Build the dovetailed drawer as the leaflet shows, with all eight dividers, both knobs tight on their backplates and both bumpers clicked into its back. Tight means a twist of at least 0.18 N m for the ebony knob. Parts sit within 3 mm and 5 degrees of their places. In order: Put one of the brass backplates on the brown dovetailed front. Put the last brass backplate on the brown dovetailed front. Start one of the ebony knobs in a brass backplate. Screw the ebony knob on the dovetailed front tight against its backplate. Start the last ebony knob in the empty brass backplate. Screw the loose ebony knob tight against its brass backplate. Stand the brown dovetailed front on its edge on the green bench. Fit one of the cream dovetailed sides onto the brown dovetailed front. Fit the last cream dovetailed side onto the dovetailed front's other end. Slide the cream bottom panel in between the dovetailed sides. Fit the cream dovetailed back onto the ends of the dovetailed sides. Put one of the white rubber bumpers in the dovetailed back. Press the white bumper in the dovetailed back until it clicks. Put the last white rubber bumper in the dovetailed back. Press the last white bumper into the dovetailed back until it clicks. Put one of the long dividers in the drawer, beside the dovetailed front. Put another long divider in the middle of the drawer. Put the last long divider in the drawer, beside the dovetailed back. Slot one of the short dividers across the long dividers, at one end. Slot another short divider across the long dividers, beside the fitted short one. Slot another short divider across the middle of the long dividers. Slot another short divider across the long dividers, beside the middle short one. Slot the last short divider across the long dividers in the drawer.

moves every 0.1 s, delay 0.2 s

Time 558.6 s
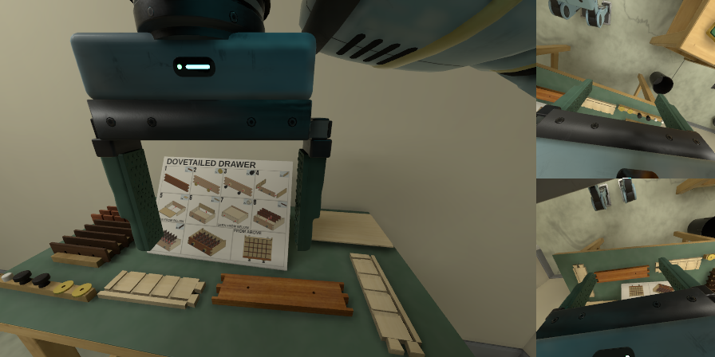C520 R492525277500600500400500501110e562499271 L403531259500600500400500501110e373498192 E500520

hold
R500497500e498503503 L500498500e493505505
R500491499e495505508 L500492499e483510513
R500484499e492502510 L500484499e479507517
R500478499e492495507 L500478500e483499517
R500473499e493485500 L500473500501500500500e489492514
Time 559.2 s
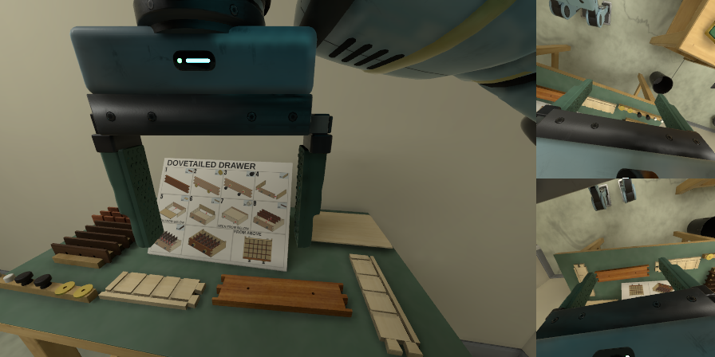C520 R492524277500600500400500501110e561502273 L403531259500600500400500501110e370502195 E500520

R500474500501500500500e497480496 L500474499e493488510
R500478500e499479496 L500478499e495486506
R500480500e500479496 L500480500e497485505
R500480501e500479496 L500480501e498484505
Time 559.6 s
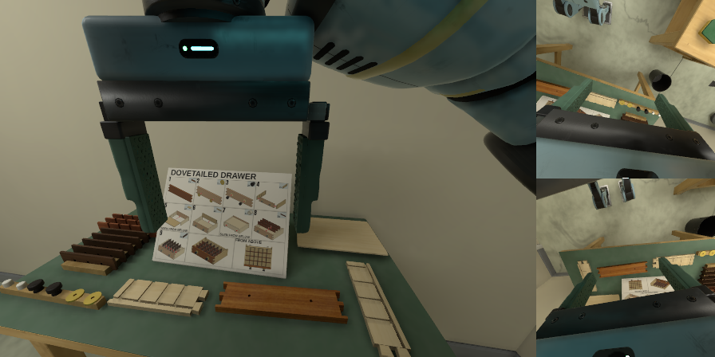C520 R492523280500600501400500501110e558506276 L403529262500600501400500501110e365509204 E500520

R500480500e500480497 L500480500e498484504
R500481500e500480497 L500481500e497484504
R500483501e501481498 L500483501499499499500e497484504
R500489502499500500500e502485500 L500489501e496488505
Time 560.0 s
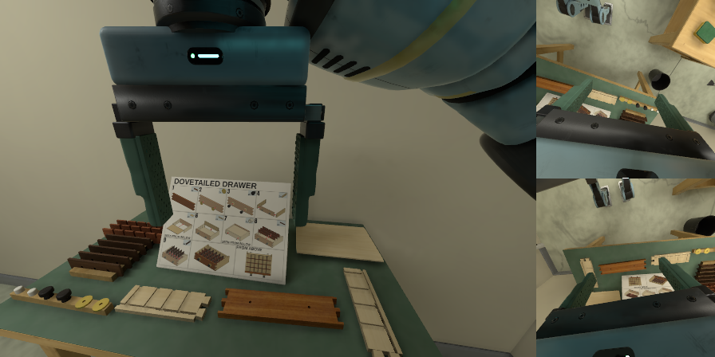C520 R492523282500600501400500501110e558506277 L403529264500600501400500502110e364511208 E500520

L500496502499500500500e497496505
L500500501
hold
R500498499
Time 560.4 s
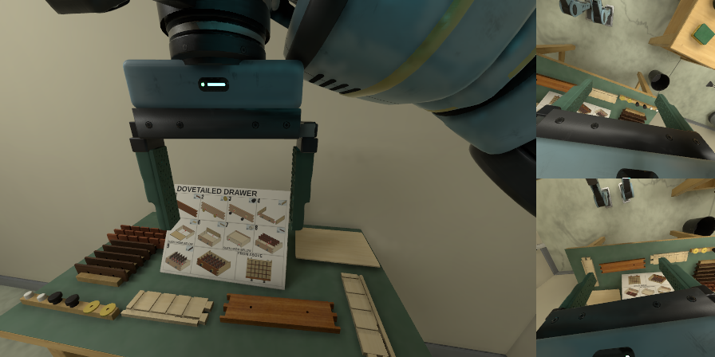C520 R492526284500600500400500501110e559507278 L403532267500600499400500501110e362513212 E500520

hold
R503501502
R513507511e516497499
R525514518e531495497
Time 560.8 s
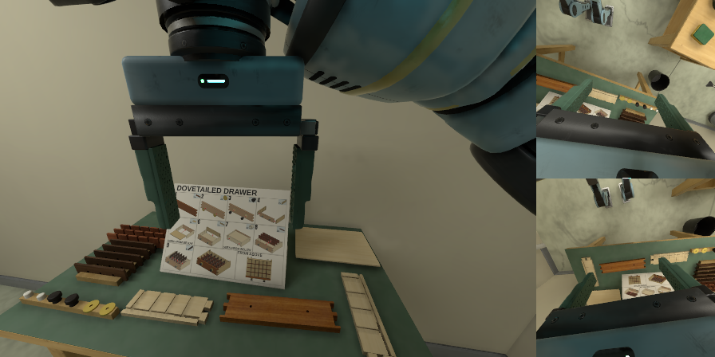C520 R492526284500600500400500501110e559507278 L403532267500600500400500501110e362513212 E500520

R536520517e542501498
R542526513e546512502
R544529511e547520503
R545529511e547515496
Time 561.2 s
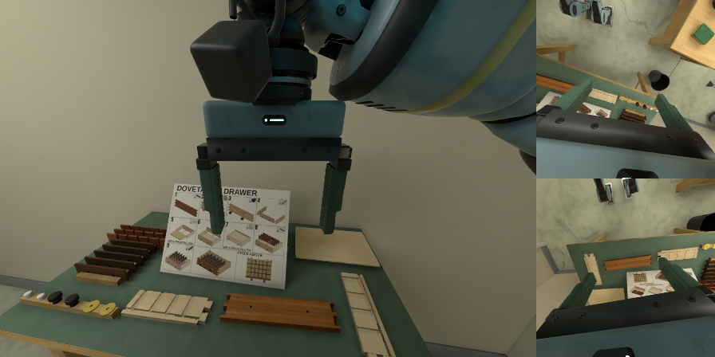C520 R504533290500600500400500501110e571506278 L403532267500600500400500501110e362513212 E500520

R545528511e546512491
R545527511e544515490
R545529511e541521491
R545530511
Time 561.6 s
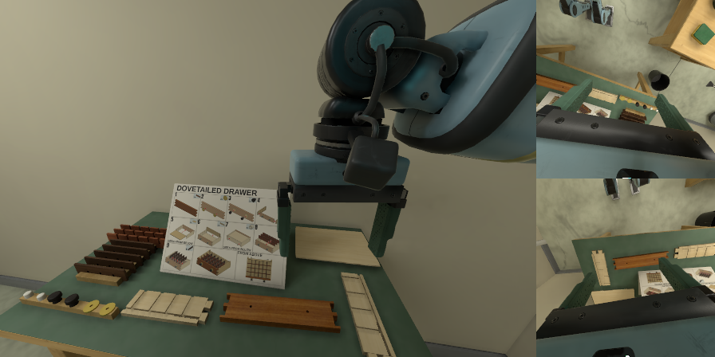C520 R526547295500600500400500501110e596515275 L403532267500600500400500501110e362513212 E500520

R545529511
R544528511
R544528511e533521482
R545529511
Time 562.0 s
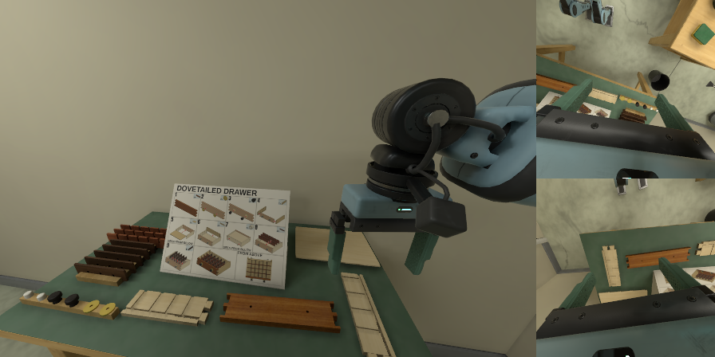C520 R545560300500600500400500501110e612526270 L403532267500600500400500501110e362513212 E500520

R545529511
R545529511
R544528511
R540525510
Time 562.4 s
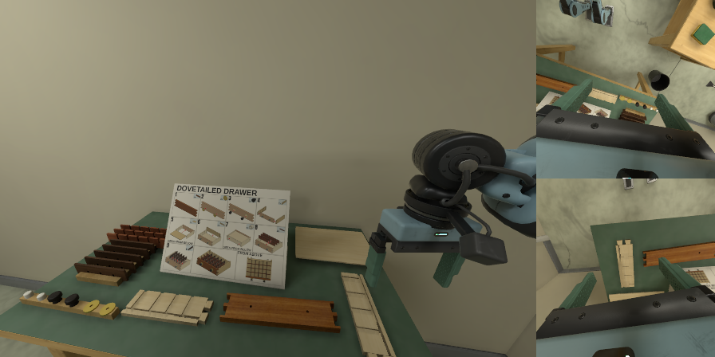C520 R562571303500600500400500501110e622534263 L403532267500600500400500501110e362513212 E500520

R524515506
hold
hold
hold
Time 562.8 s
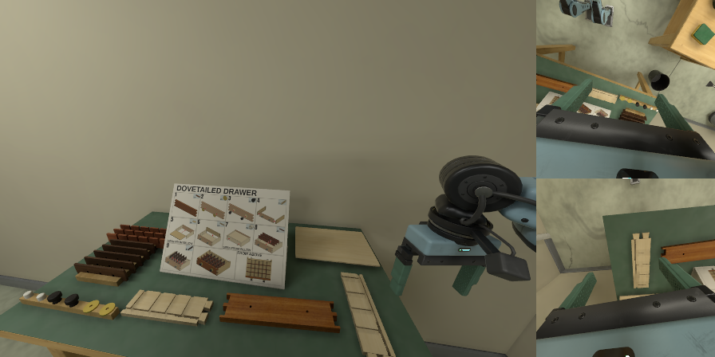C520 R575580306500600500400500501110e630541256 L403532267500600500400500501110e362513212 E500520

R500500500
hold
E500510
E500535
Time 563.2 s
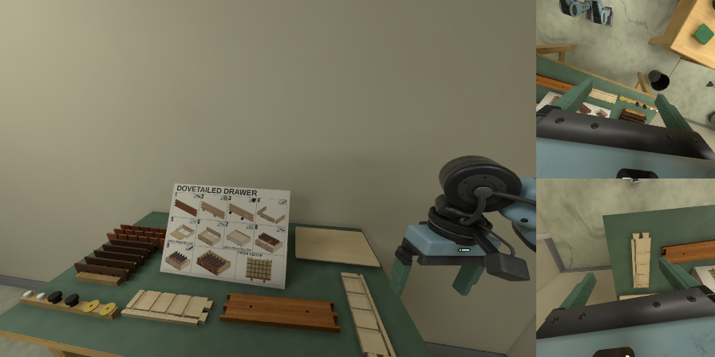C520 R575579306500600500400500501110e630541256 L403532267500600500400500501110e362513212 E500520

E500564
E500585
E500585
E500562
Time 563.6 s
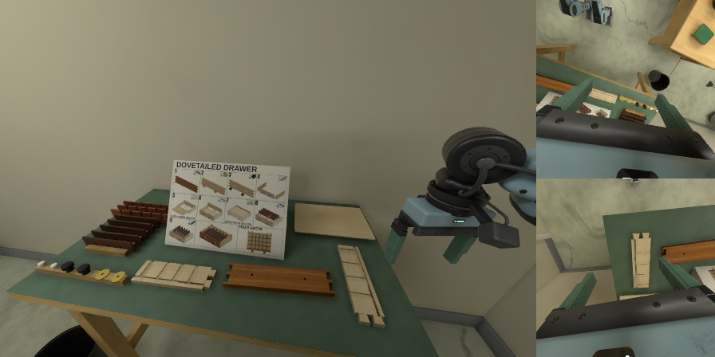C529 R575575307500600500400500501110e630537256 L403528267500600500400500501110e362509213 E500529

hold
hold
hold
hold
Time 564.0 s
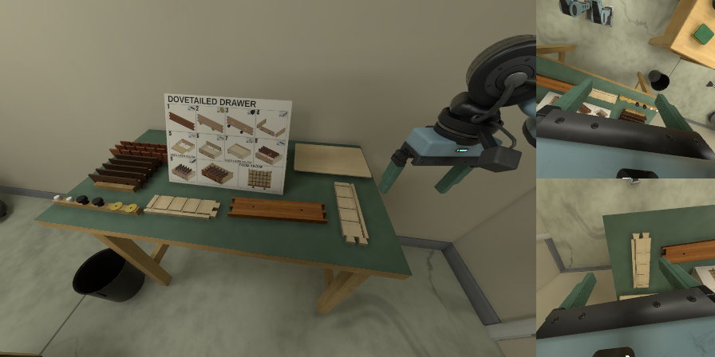C544 R575569309500600500400500501110e630530259 L403521270500600500400500501110e362502215 E500544

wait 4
L498501501500499499500
L496502502501497499500
L494503503501495498500
L492504503501493497500e497506496
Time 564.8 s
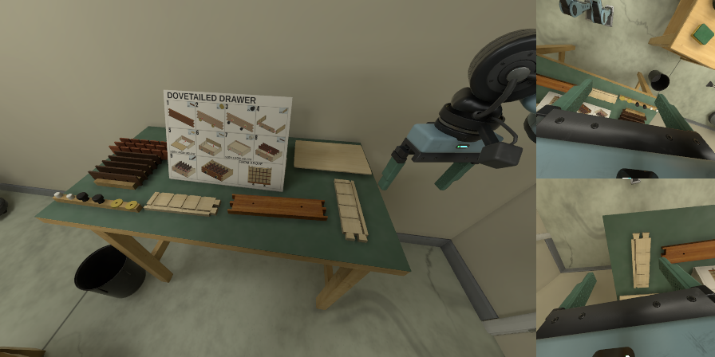C544 R575569309500600500400500501110e630530259 L403521270501600500400501501110e362503215 E500545

L489506504501492497500e496508495
L487507505501490496500e495510496
L485509507501488495500e494513496
L484511508501487495500e494514496
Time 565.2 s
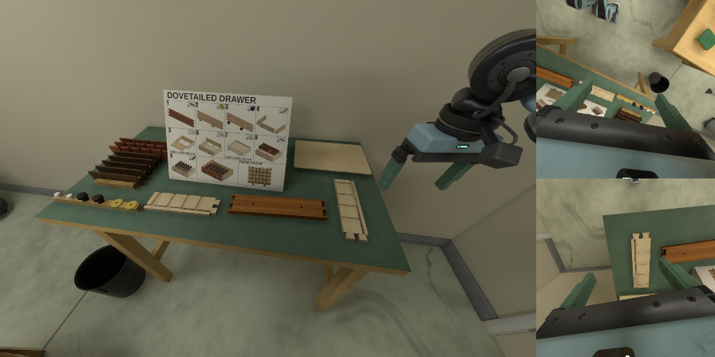C544 R575569309500600500400500501110e630530259 L399523271505600501400505491110e361506214 E500545

L483514509501486494500e493517497
L482516510500485494500e493519498
Re500497499 L482518511500485494500e493521499
L482521512500484493500e493523500
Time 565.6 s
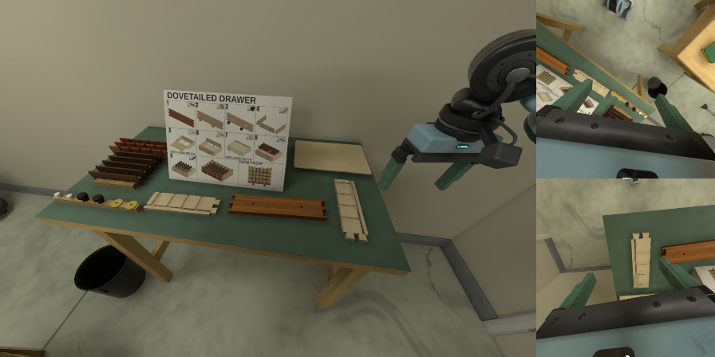C544 R575569309500600500400500501110e630530259 L393528275512599504405513473110e358512212 E500545

L482523513499484493500e493523502
L484526515498484493500e494523506
L487528517497484493500
L489531518496484494500e495526508
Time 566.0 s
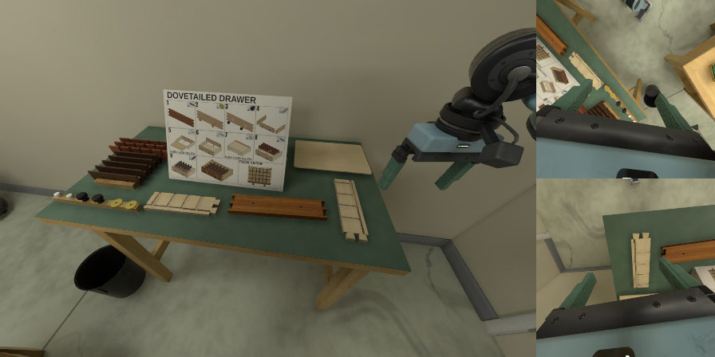C544 R575569309500600500400500501110e630529259 L385536280521597507416522451110e355522213 E500545

L491532520496484494500e496525510
L494533522496485495500e497524514
L497534523495486496500e499523517
L501533523494487496500e500522519
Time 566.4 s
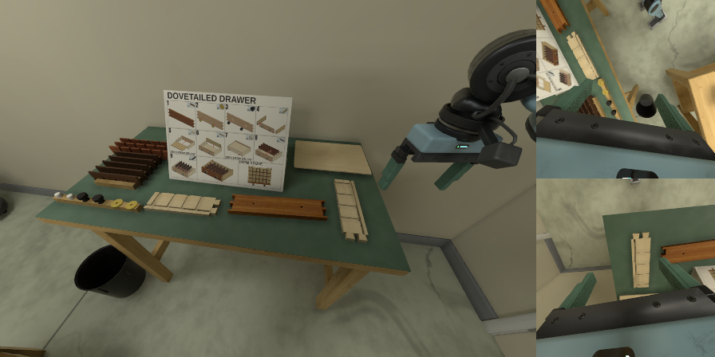C544 R575569309500600500400500501110e630529258 L380549288530595508432527431110e353533216 E500545

Re499499500 L504533524494488497500e501519521
L507533525494489499500
L509531525494489501500e504516525
L511530524494490502500e504508523
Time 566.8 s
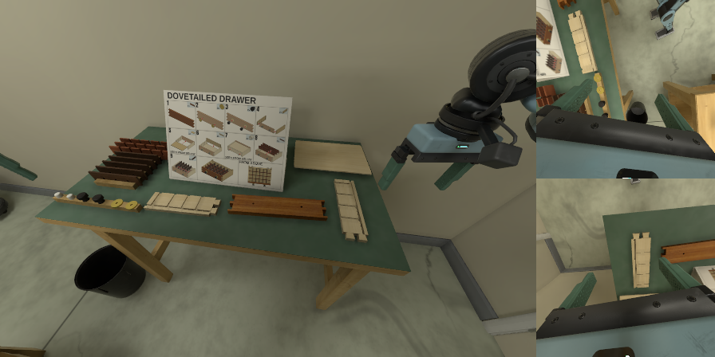C544 R575569310500600500400500501110e630530259 L380564299534594506449524417110e353543225 E500545

L512526524495491503500e505504523
L513525523495492503500e506504523
L513523522496492504500e507503523
L512521522496493506500e508502523
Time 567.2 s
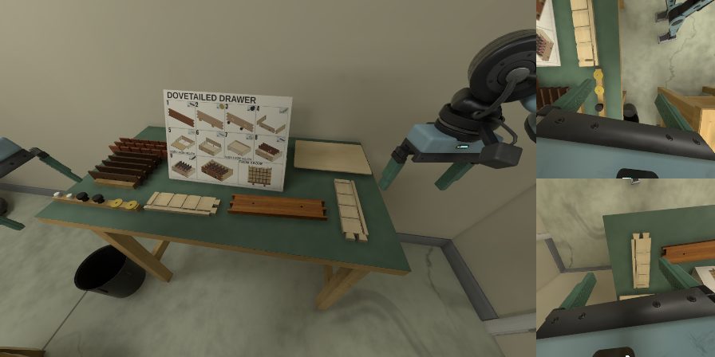C544 R575569309500600500400500501110e630530259 L385576309531595502462515409110e355547236 E500545

L511518520497494507500e509501524
L510515519498494507500e508498520
L509513517498494507500e508496519
L507511516499495508500e508495518
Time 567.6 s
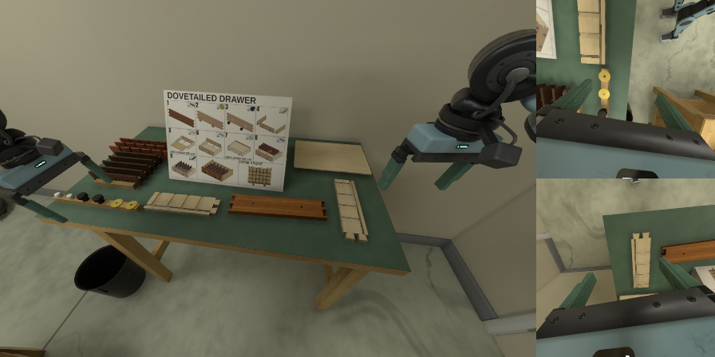C544 R575569309500600500400500501110e630530259 L390585318523597499471506405110e359549246 E500545

L506509515500496508500e508494517
L505506513500496507500e508494516
L504505511500496506500e507494513
L502504510501497506500e506494511
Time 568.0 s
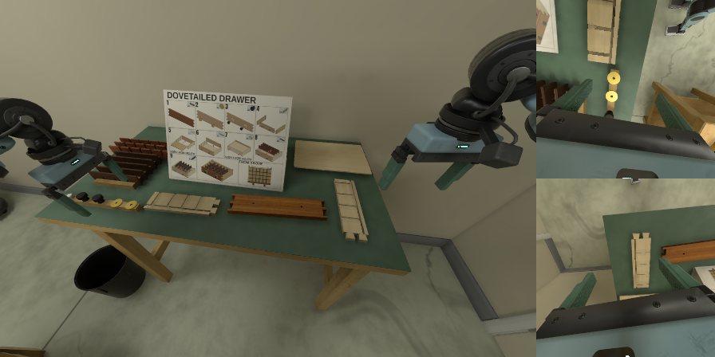C544 R575569309500600500400500501110e630530259 L394590326511599499479501402110e363546255 E500545

L501503509501498505500e505495509
L501502507500498504500e504496506
L501501505500498504500e504496506
L500500503
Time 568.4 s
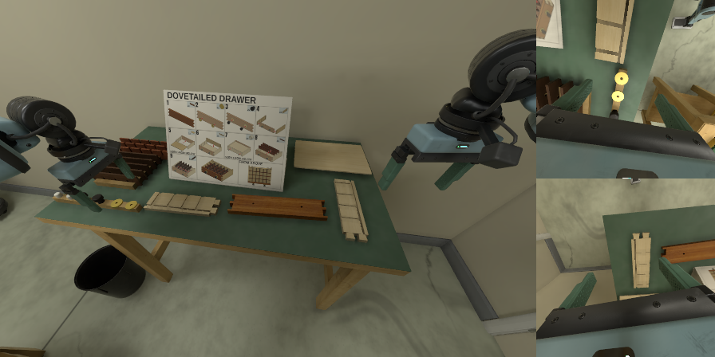C544 R575569309500600500400500501110e630530259 L395592330504600500483500402110e365544259 E500545

L500501501
hold
hold
L499513500501500500460
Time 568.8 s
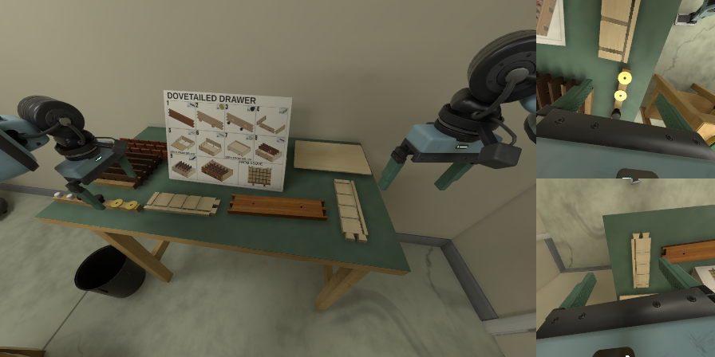C544 R575569309500600500400500501110e630530259 L395593331500600500485500401110e366543261 E500545

L499524499501500500460
L499519499500500500460
L500506500500500500460
L500500500500500500471
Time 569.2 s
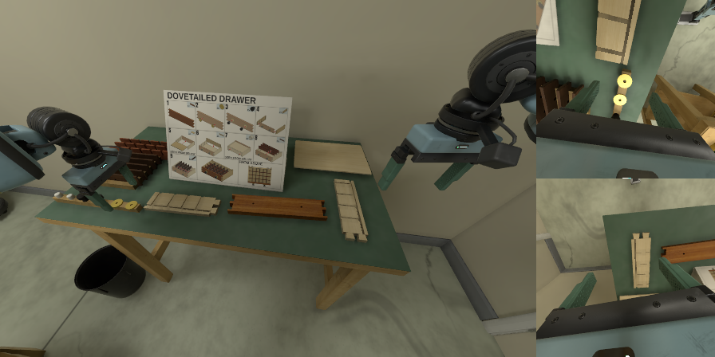C544 R575569309500600500400500501110e630530259 L395599331500600500485500401080e366545260 E500545

hold
L500500500
hold
hold
L500509501
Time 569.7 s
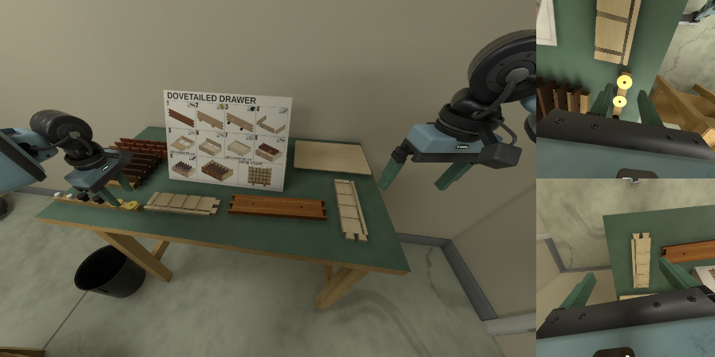C544 R575569309500600500400500501110e630530259 L395599331500600500485500401044e366545260 E500545

L500517502
L500521501
L500520500
L501516499
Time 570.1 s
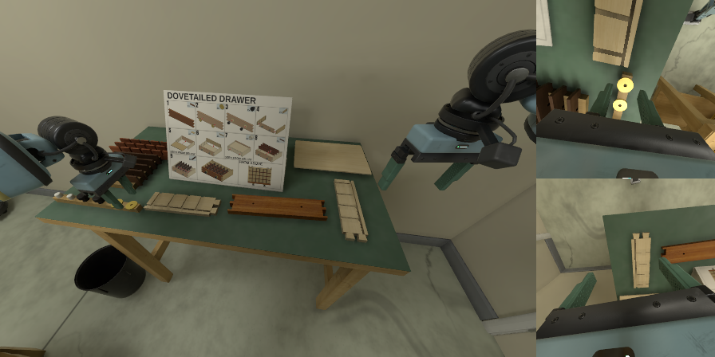C544 R575569309500600500400500501110e630530259 L395604332500600500485500401044e366547260 E500545

L501510500
hold
L500502500
L500500500501500500460
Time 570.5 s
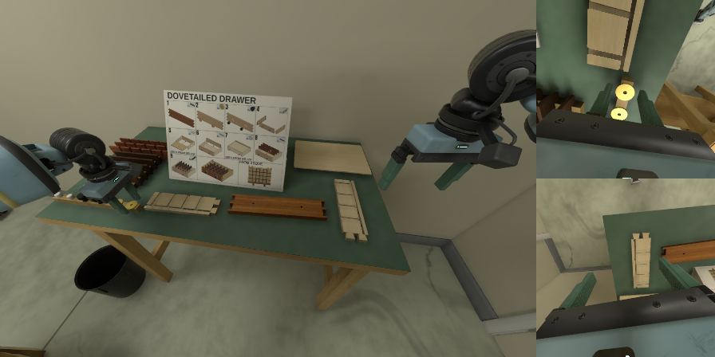C544 R575569309500600500400500501110e630530259 L395610332500600500485500401044e366549261 E500545

L499500500501500501460
L499500500500500500463
L500500500
hold
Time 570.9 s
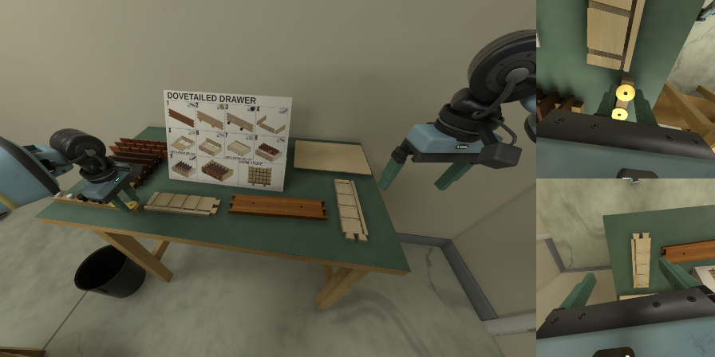C544 R575569309500600500400500501110e630530259 L395610332500600501485501401031e366549260 E500545

hold
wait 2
L500492500
L503485500
L518485500
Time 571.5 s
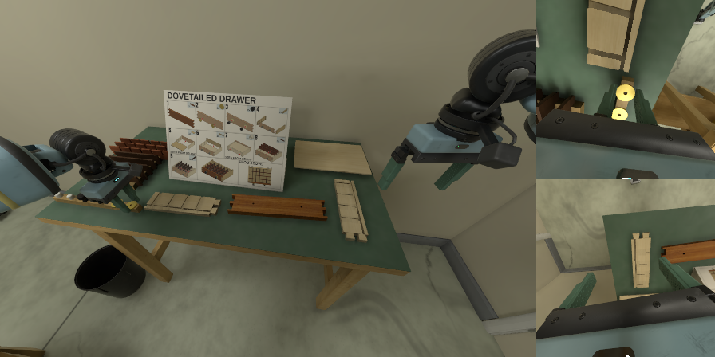C544 R575569309500600500400500501110e630530259 L395610332500600500485501401031e366549260 E500545

L535491500e509495514
L548496501500499500500
L553499500
L555500500500499500500
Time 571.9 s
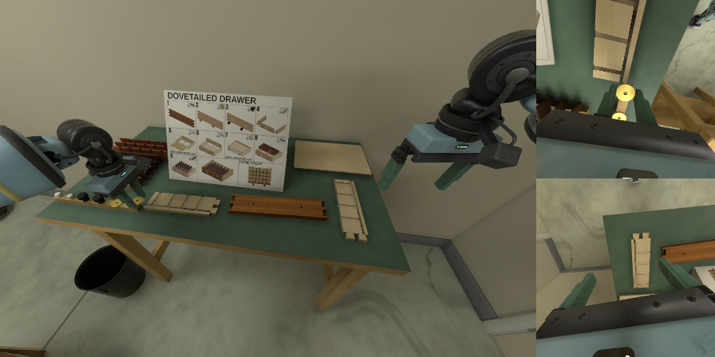C544 R575569309500600500400500501110e630530259 L405604332500600501485501401031e368548263 E500545

L555500500
L555500500
L555500500500499499500e526498525
L555500500e529499525
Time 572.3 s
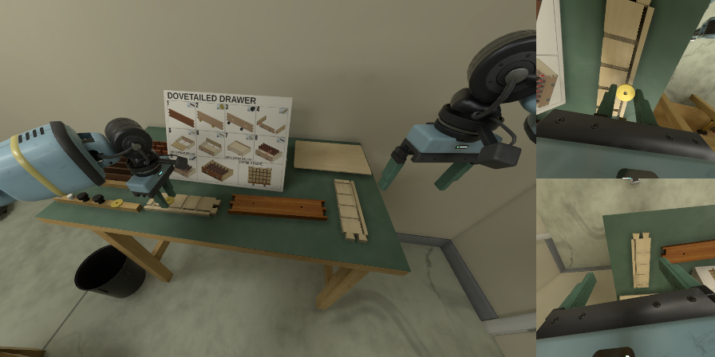C544 R575569309500600500400500501110e630530259 L428605332499600501486500401031e376548272 E500545

L555500500e533501525
L555500500
L555501499500499500500
L555500499
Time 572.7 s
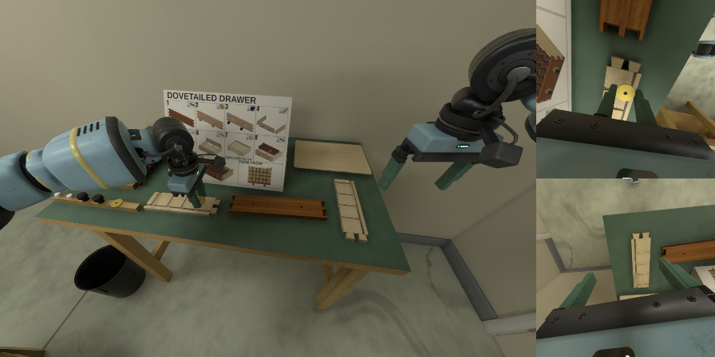C544 R575569309500600500400500501110e630530259 L452604331500600500487500401031e389548283 E500545

L554500500
L554500500
L555500500500499499500
L555500500
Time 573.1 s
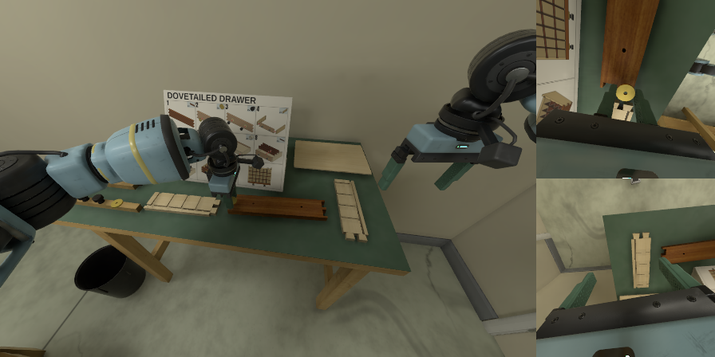C544 R575569309500600500400500501110e630530259 L478605331499600500488500401031e411550293 E500545

L554500499
L554500499501499500500
L554500500
L555500500
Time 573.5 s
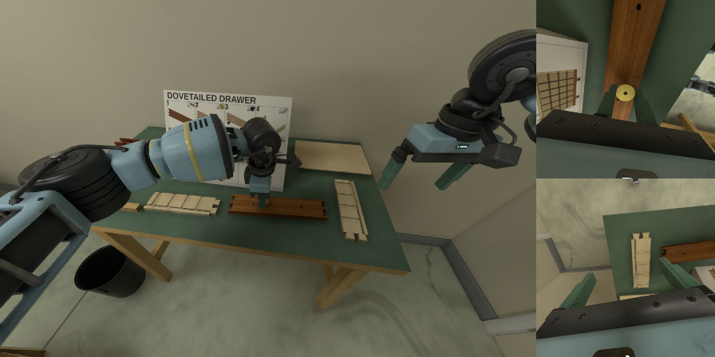C544 R575569309500600500400500501110e630530259 L498605331500600500489500401031e427550297 E500545

L552501500
L539506499
L524511500
L511510501500499500500
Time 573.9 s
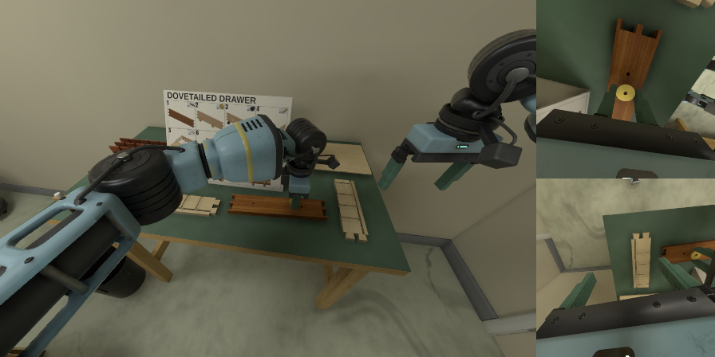C544 R575569309500600500400500501110e630530259 L521605330499600500490500401031e450550296 E500545

hold
hold
hold
hold
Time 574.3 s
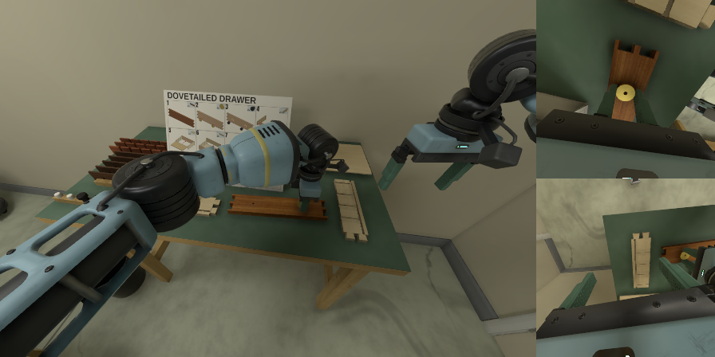C544 R575569309500600500400500501110e630530259 L525608330499600501491500400031e458551294 E500545

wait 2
L499502499
L499504499
L499505500
L500504500
L500503499
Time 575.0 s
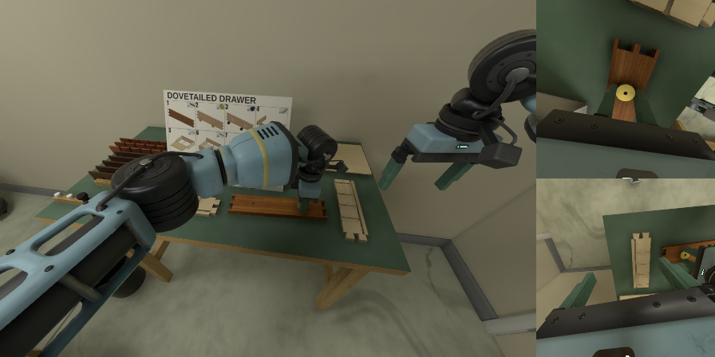C544 R575569309500600500400500501110e630530259 L525609330499600501491501400031e458552294 E500545

hold
hold
L500500500
hold
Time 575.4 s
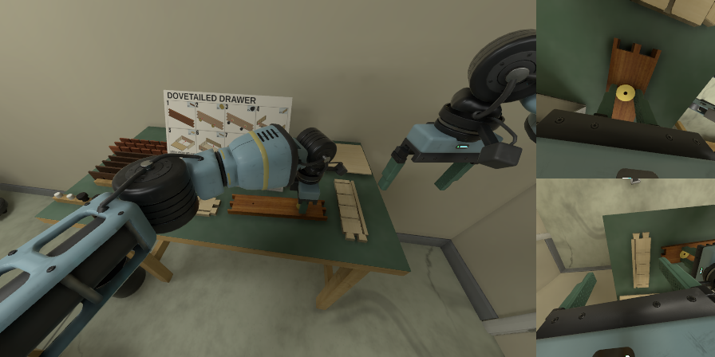C544 R575569309500600500400500501110e630530259 L525610330499600500491500400031e457553294 E500545

hold
L500500500500500500511
hold
hold
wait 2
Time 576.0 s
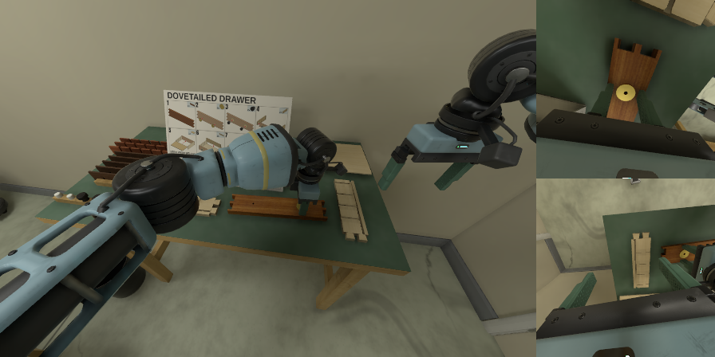C544 R575569309500600500400500501110e630530259 L525610330499600500491500400042e458553294 E500545

hold
L500491500
L497483500
L482483501
L466489501500501500503
L453494502
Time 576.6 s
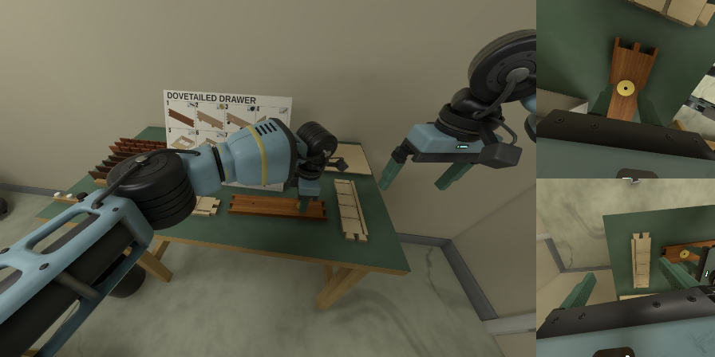C544 R575569309500600500400500501110e630530259 L524606330499600500491500400042e457551294 E500545

L447497501
L444498501500501500500
L444498501
L445498501
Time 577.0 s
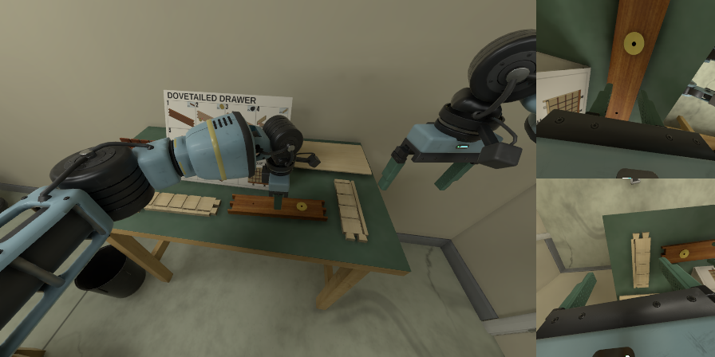C544 R575569309500600500400500501110e630530259 L500603331500600501489501401045e431549297 E500545

L445498501
L445498501
L445498501499501500500e455495485
L445498501
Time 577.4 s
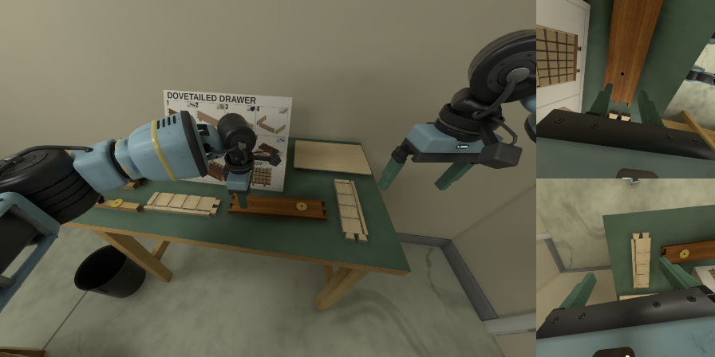C544 R575569309500600500400500501110e630530259 L480602331500600501489501401045e415549295 E500545

L444498502500501501500
L444497501
L444498501500501500500
L445498501
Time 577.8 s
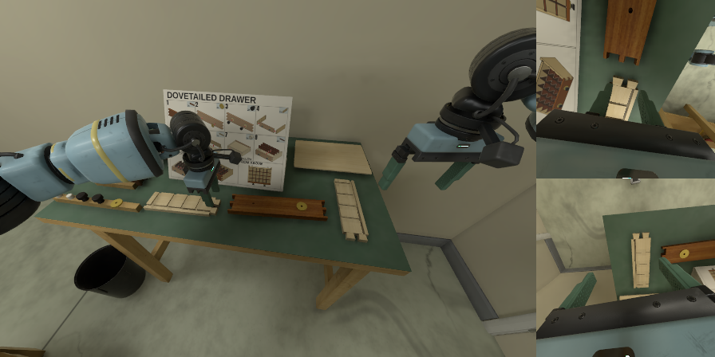C544 R575568309500600500400500501110e630530259 L456601332500600501488501401045e396548287 E500545

L445498501
L444498501
L444498501500501501500e476494477
L445498501
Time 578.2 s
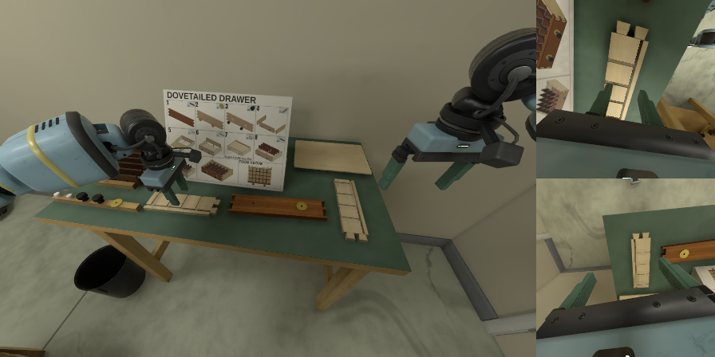C544 R575568309500600500400500501110e630530259 L429600332501600501487501401045e378547274 E500545

L445498501
L444498501499501500500
L444498501
L446498500
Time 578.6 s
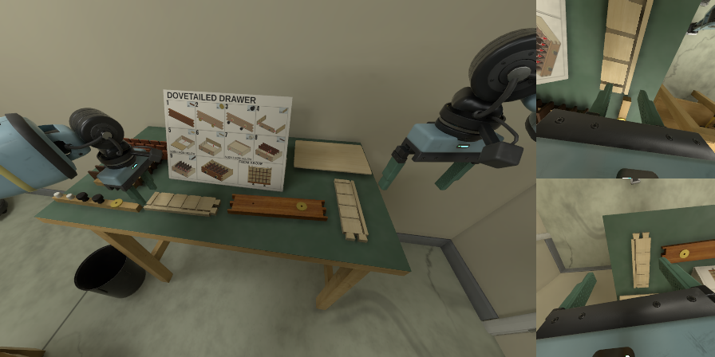C544 R575568309500600500400500501110e630530259 L405599333501600500485501401045e369546265 E500545

L451498500
L464498501
L477499501
L489500500
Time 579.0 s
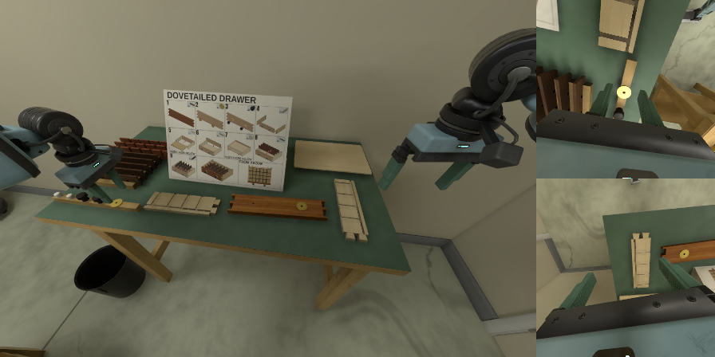C544 R575568309500600500400500501110e630530259 L385598334501600500485500401045e365545259 E500545

hold
hold
hold
hold
L501509501
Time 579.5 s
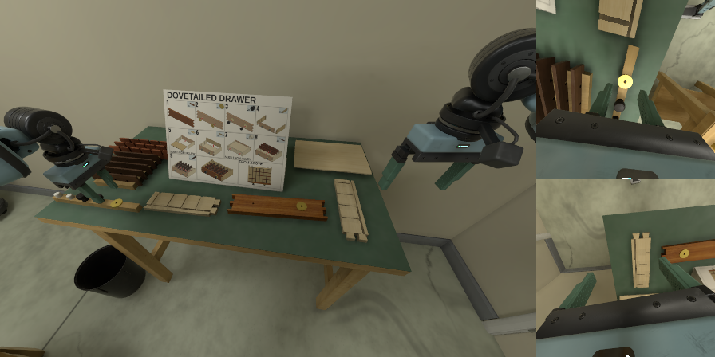C544 R575568309500600500400500501110e630530259 L382598334501600500485500401045e365545258 E500545

L500518501500501500500
L500522500
L500521500e501502502
L500517500e501502501
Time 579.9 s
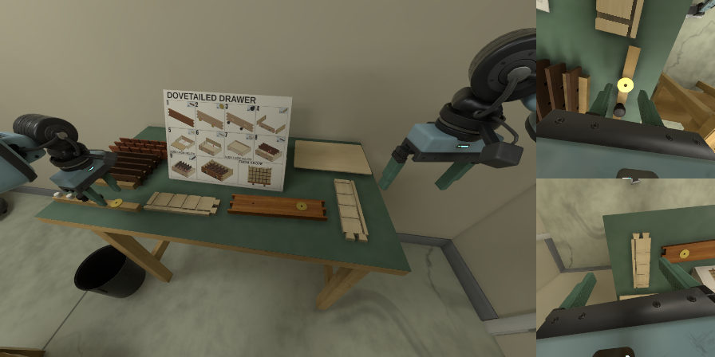C544 R575568309500600500400500501110e630530259 L382603334501600500484500401045e365547259 E500545

L500510500
L500506500
hold
hold
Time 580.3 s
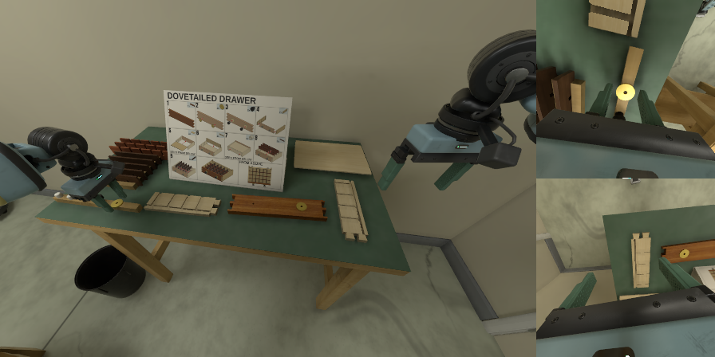C544 R575569309500600500400500501110e630530259 L382610334501600500484500401045e366549259 E500545

L500499500500500500460
L500499500500500500460
L500500500500500500460
hold
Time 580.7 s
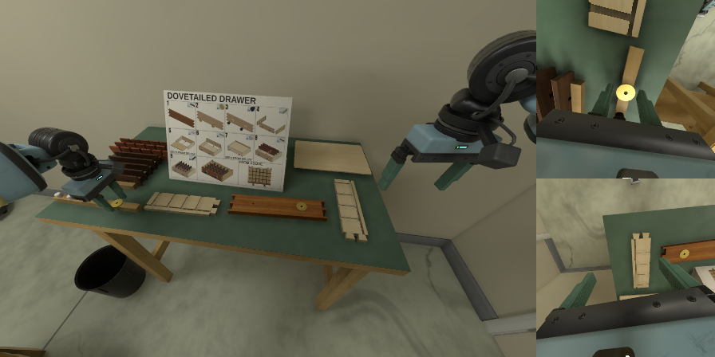C544 R575569309500600500400500501110e630530259 L382610334501600500484500401034e366549259 E500545

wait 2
L500492500
L503485500
L517485500
L534491500500499500500
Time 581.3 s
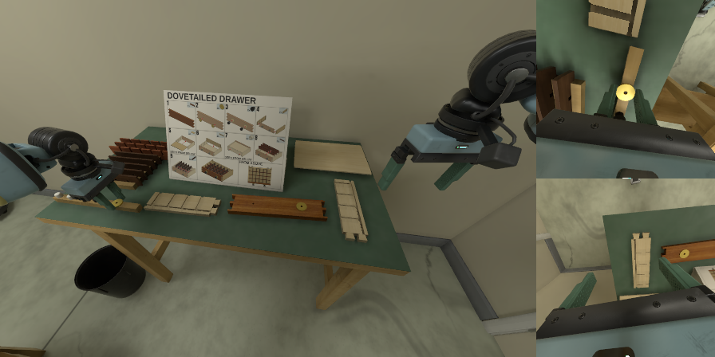C544 R575569309500600500400500501110e630530259 L383608334501600500484500401031e365548259 E500545

L547496501
L553499501500499500500
L555500500
L554500500500499500500e515499519
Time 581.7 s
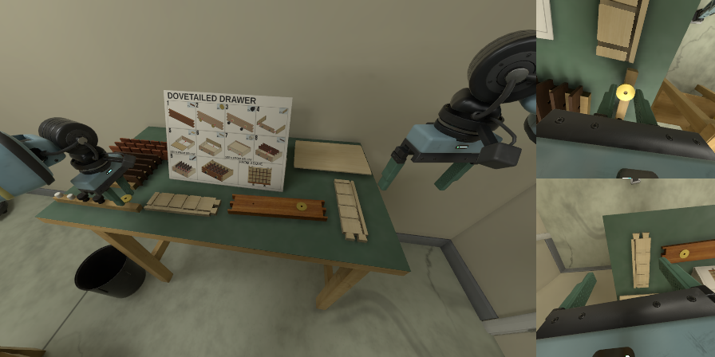C544 R575569309500600500400500501110e630530259 L395604334500600501485501401031e367548262 E500545

L554500501e519498523
L554500501
L554499500500499499500
L554499500
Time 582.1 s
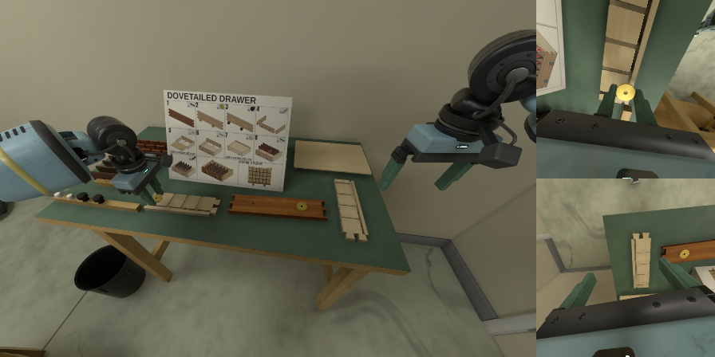C544 R575569309500600500400500501110e630530259 L418604334500600500486500401031e374547271 E500545

L554500500
L554500501500499500500
L554500501
L554500500e537499522
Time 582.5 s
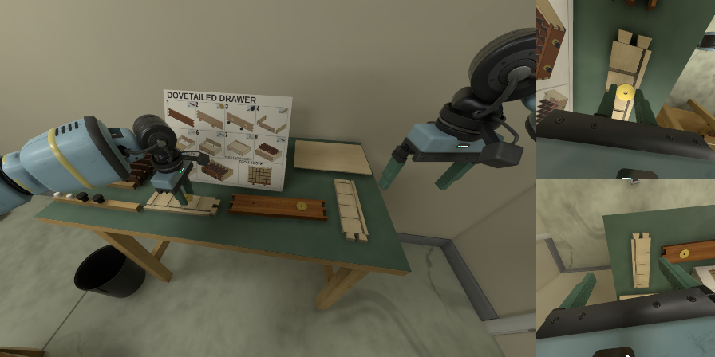C544 R575568309500600500400500501110e630530259 L441604334500600500487500401031e386549281 E500545

L554500500500499499500e538498520
L554499500
L553500500500499500500
L551501500
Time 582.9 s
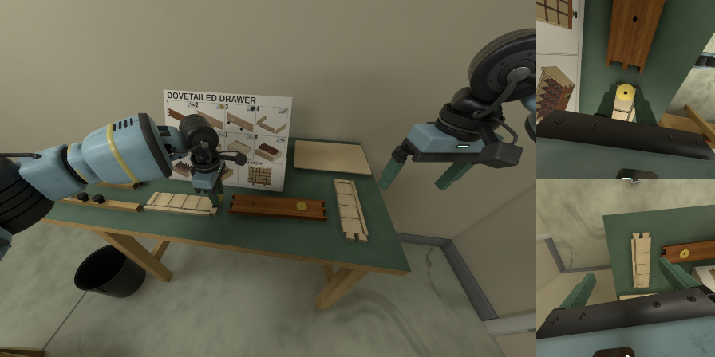C544 R575569309500600500400500501110e630530259 L464604334500600500489500401031e401549290 E500545

L539507500
L524512499
L511510500
hold
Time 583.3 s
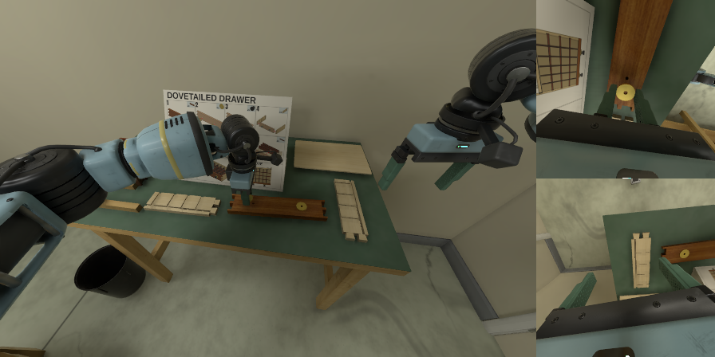C544 R575569309500600500400500501110e630530259 L485605334499600500490500401031e419550295 E500545

hold
hold
hold
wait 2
L500502500
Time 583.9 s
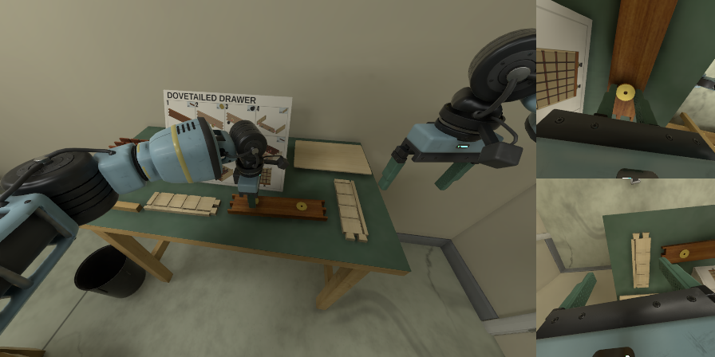C544 R575569309500600500400500501110e630530259 L488607334500600500490500401031e421551296 E500545

L499504499
L499506499
L499506500
hold
hold
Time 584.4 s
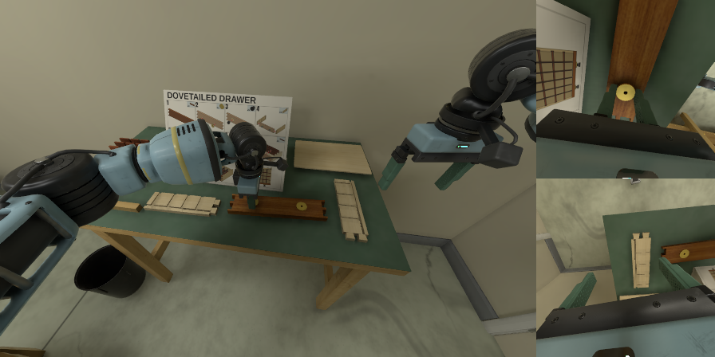C544 R575569309500600500400500501110e630530259 L488609333500600500490500401031e421552296 E500545

hold
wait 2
L501500500500500500511
hold
L500500500
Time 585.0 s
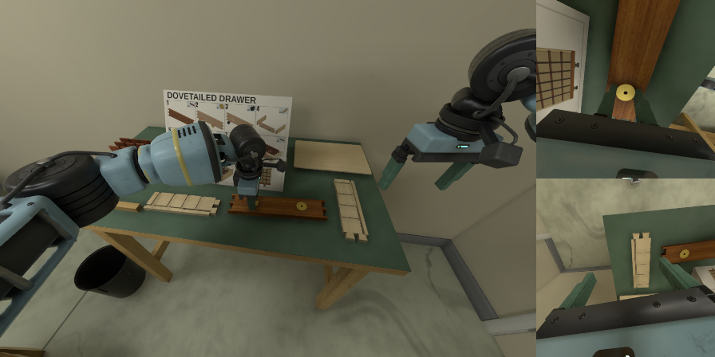C544 R575569309500600500400500501110e630530259 L488610333500600500490500401031e421552296 E500545

hold
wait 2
L500491500
L497483500500499500500
L482482500500498500500
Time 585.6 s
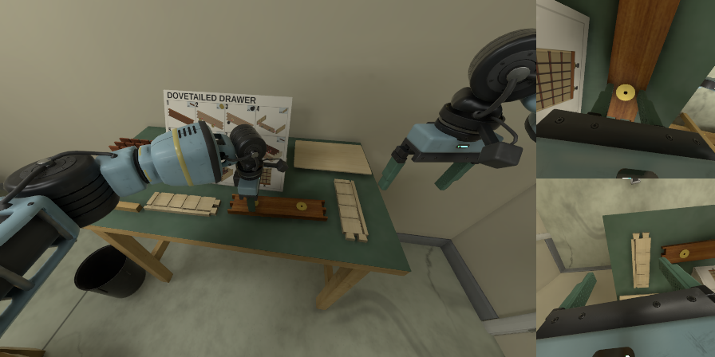C544 R575569309500600500400500501110e630530259 L488610333500600500490500401042e421552296 E500545

L466488501500496500500
L452493501500495500500
L447496501500494500500
L445497501500494500500
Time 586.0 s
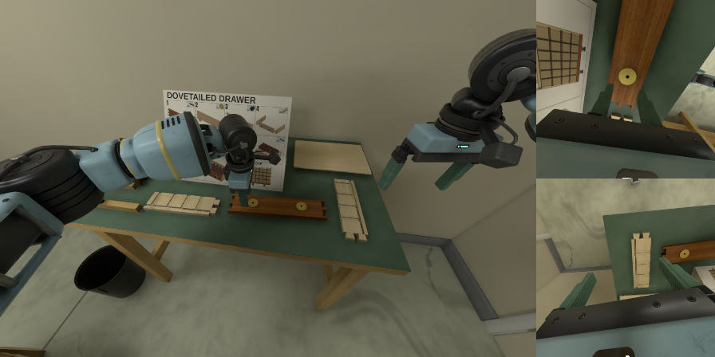C544 R575569309500600500400500501110e630530259 L480603334500600501493500400042e414549294 E500545

L445497501500494500500
L444497500500494500500
L444497500500495500500e465494478
L444497501500495500500
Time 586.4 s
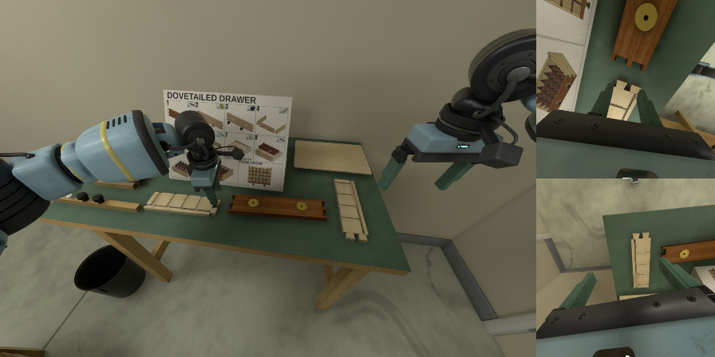C544 R575569309500600500400500501110e630530259 L457602334500600501502501400042e396549287 E500545

L444496501500494500500
L445497501499494501500
L445496501499494501500
L445496501500494500500
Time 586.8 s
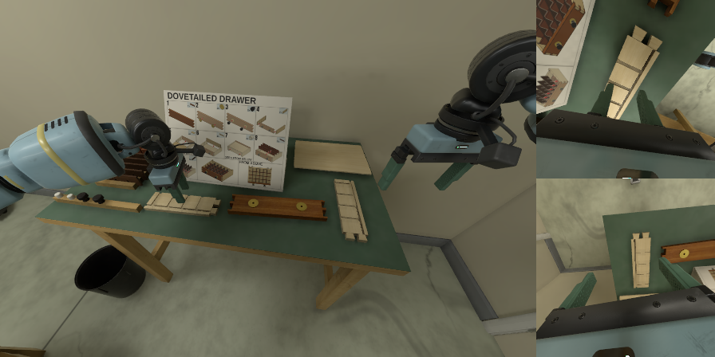C544 R575569309500600500400500501110e630530259 L433601335501600501510501401042e381547277 E500545

L444497500500494500500
L444497500500494500500
L445497501500494501500
L445497501500494501500
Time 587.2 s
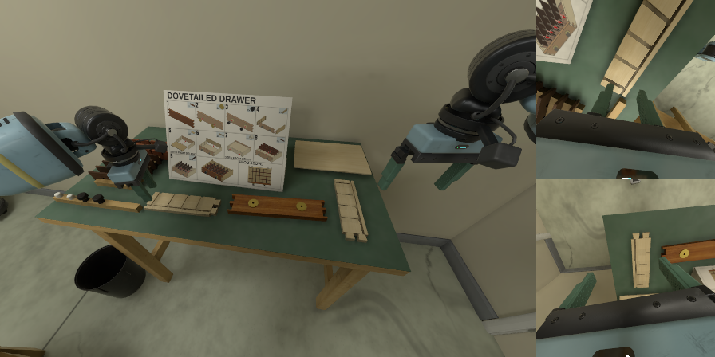C544 R575569309500600500400500501110e630530259 L407599335501600500520500402042e370546266 E500545

L445496500500494500500e490496486
L446496500500494500500e492494488
L451497501500495501500
L464498501500496501500
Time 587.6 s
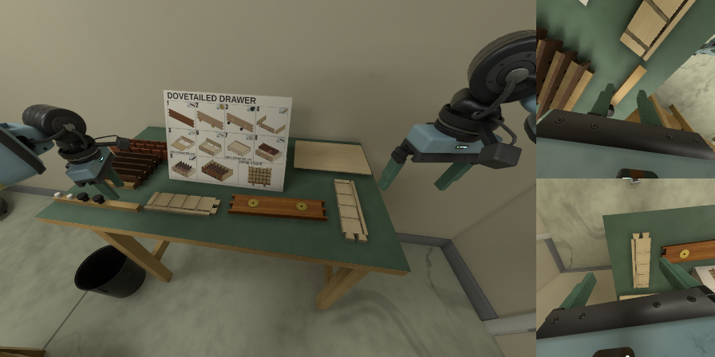C544 R575569309500600500400500501110e630530259 L383597336501600501529500404042e366545260 E500545

L477498500
L489499500500499500500
hold
hold
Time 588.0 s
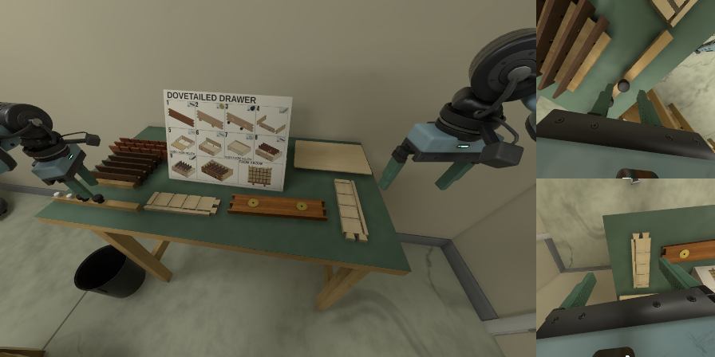C544 R575568309500600500400500501110e630530259 L370596336501600501533500406042e365544259 E500545

hold
hold
L500509500
L500518501
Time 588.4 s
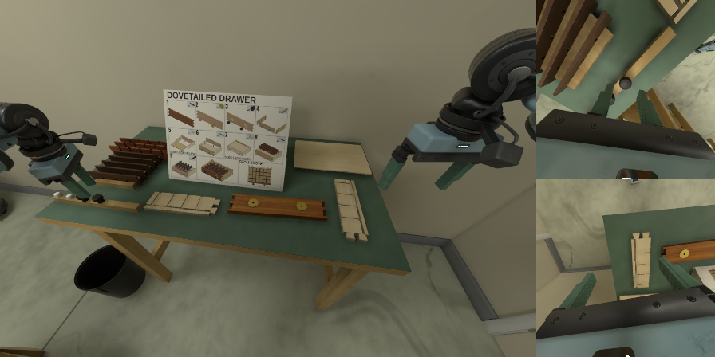C544 R575568309500600500400500501110e630530259 L369596336501600501533500406042e365544259 E500545

L500522501
L500521501
L500517500
L500511500
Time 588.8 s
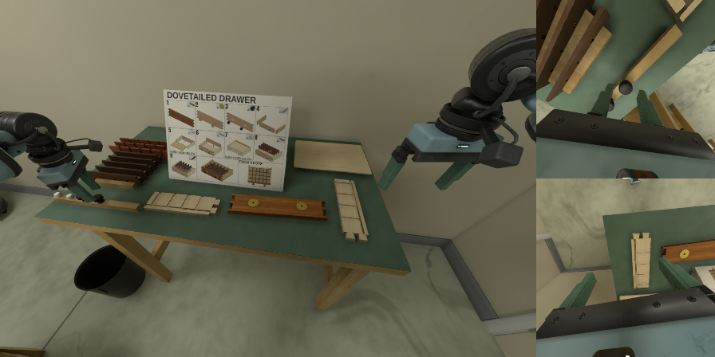C544 R575568309500600500400500501110e630530259 L369602336501600500534500406042e365546259 E500545

L500505499
hold
hold
L500500500500500500460
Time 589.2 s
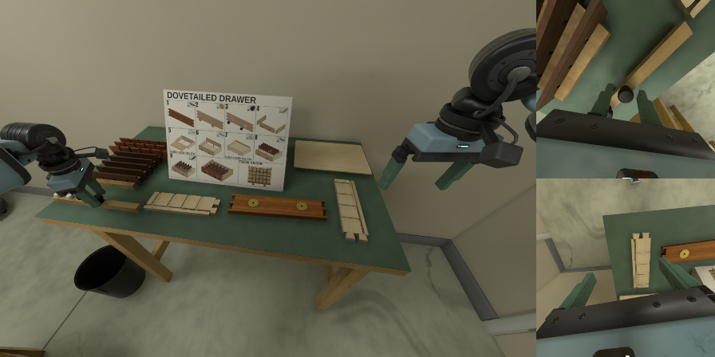C544 R575568309500600500400500501110e630530259 L369607336501600501534500406042e366548259 E500545

L500500500500500500460
L500500500500500500464
hold
hold
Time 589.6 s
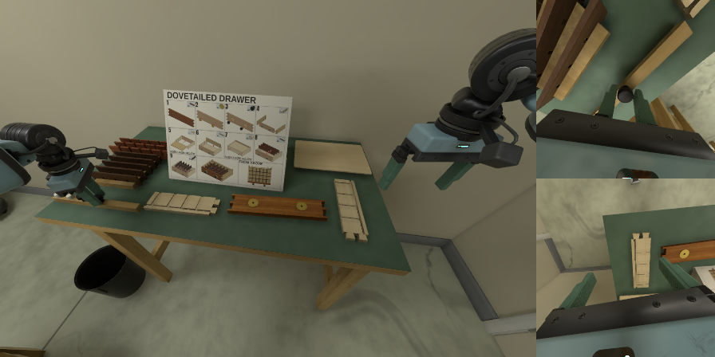C544 R575568309500600500400500501110e630530259 L369607336501600501534500406025e366548259 E500545

hold
R498502501501503502476 L500491501
R495504502501506504500 L503483501
R492508504500510506500 L518484500
R490511505499514509500 L535490499500499500500
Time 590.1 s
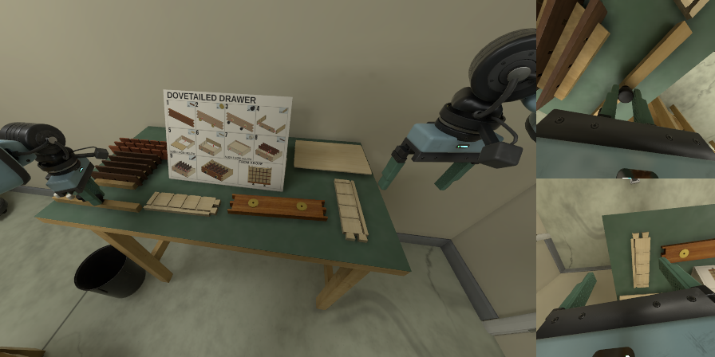C544 R575569309499600500400499503109e630530258 L369606336501600501534500406024e366548259 E500545

R488513506499516510500 L547494499
R488512507499516511500e503505497 L553497499e506497509
R488512507499516511500 L556499498500499499500
R488512506498516511500 L556499499
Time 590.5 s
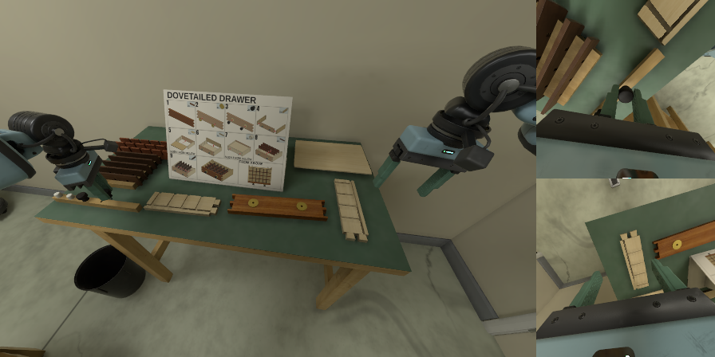C544 R571573311488599501403488522086e631533258 L382601336500600501534501406024e366546260 E500545

R487513506497515511500 L556500498
R487511506496515511500 L556499499500499500500
R487511506496515511500 L556499499
R488512506495515511500 L556499498e520499522
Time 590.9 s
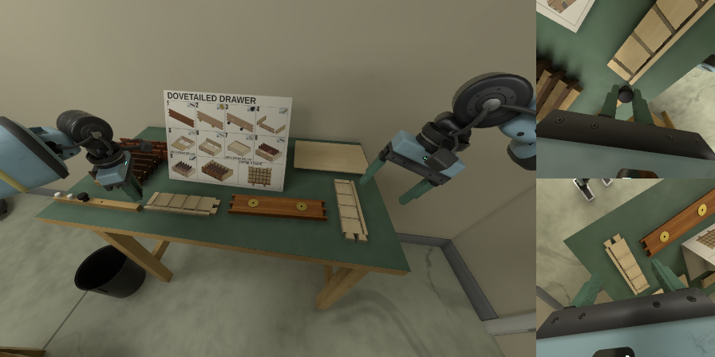C544 R565579315472596503414474544086e632536257 L406601335501600501535500406024e370547266 E500545

R488512506495515511500 L555499498500499499500e522497523
R488511506494515511500 L555498499e525500523
R488511506494514511500 L556498498e529502524
R488511506493514511500 L556498498500499500500e532501524
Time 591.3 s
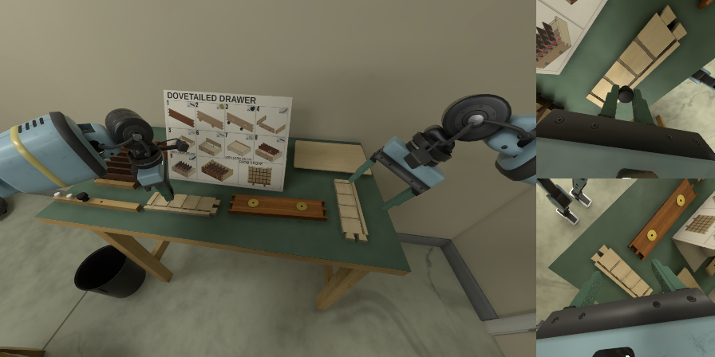C544 R560583317458591504431465564086e632540257 L429600334500600501537501407024e379546275 E500545

R488512506492514511500 L555500498e534501523
R488511506492513512500 L555499499e536500522
R488511506492513512500 L556499498
R488511506491513511500 L556499498500499499500
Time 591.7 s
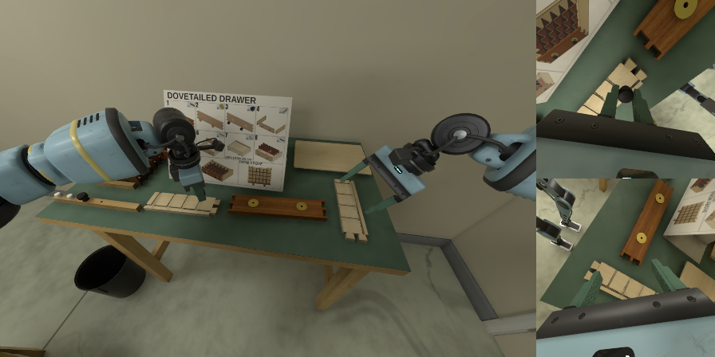C544 R554589320445583505453463580086e632544257 L453600333500600500538500408024e393547286 E500545

R488510507491512511500e498506502 L556498498
R488511506490511512500 L555499498500499500500
R488511506490511512500 L555499498
R488512506489511511500 L555499498500499500500
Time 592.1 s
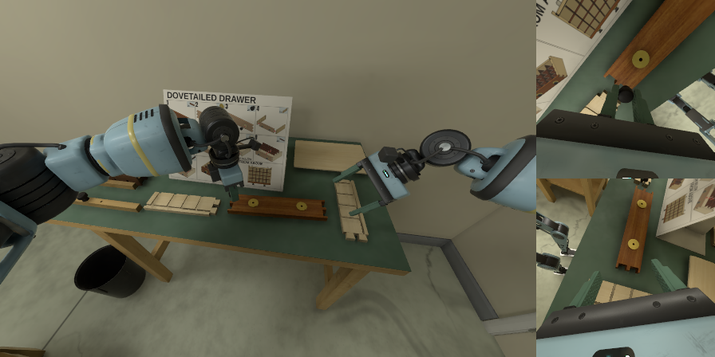C544 R549593323432573507475469592086e632548257 L477599332500600500539500408024e411547293 E500545

R488510506489510511500 L555498498
R489510506488510512500 L555499498
R489510505488509512500 L555499498501499500500
R490509505489508510500 L552500498
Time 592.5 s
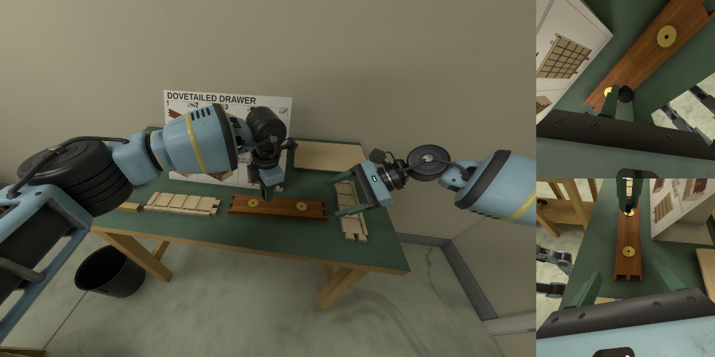C544 R544598325422562508495481598086e630553259 L501599331500600500540500408024e432547297 E500545

R493507504492506507500 L540506499
R495504503495504505500 L526512499
L512509500
L503503500
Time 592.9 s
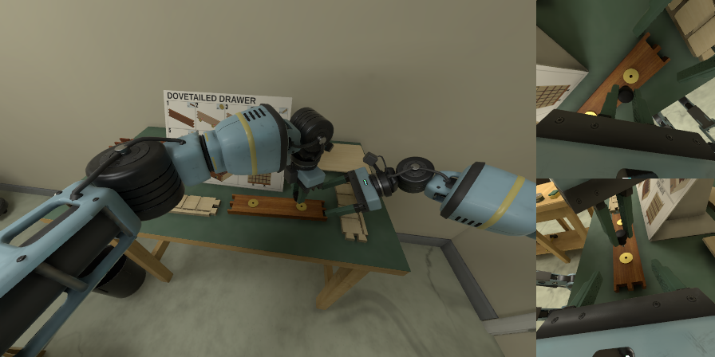C544 R540602328414551509508497600086e628558260 L522600330499600500541501409024e454547295 E500545

R500500500500500500500
hold
hold
hold
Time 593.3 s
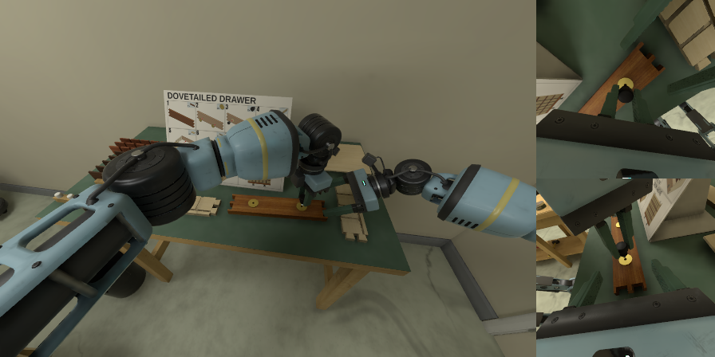C544 R540602328413549509510500599086e628559260 L525602330500600501541501409024e457548294 E500545

R500508499
R500517498
R500522499
R500522500
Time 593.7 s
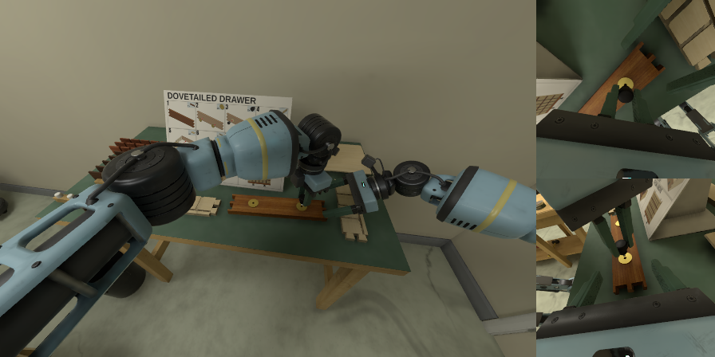C544 R540605328413549509510500600086e628560260 L525602330500600501541501409024e457548295 E500545

R499518500
R499512500
R500505500
hold
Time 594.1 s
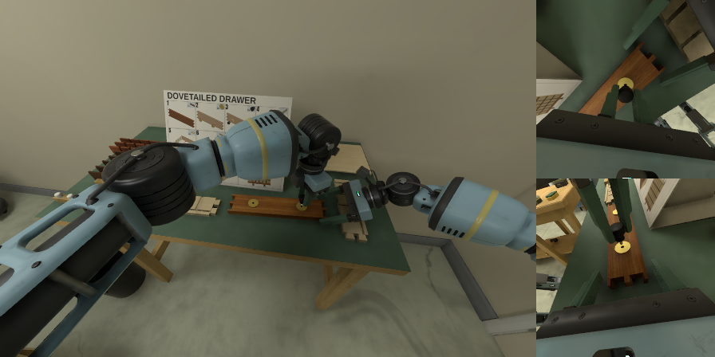C544 R539613328413549509510499600086e626565261 L525602330500600501541501409024e457548294 E500545

hold
R500500500499500500460
R500500500499500500460
R500500500500500500460
R500500500500500500460
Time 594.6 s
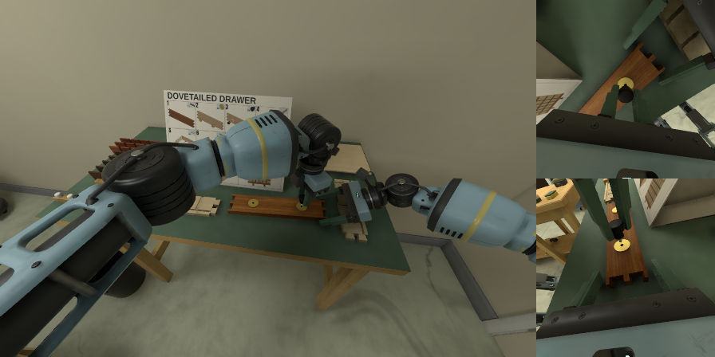C544 R539614327413549509510500600082e626565261 L525602330500600501541501409024e457548294 E500545

R500500500500500500490
R500500500500500500490
R500500500500500500490
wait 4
L500500500500479500500
L500500500500458500500
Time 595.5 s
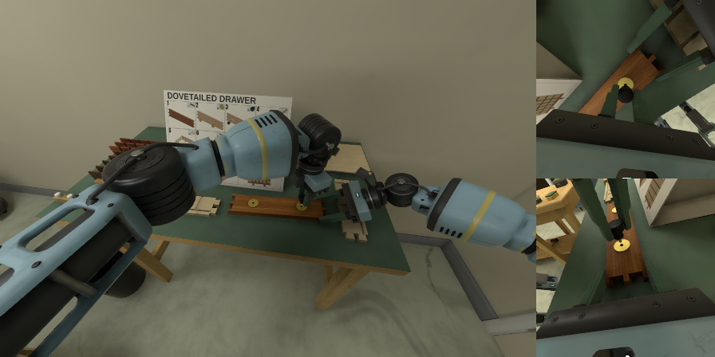C544 R539614327413549508510500600066e626565261 L525602330500600501541501409024e457548294 E500545

L500500500499450500500
L500500500500450500500
L500500500500450500500
L500500500500450500500
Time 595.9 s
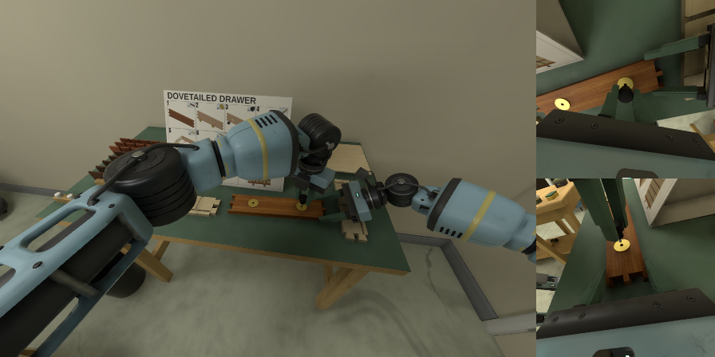C544 R539614327413549508510500600066e626565261 L525602330499600500584501446024e457548294 E500545

L500500501500450500500
L500500500500450500500
L500500500500449500500
L500500500500453500500
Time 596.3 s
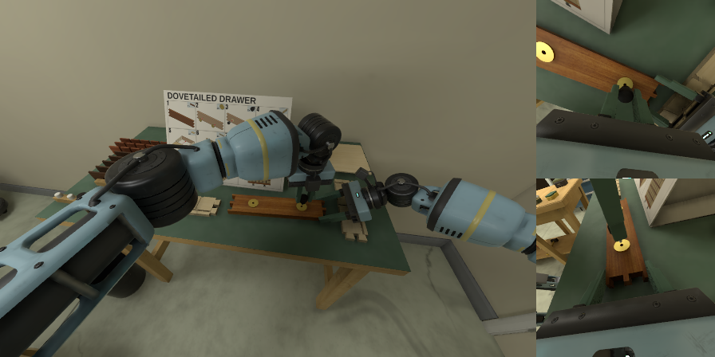C544 R539614327413549508510500600066e626565261 L525602330499600500598501518024e457549294 E500545

L500500500500471500500
L500500500500489500500
hold
hold
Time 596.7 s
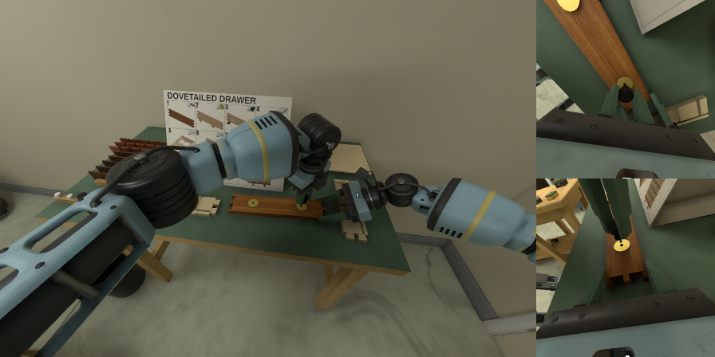C544 R539614327413549508510500600066e626565261 L525602330499600500575500566024e458550294 E500545

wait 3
L500502499
L499505499
L499506500
L499505500
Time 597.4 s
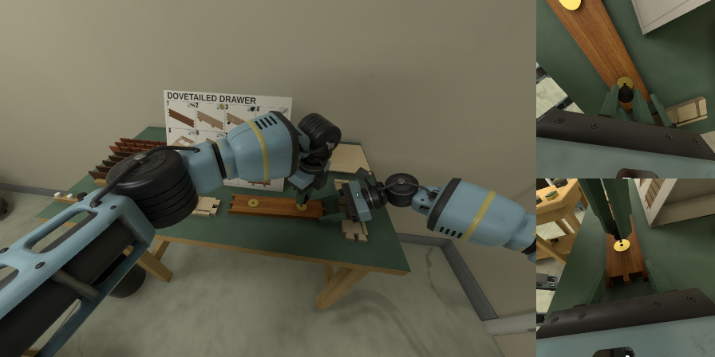C544 R539614327413549508510500600066e626565261 L525602330499600500575500566024e457550294 E500545

L500505500
L500505500
L500505500
L500505500
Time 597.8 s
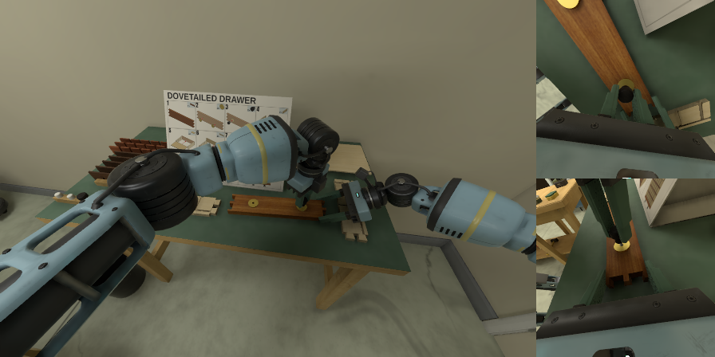C544 R539614327413549508510500600066e626565261 L525605330499600500575500566024e457551294 E500545

L500504500
L500502500
hold
hold
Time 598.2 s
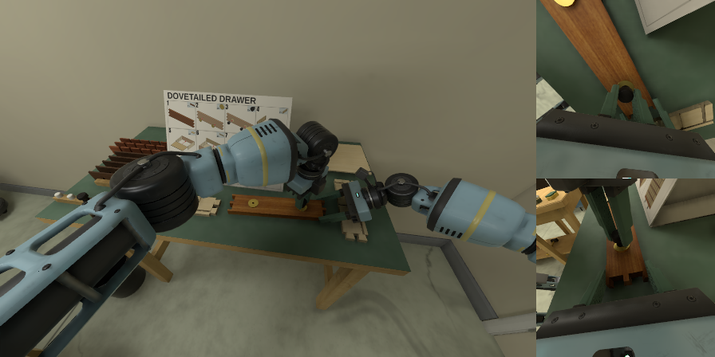C544 R539614327413549508510500600066e626565261 L525606330499600500575500566024e457552294 E500545

hold
L500501500500522500505
L500501500500544500500
L500501500500553500500
L500501500500553500500
L500501500500553500500
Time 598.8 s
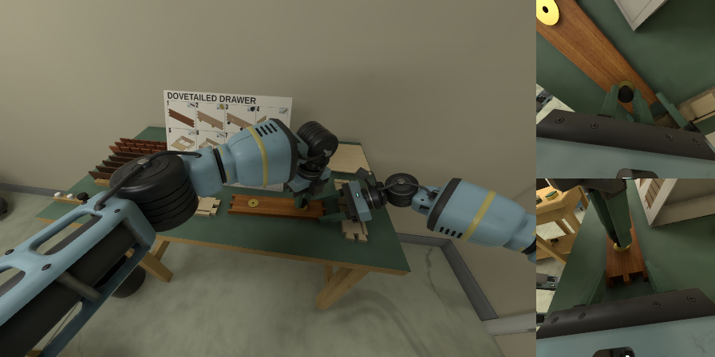C544 R539614327413549508510500600066e626565261 L525606330499600500595501531024e457551294 E500545

L500501500500553500500
L500501500500553500500
L499501500500553500500
L499501500500554500500
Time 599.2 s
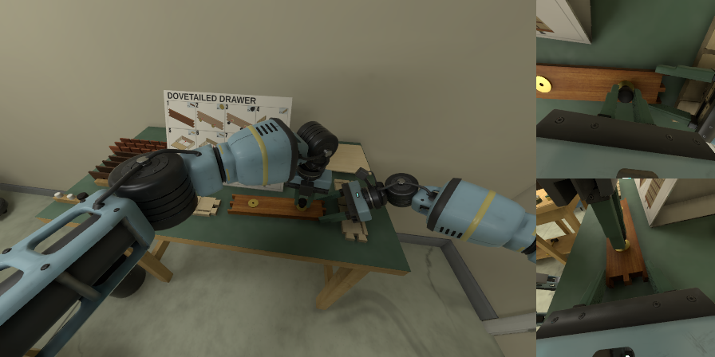C544 R539614327413549508510500600066e626565261 L525606330499600500593501464024e457551294 E500545

L499501500500554500500
L499501500500553500500
L499501500500553501500
L499501500500553501500
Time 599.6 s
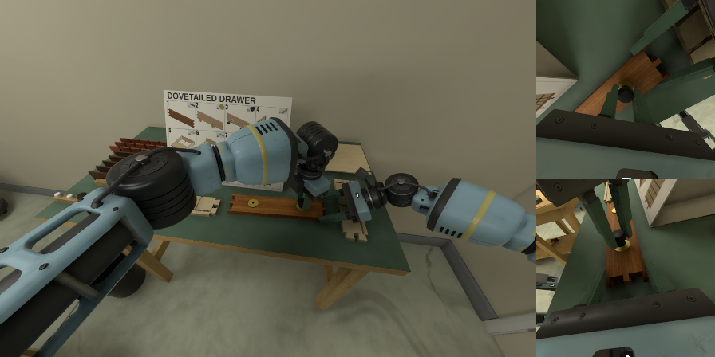C544 R539614327413549508510500600066e626565261 L525607330500600501530501405024e457550294 E500545

L499501500500553500500
L499501500500553500500
L499501500500553500500
L499501501500553501500
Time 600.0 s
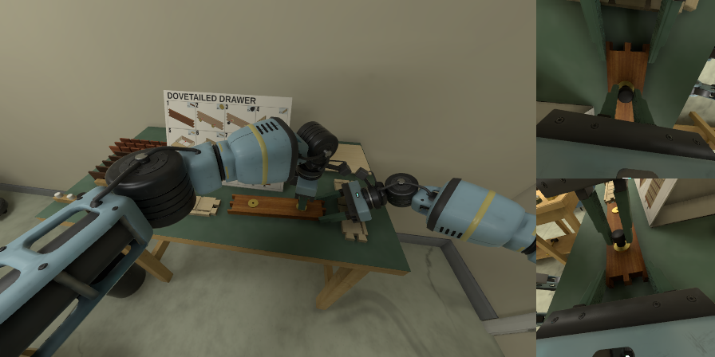C544 R539614327413549508510500600066e626565261 L525607330500600500463500407024e457549294 E500545

L500501501500553501500
L500501501500553500500
L500501501500553500500
L500501501500553500500
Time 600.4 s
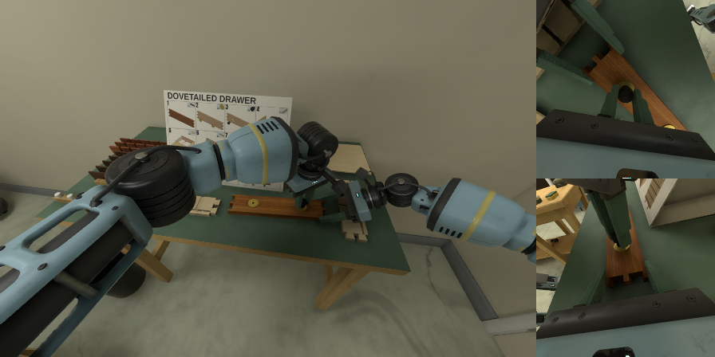C544 R539614328413549508510500600066e626565261 L525607330499600500408499461024e457549294 E500545

L500501501500553500500
L500501501501553500500
L500501501501550500510
L500501501500532500500
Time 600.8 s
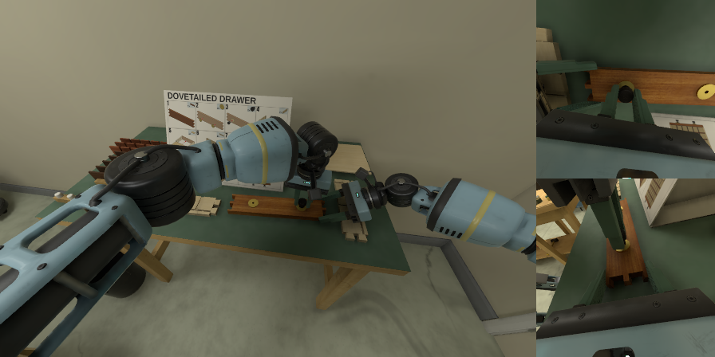C544 R539614328413549508510500600066e626565261 L525607330499600500411499547024e457549295 E500545

hold
hold
L501500499500496500500
L500500500500478500500
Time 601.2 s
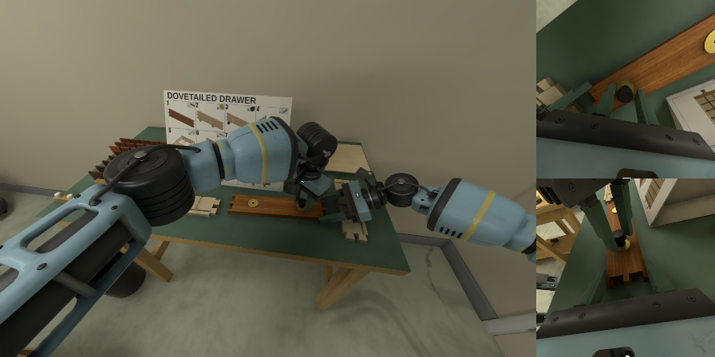C544 R539614327413549508510500600066e626565261 L525607330499600500435500576034e457549294 E500545

L500500500500458500500
L500500500500447500500
L500500500500446500500
L500500500500446500500
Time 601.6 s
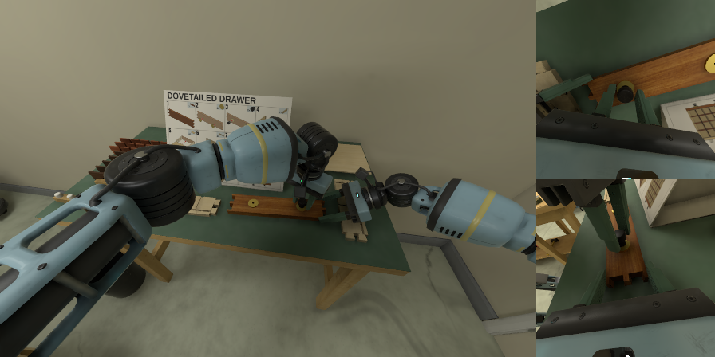C544 R539614327413549508510500600066e626565261 L525607330499600500410499543034e457549294 E500545

L500500500500445500500
L500500500500445500500
L500500500500446500500
L500500500500446500500
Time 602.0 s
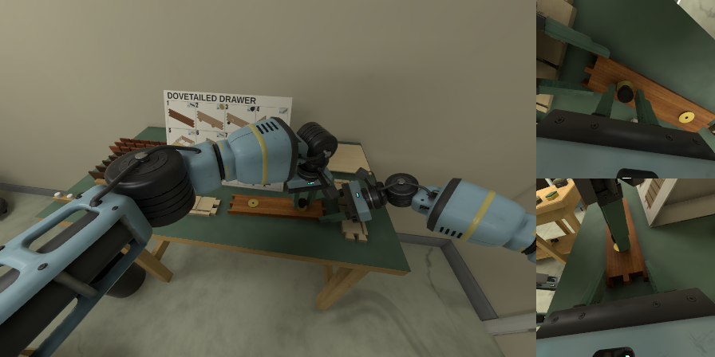C544 R539614327413549508510500600066e626565261 L525607330499600500407499464034e457549294 E500545

L500500500500446500500
L500500500500446500500
L500500500501446500500
L500500500501446500500
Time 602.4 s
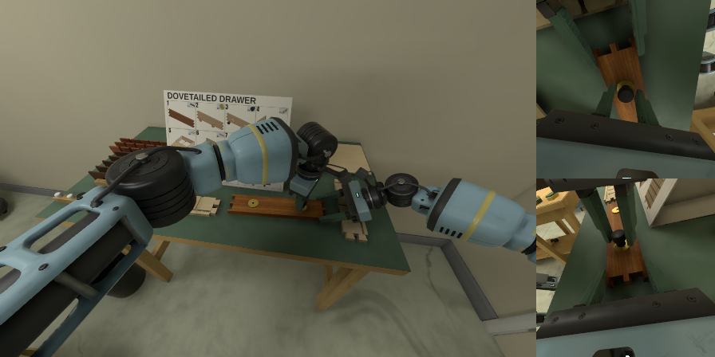C544 R539614327413549508510500600066e626565261 L525607330499600500452500412034e457549294 E500545

L500500500500446500500
L500500500500445500500
L500500499500445500500
L500500499500446499500
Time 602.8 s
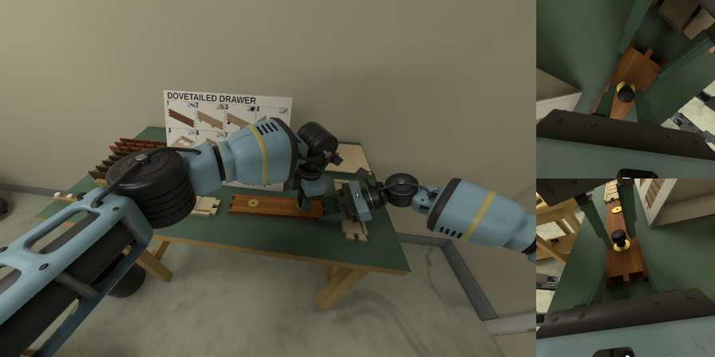C544 R539614327413549508510500600066e626565261 L525607330499600500529501404034e457550294 E500545

L500500500500446500500
L500500501500446500500
L501500500500446500500
L500500500500446500500
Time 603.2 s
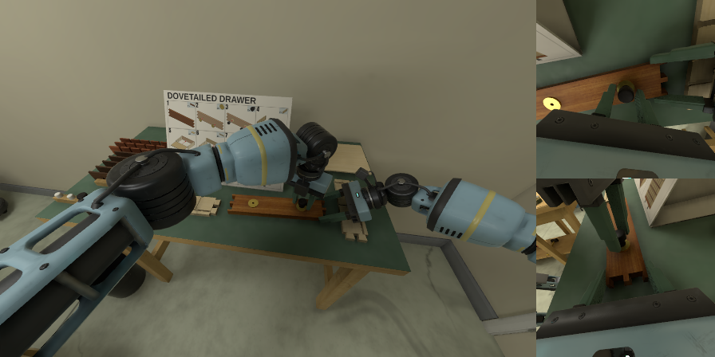C544 R539614327413549508510500600066e626565261 L525607330499600500594501465034e457551294 E500545

L500500500500446500500
L500500500500446500500
L500500500500446500500
L500500500500445500500
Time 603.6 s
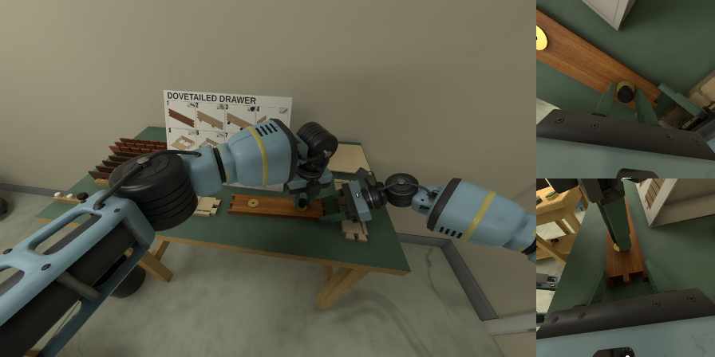C544 R539614327413549508510500600066e626565261 L525607330499600500594500533034e457551294 E500545

L500500500500445500500
L500501500500446500500
L500501500500450500500
L500500500500468500500
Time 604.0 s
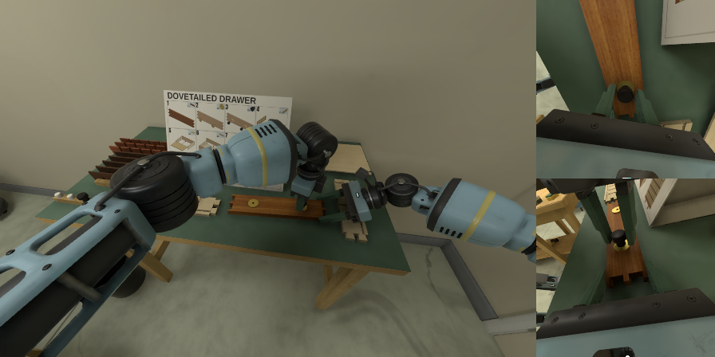C544 R539614327413549508510500600066e626565261 L525607330500600500541500591034e457552294 E500545

hold
hold
hold
L500500500500500500495
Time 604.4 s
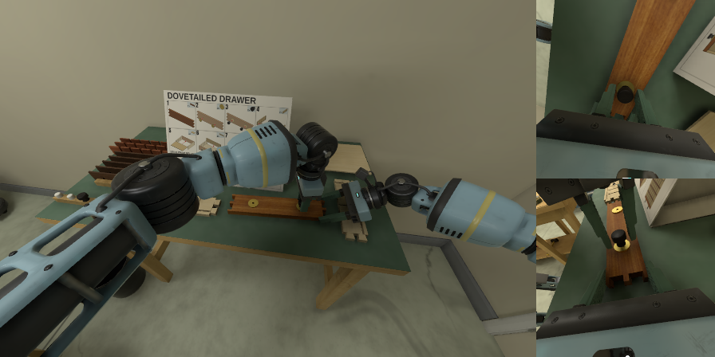C544 R539614327413549508510500600066e626565261 L525607330499600501493499600034e457553294 E500545

hold
hold
L500500500500500500495
hold
L500500500500500500495
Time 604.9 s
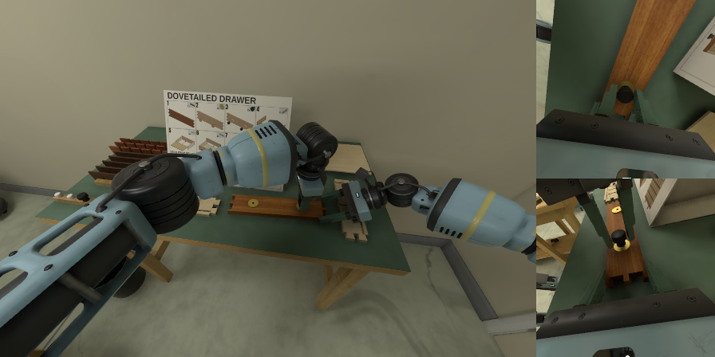C544 R539614327413549508510500600066e626565261 L525607330499600501493499600029e457553294 E500545

hold
L500500500500500500495
L500500500500512500500
L500500500500534500500
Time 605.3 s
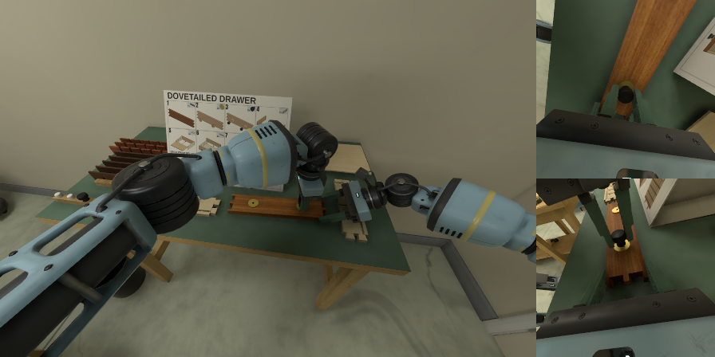C544 R539614327413549508510500600066e626565261 L525607330499600500493499600024e457553294 E500545

L500500500500549500500
L500500500500553500500
L500500500500554500500
L500500500500554500500
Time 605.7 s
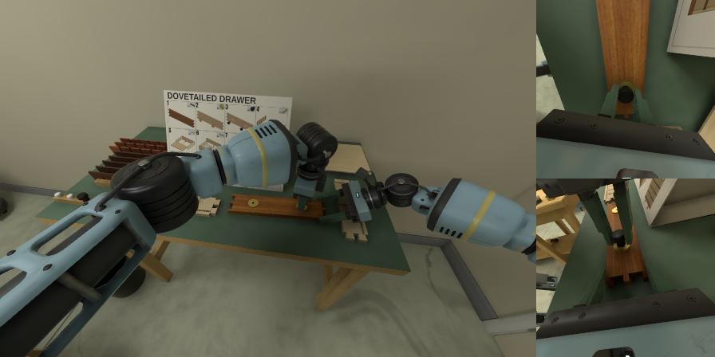C544 R539614327413549508510500600066e626565261 L525607330500600500553500585024e457552294 E500545

L500500500500554500500
L500500500500554500500
L500500500500555500500
L500500500500555500500
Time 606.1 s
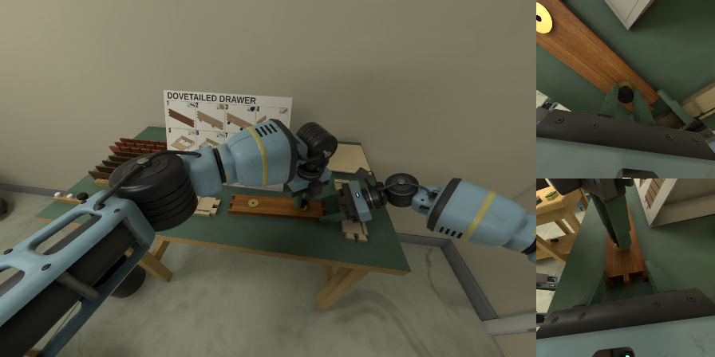C544 R539614327413549508510500600066e626565261 L525607330500600500595500531024e457551294 E500545

L500500500501554500500
L500500500501554500500
L500500500500555500500
L500500500500555501500
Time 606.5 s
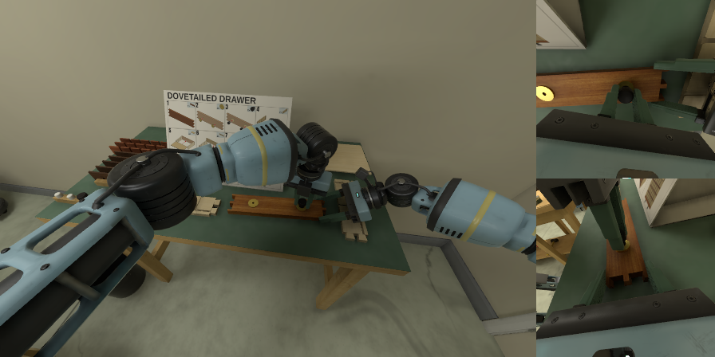C544 R539614327413549508510500600066e626565261 L525607330500600501588501453024e457551294 E500545

L500500500500554501500
L500500500500554500500
L499500500500554500500
L499500500500554500500
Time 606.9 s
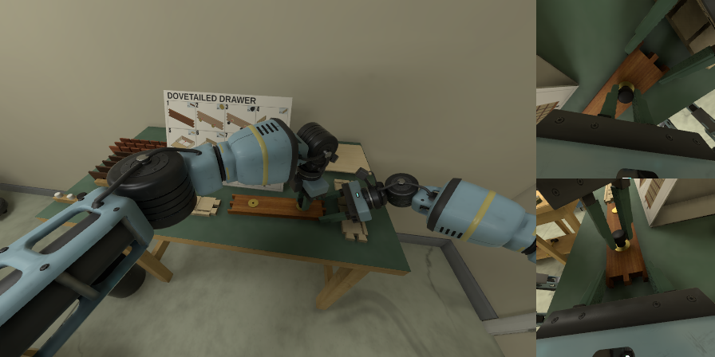C544 R539614327413549508510500600066e626565261 L525607330499600500527500404024e457550294 E500545

L500500500500555500500
L500500500500554500500
L500500500500554500500
L500500500500555500500
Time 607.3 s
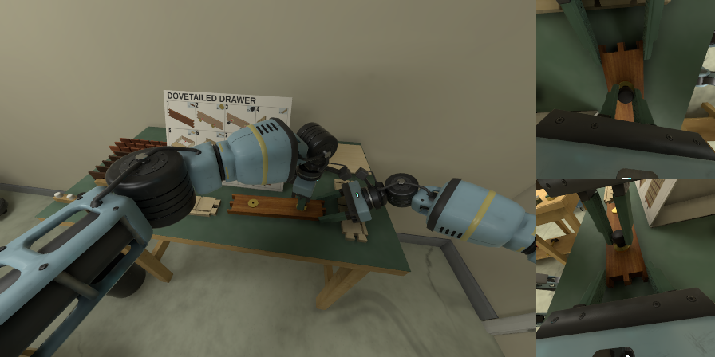C544 R539614327413549508510500600066e626565261 L525607330499600500449500414024e457549294 E500545

L500500500500555500500
L500500500500554500500
L500500500500554500500
L500500500500554500500
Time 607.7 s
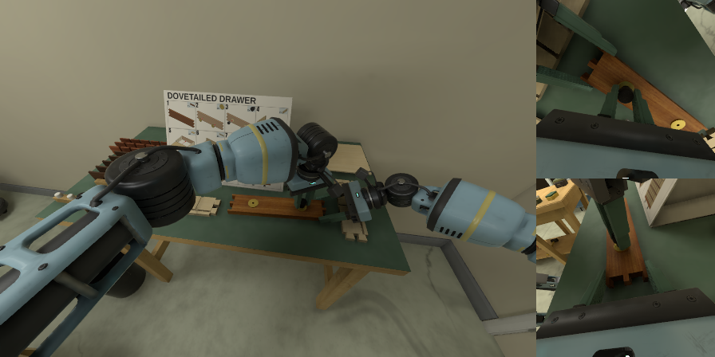C544 R539614327413549508510500600066e626565261 L525607330499600500402500478024e457549294 E500545

L500500500500554500500
L500500500500554500500
L500500500500543500510
L500500500500521500500
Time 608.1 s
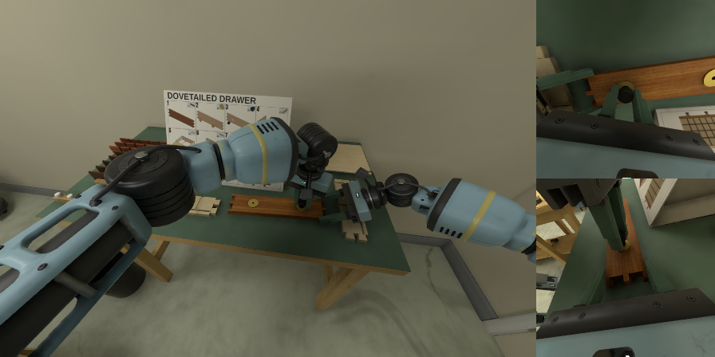C544 R539614327413549508510500600066e626565261 L525607330499600500416499555024e457549294 E500545

hold
hold
L500500500500488500500
L500500500500467500500
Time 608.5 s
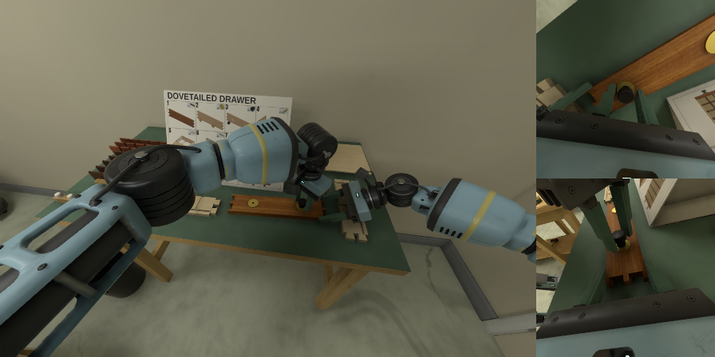C544 R539614327413549508510500600066e626565261 L525607330499600500435500576034e457549294 E500545

L500500500500451500500
L500500500500446500500
L500500500500446500500
L500500500500446500500
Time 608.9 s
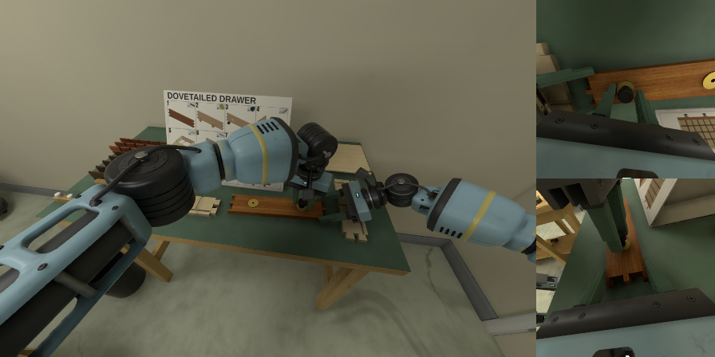C544 R539614327413549508510500600066e626565261 L525607330499600500403499524034e457549294 E500545

L500500500500446500500
L500500500500446500500
L500500500500446500500
L500500500500445500500
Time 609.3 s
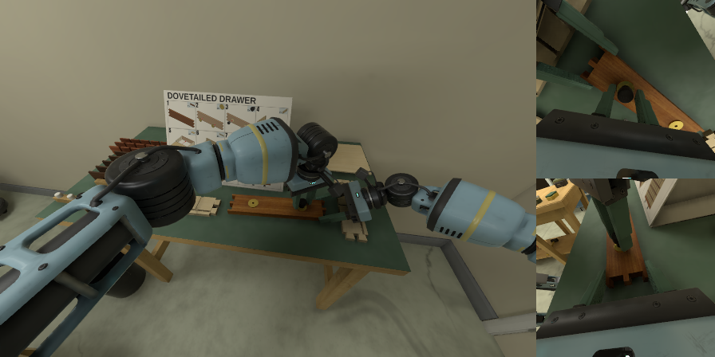C544 R539614327413549508510500600066e626565261 L525607330499600500410499456034e457549294 E500545

L500500500500446500500
L500500500500446500500
L501500500501446500500
L500500500501446500500
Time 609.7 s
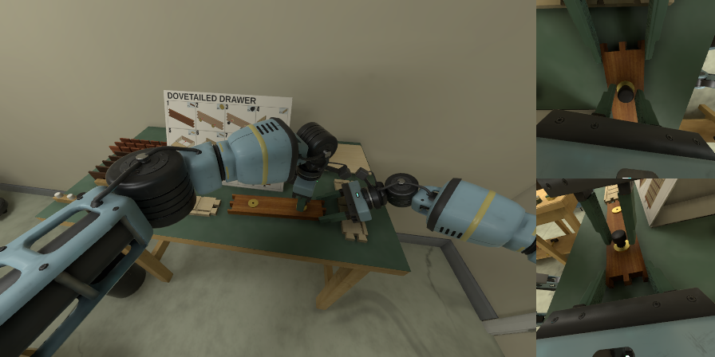C544 R539614327413549508510500600066e626565261 L525607330499600500470500405034e457549294 E500545

L500500500500446500500
L500500500500445500500
L500500500500445500500
L500500500500446500500
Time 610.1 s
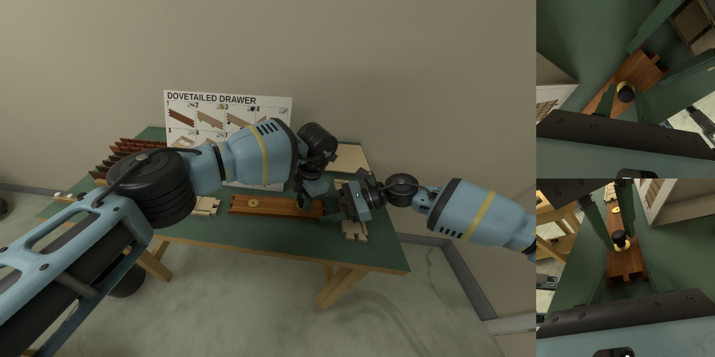C544 R539614327413549508510500600066e626565261 L525607330499600500548501412034e457550294 E500545

L500500500500446500500
L500500500500446500500
L500500500500446500500
L500500500501446500500
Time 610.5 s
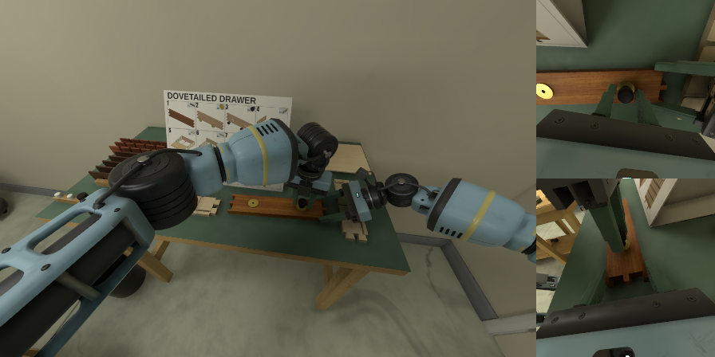C544 R539614327413549508510500600066e626565261 L525607330499600500597501474034e457551294 E500545

L500500500501446500500
L500500500500446500500
L500500500500446500500
L500500500500446500500
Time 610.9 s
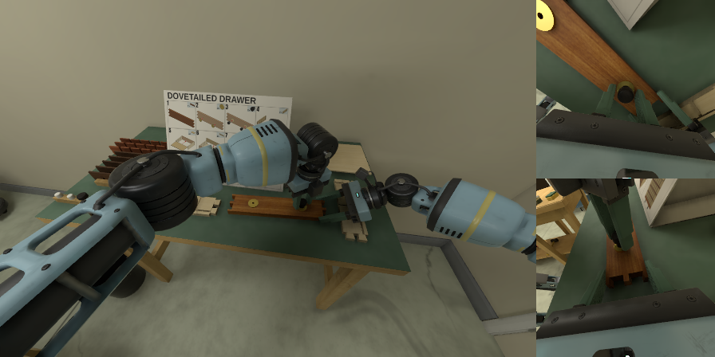C544 R539614327413549508510500600066e626565261 L525607330499600501586500552034e457551294 E500545

L500500500500445499500
L500500500500445499500
L500500500500458500500
L500500500500480500500
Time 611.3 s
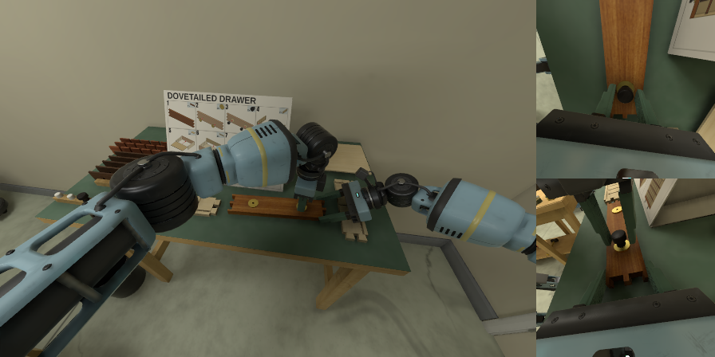C544 R539614327413549508510500600066e626565261 L525607330500600501521499598034e457552294 E500545

L500500500500495500500
hold
hold
L500500500500500500495
hold
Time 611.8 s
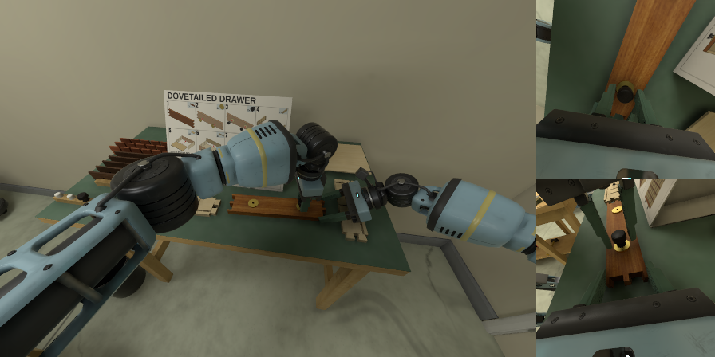C544 R539614327413549508510500600066e626565261 L525607330500600501494499600034e457553294 E500545

hold
L500500500500500500495
hold
L500500500500500500495
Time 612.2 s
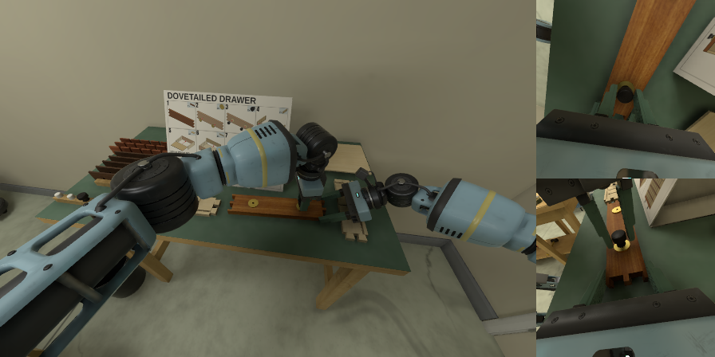C544 R539614327413549508510500600066e626565261 L525607330500600501493499600026e457553294 E500545

hold
L500500500500500500495
L500500500500512500500
L500500500500534500500
L500500500500549500500
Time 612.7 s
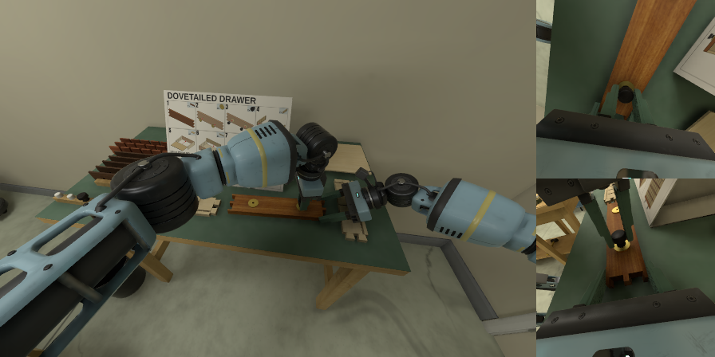C544 R539614327413549508510500600066e626565261 L525607330500600501493499600024e457553294 E500545

L500500500500553501500
L500500500500554501500
L500500500500554500500
L500500500500554500500
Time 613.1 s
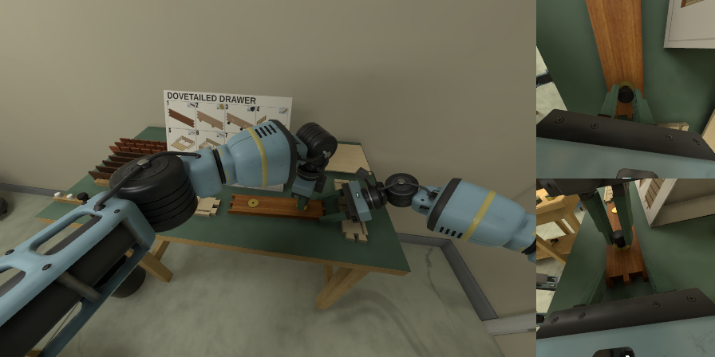C544 R539614327413549508510500600066e626565261 L525607330499600501553500585024e457552294 E500545

L500500500500555500500
L500500500500555500500
L500500500500554500500
L500500500500554501500
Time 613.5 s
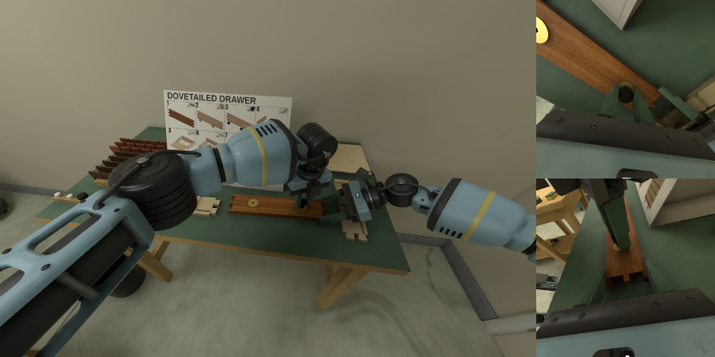C544 R539614327413549508510500599066e626565261 L525607330500600501598500521024e457551294 E500545

L500500500500554501500
L500500500500554500500
L500500500500555500500
L499500500500555500500
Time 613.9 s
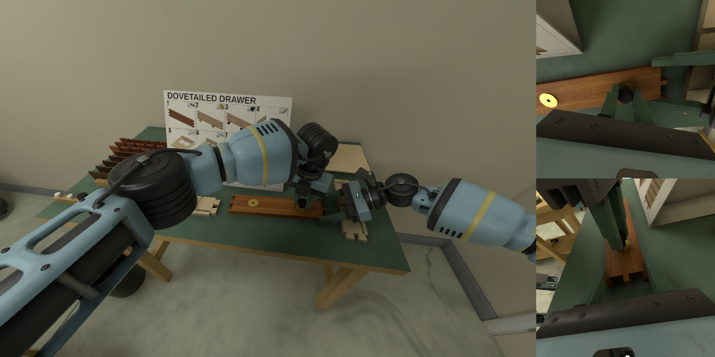C544 R539614327413549508510500599066e626565261 L525607330499600500583501444024e457550294 E500545

L499500500500554500500
L500500500500554500500
L500500500500554500500
L500500500500554500500
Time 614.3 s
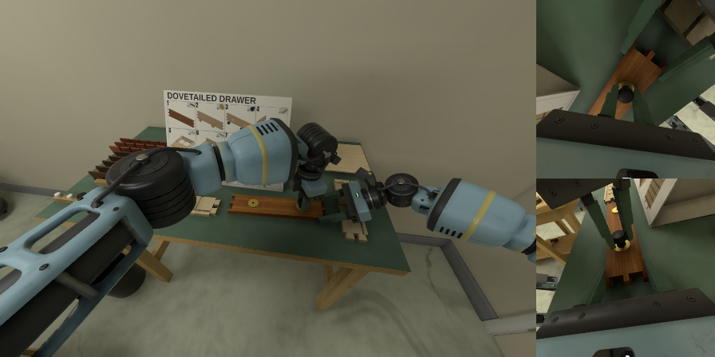C544 R539614327413549508510500599066e626565261 L525607330499600500517500401024e457550294 E500545

L500500500500554500500
L500500500500555500500
L500500500500555500500
L500500500500554500500
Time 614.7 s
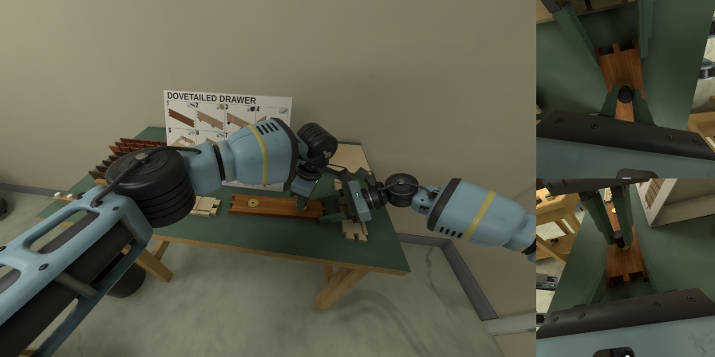C544 R539614327413549508510500599066e626565261 L525607330500600500441500420024e457549294 E500545

L500500500500554500500
L500500500500554500500
L500500500500554500500
L500500500500554500500
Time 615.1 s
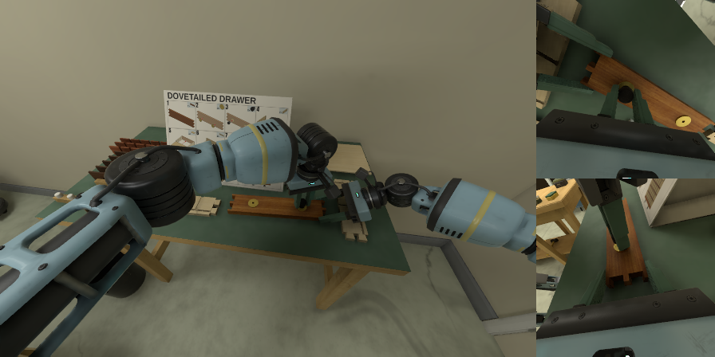C544 R539614327413549508510500599066e626565261 L525607330500600500401500487024e457549294 E500545

L500500500500555500500
L500500500500543500510
L500500500500521500500
hold
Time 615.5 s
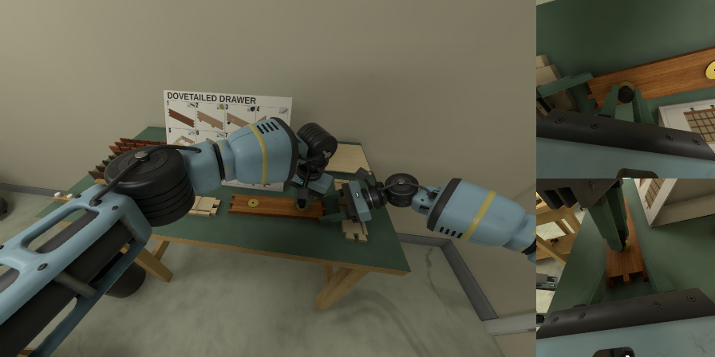C544 R539614327413549508510500599066e626565261 L525607330499600500422500563024e457549294 E500545

hold
L500500500500488500500
L500500500500466500500
L500500500500451500500
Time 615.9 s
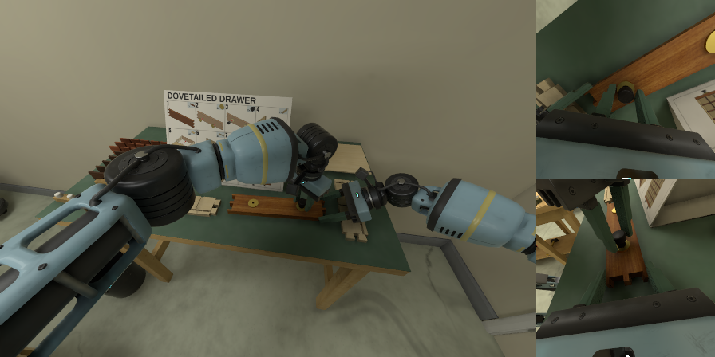C544 R539614327413549508510500599066e626565261 L525607330499600500435500576034e457549294 E500545

L500500500500446500500
L500500500500446500500
L500500500500446500500
L500500500500446500500
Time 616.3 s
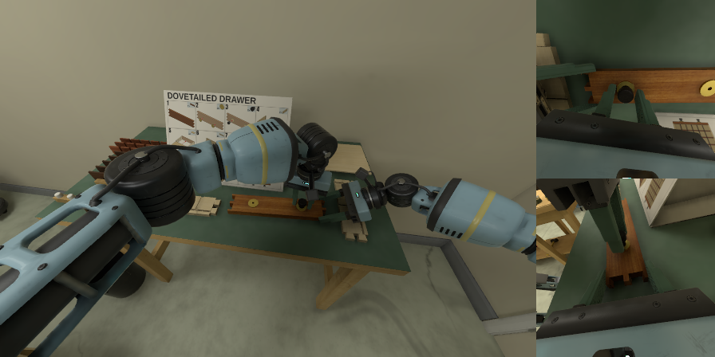C544 R539614327413549508510500599066e626565261 L525607330499600500403499524034e457549294 E500545

L500500500500446500500
L500500500500446500500
L500500500500445500500
L501500500500445500500
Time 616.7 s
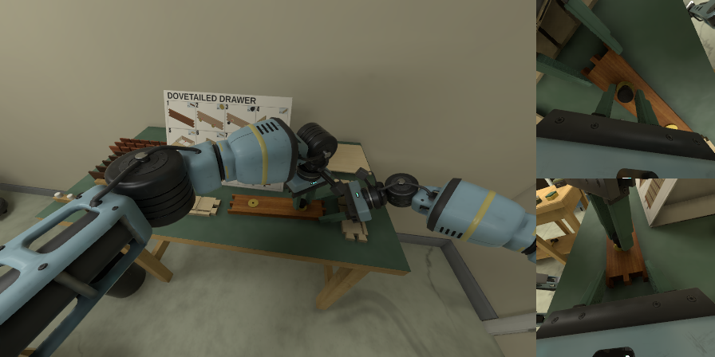C544 R539614327413549508510500599066e626565261 L525607330499600500421500439034e457549294 E500545

L501501500500446500500
L500501500500446500500
L500500500501446500500
L500499500501446500500
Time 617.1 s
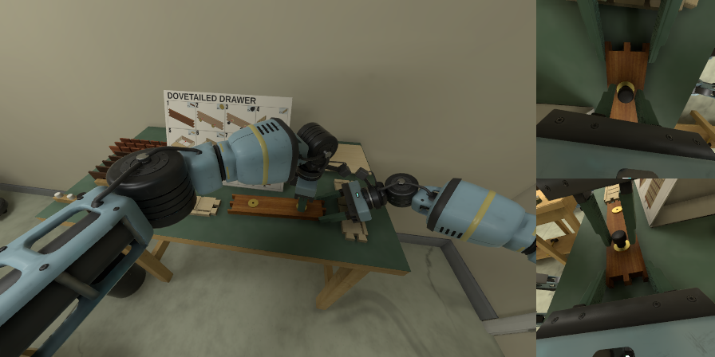C544 R539614327413549508510500600066e626565261 L525607330499600500480500402034e457550294 E500545

L500500500500446500500
L499500500500445500500
L500500500500446500500
L500500500500446500500
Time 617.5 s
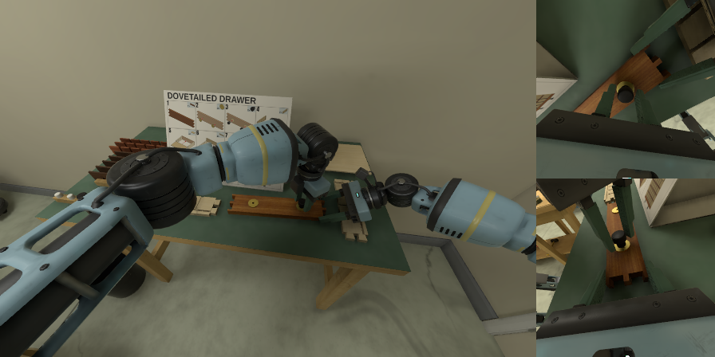C544 R539614327413549508510500600066e626565261 L525607330499600501557501418034e457550294 E500545

L500500500500446500500
L500500500500446500500
L500500500500446500500
L500500500500446500500
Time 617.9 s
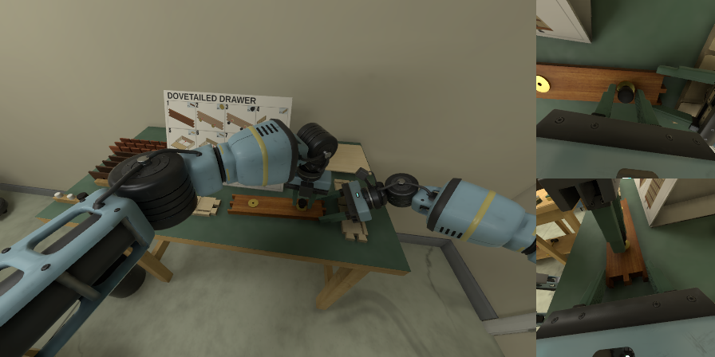C544 R539614327413549508510500600066e626565261 L525607330499600500599501484034e457551294 E500545

L500500500501446500500
L500500500501445500500
L500500500500445500500
L500500500500446500500
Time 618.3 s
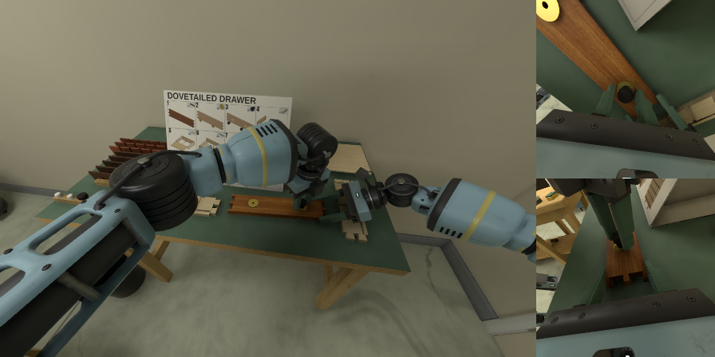C544 R539614327413549508510500600066e626565261 L525607330499600501580500560034e457551294 E500545

L500500500500446500500
L500500500500458499500
L500500500500479499500
hold
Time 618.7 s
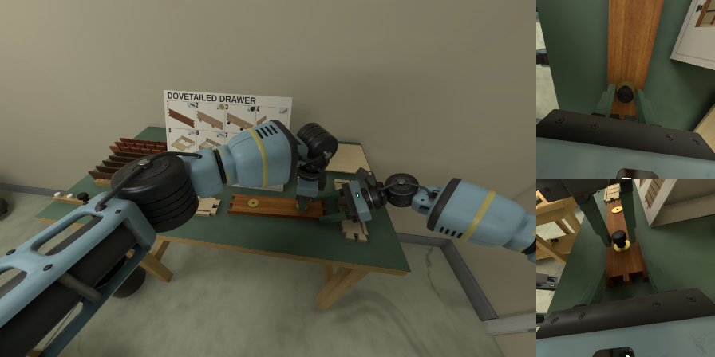C544 R539614327413549508510500600066e626565261 L525607330499600501504499600034e457553294 E500545

hold
L500500500500501501495
hold
L500500500500500500495
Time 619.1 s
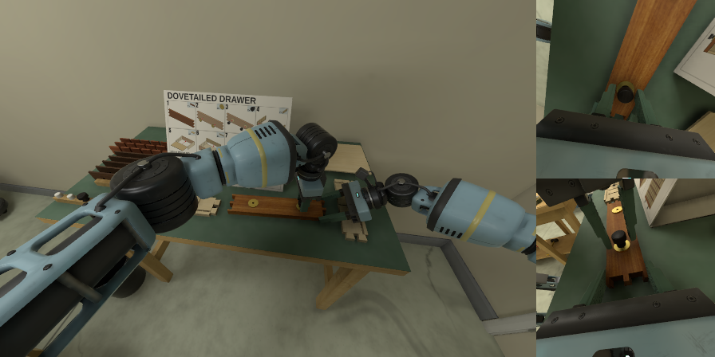C544 R539614327413549508510500600066e626565261 L525607330500600501493499600034e457553294 E500545

hold
L500500500500500500495
hold
L500500500500504500495
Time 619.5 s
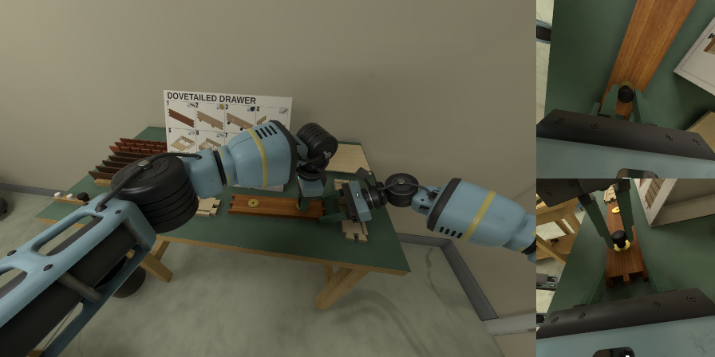C544 R539614327413549508510500600066e626565261 L525607330499600501494499600025e457553294 E500545

L500500500500522500500
L500500500500542500500
L500500500500552500500
L500500500500554500500
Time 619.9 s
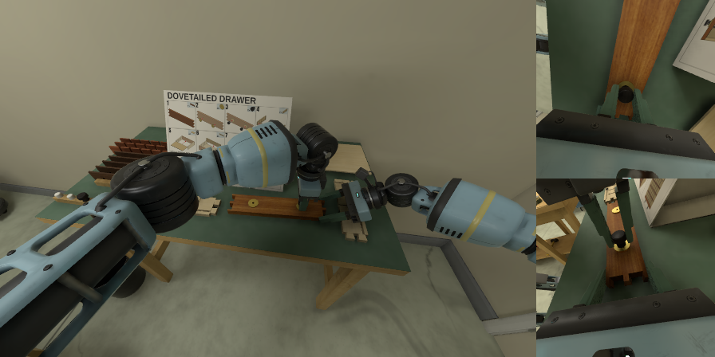C544 R539614327413549508510500600066e626565261 L525607330499600501525499597024e457552294 E500545

L500500500500555500500
L500500500500555500500
L500500500500554501500
L500500500500554501500
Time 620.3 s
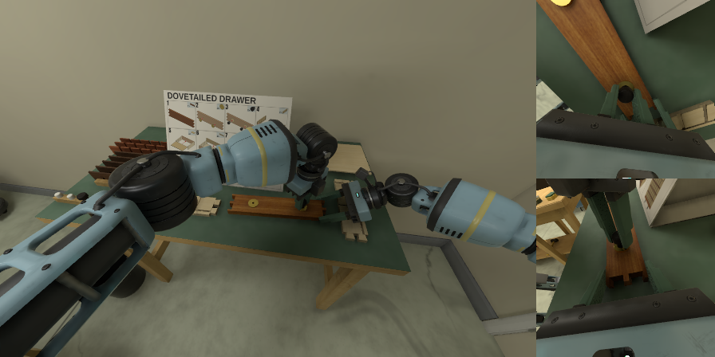C544 R539614327413549508510500600066e626565261 L525607330500600501582500557024e457552294 E500545

L500500500500554500500
L500500500500554500500
L500500500500555500500
L500500500500555500500
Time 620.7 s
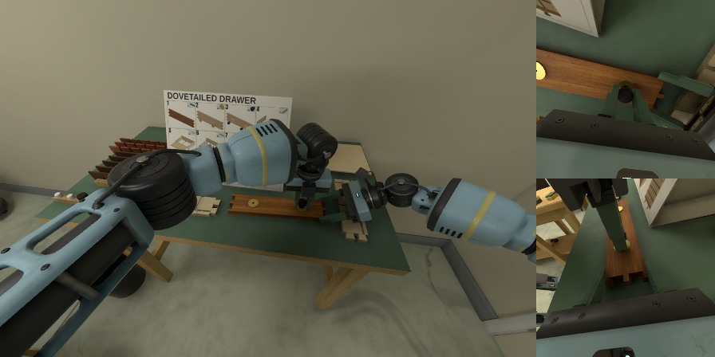C544 R539614327413549508510500600066e626565261 L525607330500600501598500481024e457551294 E500545

L500500500500554500500
L500500500500554501500
L500500500500554501500
L500500500500554500500
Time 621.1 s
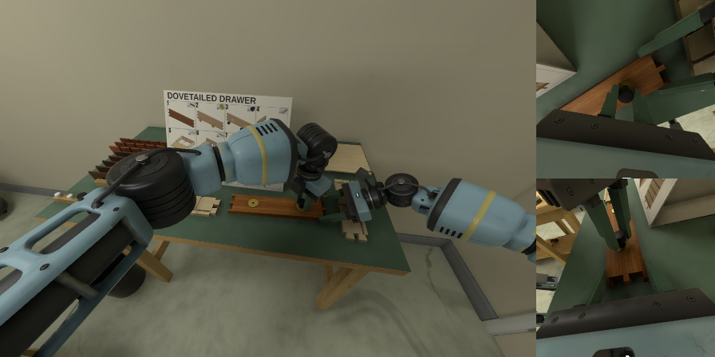C544 R539614327413549508510500600066e626565261 L525607330500600500554500416024e457550294 E500545

L500500500500554500500
L500500500500555500500
L500500500500555500500
L500500500500554500500
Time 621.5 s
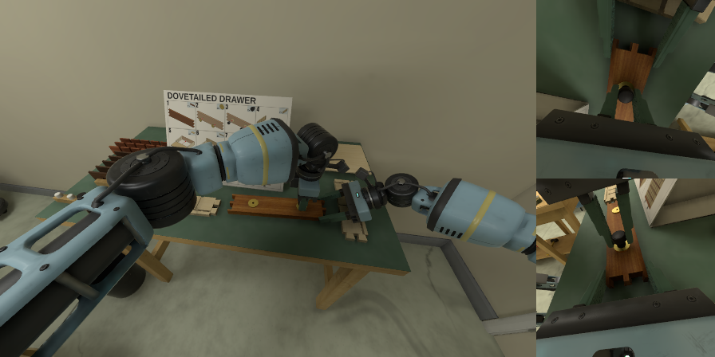C544 R539614327413549508510500600066e626565261 L525607330499600500467500406024e457549294 E500545

L500500500500554500500
L500500500500554500500
L500500500500554500500
L500500500500554500500
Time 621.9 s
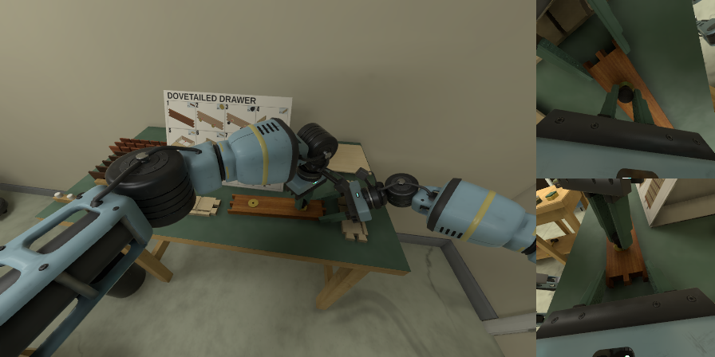C544 R539614327413549508510500600066e626565261 L525607330499600500414500450024e457549294 E500545

L500500500500555500500
L500500500500555500500
L500500500500554500500
L500500500500550500510
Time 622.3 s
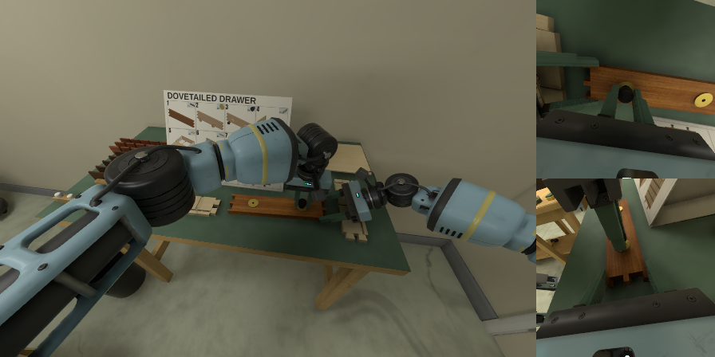C544 R539614327413549508510500600066e626565261 L525607330499600501404499528024e457549294 E500545

L500500500500532500500
L500500500500512500500
hold
L500500500500496500500
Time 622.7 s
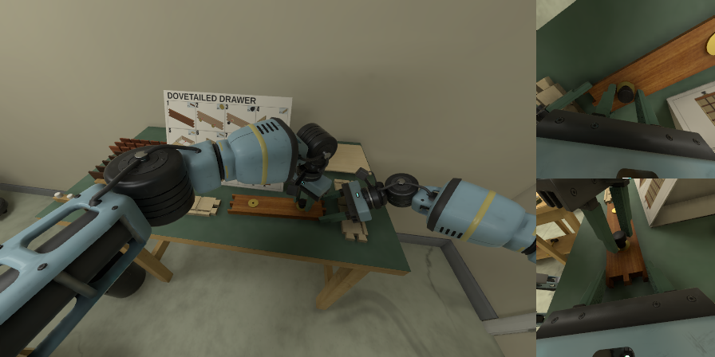C544 R539614327413549508510500600066e626565261 L525608330500600500435499576034e457549294 E500545

L500500500500477500500
L500500500500457500500
L500500500500448500500
L500500500500446500500
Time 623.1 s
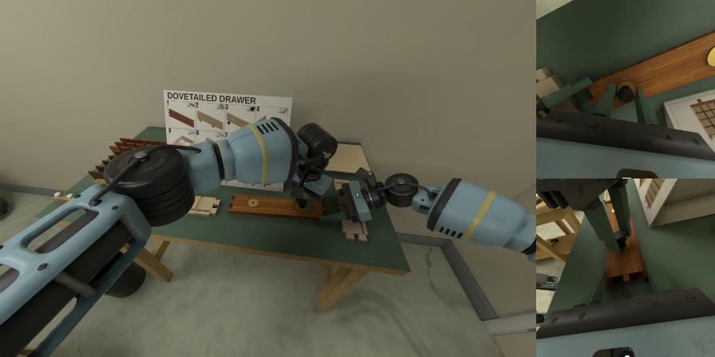C544 R539614327413549508510500600066e626565261 L525608330500600500420499560034e457549294 E500545

L500500500500446500500
L500500500500446500500
L500500500500446500500
L500500500500446500500
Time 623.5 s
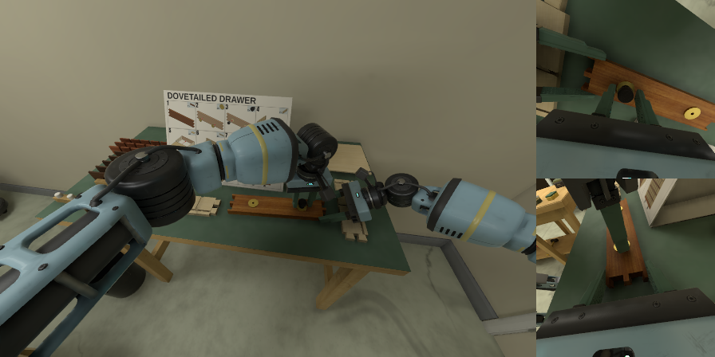C544 R539614327413549508510500600066e626565261 L525607330499600501403499474034e457549294 E500545

L500500500500446500500
L500500500500445499500
L500501500500446499500
L500501500500446500500
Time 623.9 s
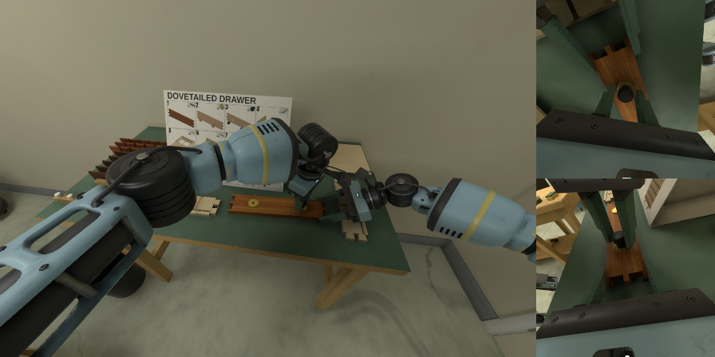C544 R539614327413549508510500600066e626565261 L525607330499600500443500418034e457549294 E500545

L500500500500446500500
L500499500500446500500
L500500500500445500500
L500500500500445500500
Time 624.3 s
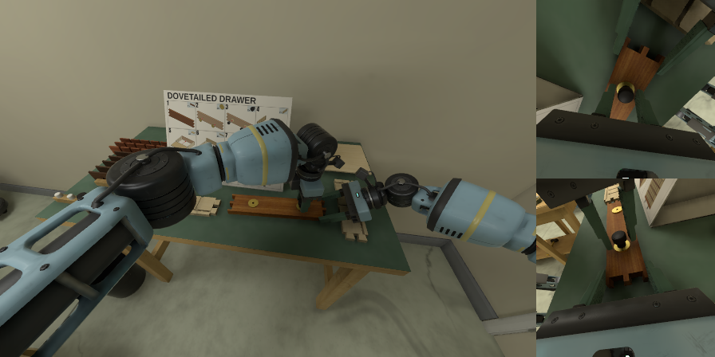C544 R539614327413549508510500600066e626565261 L525607330499600500529500404034e457550294 E500545

L500500500500446500500
L500500500500446500500
L500500500500446500500
L500500500500446500500
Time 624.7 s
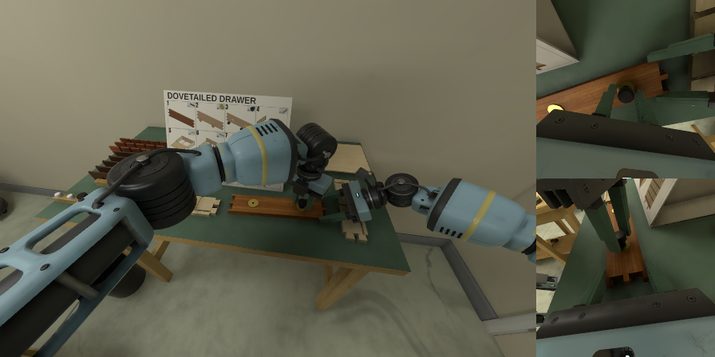C544 R539614327413549508510500600066e626565261 L525608330500600500585501447034e457550294 E500545

L500500500500446500500
L500500500500446500500
L500500500500446500500
L500500500500445500500
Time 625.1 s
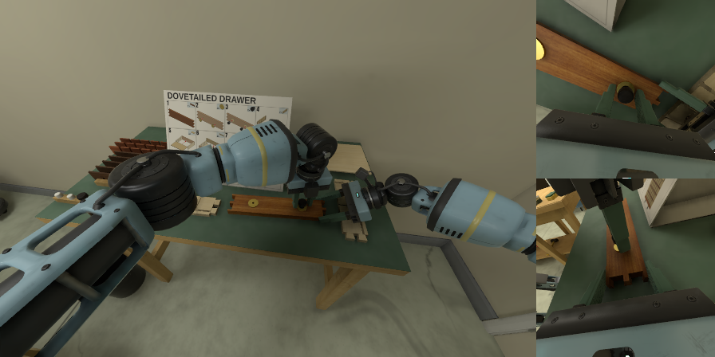C544 R539614327413549508510500600066e626565261 L525608330500600500597500524034e457551294 E500545

L500500499500445500500
L500500499500446500500
L500500500500446500500
L500500501500450500500
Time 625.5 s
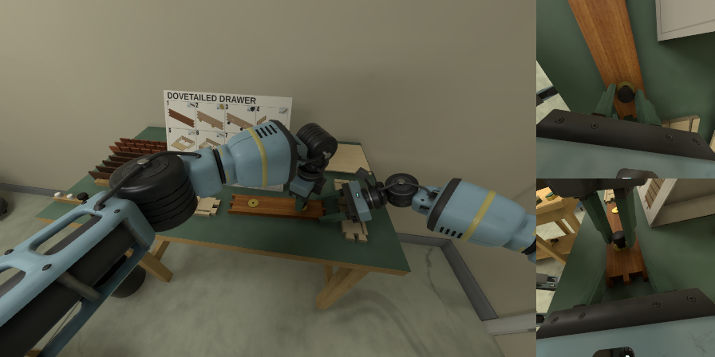C544 R539614327413549508510500600066e626565261 L525607330500600501550500587034e457552294 E500545

L500500500500468500500
hold
hold
hold
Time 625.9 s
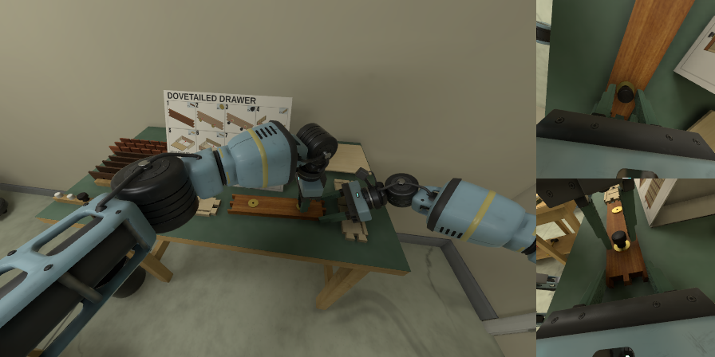C544 R539614327413549508510500600066e626565261 L525607330499600501494499600034e457553294 E500545

L500500500500500500495
hold
L500500500500500500495
hold
L500500500500500500495
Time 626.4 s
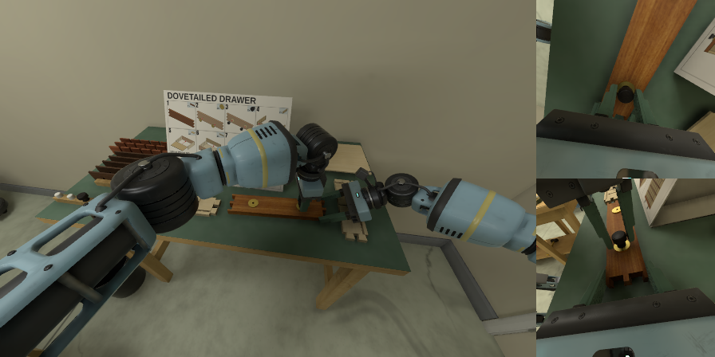C544 R539614327413549508510500600066e626565261 L525608330499600501493499600029e457553294 E500545

hold
L500500500500500500495
hold
L500500500500512500500
L500500500500534500500
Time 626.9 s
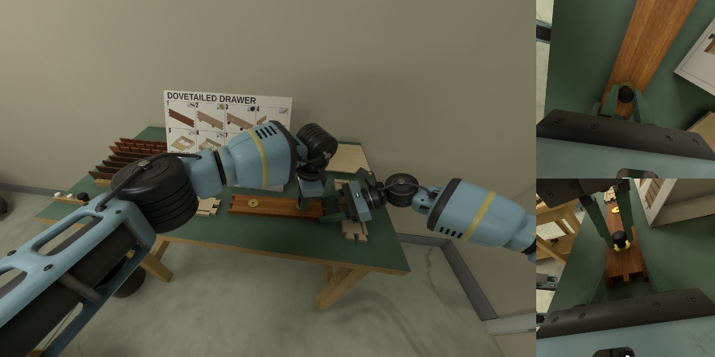C544 R539614327413549508510500600066e626565261 L525608330499600501493499600024e457553294 E500545

L500501500500550500500
L500501500500555500500
L500501500500555500500
L500501500500555501500
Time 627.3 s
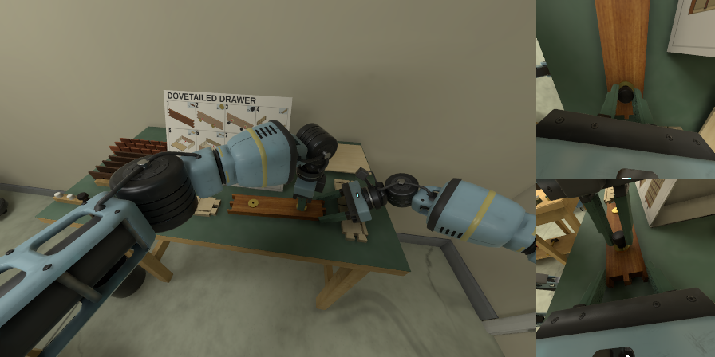C544 R539614327413549508510500600066e626565261 L525608330500600501545500589024e457552294 E500545

L500501500500555501500
L500501500500555500500
L500502500500555500500
L500502500500555500500
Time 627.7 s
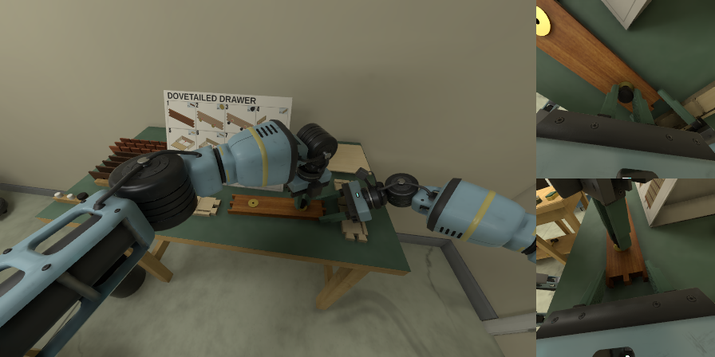C544 R539614327413549508510500600066e626565261 L525608330499600501596500528024e457551294 E500545

L500502500500555500500
L500502500500555501500
L500502500500554501500
L500502500500554500500
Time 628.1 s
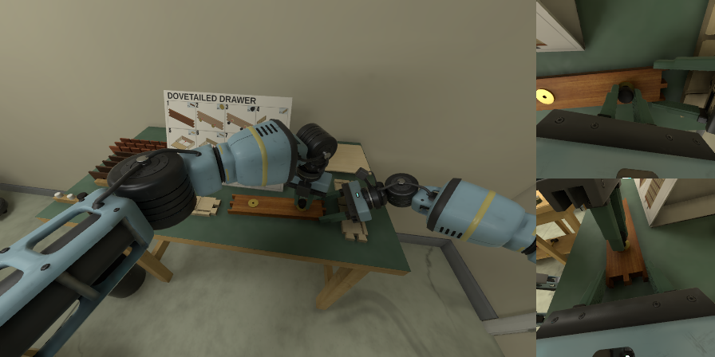C544 R539614328413549508510500600066e626565261 L525608330500600501586501450024e457551294 E500545

L499502500500554500500
L499502500500554500500
L499502500500553500500
L499502500500553500500
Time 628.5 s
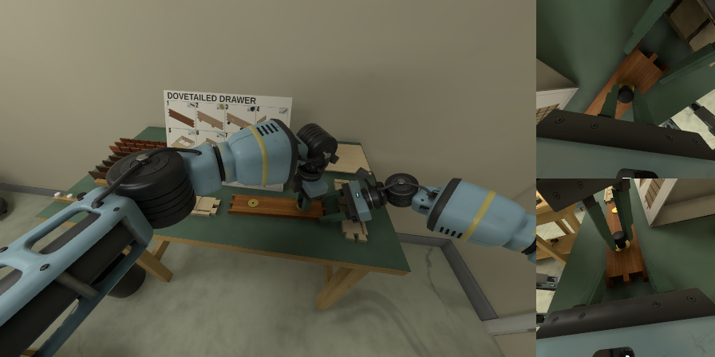C544 R539614327413549508510500600066e626565261 L525608330500600501524501403024e457550294 E500545

L499502500500554501500
L499502500500554501500
L499502500500554500500
L499502500500554500500
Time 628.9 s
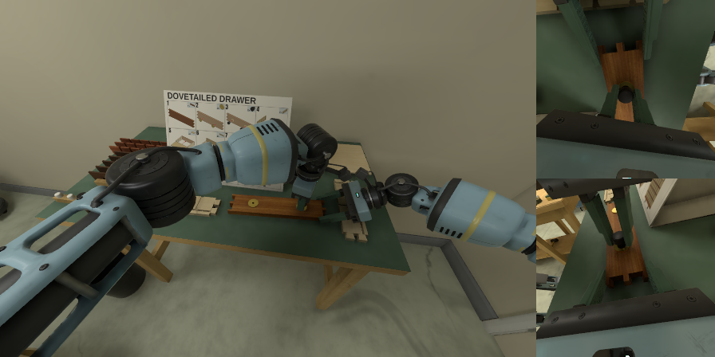C544 R539614328413549508510500600066e626565261 L525608330499600501439500420024e457549294 E500545

L500502500500554501500
L500502500500555501500
L500501499500555500500
L500501500500555500500
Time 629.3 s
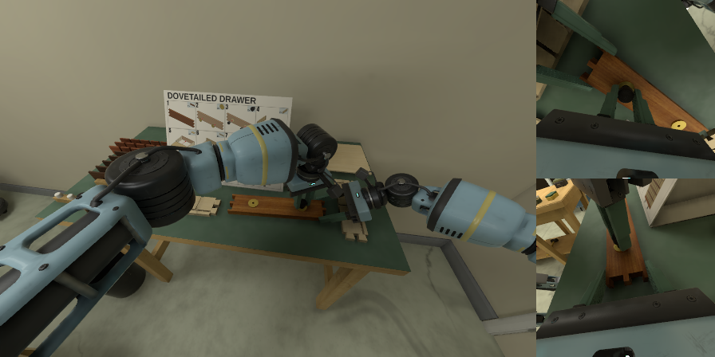C544 R539614327413549509510500599066e626565261 L525608330499600501403499478025e457549294 E500545

L500501500500555501500
L500501500500554501500
L500500500500542500500
L500500500500522500500
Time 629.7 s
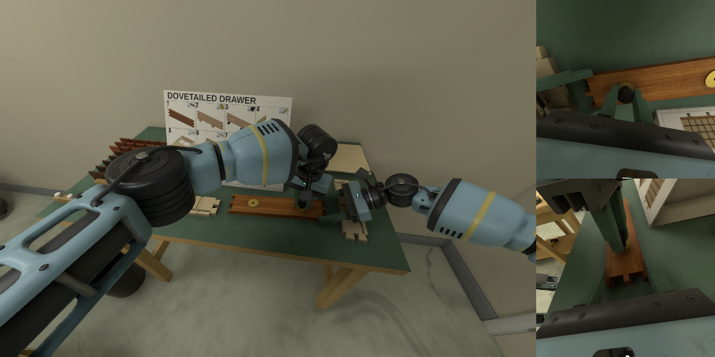C544 R539614327413549509510500599066e626565261 L525608330499600501422499562025e457549294 E500545

hold
hold
L500500500500500500511
hold
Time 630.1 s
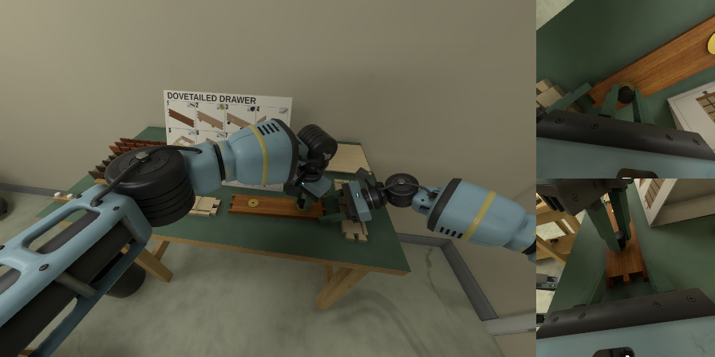C544 R539614327413549509510500599066e626565261 L525608330499600500435499576024e457549294 E500545

hold
hold
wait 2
L500490500
L497481501
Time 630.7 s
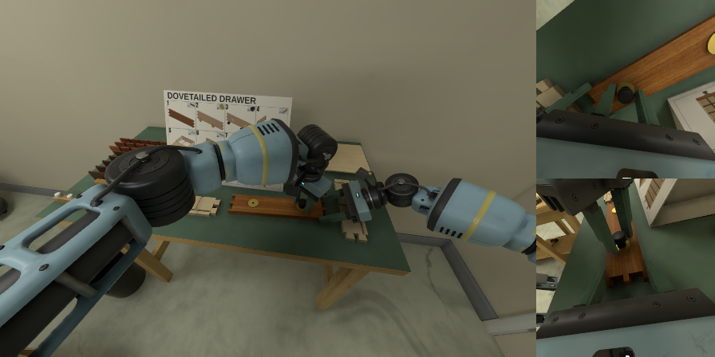C544 R539614327413549509510500599066e626565261 L525608330499600500435499576036e457549294 E500545

L483481501500495500500
L466488501500489500505
L452494503500486499500
L446497503500484499500
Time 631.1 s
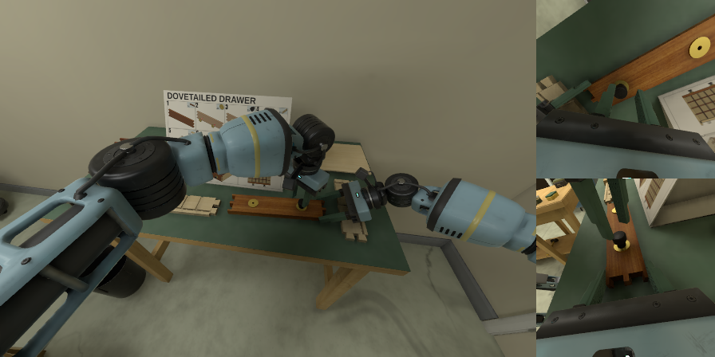C544 R539614328413549508510500600066e626565261 L520602330499600501431499573036e454546295 E500545

L444499502499483500500
L444498502499483500500
L444498502499483500500
L443499502500483500500
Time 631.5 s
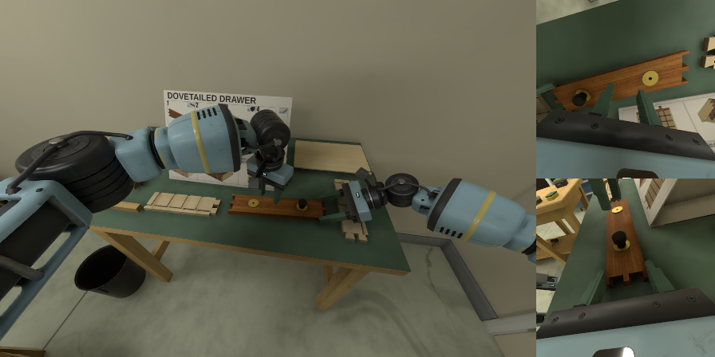C544 R539614327413549508510500600066e626565261 L497600331500600501416499554041e431545297 E500545

L443499502500483500500
L443499503499483500500
L444499503499483501500
L444499502500483501500
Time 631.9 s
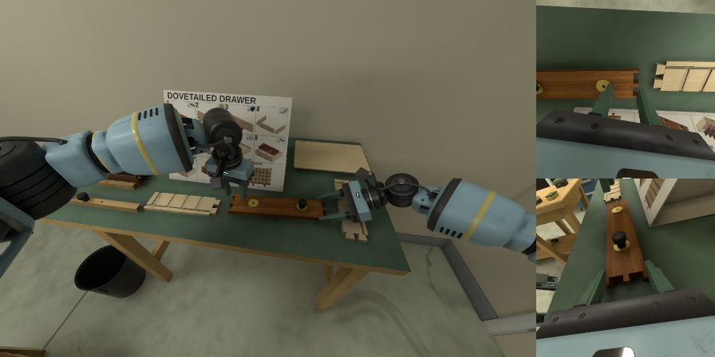C544 R539614327413549508510500600066e626565261 L470600333501600501404500528041e404545291 E500545

L443498502500483500500
L443498502500483500500
L444499502500484500500
L444499502500484500500
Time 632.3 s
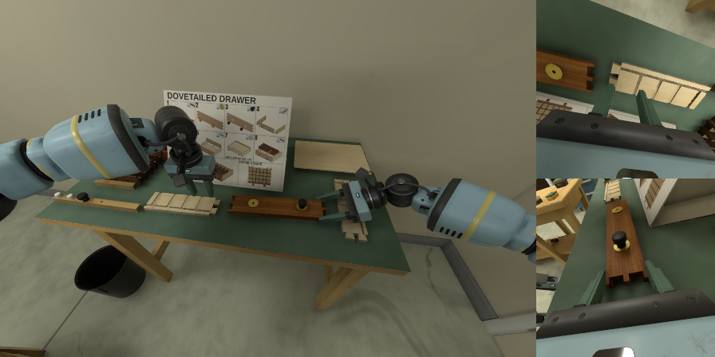C544 R539614327413549508510500600066e626565261 L448599334500600501400500506041e392545285 E500545

L443498502499483500500e473496476
Re501496501 L443498502499483500500
L443498503500483501500
L443499502500483501500
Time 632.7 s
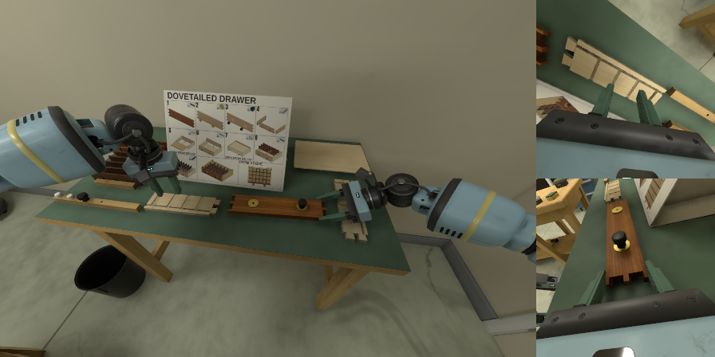C544 R539613327413549508510500600066e626564261 L421598335501600500402501478041e376543272 E500545

L443498502500483500500
L444499502500483500500
L444499502500483501500
L443499502500483501500
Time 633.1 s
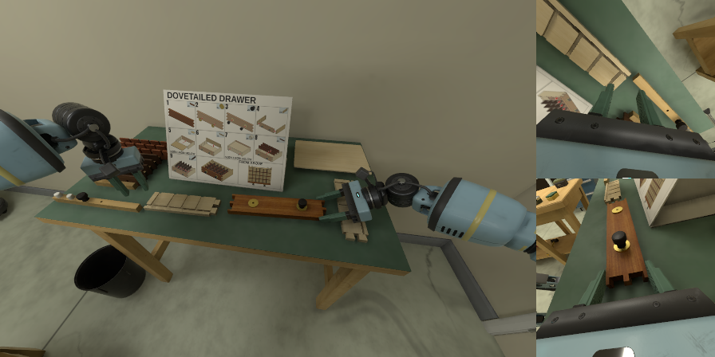C544 R539613327413549508510500600066e626564261 L397597336501600501411501454041e369544264 E500545

L443498502500483500500e494496491
L444498502500483500500
L446498502500484500500
L450499501500485501500
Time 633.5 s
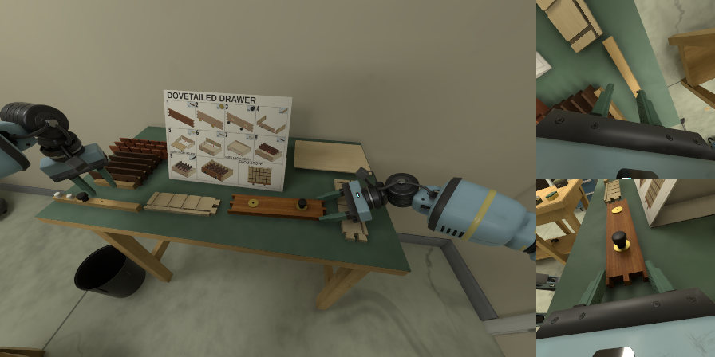C544 R539613327413549508510500600066e626564261 L376597337501600500424501435041e366543261 E500545

L462499501500489501500
L477500501500493501500
L490500501
L497500500
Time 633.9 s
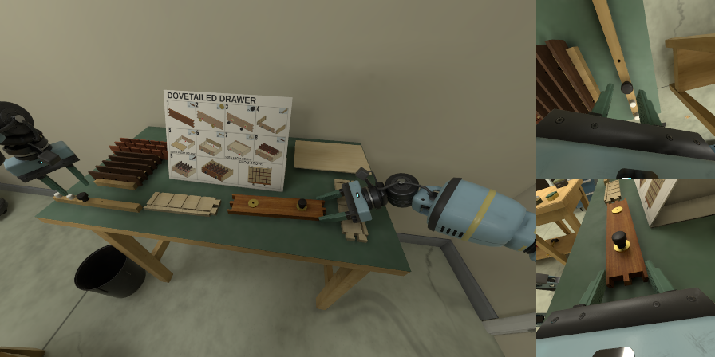C544 R539613327413549508510500600066e626564261 L357596338501600500438501422041e367543261 E500545

L500500500500500500500
L500500500
hold
hold
L500509501
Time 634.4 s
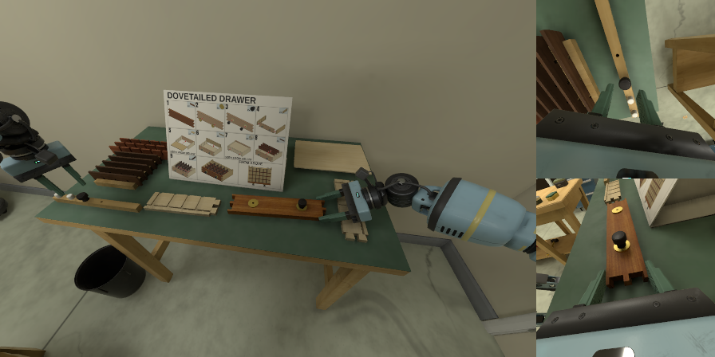C544 R539613327413549508510500600066e626564261 L355596338501600500439501421041e367543262 E500545

L500518502
L500522501
L500521500
L500517499
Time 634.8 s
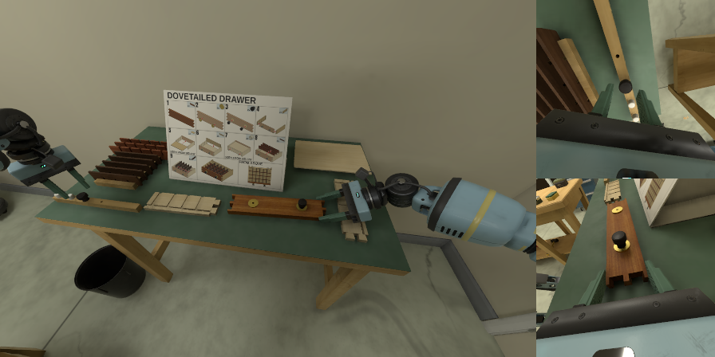C544 R539613327413549508510500600066e626564261 L355601339501600500439501421041e368545262 E500545

L500511500
hold
L500501500
L500500500500500500460
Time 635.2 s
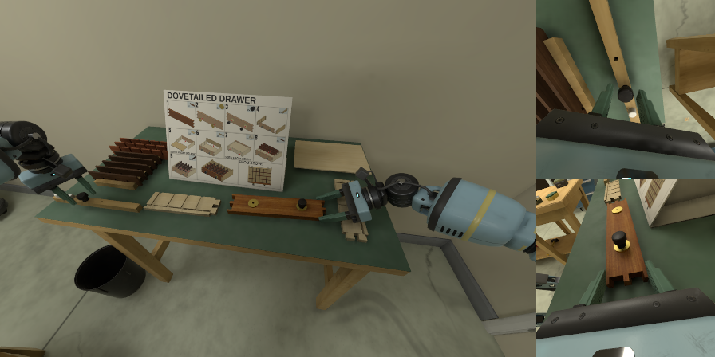C544 R539613327413549508510500600066e626564261 L355608338501600500439501421041e368547263 E500545

hold
hold
hold
hold
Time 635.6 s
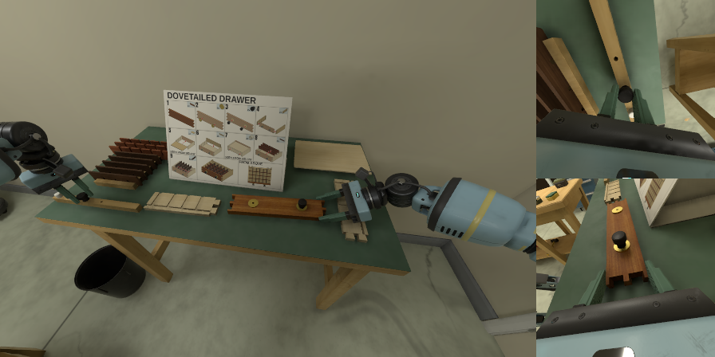C544 R539613327413549508510500600066e626564261 L355608338501600500439501421024e368547263 E500545

hold
L500491500
L503483500
L517483500500498500500
L534490500500496500500
L547495499500494500500e497495495
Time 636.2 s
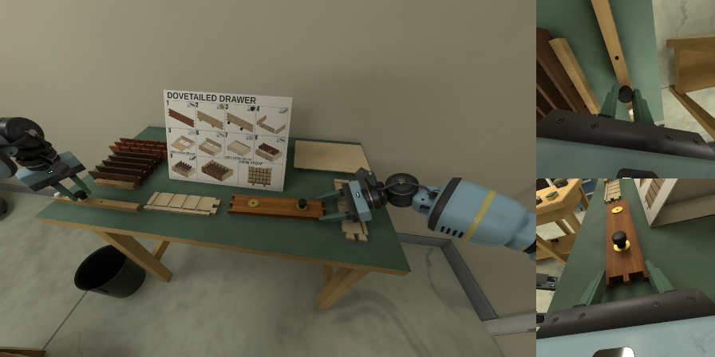C544 R539613327413549508510500600066e626564261 L357603338501600500439501421024e367546262 E500545

L554497499500493500500
L556498499500493499500
L556498499500494499500
L555500498500494499500
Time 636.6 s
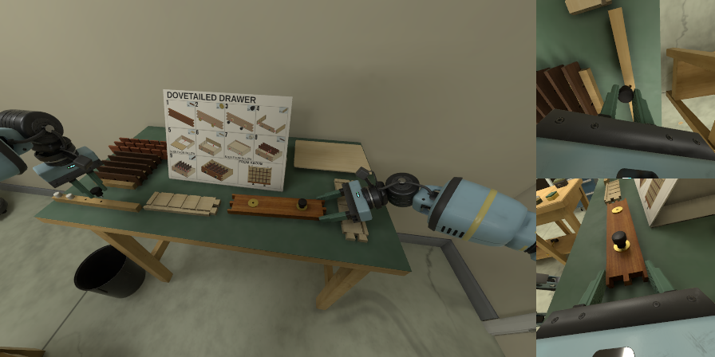C544 R539613327413549508510500600066e626564261 L374601338500600500446500416024e367544261 E500545

L556499498500493500500
L556499499500493500500
L556499499500494499500e514497517
L556499499500494499500
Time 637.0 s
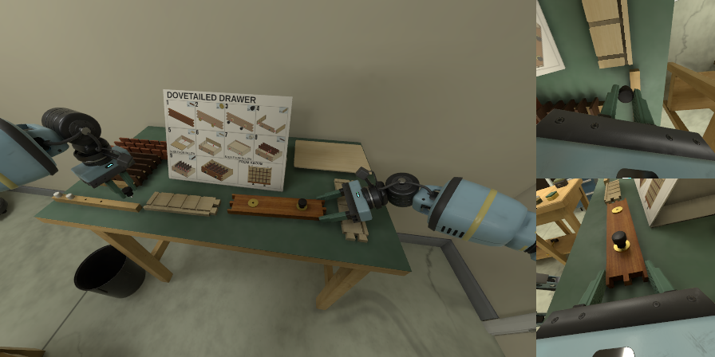C544 R539613327413549508510500600066e626564261 L398600337500600501454500411024e369544265 E500545

L555498499500493500500
L555499498500493500500
L556499498500493499500
L556499498500494499500
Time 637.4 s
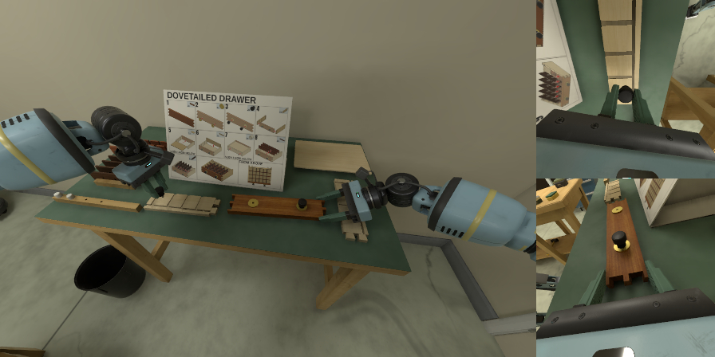C544 R539613327413549508510500600066e626564261 L422600336500600500463500407024e377544274 E500545

L556499499500494500500e531498523
L555499499500493500500e534497523
L555498499500493499500e535498521
L555499498500494499500
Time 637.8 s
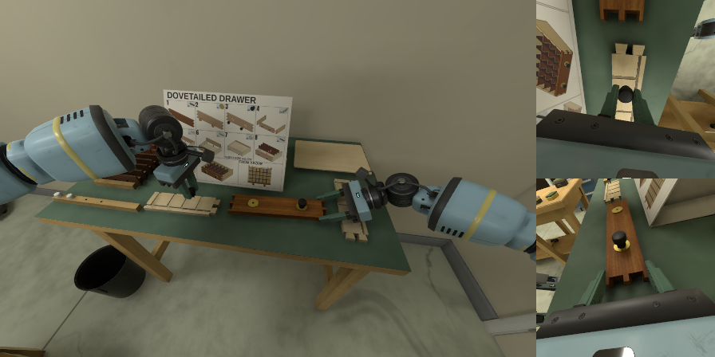C544 R539613327413549508510500600066e626564261 L446600335499600500472500404024e389545283 E500545

L556498498500494500500
L556499498500493500500
L553500498500494500500
L540506498500495500500
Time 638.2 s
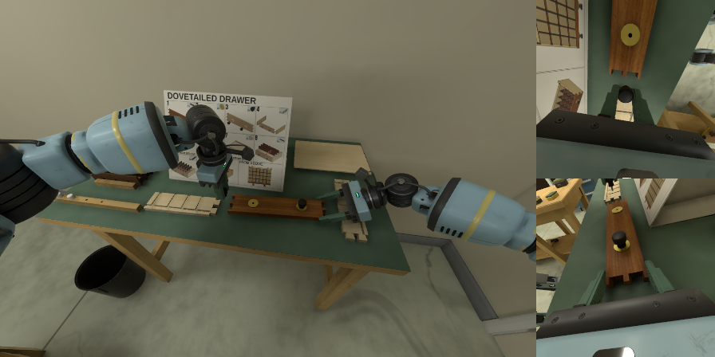C544 R539614327413549508510500600066e626564261 L469599334499600500482500402024e406544292 E500545

L525511499
L512509500500499499500
hold
hold
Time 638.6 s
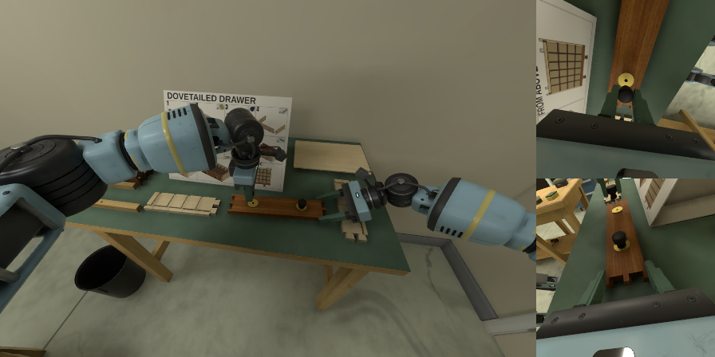C544 R539614327413549508510500600066e626564261 L487601333499600500489500401024e420546296 E500545

hold
L500500500500477500500
L500500500500455500500
L500500500500446500500
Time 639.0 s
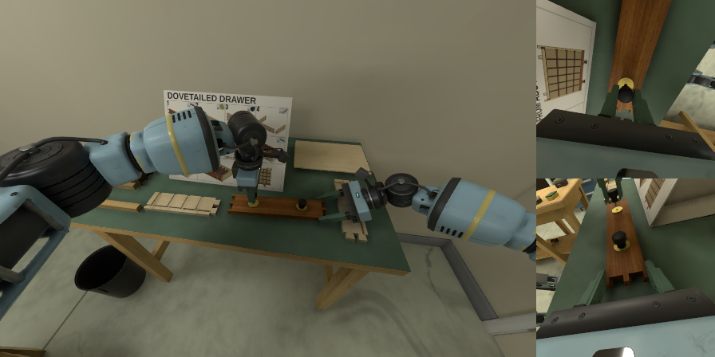C544 R539614327413549508510500600066e626564261 L488602333500600500493500400024e421547296 E500545

L499500500500446500500e499497500
L500500500500446500500
L500500500500446500500
L500500500500445500500
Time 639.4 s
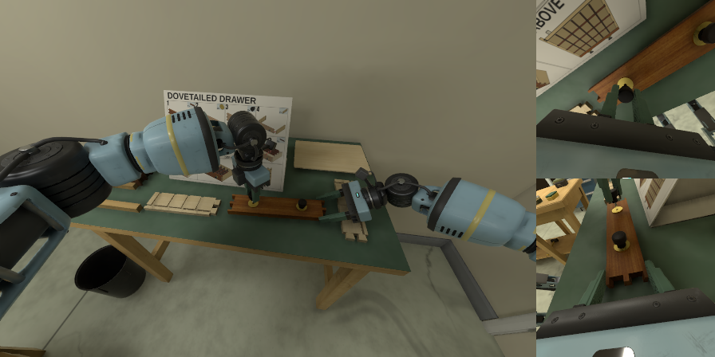C544 R539614327413549508510500600066e626564261 L488602333500600500566500425024e421547296 E500545

L500500500500445500500
L500500500500445500500
L500500500500446500500
L500500500499446500500
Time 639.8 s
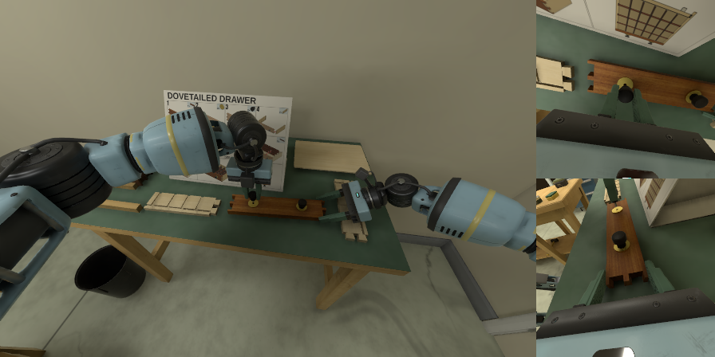C544 R539614327413549508510500600066e626564261 L488602333500600500600500507024e421547296 E500545

L500500500499449500500e500498500
L500500500500468500500
L500500500500488500500
L500500500
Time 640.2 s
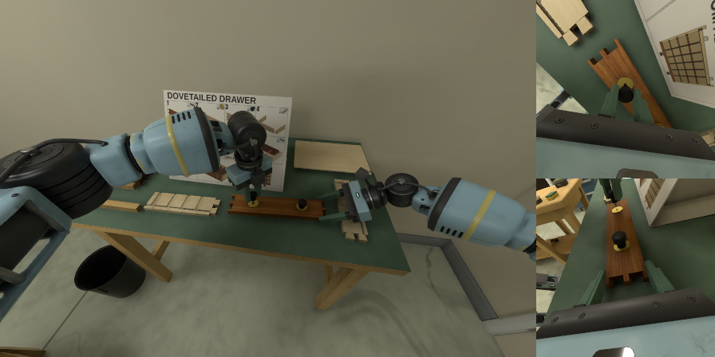C544 R539613327413549508510500600066e626564261 L488602333500600500575500566024e421547296 E500545

hold
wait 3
L500502500
L499505500
L499506500
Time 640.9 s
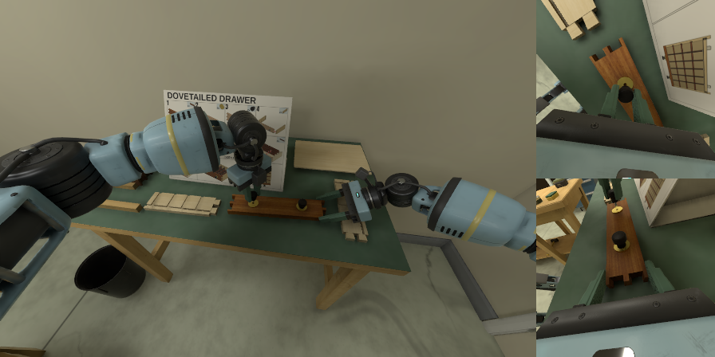C544 R539613327413549508510500600066e626564261 L488602333500600500573500569024e421547296 E500545

L500505500
L500505500
L500505500
L500505500
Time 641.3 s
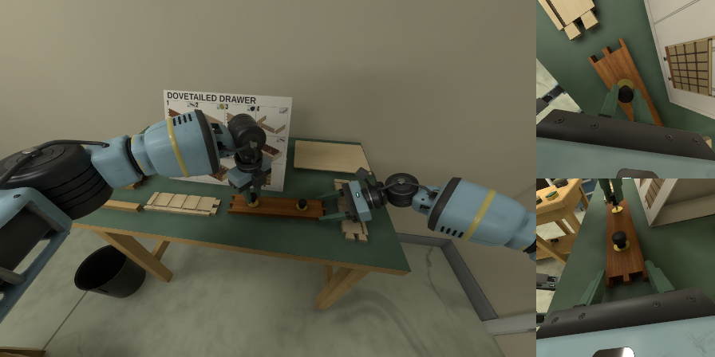C544 R539613327413549508510500600066e626564261 L488604333500600500573500569024e421548296 E500545

L500504500
L500503500
hold
hold
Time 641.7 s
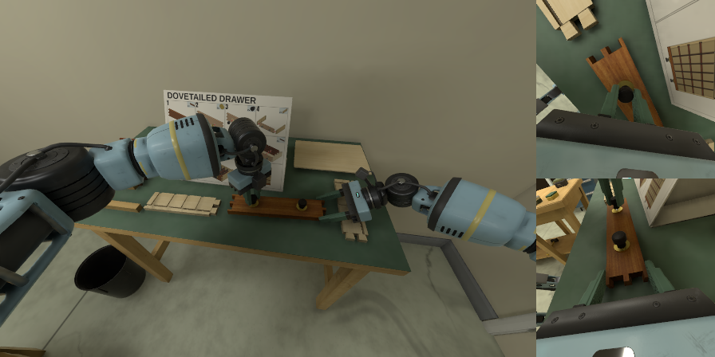C544 R539613327413549508510500600066e626564261 L488606333500600500573500569024e421549296 E500545

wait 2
L500501500500522500505
L500501500500544500500
L500501500500552500500
L500501499500553500500
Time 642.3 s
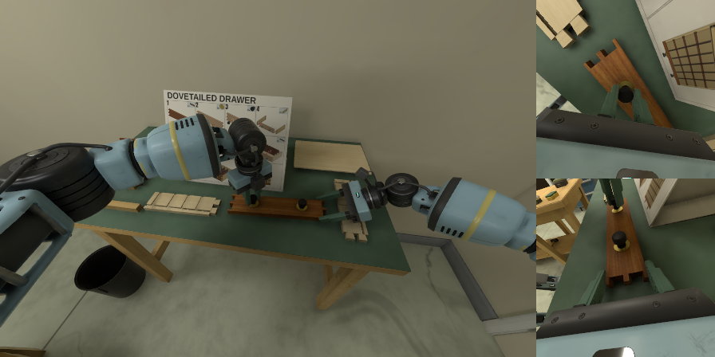C544 R539613327413549508510500600066e626564261 L488606334500600500586500551024e421549296 E500545

L500501499500553500500
L500501500500553500500
L500501500500553500500
L500501500500553500500
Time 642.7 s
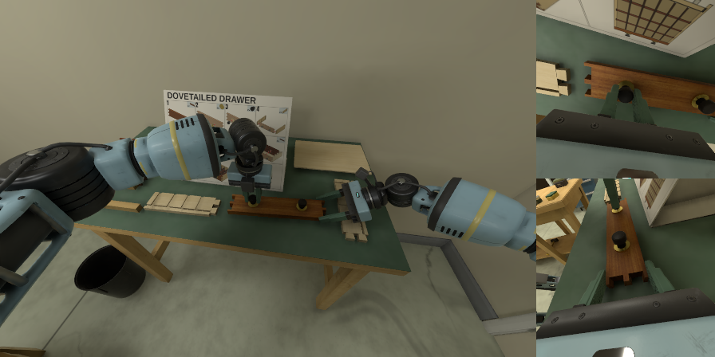C544 R539613327413549508510500600066e626564261 L488606333500600500597500476024e421549296 E500545

L500501500500554500500
L500501500500553500500
L500501500500553500500
L500501500500553500500
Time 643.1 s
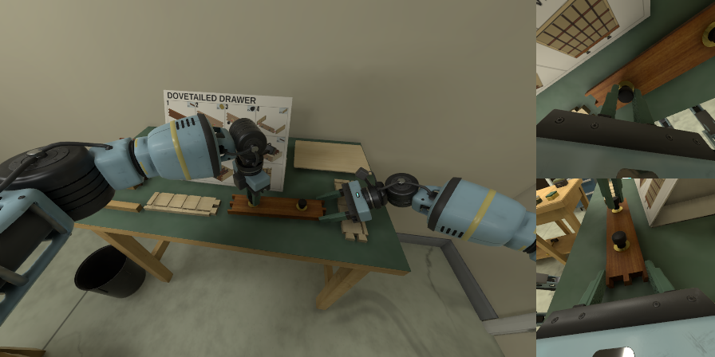C544 R539613327413549508510500600066e626564261 L488606333499600500543500410024e421548296 E500545

L500501500500553500500
L499501500500553500500
L499501500500553500500
L500501500500554500500
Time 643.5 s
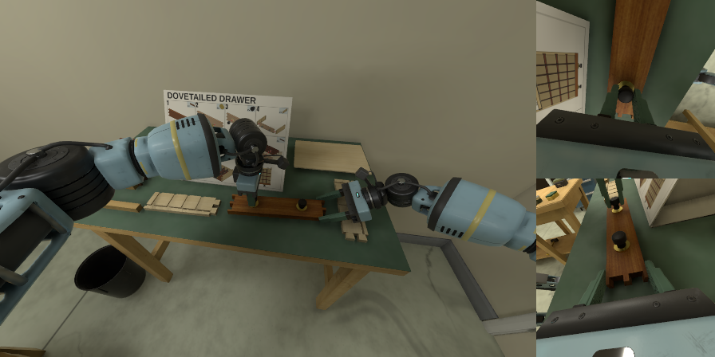C544 R539613327413549508510500600066e626564261 L488606333499600500476500403024e421548296 E500545

L500501501500553500500
L500501501500553500500
L500501501500553500500
L500501500500553500500
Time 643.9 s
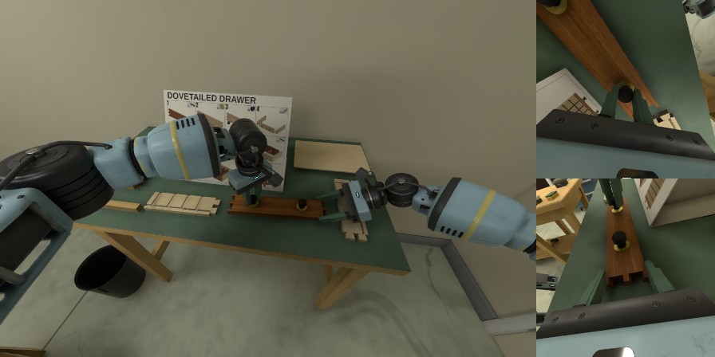C544 R539613327413549508510500600066e626564261 L488606333499600500414499449024e421548296 E500545

L500501500500553500500
L500501500500553500500e499496500
L500501500500553500500
L500501500500550500510
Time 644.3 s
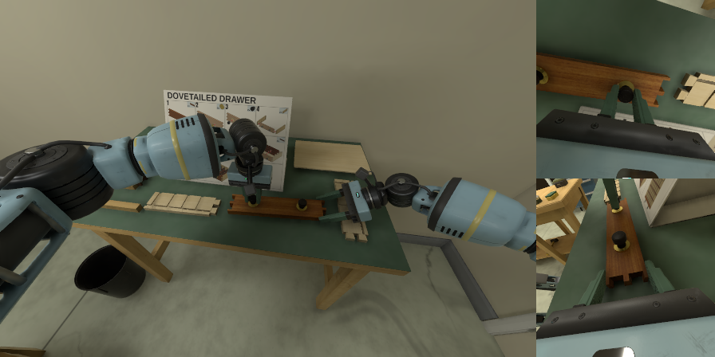C544 R539613327413549509510500599066e626564261 L488606333499600500403499525024e421548296 E500545

L500501500500532500500
hold
hold
L500500500500496500500
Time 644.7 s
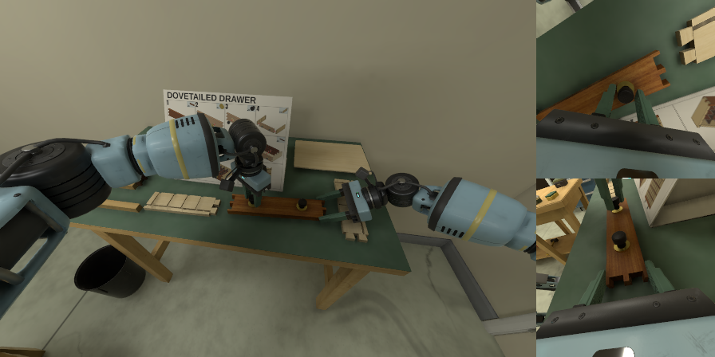C544 R539613327413549508510500600066e626564261 L488607333500600500433500574034e421547296 E500545

L500500500500478500500
L500500500500458500500
L500500500500447500500
L500500500500446500500
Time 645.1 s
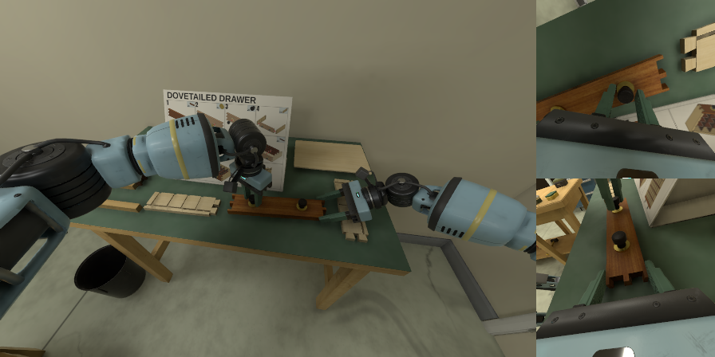C544 R539613327413549508510500600066e626564261 L488607333499600500413499549034e421547296 E500545

L500500500500446500500
L500500500500445500500e500498500
L500500500500445500500
L500500501500446500500
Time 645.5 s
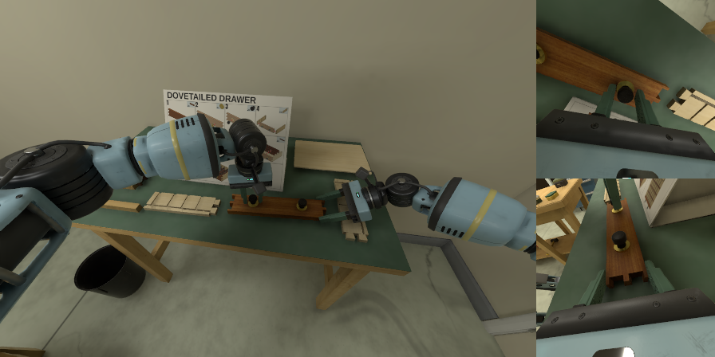C544 R539613327413549508510500600066e626564261 L488607333499600500402499481034e421548296 E500545

L500500500500446499500
L500500500500446499500
L500500500500446500500
L500500500500446500500
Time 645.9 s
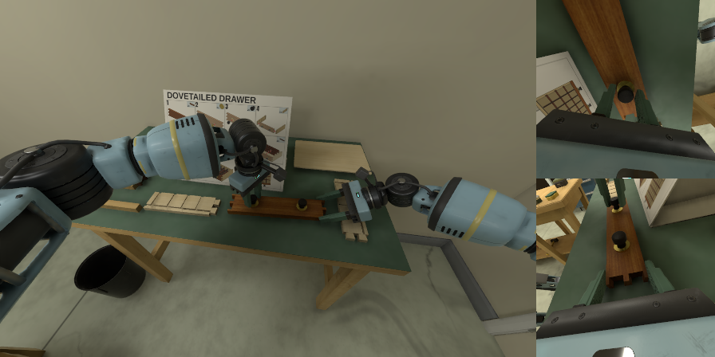C544 R539613327413549508510500600066e626564261 L488606333500600500446500416034e421547296 E500545

L500500500500446500500e500498500
L500500500500445500500
L500500500500446500500
L500501499500446500500
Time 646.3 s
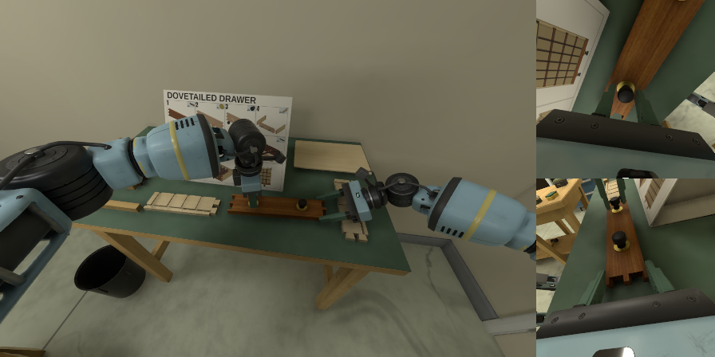C544 R539613327413549508510500600066e626564261 L488607334500600500533500406034e421548296 E500545

L500500500500446500500
L500500500500446500500
L500500500500446500500
L500500500500446500500e500498500
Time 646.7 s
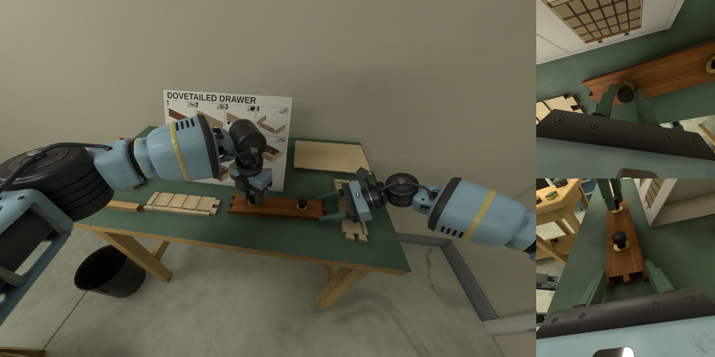C544 R539613327413549508510500600066e626564261 L488607333500600500591501458034e421549296 E500545

L500500500500446500500
L500499500500445500500
L500500500500445500500
L500500500500446500500
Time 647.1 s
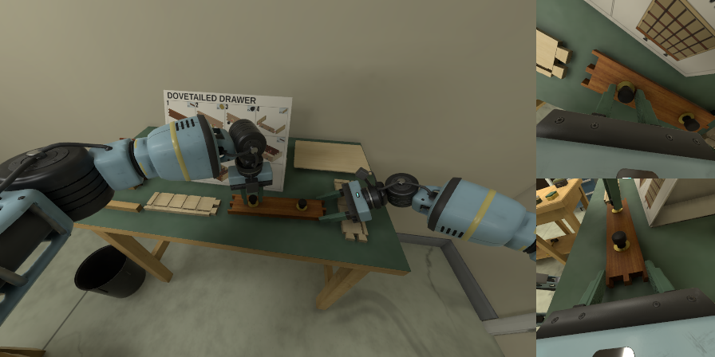C544 R539613327413549508510500600066e626564261 L488607333499600500596500527034e421549296 E500545

L500500500500446500500
L500500500500446500500
L500500500500446500500e500499500
L500500500500449500500
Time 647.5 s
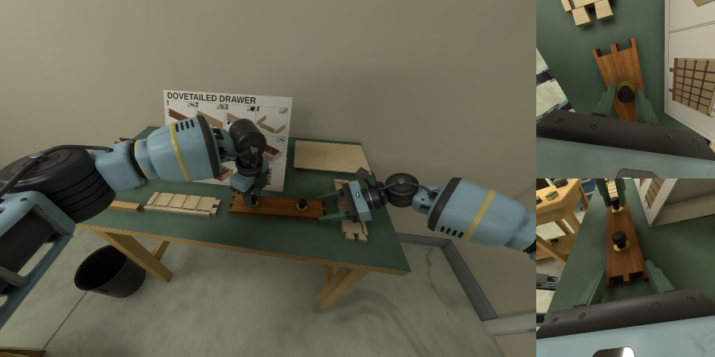C544 R539613327413549508510500600066e626564261 L488607333499600500547500588034e421550296 E500545

L500500500500468500500
hold
hold
L500500500500500500500
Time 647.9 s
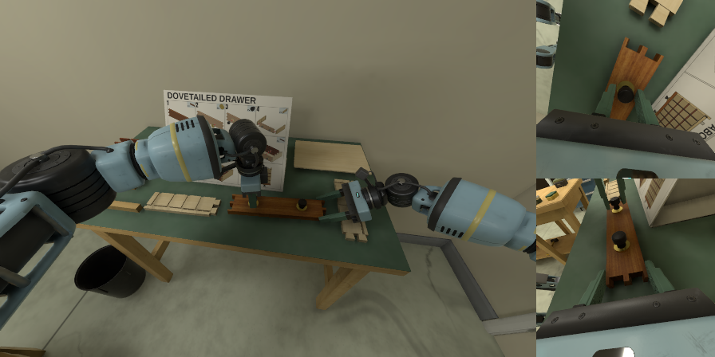C544 R539613327413549508510500600066e626564261 L488607333499600500491500600034e421550296 E500545

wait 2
L500500500500500500495
hold
L500500500500500500495
L500500500500500500495
hold
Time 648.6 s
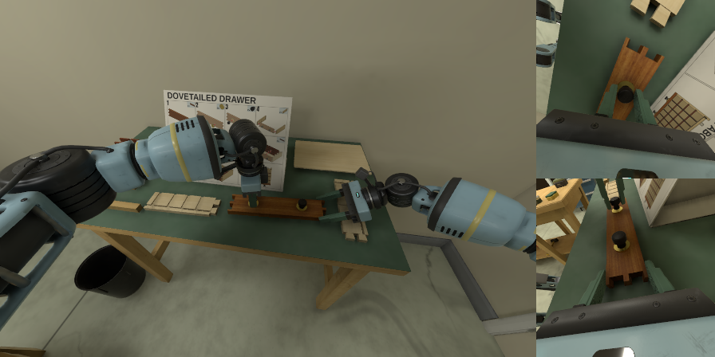C544 R539613327413549508510500600066e626564261 L488607333499600500490500600029e421550296 E500545

L500500500500500500495
hold
L500500500500500500495
L500500500500504500500
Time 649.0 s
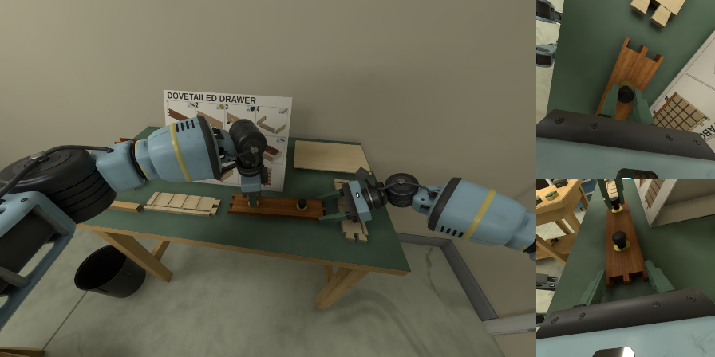C544 R539613327413549508510500600066e626564261 L488607333499600500490500600025e421550296 E500545

L500500500500523500500
L500500500500542500500
L500500500500552500500
L500500500500554500500
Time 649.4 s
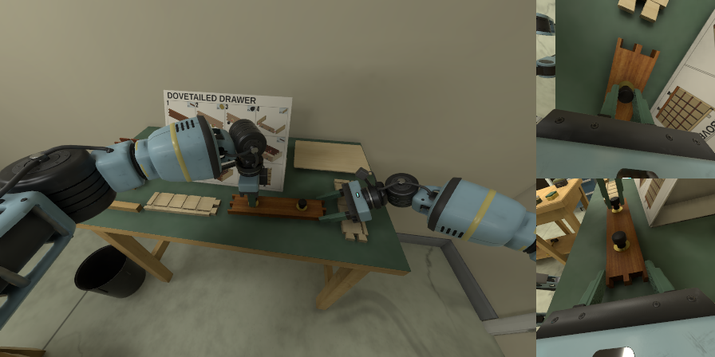C544 R539613327413549508510500600066e626564261 L488607333499600500522500597024e421550296 E500545

L500500500500554500500
L500500500500554500500
L500500500500555500500
L500500500500555500500
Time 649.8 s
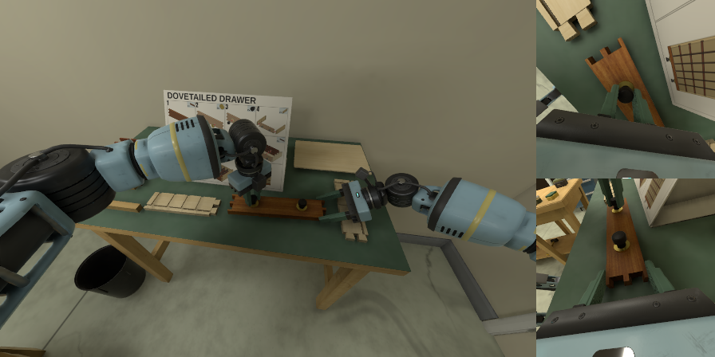C544 R539613327413549508510500600066e626564261 L488607333500600500580500560024e421550296 E500545

L500500500500554500500
L500500500500554500500
L500500500500554500500
L500500500500554500500
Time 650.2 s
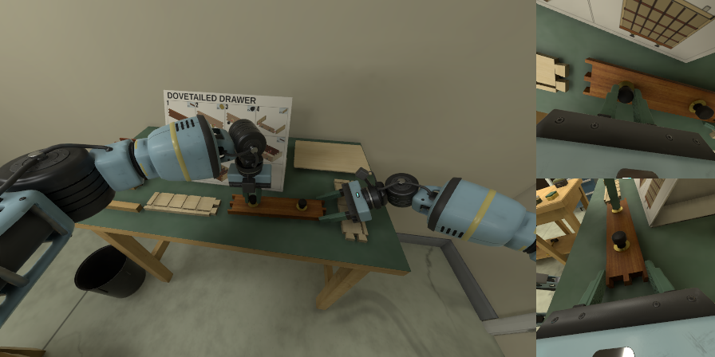C544 R539613327413549508510500600066e626564261 L488607333500600500599500484024e421549296 E500545

L500500500500555500500
L500500500500555500500
L500500500500554500500
L500500500500554500500
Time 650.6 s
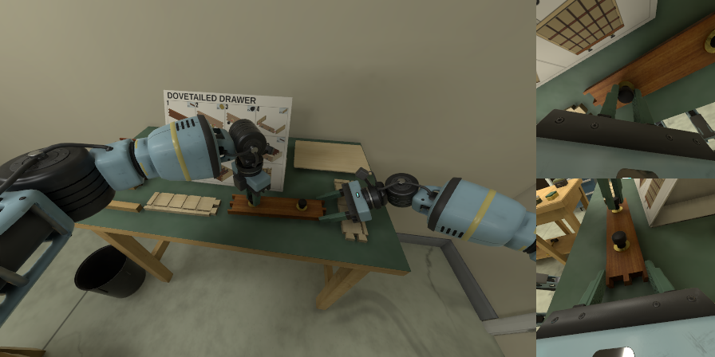C544 R539613327413549508510500600066e626564261 L488607333500600500556500417024e421549296 E500545

L500500500500554500500
L500500500500554500500
L500500500500554500500e499495500
L500500500500554500500
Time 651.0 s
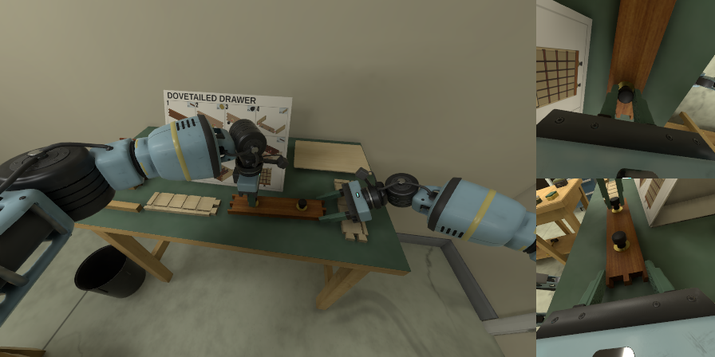C544 R539613327413549508510500600066e626564261 L488607333499600500480500402024e421549296 E500545

L500500500500555500500
L500500500500555500500
L500500500500554500500
L500500500500554500500
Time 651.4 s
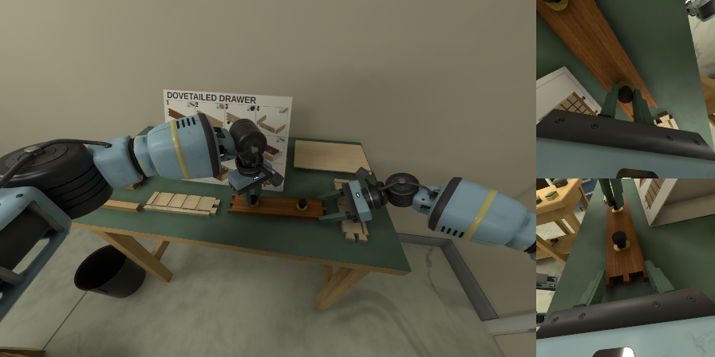C544 R539613327413549508510500600066e626564261 L488607333499600500415499447024e421547296 E500545

L500500500500554500500
L500500500500554500500
L500500500500554500500
L500500500500551500510
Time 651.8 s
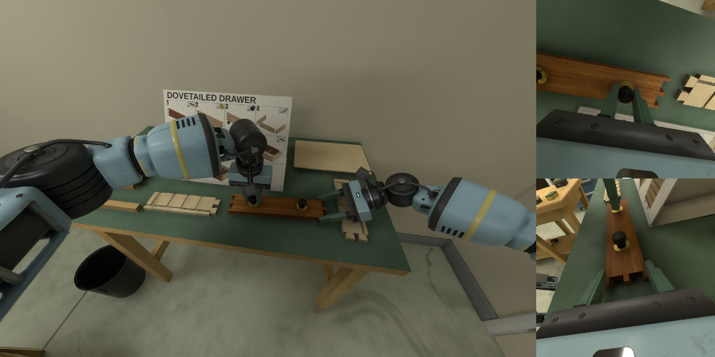C544 R539613327413549508510500600066e626564261 L488607333499600500403499524024e421547296 E500545

L500500500500532500500
L500500500500512500500
hold
L500500500500496500500
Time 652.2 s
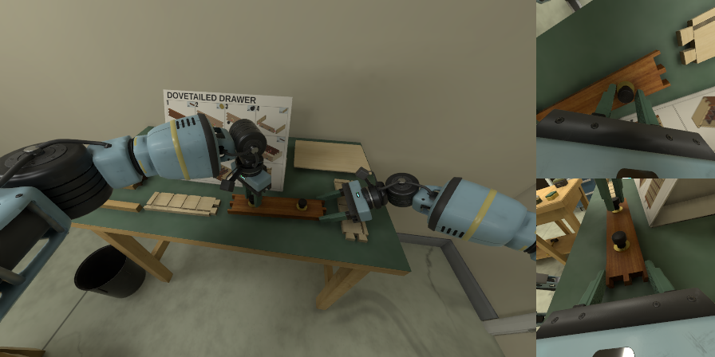C544 R539613327413549508510500600066e626564261 L488607333499600500433499574034e421547296 E500545

L500500500500477500500
L500500500500457500500
L500500500500448500500e500498500
L500500500500446500500
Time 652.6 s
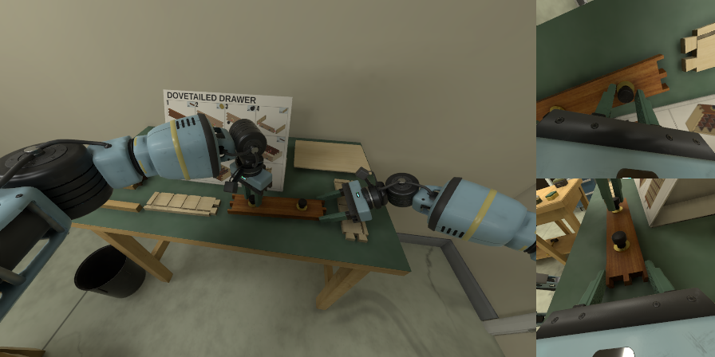C544 R539613327413549508510500600066e626564261 L488607333499600500418499557034e421547296 E500545

L500500500500446500500
L500500500500446499500
L500500500500446499500
L500500500500446500500
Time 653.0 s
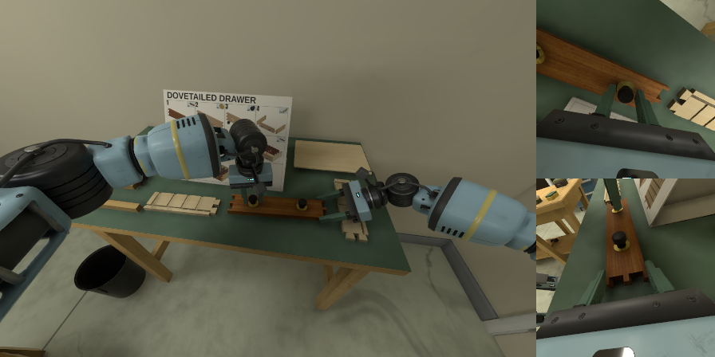C544 R539613327413549508510500600066e626564261 L488607333499600500402499481034e421547296 E500545

L500500500500446500500
L500500500500446500500e500498500
L499500500500445500500
L500500500500445500500
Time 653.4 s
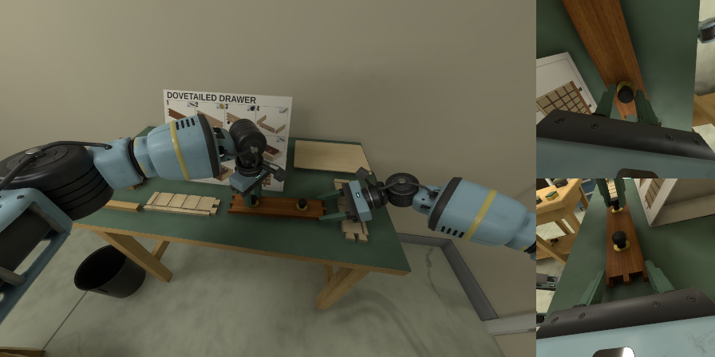C544 R539613327413549508510500600066e626564261 L488607333500600500445500416034e421548296 E500545

L500500500500446500500
L500500500500446500500
L500500500500446500500
L500500500500446500500
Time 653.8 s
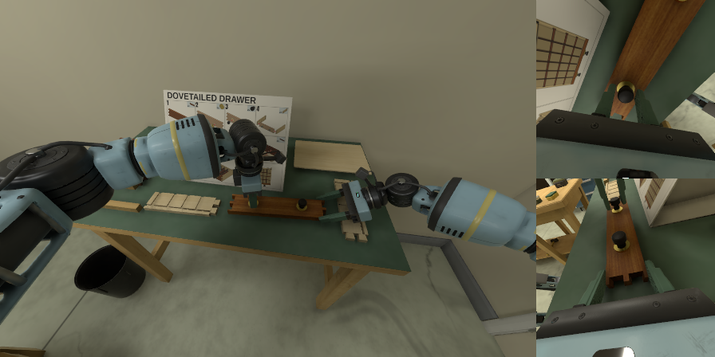C544 R539613327413549508510500600066e626564261 L488607333499600500533500406034e421548296 E500545

L500500500500446500500e500498500
L500500500500446500500
L500500500500446500500
L500500500500446500500
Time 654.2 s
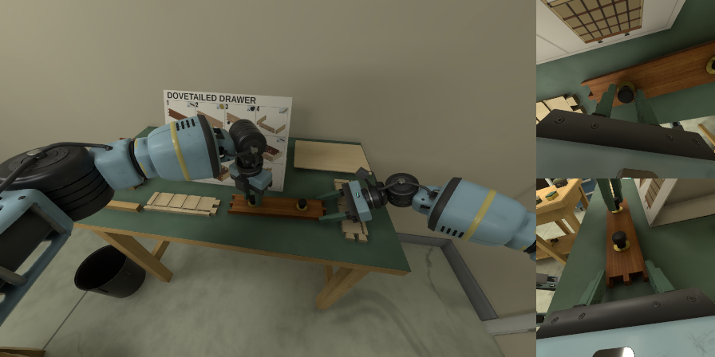C544 R539613327413549508510500600066e626564261 L488607333499600500591500458034e421548296 E500545

L500500500500446500500
L500500500500446500500
L500500500500445500500
L500500500500445500500e500499500
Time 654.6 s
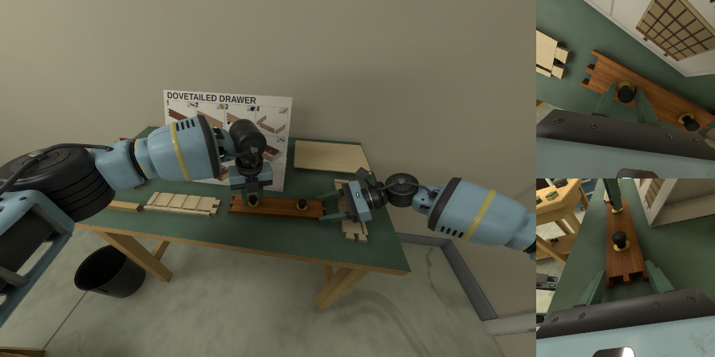C544 R539613327413549508510500600066e626564261 L488607333500600500596500527034e421549296 E500545

L500500500500446500500
L500500500500446500500
L500500499500446500500
L500500500500449500500
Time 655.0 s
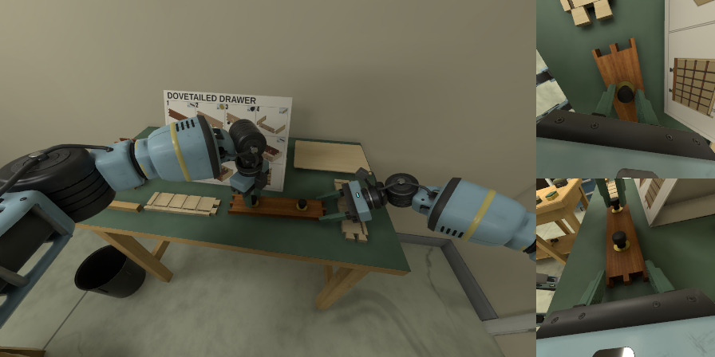C544 R539614327413549508510500600066e626564261 L488607334500600500538500592034e421550296 E500545

L500500500500468500500
hold
hold
L500500500500500500500
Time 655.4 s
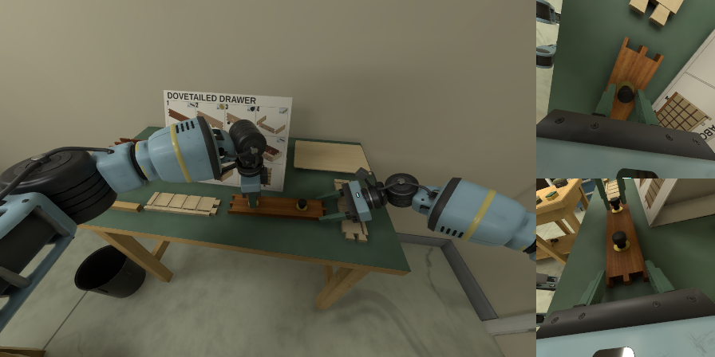C544 R539614327413549508510500600066e626564261 L488607333499600500491500600034e421551296 E500545

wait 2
L500500500500500500495
hold
L500500500500500500495
hold
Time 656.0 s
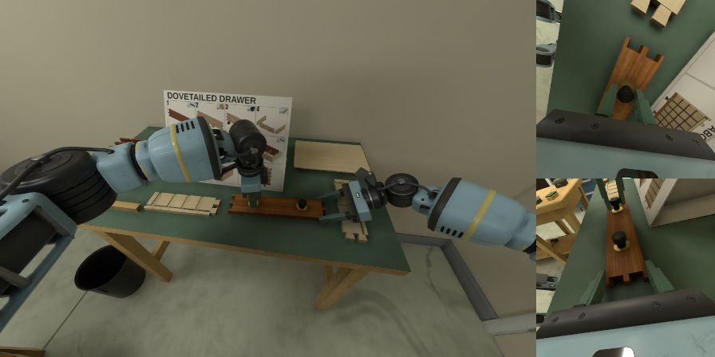C544 R539614327413549508510500600066e626564261 L488607333499600500490500600029e421551296 E500545

L500500500500500500495
hold
L500500500500504500495
L500500500500523500500
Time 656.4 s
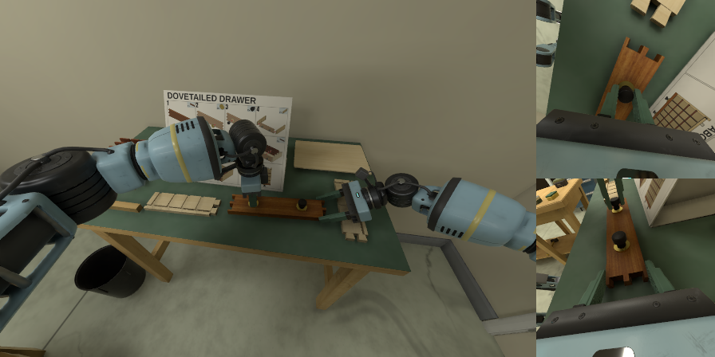C544 R539614327413549508510500600066e626564261 L488607333499600500490500600025e421551296 E500545

L500500500500543500500
L500500500500552500500
L500500500500554500500
L500500500500554500500
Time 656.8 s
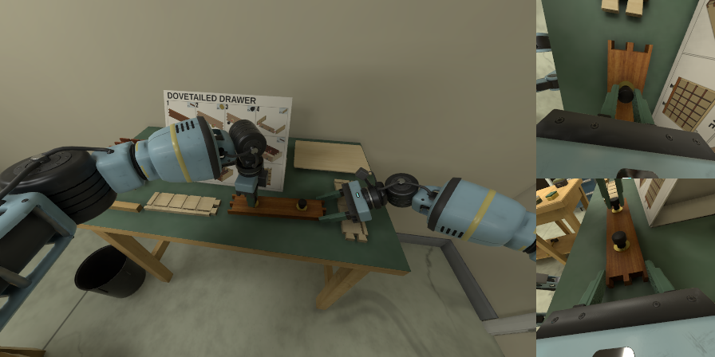C544 R539614327413549508510500600066e626564261 L488607333500600500541500591024e421550296 E500545

L500500500500554500500
L500500500500554500500
L500500500500554500500
L500500500500554500500
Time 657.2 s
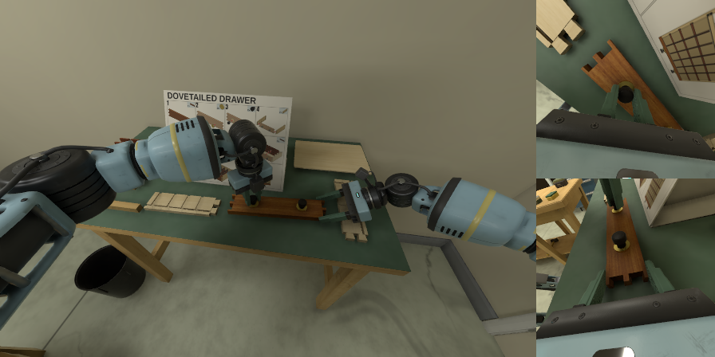C544 R539614327413549508510500600066e626564261 L488607333500600500590500543024e421550296 E500545

L500500500500555500500e501495501
L500500500500555500500
L500500500500554500500
L500500500500554500500
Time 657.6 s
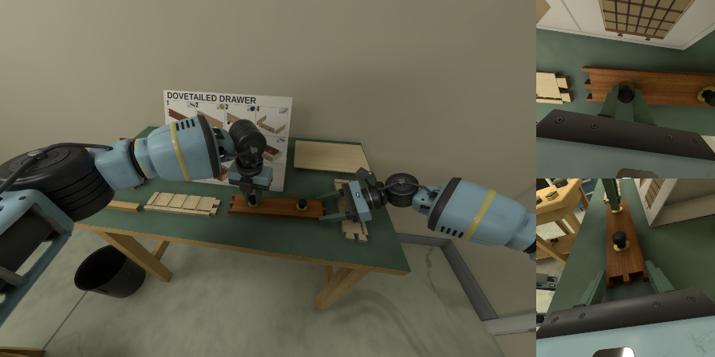C544 R539613327413549508510500600066e626564261 L488607333500600500593500464024e421549296 E500545

L500500500500554500500
L500500500501554500500
L500500500501554500500
L500500500500555500500
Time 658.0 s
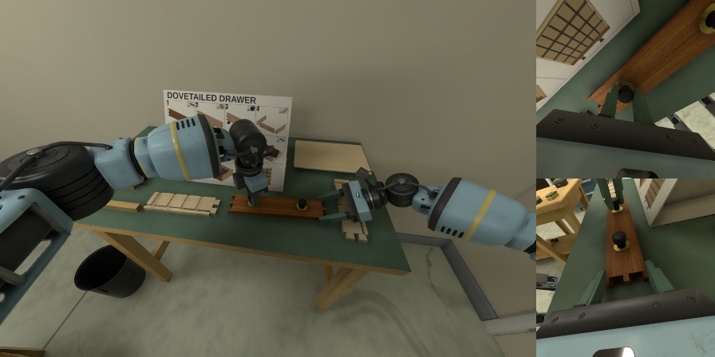C544 R539613327413549508510500600066e626564261 L488607333500600500530500405025e421548296 E500545

L500500500500555500500
L500500500500554500500
L500500500500554500500
L500500500500554500500
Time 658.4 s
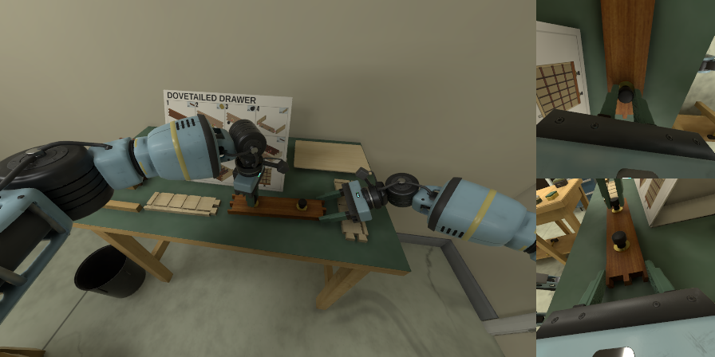C544 R539613327413549508510500600066e626564261 L488607333500600500460500408024e421548296 E500545

L500500500500554500500
L500500500500554500500
L500500500500555500500
L500500500500555500500
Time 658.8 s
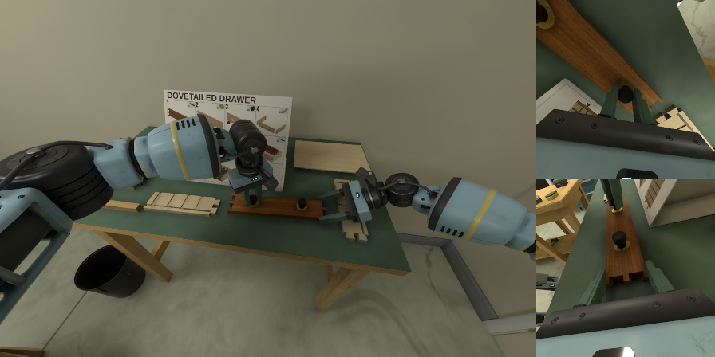C544 R539613327413549508510500600066e626564261 L488607333499600500406499465024e421548296 E500545

L500500500500554500500
L500500500500554500500
L500500500500551500510
L500500500500532500500
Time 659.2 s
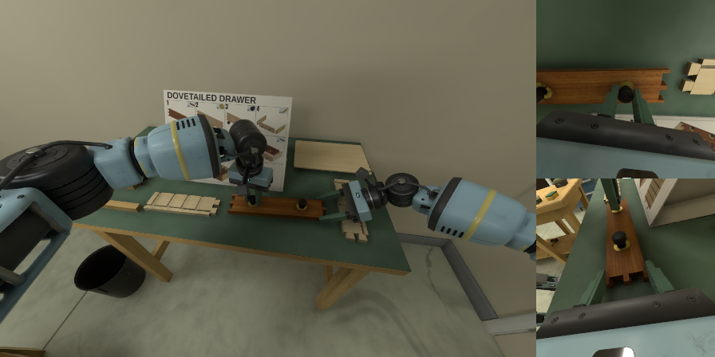C544 R539613327413549508510500600066e626564261 L488607333499600500415499552024e421548296 E500545

hold
hold
L500500500500496500500
L500500500500478500500e500497500
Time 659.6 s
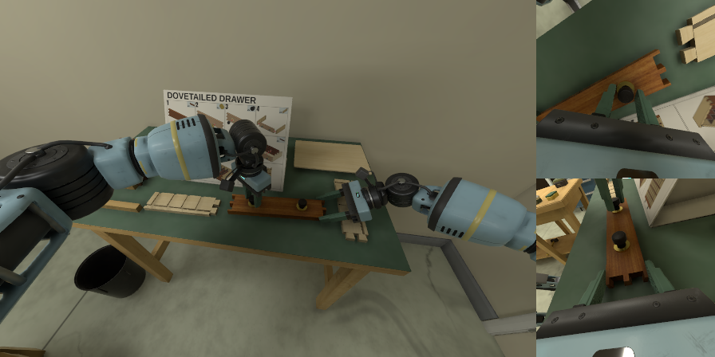C544 R539613327413549508510500600066e626564261 L488607333499600500433500574034e421548296 E500545

L500500500500458500500
L500500500500448500500
L500500500500446500500
L500500500500445500500
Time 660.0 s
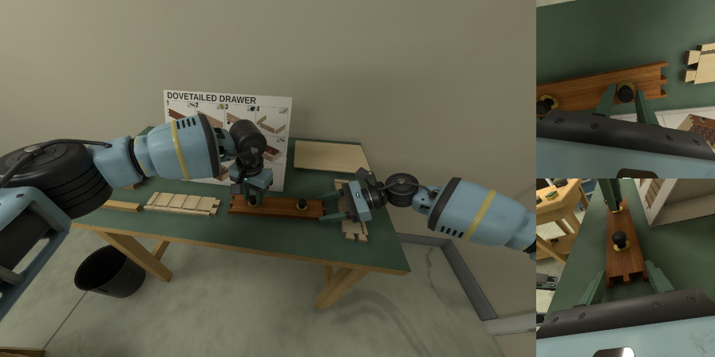C544 R539613327413549508510500600066e626564261 L488607333499600500409499540034e421547296 E500545

L500500500500445500500
L500500500500446500500e500498500
L500500500500446500500
L500500500500446500500
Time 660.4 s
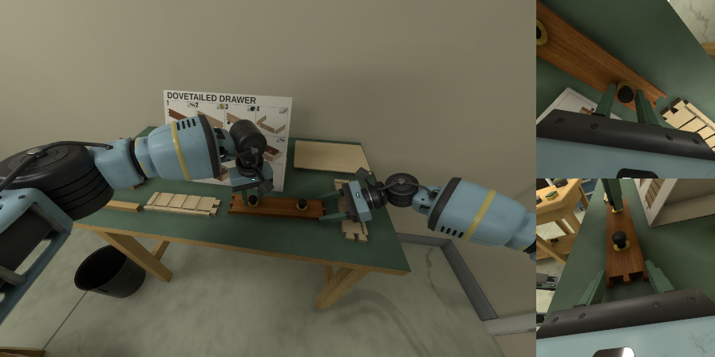C544 R539613327413549508510500600066e626564261 L488607333499600500412499453034e421548296 E500545

L500500500500446500500
L500500500500446500500
L500500500500446500500
L499500500500446500500
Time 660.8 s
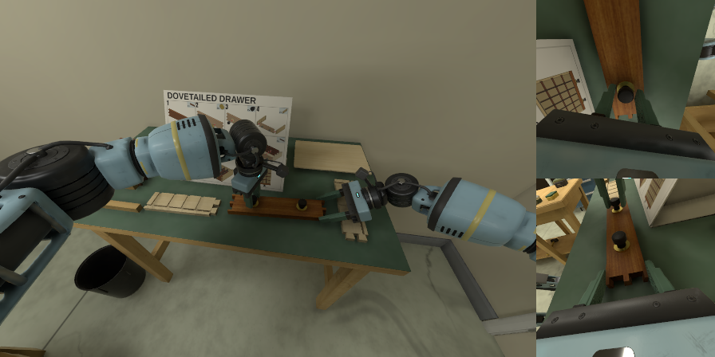C544 R539614327413549508510500600066e626564261 L488607333499600500473500404034e421548296 E500545

L499500500501445500500
L500500500500445500500e499498500
L501500500500446500500
L501500500500446500500
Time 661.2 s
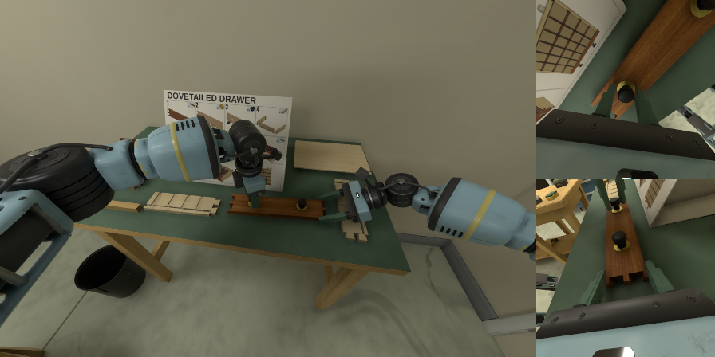C544 R539613327413549508510500600066e626564261 L488607333500600500542500409034e421549296 E500545

L500500500500446500500
L499500500500446500500
L500500500500446500500
L500500500500446500500
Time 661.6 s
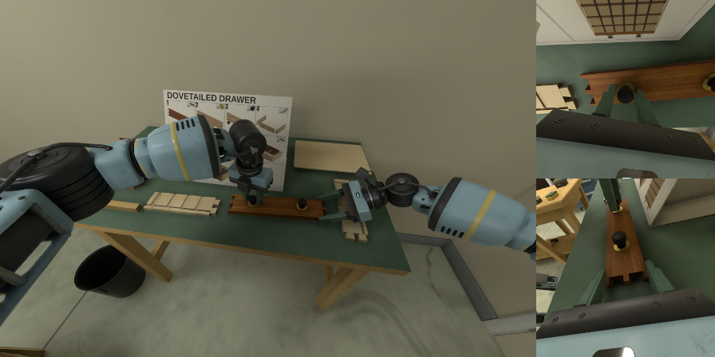C544 R539613327413549508510500600066e626564261 L488607333500600500595500467034e421549296 E500545

L500500500500446500500e500499500
L500500500500445500500
L500500500500446500500
L500500500500446500500
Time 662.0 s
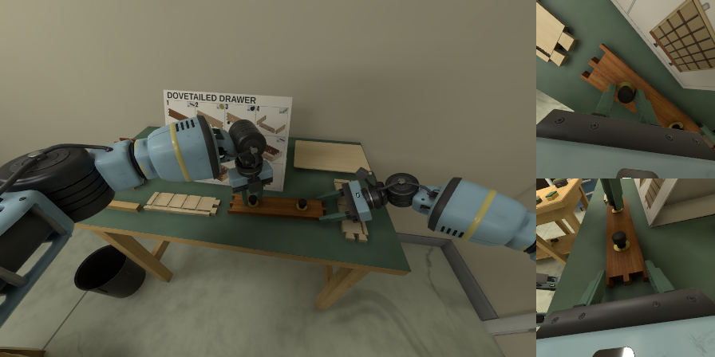C544 R539613327413549508510500600066e626564261 L488607333500600500589500546034e421549296 E500545

L500500500500446500500
L500500500500446500500
L500500500500449500500e500499500
L500500500500468500500
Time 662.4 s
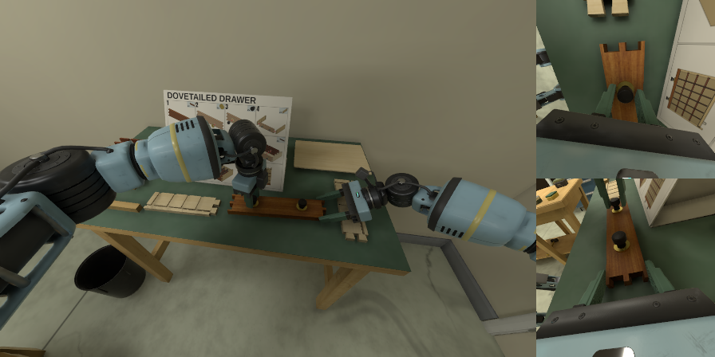C544 R539613327413549508510500600066e626564261 L488607333500600500529500596034e421550296 E500545

L500500500500488500500
hold
hold
L500500500499501500495
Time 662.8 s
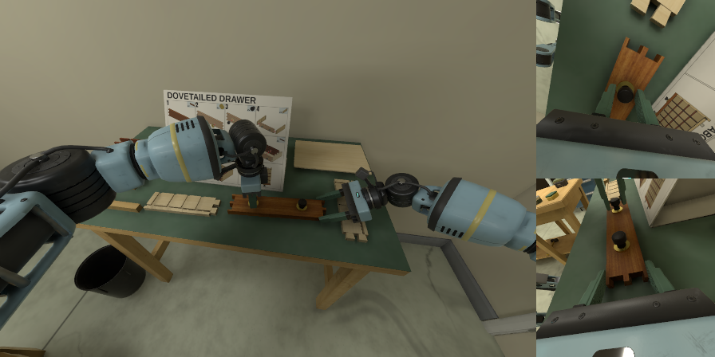C544 R539613327413549508510500600066e626564261 L488607333499600501490499599034e421550296 E500545

hold
L500500500500500500495
hold
L500500500500500500495
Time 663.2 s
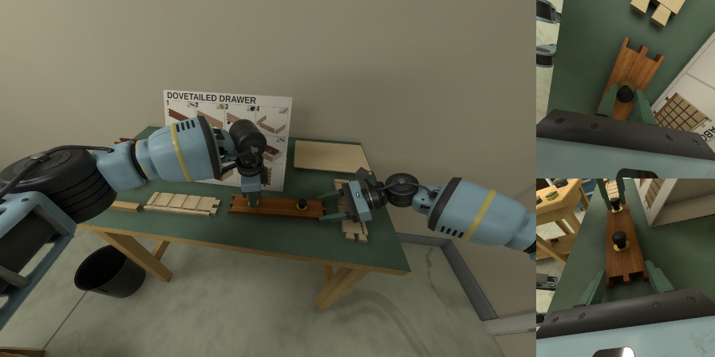C544 R539613327413549508510500600066e626564261 L488607333499600500490500600026e421550296 E500545

hold
L500500500500504500495
L500500500500522500500
L500500500500542500500
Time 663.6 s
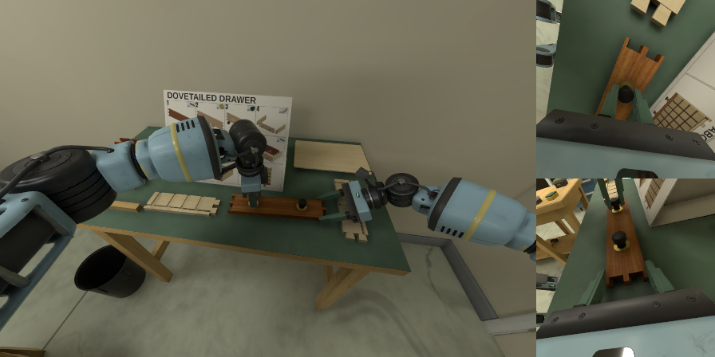C544 R539613327413549509510500599066e626564261 L488607333499600500491500600025e421550296 E500545

L500500500500552500500
L500500500500554500500
L500500500500555500500
L500500500500555500500
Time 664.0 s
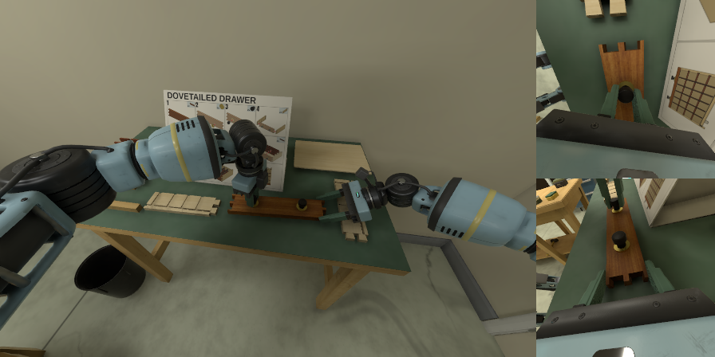C544 R539613327413549509510500599066e626564261 L488607333499600500558500581024e421550296 E500545

L500500500500554500500
L500500500500554500500
L500500500500554500500
L500500500500554500500
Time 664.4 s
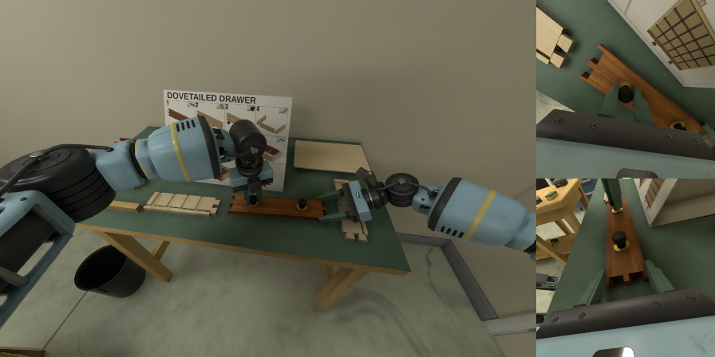C544 R539613327413549509510500600066e626564261 L488607333499600500597501524024e421549296 E500545

L500500500500554500500
L500500500500555500500
L500500500500555500500
L500500500500554500500
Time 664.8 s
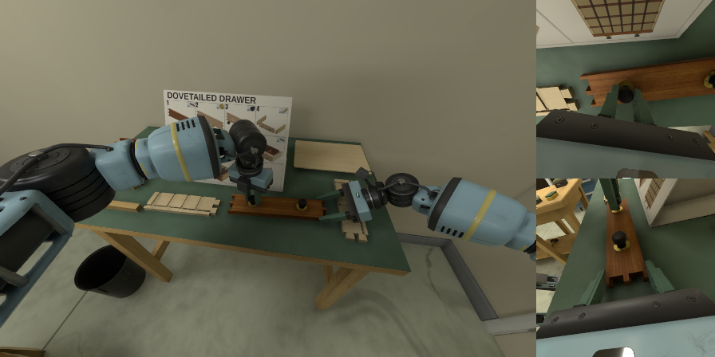C544 R539613327413549509510500600066e626564261 L488607333499600500584501447024e421549296 E500545

L500500500500554500500
L500500500500554500500
L500500500500554500500
L500500500500555500500
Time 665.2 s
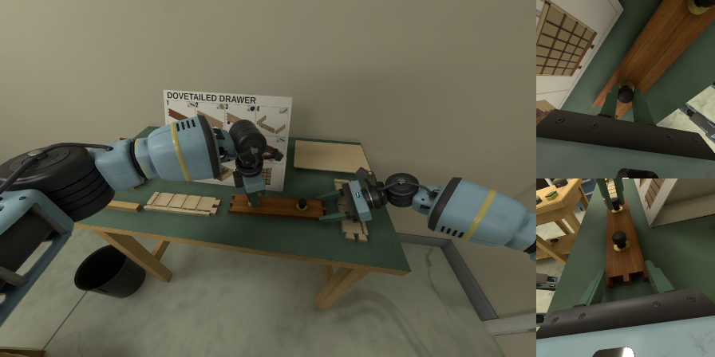C544 R539613327413549509510500600066e626564261 L488607333499600500520500402024e421549296 E500545

L500500500500555500500e500495500
L500500500500554500500
L500500500500554500500
L500500500500554500500
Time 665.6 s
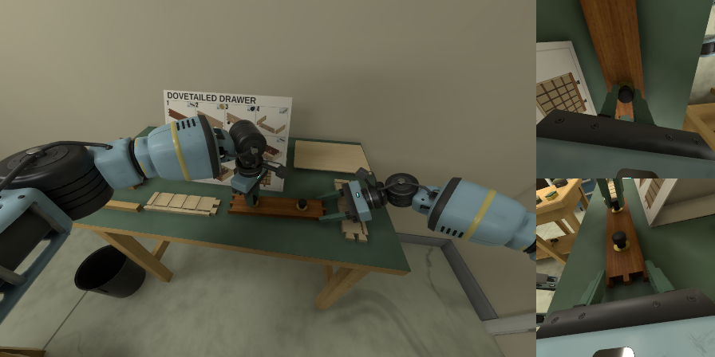C544 R539614327413549508510500600066e626564261 L488608333499600500435500424024e421548296 E500545

L500500500500554500500
L500500500500554500500
L500500500500554500500
L500500500500555500500
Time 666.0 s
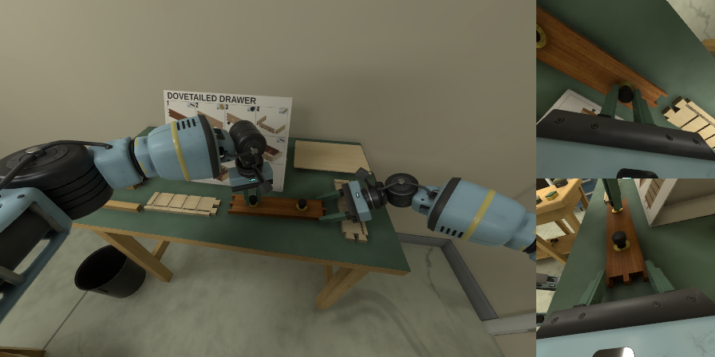C544 R539614327413549508510500600066e626564261 L488608333500600500400500494024e421548296 E500545

L500500500500555500500
L500500500500551500510
L500500500500532500500
hold
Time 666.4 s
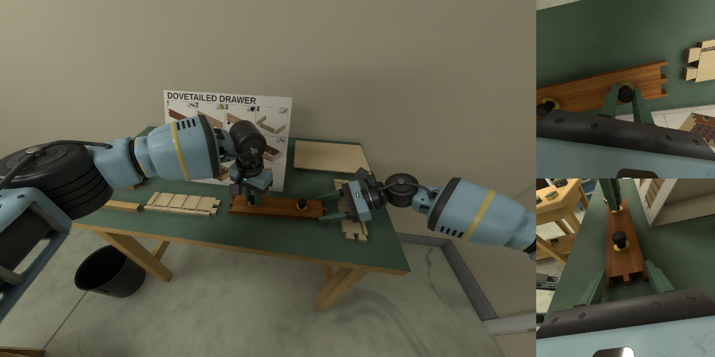C544 R539614327413549508510500600066e626564261 L488608333500600500426500567025e421548296 E500545

hold
L500500500500496500500
L500500500500478500500
L500500500500458500500
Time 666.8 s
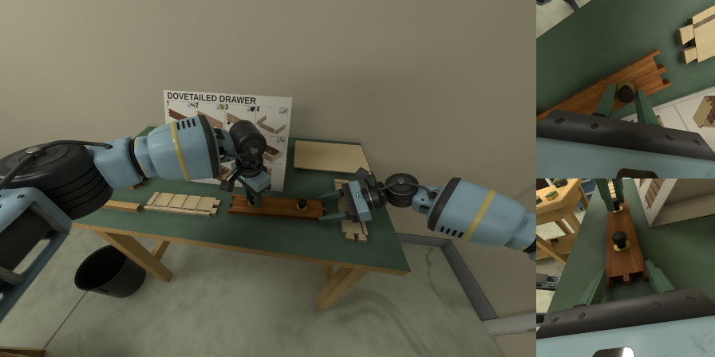C544 R539614327413549508510500600066e626564261 L488608334500600500431500573034e421548296 E500545

L500500500500448500500
L500500500500445500500e499498500
L500500500500445500500
L500500500500446500500
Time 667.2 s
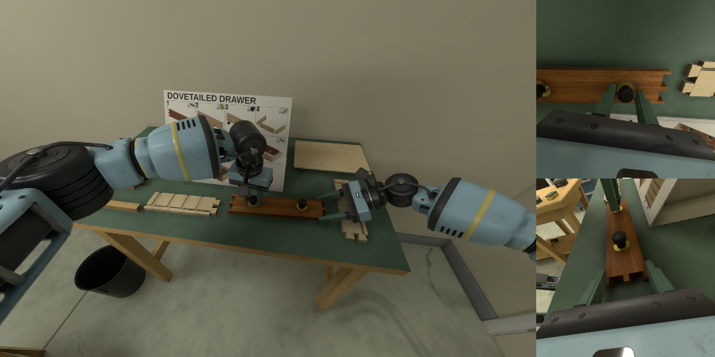C544 R539614327413549508510500600066e626564261 L488608334500600500402500521034e421548296 E500545

L500500500500446500500
L500500500500446500500
L500500500500446500500
L500500500500446500500
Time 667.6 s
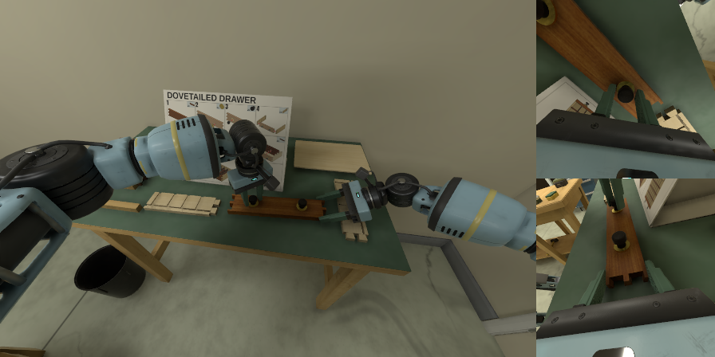C544 R539613327413549508510500600066e626564261 L488607333499600500423500436034e421548296 E500545

L500500500500446500500e500498500
L500500500500446500500
L500500500500445500500
L500500499500445500500
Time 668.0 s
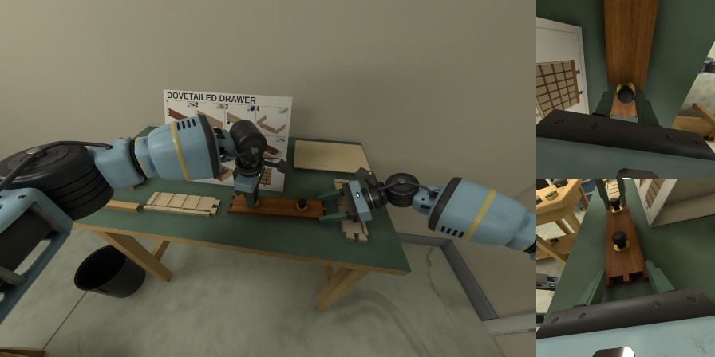C544 R539613327413549508510500600066e626564261 L488607333499600500483500402034e421548296 E500545

L500500500500446500500
L500500500500446500500
L500500500500446500500
L500500500500446500500e500499500
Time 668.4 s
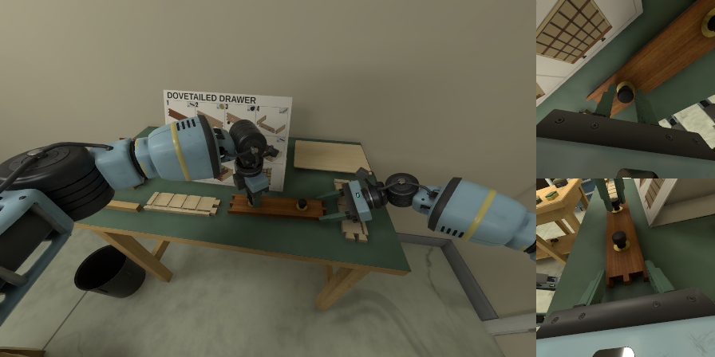C544 R539613327413549508510500600066e626564261 L488607333499600500559500420034e421548296 E500545

L500500500500446500500
L500500500500446500500
L500500500500446500500
L500500500500445500500
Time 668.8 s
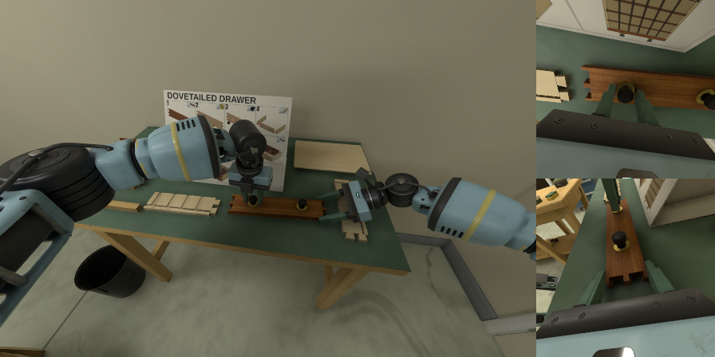C544 R539613327413549508510500600066e626564261 L488607333500600500599500487034e421549296 E500545

L500500500500446500500
L500500500500446500500e500499500
L500500500500446500500
L500500500500446500500
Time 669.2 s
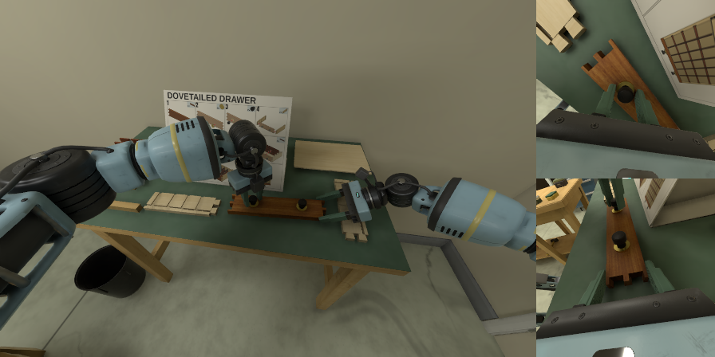C544 R539614327413549508510500600066e626564261 L488607333500600500571500570034e421550296 E500545

L500500500500446500500
L500500500500449500500
L500500500499468500500
L500500500499488500500
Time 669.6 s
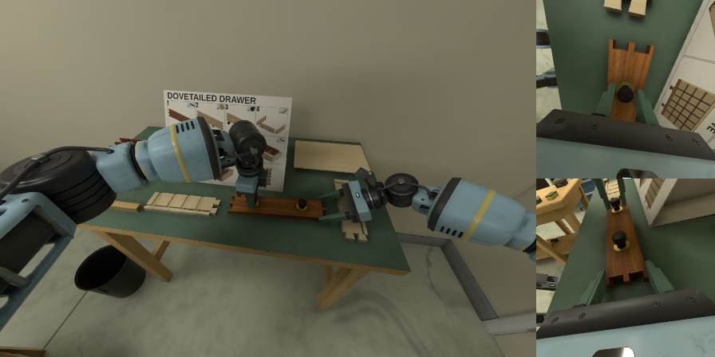C544 R539614327413549508510500600066e626564261 L488607334500600501510499600034e421550296 E500545

L500500500500498500500
hold
L500500500500500500495
hold
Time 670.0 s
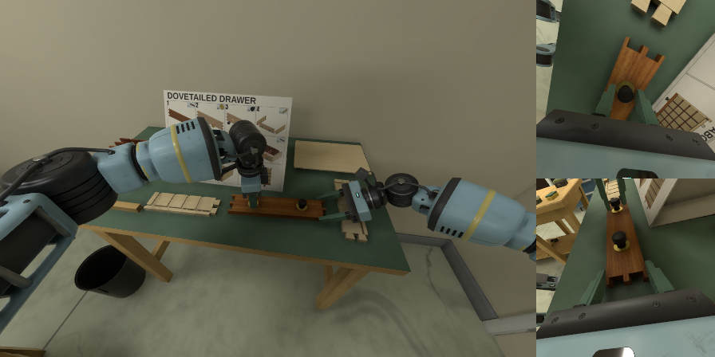C544 R539614327413549508510500600066e626564261 L488608333500600500490500600034e421551296 E500545

L500500500500501500495
hold
L500500500500500500495
hold
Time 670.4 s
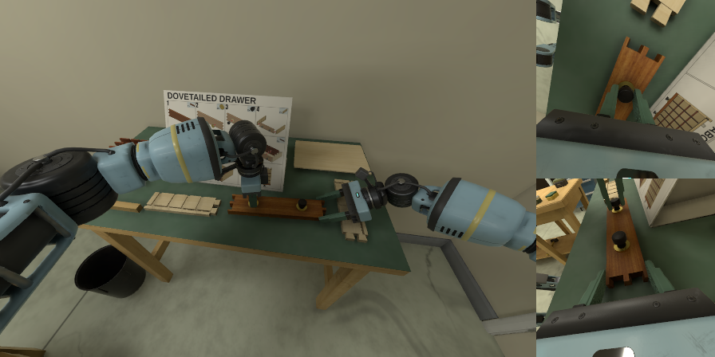C544 R539614327413549509510500600066e626564261 L488608333500600500491500600026e421551296 E500545

L500500500500504500495
L500500500500523500500
L500500500500543500500
L500500500500553500500
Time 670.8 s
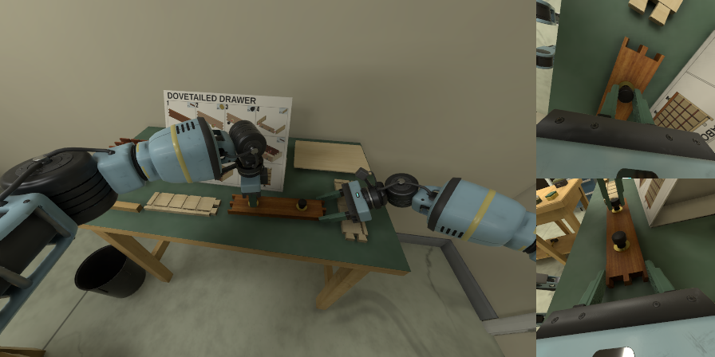C544 R539614327413549509510500599066e626564261 L488608333500600500505500600025e421551296 E500545

L500501500500555500500
L500501500500555500500
L500501500500555500500
L500501500500555500500e499496500
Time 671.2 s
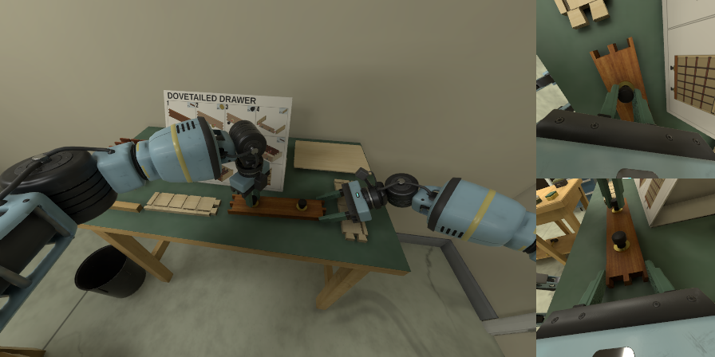C544 R539614327413549509510500599066e626564261 L488608333500600500568500574025e421551296 E500545

L500501500500555500500
L500501500500555500500
L500501500500555500500
L500502500500555500500
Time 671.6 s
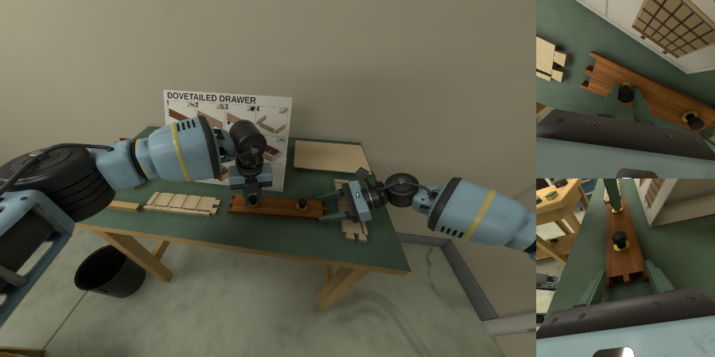C544 R539613327413549509510500599066e626564261 L488607333499600500600501491025e421549296 E500545

L500502500500554500500
L500502500500554500500
L500502500500554500500
L500502500500554500500
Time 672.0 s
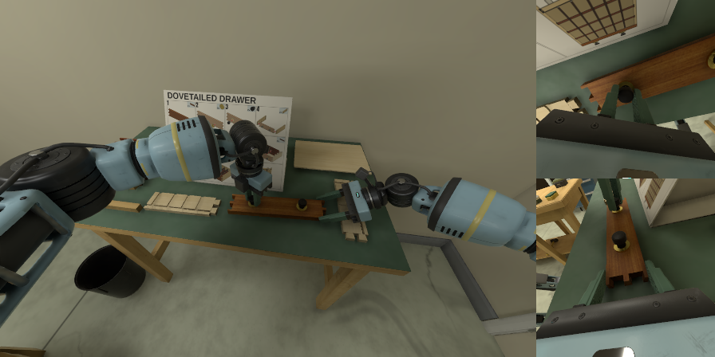C544 R539613327413549509510500599066e626564261 L488608333499600500570500429025e421549296 E500545

L500502500500554500500
L500502500500554500500
L500502500500554500500
L500502500500554500500
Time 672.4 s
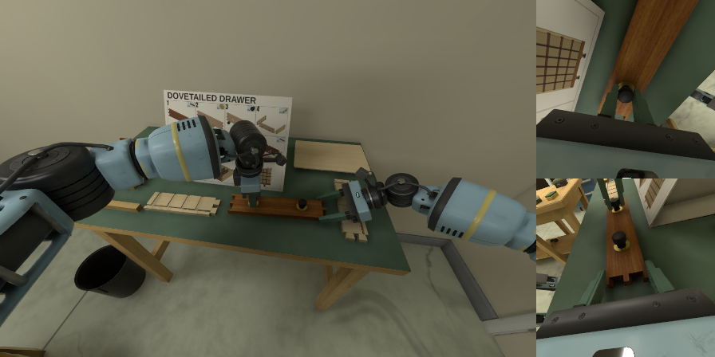C544 R539613327413549509510500599066e626564261 L488608333499600500497500400025e421549296 E500545

L500502500500554500500
L500502500500553500500
L500502500500554500500
L500502500500554500500
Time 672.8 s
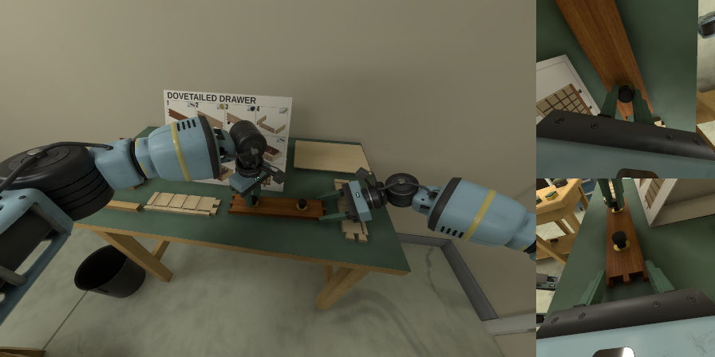C544 R539613327413549509510500599066e626564261 L488608334499600500427500432025e421548296 E500545

L500501500500554500500
L500501500500555500500
L500501500500555500500
L500501500500555500500
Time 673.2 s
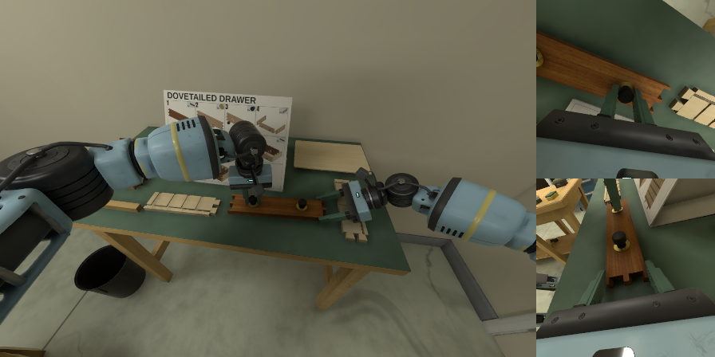C544 R539613327413549509510500599066e626564261 L488608334500600500401500514025e421548296 E500545

L500501500500551500500
L500500500500532501500
L500500500500512501500
L500500500500503500500
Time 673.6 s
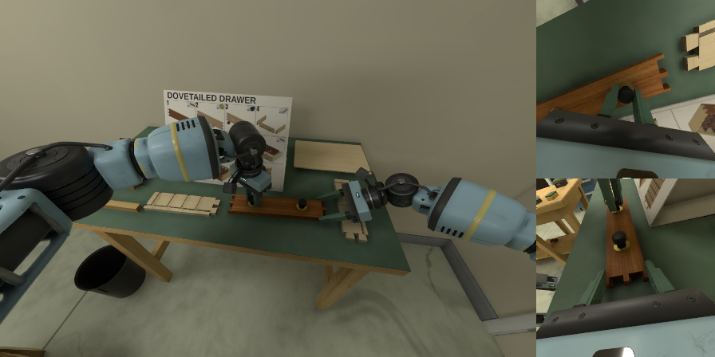C544 R539613327413549509510500599066e626564261 L488608333500600500429500571025e421548296 E500545

hold
hold
L500500500500500500511
hold
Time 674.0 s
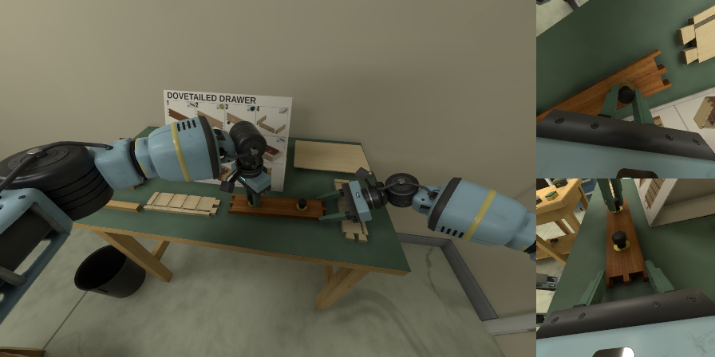C544 R539613327413549509510500599066e626564261 L488608333499600500433500574025e421548296 E500545

hold
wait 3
R500500500500500500518
hold
hold
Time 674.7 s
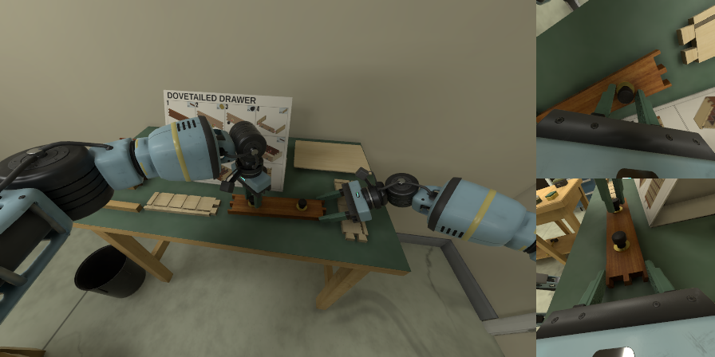C544 R539613327413549509510500600066e626564261 L488608333499600500433500574036e421548296 E500545

hold
hold
hold
R500490500 L500490500e501491501
R501479499 L500481500500499500500
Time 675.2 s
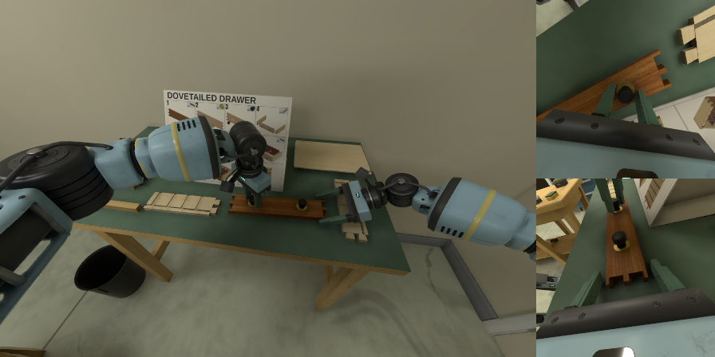C544 R539613327413549509510500600084e626564261 L488608333499600500433500574036e421548296 E500545

R503471497 L501481500500495500500
R505468495 L502489500500489500540
R507464494 L503494500500485500540
R508462492 L503497500500483500540
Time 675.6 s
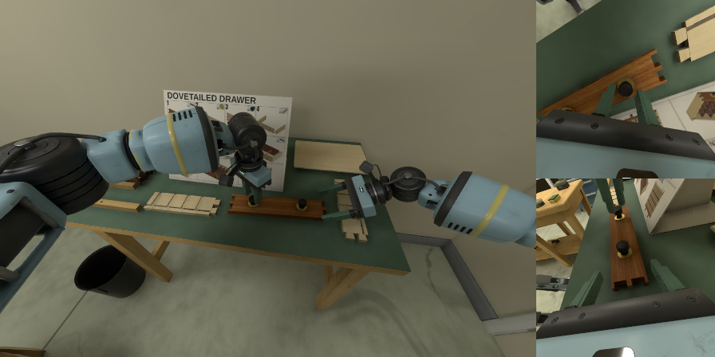C544 R540606327413549509510500600084e628560260 L488602333500600500430500572036e421544296 E500545

R508466492 L503498500500482500531
R506474494 L503499501500481500500
R503486496 L503499501500481500500
L503499500500482500500
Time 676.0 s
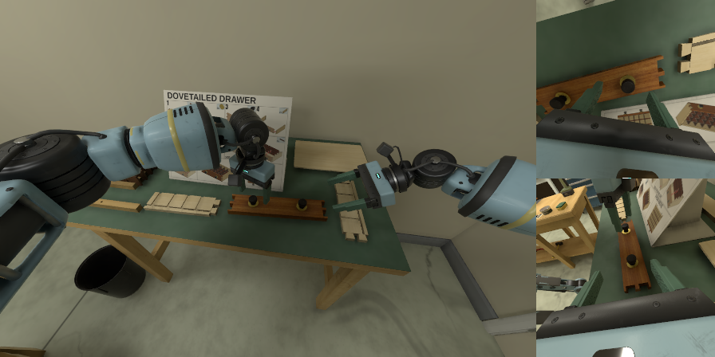C544 R543591324413549509510500599084e632554256 L489600333499600500415499553084e422543296 E500545

R500500500 L503499500500482500500
L503499500500482500500
L503499500500481500500
L503498501500481500500
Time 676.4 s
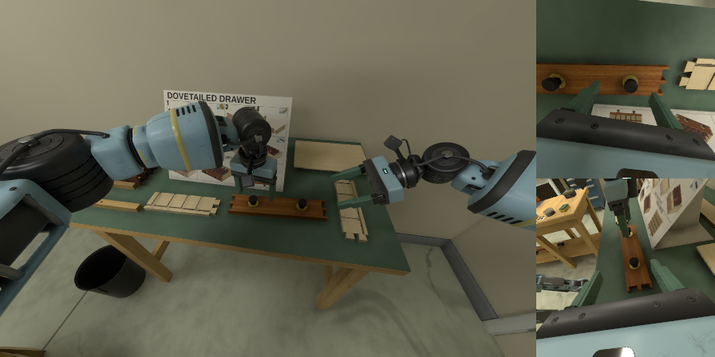C544 R544587323413549509510500599084e633552254 L491600334499600500403499524086e424543297 E500545

L503498501500482500500
L503499500500482500500
L503499500500482500500
L503499500500482500500
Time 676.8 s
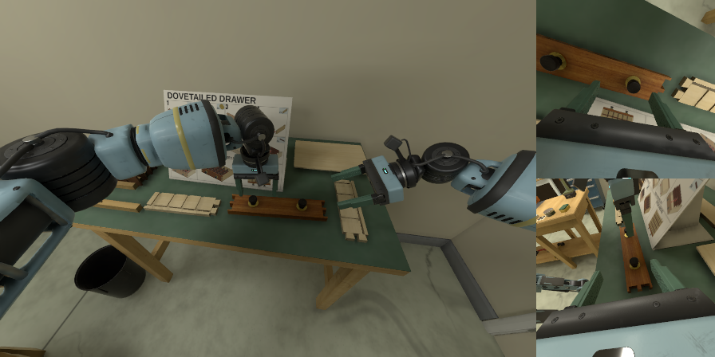C544 R544587323413549509510500599084e633552254 L492599334499600500400499496086e425543297 E500545

L503499500500482500500
L504500500500482500500
L504500500500482500500e503496500
L504500500500481500500
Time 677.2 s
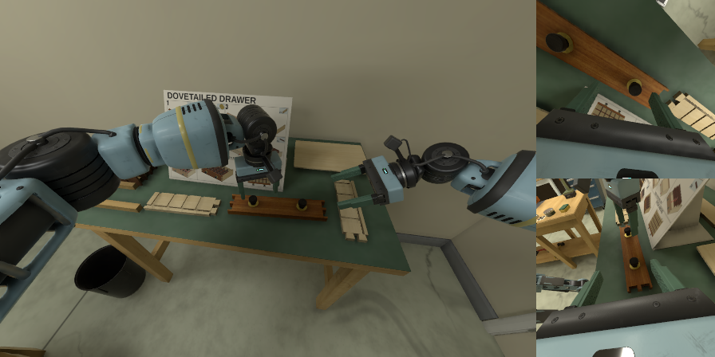C544 R544587323413549509510500599084e633552254 L493599334499600500404499472086e426543297 E500545

L504500500500481500500
L504502499500482500500
L504502499500482500500
L505501499500482500500
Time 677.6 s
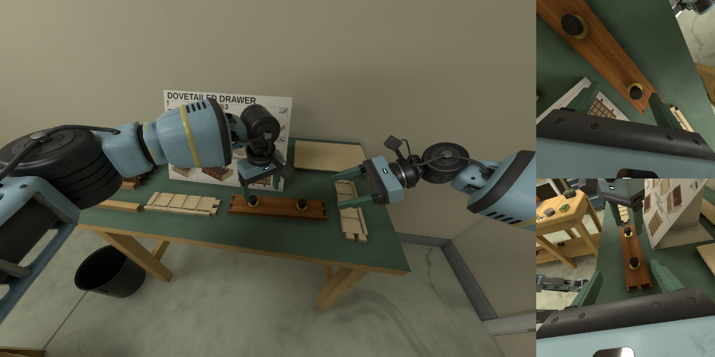C544 R544587323413549509510500599084e633552254 L495599334499600500415499447086e428542297 E500545

L505502499500482500500
L505502499500482500500
L505503499500482500500
L506503499501482500500
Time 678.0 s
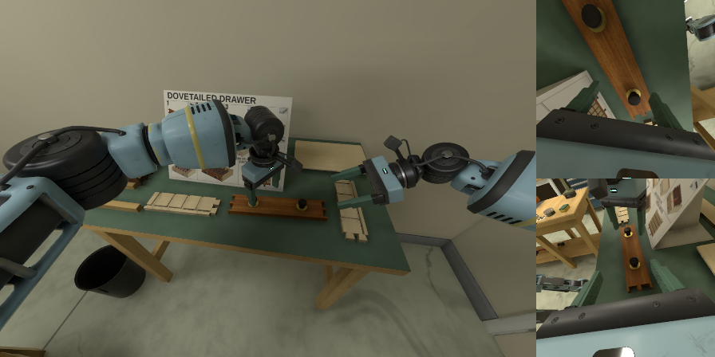C544 R544587323413549509510500599084e633552254 L497600333499600500436499424086e430543297 E500545

L506503498501481500500
L506503498500481499500
L506503499500482499500
L506503499500482500500
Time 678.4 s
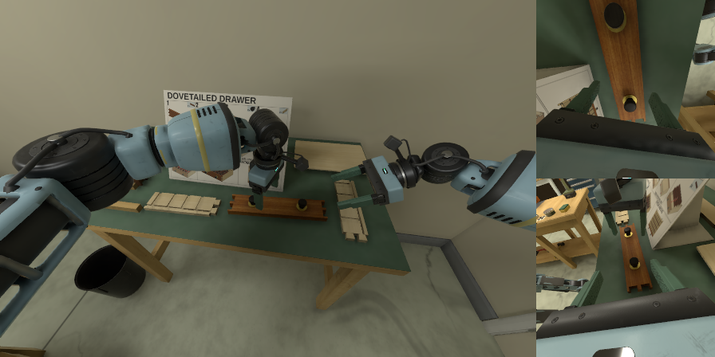C544 R544587323413549509510500599084e633552254 L499601333499600500456500410086e431543297 E500545

L505503499500483500500
L503502499500485500500
L502501499500490500500
hold
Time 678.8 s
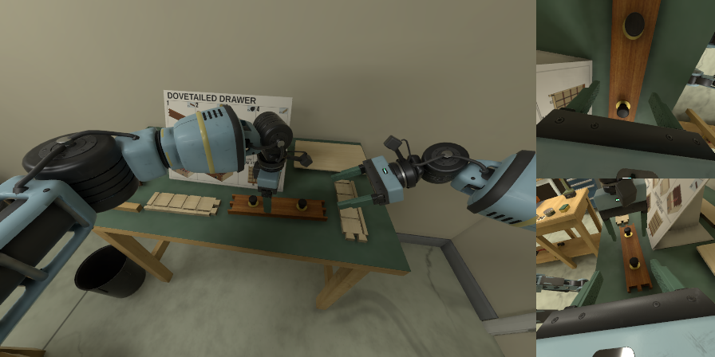C544 R544587323413549509510500599084e633552254 L501602332499600500482500402086e433544297 E500545

L500500500
hold
hold
L500509500
L501519500500499500500
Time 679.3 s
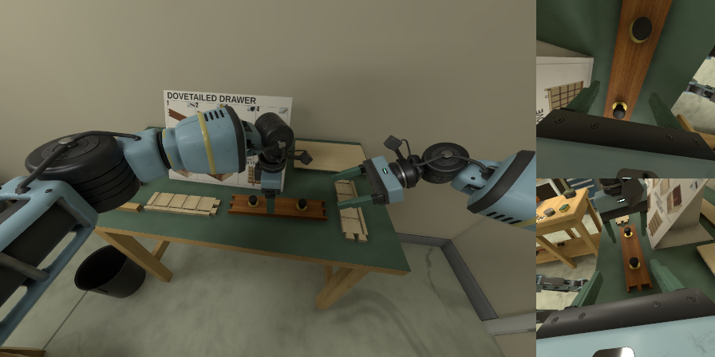C544 R544587323413549509510500599084e633552254 L502603332499600500490500400086e434545297 E500545

L501524500
L500523500
L499518500
L500511500
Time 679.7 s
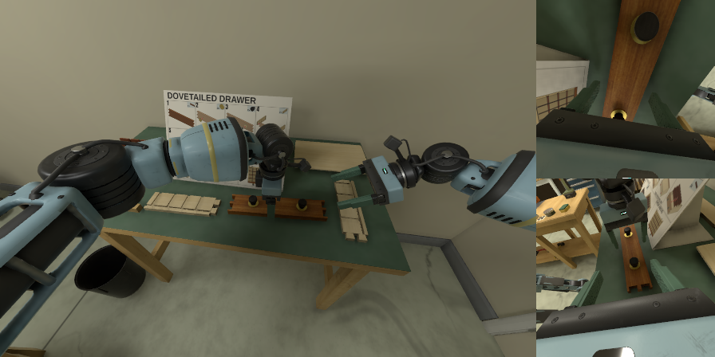C544 R544587323413549509510500599084e633552254 L502610332499600500491500400086e434548297 E500545

L501505500
L500502500
hold
L499500500500500500460
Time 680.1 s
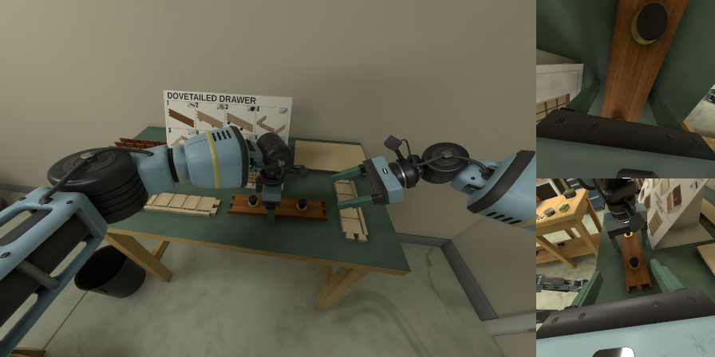C544 R544587323413549509510500599084e633552254 L502615332499600500491500400086e435551297 E500545

L500500499500500500460
L500500500500500500460
L500500500500500500460
L500500500500500500490
L500500500500500500490
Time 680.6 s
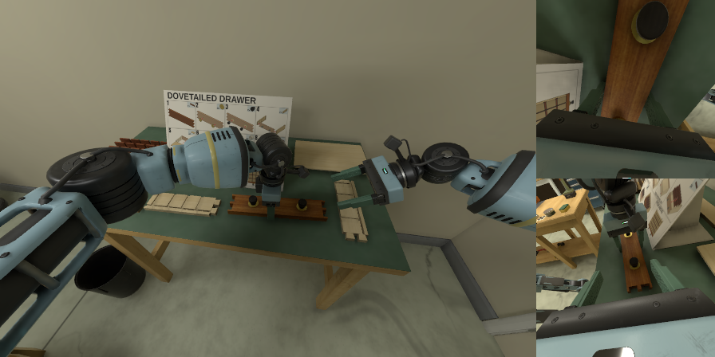C544 R544587323413549509510500599084e633552254 L502615332499600500491500400066e435551297 E500545

L500500500500500500490
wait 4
L500493500
L500484500
L501472501
L500465500
L500470500
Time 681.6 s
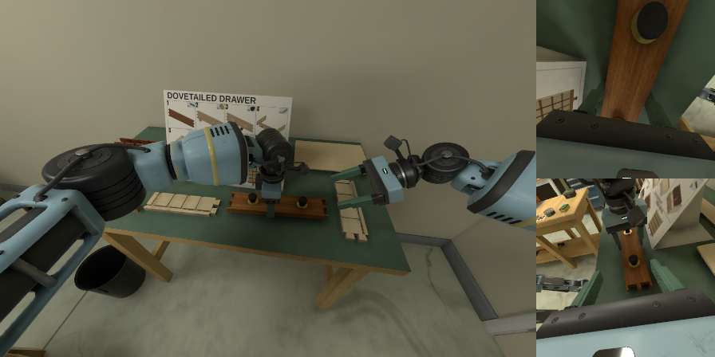C544 R544587323413549509510500599084e633552254 L502610332499600500491500400066e434549297 E500545

L500481500
L501491500
hold
L500499500
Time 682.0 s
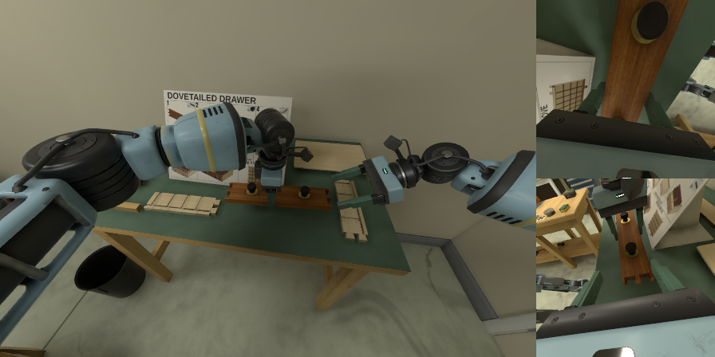C544 R544587323413549509510500599084e633552254 L502600332499600500491500400066e434543297 E500545

hold
R499500500501500499460
R495500498503500498460
R490499495506501497462
R484498491510502494500
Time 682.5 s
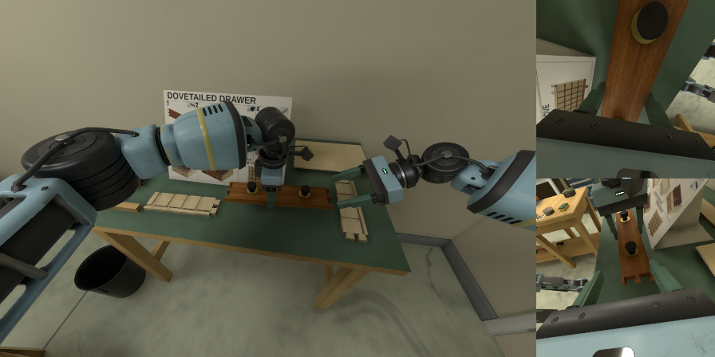C544 R543587323414550509510499599073e633552254 L502600332499600500491500400066e434543297 E500545

R478498488513502491500e501485501 L499498499499499499500
R474498487515502489500 L493496494494496498500e493498500
R473497486515502488500 L487494488489493496500
R474497486515502488500 L485492485487492495500
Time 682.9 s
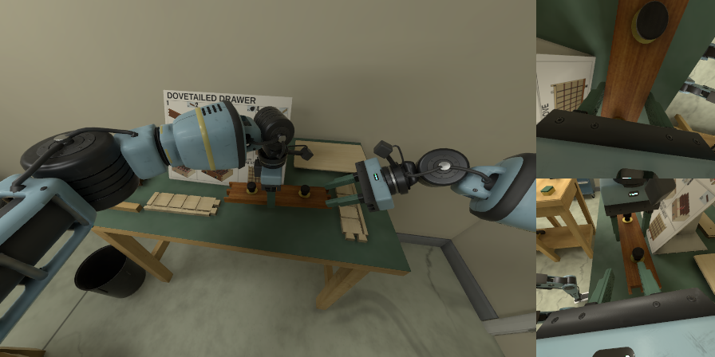C544 R536587319420556519511483598042e633549254 L502599332500600498492498400066e434543297 E500545

R475498486514501489500 L485493484487492495500
R475497486513501488500e485486520 L485492484486492496500
R474497487513501487500e481488525 L484492483485492496500
R473495489514501486500 L483492483485491497500
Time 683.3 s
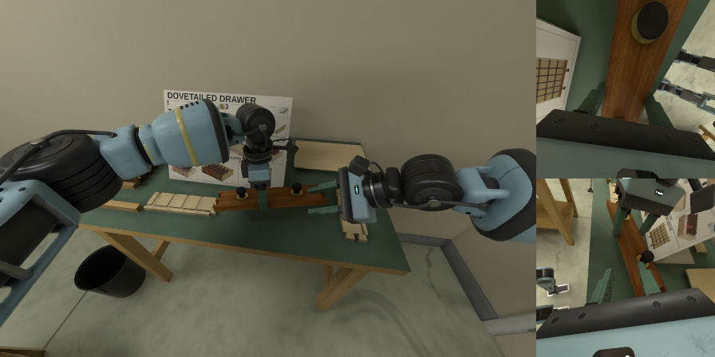C544 R524586313431564533508461592042e631541259 L495596325508598480504480402066e426544297 E500545

R472495489513501486500 L483491483485491497500
R471492491513502486500 L484490483484492498500
R470492492512501485500 L484491484484492498500
R470493492511500484500 L484491484484492498500
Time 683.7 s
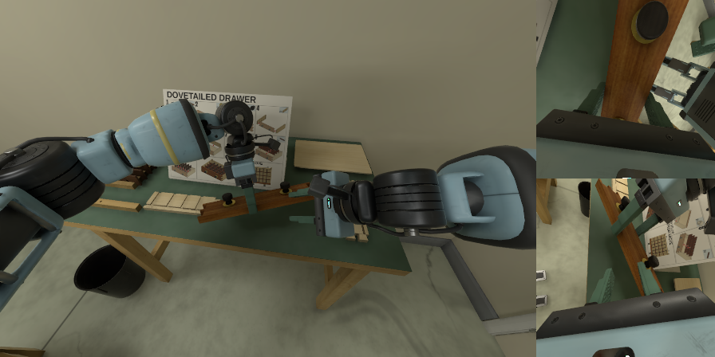C544 R513583308445569547499443582042e620537271 L488592318516591461515458410066e418547295 E500545

R470493492511500484500e440476531 L483491484484493499500
R470492492510501484500 L484491484484493499500
R472492493509501485500 L486491485485493499500
R479495494507500488500 L491495489489496500500
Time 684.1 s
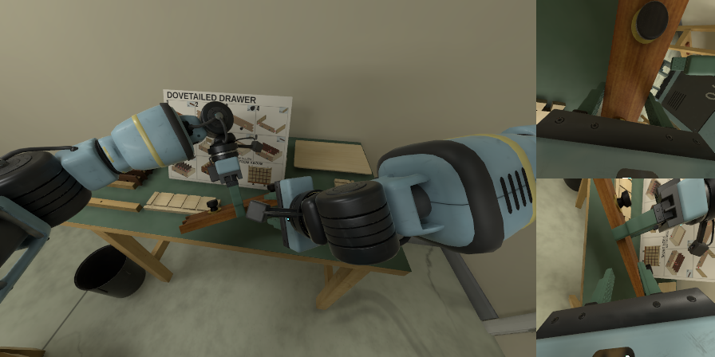C544 R500580305462571559484432571042e598530286 L481589311523579442523438425066e411550293 E500545

R486496496504500492500 L497496496
R494498498502500496500
hold
hold
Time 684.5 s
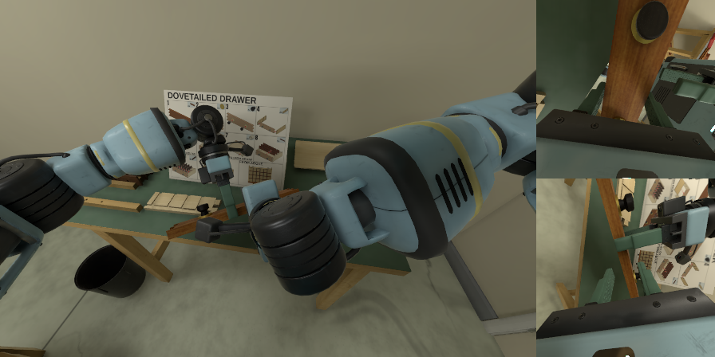C544 R492578303474571566474429566042e578522292 L478587307526571434527429435066e407552292 E500545

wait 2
R498504503
R496509508500501499500
R494514512e494506503
R493516514e495508503
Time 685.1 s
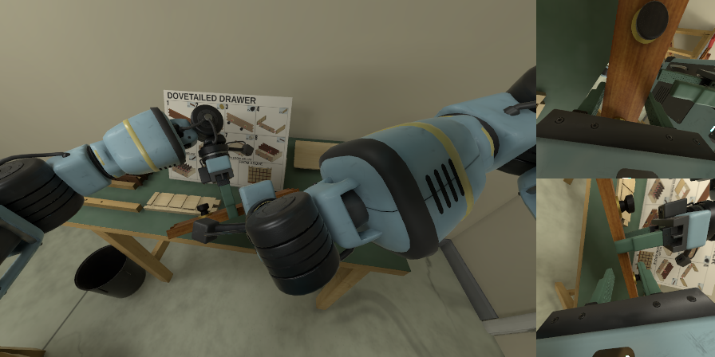C544 R491579304474571566473429565042e576522292 L478587308526571434527429434066e407552292 E500545

R494515514e498509503
R495513513
R496510509
R498507505
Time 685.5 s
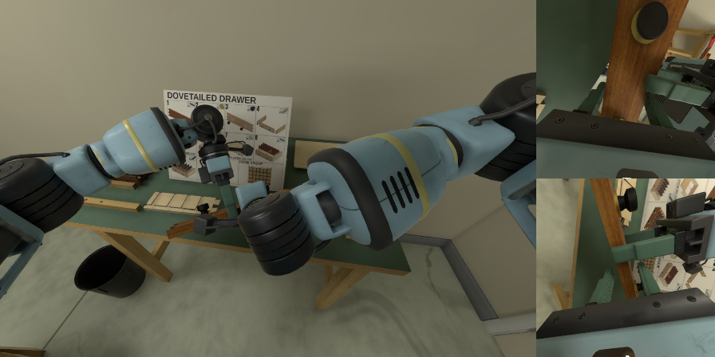C544 R488585310475571566473429566042e573525293 L478587307526571434527429434066e407552292 E500545

R499502502
hold
R500500500
R500500500499500500460
R500500500499500500460
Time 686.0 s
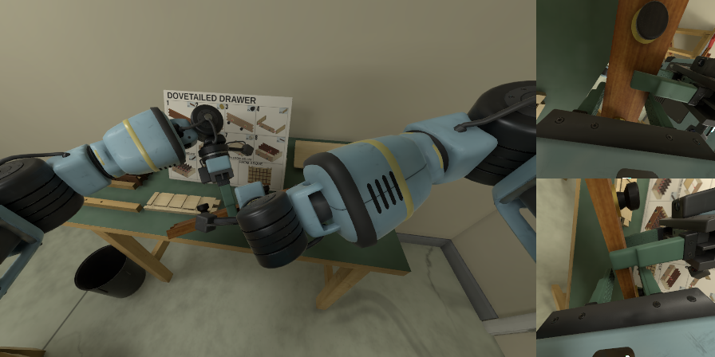C544 R488588312475571566473429566042e573528294 L478587307526571434527429434066e407552292 E500545

R500500500500500500460
hold
hold
hold
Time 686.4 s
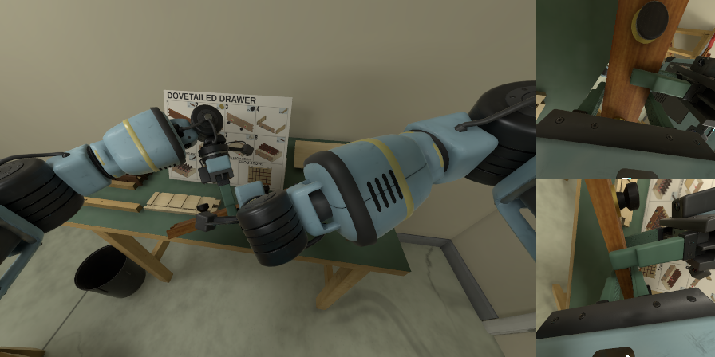C544 R488588312475571565473430566018e573528294 L478587308526571434527429434066e407552292 E500545

hold
hold
L500500500500500500518
hold
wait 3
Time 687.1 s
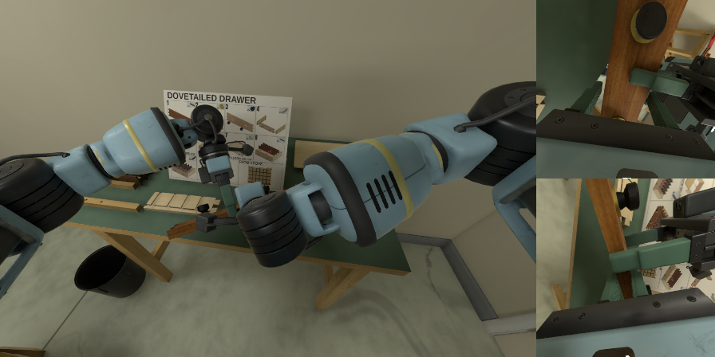C544 R488588312475571565473430566018e573528294 L478587308526571434527429434084e407552292 E500545

hold
L496491508
L493483516
L494484515
L497491509
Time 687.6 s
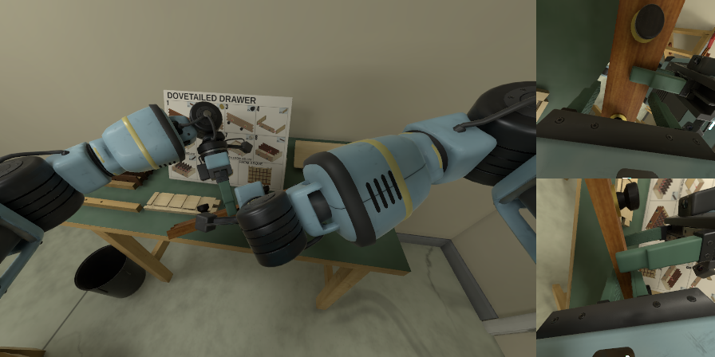C544 R488588312475571565473430566018e573528294 L476583311526571434526429434084e408550292 E500545

L498495504
hold
hold
hold
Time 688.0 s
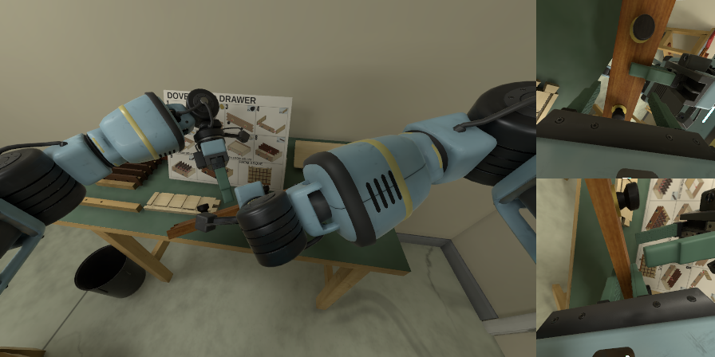C544 R488588312475571565473430566018e573528294 L476581313526571434526429434084e409549293 E500545

B502502501
B509508503
B518516506
B526523509
B532529511
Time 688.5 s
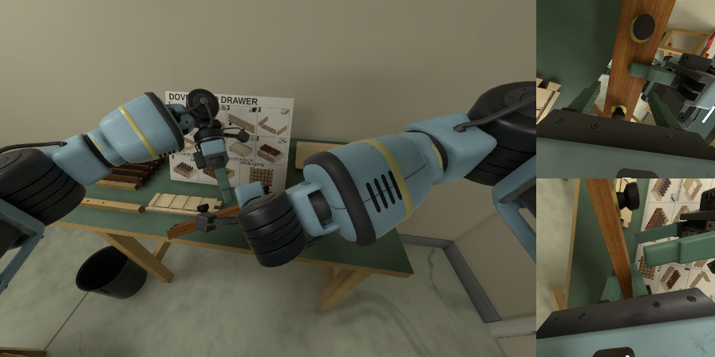C544 R487588313475571566473430566018e573528294 L475581314526571435527430434084e410549293 E500545

B535532512
L500500500 B534531511
B530527510
B524522508
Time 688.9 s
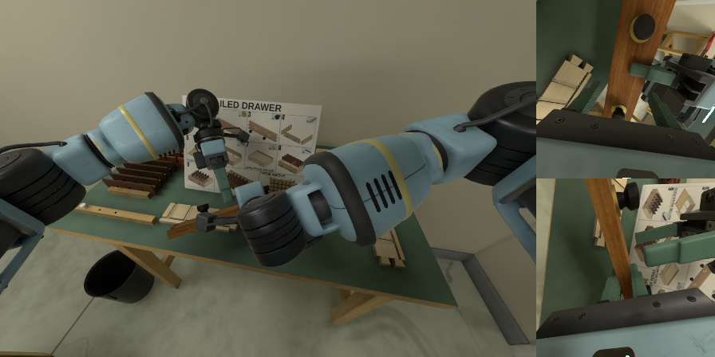C544 R488588312475571565473430566018e575528291 L476581313526571434527429434084e412549291 E500545

B516515506
B507507503
hold
hold
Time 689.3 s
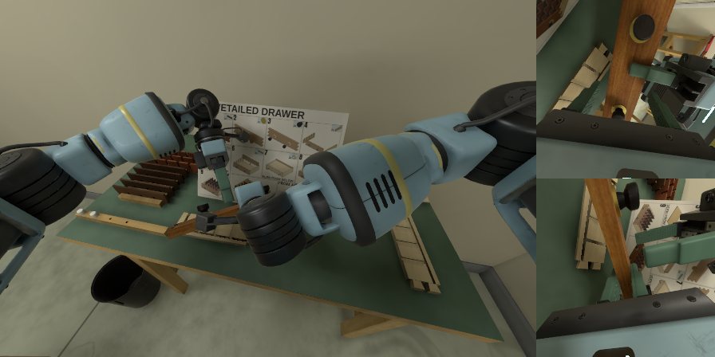C544 R488588312475572565473430566018e574528293 L476581313526571434526429434084e411549292 E500545

hold
hold
hold
hold
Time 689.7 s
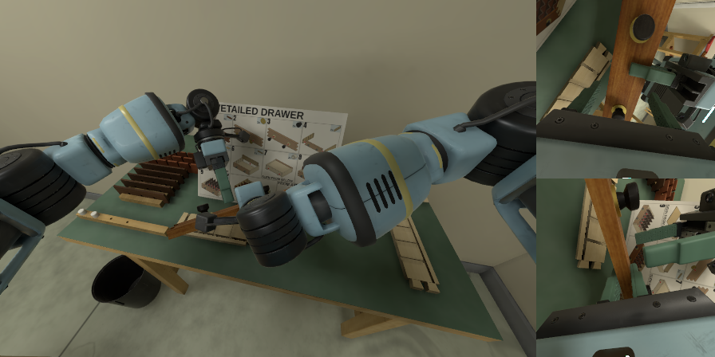C544 R488588312475571566473430566018e573528294 L476581313526571434527429434084e409549293 E500545

hold
R500500500 L492496498502500501500
R501501500499501500500 L483491497505500502500
R504502500494503501500 L472484495509500503500e471480489
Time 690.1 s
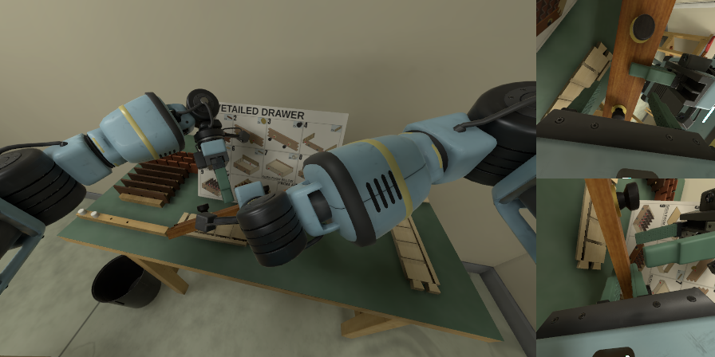C544 R488588312475571565473430566018e573528294 L475581313526571434527430434084e409549293 E500545

R509504500489506501500 L465480493510500504500e466472485
R512506501486508501500 L462478493511500505500
R513508502485508501500 L463480494511500505500
R514508504485509501500 L469483495509500504500
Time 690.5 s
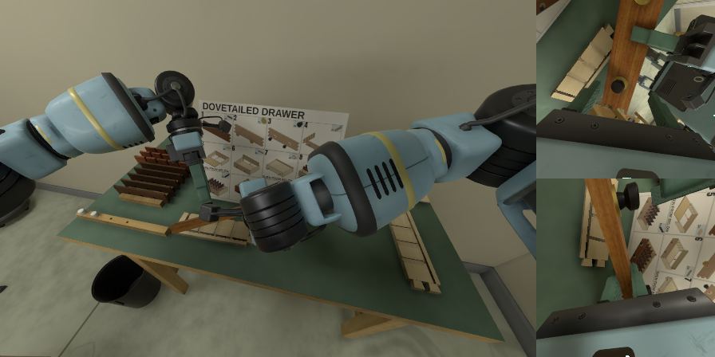C544 R490590313479578558478438575018e575528294 L463574311522580444530440426084e398541289 E500545

R514508504485509500500 L478487496506500503500
R514507503485509500500 L489493498
R514507504486510499500
R514507505486510498500 L500500500
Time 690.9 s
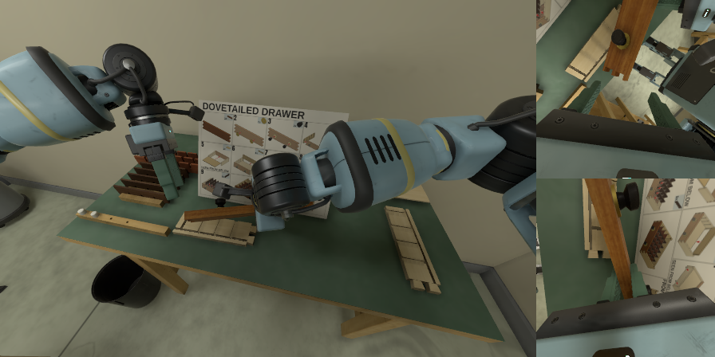C544 R496594314485590541489457590018e580531293 L451567309518587455533451419084e388535282 E500545

R513506504486510498500e504501499
R512505504487510498500
R512505505487510497500
R512506506486511497500
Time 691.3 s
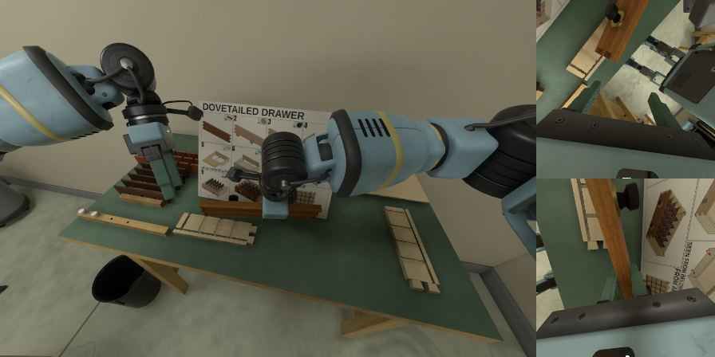C544 R502598316492597523503477597018e582534293 L451568309518587454533451419084e387536282 E500545

R511503507487511497500
R509506505490508497500
R507509503493506497500
R504507502
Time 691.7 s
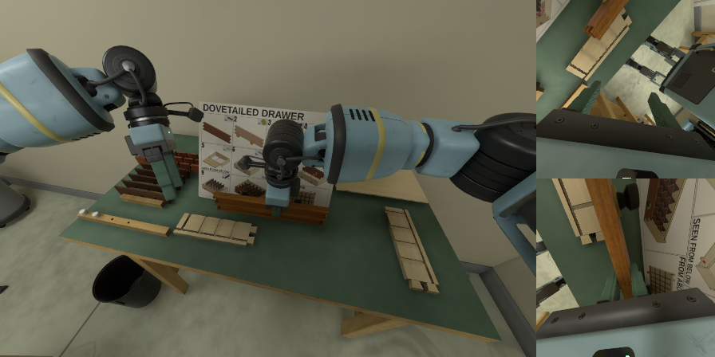C544 R507600318498600504518496598018e581537293 L451568309518587454533451419084e387536282 E500545

hold
hold
R500499500
hold
hold
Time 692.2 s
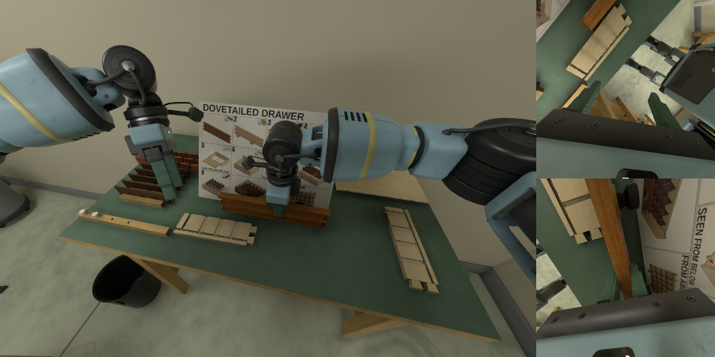C544 R508603319501600500521500598018e580538294 L451568309518587454533451419084e387536282 E500545

hold
hold
hold
R500498500
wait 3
R499503500
R499508500
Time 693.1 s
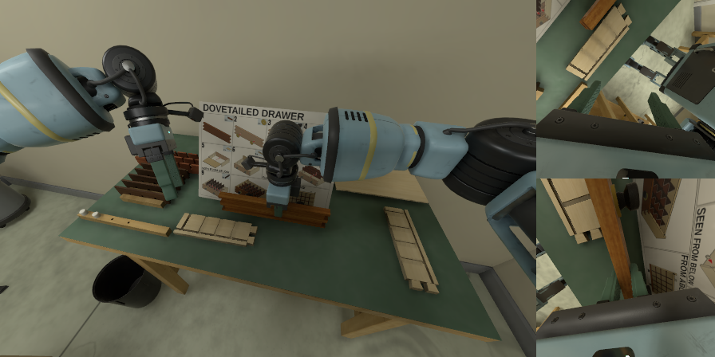C544 R508603319501600500521500598018e580538294 L451568309518587454533451419084e387536282 E500545

R499511500
R500510500
R500509499
R500508500
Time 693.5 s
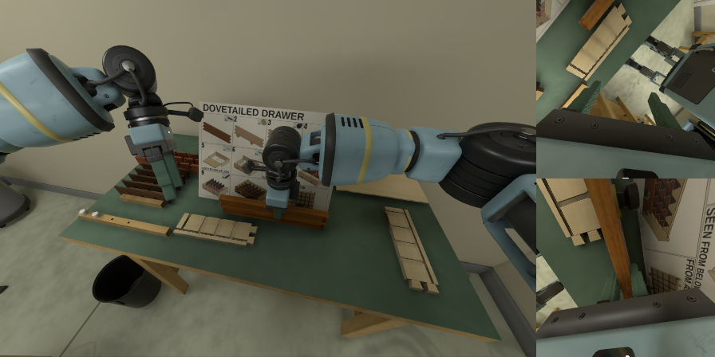C544 R508606319501600500521500598018e579540294 L451568309518587454533451419084e387536282 E500545

R499505500
R499503500
hold
hold
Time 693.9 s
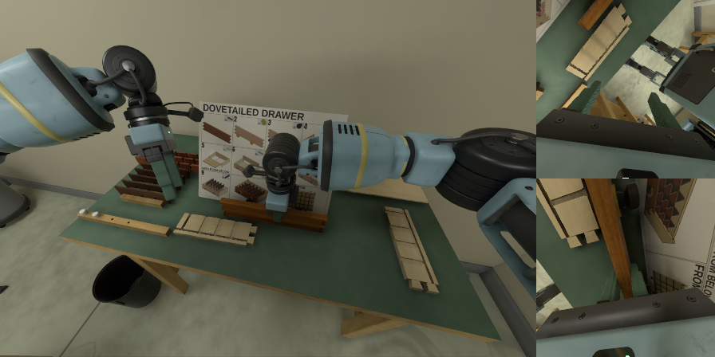C544 R508610319501600500521500598018e579542294 L451568309518587454533451419084e387536282 E500545

hold
hold
hold
R501501500
hold
hold
R500501500500500500516
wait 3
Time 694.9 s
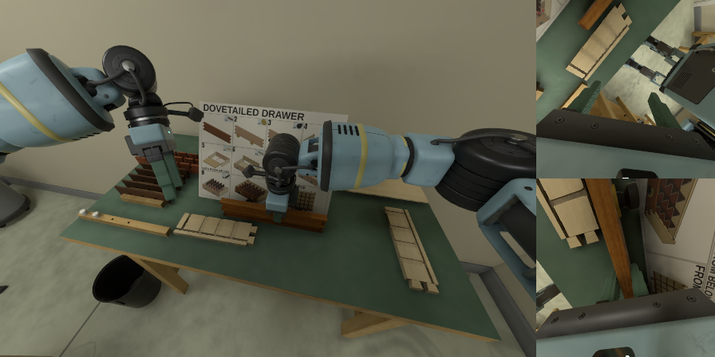C544 R508610319501600500521500598033e579542294 L451568309518587454533451419084e387536282 E500545

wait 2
R500487500
R501474499
R504472499500502500500
R510479498500505500540
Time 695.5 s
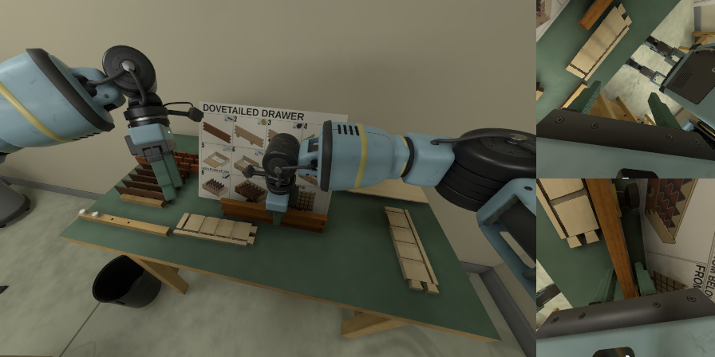C544 R508608319501600500521500598034e579542294 L451568309518587454533451419084e387536282 E500545

R521489497500511500540
R530498495500516500540
R535503494500518500532e534497489
R536503494500518500500e532496488
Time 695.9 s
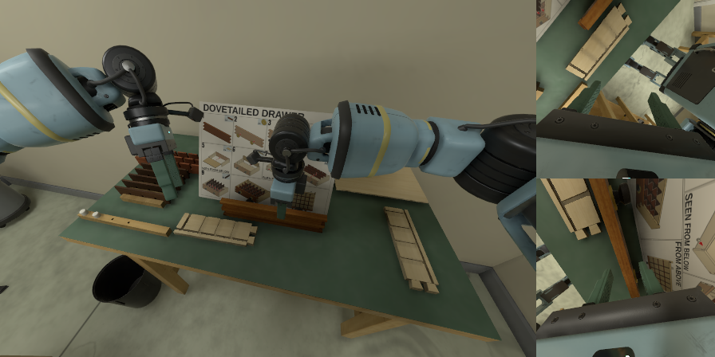C544 R513599318501600500529499596054e584537293 L451568309518587454533451419084e387536282 E500545

R536503493499518500500
R535502494499518500500
R535503494500518500500
R535503494500518500500
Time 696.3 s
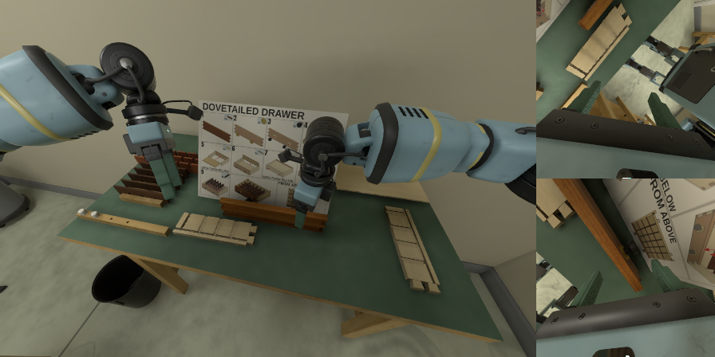C544 R528599315500600500554500584086e598535287 L451567309518587454533451419084e387535282 E500545

R536503493500518500500
R536503493500518500500
R535503494499518500500
R535503494499518500500e525500478
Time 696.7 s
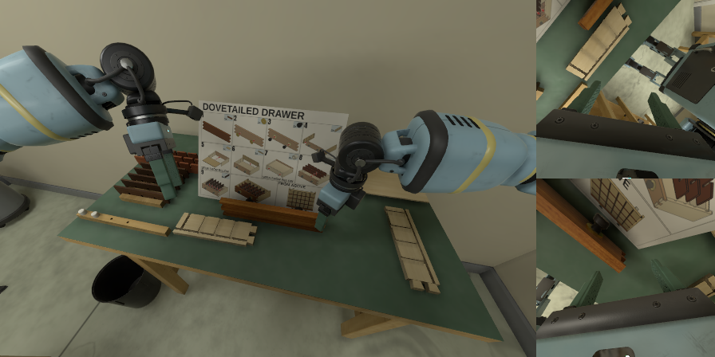C544 R545601311500600500577500564086e615537277 L451568309518587454533451419084e387535282 E500545

R536503494500518499500e525499476
R536502493500518499500e524502475
R535502494500519500500e523503474
R535503494500518500500e522503473
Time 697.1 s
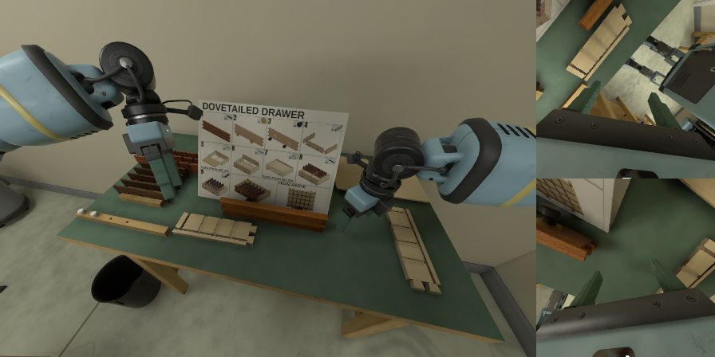C544 R558601309500600500590500544086e623536269 L451567309518587454533451419084e387535281 E500545

R535502494500518500500e519501473
R536503493499518500500
R536503494500518500500
R535504493500518500500 L500502500500500500500
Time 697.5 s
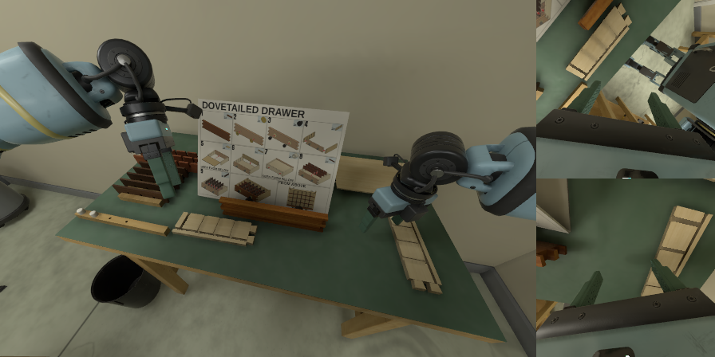C544 R573602306500600500598500518086e632537257 L451567309518587454533451419084e387535281 E500545

R533502494500517500500 L500500500
R531502494499516499500
R523502496500512499500
R514501498500507500500
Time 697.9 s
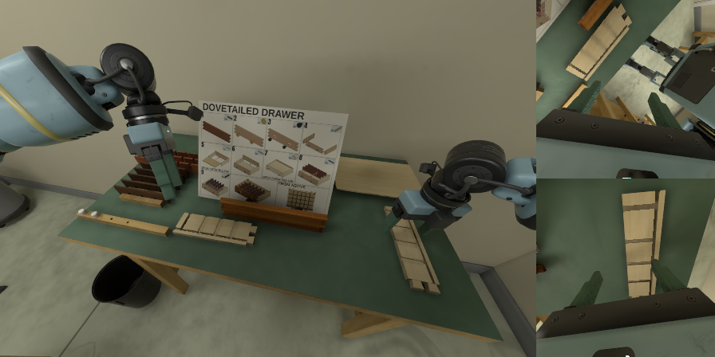C544 R588604303499600500600501491086e638540245 L451568309518587455533451419084e387535281 E500545

R506500499500503500500
R502500500
hold
hold
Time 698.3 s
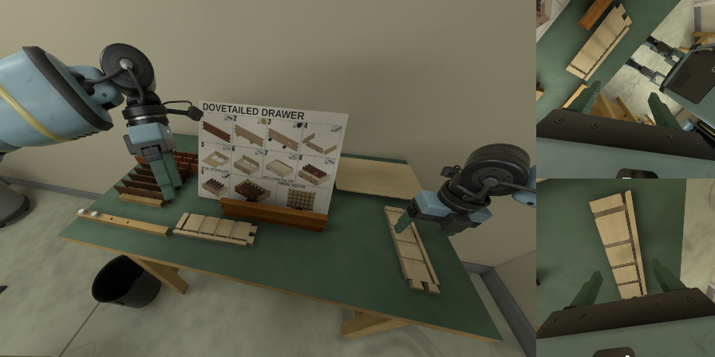C544 R595605301500600500598500479086e640541240 L451568309518587455533451419084e387535281 E500545

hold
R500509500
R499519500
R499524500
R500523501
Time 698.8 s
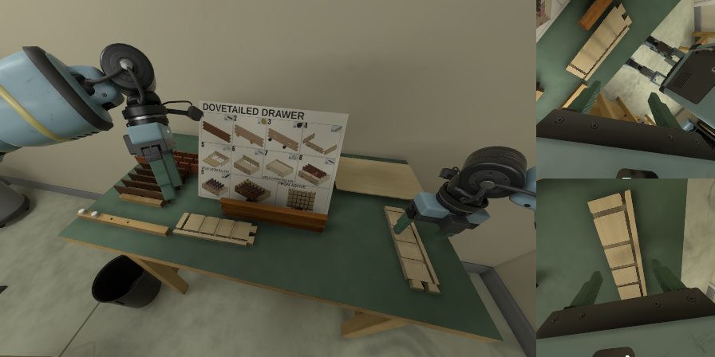C544 R595607301500600500598500479086e640541241 L451568309518587455533451419084e387535282 E500545

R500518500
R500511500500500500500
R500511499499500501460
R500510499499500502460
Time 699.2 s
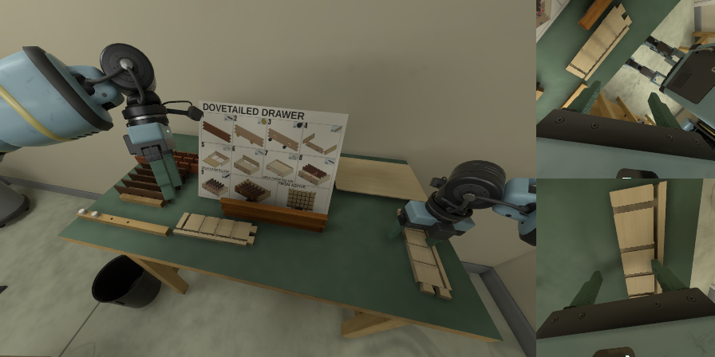C544 R595614302501600500598499479086e640543243 L451568309518587455533451419084e387535282 E500545

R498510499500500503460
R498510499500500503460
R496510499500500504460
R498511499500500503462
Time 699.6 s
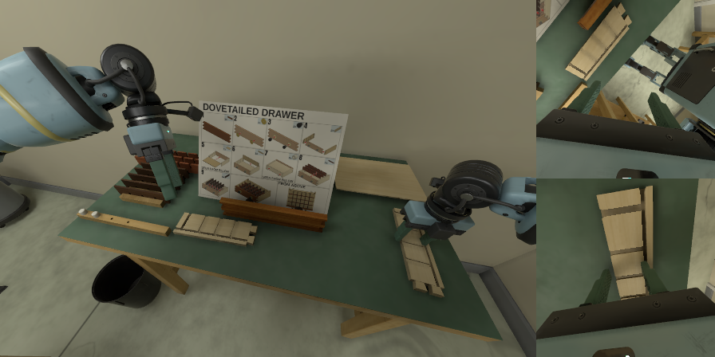C544 R596614302503600499598497479047e639543243 L451568309518587455533451419084e387535282 E500545

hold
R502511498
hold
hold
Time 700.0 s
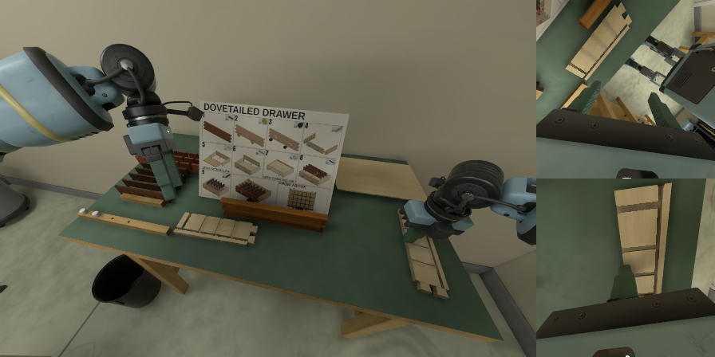C544 R595614302500600500598500479000e640544243 L451568309518587455533451419084e387535282 E500545

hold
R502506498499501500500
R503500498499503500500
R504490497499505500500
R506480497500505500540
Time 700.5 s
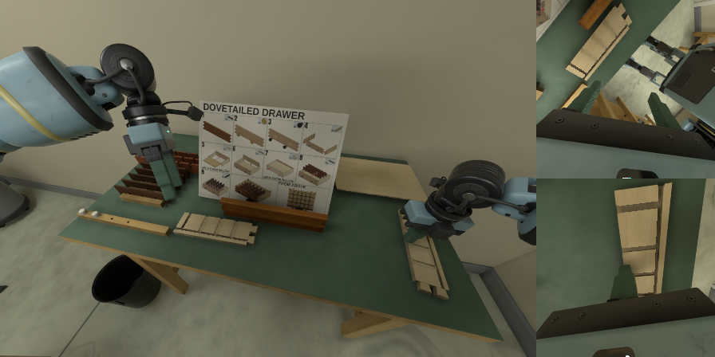C544 R595614302500600499598500478000e640543242 L451568309518587455533451419084e387535282 E500545

R510479495500505500540
R515484494500506500540
R514490494500505500540
R509494496500503500540
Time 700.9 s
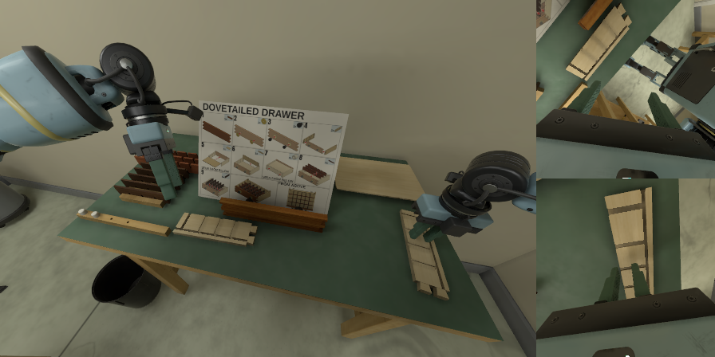C544 R598607300500600499596500471029e641542239 L451568309518587455533451419084e387535282 E500545

R504497498500501500535
hold
hold
L500500500
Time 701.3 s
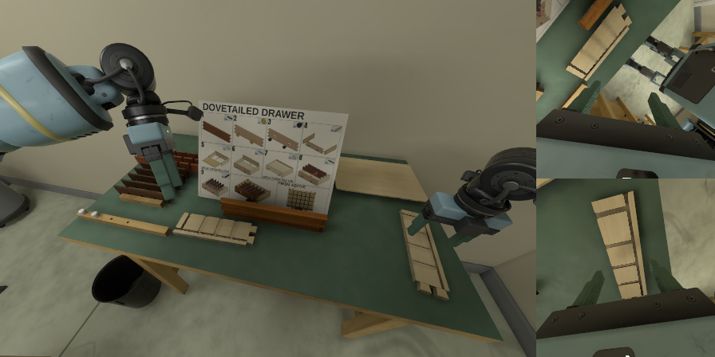C544 R601604299500600499594500467086e642542234 L451568309518587455533451419084e387535281 E500545

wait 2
R500510499500501500500
R501519499500502500500
R501524499e500501502
R501523500
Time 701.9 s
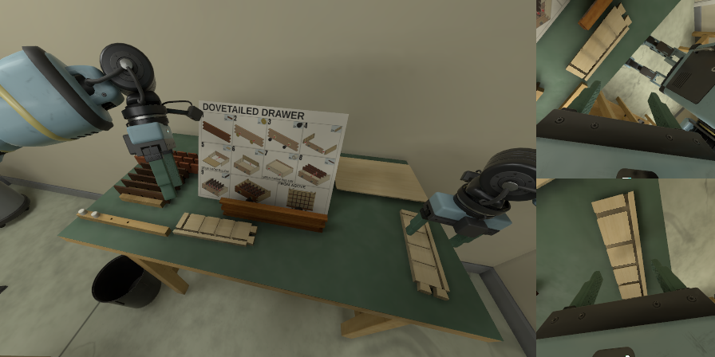C544 R601606299500600499594500466086e642542234 L451568309518587455533451419084e387535281 E500545

R500517500
R500512499
R500506500
hold
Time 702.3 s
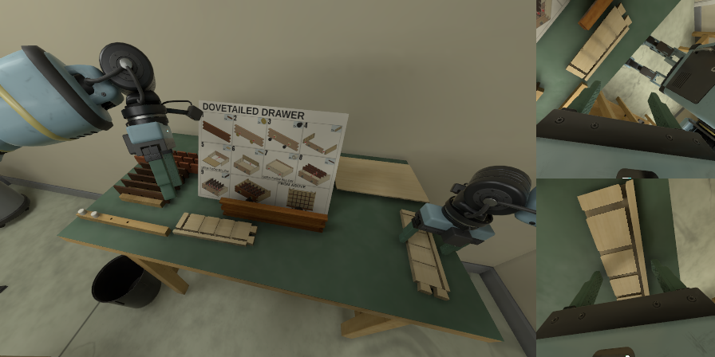C544 R602615298500600499594500465086e642543235 L451567309518587455533451419084e387535281 E500545

hold
R500500500500500500460
R500500500500500500460
R500500500500500500460
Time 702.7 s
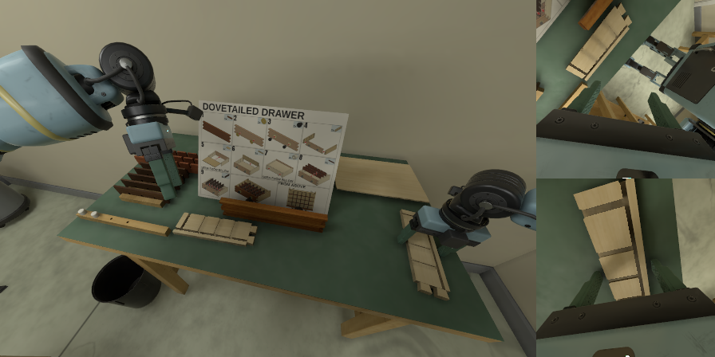C544 R602616298500600499594500465086e642543236 L451567309518587455533451419084e387535281 E500545

R500500500500500500460
R500500500500500500490
R500500500500500500490
R500500500500500500490
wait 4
R500493500
R500484500
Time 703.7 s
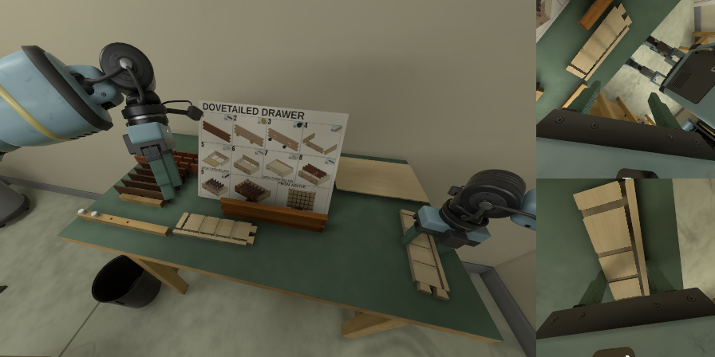C544 R602616298500600499594500465066e642543236 L451567309518587455533451419084e387535281 E500545

R500473500
R500467499
R500471499
R500481500
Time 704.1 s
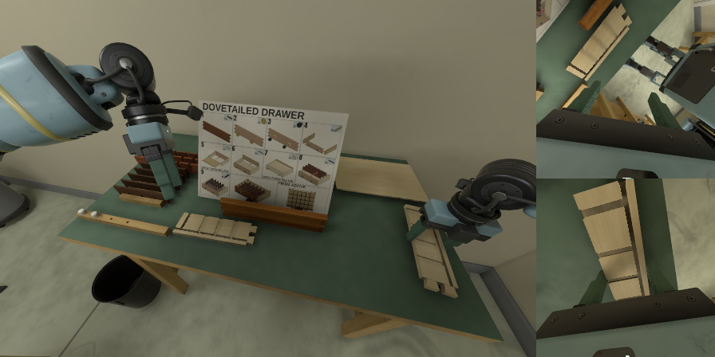C544 R602606298500600500594500465066e642542234 L451567309518587455533451419084e387535281 E500545

R500491501
hold
hold
hold
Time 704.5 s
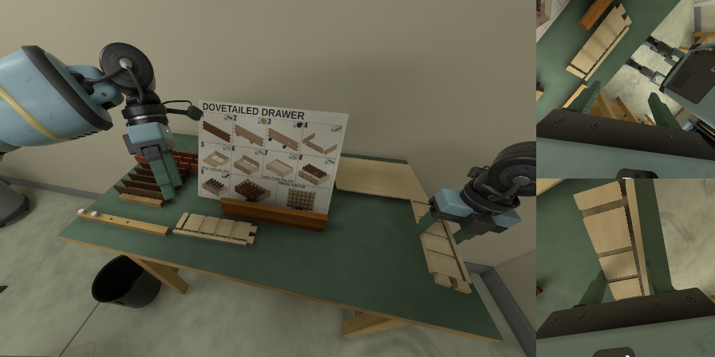C544 R602601298500600499594500465066e642541234 L451567309518587455533451419084e387535281 E500545

R494497499499497500500 L504501500503501499460
R486493498498494501500 L508501500506502497460
R475487497498489501500 L514502499510503495460
R466483497497485502500e494491520 L519503499514504493469
R461480496496483503500e490488525 L522504499516504493500
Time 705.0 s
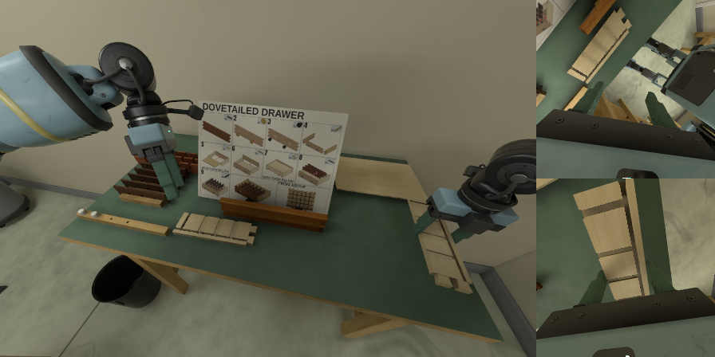C544 R599600298499600498595500470066e642541235 L452568309519589458531454417067e386535281 E500545

R460480496496483503500 L523504499517504493500
R459480495496483503500 L524503500517505494500
R459480495497483503500 L523503499517505495500
R460480496497482504500 L523503499517505495500
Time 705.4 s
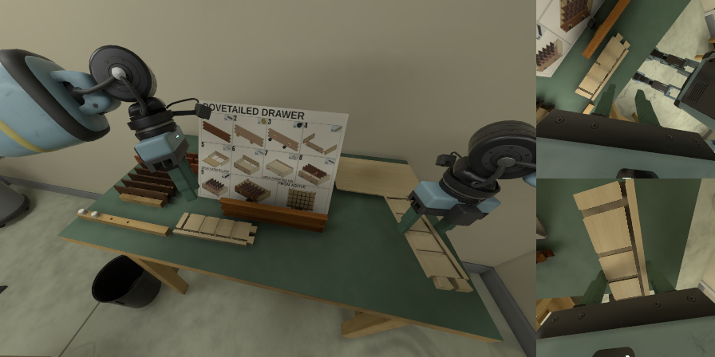C544 R583592297497600493600503493066e638537245 L462570308526594477521471407036e385536280 E500545

R460480496497482504500e481486527 L523502499518505495500
R459479496497483504500 L523502499518505496500e502497501
R460480497497483504500 L522502499518505497500
R461483503497483505500 L523501499518505497500
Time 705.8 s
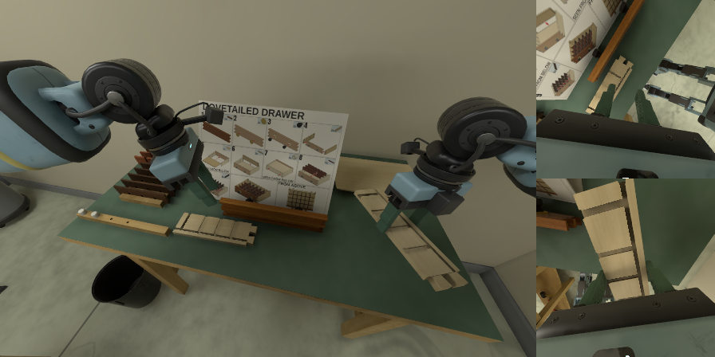C544 R566583295494599487598508519066e631531257 L472571308532595500513495401036e385537280 E500545

R462487510496483505500 L523503498517505498500
R463489519497483506500 L523501499518504498500
R465491525498483506500 L522501499518504499500
R466492527498483506500 L522501498518504500500
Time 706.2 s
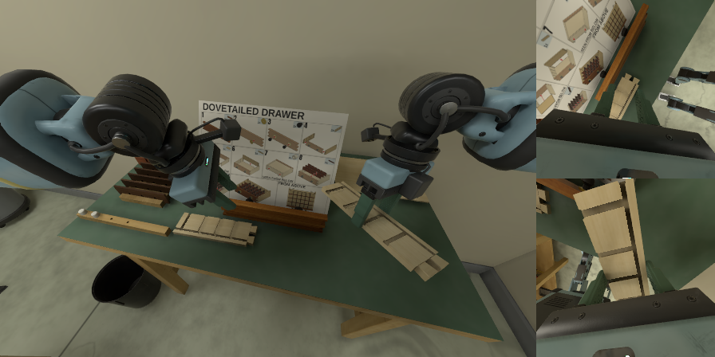C544 R549576297492598480589516543066e620527270 L481572307536591522505521402036e387536282 E500545

R466492528498483506500 L522501498518504500500
R466492528498484506500 L522501498518504501500e518496511
R467492528498484506500 L522501497518503501500
R467492528499483507500 L523498498519503501500
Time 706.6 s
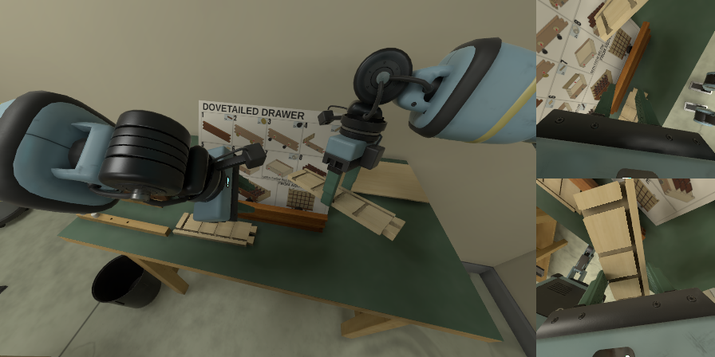C544 R534572308489596474573525563066e605527282 L491573307539582543500547412036e393536286 E500545

R467493528499484507500 L523496500518502502500
R468492527499485507500 L524490503518502503500
R471493525499486506500 L524486505518502503500
R479495518500489505500 L524483507519501504500
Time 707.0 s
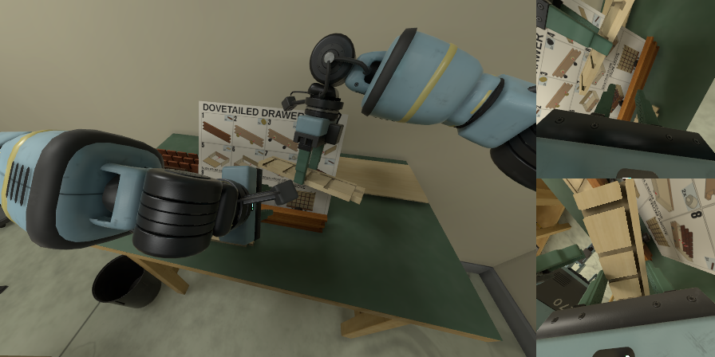C544 R520569321487594469553533578066e587529291 L501573306539568562495569427036e404535291 E500545

R487497511500494503500 L524481509518501504500e534485507
R495498506500497501500e490498501 L525481508517500504500e534484504
L522482507516500504500e531486503
L516485506512500503500e522489501
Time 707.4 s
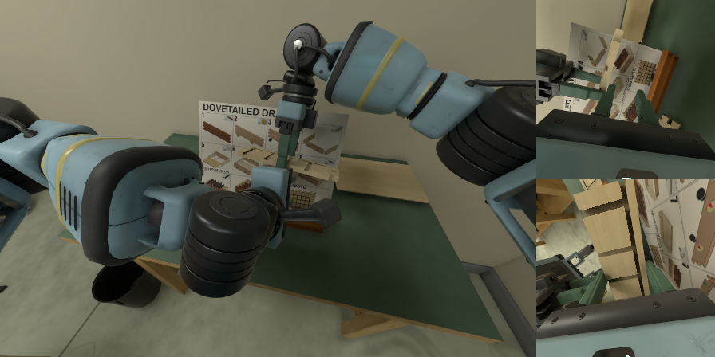C544 R511566329485593465537538585066e572529294 L511565309538551577489585449036e419530295 E500545

L509493504507500502500e514495500
L504496502504500501500e509496499
R500499500
hold
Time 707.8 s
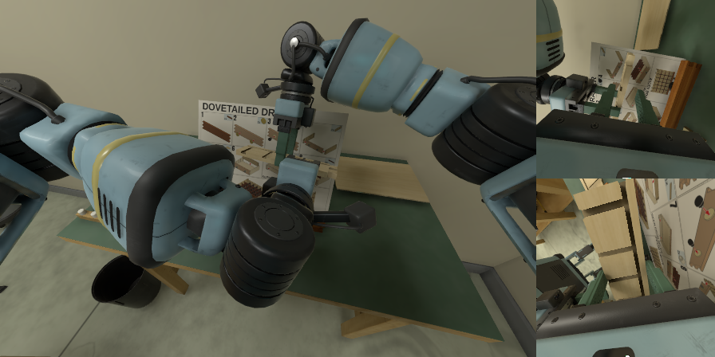C544 R510566329486593465536538585066e570528294 L518559312536538585485592465036e429525295 E500545

L500501500
hold
hold
hold
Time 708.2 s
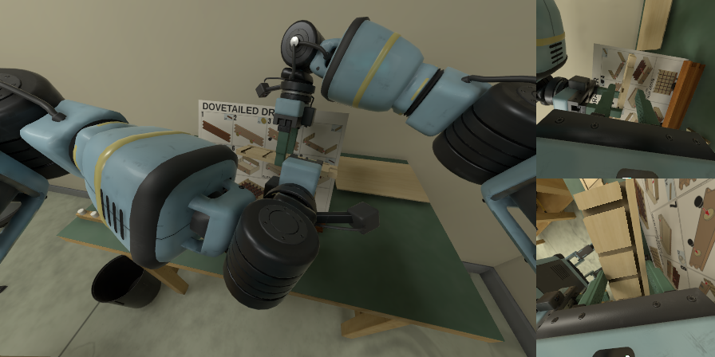C544 R510566329486593465536538585066e571528294 L518559312536537586485593466036e430525295 E500545

L502502504
L505504510500499500500
L507507516
L508509519
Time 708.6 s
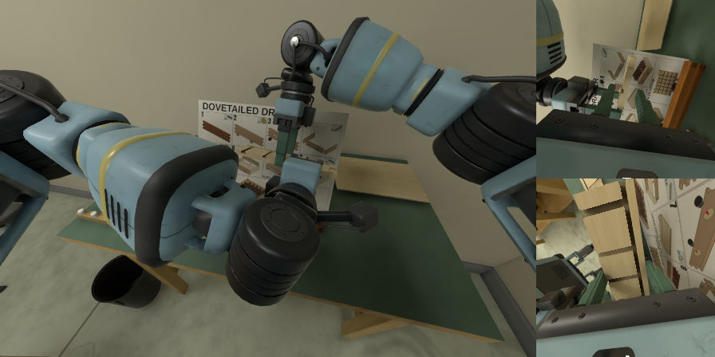C544 R510566329486593465536538585066e571528294 L519559313535537586485593466036e430525295 E500545

L508509520
L507508518
L505505512
L503503507
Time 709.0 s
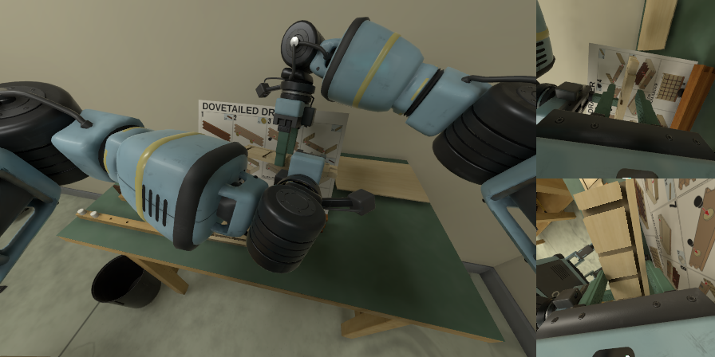C544 R510566329486593465536538585066e571528294 L523563322535537586485593466036e432529296 E500545

L501502504
hold
L500500500
L500500499500500500464
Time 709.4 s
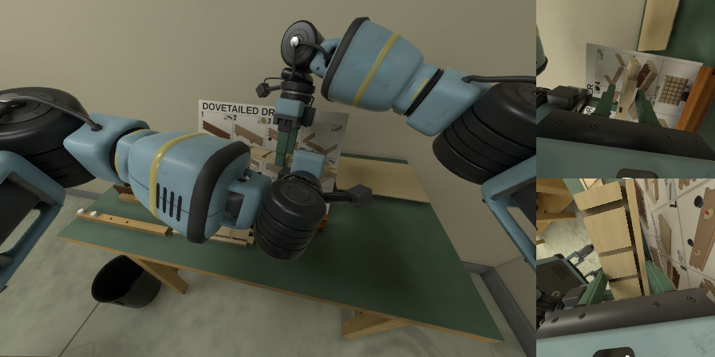C544 R510566329486593465536538585066e571528294 L524564324535537586485593466036e432530296 E500545

hold
hold
hold
hold
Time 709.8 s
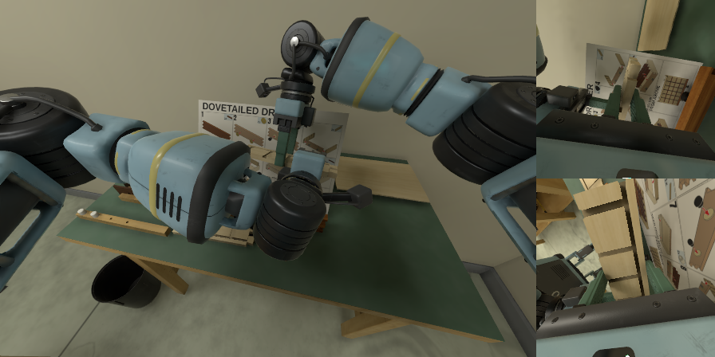C544 R510566329486593465536538585066e570528294 L524564324535537586485593466012e432530296 E500545

hold
hold
hold
R500500500500500500518
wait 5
L500499500
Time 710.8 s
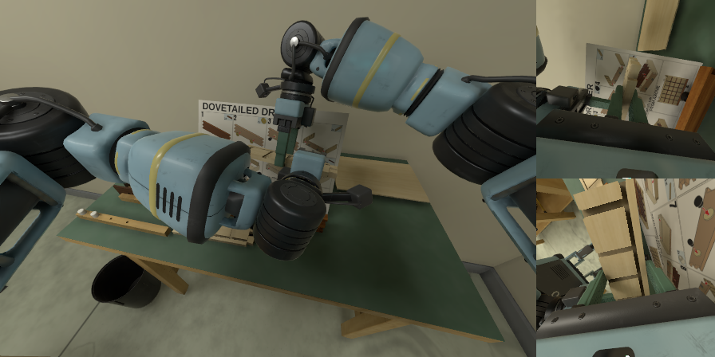C544 R510566329486593465536538585083e571528294 L524564324535537586485593466012e432530296 E500545

hold
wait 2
R502488504
R506476508
R516471508503497501500e503476495
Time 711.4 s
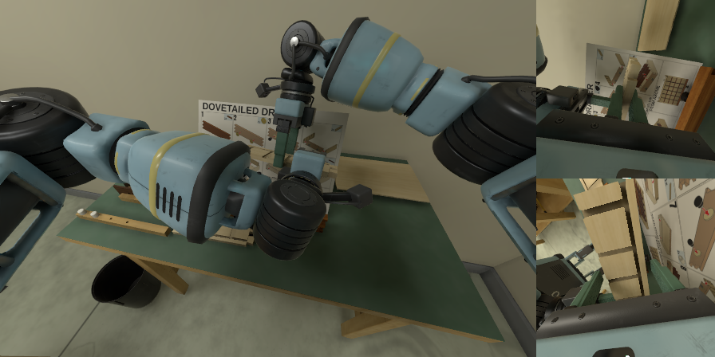C544 R510566329486593465536538585084e570528294 L524564324535537586486593466012e432530296 E500545

R529474506506493501500e519477492
R542481503509490500500e534479489 L502500498498499499500
R549492500510489499500e545484485 L503501497495498497500
R554501497511488499500e552491483 L505501495491496494500
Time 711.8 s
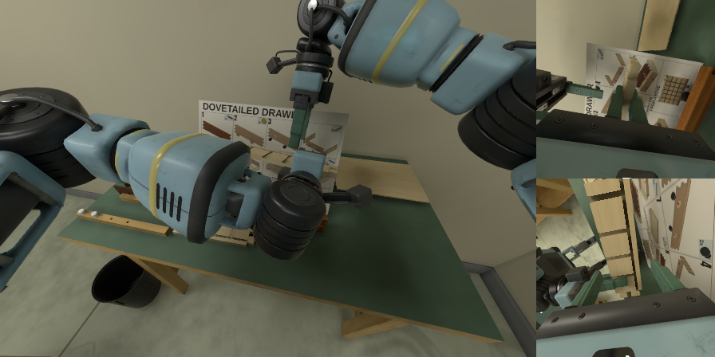C544 R522554332488595471528531591084e577518291 L524564324535538586486593465012e432530296 E500545

R555509496510488499500e553502482 L506502492487494493500
R554513497510487499500e549506481 L507502491486493492500
R552515500510487498500 L508501491486493492500
R547521507510487497500 L507502491485492492500
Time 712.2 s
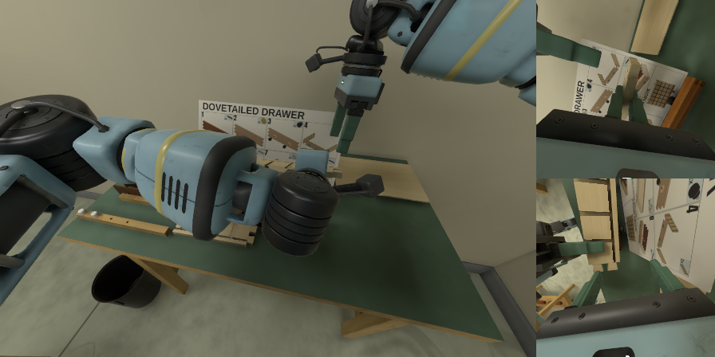C544 R542556331493598483514518598084e593517285 L526565321533547582497587451012e434532297 E500545

R541526513509487497500 L507502491485491492500
R530523514507490497500 L507504491486491492500
R519516511505493498500 L507504492486491493500
R508508505 L506506491486490494500
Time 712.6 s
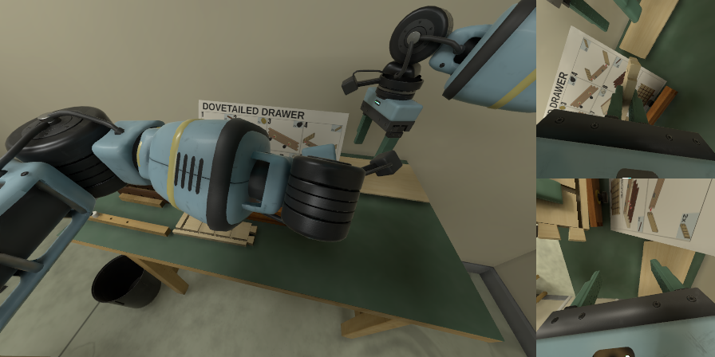C544 R561565334498600496495503600084e609521278 L529566317530561574514574434012e438535297 E500545

L506507492486489494500
L506508492487489494500
L506509493487489494500
L505511493487488495500
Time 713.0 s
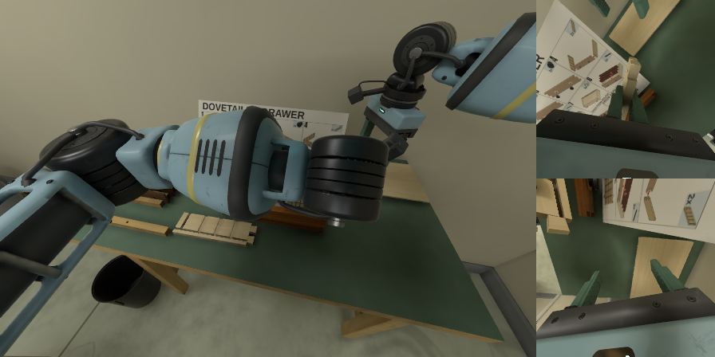C544 R565568336500600500490500600084e612524276 L532569313525574563534554423012e445541297 E500545

L505511494487488496500
L505513493487488496500
L506514494487487496500
L505514494487487497500
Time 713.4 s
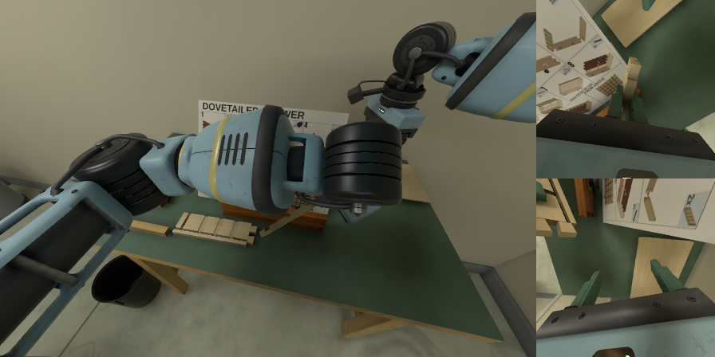C544 R565568336500600499490501600084e612524276 L534573311521582553549538422012e448545296 E500545

L505514494488487497500
L505514493488486498500e511504497
L505514494488486498500e510496498
L505513494488486499500e509496498
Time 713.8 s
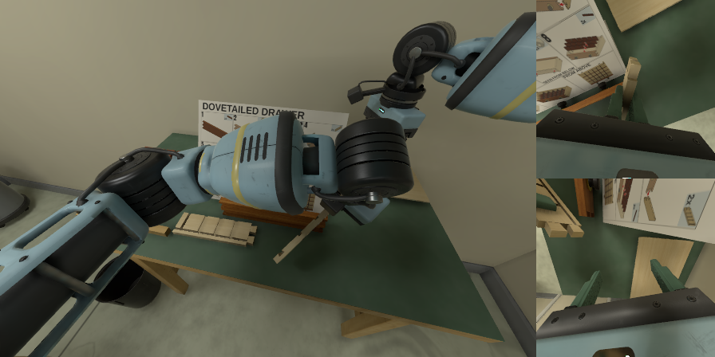C544 R565568336500600499490501600084e612524276 L536580308516590540566521428012e453550295 E500545

L504514494488486499500e510498498
L504514493489486500500e509497498
L504515494489485500500e509501498
L503515494489485501500
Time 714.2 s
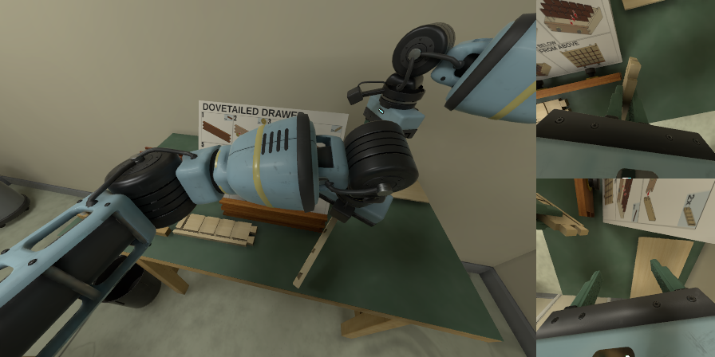C544 R565569336500600499490501600084e612524276 L539586305510596527581508441012e457550294 E500545

L503516493489485501500
L503516493489485502500e510505496
L502517494490485503500e509499497
L501517495491486503500
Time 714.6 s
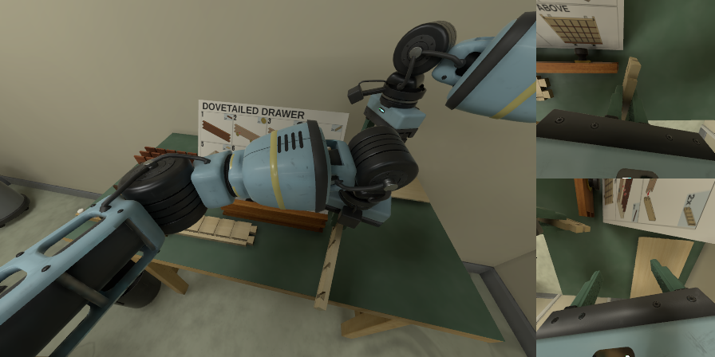C544 R565568336500600499490501600084e612524276 L540592302504599512592501461012e461551293 E500545

L499519496492489502500
L497520498495493501500
L495519500
L496512500
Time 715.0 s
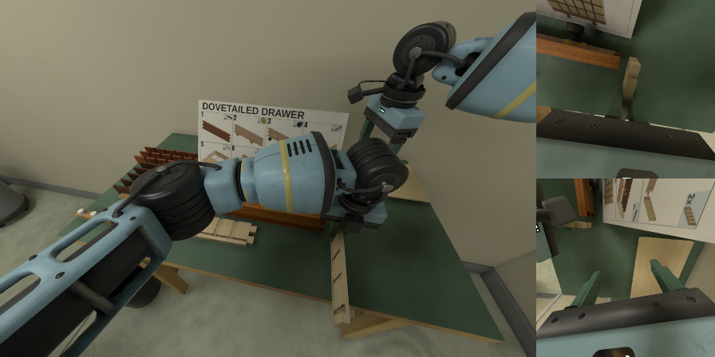C544 R565568336500600499490501600084e612524276 L540600301499600500598501478012e465553291 E500545

hold
L500500500
hold
hold
hold
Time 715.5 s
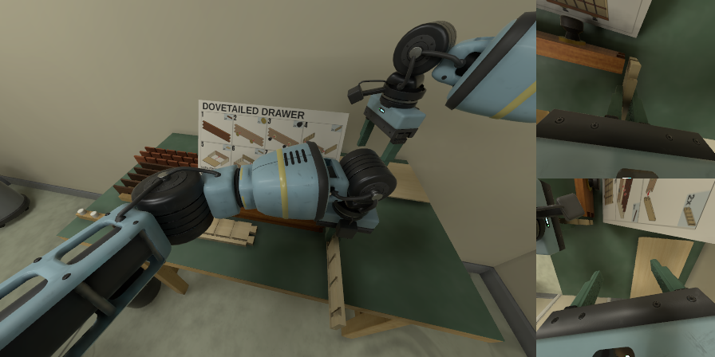C544 R565568336500600499490500600084e612524276 L539605301499600500598501480012e463557291 E500545

hold
L500501500
L499502500
L498504500
L497506501
L496505501
L496503501
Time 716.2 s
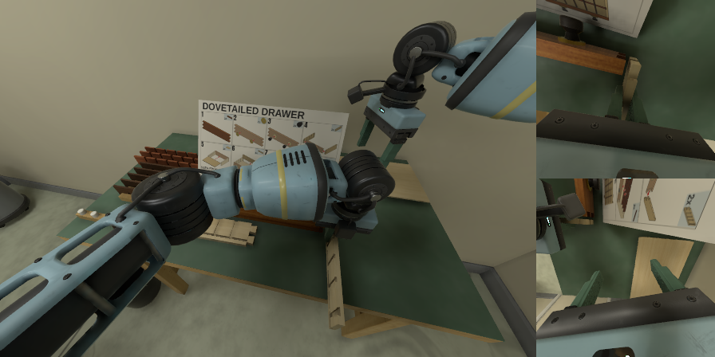C544 R565568336500600499490501600084e612524276 L539606301499600500598501480012e463557291 E500545

L496501500
L496501500
L497501501
hold
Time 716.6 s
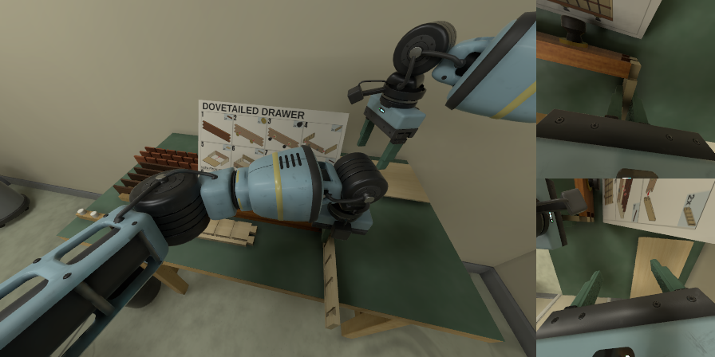C544 R565568336500600499490501600084e612524276 L537607301499600500598501480012e461558292 E500545

hold
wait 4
L498501501
L497501501
R500500501 L496501501
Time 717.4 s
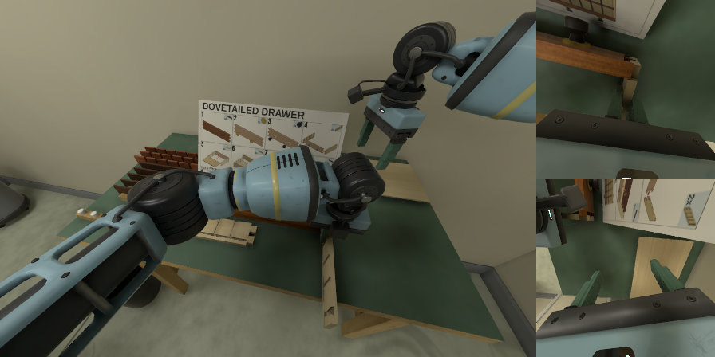C544 R565568336500600499490501600084e612524276 L536607301499600500598501480011e461558292 E500545

L495500501
L496500501
L498500501
hold
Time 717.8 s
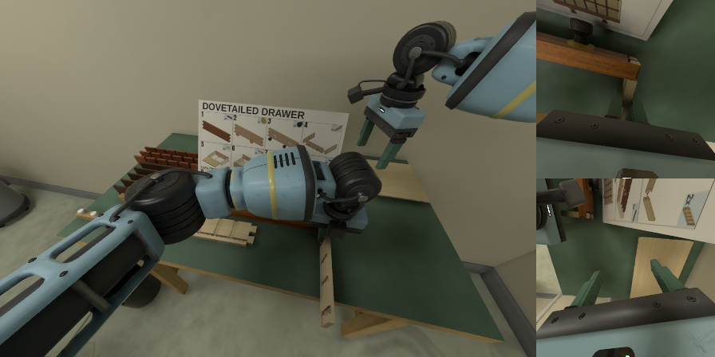C544 R565568336500600499490501600084e611524276 L534607302499600500598501480012e459558293 E500545

hold
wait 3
L500500500500500500519
hold
hold
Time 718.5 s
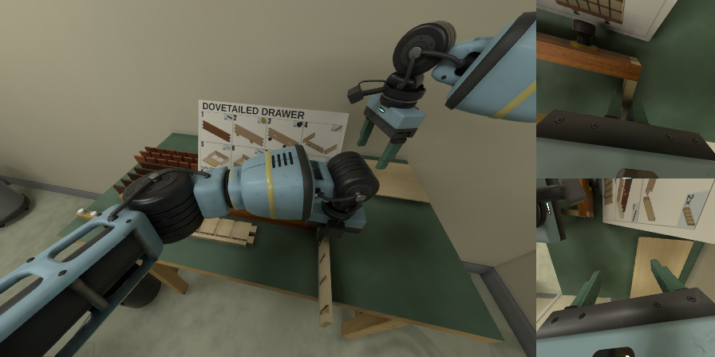C544 R565568336500600499490501600084e611524276 L534607302499600500598501480013e459558293 E500545

hold
hold
hold
L500487500
L499475500500501500500
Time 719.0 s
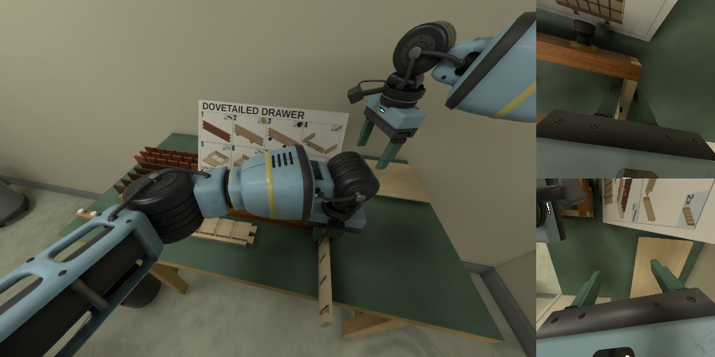C544 R565568336500600499490501600084e611524276 L534607302499600500598501480030e459558293 E500545

L495472501500503500500
L488478501500506500540
R500500500 L476486501500512500540
L466493500500517500540
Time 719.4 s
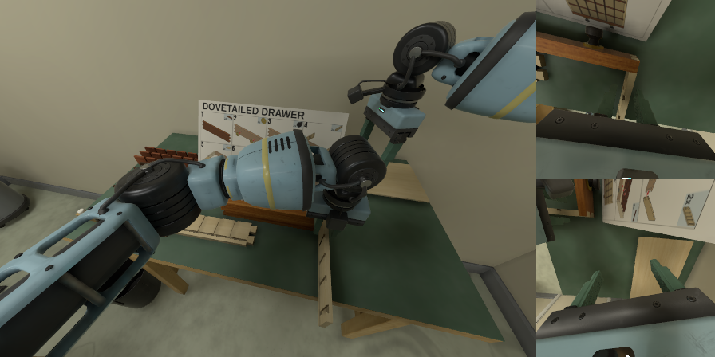C544 R565568336500600499490500600084e611524276 L533598302499600500597501477033e458554294 E500545

L461497500500519500531
L461498501500519500500
L462498501500519500500
L462499501500519500500
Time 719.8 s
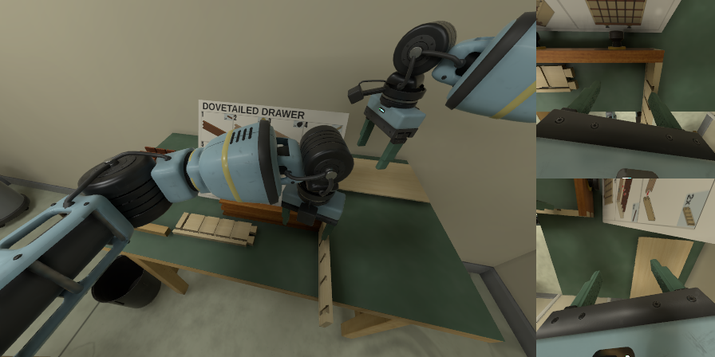C544 R565568336500600499490501600084e612524276 L518595302499600500588501453086e445553296 E500545

L461500502499520500500
L461501503499520501500
L461501503500519501500
L462502503500519500500
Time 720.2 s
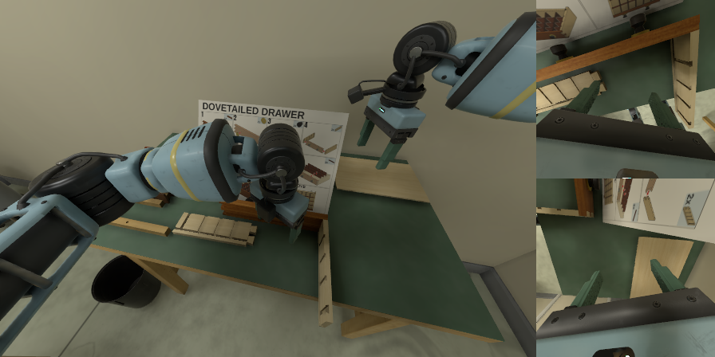C544 R565568336500600499490500600084e612524276 L500594303499600500568500427086e424553296 E500545

L462503504500519500500
L461503504500520500500
L461503504500520500500
L462503504500519500500
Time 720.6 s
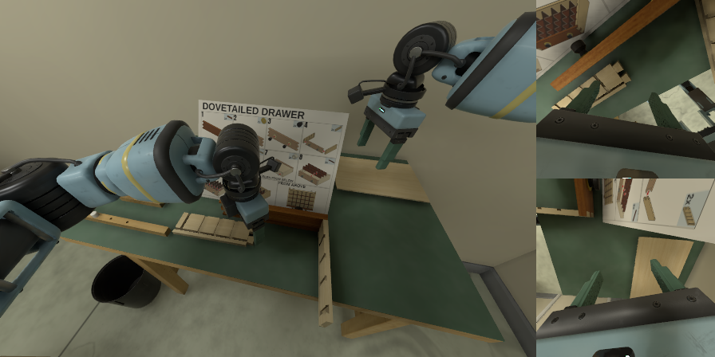C544 R565568336500600499490500600084e612524276 L485595305500600500548500412086e412553293 E500545

L464504505500519501500
L467505507500520501500
L470507510500520500500
L473509511500519500500
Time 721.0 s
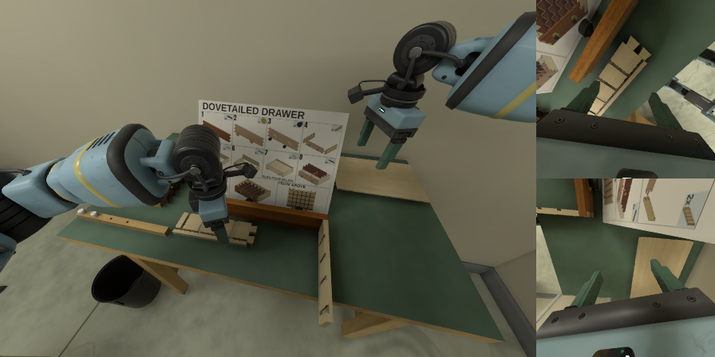C544 R565568336500600500490500600084e612524276 L469597307500600500521500402086e398554287 E500545

L476510512500519500500
L479510513500518501500
L485508510500513501500
L491505506500508500500
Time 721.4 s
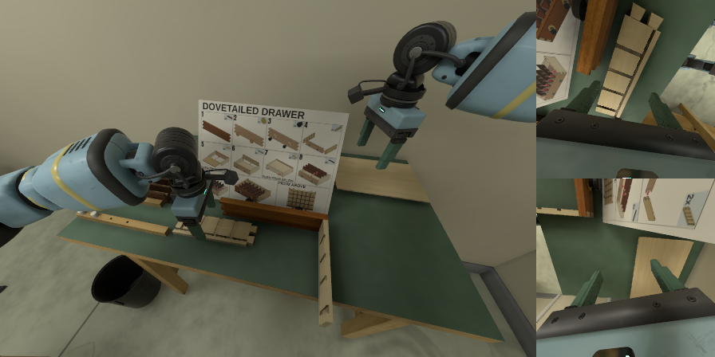C544 R565568336500600499490500600084e612524276 L458601312500600500492500400086e389554282 E500545

L496502503500504500500
hold
L500500500
hold
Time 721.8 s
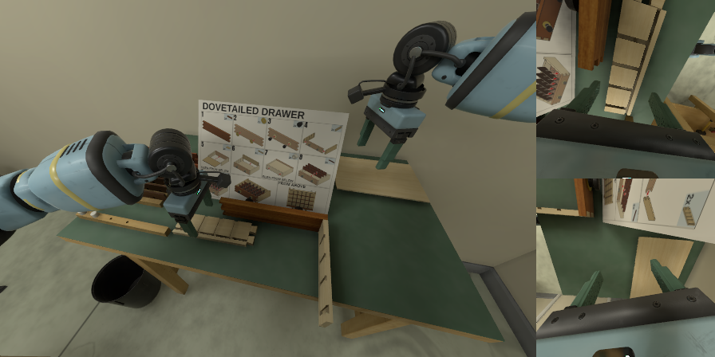C544 R565568336500600499490501600084e612524276 L455602314499600500481500402086e386555280 E500545

hold
L500509500
L500519501
L500524501
L500522501
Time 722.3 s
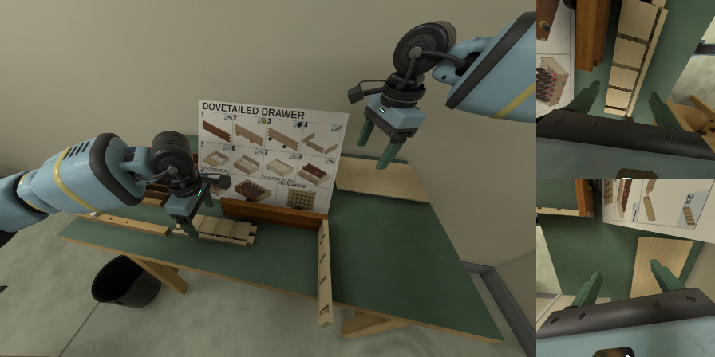C544 R565568336500600500490500600084e612524276 L455605314499600500481499402086e386555280 E500545

L500518500
L500512499
hold
L500501500
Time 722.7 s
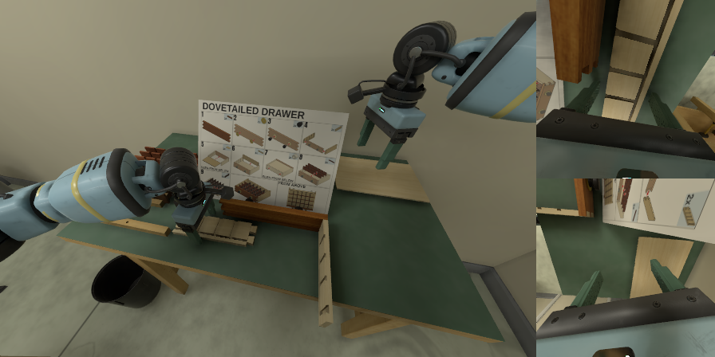C544 R565568336500600499490501600084e612524276 L455614315499600500481499402086e387560279 E500545

hold
L500500500500501500460
L500500500500501500460
L500500500500500500460
L500500500500499500460
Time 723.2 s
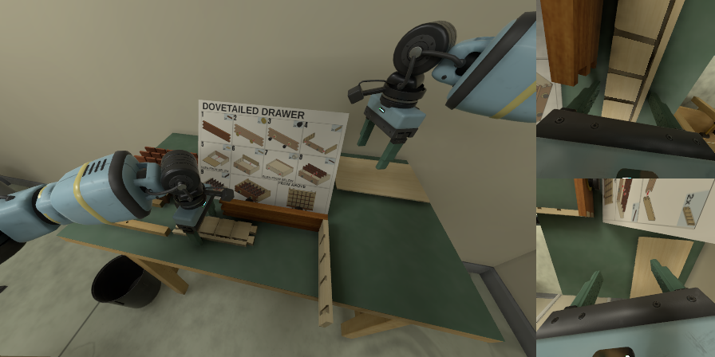C544 R565568336500600499490501600084e612524276 L455614314499600500480500402077e387560279 E500545

L500500500500500500490
L500500500500500500490
L500500500500500500490
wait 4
L500493500
L500484500
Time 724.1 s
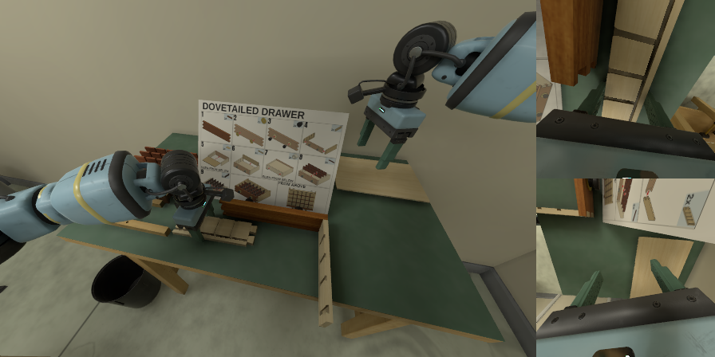C544 R565568336500600499490501600084e612524276 L455614315499600500481499402066e387561279 E500545

L500473501
L500467501e499482503
L500471500
L501481500
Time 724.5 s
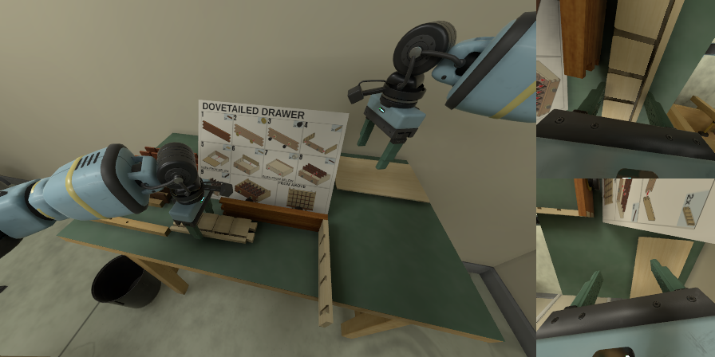C544 R565568336500600499490501600084e612523276 L455606315499600500481500402066e386556280 E500545

L500492500
hold
L500500500
hold
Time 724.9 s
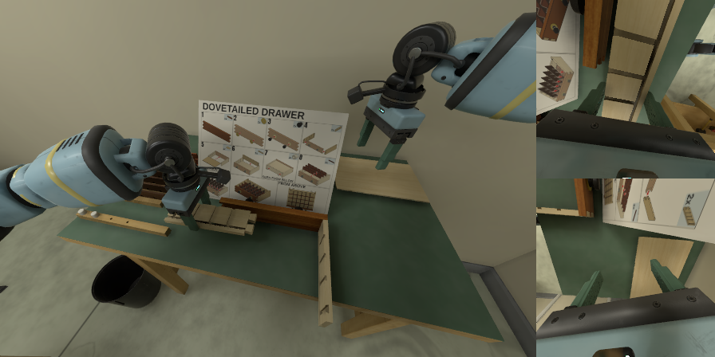C544 R565568336500600499490501600084e612524276 L455600315499600500481500402066e387553281 E500545

R500500500500500500460 L501498499501499500500
R498499500500503500460 L507489495507496502500
R495497499500507500460 L513479491513494504500
R491494498499512499500 L518474488515493506500
R489493498498517499500 L519473488516492505500e517477513
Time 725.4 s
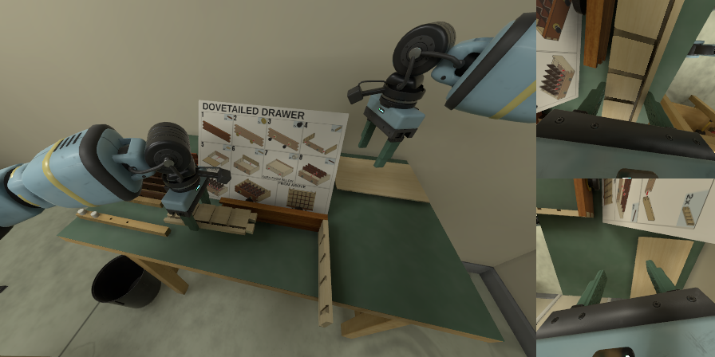C544 R564568336500600499492501600062e611524276 L456598314498600504483503401066e387552281 E500545

R487493499498519499500 L519474491516492504500e519466513
R487493498498519498500 L518476494516492504500e521459512
R487492498497519498500 L517481498517492504500e525459511
R487493498497520498500 L517485502517492503500e529461510
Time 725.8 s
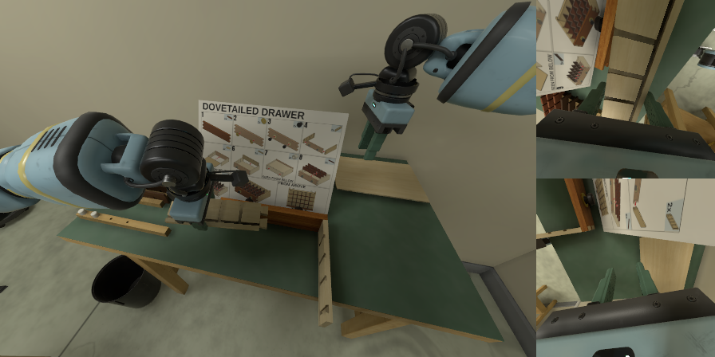C544 R560566335501600497515503599037e608521279 L463587309489596527493526404066e393543286 E500545

R486493498498520498500 L517489507517493503500e531465508
R486492498499519498500 L516492510517493503500e533466506
R487492498499519498500 L516494512518493502500e535472505
R487493498498519497500 L516495513518494501500e537476503
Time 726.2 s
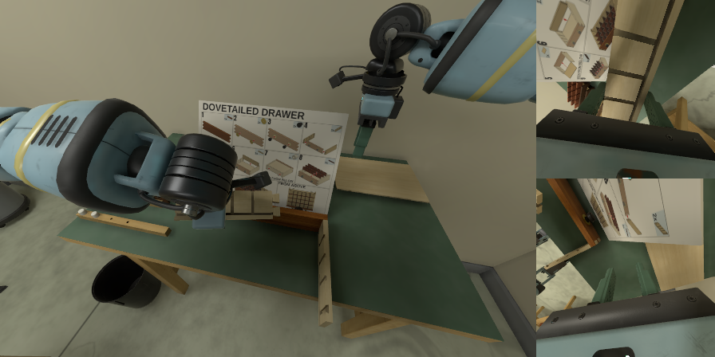C544 R554563335503600493543505590037e602519281 L470580310479585548502550413066e406526290 E500545

R487493498498519497500 L516496513518495501500e539476501
R486493498498519497500 L516496513518495501500e541479500
R487494499498519497500 L516496513518495500500e542482498
R486495499499519497500 L516496512518495500500e541489498
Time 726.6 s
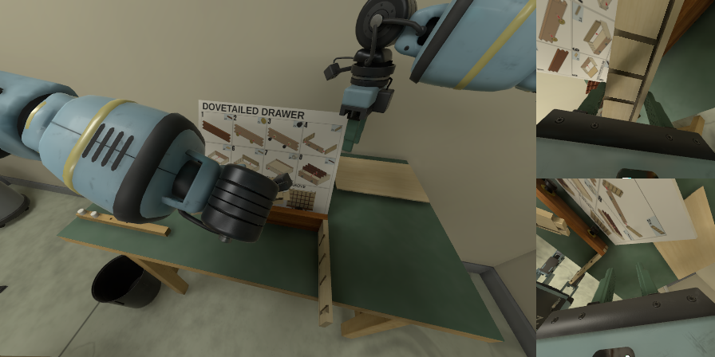C544 R548559334504599490567505574037e597516283 L477578315472569567508571430066e422515291 E500545

R486495499499519496500 L515495512518496500500e537497499
R487496500499519496500 L514495511517497500500e536497497
R486497500499519496500 L511497508512498500500e530494495
R487498500499519496500 L507498505508499500500e521495495
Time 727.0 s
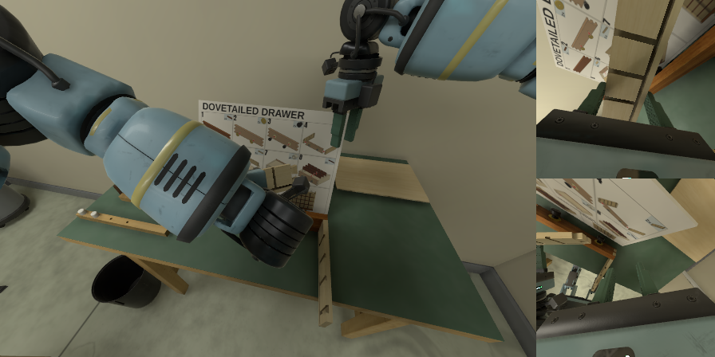C544 R542556334506599485587502549037e588513285 L484576322466546582513589456066e442509290 E500545

R486498500499519496500 L503498502
R486500500499519496500
R487501500499519496500
R487502500499518495500
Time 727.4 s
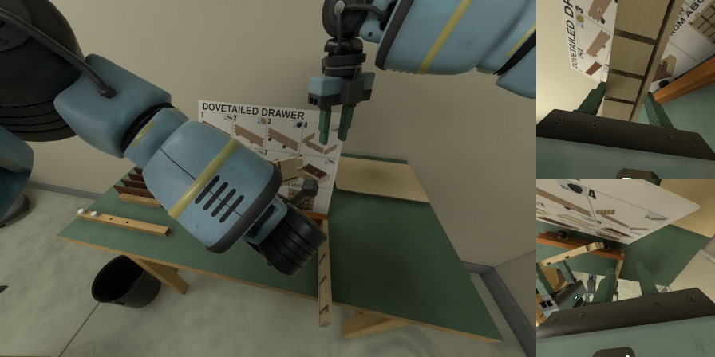C544 R537556334507598482597498525037e583512287 L487575324464537586513593466066e448508289 E500545

R487503500499518495500e482497503 L500500500501500500500
R487504501499519495500e483498502 L500500500
R488504501499519495500e484500502
R488505501499518495500
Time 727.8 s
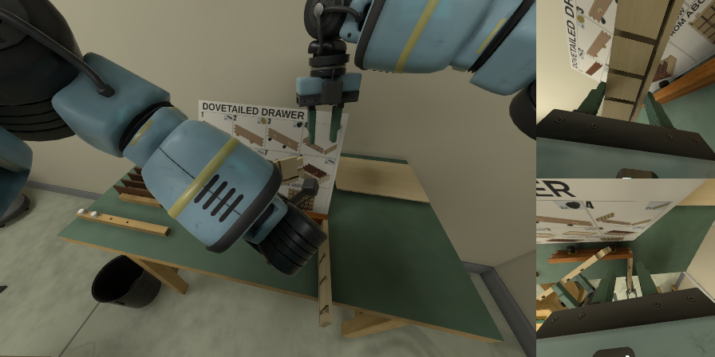C544 R531556334509597479600491498037e576511288 L487575324464537586514593466066e448508289 E500545

R488505501500518494500
R487504500500519494500
R487504500500519494500
R487505501500518494500
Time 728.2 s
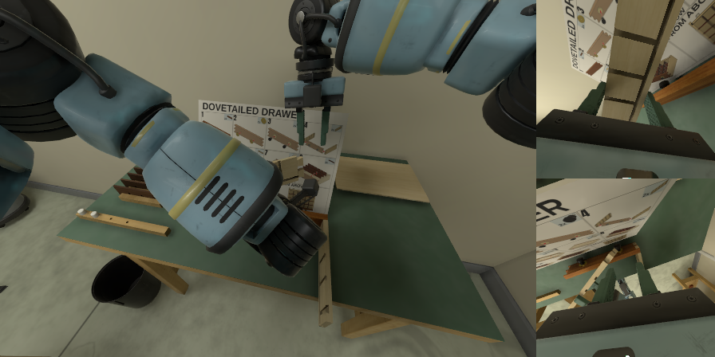C544 R526558334510596475594483470037e569511289 L487575324464536586514593466066e448508289 E500545

R487505501500518494500
R487504501500518494500
R488504500500518493500
R488504500500518493500
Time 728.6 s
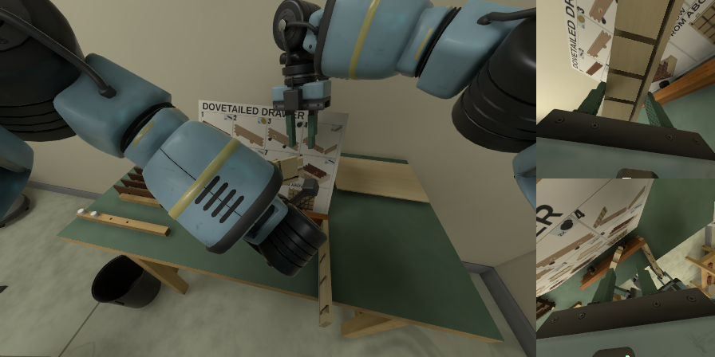C544 R520560335511595472580474446037e561513290 L487575324464536586514593466066e448508289 E500545

R487505501500518493500
R487505501500518493500
R488504500500517493500
R489503500500516494500
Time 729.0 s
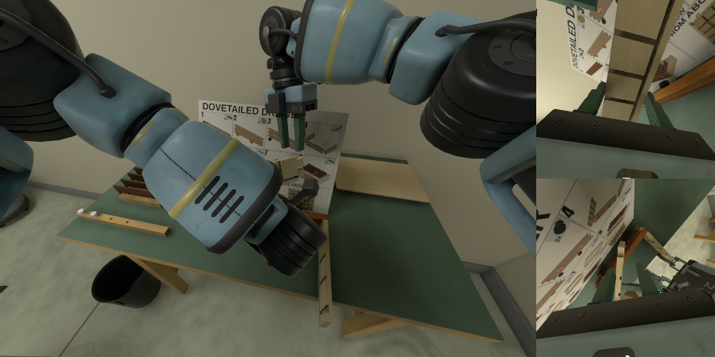C544 R515562335513594468559467427037e553515291 L487575324464536586514593466066e448508289 E500545

R492503500500512495500
R495502501500508497500
R497501500
hold
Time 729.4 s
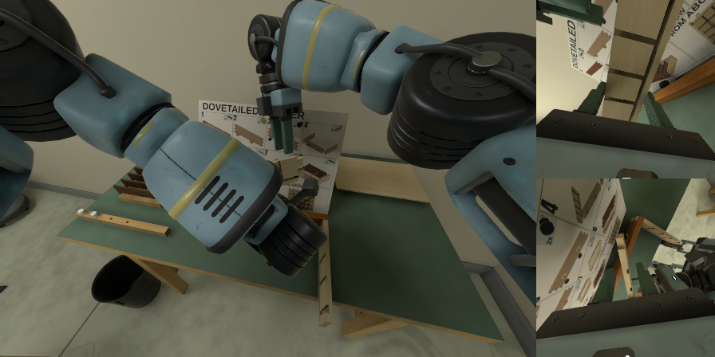C544 R510563336514593465538462415037e544519290 L487575324464536586514593466066e448508289 E500545

R500500500
hold
hold
hold
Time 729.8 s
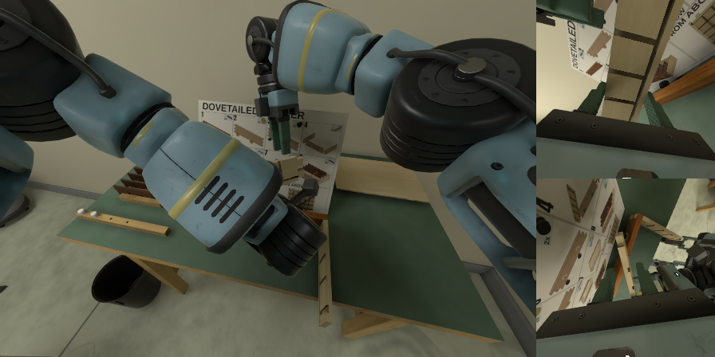C544 R510564336514593465535462414037e543519290 L487575324464536586514593466066e448508289 E500545

R501506498500500499500
R502512496
R503517494
R503519493
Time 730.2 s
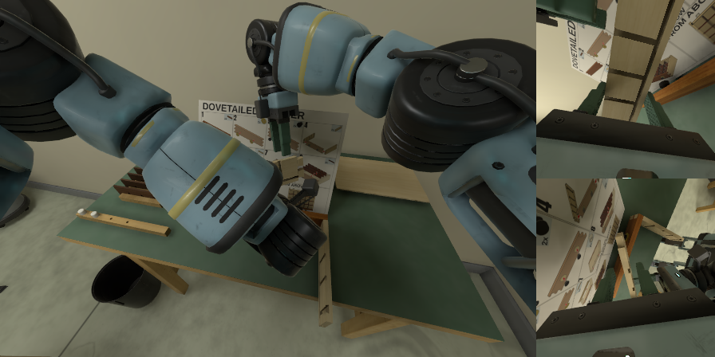C544 R510565335515592465534462414037e544519291 L487575324464536586514593466066e448508289 E500545

R503520492
R503518493
R502513495
R502507498
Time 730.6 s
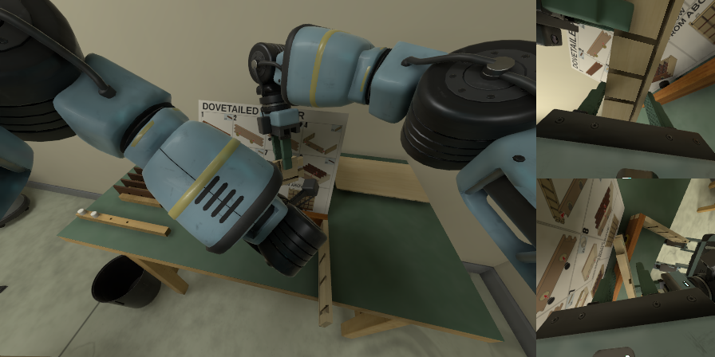C544 R511574332515592465534462414037e551520292 L487575324464536586514593466066e448508289 E500545

R500503499501500500500
hold
hold
R501500500500500500463
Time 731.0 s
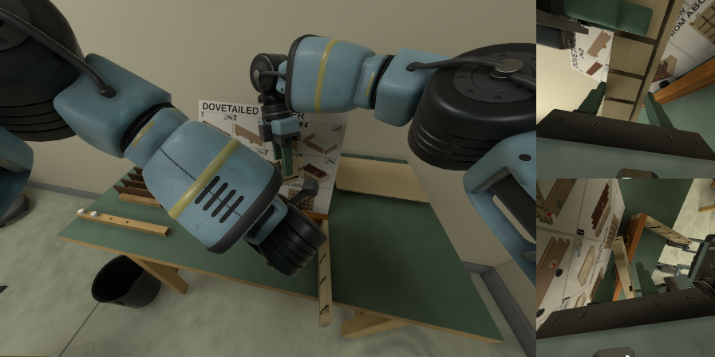C544 R511576331515593465534462414037e554520292 L487575324464536586514593466066e448508289 E500545

hold
hold
hold
hold
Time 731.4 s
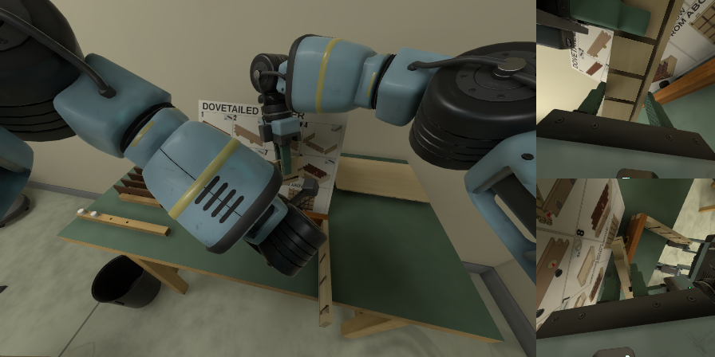C544 R512576331515593465534462414012e554520292 L487575324464536586514593466066e448508289 E500545

hold
hold
hold
L500500500500499500518
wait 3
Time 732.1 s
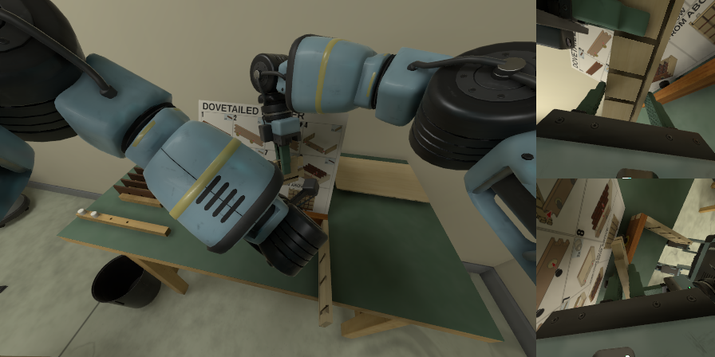C544 R512576331515593465534462414012e554520292 L487575324464536586514593466075e448508289 E500545

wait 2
L504496488
L506491478499500500500e510487492
R500499500 L495489479496500498500e498476488
L477491485493500497500e474477492
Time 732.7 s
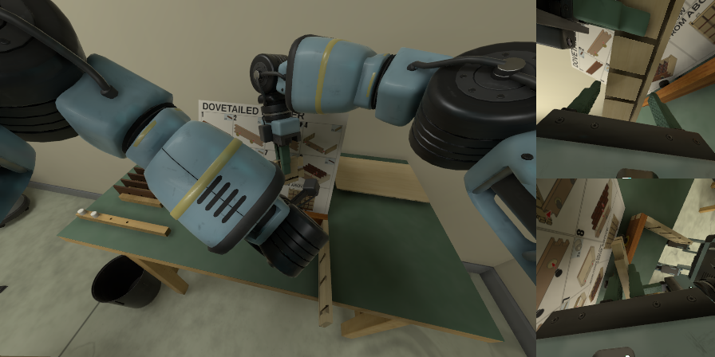C544 R512577331515593465534462414012e554520292 L488574322464536586514593466084e449508289 E500545

L460494492489500495500e447485496
L451497497487500494500e428494497
L448499500486500494500
L448502503486500495500
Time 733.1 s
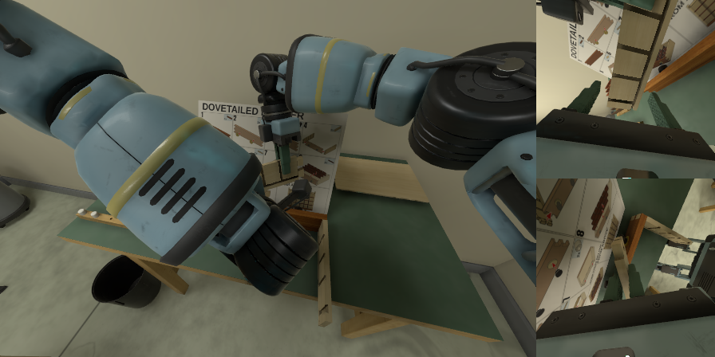C544 R512577331515593466534462414012e554520292 L476571315466549580519587455084e430499285 E500545

L448505507487500495500e421516481
L448507509487500495500e421530478
L447508511487499495500e428533472
L447508511488499495500e436535467
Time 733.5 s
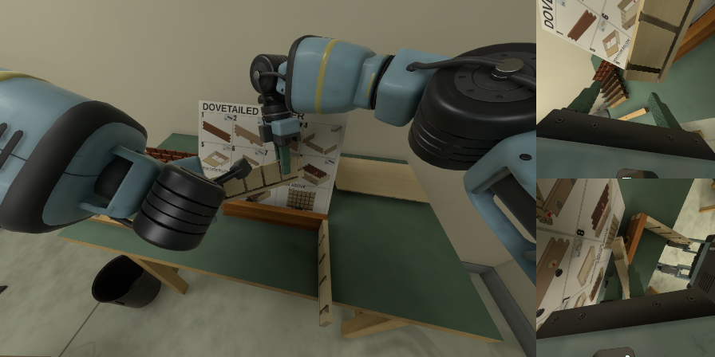C544 R512577331515593466534462414012e554520293 L457572316471565570525576440084e405502280 E500545

L448508511488500495500
L448508511488500495500
L448508511488500495500
L449508510488500495500
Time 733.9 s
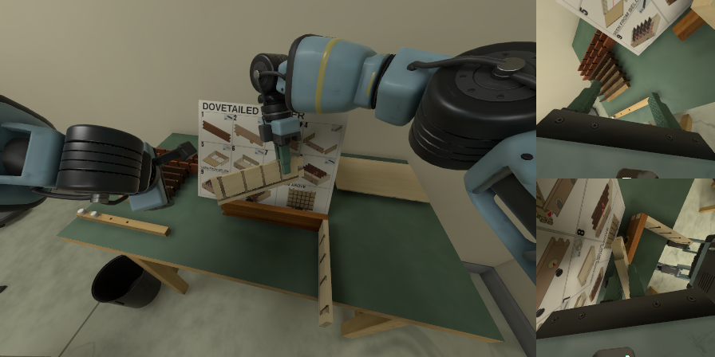C544 R512576331515593466534462414012e554520292 L432576321478581554531559425084e372518263 E500545

L451508510488500496500
L455507509489500496500e489508483
L467505507492500497500
L479503504495499498500
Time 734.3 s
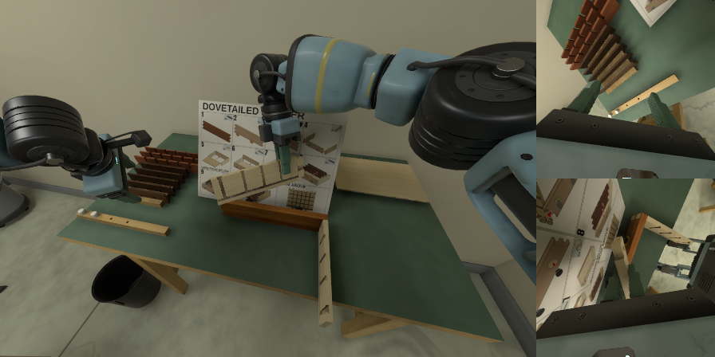C544 R512576331515593466534462414012e554520292 L414579325484590540534544417084e364524254 E500545

L490502502
hold
hold
hold
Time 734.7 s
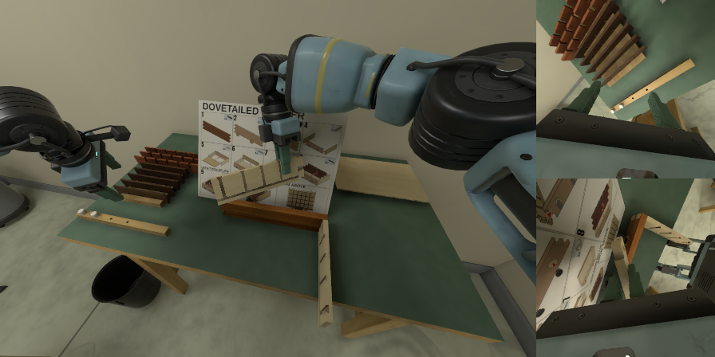C544 R512577331515593465534462414012e554520292 L403581328487594532536535414084e362526251 E500545

hold
hold
B498504500
B496511500
B493520500
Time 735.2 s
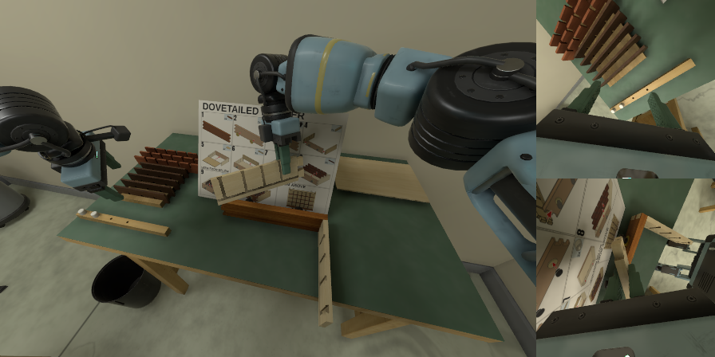C544 R512577331515593465534462414012e554520292 L403581328487594532536535414084e362526251 E500545

B491526500
B490530500
B490531499
B490530499
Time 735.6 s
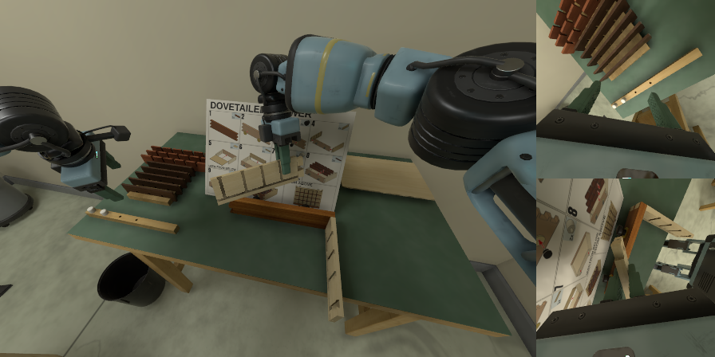C544 R512577331515593465534462414012e554520292 L403580328486594532536535414084e362526251 E500545

B492526500
B494520500
B496513500
hold
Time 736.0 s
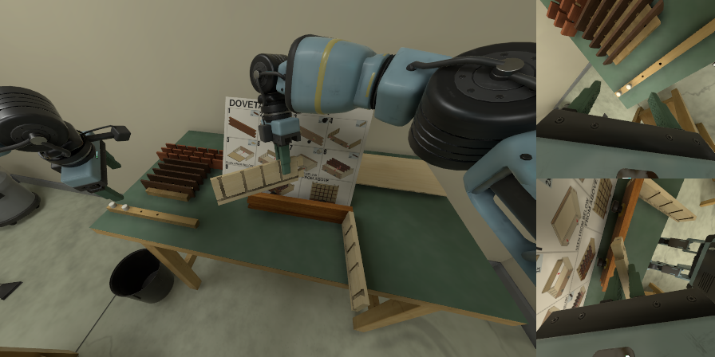C544 R512576331515593466534462414012e554520293 L404581328487594533536535414084e363526251 E500545

hold
hold
hold
hold
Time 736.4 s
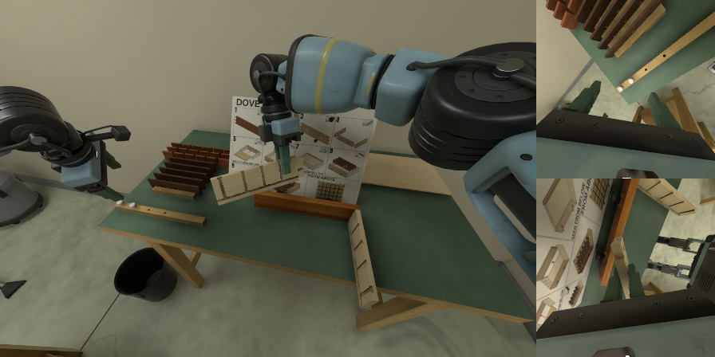C544 R512576331515593466534462414012e554520292 L404581328487594533536535414084e363526251 E500545

hold
hold
R499501500500499501500
R490503500501494503500
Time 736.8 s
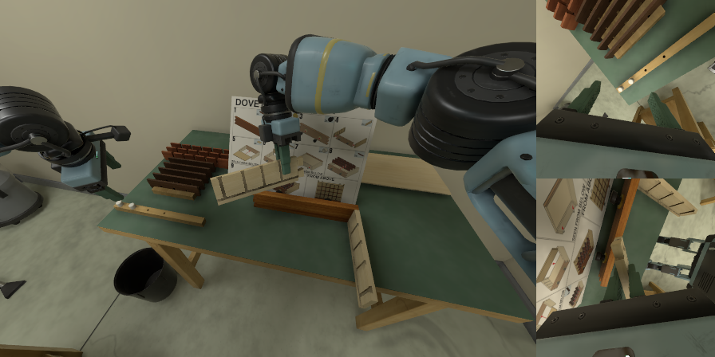C544 R512577331515593465534462414012e554520292 L404581328487594533536535414084e363526251 E500545

R481505500503488506500
R474507500504485507500
R472508499504484508500
R472508499504484507500
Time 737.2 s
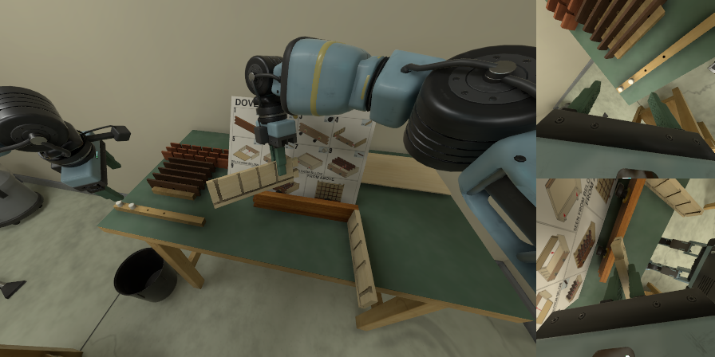C544 R508578331514594469544466417012e552521292 L404581328487594532536535414084e362526251 E500545

R473508500504484507500
R473508500505484507500
R472508499505484507500
R472508499505483506500
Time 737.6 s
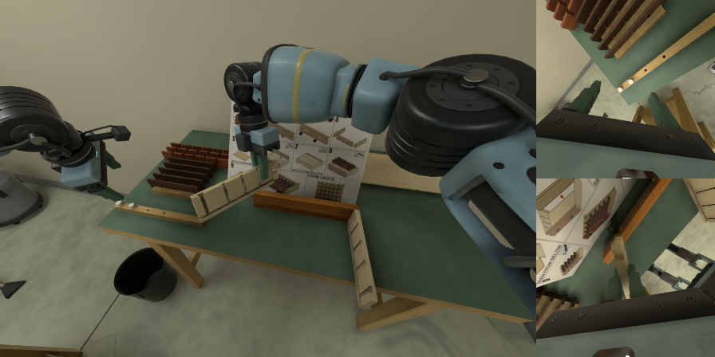C544 R496581331511597477565476428012e547522292 L404581328487594532536535414084e362526251 E500545

R474509499505483505500
R480512498505484505500
R486516496505484505500
R494521493505483505500
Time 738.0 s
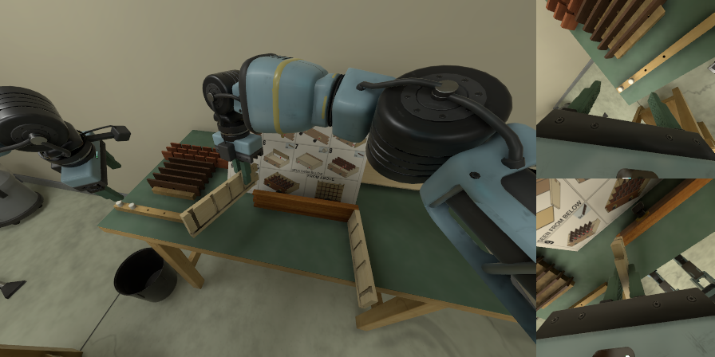C544 R484585331507599487583487446012e541524291 L404581328487594532536535414084e362526251 E500545

R501525491505484504500
R506528491505485503500
R508529492504488502500
R508526494502493501500
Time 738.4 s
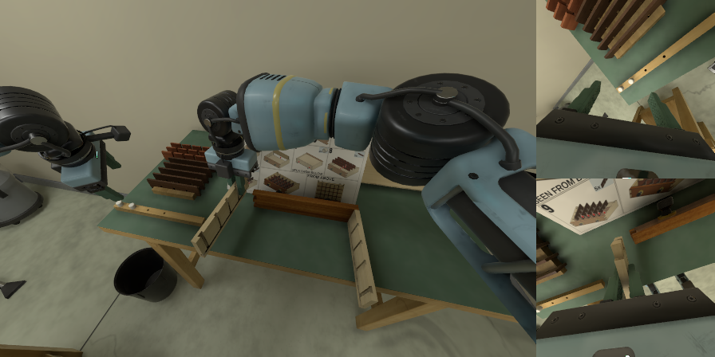C544 R481596328502600497595497469012e547527293 L404581328487594533536535414084e362526251 E500545

R506521497
R504512499
hold
R500499500
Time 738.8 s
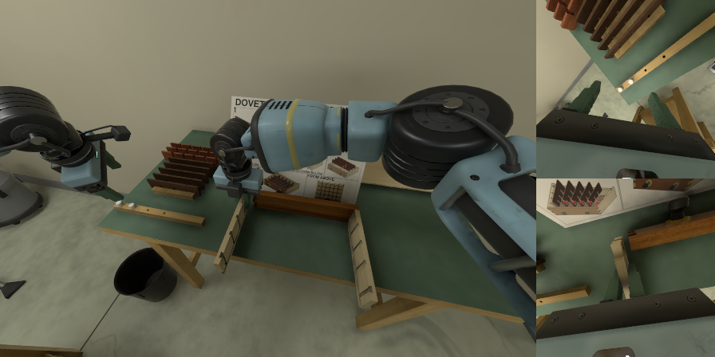C544 R484605326501600501598499478012e550530294 L404581328487594533536535414084e362526251 E500545

hold
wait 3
R500501500
R501502500
R502504500
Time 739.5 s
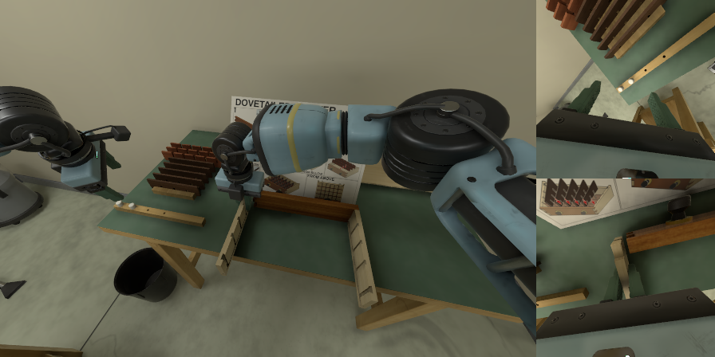C544 R484606326501600500598499478012e550530294 L404581328487594533536535414084e362526251 E500545

R503506500
R503505499499500501500
R504503499
R504501499
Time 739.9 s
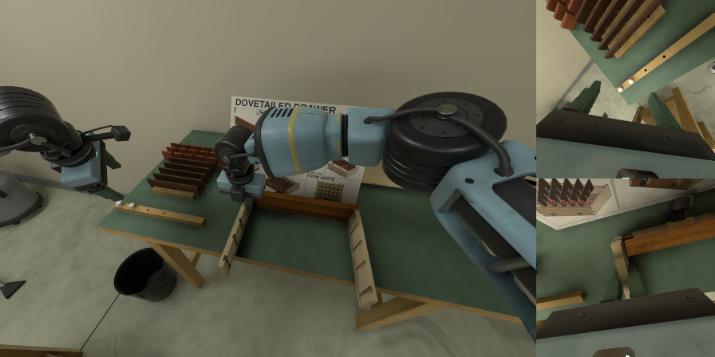C544 R485608326501600500598499478012e551531294 L404581328487594532536535414084e362526251 E500545

R504501499
R503501499
hold
R502500500
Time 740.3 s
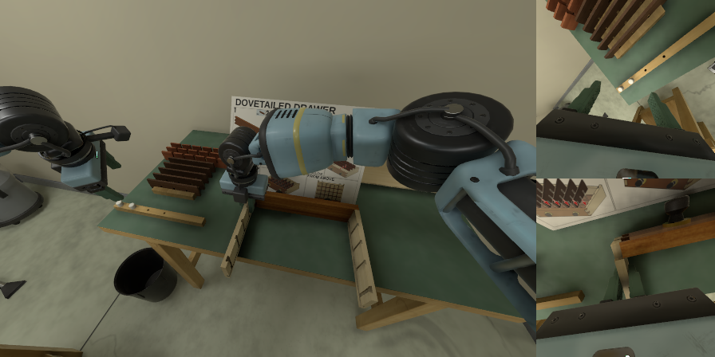C544 R486609325500600500598500478012e553531295 L404581328487594533536535414084e362526251 E500545

hold
hold
hold
hold
hold
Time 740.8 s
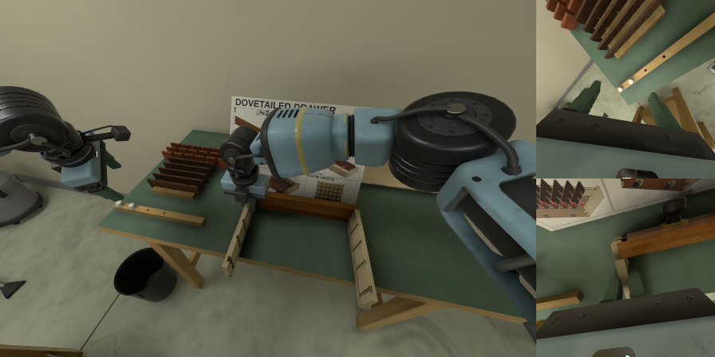C544 R487609325500600500598500478012e553531295 L404581328487594533536535414084e362526251 E500545

R501501500
R503501500
R504501500
R504501500
R504501499
R504501499
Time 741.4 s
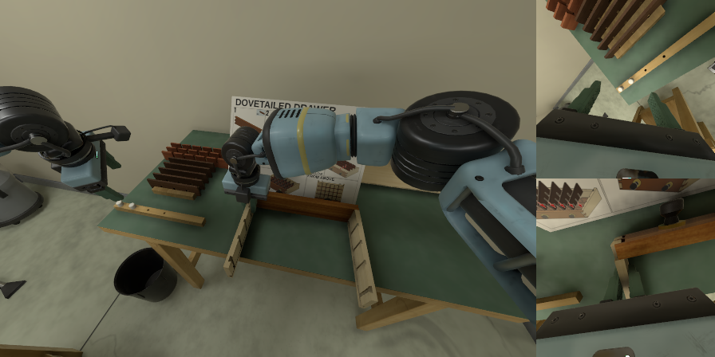C544 R488609325500600500598500478012e554531295 L404581328487594533536535414084e362526251 E500545

hold
hold
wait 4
R501501500500500500519
hold
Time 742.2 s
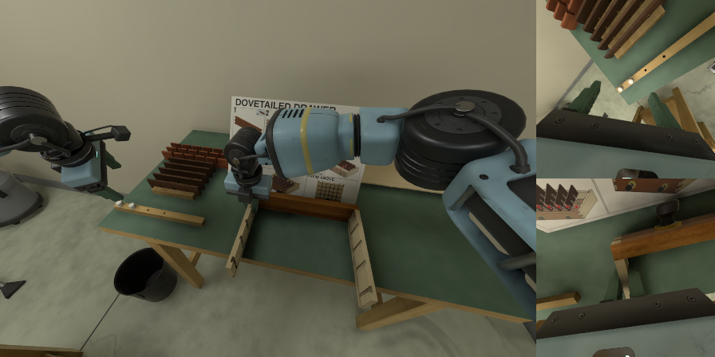C544 R489609325500600500598500478012e556531295 L404581328487594533536535414084e362526251 E500545

hold
hold
R499499500
hold
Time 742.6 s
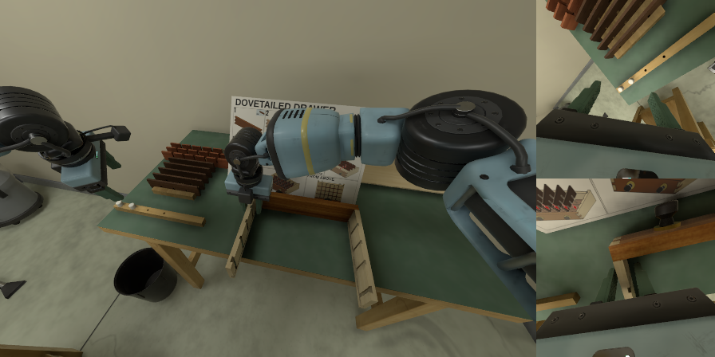C544 R489609325500600500598500478031e556531295 L404581328487594532536535414084e362526251 E500545

hold
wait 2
R500487500
R501475500e502483498
R505471500501498500500
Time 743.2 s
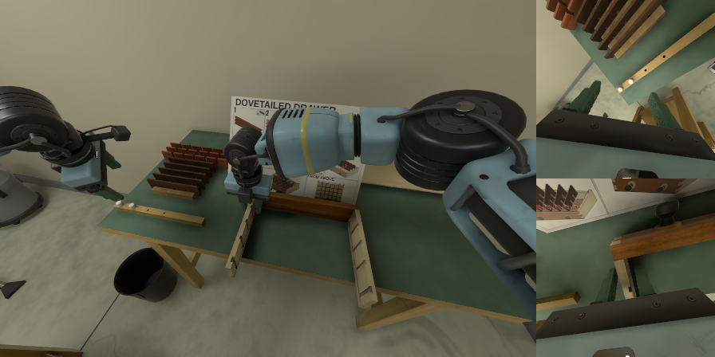C544 R489609325500600500598500478031e556531295 L404581328487594533536535414084e362526251 E500545

R511475500503495501540
R521481502506490502540
R530485503509486502540
R535488503510484502540
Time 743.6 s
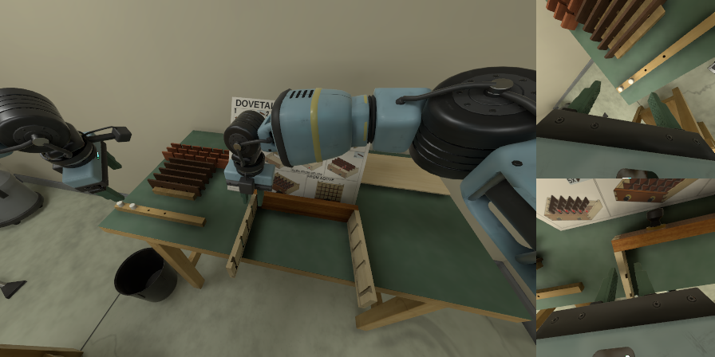C544 R491599325500600502598501482035e559524294 L404581328487594532536535414084e363526251 E500545

R535489503511484502537
R535488503511484501500
R535488502511484500500
R535488503511484499500e539489483
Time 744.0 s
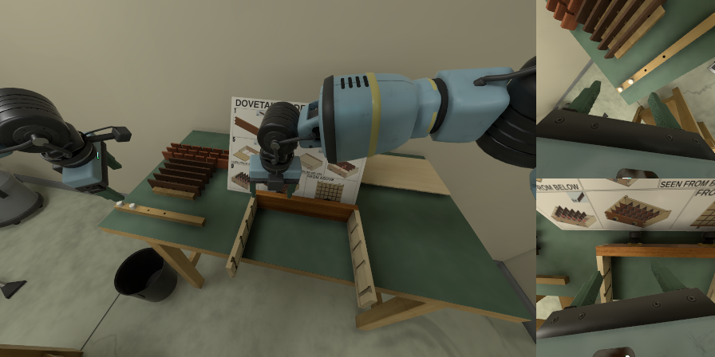C544 R507592326494598518600505508099e582517289 L404581328487594533536535414084e362526251 E500545

R535488503512485499500
R535489503512485498500
R535490504512485498500
R536492504512485497500
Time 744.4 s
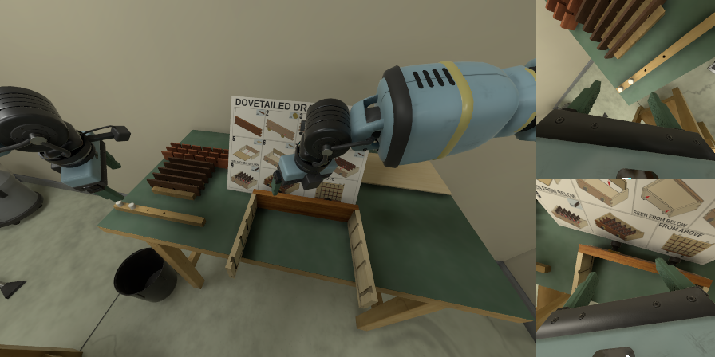C544 R520587327489594531596502529100e595513283 L404580328487594532536535414084e362526251 E500545

R536493505513486497500e537503475
R536495506513486496500e535505474
R536496506513487496500e534509473
R537498507513487495500e534516472
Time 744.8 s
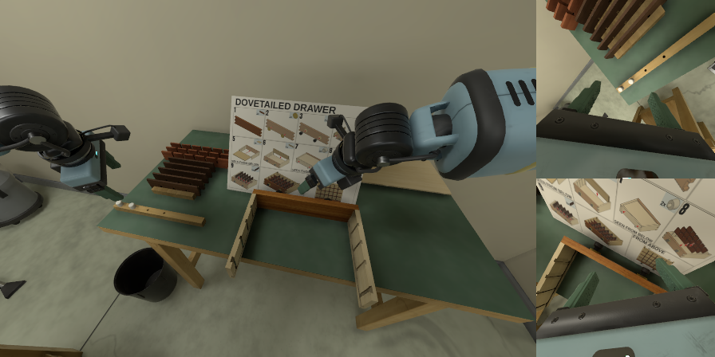C544 R535583328484588545587491549100e611514273 L404580328487594533536535414084e362526251 E500545

R538499507513487495500e536525469
R538502508513487494500
R538502509514488494500
R538505510514489493500
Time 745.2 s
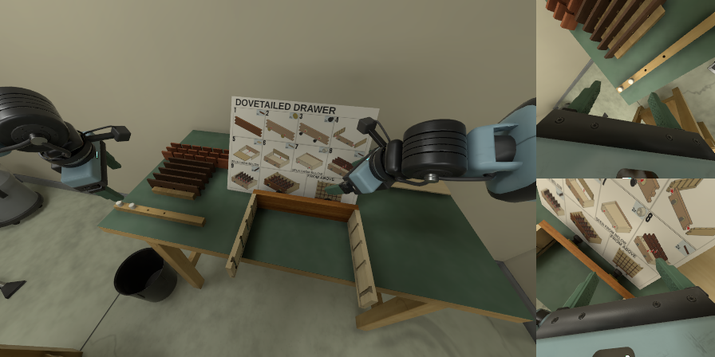C544 R553582331479578559573472563100e630524257 L404581328487594532536535414084e362526251 E500545

R538505510514489493500
R539507511514489492500
R540509511515490492500
R540510512515490492500
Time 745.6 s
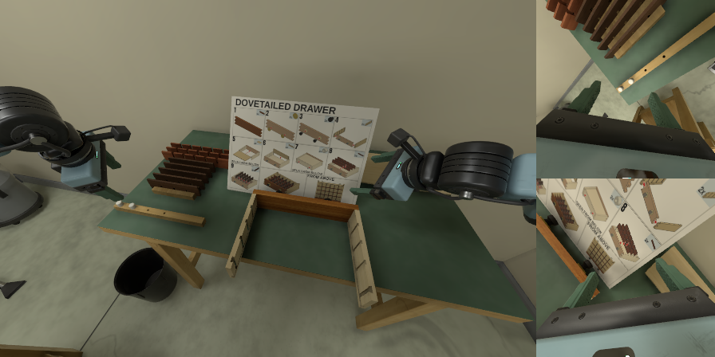C544 R567584334476568569559454566100e637530247 L404581328487594533536535414084e362526251 E500545

R539510512514491492500
R539510512515492491500
R539510512515492491500
R539510510515492491500e503514485
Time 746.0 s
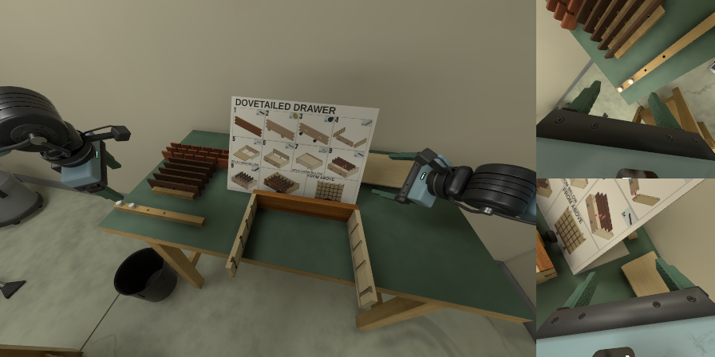C544 R584588339472555579542434562100e642538235 L404581328487594533536535414084e362526251 E500545

R537509508515493491500e503515487 Le499502500
R526506505510496493500e501511491
R514502502506498496500
R507501500504499498500
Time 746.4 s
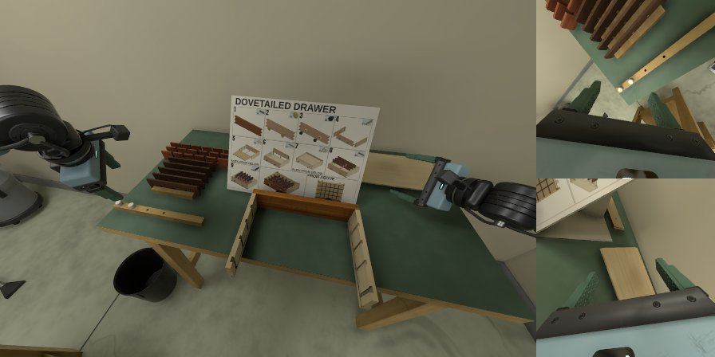C544 R601592343469541586525416549100e643543229 L404580327487594532536535414084e362526250 E500545

R507502500503499498500
R507501500503499498500
R507502500503499498500
R507502500503499498500
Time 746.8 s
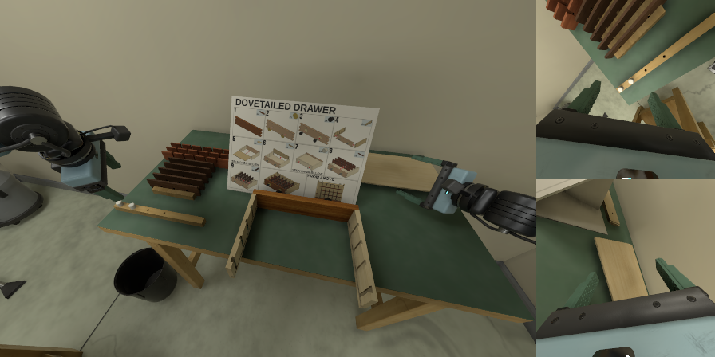C544 R606593344469536588519412543100e644547227 L404581328487594533536535414084e362526251 E500545

R507502500503499498500
R508502499504499498500
R508502499504499499500
R509502498504499498500
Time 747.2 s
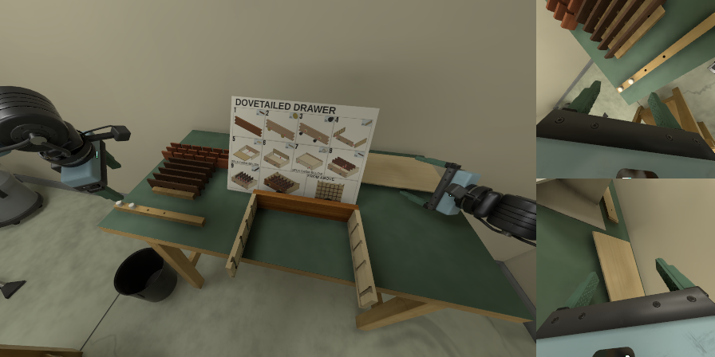C544 R609594344469534589515410540100e644549225 L404581328487594533536535414084e362526251 E500545

R509501498504500498500
R509501498504500497500
R509502497504499497500
R509500497504499498500
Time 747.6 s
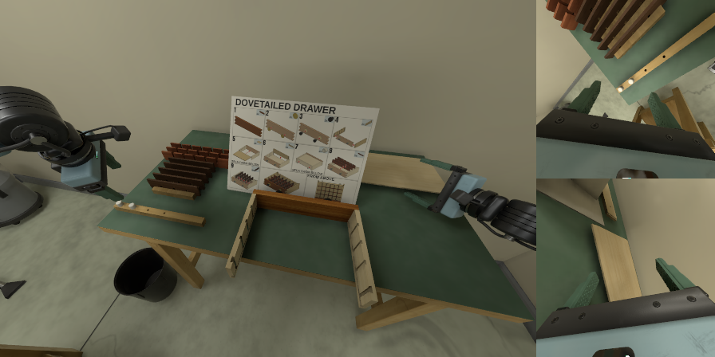C544 R612594343468530590512407535100e644553223 L404580328487594533536535414084e362526251 E500545

R508501497504499498500
R508501498504499497500
R512502496506499496500
R519503492510498493500e500505491
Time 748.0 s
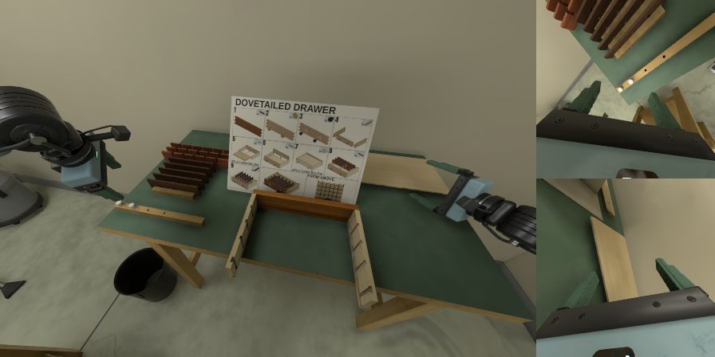C544 R615595342468526591507405530100e644555220 L404580328487594533536535414084e362526251 E500545

R522506491511498492500e500504493
R515507500509499494500
R504511508505499497500
R499507508
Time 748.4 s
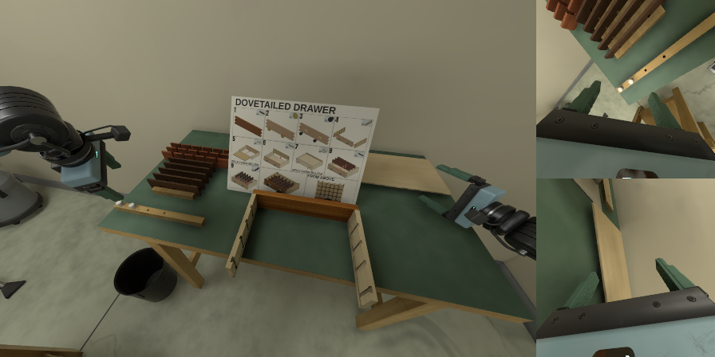C544 R622596339467518593498402518100e644557217 L404580328487594533536535414084e362526251 E500545

hold
hold
hold
hold
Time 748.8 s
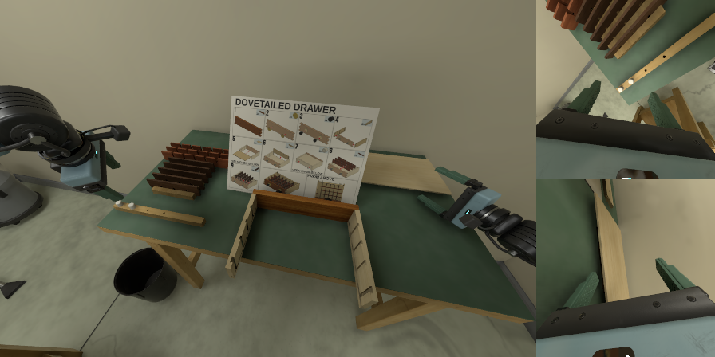C544 R623599341467514593495401513100e642562218 L404580328487594532536535414084e362526250 E500545

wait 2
R499501502
R499503505
R498505509500501499500e498505508
R497505511
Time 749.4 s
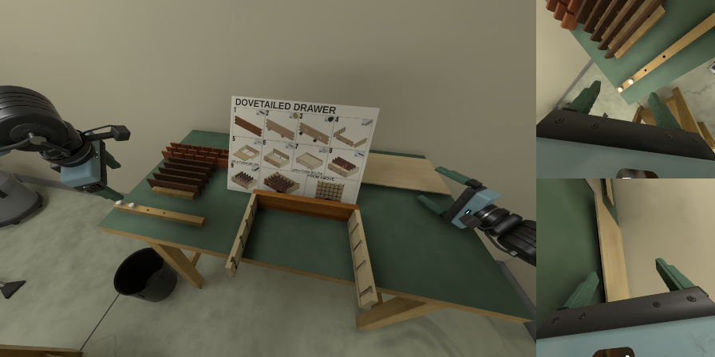C544 R623599342467514593495401513100e642563219 L404580328487594533536535414084e362526251 E500545

R496503512
R496501513
R496500512
R495500511
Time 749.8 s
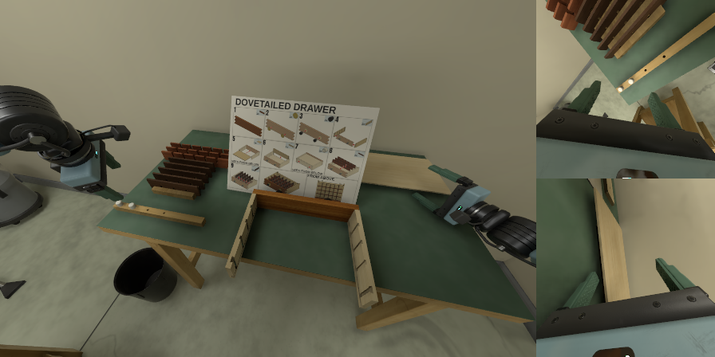C544 R622600346468514593494401513100e641565223 L404580328487594532536535414084e362526251 E500545

R497500508e499497509
R498500505e500495506
Re500498502
hold
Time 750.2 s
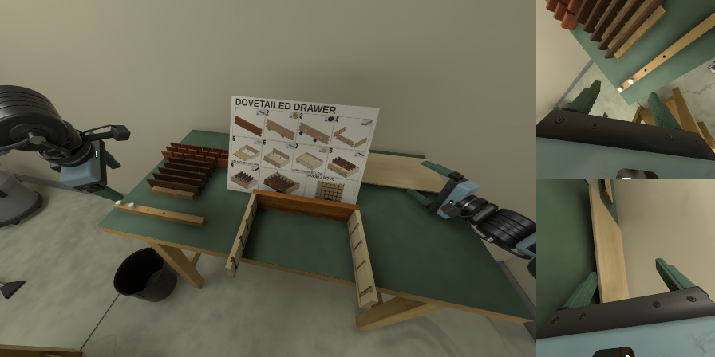C544 R621601351468515594494401513100e640566227 L404580328487594533536535414084e362526251 E500545

hold
R500500500500500500460
R500500500500500500460
R500500500500500500460
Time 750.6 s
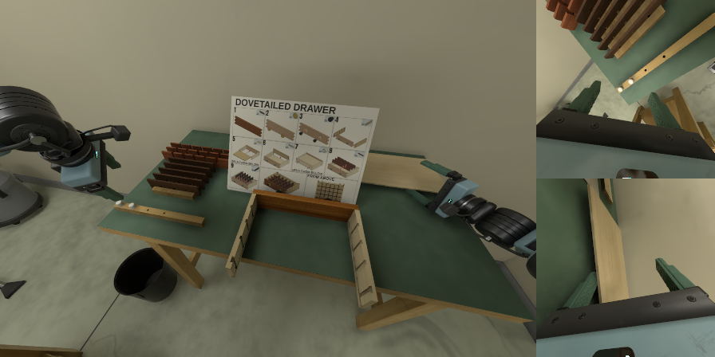C544 R621601351468515594494401513100e640566228 L404580328487594533536535414084e362526251 E500545

R500500500500500500460
R500500500500500500460
R500500500500500500460
R499500500500500500467
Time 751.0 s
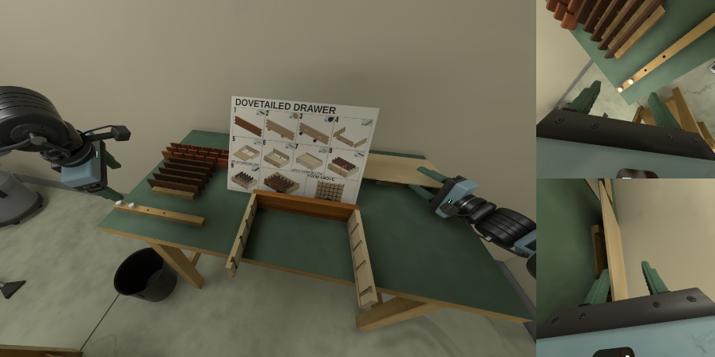C544 R621601351468515594494401514047e640566228 L404580328487594532536535414084e362526251 E500545

hold
R500499500
hold
hold
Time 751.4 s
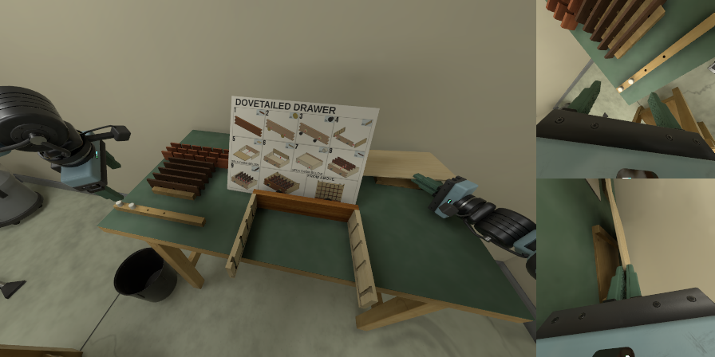C544 R620601351468515594494401514005e640566228 L404580328487594532536535414084e362526251 E500545

hold
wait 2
R500499501
hold
R500499501
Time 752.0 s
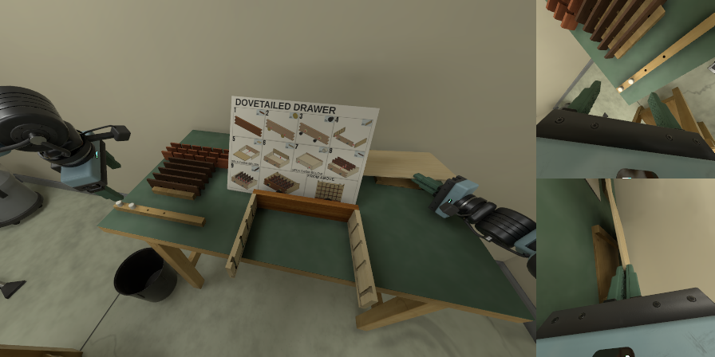C544 R620601351468515593494401514004e640566228 L404580328487594532536535414084e362526251 E500545

hold
hold
R500491500504500502500
R501483499508500503500
R502480497510500504500e500503495
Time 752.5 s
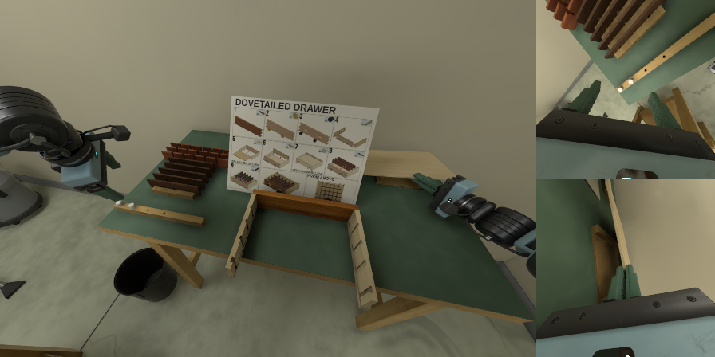C544 R621601351468515594495401514004e640566228 L404580328487594532536535414084e362526251 E500545

R502481496510500504500
R502488498
R500497499
R500499500501500500500
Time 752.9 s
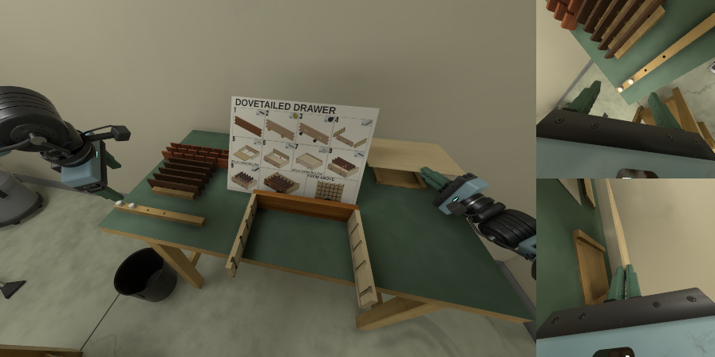C544 R621593350467501595500400501004e640567226 L404581328487594533536535414084e362526251 E500545

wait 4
R500500500
hold
hold
hold
B498500497
B492501488
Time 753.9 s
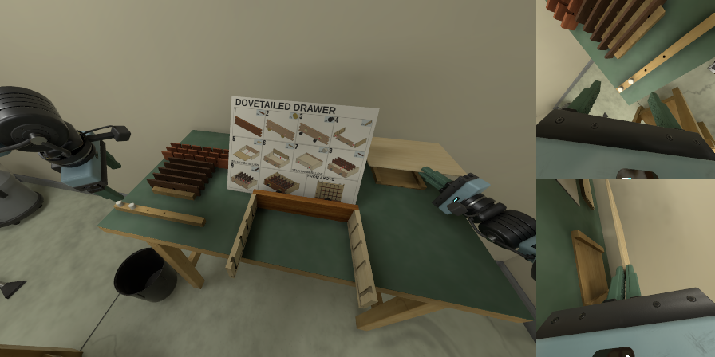C544 R621593350467501595500400501004e640567225 L404581328487594532536535414084e362526251 E500545

B483502474
B473503461
R500498497502500500500 B465505449
B458506439
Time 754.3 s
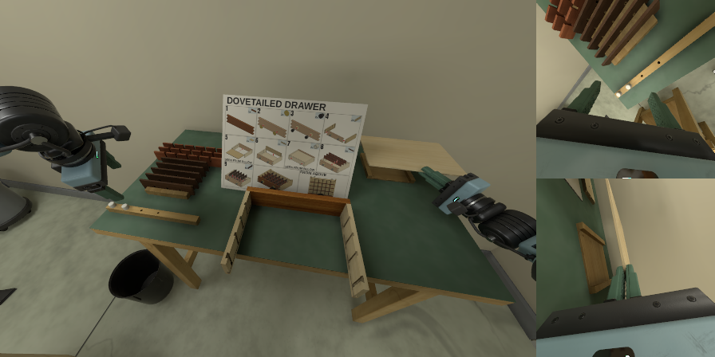C544 R621593350467501595500400501004e640567228 L404581328487594532536535414084e362526249 E500545

B454507432
B451508427
B449509424
B449509424
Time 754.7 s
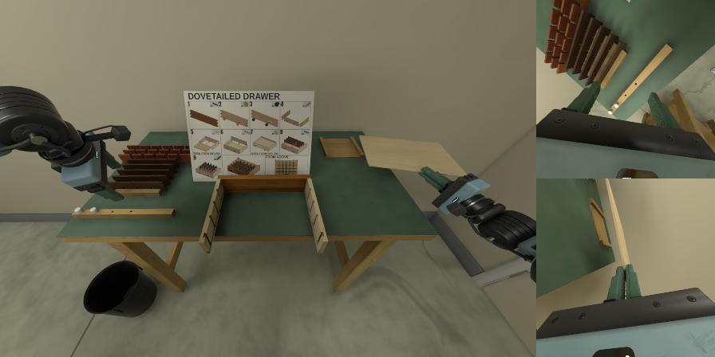C544 R621593350467500595500400500004e639568232 L403581328486594532536535414084e361526250 E500545

B451508428
B455507433
B460506440
B467505450
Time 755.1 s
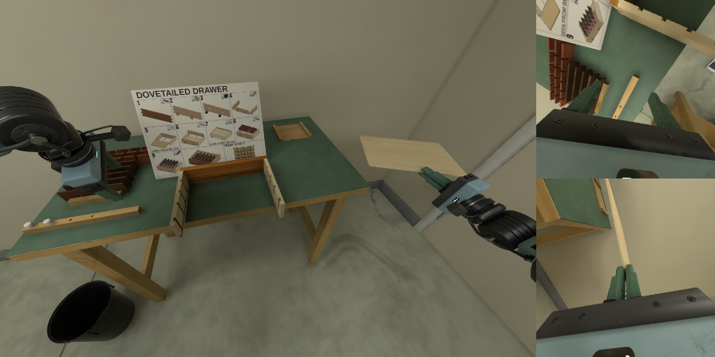C544 R621593350467500594500400500004e639568232 L403580328486594532536535414084e361526250 E500545

R499499501500500501500 B474504462
B483502475
B492501488
hold
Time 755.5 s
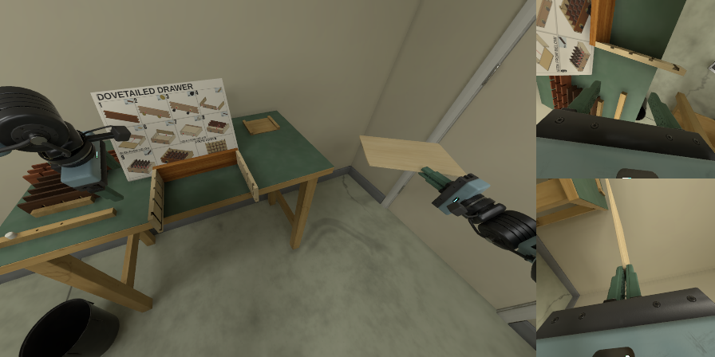C544 R621592350467500595501400500004e640567228 L403580328486594533536535414084e362526251 E500545

hold
R500500501
hold
hold
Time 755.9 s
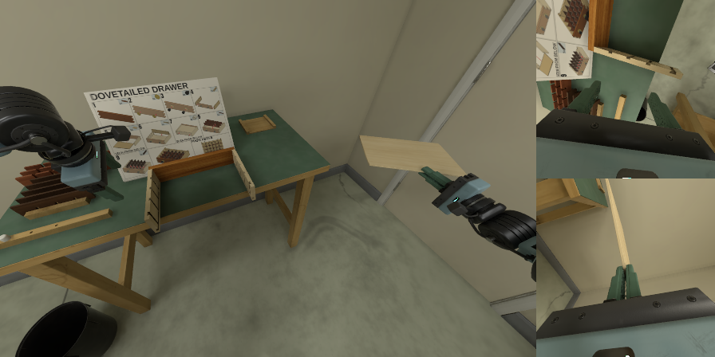C544 R621593350467500595501400500004e640567225 L404581328487594532536535414084e362526250 E500545

hold
hold
R492500496501499500500
R482500491501497500500
R468500485501495500500
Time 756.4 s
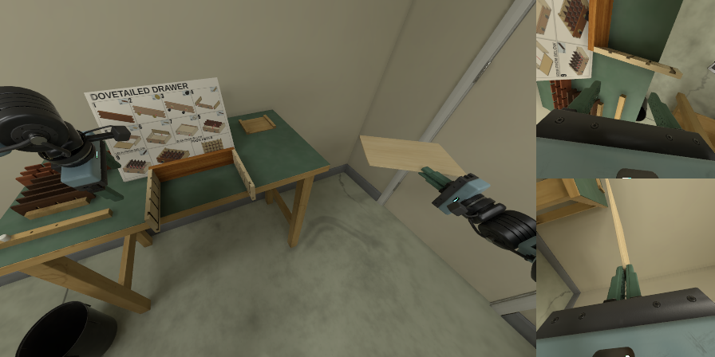C544 R621593350467500595501400500004e640567225 L404581328487594532536535414084e362526251 E500545

R457500480501493500500
R450501477501492500500
R449500476501492500500
R449500476501492500500
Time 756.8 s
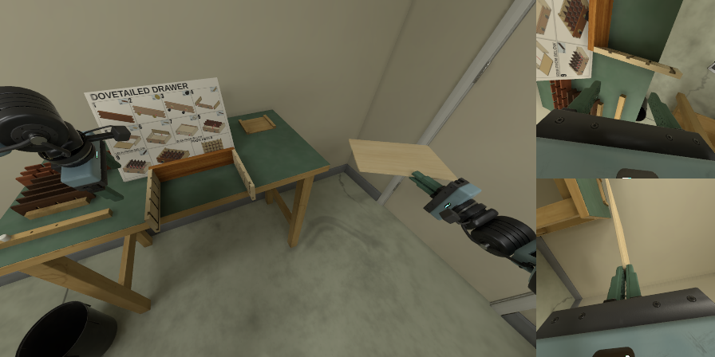C544 R608593344461500592501400500004e641568222 L404581328487594532536535414084e362526251 E500545

R449501476501492500500
R449501476501493500500
R449500476501493500500
R449500475501493500500
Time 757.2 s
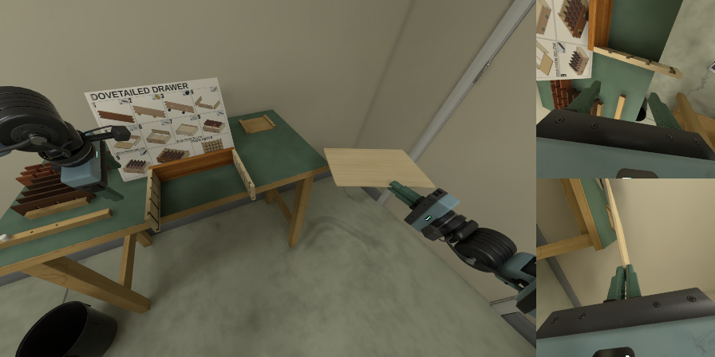C544 R586594334451500587500400500004e640572218 L404581328487594532536535414084e362526251 E500545

R450500476501494500500
R450501476501494500500
R449501476501494501500
R449501476501494501500
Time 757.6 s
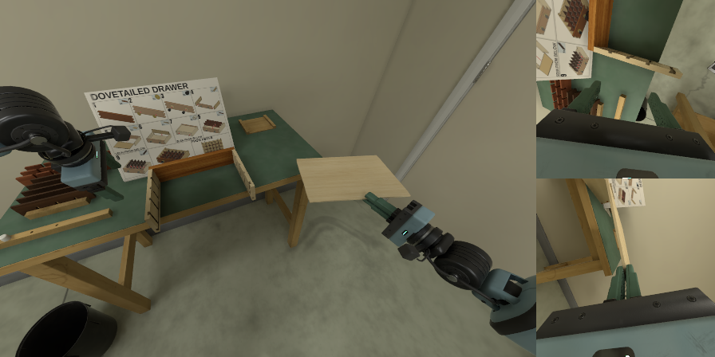C544 R561594323442500581499400500004e632588212 L404581328487594532536535414084e362526251 E500545

R449500475501494501500
R450500475501494500500
R450500474501495500500
R450499474501495500500e465528492
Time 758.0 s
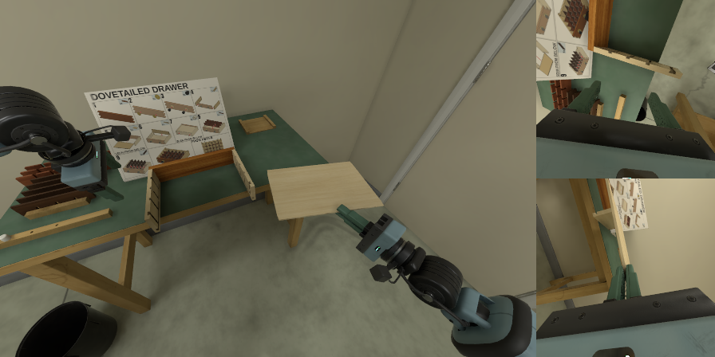C544 R542595314436499577500400499004e622600209 L404581328487594532536535414084e362526251 E500545

R450499473501494501500e466524493
R451499473501494501500e461523489
R452499472500494500500e453522484
R451498471500494500500e452519482
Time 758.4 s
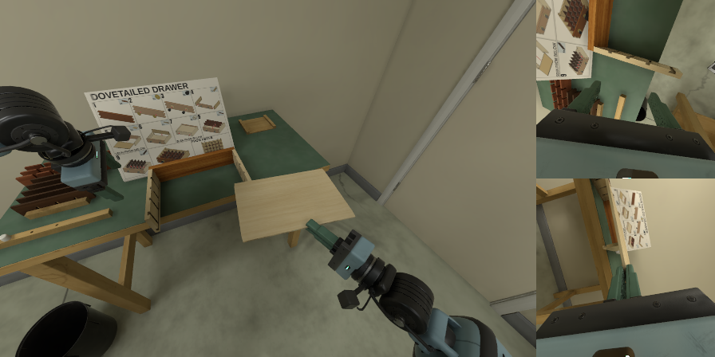C544 R521594303430499571500400498004e606613205 L404580328487594532536535414084e362526251 E500545

R451499471501494501500e452515481
R452498471501494501500e452510479
R454499472501494500500e452505477
R459503476501495500500e461501480
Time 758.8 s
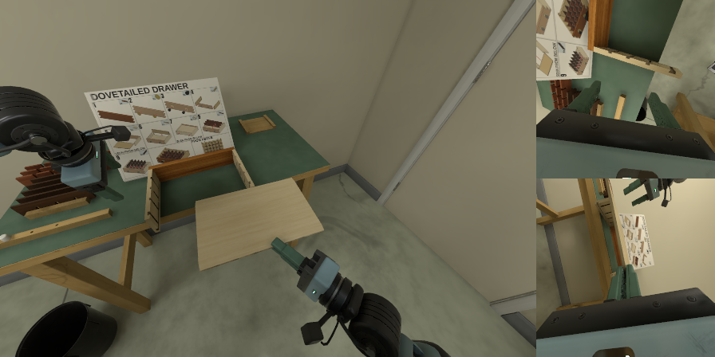C544 R500594291424499565500400498004e585621198 L404581328487594532536535414084e362526251 E500545

R466511482500496501500e472499485
R478520492500497501500
R488528501
R494532506
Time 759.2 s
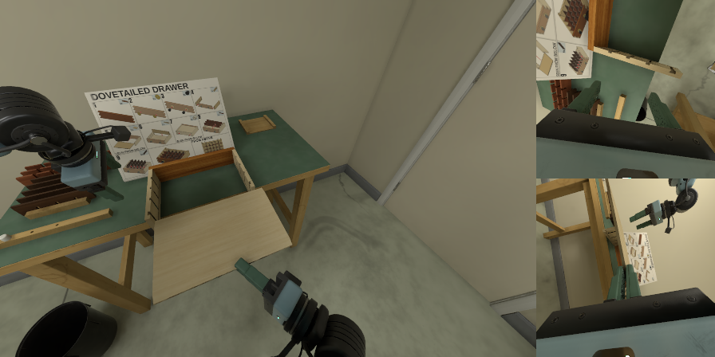C544 R482596281420499560500400498004e568623189 L404581328487594532536535414084e362526251 E500545

R497532506
R498524505
R499514503
R500506501
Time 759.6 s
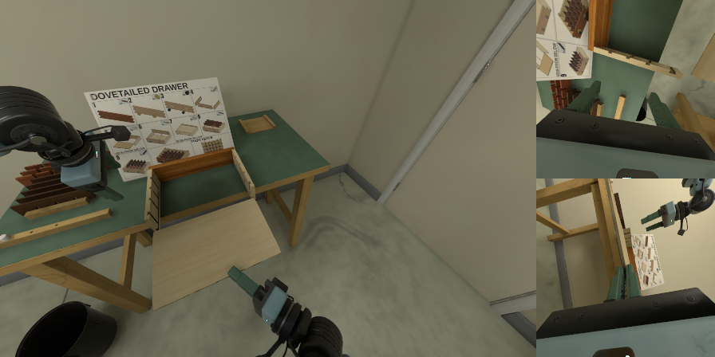C544 R478609282419498559500400498004e573623193 L404580328487594532536535414084e362526251 E500545

hold
hold
hold
hold
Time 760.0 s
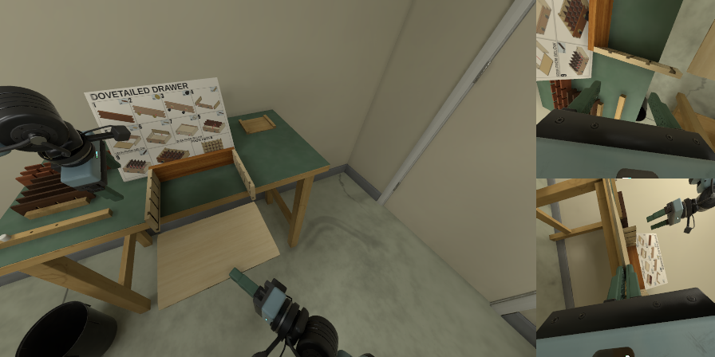C544 R478613283419499559500400498004e575623196 L404580328487594533536535414084e362526251 E500545

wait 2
R499499501
R498499503
R497499505
R496499507
R497499507
R498499506
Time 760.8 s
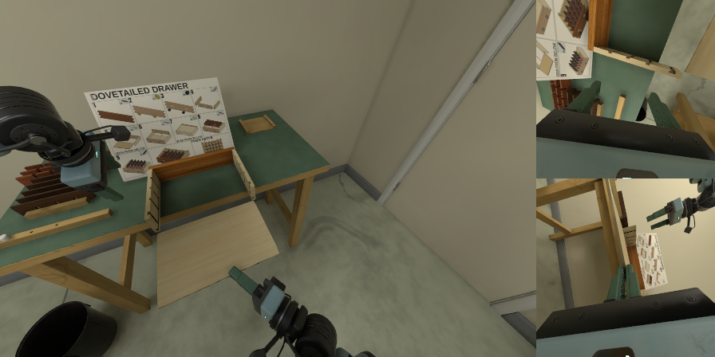C544 R477613284419499559500400498004e574624197 L404580328487594532536535414084e362526251 E500545

R498499505
R497499505
R498499504
R499499503
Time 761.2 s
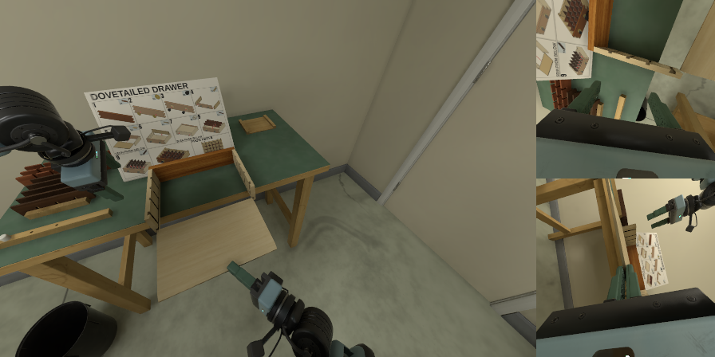C544 R476613287419499559500400498004e572624199 L404580328487594532536535414084e362526251 E500545

hold
hold
hold
hold
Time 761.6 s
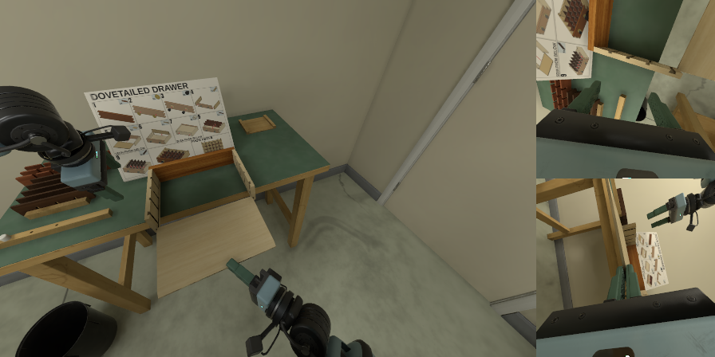C544 R476613288419499559500400498004e571625200 L404580328487594532536535414084e362526251 E500545

hold
R498500504
R496500509
R492499516
R490499522
R489499525
R489499525
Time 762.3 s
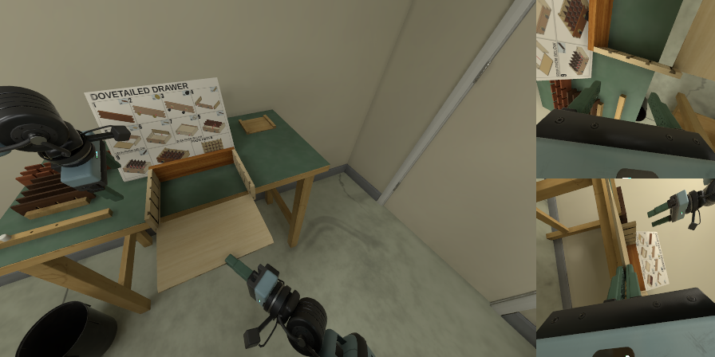C544 R473613294419499559500400498004e568626207 L404580328487594533536535414084e362526251 E500545

R489499525
R489499525
R489499525500501501500
R489499525
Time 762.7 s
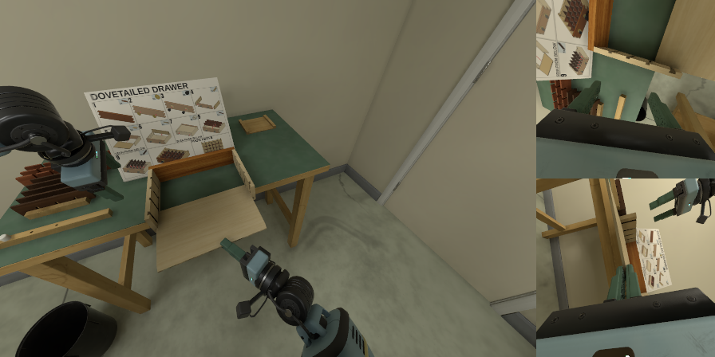C544 R469613303419499559500400498004e564626215 L404580328487594533536535414084e362526251 E500545

R489498525
R489499525
R489499524
R489498524
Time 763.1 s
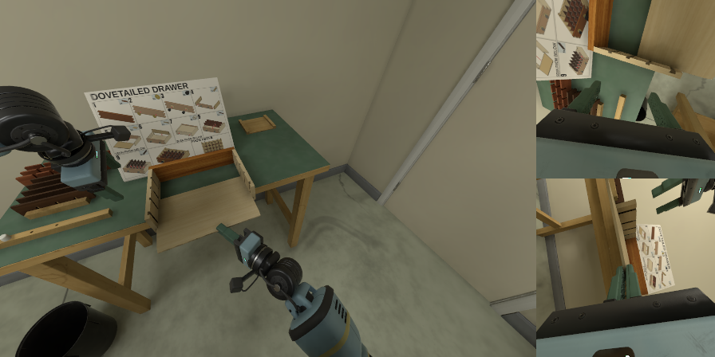C544 R464613316419499559500400498004e559625228 L404580328487594533536535414084e362526251 E500545

R489498524
R490498523
R493499517
R496499510
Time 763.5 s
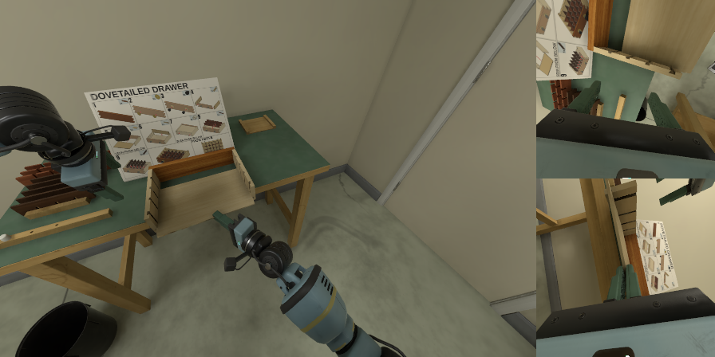C544 R460613325420499559500400499004e556622237 L404580328487594532536535414084e362526251 E500545

R497499506
R498499504
R497499505
R497498507
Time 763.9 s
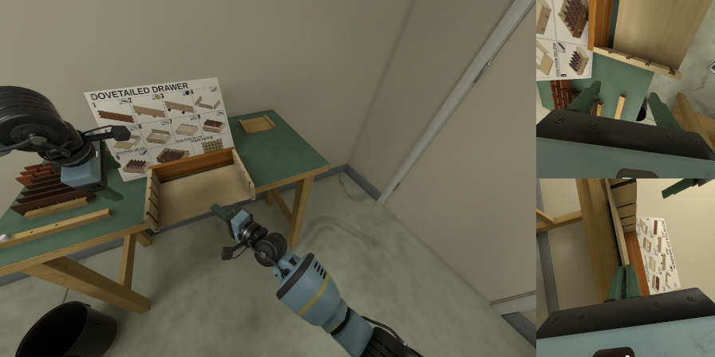C544 R458613331420499560500400499004e555620243 L404580328487594532536535414084e362526251 E500545

R496498509
R496498508
R497499506
R498499503
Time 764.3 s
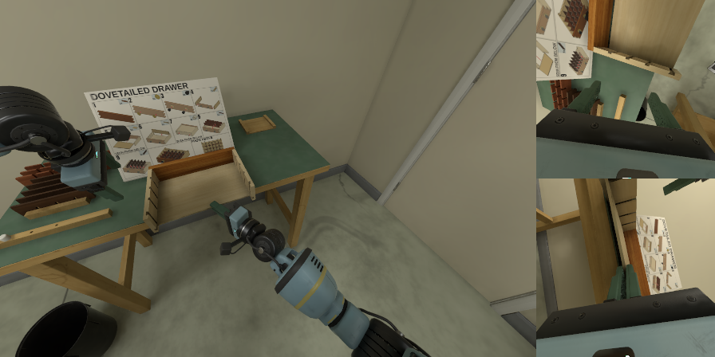C544 R456613334420499559500400499004e555618247 L404580328487594532536535414084e362526251 E500545

R500499501501500501500
hold
hold
hold
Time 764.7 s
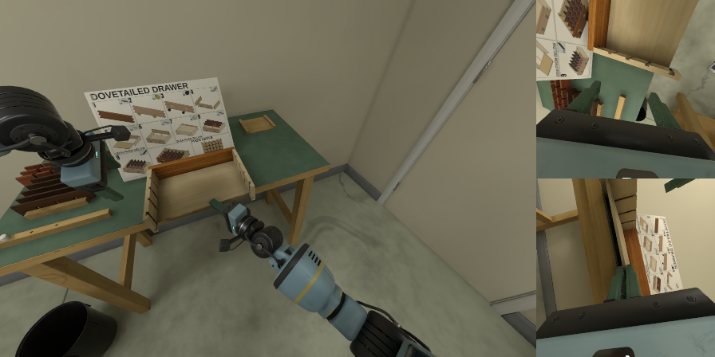C544 R456613336420499559500400498004e555617249 L404580328487594532536535414084e362526251 E500545

hold
hold
hold
R499498499
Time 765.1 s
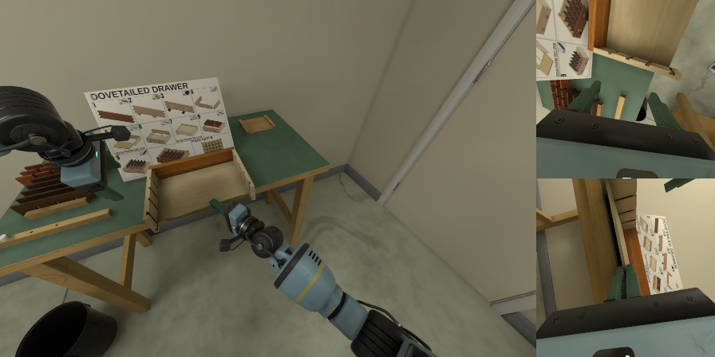C544 R456613336420499559500400498004e555617250 L404580328487594532536535414084e362526251 E500545

R499497499
hold
hold
hold
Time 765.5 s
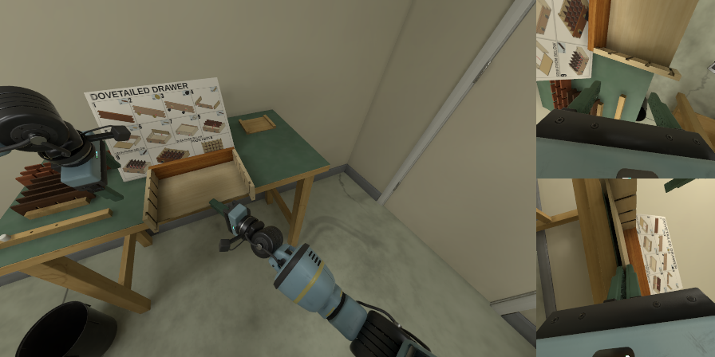C544 R455613335420499559500400498004e554617249 L404580328487594532536535414084e362526251 E500545

R499499500
R499499501
R499499501501501501500
hold
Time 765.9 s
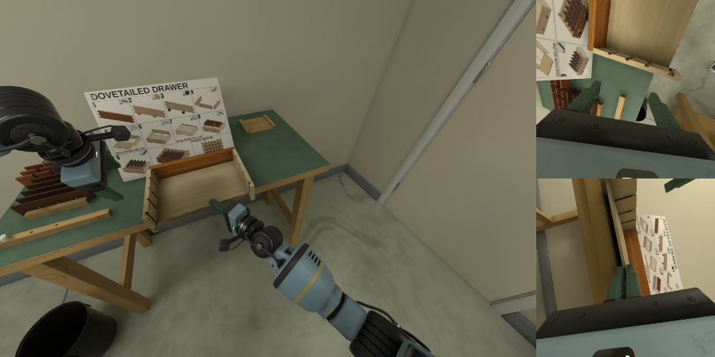C544 R455613336420499559500400498004e554617250 L404580328487594532536535414084e362526251 E500545

hold
hold
hold
R500499500500500500518
hold
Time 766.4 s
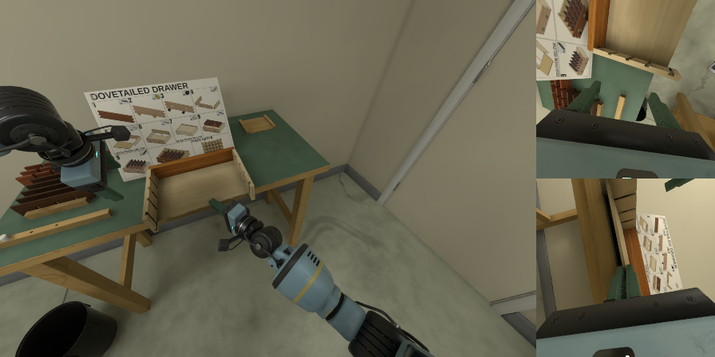C544 R455613336420499560500400498004e554617249 L404580328487594532536535414084e362526251 E500545

R500500499
hold
hold
hold
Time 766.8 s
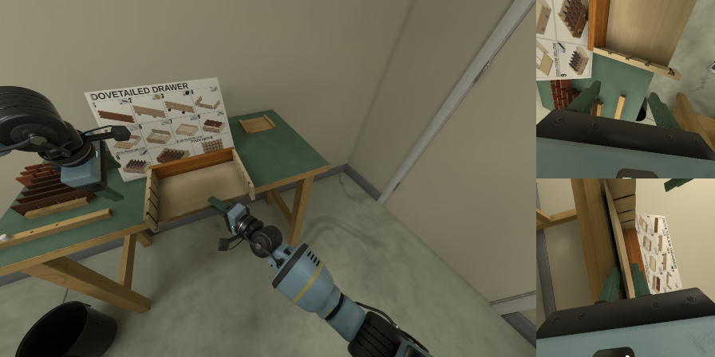C544 R455613336420499560500400498022e553617249 L404580328487594532536535414084e362526251 E500545

hold
hold
R500501501
hold
R500501500
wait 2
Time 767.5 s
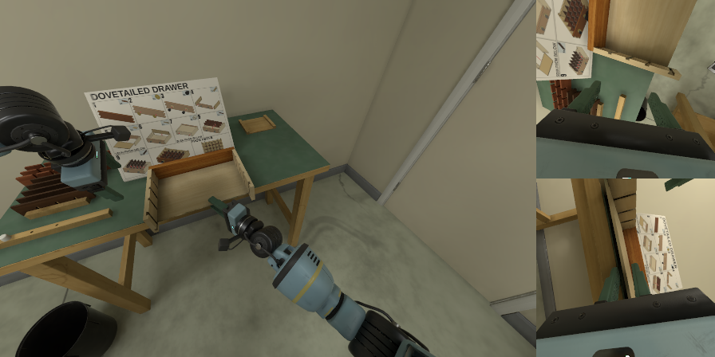C544 R455613336420499560500400498022e554617249 L404580328487594532536535414084e362526251 E500545

R511500493 L498508505497500497516
R521500485 L495517510493500494500
R526501484498500500500 L493525516489501492500
R526498489496500501500 L492530519486501490500
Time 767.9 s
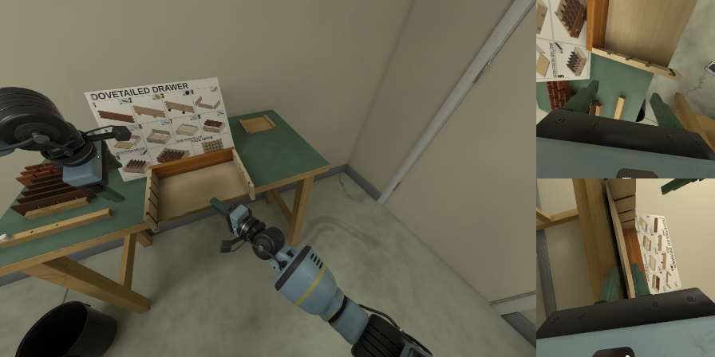C544 R458613334420499560500400498022e555618248 L403583329489595529537531413098e363526251 E500545

R530496496491499502500 L492533520485501489500
R534494502486499503500e509504486 L493534519487500490500
R536492505483500503500e506503489 L498534514491500493500
R536491504483500503500e508502494 L503533509496500496500
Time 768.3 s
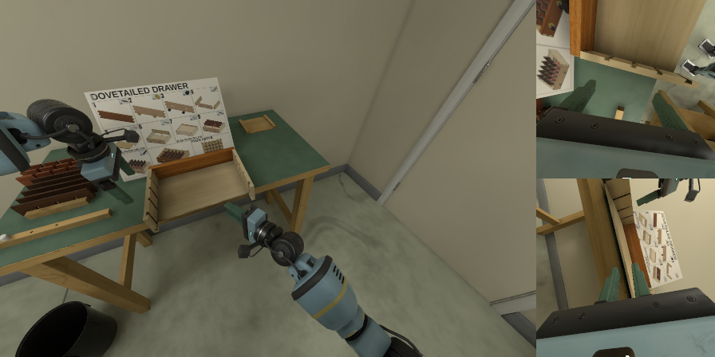C544 R470612330420503559502400508022e562622239 L400595337504599509539507408100e367530260 E500545

R536492504483500502500 L505526504
R534492504484501502500 L504517502
R527493504488501502500 L502508501
R518496503492501502500
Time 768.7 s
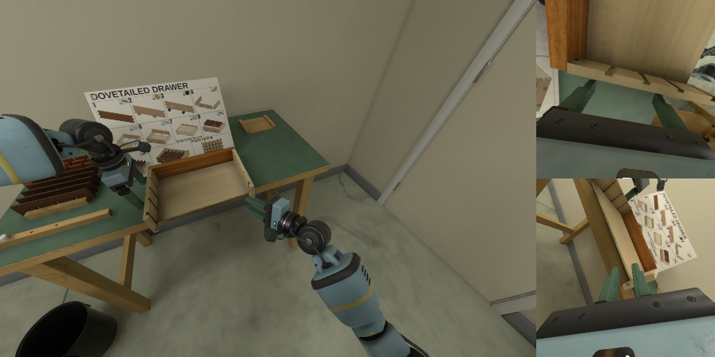C544 R486608331419515557506406533022e565623236 L401608341509600503539499408100e372535268 E500545

R509498502496500501500
R503499500 L500500500
hold
hold
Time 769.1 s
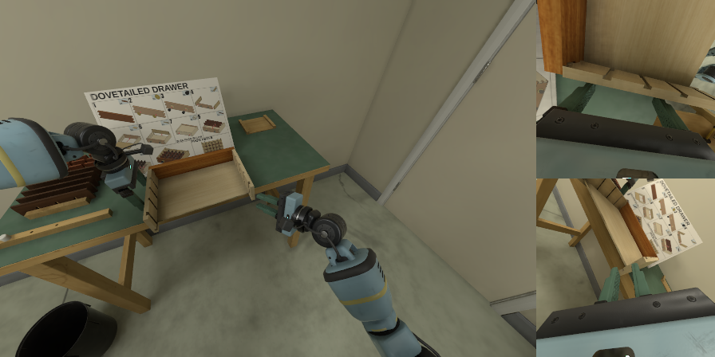C544 R493607332420519556508410543022e569622237 L401609341509600504539500408100e373536269 E500545

hold
L501500500
L503500501
L504500501
L504500501
L504500501
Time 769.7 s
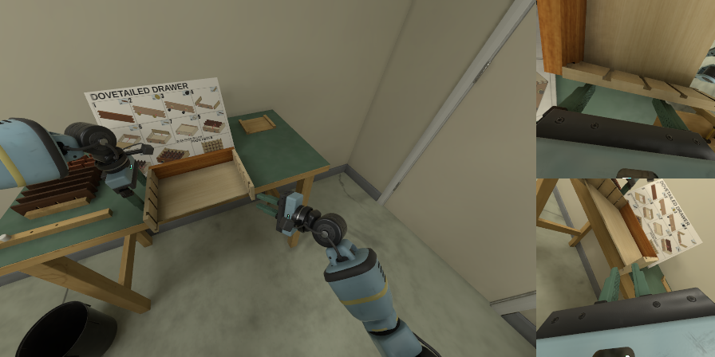C544 R493607332420519556508410542022e569622237 L402609341509600504539500408100e373536269 E500545

L504500502
hold
L502500501
hold
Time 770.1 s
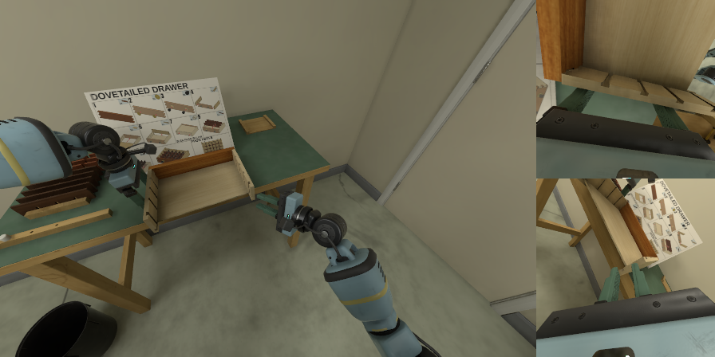C544 R493607332420519556508410542022e569622237 L404609342509600504539500408100e374536270 E500545

hold
L501500500
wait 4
R509499501496501500540 L495497498
R520497503493501501540 L490492495
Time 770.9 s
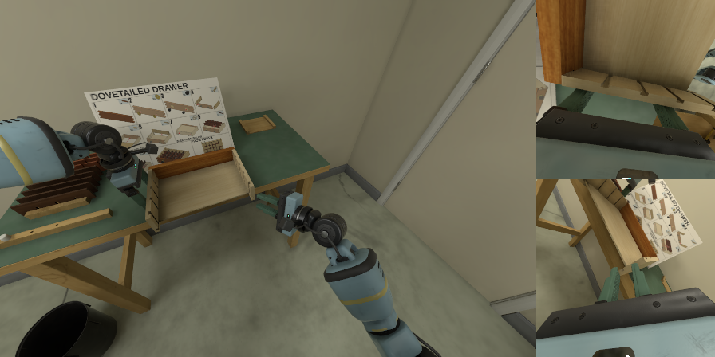C544 R493607332420519556508410542022e569622237 L404609342509600504539500408100e374536270 E500545

R534493504488501501540e509498503 L491479487e490488486
R546491505484502502539e522494508 L496467480
R552490506482503502500 L499459475
R554491507481504502500 L501458474
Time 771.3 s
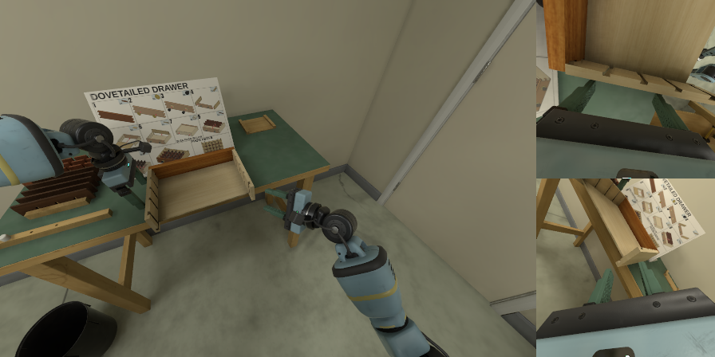C544 R503605333420526554510417554060e575621238 L401603338509600504539500408100e370532264 E500545

R553490506481504502500 L502462478
R553491506481504501500e527486512 L502471482
R554491507481505501500e526485512 L501485490
R554490507482506501500e526483512 L500495497
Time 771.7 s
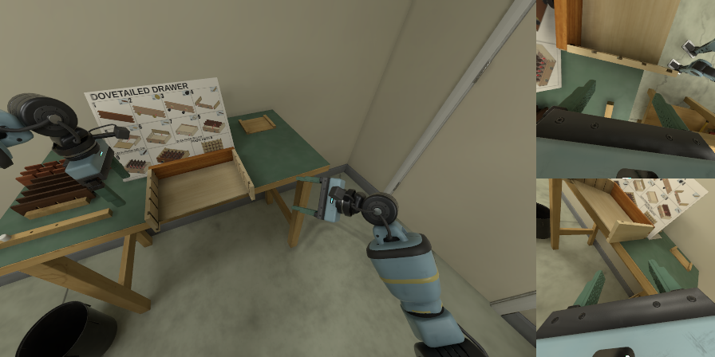C544 R524601336422536551516432572077e586617242 L401588329509599504539500408100e365529257 E500545

R554491506482506500500e527481512 L500500500
R554490506482507500500e526480513
R553490506482507500500e525478513
R553490506482507500500e524476512
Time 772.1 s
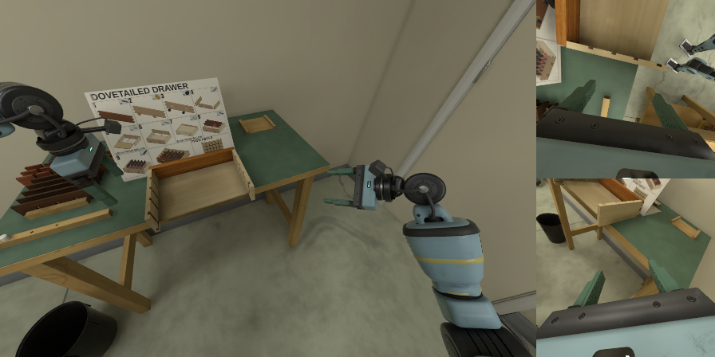C544 R547597338426549546523455586077e597610247 L402584326509600504539500408100e364528255 E500545

R554490506483508500500e523475512
R554491506483509499500e521474512
R551491506484509499500e519474512
R547491505485508498500e517474512
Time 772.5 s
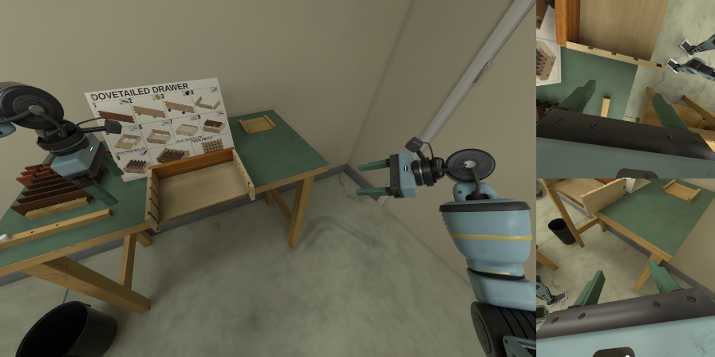C544 R570593340430560540534479592077e607600252 L402584326509600504539500408100e364528255 E500545

R536494504489506498500
R523495503493504499500
R511498501
hold
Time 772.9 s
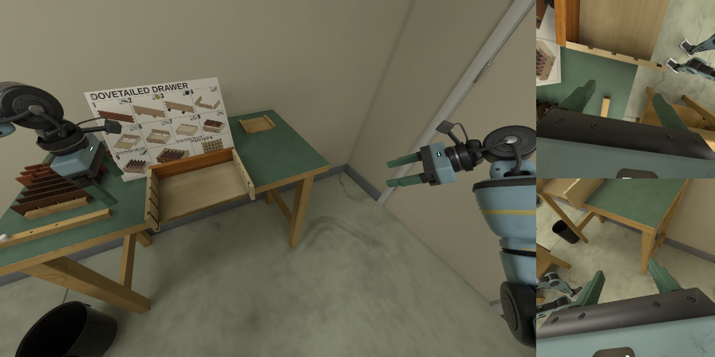C544 R591589342436569534545499589077e615588258 L402584326509600503539500408100e364528255 E500545

hold
hold
B502499502
B505496508
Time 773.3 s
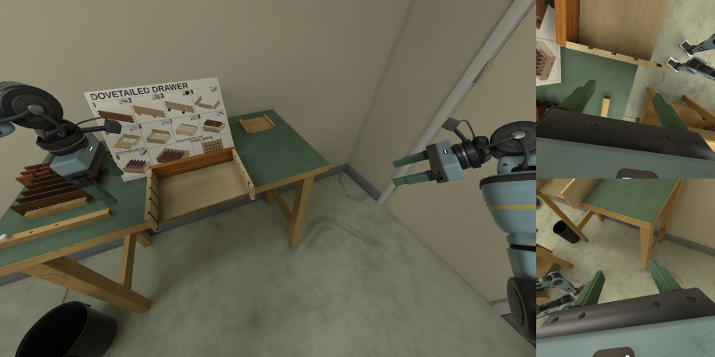C544 R593588342436570533546500589077e616587258 L402584326509600504539500408100e364528255 E500545

B510492516
B516487524
B522483532
B527479539
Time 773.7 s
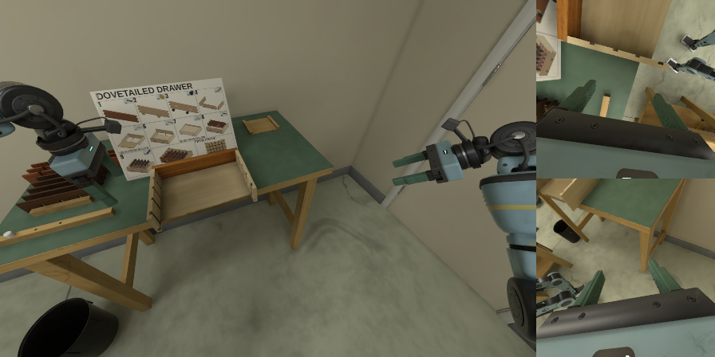C544 R593588342436570533546500589077e616587258 L402584326509599504539500408100e365528255 E500545

B532476546
B536473552
B540470558
B543468562
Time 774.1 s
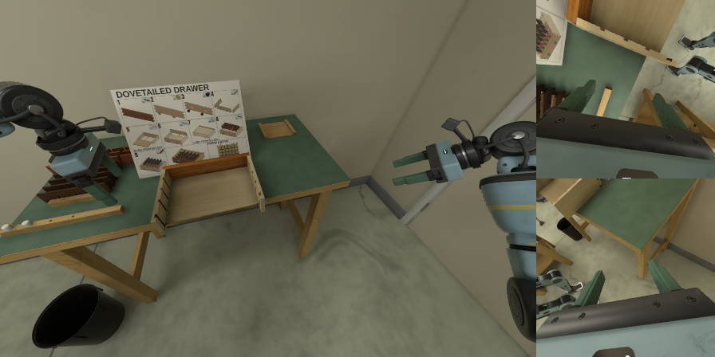C544 R593588342436570533546500589077e615587254 L402584326509600504539500408100e364528256 E500545

B545467566
B547466568
B548466570
R500500501500501500500 B549465570
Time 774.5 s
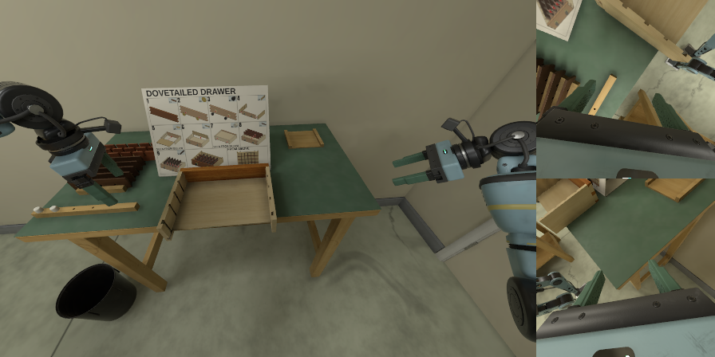C544 R593589342436570533546500589077e615587252 L402584326509600504539500408100e363528256 E500545

B548465569
B547466567
B545468565
B542469562
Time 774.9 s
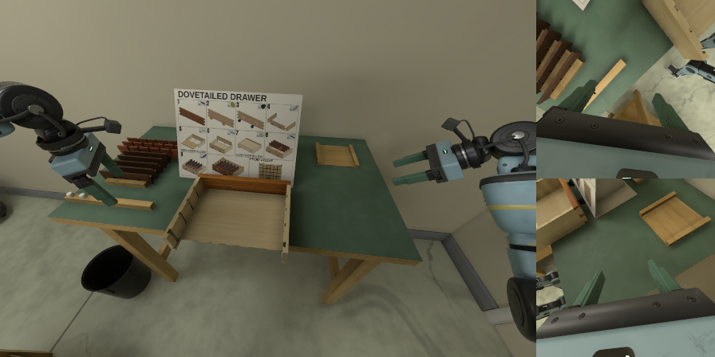C544 R593589342436570533547500588077e615587258 L402584326509600504539500408100e364528255 E500545

B539471558
B536473552
B531476545
B526480539
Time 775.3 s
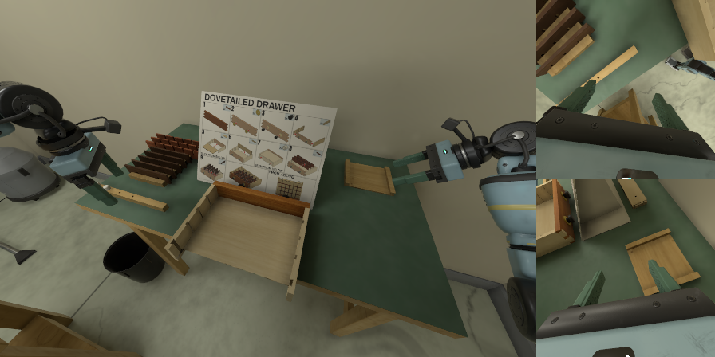C544 R593589342436570533547500588077e615587253 L402584326509600504539500408100e364528256 E500545

R499499499 B521484532
B516488524
B510492515
B504496507
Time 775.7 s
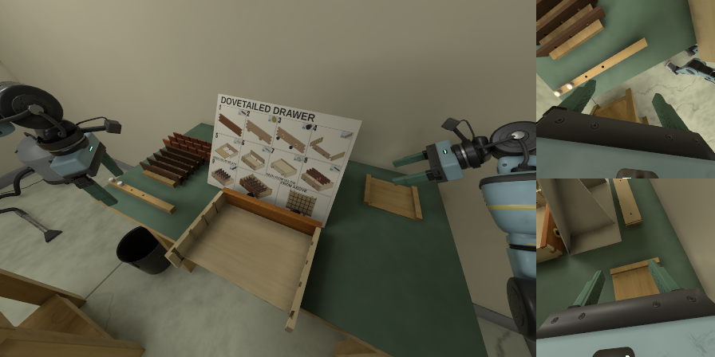C544 R593589342436570533547500588077e615587255 L402584326509600504539500408100e364528255 E500545

hold
hold
hold
hold
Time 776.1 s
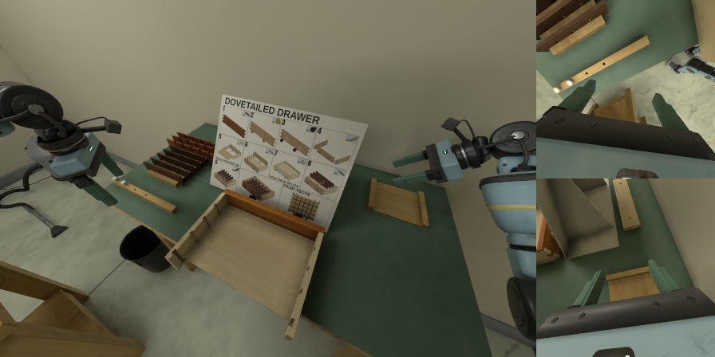C544 R593588342436570534547500588077e616587258 L402584326509600504539500408100e364528255 E500545

R488506514
R474510528500499500500
R467512535
R468512535
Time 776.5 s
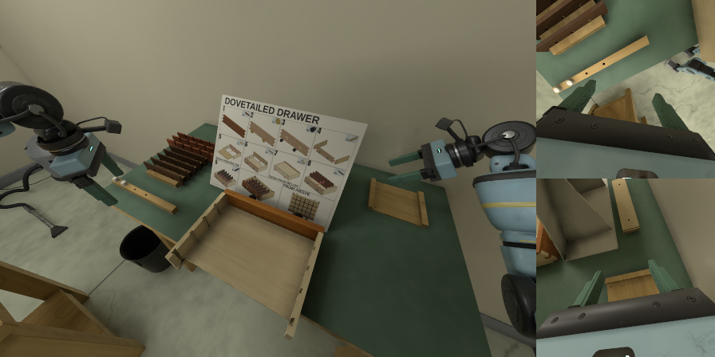C544 R589590346436569533546500589077e614587259 L402584326509600504539500408100e364528255 E500545

R467513533500500499500
R465512530
R462511527e471496521
R460510524e470497519
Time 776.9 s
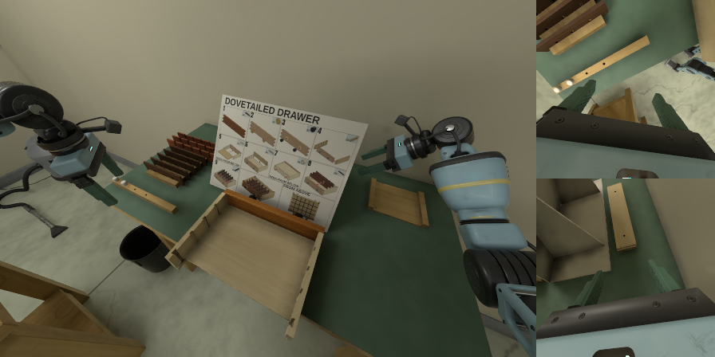C544 R576595361436570532545500589077e604585270 L402584326509600504539500408100e364528255 E500545

R457510522501499500500
R456510519
R459509517
R463508515500500499500
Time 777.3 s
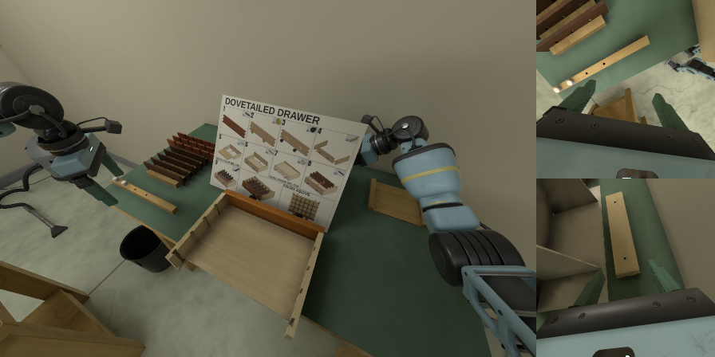C544 R558600371436570532544500590077e592583279 L402584326509600504539500408100e364528255 E500545

R473505511
R483503507
R493502503
hold
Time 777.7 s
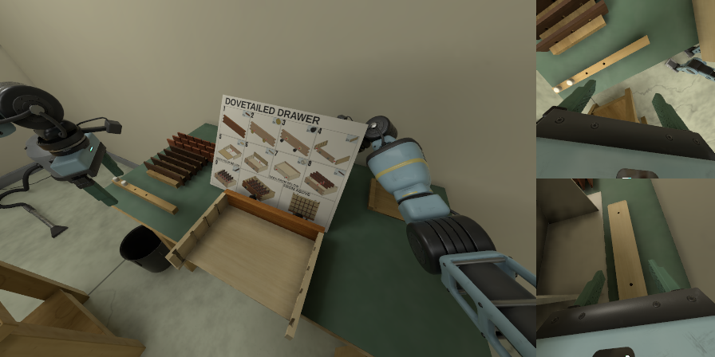C544 R545603377436570532544499590077e583580284 L402584326509600503539500408100e364528255 E500545

hold
hold
hold
R501509501500500500496
R501518501
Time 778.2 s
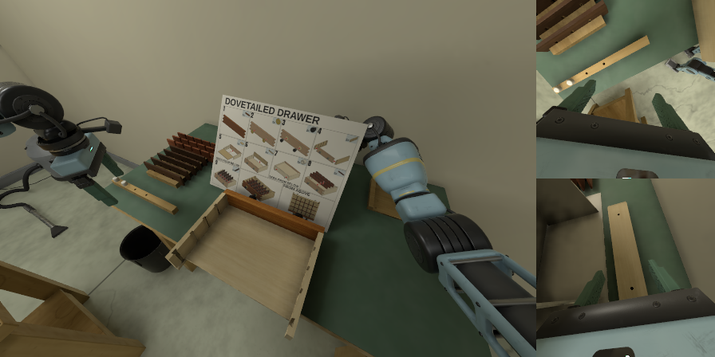C544 R544603378436570532544499590077e581580285 L402584326509600504539500408100e364528255 E500545

R501523500
R500521500
R500516500
R499510500
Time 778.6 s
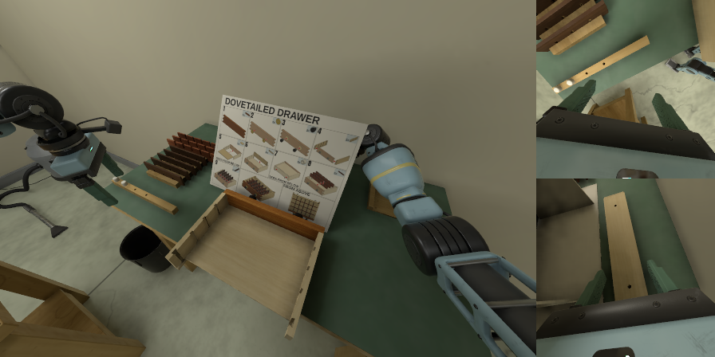C544 R544611378436570532544499590073e581581284 L402584326509600504539500408100e364528255 E500545

hold
R500501500
hold
R500501500500500500460
R500501500500500500460
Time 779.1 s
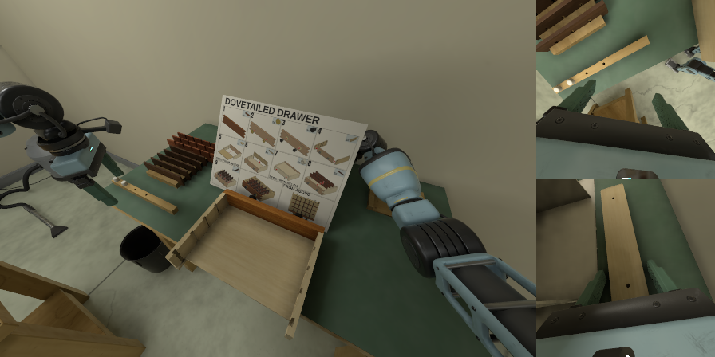C544 R544614378436570532544499590073e580582284 L402584326509600504539500408100e364528255 E500545

R500501500500500500460
R500501500500500500460
R500501500500500500490
R500501500500500500490
R500501500500500500490
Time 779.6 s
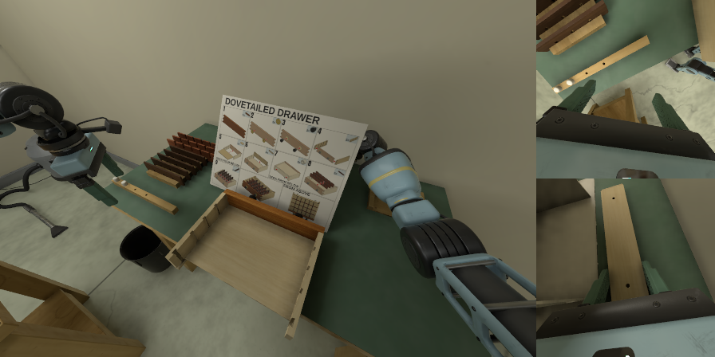C544 R544614378436570532544499590057e580582284 L402584326509600504539500408100e364528255 E500545

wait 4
R500495500
R500489500
R500478501e499495503
R500472501e500493504
R500475501e501494504
R501484500
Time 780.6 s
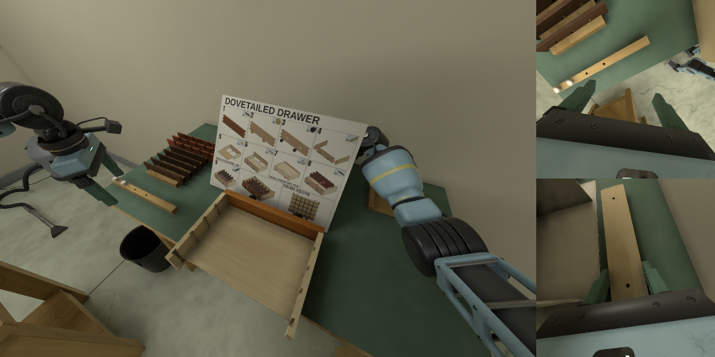C544 R544610378437570532544499590057e580581284 L402584326509600503539500408100e364528255 E500545

hold
R500497500
hold
hold
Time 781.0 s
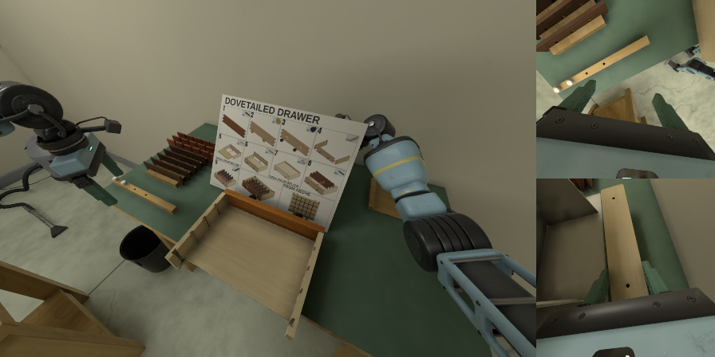C544 R544602378437570532544499590057e581579285 L402584326509600503539500408100e364528255 E500545

hold
R508499496
R518498491500500501500
R533497484
R543496478
R549495475
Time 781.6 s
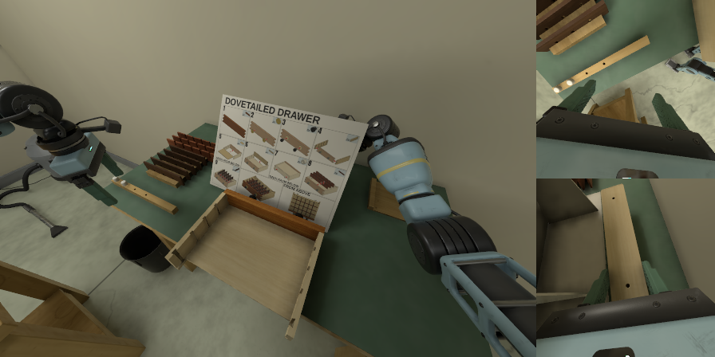C544 R548602376437570532545499590057e584580283 L402584326509600504539500408100e364528255 E500545

R549496474
R550496474e529507479
R550496474e527504480
R550495475e527501480
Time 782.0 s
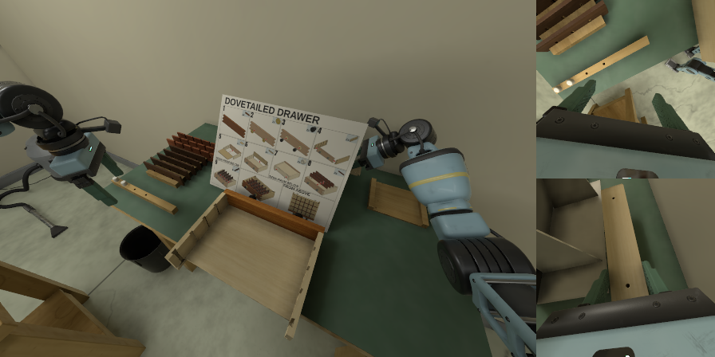C544 R567600366436570532544499590057e597585275 L402584326509600504539500408100e364528255 E500545

R550495475e527499480
R549496475e525498480
R549495475e524495480
R550495474e523493480
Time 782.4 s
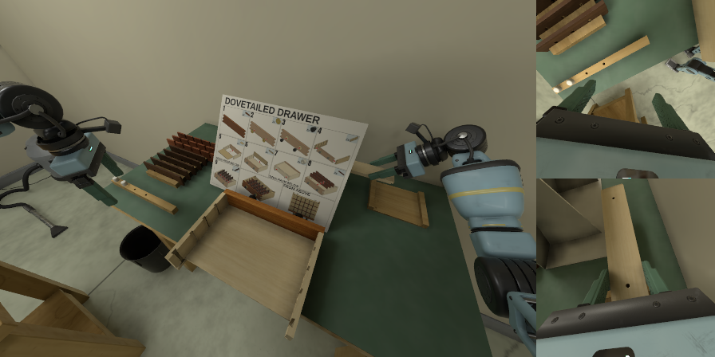C544 R588598354436570532544499590057e609586266 L402584326509600503539500408100e364528255 E500545

R550496474
R547496476
R543497478
R533497483e517488485
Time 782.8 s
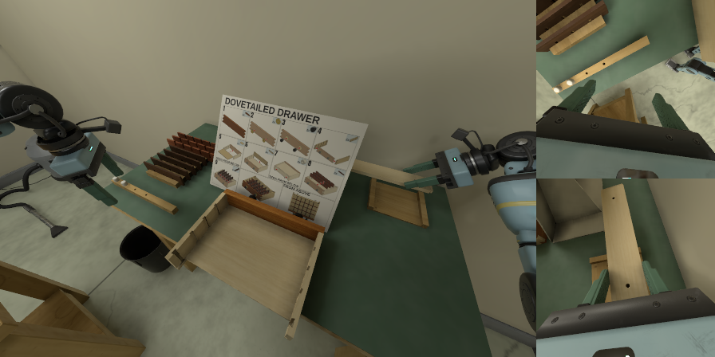C544 R609596343436570532544499590057e619583257 L402584326509600504539500408100e364528255 E500545

R521497489e513490489
R510499495
hold
hold
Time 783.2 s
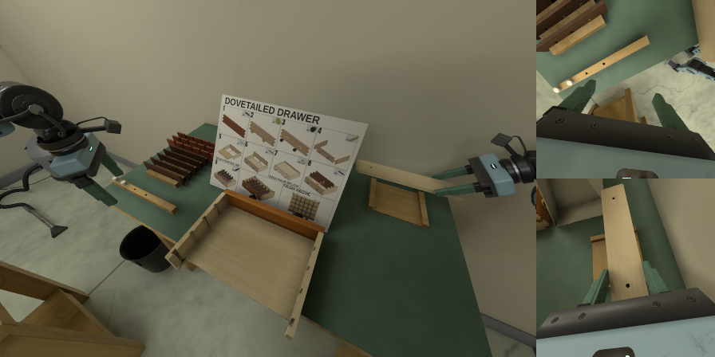C544 R624595335436570532544500590057e626578251 L402584326509600504539500408100e364528255 E500545

hold
R500499500
R500499500501500501500
B497502497
B490506490
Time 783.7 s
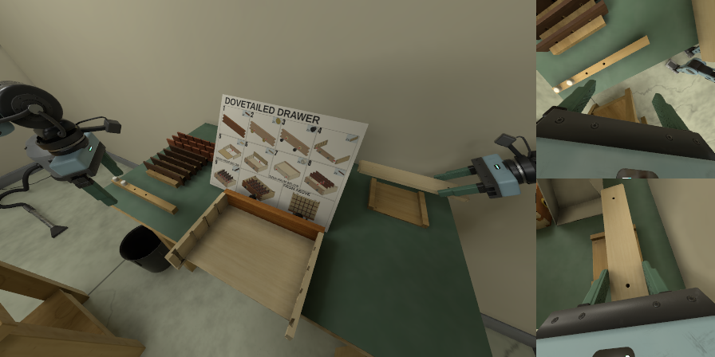C544 R624595335436570532544500590057e626578251 L402584326509600504539500408100e364528255 E500545

B480511479
B469518468
B460524458
B454528451
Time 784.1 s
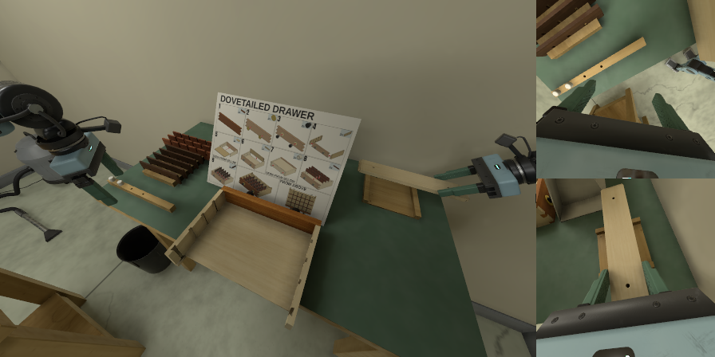C544 R624595335436570532544500590057e626578253 L402584326509600503539499408100e364527254 E500545

B449531445
B446534442
B444535441
B445534442
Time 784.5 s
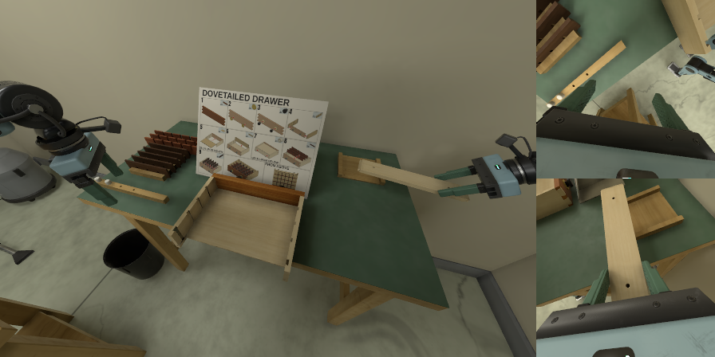C544 R624595335436570532544499590057e626578251 L402584326509600503539500408100e364528255 E500545

B449531445
B454528450
B461524457
B469519466
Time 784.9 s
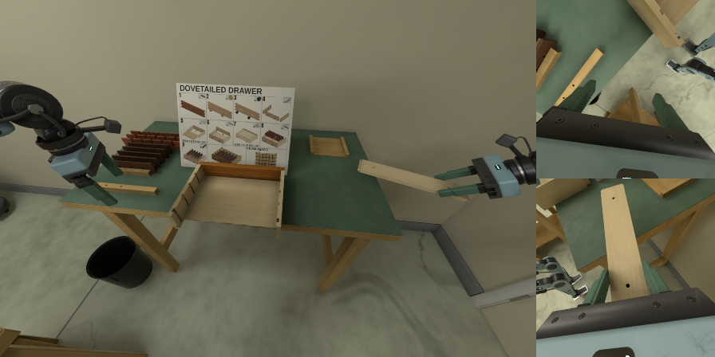C544 R624595335436570532544499590057e627578251 L402584326509600504539500408100e364528255 E500545

B479513477
B489506489
hold
hold
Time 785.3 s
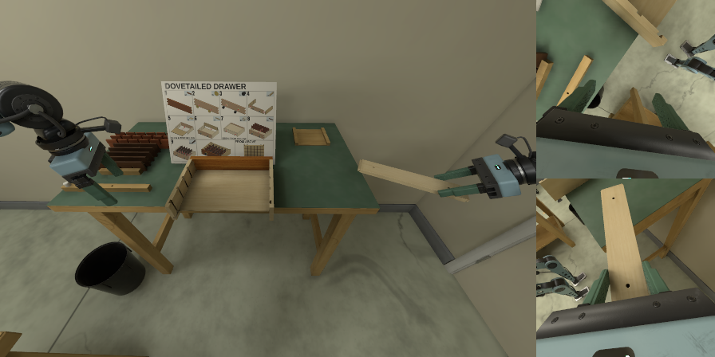C544 R625594335436570532544499590057e627578251 L402584326509599504539500408100e365528255 E500545

hold
hold
hold
hold
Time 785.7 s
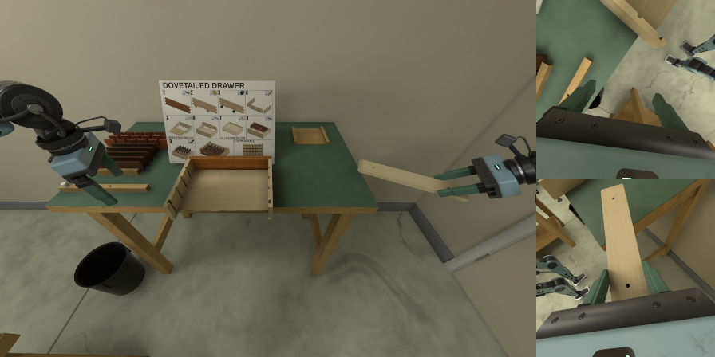C544 R624595335436570532544499590057e627578251 L402584326509600503539500408100e364528255 E500545

hold
R491498500503499500500 L502499501499497500460
R479496500506497499500 L505499501499493499460
R464493501510494498500 L509498503498489499460
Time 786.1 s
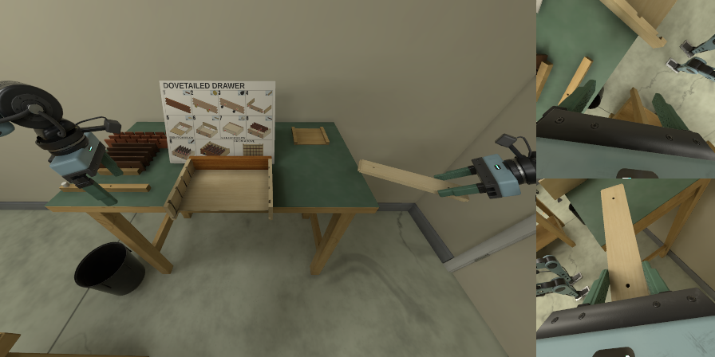C544 R624595335436570532544499590057e626578251 L402584326509600503539499408100e364528255 E500545

R452490502514492498500 L512497504497485499460
R446490502515491498500e489523493 L513497504496482498468
R445490502516491497500e486522496 L513497504496482498500
R444489502516492497500e485520498 L513496505496482499500
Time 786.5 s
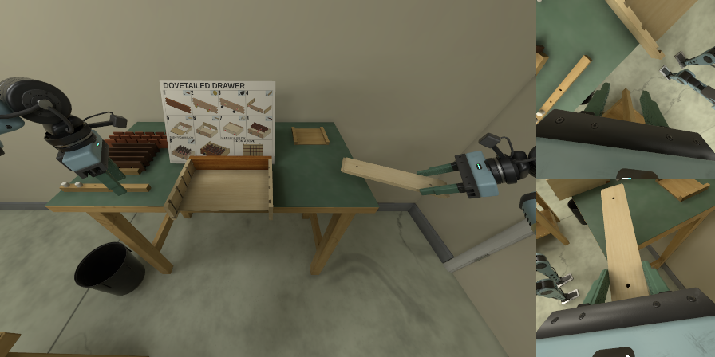C544 R607592336436567537535482592057e625584247 L406583327510599501556495417047e366527257 E500545

R444489502516492497500e485517500 L514496505496482499500
R444490502516492496500e484516503 L514497504496482499500
R444489502516492496500e483514505 L514497504496482499500
R444490501516493495500e482513507 L513497504496482499500
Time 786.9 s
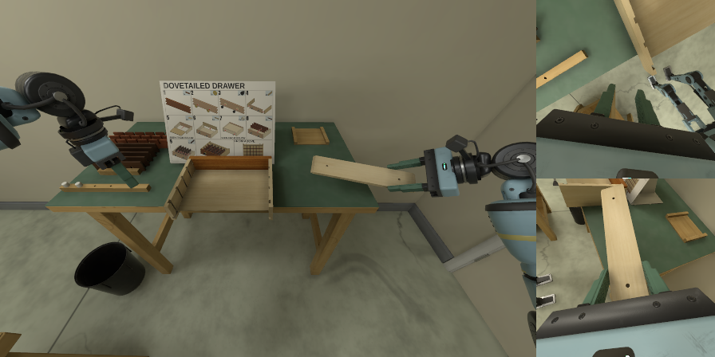C544 R580587337435561545520456588057e617594247 L412581329512599498578489438036e370524263 E500545

R445490502516493495500e481512509 L513496505496482499500
R444489502516493495500e480511512 L513496505495482499500
R444489502516493495500e479509513 L514496505495482500500
R444489502516493494500e477508514 L514497504495482500500
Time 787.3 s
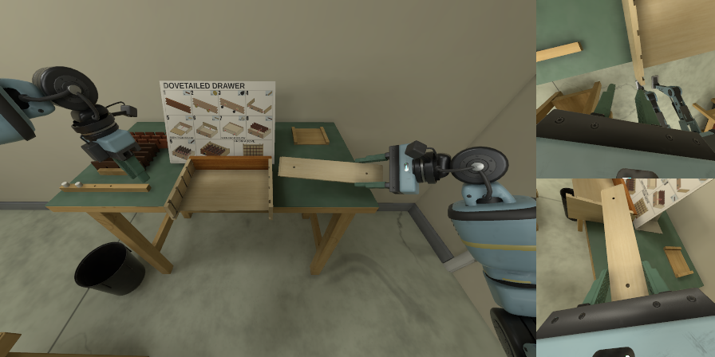C544 R559584338434556551508438578057e611598249 L417579331514599495590485459036e373523266 E500545

R444489501516494494500e475506515 L514496504496482500500
R444489501516494494500e474505516 L513497504496482500500
R445490501516494494500e472504517 L513496504495482500500
R445489501516495493500e470503518 L514496505495482500500
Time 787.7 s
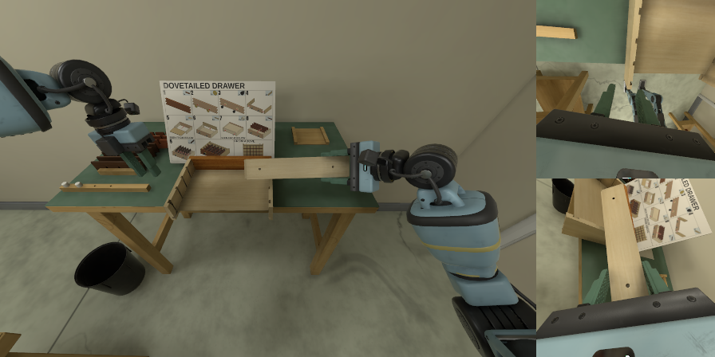C544 R532579339434548558493420559057e599602258 L424578333516598492598483490036e378521271 E500545

R445489501516495493500e468501518 L514496505495482501500
R446490501516495493500e468499517 L513496504495482501500
R450491501515496494500e469498515 L513497504495483501500
R463493501511497495500e476498511 L513497504495483501500
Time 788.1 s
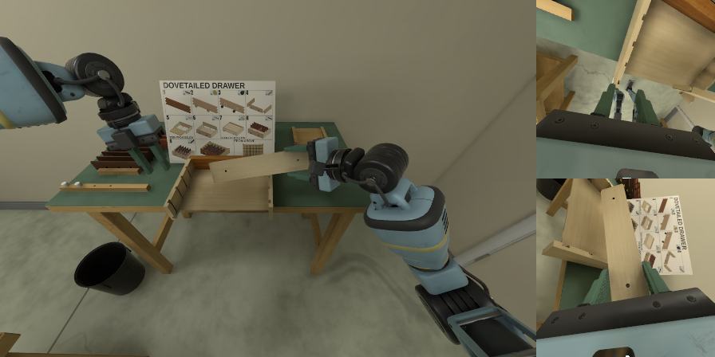C544 R511575340435542563481411540057e589602264 L429576335518598489598484515036e382519274 E500545

R477495500506498497500e485498507 L514496504494482501500
R490498500503499499500 L514496505494482501500
R497500500 L514496505495482501500
L514497504495482502500
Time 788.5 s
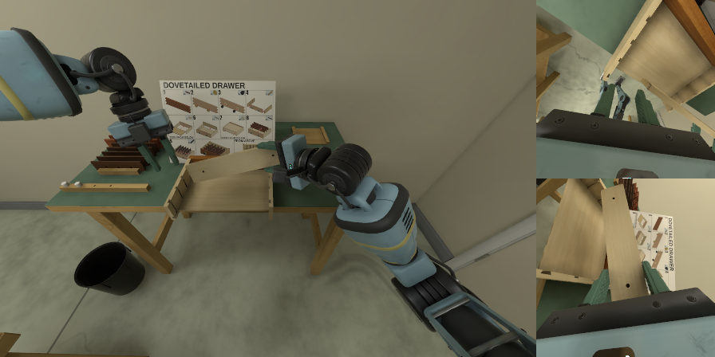C544 R496572341435538566473407526057e578601269 L436574337520597485589489544036e389517278 E500545

L513496504494483502500e515492507
L514496504494483502500e515494508
L514496505494483502500e513497506
L513498504494483502500e513498507
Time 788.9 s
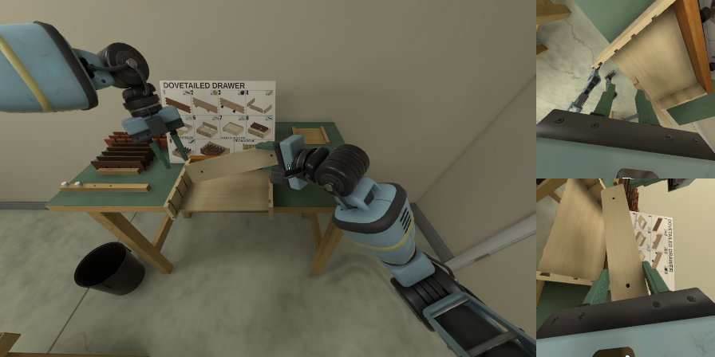C544 R496572341435538566473407526057e578601269 L441573339521596482577495564036e393516280 E500545

L513497505494482502500
L514496505494482502500
L514496504494483503500
L514496504494483503500
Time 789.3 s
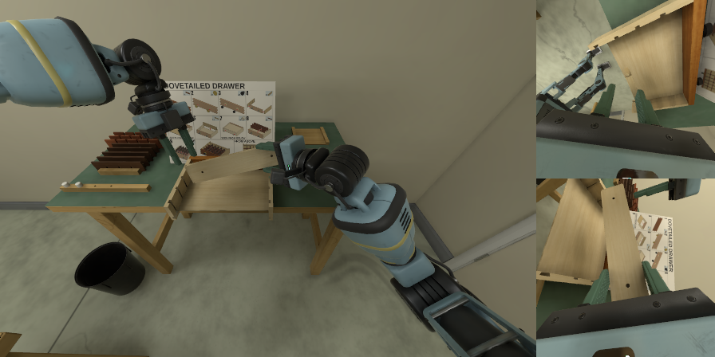C544 R496573341435538566473407526057e578602269 L447572341523595480557504582036e399515283 E500545

L513496504493483503500
L513497504493483502500
L513497504494483503500
L513497504494484503500
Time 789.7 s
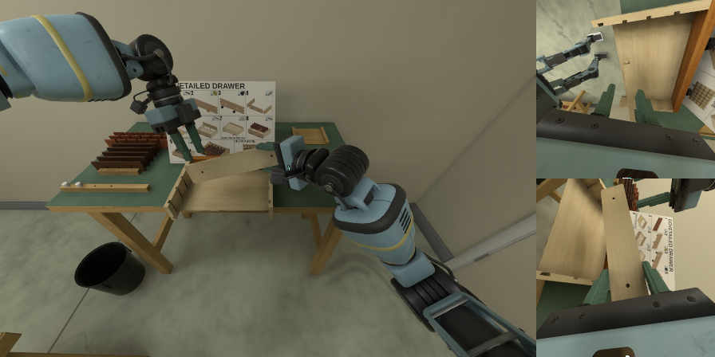C544 R496573341435538566473407526057e578602269 L453570342524594476534515593036e405514286 E500545

L512496504494485503500
L509498503495489502500
L506499502497493501500
hold
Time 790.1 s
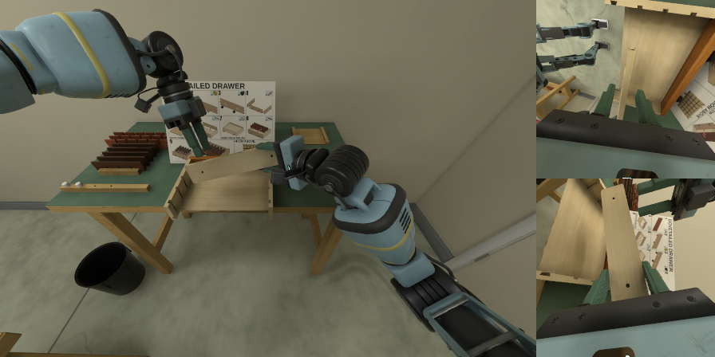C544 R496573341435538566473407526057e578602269 L458568344526593474511524596036e411514289 E500545

hold
L500499500500500500500
hold
hold
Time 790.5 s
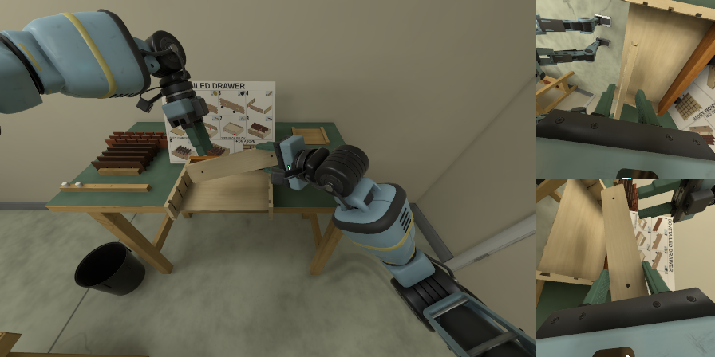C544 R496573341435538566473407526057e578602269 L459568345527593473507526596036e413515289 E500545

hold
L502505498
L503511496500499501500
L504518494
L506521494
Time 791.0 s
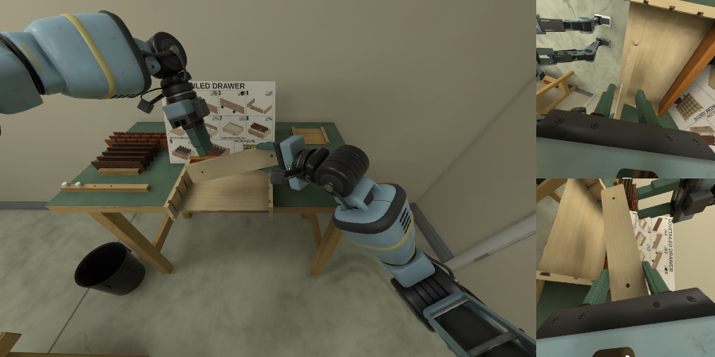C544 R496573341435538566473407526057e578602269 L459570344526593473507526596036e413515289 E500545

L506522494
L506519494
L504514495
L503509497
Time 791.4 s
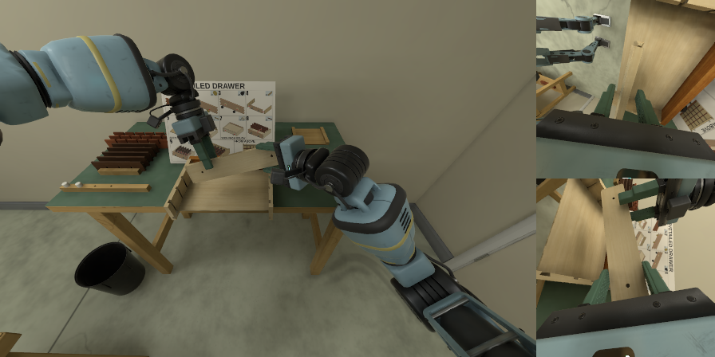C544 R496573341435538566473407526057e578602269 L462578342526593473505526596036e412517290 E500545

hold
hold
L500500500500500500464
hold
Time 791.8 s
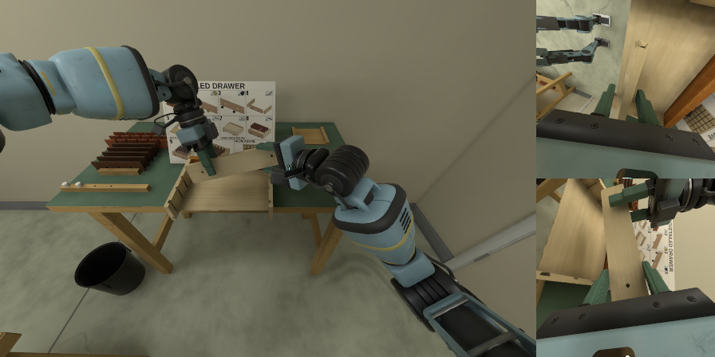C544 R496573341435538566473407526057e578602269 L463582340526593473505526596036e411518290 E500545

hold
hold
hold
hold
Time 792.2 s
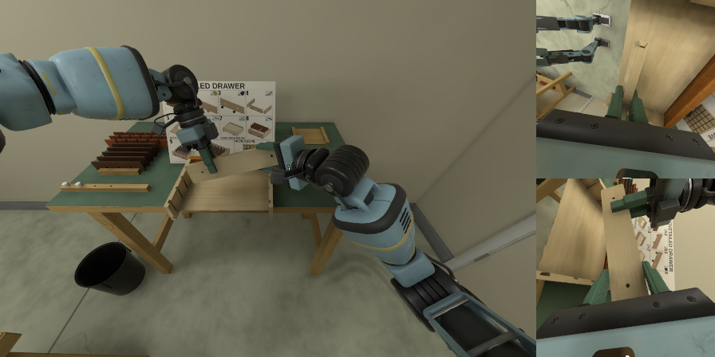C544 R496573341435538566473407526057e578602269 L463582340526593473506526596012e411518290 E500545

R500500500500500500519
hold
hold
hold
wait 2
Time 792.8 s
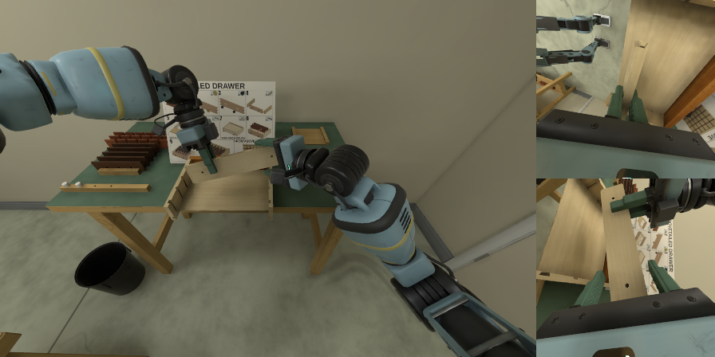C544 R496573341435538566473407526076e578601269 L463582340526593473505526596012e411518290 E500545

R509495491
R518491483
R528491483497500497500
R535493487494500495500 L500499499501500500500e499496498
R543494490492500493500 L495501496503500502500e494490494
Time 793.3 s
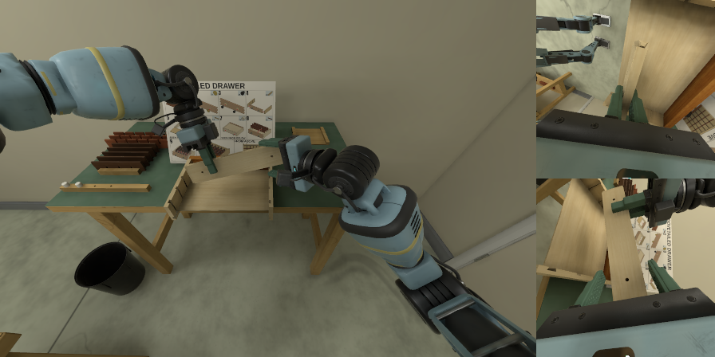C544 R501570336435538566472408527076e584601268 L463582340526593473505526596012e411518290 E500545

R548496491491500491500 L490503490505500505500e486491492
R551495491491500490500 L484506483508500509500e476491487
R551496491490499490500 L480507479511500512500e471492484
R550496491490499490500 L479507478512500513500e473491483
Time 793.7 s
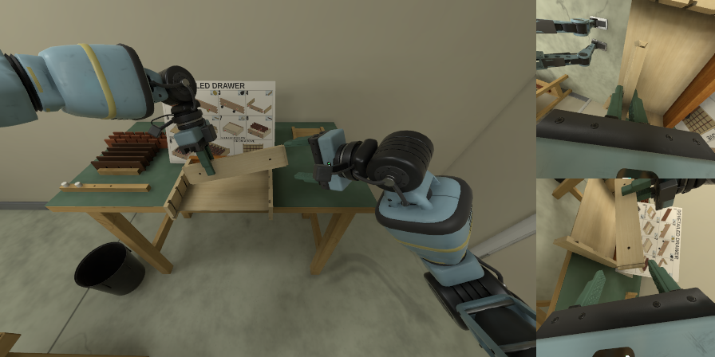C544 R518568332440551562464414536076e594595268 L460582338522595477504523597012e408515288 E500545

R548497492490500490500 L480508478511500512500e476494484
R538497494492500492500 L484510483509500509500e483496488
R525498496495500495500 L489513488506500506500e488503494
R512499499 L494509494503500503500e494504498
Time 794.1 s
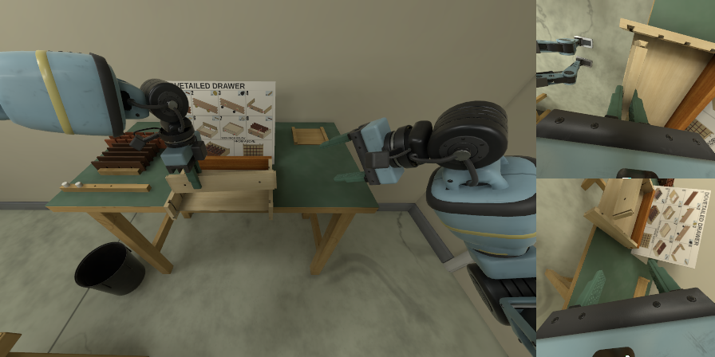C544 R541566328449569552452427549076e610585266 L451587328502600496501504600012e395511280 E500545

R504500500499500499500 L498504498501500501500e498503500
hold
hold
hold
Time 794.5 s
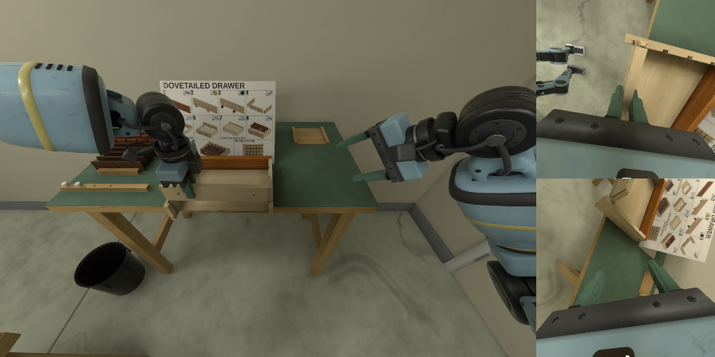C544 R546566327451572550449430551076e611583265 L449590326498600500501500600012e394512280 E500545

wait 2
L500501500
L499503500
L499504500
L499504500499500500500
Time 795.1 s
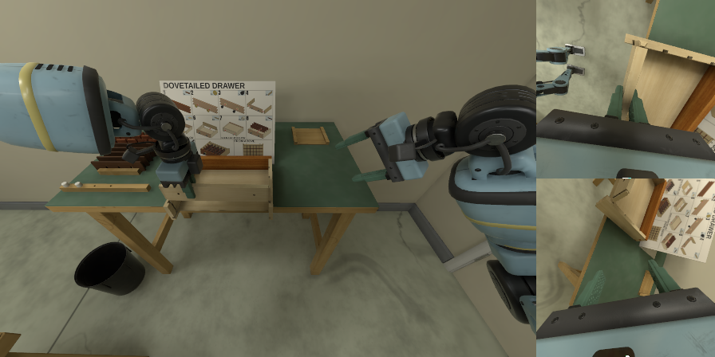C544 R546566327451572550449431551076e611583266 L449590326498600500501500600012e394513280 E500545

L500504500
L500503500
L500503500
L500503500
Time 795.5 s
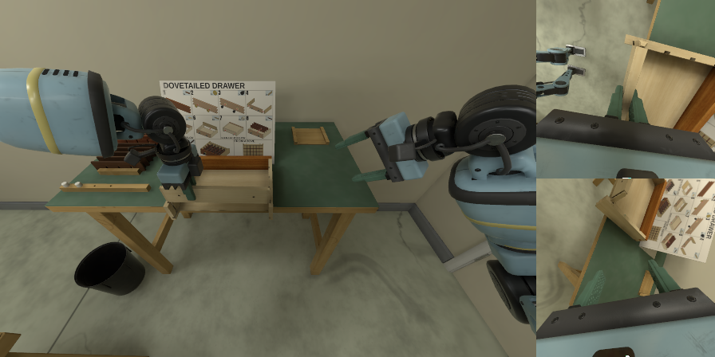C544 R546566327451572550449431551076e611583266 L448592326497600499501501600012e394514280 E500545

L500503500
L500503500
L500503500
hold
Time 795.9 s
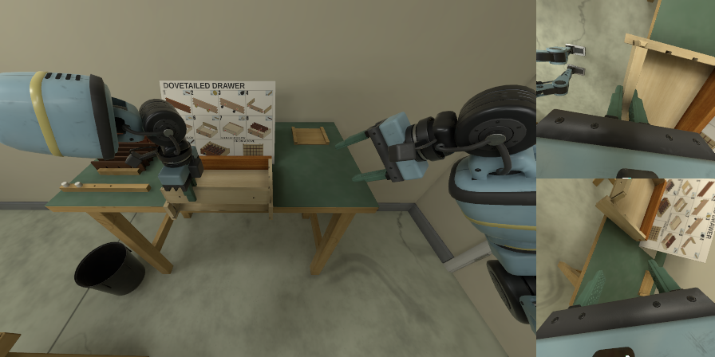C544 R546566327451572550449431551076e611583266 L448594326498600499501501600012e394515280 E500545

L500501500
hold
hold
hold
hold
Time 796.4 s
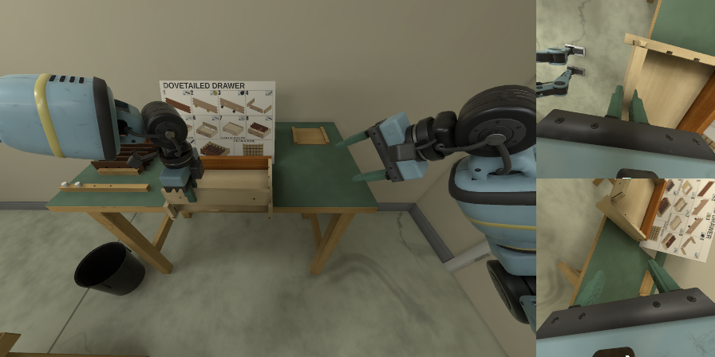C544 R546566327451572550449431551076e611583266 L448594326497600499501501600012e394515281 E500545

L500501500
L500504500
L500509499500500499500
L500512499
L500513500
L500513500
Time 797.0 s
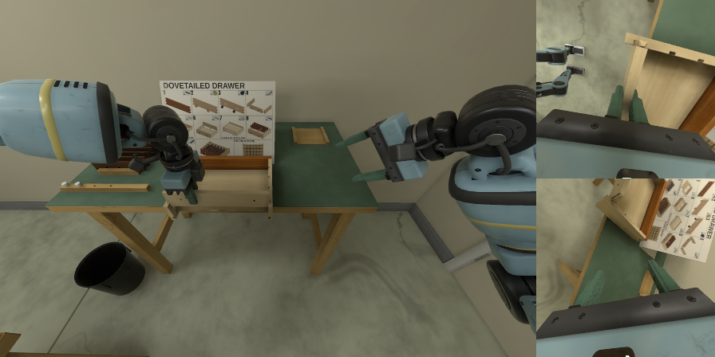C544 R546566327451572550449431551076e611583266 L448597326498600499501501600012e394516281 E500545

L500513500500500499500
L500513500
L500511500
L500510499
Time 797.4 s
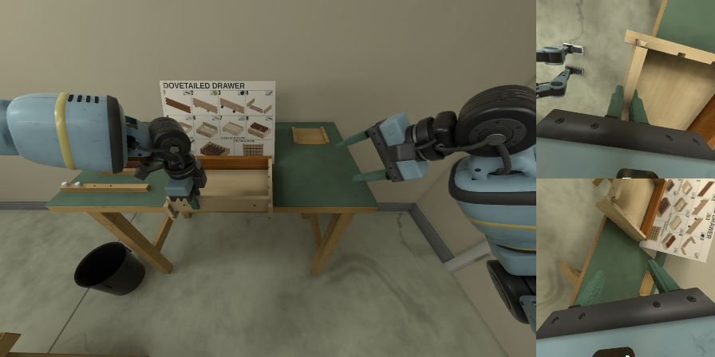C544 R546566327451572550449431551076e611583266 L448603326499600499501501600012e394519282 E500545

L500508499
L500505500
hold
hold
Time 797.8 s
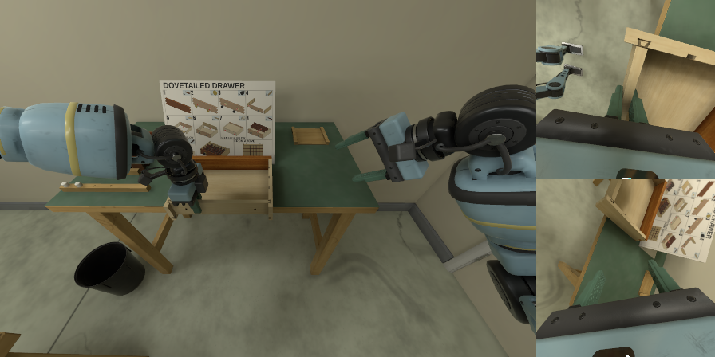C544 R546566327451572550449431551076e611583265 L448607326499600499500501600012e394521283 E500545

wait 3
L499501500500500501516
hold
L500500500
hold
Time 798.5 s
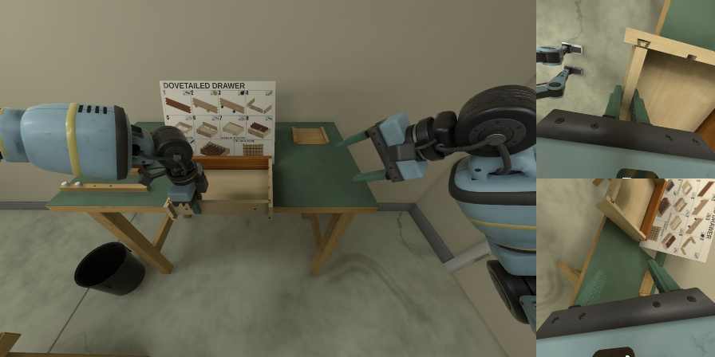C544 R546566327451572550449431551076e611583266 L448607326499600499501501600023e394521283 E500545

hold
L500500500
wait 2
L500487500
L499474500
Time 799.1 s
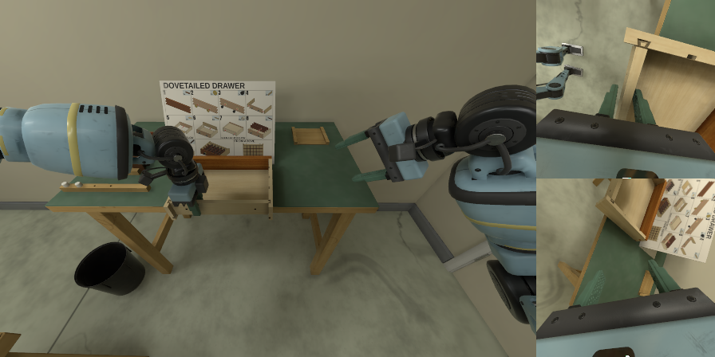C544 R546566327451572550449431551076e611583266 L448607326499600499501501600028e394521283 E500545

L495471502501502500500
L488478503502505500503e490489489
L476487506504510500500e481496485
L464493509507515500500e470510481
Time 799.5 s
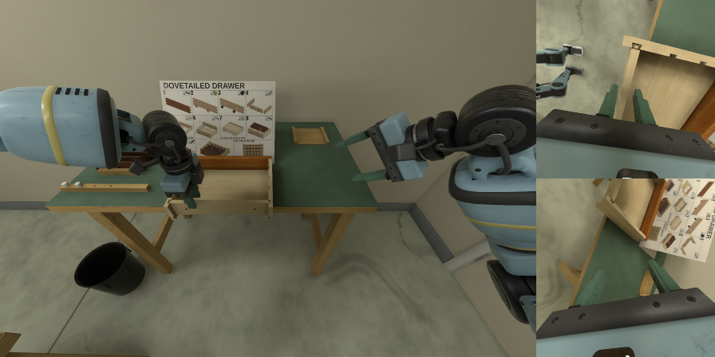C544 R546566327451572550449430551076e611583266 L447598327499600500503500600028e393518281 E500545

L458496511508517501500e467514478
L457498510508517502500e472511478
L459497510508517502500e475507477
L459496511508517503500e475511476
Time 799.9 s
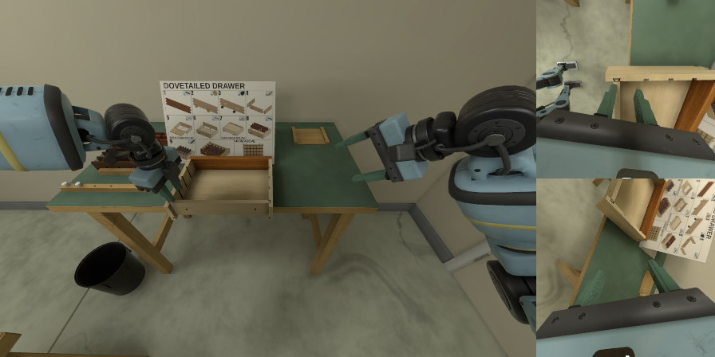C544 R546566327451572550449430551076e612583265 L432595330499599510524490596031e382520274 E500545

L458496511508517503500e476515476
L458498510507516504500e479514477
L458497511508516504500
L459498510508516505500
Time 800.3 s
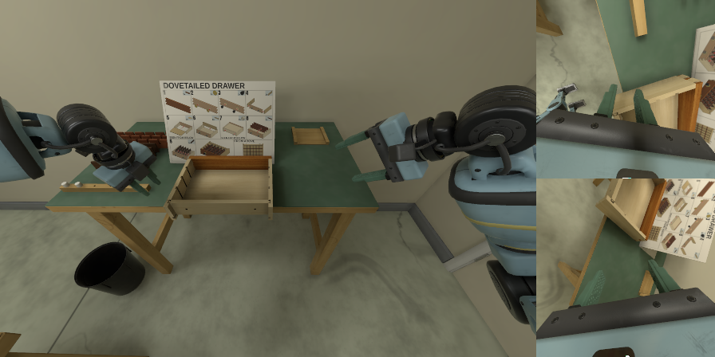C544 R546566327451572550449430551076e611583265 L414593335500598522548481585031e371525263 E500545

L459499510508516506500
L459500510508516506500
L458500510508516506500
L458500510508516506500
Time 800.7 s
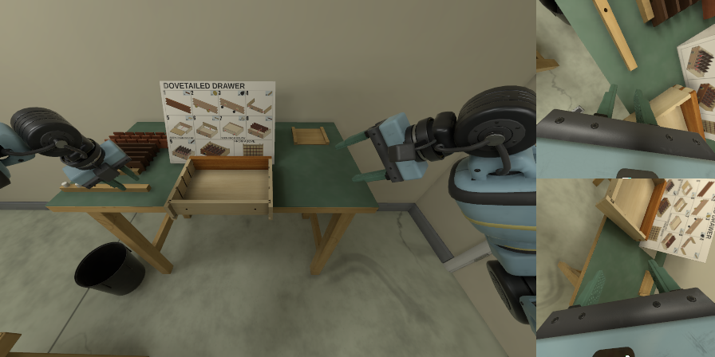C544 R546566327451572550449430551076e611583265 L396593340500594533569476569031e364529254 E500545

L459501511508516507500
L459502510508516508500e495505489
L459502510508515508500
L458502510508515508500
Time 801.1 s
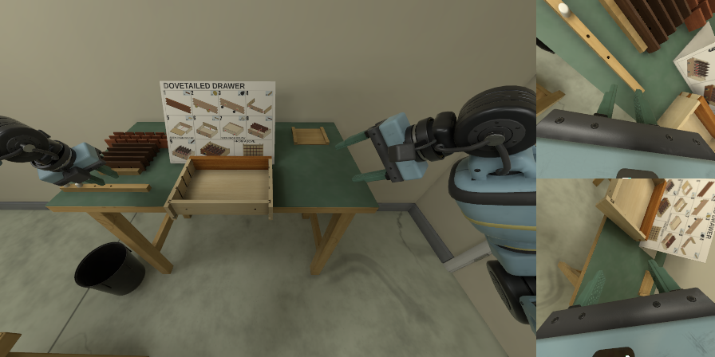C544 R546566327451572550449430551076e611583265 L379593344501590544585476547031e359534247 E500545

L459504510508515509500
L459505510508514509500
L459504510508514510500
L459504510508514510500
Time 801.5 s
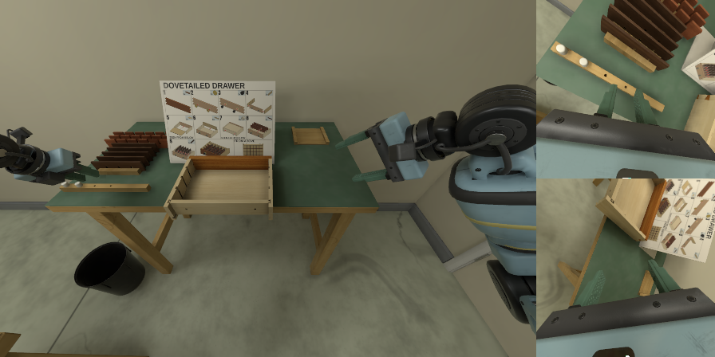C544 R546566327451572550449431551076e611583266 L359594350502583556596484522031e358537243 E500545

L460503510508514510500
L464503508508512510500
L478502505505507507500
hold
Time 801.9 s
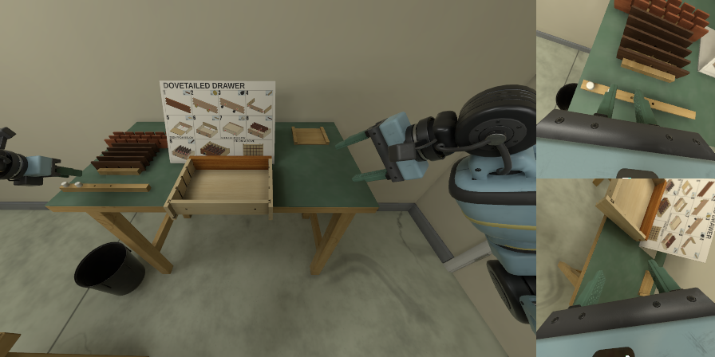C544 R546566327451572550449431551076e611583266 L344596354502577564600495503031e358539244 E500545

hold
hold
hold
L500509501
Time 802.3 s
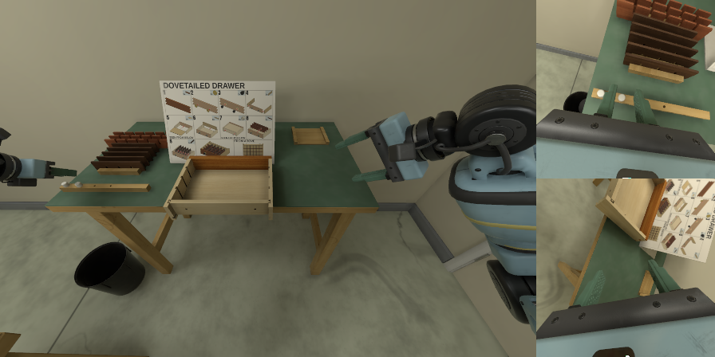C544 R546566327451572550449431551076e611583266 L340596354502575566600499499031e358541245 E500545

L500518501500501500500
L500523501
L499522500e502505507
L500516500e502502505
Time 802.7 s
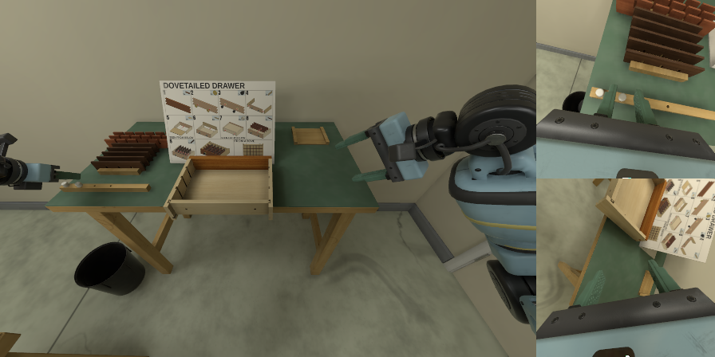C544 R546566327451572550449431551076e611583266 L340601355502575566600499498031e358542246 E500545

L501510500
L500506500
hold
hold
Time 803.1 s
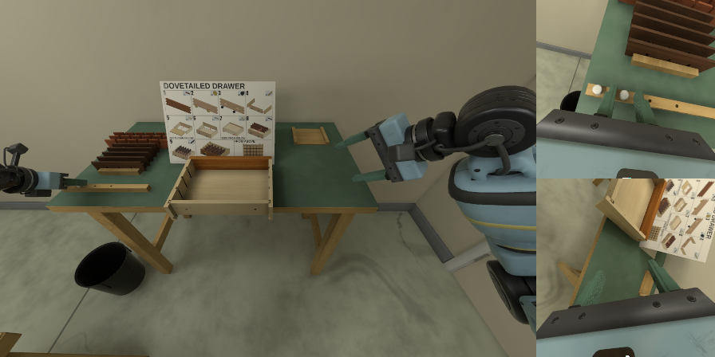C544 R546566327451572550449430551076e611583265 L340608355502575566600499498031e359544248 E500545

L500499500500500500469
hold
hold
hold
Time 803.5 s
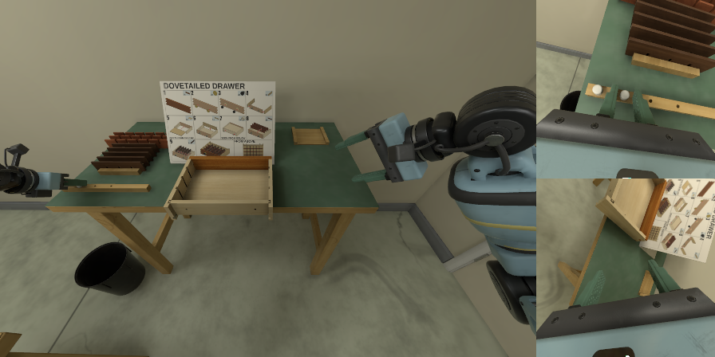C544 R546566327451572550449431551076e611583265 L340607355502575566600499498015e359544248 E500545

hold
hold
L500493500
L503486499
L516483497502505502500
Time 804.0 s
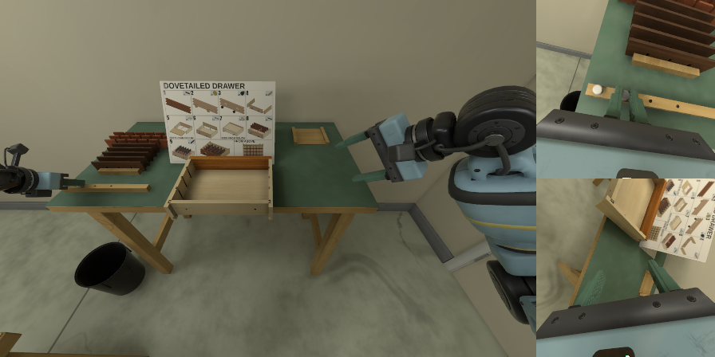C544 R546566327451572550449431551076e611583265 L340607355502575566600499498013e359544248 E500545

L532485493503511505500
L542488491503515507500
L546492490504516508500
L548495489505516508500
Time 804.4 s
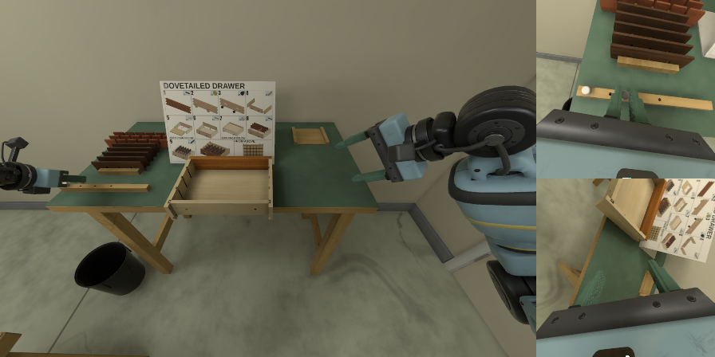C544 R546566327451572550449430551076e611583265 L349601353505573568599504488013e357542243 E500545

L548495489505517507500
L548494489505517507500
L547495489506516508500
L548495489506515508500
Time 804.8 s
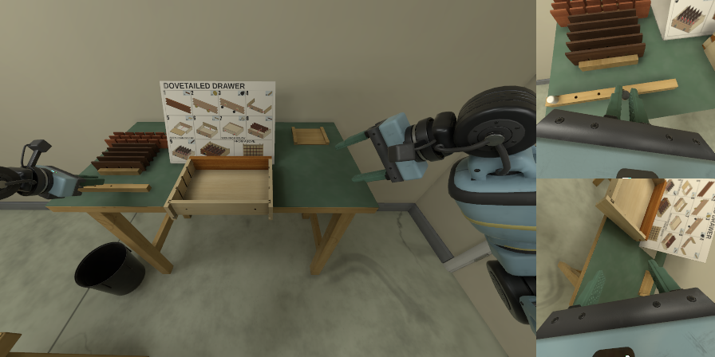C544 R546566327451572550449431551076e611583265 L369598348513569571592518466013e355542235 E500545

L548495488506515508500
L548495489507515509500
Re501500500 L547495489507515509500e500497501
L548494489507515508500
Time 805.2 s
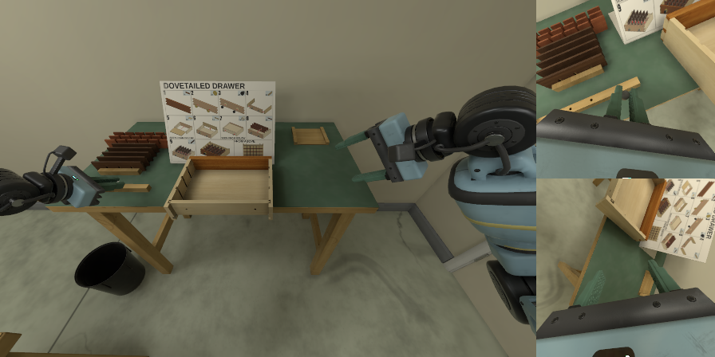C544 R546566327451572550449431551076e611583265 L390596343521565574579533449013e354543232 E500545

L548494489508515508500
L548496488508515509500
L547495488508514509500
L547494488509513509500
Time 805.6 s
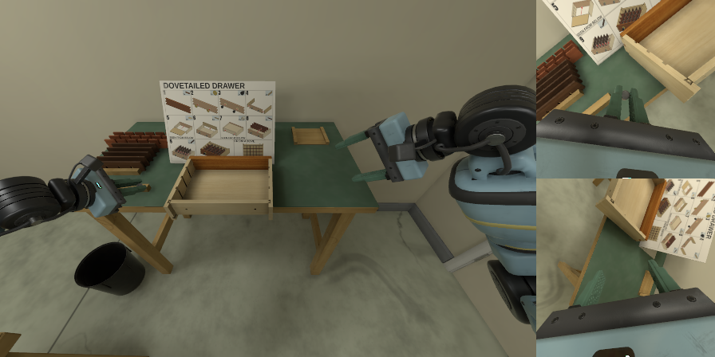C544 R546566327451572550449431551076e611583266 L410594338529559575561549438013e354542233 E500545

L548494488509514509500e505497518
L548495488509514509500
L547494489510513509500
L547495488510512508500
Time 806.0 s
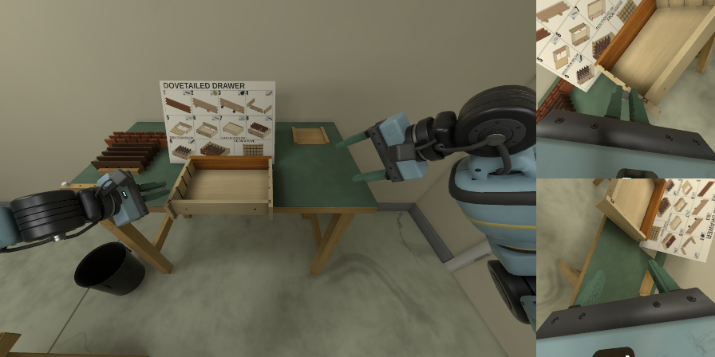C544 R546566327452572550449431551076e612583266 L430591332536554576540565435013e356542239 E500545

L545495489510512508500e510509524
L538496491509510508500e509519519
L530498492508508506500e507529511
L526499492508507505500e507537505
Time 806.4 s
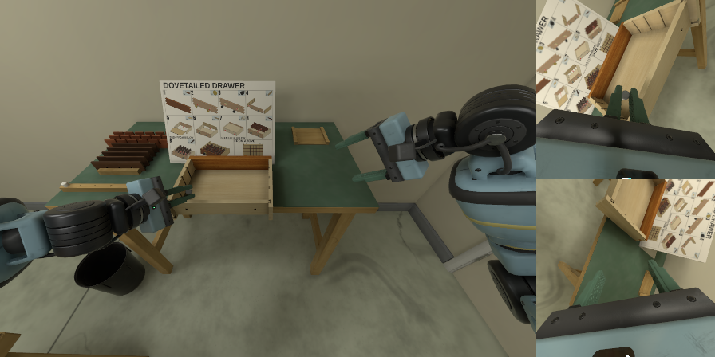C544 R546566327452572550449431551076e611583266 L450589327544547576519578441013e359544249 E500545

L524500493508507505500e509542503
L522501494507507505500e512544501
L521502494507506505500e513545498
L520503494508506506500e516549495
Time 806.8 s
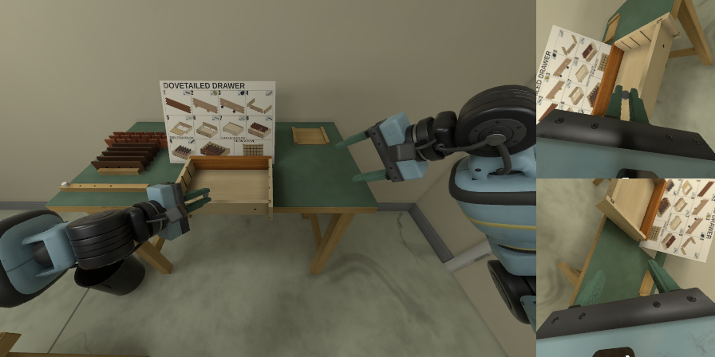C544 R546566327451572550449431551076e611583266 L461589324548543576506585448013e363558252 E500545

L519504494508506506500e521555490
L519506494508506506500e526558485
L520507493510507507500e533562478
L521511492512508508500e542565470
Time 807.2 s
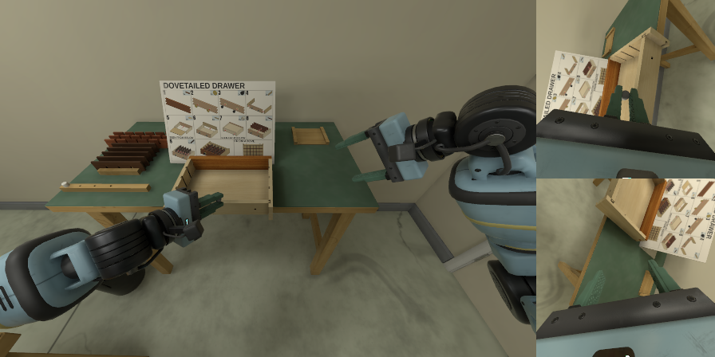C544 R546566327451572550449431551076e612583265 L471591321553538576492591460013e373586248 E500545

L520514491513508509500e546561463
L519516491513508510500e546549461
L518516491514508510500e541537463
L519516491514508510500e534527467
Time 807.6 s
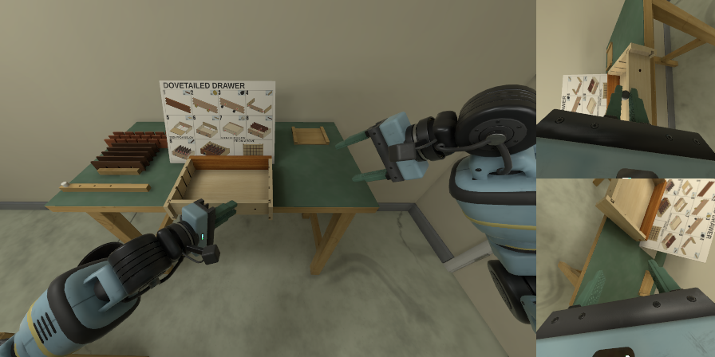C544 R546566327451572550449431551076e611583266 L479595317558532575478595476013e386605238 E500545

L517515495512507509500e526518477
L513511502509506506500e518510490
L507507506506504504500e510505498
Le504501500
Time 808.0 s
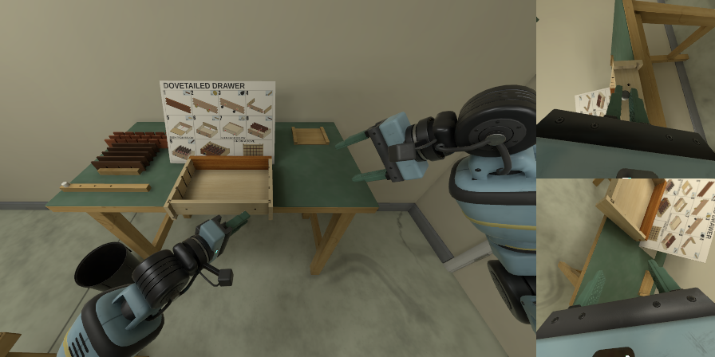C544 R546566327451572550449430551076e611583266 L487602315563525574464593499013e402619224 E500545

hold
hold
hold
hold
hold
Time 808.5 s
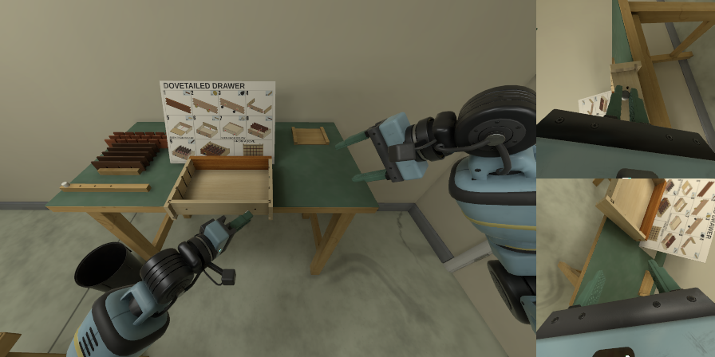C544 R546566327451572550449431551076e611583265 L488602316564524573462593502013e403619224 E500545

hold
L502501501
L504503502e509504498
L506505504e515506497
L508507505e516506498
L509507505e516506499
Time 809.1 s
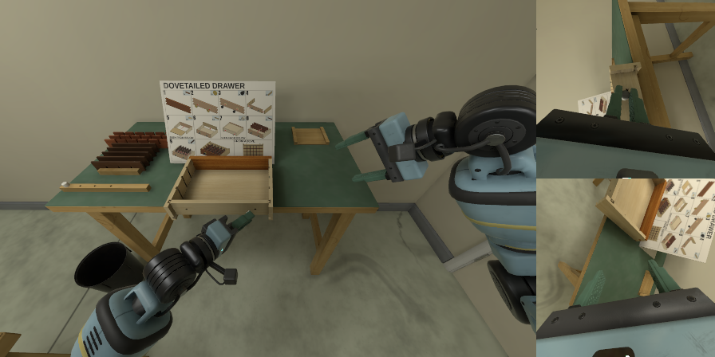C544 R546566327451572550449431551076e611583265 L489603317564524573462593502013e407620223 E500545

L508507505e515505499
L505504505e512504500
L502501506e509502501
L500500506
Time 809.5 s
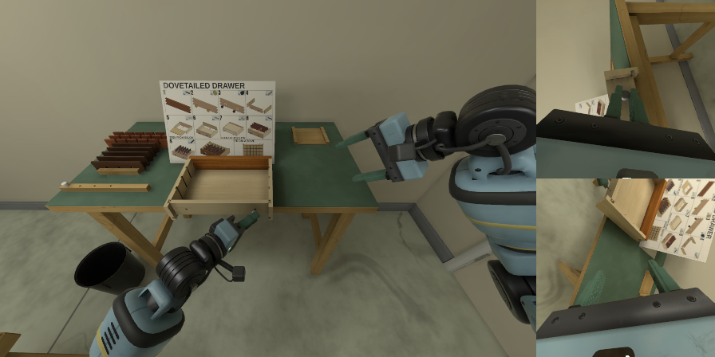C544 R546566327452572550449431551076e611583265 L492606319564524573463593502013e412622223 E500545

L500500505
L500501503
L500501502
hold
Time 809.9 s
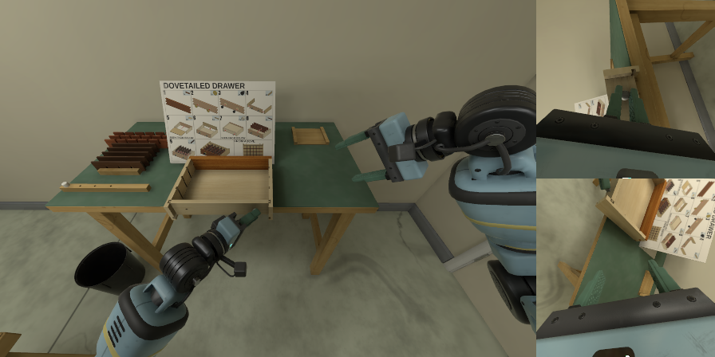C544 R546566327451572550449431551076e611583265 L493606321564524573463593502014e414623224 E500545

hold
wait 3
L500501500499500500514
hold
hold
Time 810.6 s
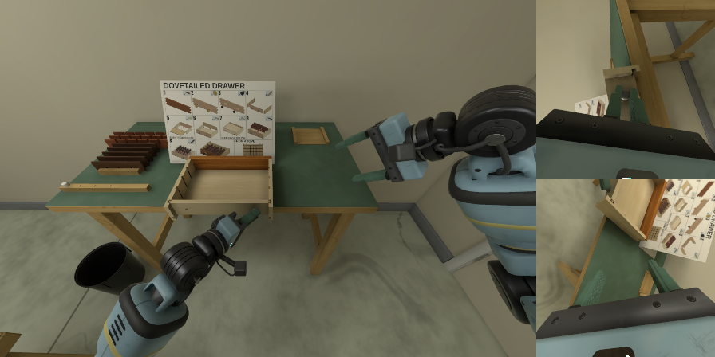C544 R546566327451572550449431551076e611583266 L492606322564524573463593502014e414623224 E500545

L500499500
hold
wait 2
R494503500497502499470 L500500491e507503488
R487507500494504499500 L498498484500499501500e510505479
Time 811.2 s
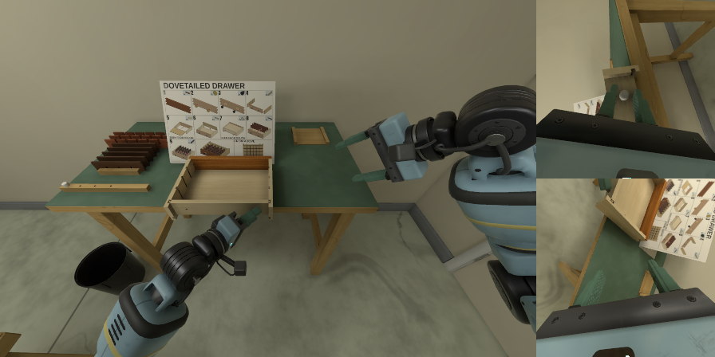C544 R546566327451572550449431551076e611583265 L492606322564525573463593501028e414623224 E500545

R478512499490506498500 L488489488497499503500e501501492
R471517498487509497500e483489520 L477478499494500505500e489496515
R467519499485511496500e485481522 L468472508492500507500
R467519498485512496500e484478523 L464471514490500508500
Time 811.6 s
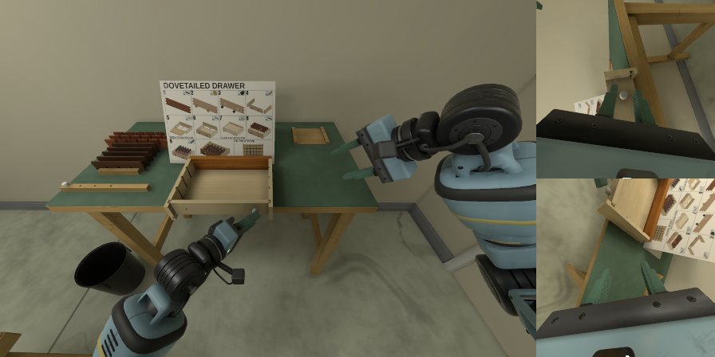C544 R540569327455577546451436559045e607583270 L490604317563527573461592500028e415624220 E500545

R467519498485512495500e481478523 L463474519489501508500e466476551
R467520498486512495500e478478522 L462480524490501508500e466471548
R467518498487512495500e475478521 L460487530490500508500
R467518497487512494500e472478520 L460493533490500508500
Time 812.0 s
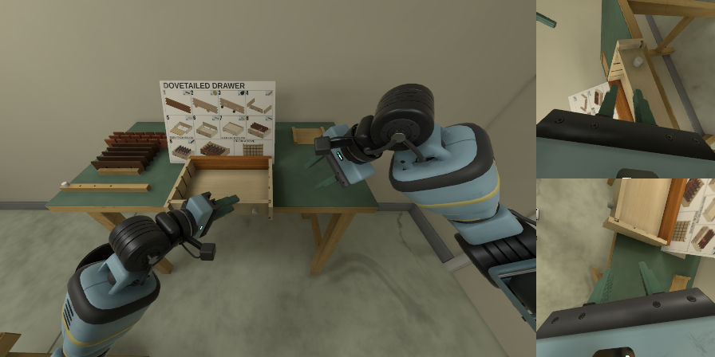C544 R525578326469589533461457582046e597572282 L474591324558546567449585487028e402614242 E500545

R467518497487513494500e469477519 L461496534490500508500
R467518498488513494500e467477517 L464498531491500508500
R468518497488513493500e465477515 L477498520494500505500
R468517497489513492500e461482512 L492499507
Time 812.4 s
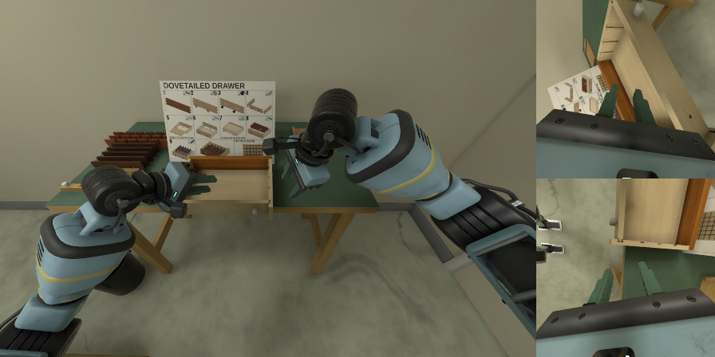C544 R511587325482597519476477594046e584562290 L457588338552562560439575475028e394602256 E500545

R469517497490513492500e457484510
R471515497491512493500e460487506
R478511498494509495500
R486507499496506496500
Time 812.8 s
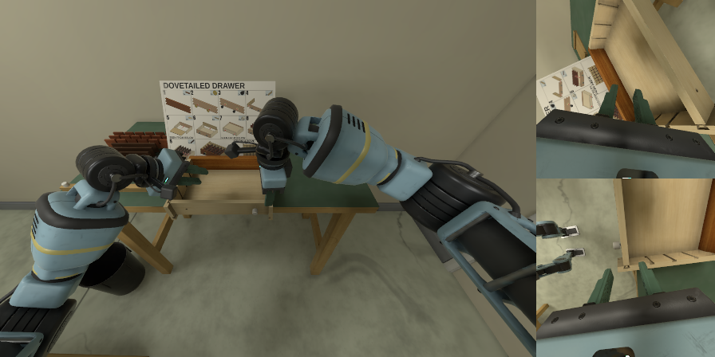C544 R499593325494600507491493599046e571556294 L453588341550565557437573472028e394600258 E500545

R494504500498503498500
L500500500
hold
hold
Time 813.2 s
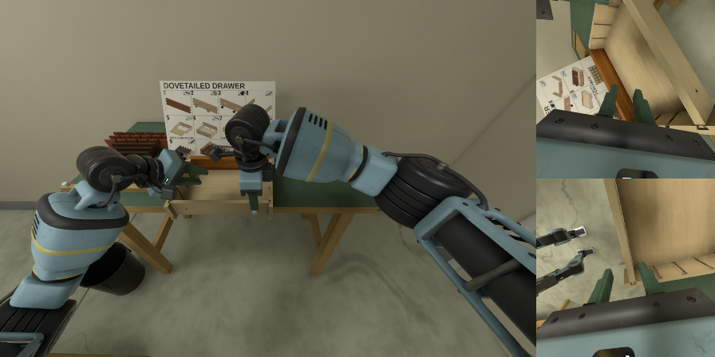C544 R492597324501600500501500600046e561554295 L453588341550565557437573472028e394601257 E500545

hold
R500508500
R500517499501500500500
R500523499
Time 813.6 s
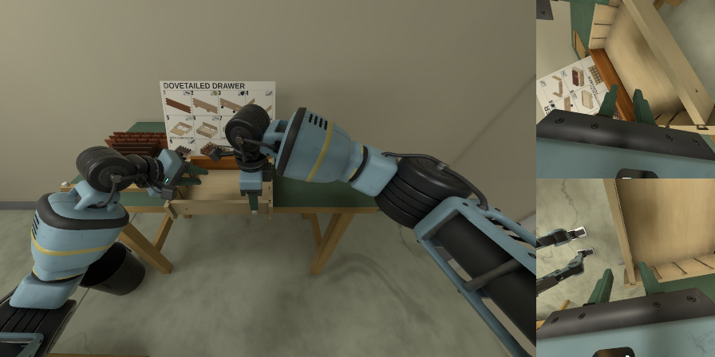C544 R492598324501600500501500600046e561555295 L453588341550565557437573472028e394601257 E500545

R500522500
R500518501
R500512500500500500465
R500506500
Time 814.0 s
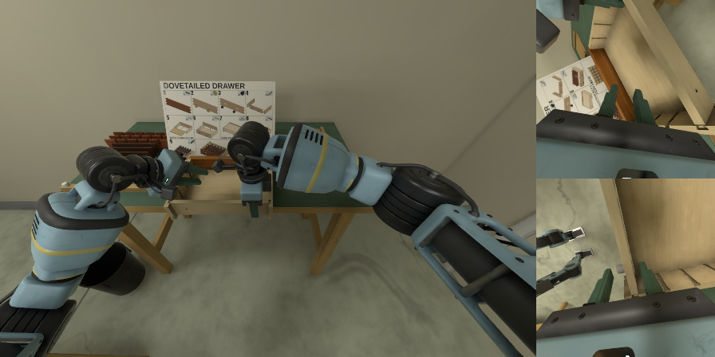C544 R492606324501600501501499600046e561559294 L453588341550565557437573472028e394601257 E500545

R500503500
hold
hold
hold
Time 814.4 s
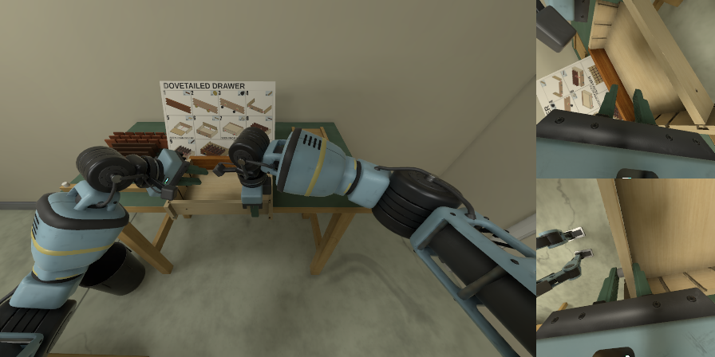C544 R492609324501600500501500600025e561560294 L453588341550565557437573472028e394601257 E500545

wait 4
R500501500500500500517
hold
R500500500
hold
hold
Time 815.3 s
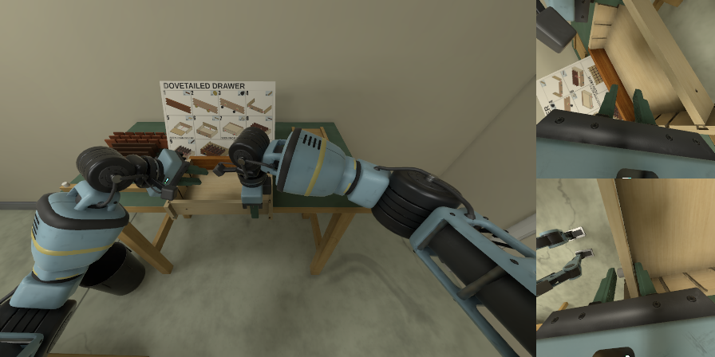C544 R492609324501600500501500600041e561560294 L453588341550565557437573472028e394601257 E500545

R500499500
hold
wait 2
R500487500 L494500501499497499503
R501474500 L487501501497494497500
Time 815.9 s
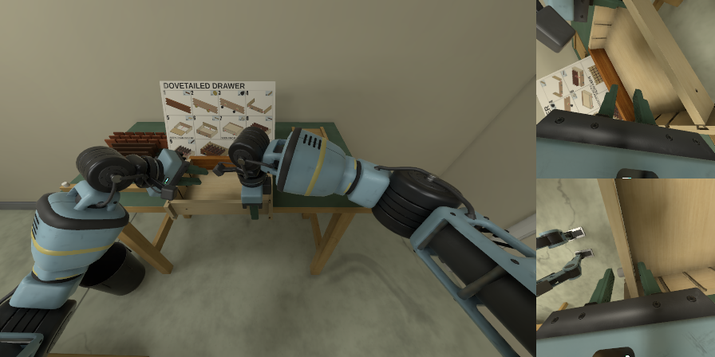C544 R492608324501600500501500600042e561560294 L453588341550565557437573472028e394601257 E500545

R504470500 L477502502494491495500
R511475500 L470503503492487493500
R527481501500500500500e527483502 L466502503492485492500e494501493
R543487502e542485499 L466503503491485492500e495502493
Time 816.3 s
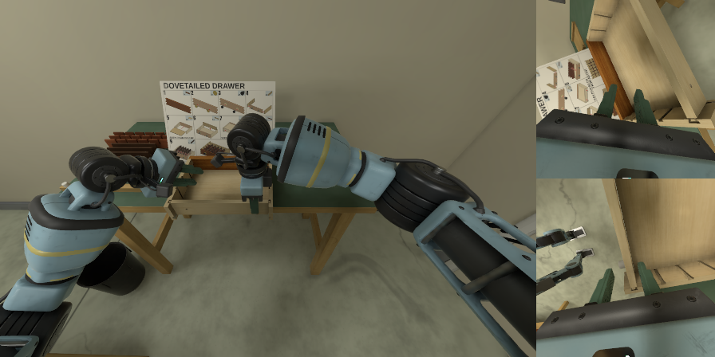C544 R492600324501600500501500600042e562556295 L448588342548566558443574464031e392600256 E500545

R551492502 L466502504492484492500e495500494
R552495500 L466502504492484492500e494499494
R552497499 L465503503492484491500e495499494
R552497499 L465503503493484491500e495499495
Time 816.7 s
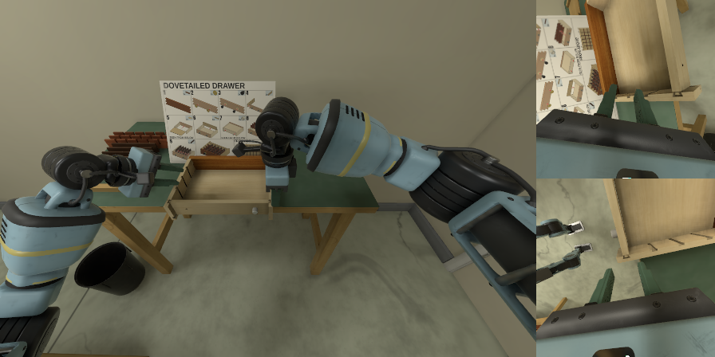C544 R508593325501600501501499600042e577551294 L433589344543568560462574444031e389600253 E500545

R552496500500500500500 L465502503493484492500e495499496
R551497500 L465503503493484492500e496499498
R551497500 L465502504494484492500e496498498
R547497499 L466503504494484492500e496498498
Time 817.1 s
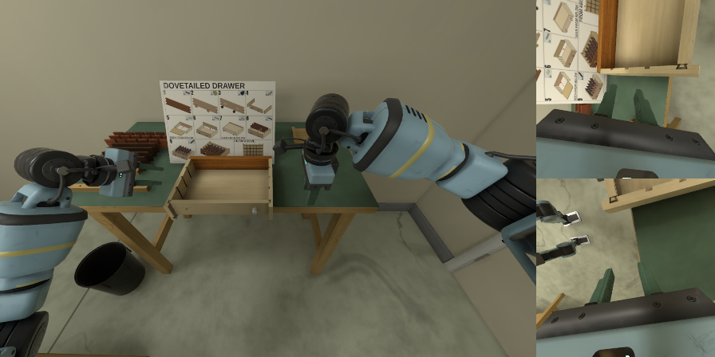C544 R531592324500600501501499600042e597551288 L418590345537569562487570429031e387600251 E500545

R530497499 L466502503494484491500e497497499
L465503503494483491500e497497500
R500500501 L464503503494483491500e497497501
L465503503495484491500e497497502
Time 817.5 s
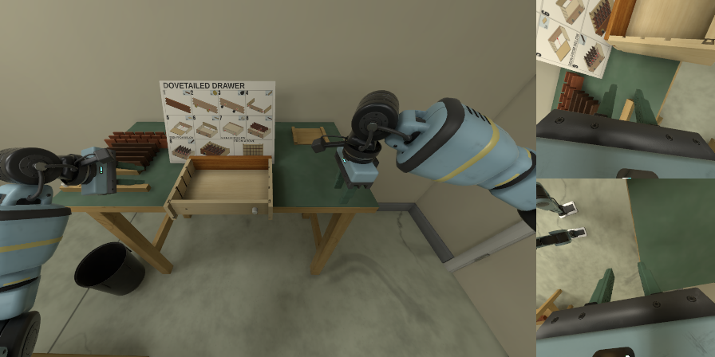C544 R549590323500600501501499600042e610550280 L401591347531571563517561423031e385599250 E500545

R500500500 L466502504495484491500e497496502
L466502504495483492500e497495503
L465501503496483492500e497495503
L465502503496483491500e497495503
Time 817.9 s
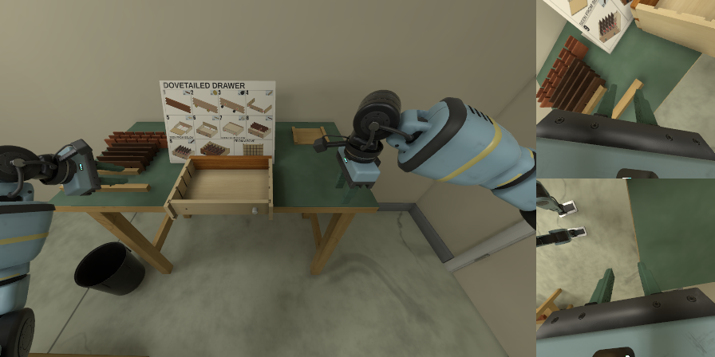C544 R549590323500600501501499600042e610550280 L388592349526572564540552425031e384598251 E500545

L465502503497483491500e497494504
L466503503497484491500e497493505
L466503503497483491500e497492506
L466502503497483491500e497491507
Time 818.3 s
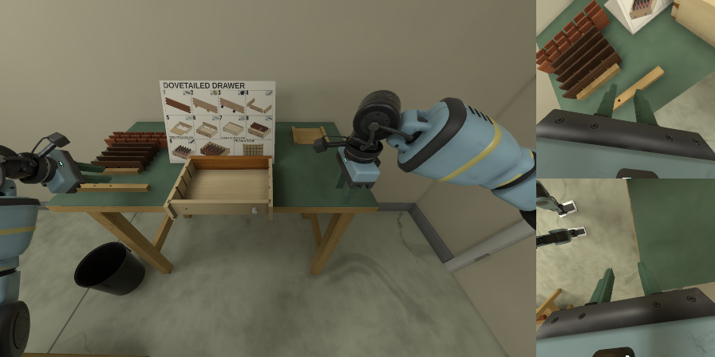C544 R549590323501600501501499600042e610550280 L373592350520573565564541435031e383595252 E500545

L466502503497483491500
L466502503497483491500
L465502503498483491500
L465502503499483491500
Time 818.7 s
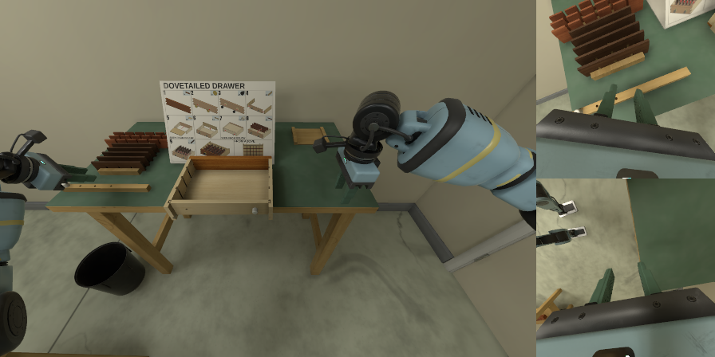C544 R549591323501600501501499600042e610550280 L359594352514574566583527452031e382591255 E500545

L466502503499483491500e497487510
L466502503499483492500e497486512
L468502504499484492500
L470502503499485492500
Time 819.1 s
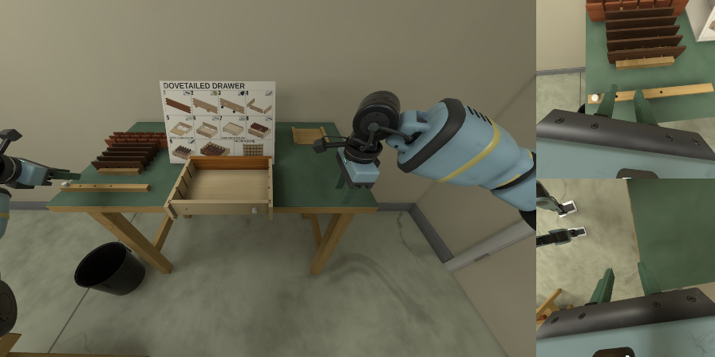C544 R549591323501600501501499600042e610550280 L343595354508574567596513474031e380586259 E500545

L477501502499488494500
L485500501500492497500
L493500501
L498500500500499500500
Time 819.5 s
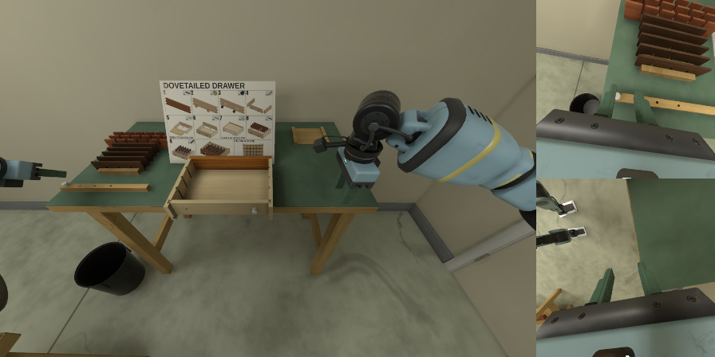C544 R549590323501600501501499600042e610550280 L331595355503575566600501495031e378578263 E500545

hold
hold
hold
L500509501
L499518502
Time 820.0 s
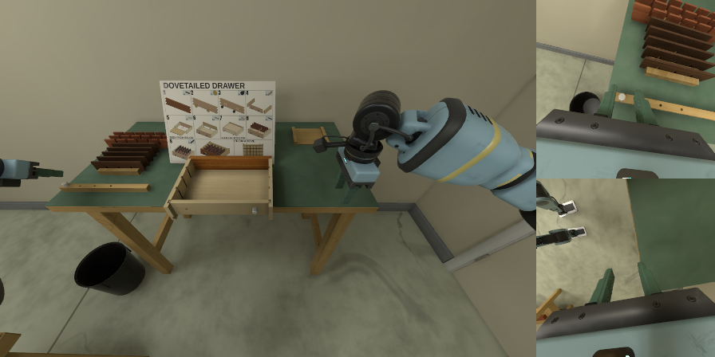C544 R549591323501600501501499600042e610550280 L329595355501575567600500498031e377577263 E500545

L500522502
L500520500501500500500
L500516499
L500511499
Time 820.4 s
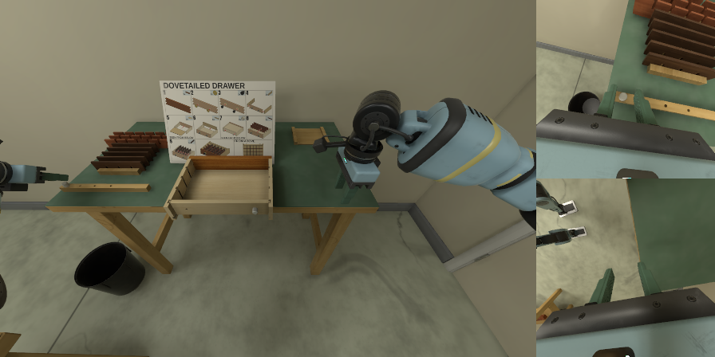C544 R549591323501600501501499600042e610550280 L329601356502575567600500498031e378579262 E500545

hold
hold
L500500500500500500469
hold
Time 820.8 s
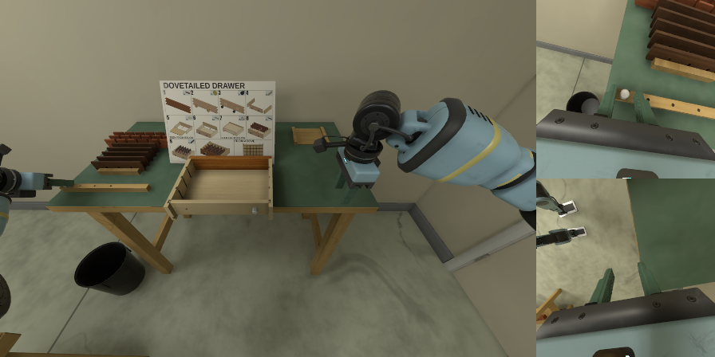C544 R549591323501600501501499600042e610550280 L329606356502574567600499498031e378581261 E500545

hold
hold
hold
hold
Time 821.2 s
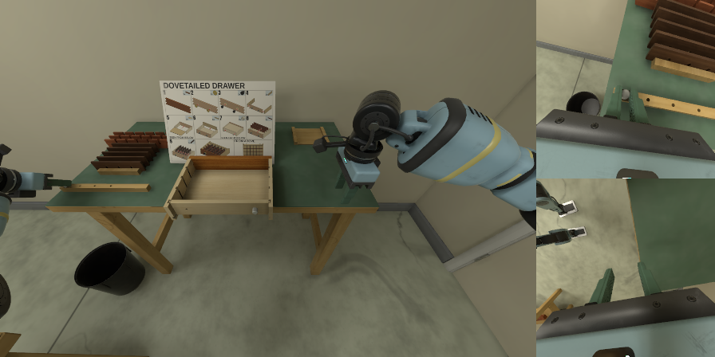C544 R549591323501600501501499600042e610550280 L329606356502574567600499498013e378581261 E500545

L500493501
L502486500500501500500
L511486499501506503500
L522492497502511505500
L530498495504514506500
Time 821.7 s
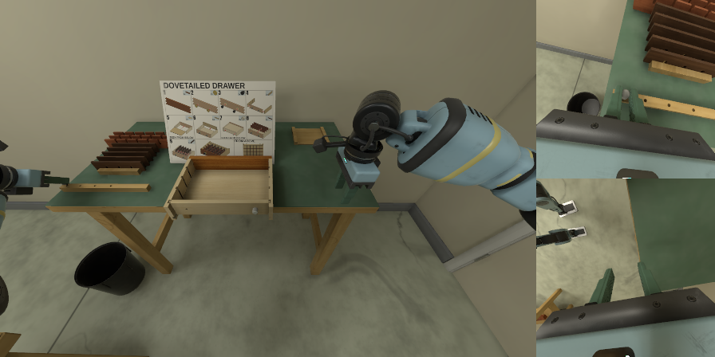C544 R549591323501600501501499600042e610550280 L330602356502574567600500497013e378580261 E500545

L533500495505515507500e508525485
L535502495505516508500e509523487
L535502495505516508500e508520487
L534502495505516508500e507518486
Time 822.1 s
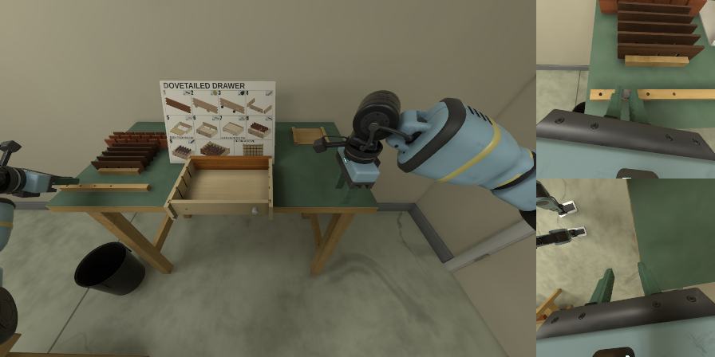C544 R549591323500600501501499600042e610550280 L345602353509570571596514474013e381591254 E500545

L534501495505516508500e506517486
L535501495506516508500e507516487
L535502495506515508500e508515487
L534501495507515508500e508514487
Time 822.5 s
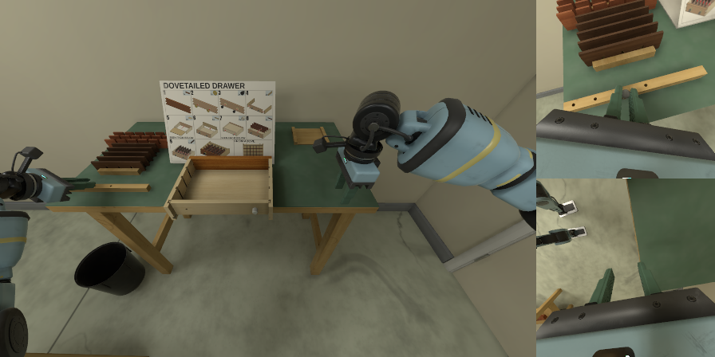C544 R549591323501600500501500600042e610550280 L360602351518566573584528454013e384599248 E500545

L535502495507515508500e507513487
L534501494507514509500e507512486
L533501493507514509500e507512486
L532502491508514509500e507512485
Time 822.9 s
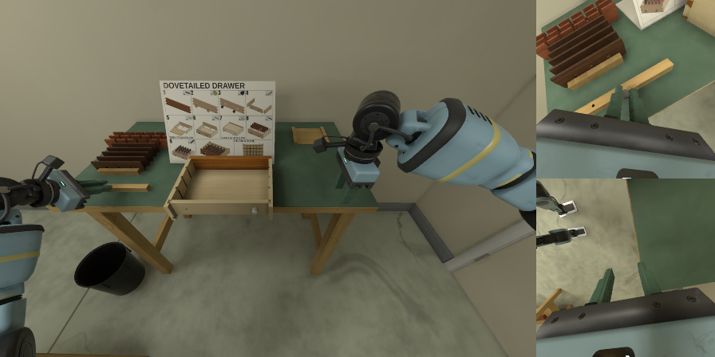C544 R549591323501600500501500600042e610550280 L375603348525561575568544442013e387605242 E500545

L532502490508514509500e507512483
L531501488509514509500e507511482
L530502486509514509500e507510481
L528503484509513509500e507510479
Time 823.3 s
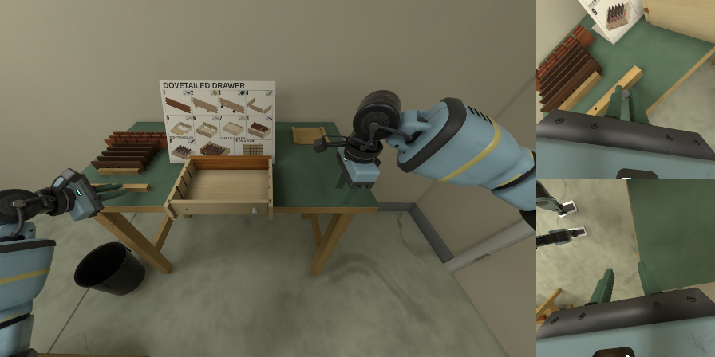C544 R549590323501600500501500600042e610550280 L389603343533555576548560436013e390609235 E500545

L528503483509513509500e507509478
L527503481510512509500
L526503479510512509500
L525505477510512510500
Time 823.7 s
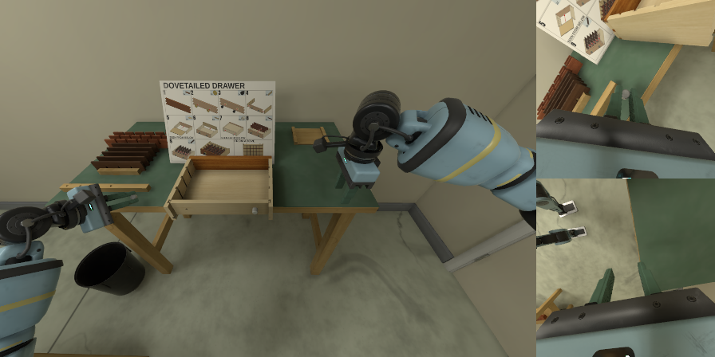C544 R549591323500600501501499600042e610550280 L399605337539550577529573438013e392613228 E500545

L525504477511512510500
L524504476511512509500e510506472
L524504475511511509500e511506472
L524504477511511509500e510504472
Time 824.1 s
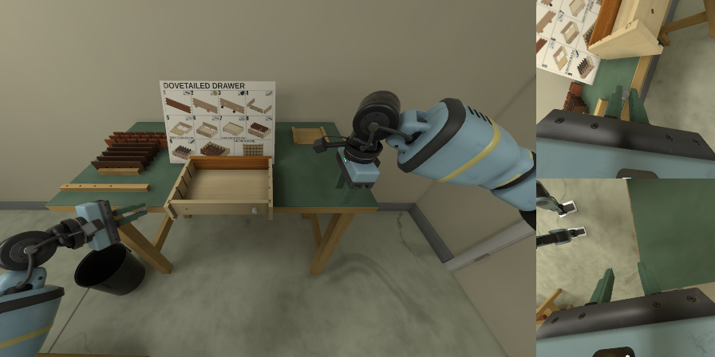C544 R549591323500600500501500600042e610550280 L410607327546544577508585447013e395615216 E500545

L524503479512511510500e509502475
L524500483512511510500
L524498487512510509500
L524495493512510509500
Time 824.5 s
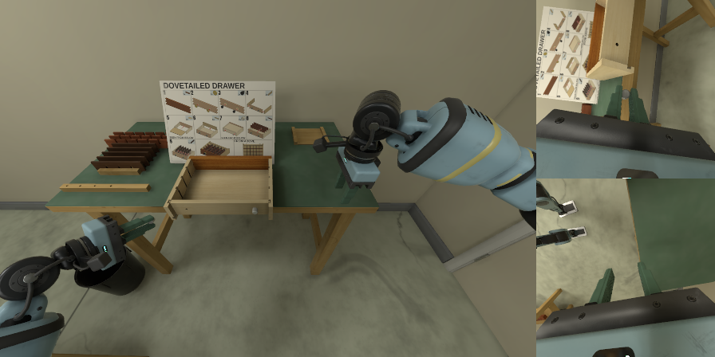C544 R549590323500600501501499600042e610550280 L420608317552537577488592464013e399617204 E500545

L523494497513509509500
L523492500513509509500
L522491502513509509500e504503505
L518492508510507507500
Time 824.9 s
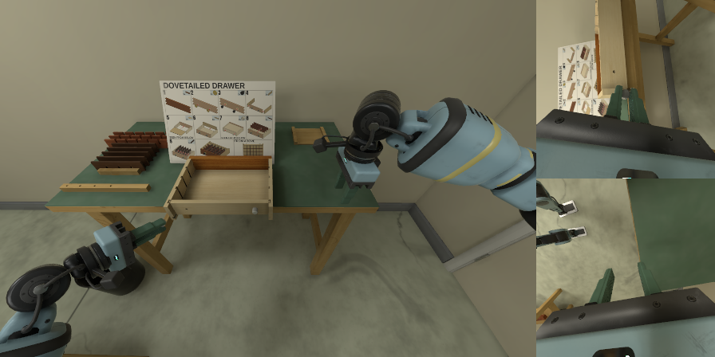C544 R549590323501600500501499600042e610550280 L430606314559530575472595485013e401617200 E500545

L513495512507504504500
L506497509504502502500
hold
hold
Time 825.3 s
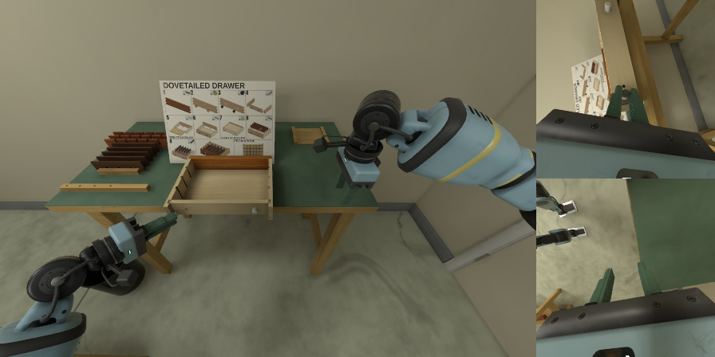C544 R549590323501600500501500600042e610550280 L437603318563524574463593501013e402618204 E500545

hold
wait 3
L502501501
L504502502
L507503503
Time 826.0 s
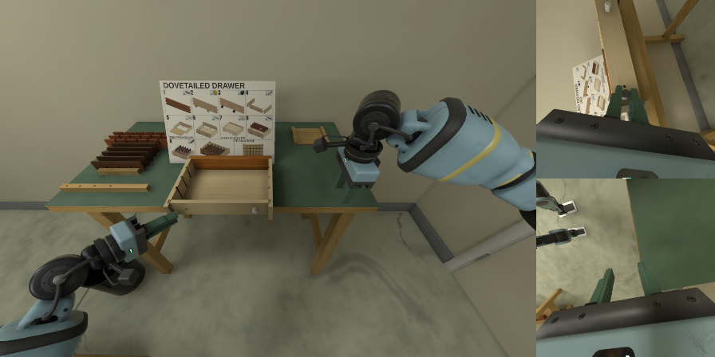C544 R549590323501600501501499600042e610550280 L437603318563524574463593501013e402618204 E500545

L509503504501501501500
L510504505
L510504506
L506502506
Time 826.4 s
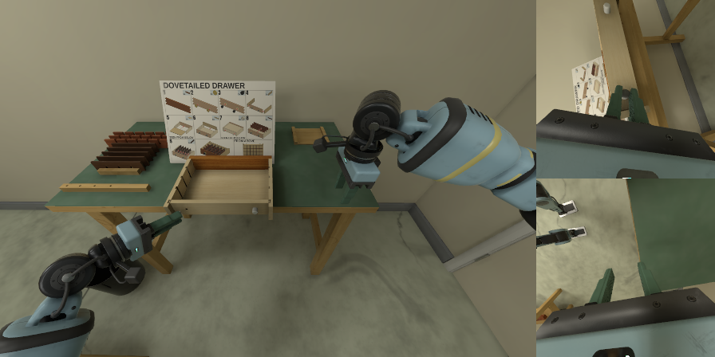C544 R549590323501600501501499600042e610550280 L440604319563524574462593502013e403619206 E500545

L501500505
L500500504
L500500504
L500500504
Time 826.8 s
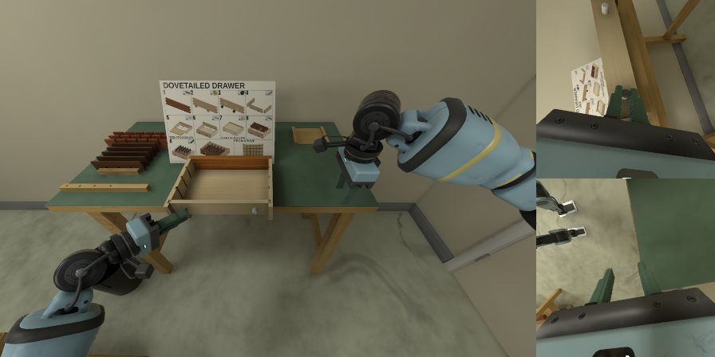C544 R549590323501600501501499600042e610550280 L443605321563524574462592502013e404620208 E500545

hold
L500500501
hold
hold
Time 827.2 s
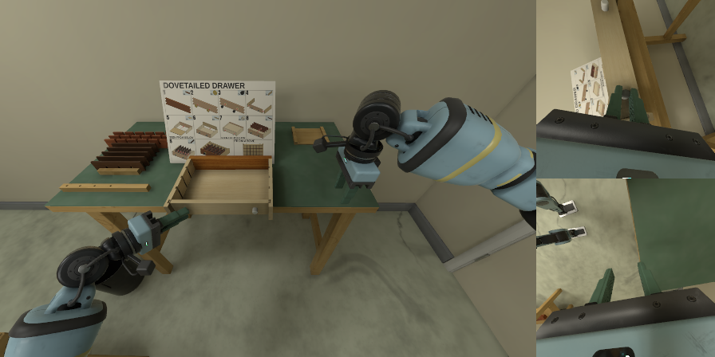C544 R549590323501600501501499600042e610550280 L443605323563524574462592502014e404620209 E500545

hold
hold
L500500500500500499514
hold
L500500500500500500500
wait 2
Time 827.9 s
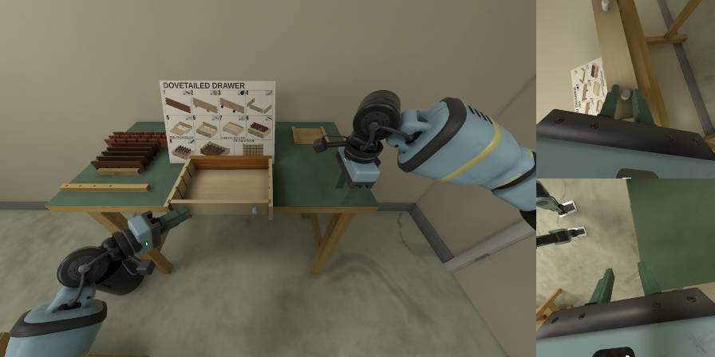C544 R549590323501600501501499600042e610550280 L443605323563524574463593502028e405620209 E500545

hold
L500500491
L500500483499500500500
L500499484495499500500
L500497491489498501518
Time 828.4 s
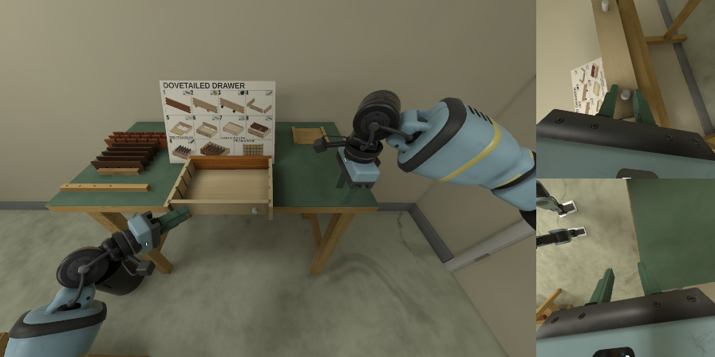C544 R549590323501600500501500600042e610550279 L443605320563524574462593502028e404620206 E500545

L499496498485497501500e494498515
L499496501483497501500e493498523
L500495502482496501500
L500495503482495502500
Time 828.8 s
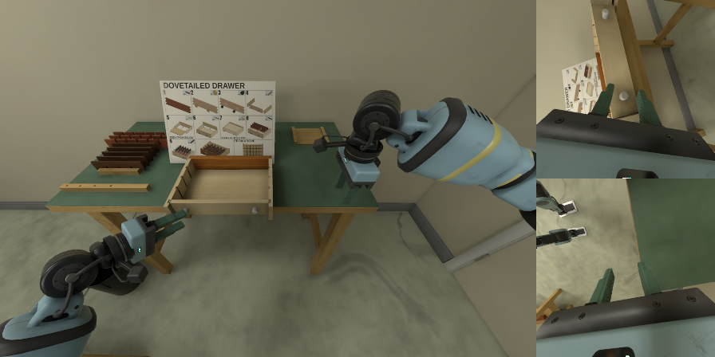C544 R549590323501600501501499600042e610550280 L442604317561535571461591488046e402619208 E500545

L501495504482494502500
L501495504483494502500
L501495504483493502500
L501495505483493503500e499492538
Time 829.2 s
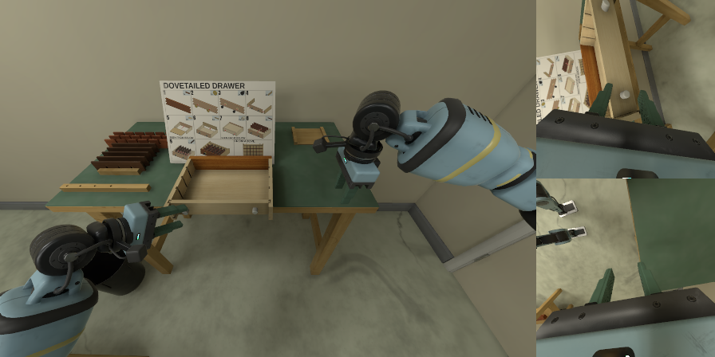C544 R549591323501600500501499600042e610550280 L442602318555555563460584462046e399617221 E500545

L502495505483493503500e500490539
L502495505484492503500e494485537
L502495504484492504500e488480535
L501495504484491504500e488477534
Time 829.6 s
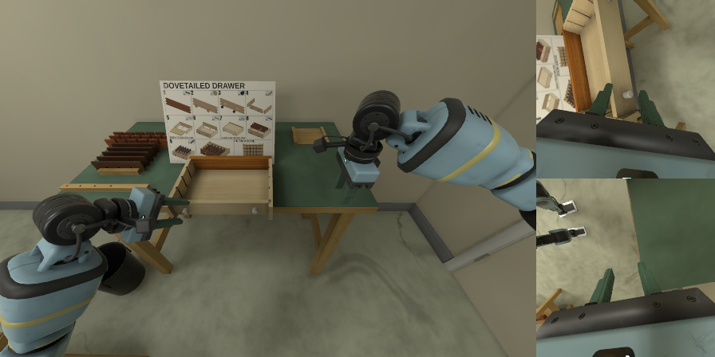C544 R549591323501600501501499600042e610550280 L443600320546572553462569438046e398613237 E500545

L500496504485491505500e490476532
L499496504485491505500e492476530
L499496504485491505500e495476529
L499497504486490506500e497476527
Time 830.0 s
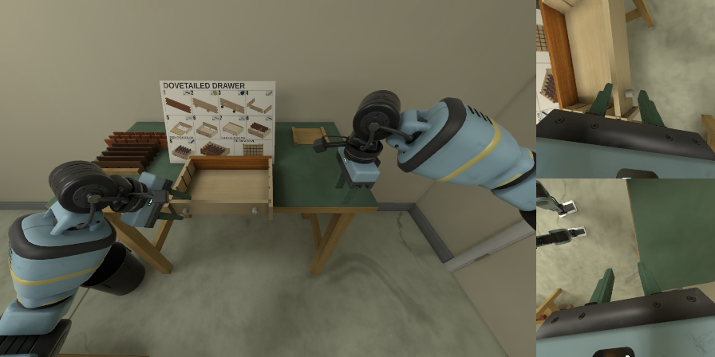C544 R549590323501600501501499600042e610550280 L443598322532587538469547418046e392601255 E500545

L499498503486490506500e498477525
L498497503487490506500e497474524
L498497503487490507500e493469523
L498497503487489508500e491463522
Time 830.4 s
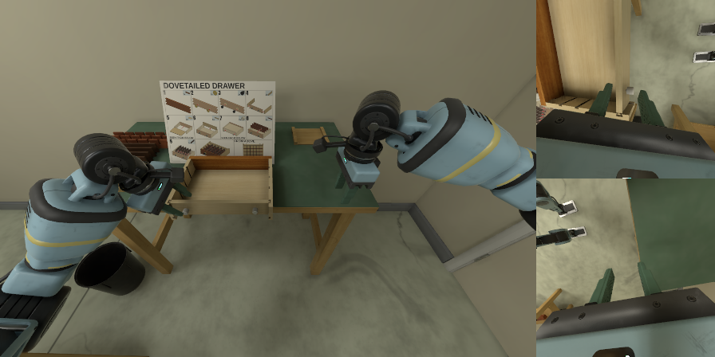C544 R549591323501600500501500600042e610550280 L442597323519596522479526406046e391591266 E500545

L497497503488489508500e493463520
L497497502490491507500e495467516
L498498501493493505500e498476512
L499498501496495504500e500485508
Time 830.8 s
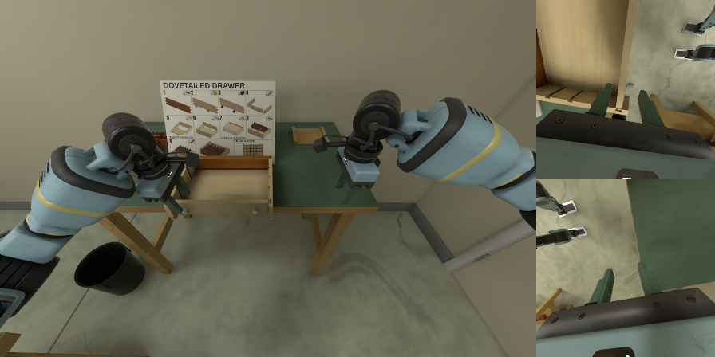C544 R549590323501600501501499600042e610550280 L441596324506599508491509401046e389579273 E500545

L500499501498498502500
hold
hold
hold
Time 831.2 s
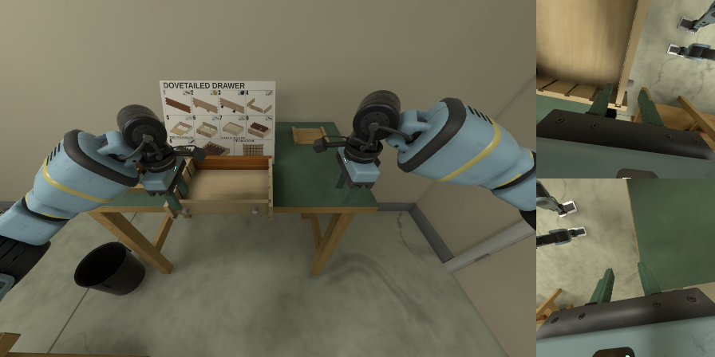C544 R549590323501600500501499600042e610550280 L440595325499600501499501400046e389572277 E500545

hold
L500508500e495497497
L500517500e492495496
L500522500e491496495
L500523500e492497495
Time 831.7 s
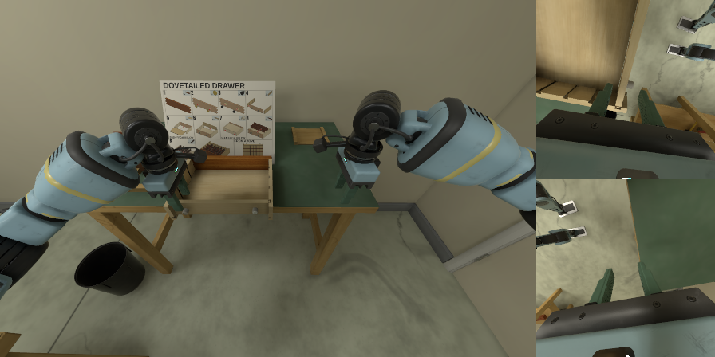C544 R549591323500600501501499600042e610550280 L440599325499600501499501400046e387571276 E500545

L500518500e494497496
L500511499500501500464e496497498
L500506500e497496499
L500503500e497495500
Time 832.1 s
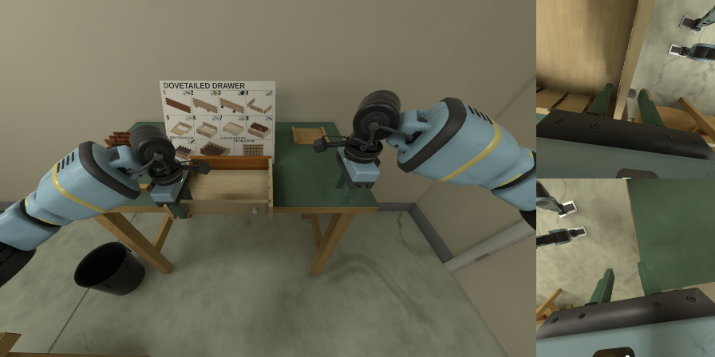C544 R549590323501600501501499600042e610550280 L440606325500600500499500400046e385570275 E500545

Le498496500
L500501500
hold
hold
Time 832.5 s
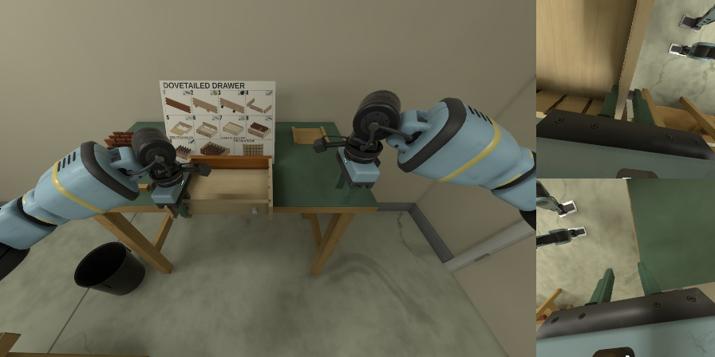C544 R549590323501600501501499600042e610550280 L440607325499600500498500400025e384568275 E500545

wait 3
L500501500501499500517
L500500500
L500499500
hold
L500499500
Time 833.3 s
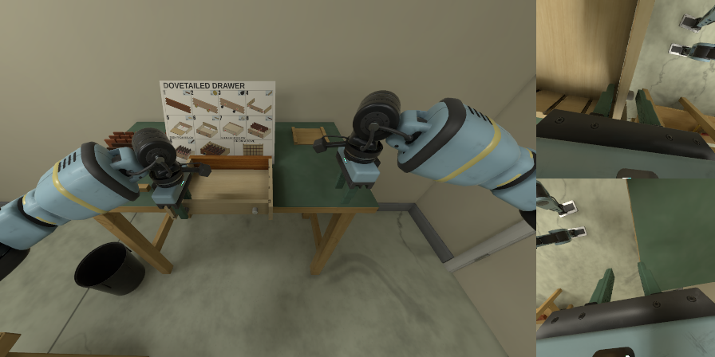C544 R549591323501600500501500600042e610550280 L440607325499600500499500400042e384568275 E500545

hold
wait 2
R494501505500500500540 L500487500e497487503
R487502511500500501540 L500474501e497477506
R476503519500500502540 L498471504500500499500e497476505
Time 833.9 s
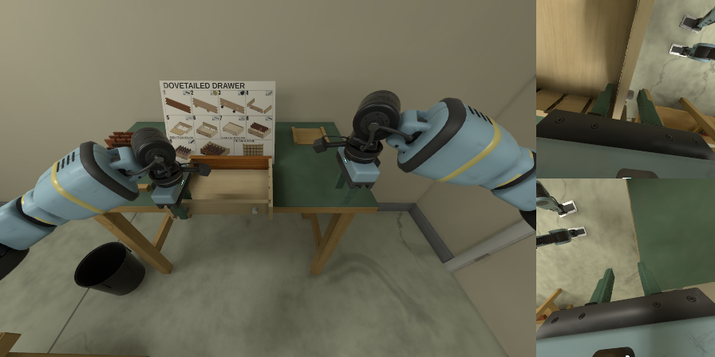C544 R549591323500600501501499600043e609550280 L440606325499600501499501400042e384566275 E500545

R467505526500500502537 L494478509499500499540e498479504
R462506530500500502500 L485488523499500498540e500485504
R461506532500500503500 L477495536500500497540
R460506533500500503500 L474499542500501496537
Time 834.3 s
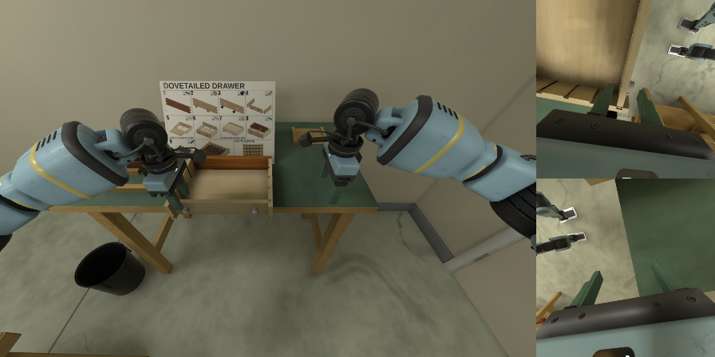C544 R540592331498600500501500600092e601551286 L439596327500600501499501400049e383559277 E500545

R461506532500500503500 L474499543500501496500
R461506531 L474500542500500497500
R464509528501500502500 L476503538501500497500
R472516521501500502500 L484511528501500498500
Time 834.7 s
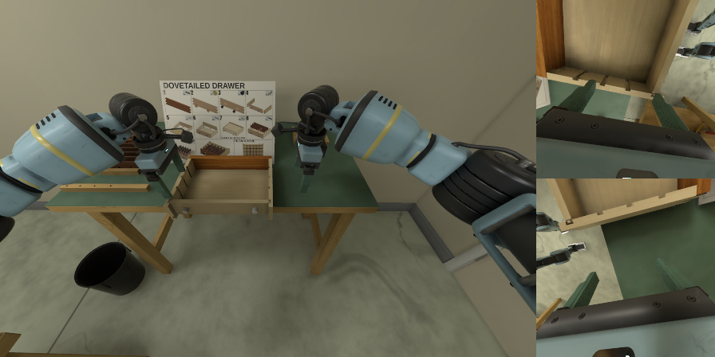C544 R523594345494600499501501600100e581550293 L429594343506600500498500400100e386555280 E500545

R482523513 L492521516
R490527506 L500528507
R494528502 L503528502
R497522500 L503521500
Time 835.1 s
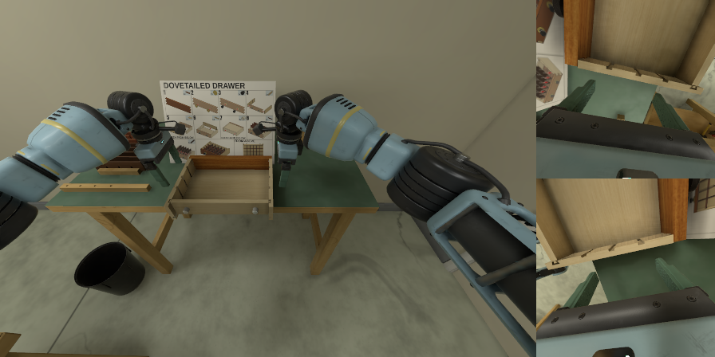C544 R511601354492600499501501600100e564551295 L422599356509600500498500400100e392555284 E500545

R499513500 L502514500
R499505500
R500502500 L501502500
hold
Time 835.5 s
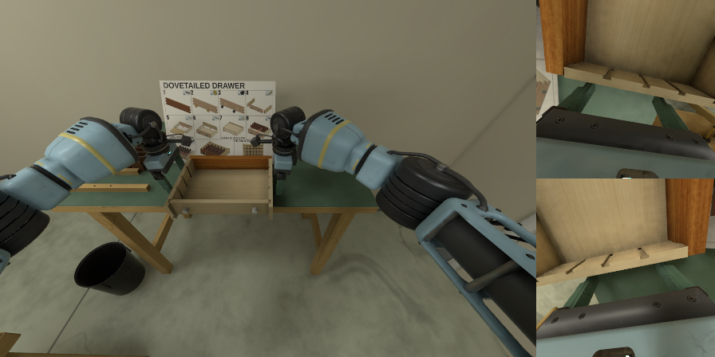C544 R510610355492600500501500600100e562555295 L423608356509600500498500400100e393559284 E500545

hold
hold
R498500500 L502500500
R497500500500501500500 L503500500
R496500500 L504500500
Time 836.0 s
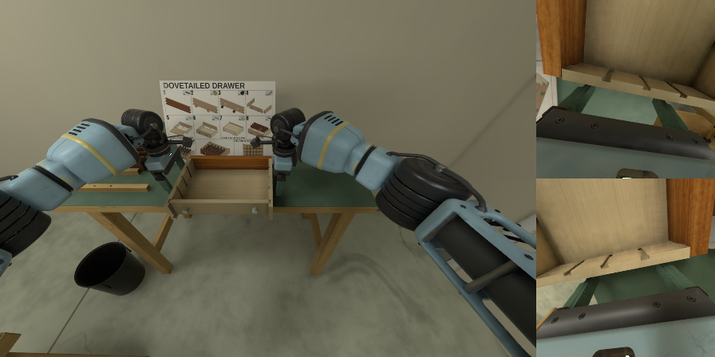C544 R510611355492600500501500600100e562556295 L423608356509600500498500400100e393560284 E500545

R497500500 L503500501
R496500500 L503500501
R497500500 L503500500
R497500500 L503500499
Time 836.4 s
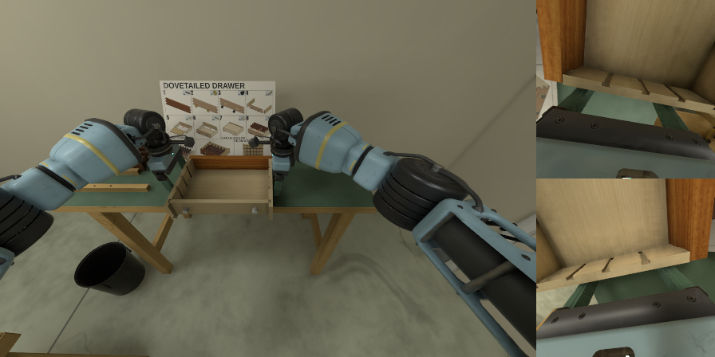C544 R508611355492600500502500600100e560556295 L425608357509600500498500400100e394560284 E500545

R498500500 L503500500
R498500500 L503500500
R498499500 L503500500
hold
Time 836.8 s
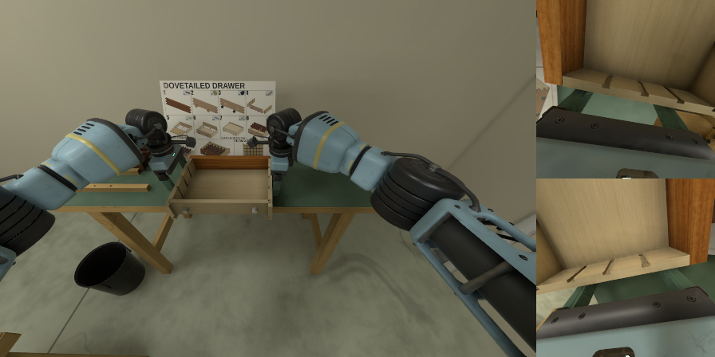C544 R507611355492600500502500600100e559555295 L426608357509600500498500400100e394560284 E500545

hold
hold
R504497500 L496497500
R512494499 L489494499
R527490496 L480489492499494499500
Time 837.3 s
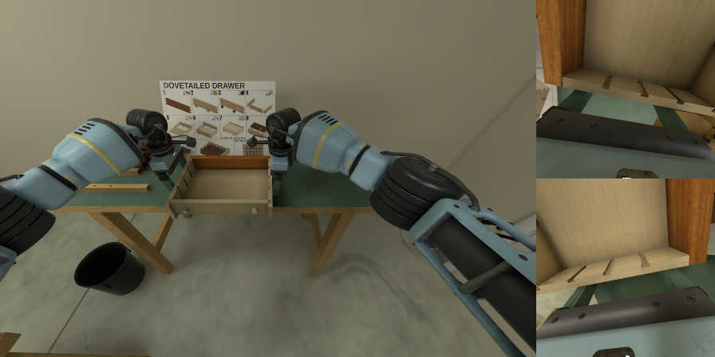C544 R507610355493600500502500600100e559555295 L426608356508600500498500400100e394560284 E500545

R539488491 L476486484499488500460
R547486488 L472484479499484501460
R549486486 L472483476499482500460
R549486486500500500500 L472484475498481500460
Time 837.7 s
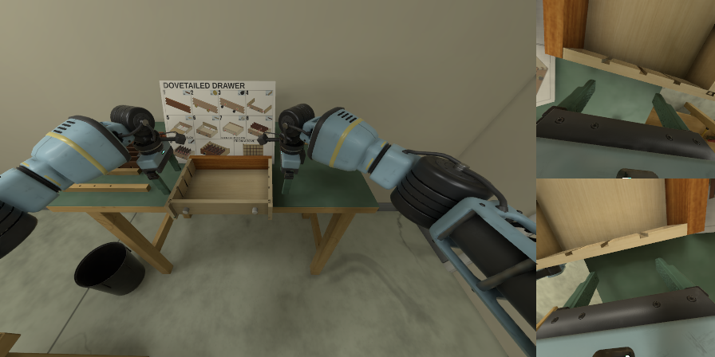C544 R520606352492600500502500600100e577555293 L417603352509600500510500400091e385558278 E500545

R549486485 L472484476498481500460
R549486486 L472484476498482501460
R550486486 L473483476498482501500
R549486486 L473483476498482500500
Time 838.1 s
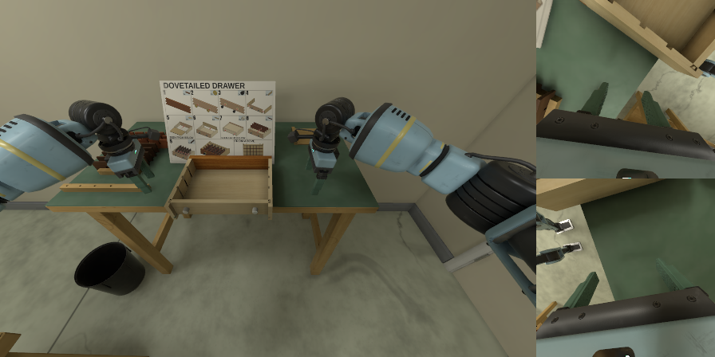C544 R541600345492600501502499600100e598553287 L405597342508600501537498407045e374555268 E500545

R549487486 L472484476498482500500
R547487486 L473485477498483500500
R542488488 L476486479499484501500
R531491491 L482490485499488501500
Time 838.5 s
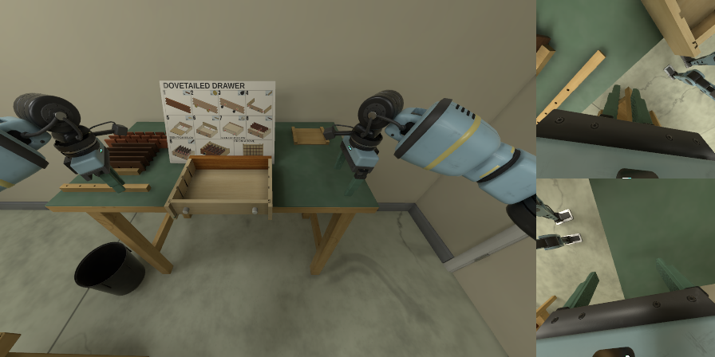C544 R559595340492600501502499600100e610551280 L395590332508600500558496419020e367553261 E500545

R520495494 L489494490499493500500
R509498498 L495497496499497500500
L498499499
L500500500500500500500
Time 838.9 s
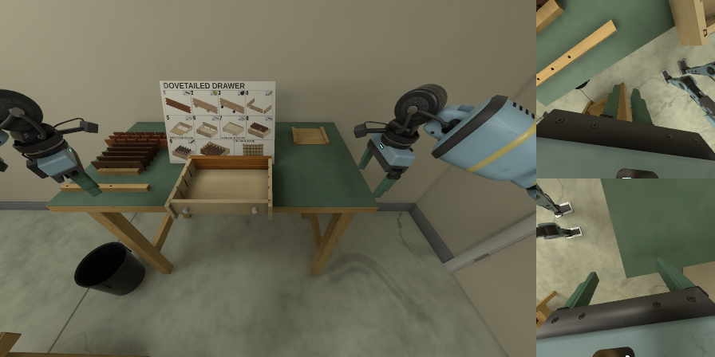C544 R573590335492600500501500600100e619550272 L386586325507600500572495431020e362550253 E500545

hold
B501500500
B506503500
B515507500
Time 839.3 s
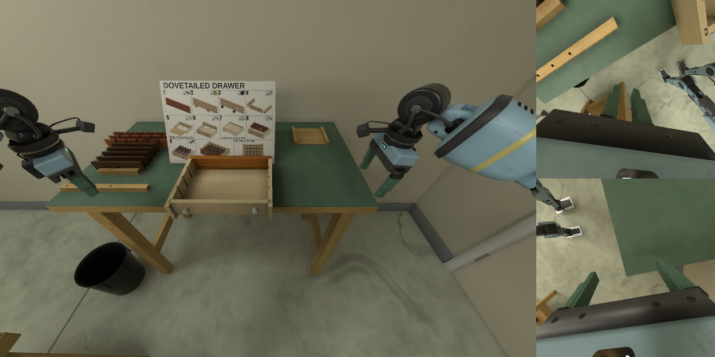C544 R574590335492600500502500600100e619550272 L386586325507600500572495431020e362550253 E500545

B525513499
B536518499
R499501502 B544522499
B551525499
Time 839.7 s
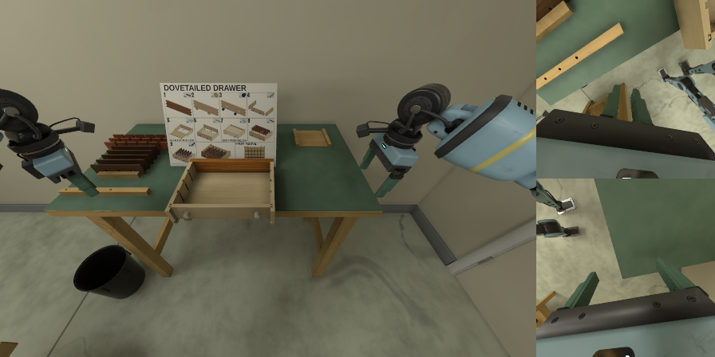C544 R573590336492600501502500600100e619550273 L386585325507600501572496431020e362551254 E500545

B556527499
B559529499
B559529498
B558529498
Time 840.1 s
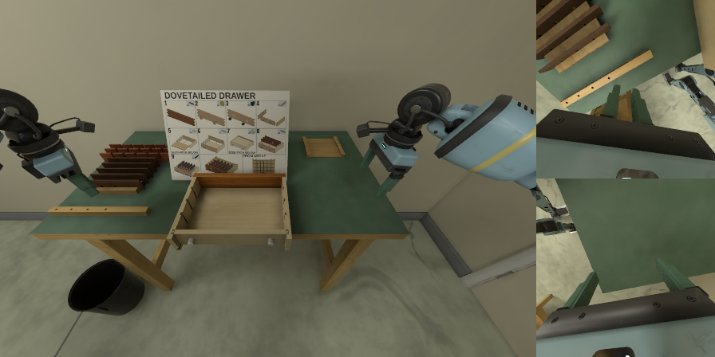C544 R574590335492600500502500600100e619550273 L386585325507600500572495431020e362550254 E500545

B555527499
B549524499
B542521499
B534517499
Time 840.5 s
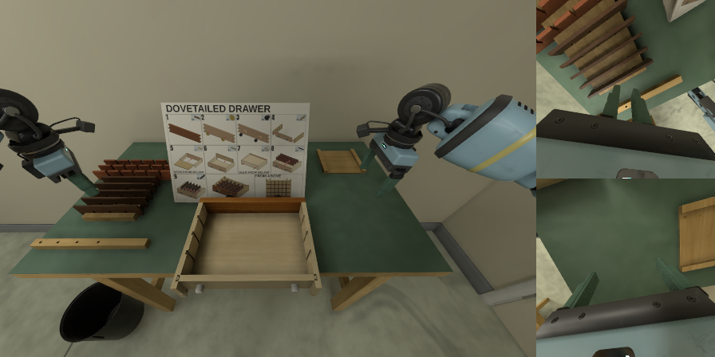C544 R574590335492600500502500600100e619550272 L386586325507600500572495431020e362550253 E500545

B525512499
B515507500
hold
hold
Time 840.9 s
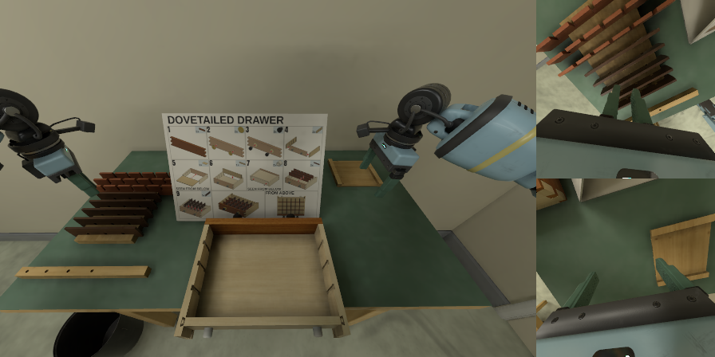C544 R574590335492600500502500600100e620550272 L386586325507600500572495431020e363550253 E500545

hold
hold
hold
hold
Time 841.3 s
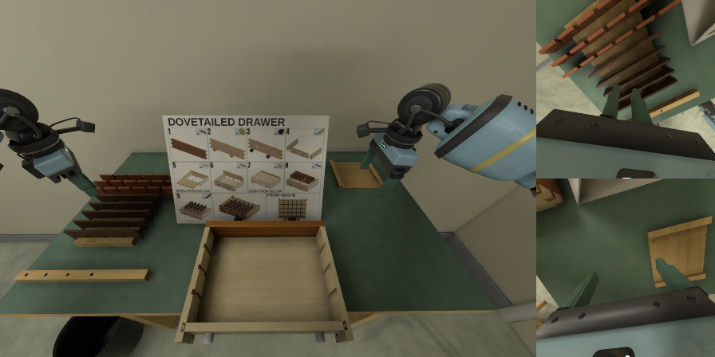C544 R574590335492600500502500600100e619550273 L386585325507600500572495431020e362550254 E500545

L500500500
hold
hold
L499501501500497500500
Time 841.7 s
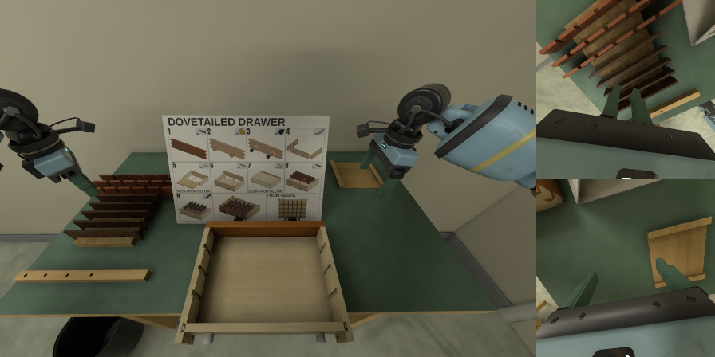C544 R574590335492600500502500600100e619550272 L386586325507600500572495431020e362550253 E500545

L499501502500493500500
L498502503499488500500
L497503504499484501500
L497503505499482501500
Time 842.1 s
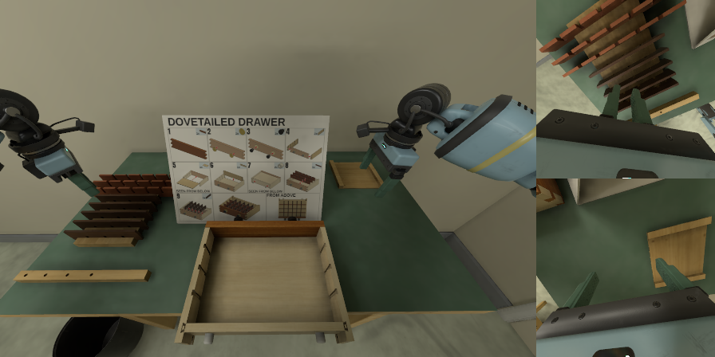C544 R574590335492600500502500600100e619550272 L386586326507600501575495435020e362551253 E500545

L497503505499482500500
L496503505499481500500
L496503505499481501500
L497503505499482501500
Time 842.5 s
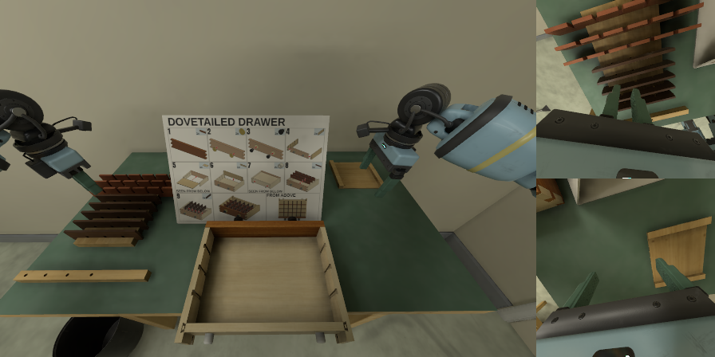C544 R574590335492600500502500600100e619550272 L385587328506600500591494459020e363551255 E500545

L497504505499482501500
L497504505499481500500
L497503505499481500500
L497503505499481501500
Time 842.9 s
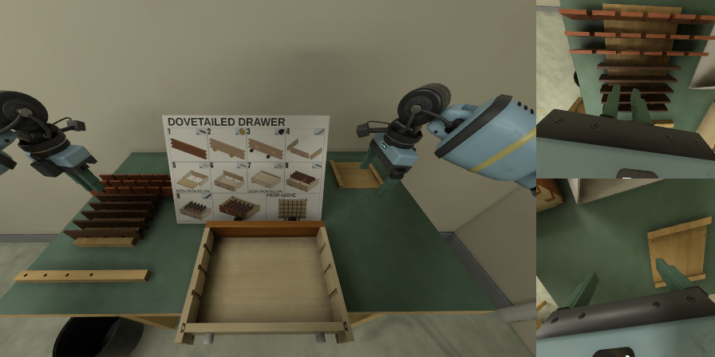C544 R574590335492600500502500600100e619550272 L383588330505600500598495482020e364552257 E500545

L497503506499481501500
L496503506500482501500
L496503505500482500500
L497503504499481500500
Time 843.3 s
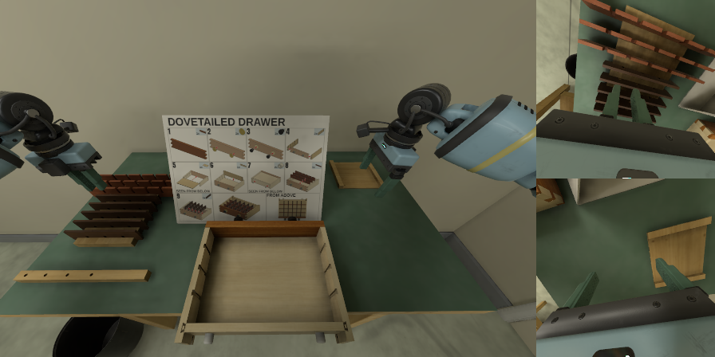C544 R574590335492600500502500600100e619550272 L382590332504600500599496511020e366553259 E500545

L497503505499481501500
L497503506500482501500
L496503505500482500500
L497503505499481500500
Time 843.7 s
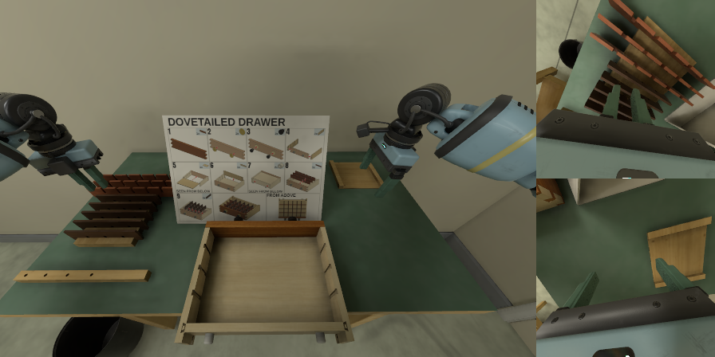C544 R574590335492600500502500600100e619550272 L380591335504600500591497541020e367554260 E500545

L497503505499481501500
L497503505500482501500
L496503505500482501500
L496503505500481501500
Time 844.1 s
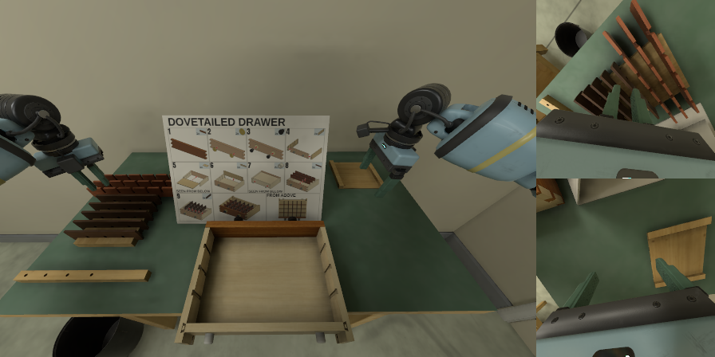C544 R574590335492600500502500600100e619550272 L379592337503600500578497562020e368554262 E500545

L497503506500481500500
L497503505499482500500
L497503505499482501500
L497503505500481501500e502497504
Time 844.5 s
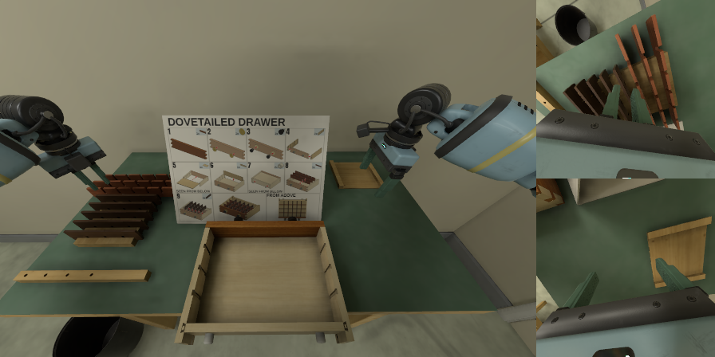C544 R574590335492600500502500600100e619550272 L378594339503600501558498582020e369555263 E500545

L497504505500481501500
L496503505500482500500
L497503505500482500500
L497503505500482501500
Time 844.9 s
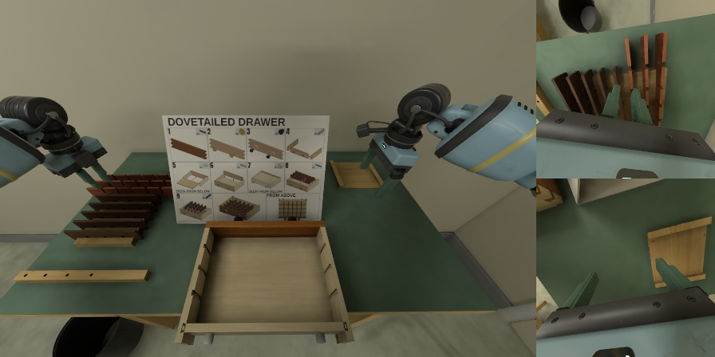C544 R574590335492600500502500600100e619550272 L376595341501600500533499594020e371554265 E500545

L497503505500483501500
L498502503500488500500
L499501502500493500500
L499501501500496500500
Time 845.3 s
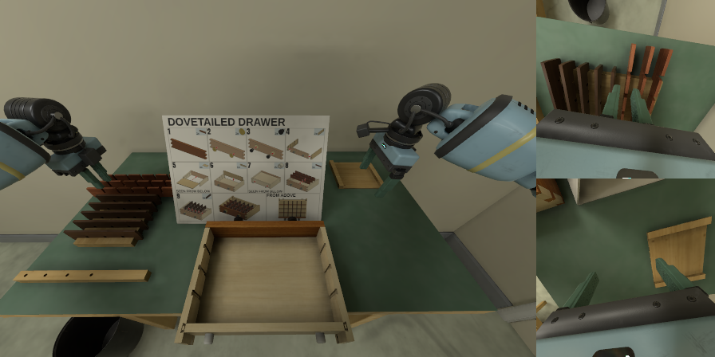C544 R574590335492600500502500600100e619550272 L375596344501600500504500600020e373555267 E500545

hold
hold
hold
hold
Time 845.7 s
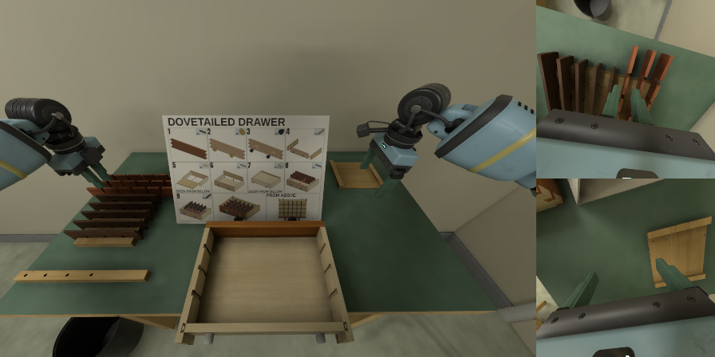C544 R574590335492600500502500600100e619550272 L375597344501600500500500600020e373555268 E500545

L500509500
L500517501
L500522501
L500521500
L500517499
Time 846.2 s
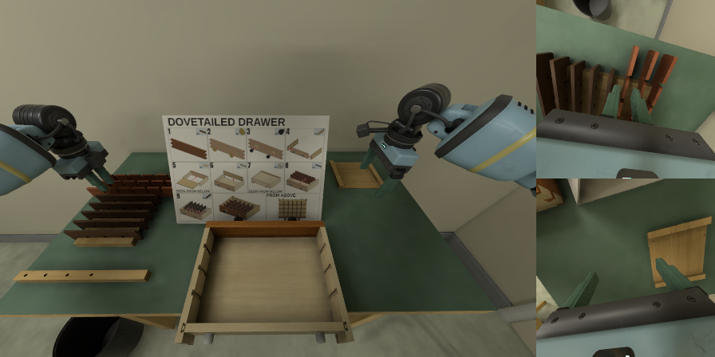C544 R574590335492600500502500600100e619550272 L375601344501600500500500600020e373556268 E500545

L500510499
L500505500
hold
hold
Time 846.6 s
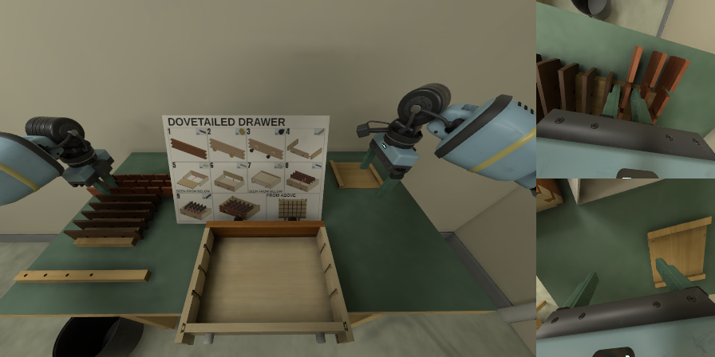C544 R574590335492600500502500600100e619550272 L375608344501600500500500600020e373559267 E500545

L500499500501501500480
hold
L500500500500500500500
hold
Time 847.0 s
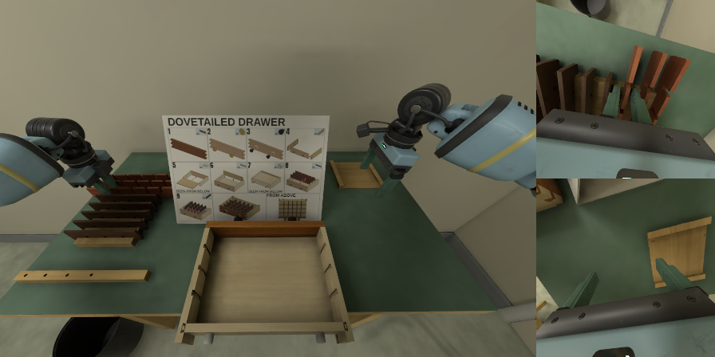C544 R574590335492600500502500600100e619550272 L375608344501600501500499600006e373559267 E500545

hold
hold
L500493500
L500485500
L500473500
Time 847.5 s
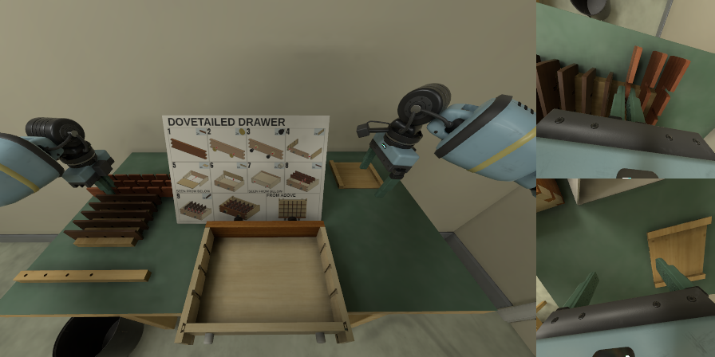C544 R574590335492600500502500600100e619550272 L375608344501600501500499600005e373559267 E500545

L500467501
L500471501
L500482500
L500492500
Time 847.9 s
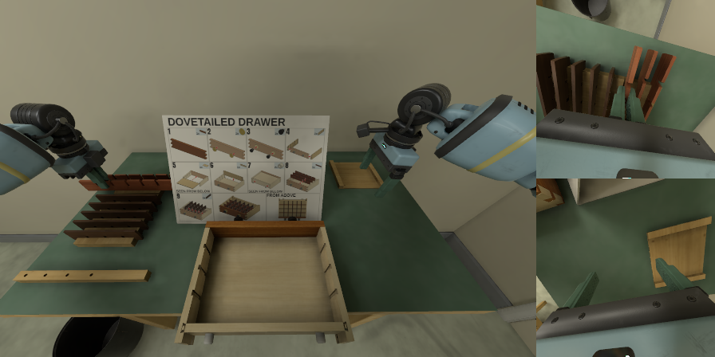C544 R574590335492600500502500600100e619550272 L375598344501600501500499600005e373555268 E500545

L500497500
hold
hold
L502498496500503500500
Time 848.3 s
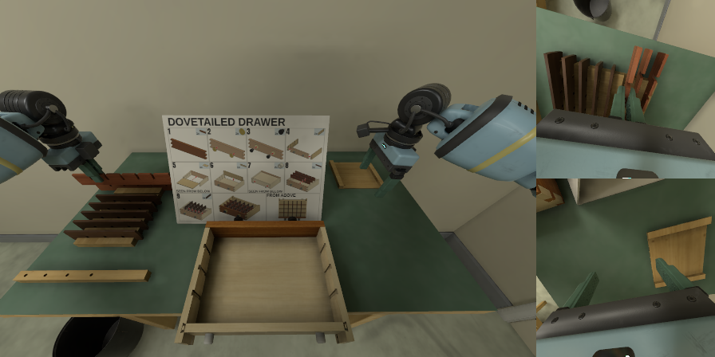C544 R574590335492600500502500600100e619550272 L375593344501600501500499600005e373553268 E500545

L505496492500507500500
L508493486500512500500
L511490481500516500500
L513488478500518500500
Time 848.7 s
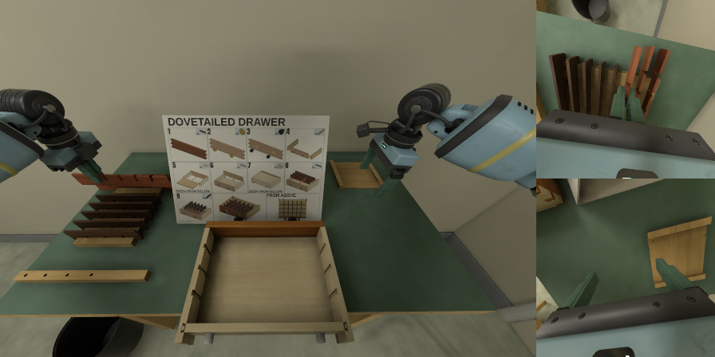C544 R574590335492600500502500600100e619550272 L376591342501600501507499600005e372553267 E500545

L514488478500519500500
L514489478499519500500
L514489478499519500500
L515489479500519499500
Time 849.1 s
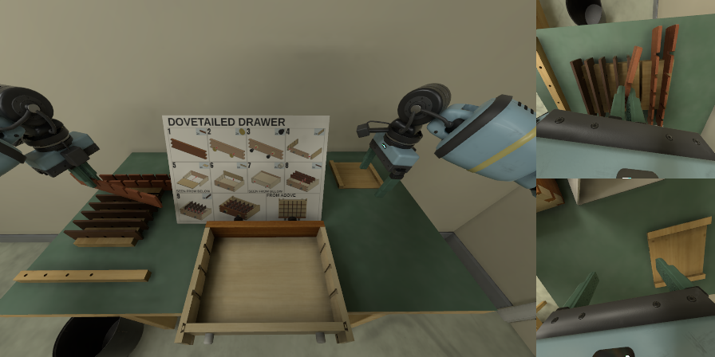C544 R574590335492600500502500600100e619550272 L382587332500600501534499594005e366553260 E500545

L516490479500519499500
L519491480499519500500
L521492481499519500500
L522493483500519500500
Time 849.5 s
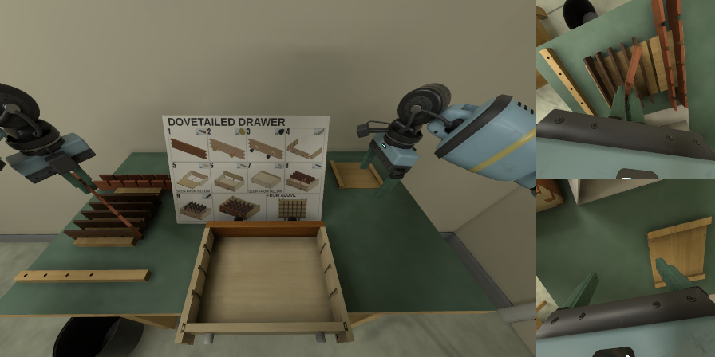C544 R574590335492600500502500600100e619550272 L389582322500600501562499578005e362551253 E500545

L524494483500519500500
L526494484500519500500
L528495485499519500500
L530496486499519500500e502496505
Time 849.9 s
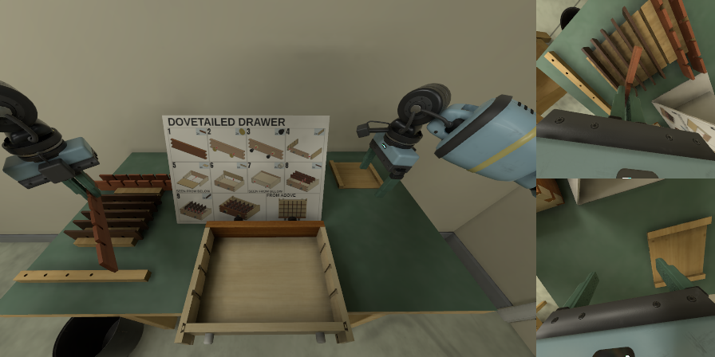C544 R574590335492600500502500600100e619550272 L398580315499600501580500560005e362551252 E500545

L531497487500519499500e502492505
L532497487500519499500e504494508
L533498487499520500500e506495512
L533499488499520500500e507492513
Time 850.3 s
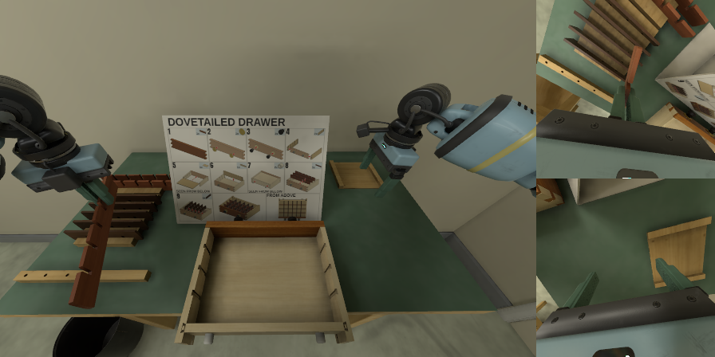C544 R574590335492600500502500600100e619550272 L411578309500600501594500535005e362549254 E500545

L534499490500519500500
L535499490500519500500e510494517
L535500490500519500500e511495518
L534500491500519499500e514497519
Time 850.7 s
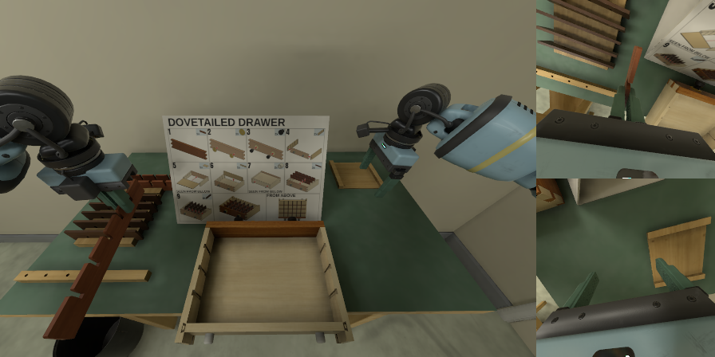C544 R574591335492600500502500600100e619550272 L425578304499600501600501507005e366547259 E500545

L535501492499519499500e517493521
L535502493499519500500e518491522
L536502494500519500500e521493523
L536503494500519500500e524499524
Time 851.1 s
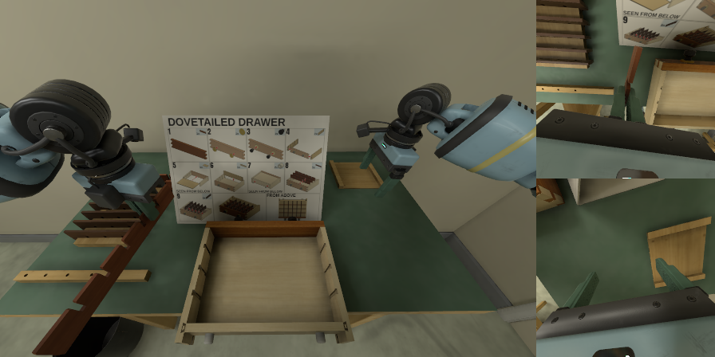C544 R574590335492600500502500600100e619550272 L442578300499600500597501475005e374543270 E500545

L536503495500519500500e526500524
L536504495500519500500e526494522
L537503497500519499500e528491521
L537504497500519499500e529495520
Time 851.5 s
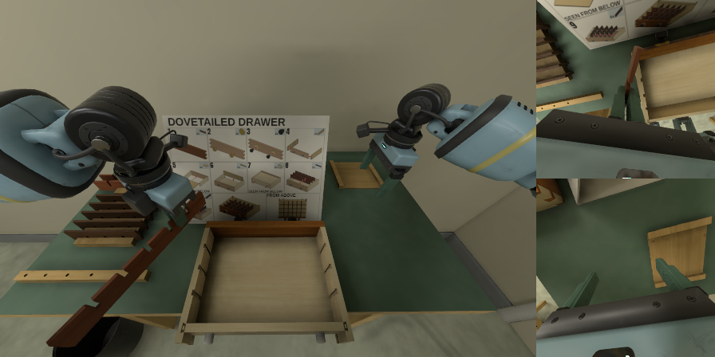C544 R574590335492600500502500600100e619550272 L455580297499600500587501451005e382543278 E500545

L537505498500519500500
L537505498500519500500
L537506498499519500500
L537506498500519500500
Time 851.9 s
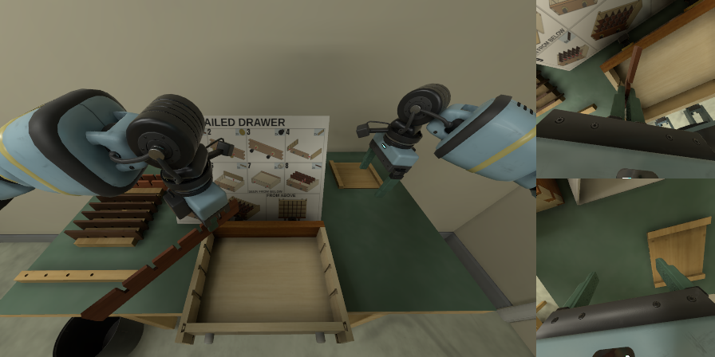C544 R574591335492600500502500600100e619550272 L471582296499600501570502428005e395541287 E500545

L537506498500519500500
L537505498500519500500
L537505498500519499500
L537505498500519499500
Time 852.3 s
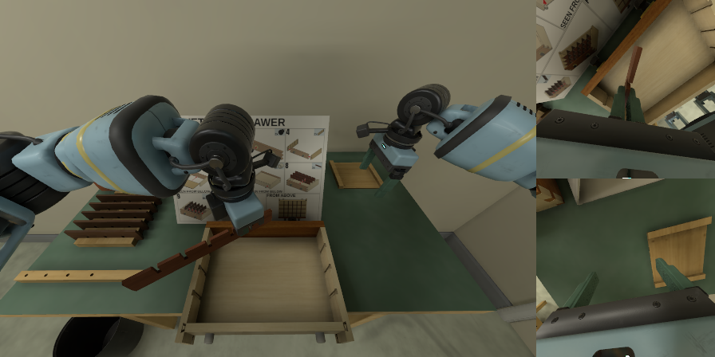C544 R574591335492600500502500600100e619550272 L487584295498600500547501412005e410542293 E500545

L536505498500519500500
L537505498500519500500
L536506498500518500500
L528510499500514500500
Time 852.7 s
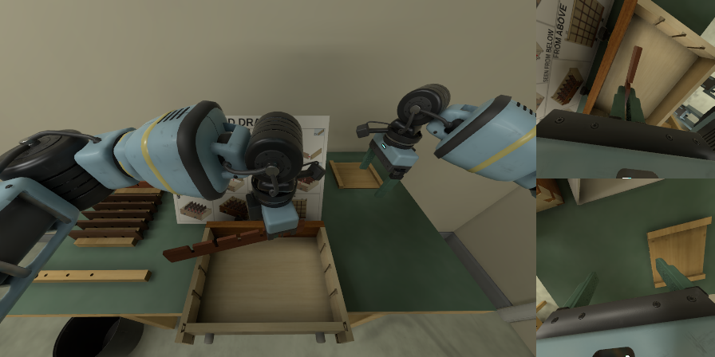C544 R574591335492600500502500600100e619550272 L503587295498600500520501402005e426543297 E500545

L519513499500510500500
L510509499500506499500
L503503500
hold
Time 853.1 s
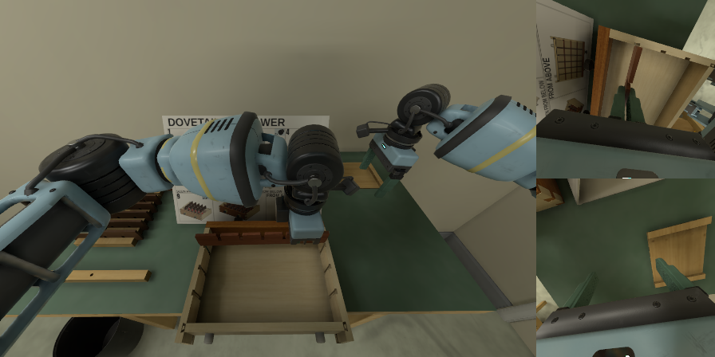C544 R574591335492600500502500600100e619550272 L514591294498600500500500400005e438545297 E500545

hold
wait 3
L500502500
L500505499500500501500
L501507499
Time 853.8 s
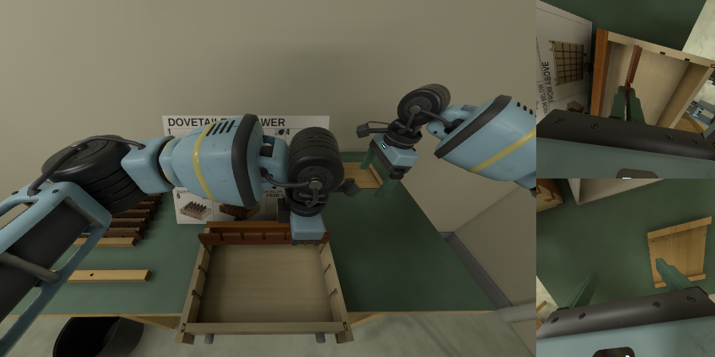C544 R574591335492600500502500600100e619550272 L514591294499600500500500400005e438546297 E500545

L501507500
L500506500
L499506500
L500504500
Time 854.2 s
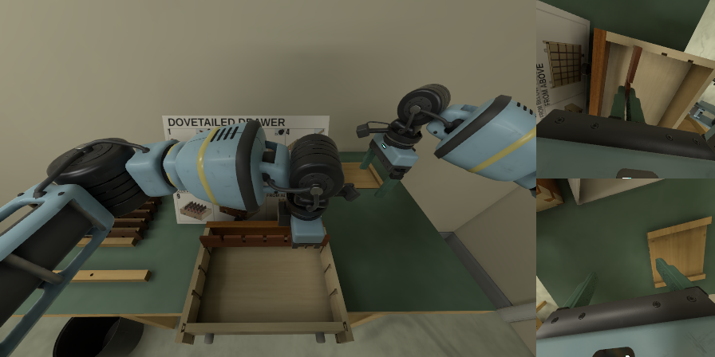C544 R574591335492600500502500600100e619550272 L514594294498600500500500400005e439547297 E500545

L500502500
hold
hold
L500500500
hold
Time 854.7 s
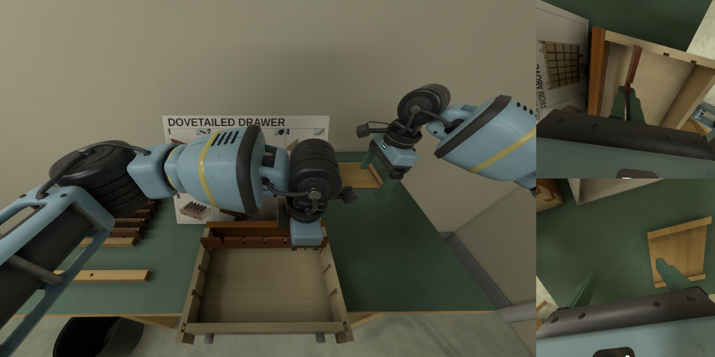C544 R574591335492600500502500600100e619550272 L514596294498600500500500400005e439548297 E500545

hold
L500502500
L500505500
L500509500
L500512500
L500515500
L500515500
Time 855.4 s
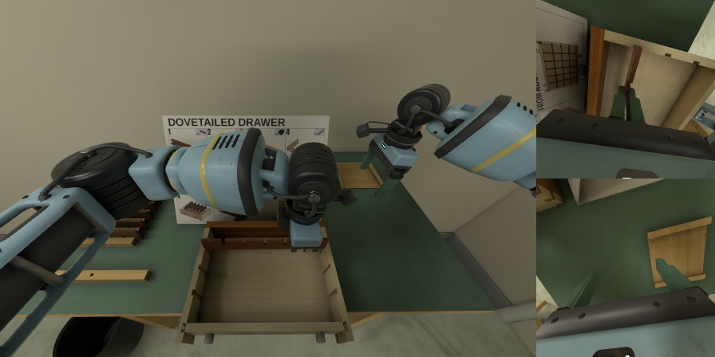C544 R574591335492600500502500600100e619550272 L514598294498600500500500400005e439550297 E500545

L500514500
L500512500
L500510500
L500506500
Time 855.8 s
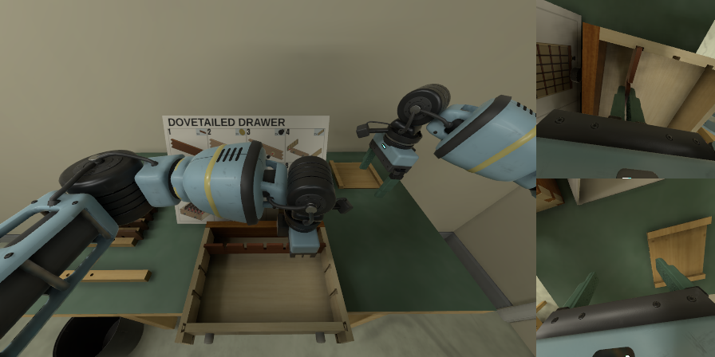C544 R574591335492600500502500600100e619550272 L514604294498600500500500400005e438552297 E500545

hold
hold
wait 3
L500501500500500500515
hold
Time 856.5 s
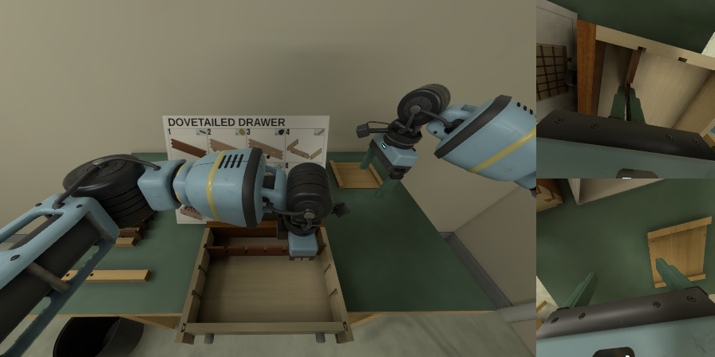C544 R574591335492600500502500600100e619550272 L514607294498600500500500400005e438554297 E500545

hold
hold
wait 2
L500487500
L499475500500499500500
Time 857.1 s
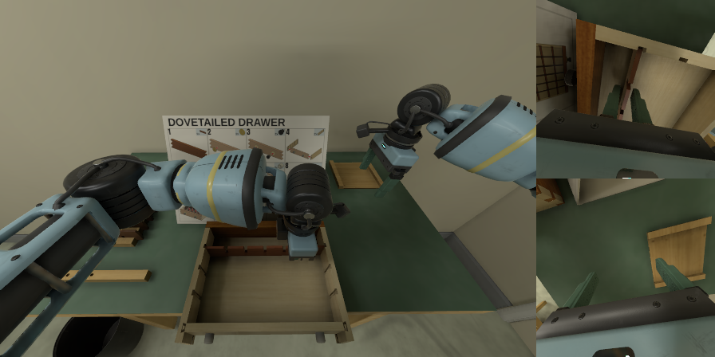C544 R574591335492600500502500600100e619550272 L514607294498600500500500400020e438554297 E500545

L493474502500496500500
L485482504500492500500
L476490507500486500500
L470495509500482500500
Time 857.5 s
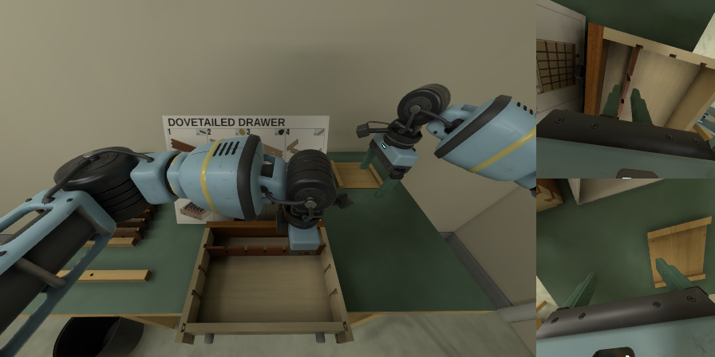C544 R574591335492600500502500600100e619550272 L513599294498600500502500400020e437550297 E500545

L467498510500481500500e467496497
L467498509500481500500
L467498509500481500500
L467498510500481500500
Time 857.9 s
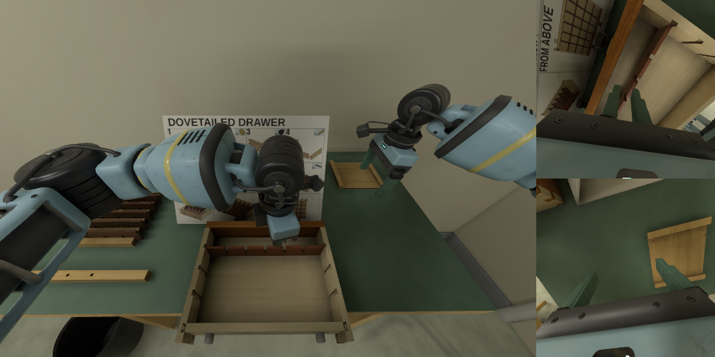C544 R574591335492600500502500600100e619550272 L501596298499600500526501403020e425548297 E500545

L466498510500481500500
L466497510500481500500
L467498509500480501500
L467498509500480501500
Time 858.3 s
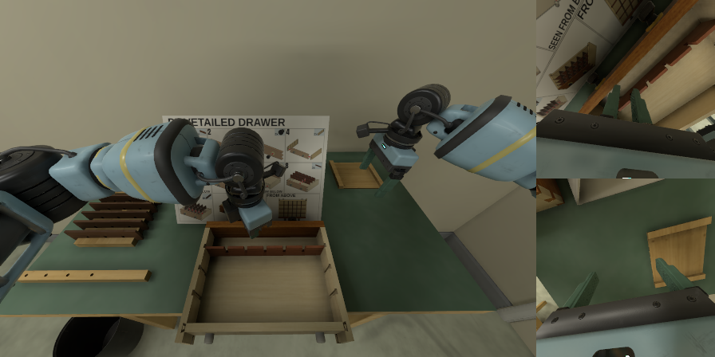C544 R574591335492600500502500600100e619550272 L487595302499600500552501415020e411548294 E500545

L467498510500481500500
L467498510500481500500
L467498509500481500500
L467498509500481500500
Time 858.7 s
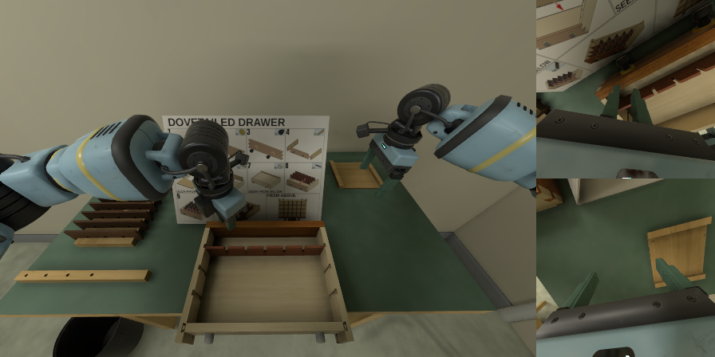C544 R574591335492600500502500600100e619550272 L473594306499600500575501433020e399548289 E500545

L467498510500481500500
L467498510500481500500e477495484
L467498510500481500500
L467498510500481500500
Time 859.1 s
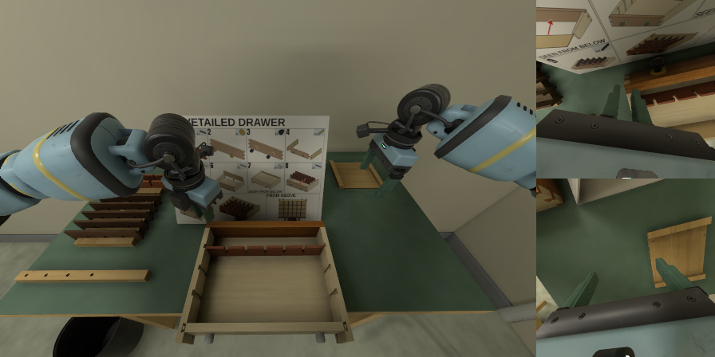C544 R574591335492600500502500600100e619550272 L459593310500600500590501457020e388548282 E500545

L467498511500481500500
L467498511500481500500
L468499512500481501500
L469499512500481501500
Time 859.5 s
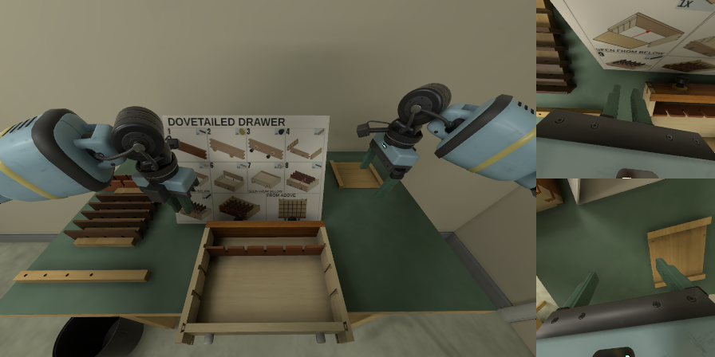C544 R574590335492600500502500600100e619550272 L444592315500600500599500485020e379546275 E500545

L470500513501481500500
L470500513501481500500
L470500513500481500500
L471501514500481500500
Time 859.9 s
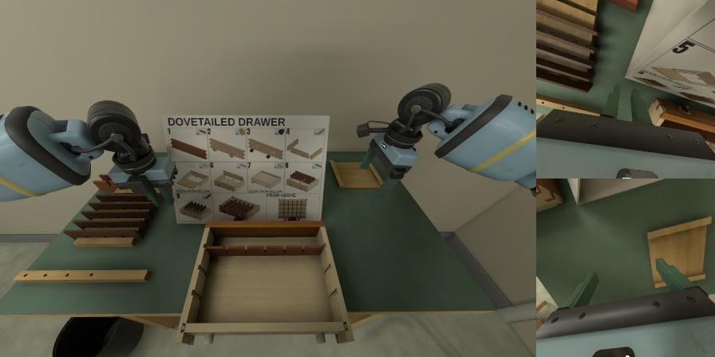C544 R574590335492600500502500600100e619550272 L431591320500600501599500513020e373546270 E500545

L472502514500480500500e495497494
L473502514500481500500
L473501514500481500500
L473503514500481500500
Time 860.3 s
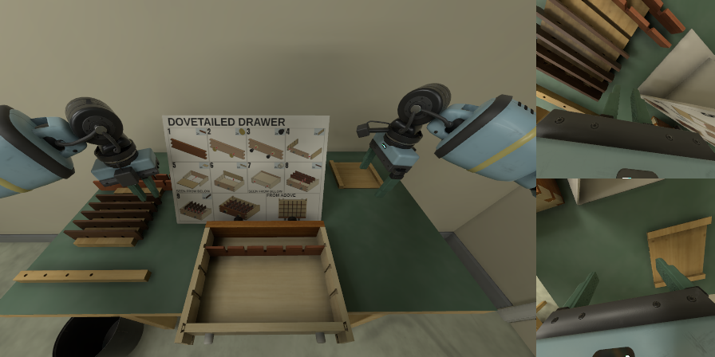C544 R574590335492600500502500600100e619550272 L419592326500600500591500541020e371546266 E500545

L473503514500481500500
L474503514500481500500
L474503515500481500500
L475504515500481500500
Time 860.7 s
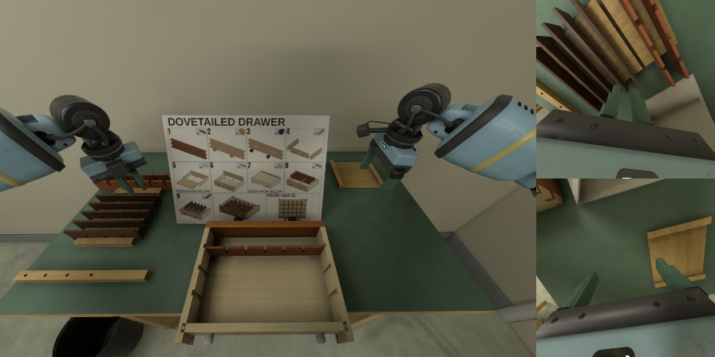C544 R574590335492600500502500600100e619550272 L407593332501600500576499565020e370546265 E500545

L475503515501481501500
L474503514501481501500
L474503514500481500500
L474503515500481500500
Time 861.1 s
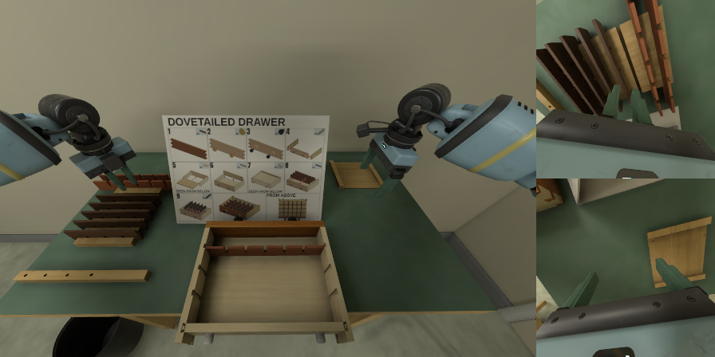C544 R574590335492600500502500600100e619550272 L396594339501600500554499584020e371546266 E500545

L474503515500481500500
L474503515500481500500
L476503514500481500500
L478503513500483500500
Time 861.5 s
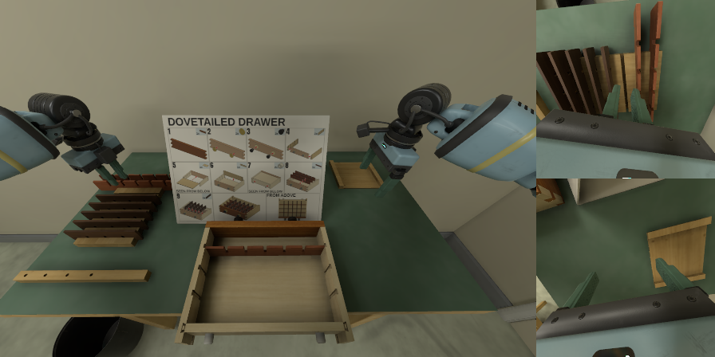C544 R574590335492600500502500600100e619550272 L385595345501600500528499596020e373547269 E500545

L483502509501487501500
L489502505501492501500
L495501502500496500500
L498500501
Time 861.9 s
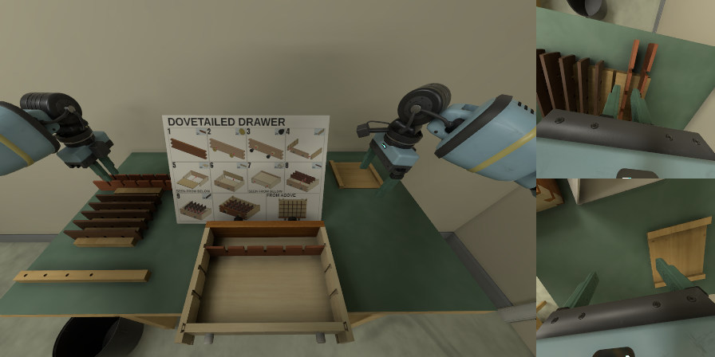C544 R574590335492600500502500600100e619550272 L376596351501600501503499600020e377547273 E500545

hold
L500500500
hold
hold
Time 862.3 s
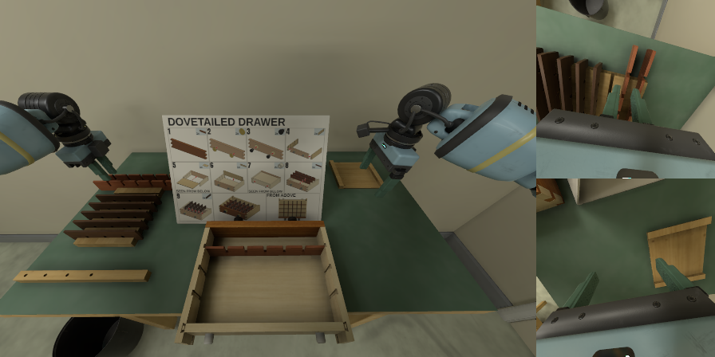C544 R574590335492600500502500600100e619550272 L375596351502600501500499600020e378546274 E500545

L500509500
L500518501
L500523501500501500500
L500521500
L501517500
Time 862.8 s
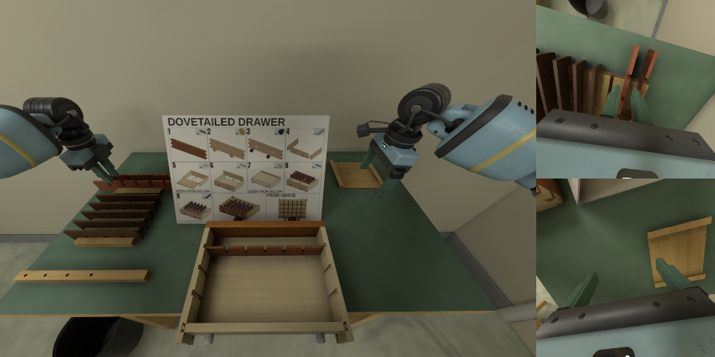C544 R574590335492600500502500600100e619550272 L375600352501600501500499600020e378548274 E500545

L501511500
L500505500
hold
hold
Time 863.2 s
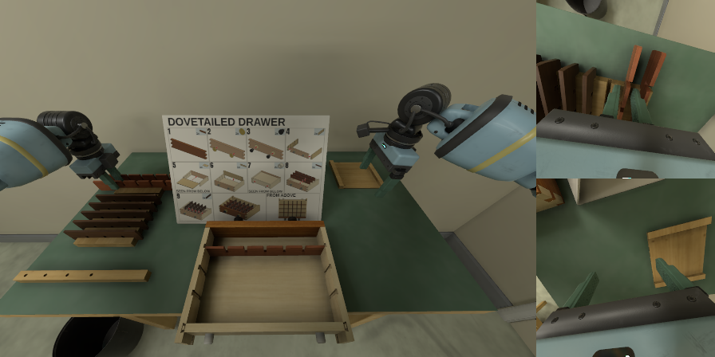C544 R574590335492600500502500600100e619550272 L375607352501600501501499600020e379551274 E500545

L500500500500500500480
hold
hold
hold
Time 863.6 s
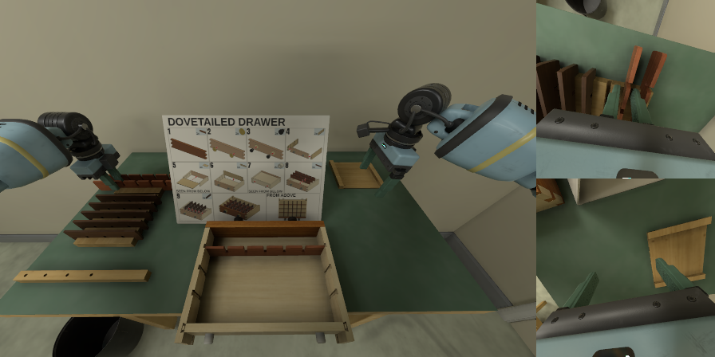C544 R574590335492600500502500600100e619550272 L375608352501600501501499600016e379551274 E500545

hold
hold
L500493500
L500484500
L500473501
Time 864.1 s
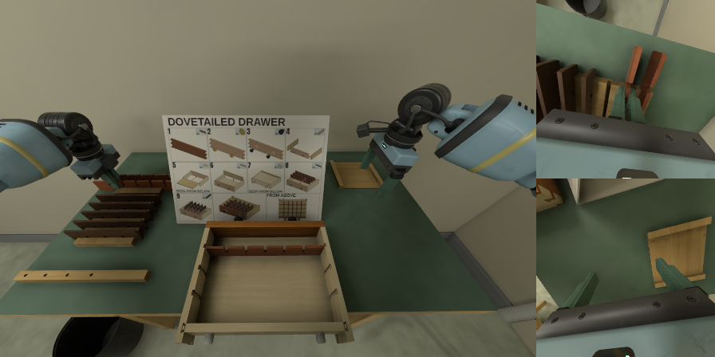C544 R574590335492600500502500600100e619550272 L375607352501600501501499600005e379551274 E500545

L500467500
L500472500
L500482500e500488501
L500492500
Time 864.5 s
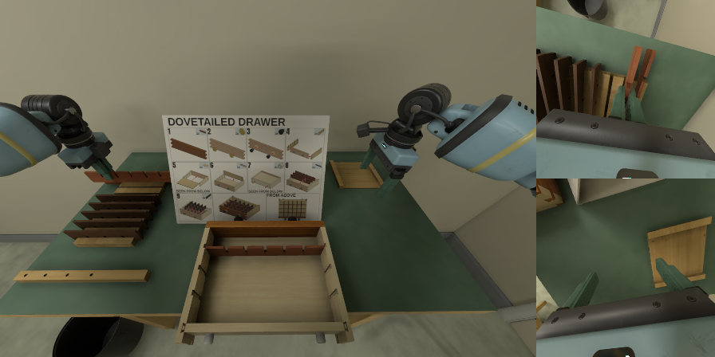C544 R574590335492600500502500600100e619550272 L375596352501600501501499600005e378547274 E500545

hold
L500500500
hold
L501499500
L502498496500503500500
L504496490500507500500
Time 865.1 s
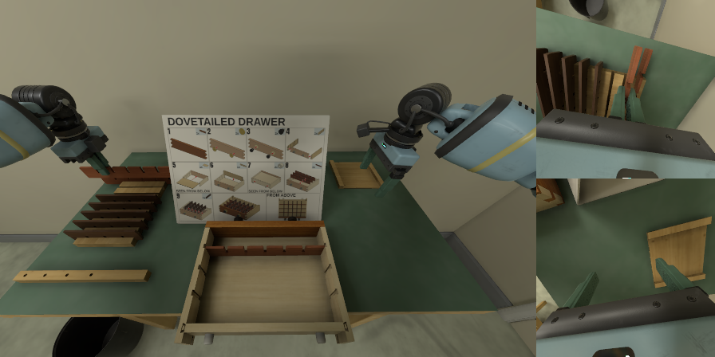C544 R574590335492600500502500600100e619550272 L375593352501600501501499600005e378544275 E500545

L508493482500512500500
L512491476500516500500
L513490473500518500500
L513490473500519500500
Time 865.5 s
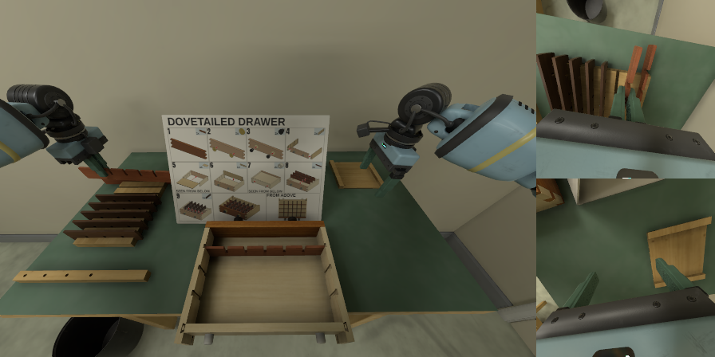C544 R574590335492600500502500600100e619550272 L377591347501600501511499599005e374544270 E500545

L513490473500519500500
L514490473499519500500
L515491473499519499500
L516491474500519499500
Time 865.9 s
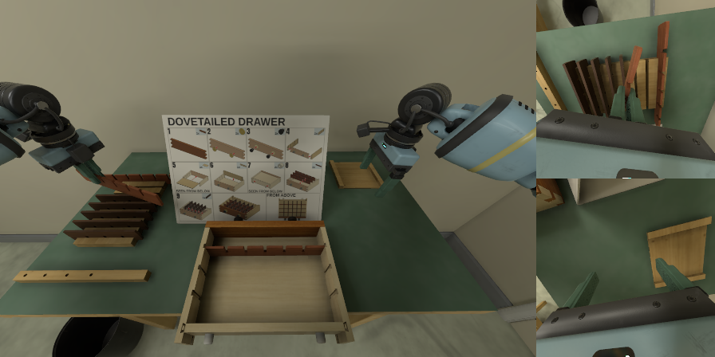C544 R574590335492600500502500600100e619550272 L383587334500600501541499591005e365543258 E500545

L518492476500519500500
L520493477499519500500
L522493478499519500500
L524494480500519500500
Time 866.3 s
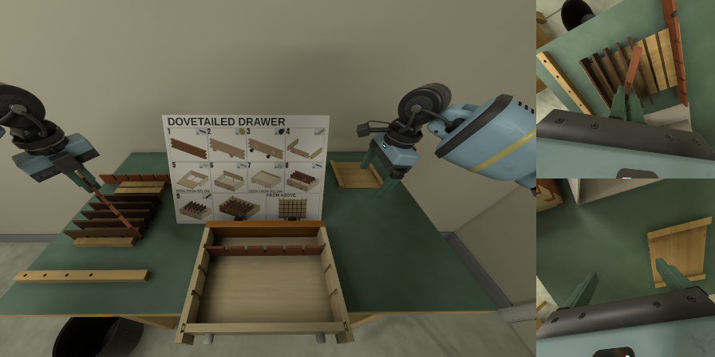C544 R574590335492600500502500600100e619550272 L389583324500600501562499578005e362542253 E500545

L526495481500519500500
L527496482499519500500
L530496483499519500500
L532497485499519500500e502496505
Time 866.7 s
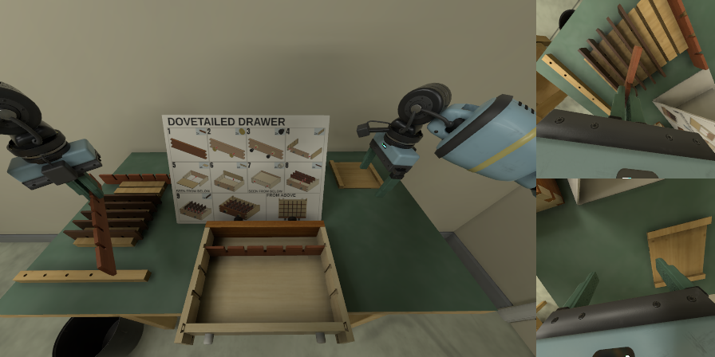C544 R574590335492600500502500600100e619550272 L399581315500600501582499557005e360542250 E500545

L534498486500519500500
L535498487500519499500
L536499488499519499500
L536499488499519500500
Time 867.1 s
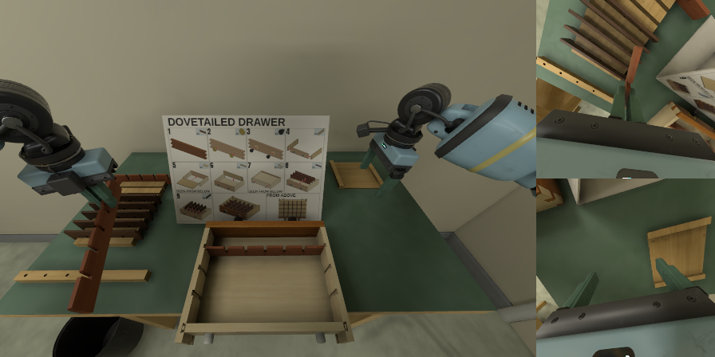C544 R574590335492600500502500600100e619550272 L412580308499600501595500532005e362541253 E500545

L537499488500519500500
L537498488500519500500
L537498488500519500500
L537498488500519500500e518495523
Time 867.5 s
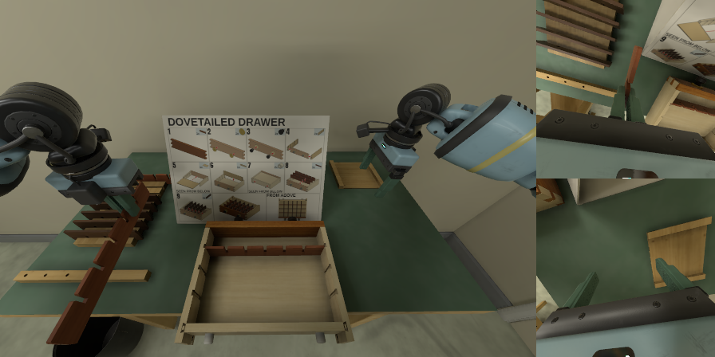C544 R574590335492600500502500600100e619550272 L428580303499600501600501503005e366541260 E500545

L537499487499519499500
L537499487499519499500
L536499488500519500500
L536499489500519500500
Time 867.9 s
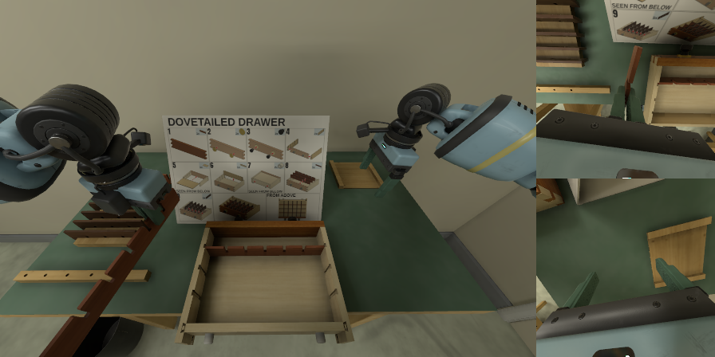C544 R574590335492600500502500600100e619550272 L445579297499600500596501472005e376540272 E500545

L537500489500519500500
L537502489499519500500
L536502490499519500500
L536503491500519500500e532498520
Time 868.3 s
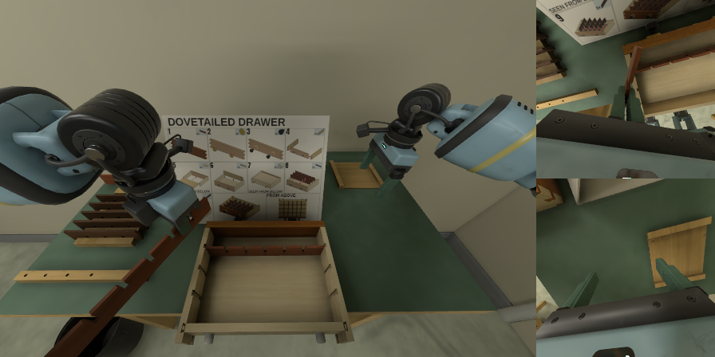C544 R574590335492600500502500600100e619550272 L459579292499600501586501448005e385540280 E500545

L536504492500519500500
L536504493500519500500
L536505493500519499500
L536506494500519499500
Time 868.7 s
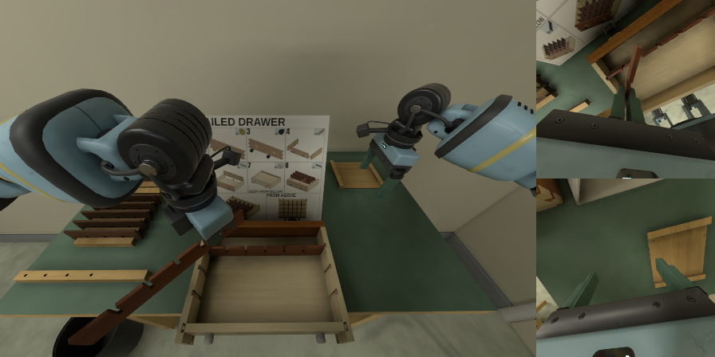C544 R574590335492600500502500600100e619550272 L474580288498600501568502426005e400540289 E500545

L536507495500519500500
L536507495500519500500
L536508495499519500500
L535508496500519500500
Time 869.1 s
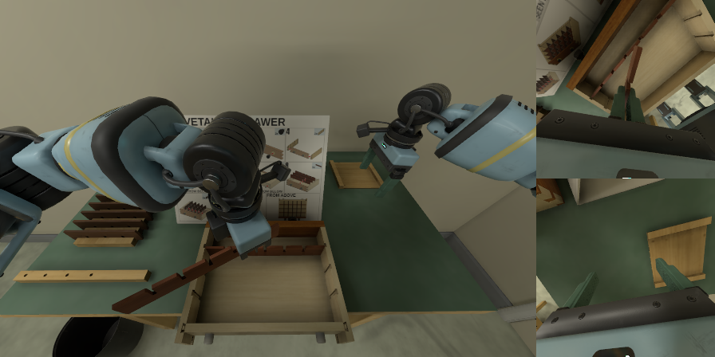C544 R574590335492600500502500600100e619550272 L490583286498600501544501410005e416541295 E500545

L535508496500519500500
L534508496500518500500
L528512496500515500500
L519514497500511499500
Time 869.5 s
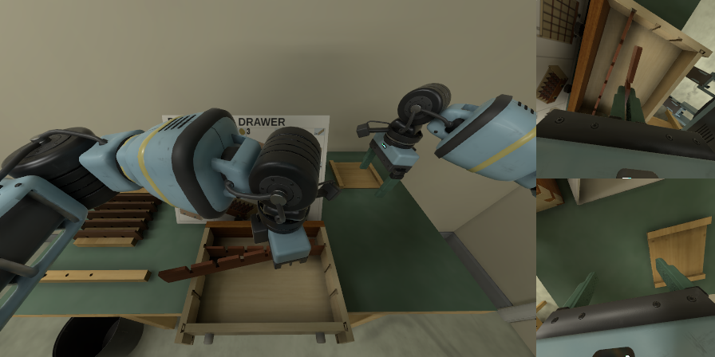C544 R574590335492600500502500600100e619550272 L505586284498600500516501401005e431543297 E500545

L509510499
hold
L500500500500500500500
hold
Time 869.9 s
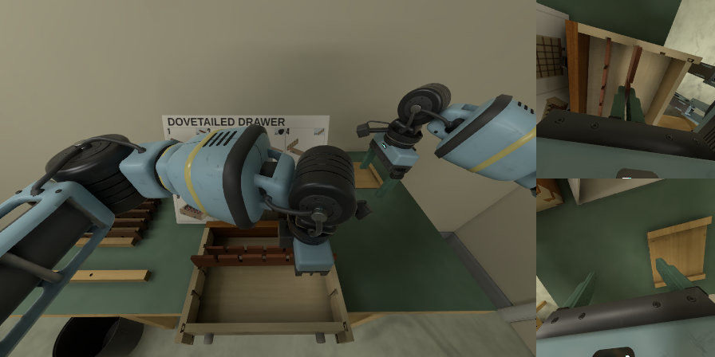C544 R574590335492600500502500600100e619550272 L514591282498600500500500400005e440545297 E500545

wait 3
L500502500
L500504499
L500506499
L500507500
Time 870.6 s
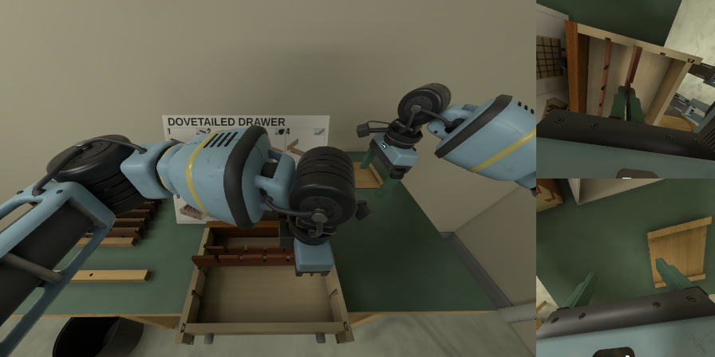C544 R574590335492600500502500600100e619550272 L514591282498600500500500400005e440546297 E500545

L500507500
L500506500
L500504500
L500503500
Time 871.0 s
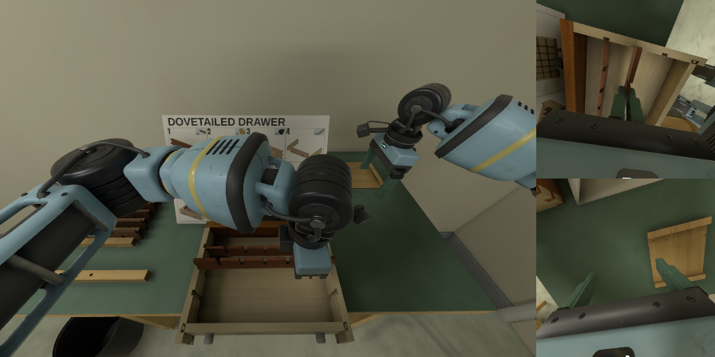C544 R574590335492600500502500600100e619550272 L514594282498600500500500400005e440548297 E500545

L500503500
L499505500
L499509500
L500512500
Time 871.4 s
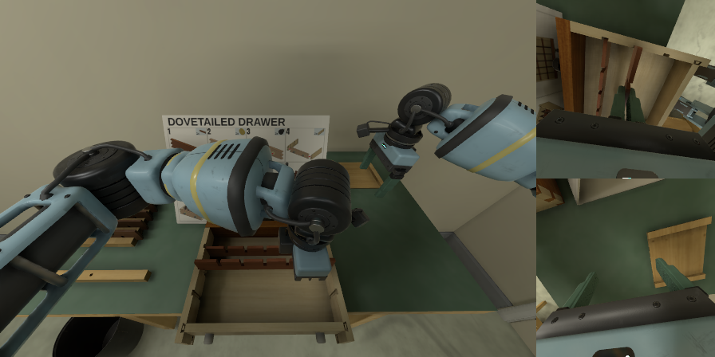C544 R574590335492600500502500600100e619550272 L514596282498600500500500400005e440548297 E500545

L500514500
L500515500
L500514500
L500512500
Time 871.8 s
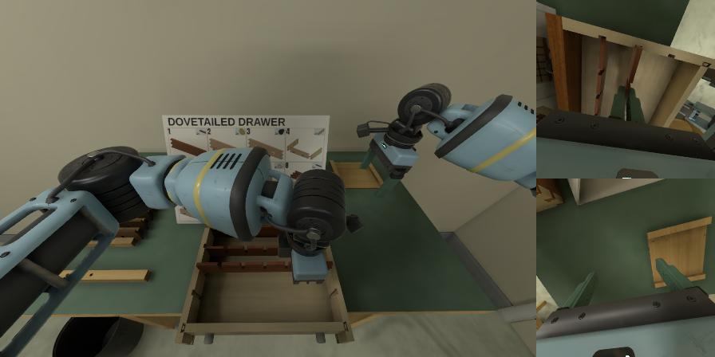C544 R574590335492600500502500600100e619550272 L514601282498600500500500400005e439552297 E500545

L500509500
L500506500
hold
hold
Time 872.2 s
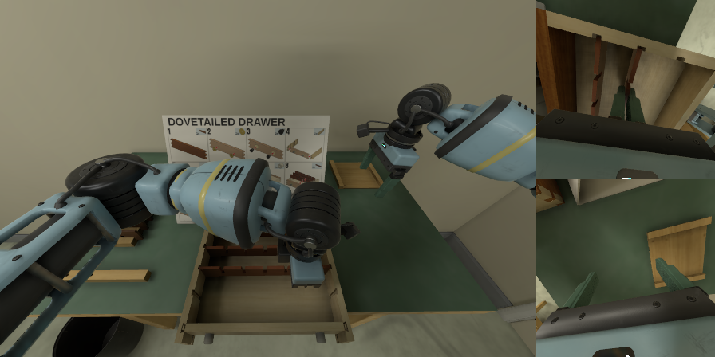C544 R574590335492600500502500600100e619550272 L514606282498600500500500400005e439554297 E500545

hold
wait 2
L500500500500500500515
hold
hold
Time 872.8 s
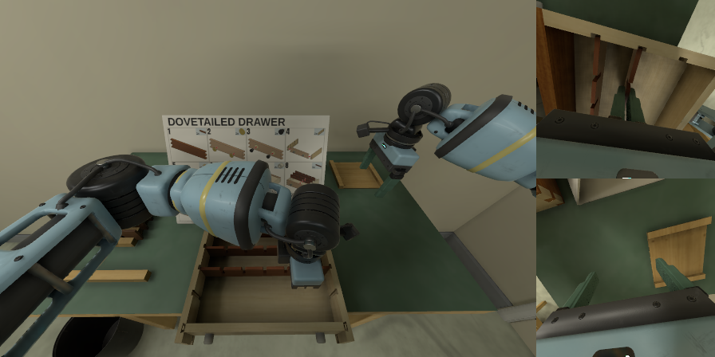C544 R574590335492600500502500600100e619550272 L514607282498600500500500400013e439554296 E500545

hold
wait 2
L500487500
L499475501500499500500
L494474503500496500500
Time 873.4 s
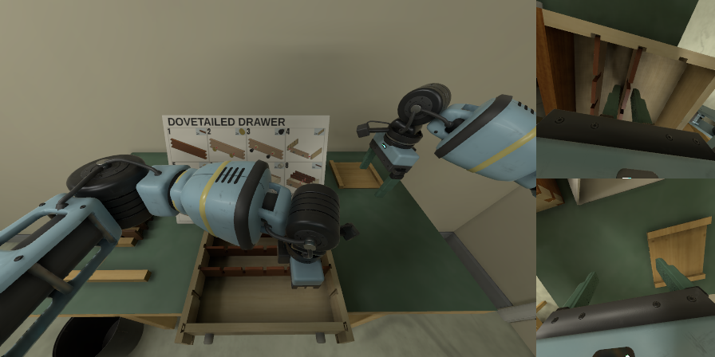C544 R574590335492600500502500600100e619550272 L514606282498600500500500400020e439554296 E500545

L486482506500492500500
L478489510500486500500
L471495512500482500500
L469497514500481500500e468497497
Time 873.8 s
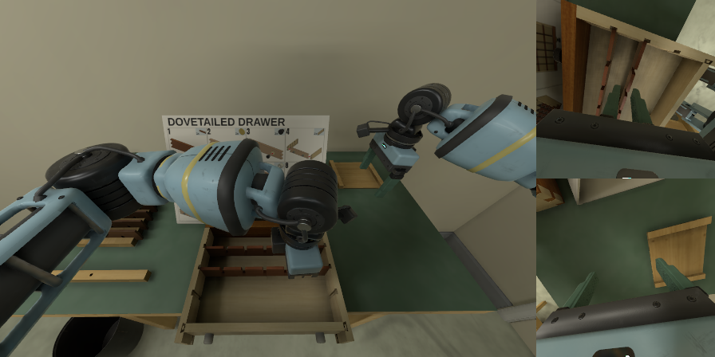C544 R574590335492600500502500600100e619550272 L510596284498600500508501400020e436549297 E500545

L469498514500481500500e467495496
L469498514500481500500
L468498513500481500500
L468497514500481500500
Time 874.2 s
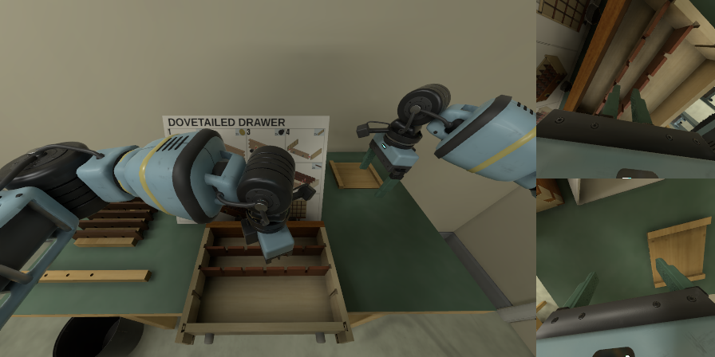C544 R574591335492600500502500600100e619550272 L497595290499600500536501407020e423548296 E500545

L468498514500481501500
L469498514500481501500
L469497514501481500500
L469497513501481500500
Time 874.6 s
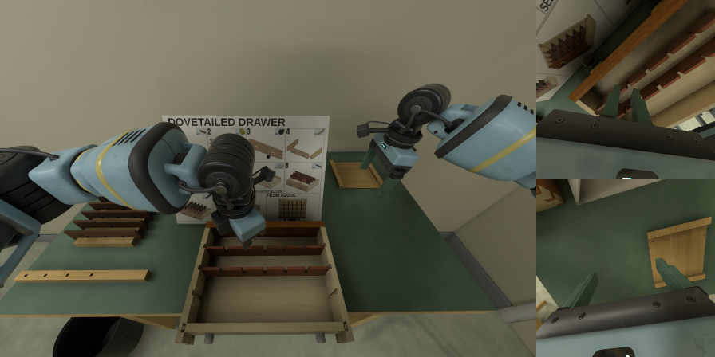C544 R574590335492600500502500600100e619550272 L483594296499600500561501421020e409547293 E500545

L469497513500481500500
L469498514500481500500
L469498514500481500500
L468497514500481500500
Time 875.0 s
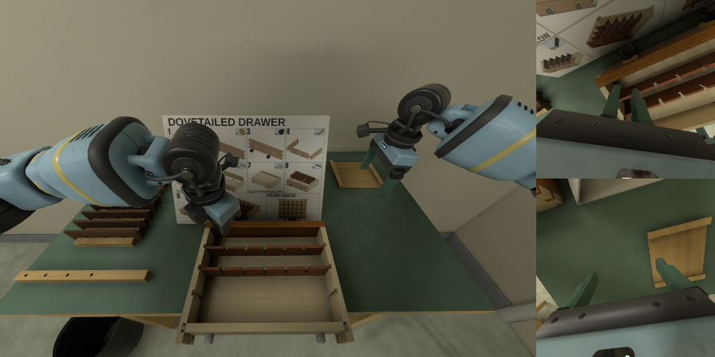C544 R574590335492600500502500600100e619550272 L470593302499600501581501441020e397547288 E500545

L468497514500481500500e478495485
L468498514500481500500
L469498514500481500500
L469498514500481500500
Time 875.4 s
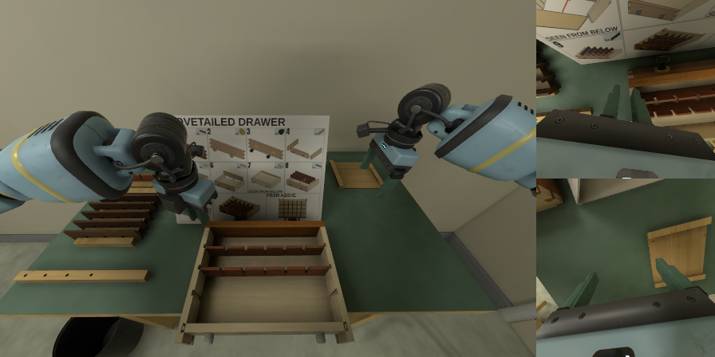C544 R574590335492600500502500600100e619550272 L456591308500600500594501467020e386546281 E500545

L469499515500481500500
L469499516500481500500
L469500516500481500500
L469501517500480500500
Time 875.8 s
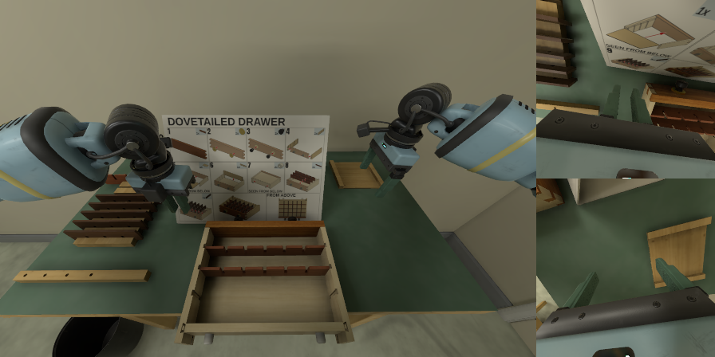C544 R574590335492600500502500600100e619550272 L443591314500600500600500495020e379546275 E500545

L469501517500481500500
L470501518501481501500
L471502518501481501500e495497494
L472503518500481500500e495497494
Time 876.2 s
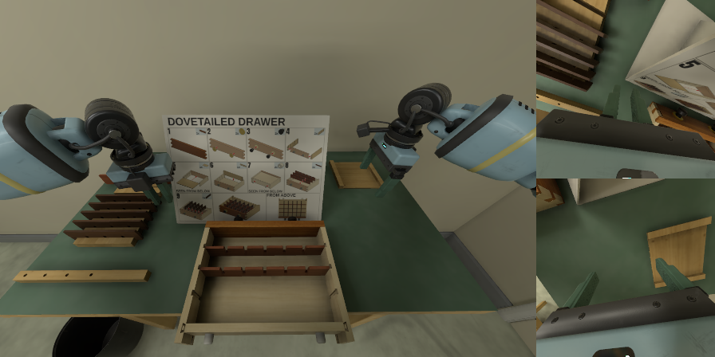C544 R574590335492600500502500600100e619550272 L430591322501600500597499524020e374546270 E500545

L472503519500481500500
L471504518500481500500
L471503518500481500500
L471503518500481500500
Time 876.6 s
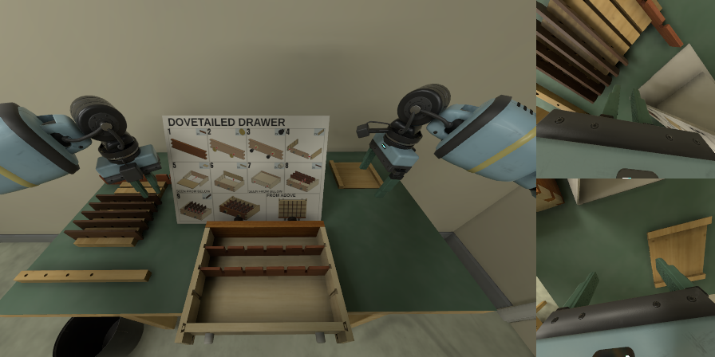C544 R574591335492600500502500600100e619550272 L418592330500600500586499550020e372545268 E500545

L472503519500481500500
L472503519500481500500
L472503519500481500500
L472503518501481500500
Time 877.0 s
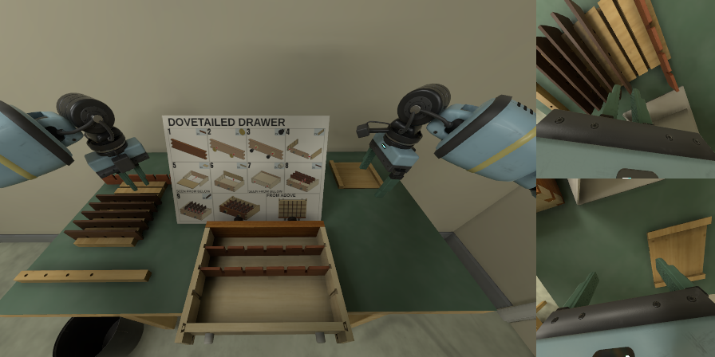C544 R574591335492600500502500600100e619550272 L406593338501600500568499573020e372546268 E500545

L473503518501481500500
L472503518500481500500
L472503519500480501500
L472503519500481501500
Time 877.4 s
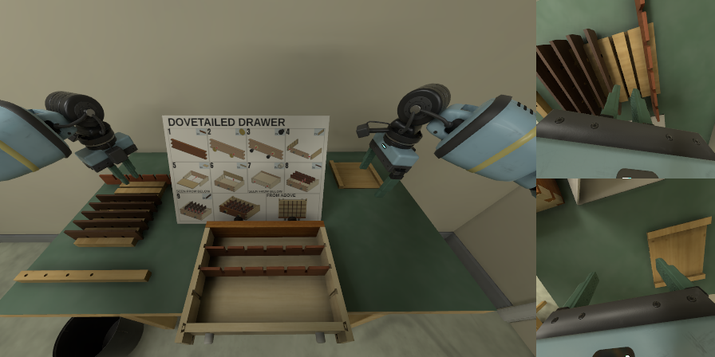C544 R574591335492600500502500600100e619550272 L392595347502600501542499591020e375546272 E500545

L472503518500481500500
L473503518500482500500
L475503517500483500500
L481502513500487501500
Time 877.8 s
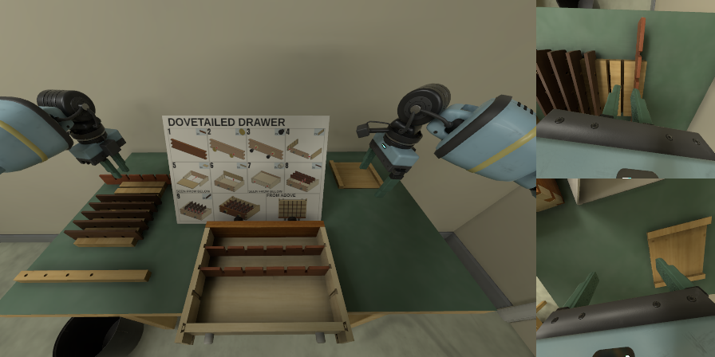C544 R574591335492600500502500600100e619550272 L380596355502600500514499599020e382546278 E500545

L488501508501492501500
L495500504
L498500501500499500500
hold
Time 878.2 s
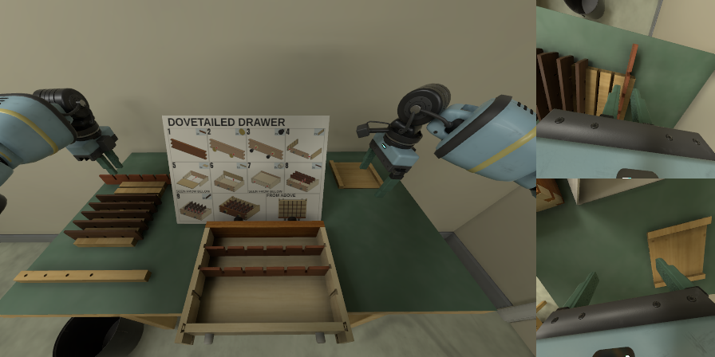C544 R574591335492600500502500600100e619550272 L375596359502600501501499600020e389545283 E500545

hold
hold
hold
L500509500
L501518500
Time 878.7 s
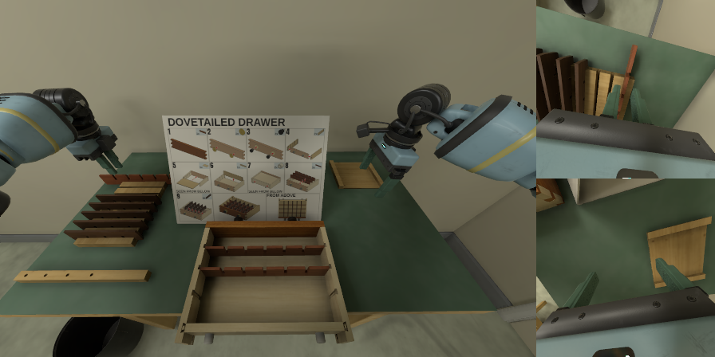C544 R574591335492600500502500600100e619550272 L375596359502600501500499600020e389545283 E500545

L501522500
L500521501
L500517500
L500511500
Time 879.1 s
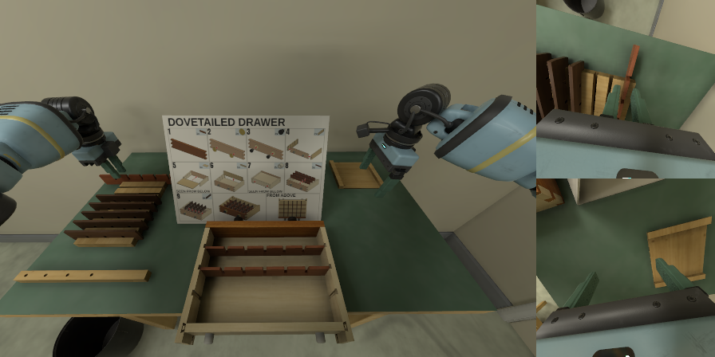C544 R574591335492600500502500600100e619550272 L375604359502600501500499600020e390549284 E500545

hold
hold
L500500500500500500480
hold
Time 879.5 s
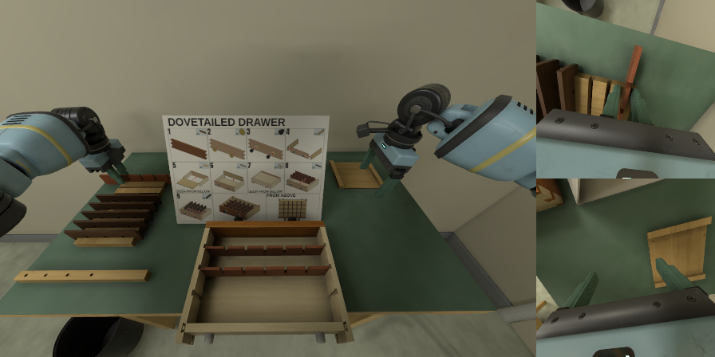C544 R574591335492600500502500600100e619550272 L375608359502600501500499600020e390551284 E500545

L500500500
hold
hold
hold
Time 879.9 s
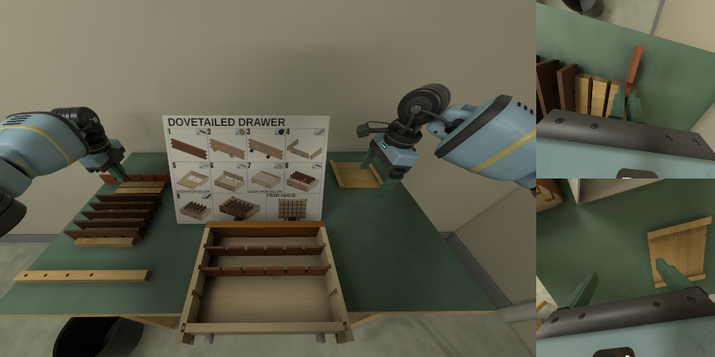C544 R574591335492600500502500600100e619550272 L375608359502600501500499600005e391551284 E500545

L500493500
L500484500
L500473500
L500468500
L500472501
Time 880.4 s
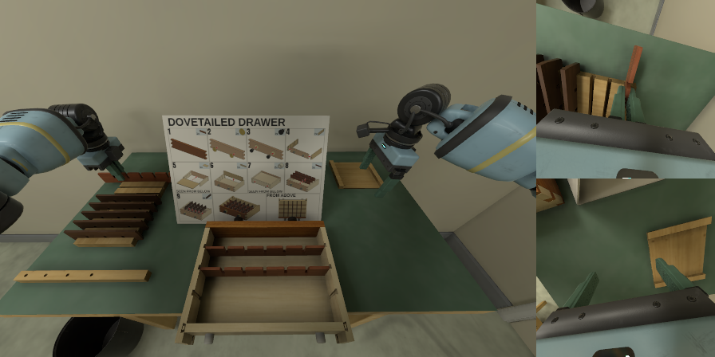C544 R574591335492600500502500600100e619550272 L375604359502600501501499600005e390549284 E500545

L500481500
L500491500
hold
hold
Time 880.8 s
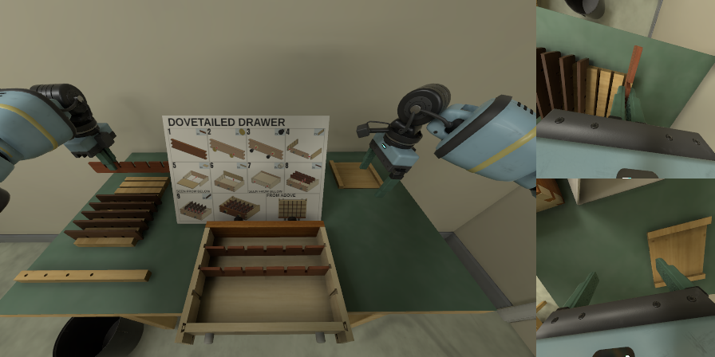C544 R574591335492600500502500600100e619550272 L375593360502600501501499600005e390544284 E500545

L499498496500503500500
L498495490500507500500
L496491481500512500500
L495489474501516500500
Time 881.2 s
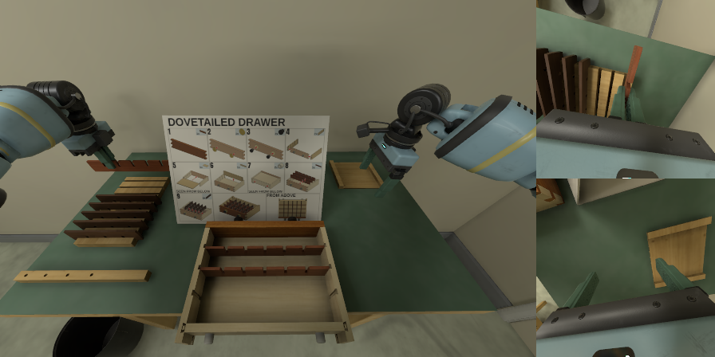C544 R574591335492600500502500600100e619550272 L375592359501600501502499600005e389543283 E500545

L495487471500519500500
L495486470500519500500
L497486471500519500500
L499488471499519500500e480494474
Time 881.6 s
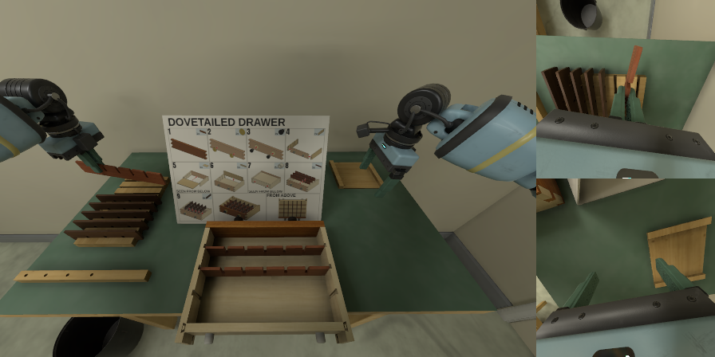C544 R574590335492600500502500600100e619550272 L373587347500600501528499596005e373543269 E500545

L503489473499519499500
L507490474500519499500
L512492476500519500500
L517493477499519500500
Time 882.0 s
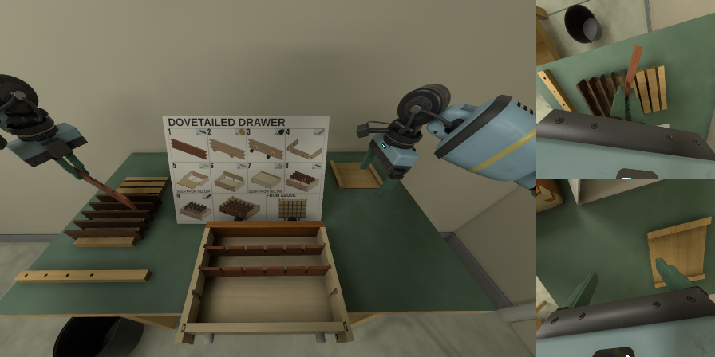C544 R574591335492600500502500600100e619550272 L372583336500600501551499586005e366541260 E500545

L522495478499519500500
L526497479500519500500
L531499480500519500500
L535500482499519500500
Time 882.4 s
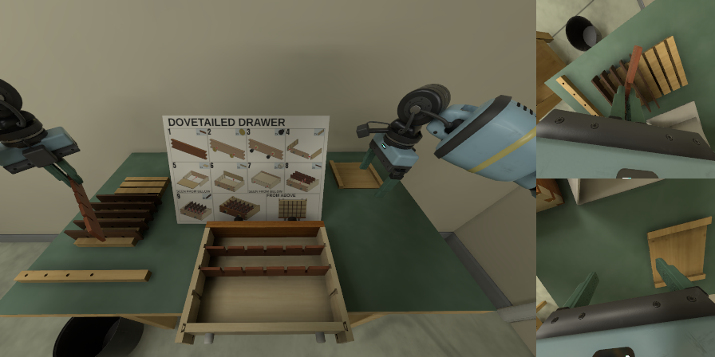C544 R574591335492600500502500600100e619550272 L379580326500600501573499568005e361541252 E500545

L538500483499519499500
L540501483500519499500
L540501483500519500500
L540501483499519500500e503498507
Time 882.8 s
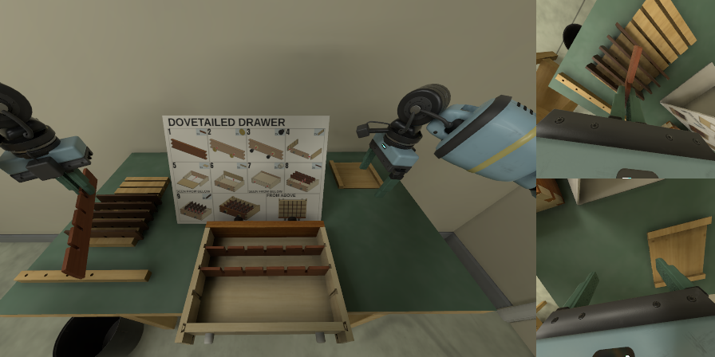C544 R574591335492600500502500600100e619550272 L393580318500600501589500545005e360542250 E500545

L540501483499519500500e505497510
L540501483500519500500e505498510
L541501483500519499500
L540502483499519499500
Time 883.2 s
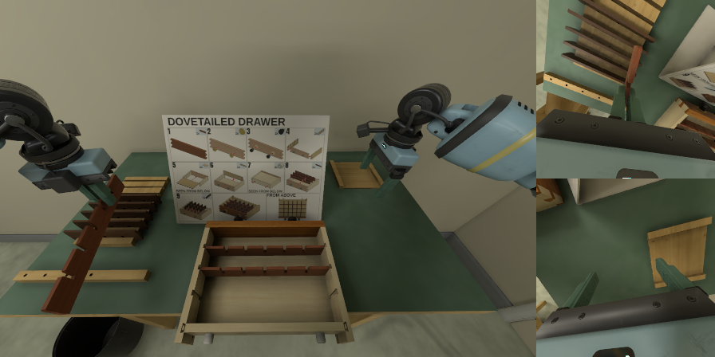C544 R574590335492600500502500600100e619550272 L410580310499600501598501518005e361541253 E500545

L540502483499519500500
L541501483500519500500
L541501483500519500500
L540501483499519500500e519497525
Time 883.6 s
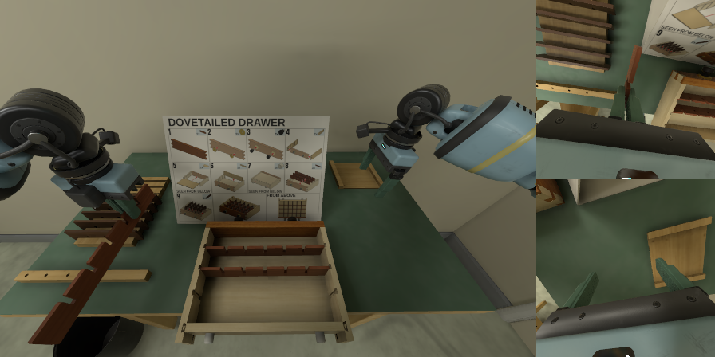C544 R574591335492600500502500600100e619550272 L427582303499600501599501489005e366541259 E500545

L540501483499519500500e520495525
L540501483500519499500
L540501482500519499500
L540502482499519500500
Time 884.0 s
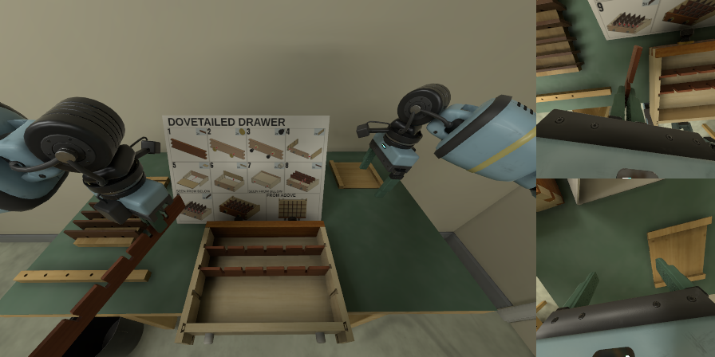C544 R574591335492600500502500600100e619550272 L445582295499600501592501461005e374540270 E500545

L541502483499519500500
L540502483500519500500
L540502484500519500500
L540502484500519500500
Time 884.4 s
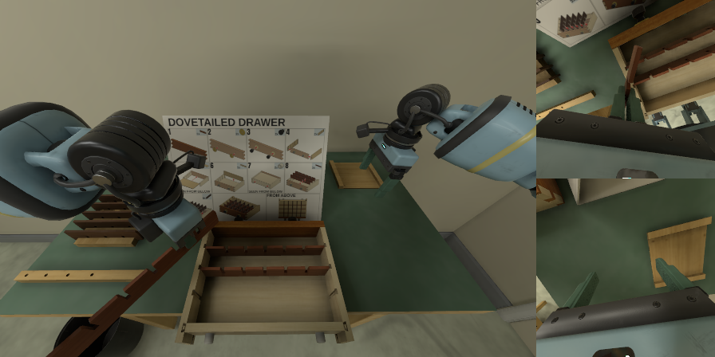C544 R574591335492600500502500600100e619550272 L462583287499600500577501437005e387541282 E500545

L540502485499519500500e541497520
L540503486499519500500
L540504488500519499500
L539505489500519499500
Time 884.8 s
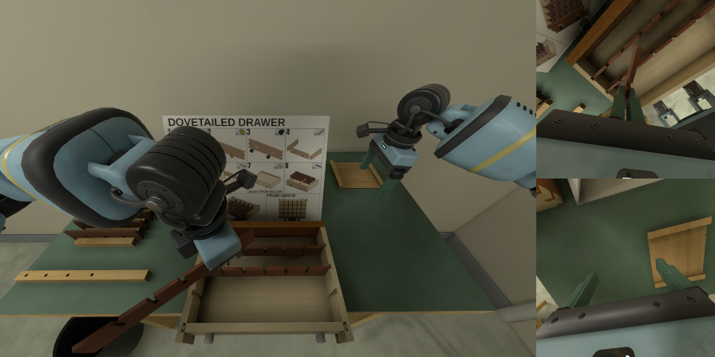C544 R574591335492600500502500600100e619550272 L479584281498600501556502417005e404540291 E500545

L539505489500519500500
L539505489500519500500
L539505490500519500500
L538506491500518500500
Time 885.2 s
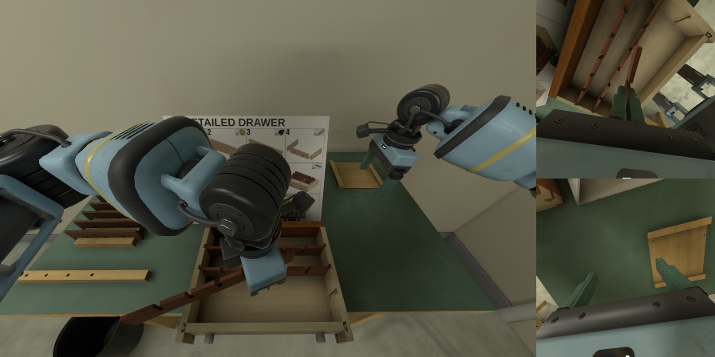C544 R574591335492600500502500600100e619550272 L496586275498600501530501405005e423541297 E500545

L531510493500515500500
L521513495500511499500
L510509497
L503503499
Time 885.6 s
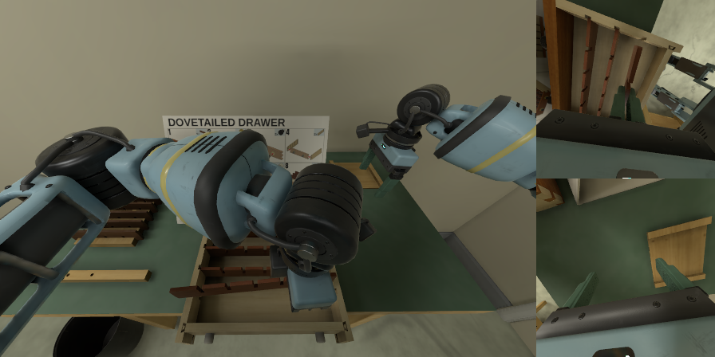C544 R574591335492600500502500600100e619550272 L511589272497600501505501400005e440543297 E500545

L500500500500500500500
hold
hold
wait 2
L499502500
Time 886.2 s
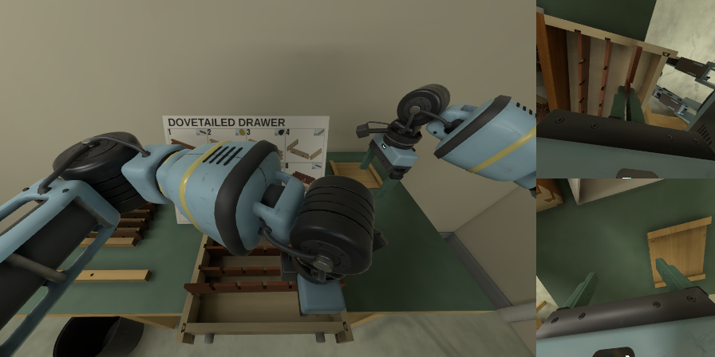C544 R574591335492600500502500600100e619550272 L514592271498600501500501400005e443544297 E500545

L499504499500501500500
L500507499
L500507500
L500507500
L500506500
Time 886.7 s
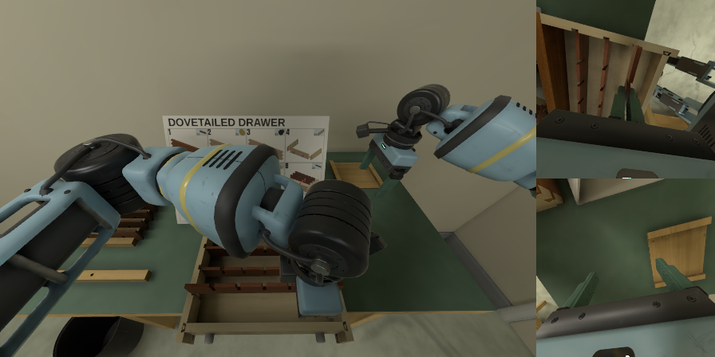C544 R574591335492600500502500600100e619550272 L514593271498600501499501400005e443545297 E500545

L500504500
L500503500
L500503500
L500505500
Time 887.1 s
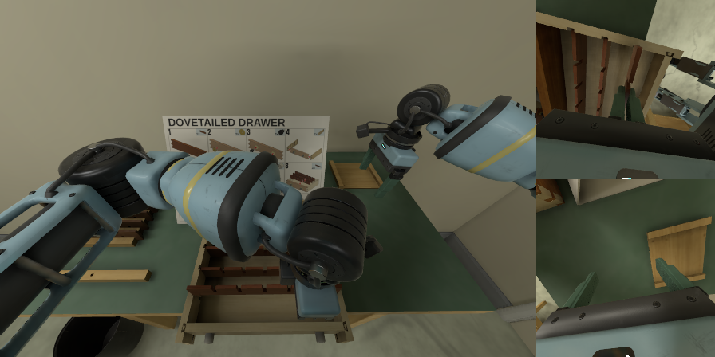C544 R574591335492600500502500600100e619550272 L514596271498600501499501400005e443547297 E500545

L500509500
L500512500
L500514500
L500514499
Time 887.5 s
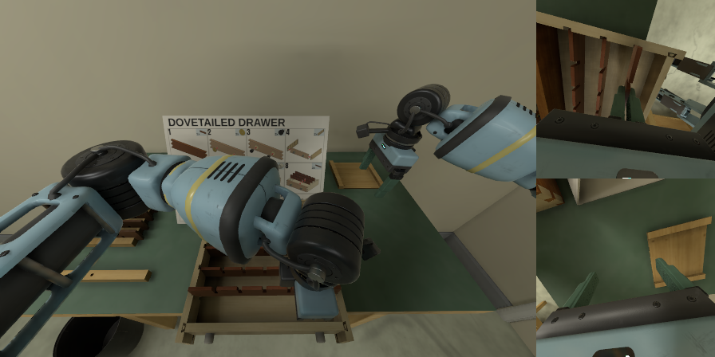C544 R574591335492600500502500600100e619550272 L514598271498600501499501400005e443548297 E500545

L500514499
L499513500
L499509500
L500505499
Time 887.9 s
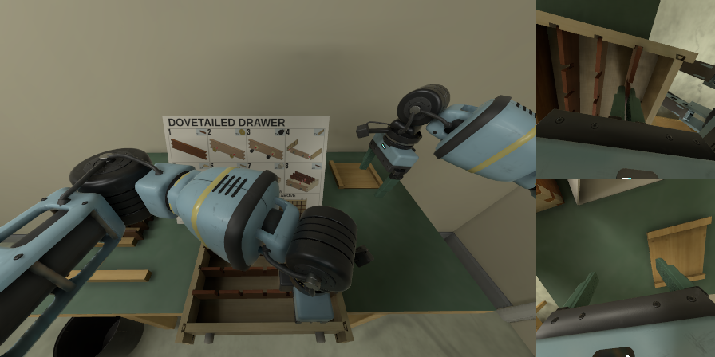C544 R574591335492600500502500600100e619550272 L513605271498600501499501400005e442552297 E500545

hold
L500501500
hold
hold
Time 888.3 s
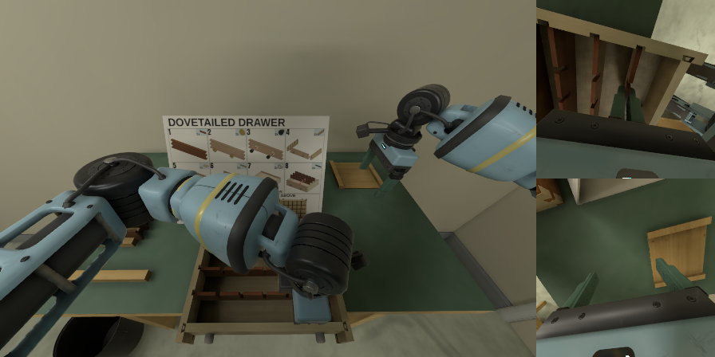C544 R574591335492600500502500600100e619550272 L513607271498600501499501400005e442553296 E500545

hold
L500500500500500500515
hold
hold
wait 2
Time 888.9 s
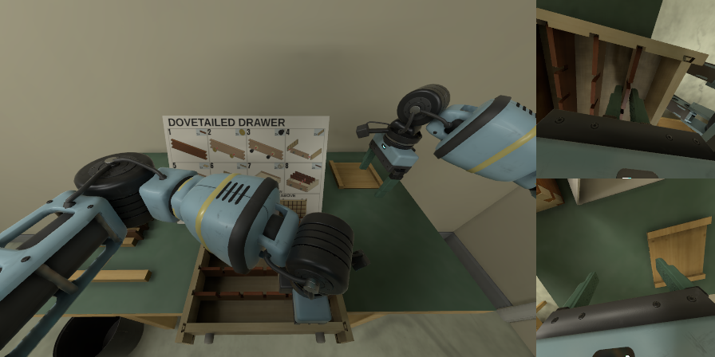C544 R574591335492600500502500600100e619550272 L513607271498600501499501400020e443553296 E500545

hold
L500487500
L498475500
L490474504
L479480508
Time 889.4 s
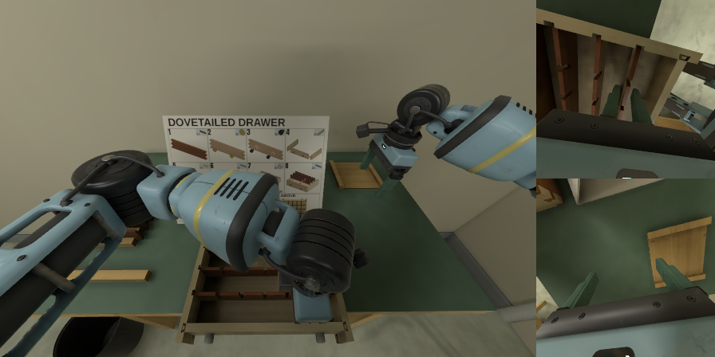C544 R574591335492600500502500600100e619550272 L513604271498600501499501400020e443552297 E500545

L465486513
L455491516
L449495517
L448498516500500500500
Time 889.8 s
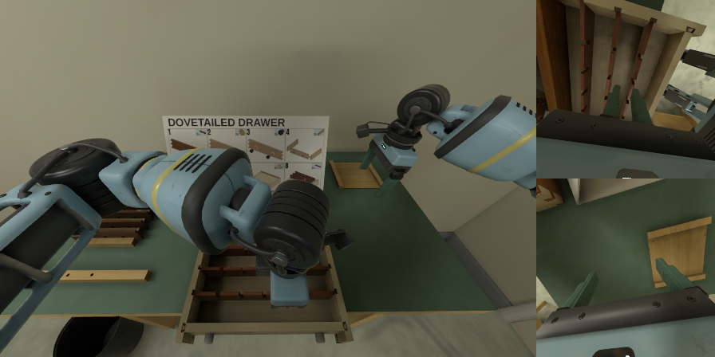C544 R574591335492600500502500600100e619550272 L502596275498600501499501400020e433547297 E500545

L448500515e442498484
L448502515e443498479
L448502515e444499474
L448502515500500500500
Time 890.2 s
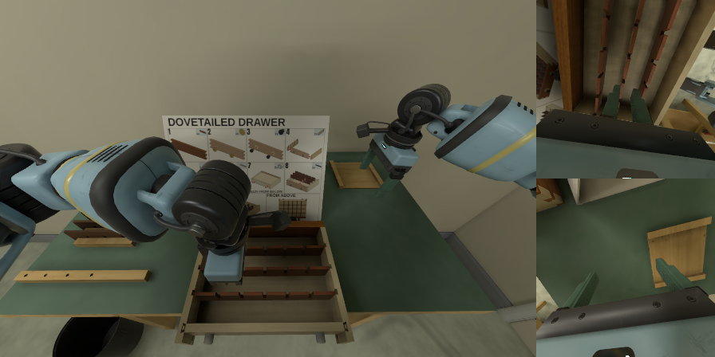C544 R574590335492600500502500600100e619549272 L480594281499600501499500400020e408546293 E500545

L448502515
L448502515
L448502515
L448502515
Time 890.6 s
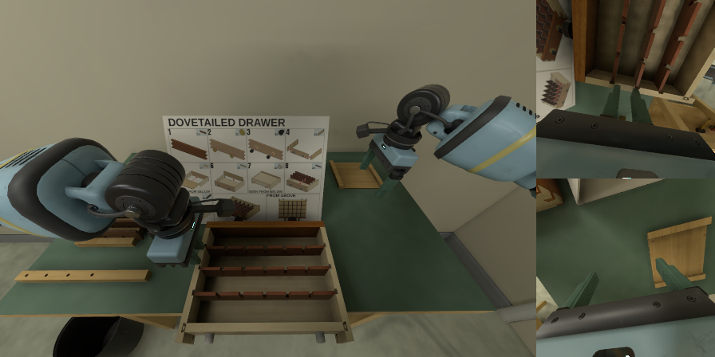C544 R574591335492600500502500600100e619550272 L458595288500600500499500400020e385547280 E500545

L447502516
L447502515
L448502515
L448502515e481494467
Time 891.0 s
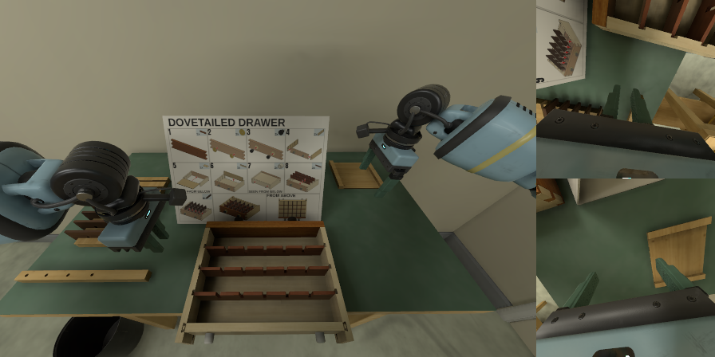C544 R574591335492600500502500600100e619550272 L436596295500600500499500400020e368547263 E500545

L448502515
L448501514
L448501514
L451502513500499501500
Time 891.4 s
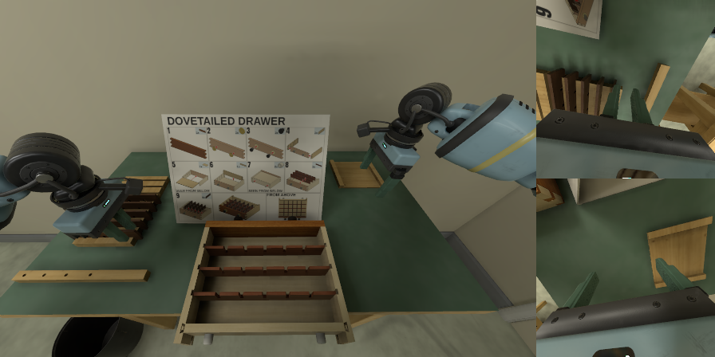C544 R574590335492600500502500600100e619550272 L414596301501600500499500400020e359544248 E500545

L469501509
hold
hold
hold
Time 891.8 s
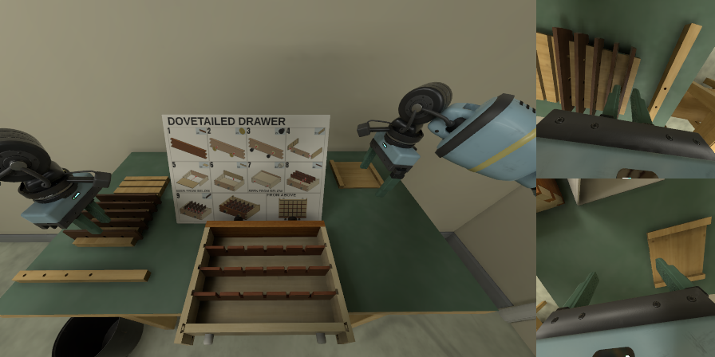C544 R574590335492600500502500600100e619549272 L397597306501600500500500400020e357544241 E500545

hold
hold
L500509500
L500518500
L500523500
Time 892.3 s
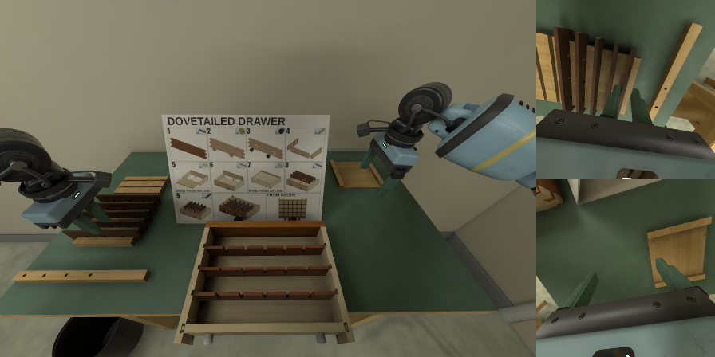C544 R574590335492600500502500600100e619549272 L397596306500600500500500400020e357544241 E500545

L500522500
L500517500
L500511500
L500505500
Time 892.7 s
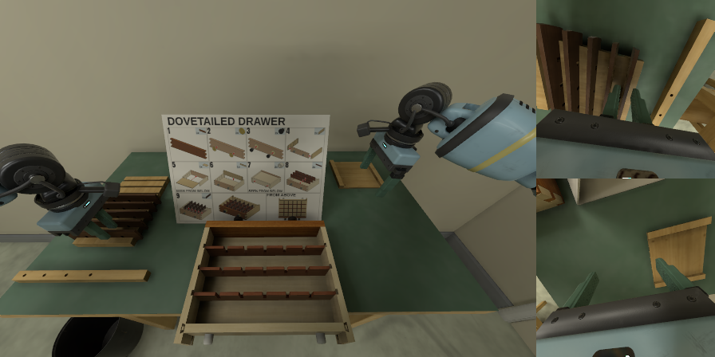C544 R574590335492600500502500600100e619549272 L397605306500600500500500400020e357546241 E500545

hold
hold
L500500500500500500480
hold
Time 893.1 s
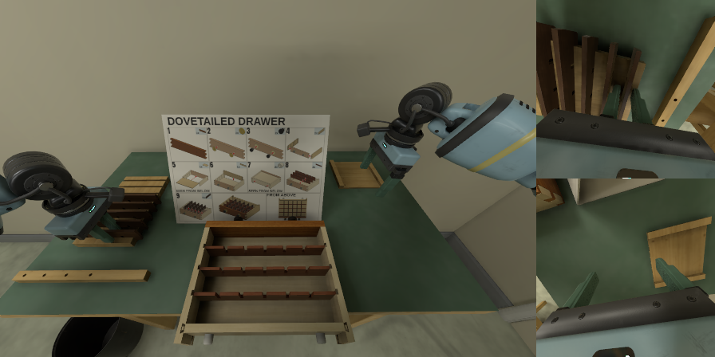C544 R574590335492600500502500600100e619549272 L397608306500600500500500400020e357547241 E500545

hold
hold
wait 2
L500493500
L500484500
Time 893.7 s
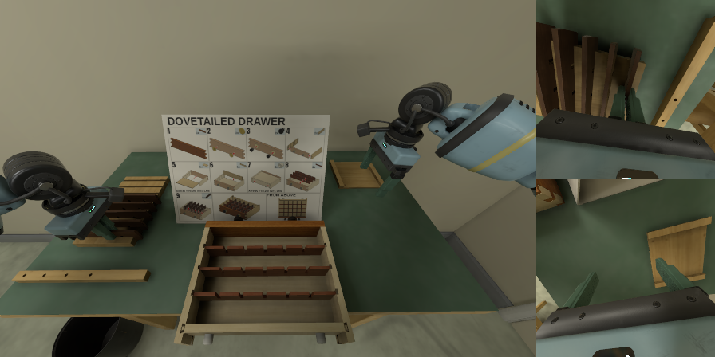C544 R574590335492600500502500600100e619549272 L397608306500600500500500400005e357547241 E500545

L500473500
L500467500e499488499
L500472500e500490500
L500482500
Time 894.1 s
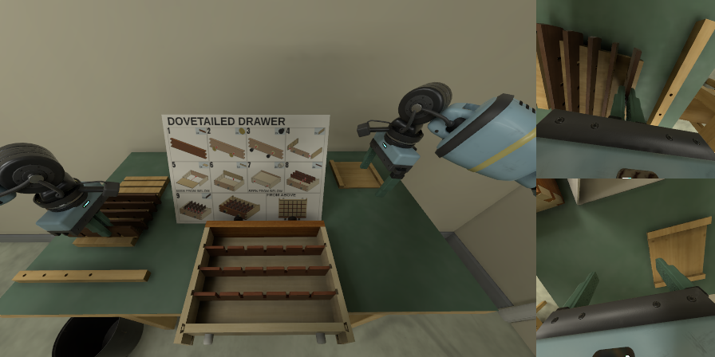C544 R574590335492600500502500600100e619549272 L397602306500600500500500400005e357546241 E500545

L500493500
hold
hold
hold
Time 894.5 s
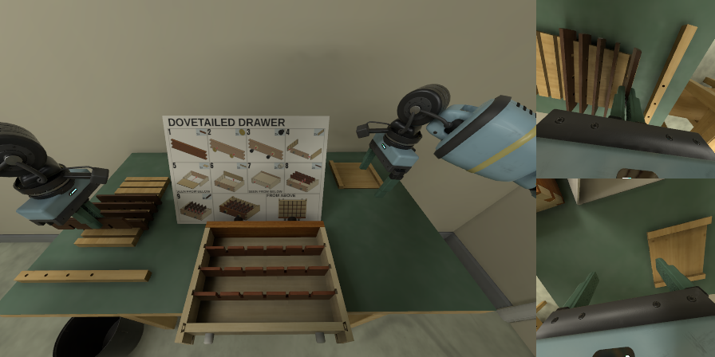C544 R574591335492600500502500600100e619550272 L397594306500600500500500400005e357544241 E500545

L509499499500497500500
L520498498500493500500
L535498496500488500500
L547497494500484499500
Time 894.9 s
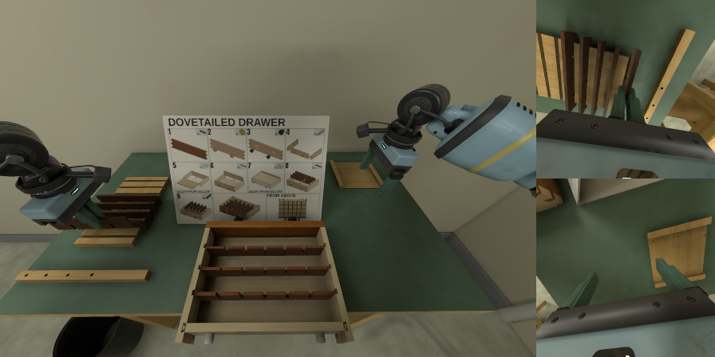C544 R574591335492600500502500600100e619550272 L400594306500600500503500400005e357544242 E500545

L553497492500481499500
L555497492500481500500e516498533
L555496492500481500500
L554496492500480499500
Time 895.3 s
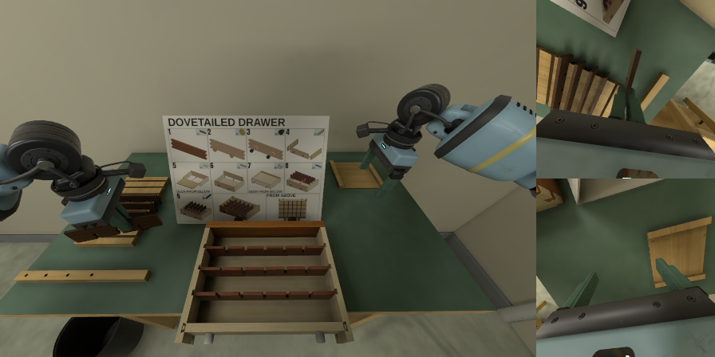C544 R574591335492600500502500600100e619550272 L420592303500600500527500404005e361545251 E500545

L554497492500480499500
L554497492500480500500
L554496492500480500500e535496538
L554496492500481499500e540494536
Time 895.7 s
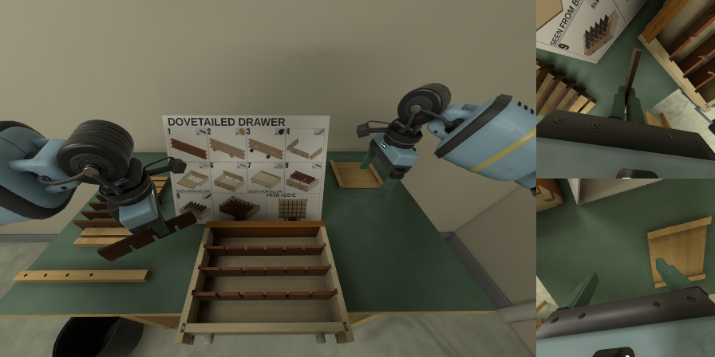C544 R574590335492600500502500600100e619550272 L443591299500600500553500415005e371544267 E500545

L554497492500481499500e543496534
L553498492500480500500e546498532
L552498493500480500500e547497528
L552497493500481499500e549497524
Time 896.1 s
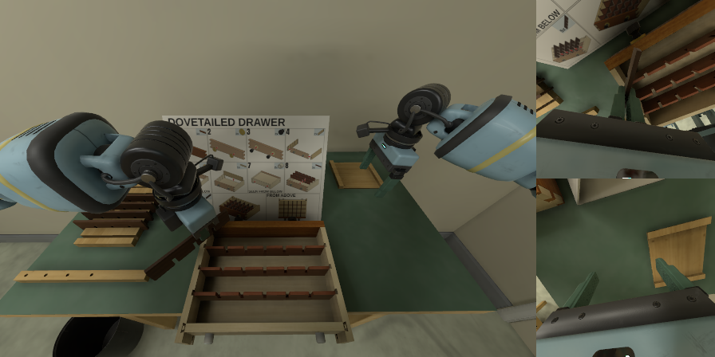C544 R574590335492600500502500600100e619550272 L466590295499600500575501434005e388543283 E500545

L552497493500481499500e548495520
L552498493499480500500
L551499493500480500500
L550500493500481500500
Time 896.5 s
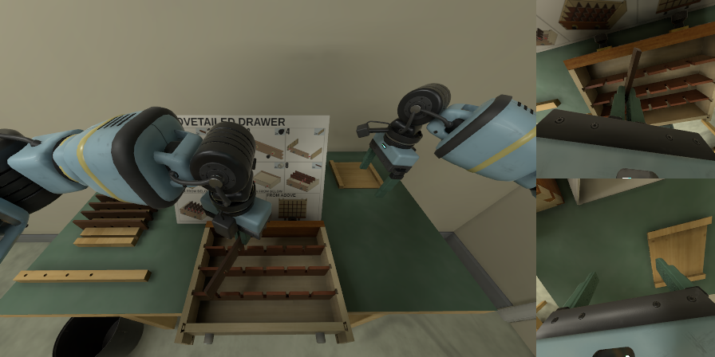C544 R574590335492600500502500600100e619550272 L491588292499600500593501462005e415541295 E500545

L550499494500481499500
L548500494500481499500
L539505495500485500500
L527509496500490500500
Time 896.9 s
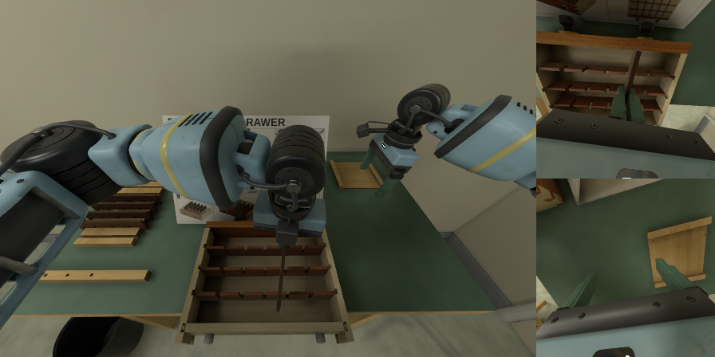C544 R574591335492600500502500600100e619550272 L510588289499600500599501486005e432540297 E500545

L514507498501495500500
L504503500
L500501500500500499500
L499500500
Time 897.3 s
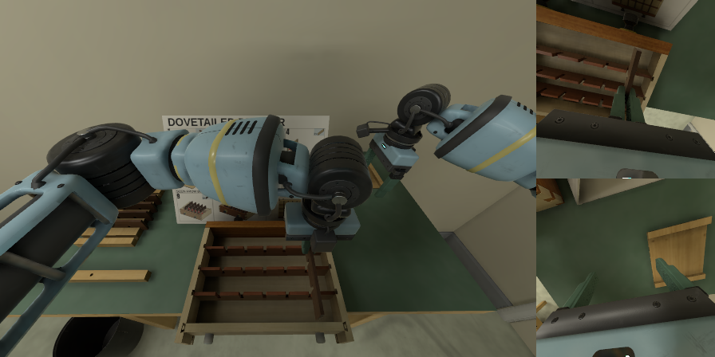C544 R574591335492600500502500600100e619550272 L520591288498600500600502499005e444541297 E500545

hold
hold
hold
L500502500
L500503500
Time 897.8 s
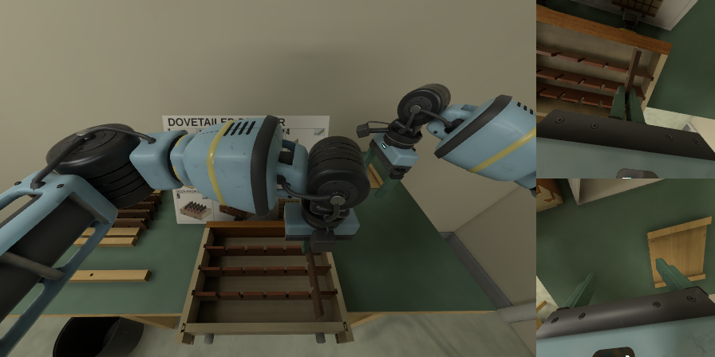C544 R574591335492600500502500600100e619550272 L519591288499600500600501499005e444541297 E500545

L500506500
L500508499
L500509499
L499509500
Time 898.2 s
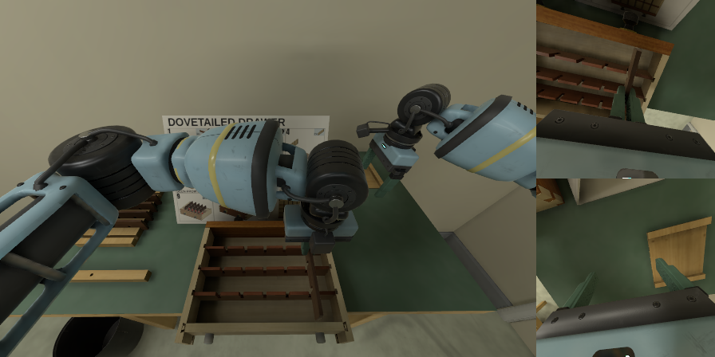C544 R574591335492600500502500600100e619550272 L519594288499600500600501499005e444543297 E500545

L499508500
L500507500
L500505500
L500504500
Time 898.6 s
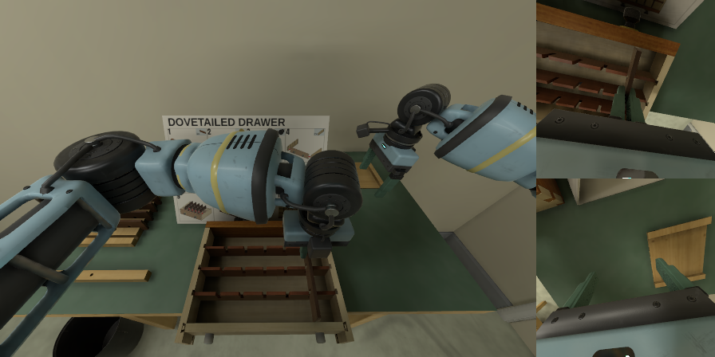C544 R574591335492600500502500600100e619550272 L519597288499600500600501499005e444544297 E500545

L500504500
L500506500
L500510500
L500514500
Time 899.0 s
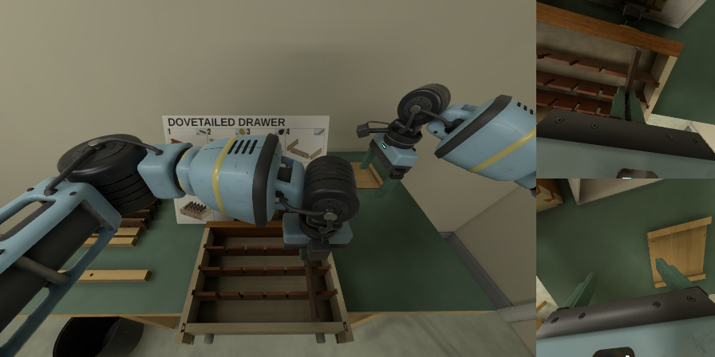C544 R574591335492600500502500600100e619550272 L519599288499600500600501499005e444545297 E500545

L500515500
L500514500
L500511499
L500507500
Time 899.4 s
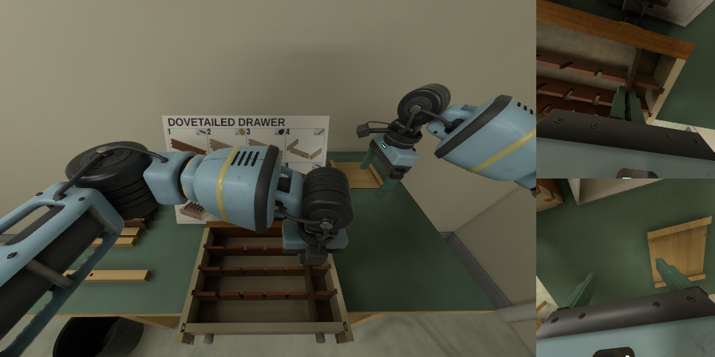C544 R574591335492600500502500600100e619550272 L519605288499600500600501500005e443548297 E500545

hold
hold
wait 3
L500501500500500500515
hold
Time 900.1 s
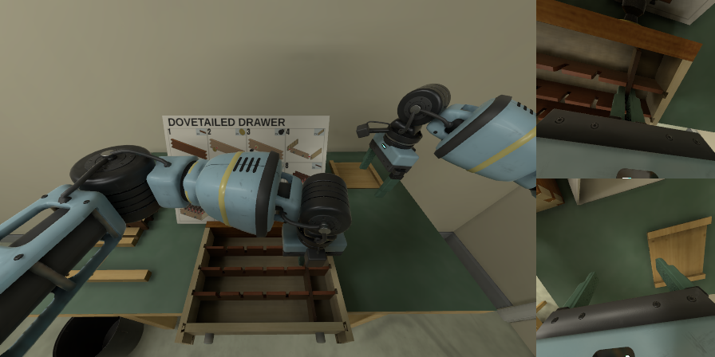C544 R574591335492600500502500600100e619550272 L519607288499600500600501499005e444550297 E500545

hold
hold
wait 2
L500487500
L498475500500499500500
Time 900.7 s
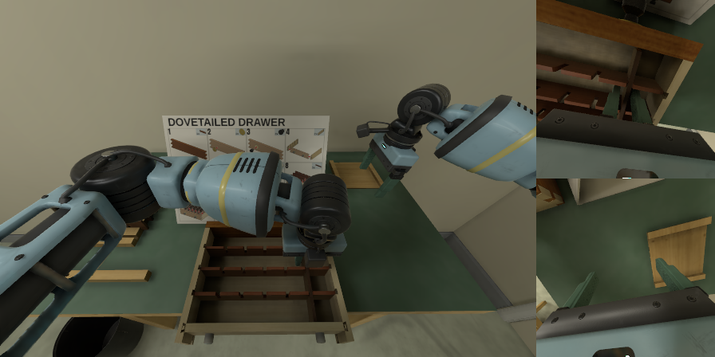C544 R574591335492600500502500600100e619550272 L519607288499600500600501499020e444550297 E500545

L489474502500496500500
L476481505500493501500
L461489508500488500500e463490500
L451494510500484500500
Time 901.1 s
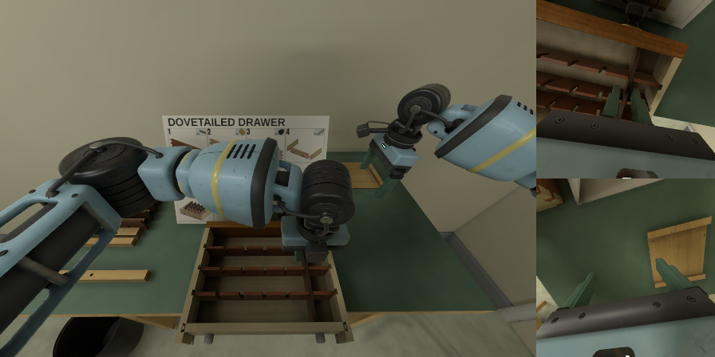C544 R574591335492600500502500600100e619550272 L517599288499600500600501502020e442546297 E500545

L446496510500483500500
L446496510500483500500
L446497510500483500500
L445498510500483501500
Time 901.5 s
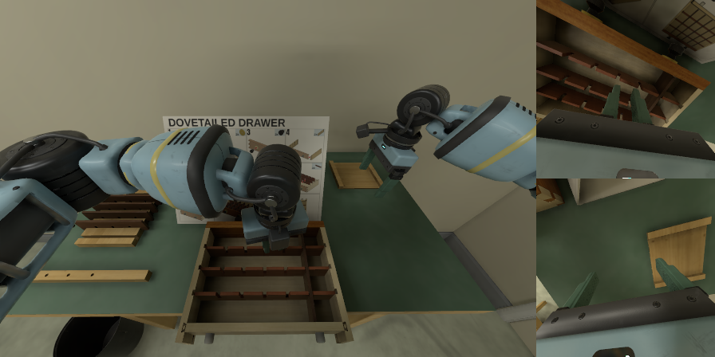C544 R574591335492600500502500600100e619550272 L495596292499600500597500526020e416543295 E500545

L445498510500483501500
L446498510500482500500
L446500510500482500500e454497472
L445501510499482500500e457497469
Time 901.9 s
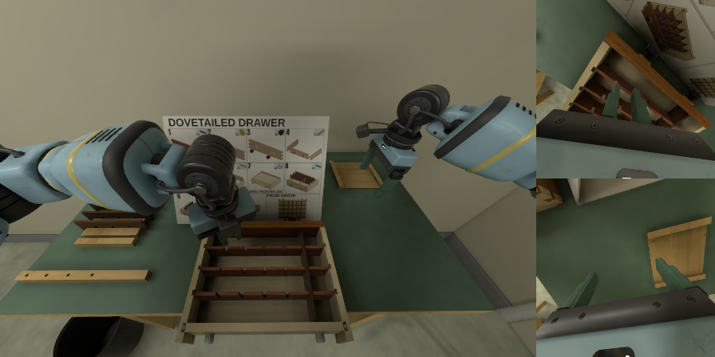C544 R574591335492600500502500600100e619550272 L475595296499600501588500547020e399544289 E500545

L445500510500482500500e460499466
L445501511500481501500e463500465
L445503510500481501500e468501465
L446503510500481500500e472501465
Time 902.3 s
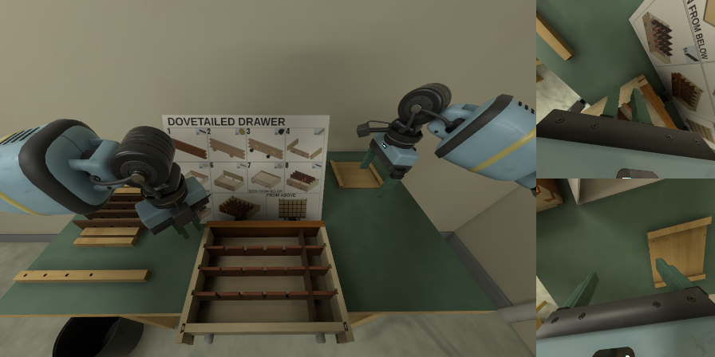C544 R574590335492600500502500600100e619550272 L452594301500600500572499569020e379543275 E500545

L446502510500481500500
L445503509500481501500
L445503510500481501500
L446503510500481500500
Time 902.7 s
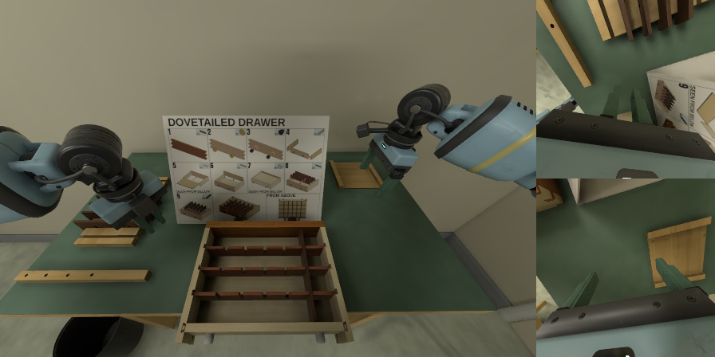C544 R574591335492600500502500600100e619550272 L429595305501600500550500587020e366543260 E500545

L446502510500482500500
L445502509500482500500
L446503509500481501500
L451503509501483501500
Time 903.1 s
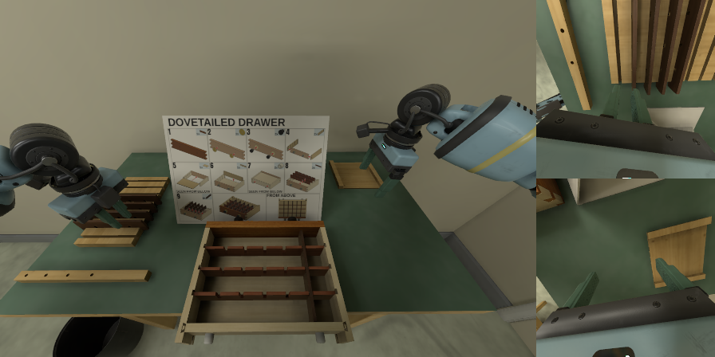C544 R574591335492600500502500600100e619550272 L405596310501600500524500597020e359544248 E500545

L470501506501490500500
L489500502500496500500
hold
hold
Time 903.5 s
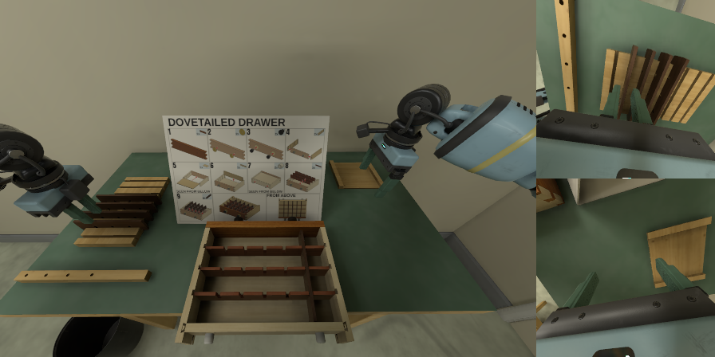C544 R574591335492600500502500600100e619550272 L386597313501600501501499600020e357544242 E500545

hold
hold
L501509501
L501518501
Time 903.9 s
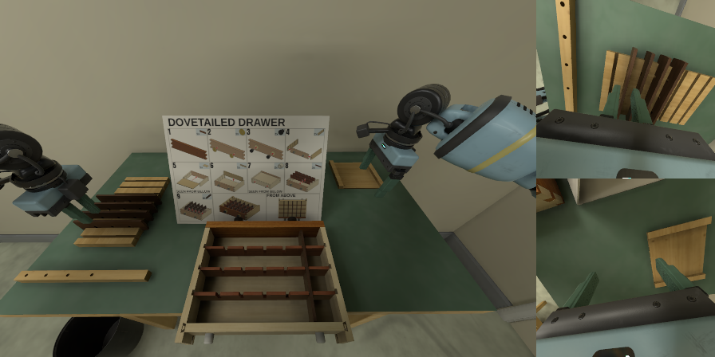C544 R574591335492600500502500600100e619550272 L386597313501600501500499600020e357544242 E500545

L500523500e501502503
L500522500e501501503
L500516501
L500511500
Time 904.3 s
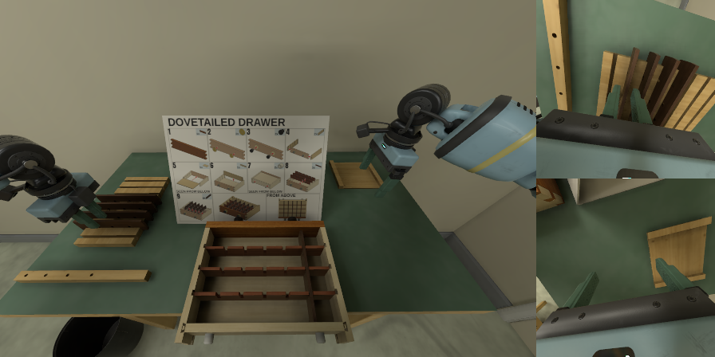C544 R574590335492600500502500600100e619550272 L386606314501600500500500600020e357545242 E500545

hold
hold
hold
L500500500500500500480
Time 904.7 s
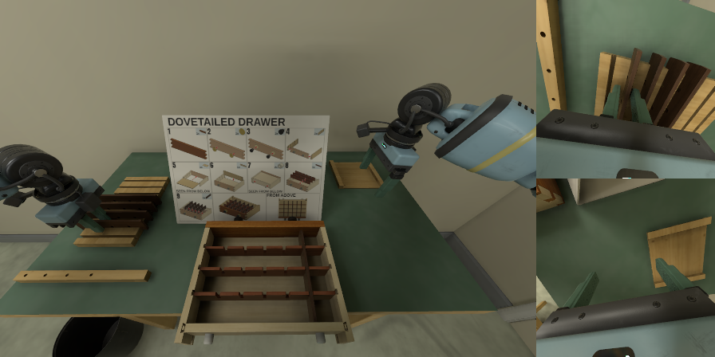C544 R574590335492600500502500600100e619550272 L386608314501600500500500600020e357546242 E500545

hold
hold
hold
hold
hold
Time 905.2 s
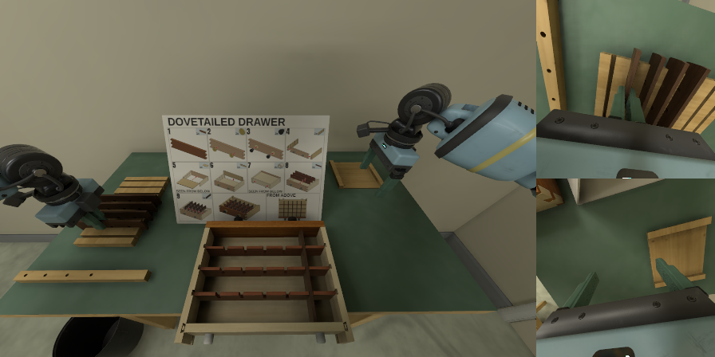C544 R574590335492600500502500600100e619550272 L386608314501600500500500600005e357546242 E500545

L500493500
L500484501
L500473501
L500468500
L500472500
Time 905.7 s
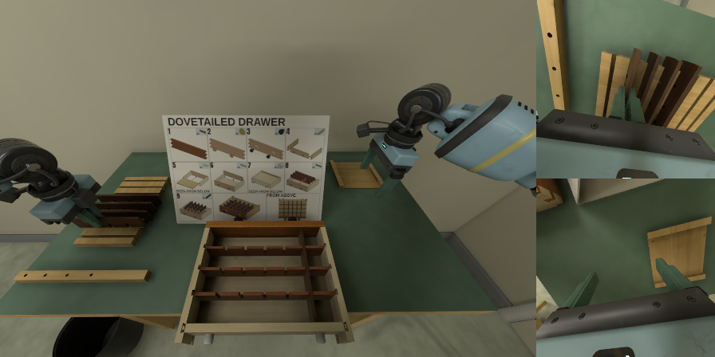C544 R574590335492600500502500600100e619550272 L386604314501600501500499600005e357545242 E500545

L500482500
L500491500
hold
hold
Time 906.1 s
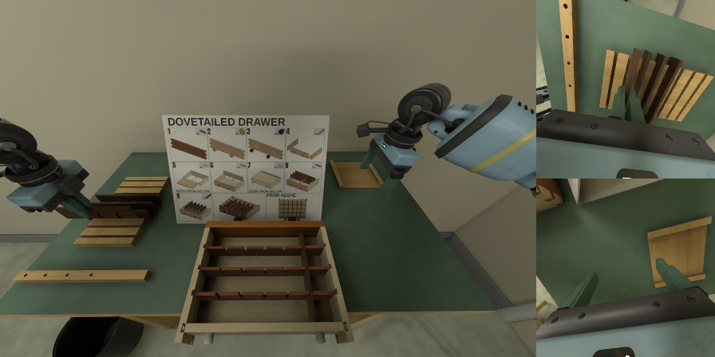C544 R574590335492600500502500600100e619550272 L386593314501600501500499600005e357543242 E500545

hold
L520496496500507500500
L539492492500515500500
L550491490500518501500
L552492489500518500500e508495519
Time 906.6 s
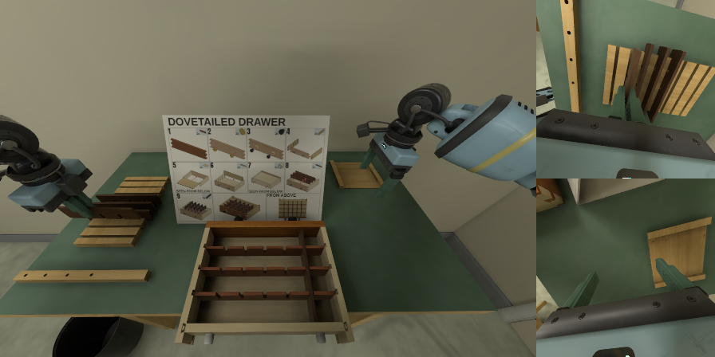C544 R574590335492600500502500600100e619550272 L392592312501600501507499600005e357543243 E500545

L553494489500518500500
L552494489500518499500
L552494489499519499500
L553493489499519500500
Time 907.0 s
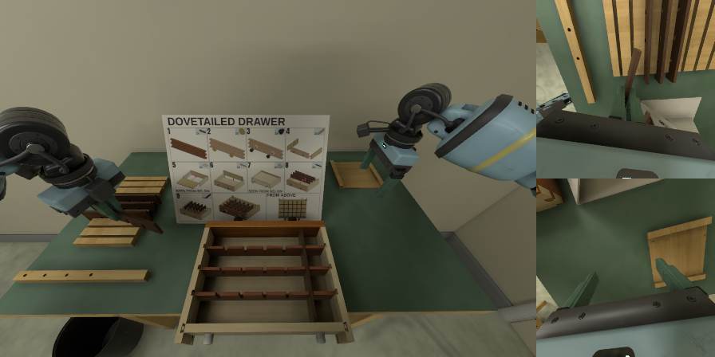C544 R574590335492600500502500600100e619550272 L413589307499600501534499594005e360541250 E500545

L553493489500518500500e522494533
L553493488500518500500e524493533
L552494488500518499500e528493533
L552494489500518499500
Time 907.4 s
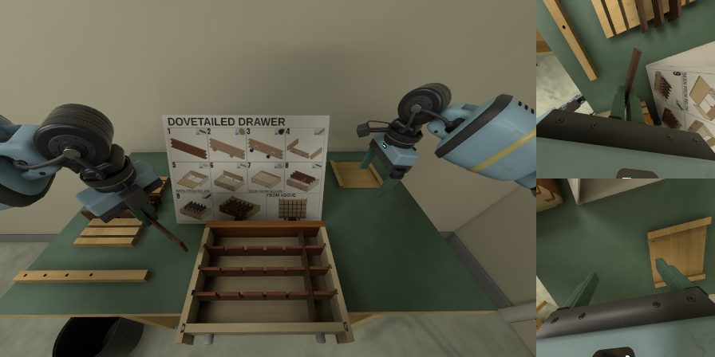C544 R574590335492600500502500600100e619550272 L436586302499600501558500581005e368540263 E500545

L553493489500518499500
L553493488499519500500
L553493488499519500500
L552494489500518500500
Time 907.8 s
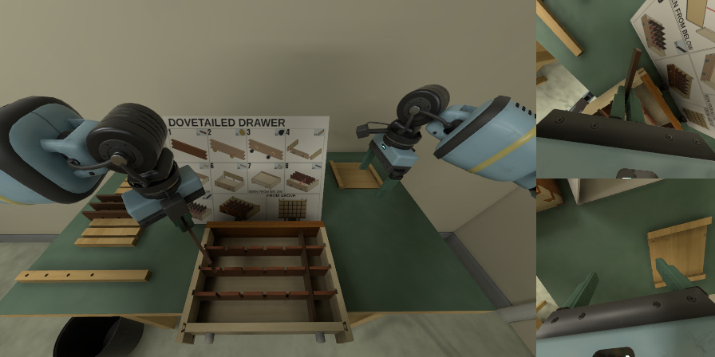C544 R574591335492600500502500600100e619550272 L458584297499600501578500562005e382538278 E500545

L551496489500518499500e546493524
L550499490500518499500
L548503491500518500500
L547507493500518500500
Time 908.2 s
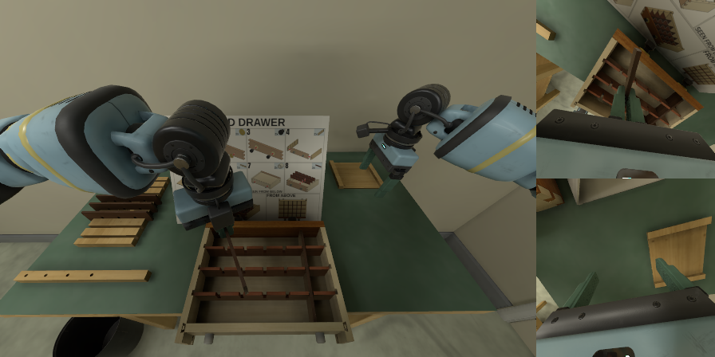C544 R574590335492600500502500600100e619550272 L483582292499600500594501535005e407535292 E500545

L545511494500519499500
L542514494500518499500
L533517496500514500500
L523518497500509500500
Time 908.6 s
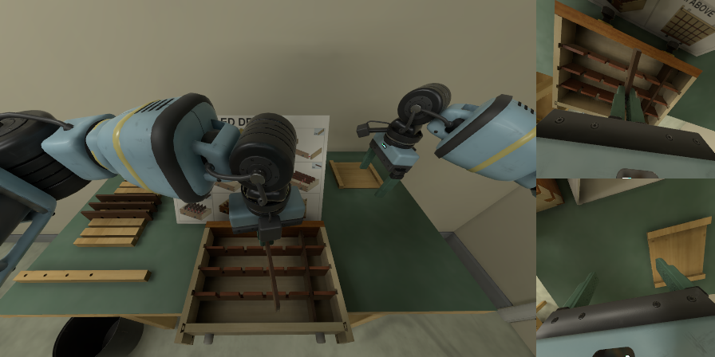C544 R574590335492600500502500600100e619550272 L500585289499600500599501512005e422536296 E500545

L511512499500505499500
hold
hold
hold
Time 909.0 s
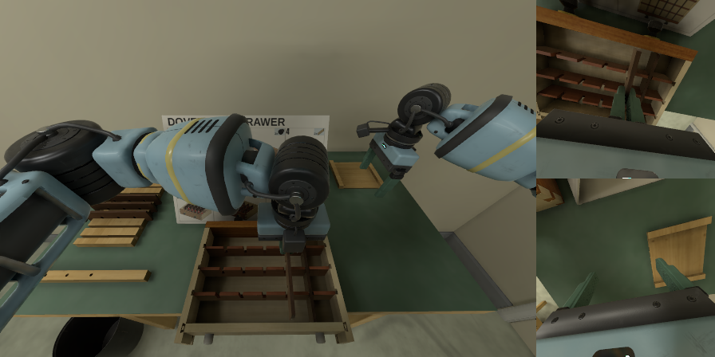C544 R574590335492600500502500600100e619550272 L508591288499600500600501499005e433540297 E500545

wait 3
L500501500
L500503500
L500506500
L500508499
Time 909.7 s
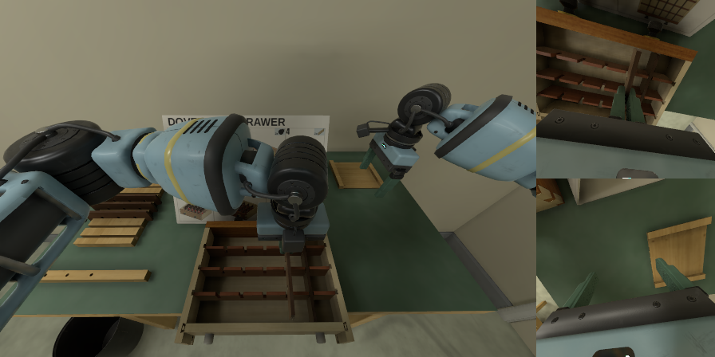C544 R574590335492600500502500600100e619550272 L508591288499600500600501499005e432540297 E500545

L500509499
L500509500
L500509500
L500507500
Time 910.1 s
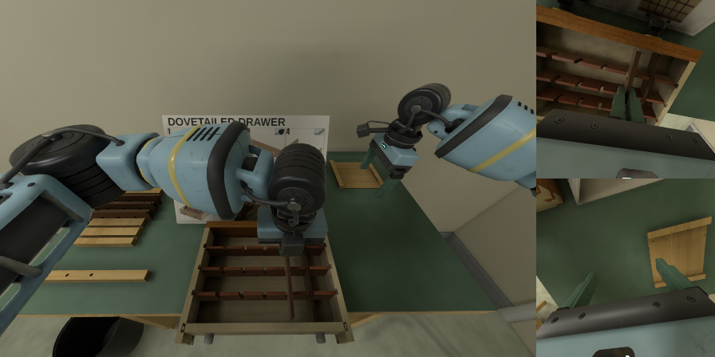C544 R574590335492600500502500600100e619550272 L508594288499600500600501499005e432542297 E500545

L500505500
L500503500
L500504500
L500506500
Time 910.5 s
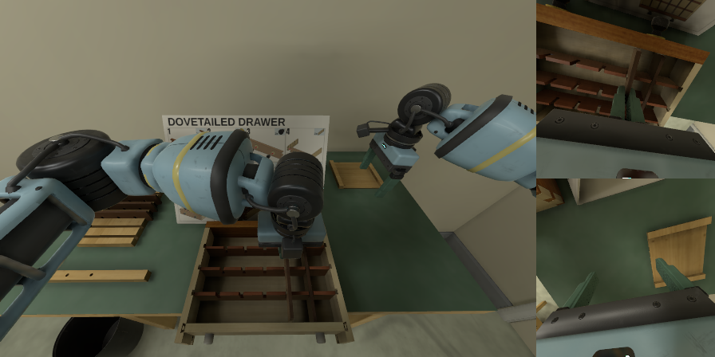C544 R574590335492600500502500600100e619550272 L508597288499600500600501499005e432544297 E500545

L500510500
L500514500
L500515499
L500514500
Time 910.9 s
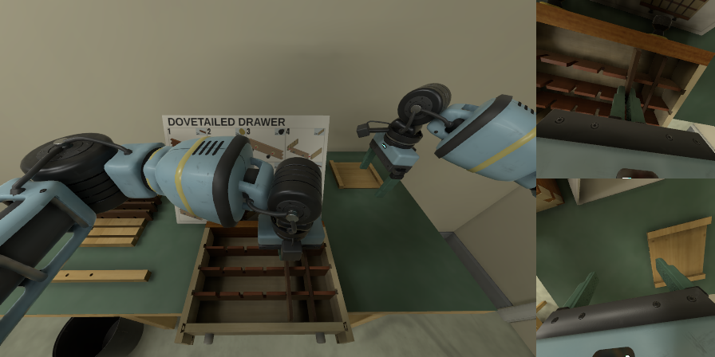C544 R574590335492600500502500600100e619550272 L508600288499600500600501499005e432545297 E500545

L500511500
L500507500
hold
hold
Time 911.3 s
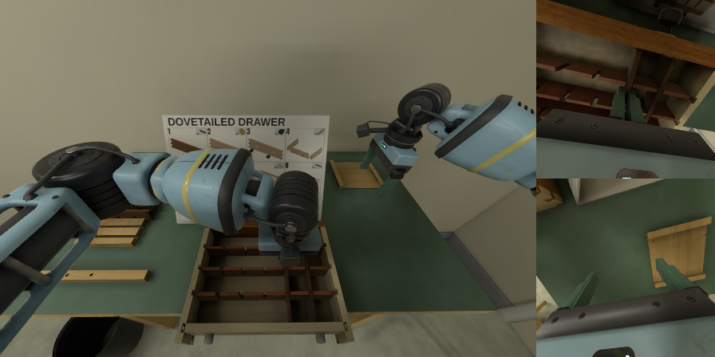C544 R574590335492600500502500600100e619550272 L508606288499600500600501499005e432549297 E500545

hold
hold
hold
L500501500500500500515
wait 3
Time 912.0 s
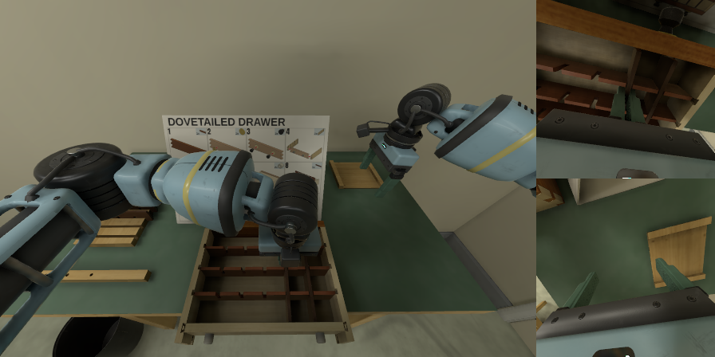C544 R574590335492600500502500600100e619550272 L508607288499600500600501499005e433549297 E500545

hold
hold
L500487500
L498475501500499500500
L489474504500496500500
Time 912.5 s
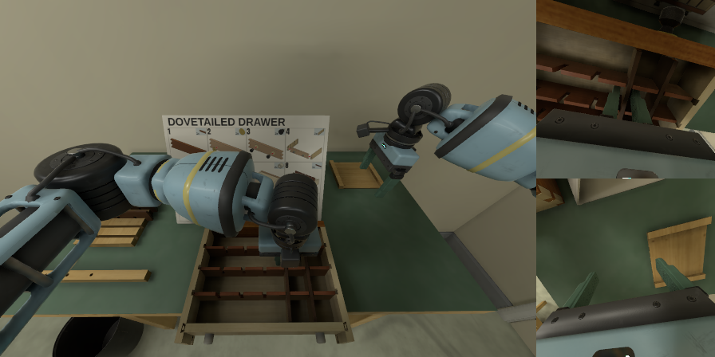C544 R574590335492600500502500600100e619550272 L508606288499600500600501499020e433549297 E500545

L476482507500492500500
L461490511500486500500e461491495
L450495514500482500500e449493490
L446497516500481500500
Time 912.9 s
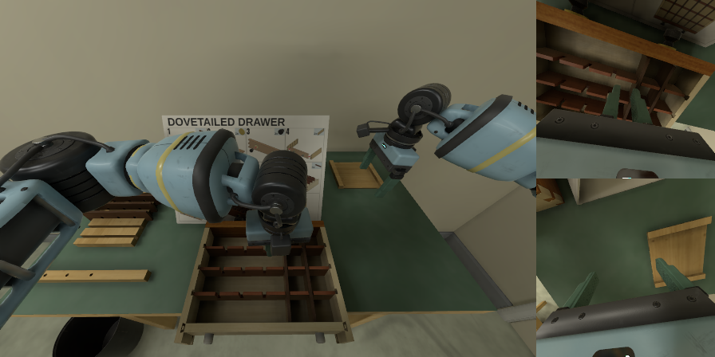C544 R574590335492600500502500600100e619550272 L501597290499600500600501508020e427544297 E500545

L445498516500481500500
L445500516499481501500
L446499516500480501500
L446499515500480500500
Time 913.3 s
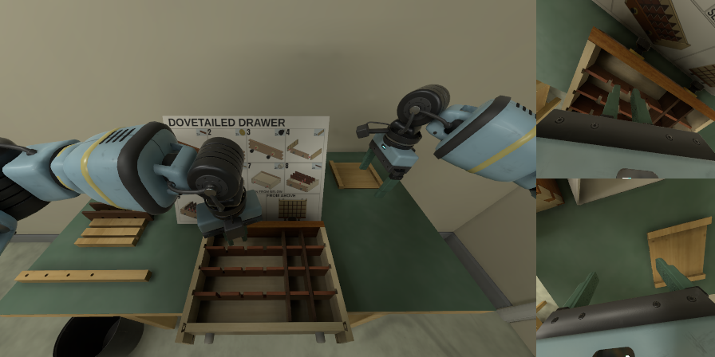C544 R574591335492600500502500600100e619550272 L478596297500600500593500536020e405543291 E500545

L445499514500481500500e457497470
L445500514500481500500
L445501514500481501500
L446501514500481501500
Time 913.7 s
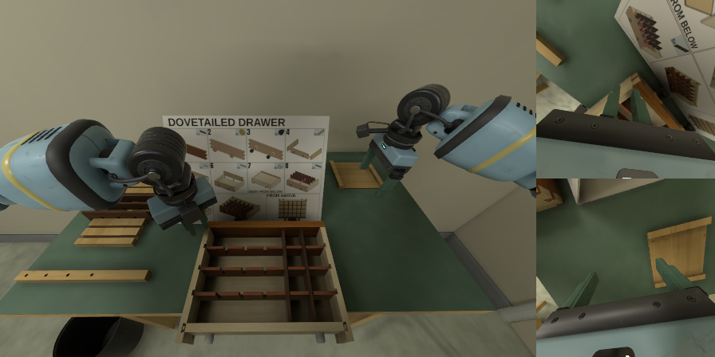C544 R574591335492600500502500600100e619550272 L455595303500600500579500561020e384543280 E500545

L446501513500480500500
L446501513500480500500
L446502513500481501500
L448502513500481501500e485497477
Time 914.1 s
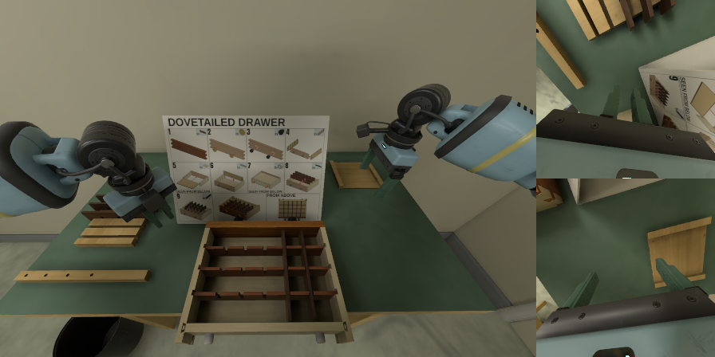C544 R574591335492600500502500600100e619550272 L432596309501600500558500582020e370543266 E500545

L449502513500481500500
L449501512500480500500
L450502512500480500500
L452502512500481501500
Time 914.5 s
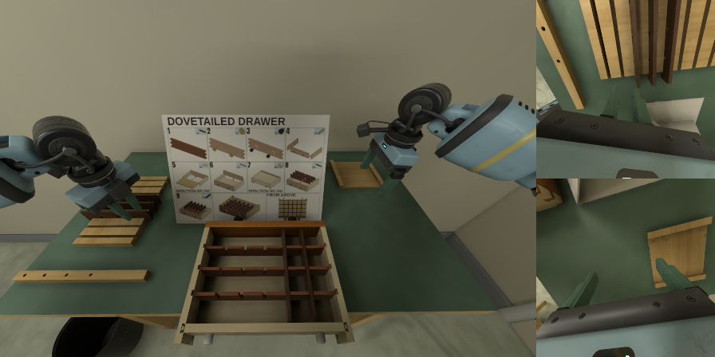C544 R574590335492600500502500600100e619550272 L409596315501600500532500595020e363542255 E500545

L456501511500483501500
L466501508500487500500
L478501505500492500500
L490501502
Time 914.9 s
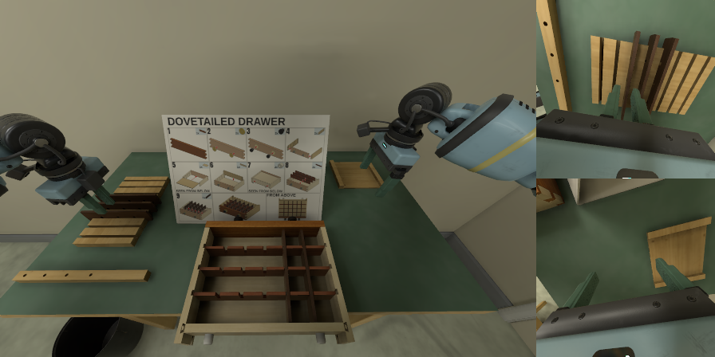C544 R574590335492600500502500600100e619550272 L390596320501600500505500600020e360543250 E500545

L497500501500499501500
L500500500
hold
hold
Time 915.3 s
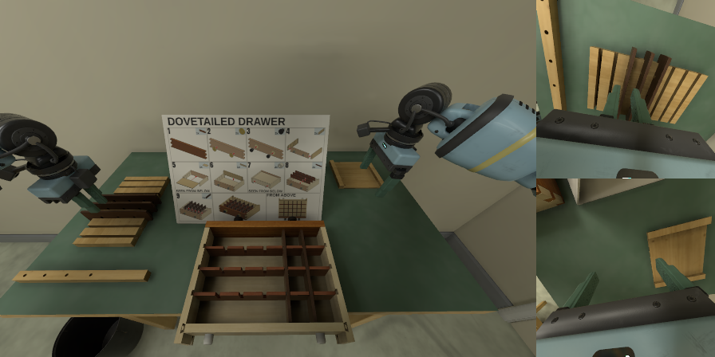C544 R574590335492600500502500600100e619550272 L386597321501600500500500600020e360543249 E500545

hold
L501509500
L500518500
L500522500e500503499
L500521500e500503499
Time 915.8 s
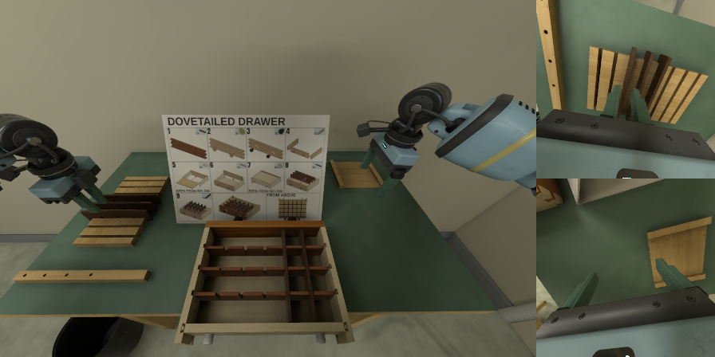C544 R574590335492600500502500600100e619550272 L386598321501600500500500600020e360544249 E500545

L500516500e500501500
L500512500
hold
hold
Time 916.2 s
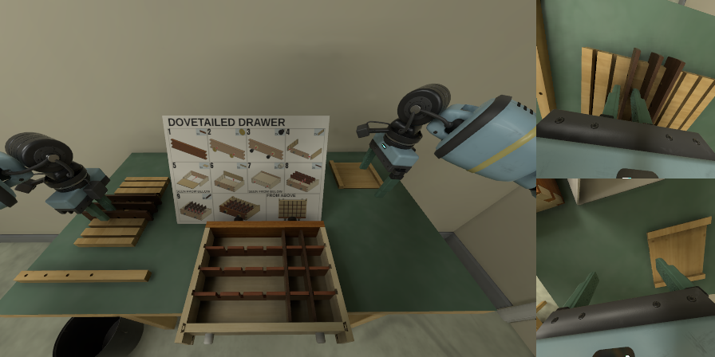C544 R574590335492600500502500600100e619550272 L386607321500600500500500600020e360545249 E500545

L500500500
L500500500501500500480
hold
L500500500500500500500
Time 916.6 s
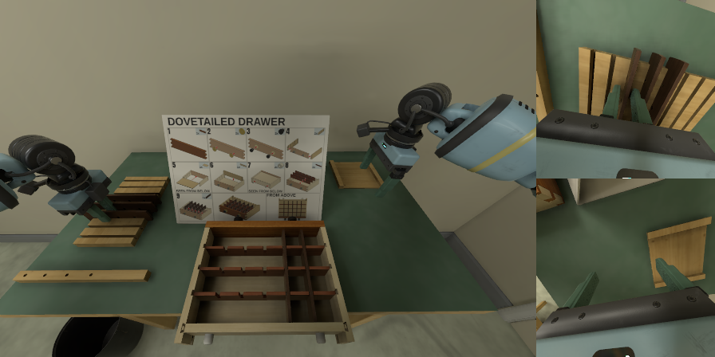C544 R574590335492600500502500600100e619550272 L386608321500600500500500600020e360545250 E500545

hold
hold
hold
L500493500
L500484500
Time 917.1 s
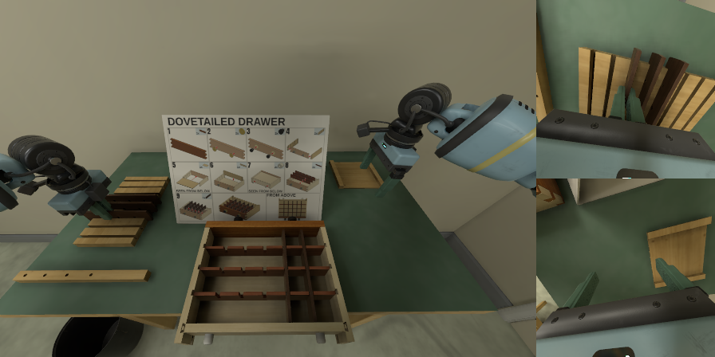C544 R574590335492600500502500600100e619550272 L386608321500600500500500600005e360545249 E500545

L500473500
L500468500
L500472501
L500482500
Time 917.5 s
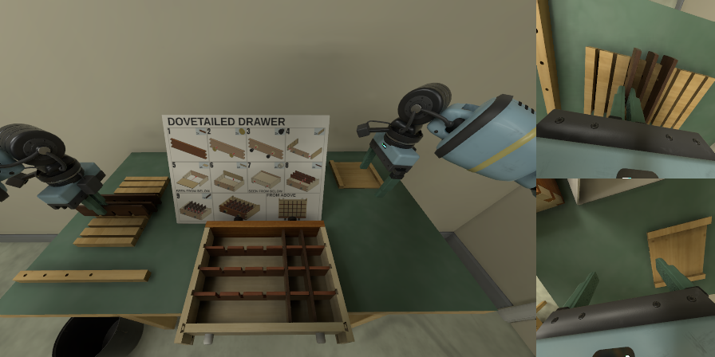C544 R574590335492600500502500600100e619550272 L386600321501600500500500600005e360544249 E500545

L500491500
hold
hold
hold
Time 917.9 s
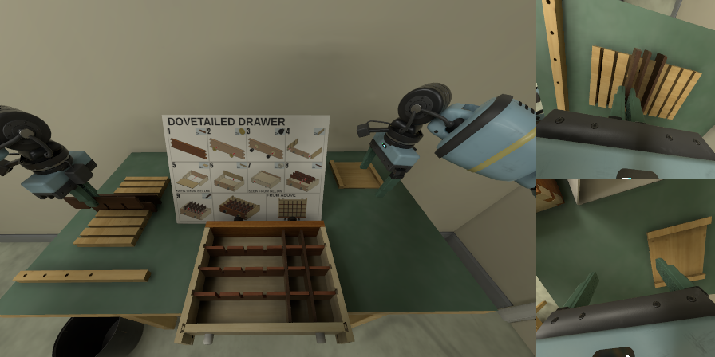C544 R574590335492600500502500600100e619550272 L386593321500600500500500600005e360542249 E500545

L509499498500503500500
L519497495500507500500
L533495491500512500500
L544493489500516500500
L549493487500519500500
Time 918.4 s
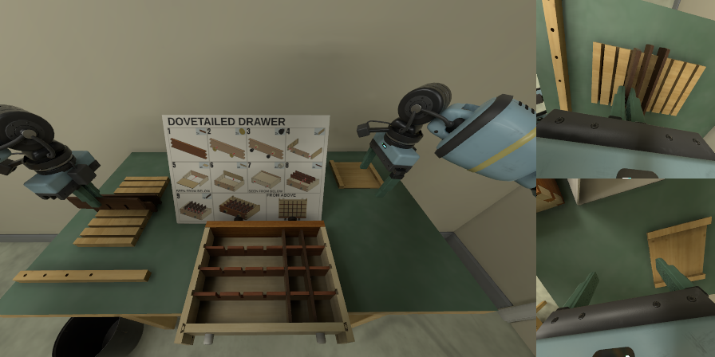C544 R574590335492600500502500600100e619550272 L390592320500600500505500600005e360542249 E500545

L550493487500519499500e508496515
L551493486500519499500e511494519
L551492486500519500500e512495521
L550493486499520500500e515497524
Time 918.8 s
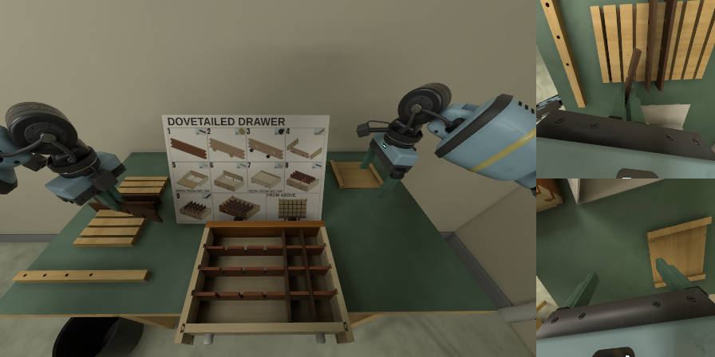C544 R574590335492600500502500600100e619550272 L412589314500600501534499594005e363540256 E500545

L550492486499520500500e518495526
L550493486500519499500e520495526
L550496486500519499500e524496528
L549498486500519500500
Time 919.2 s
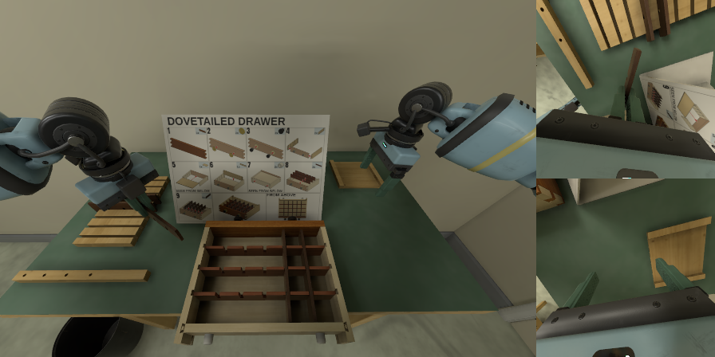C544 R574590335492600500502500600100e619549272 L431586308499600500557500582005e369539264 E500545

L549498486500519500500
L549500486500519499500
L548501486500519499500
L547502486500519500500e537497526
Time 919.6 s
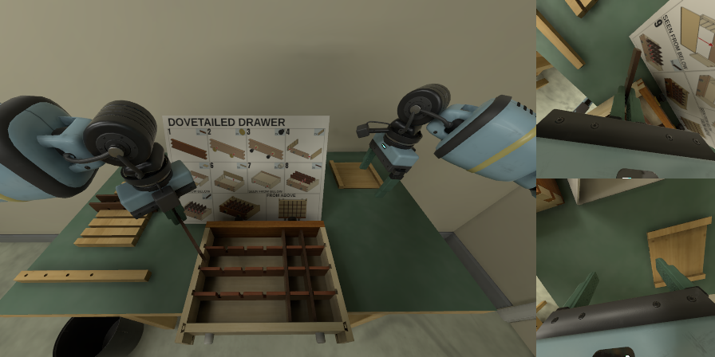C544 R574591335492600500502500600100e619550272 L452585302499600501578501562005e380538276 E500545

L546502486500520500500e540496524
L545502486499519500500
L544503486499519500500
L543504486500519499500
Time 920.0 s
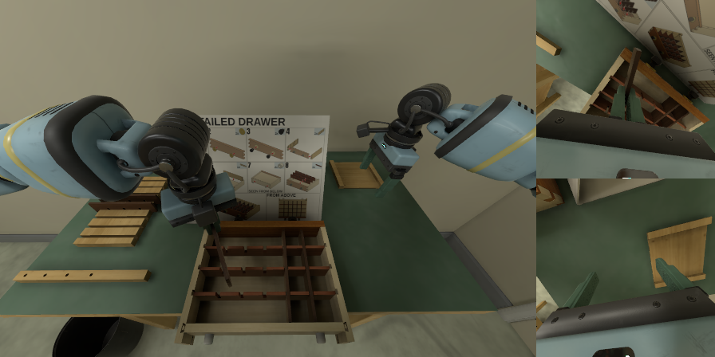C544 R574590335492600500502500600100e619550272 L474586295499600501594501534005e401537290 E500545

L541504487500519499500
L533508490500515500500
L523512493500510500500
L512509496500505499500
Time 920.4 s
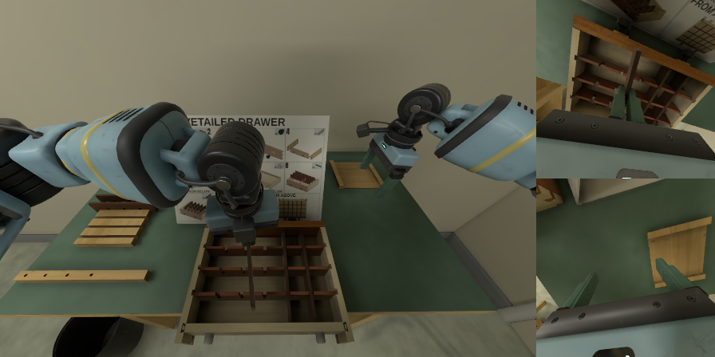C544 R574590335492600500502500600100e619550272 L490588290499600500600501510005e414538295 E500545

L504503498500502499500
L500500500
hold
hold
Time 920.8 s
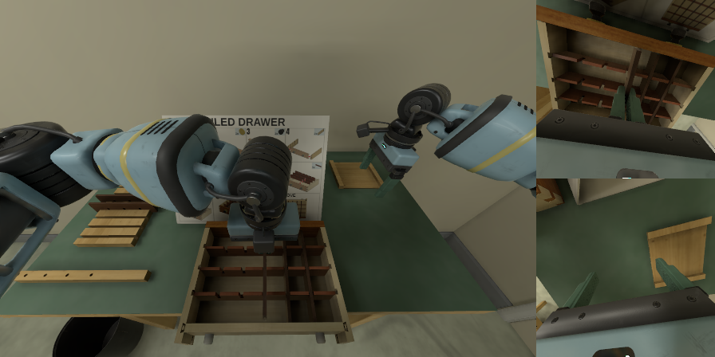C544 R574590335492600500502500600100e619550272 L497591288499600500600501500005e421540296 E500545

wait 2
L500501500
L500503500
L500506500
L499508500
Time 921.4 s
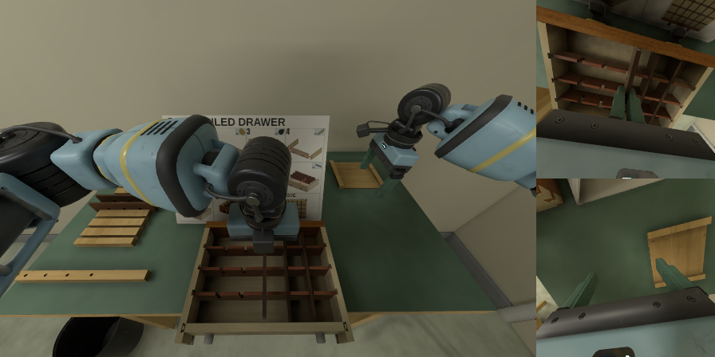C544 R574590335492600500502500600100e619550272 L497591288499600500600501500005e421540296 E500545

L499509499
L500509499
L500508500
L500507500
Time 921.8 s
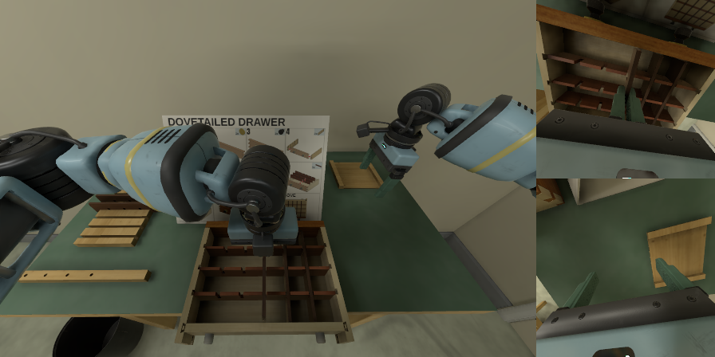C544 R574590335492600500502500600100e619550272 L496595288499600500600501500005e421542296 E500545

L500505500
L500504500
L500504500
L500506500
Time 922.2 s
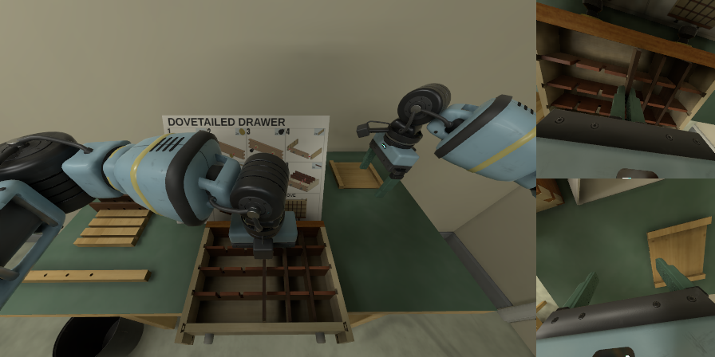C544 R574590335492600500502500600100e619550272 L496597288499600500600501500005e421544296 E500545

L500510500
L500514500
L500515500
L500514500
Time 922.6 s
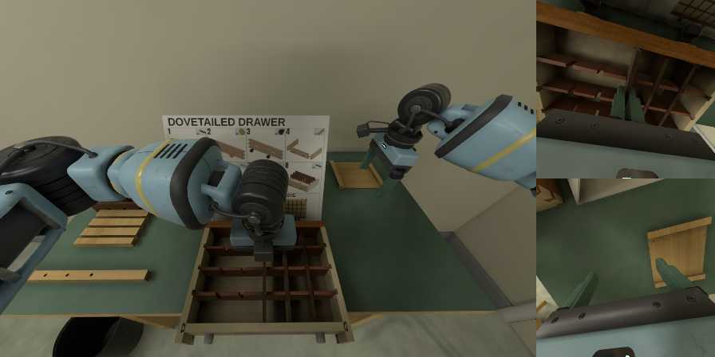C544 R574590335492600500502500600100e619550272 L496602288499600500600501500005e421546296 E500545

L500511500e501502500
L500507500
hold
hold
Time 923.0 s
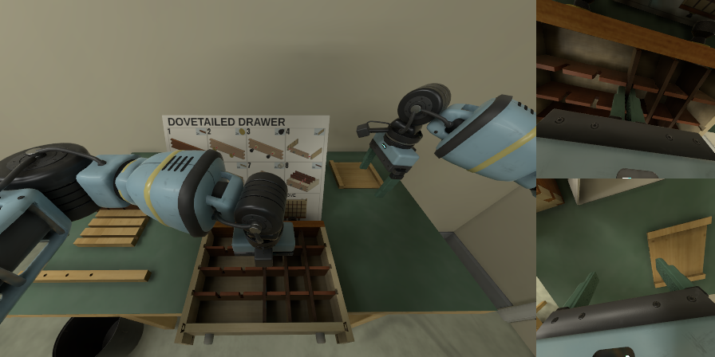C544 R574590335492600500502500600100e619550272 L496606288499600500600501500005e421548296 E500545

hold
hold
hold
L500502500500500500515
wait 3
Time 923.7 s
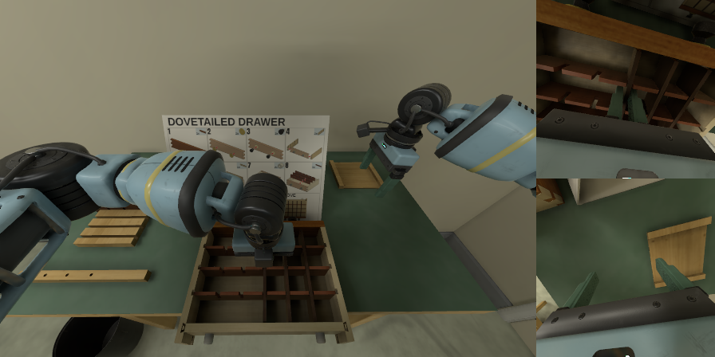C544 R574590335492600500502500600100e619550272 L496607288499600501600501500018e421548296 E500545

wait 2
L500486500
L499474500500499500500
L491474503500496500500
L480482507500493500500
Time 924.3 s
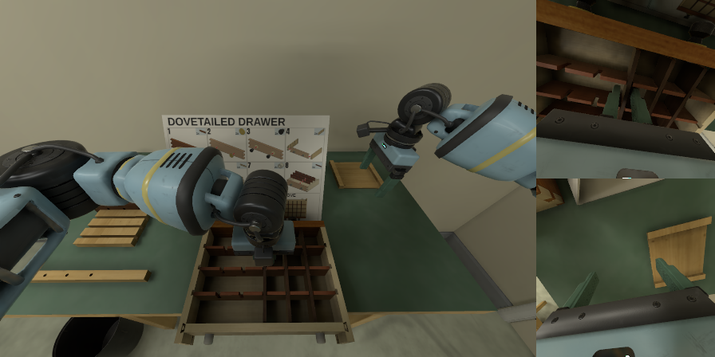C544 R574590335492600500502500600100e619550272 L496603288499600500600501500020e421547296 E500545

L467490512500488500500
L457496516500484500500
L452498517500482500500
L452498517500481500500
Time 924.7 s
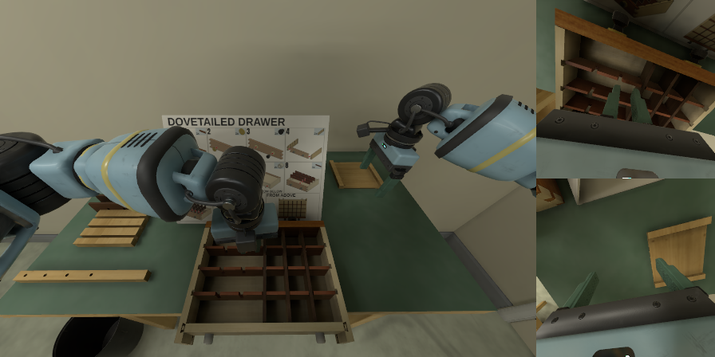C544 R574590335492600500502500600100e619550272 L486596292499600501599501514020e412543294 E500545

L452498516500482501500e460496478
L452499516500482501500e462495476
L453499517500482500500
L453499517500482500500
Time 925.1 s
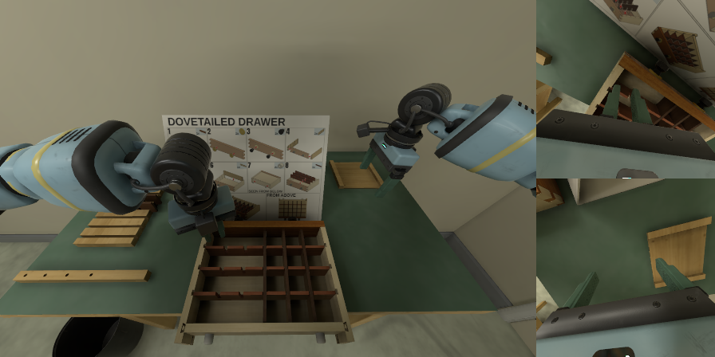C544 R574590335492600500502500600100e619550272 L466595299499600501592500540020e393542286 E500545

L453499516500482500500
L454499516500482500500
L455500516500481501500
L455501517500481501500
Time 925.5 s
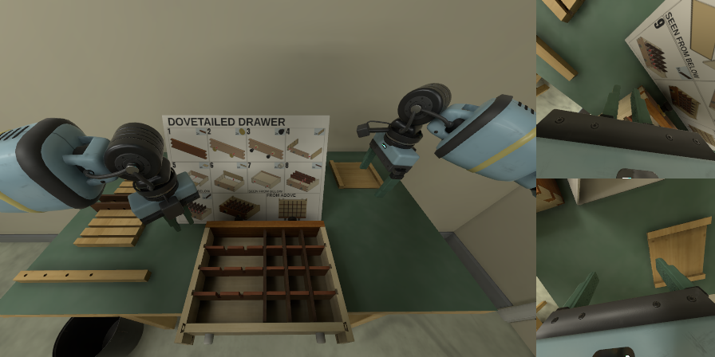C544 R574590335492600500502500600100e619550272 L446595306500600500577500563020e378542274 E500545

L455501516500482500500e484497479
L455501516500482500500
L456501516500482500500
L457502516500482500500
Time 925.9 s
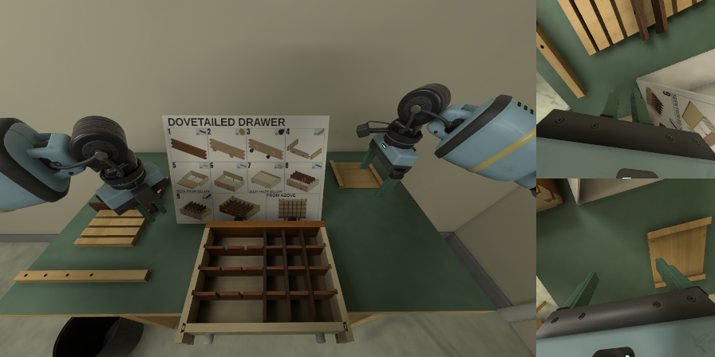C544 R574591335492600500502500600100e619550272 L426595313500600500557500582020e369543264 E500545

L457502516500482501500
L457502515500482501500
L457502515500482500500
L458502516501482500500
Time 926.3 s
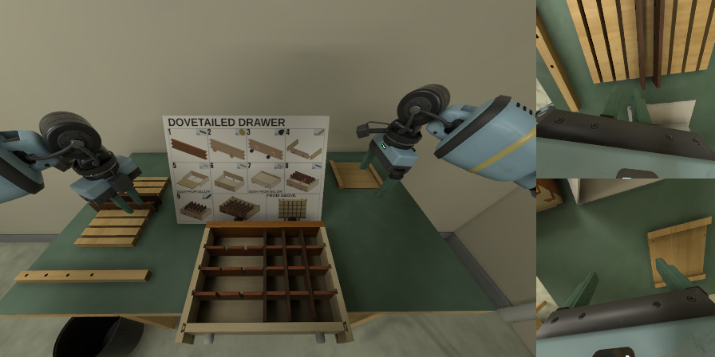C544 R574591335492600500502500600100e619550272 L408596320500600500533500594020e365543258 E500545

L458503516501482500500
L461503514500483501500e499498498
L476501508500490501500
L492500503
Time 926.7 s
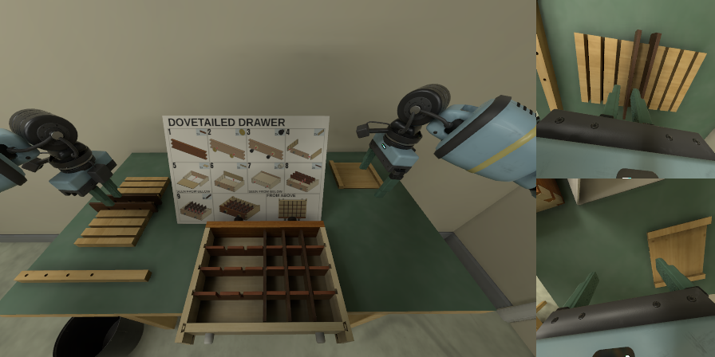C544 R574591335492600500502500600100e619550272 L388597328501600500503500600020e363543255 E500545

hold
L501500500500500500500
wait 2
L500500500
hold
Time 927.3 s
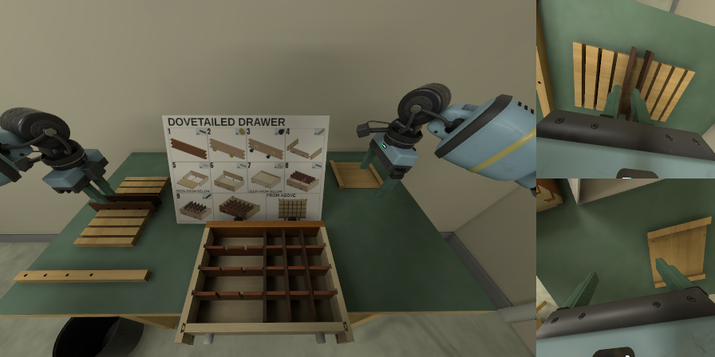C544 R574590335492600500502500600100e619550272 L386597329501600500501500600020e363543255 E500545

L500501500
L500509500
L500517500
L500522500
L500521500
L500516500
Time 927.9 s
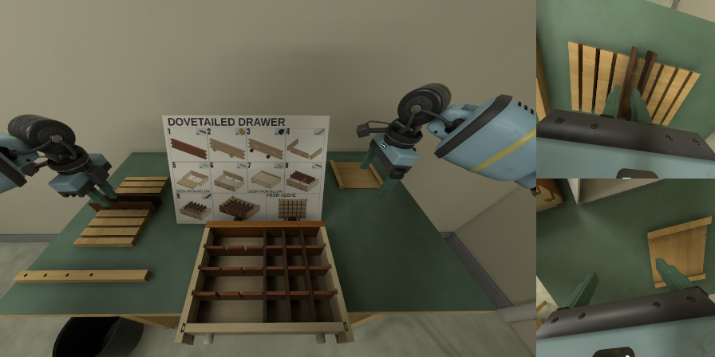C544 R574590335492600500502500600100e619550272 L386602329501600500501500600020e363544255 E500545

L500511500
hold
L500502500
hold
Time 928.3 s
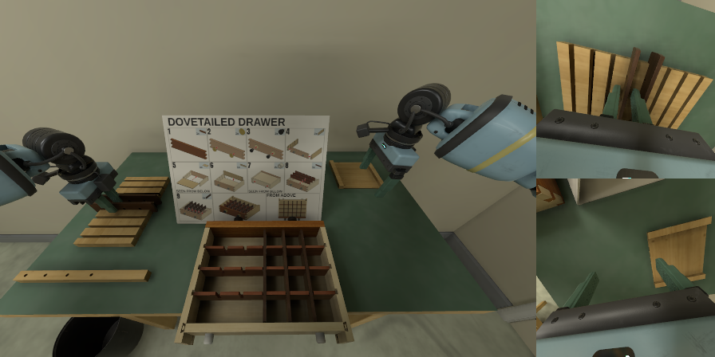C544 R574590335492600500502500600100e619550272 L386608329501600500501500600020e363546256 E500545

L500500500500500500480
hold
hold
hold
hold
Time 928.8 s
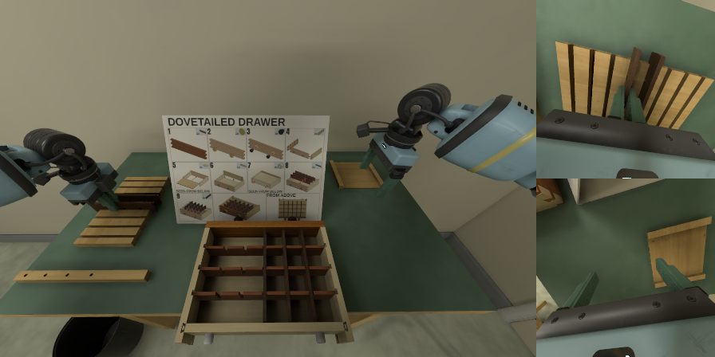C544 R574590335492600500502500600100e619550272 L386608329501600500501500600006e363546256 E500545

hold
L500493500
L500484500
L500473500
L500467500
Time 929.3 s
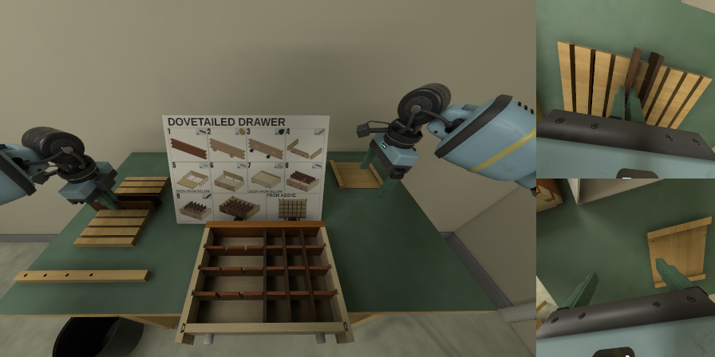C544 R574590335492600500502500600100e619550272 L386606329501600500501500600005e363546256 E500545

L500472500
L500482500
L500492500
hold
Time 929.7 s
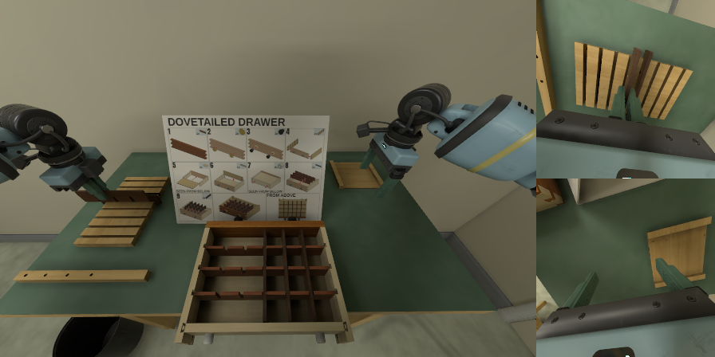C544 R574590335492600500502500600100e619550272 L386594329501600500501500600005e363543255 E500545

hold
L507499498500503500500
L516497494500507500500
L528496489500512500500e499495498
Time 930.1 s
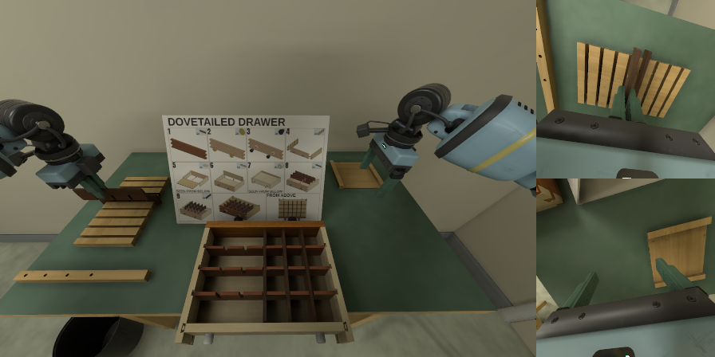C544 R574590335492600500502500600100e619550272 L386593329501600500501500600005e363542255 E500545

L537494485500516500500
L542494482500519500500
L543494482500519500500
L543494482500519500500
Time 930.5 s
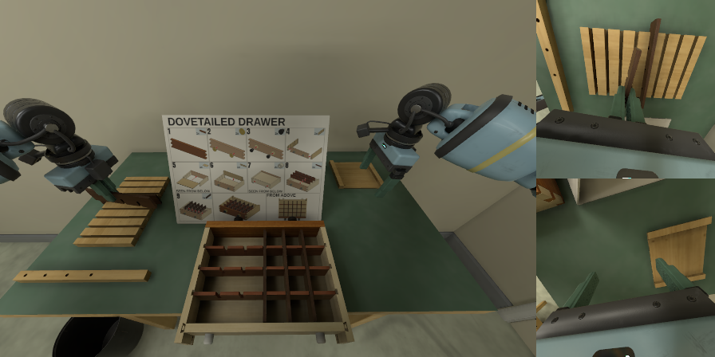C544 R574590335492600500502500600100e619550272 L399591323500600501521499598005e363541255 E500545

L543494482499519500500
L543494482499519499500
L543494482499519499500e510495515
L544494482500520500500e513494518
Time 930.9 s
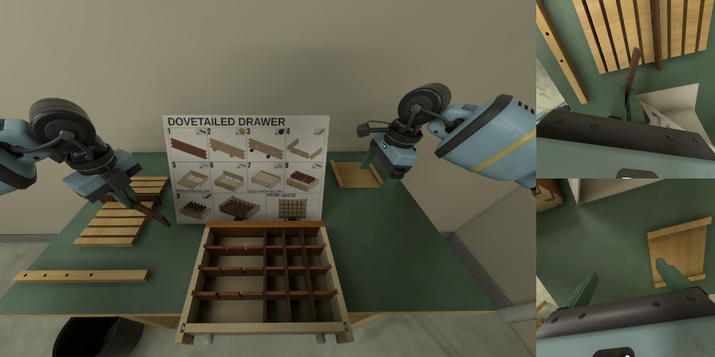C544 R574590335492600500502500600100e619550272 L420588314500600500551500586005e366540260 E500545

L544494482500520500500e514494519
L544496482500519500500
L543498483499519500500
L543499483499519499500
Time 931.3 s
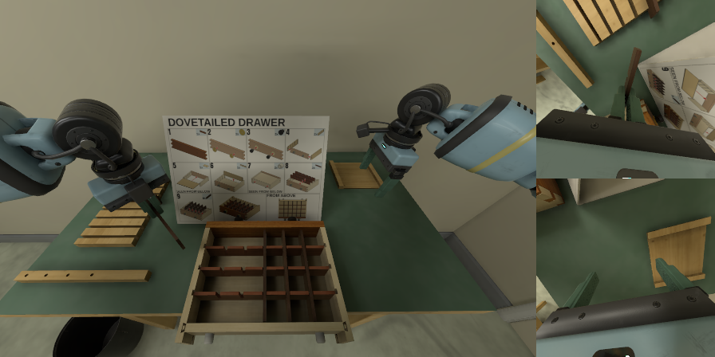C544 R574591335492600500502500600100e619550272 L436587307499600500571500570005e370539266 E500545

L543500483500519499500
L543501483500519500500
L543501484500519500500
L543502484499519499500e534497524
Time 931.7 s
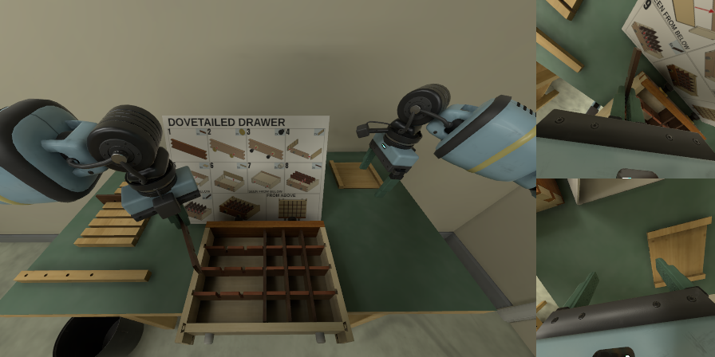C544 R574591335492600500502500600100e619550272 L454586300499600500588501547005e380538276 E500545

L543502484499519499500
L542502484500520500500
L541504485500519500500
L533509488500515500500
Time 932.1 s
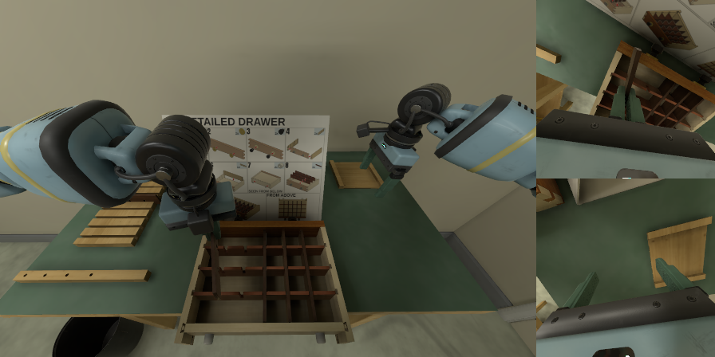C544 R574590335492600500502500600100e619550272 L472587293499600500598501520005e394537286 E500545

L523512491500510499500
L511508495500505499500
hold
L500500500
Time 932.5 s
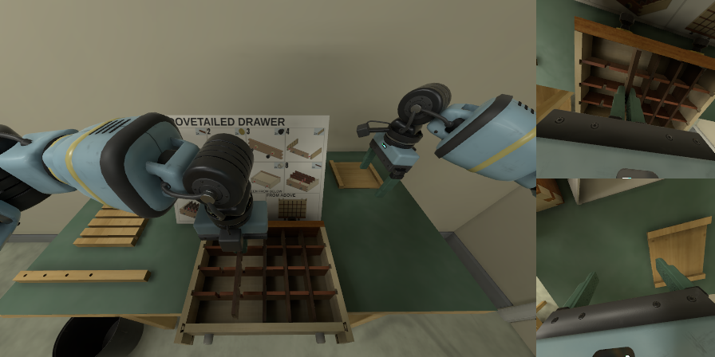C544 R574590335492600500502500600100e619550272 L485591288499600500600501500005e408539293 E500545

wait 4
L500501500
L500503501
L500506500
L500508500
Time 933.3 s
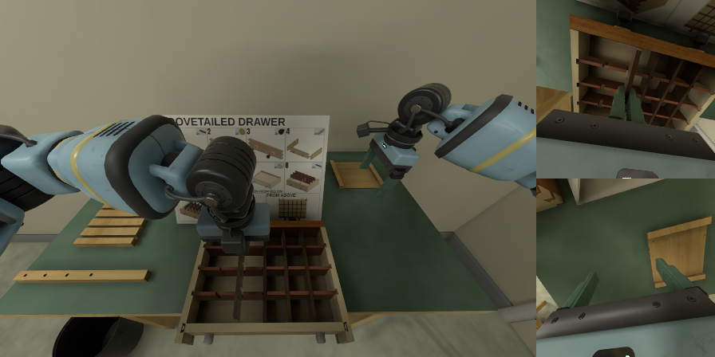C544 R574590335492600500502500600100e619550272 L485591288499600500600501500005e409540293 E500545

L500509500
L500509500
L500509500
L500507500
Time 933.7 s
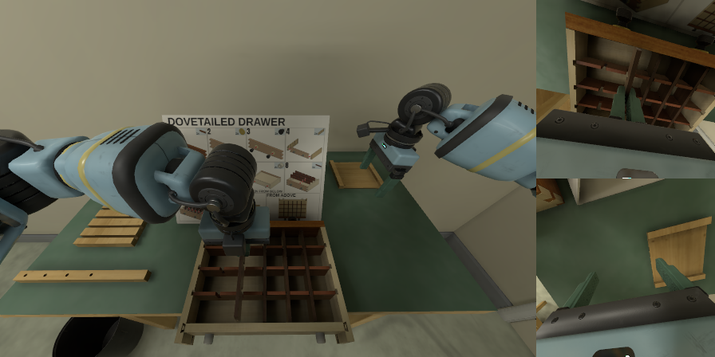C544 R574590335492600500502500600100e619550272 L485594288499600500600501500005e409541293 E500545

L500505500
L500503500
L500504500
L500506500
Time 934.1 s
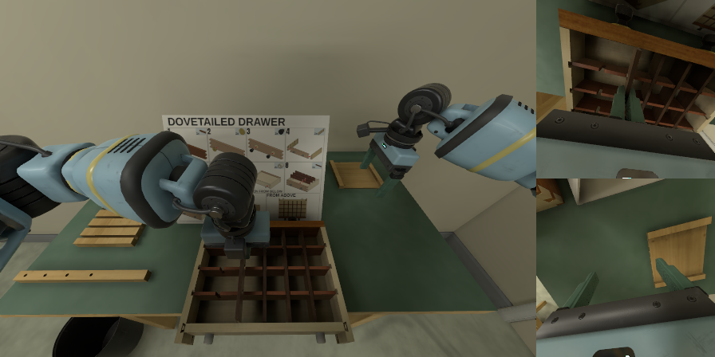C544 R574590335492600500502500600100e619550272 L485597288499600500600501500005e409543293 E500545

L500510500
L500514500
L500515500e501505500
L500514500
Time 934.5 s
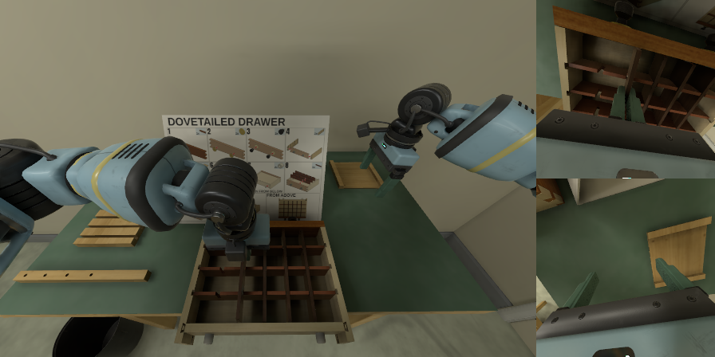C544 R574590335492600500502500600100e619550272 L485601288499600500600501500005e409546293 E500545

L500510500
L500507500
hold
hold
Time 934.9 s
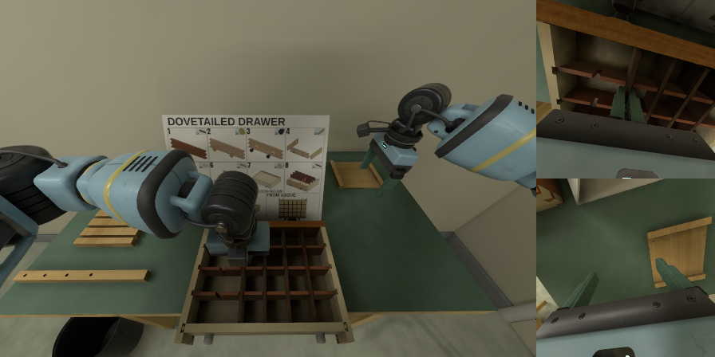C544 R574590335492600500502500600100e619550272 L485606288499600500600501500005e409547293 E500545

hold
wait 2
L500501499500500500515
hold
L500501500
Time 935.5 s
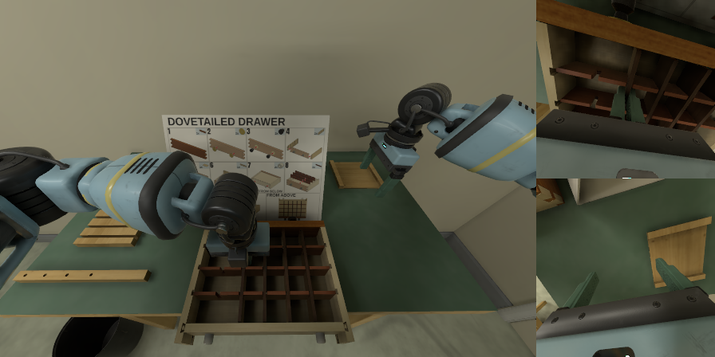C544 R574590335492600500502500600100e619550272 L485606288499600500600501500006e409548293 E500545

hold
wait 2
L500487500
L499474501
L492472504500497500500
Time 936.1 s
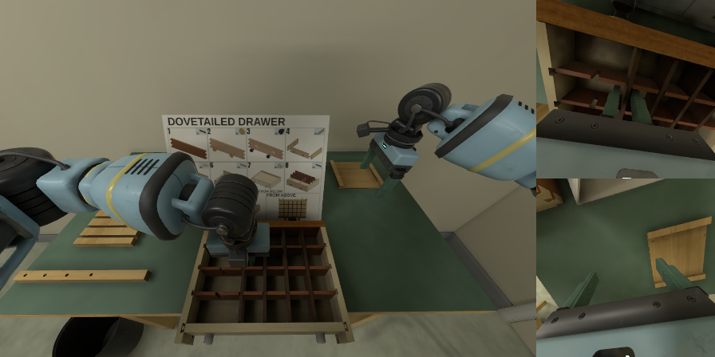C544 R574590335492600500502500600100e619550272 L485607288499600500600501500020e409548293 E500545

L482478508500492500500
L471484513500487500500
L462488517500484500500
L458490519500482500500e461494479
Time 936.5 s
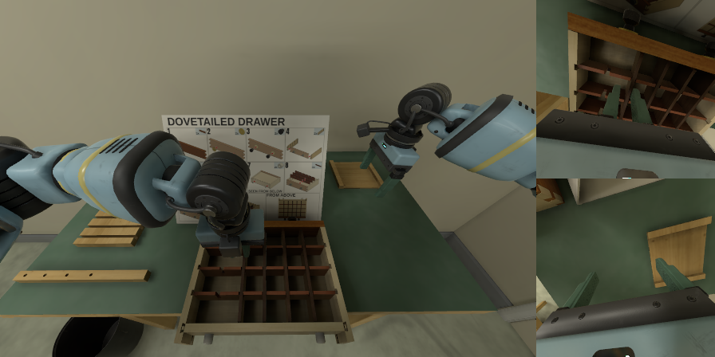C544 R574590335492600500502500600100e619550272 L481596289499600500600501505020e405542292 E500545

L458491519500482500500e465492478
L458491519500482501500
L458491519500482501500
L458492519500482500500
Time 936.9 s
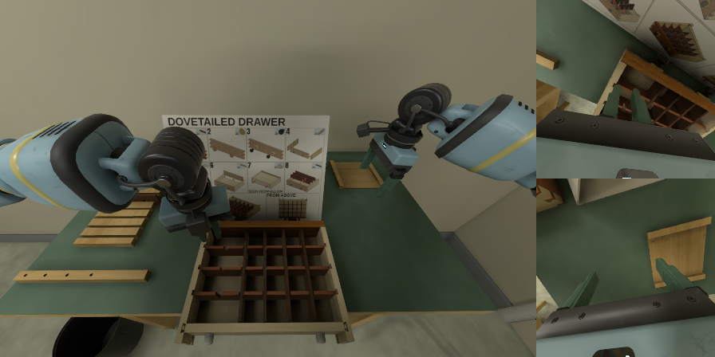C544 R574590335492600500502500600100e619550272 L465591297500600500595500531020e389540283 E500545

L458493519500481500500
L459495519500481501500
L459497520500482501500
L459500520500482500500
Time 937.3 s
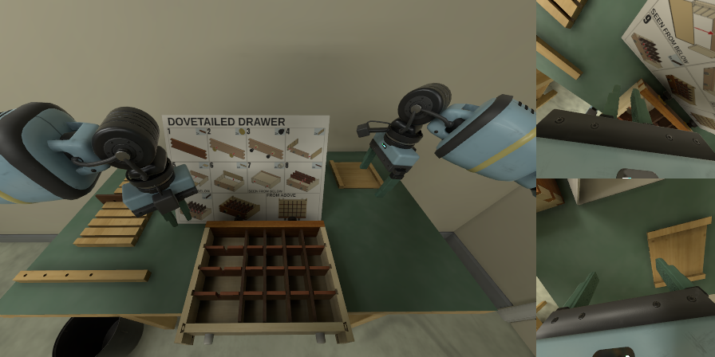C544 R574590335492600500502500600100e619550272 L447588305500600500583500555020e377539274 E500545

L459502519500482500500e485500482
L459503519500482500500e488497484
L460504519501482501500e490500486
L460507520500482501500
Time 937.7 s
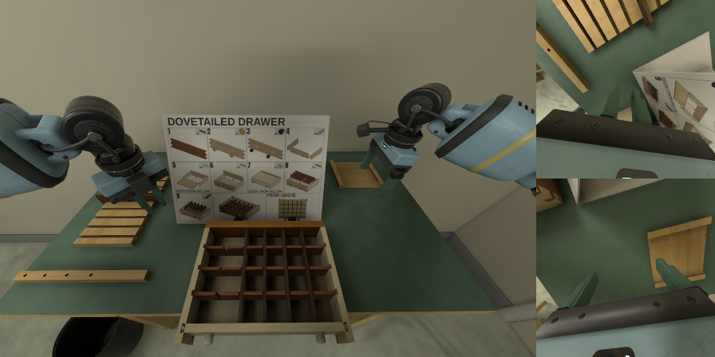C544 R574590335492600500502500600100e619550272 L429587314500600500565500576020e370539266 E500545

L461509520500482500500
L460509520500482500500
L460510519501482501500
L461510519501482501500
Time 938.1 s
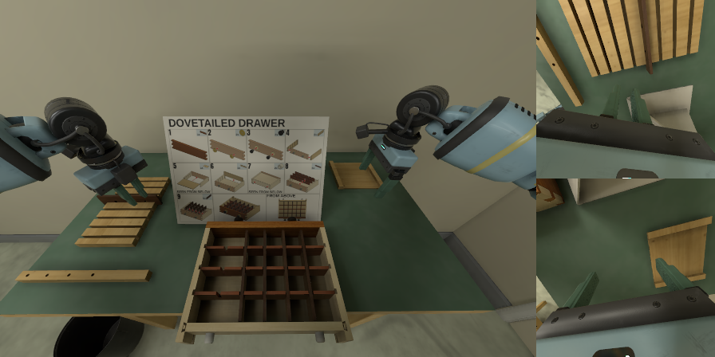C544 R574591335492600500502500600100e619550272 L413591323500600500542500591020e367541261 E500545

L461510519500482500500
L462510519500482500500
L465509518500483500500
L478505511501490500500
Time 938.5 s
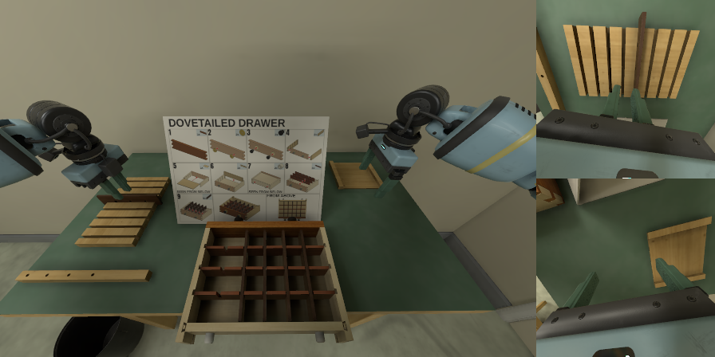C544 R574591336492600500502500600100e619550272 L396595332501600500516500599020e366543261 E500545

hold
L500500500500500501500
hold
hold
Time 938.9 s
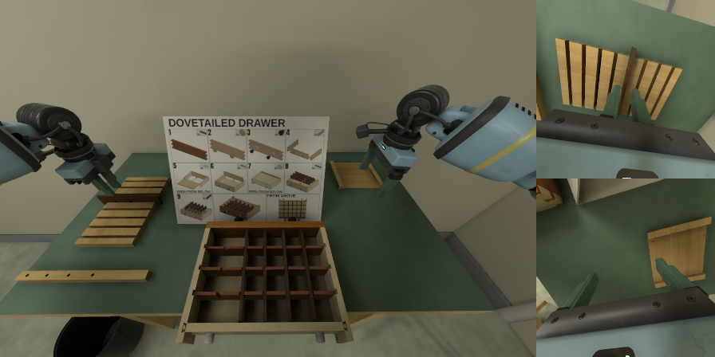C544 R574591336492600500502500600100e619550272 L386598336501600500501500600020e367544262 E500545

hold
hold
L500508500
L500518501
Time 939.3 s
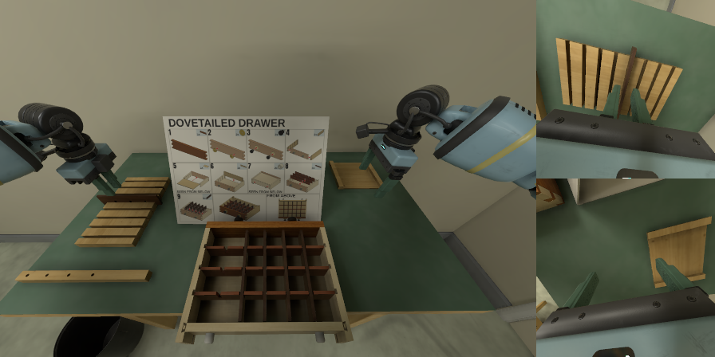C544 R574591336492600500502500600100e619550272 L386598336500600500501500600020e367544262 E500545

L500523500e500504500
L500522500
L500516500
L500510500
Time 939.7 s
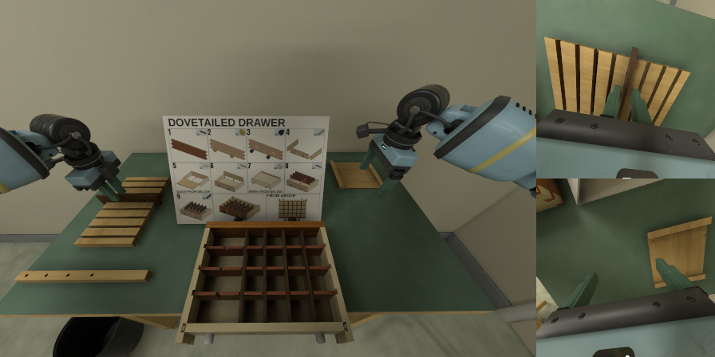C544 R574591335492600500502500600100e619550272 L386604336500600500501500600020e367545262 E500545

L500505500
hold
hold
L500500500500500500480
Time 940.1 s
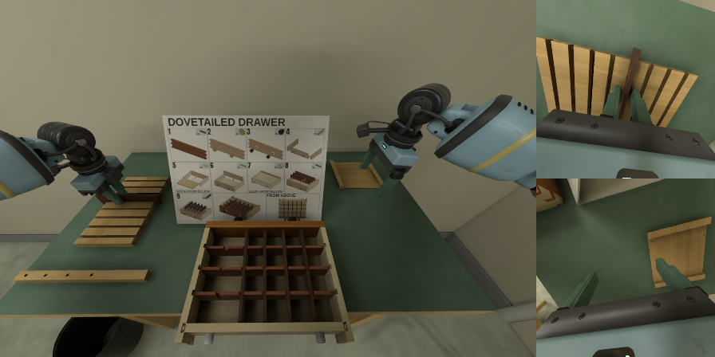C544 R574590335492600500502500600100e619550272 L386608337500600500501500600020e368547262 E500545

hold
hold
hold
hold
hold
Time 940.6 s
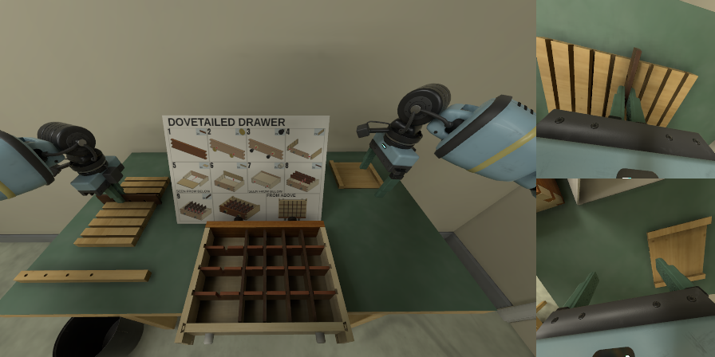C544 R574591335492600500502500600100e619550272 L386608337500600500501500600005e368547262 E500545

L500493500
L500484500
L500473500
L500467500
L500472500
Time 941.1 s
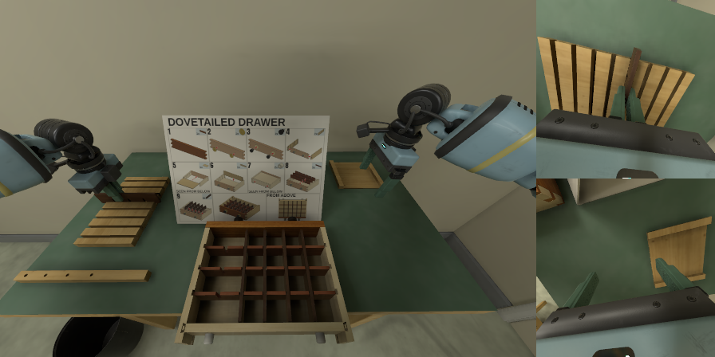C544 R574591335492600500502500600100e619550272 L386605336500600500501500600005e367546262 E500545

L500482500
L500491501
hold
hold
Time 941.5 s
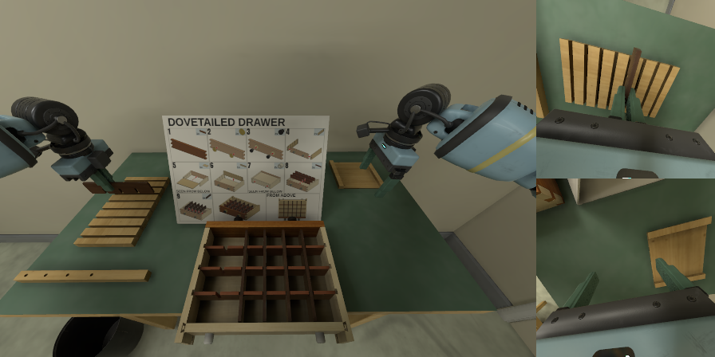C544 R574591335492600500502500600100e619550272 L386594336500600500501500600005e367542262 E500545

hold
L504498497500503500500
L510496493500507500500
L517492488501512500500
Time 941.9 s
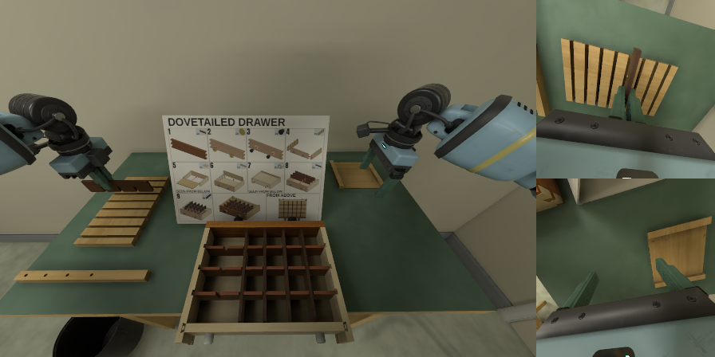C544 R574591335492600500502500600100e619550272 L386593336500600500501500600005e367542262 E500545

L524490484500516500500
L528489481500518500500
L530490480500519500500
L533492480499519500500e499494498
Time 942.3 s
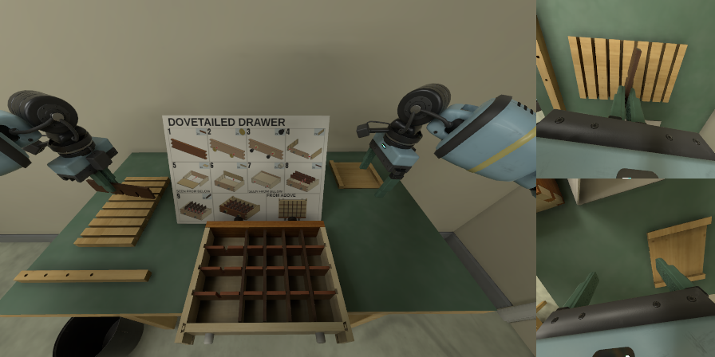C544 R574591335492600500502500600100e619550272 L396589329500600501524500597005e365541259 E500545

L537494479499520500500
L541496479500520499500
L543499477499519499500
L543499477499519500500
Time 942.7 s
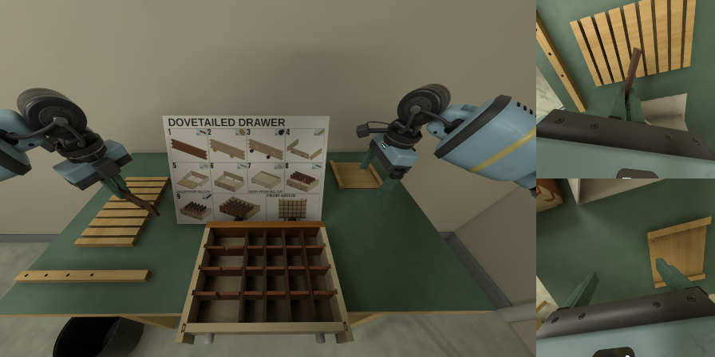C544 R574591335492600500502500600100e619550272 L411587320500600501551500586005e365540259 E500545

L543499477500519500500
L544499477500519499500
L544499477499519499500e513494517
L544498477499519500500e516493520
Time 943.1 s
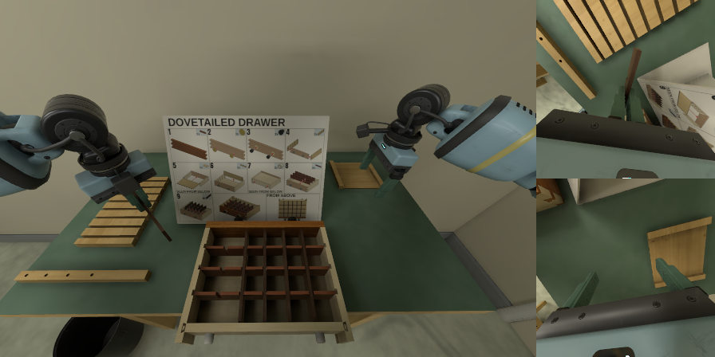C544 R574591335492600500502500600100e619550272 L430586310499600501573500568005e369540264 E500545

L544498477500519500500
L544499477500519499500
L544500478499519499500
L542501479499520500500
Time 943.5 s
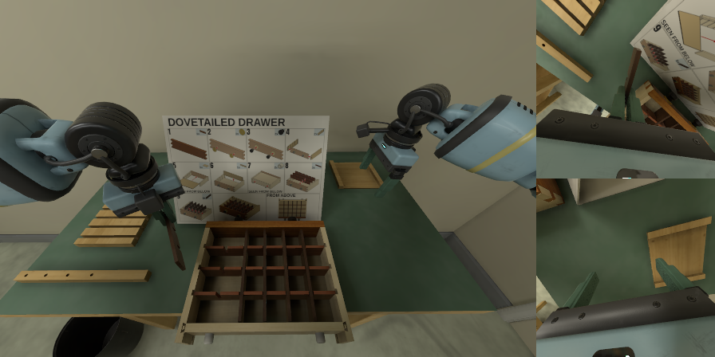C544 R574591335492600500502500600100e619550272 L446586301499600500588501547005e374538271 E500545

L539502481500520500500
L537504483500519499500
L534505486500518499500e529499519
L527510489500515500500
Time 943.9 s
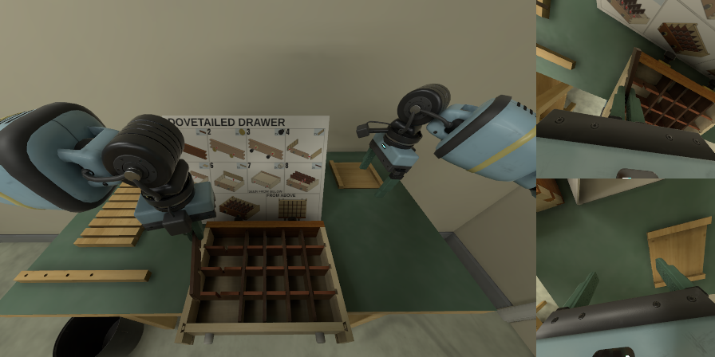C544 R574591335492600500502500600100e619550272 L463586292499600500598501520005e386538281 E500545

L519513492500510500500
L509510496499505500500
hold
hold
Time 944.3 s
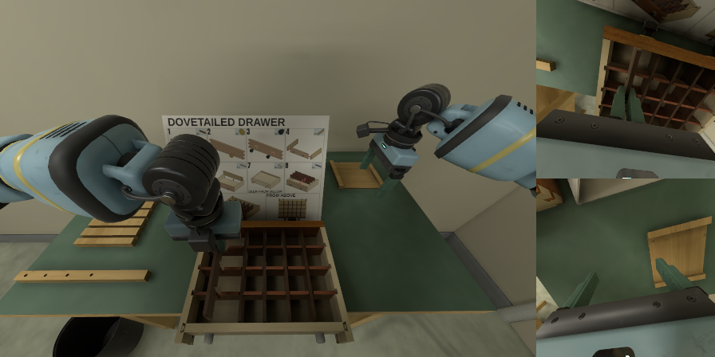C544 R574591335492600500502500600100e619550272 L473591288499600500600501501005e397539288 E500545

hold
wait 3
L500501500
L500503500
L500506500
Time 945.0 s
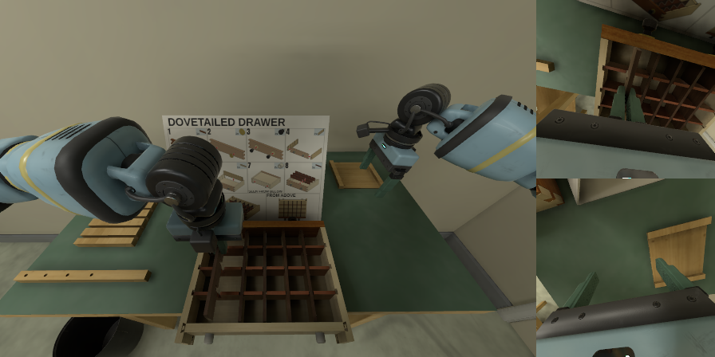C544 R574591335492600500502500600100e619550272 L474591288499600500600501500005e398539288 E500545

L500508500
L500509500
L500509499
L500508499
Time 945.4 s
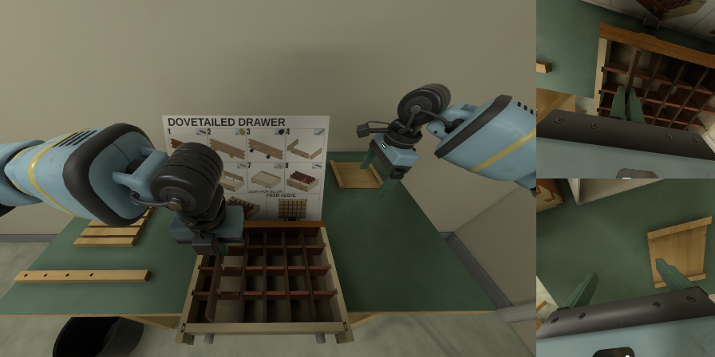C544 R574591335492600500502500600100e619550272 L474594288499600499600501500005e398541288 E500545

L500507500
L500505500
L500503500
L500504500
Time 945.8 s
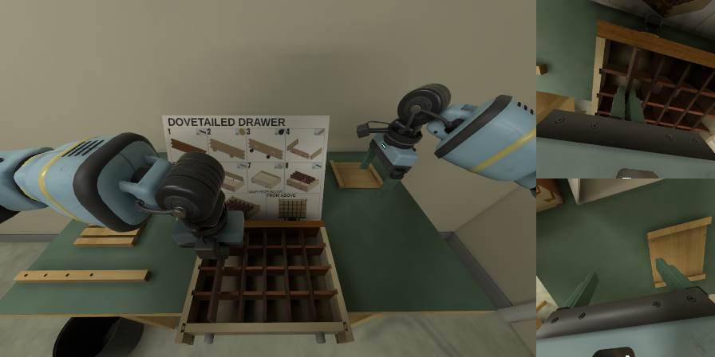C544 R574591335492600500502500600100e619550272 L474597288499600500600501500005e397543288 E500545

L500506500
L500510500
L500514500
L501515500
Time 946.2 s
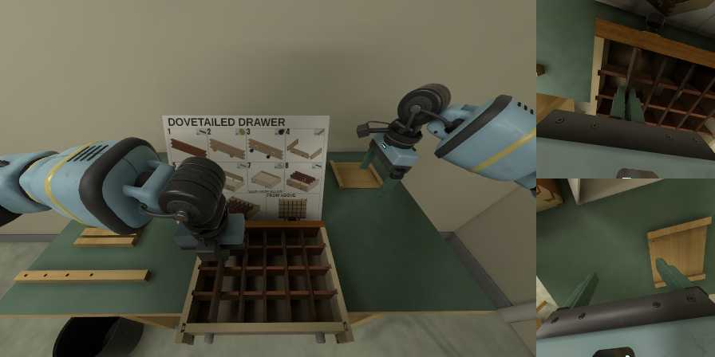C544 R574591335492600500502500600100e619550272 L473600288499600500600501500005e398545288 E500545

L501514500
L500511500
L500507500
hold
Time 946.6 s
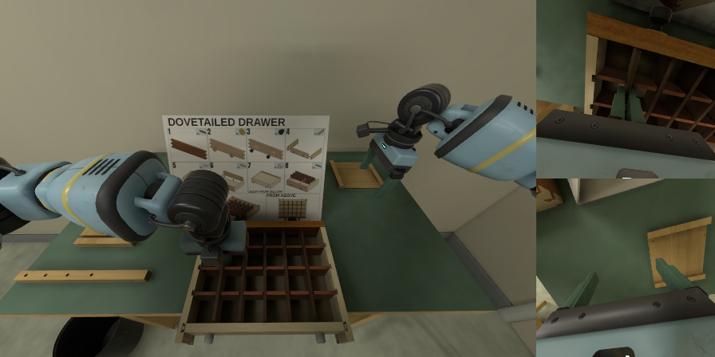C544 R574591335492600500502500600100e619550272 L474606288499600499600501500005e398548288 E500545

hold
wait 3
L500501500500500500515
hold
hold
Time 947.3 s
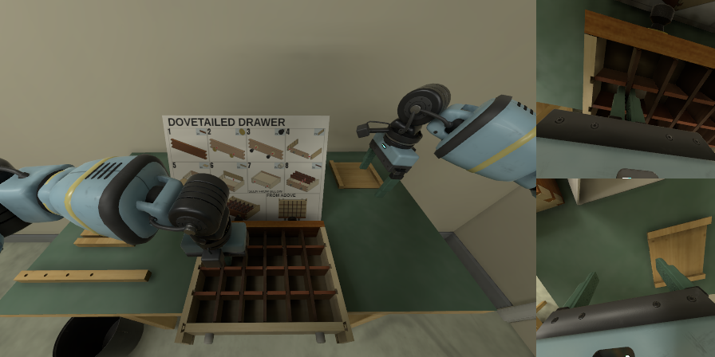C544 R574591335492600500502500600100e619550272 L474607288499600500600501500005e398549288 E500545

hold
hold
hold
L500487500
L498474500e498482500
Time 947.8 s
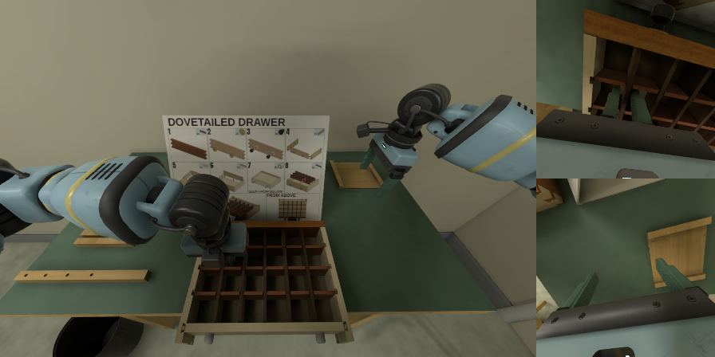C544 R574591335492600500502500600100e619550272 L474607288499600500600501500020e398549288 E500545

L489471499
L478476496
L464480494
L453483492
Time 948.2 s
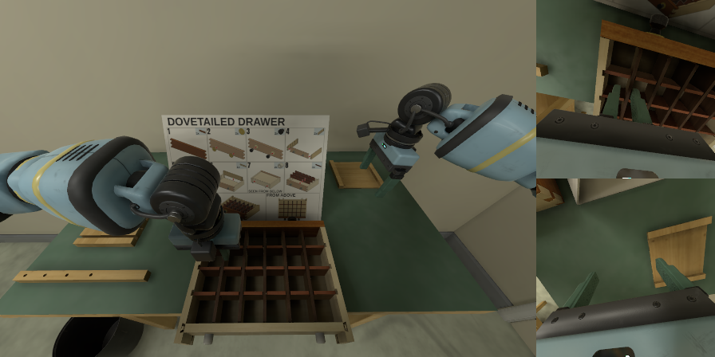C544 R574590335492600500502500600100e619550272 L469596287499600500600501500020e393542286 E500545

L449483491
L448484491e456491455
L449484491
L452485492
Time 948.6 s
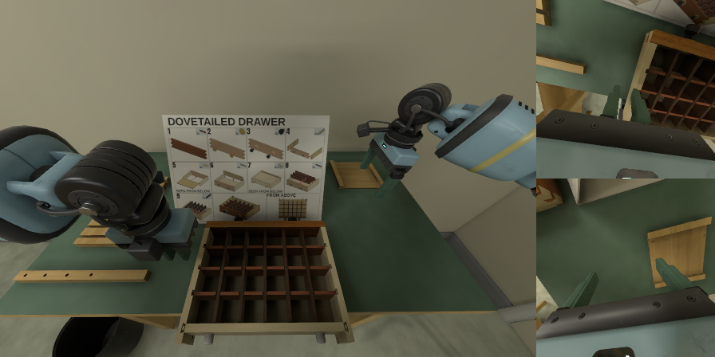C544 R574590335492600500502500600100e619550272 L448588284499600500600501500020e373539269 E500545

L463488493
L475492496500500501500
L488496499
L496499500
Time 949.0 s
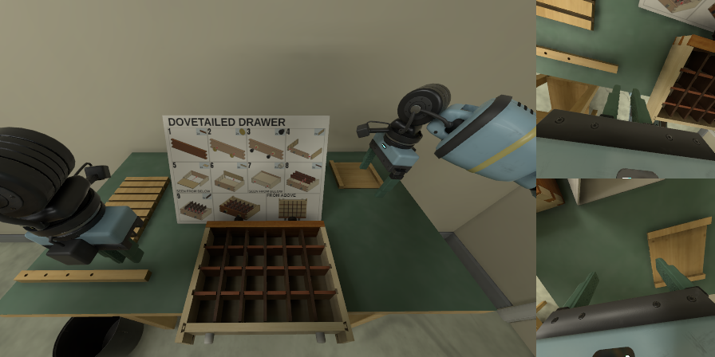C544 R574590335492600500502500600100e619550272 L433584281500600500600500500020e363538255 E500545

hold
hold
hold
hold
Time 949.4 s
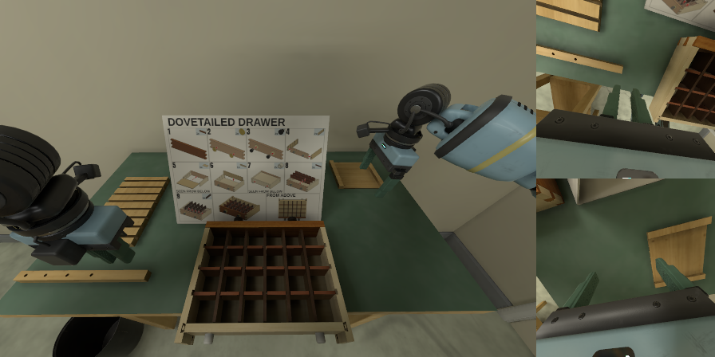C544 R574591335492600500502500600100e619550272 L431583281499600500600501500020e361538252 E500545

hold
hold
hold
hold
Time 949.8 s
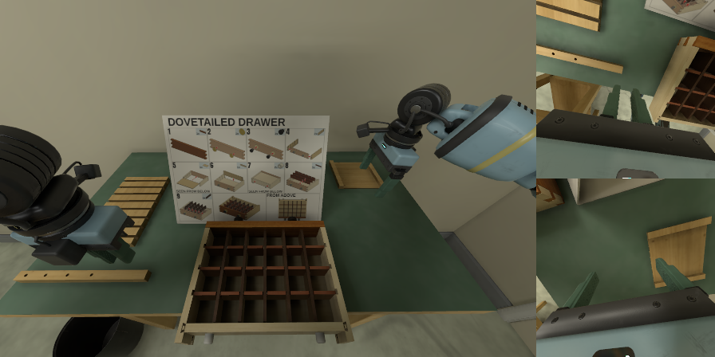C544 R574590335492600500502500600100e619550272 L431583281499600500600501500020e361538252 E500545

done
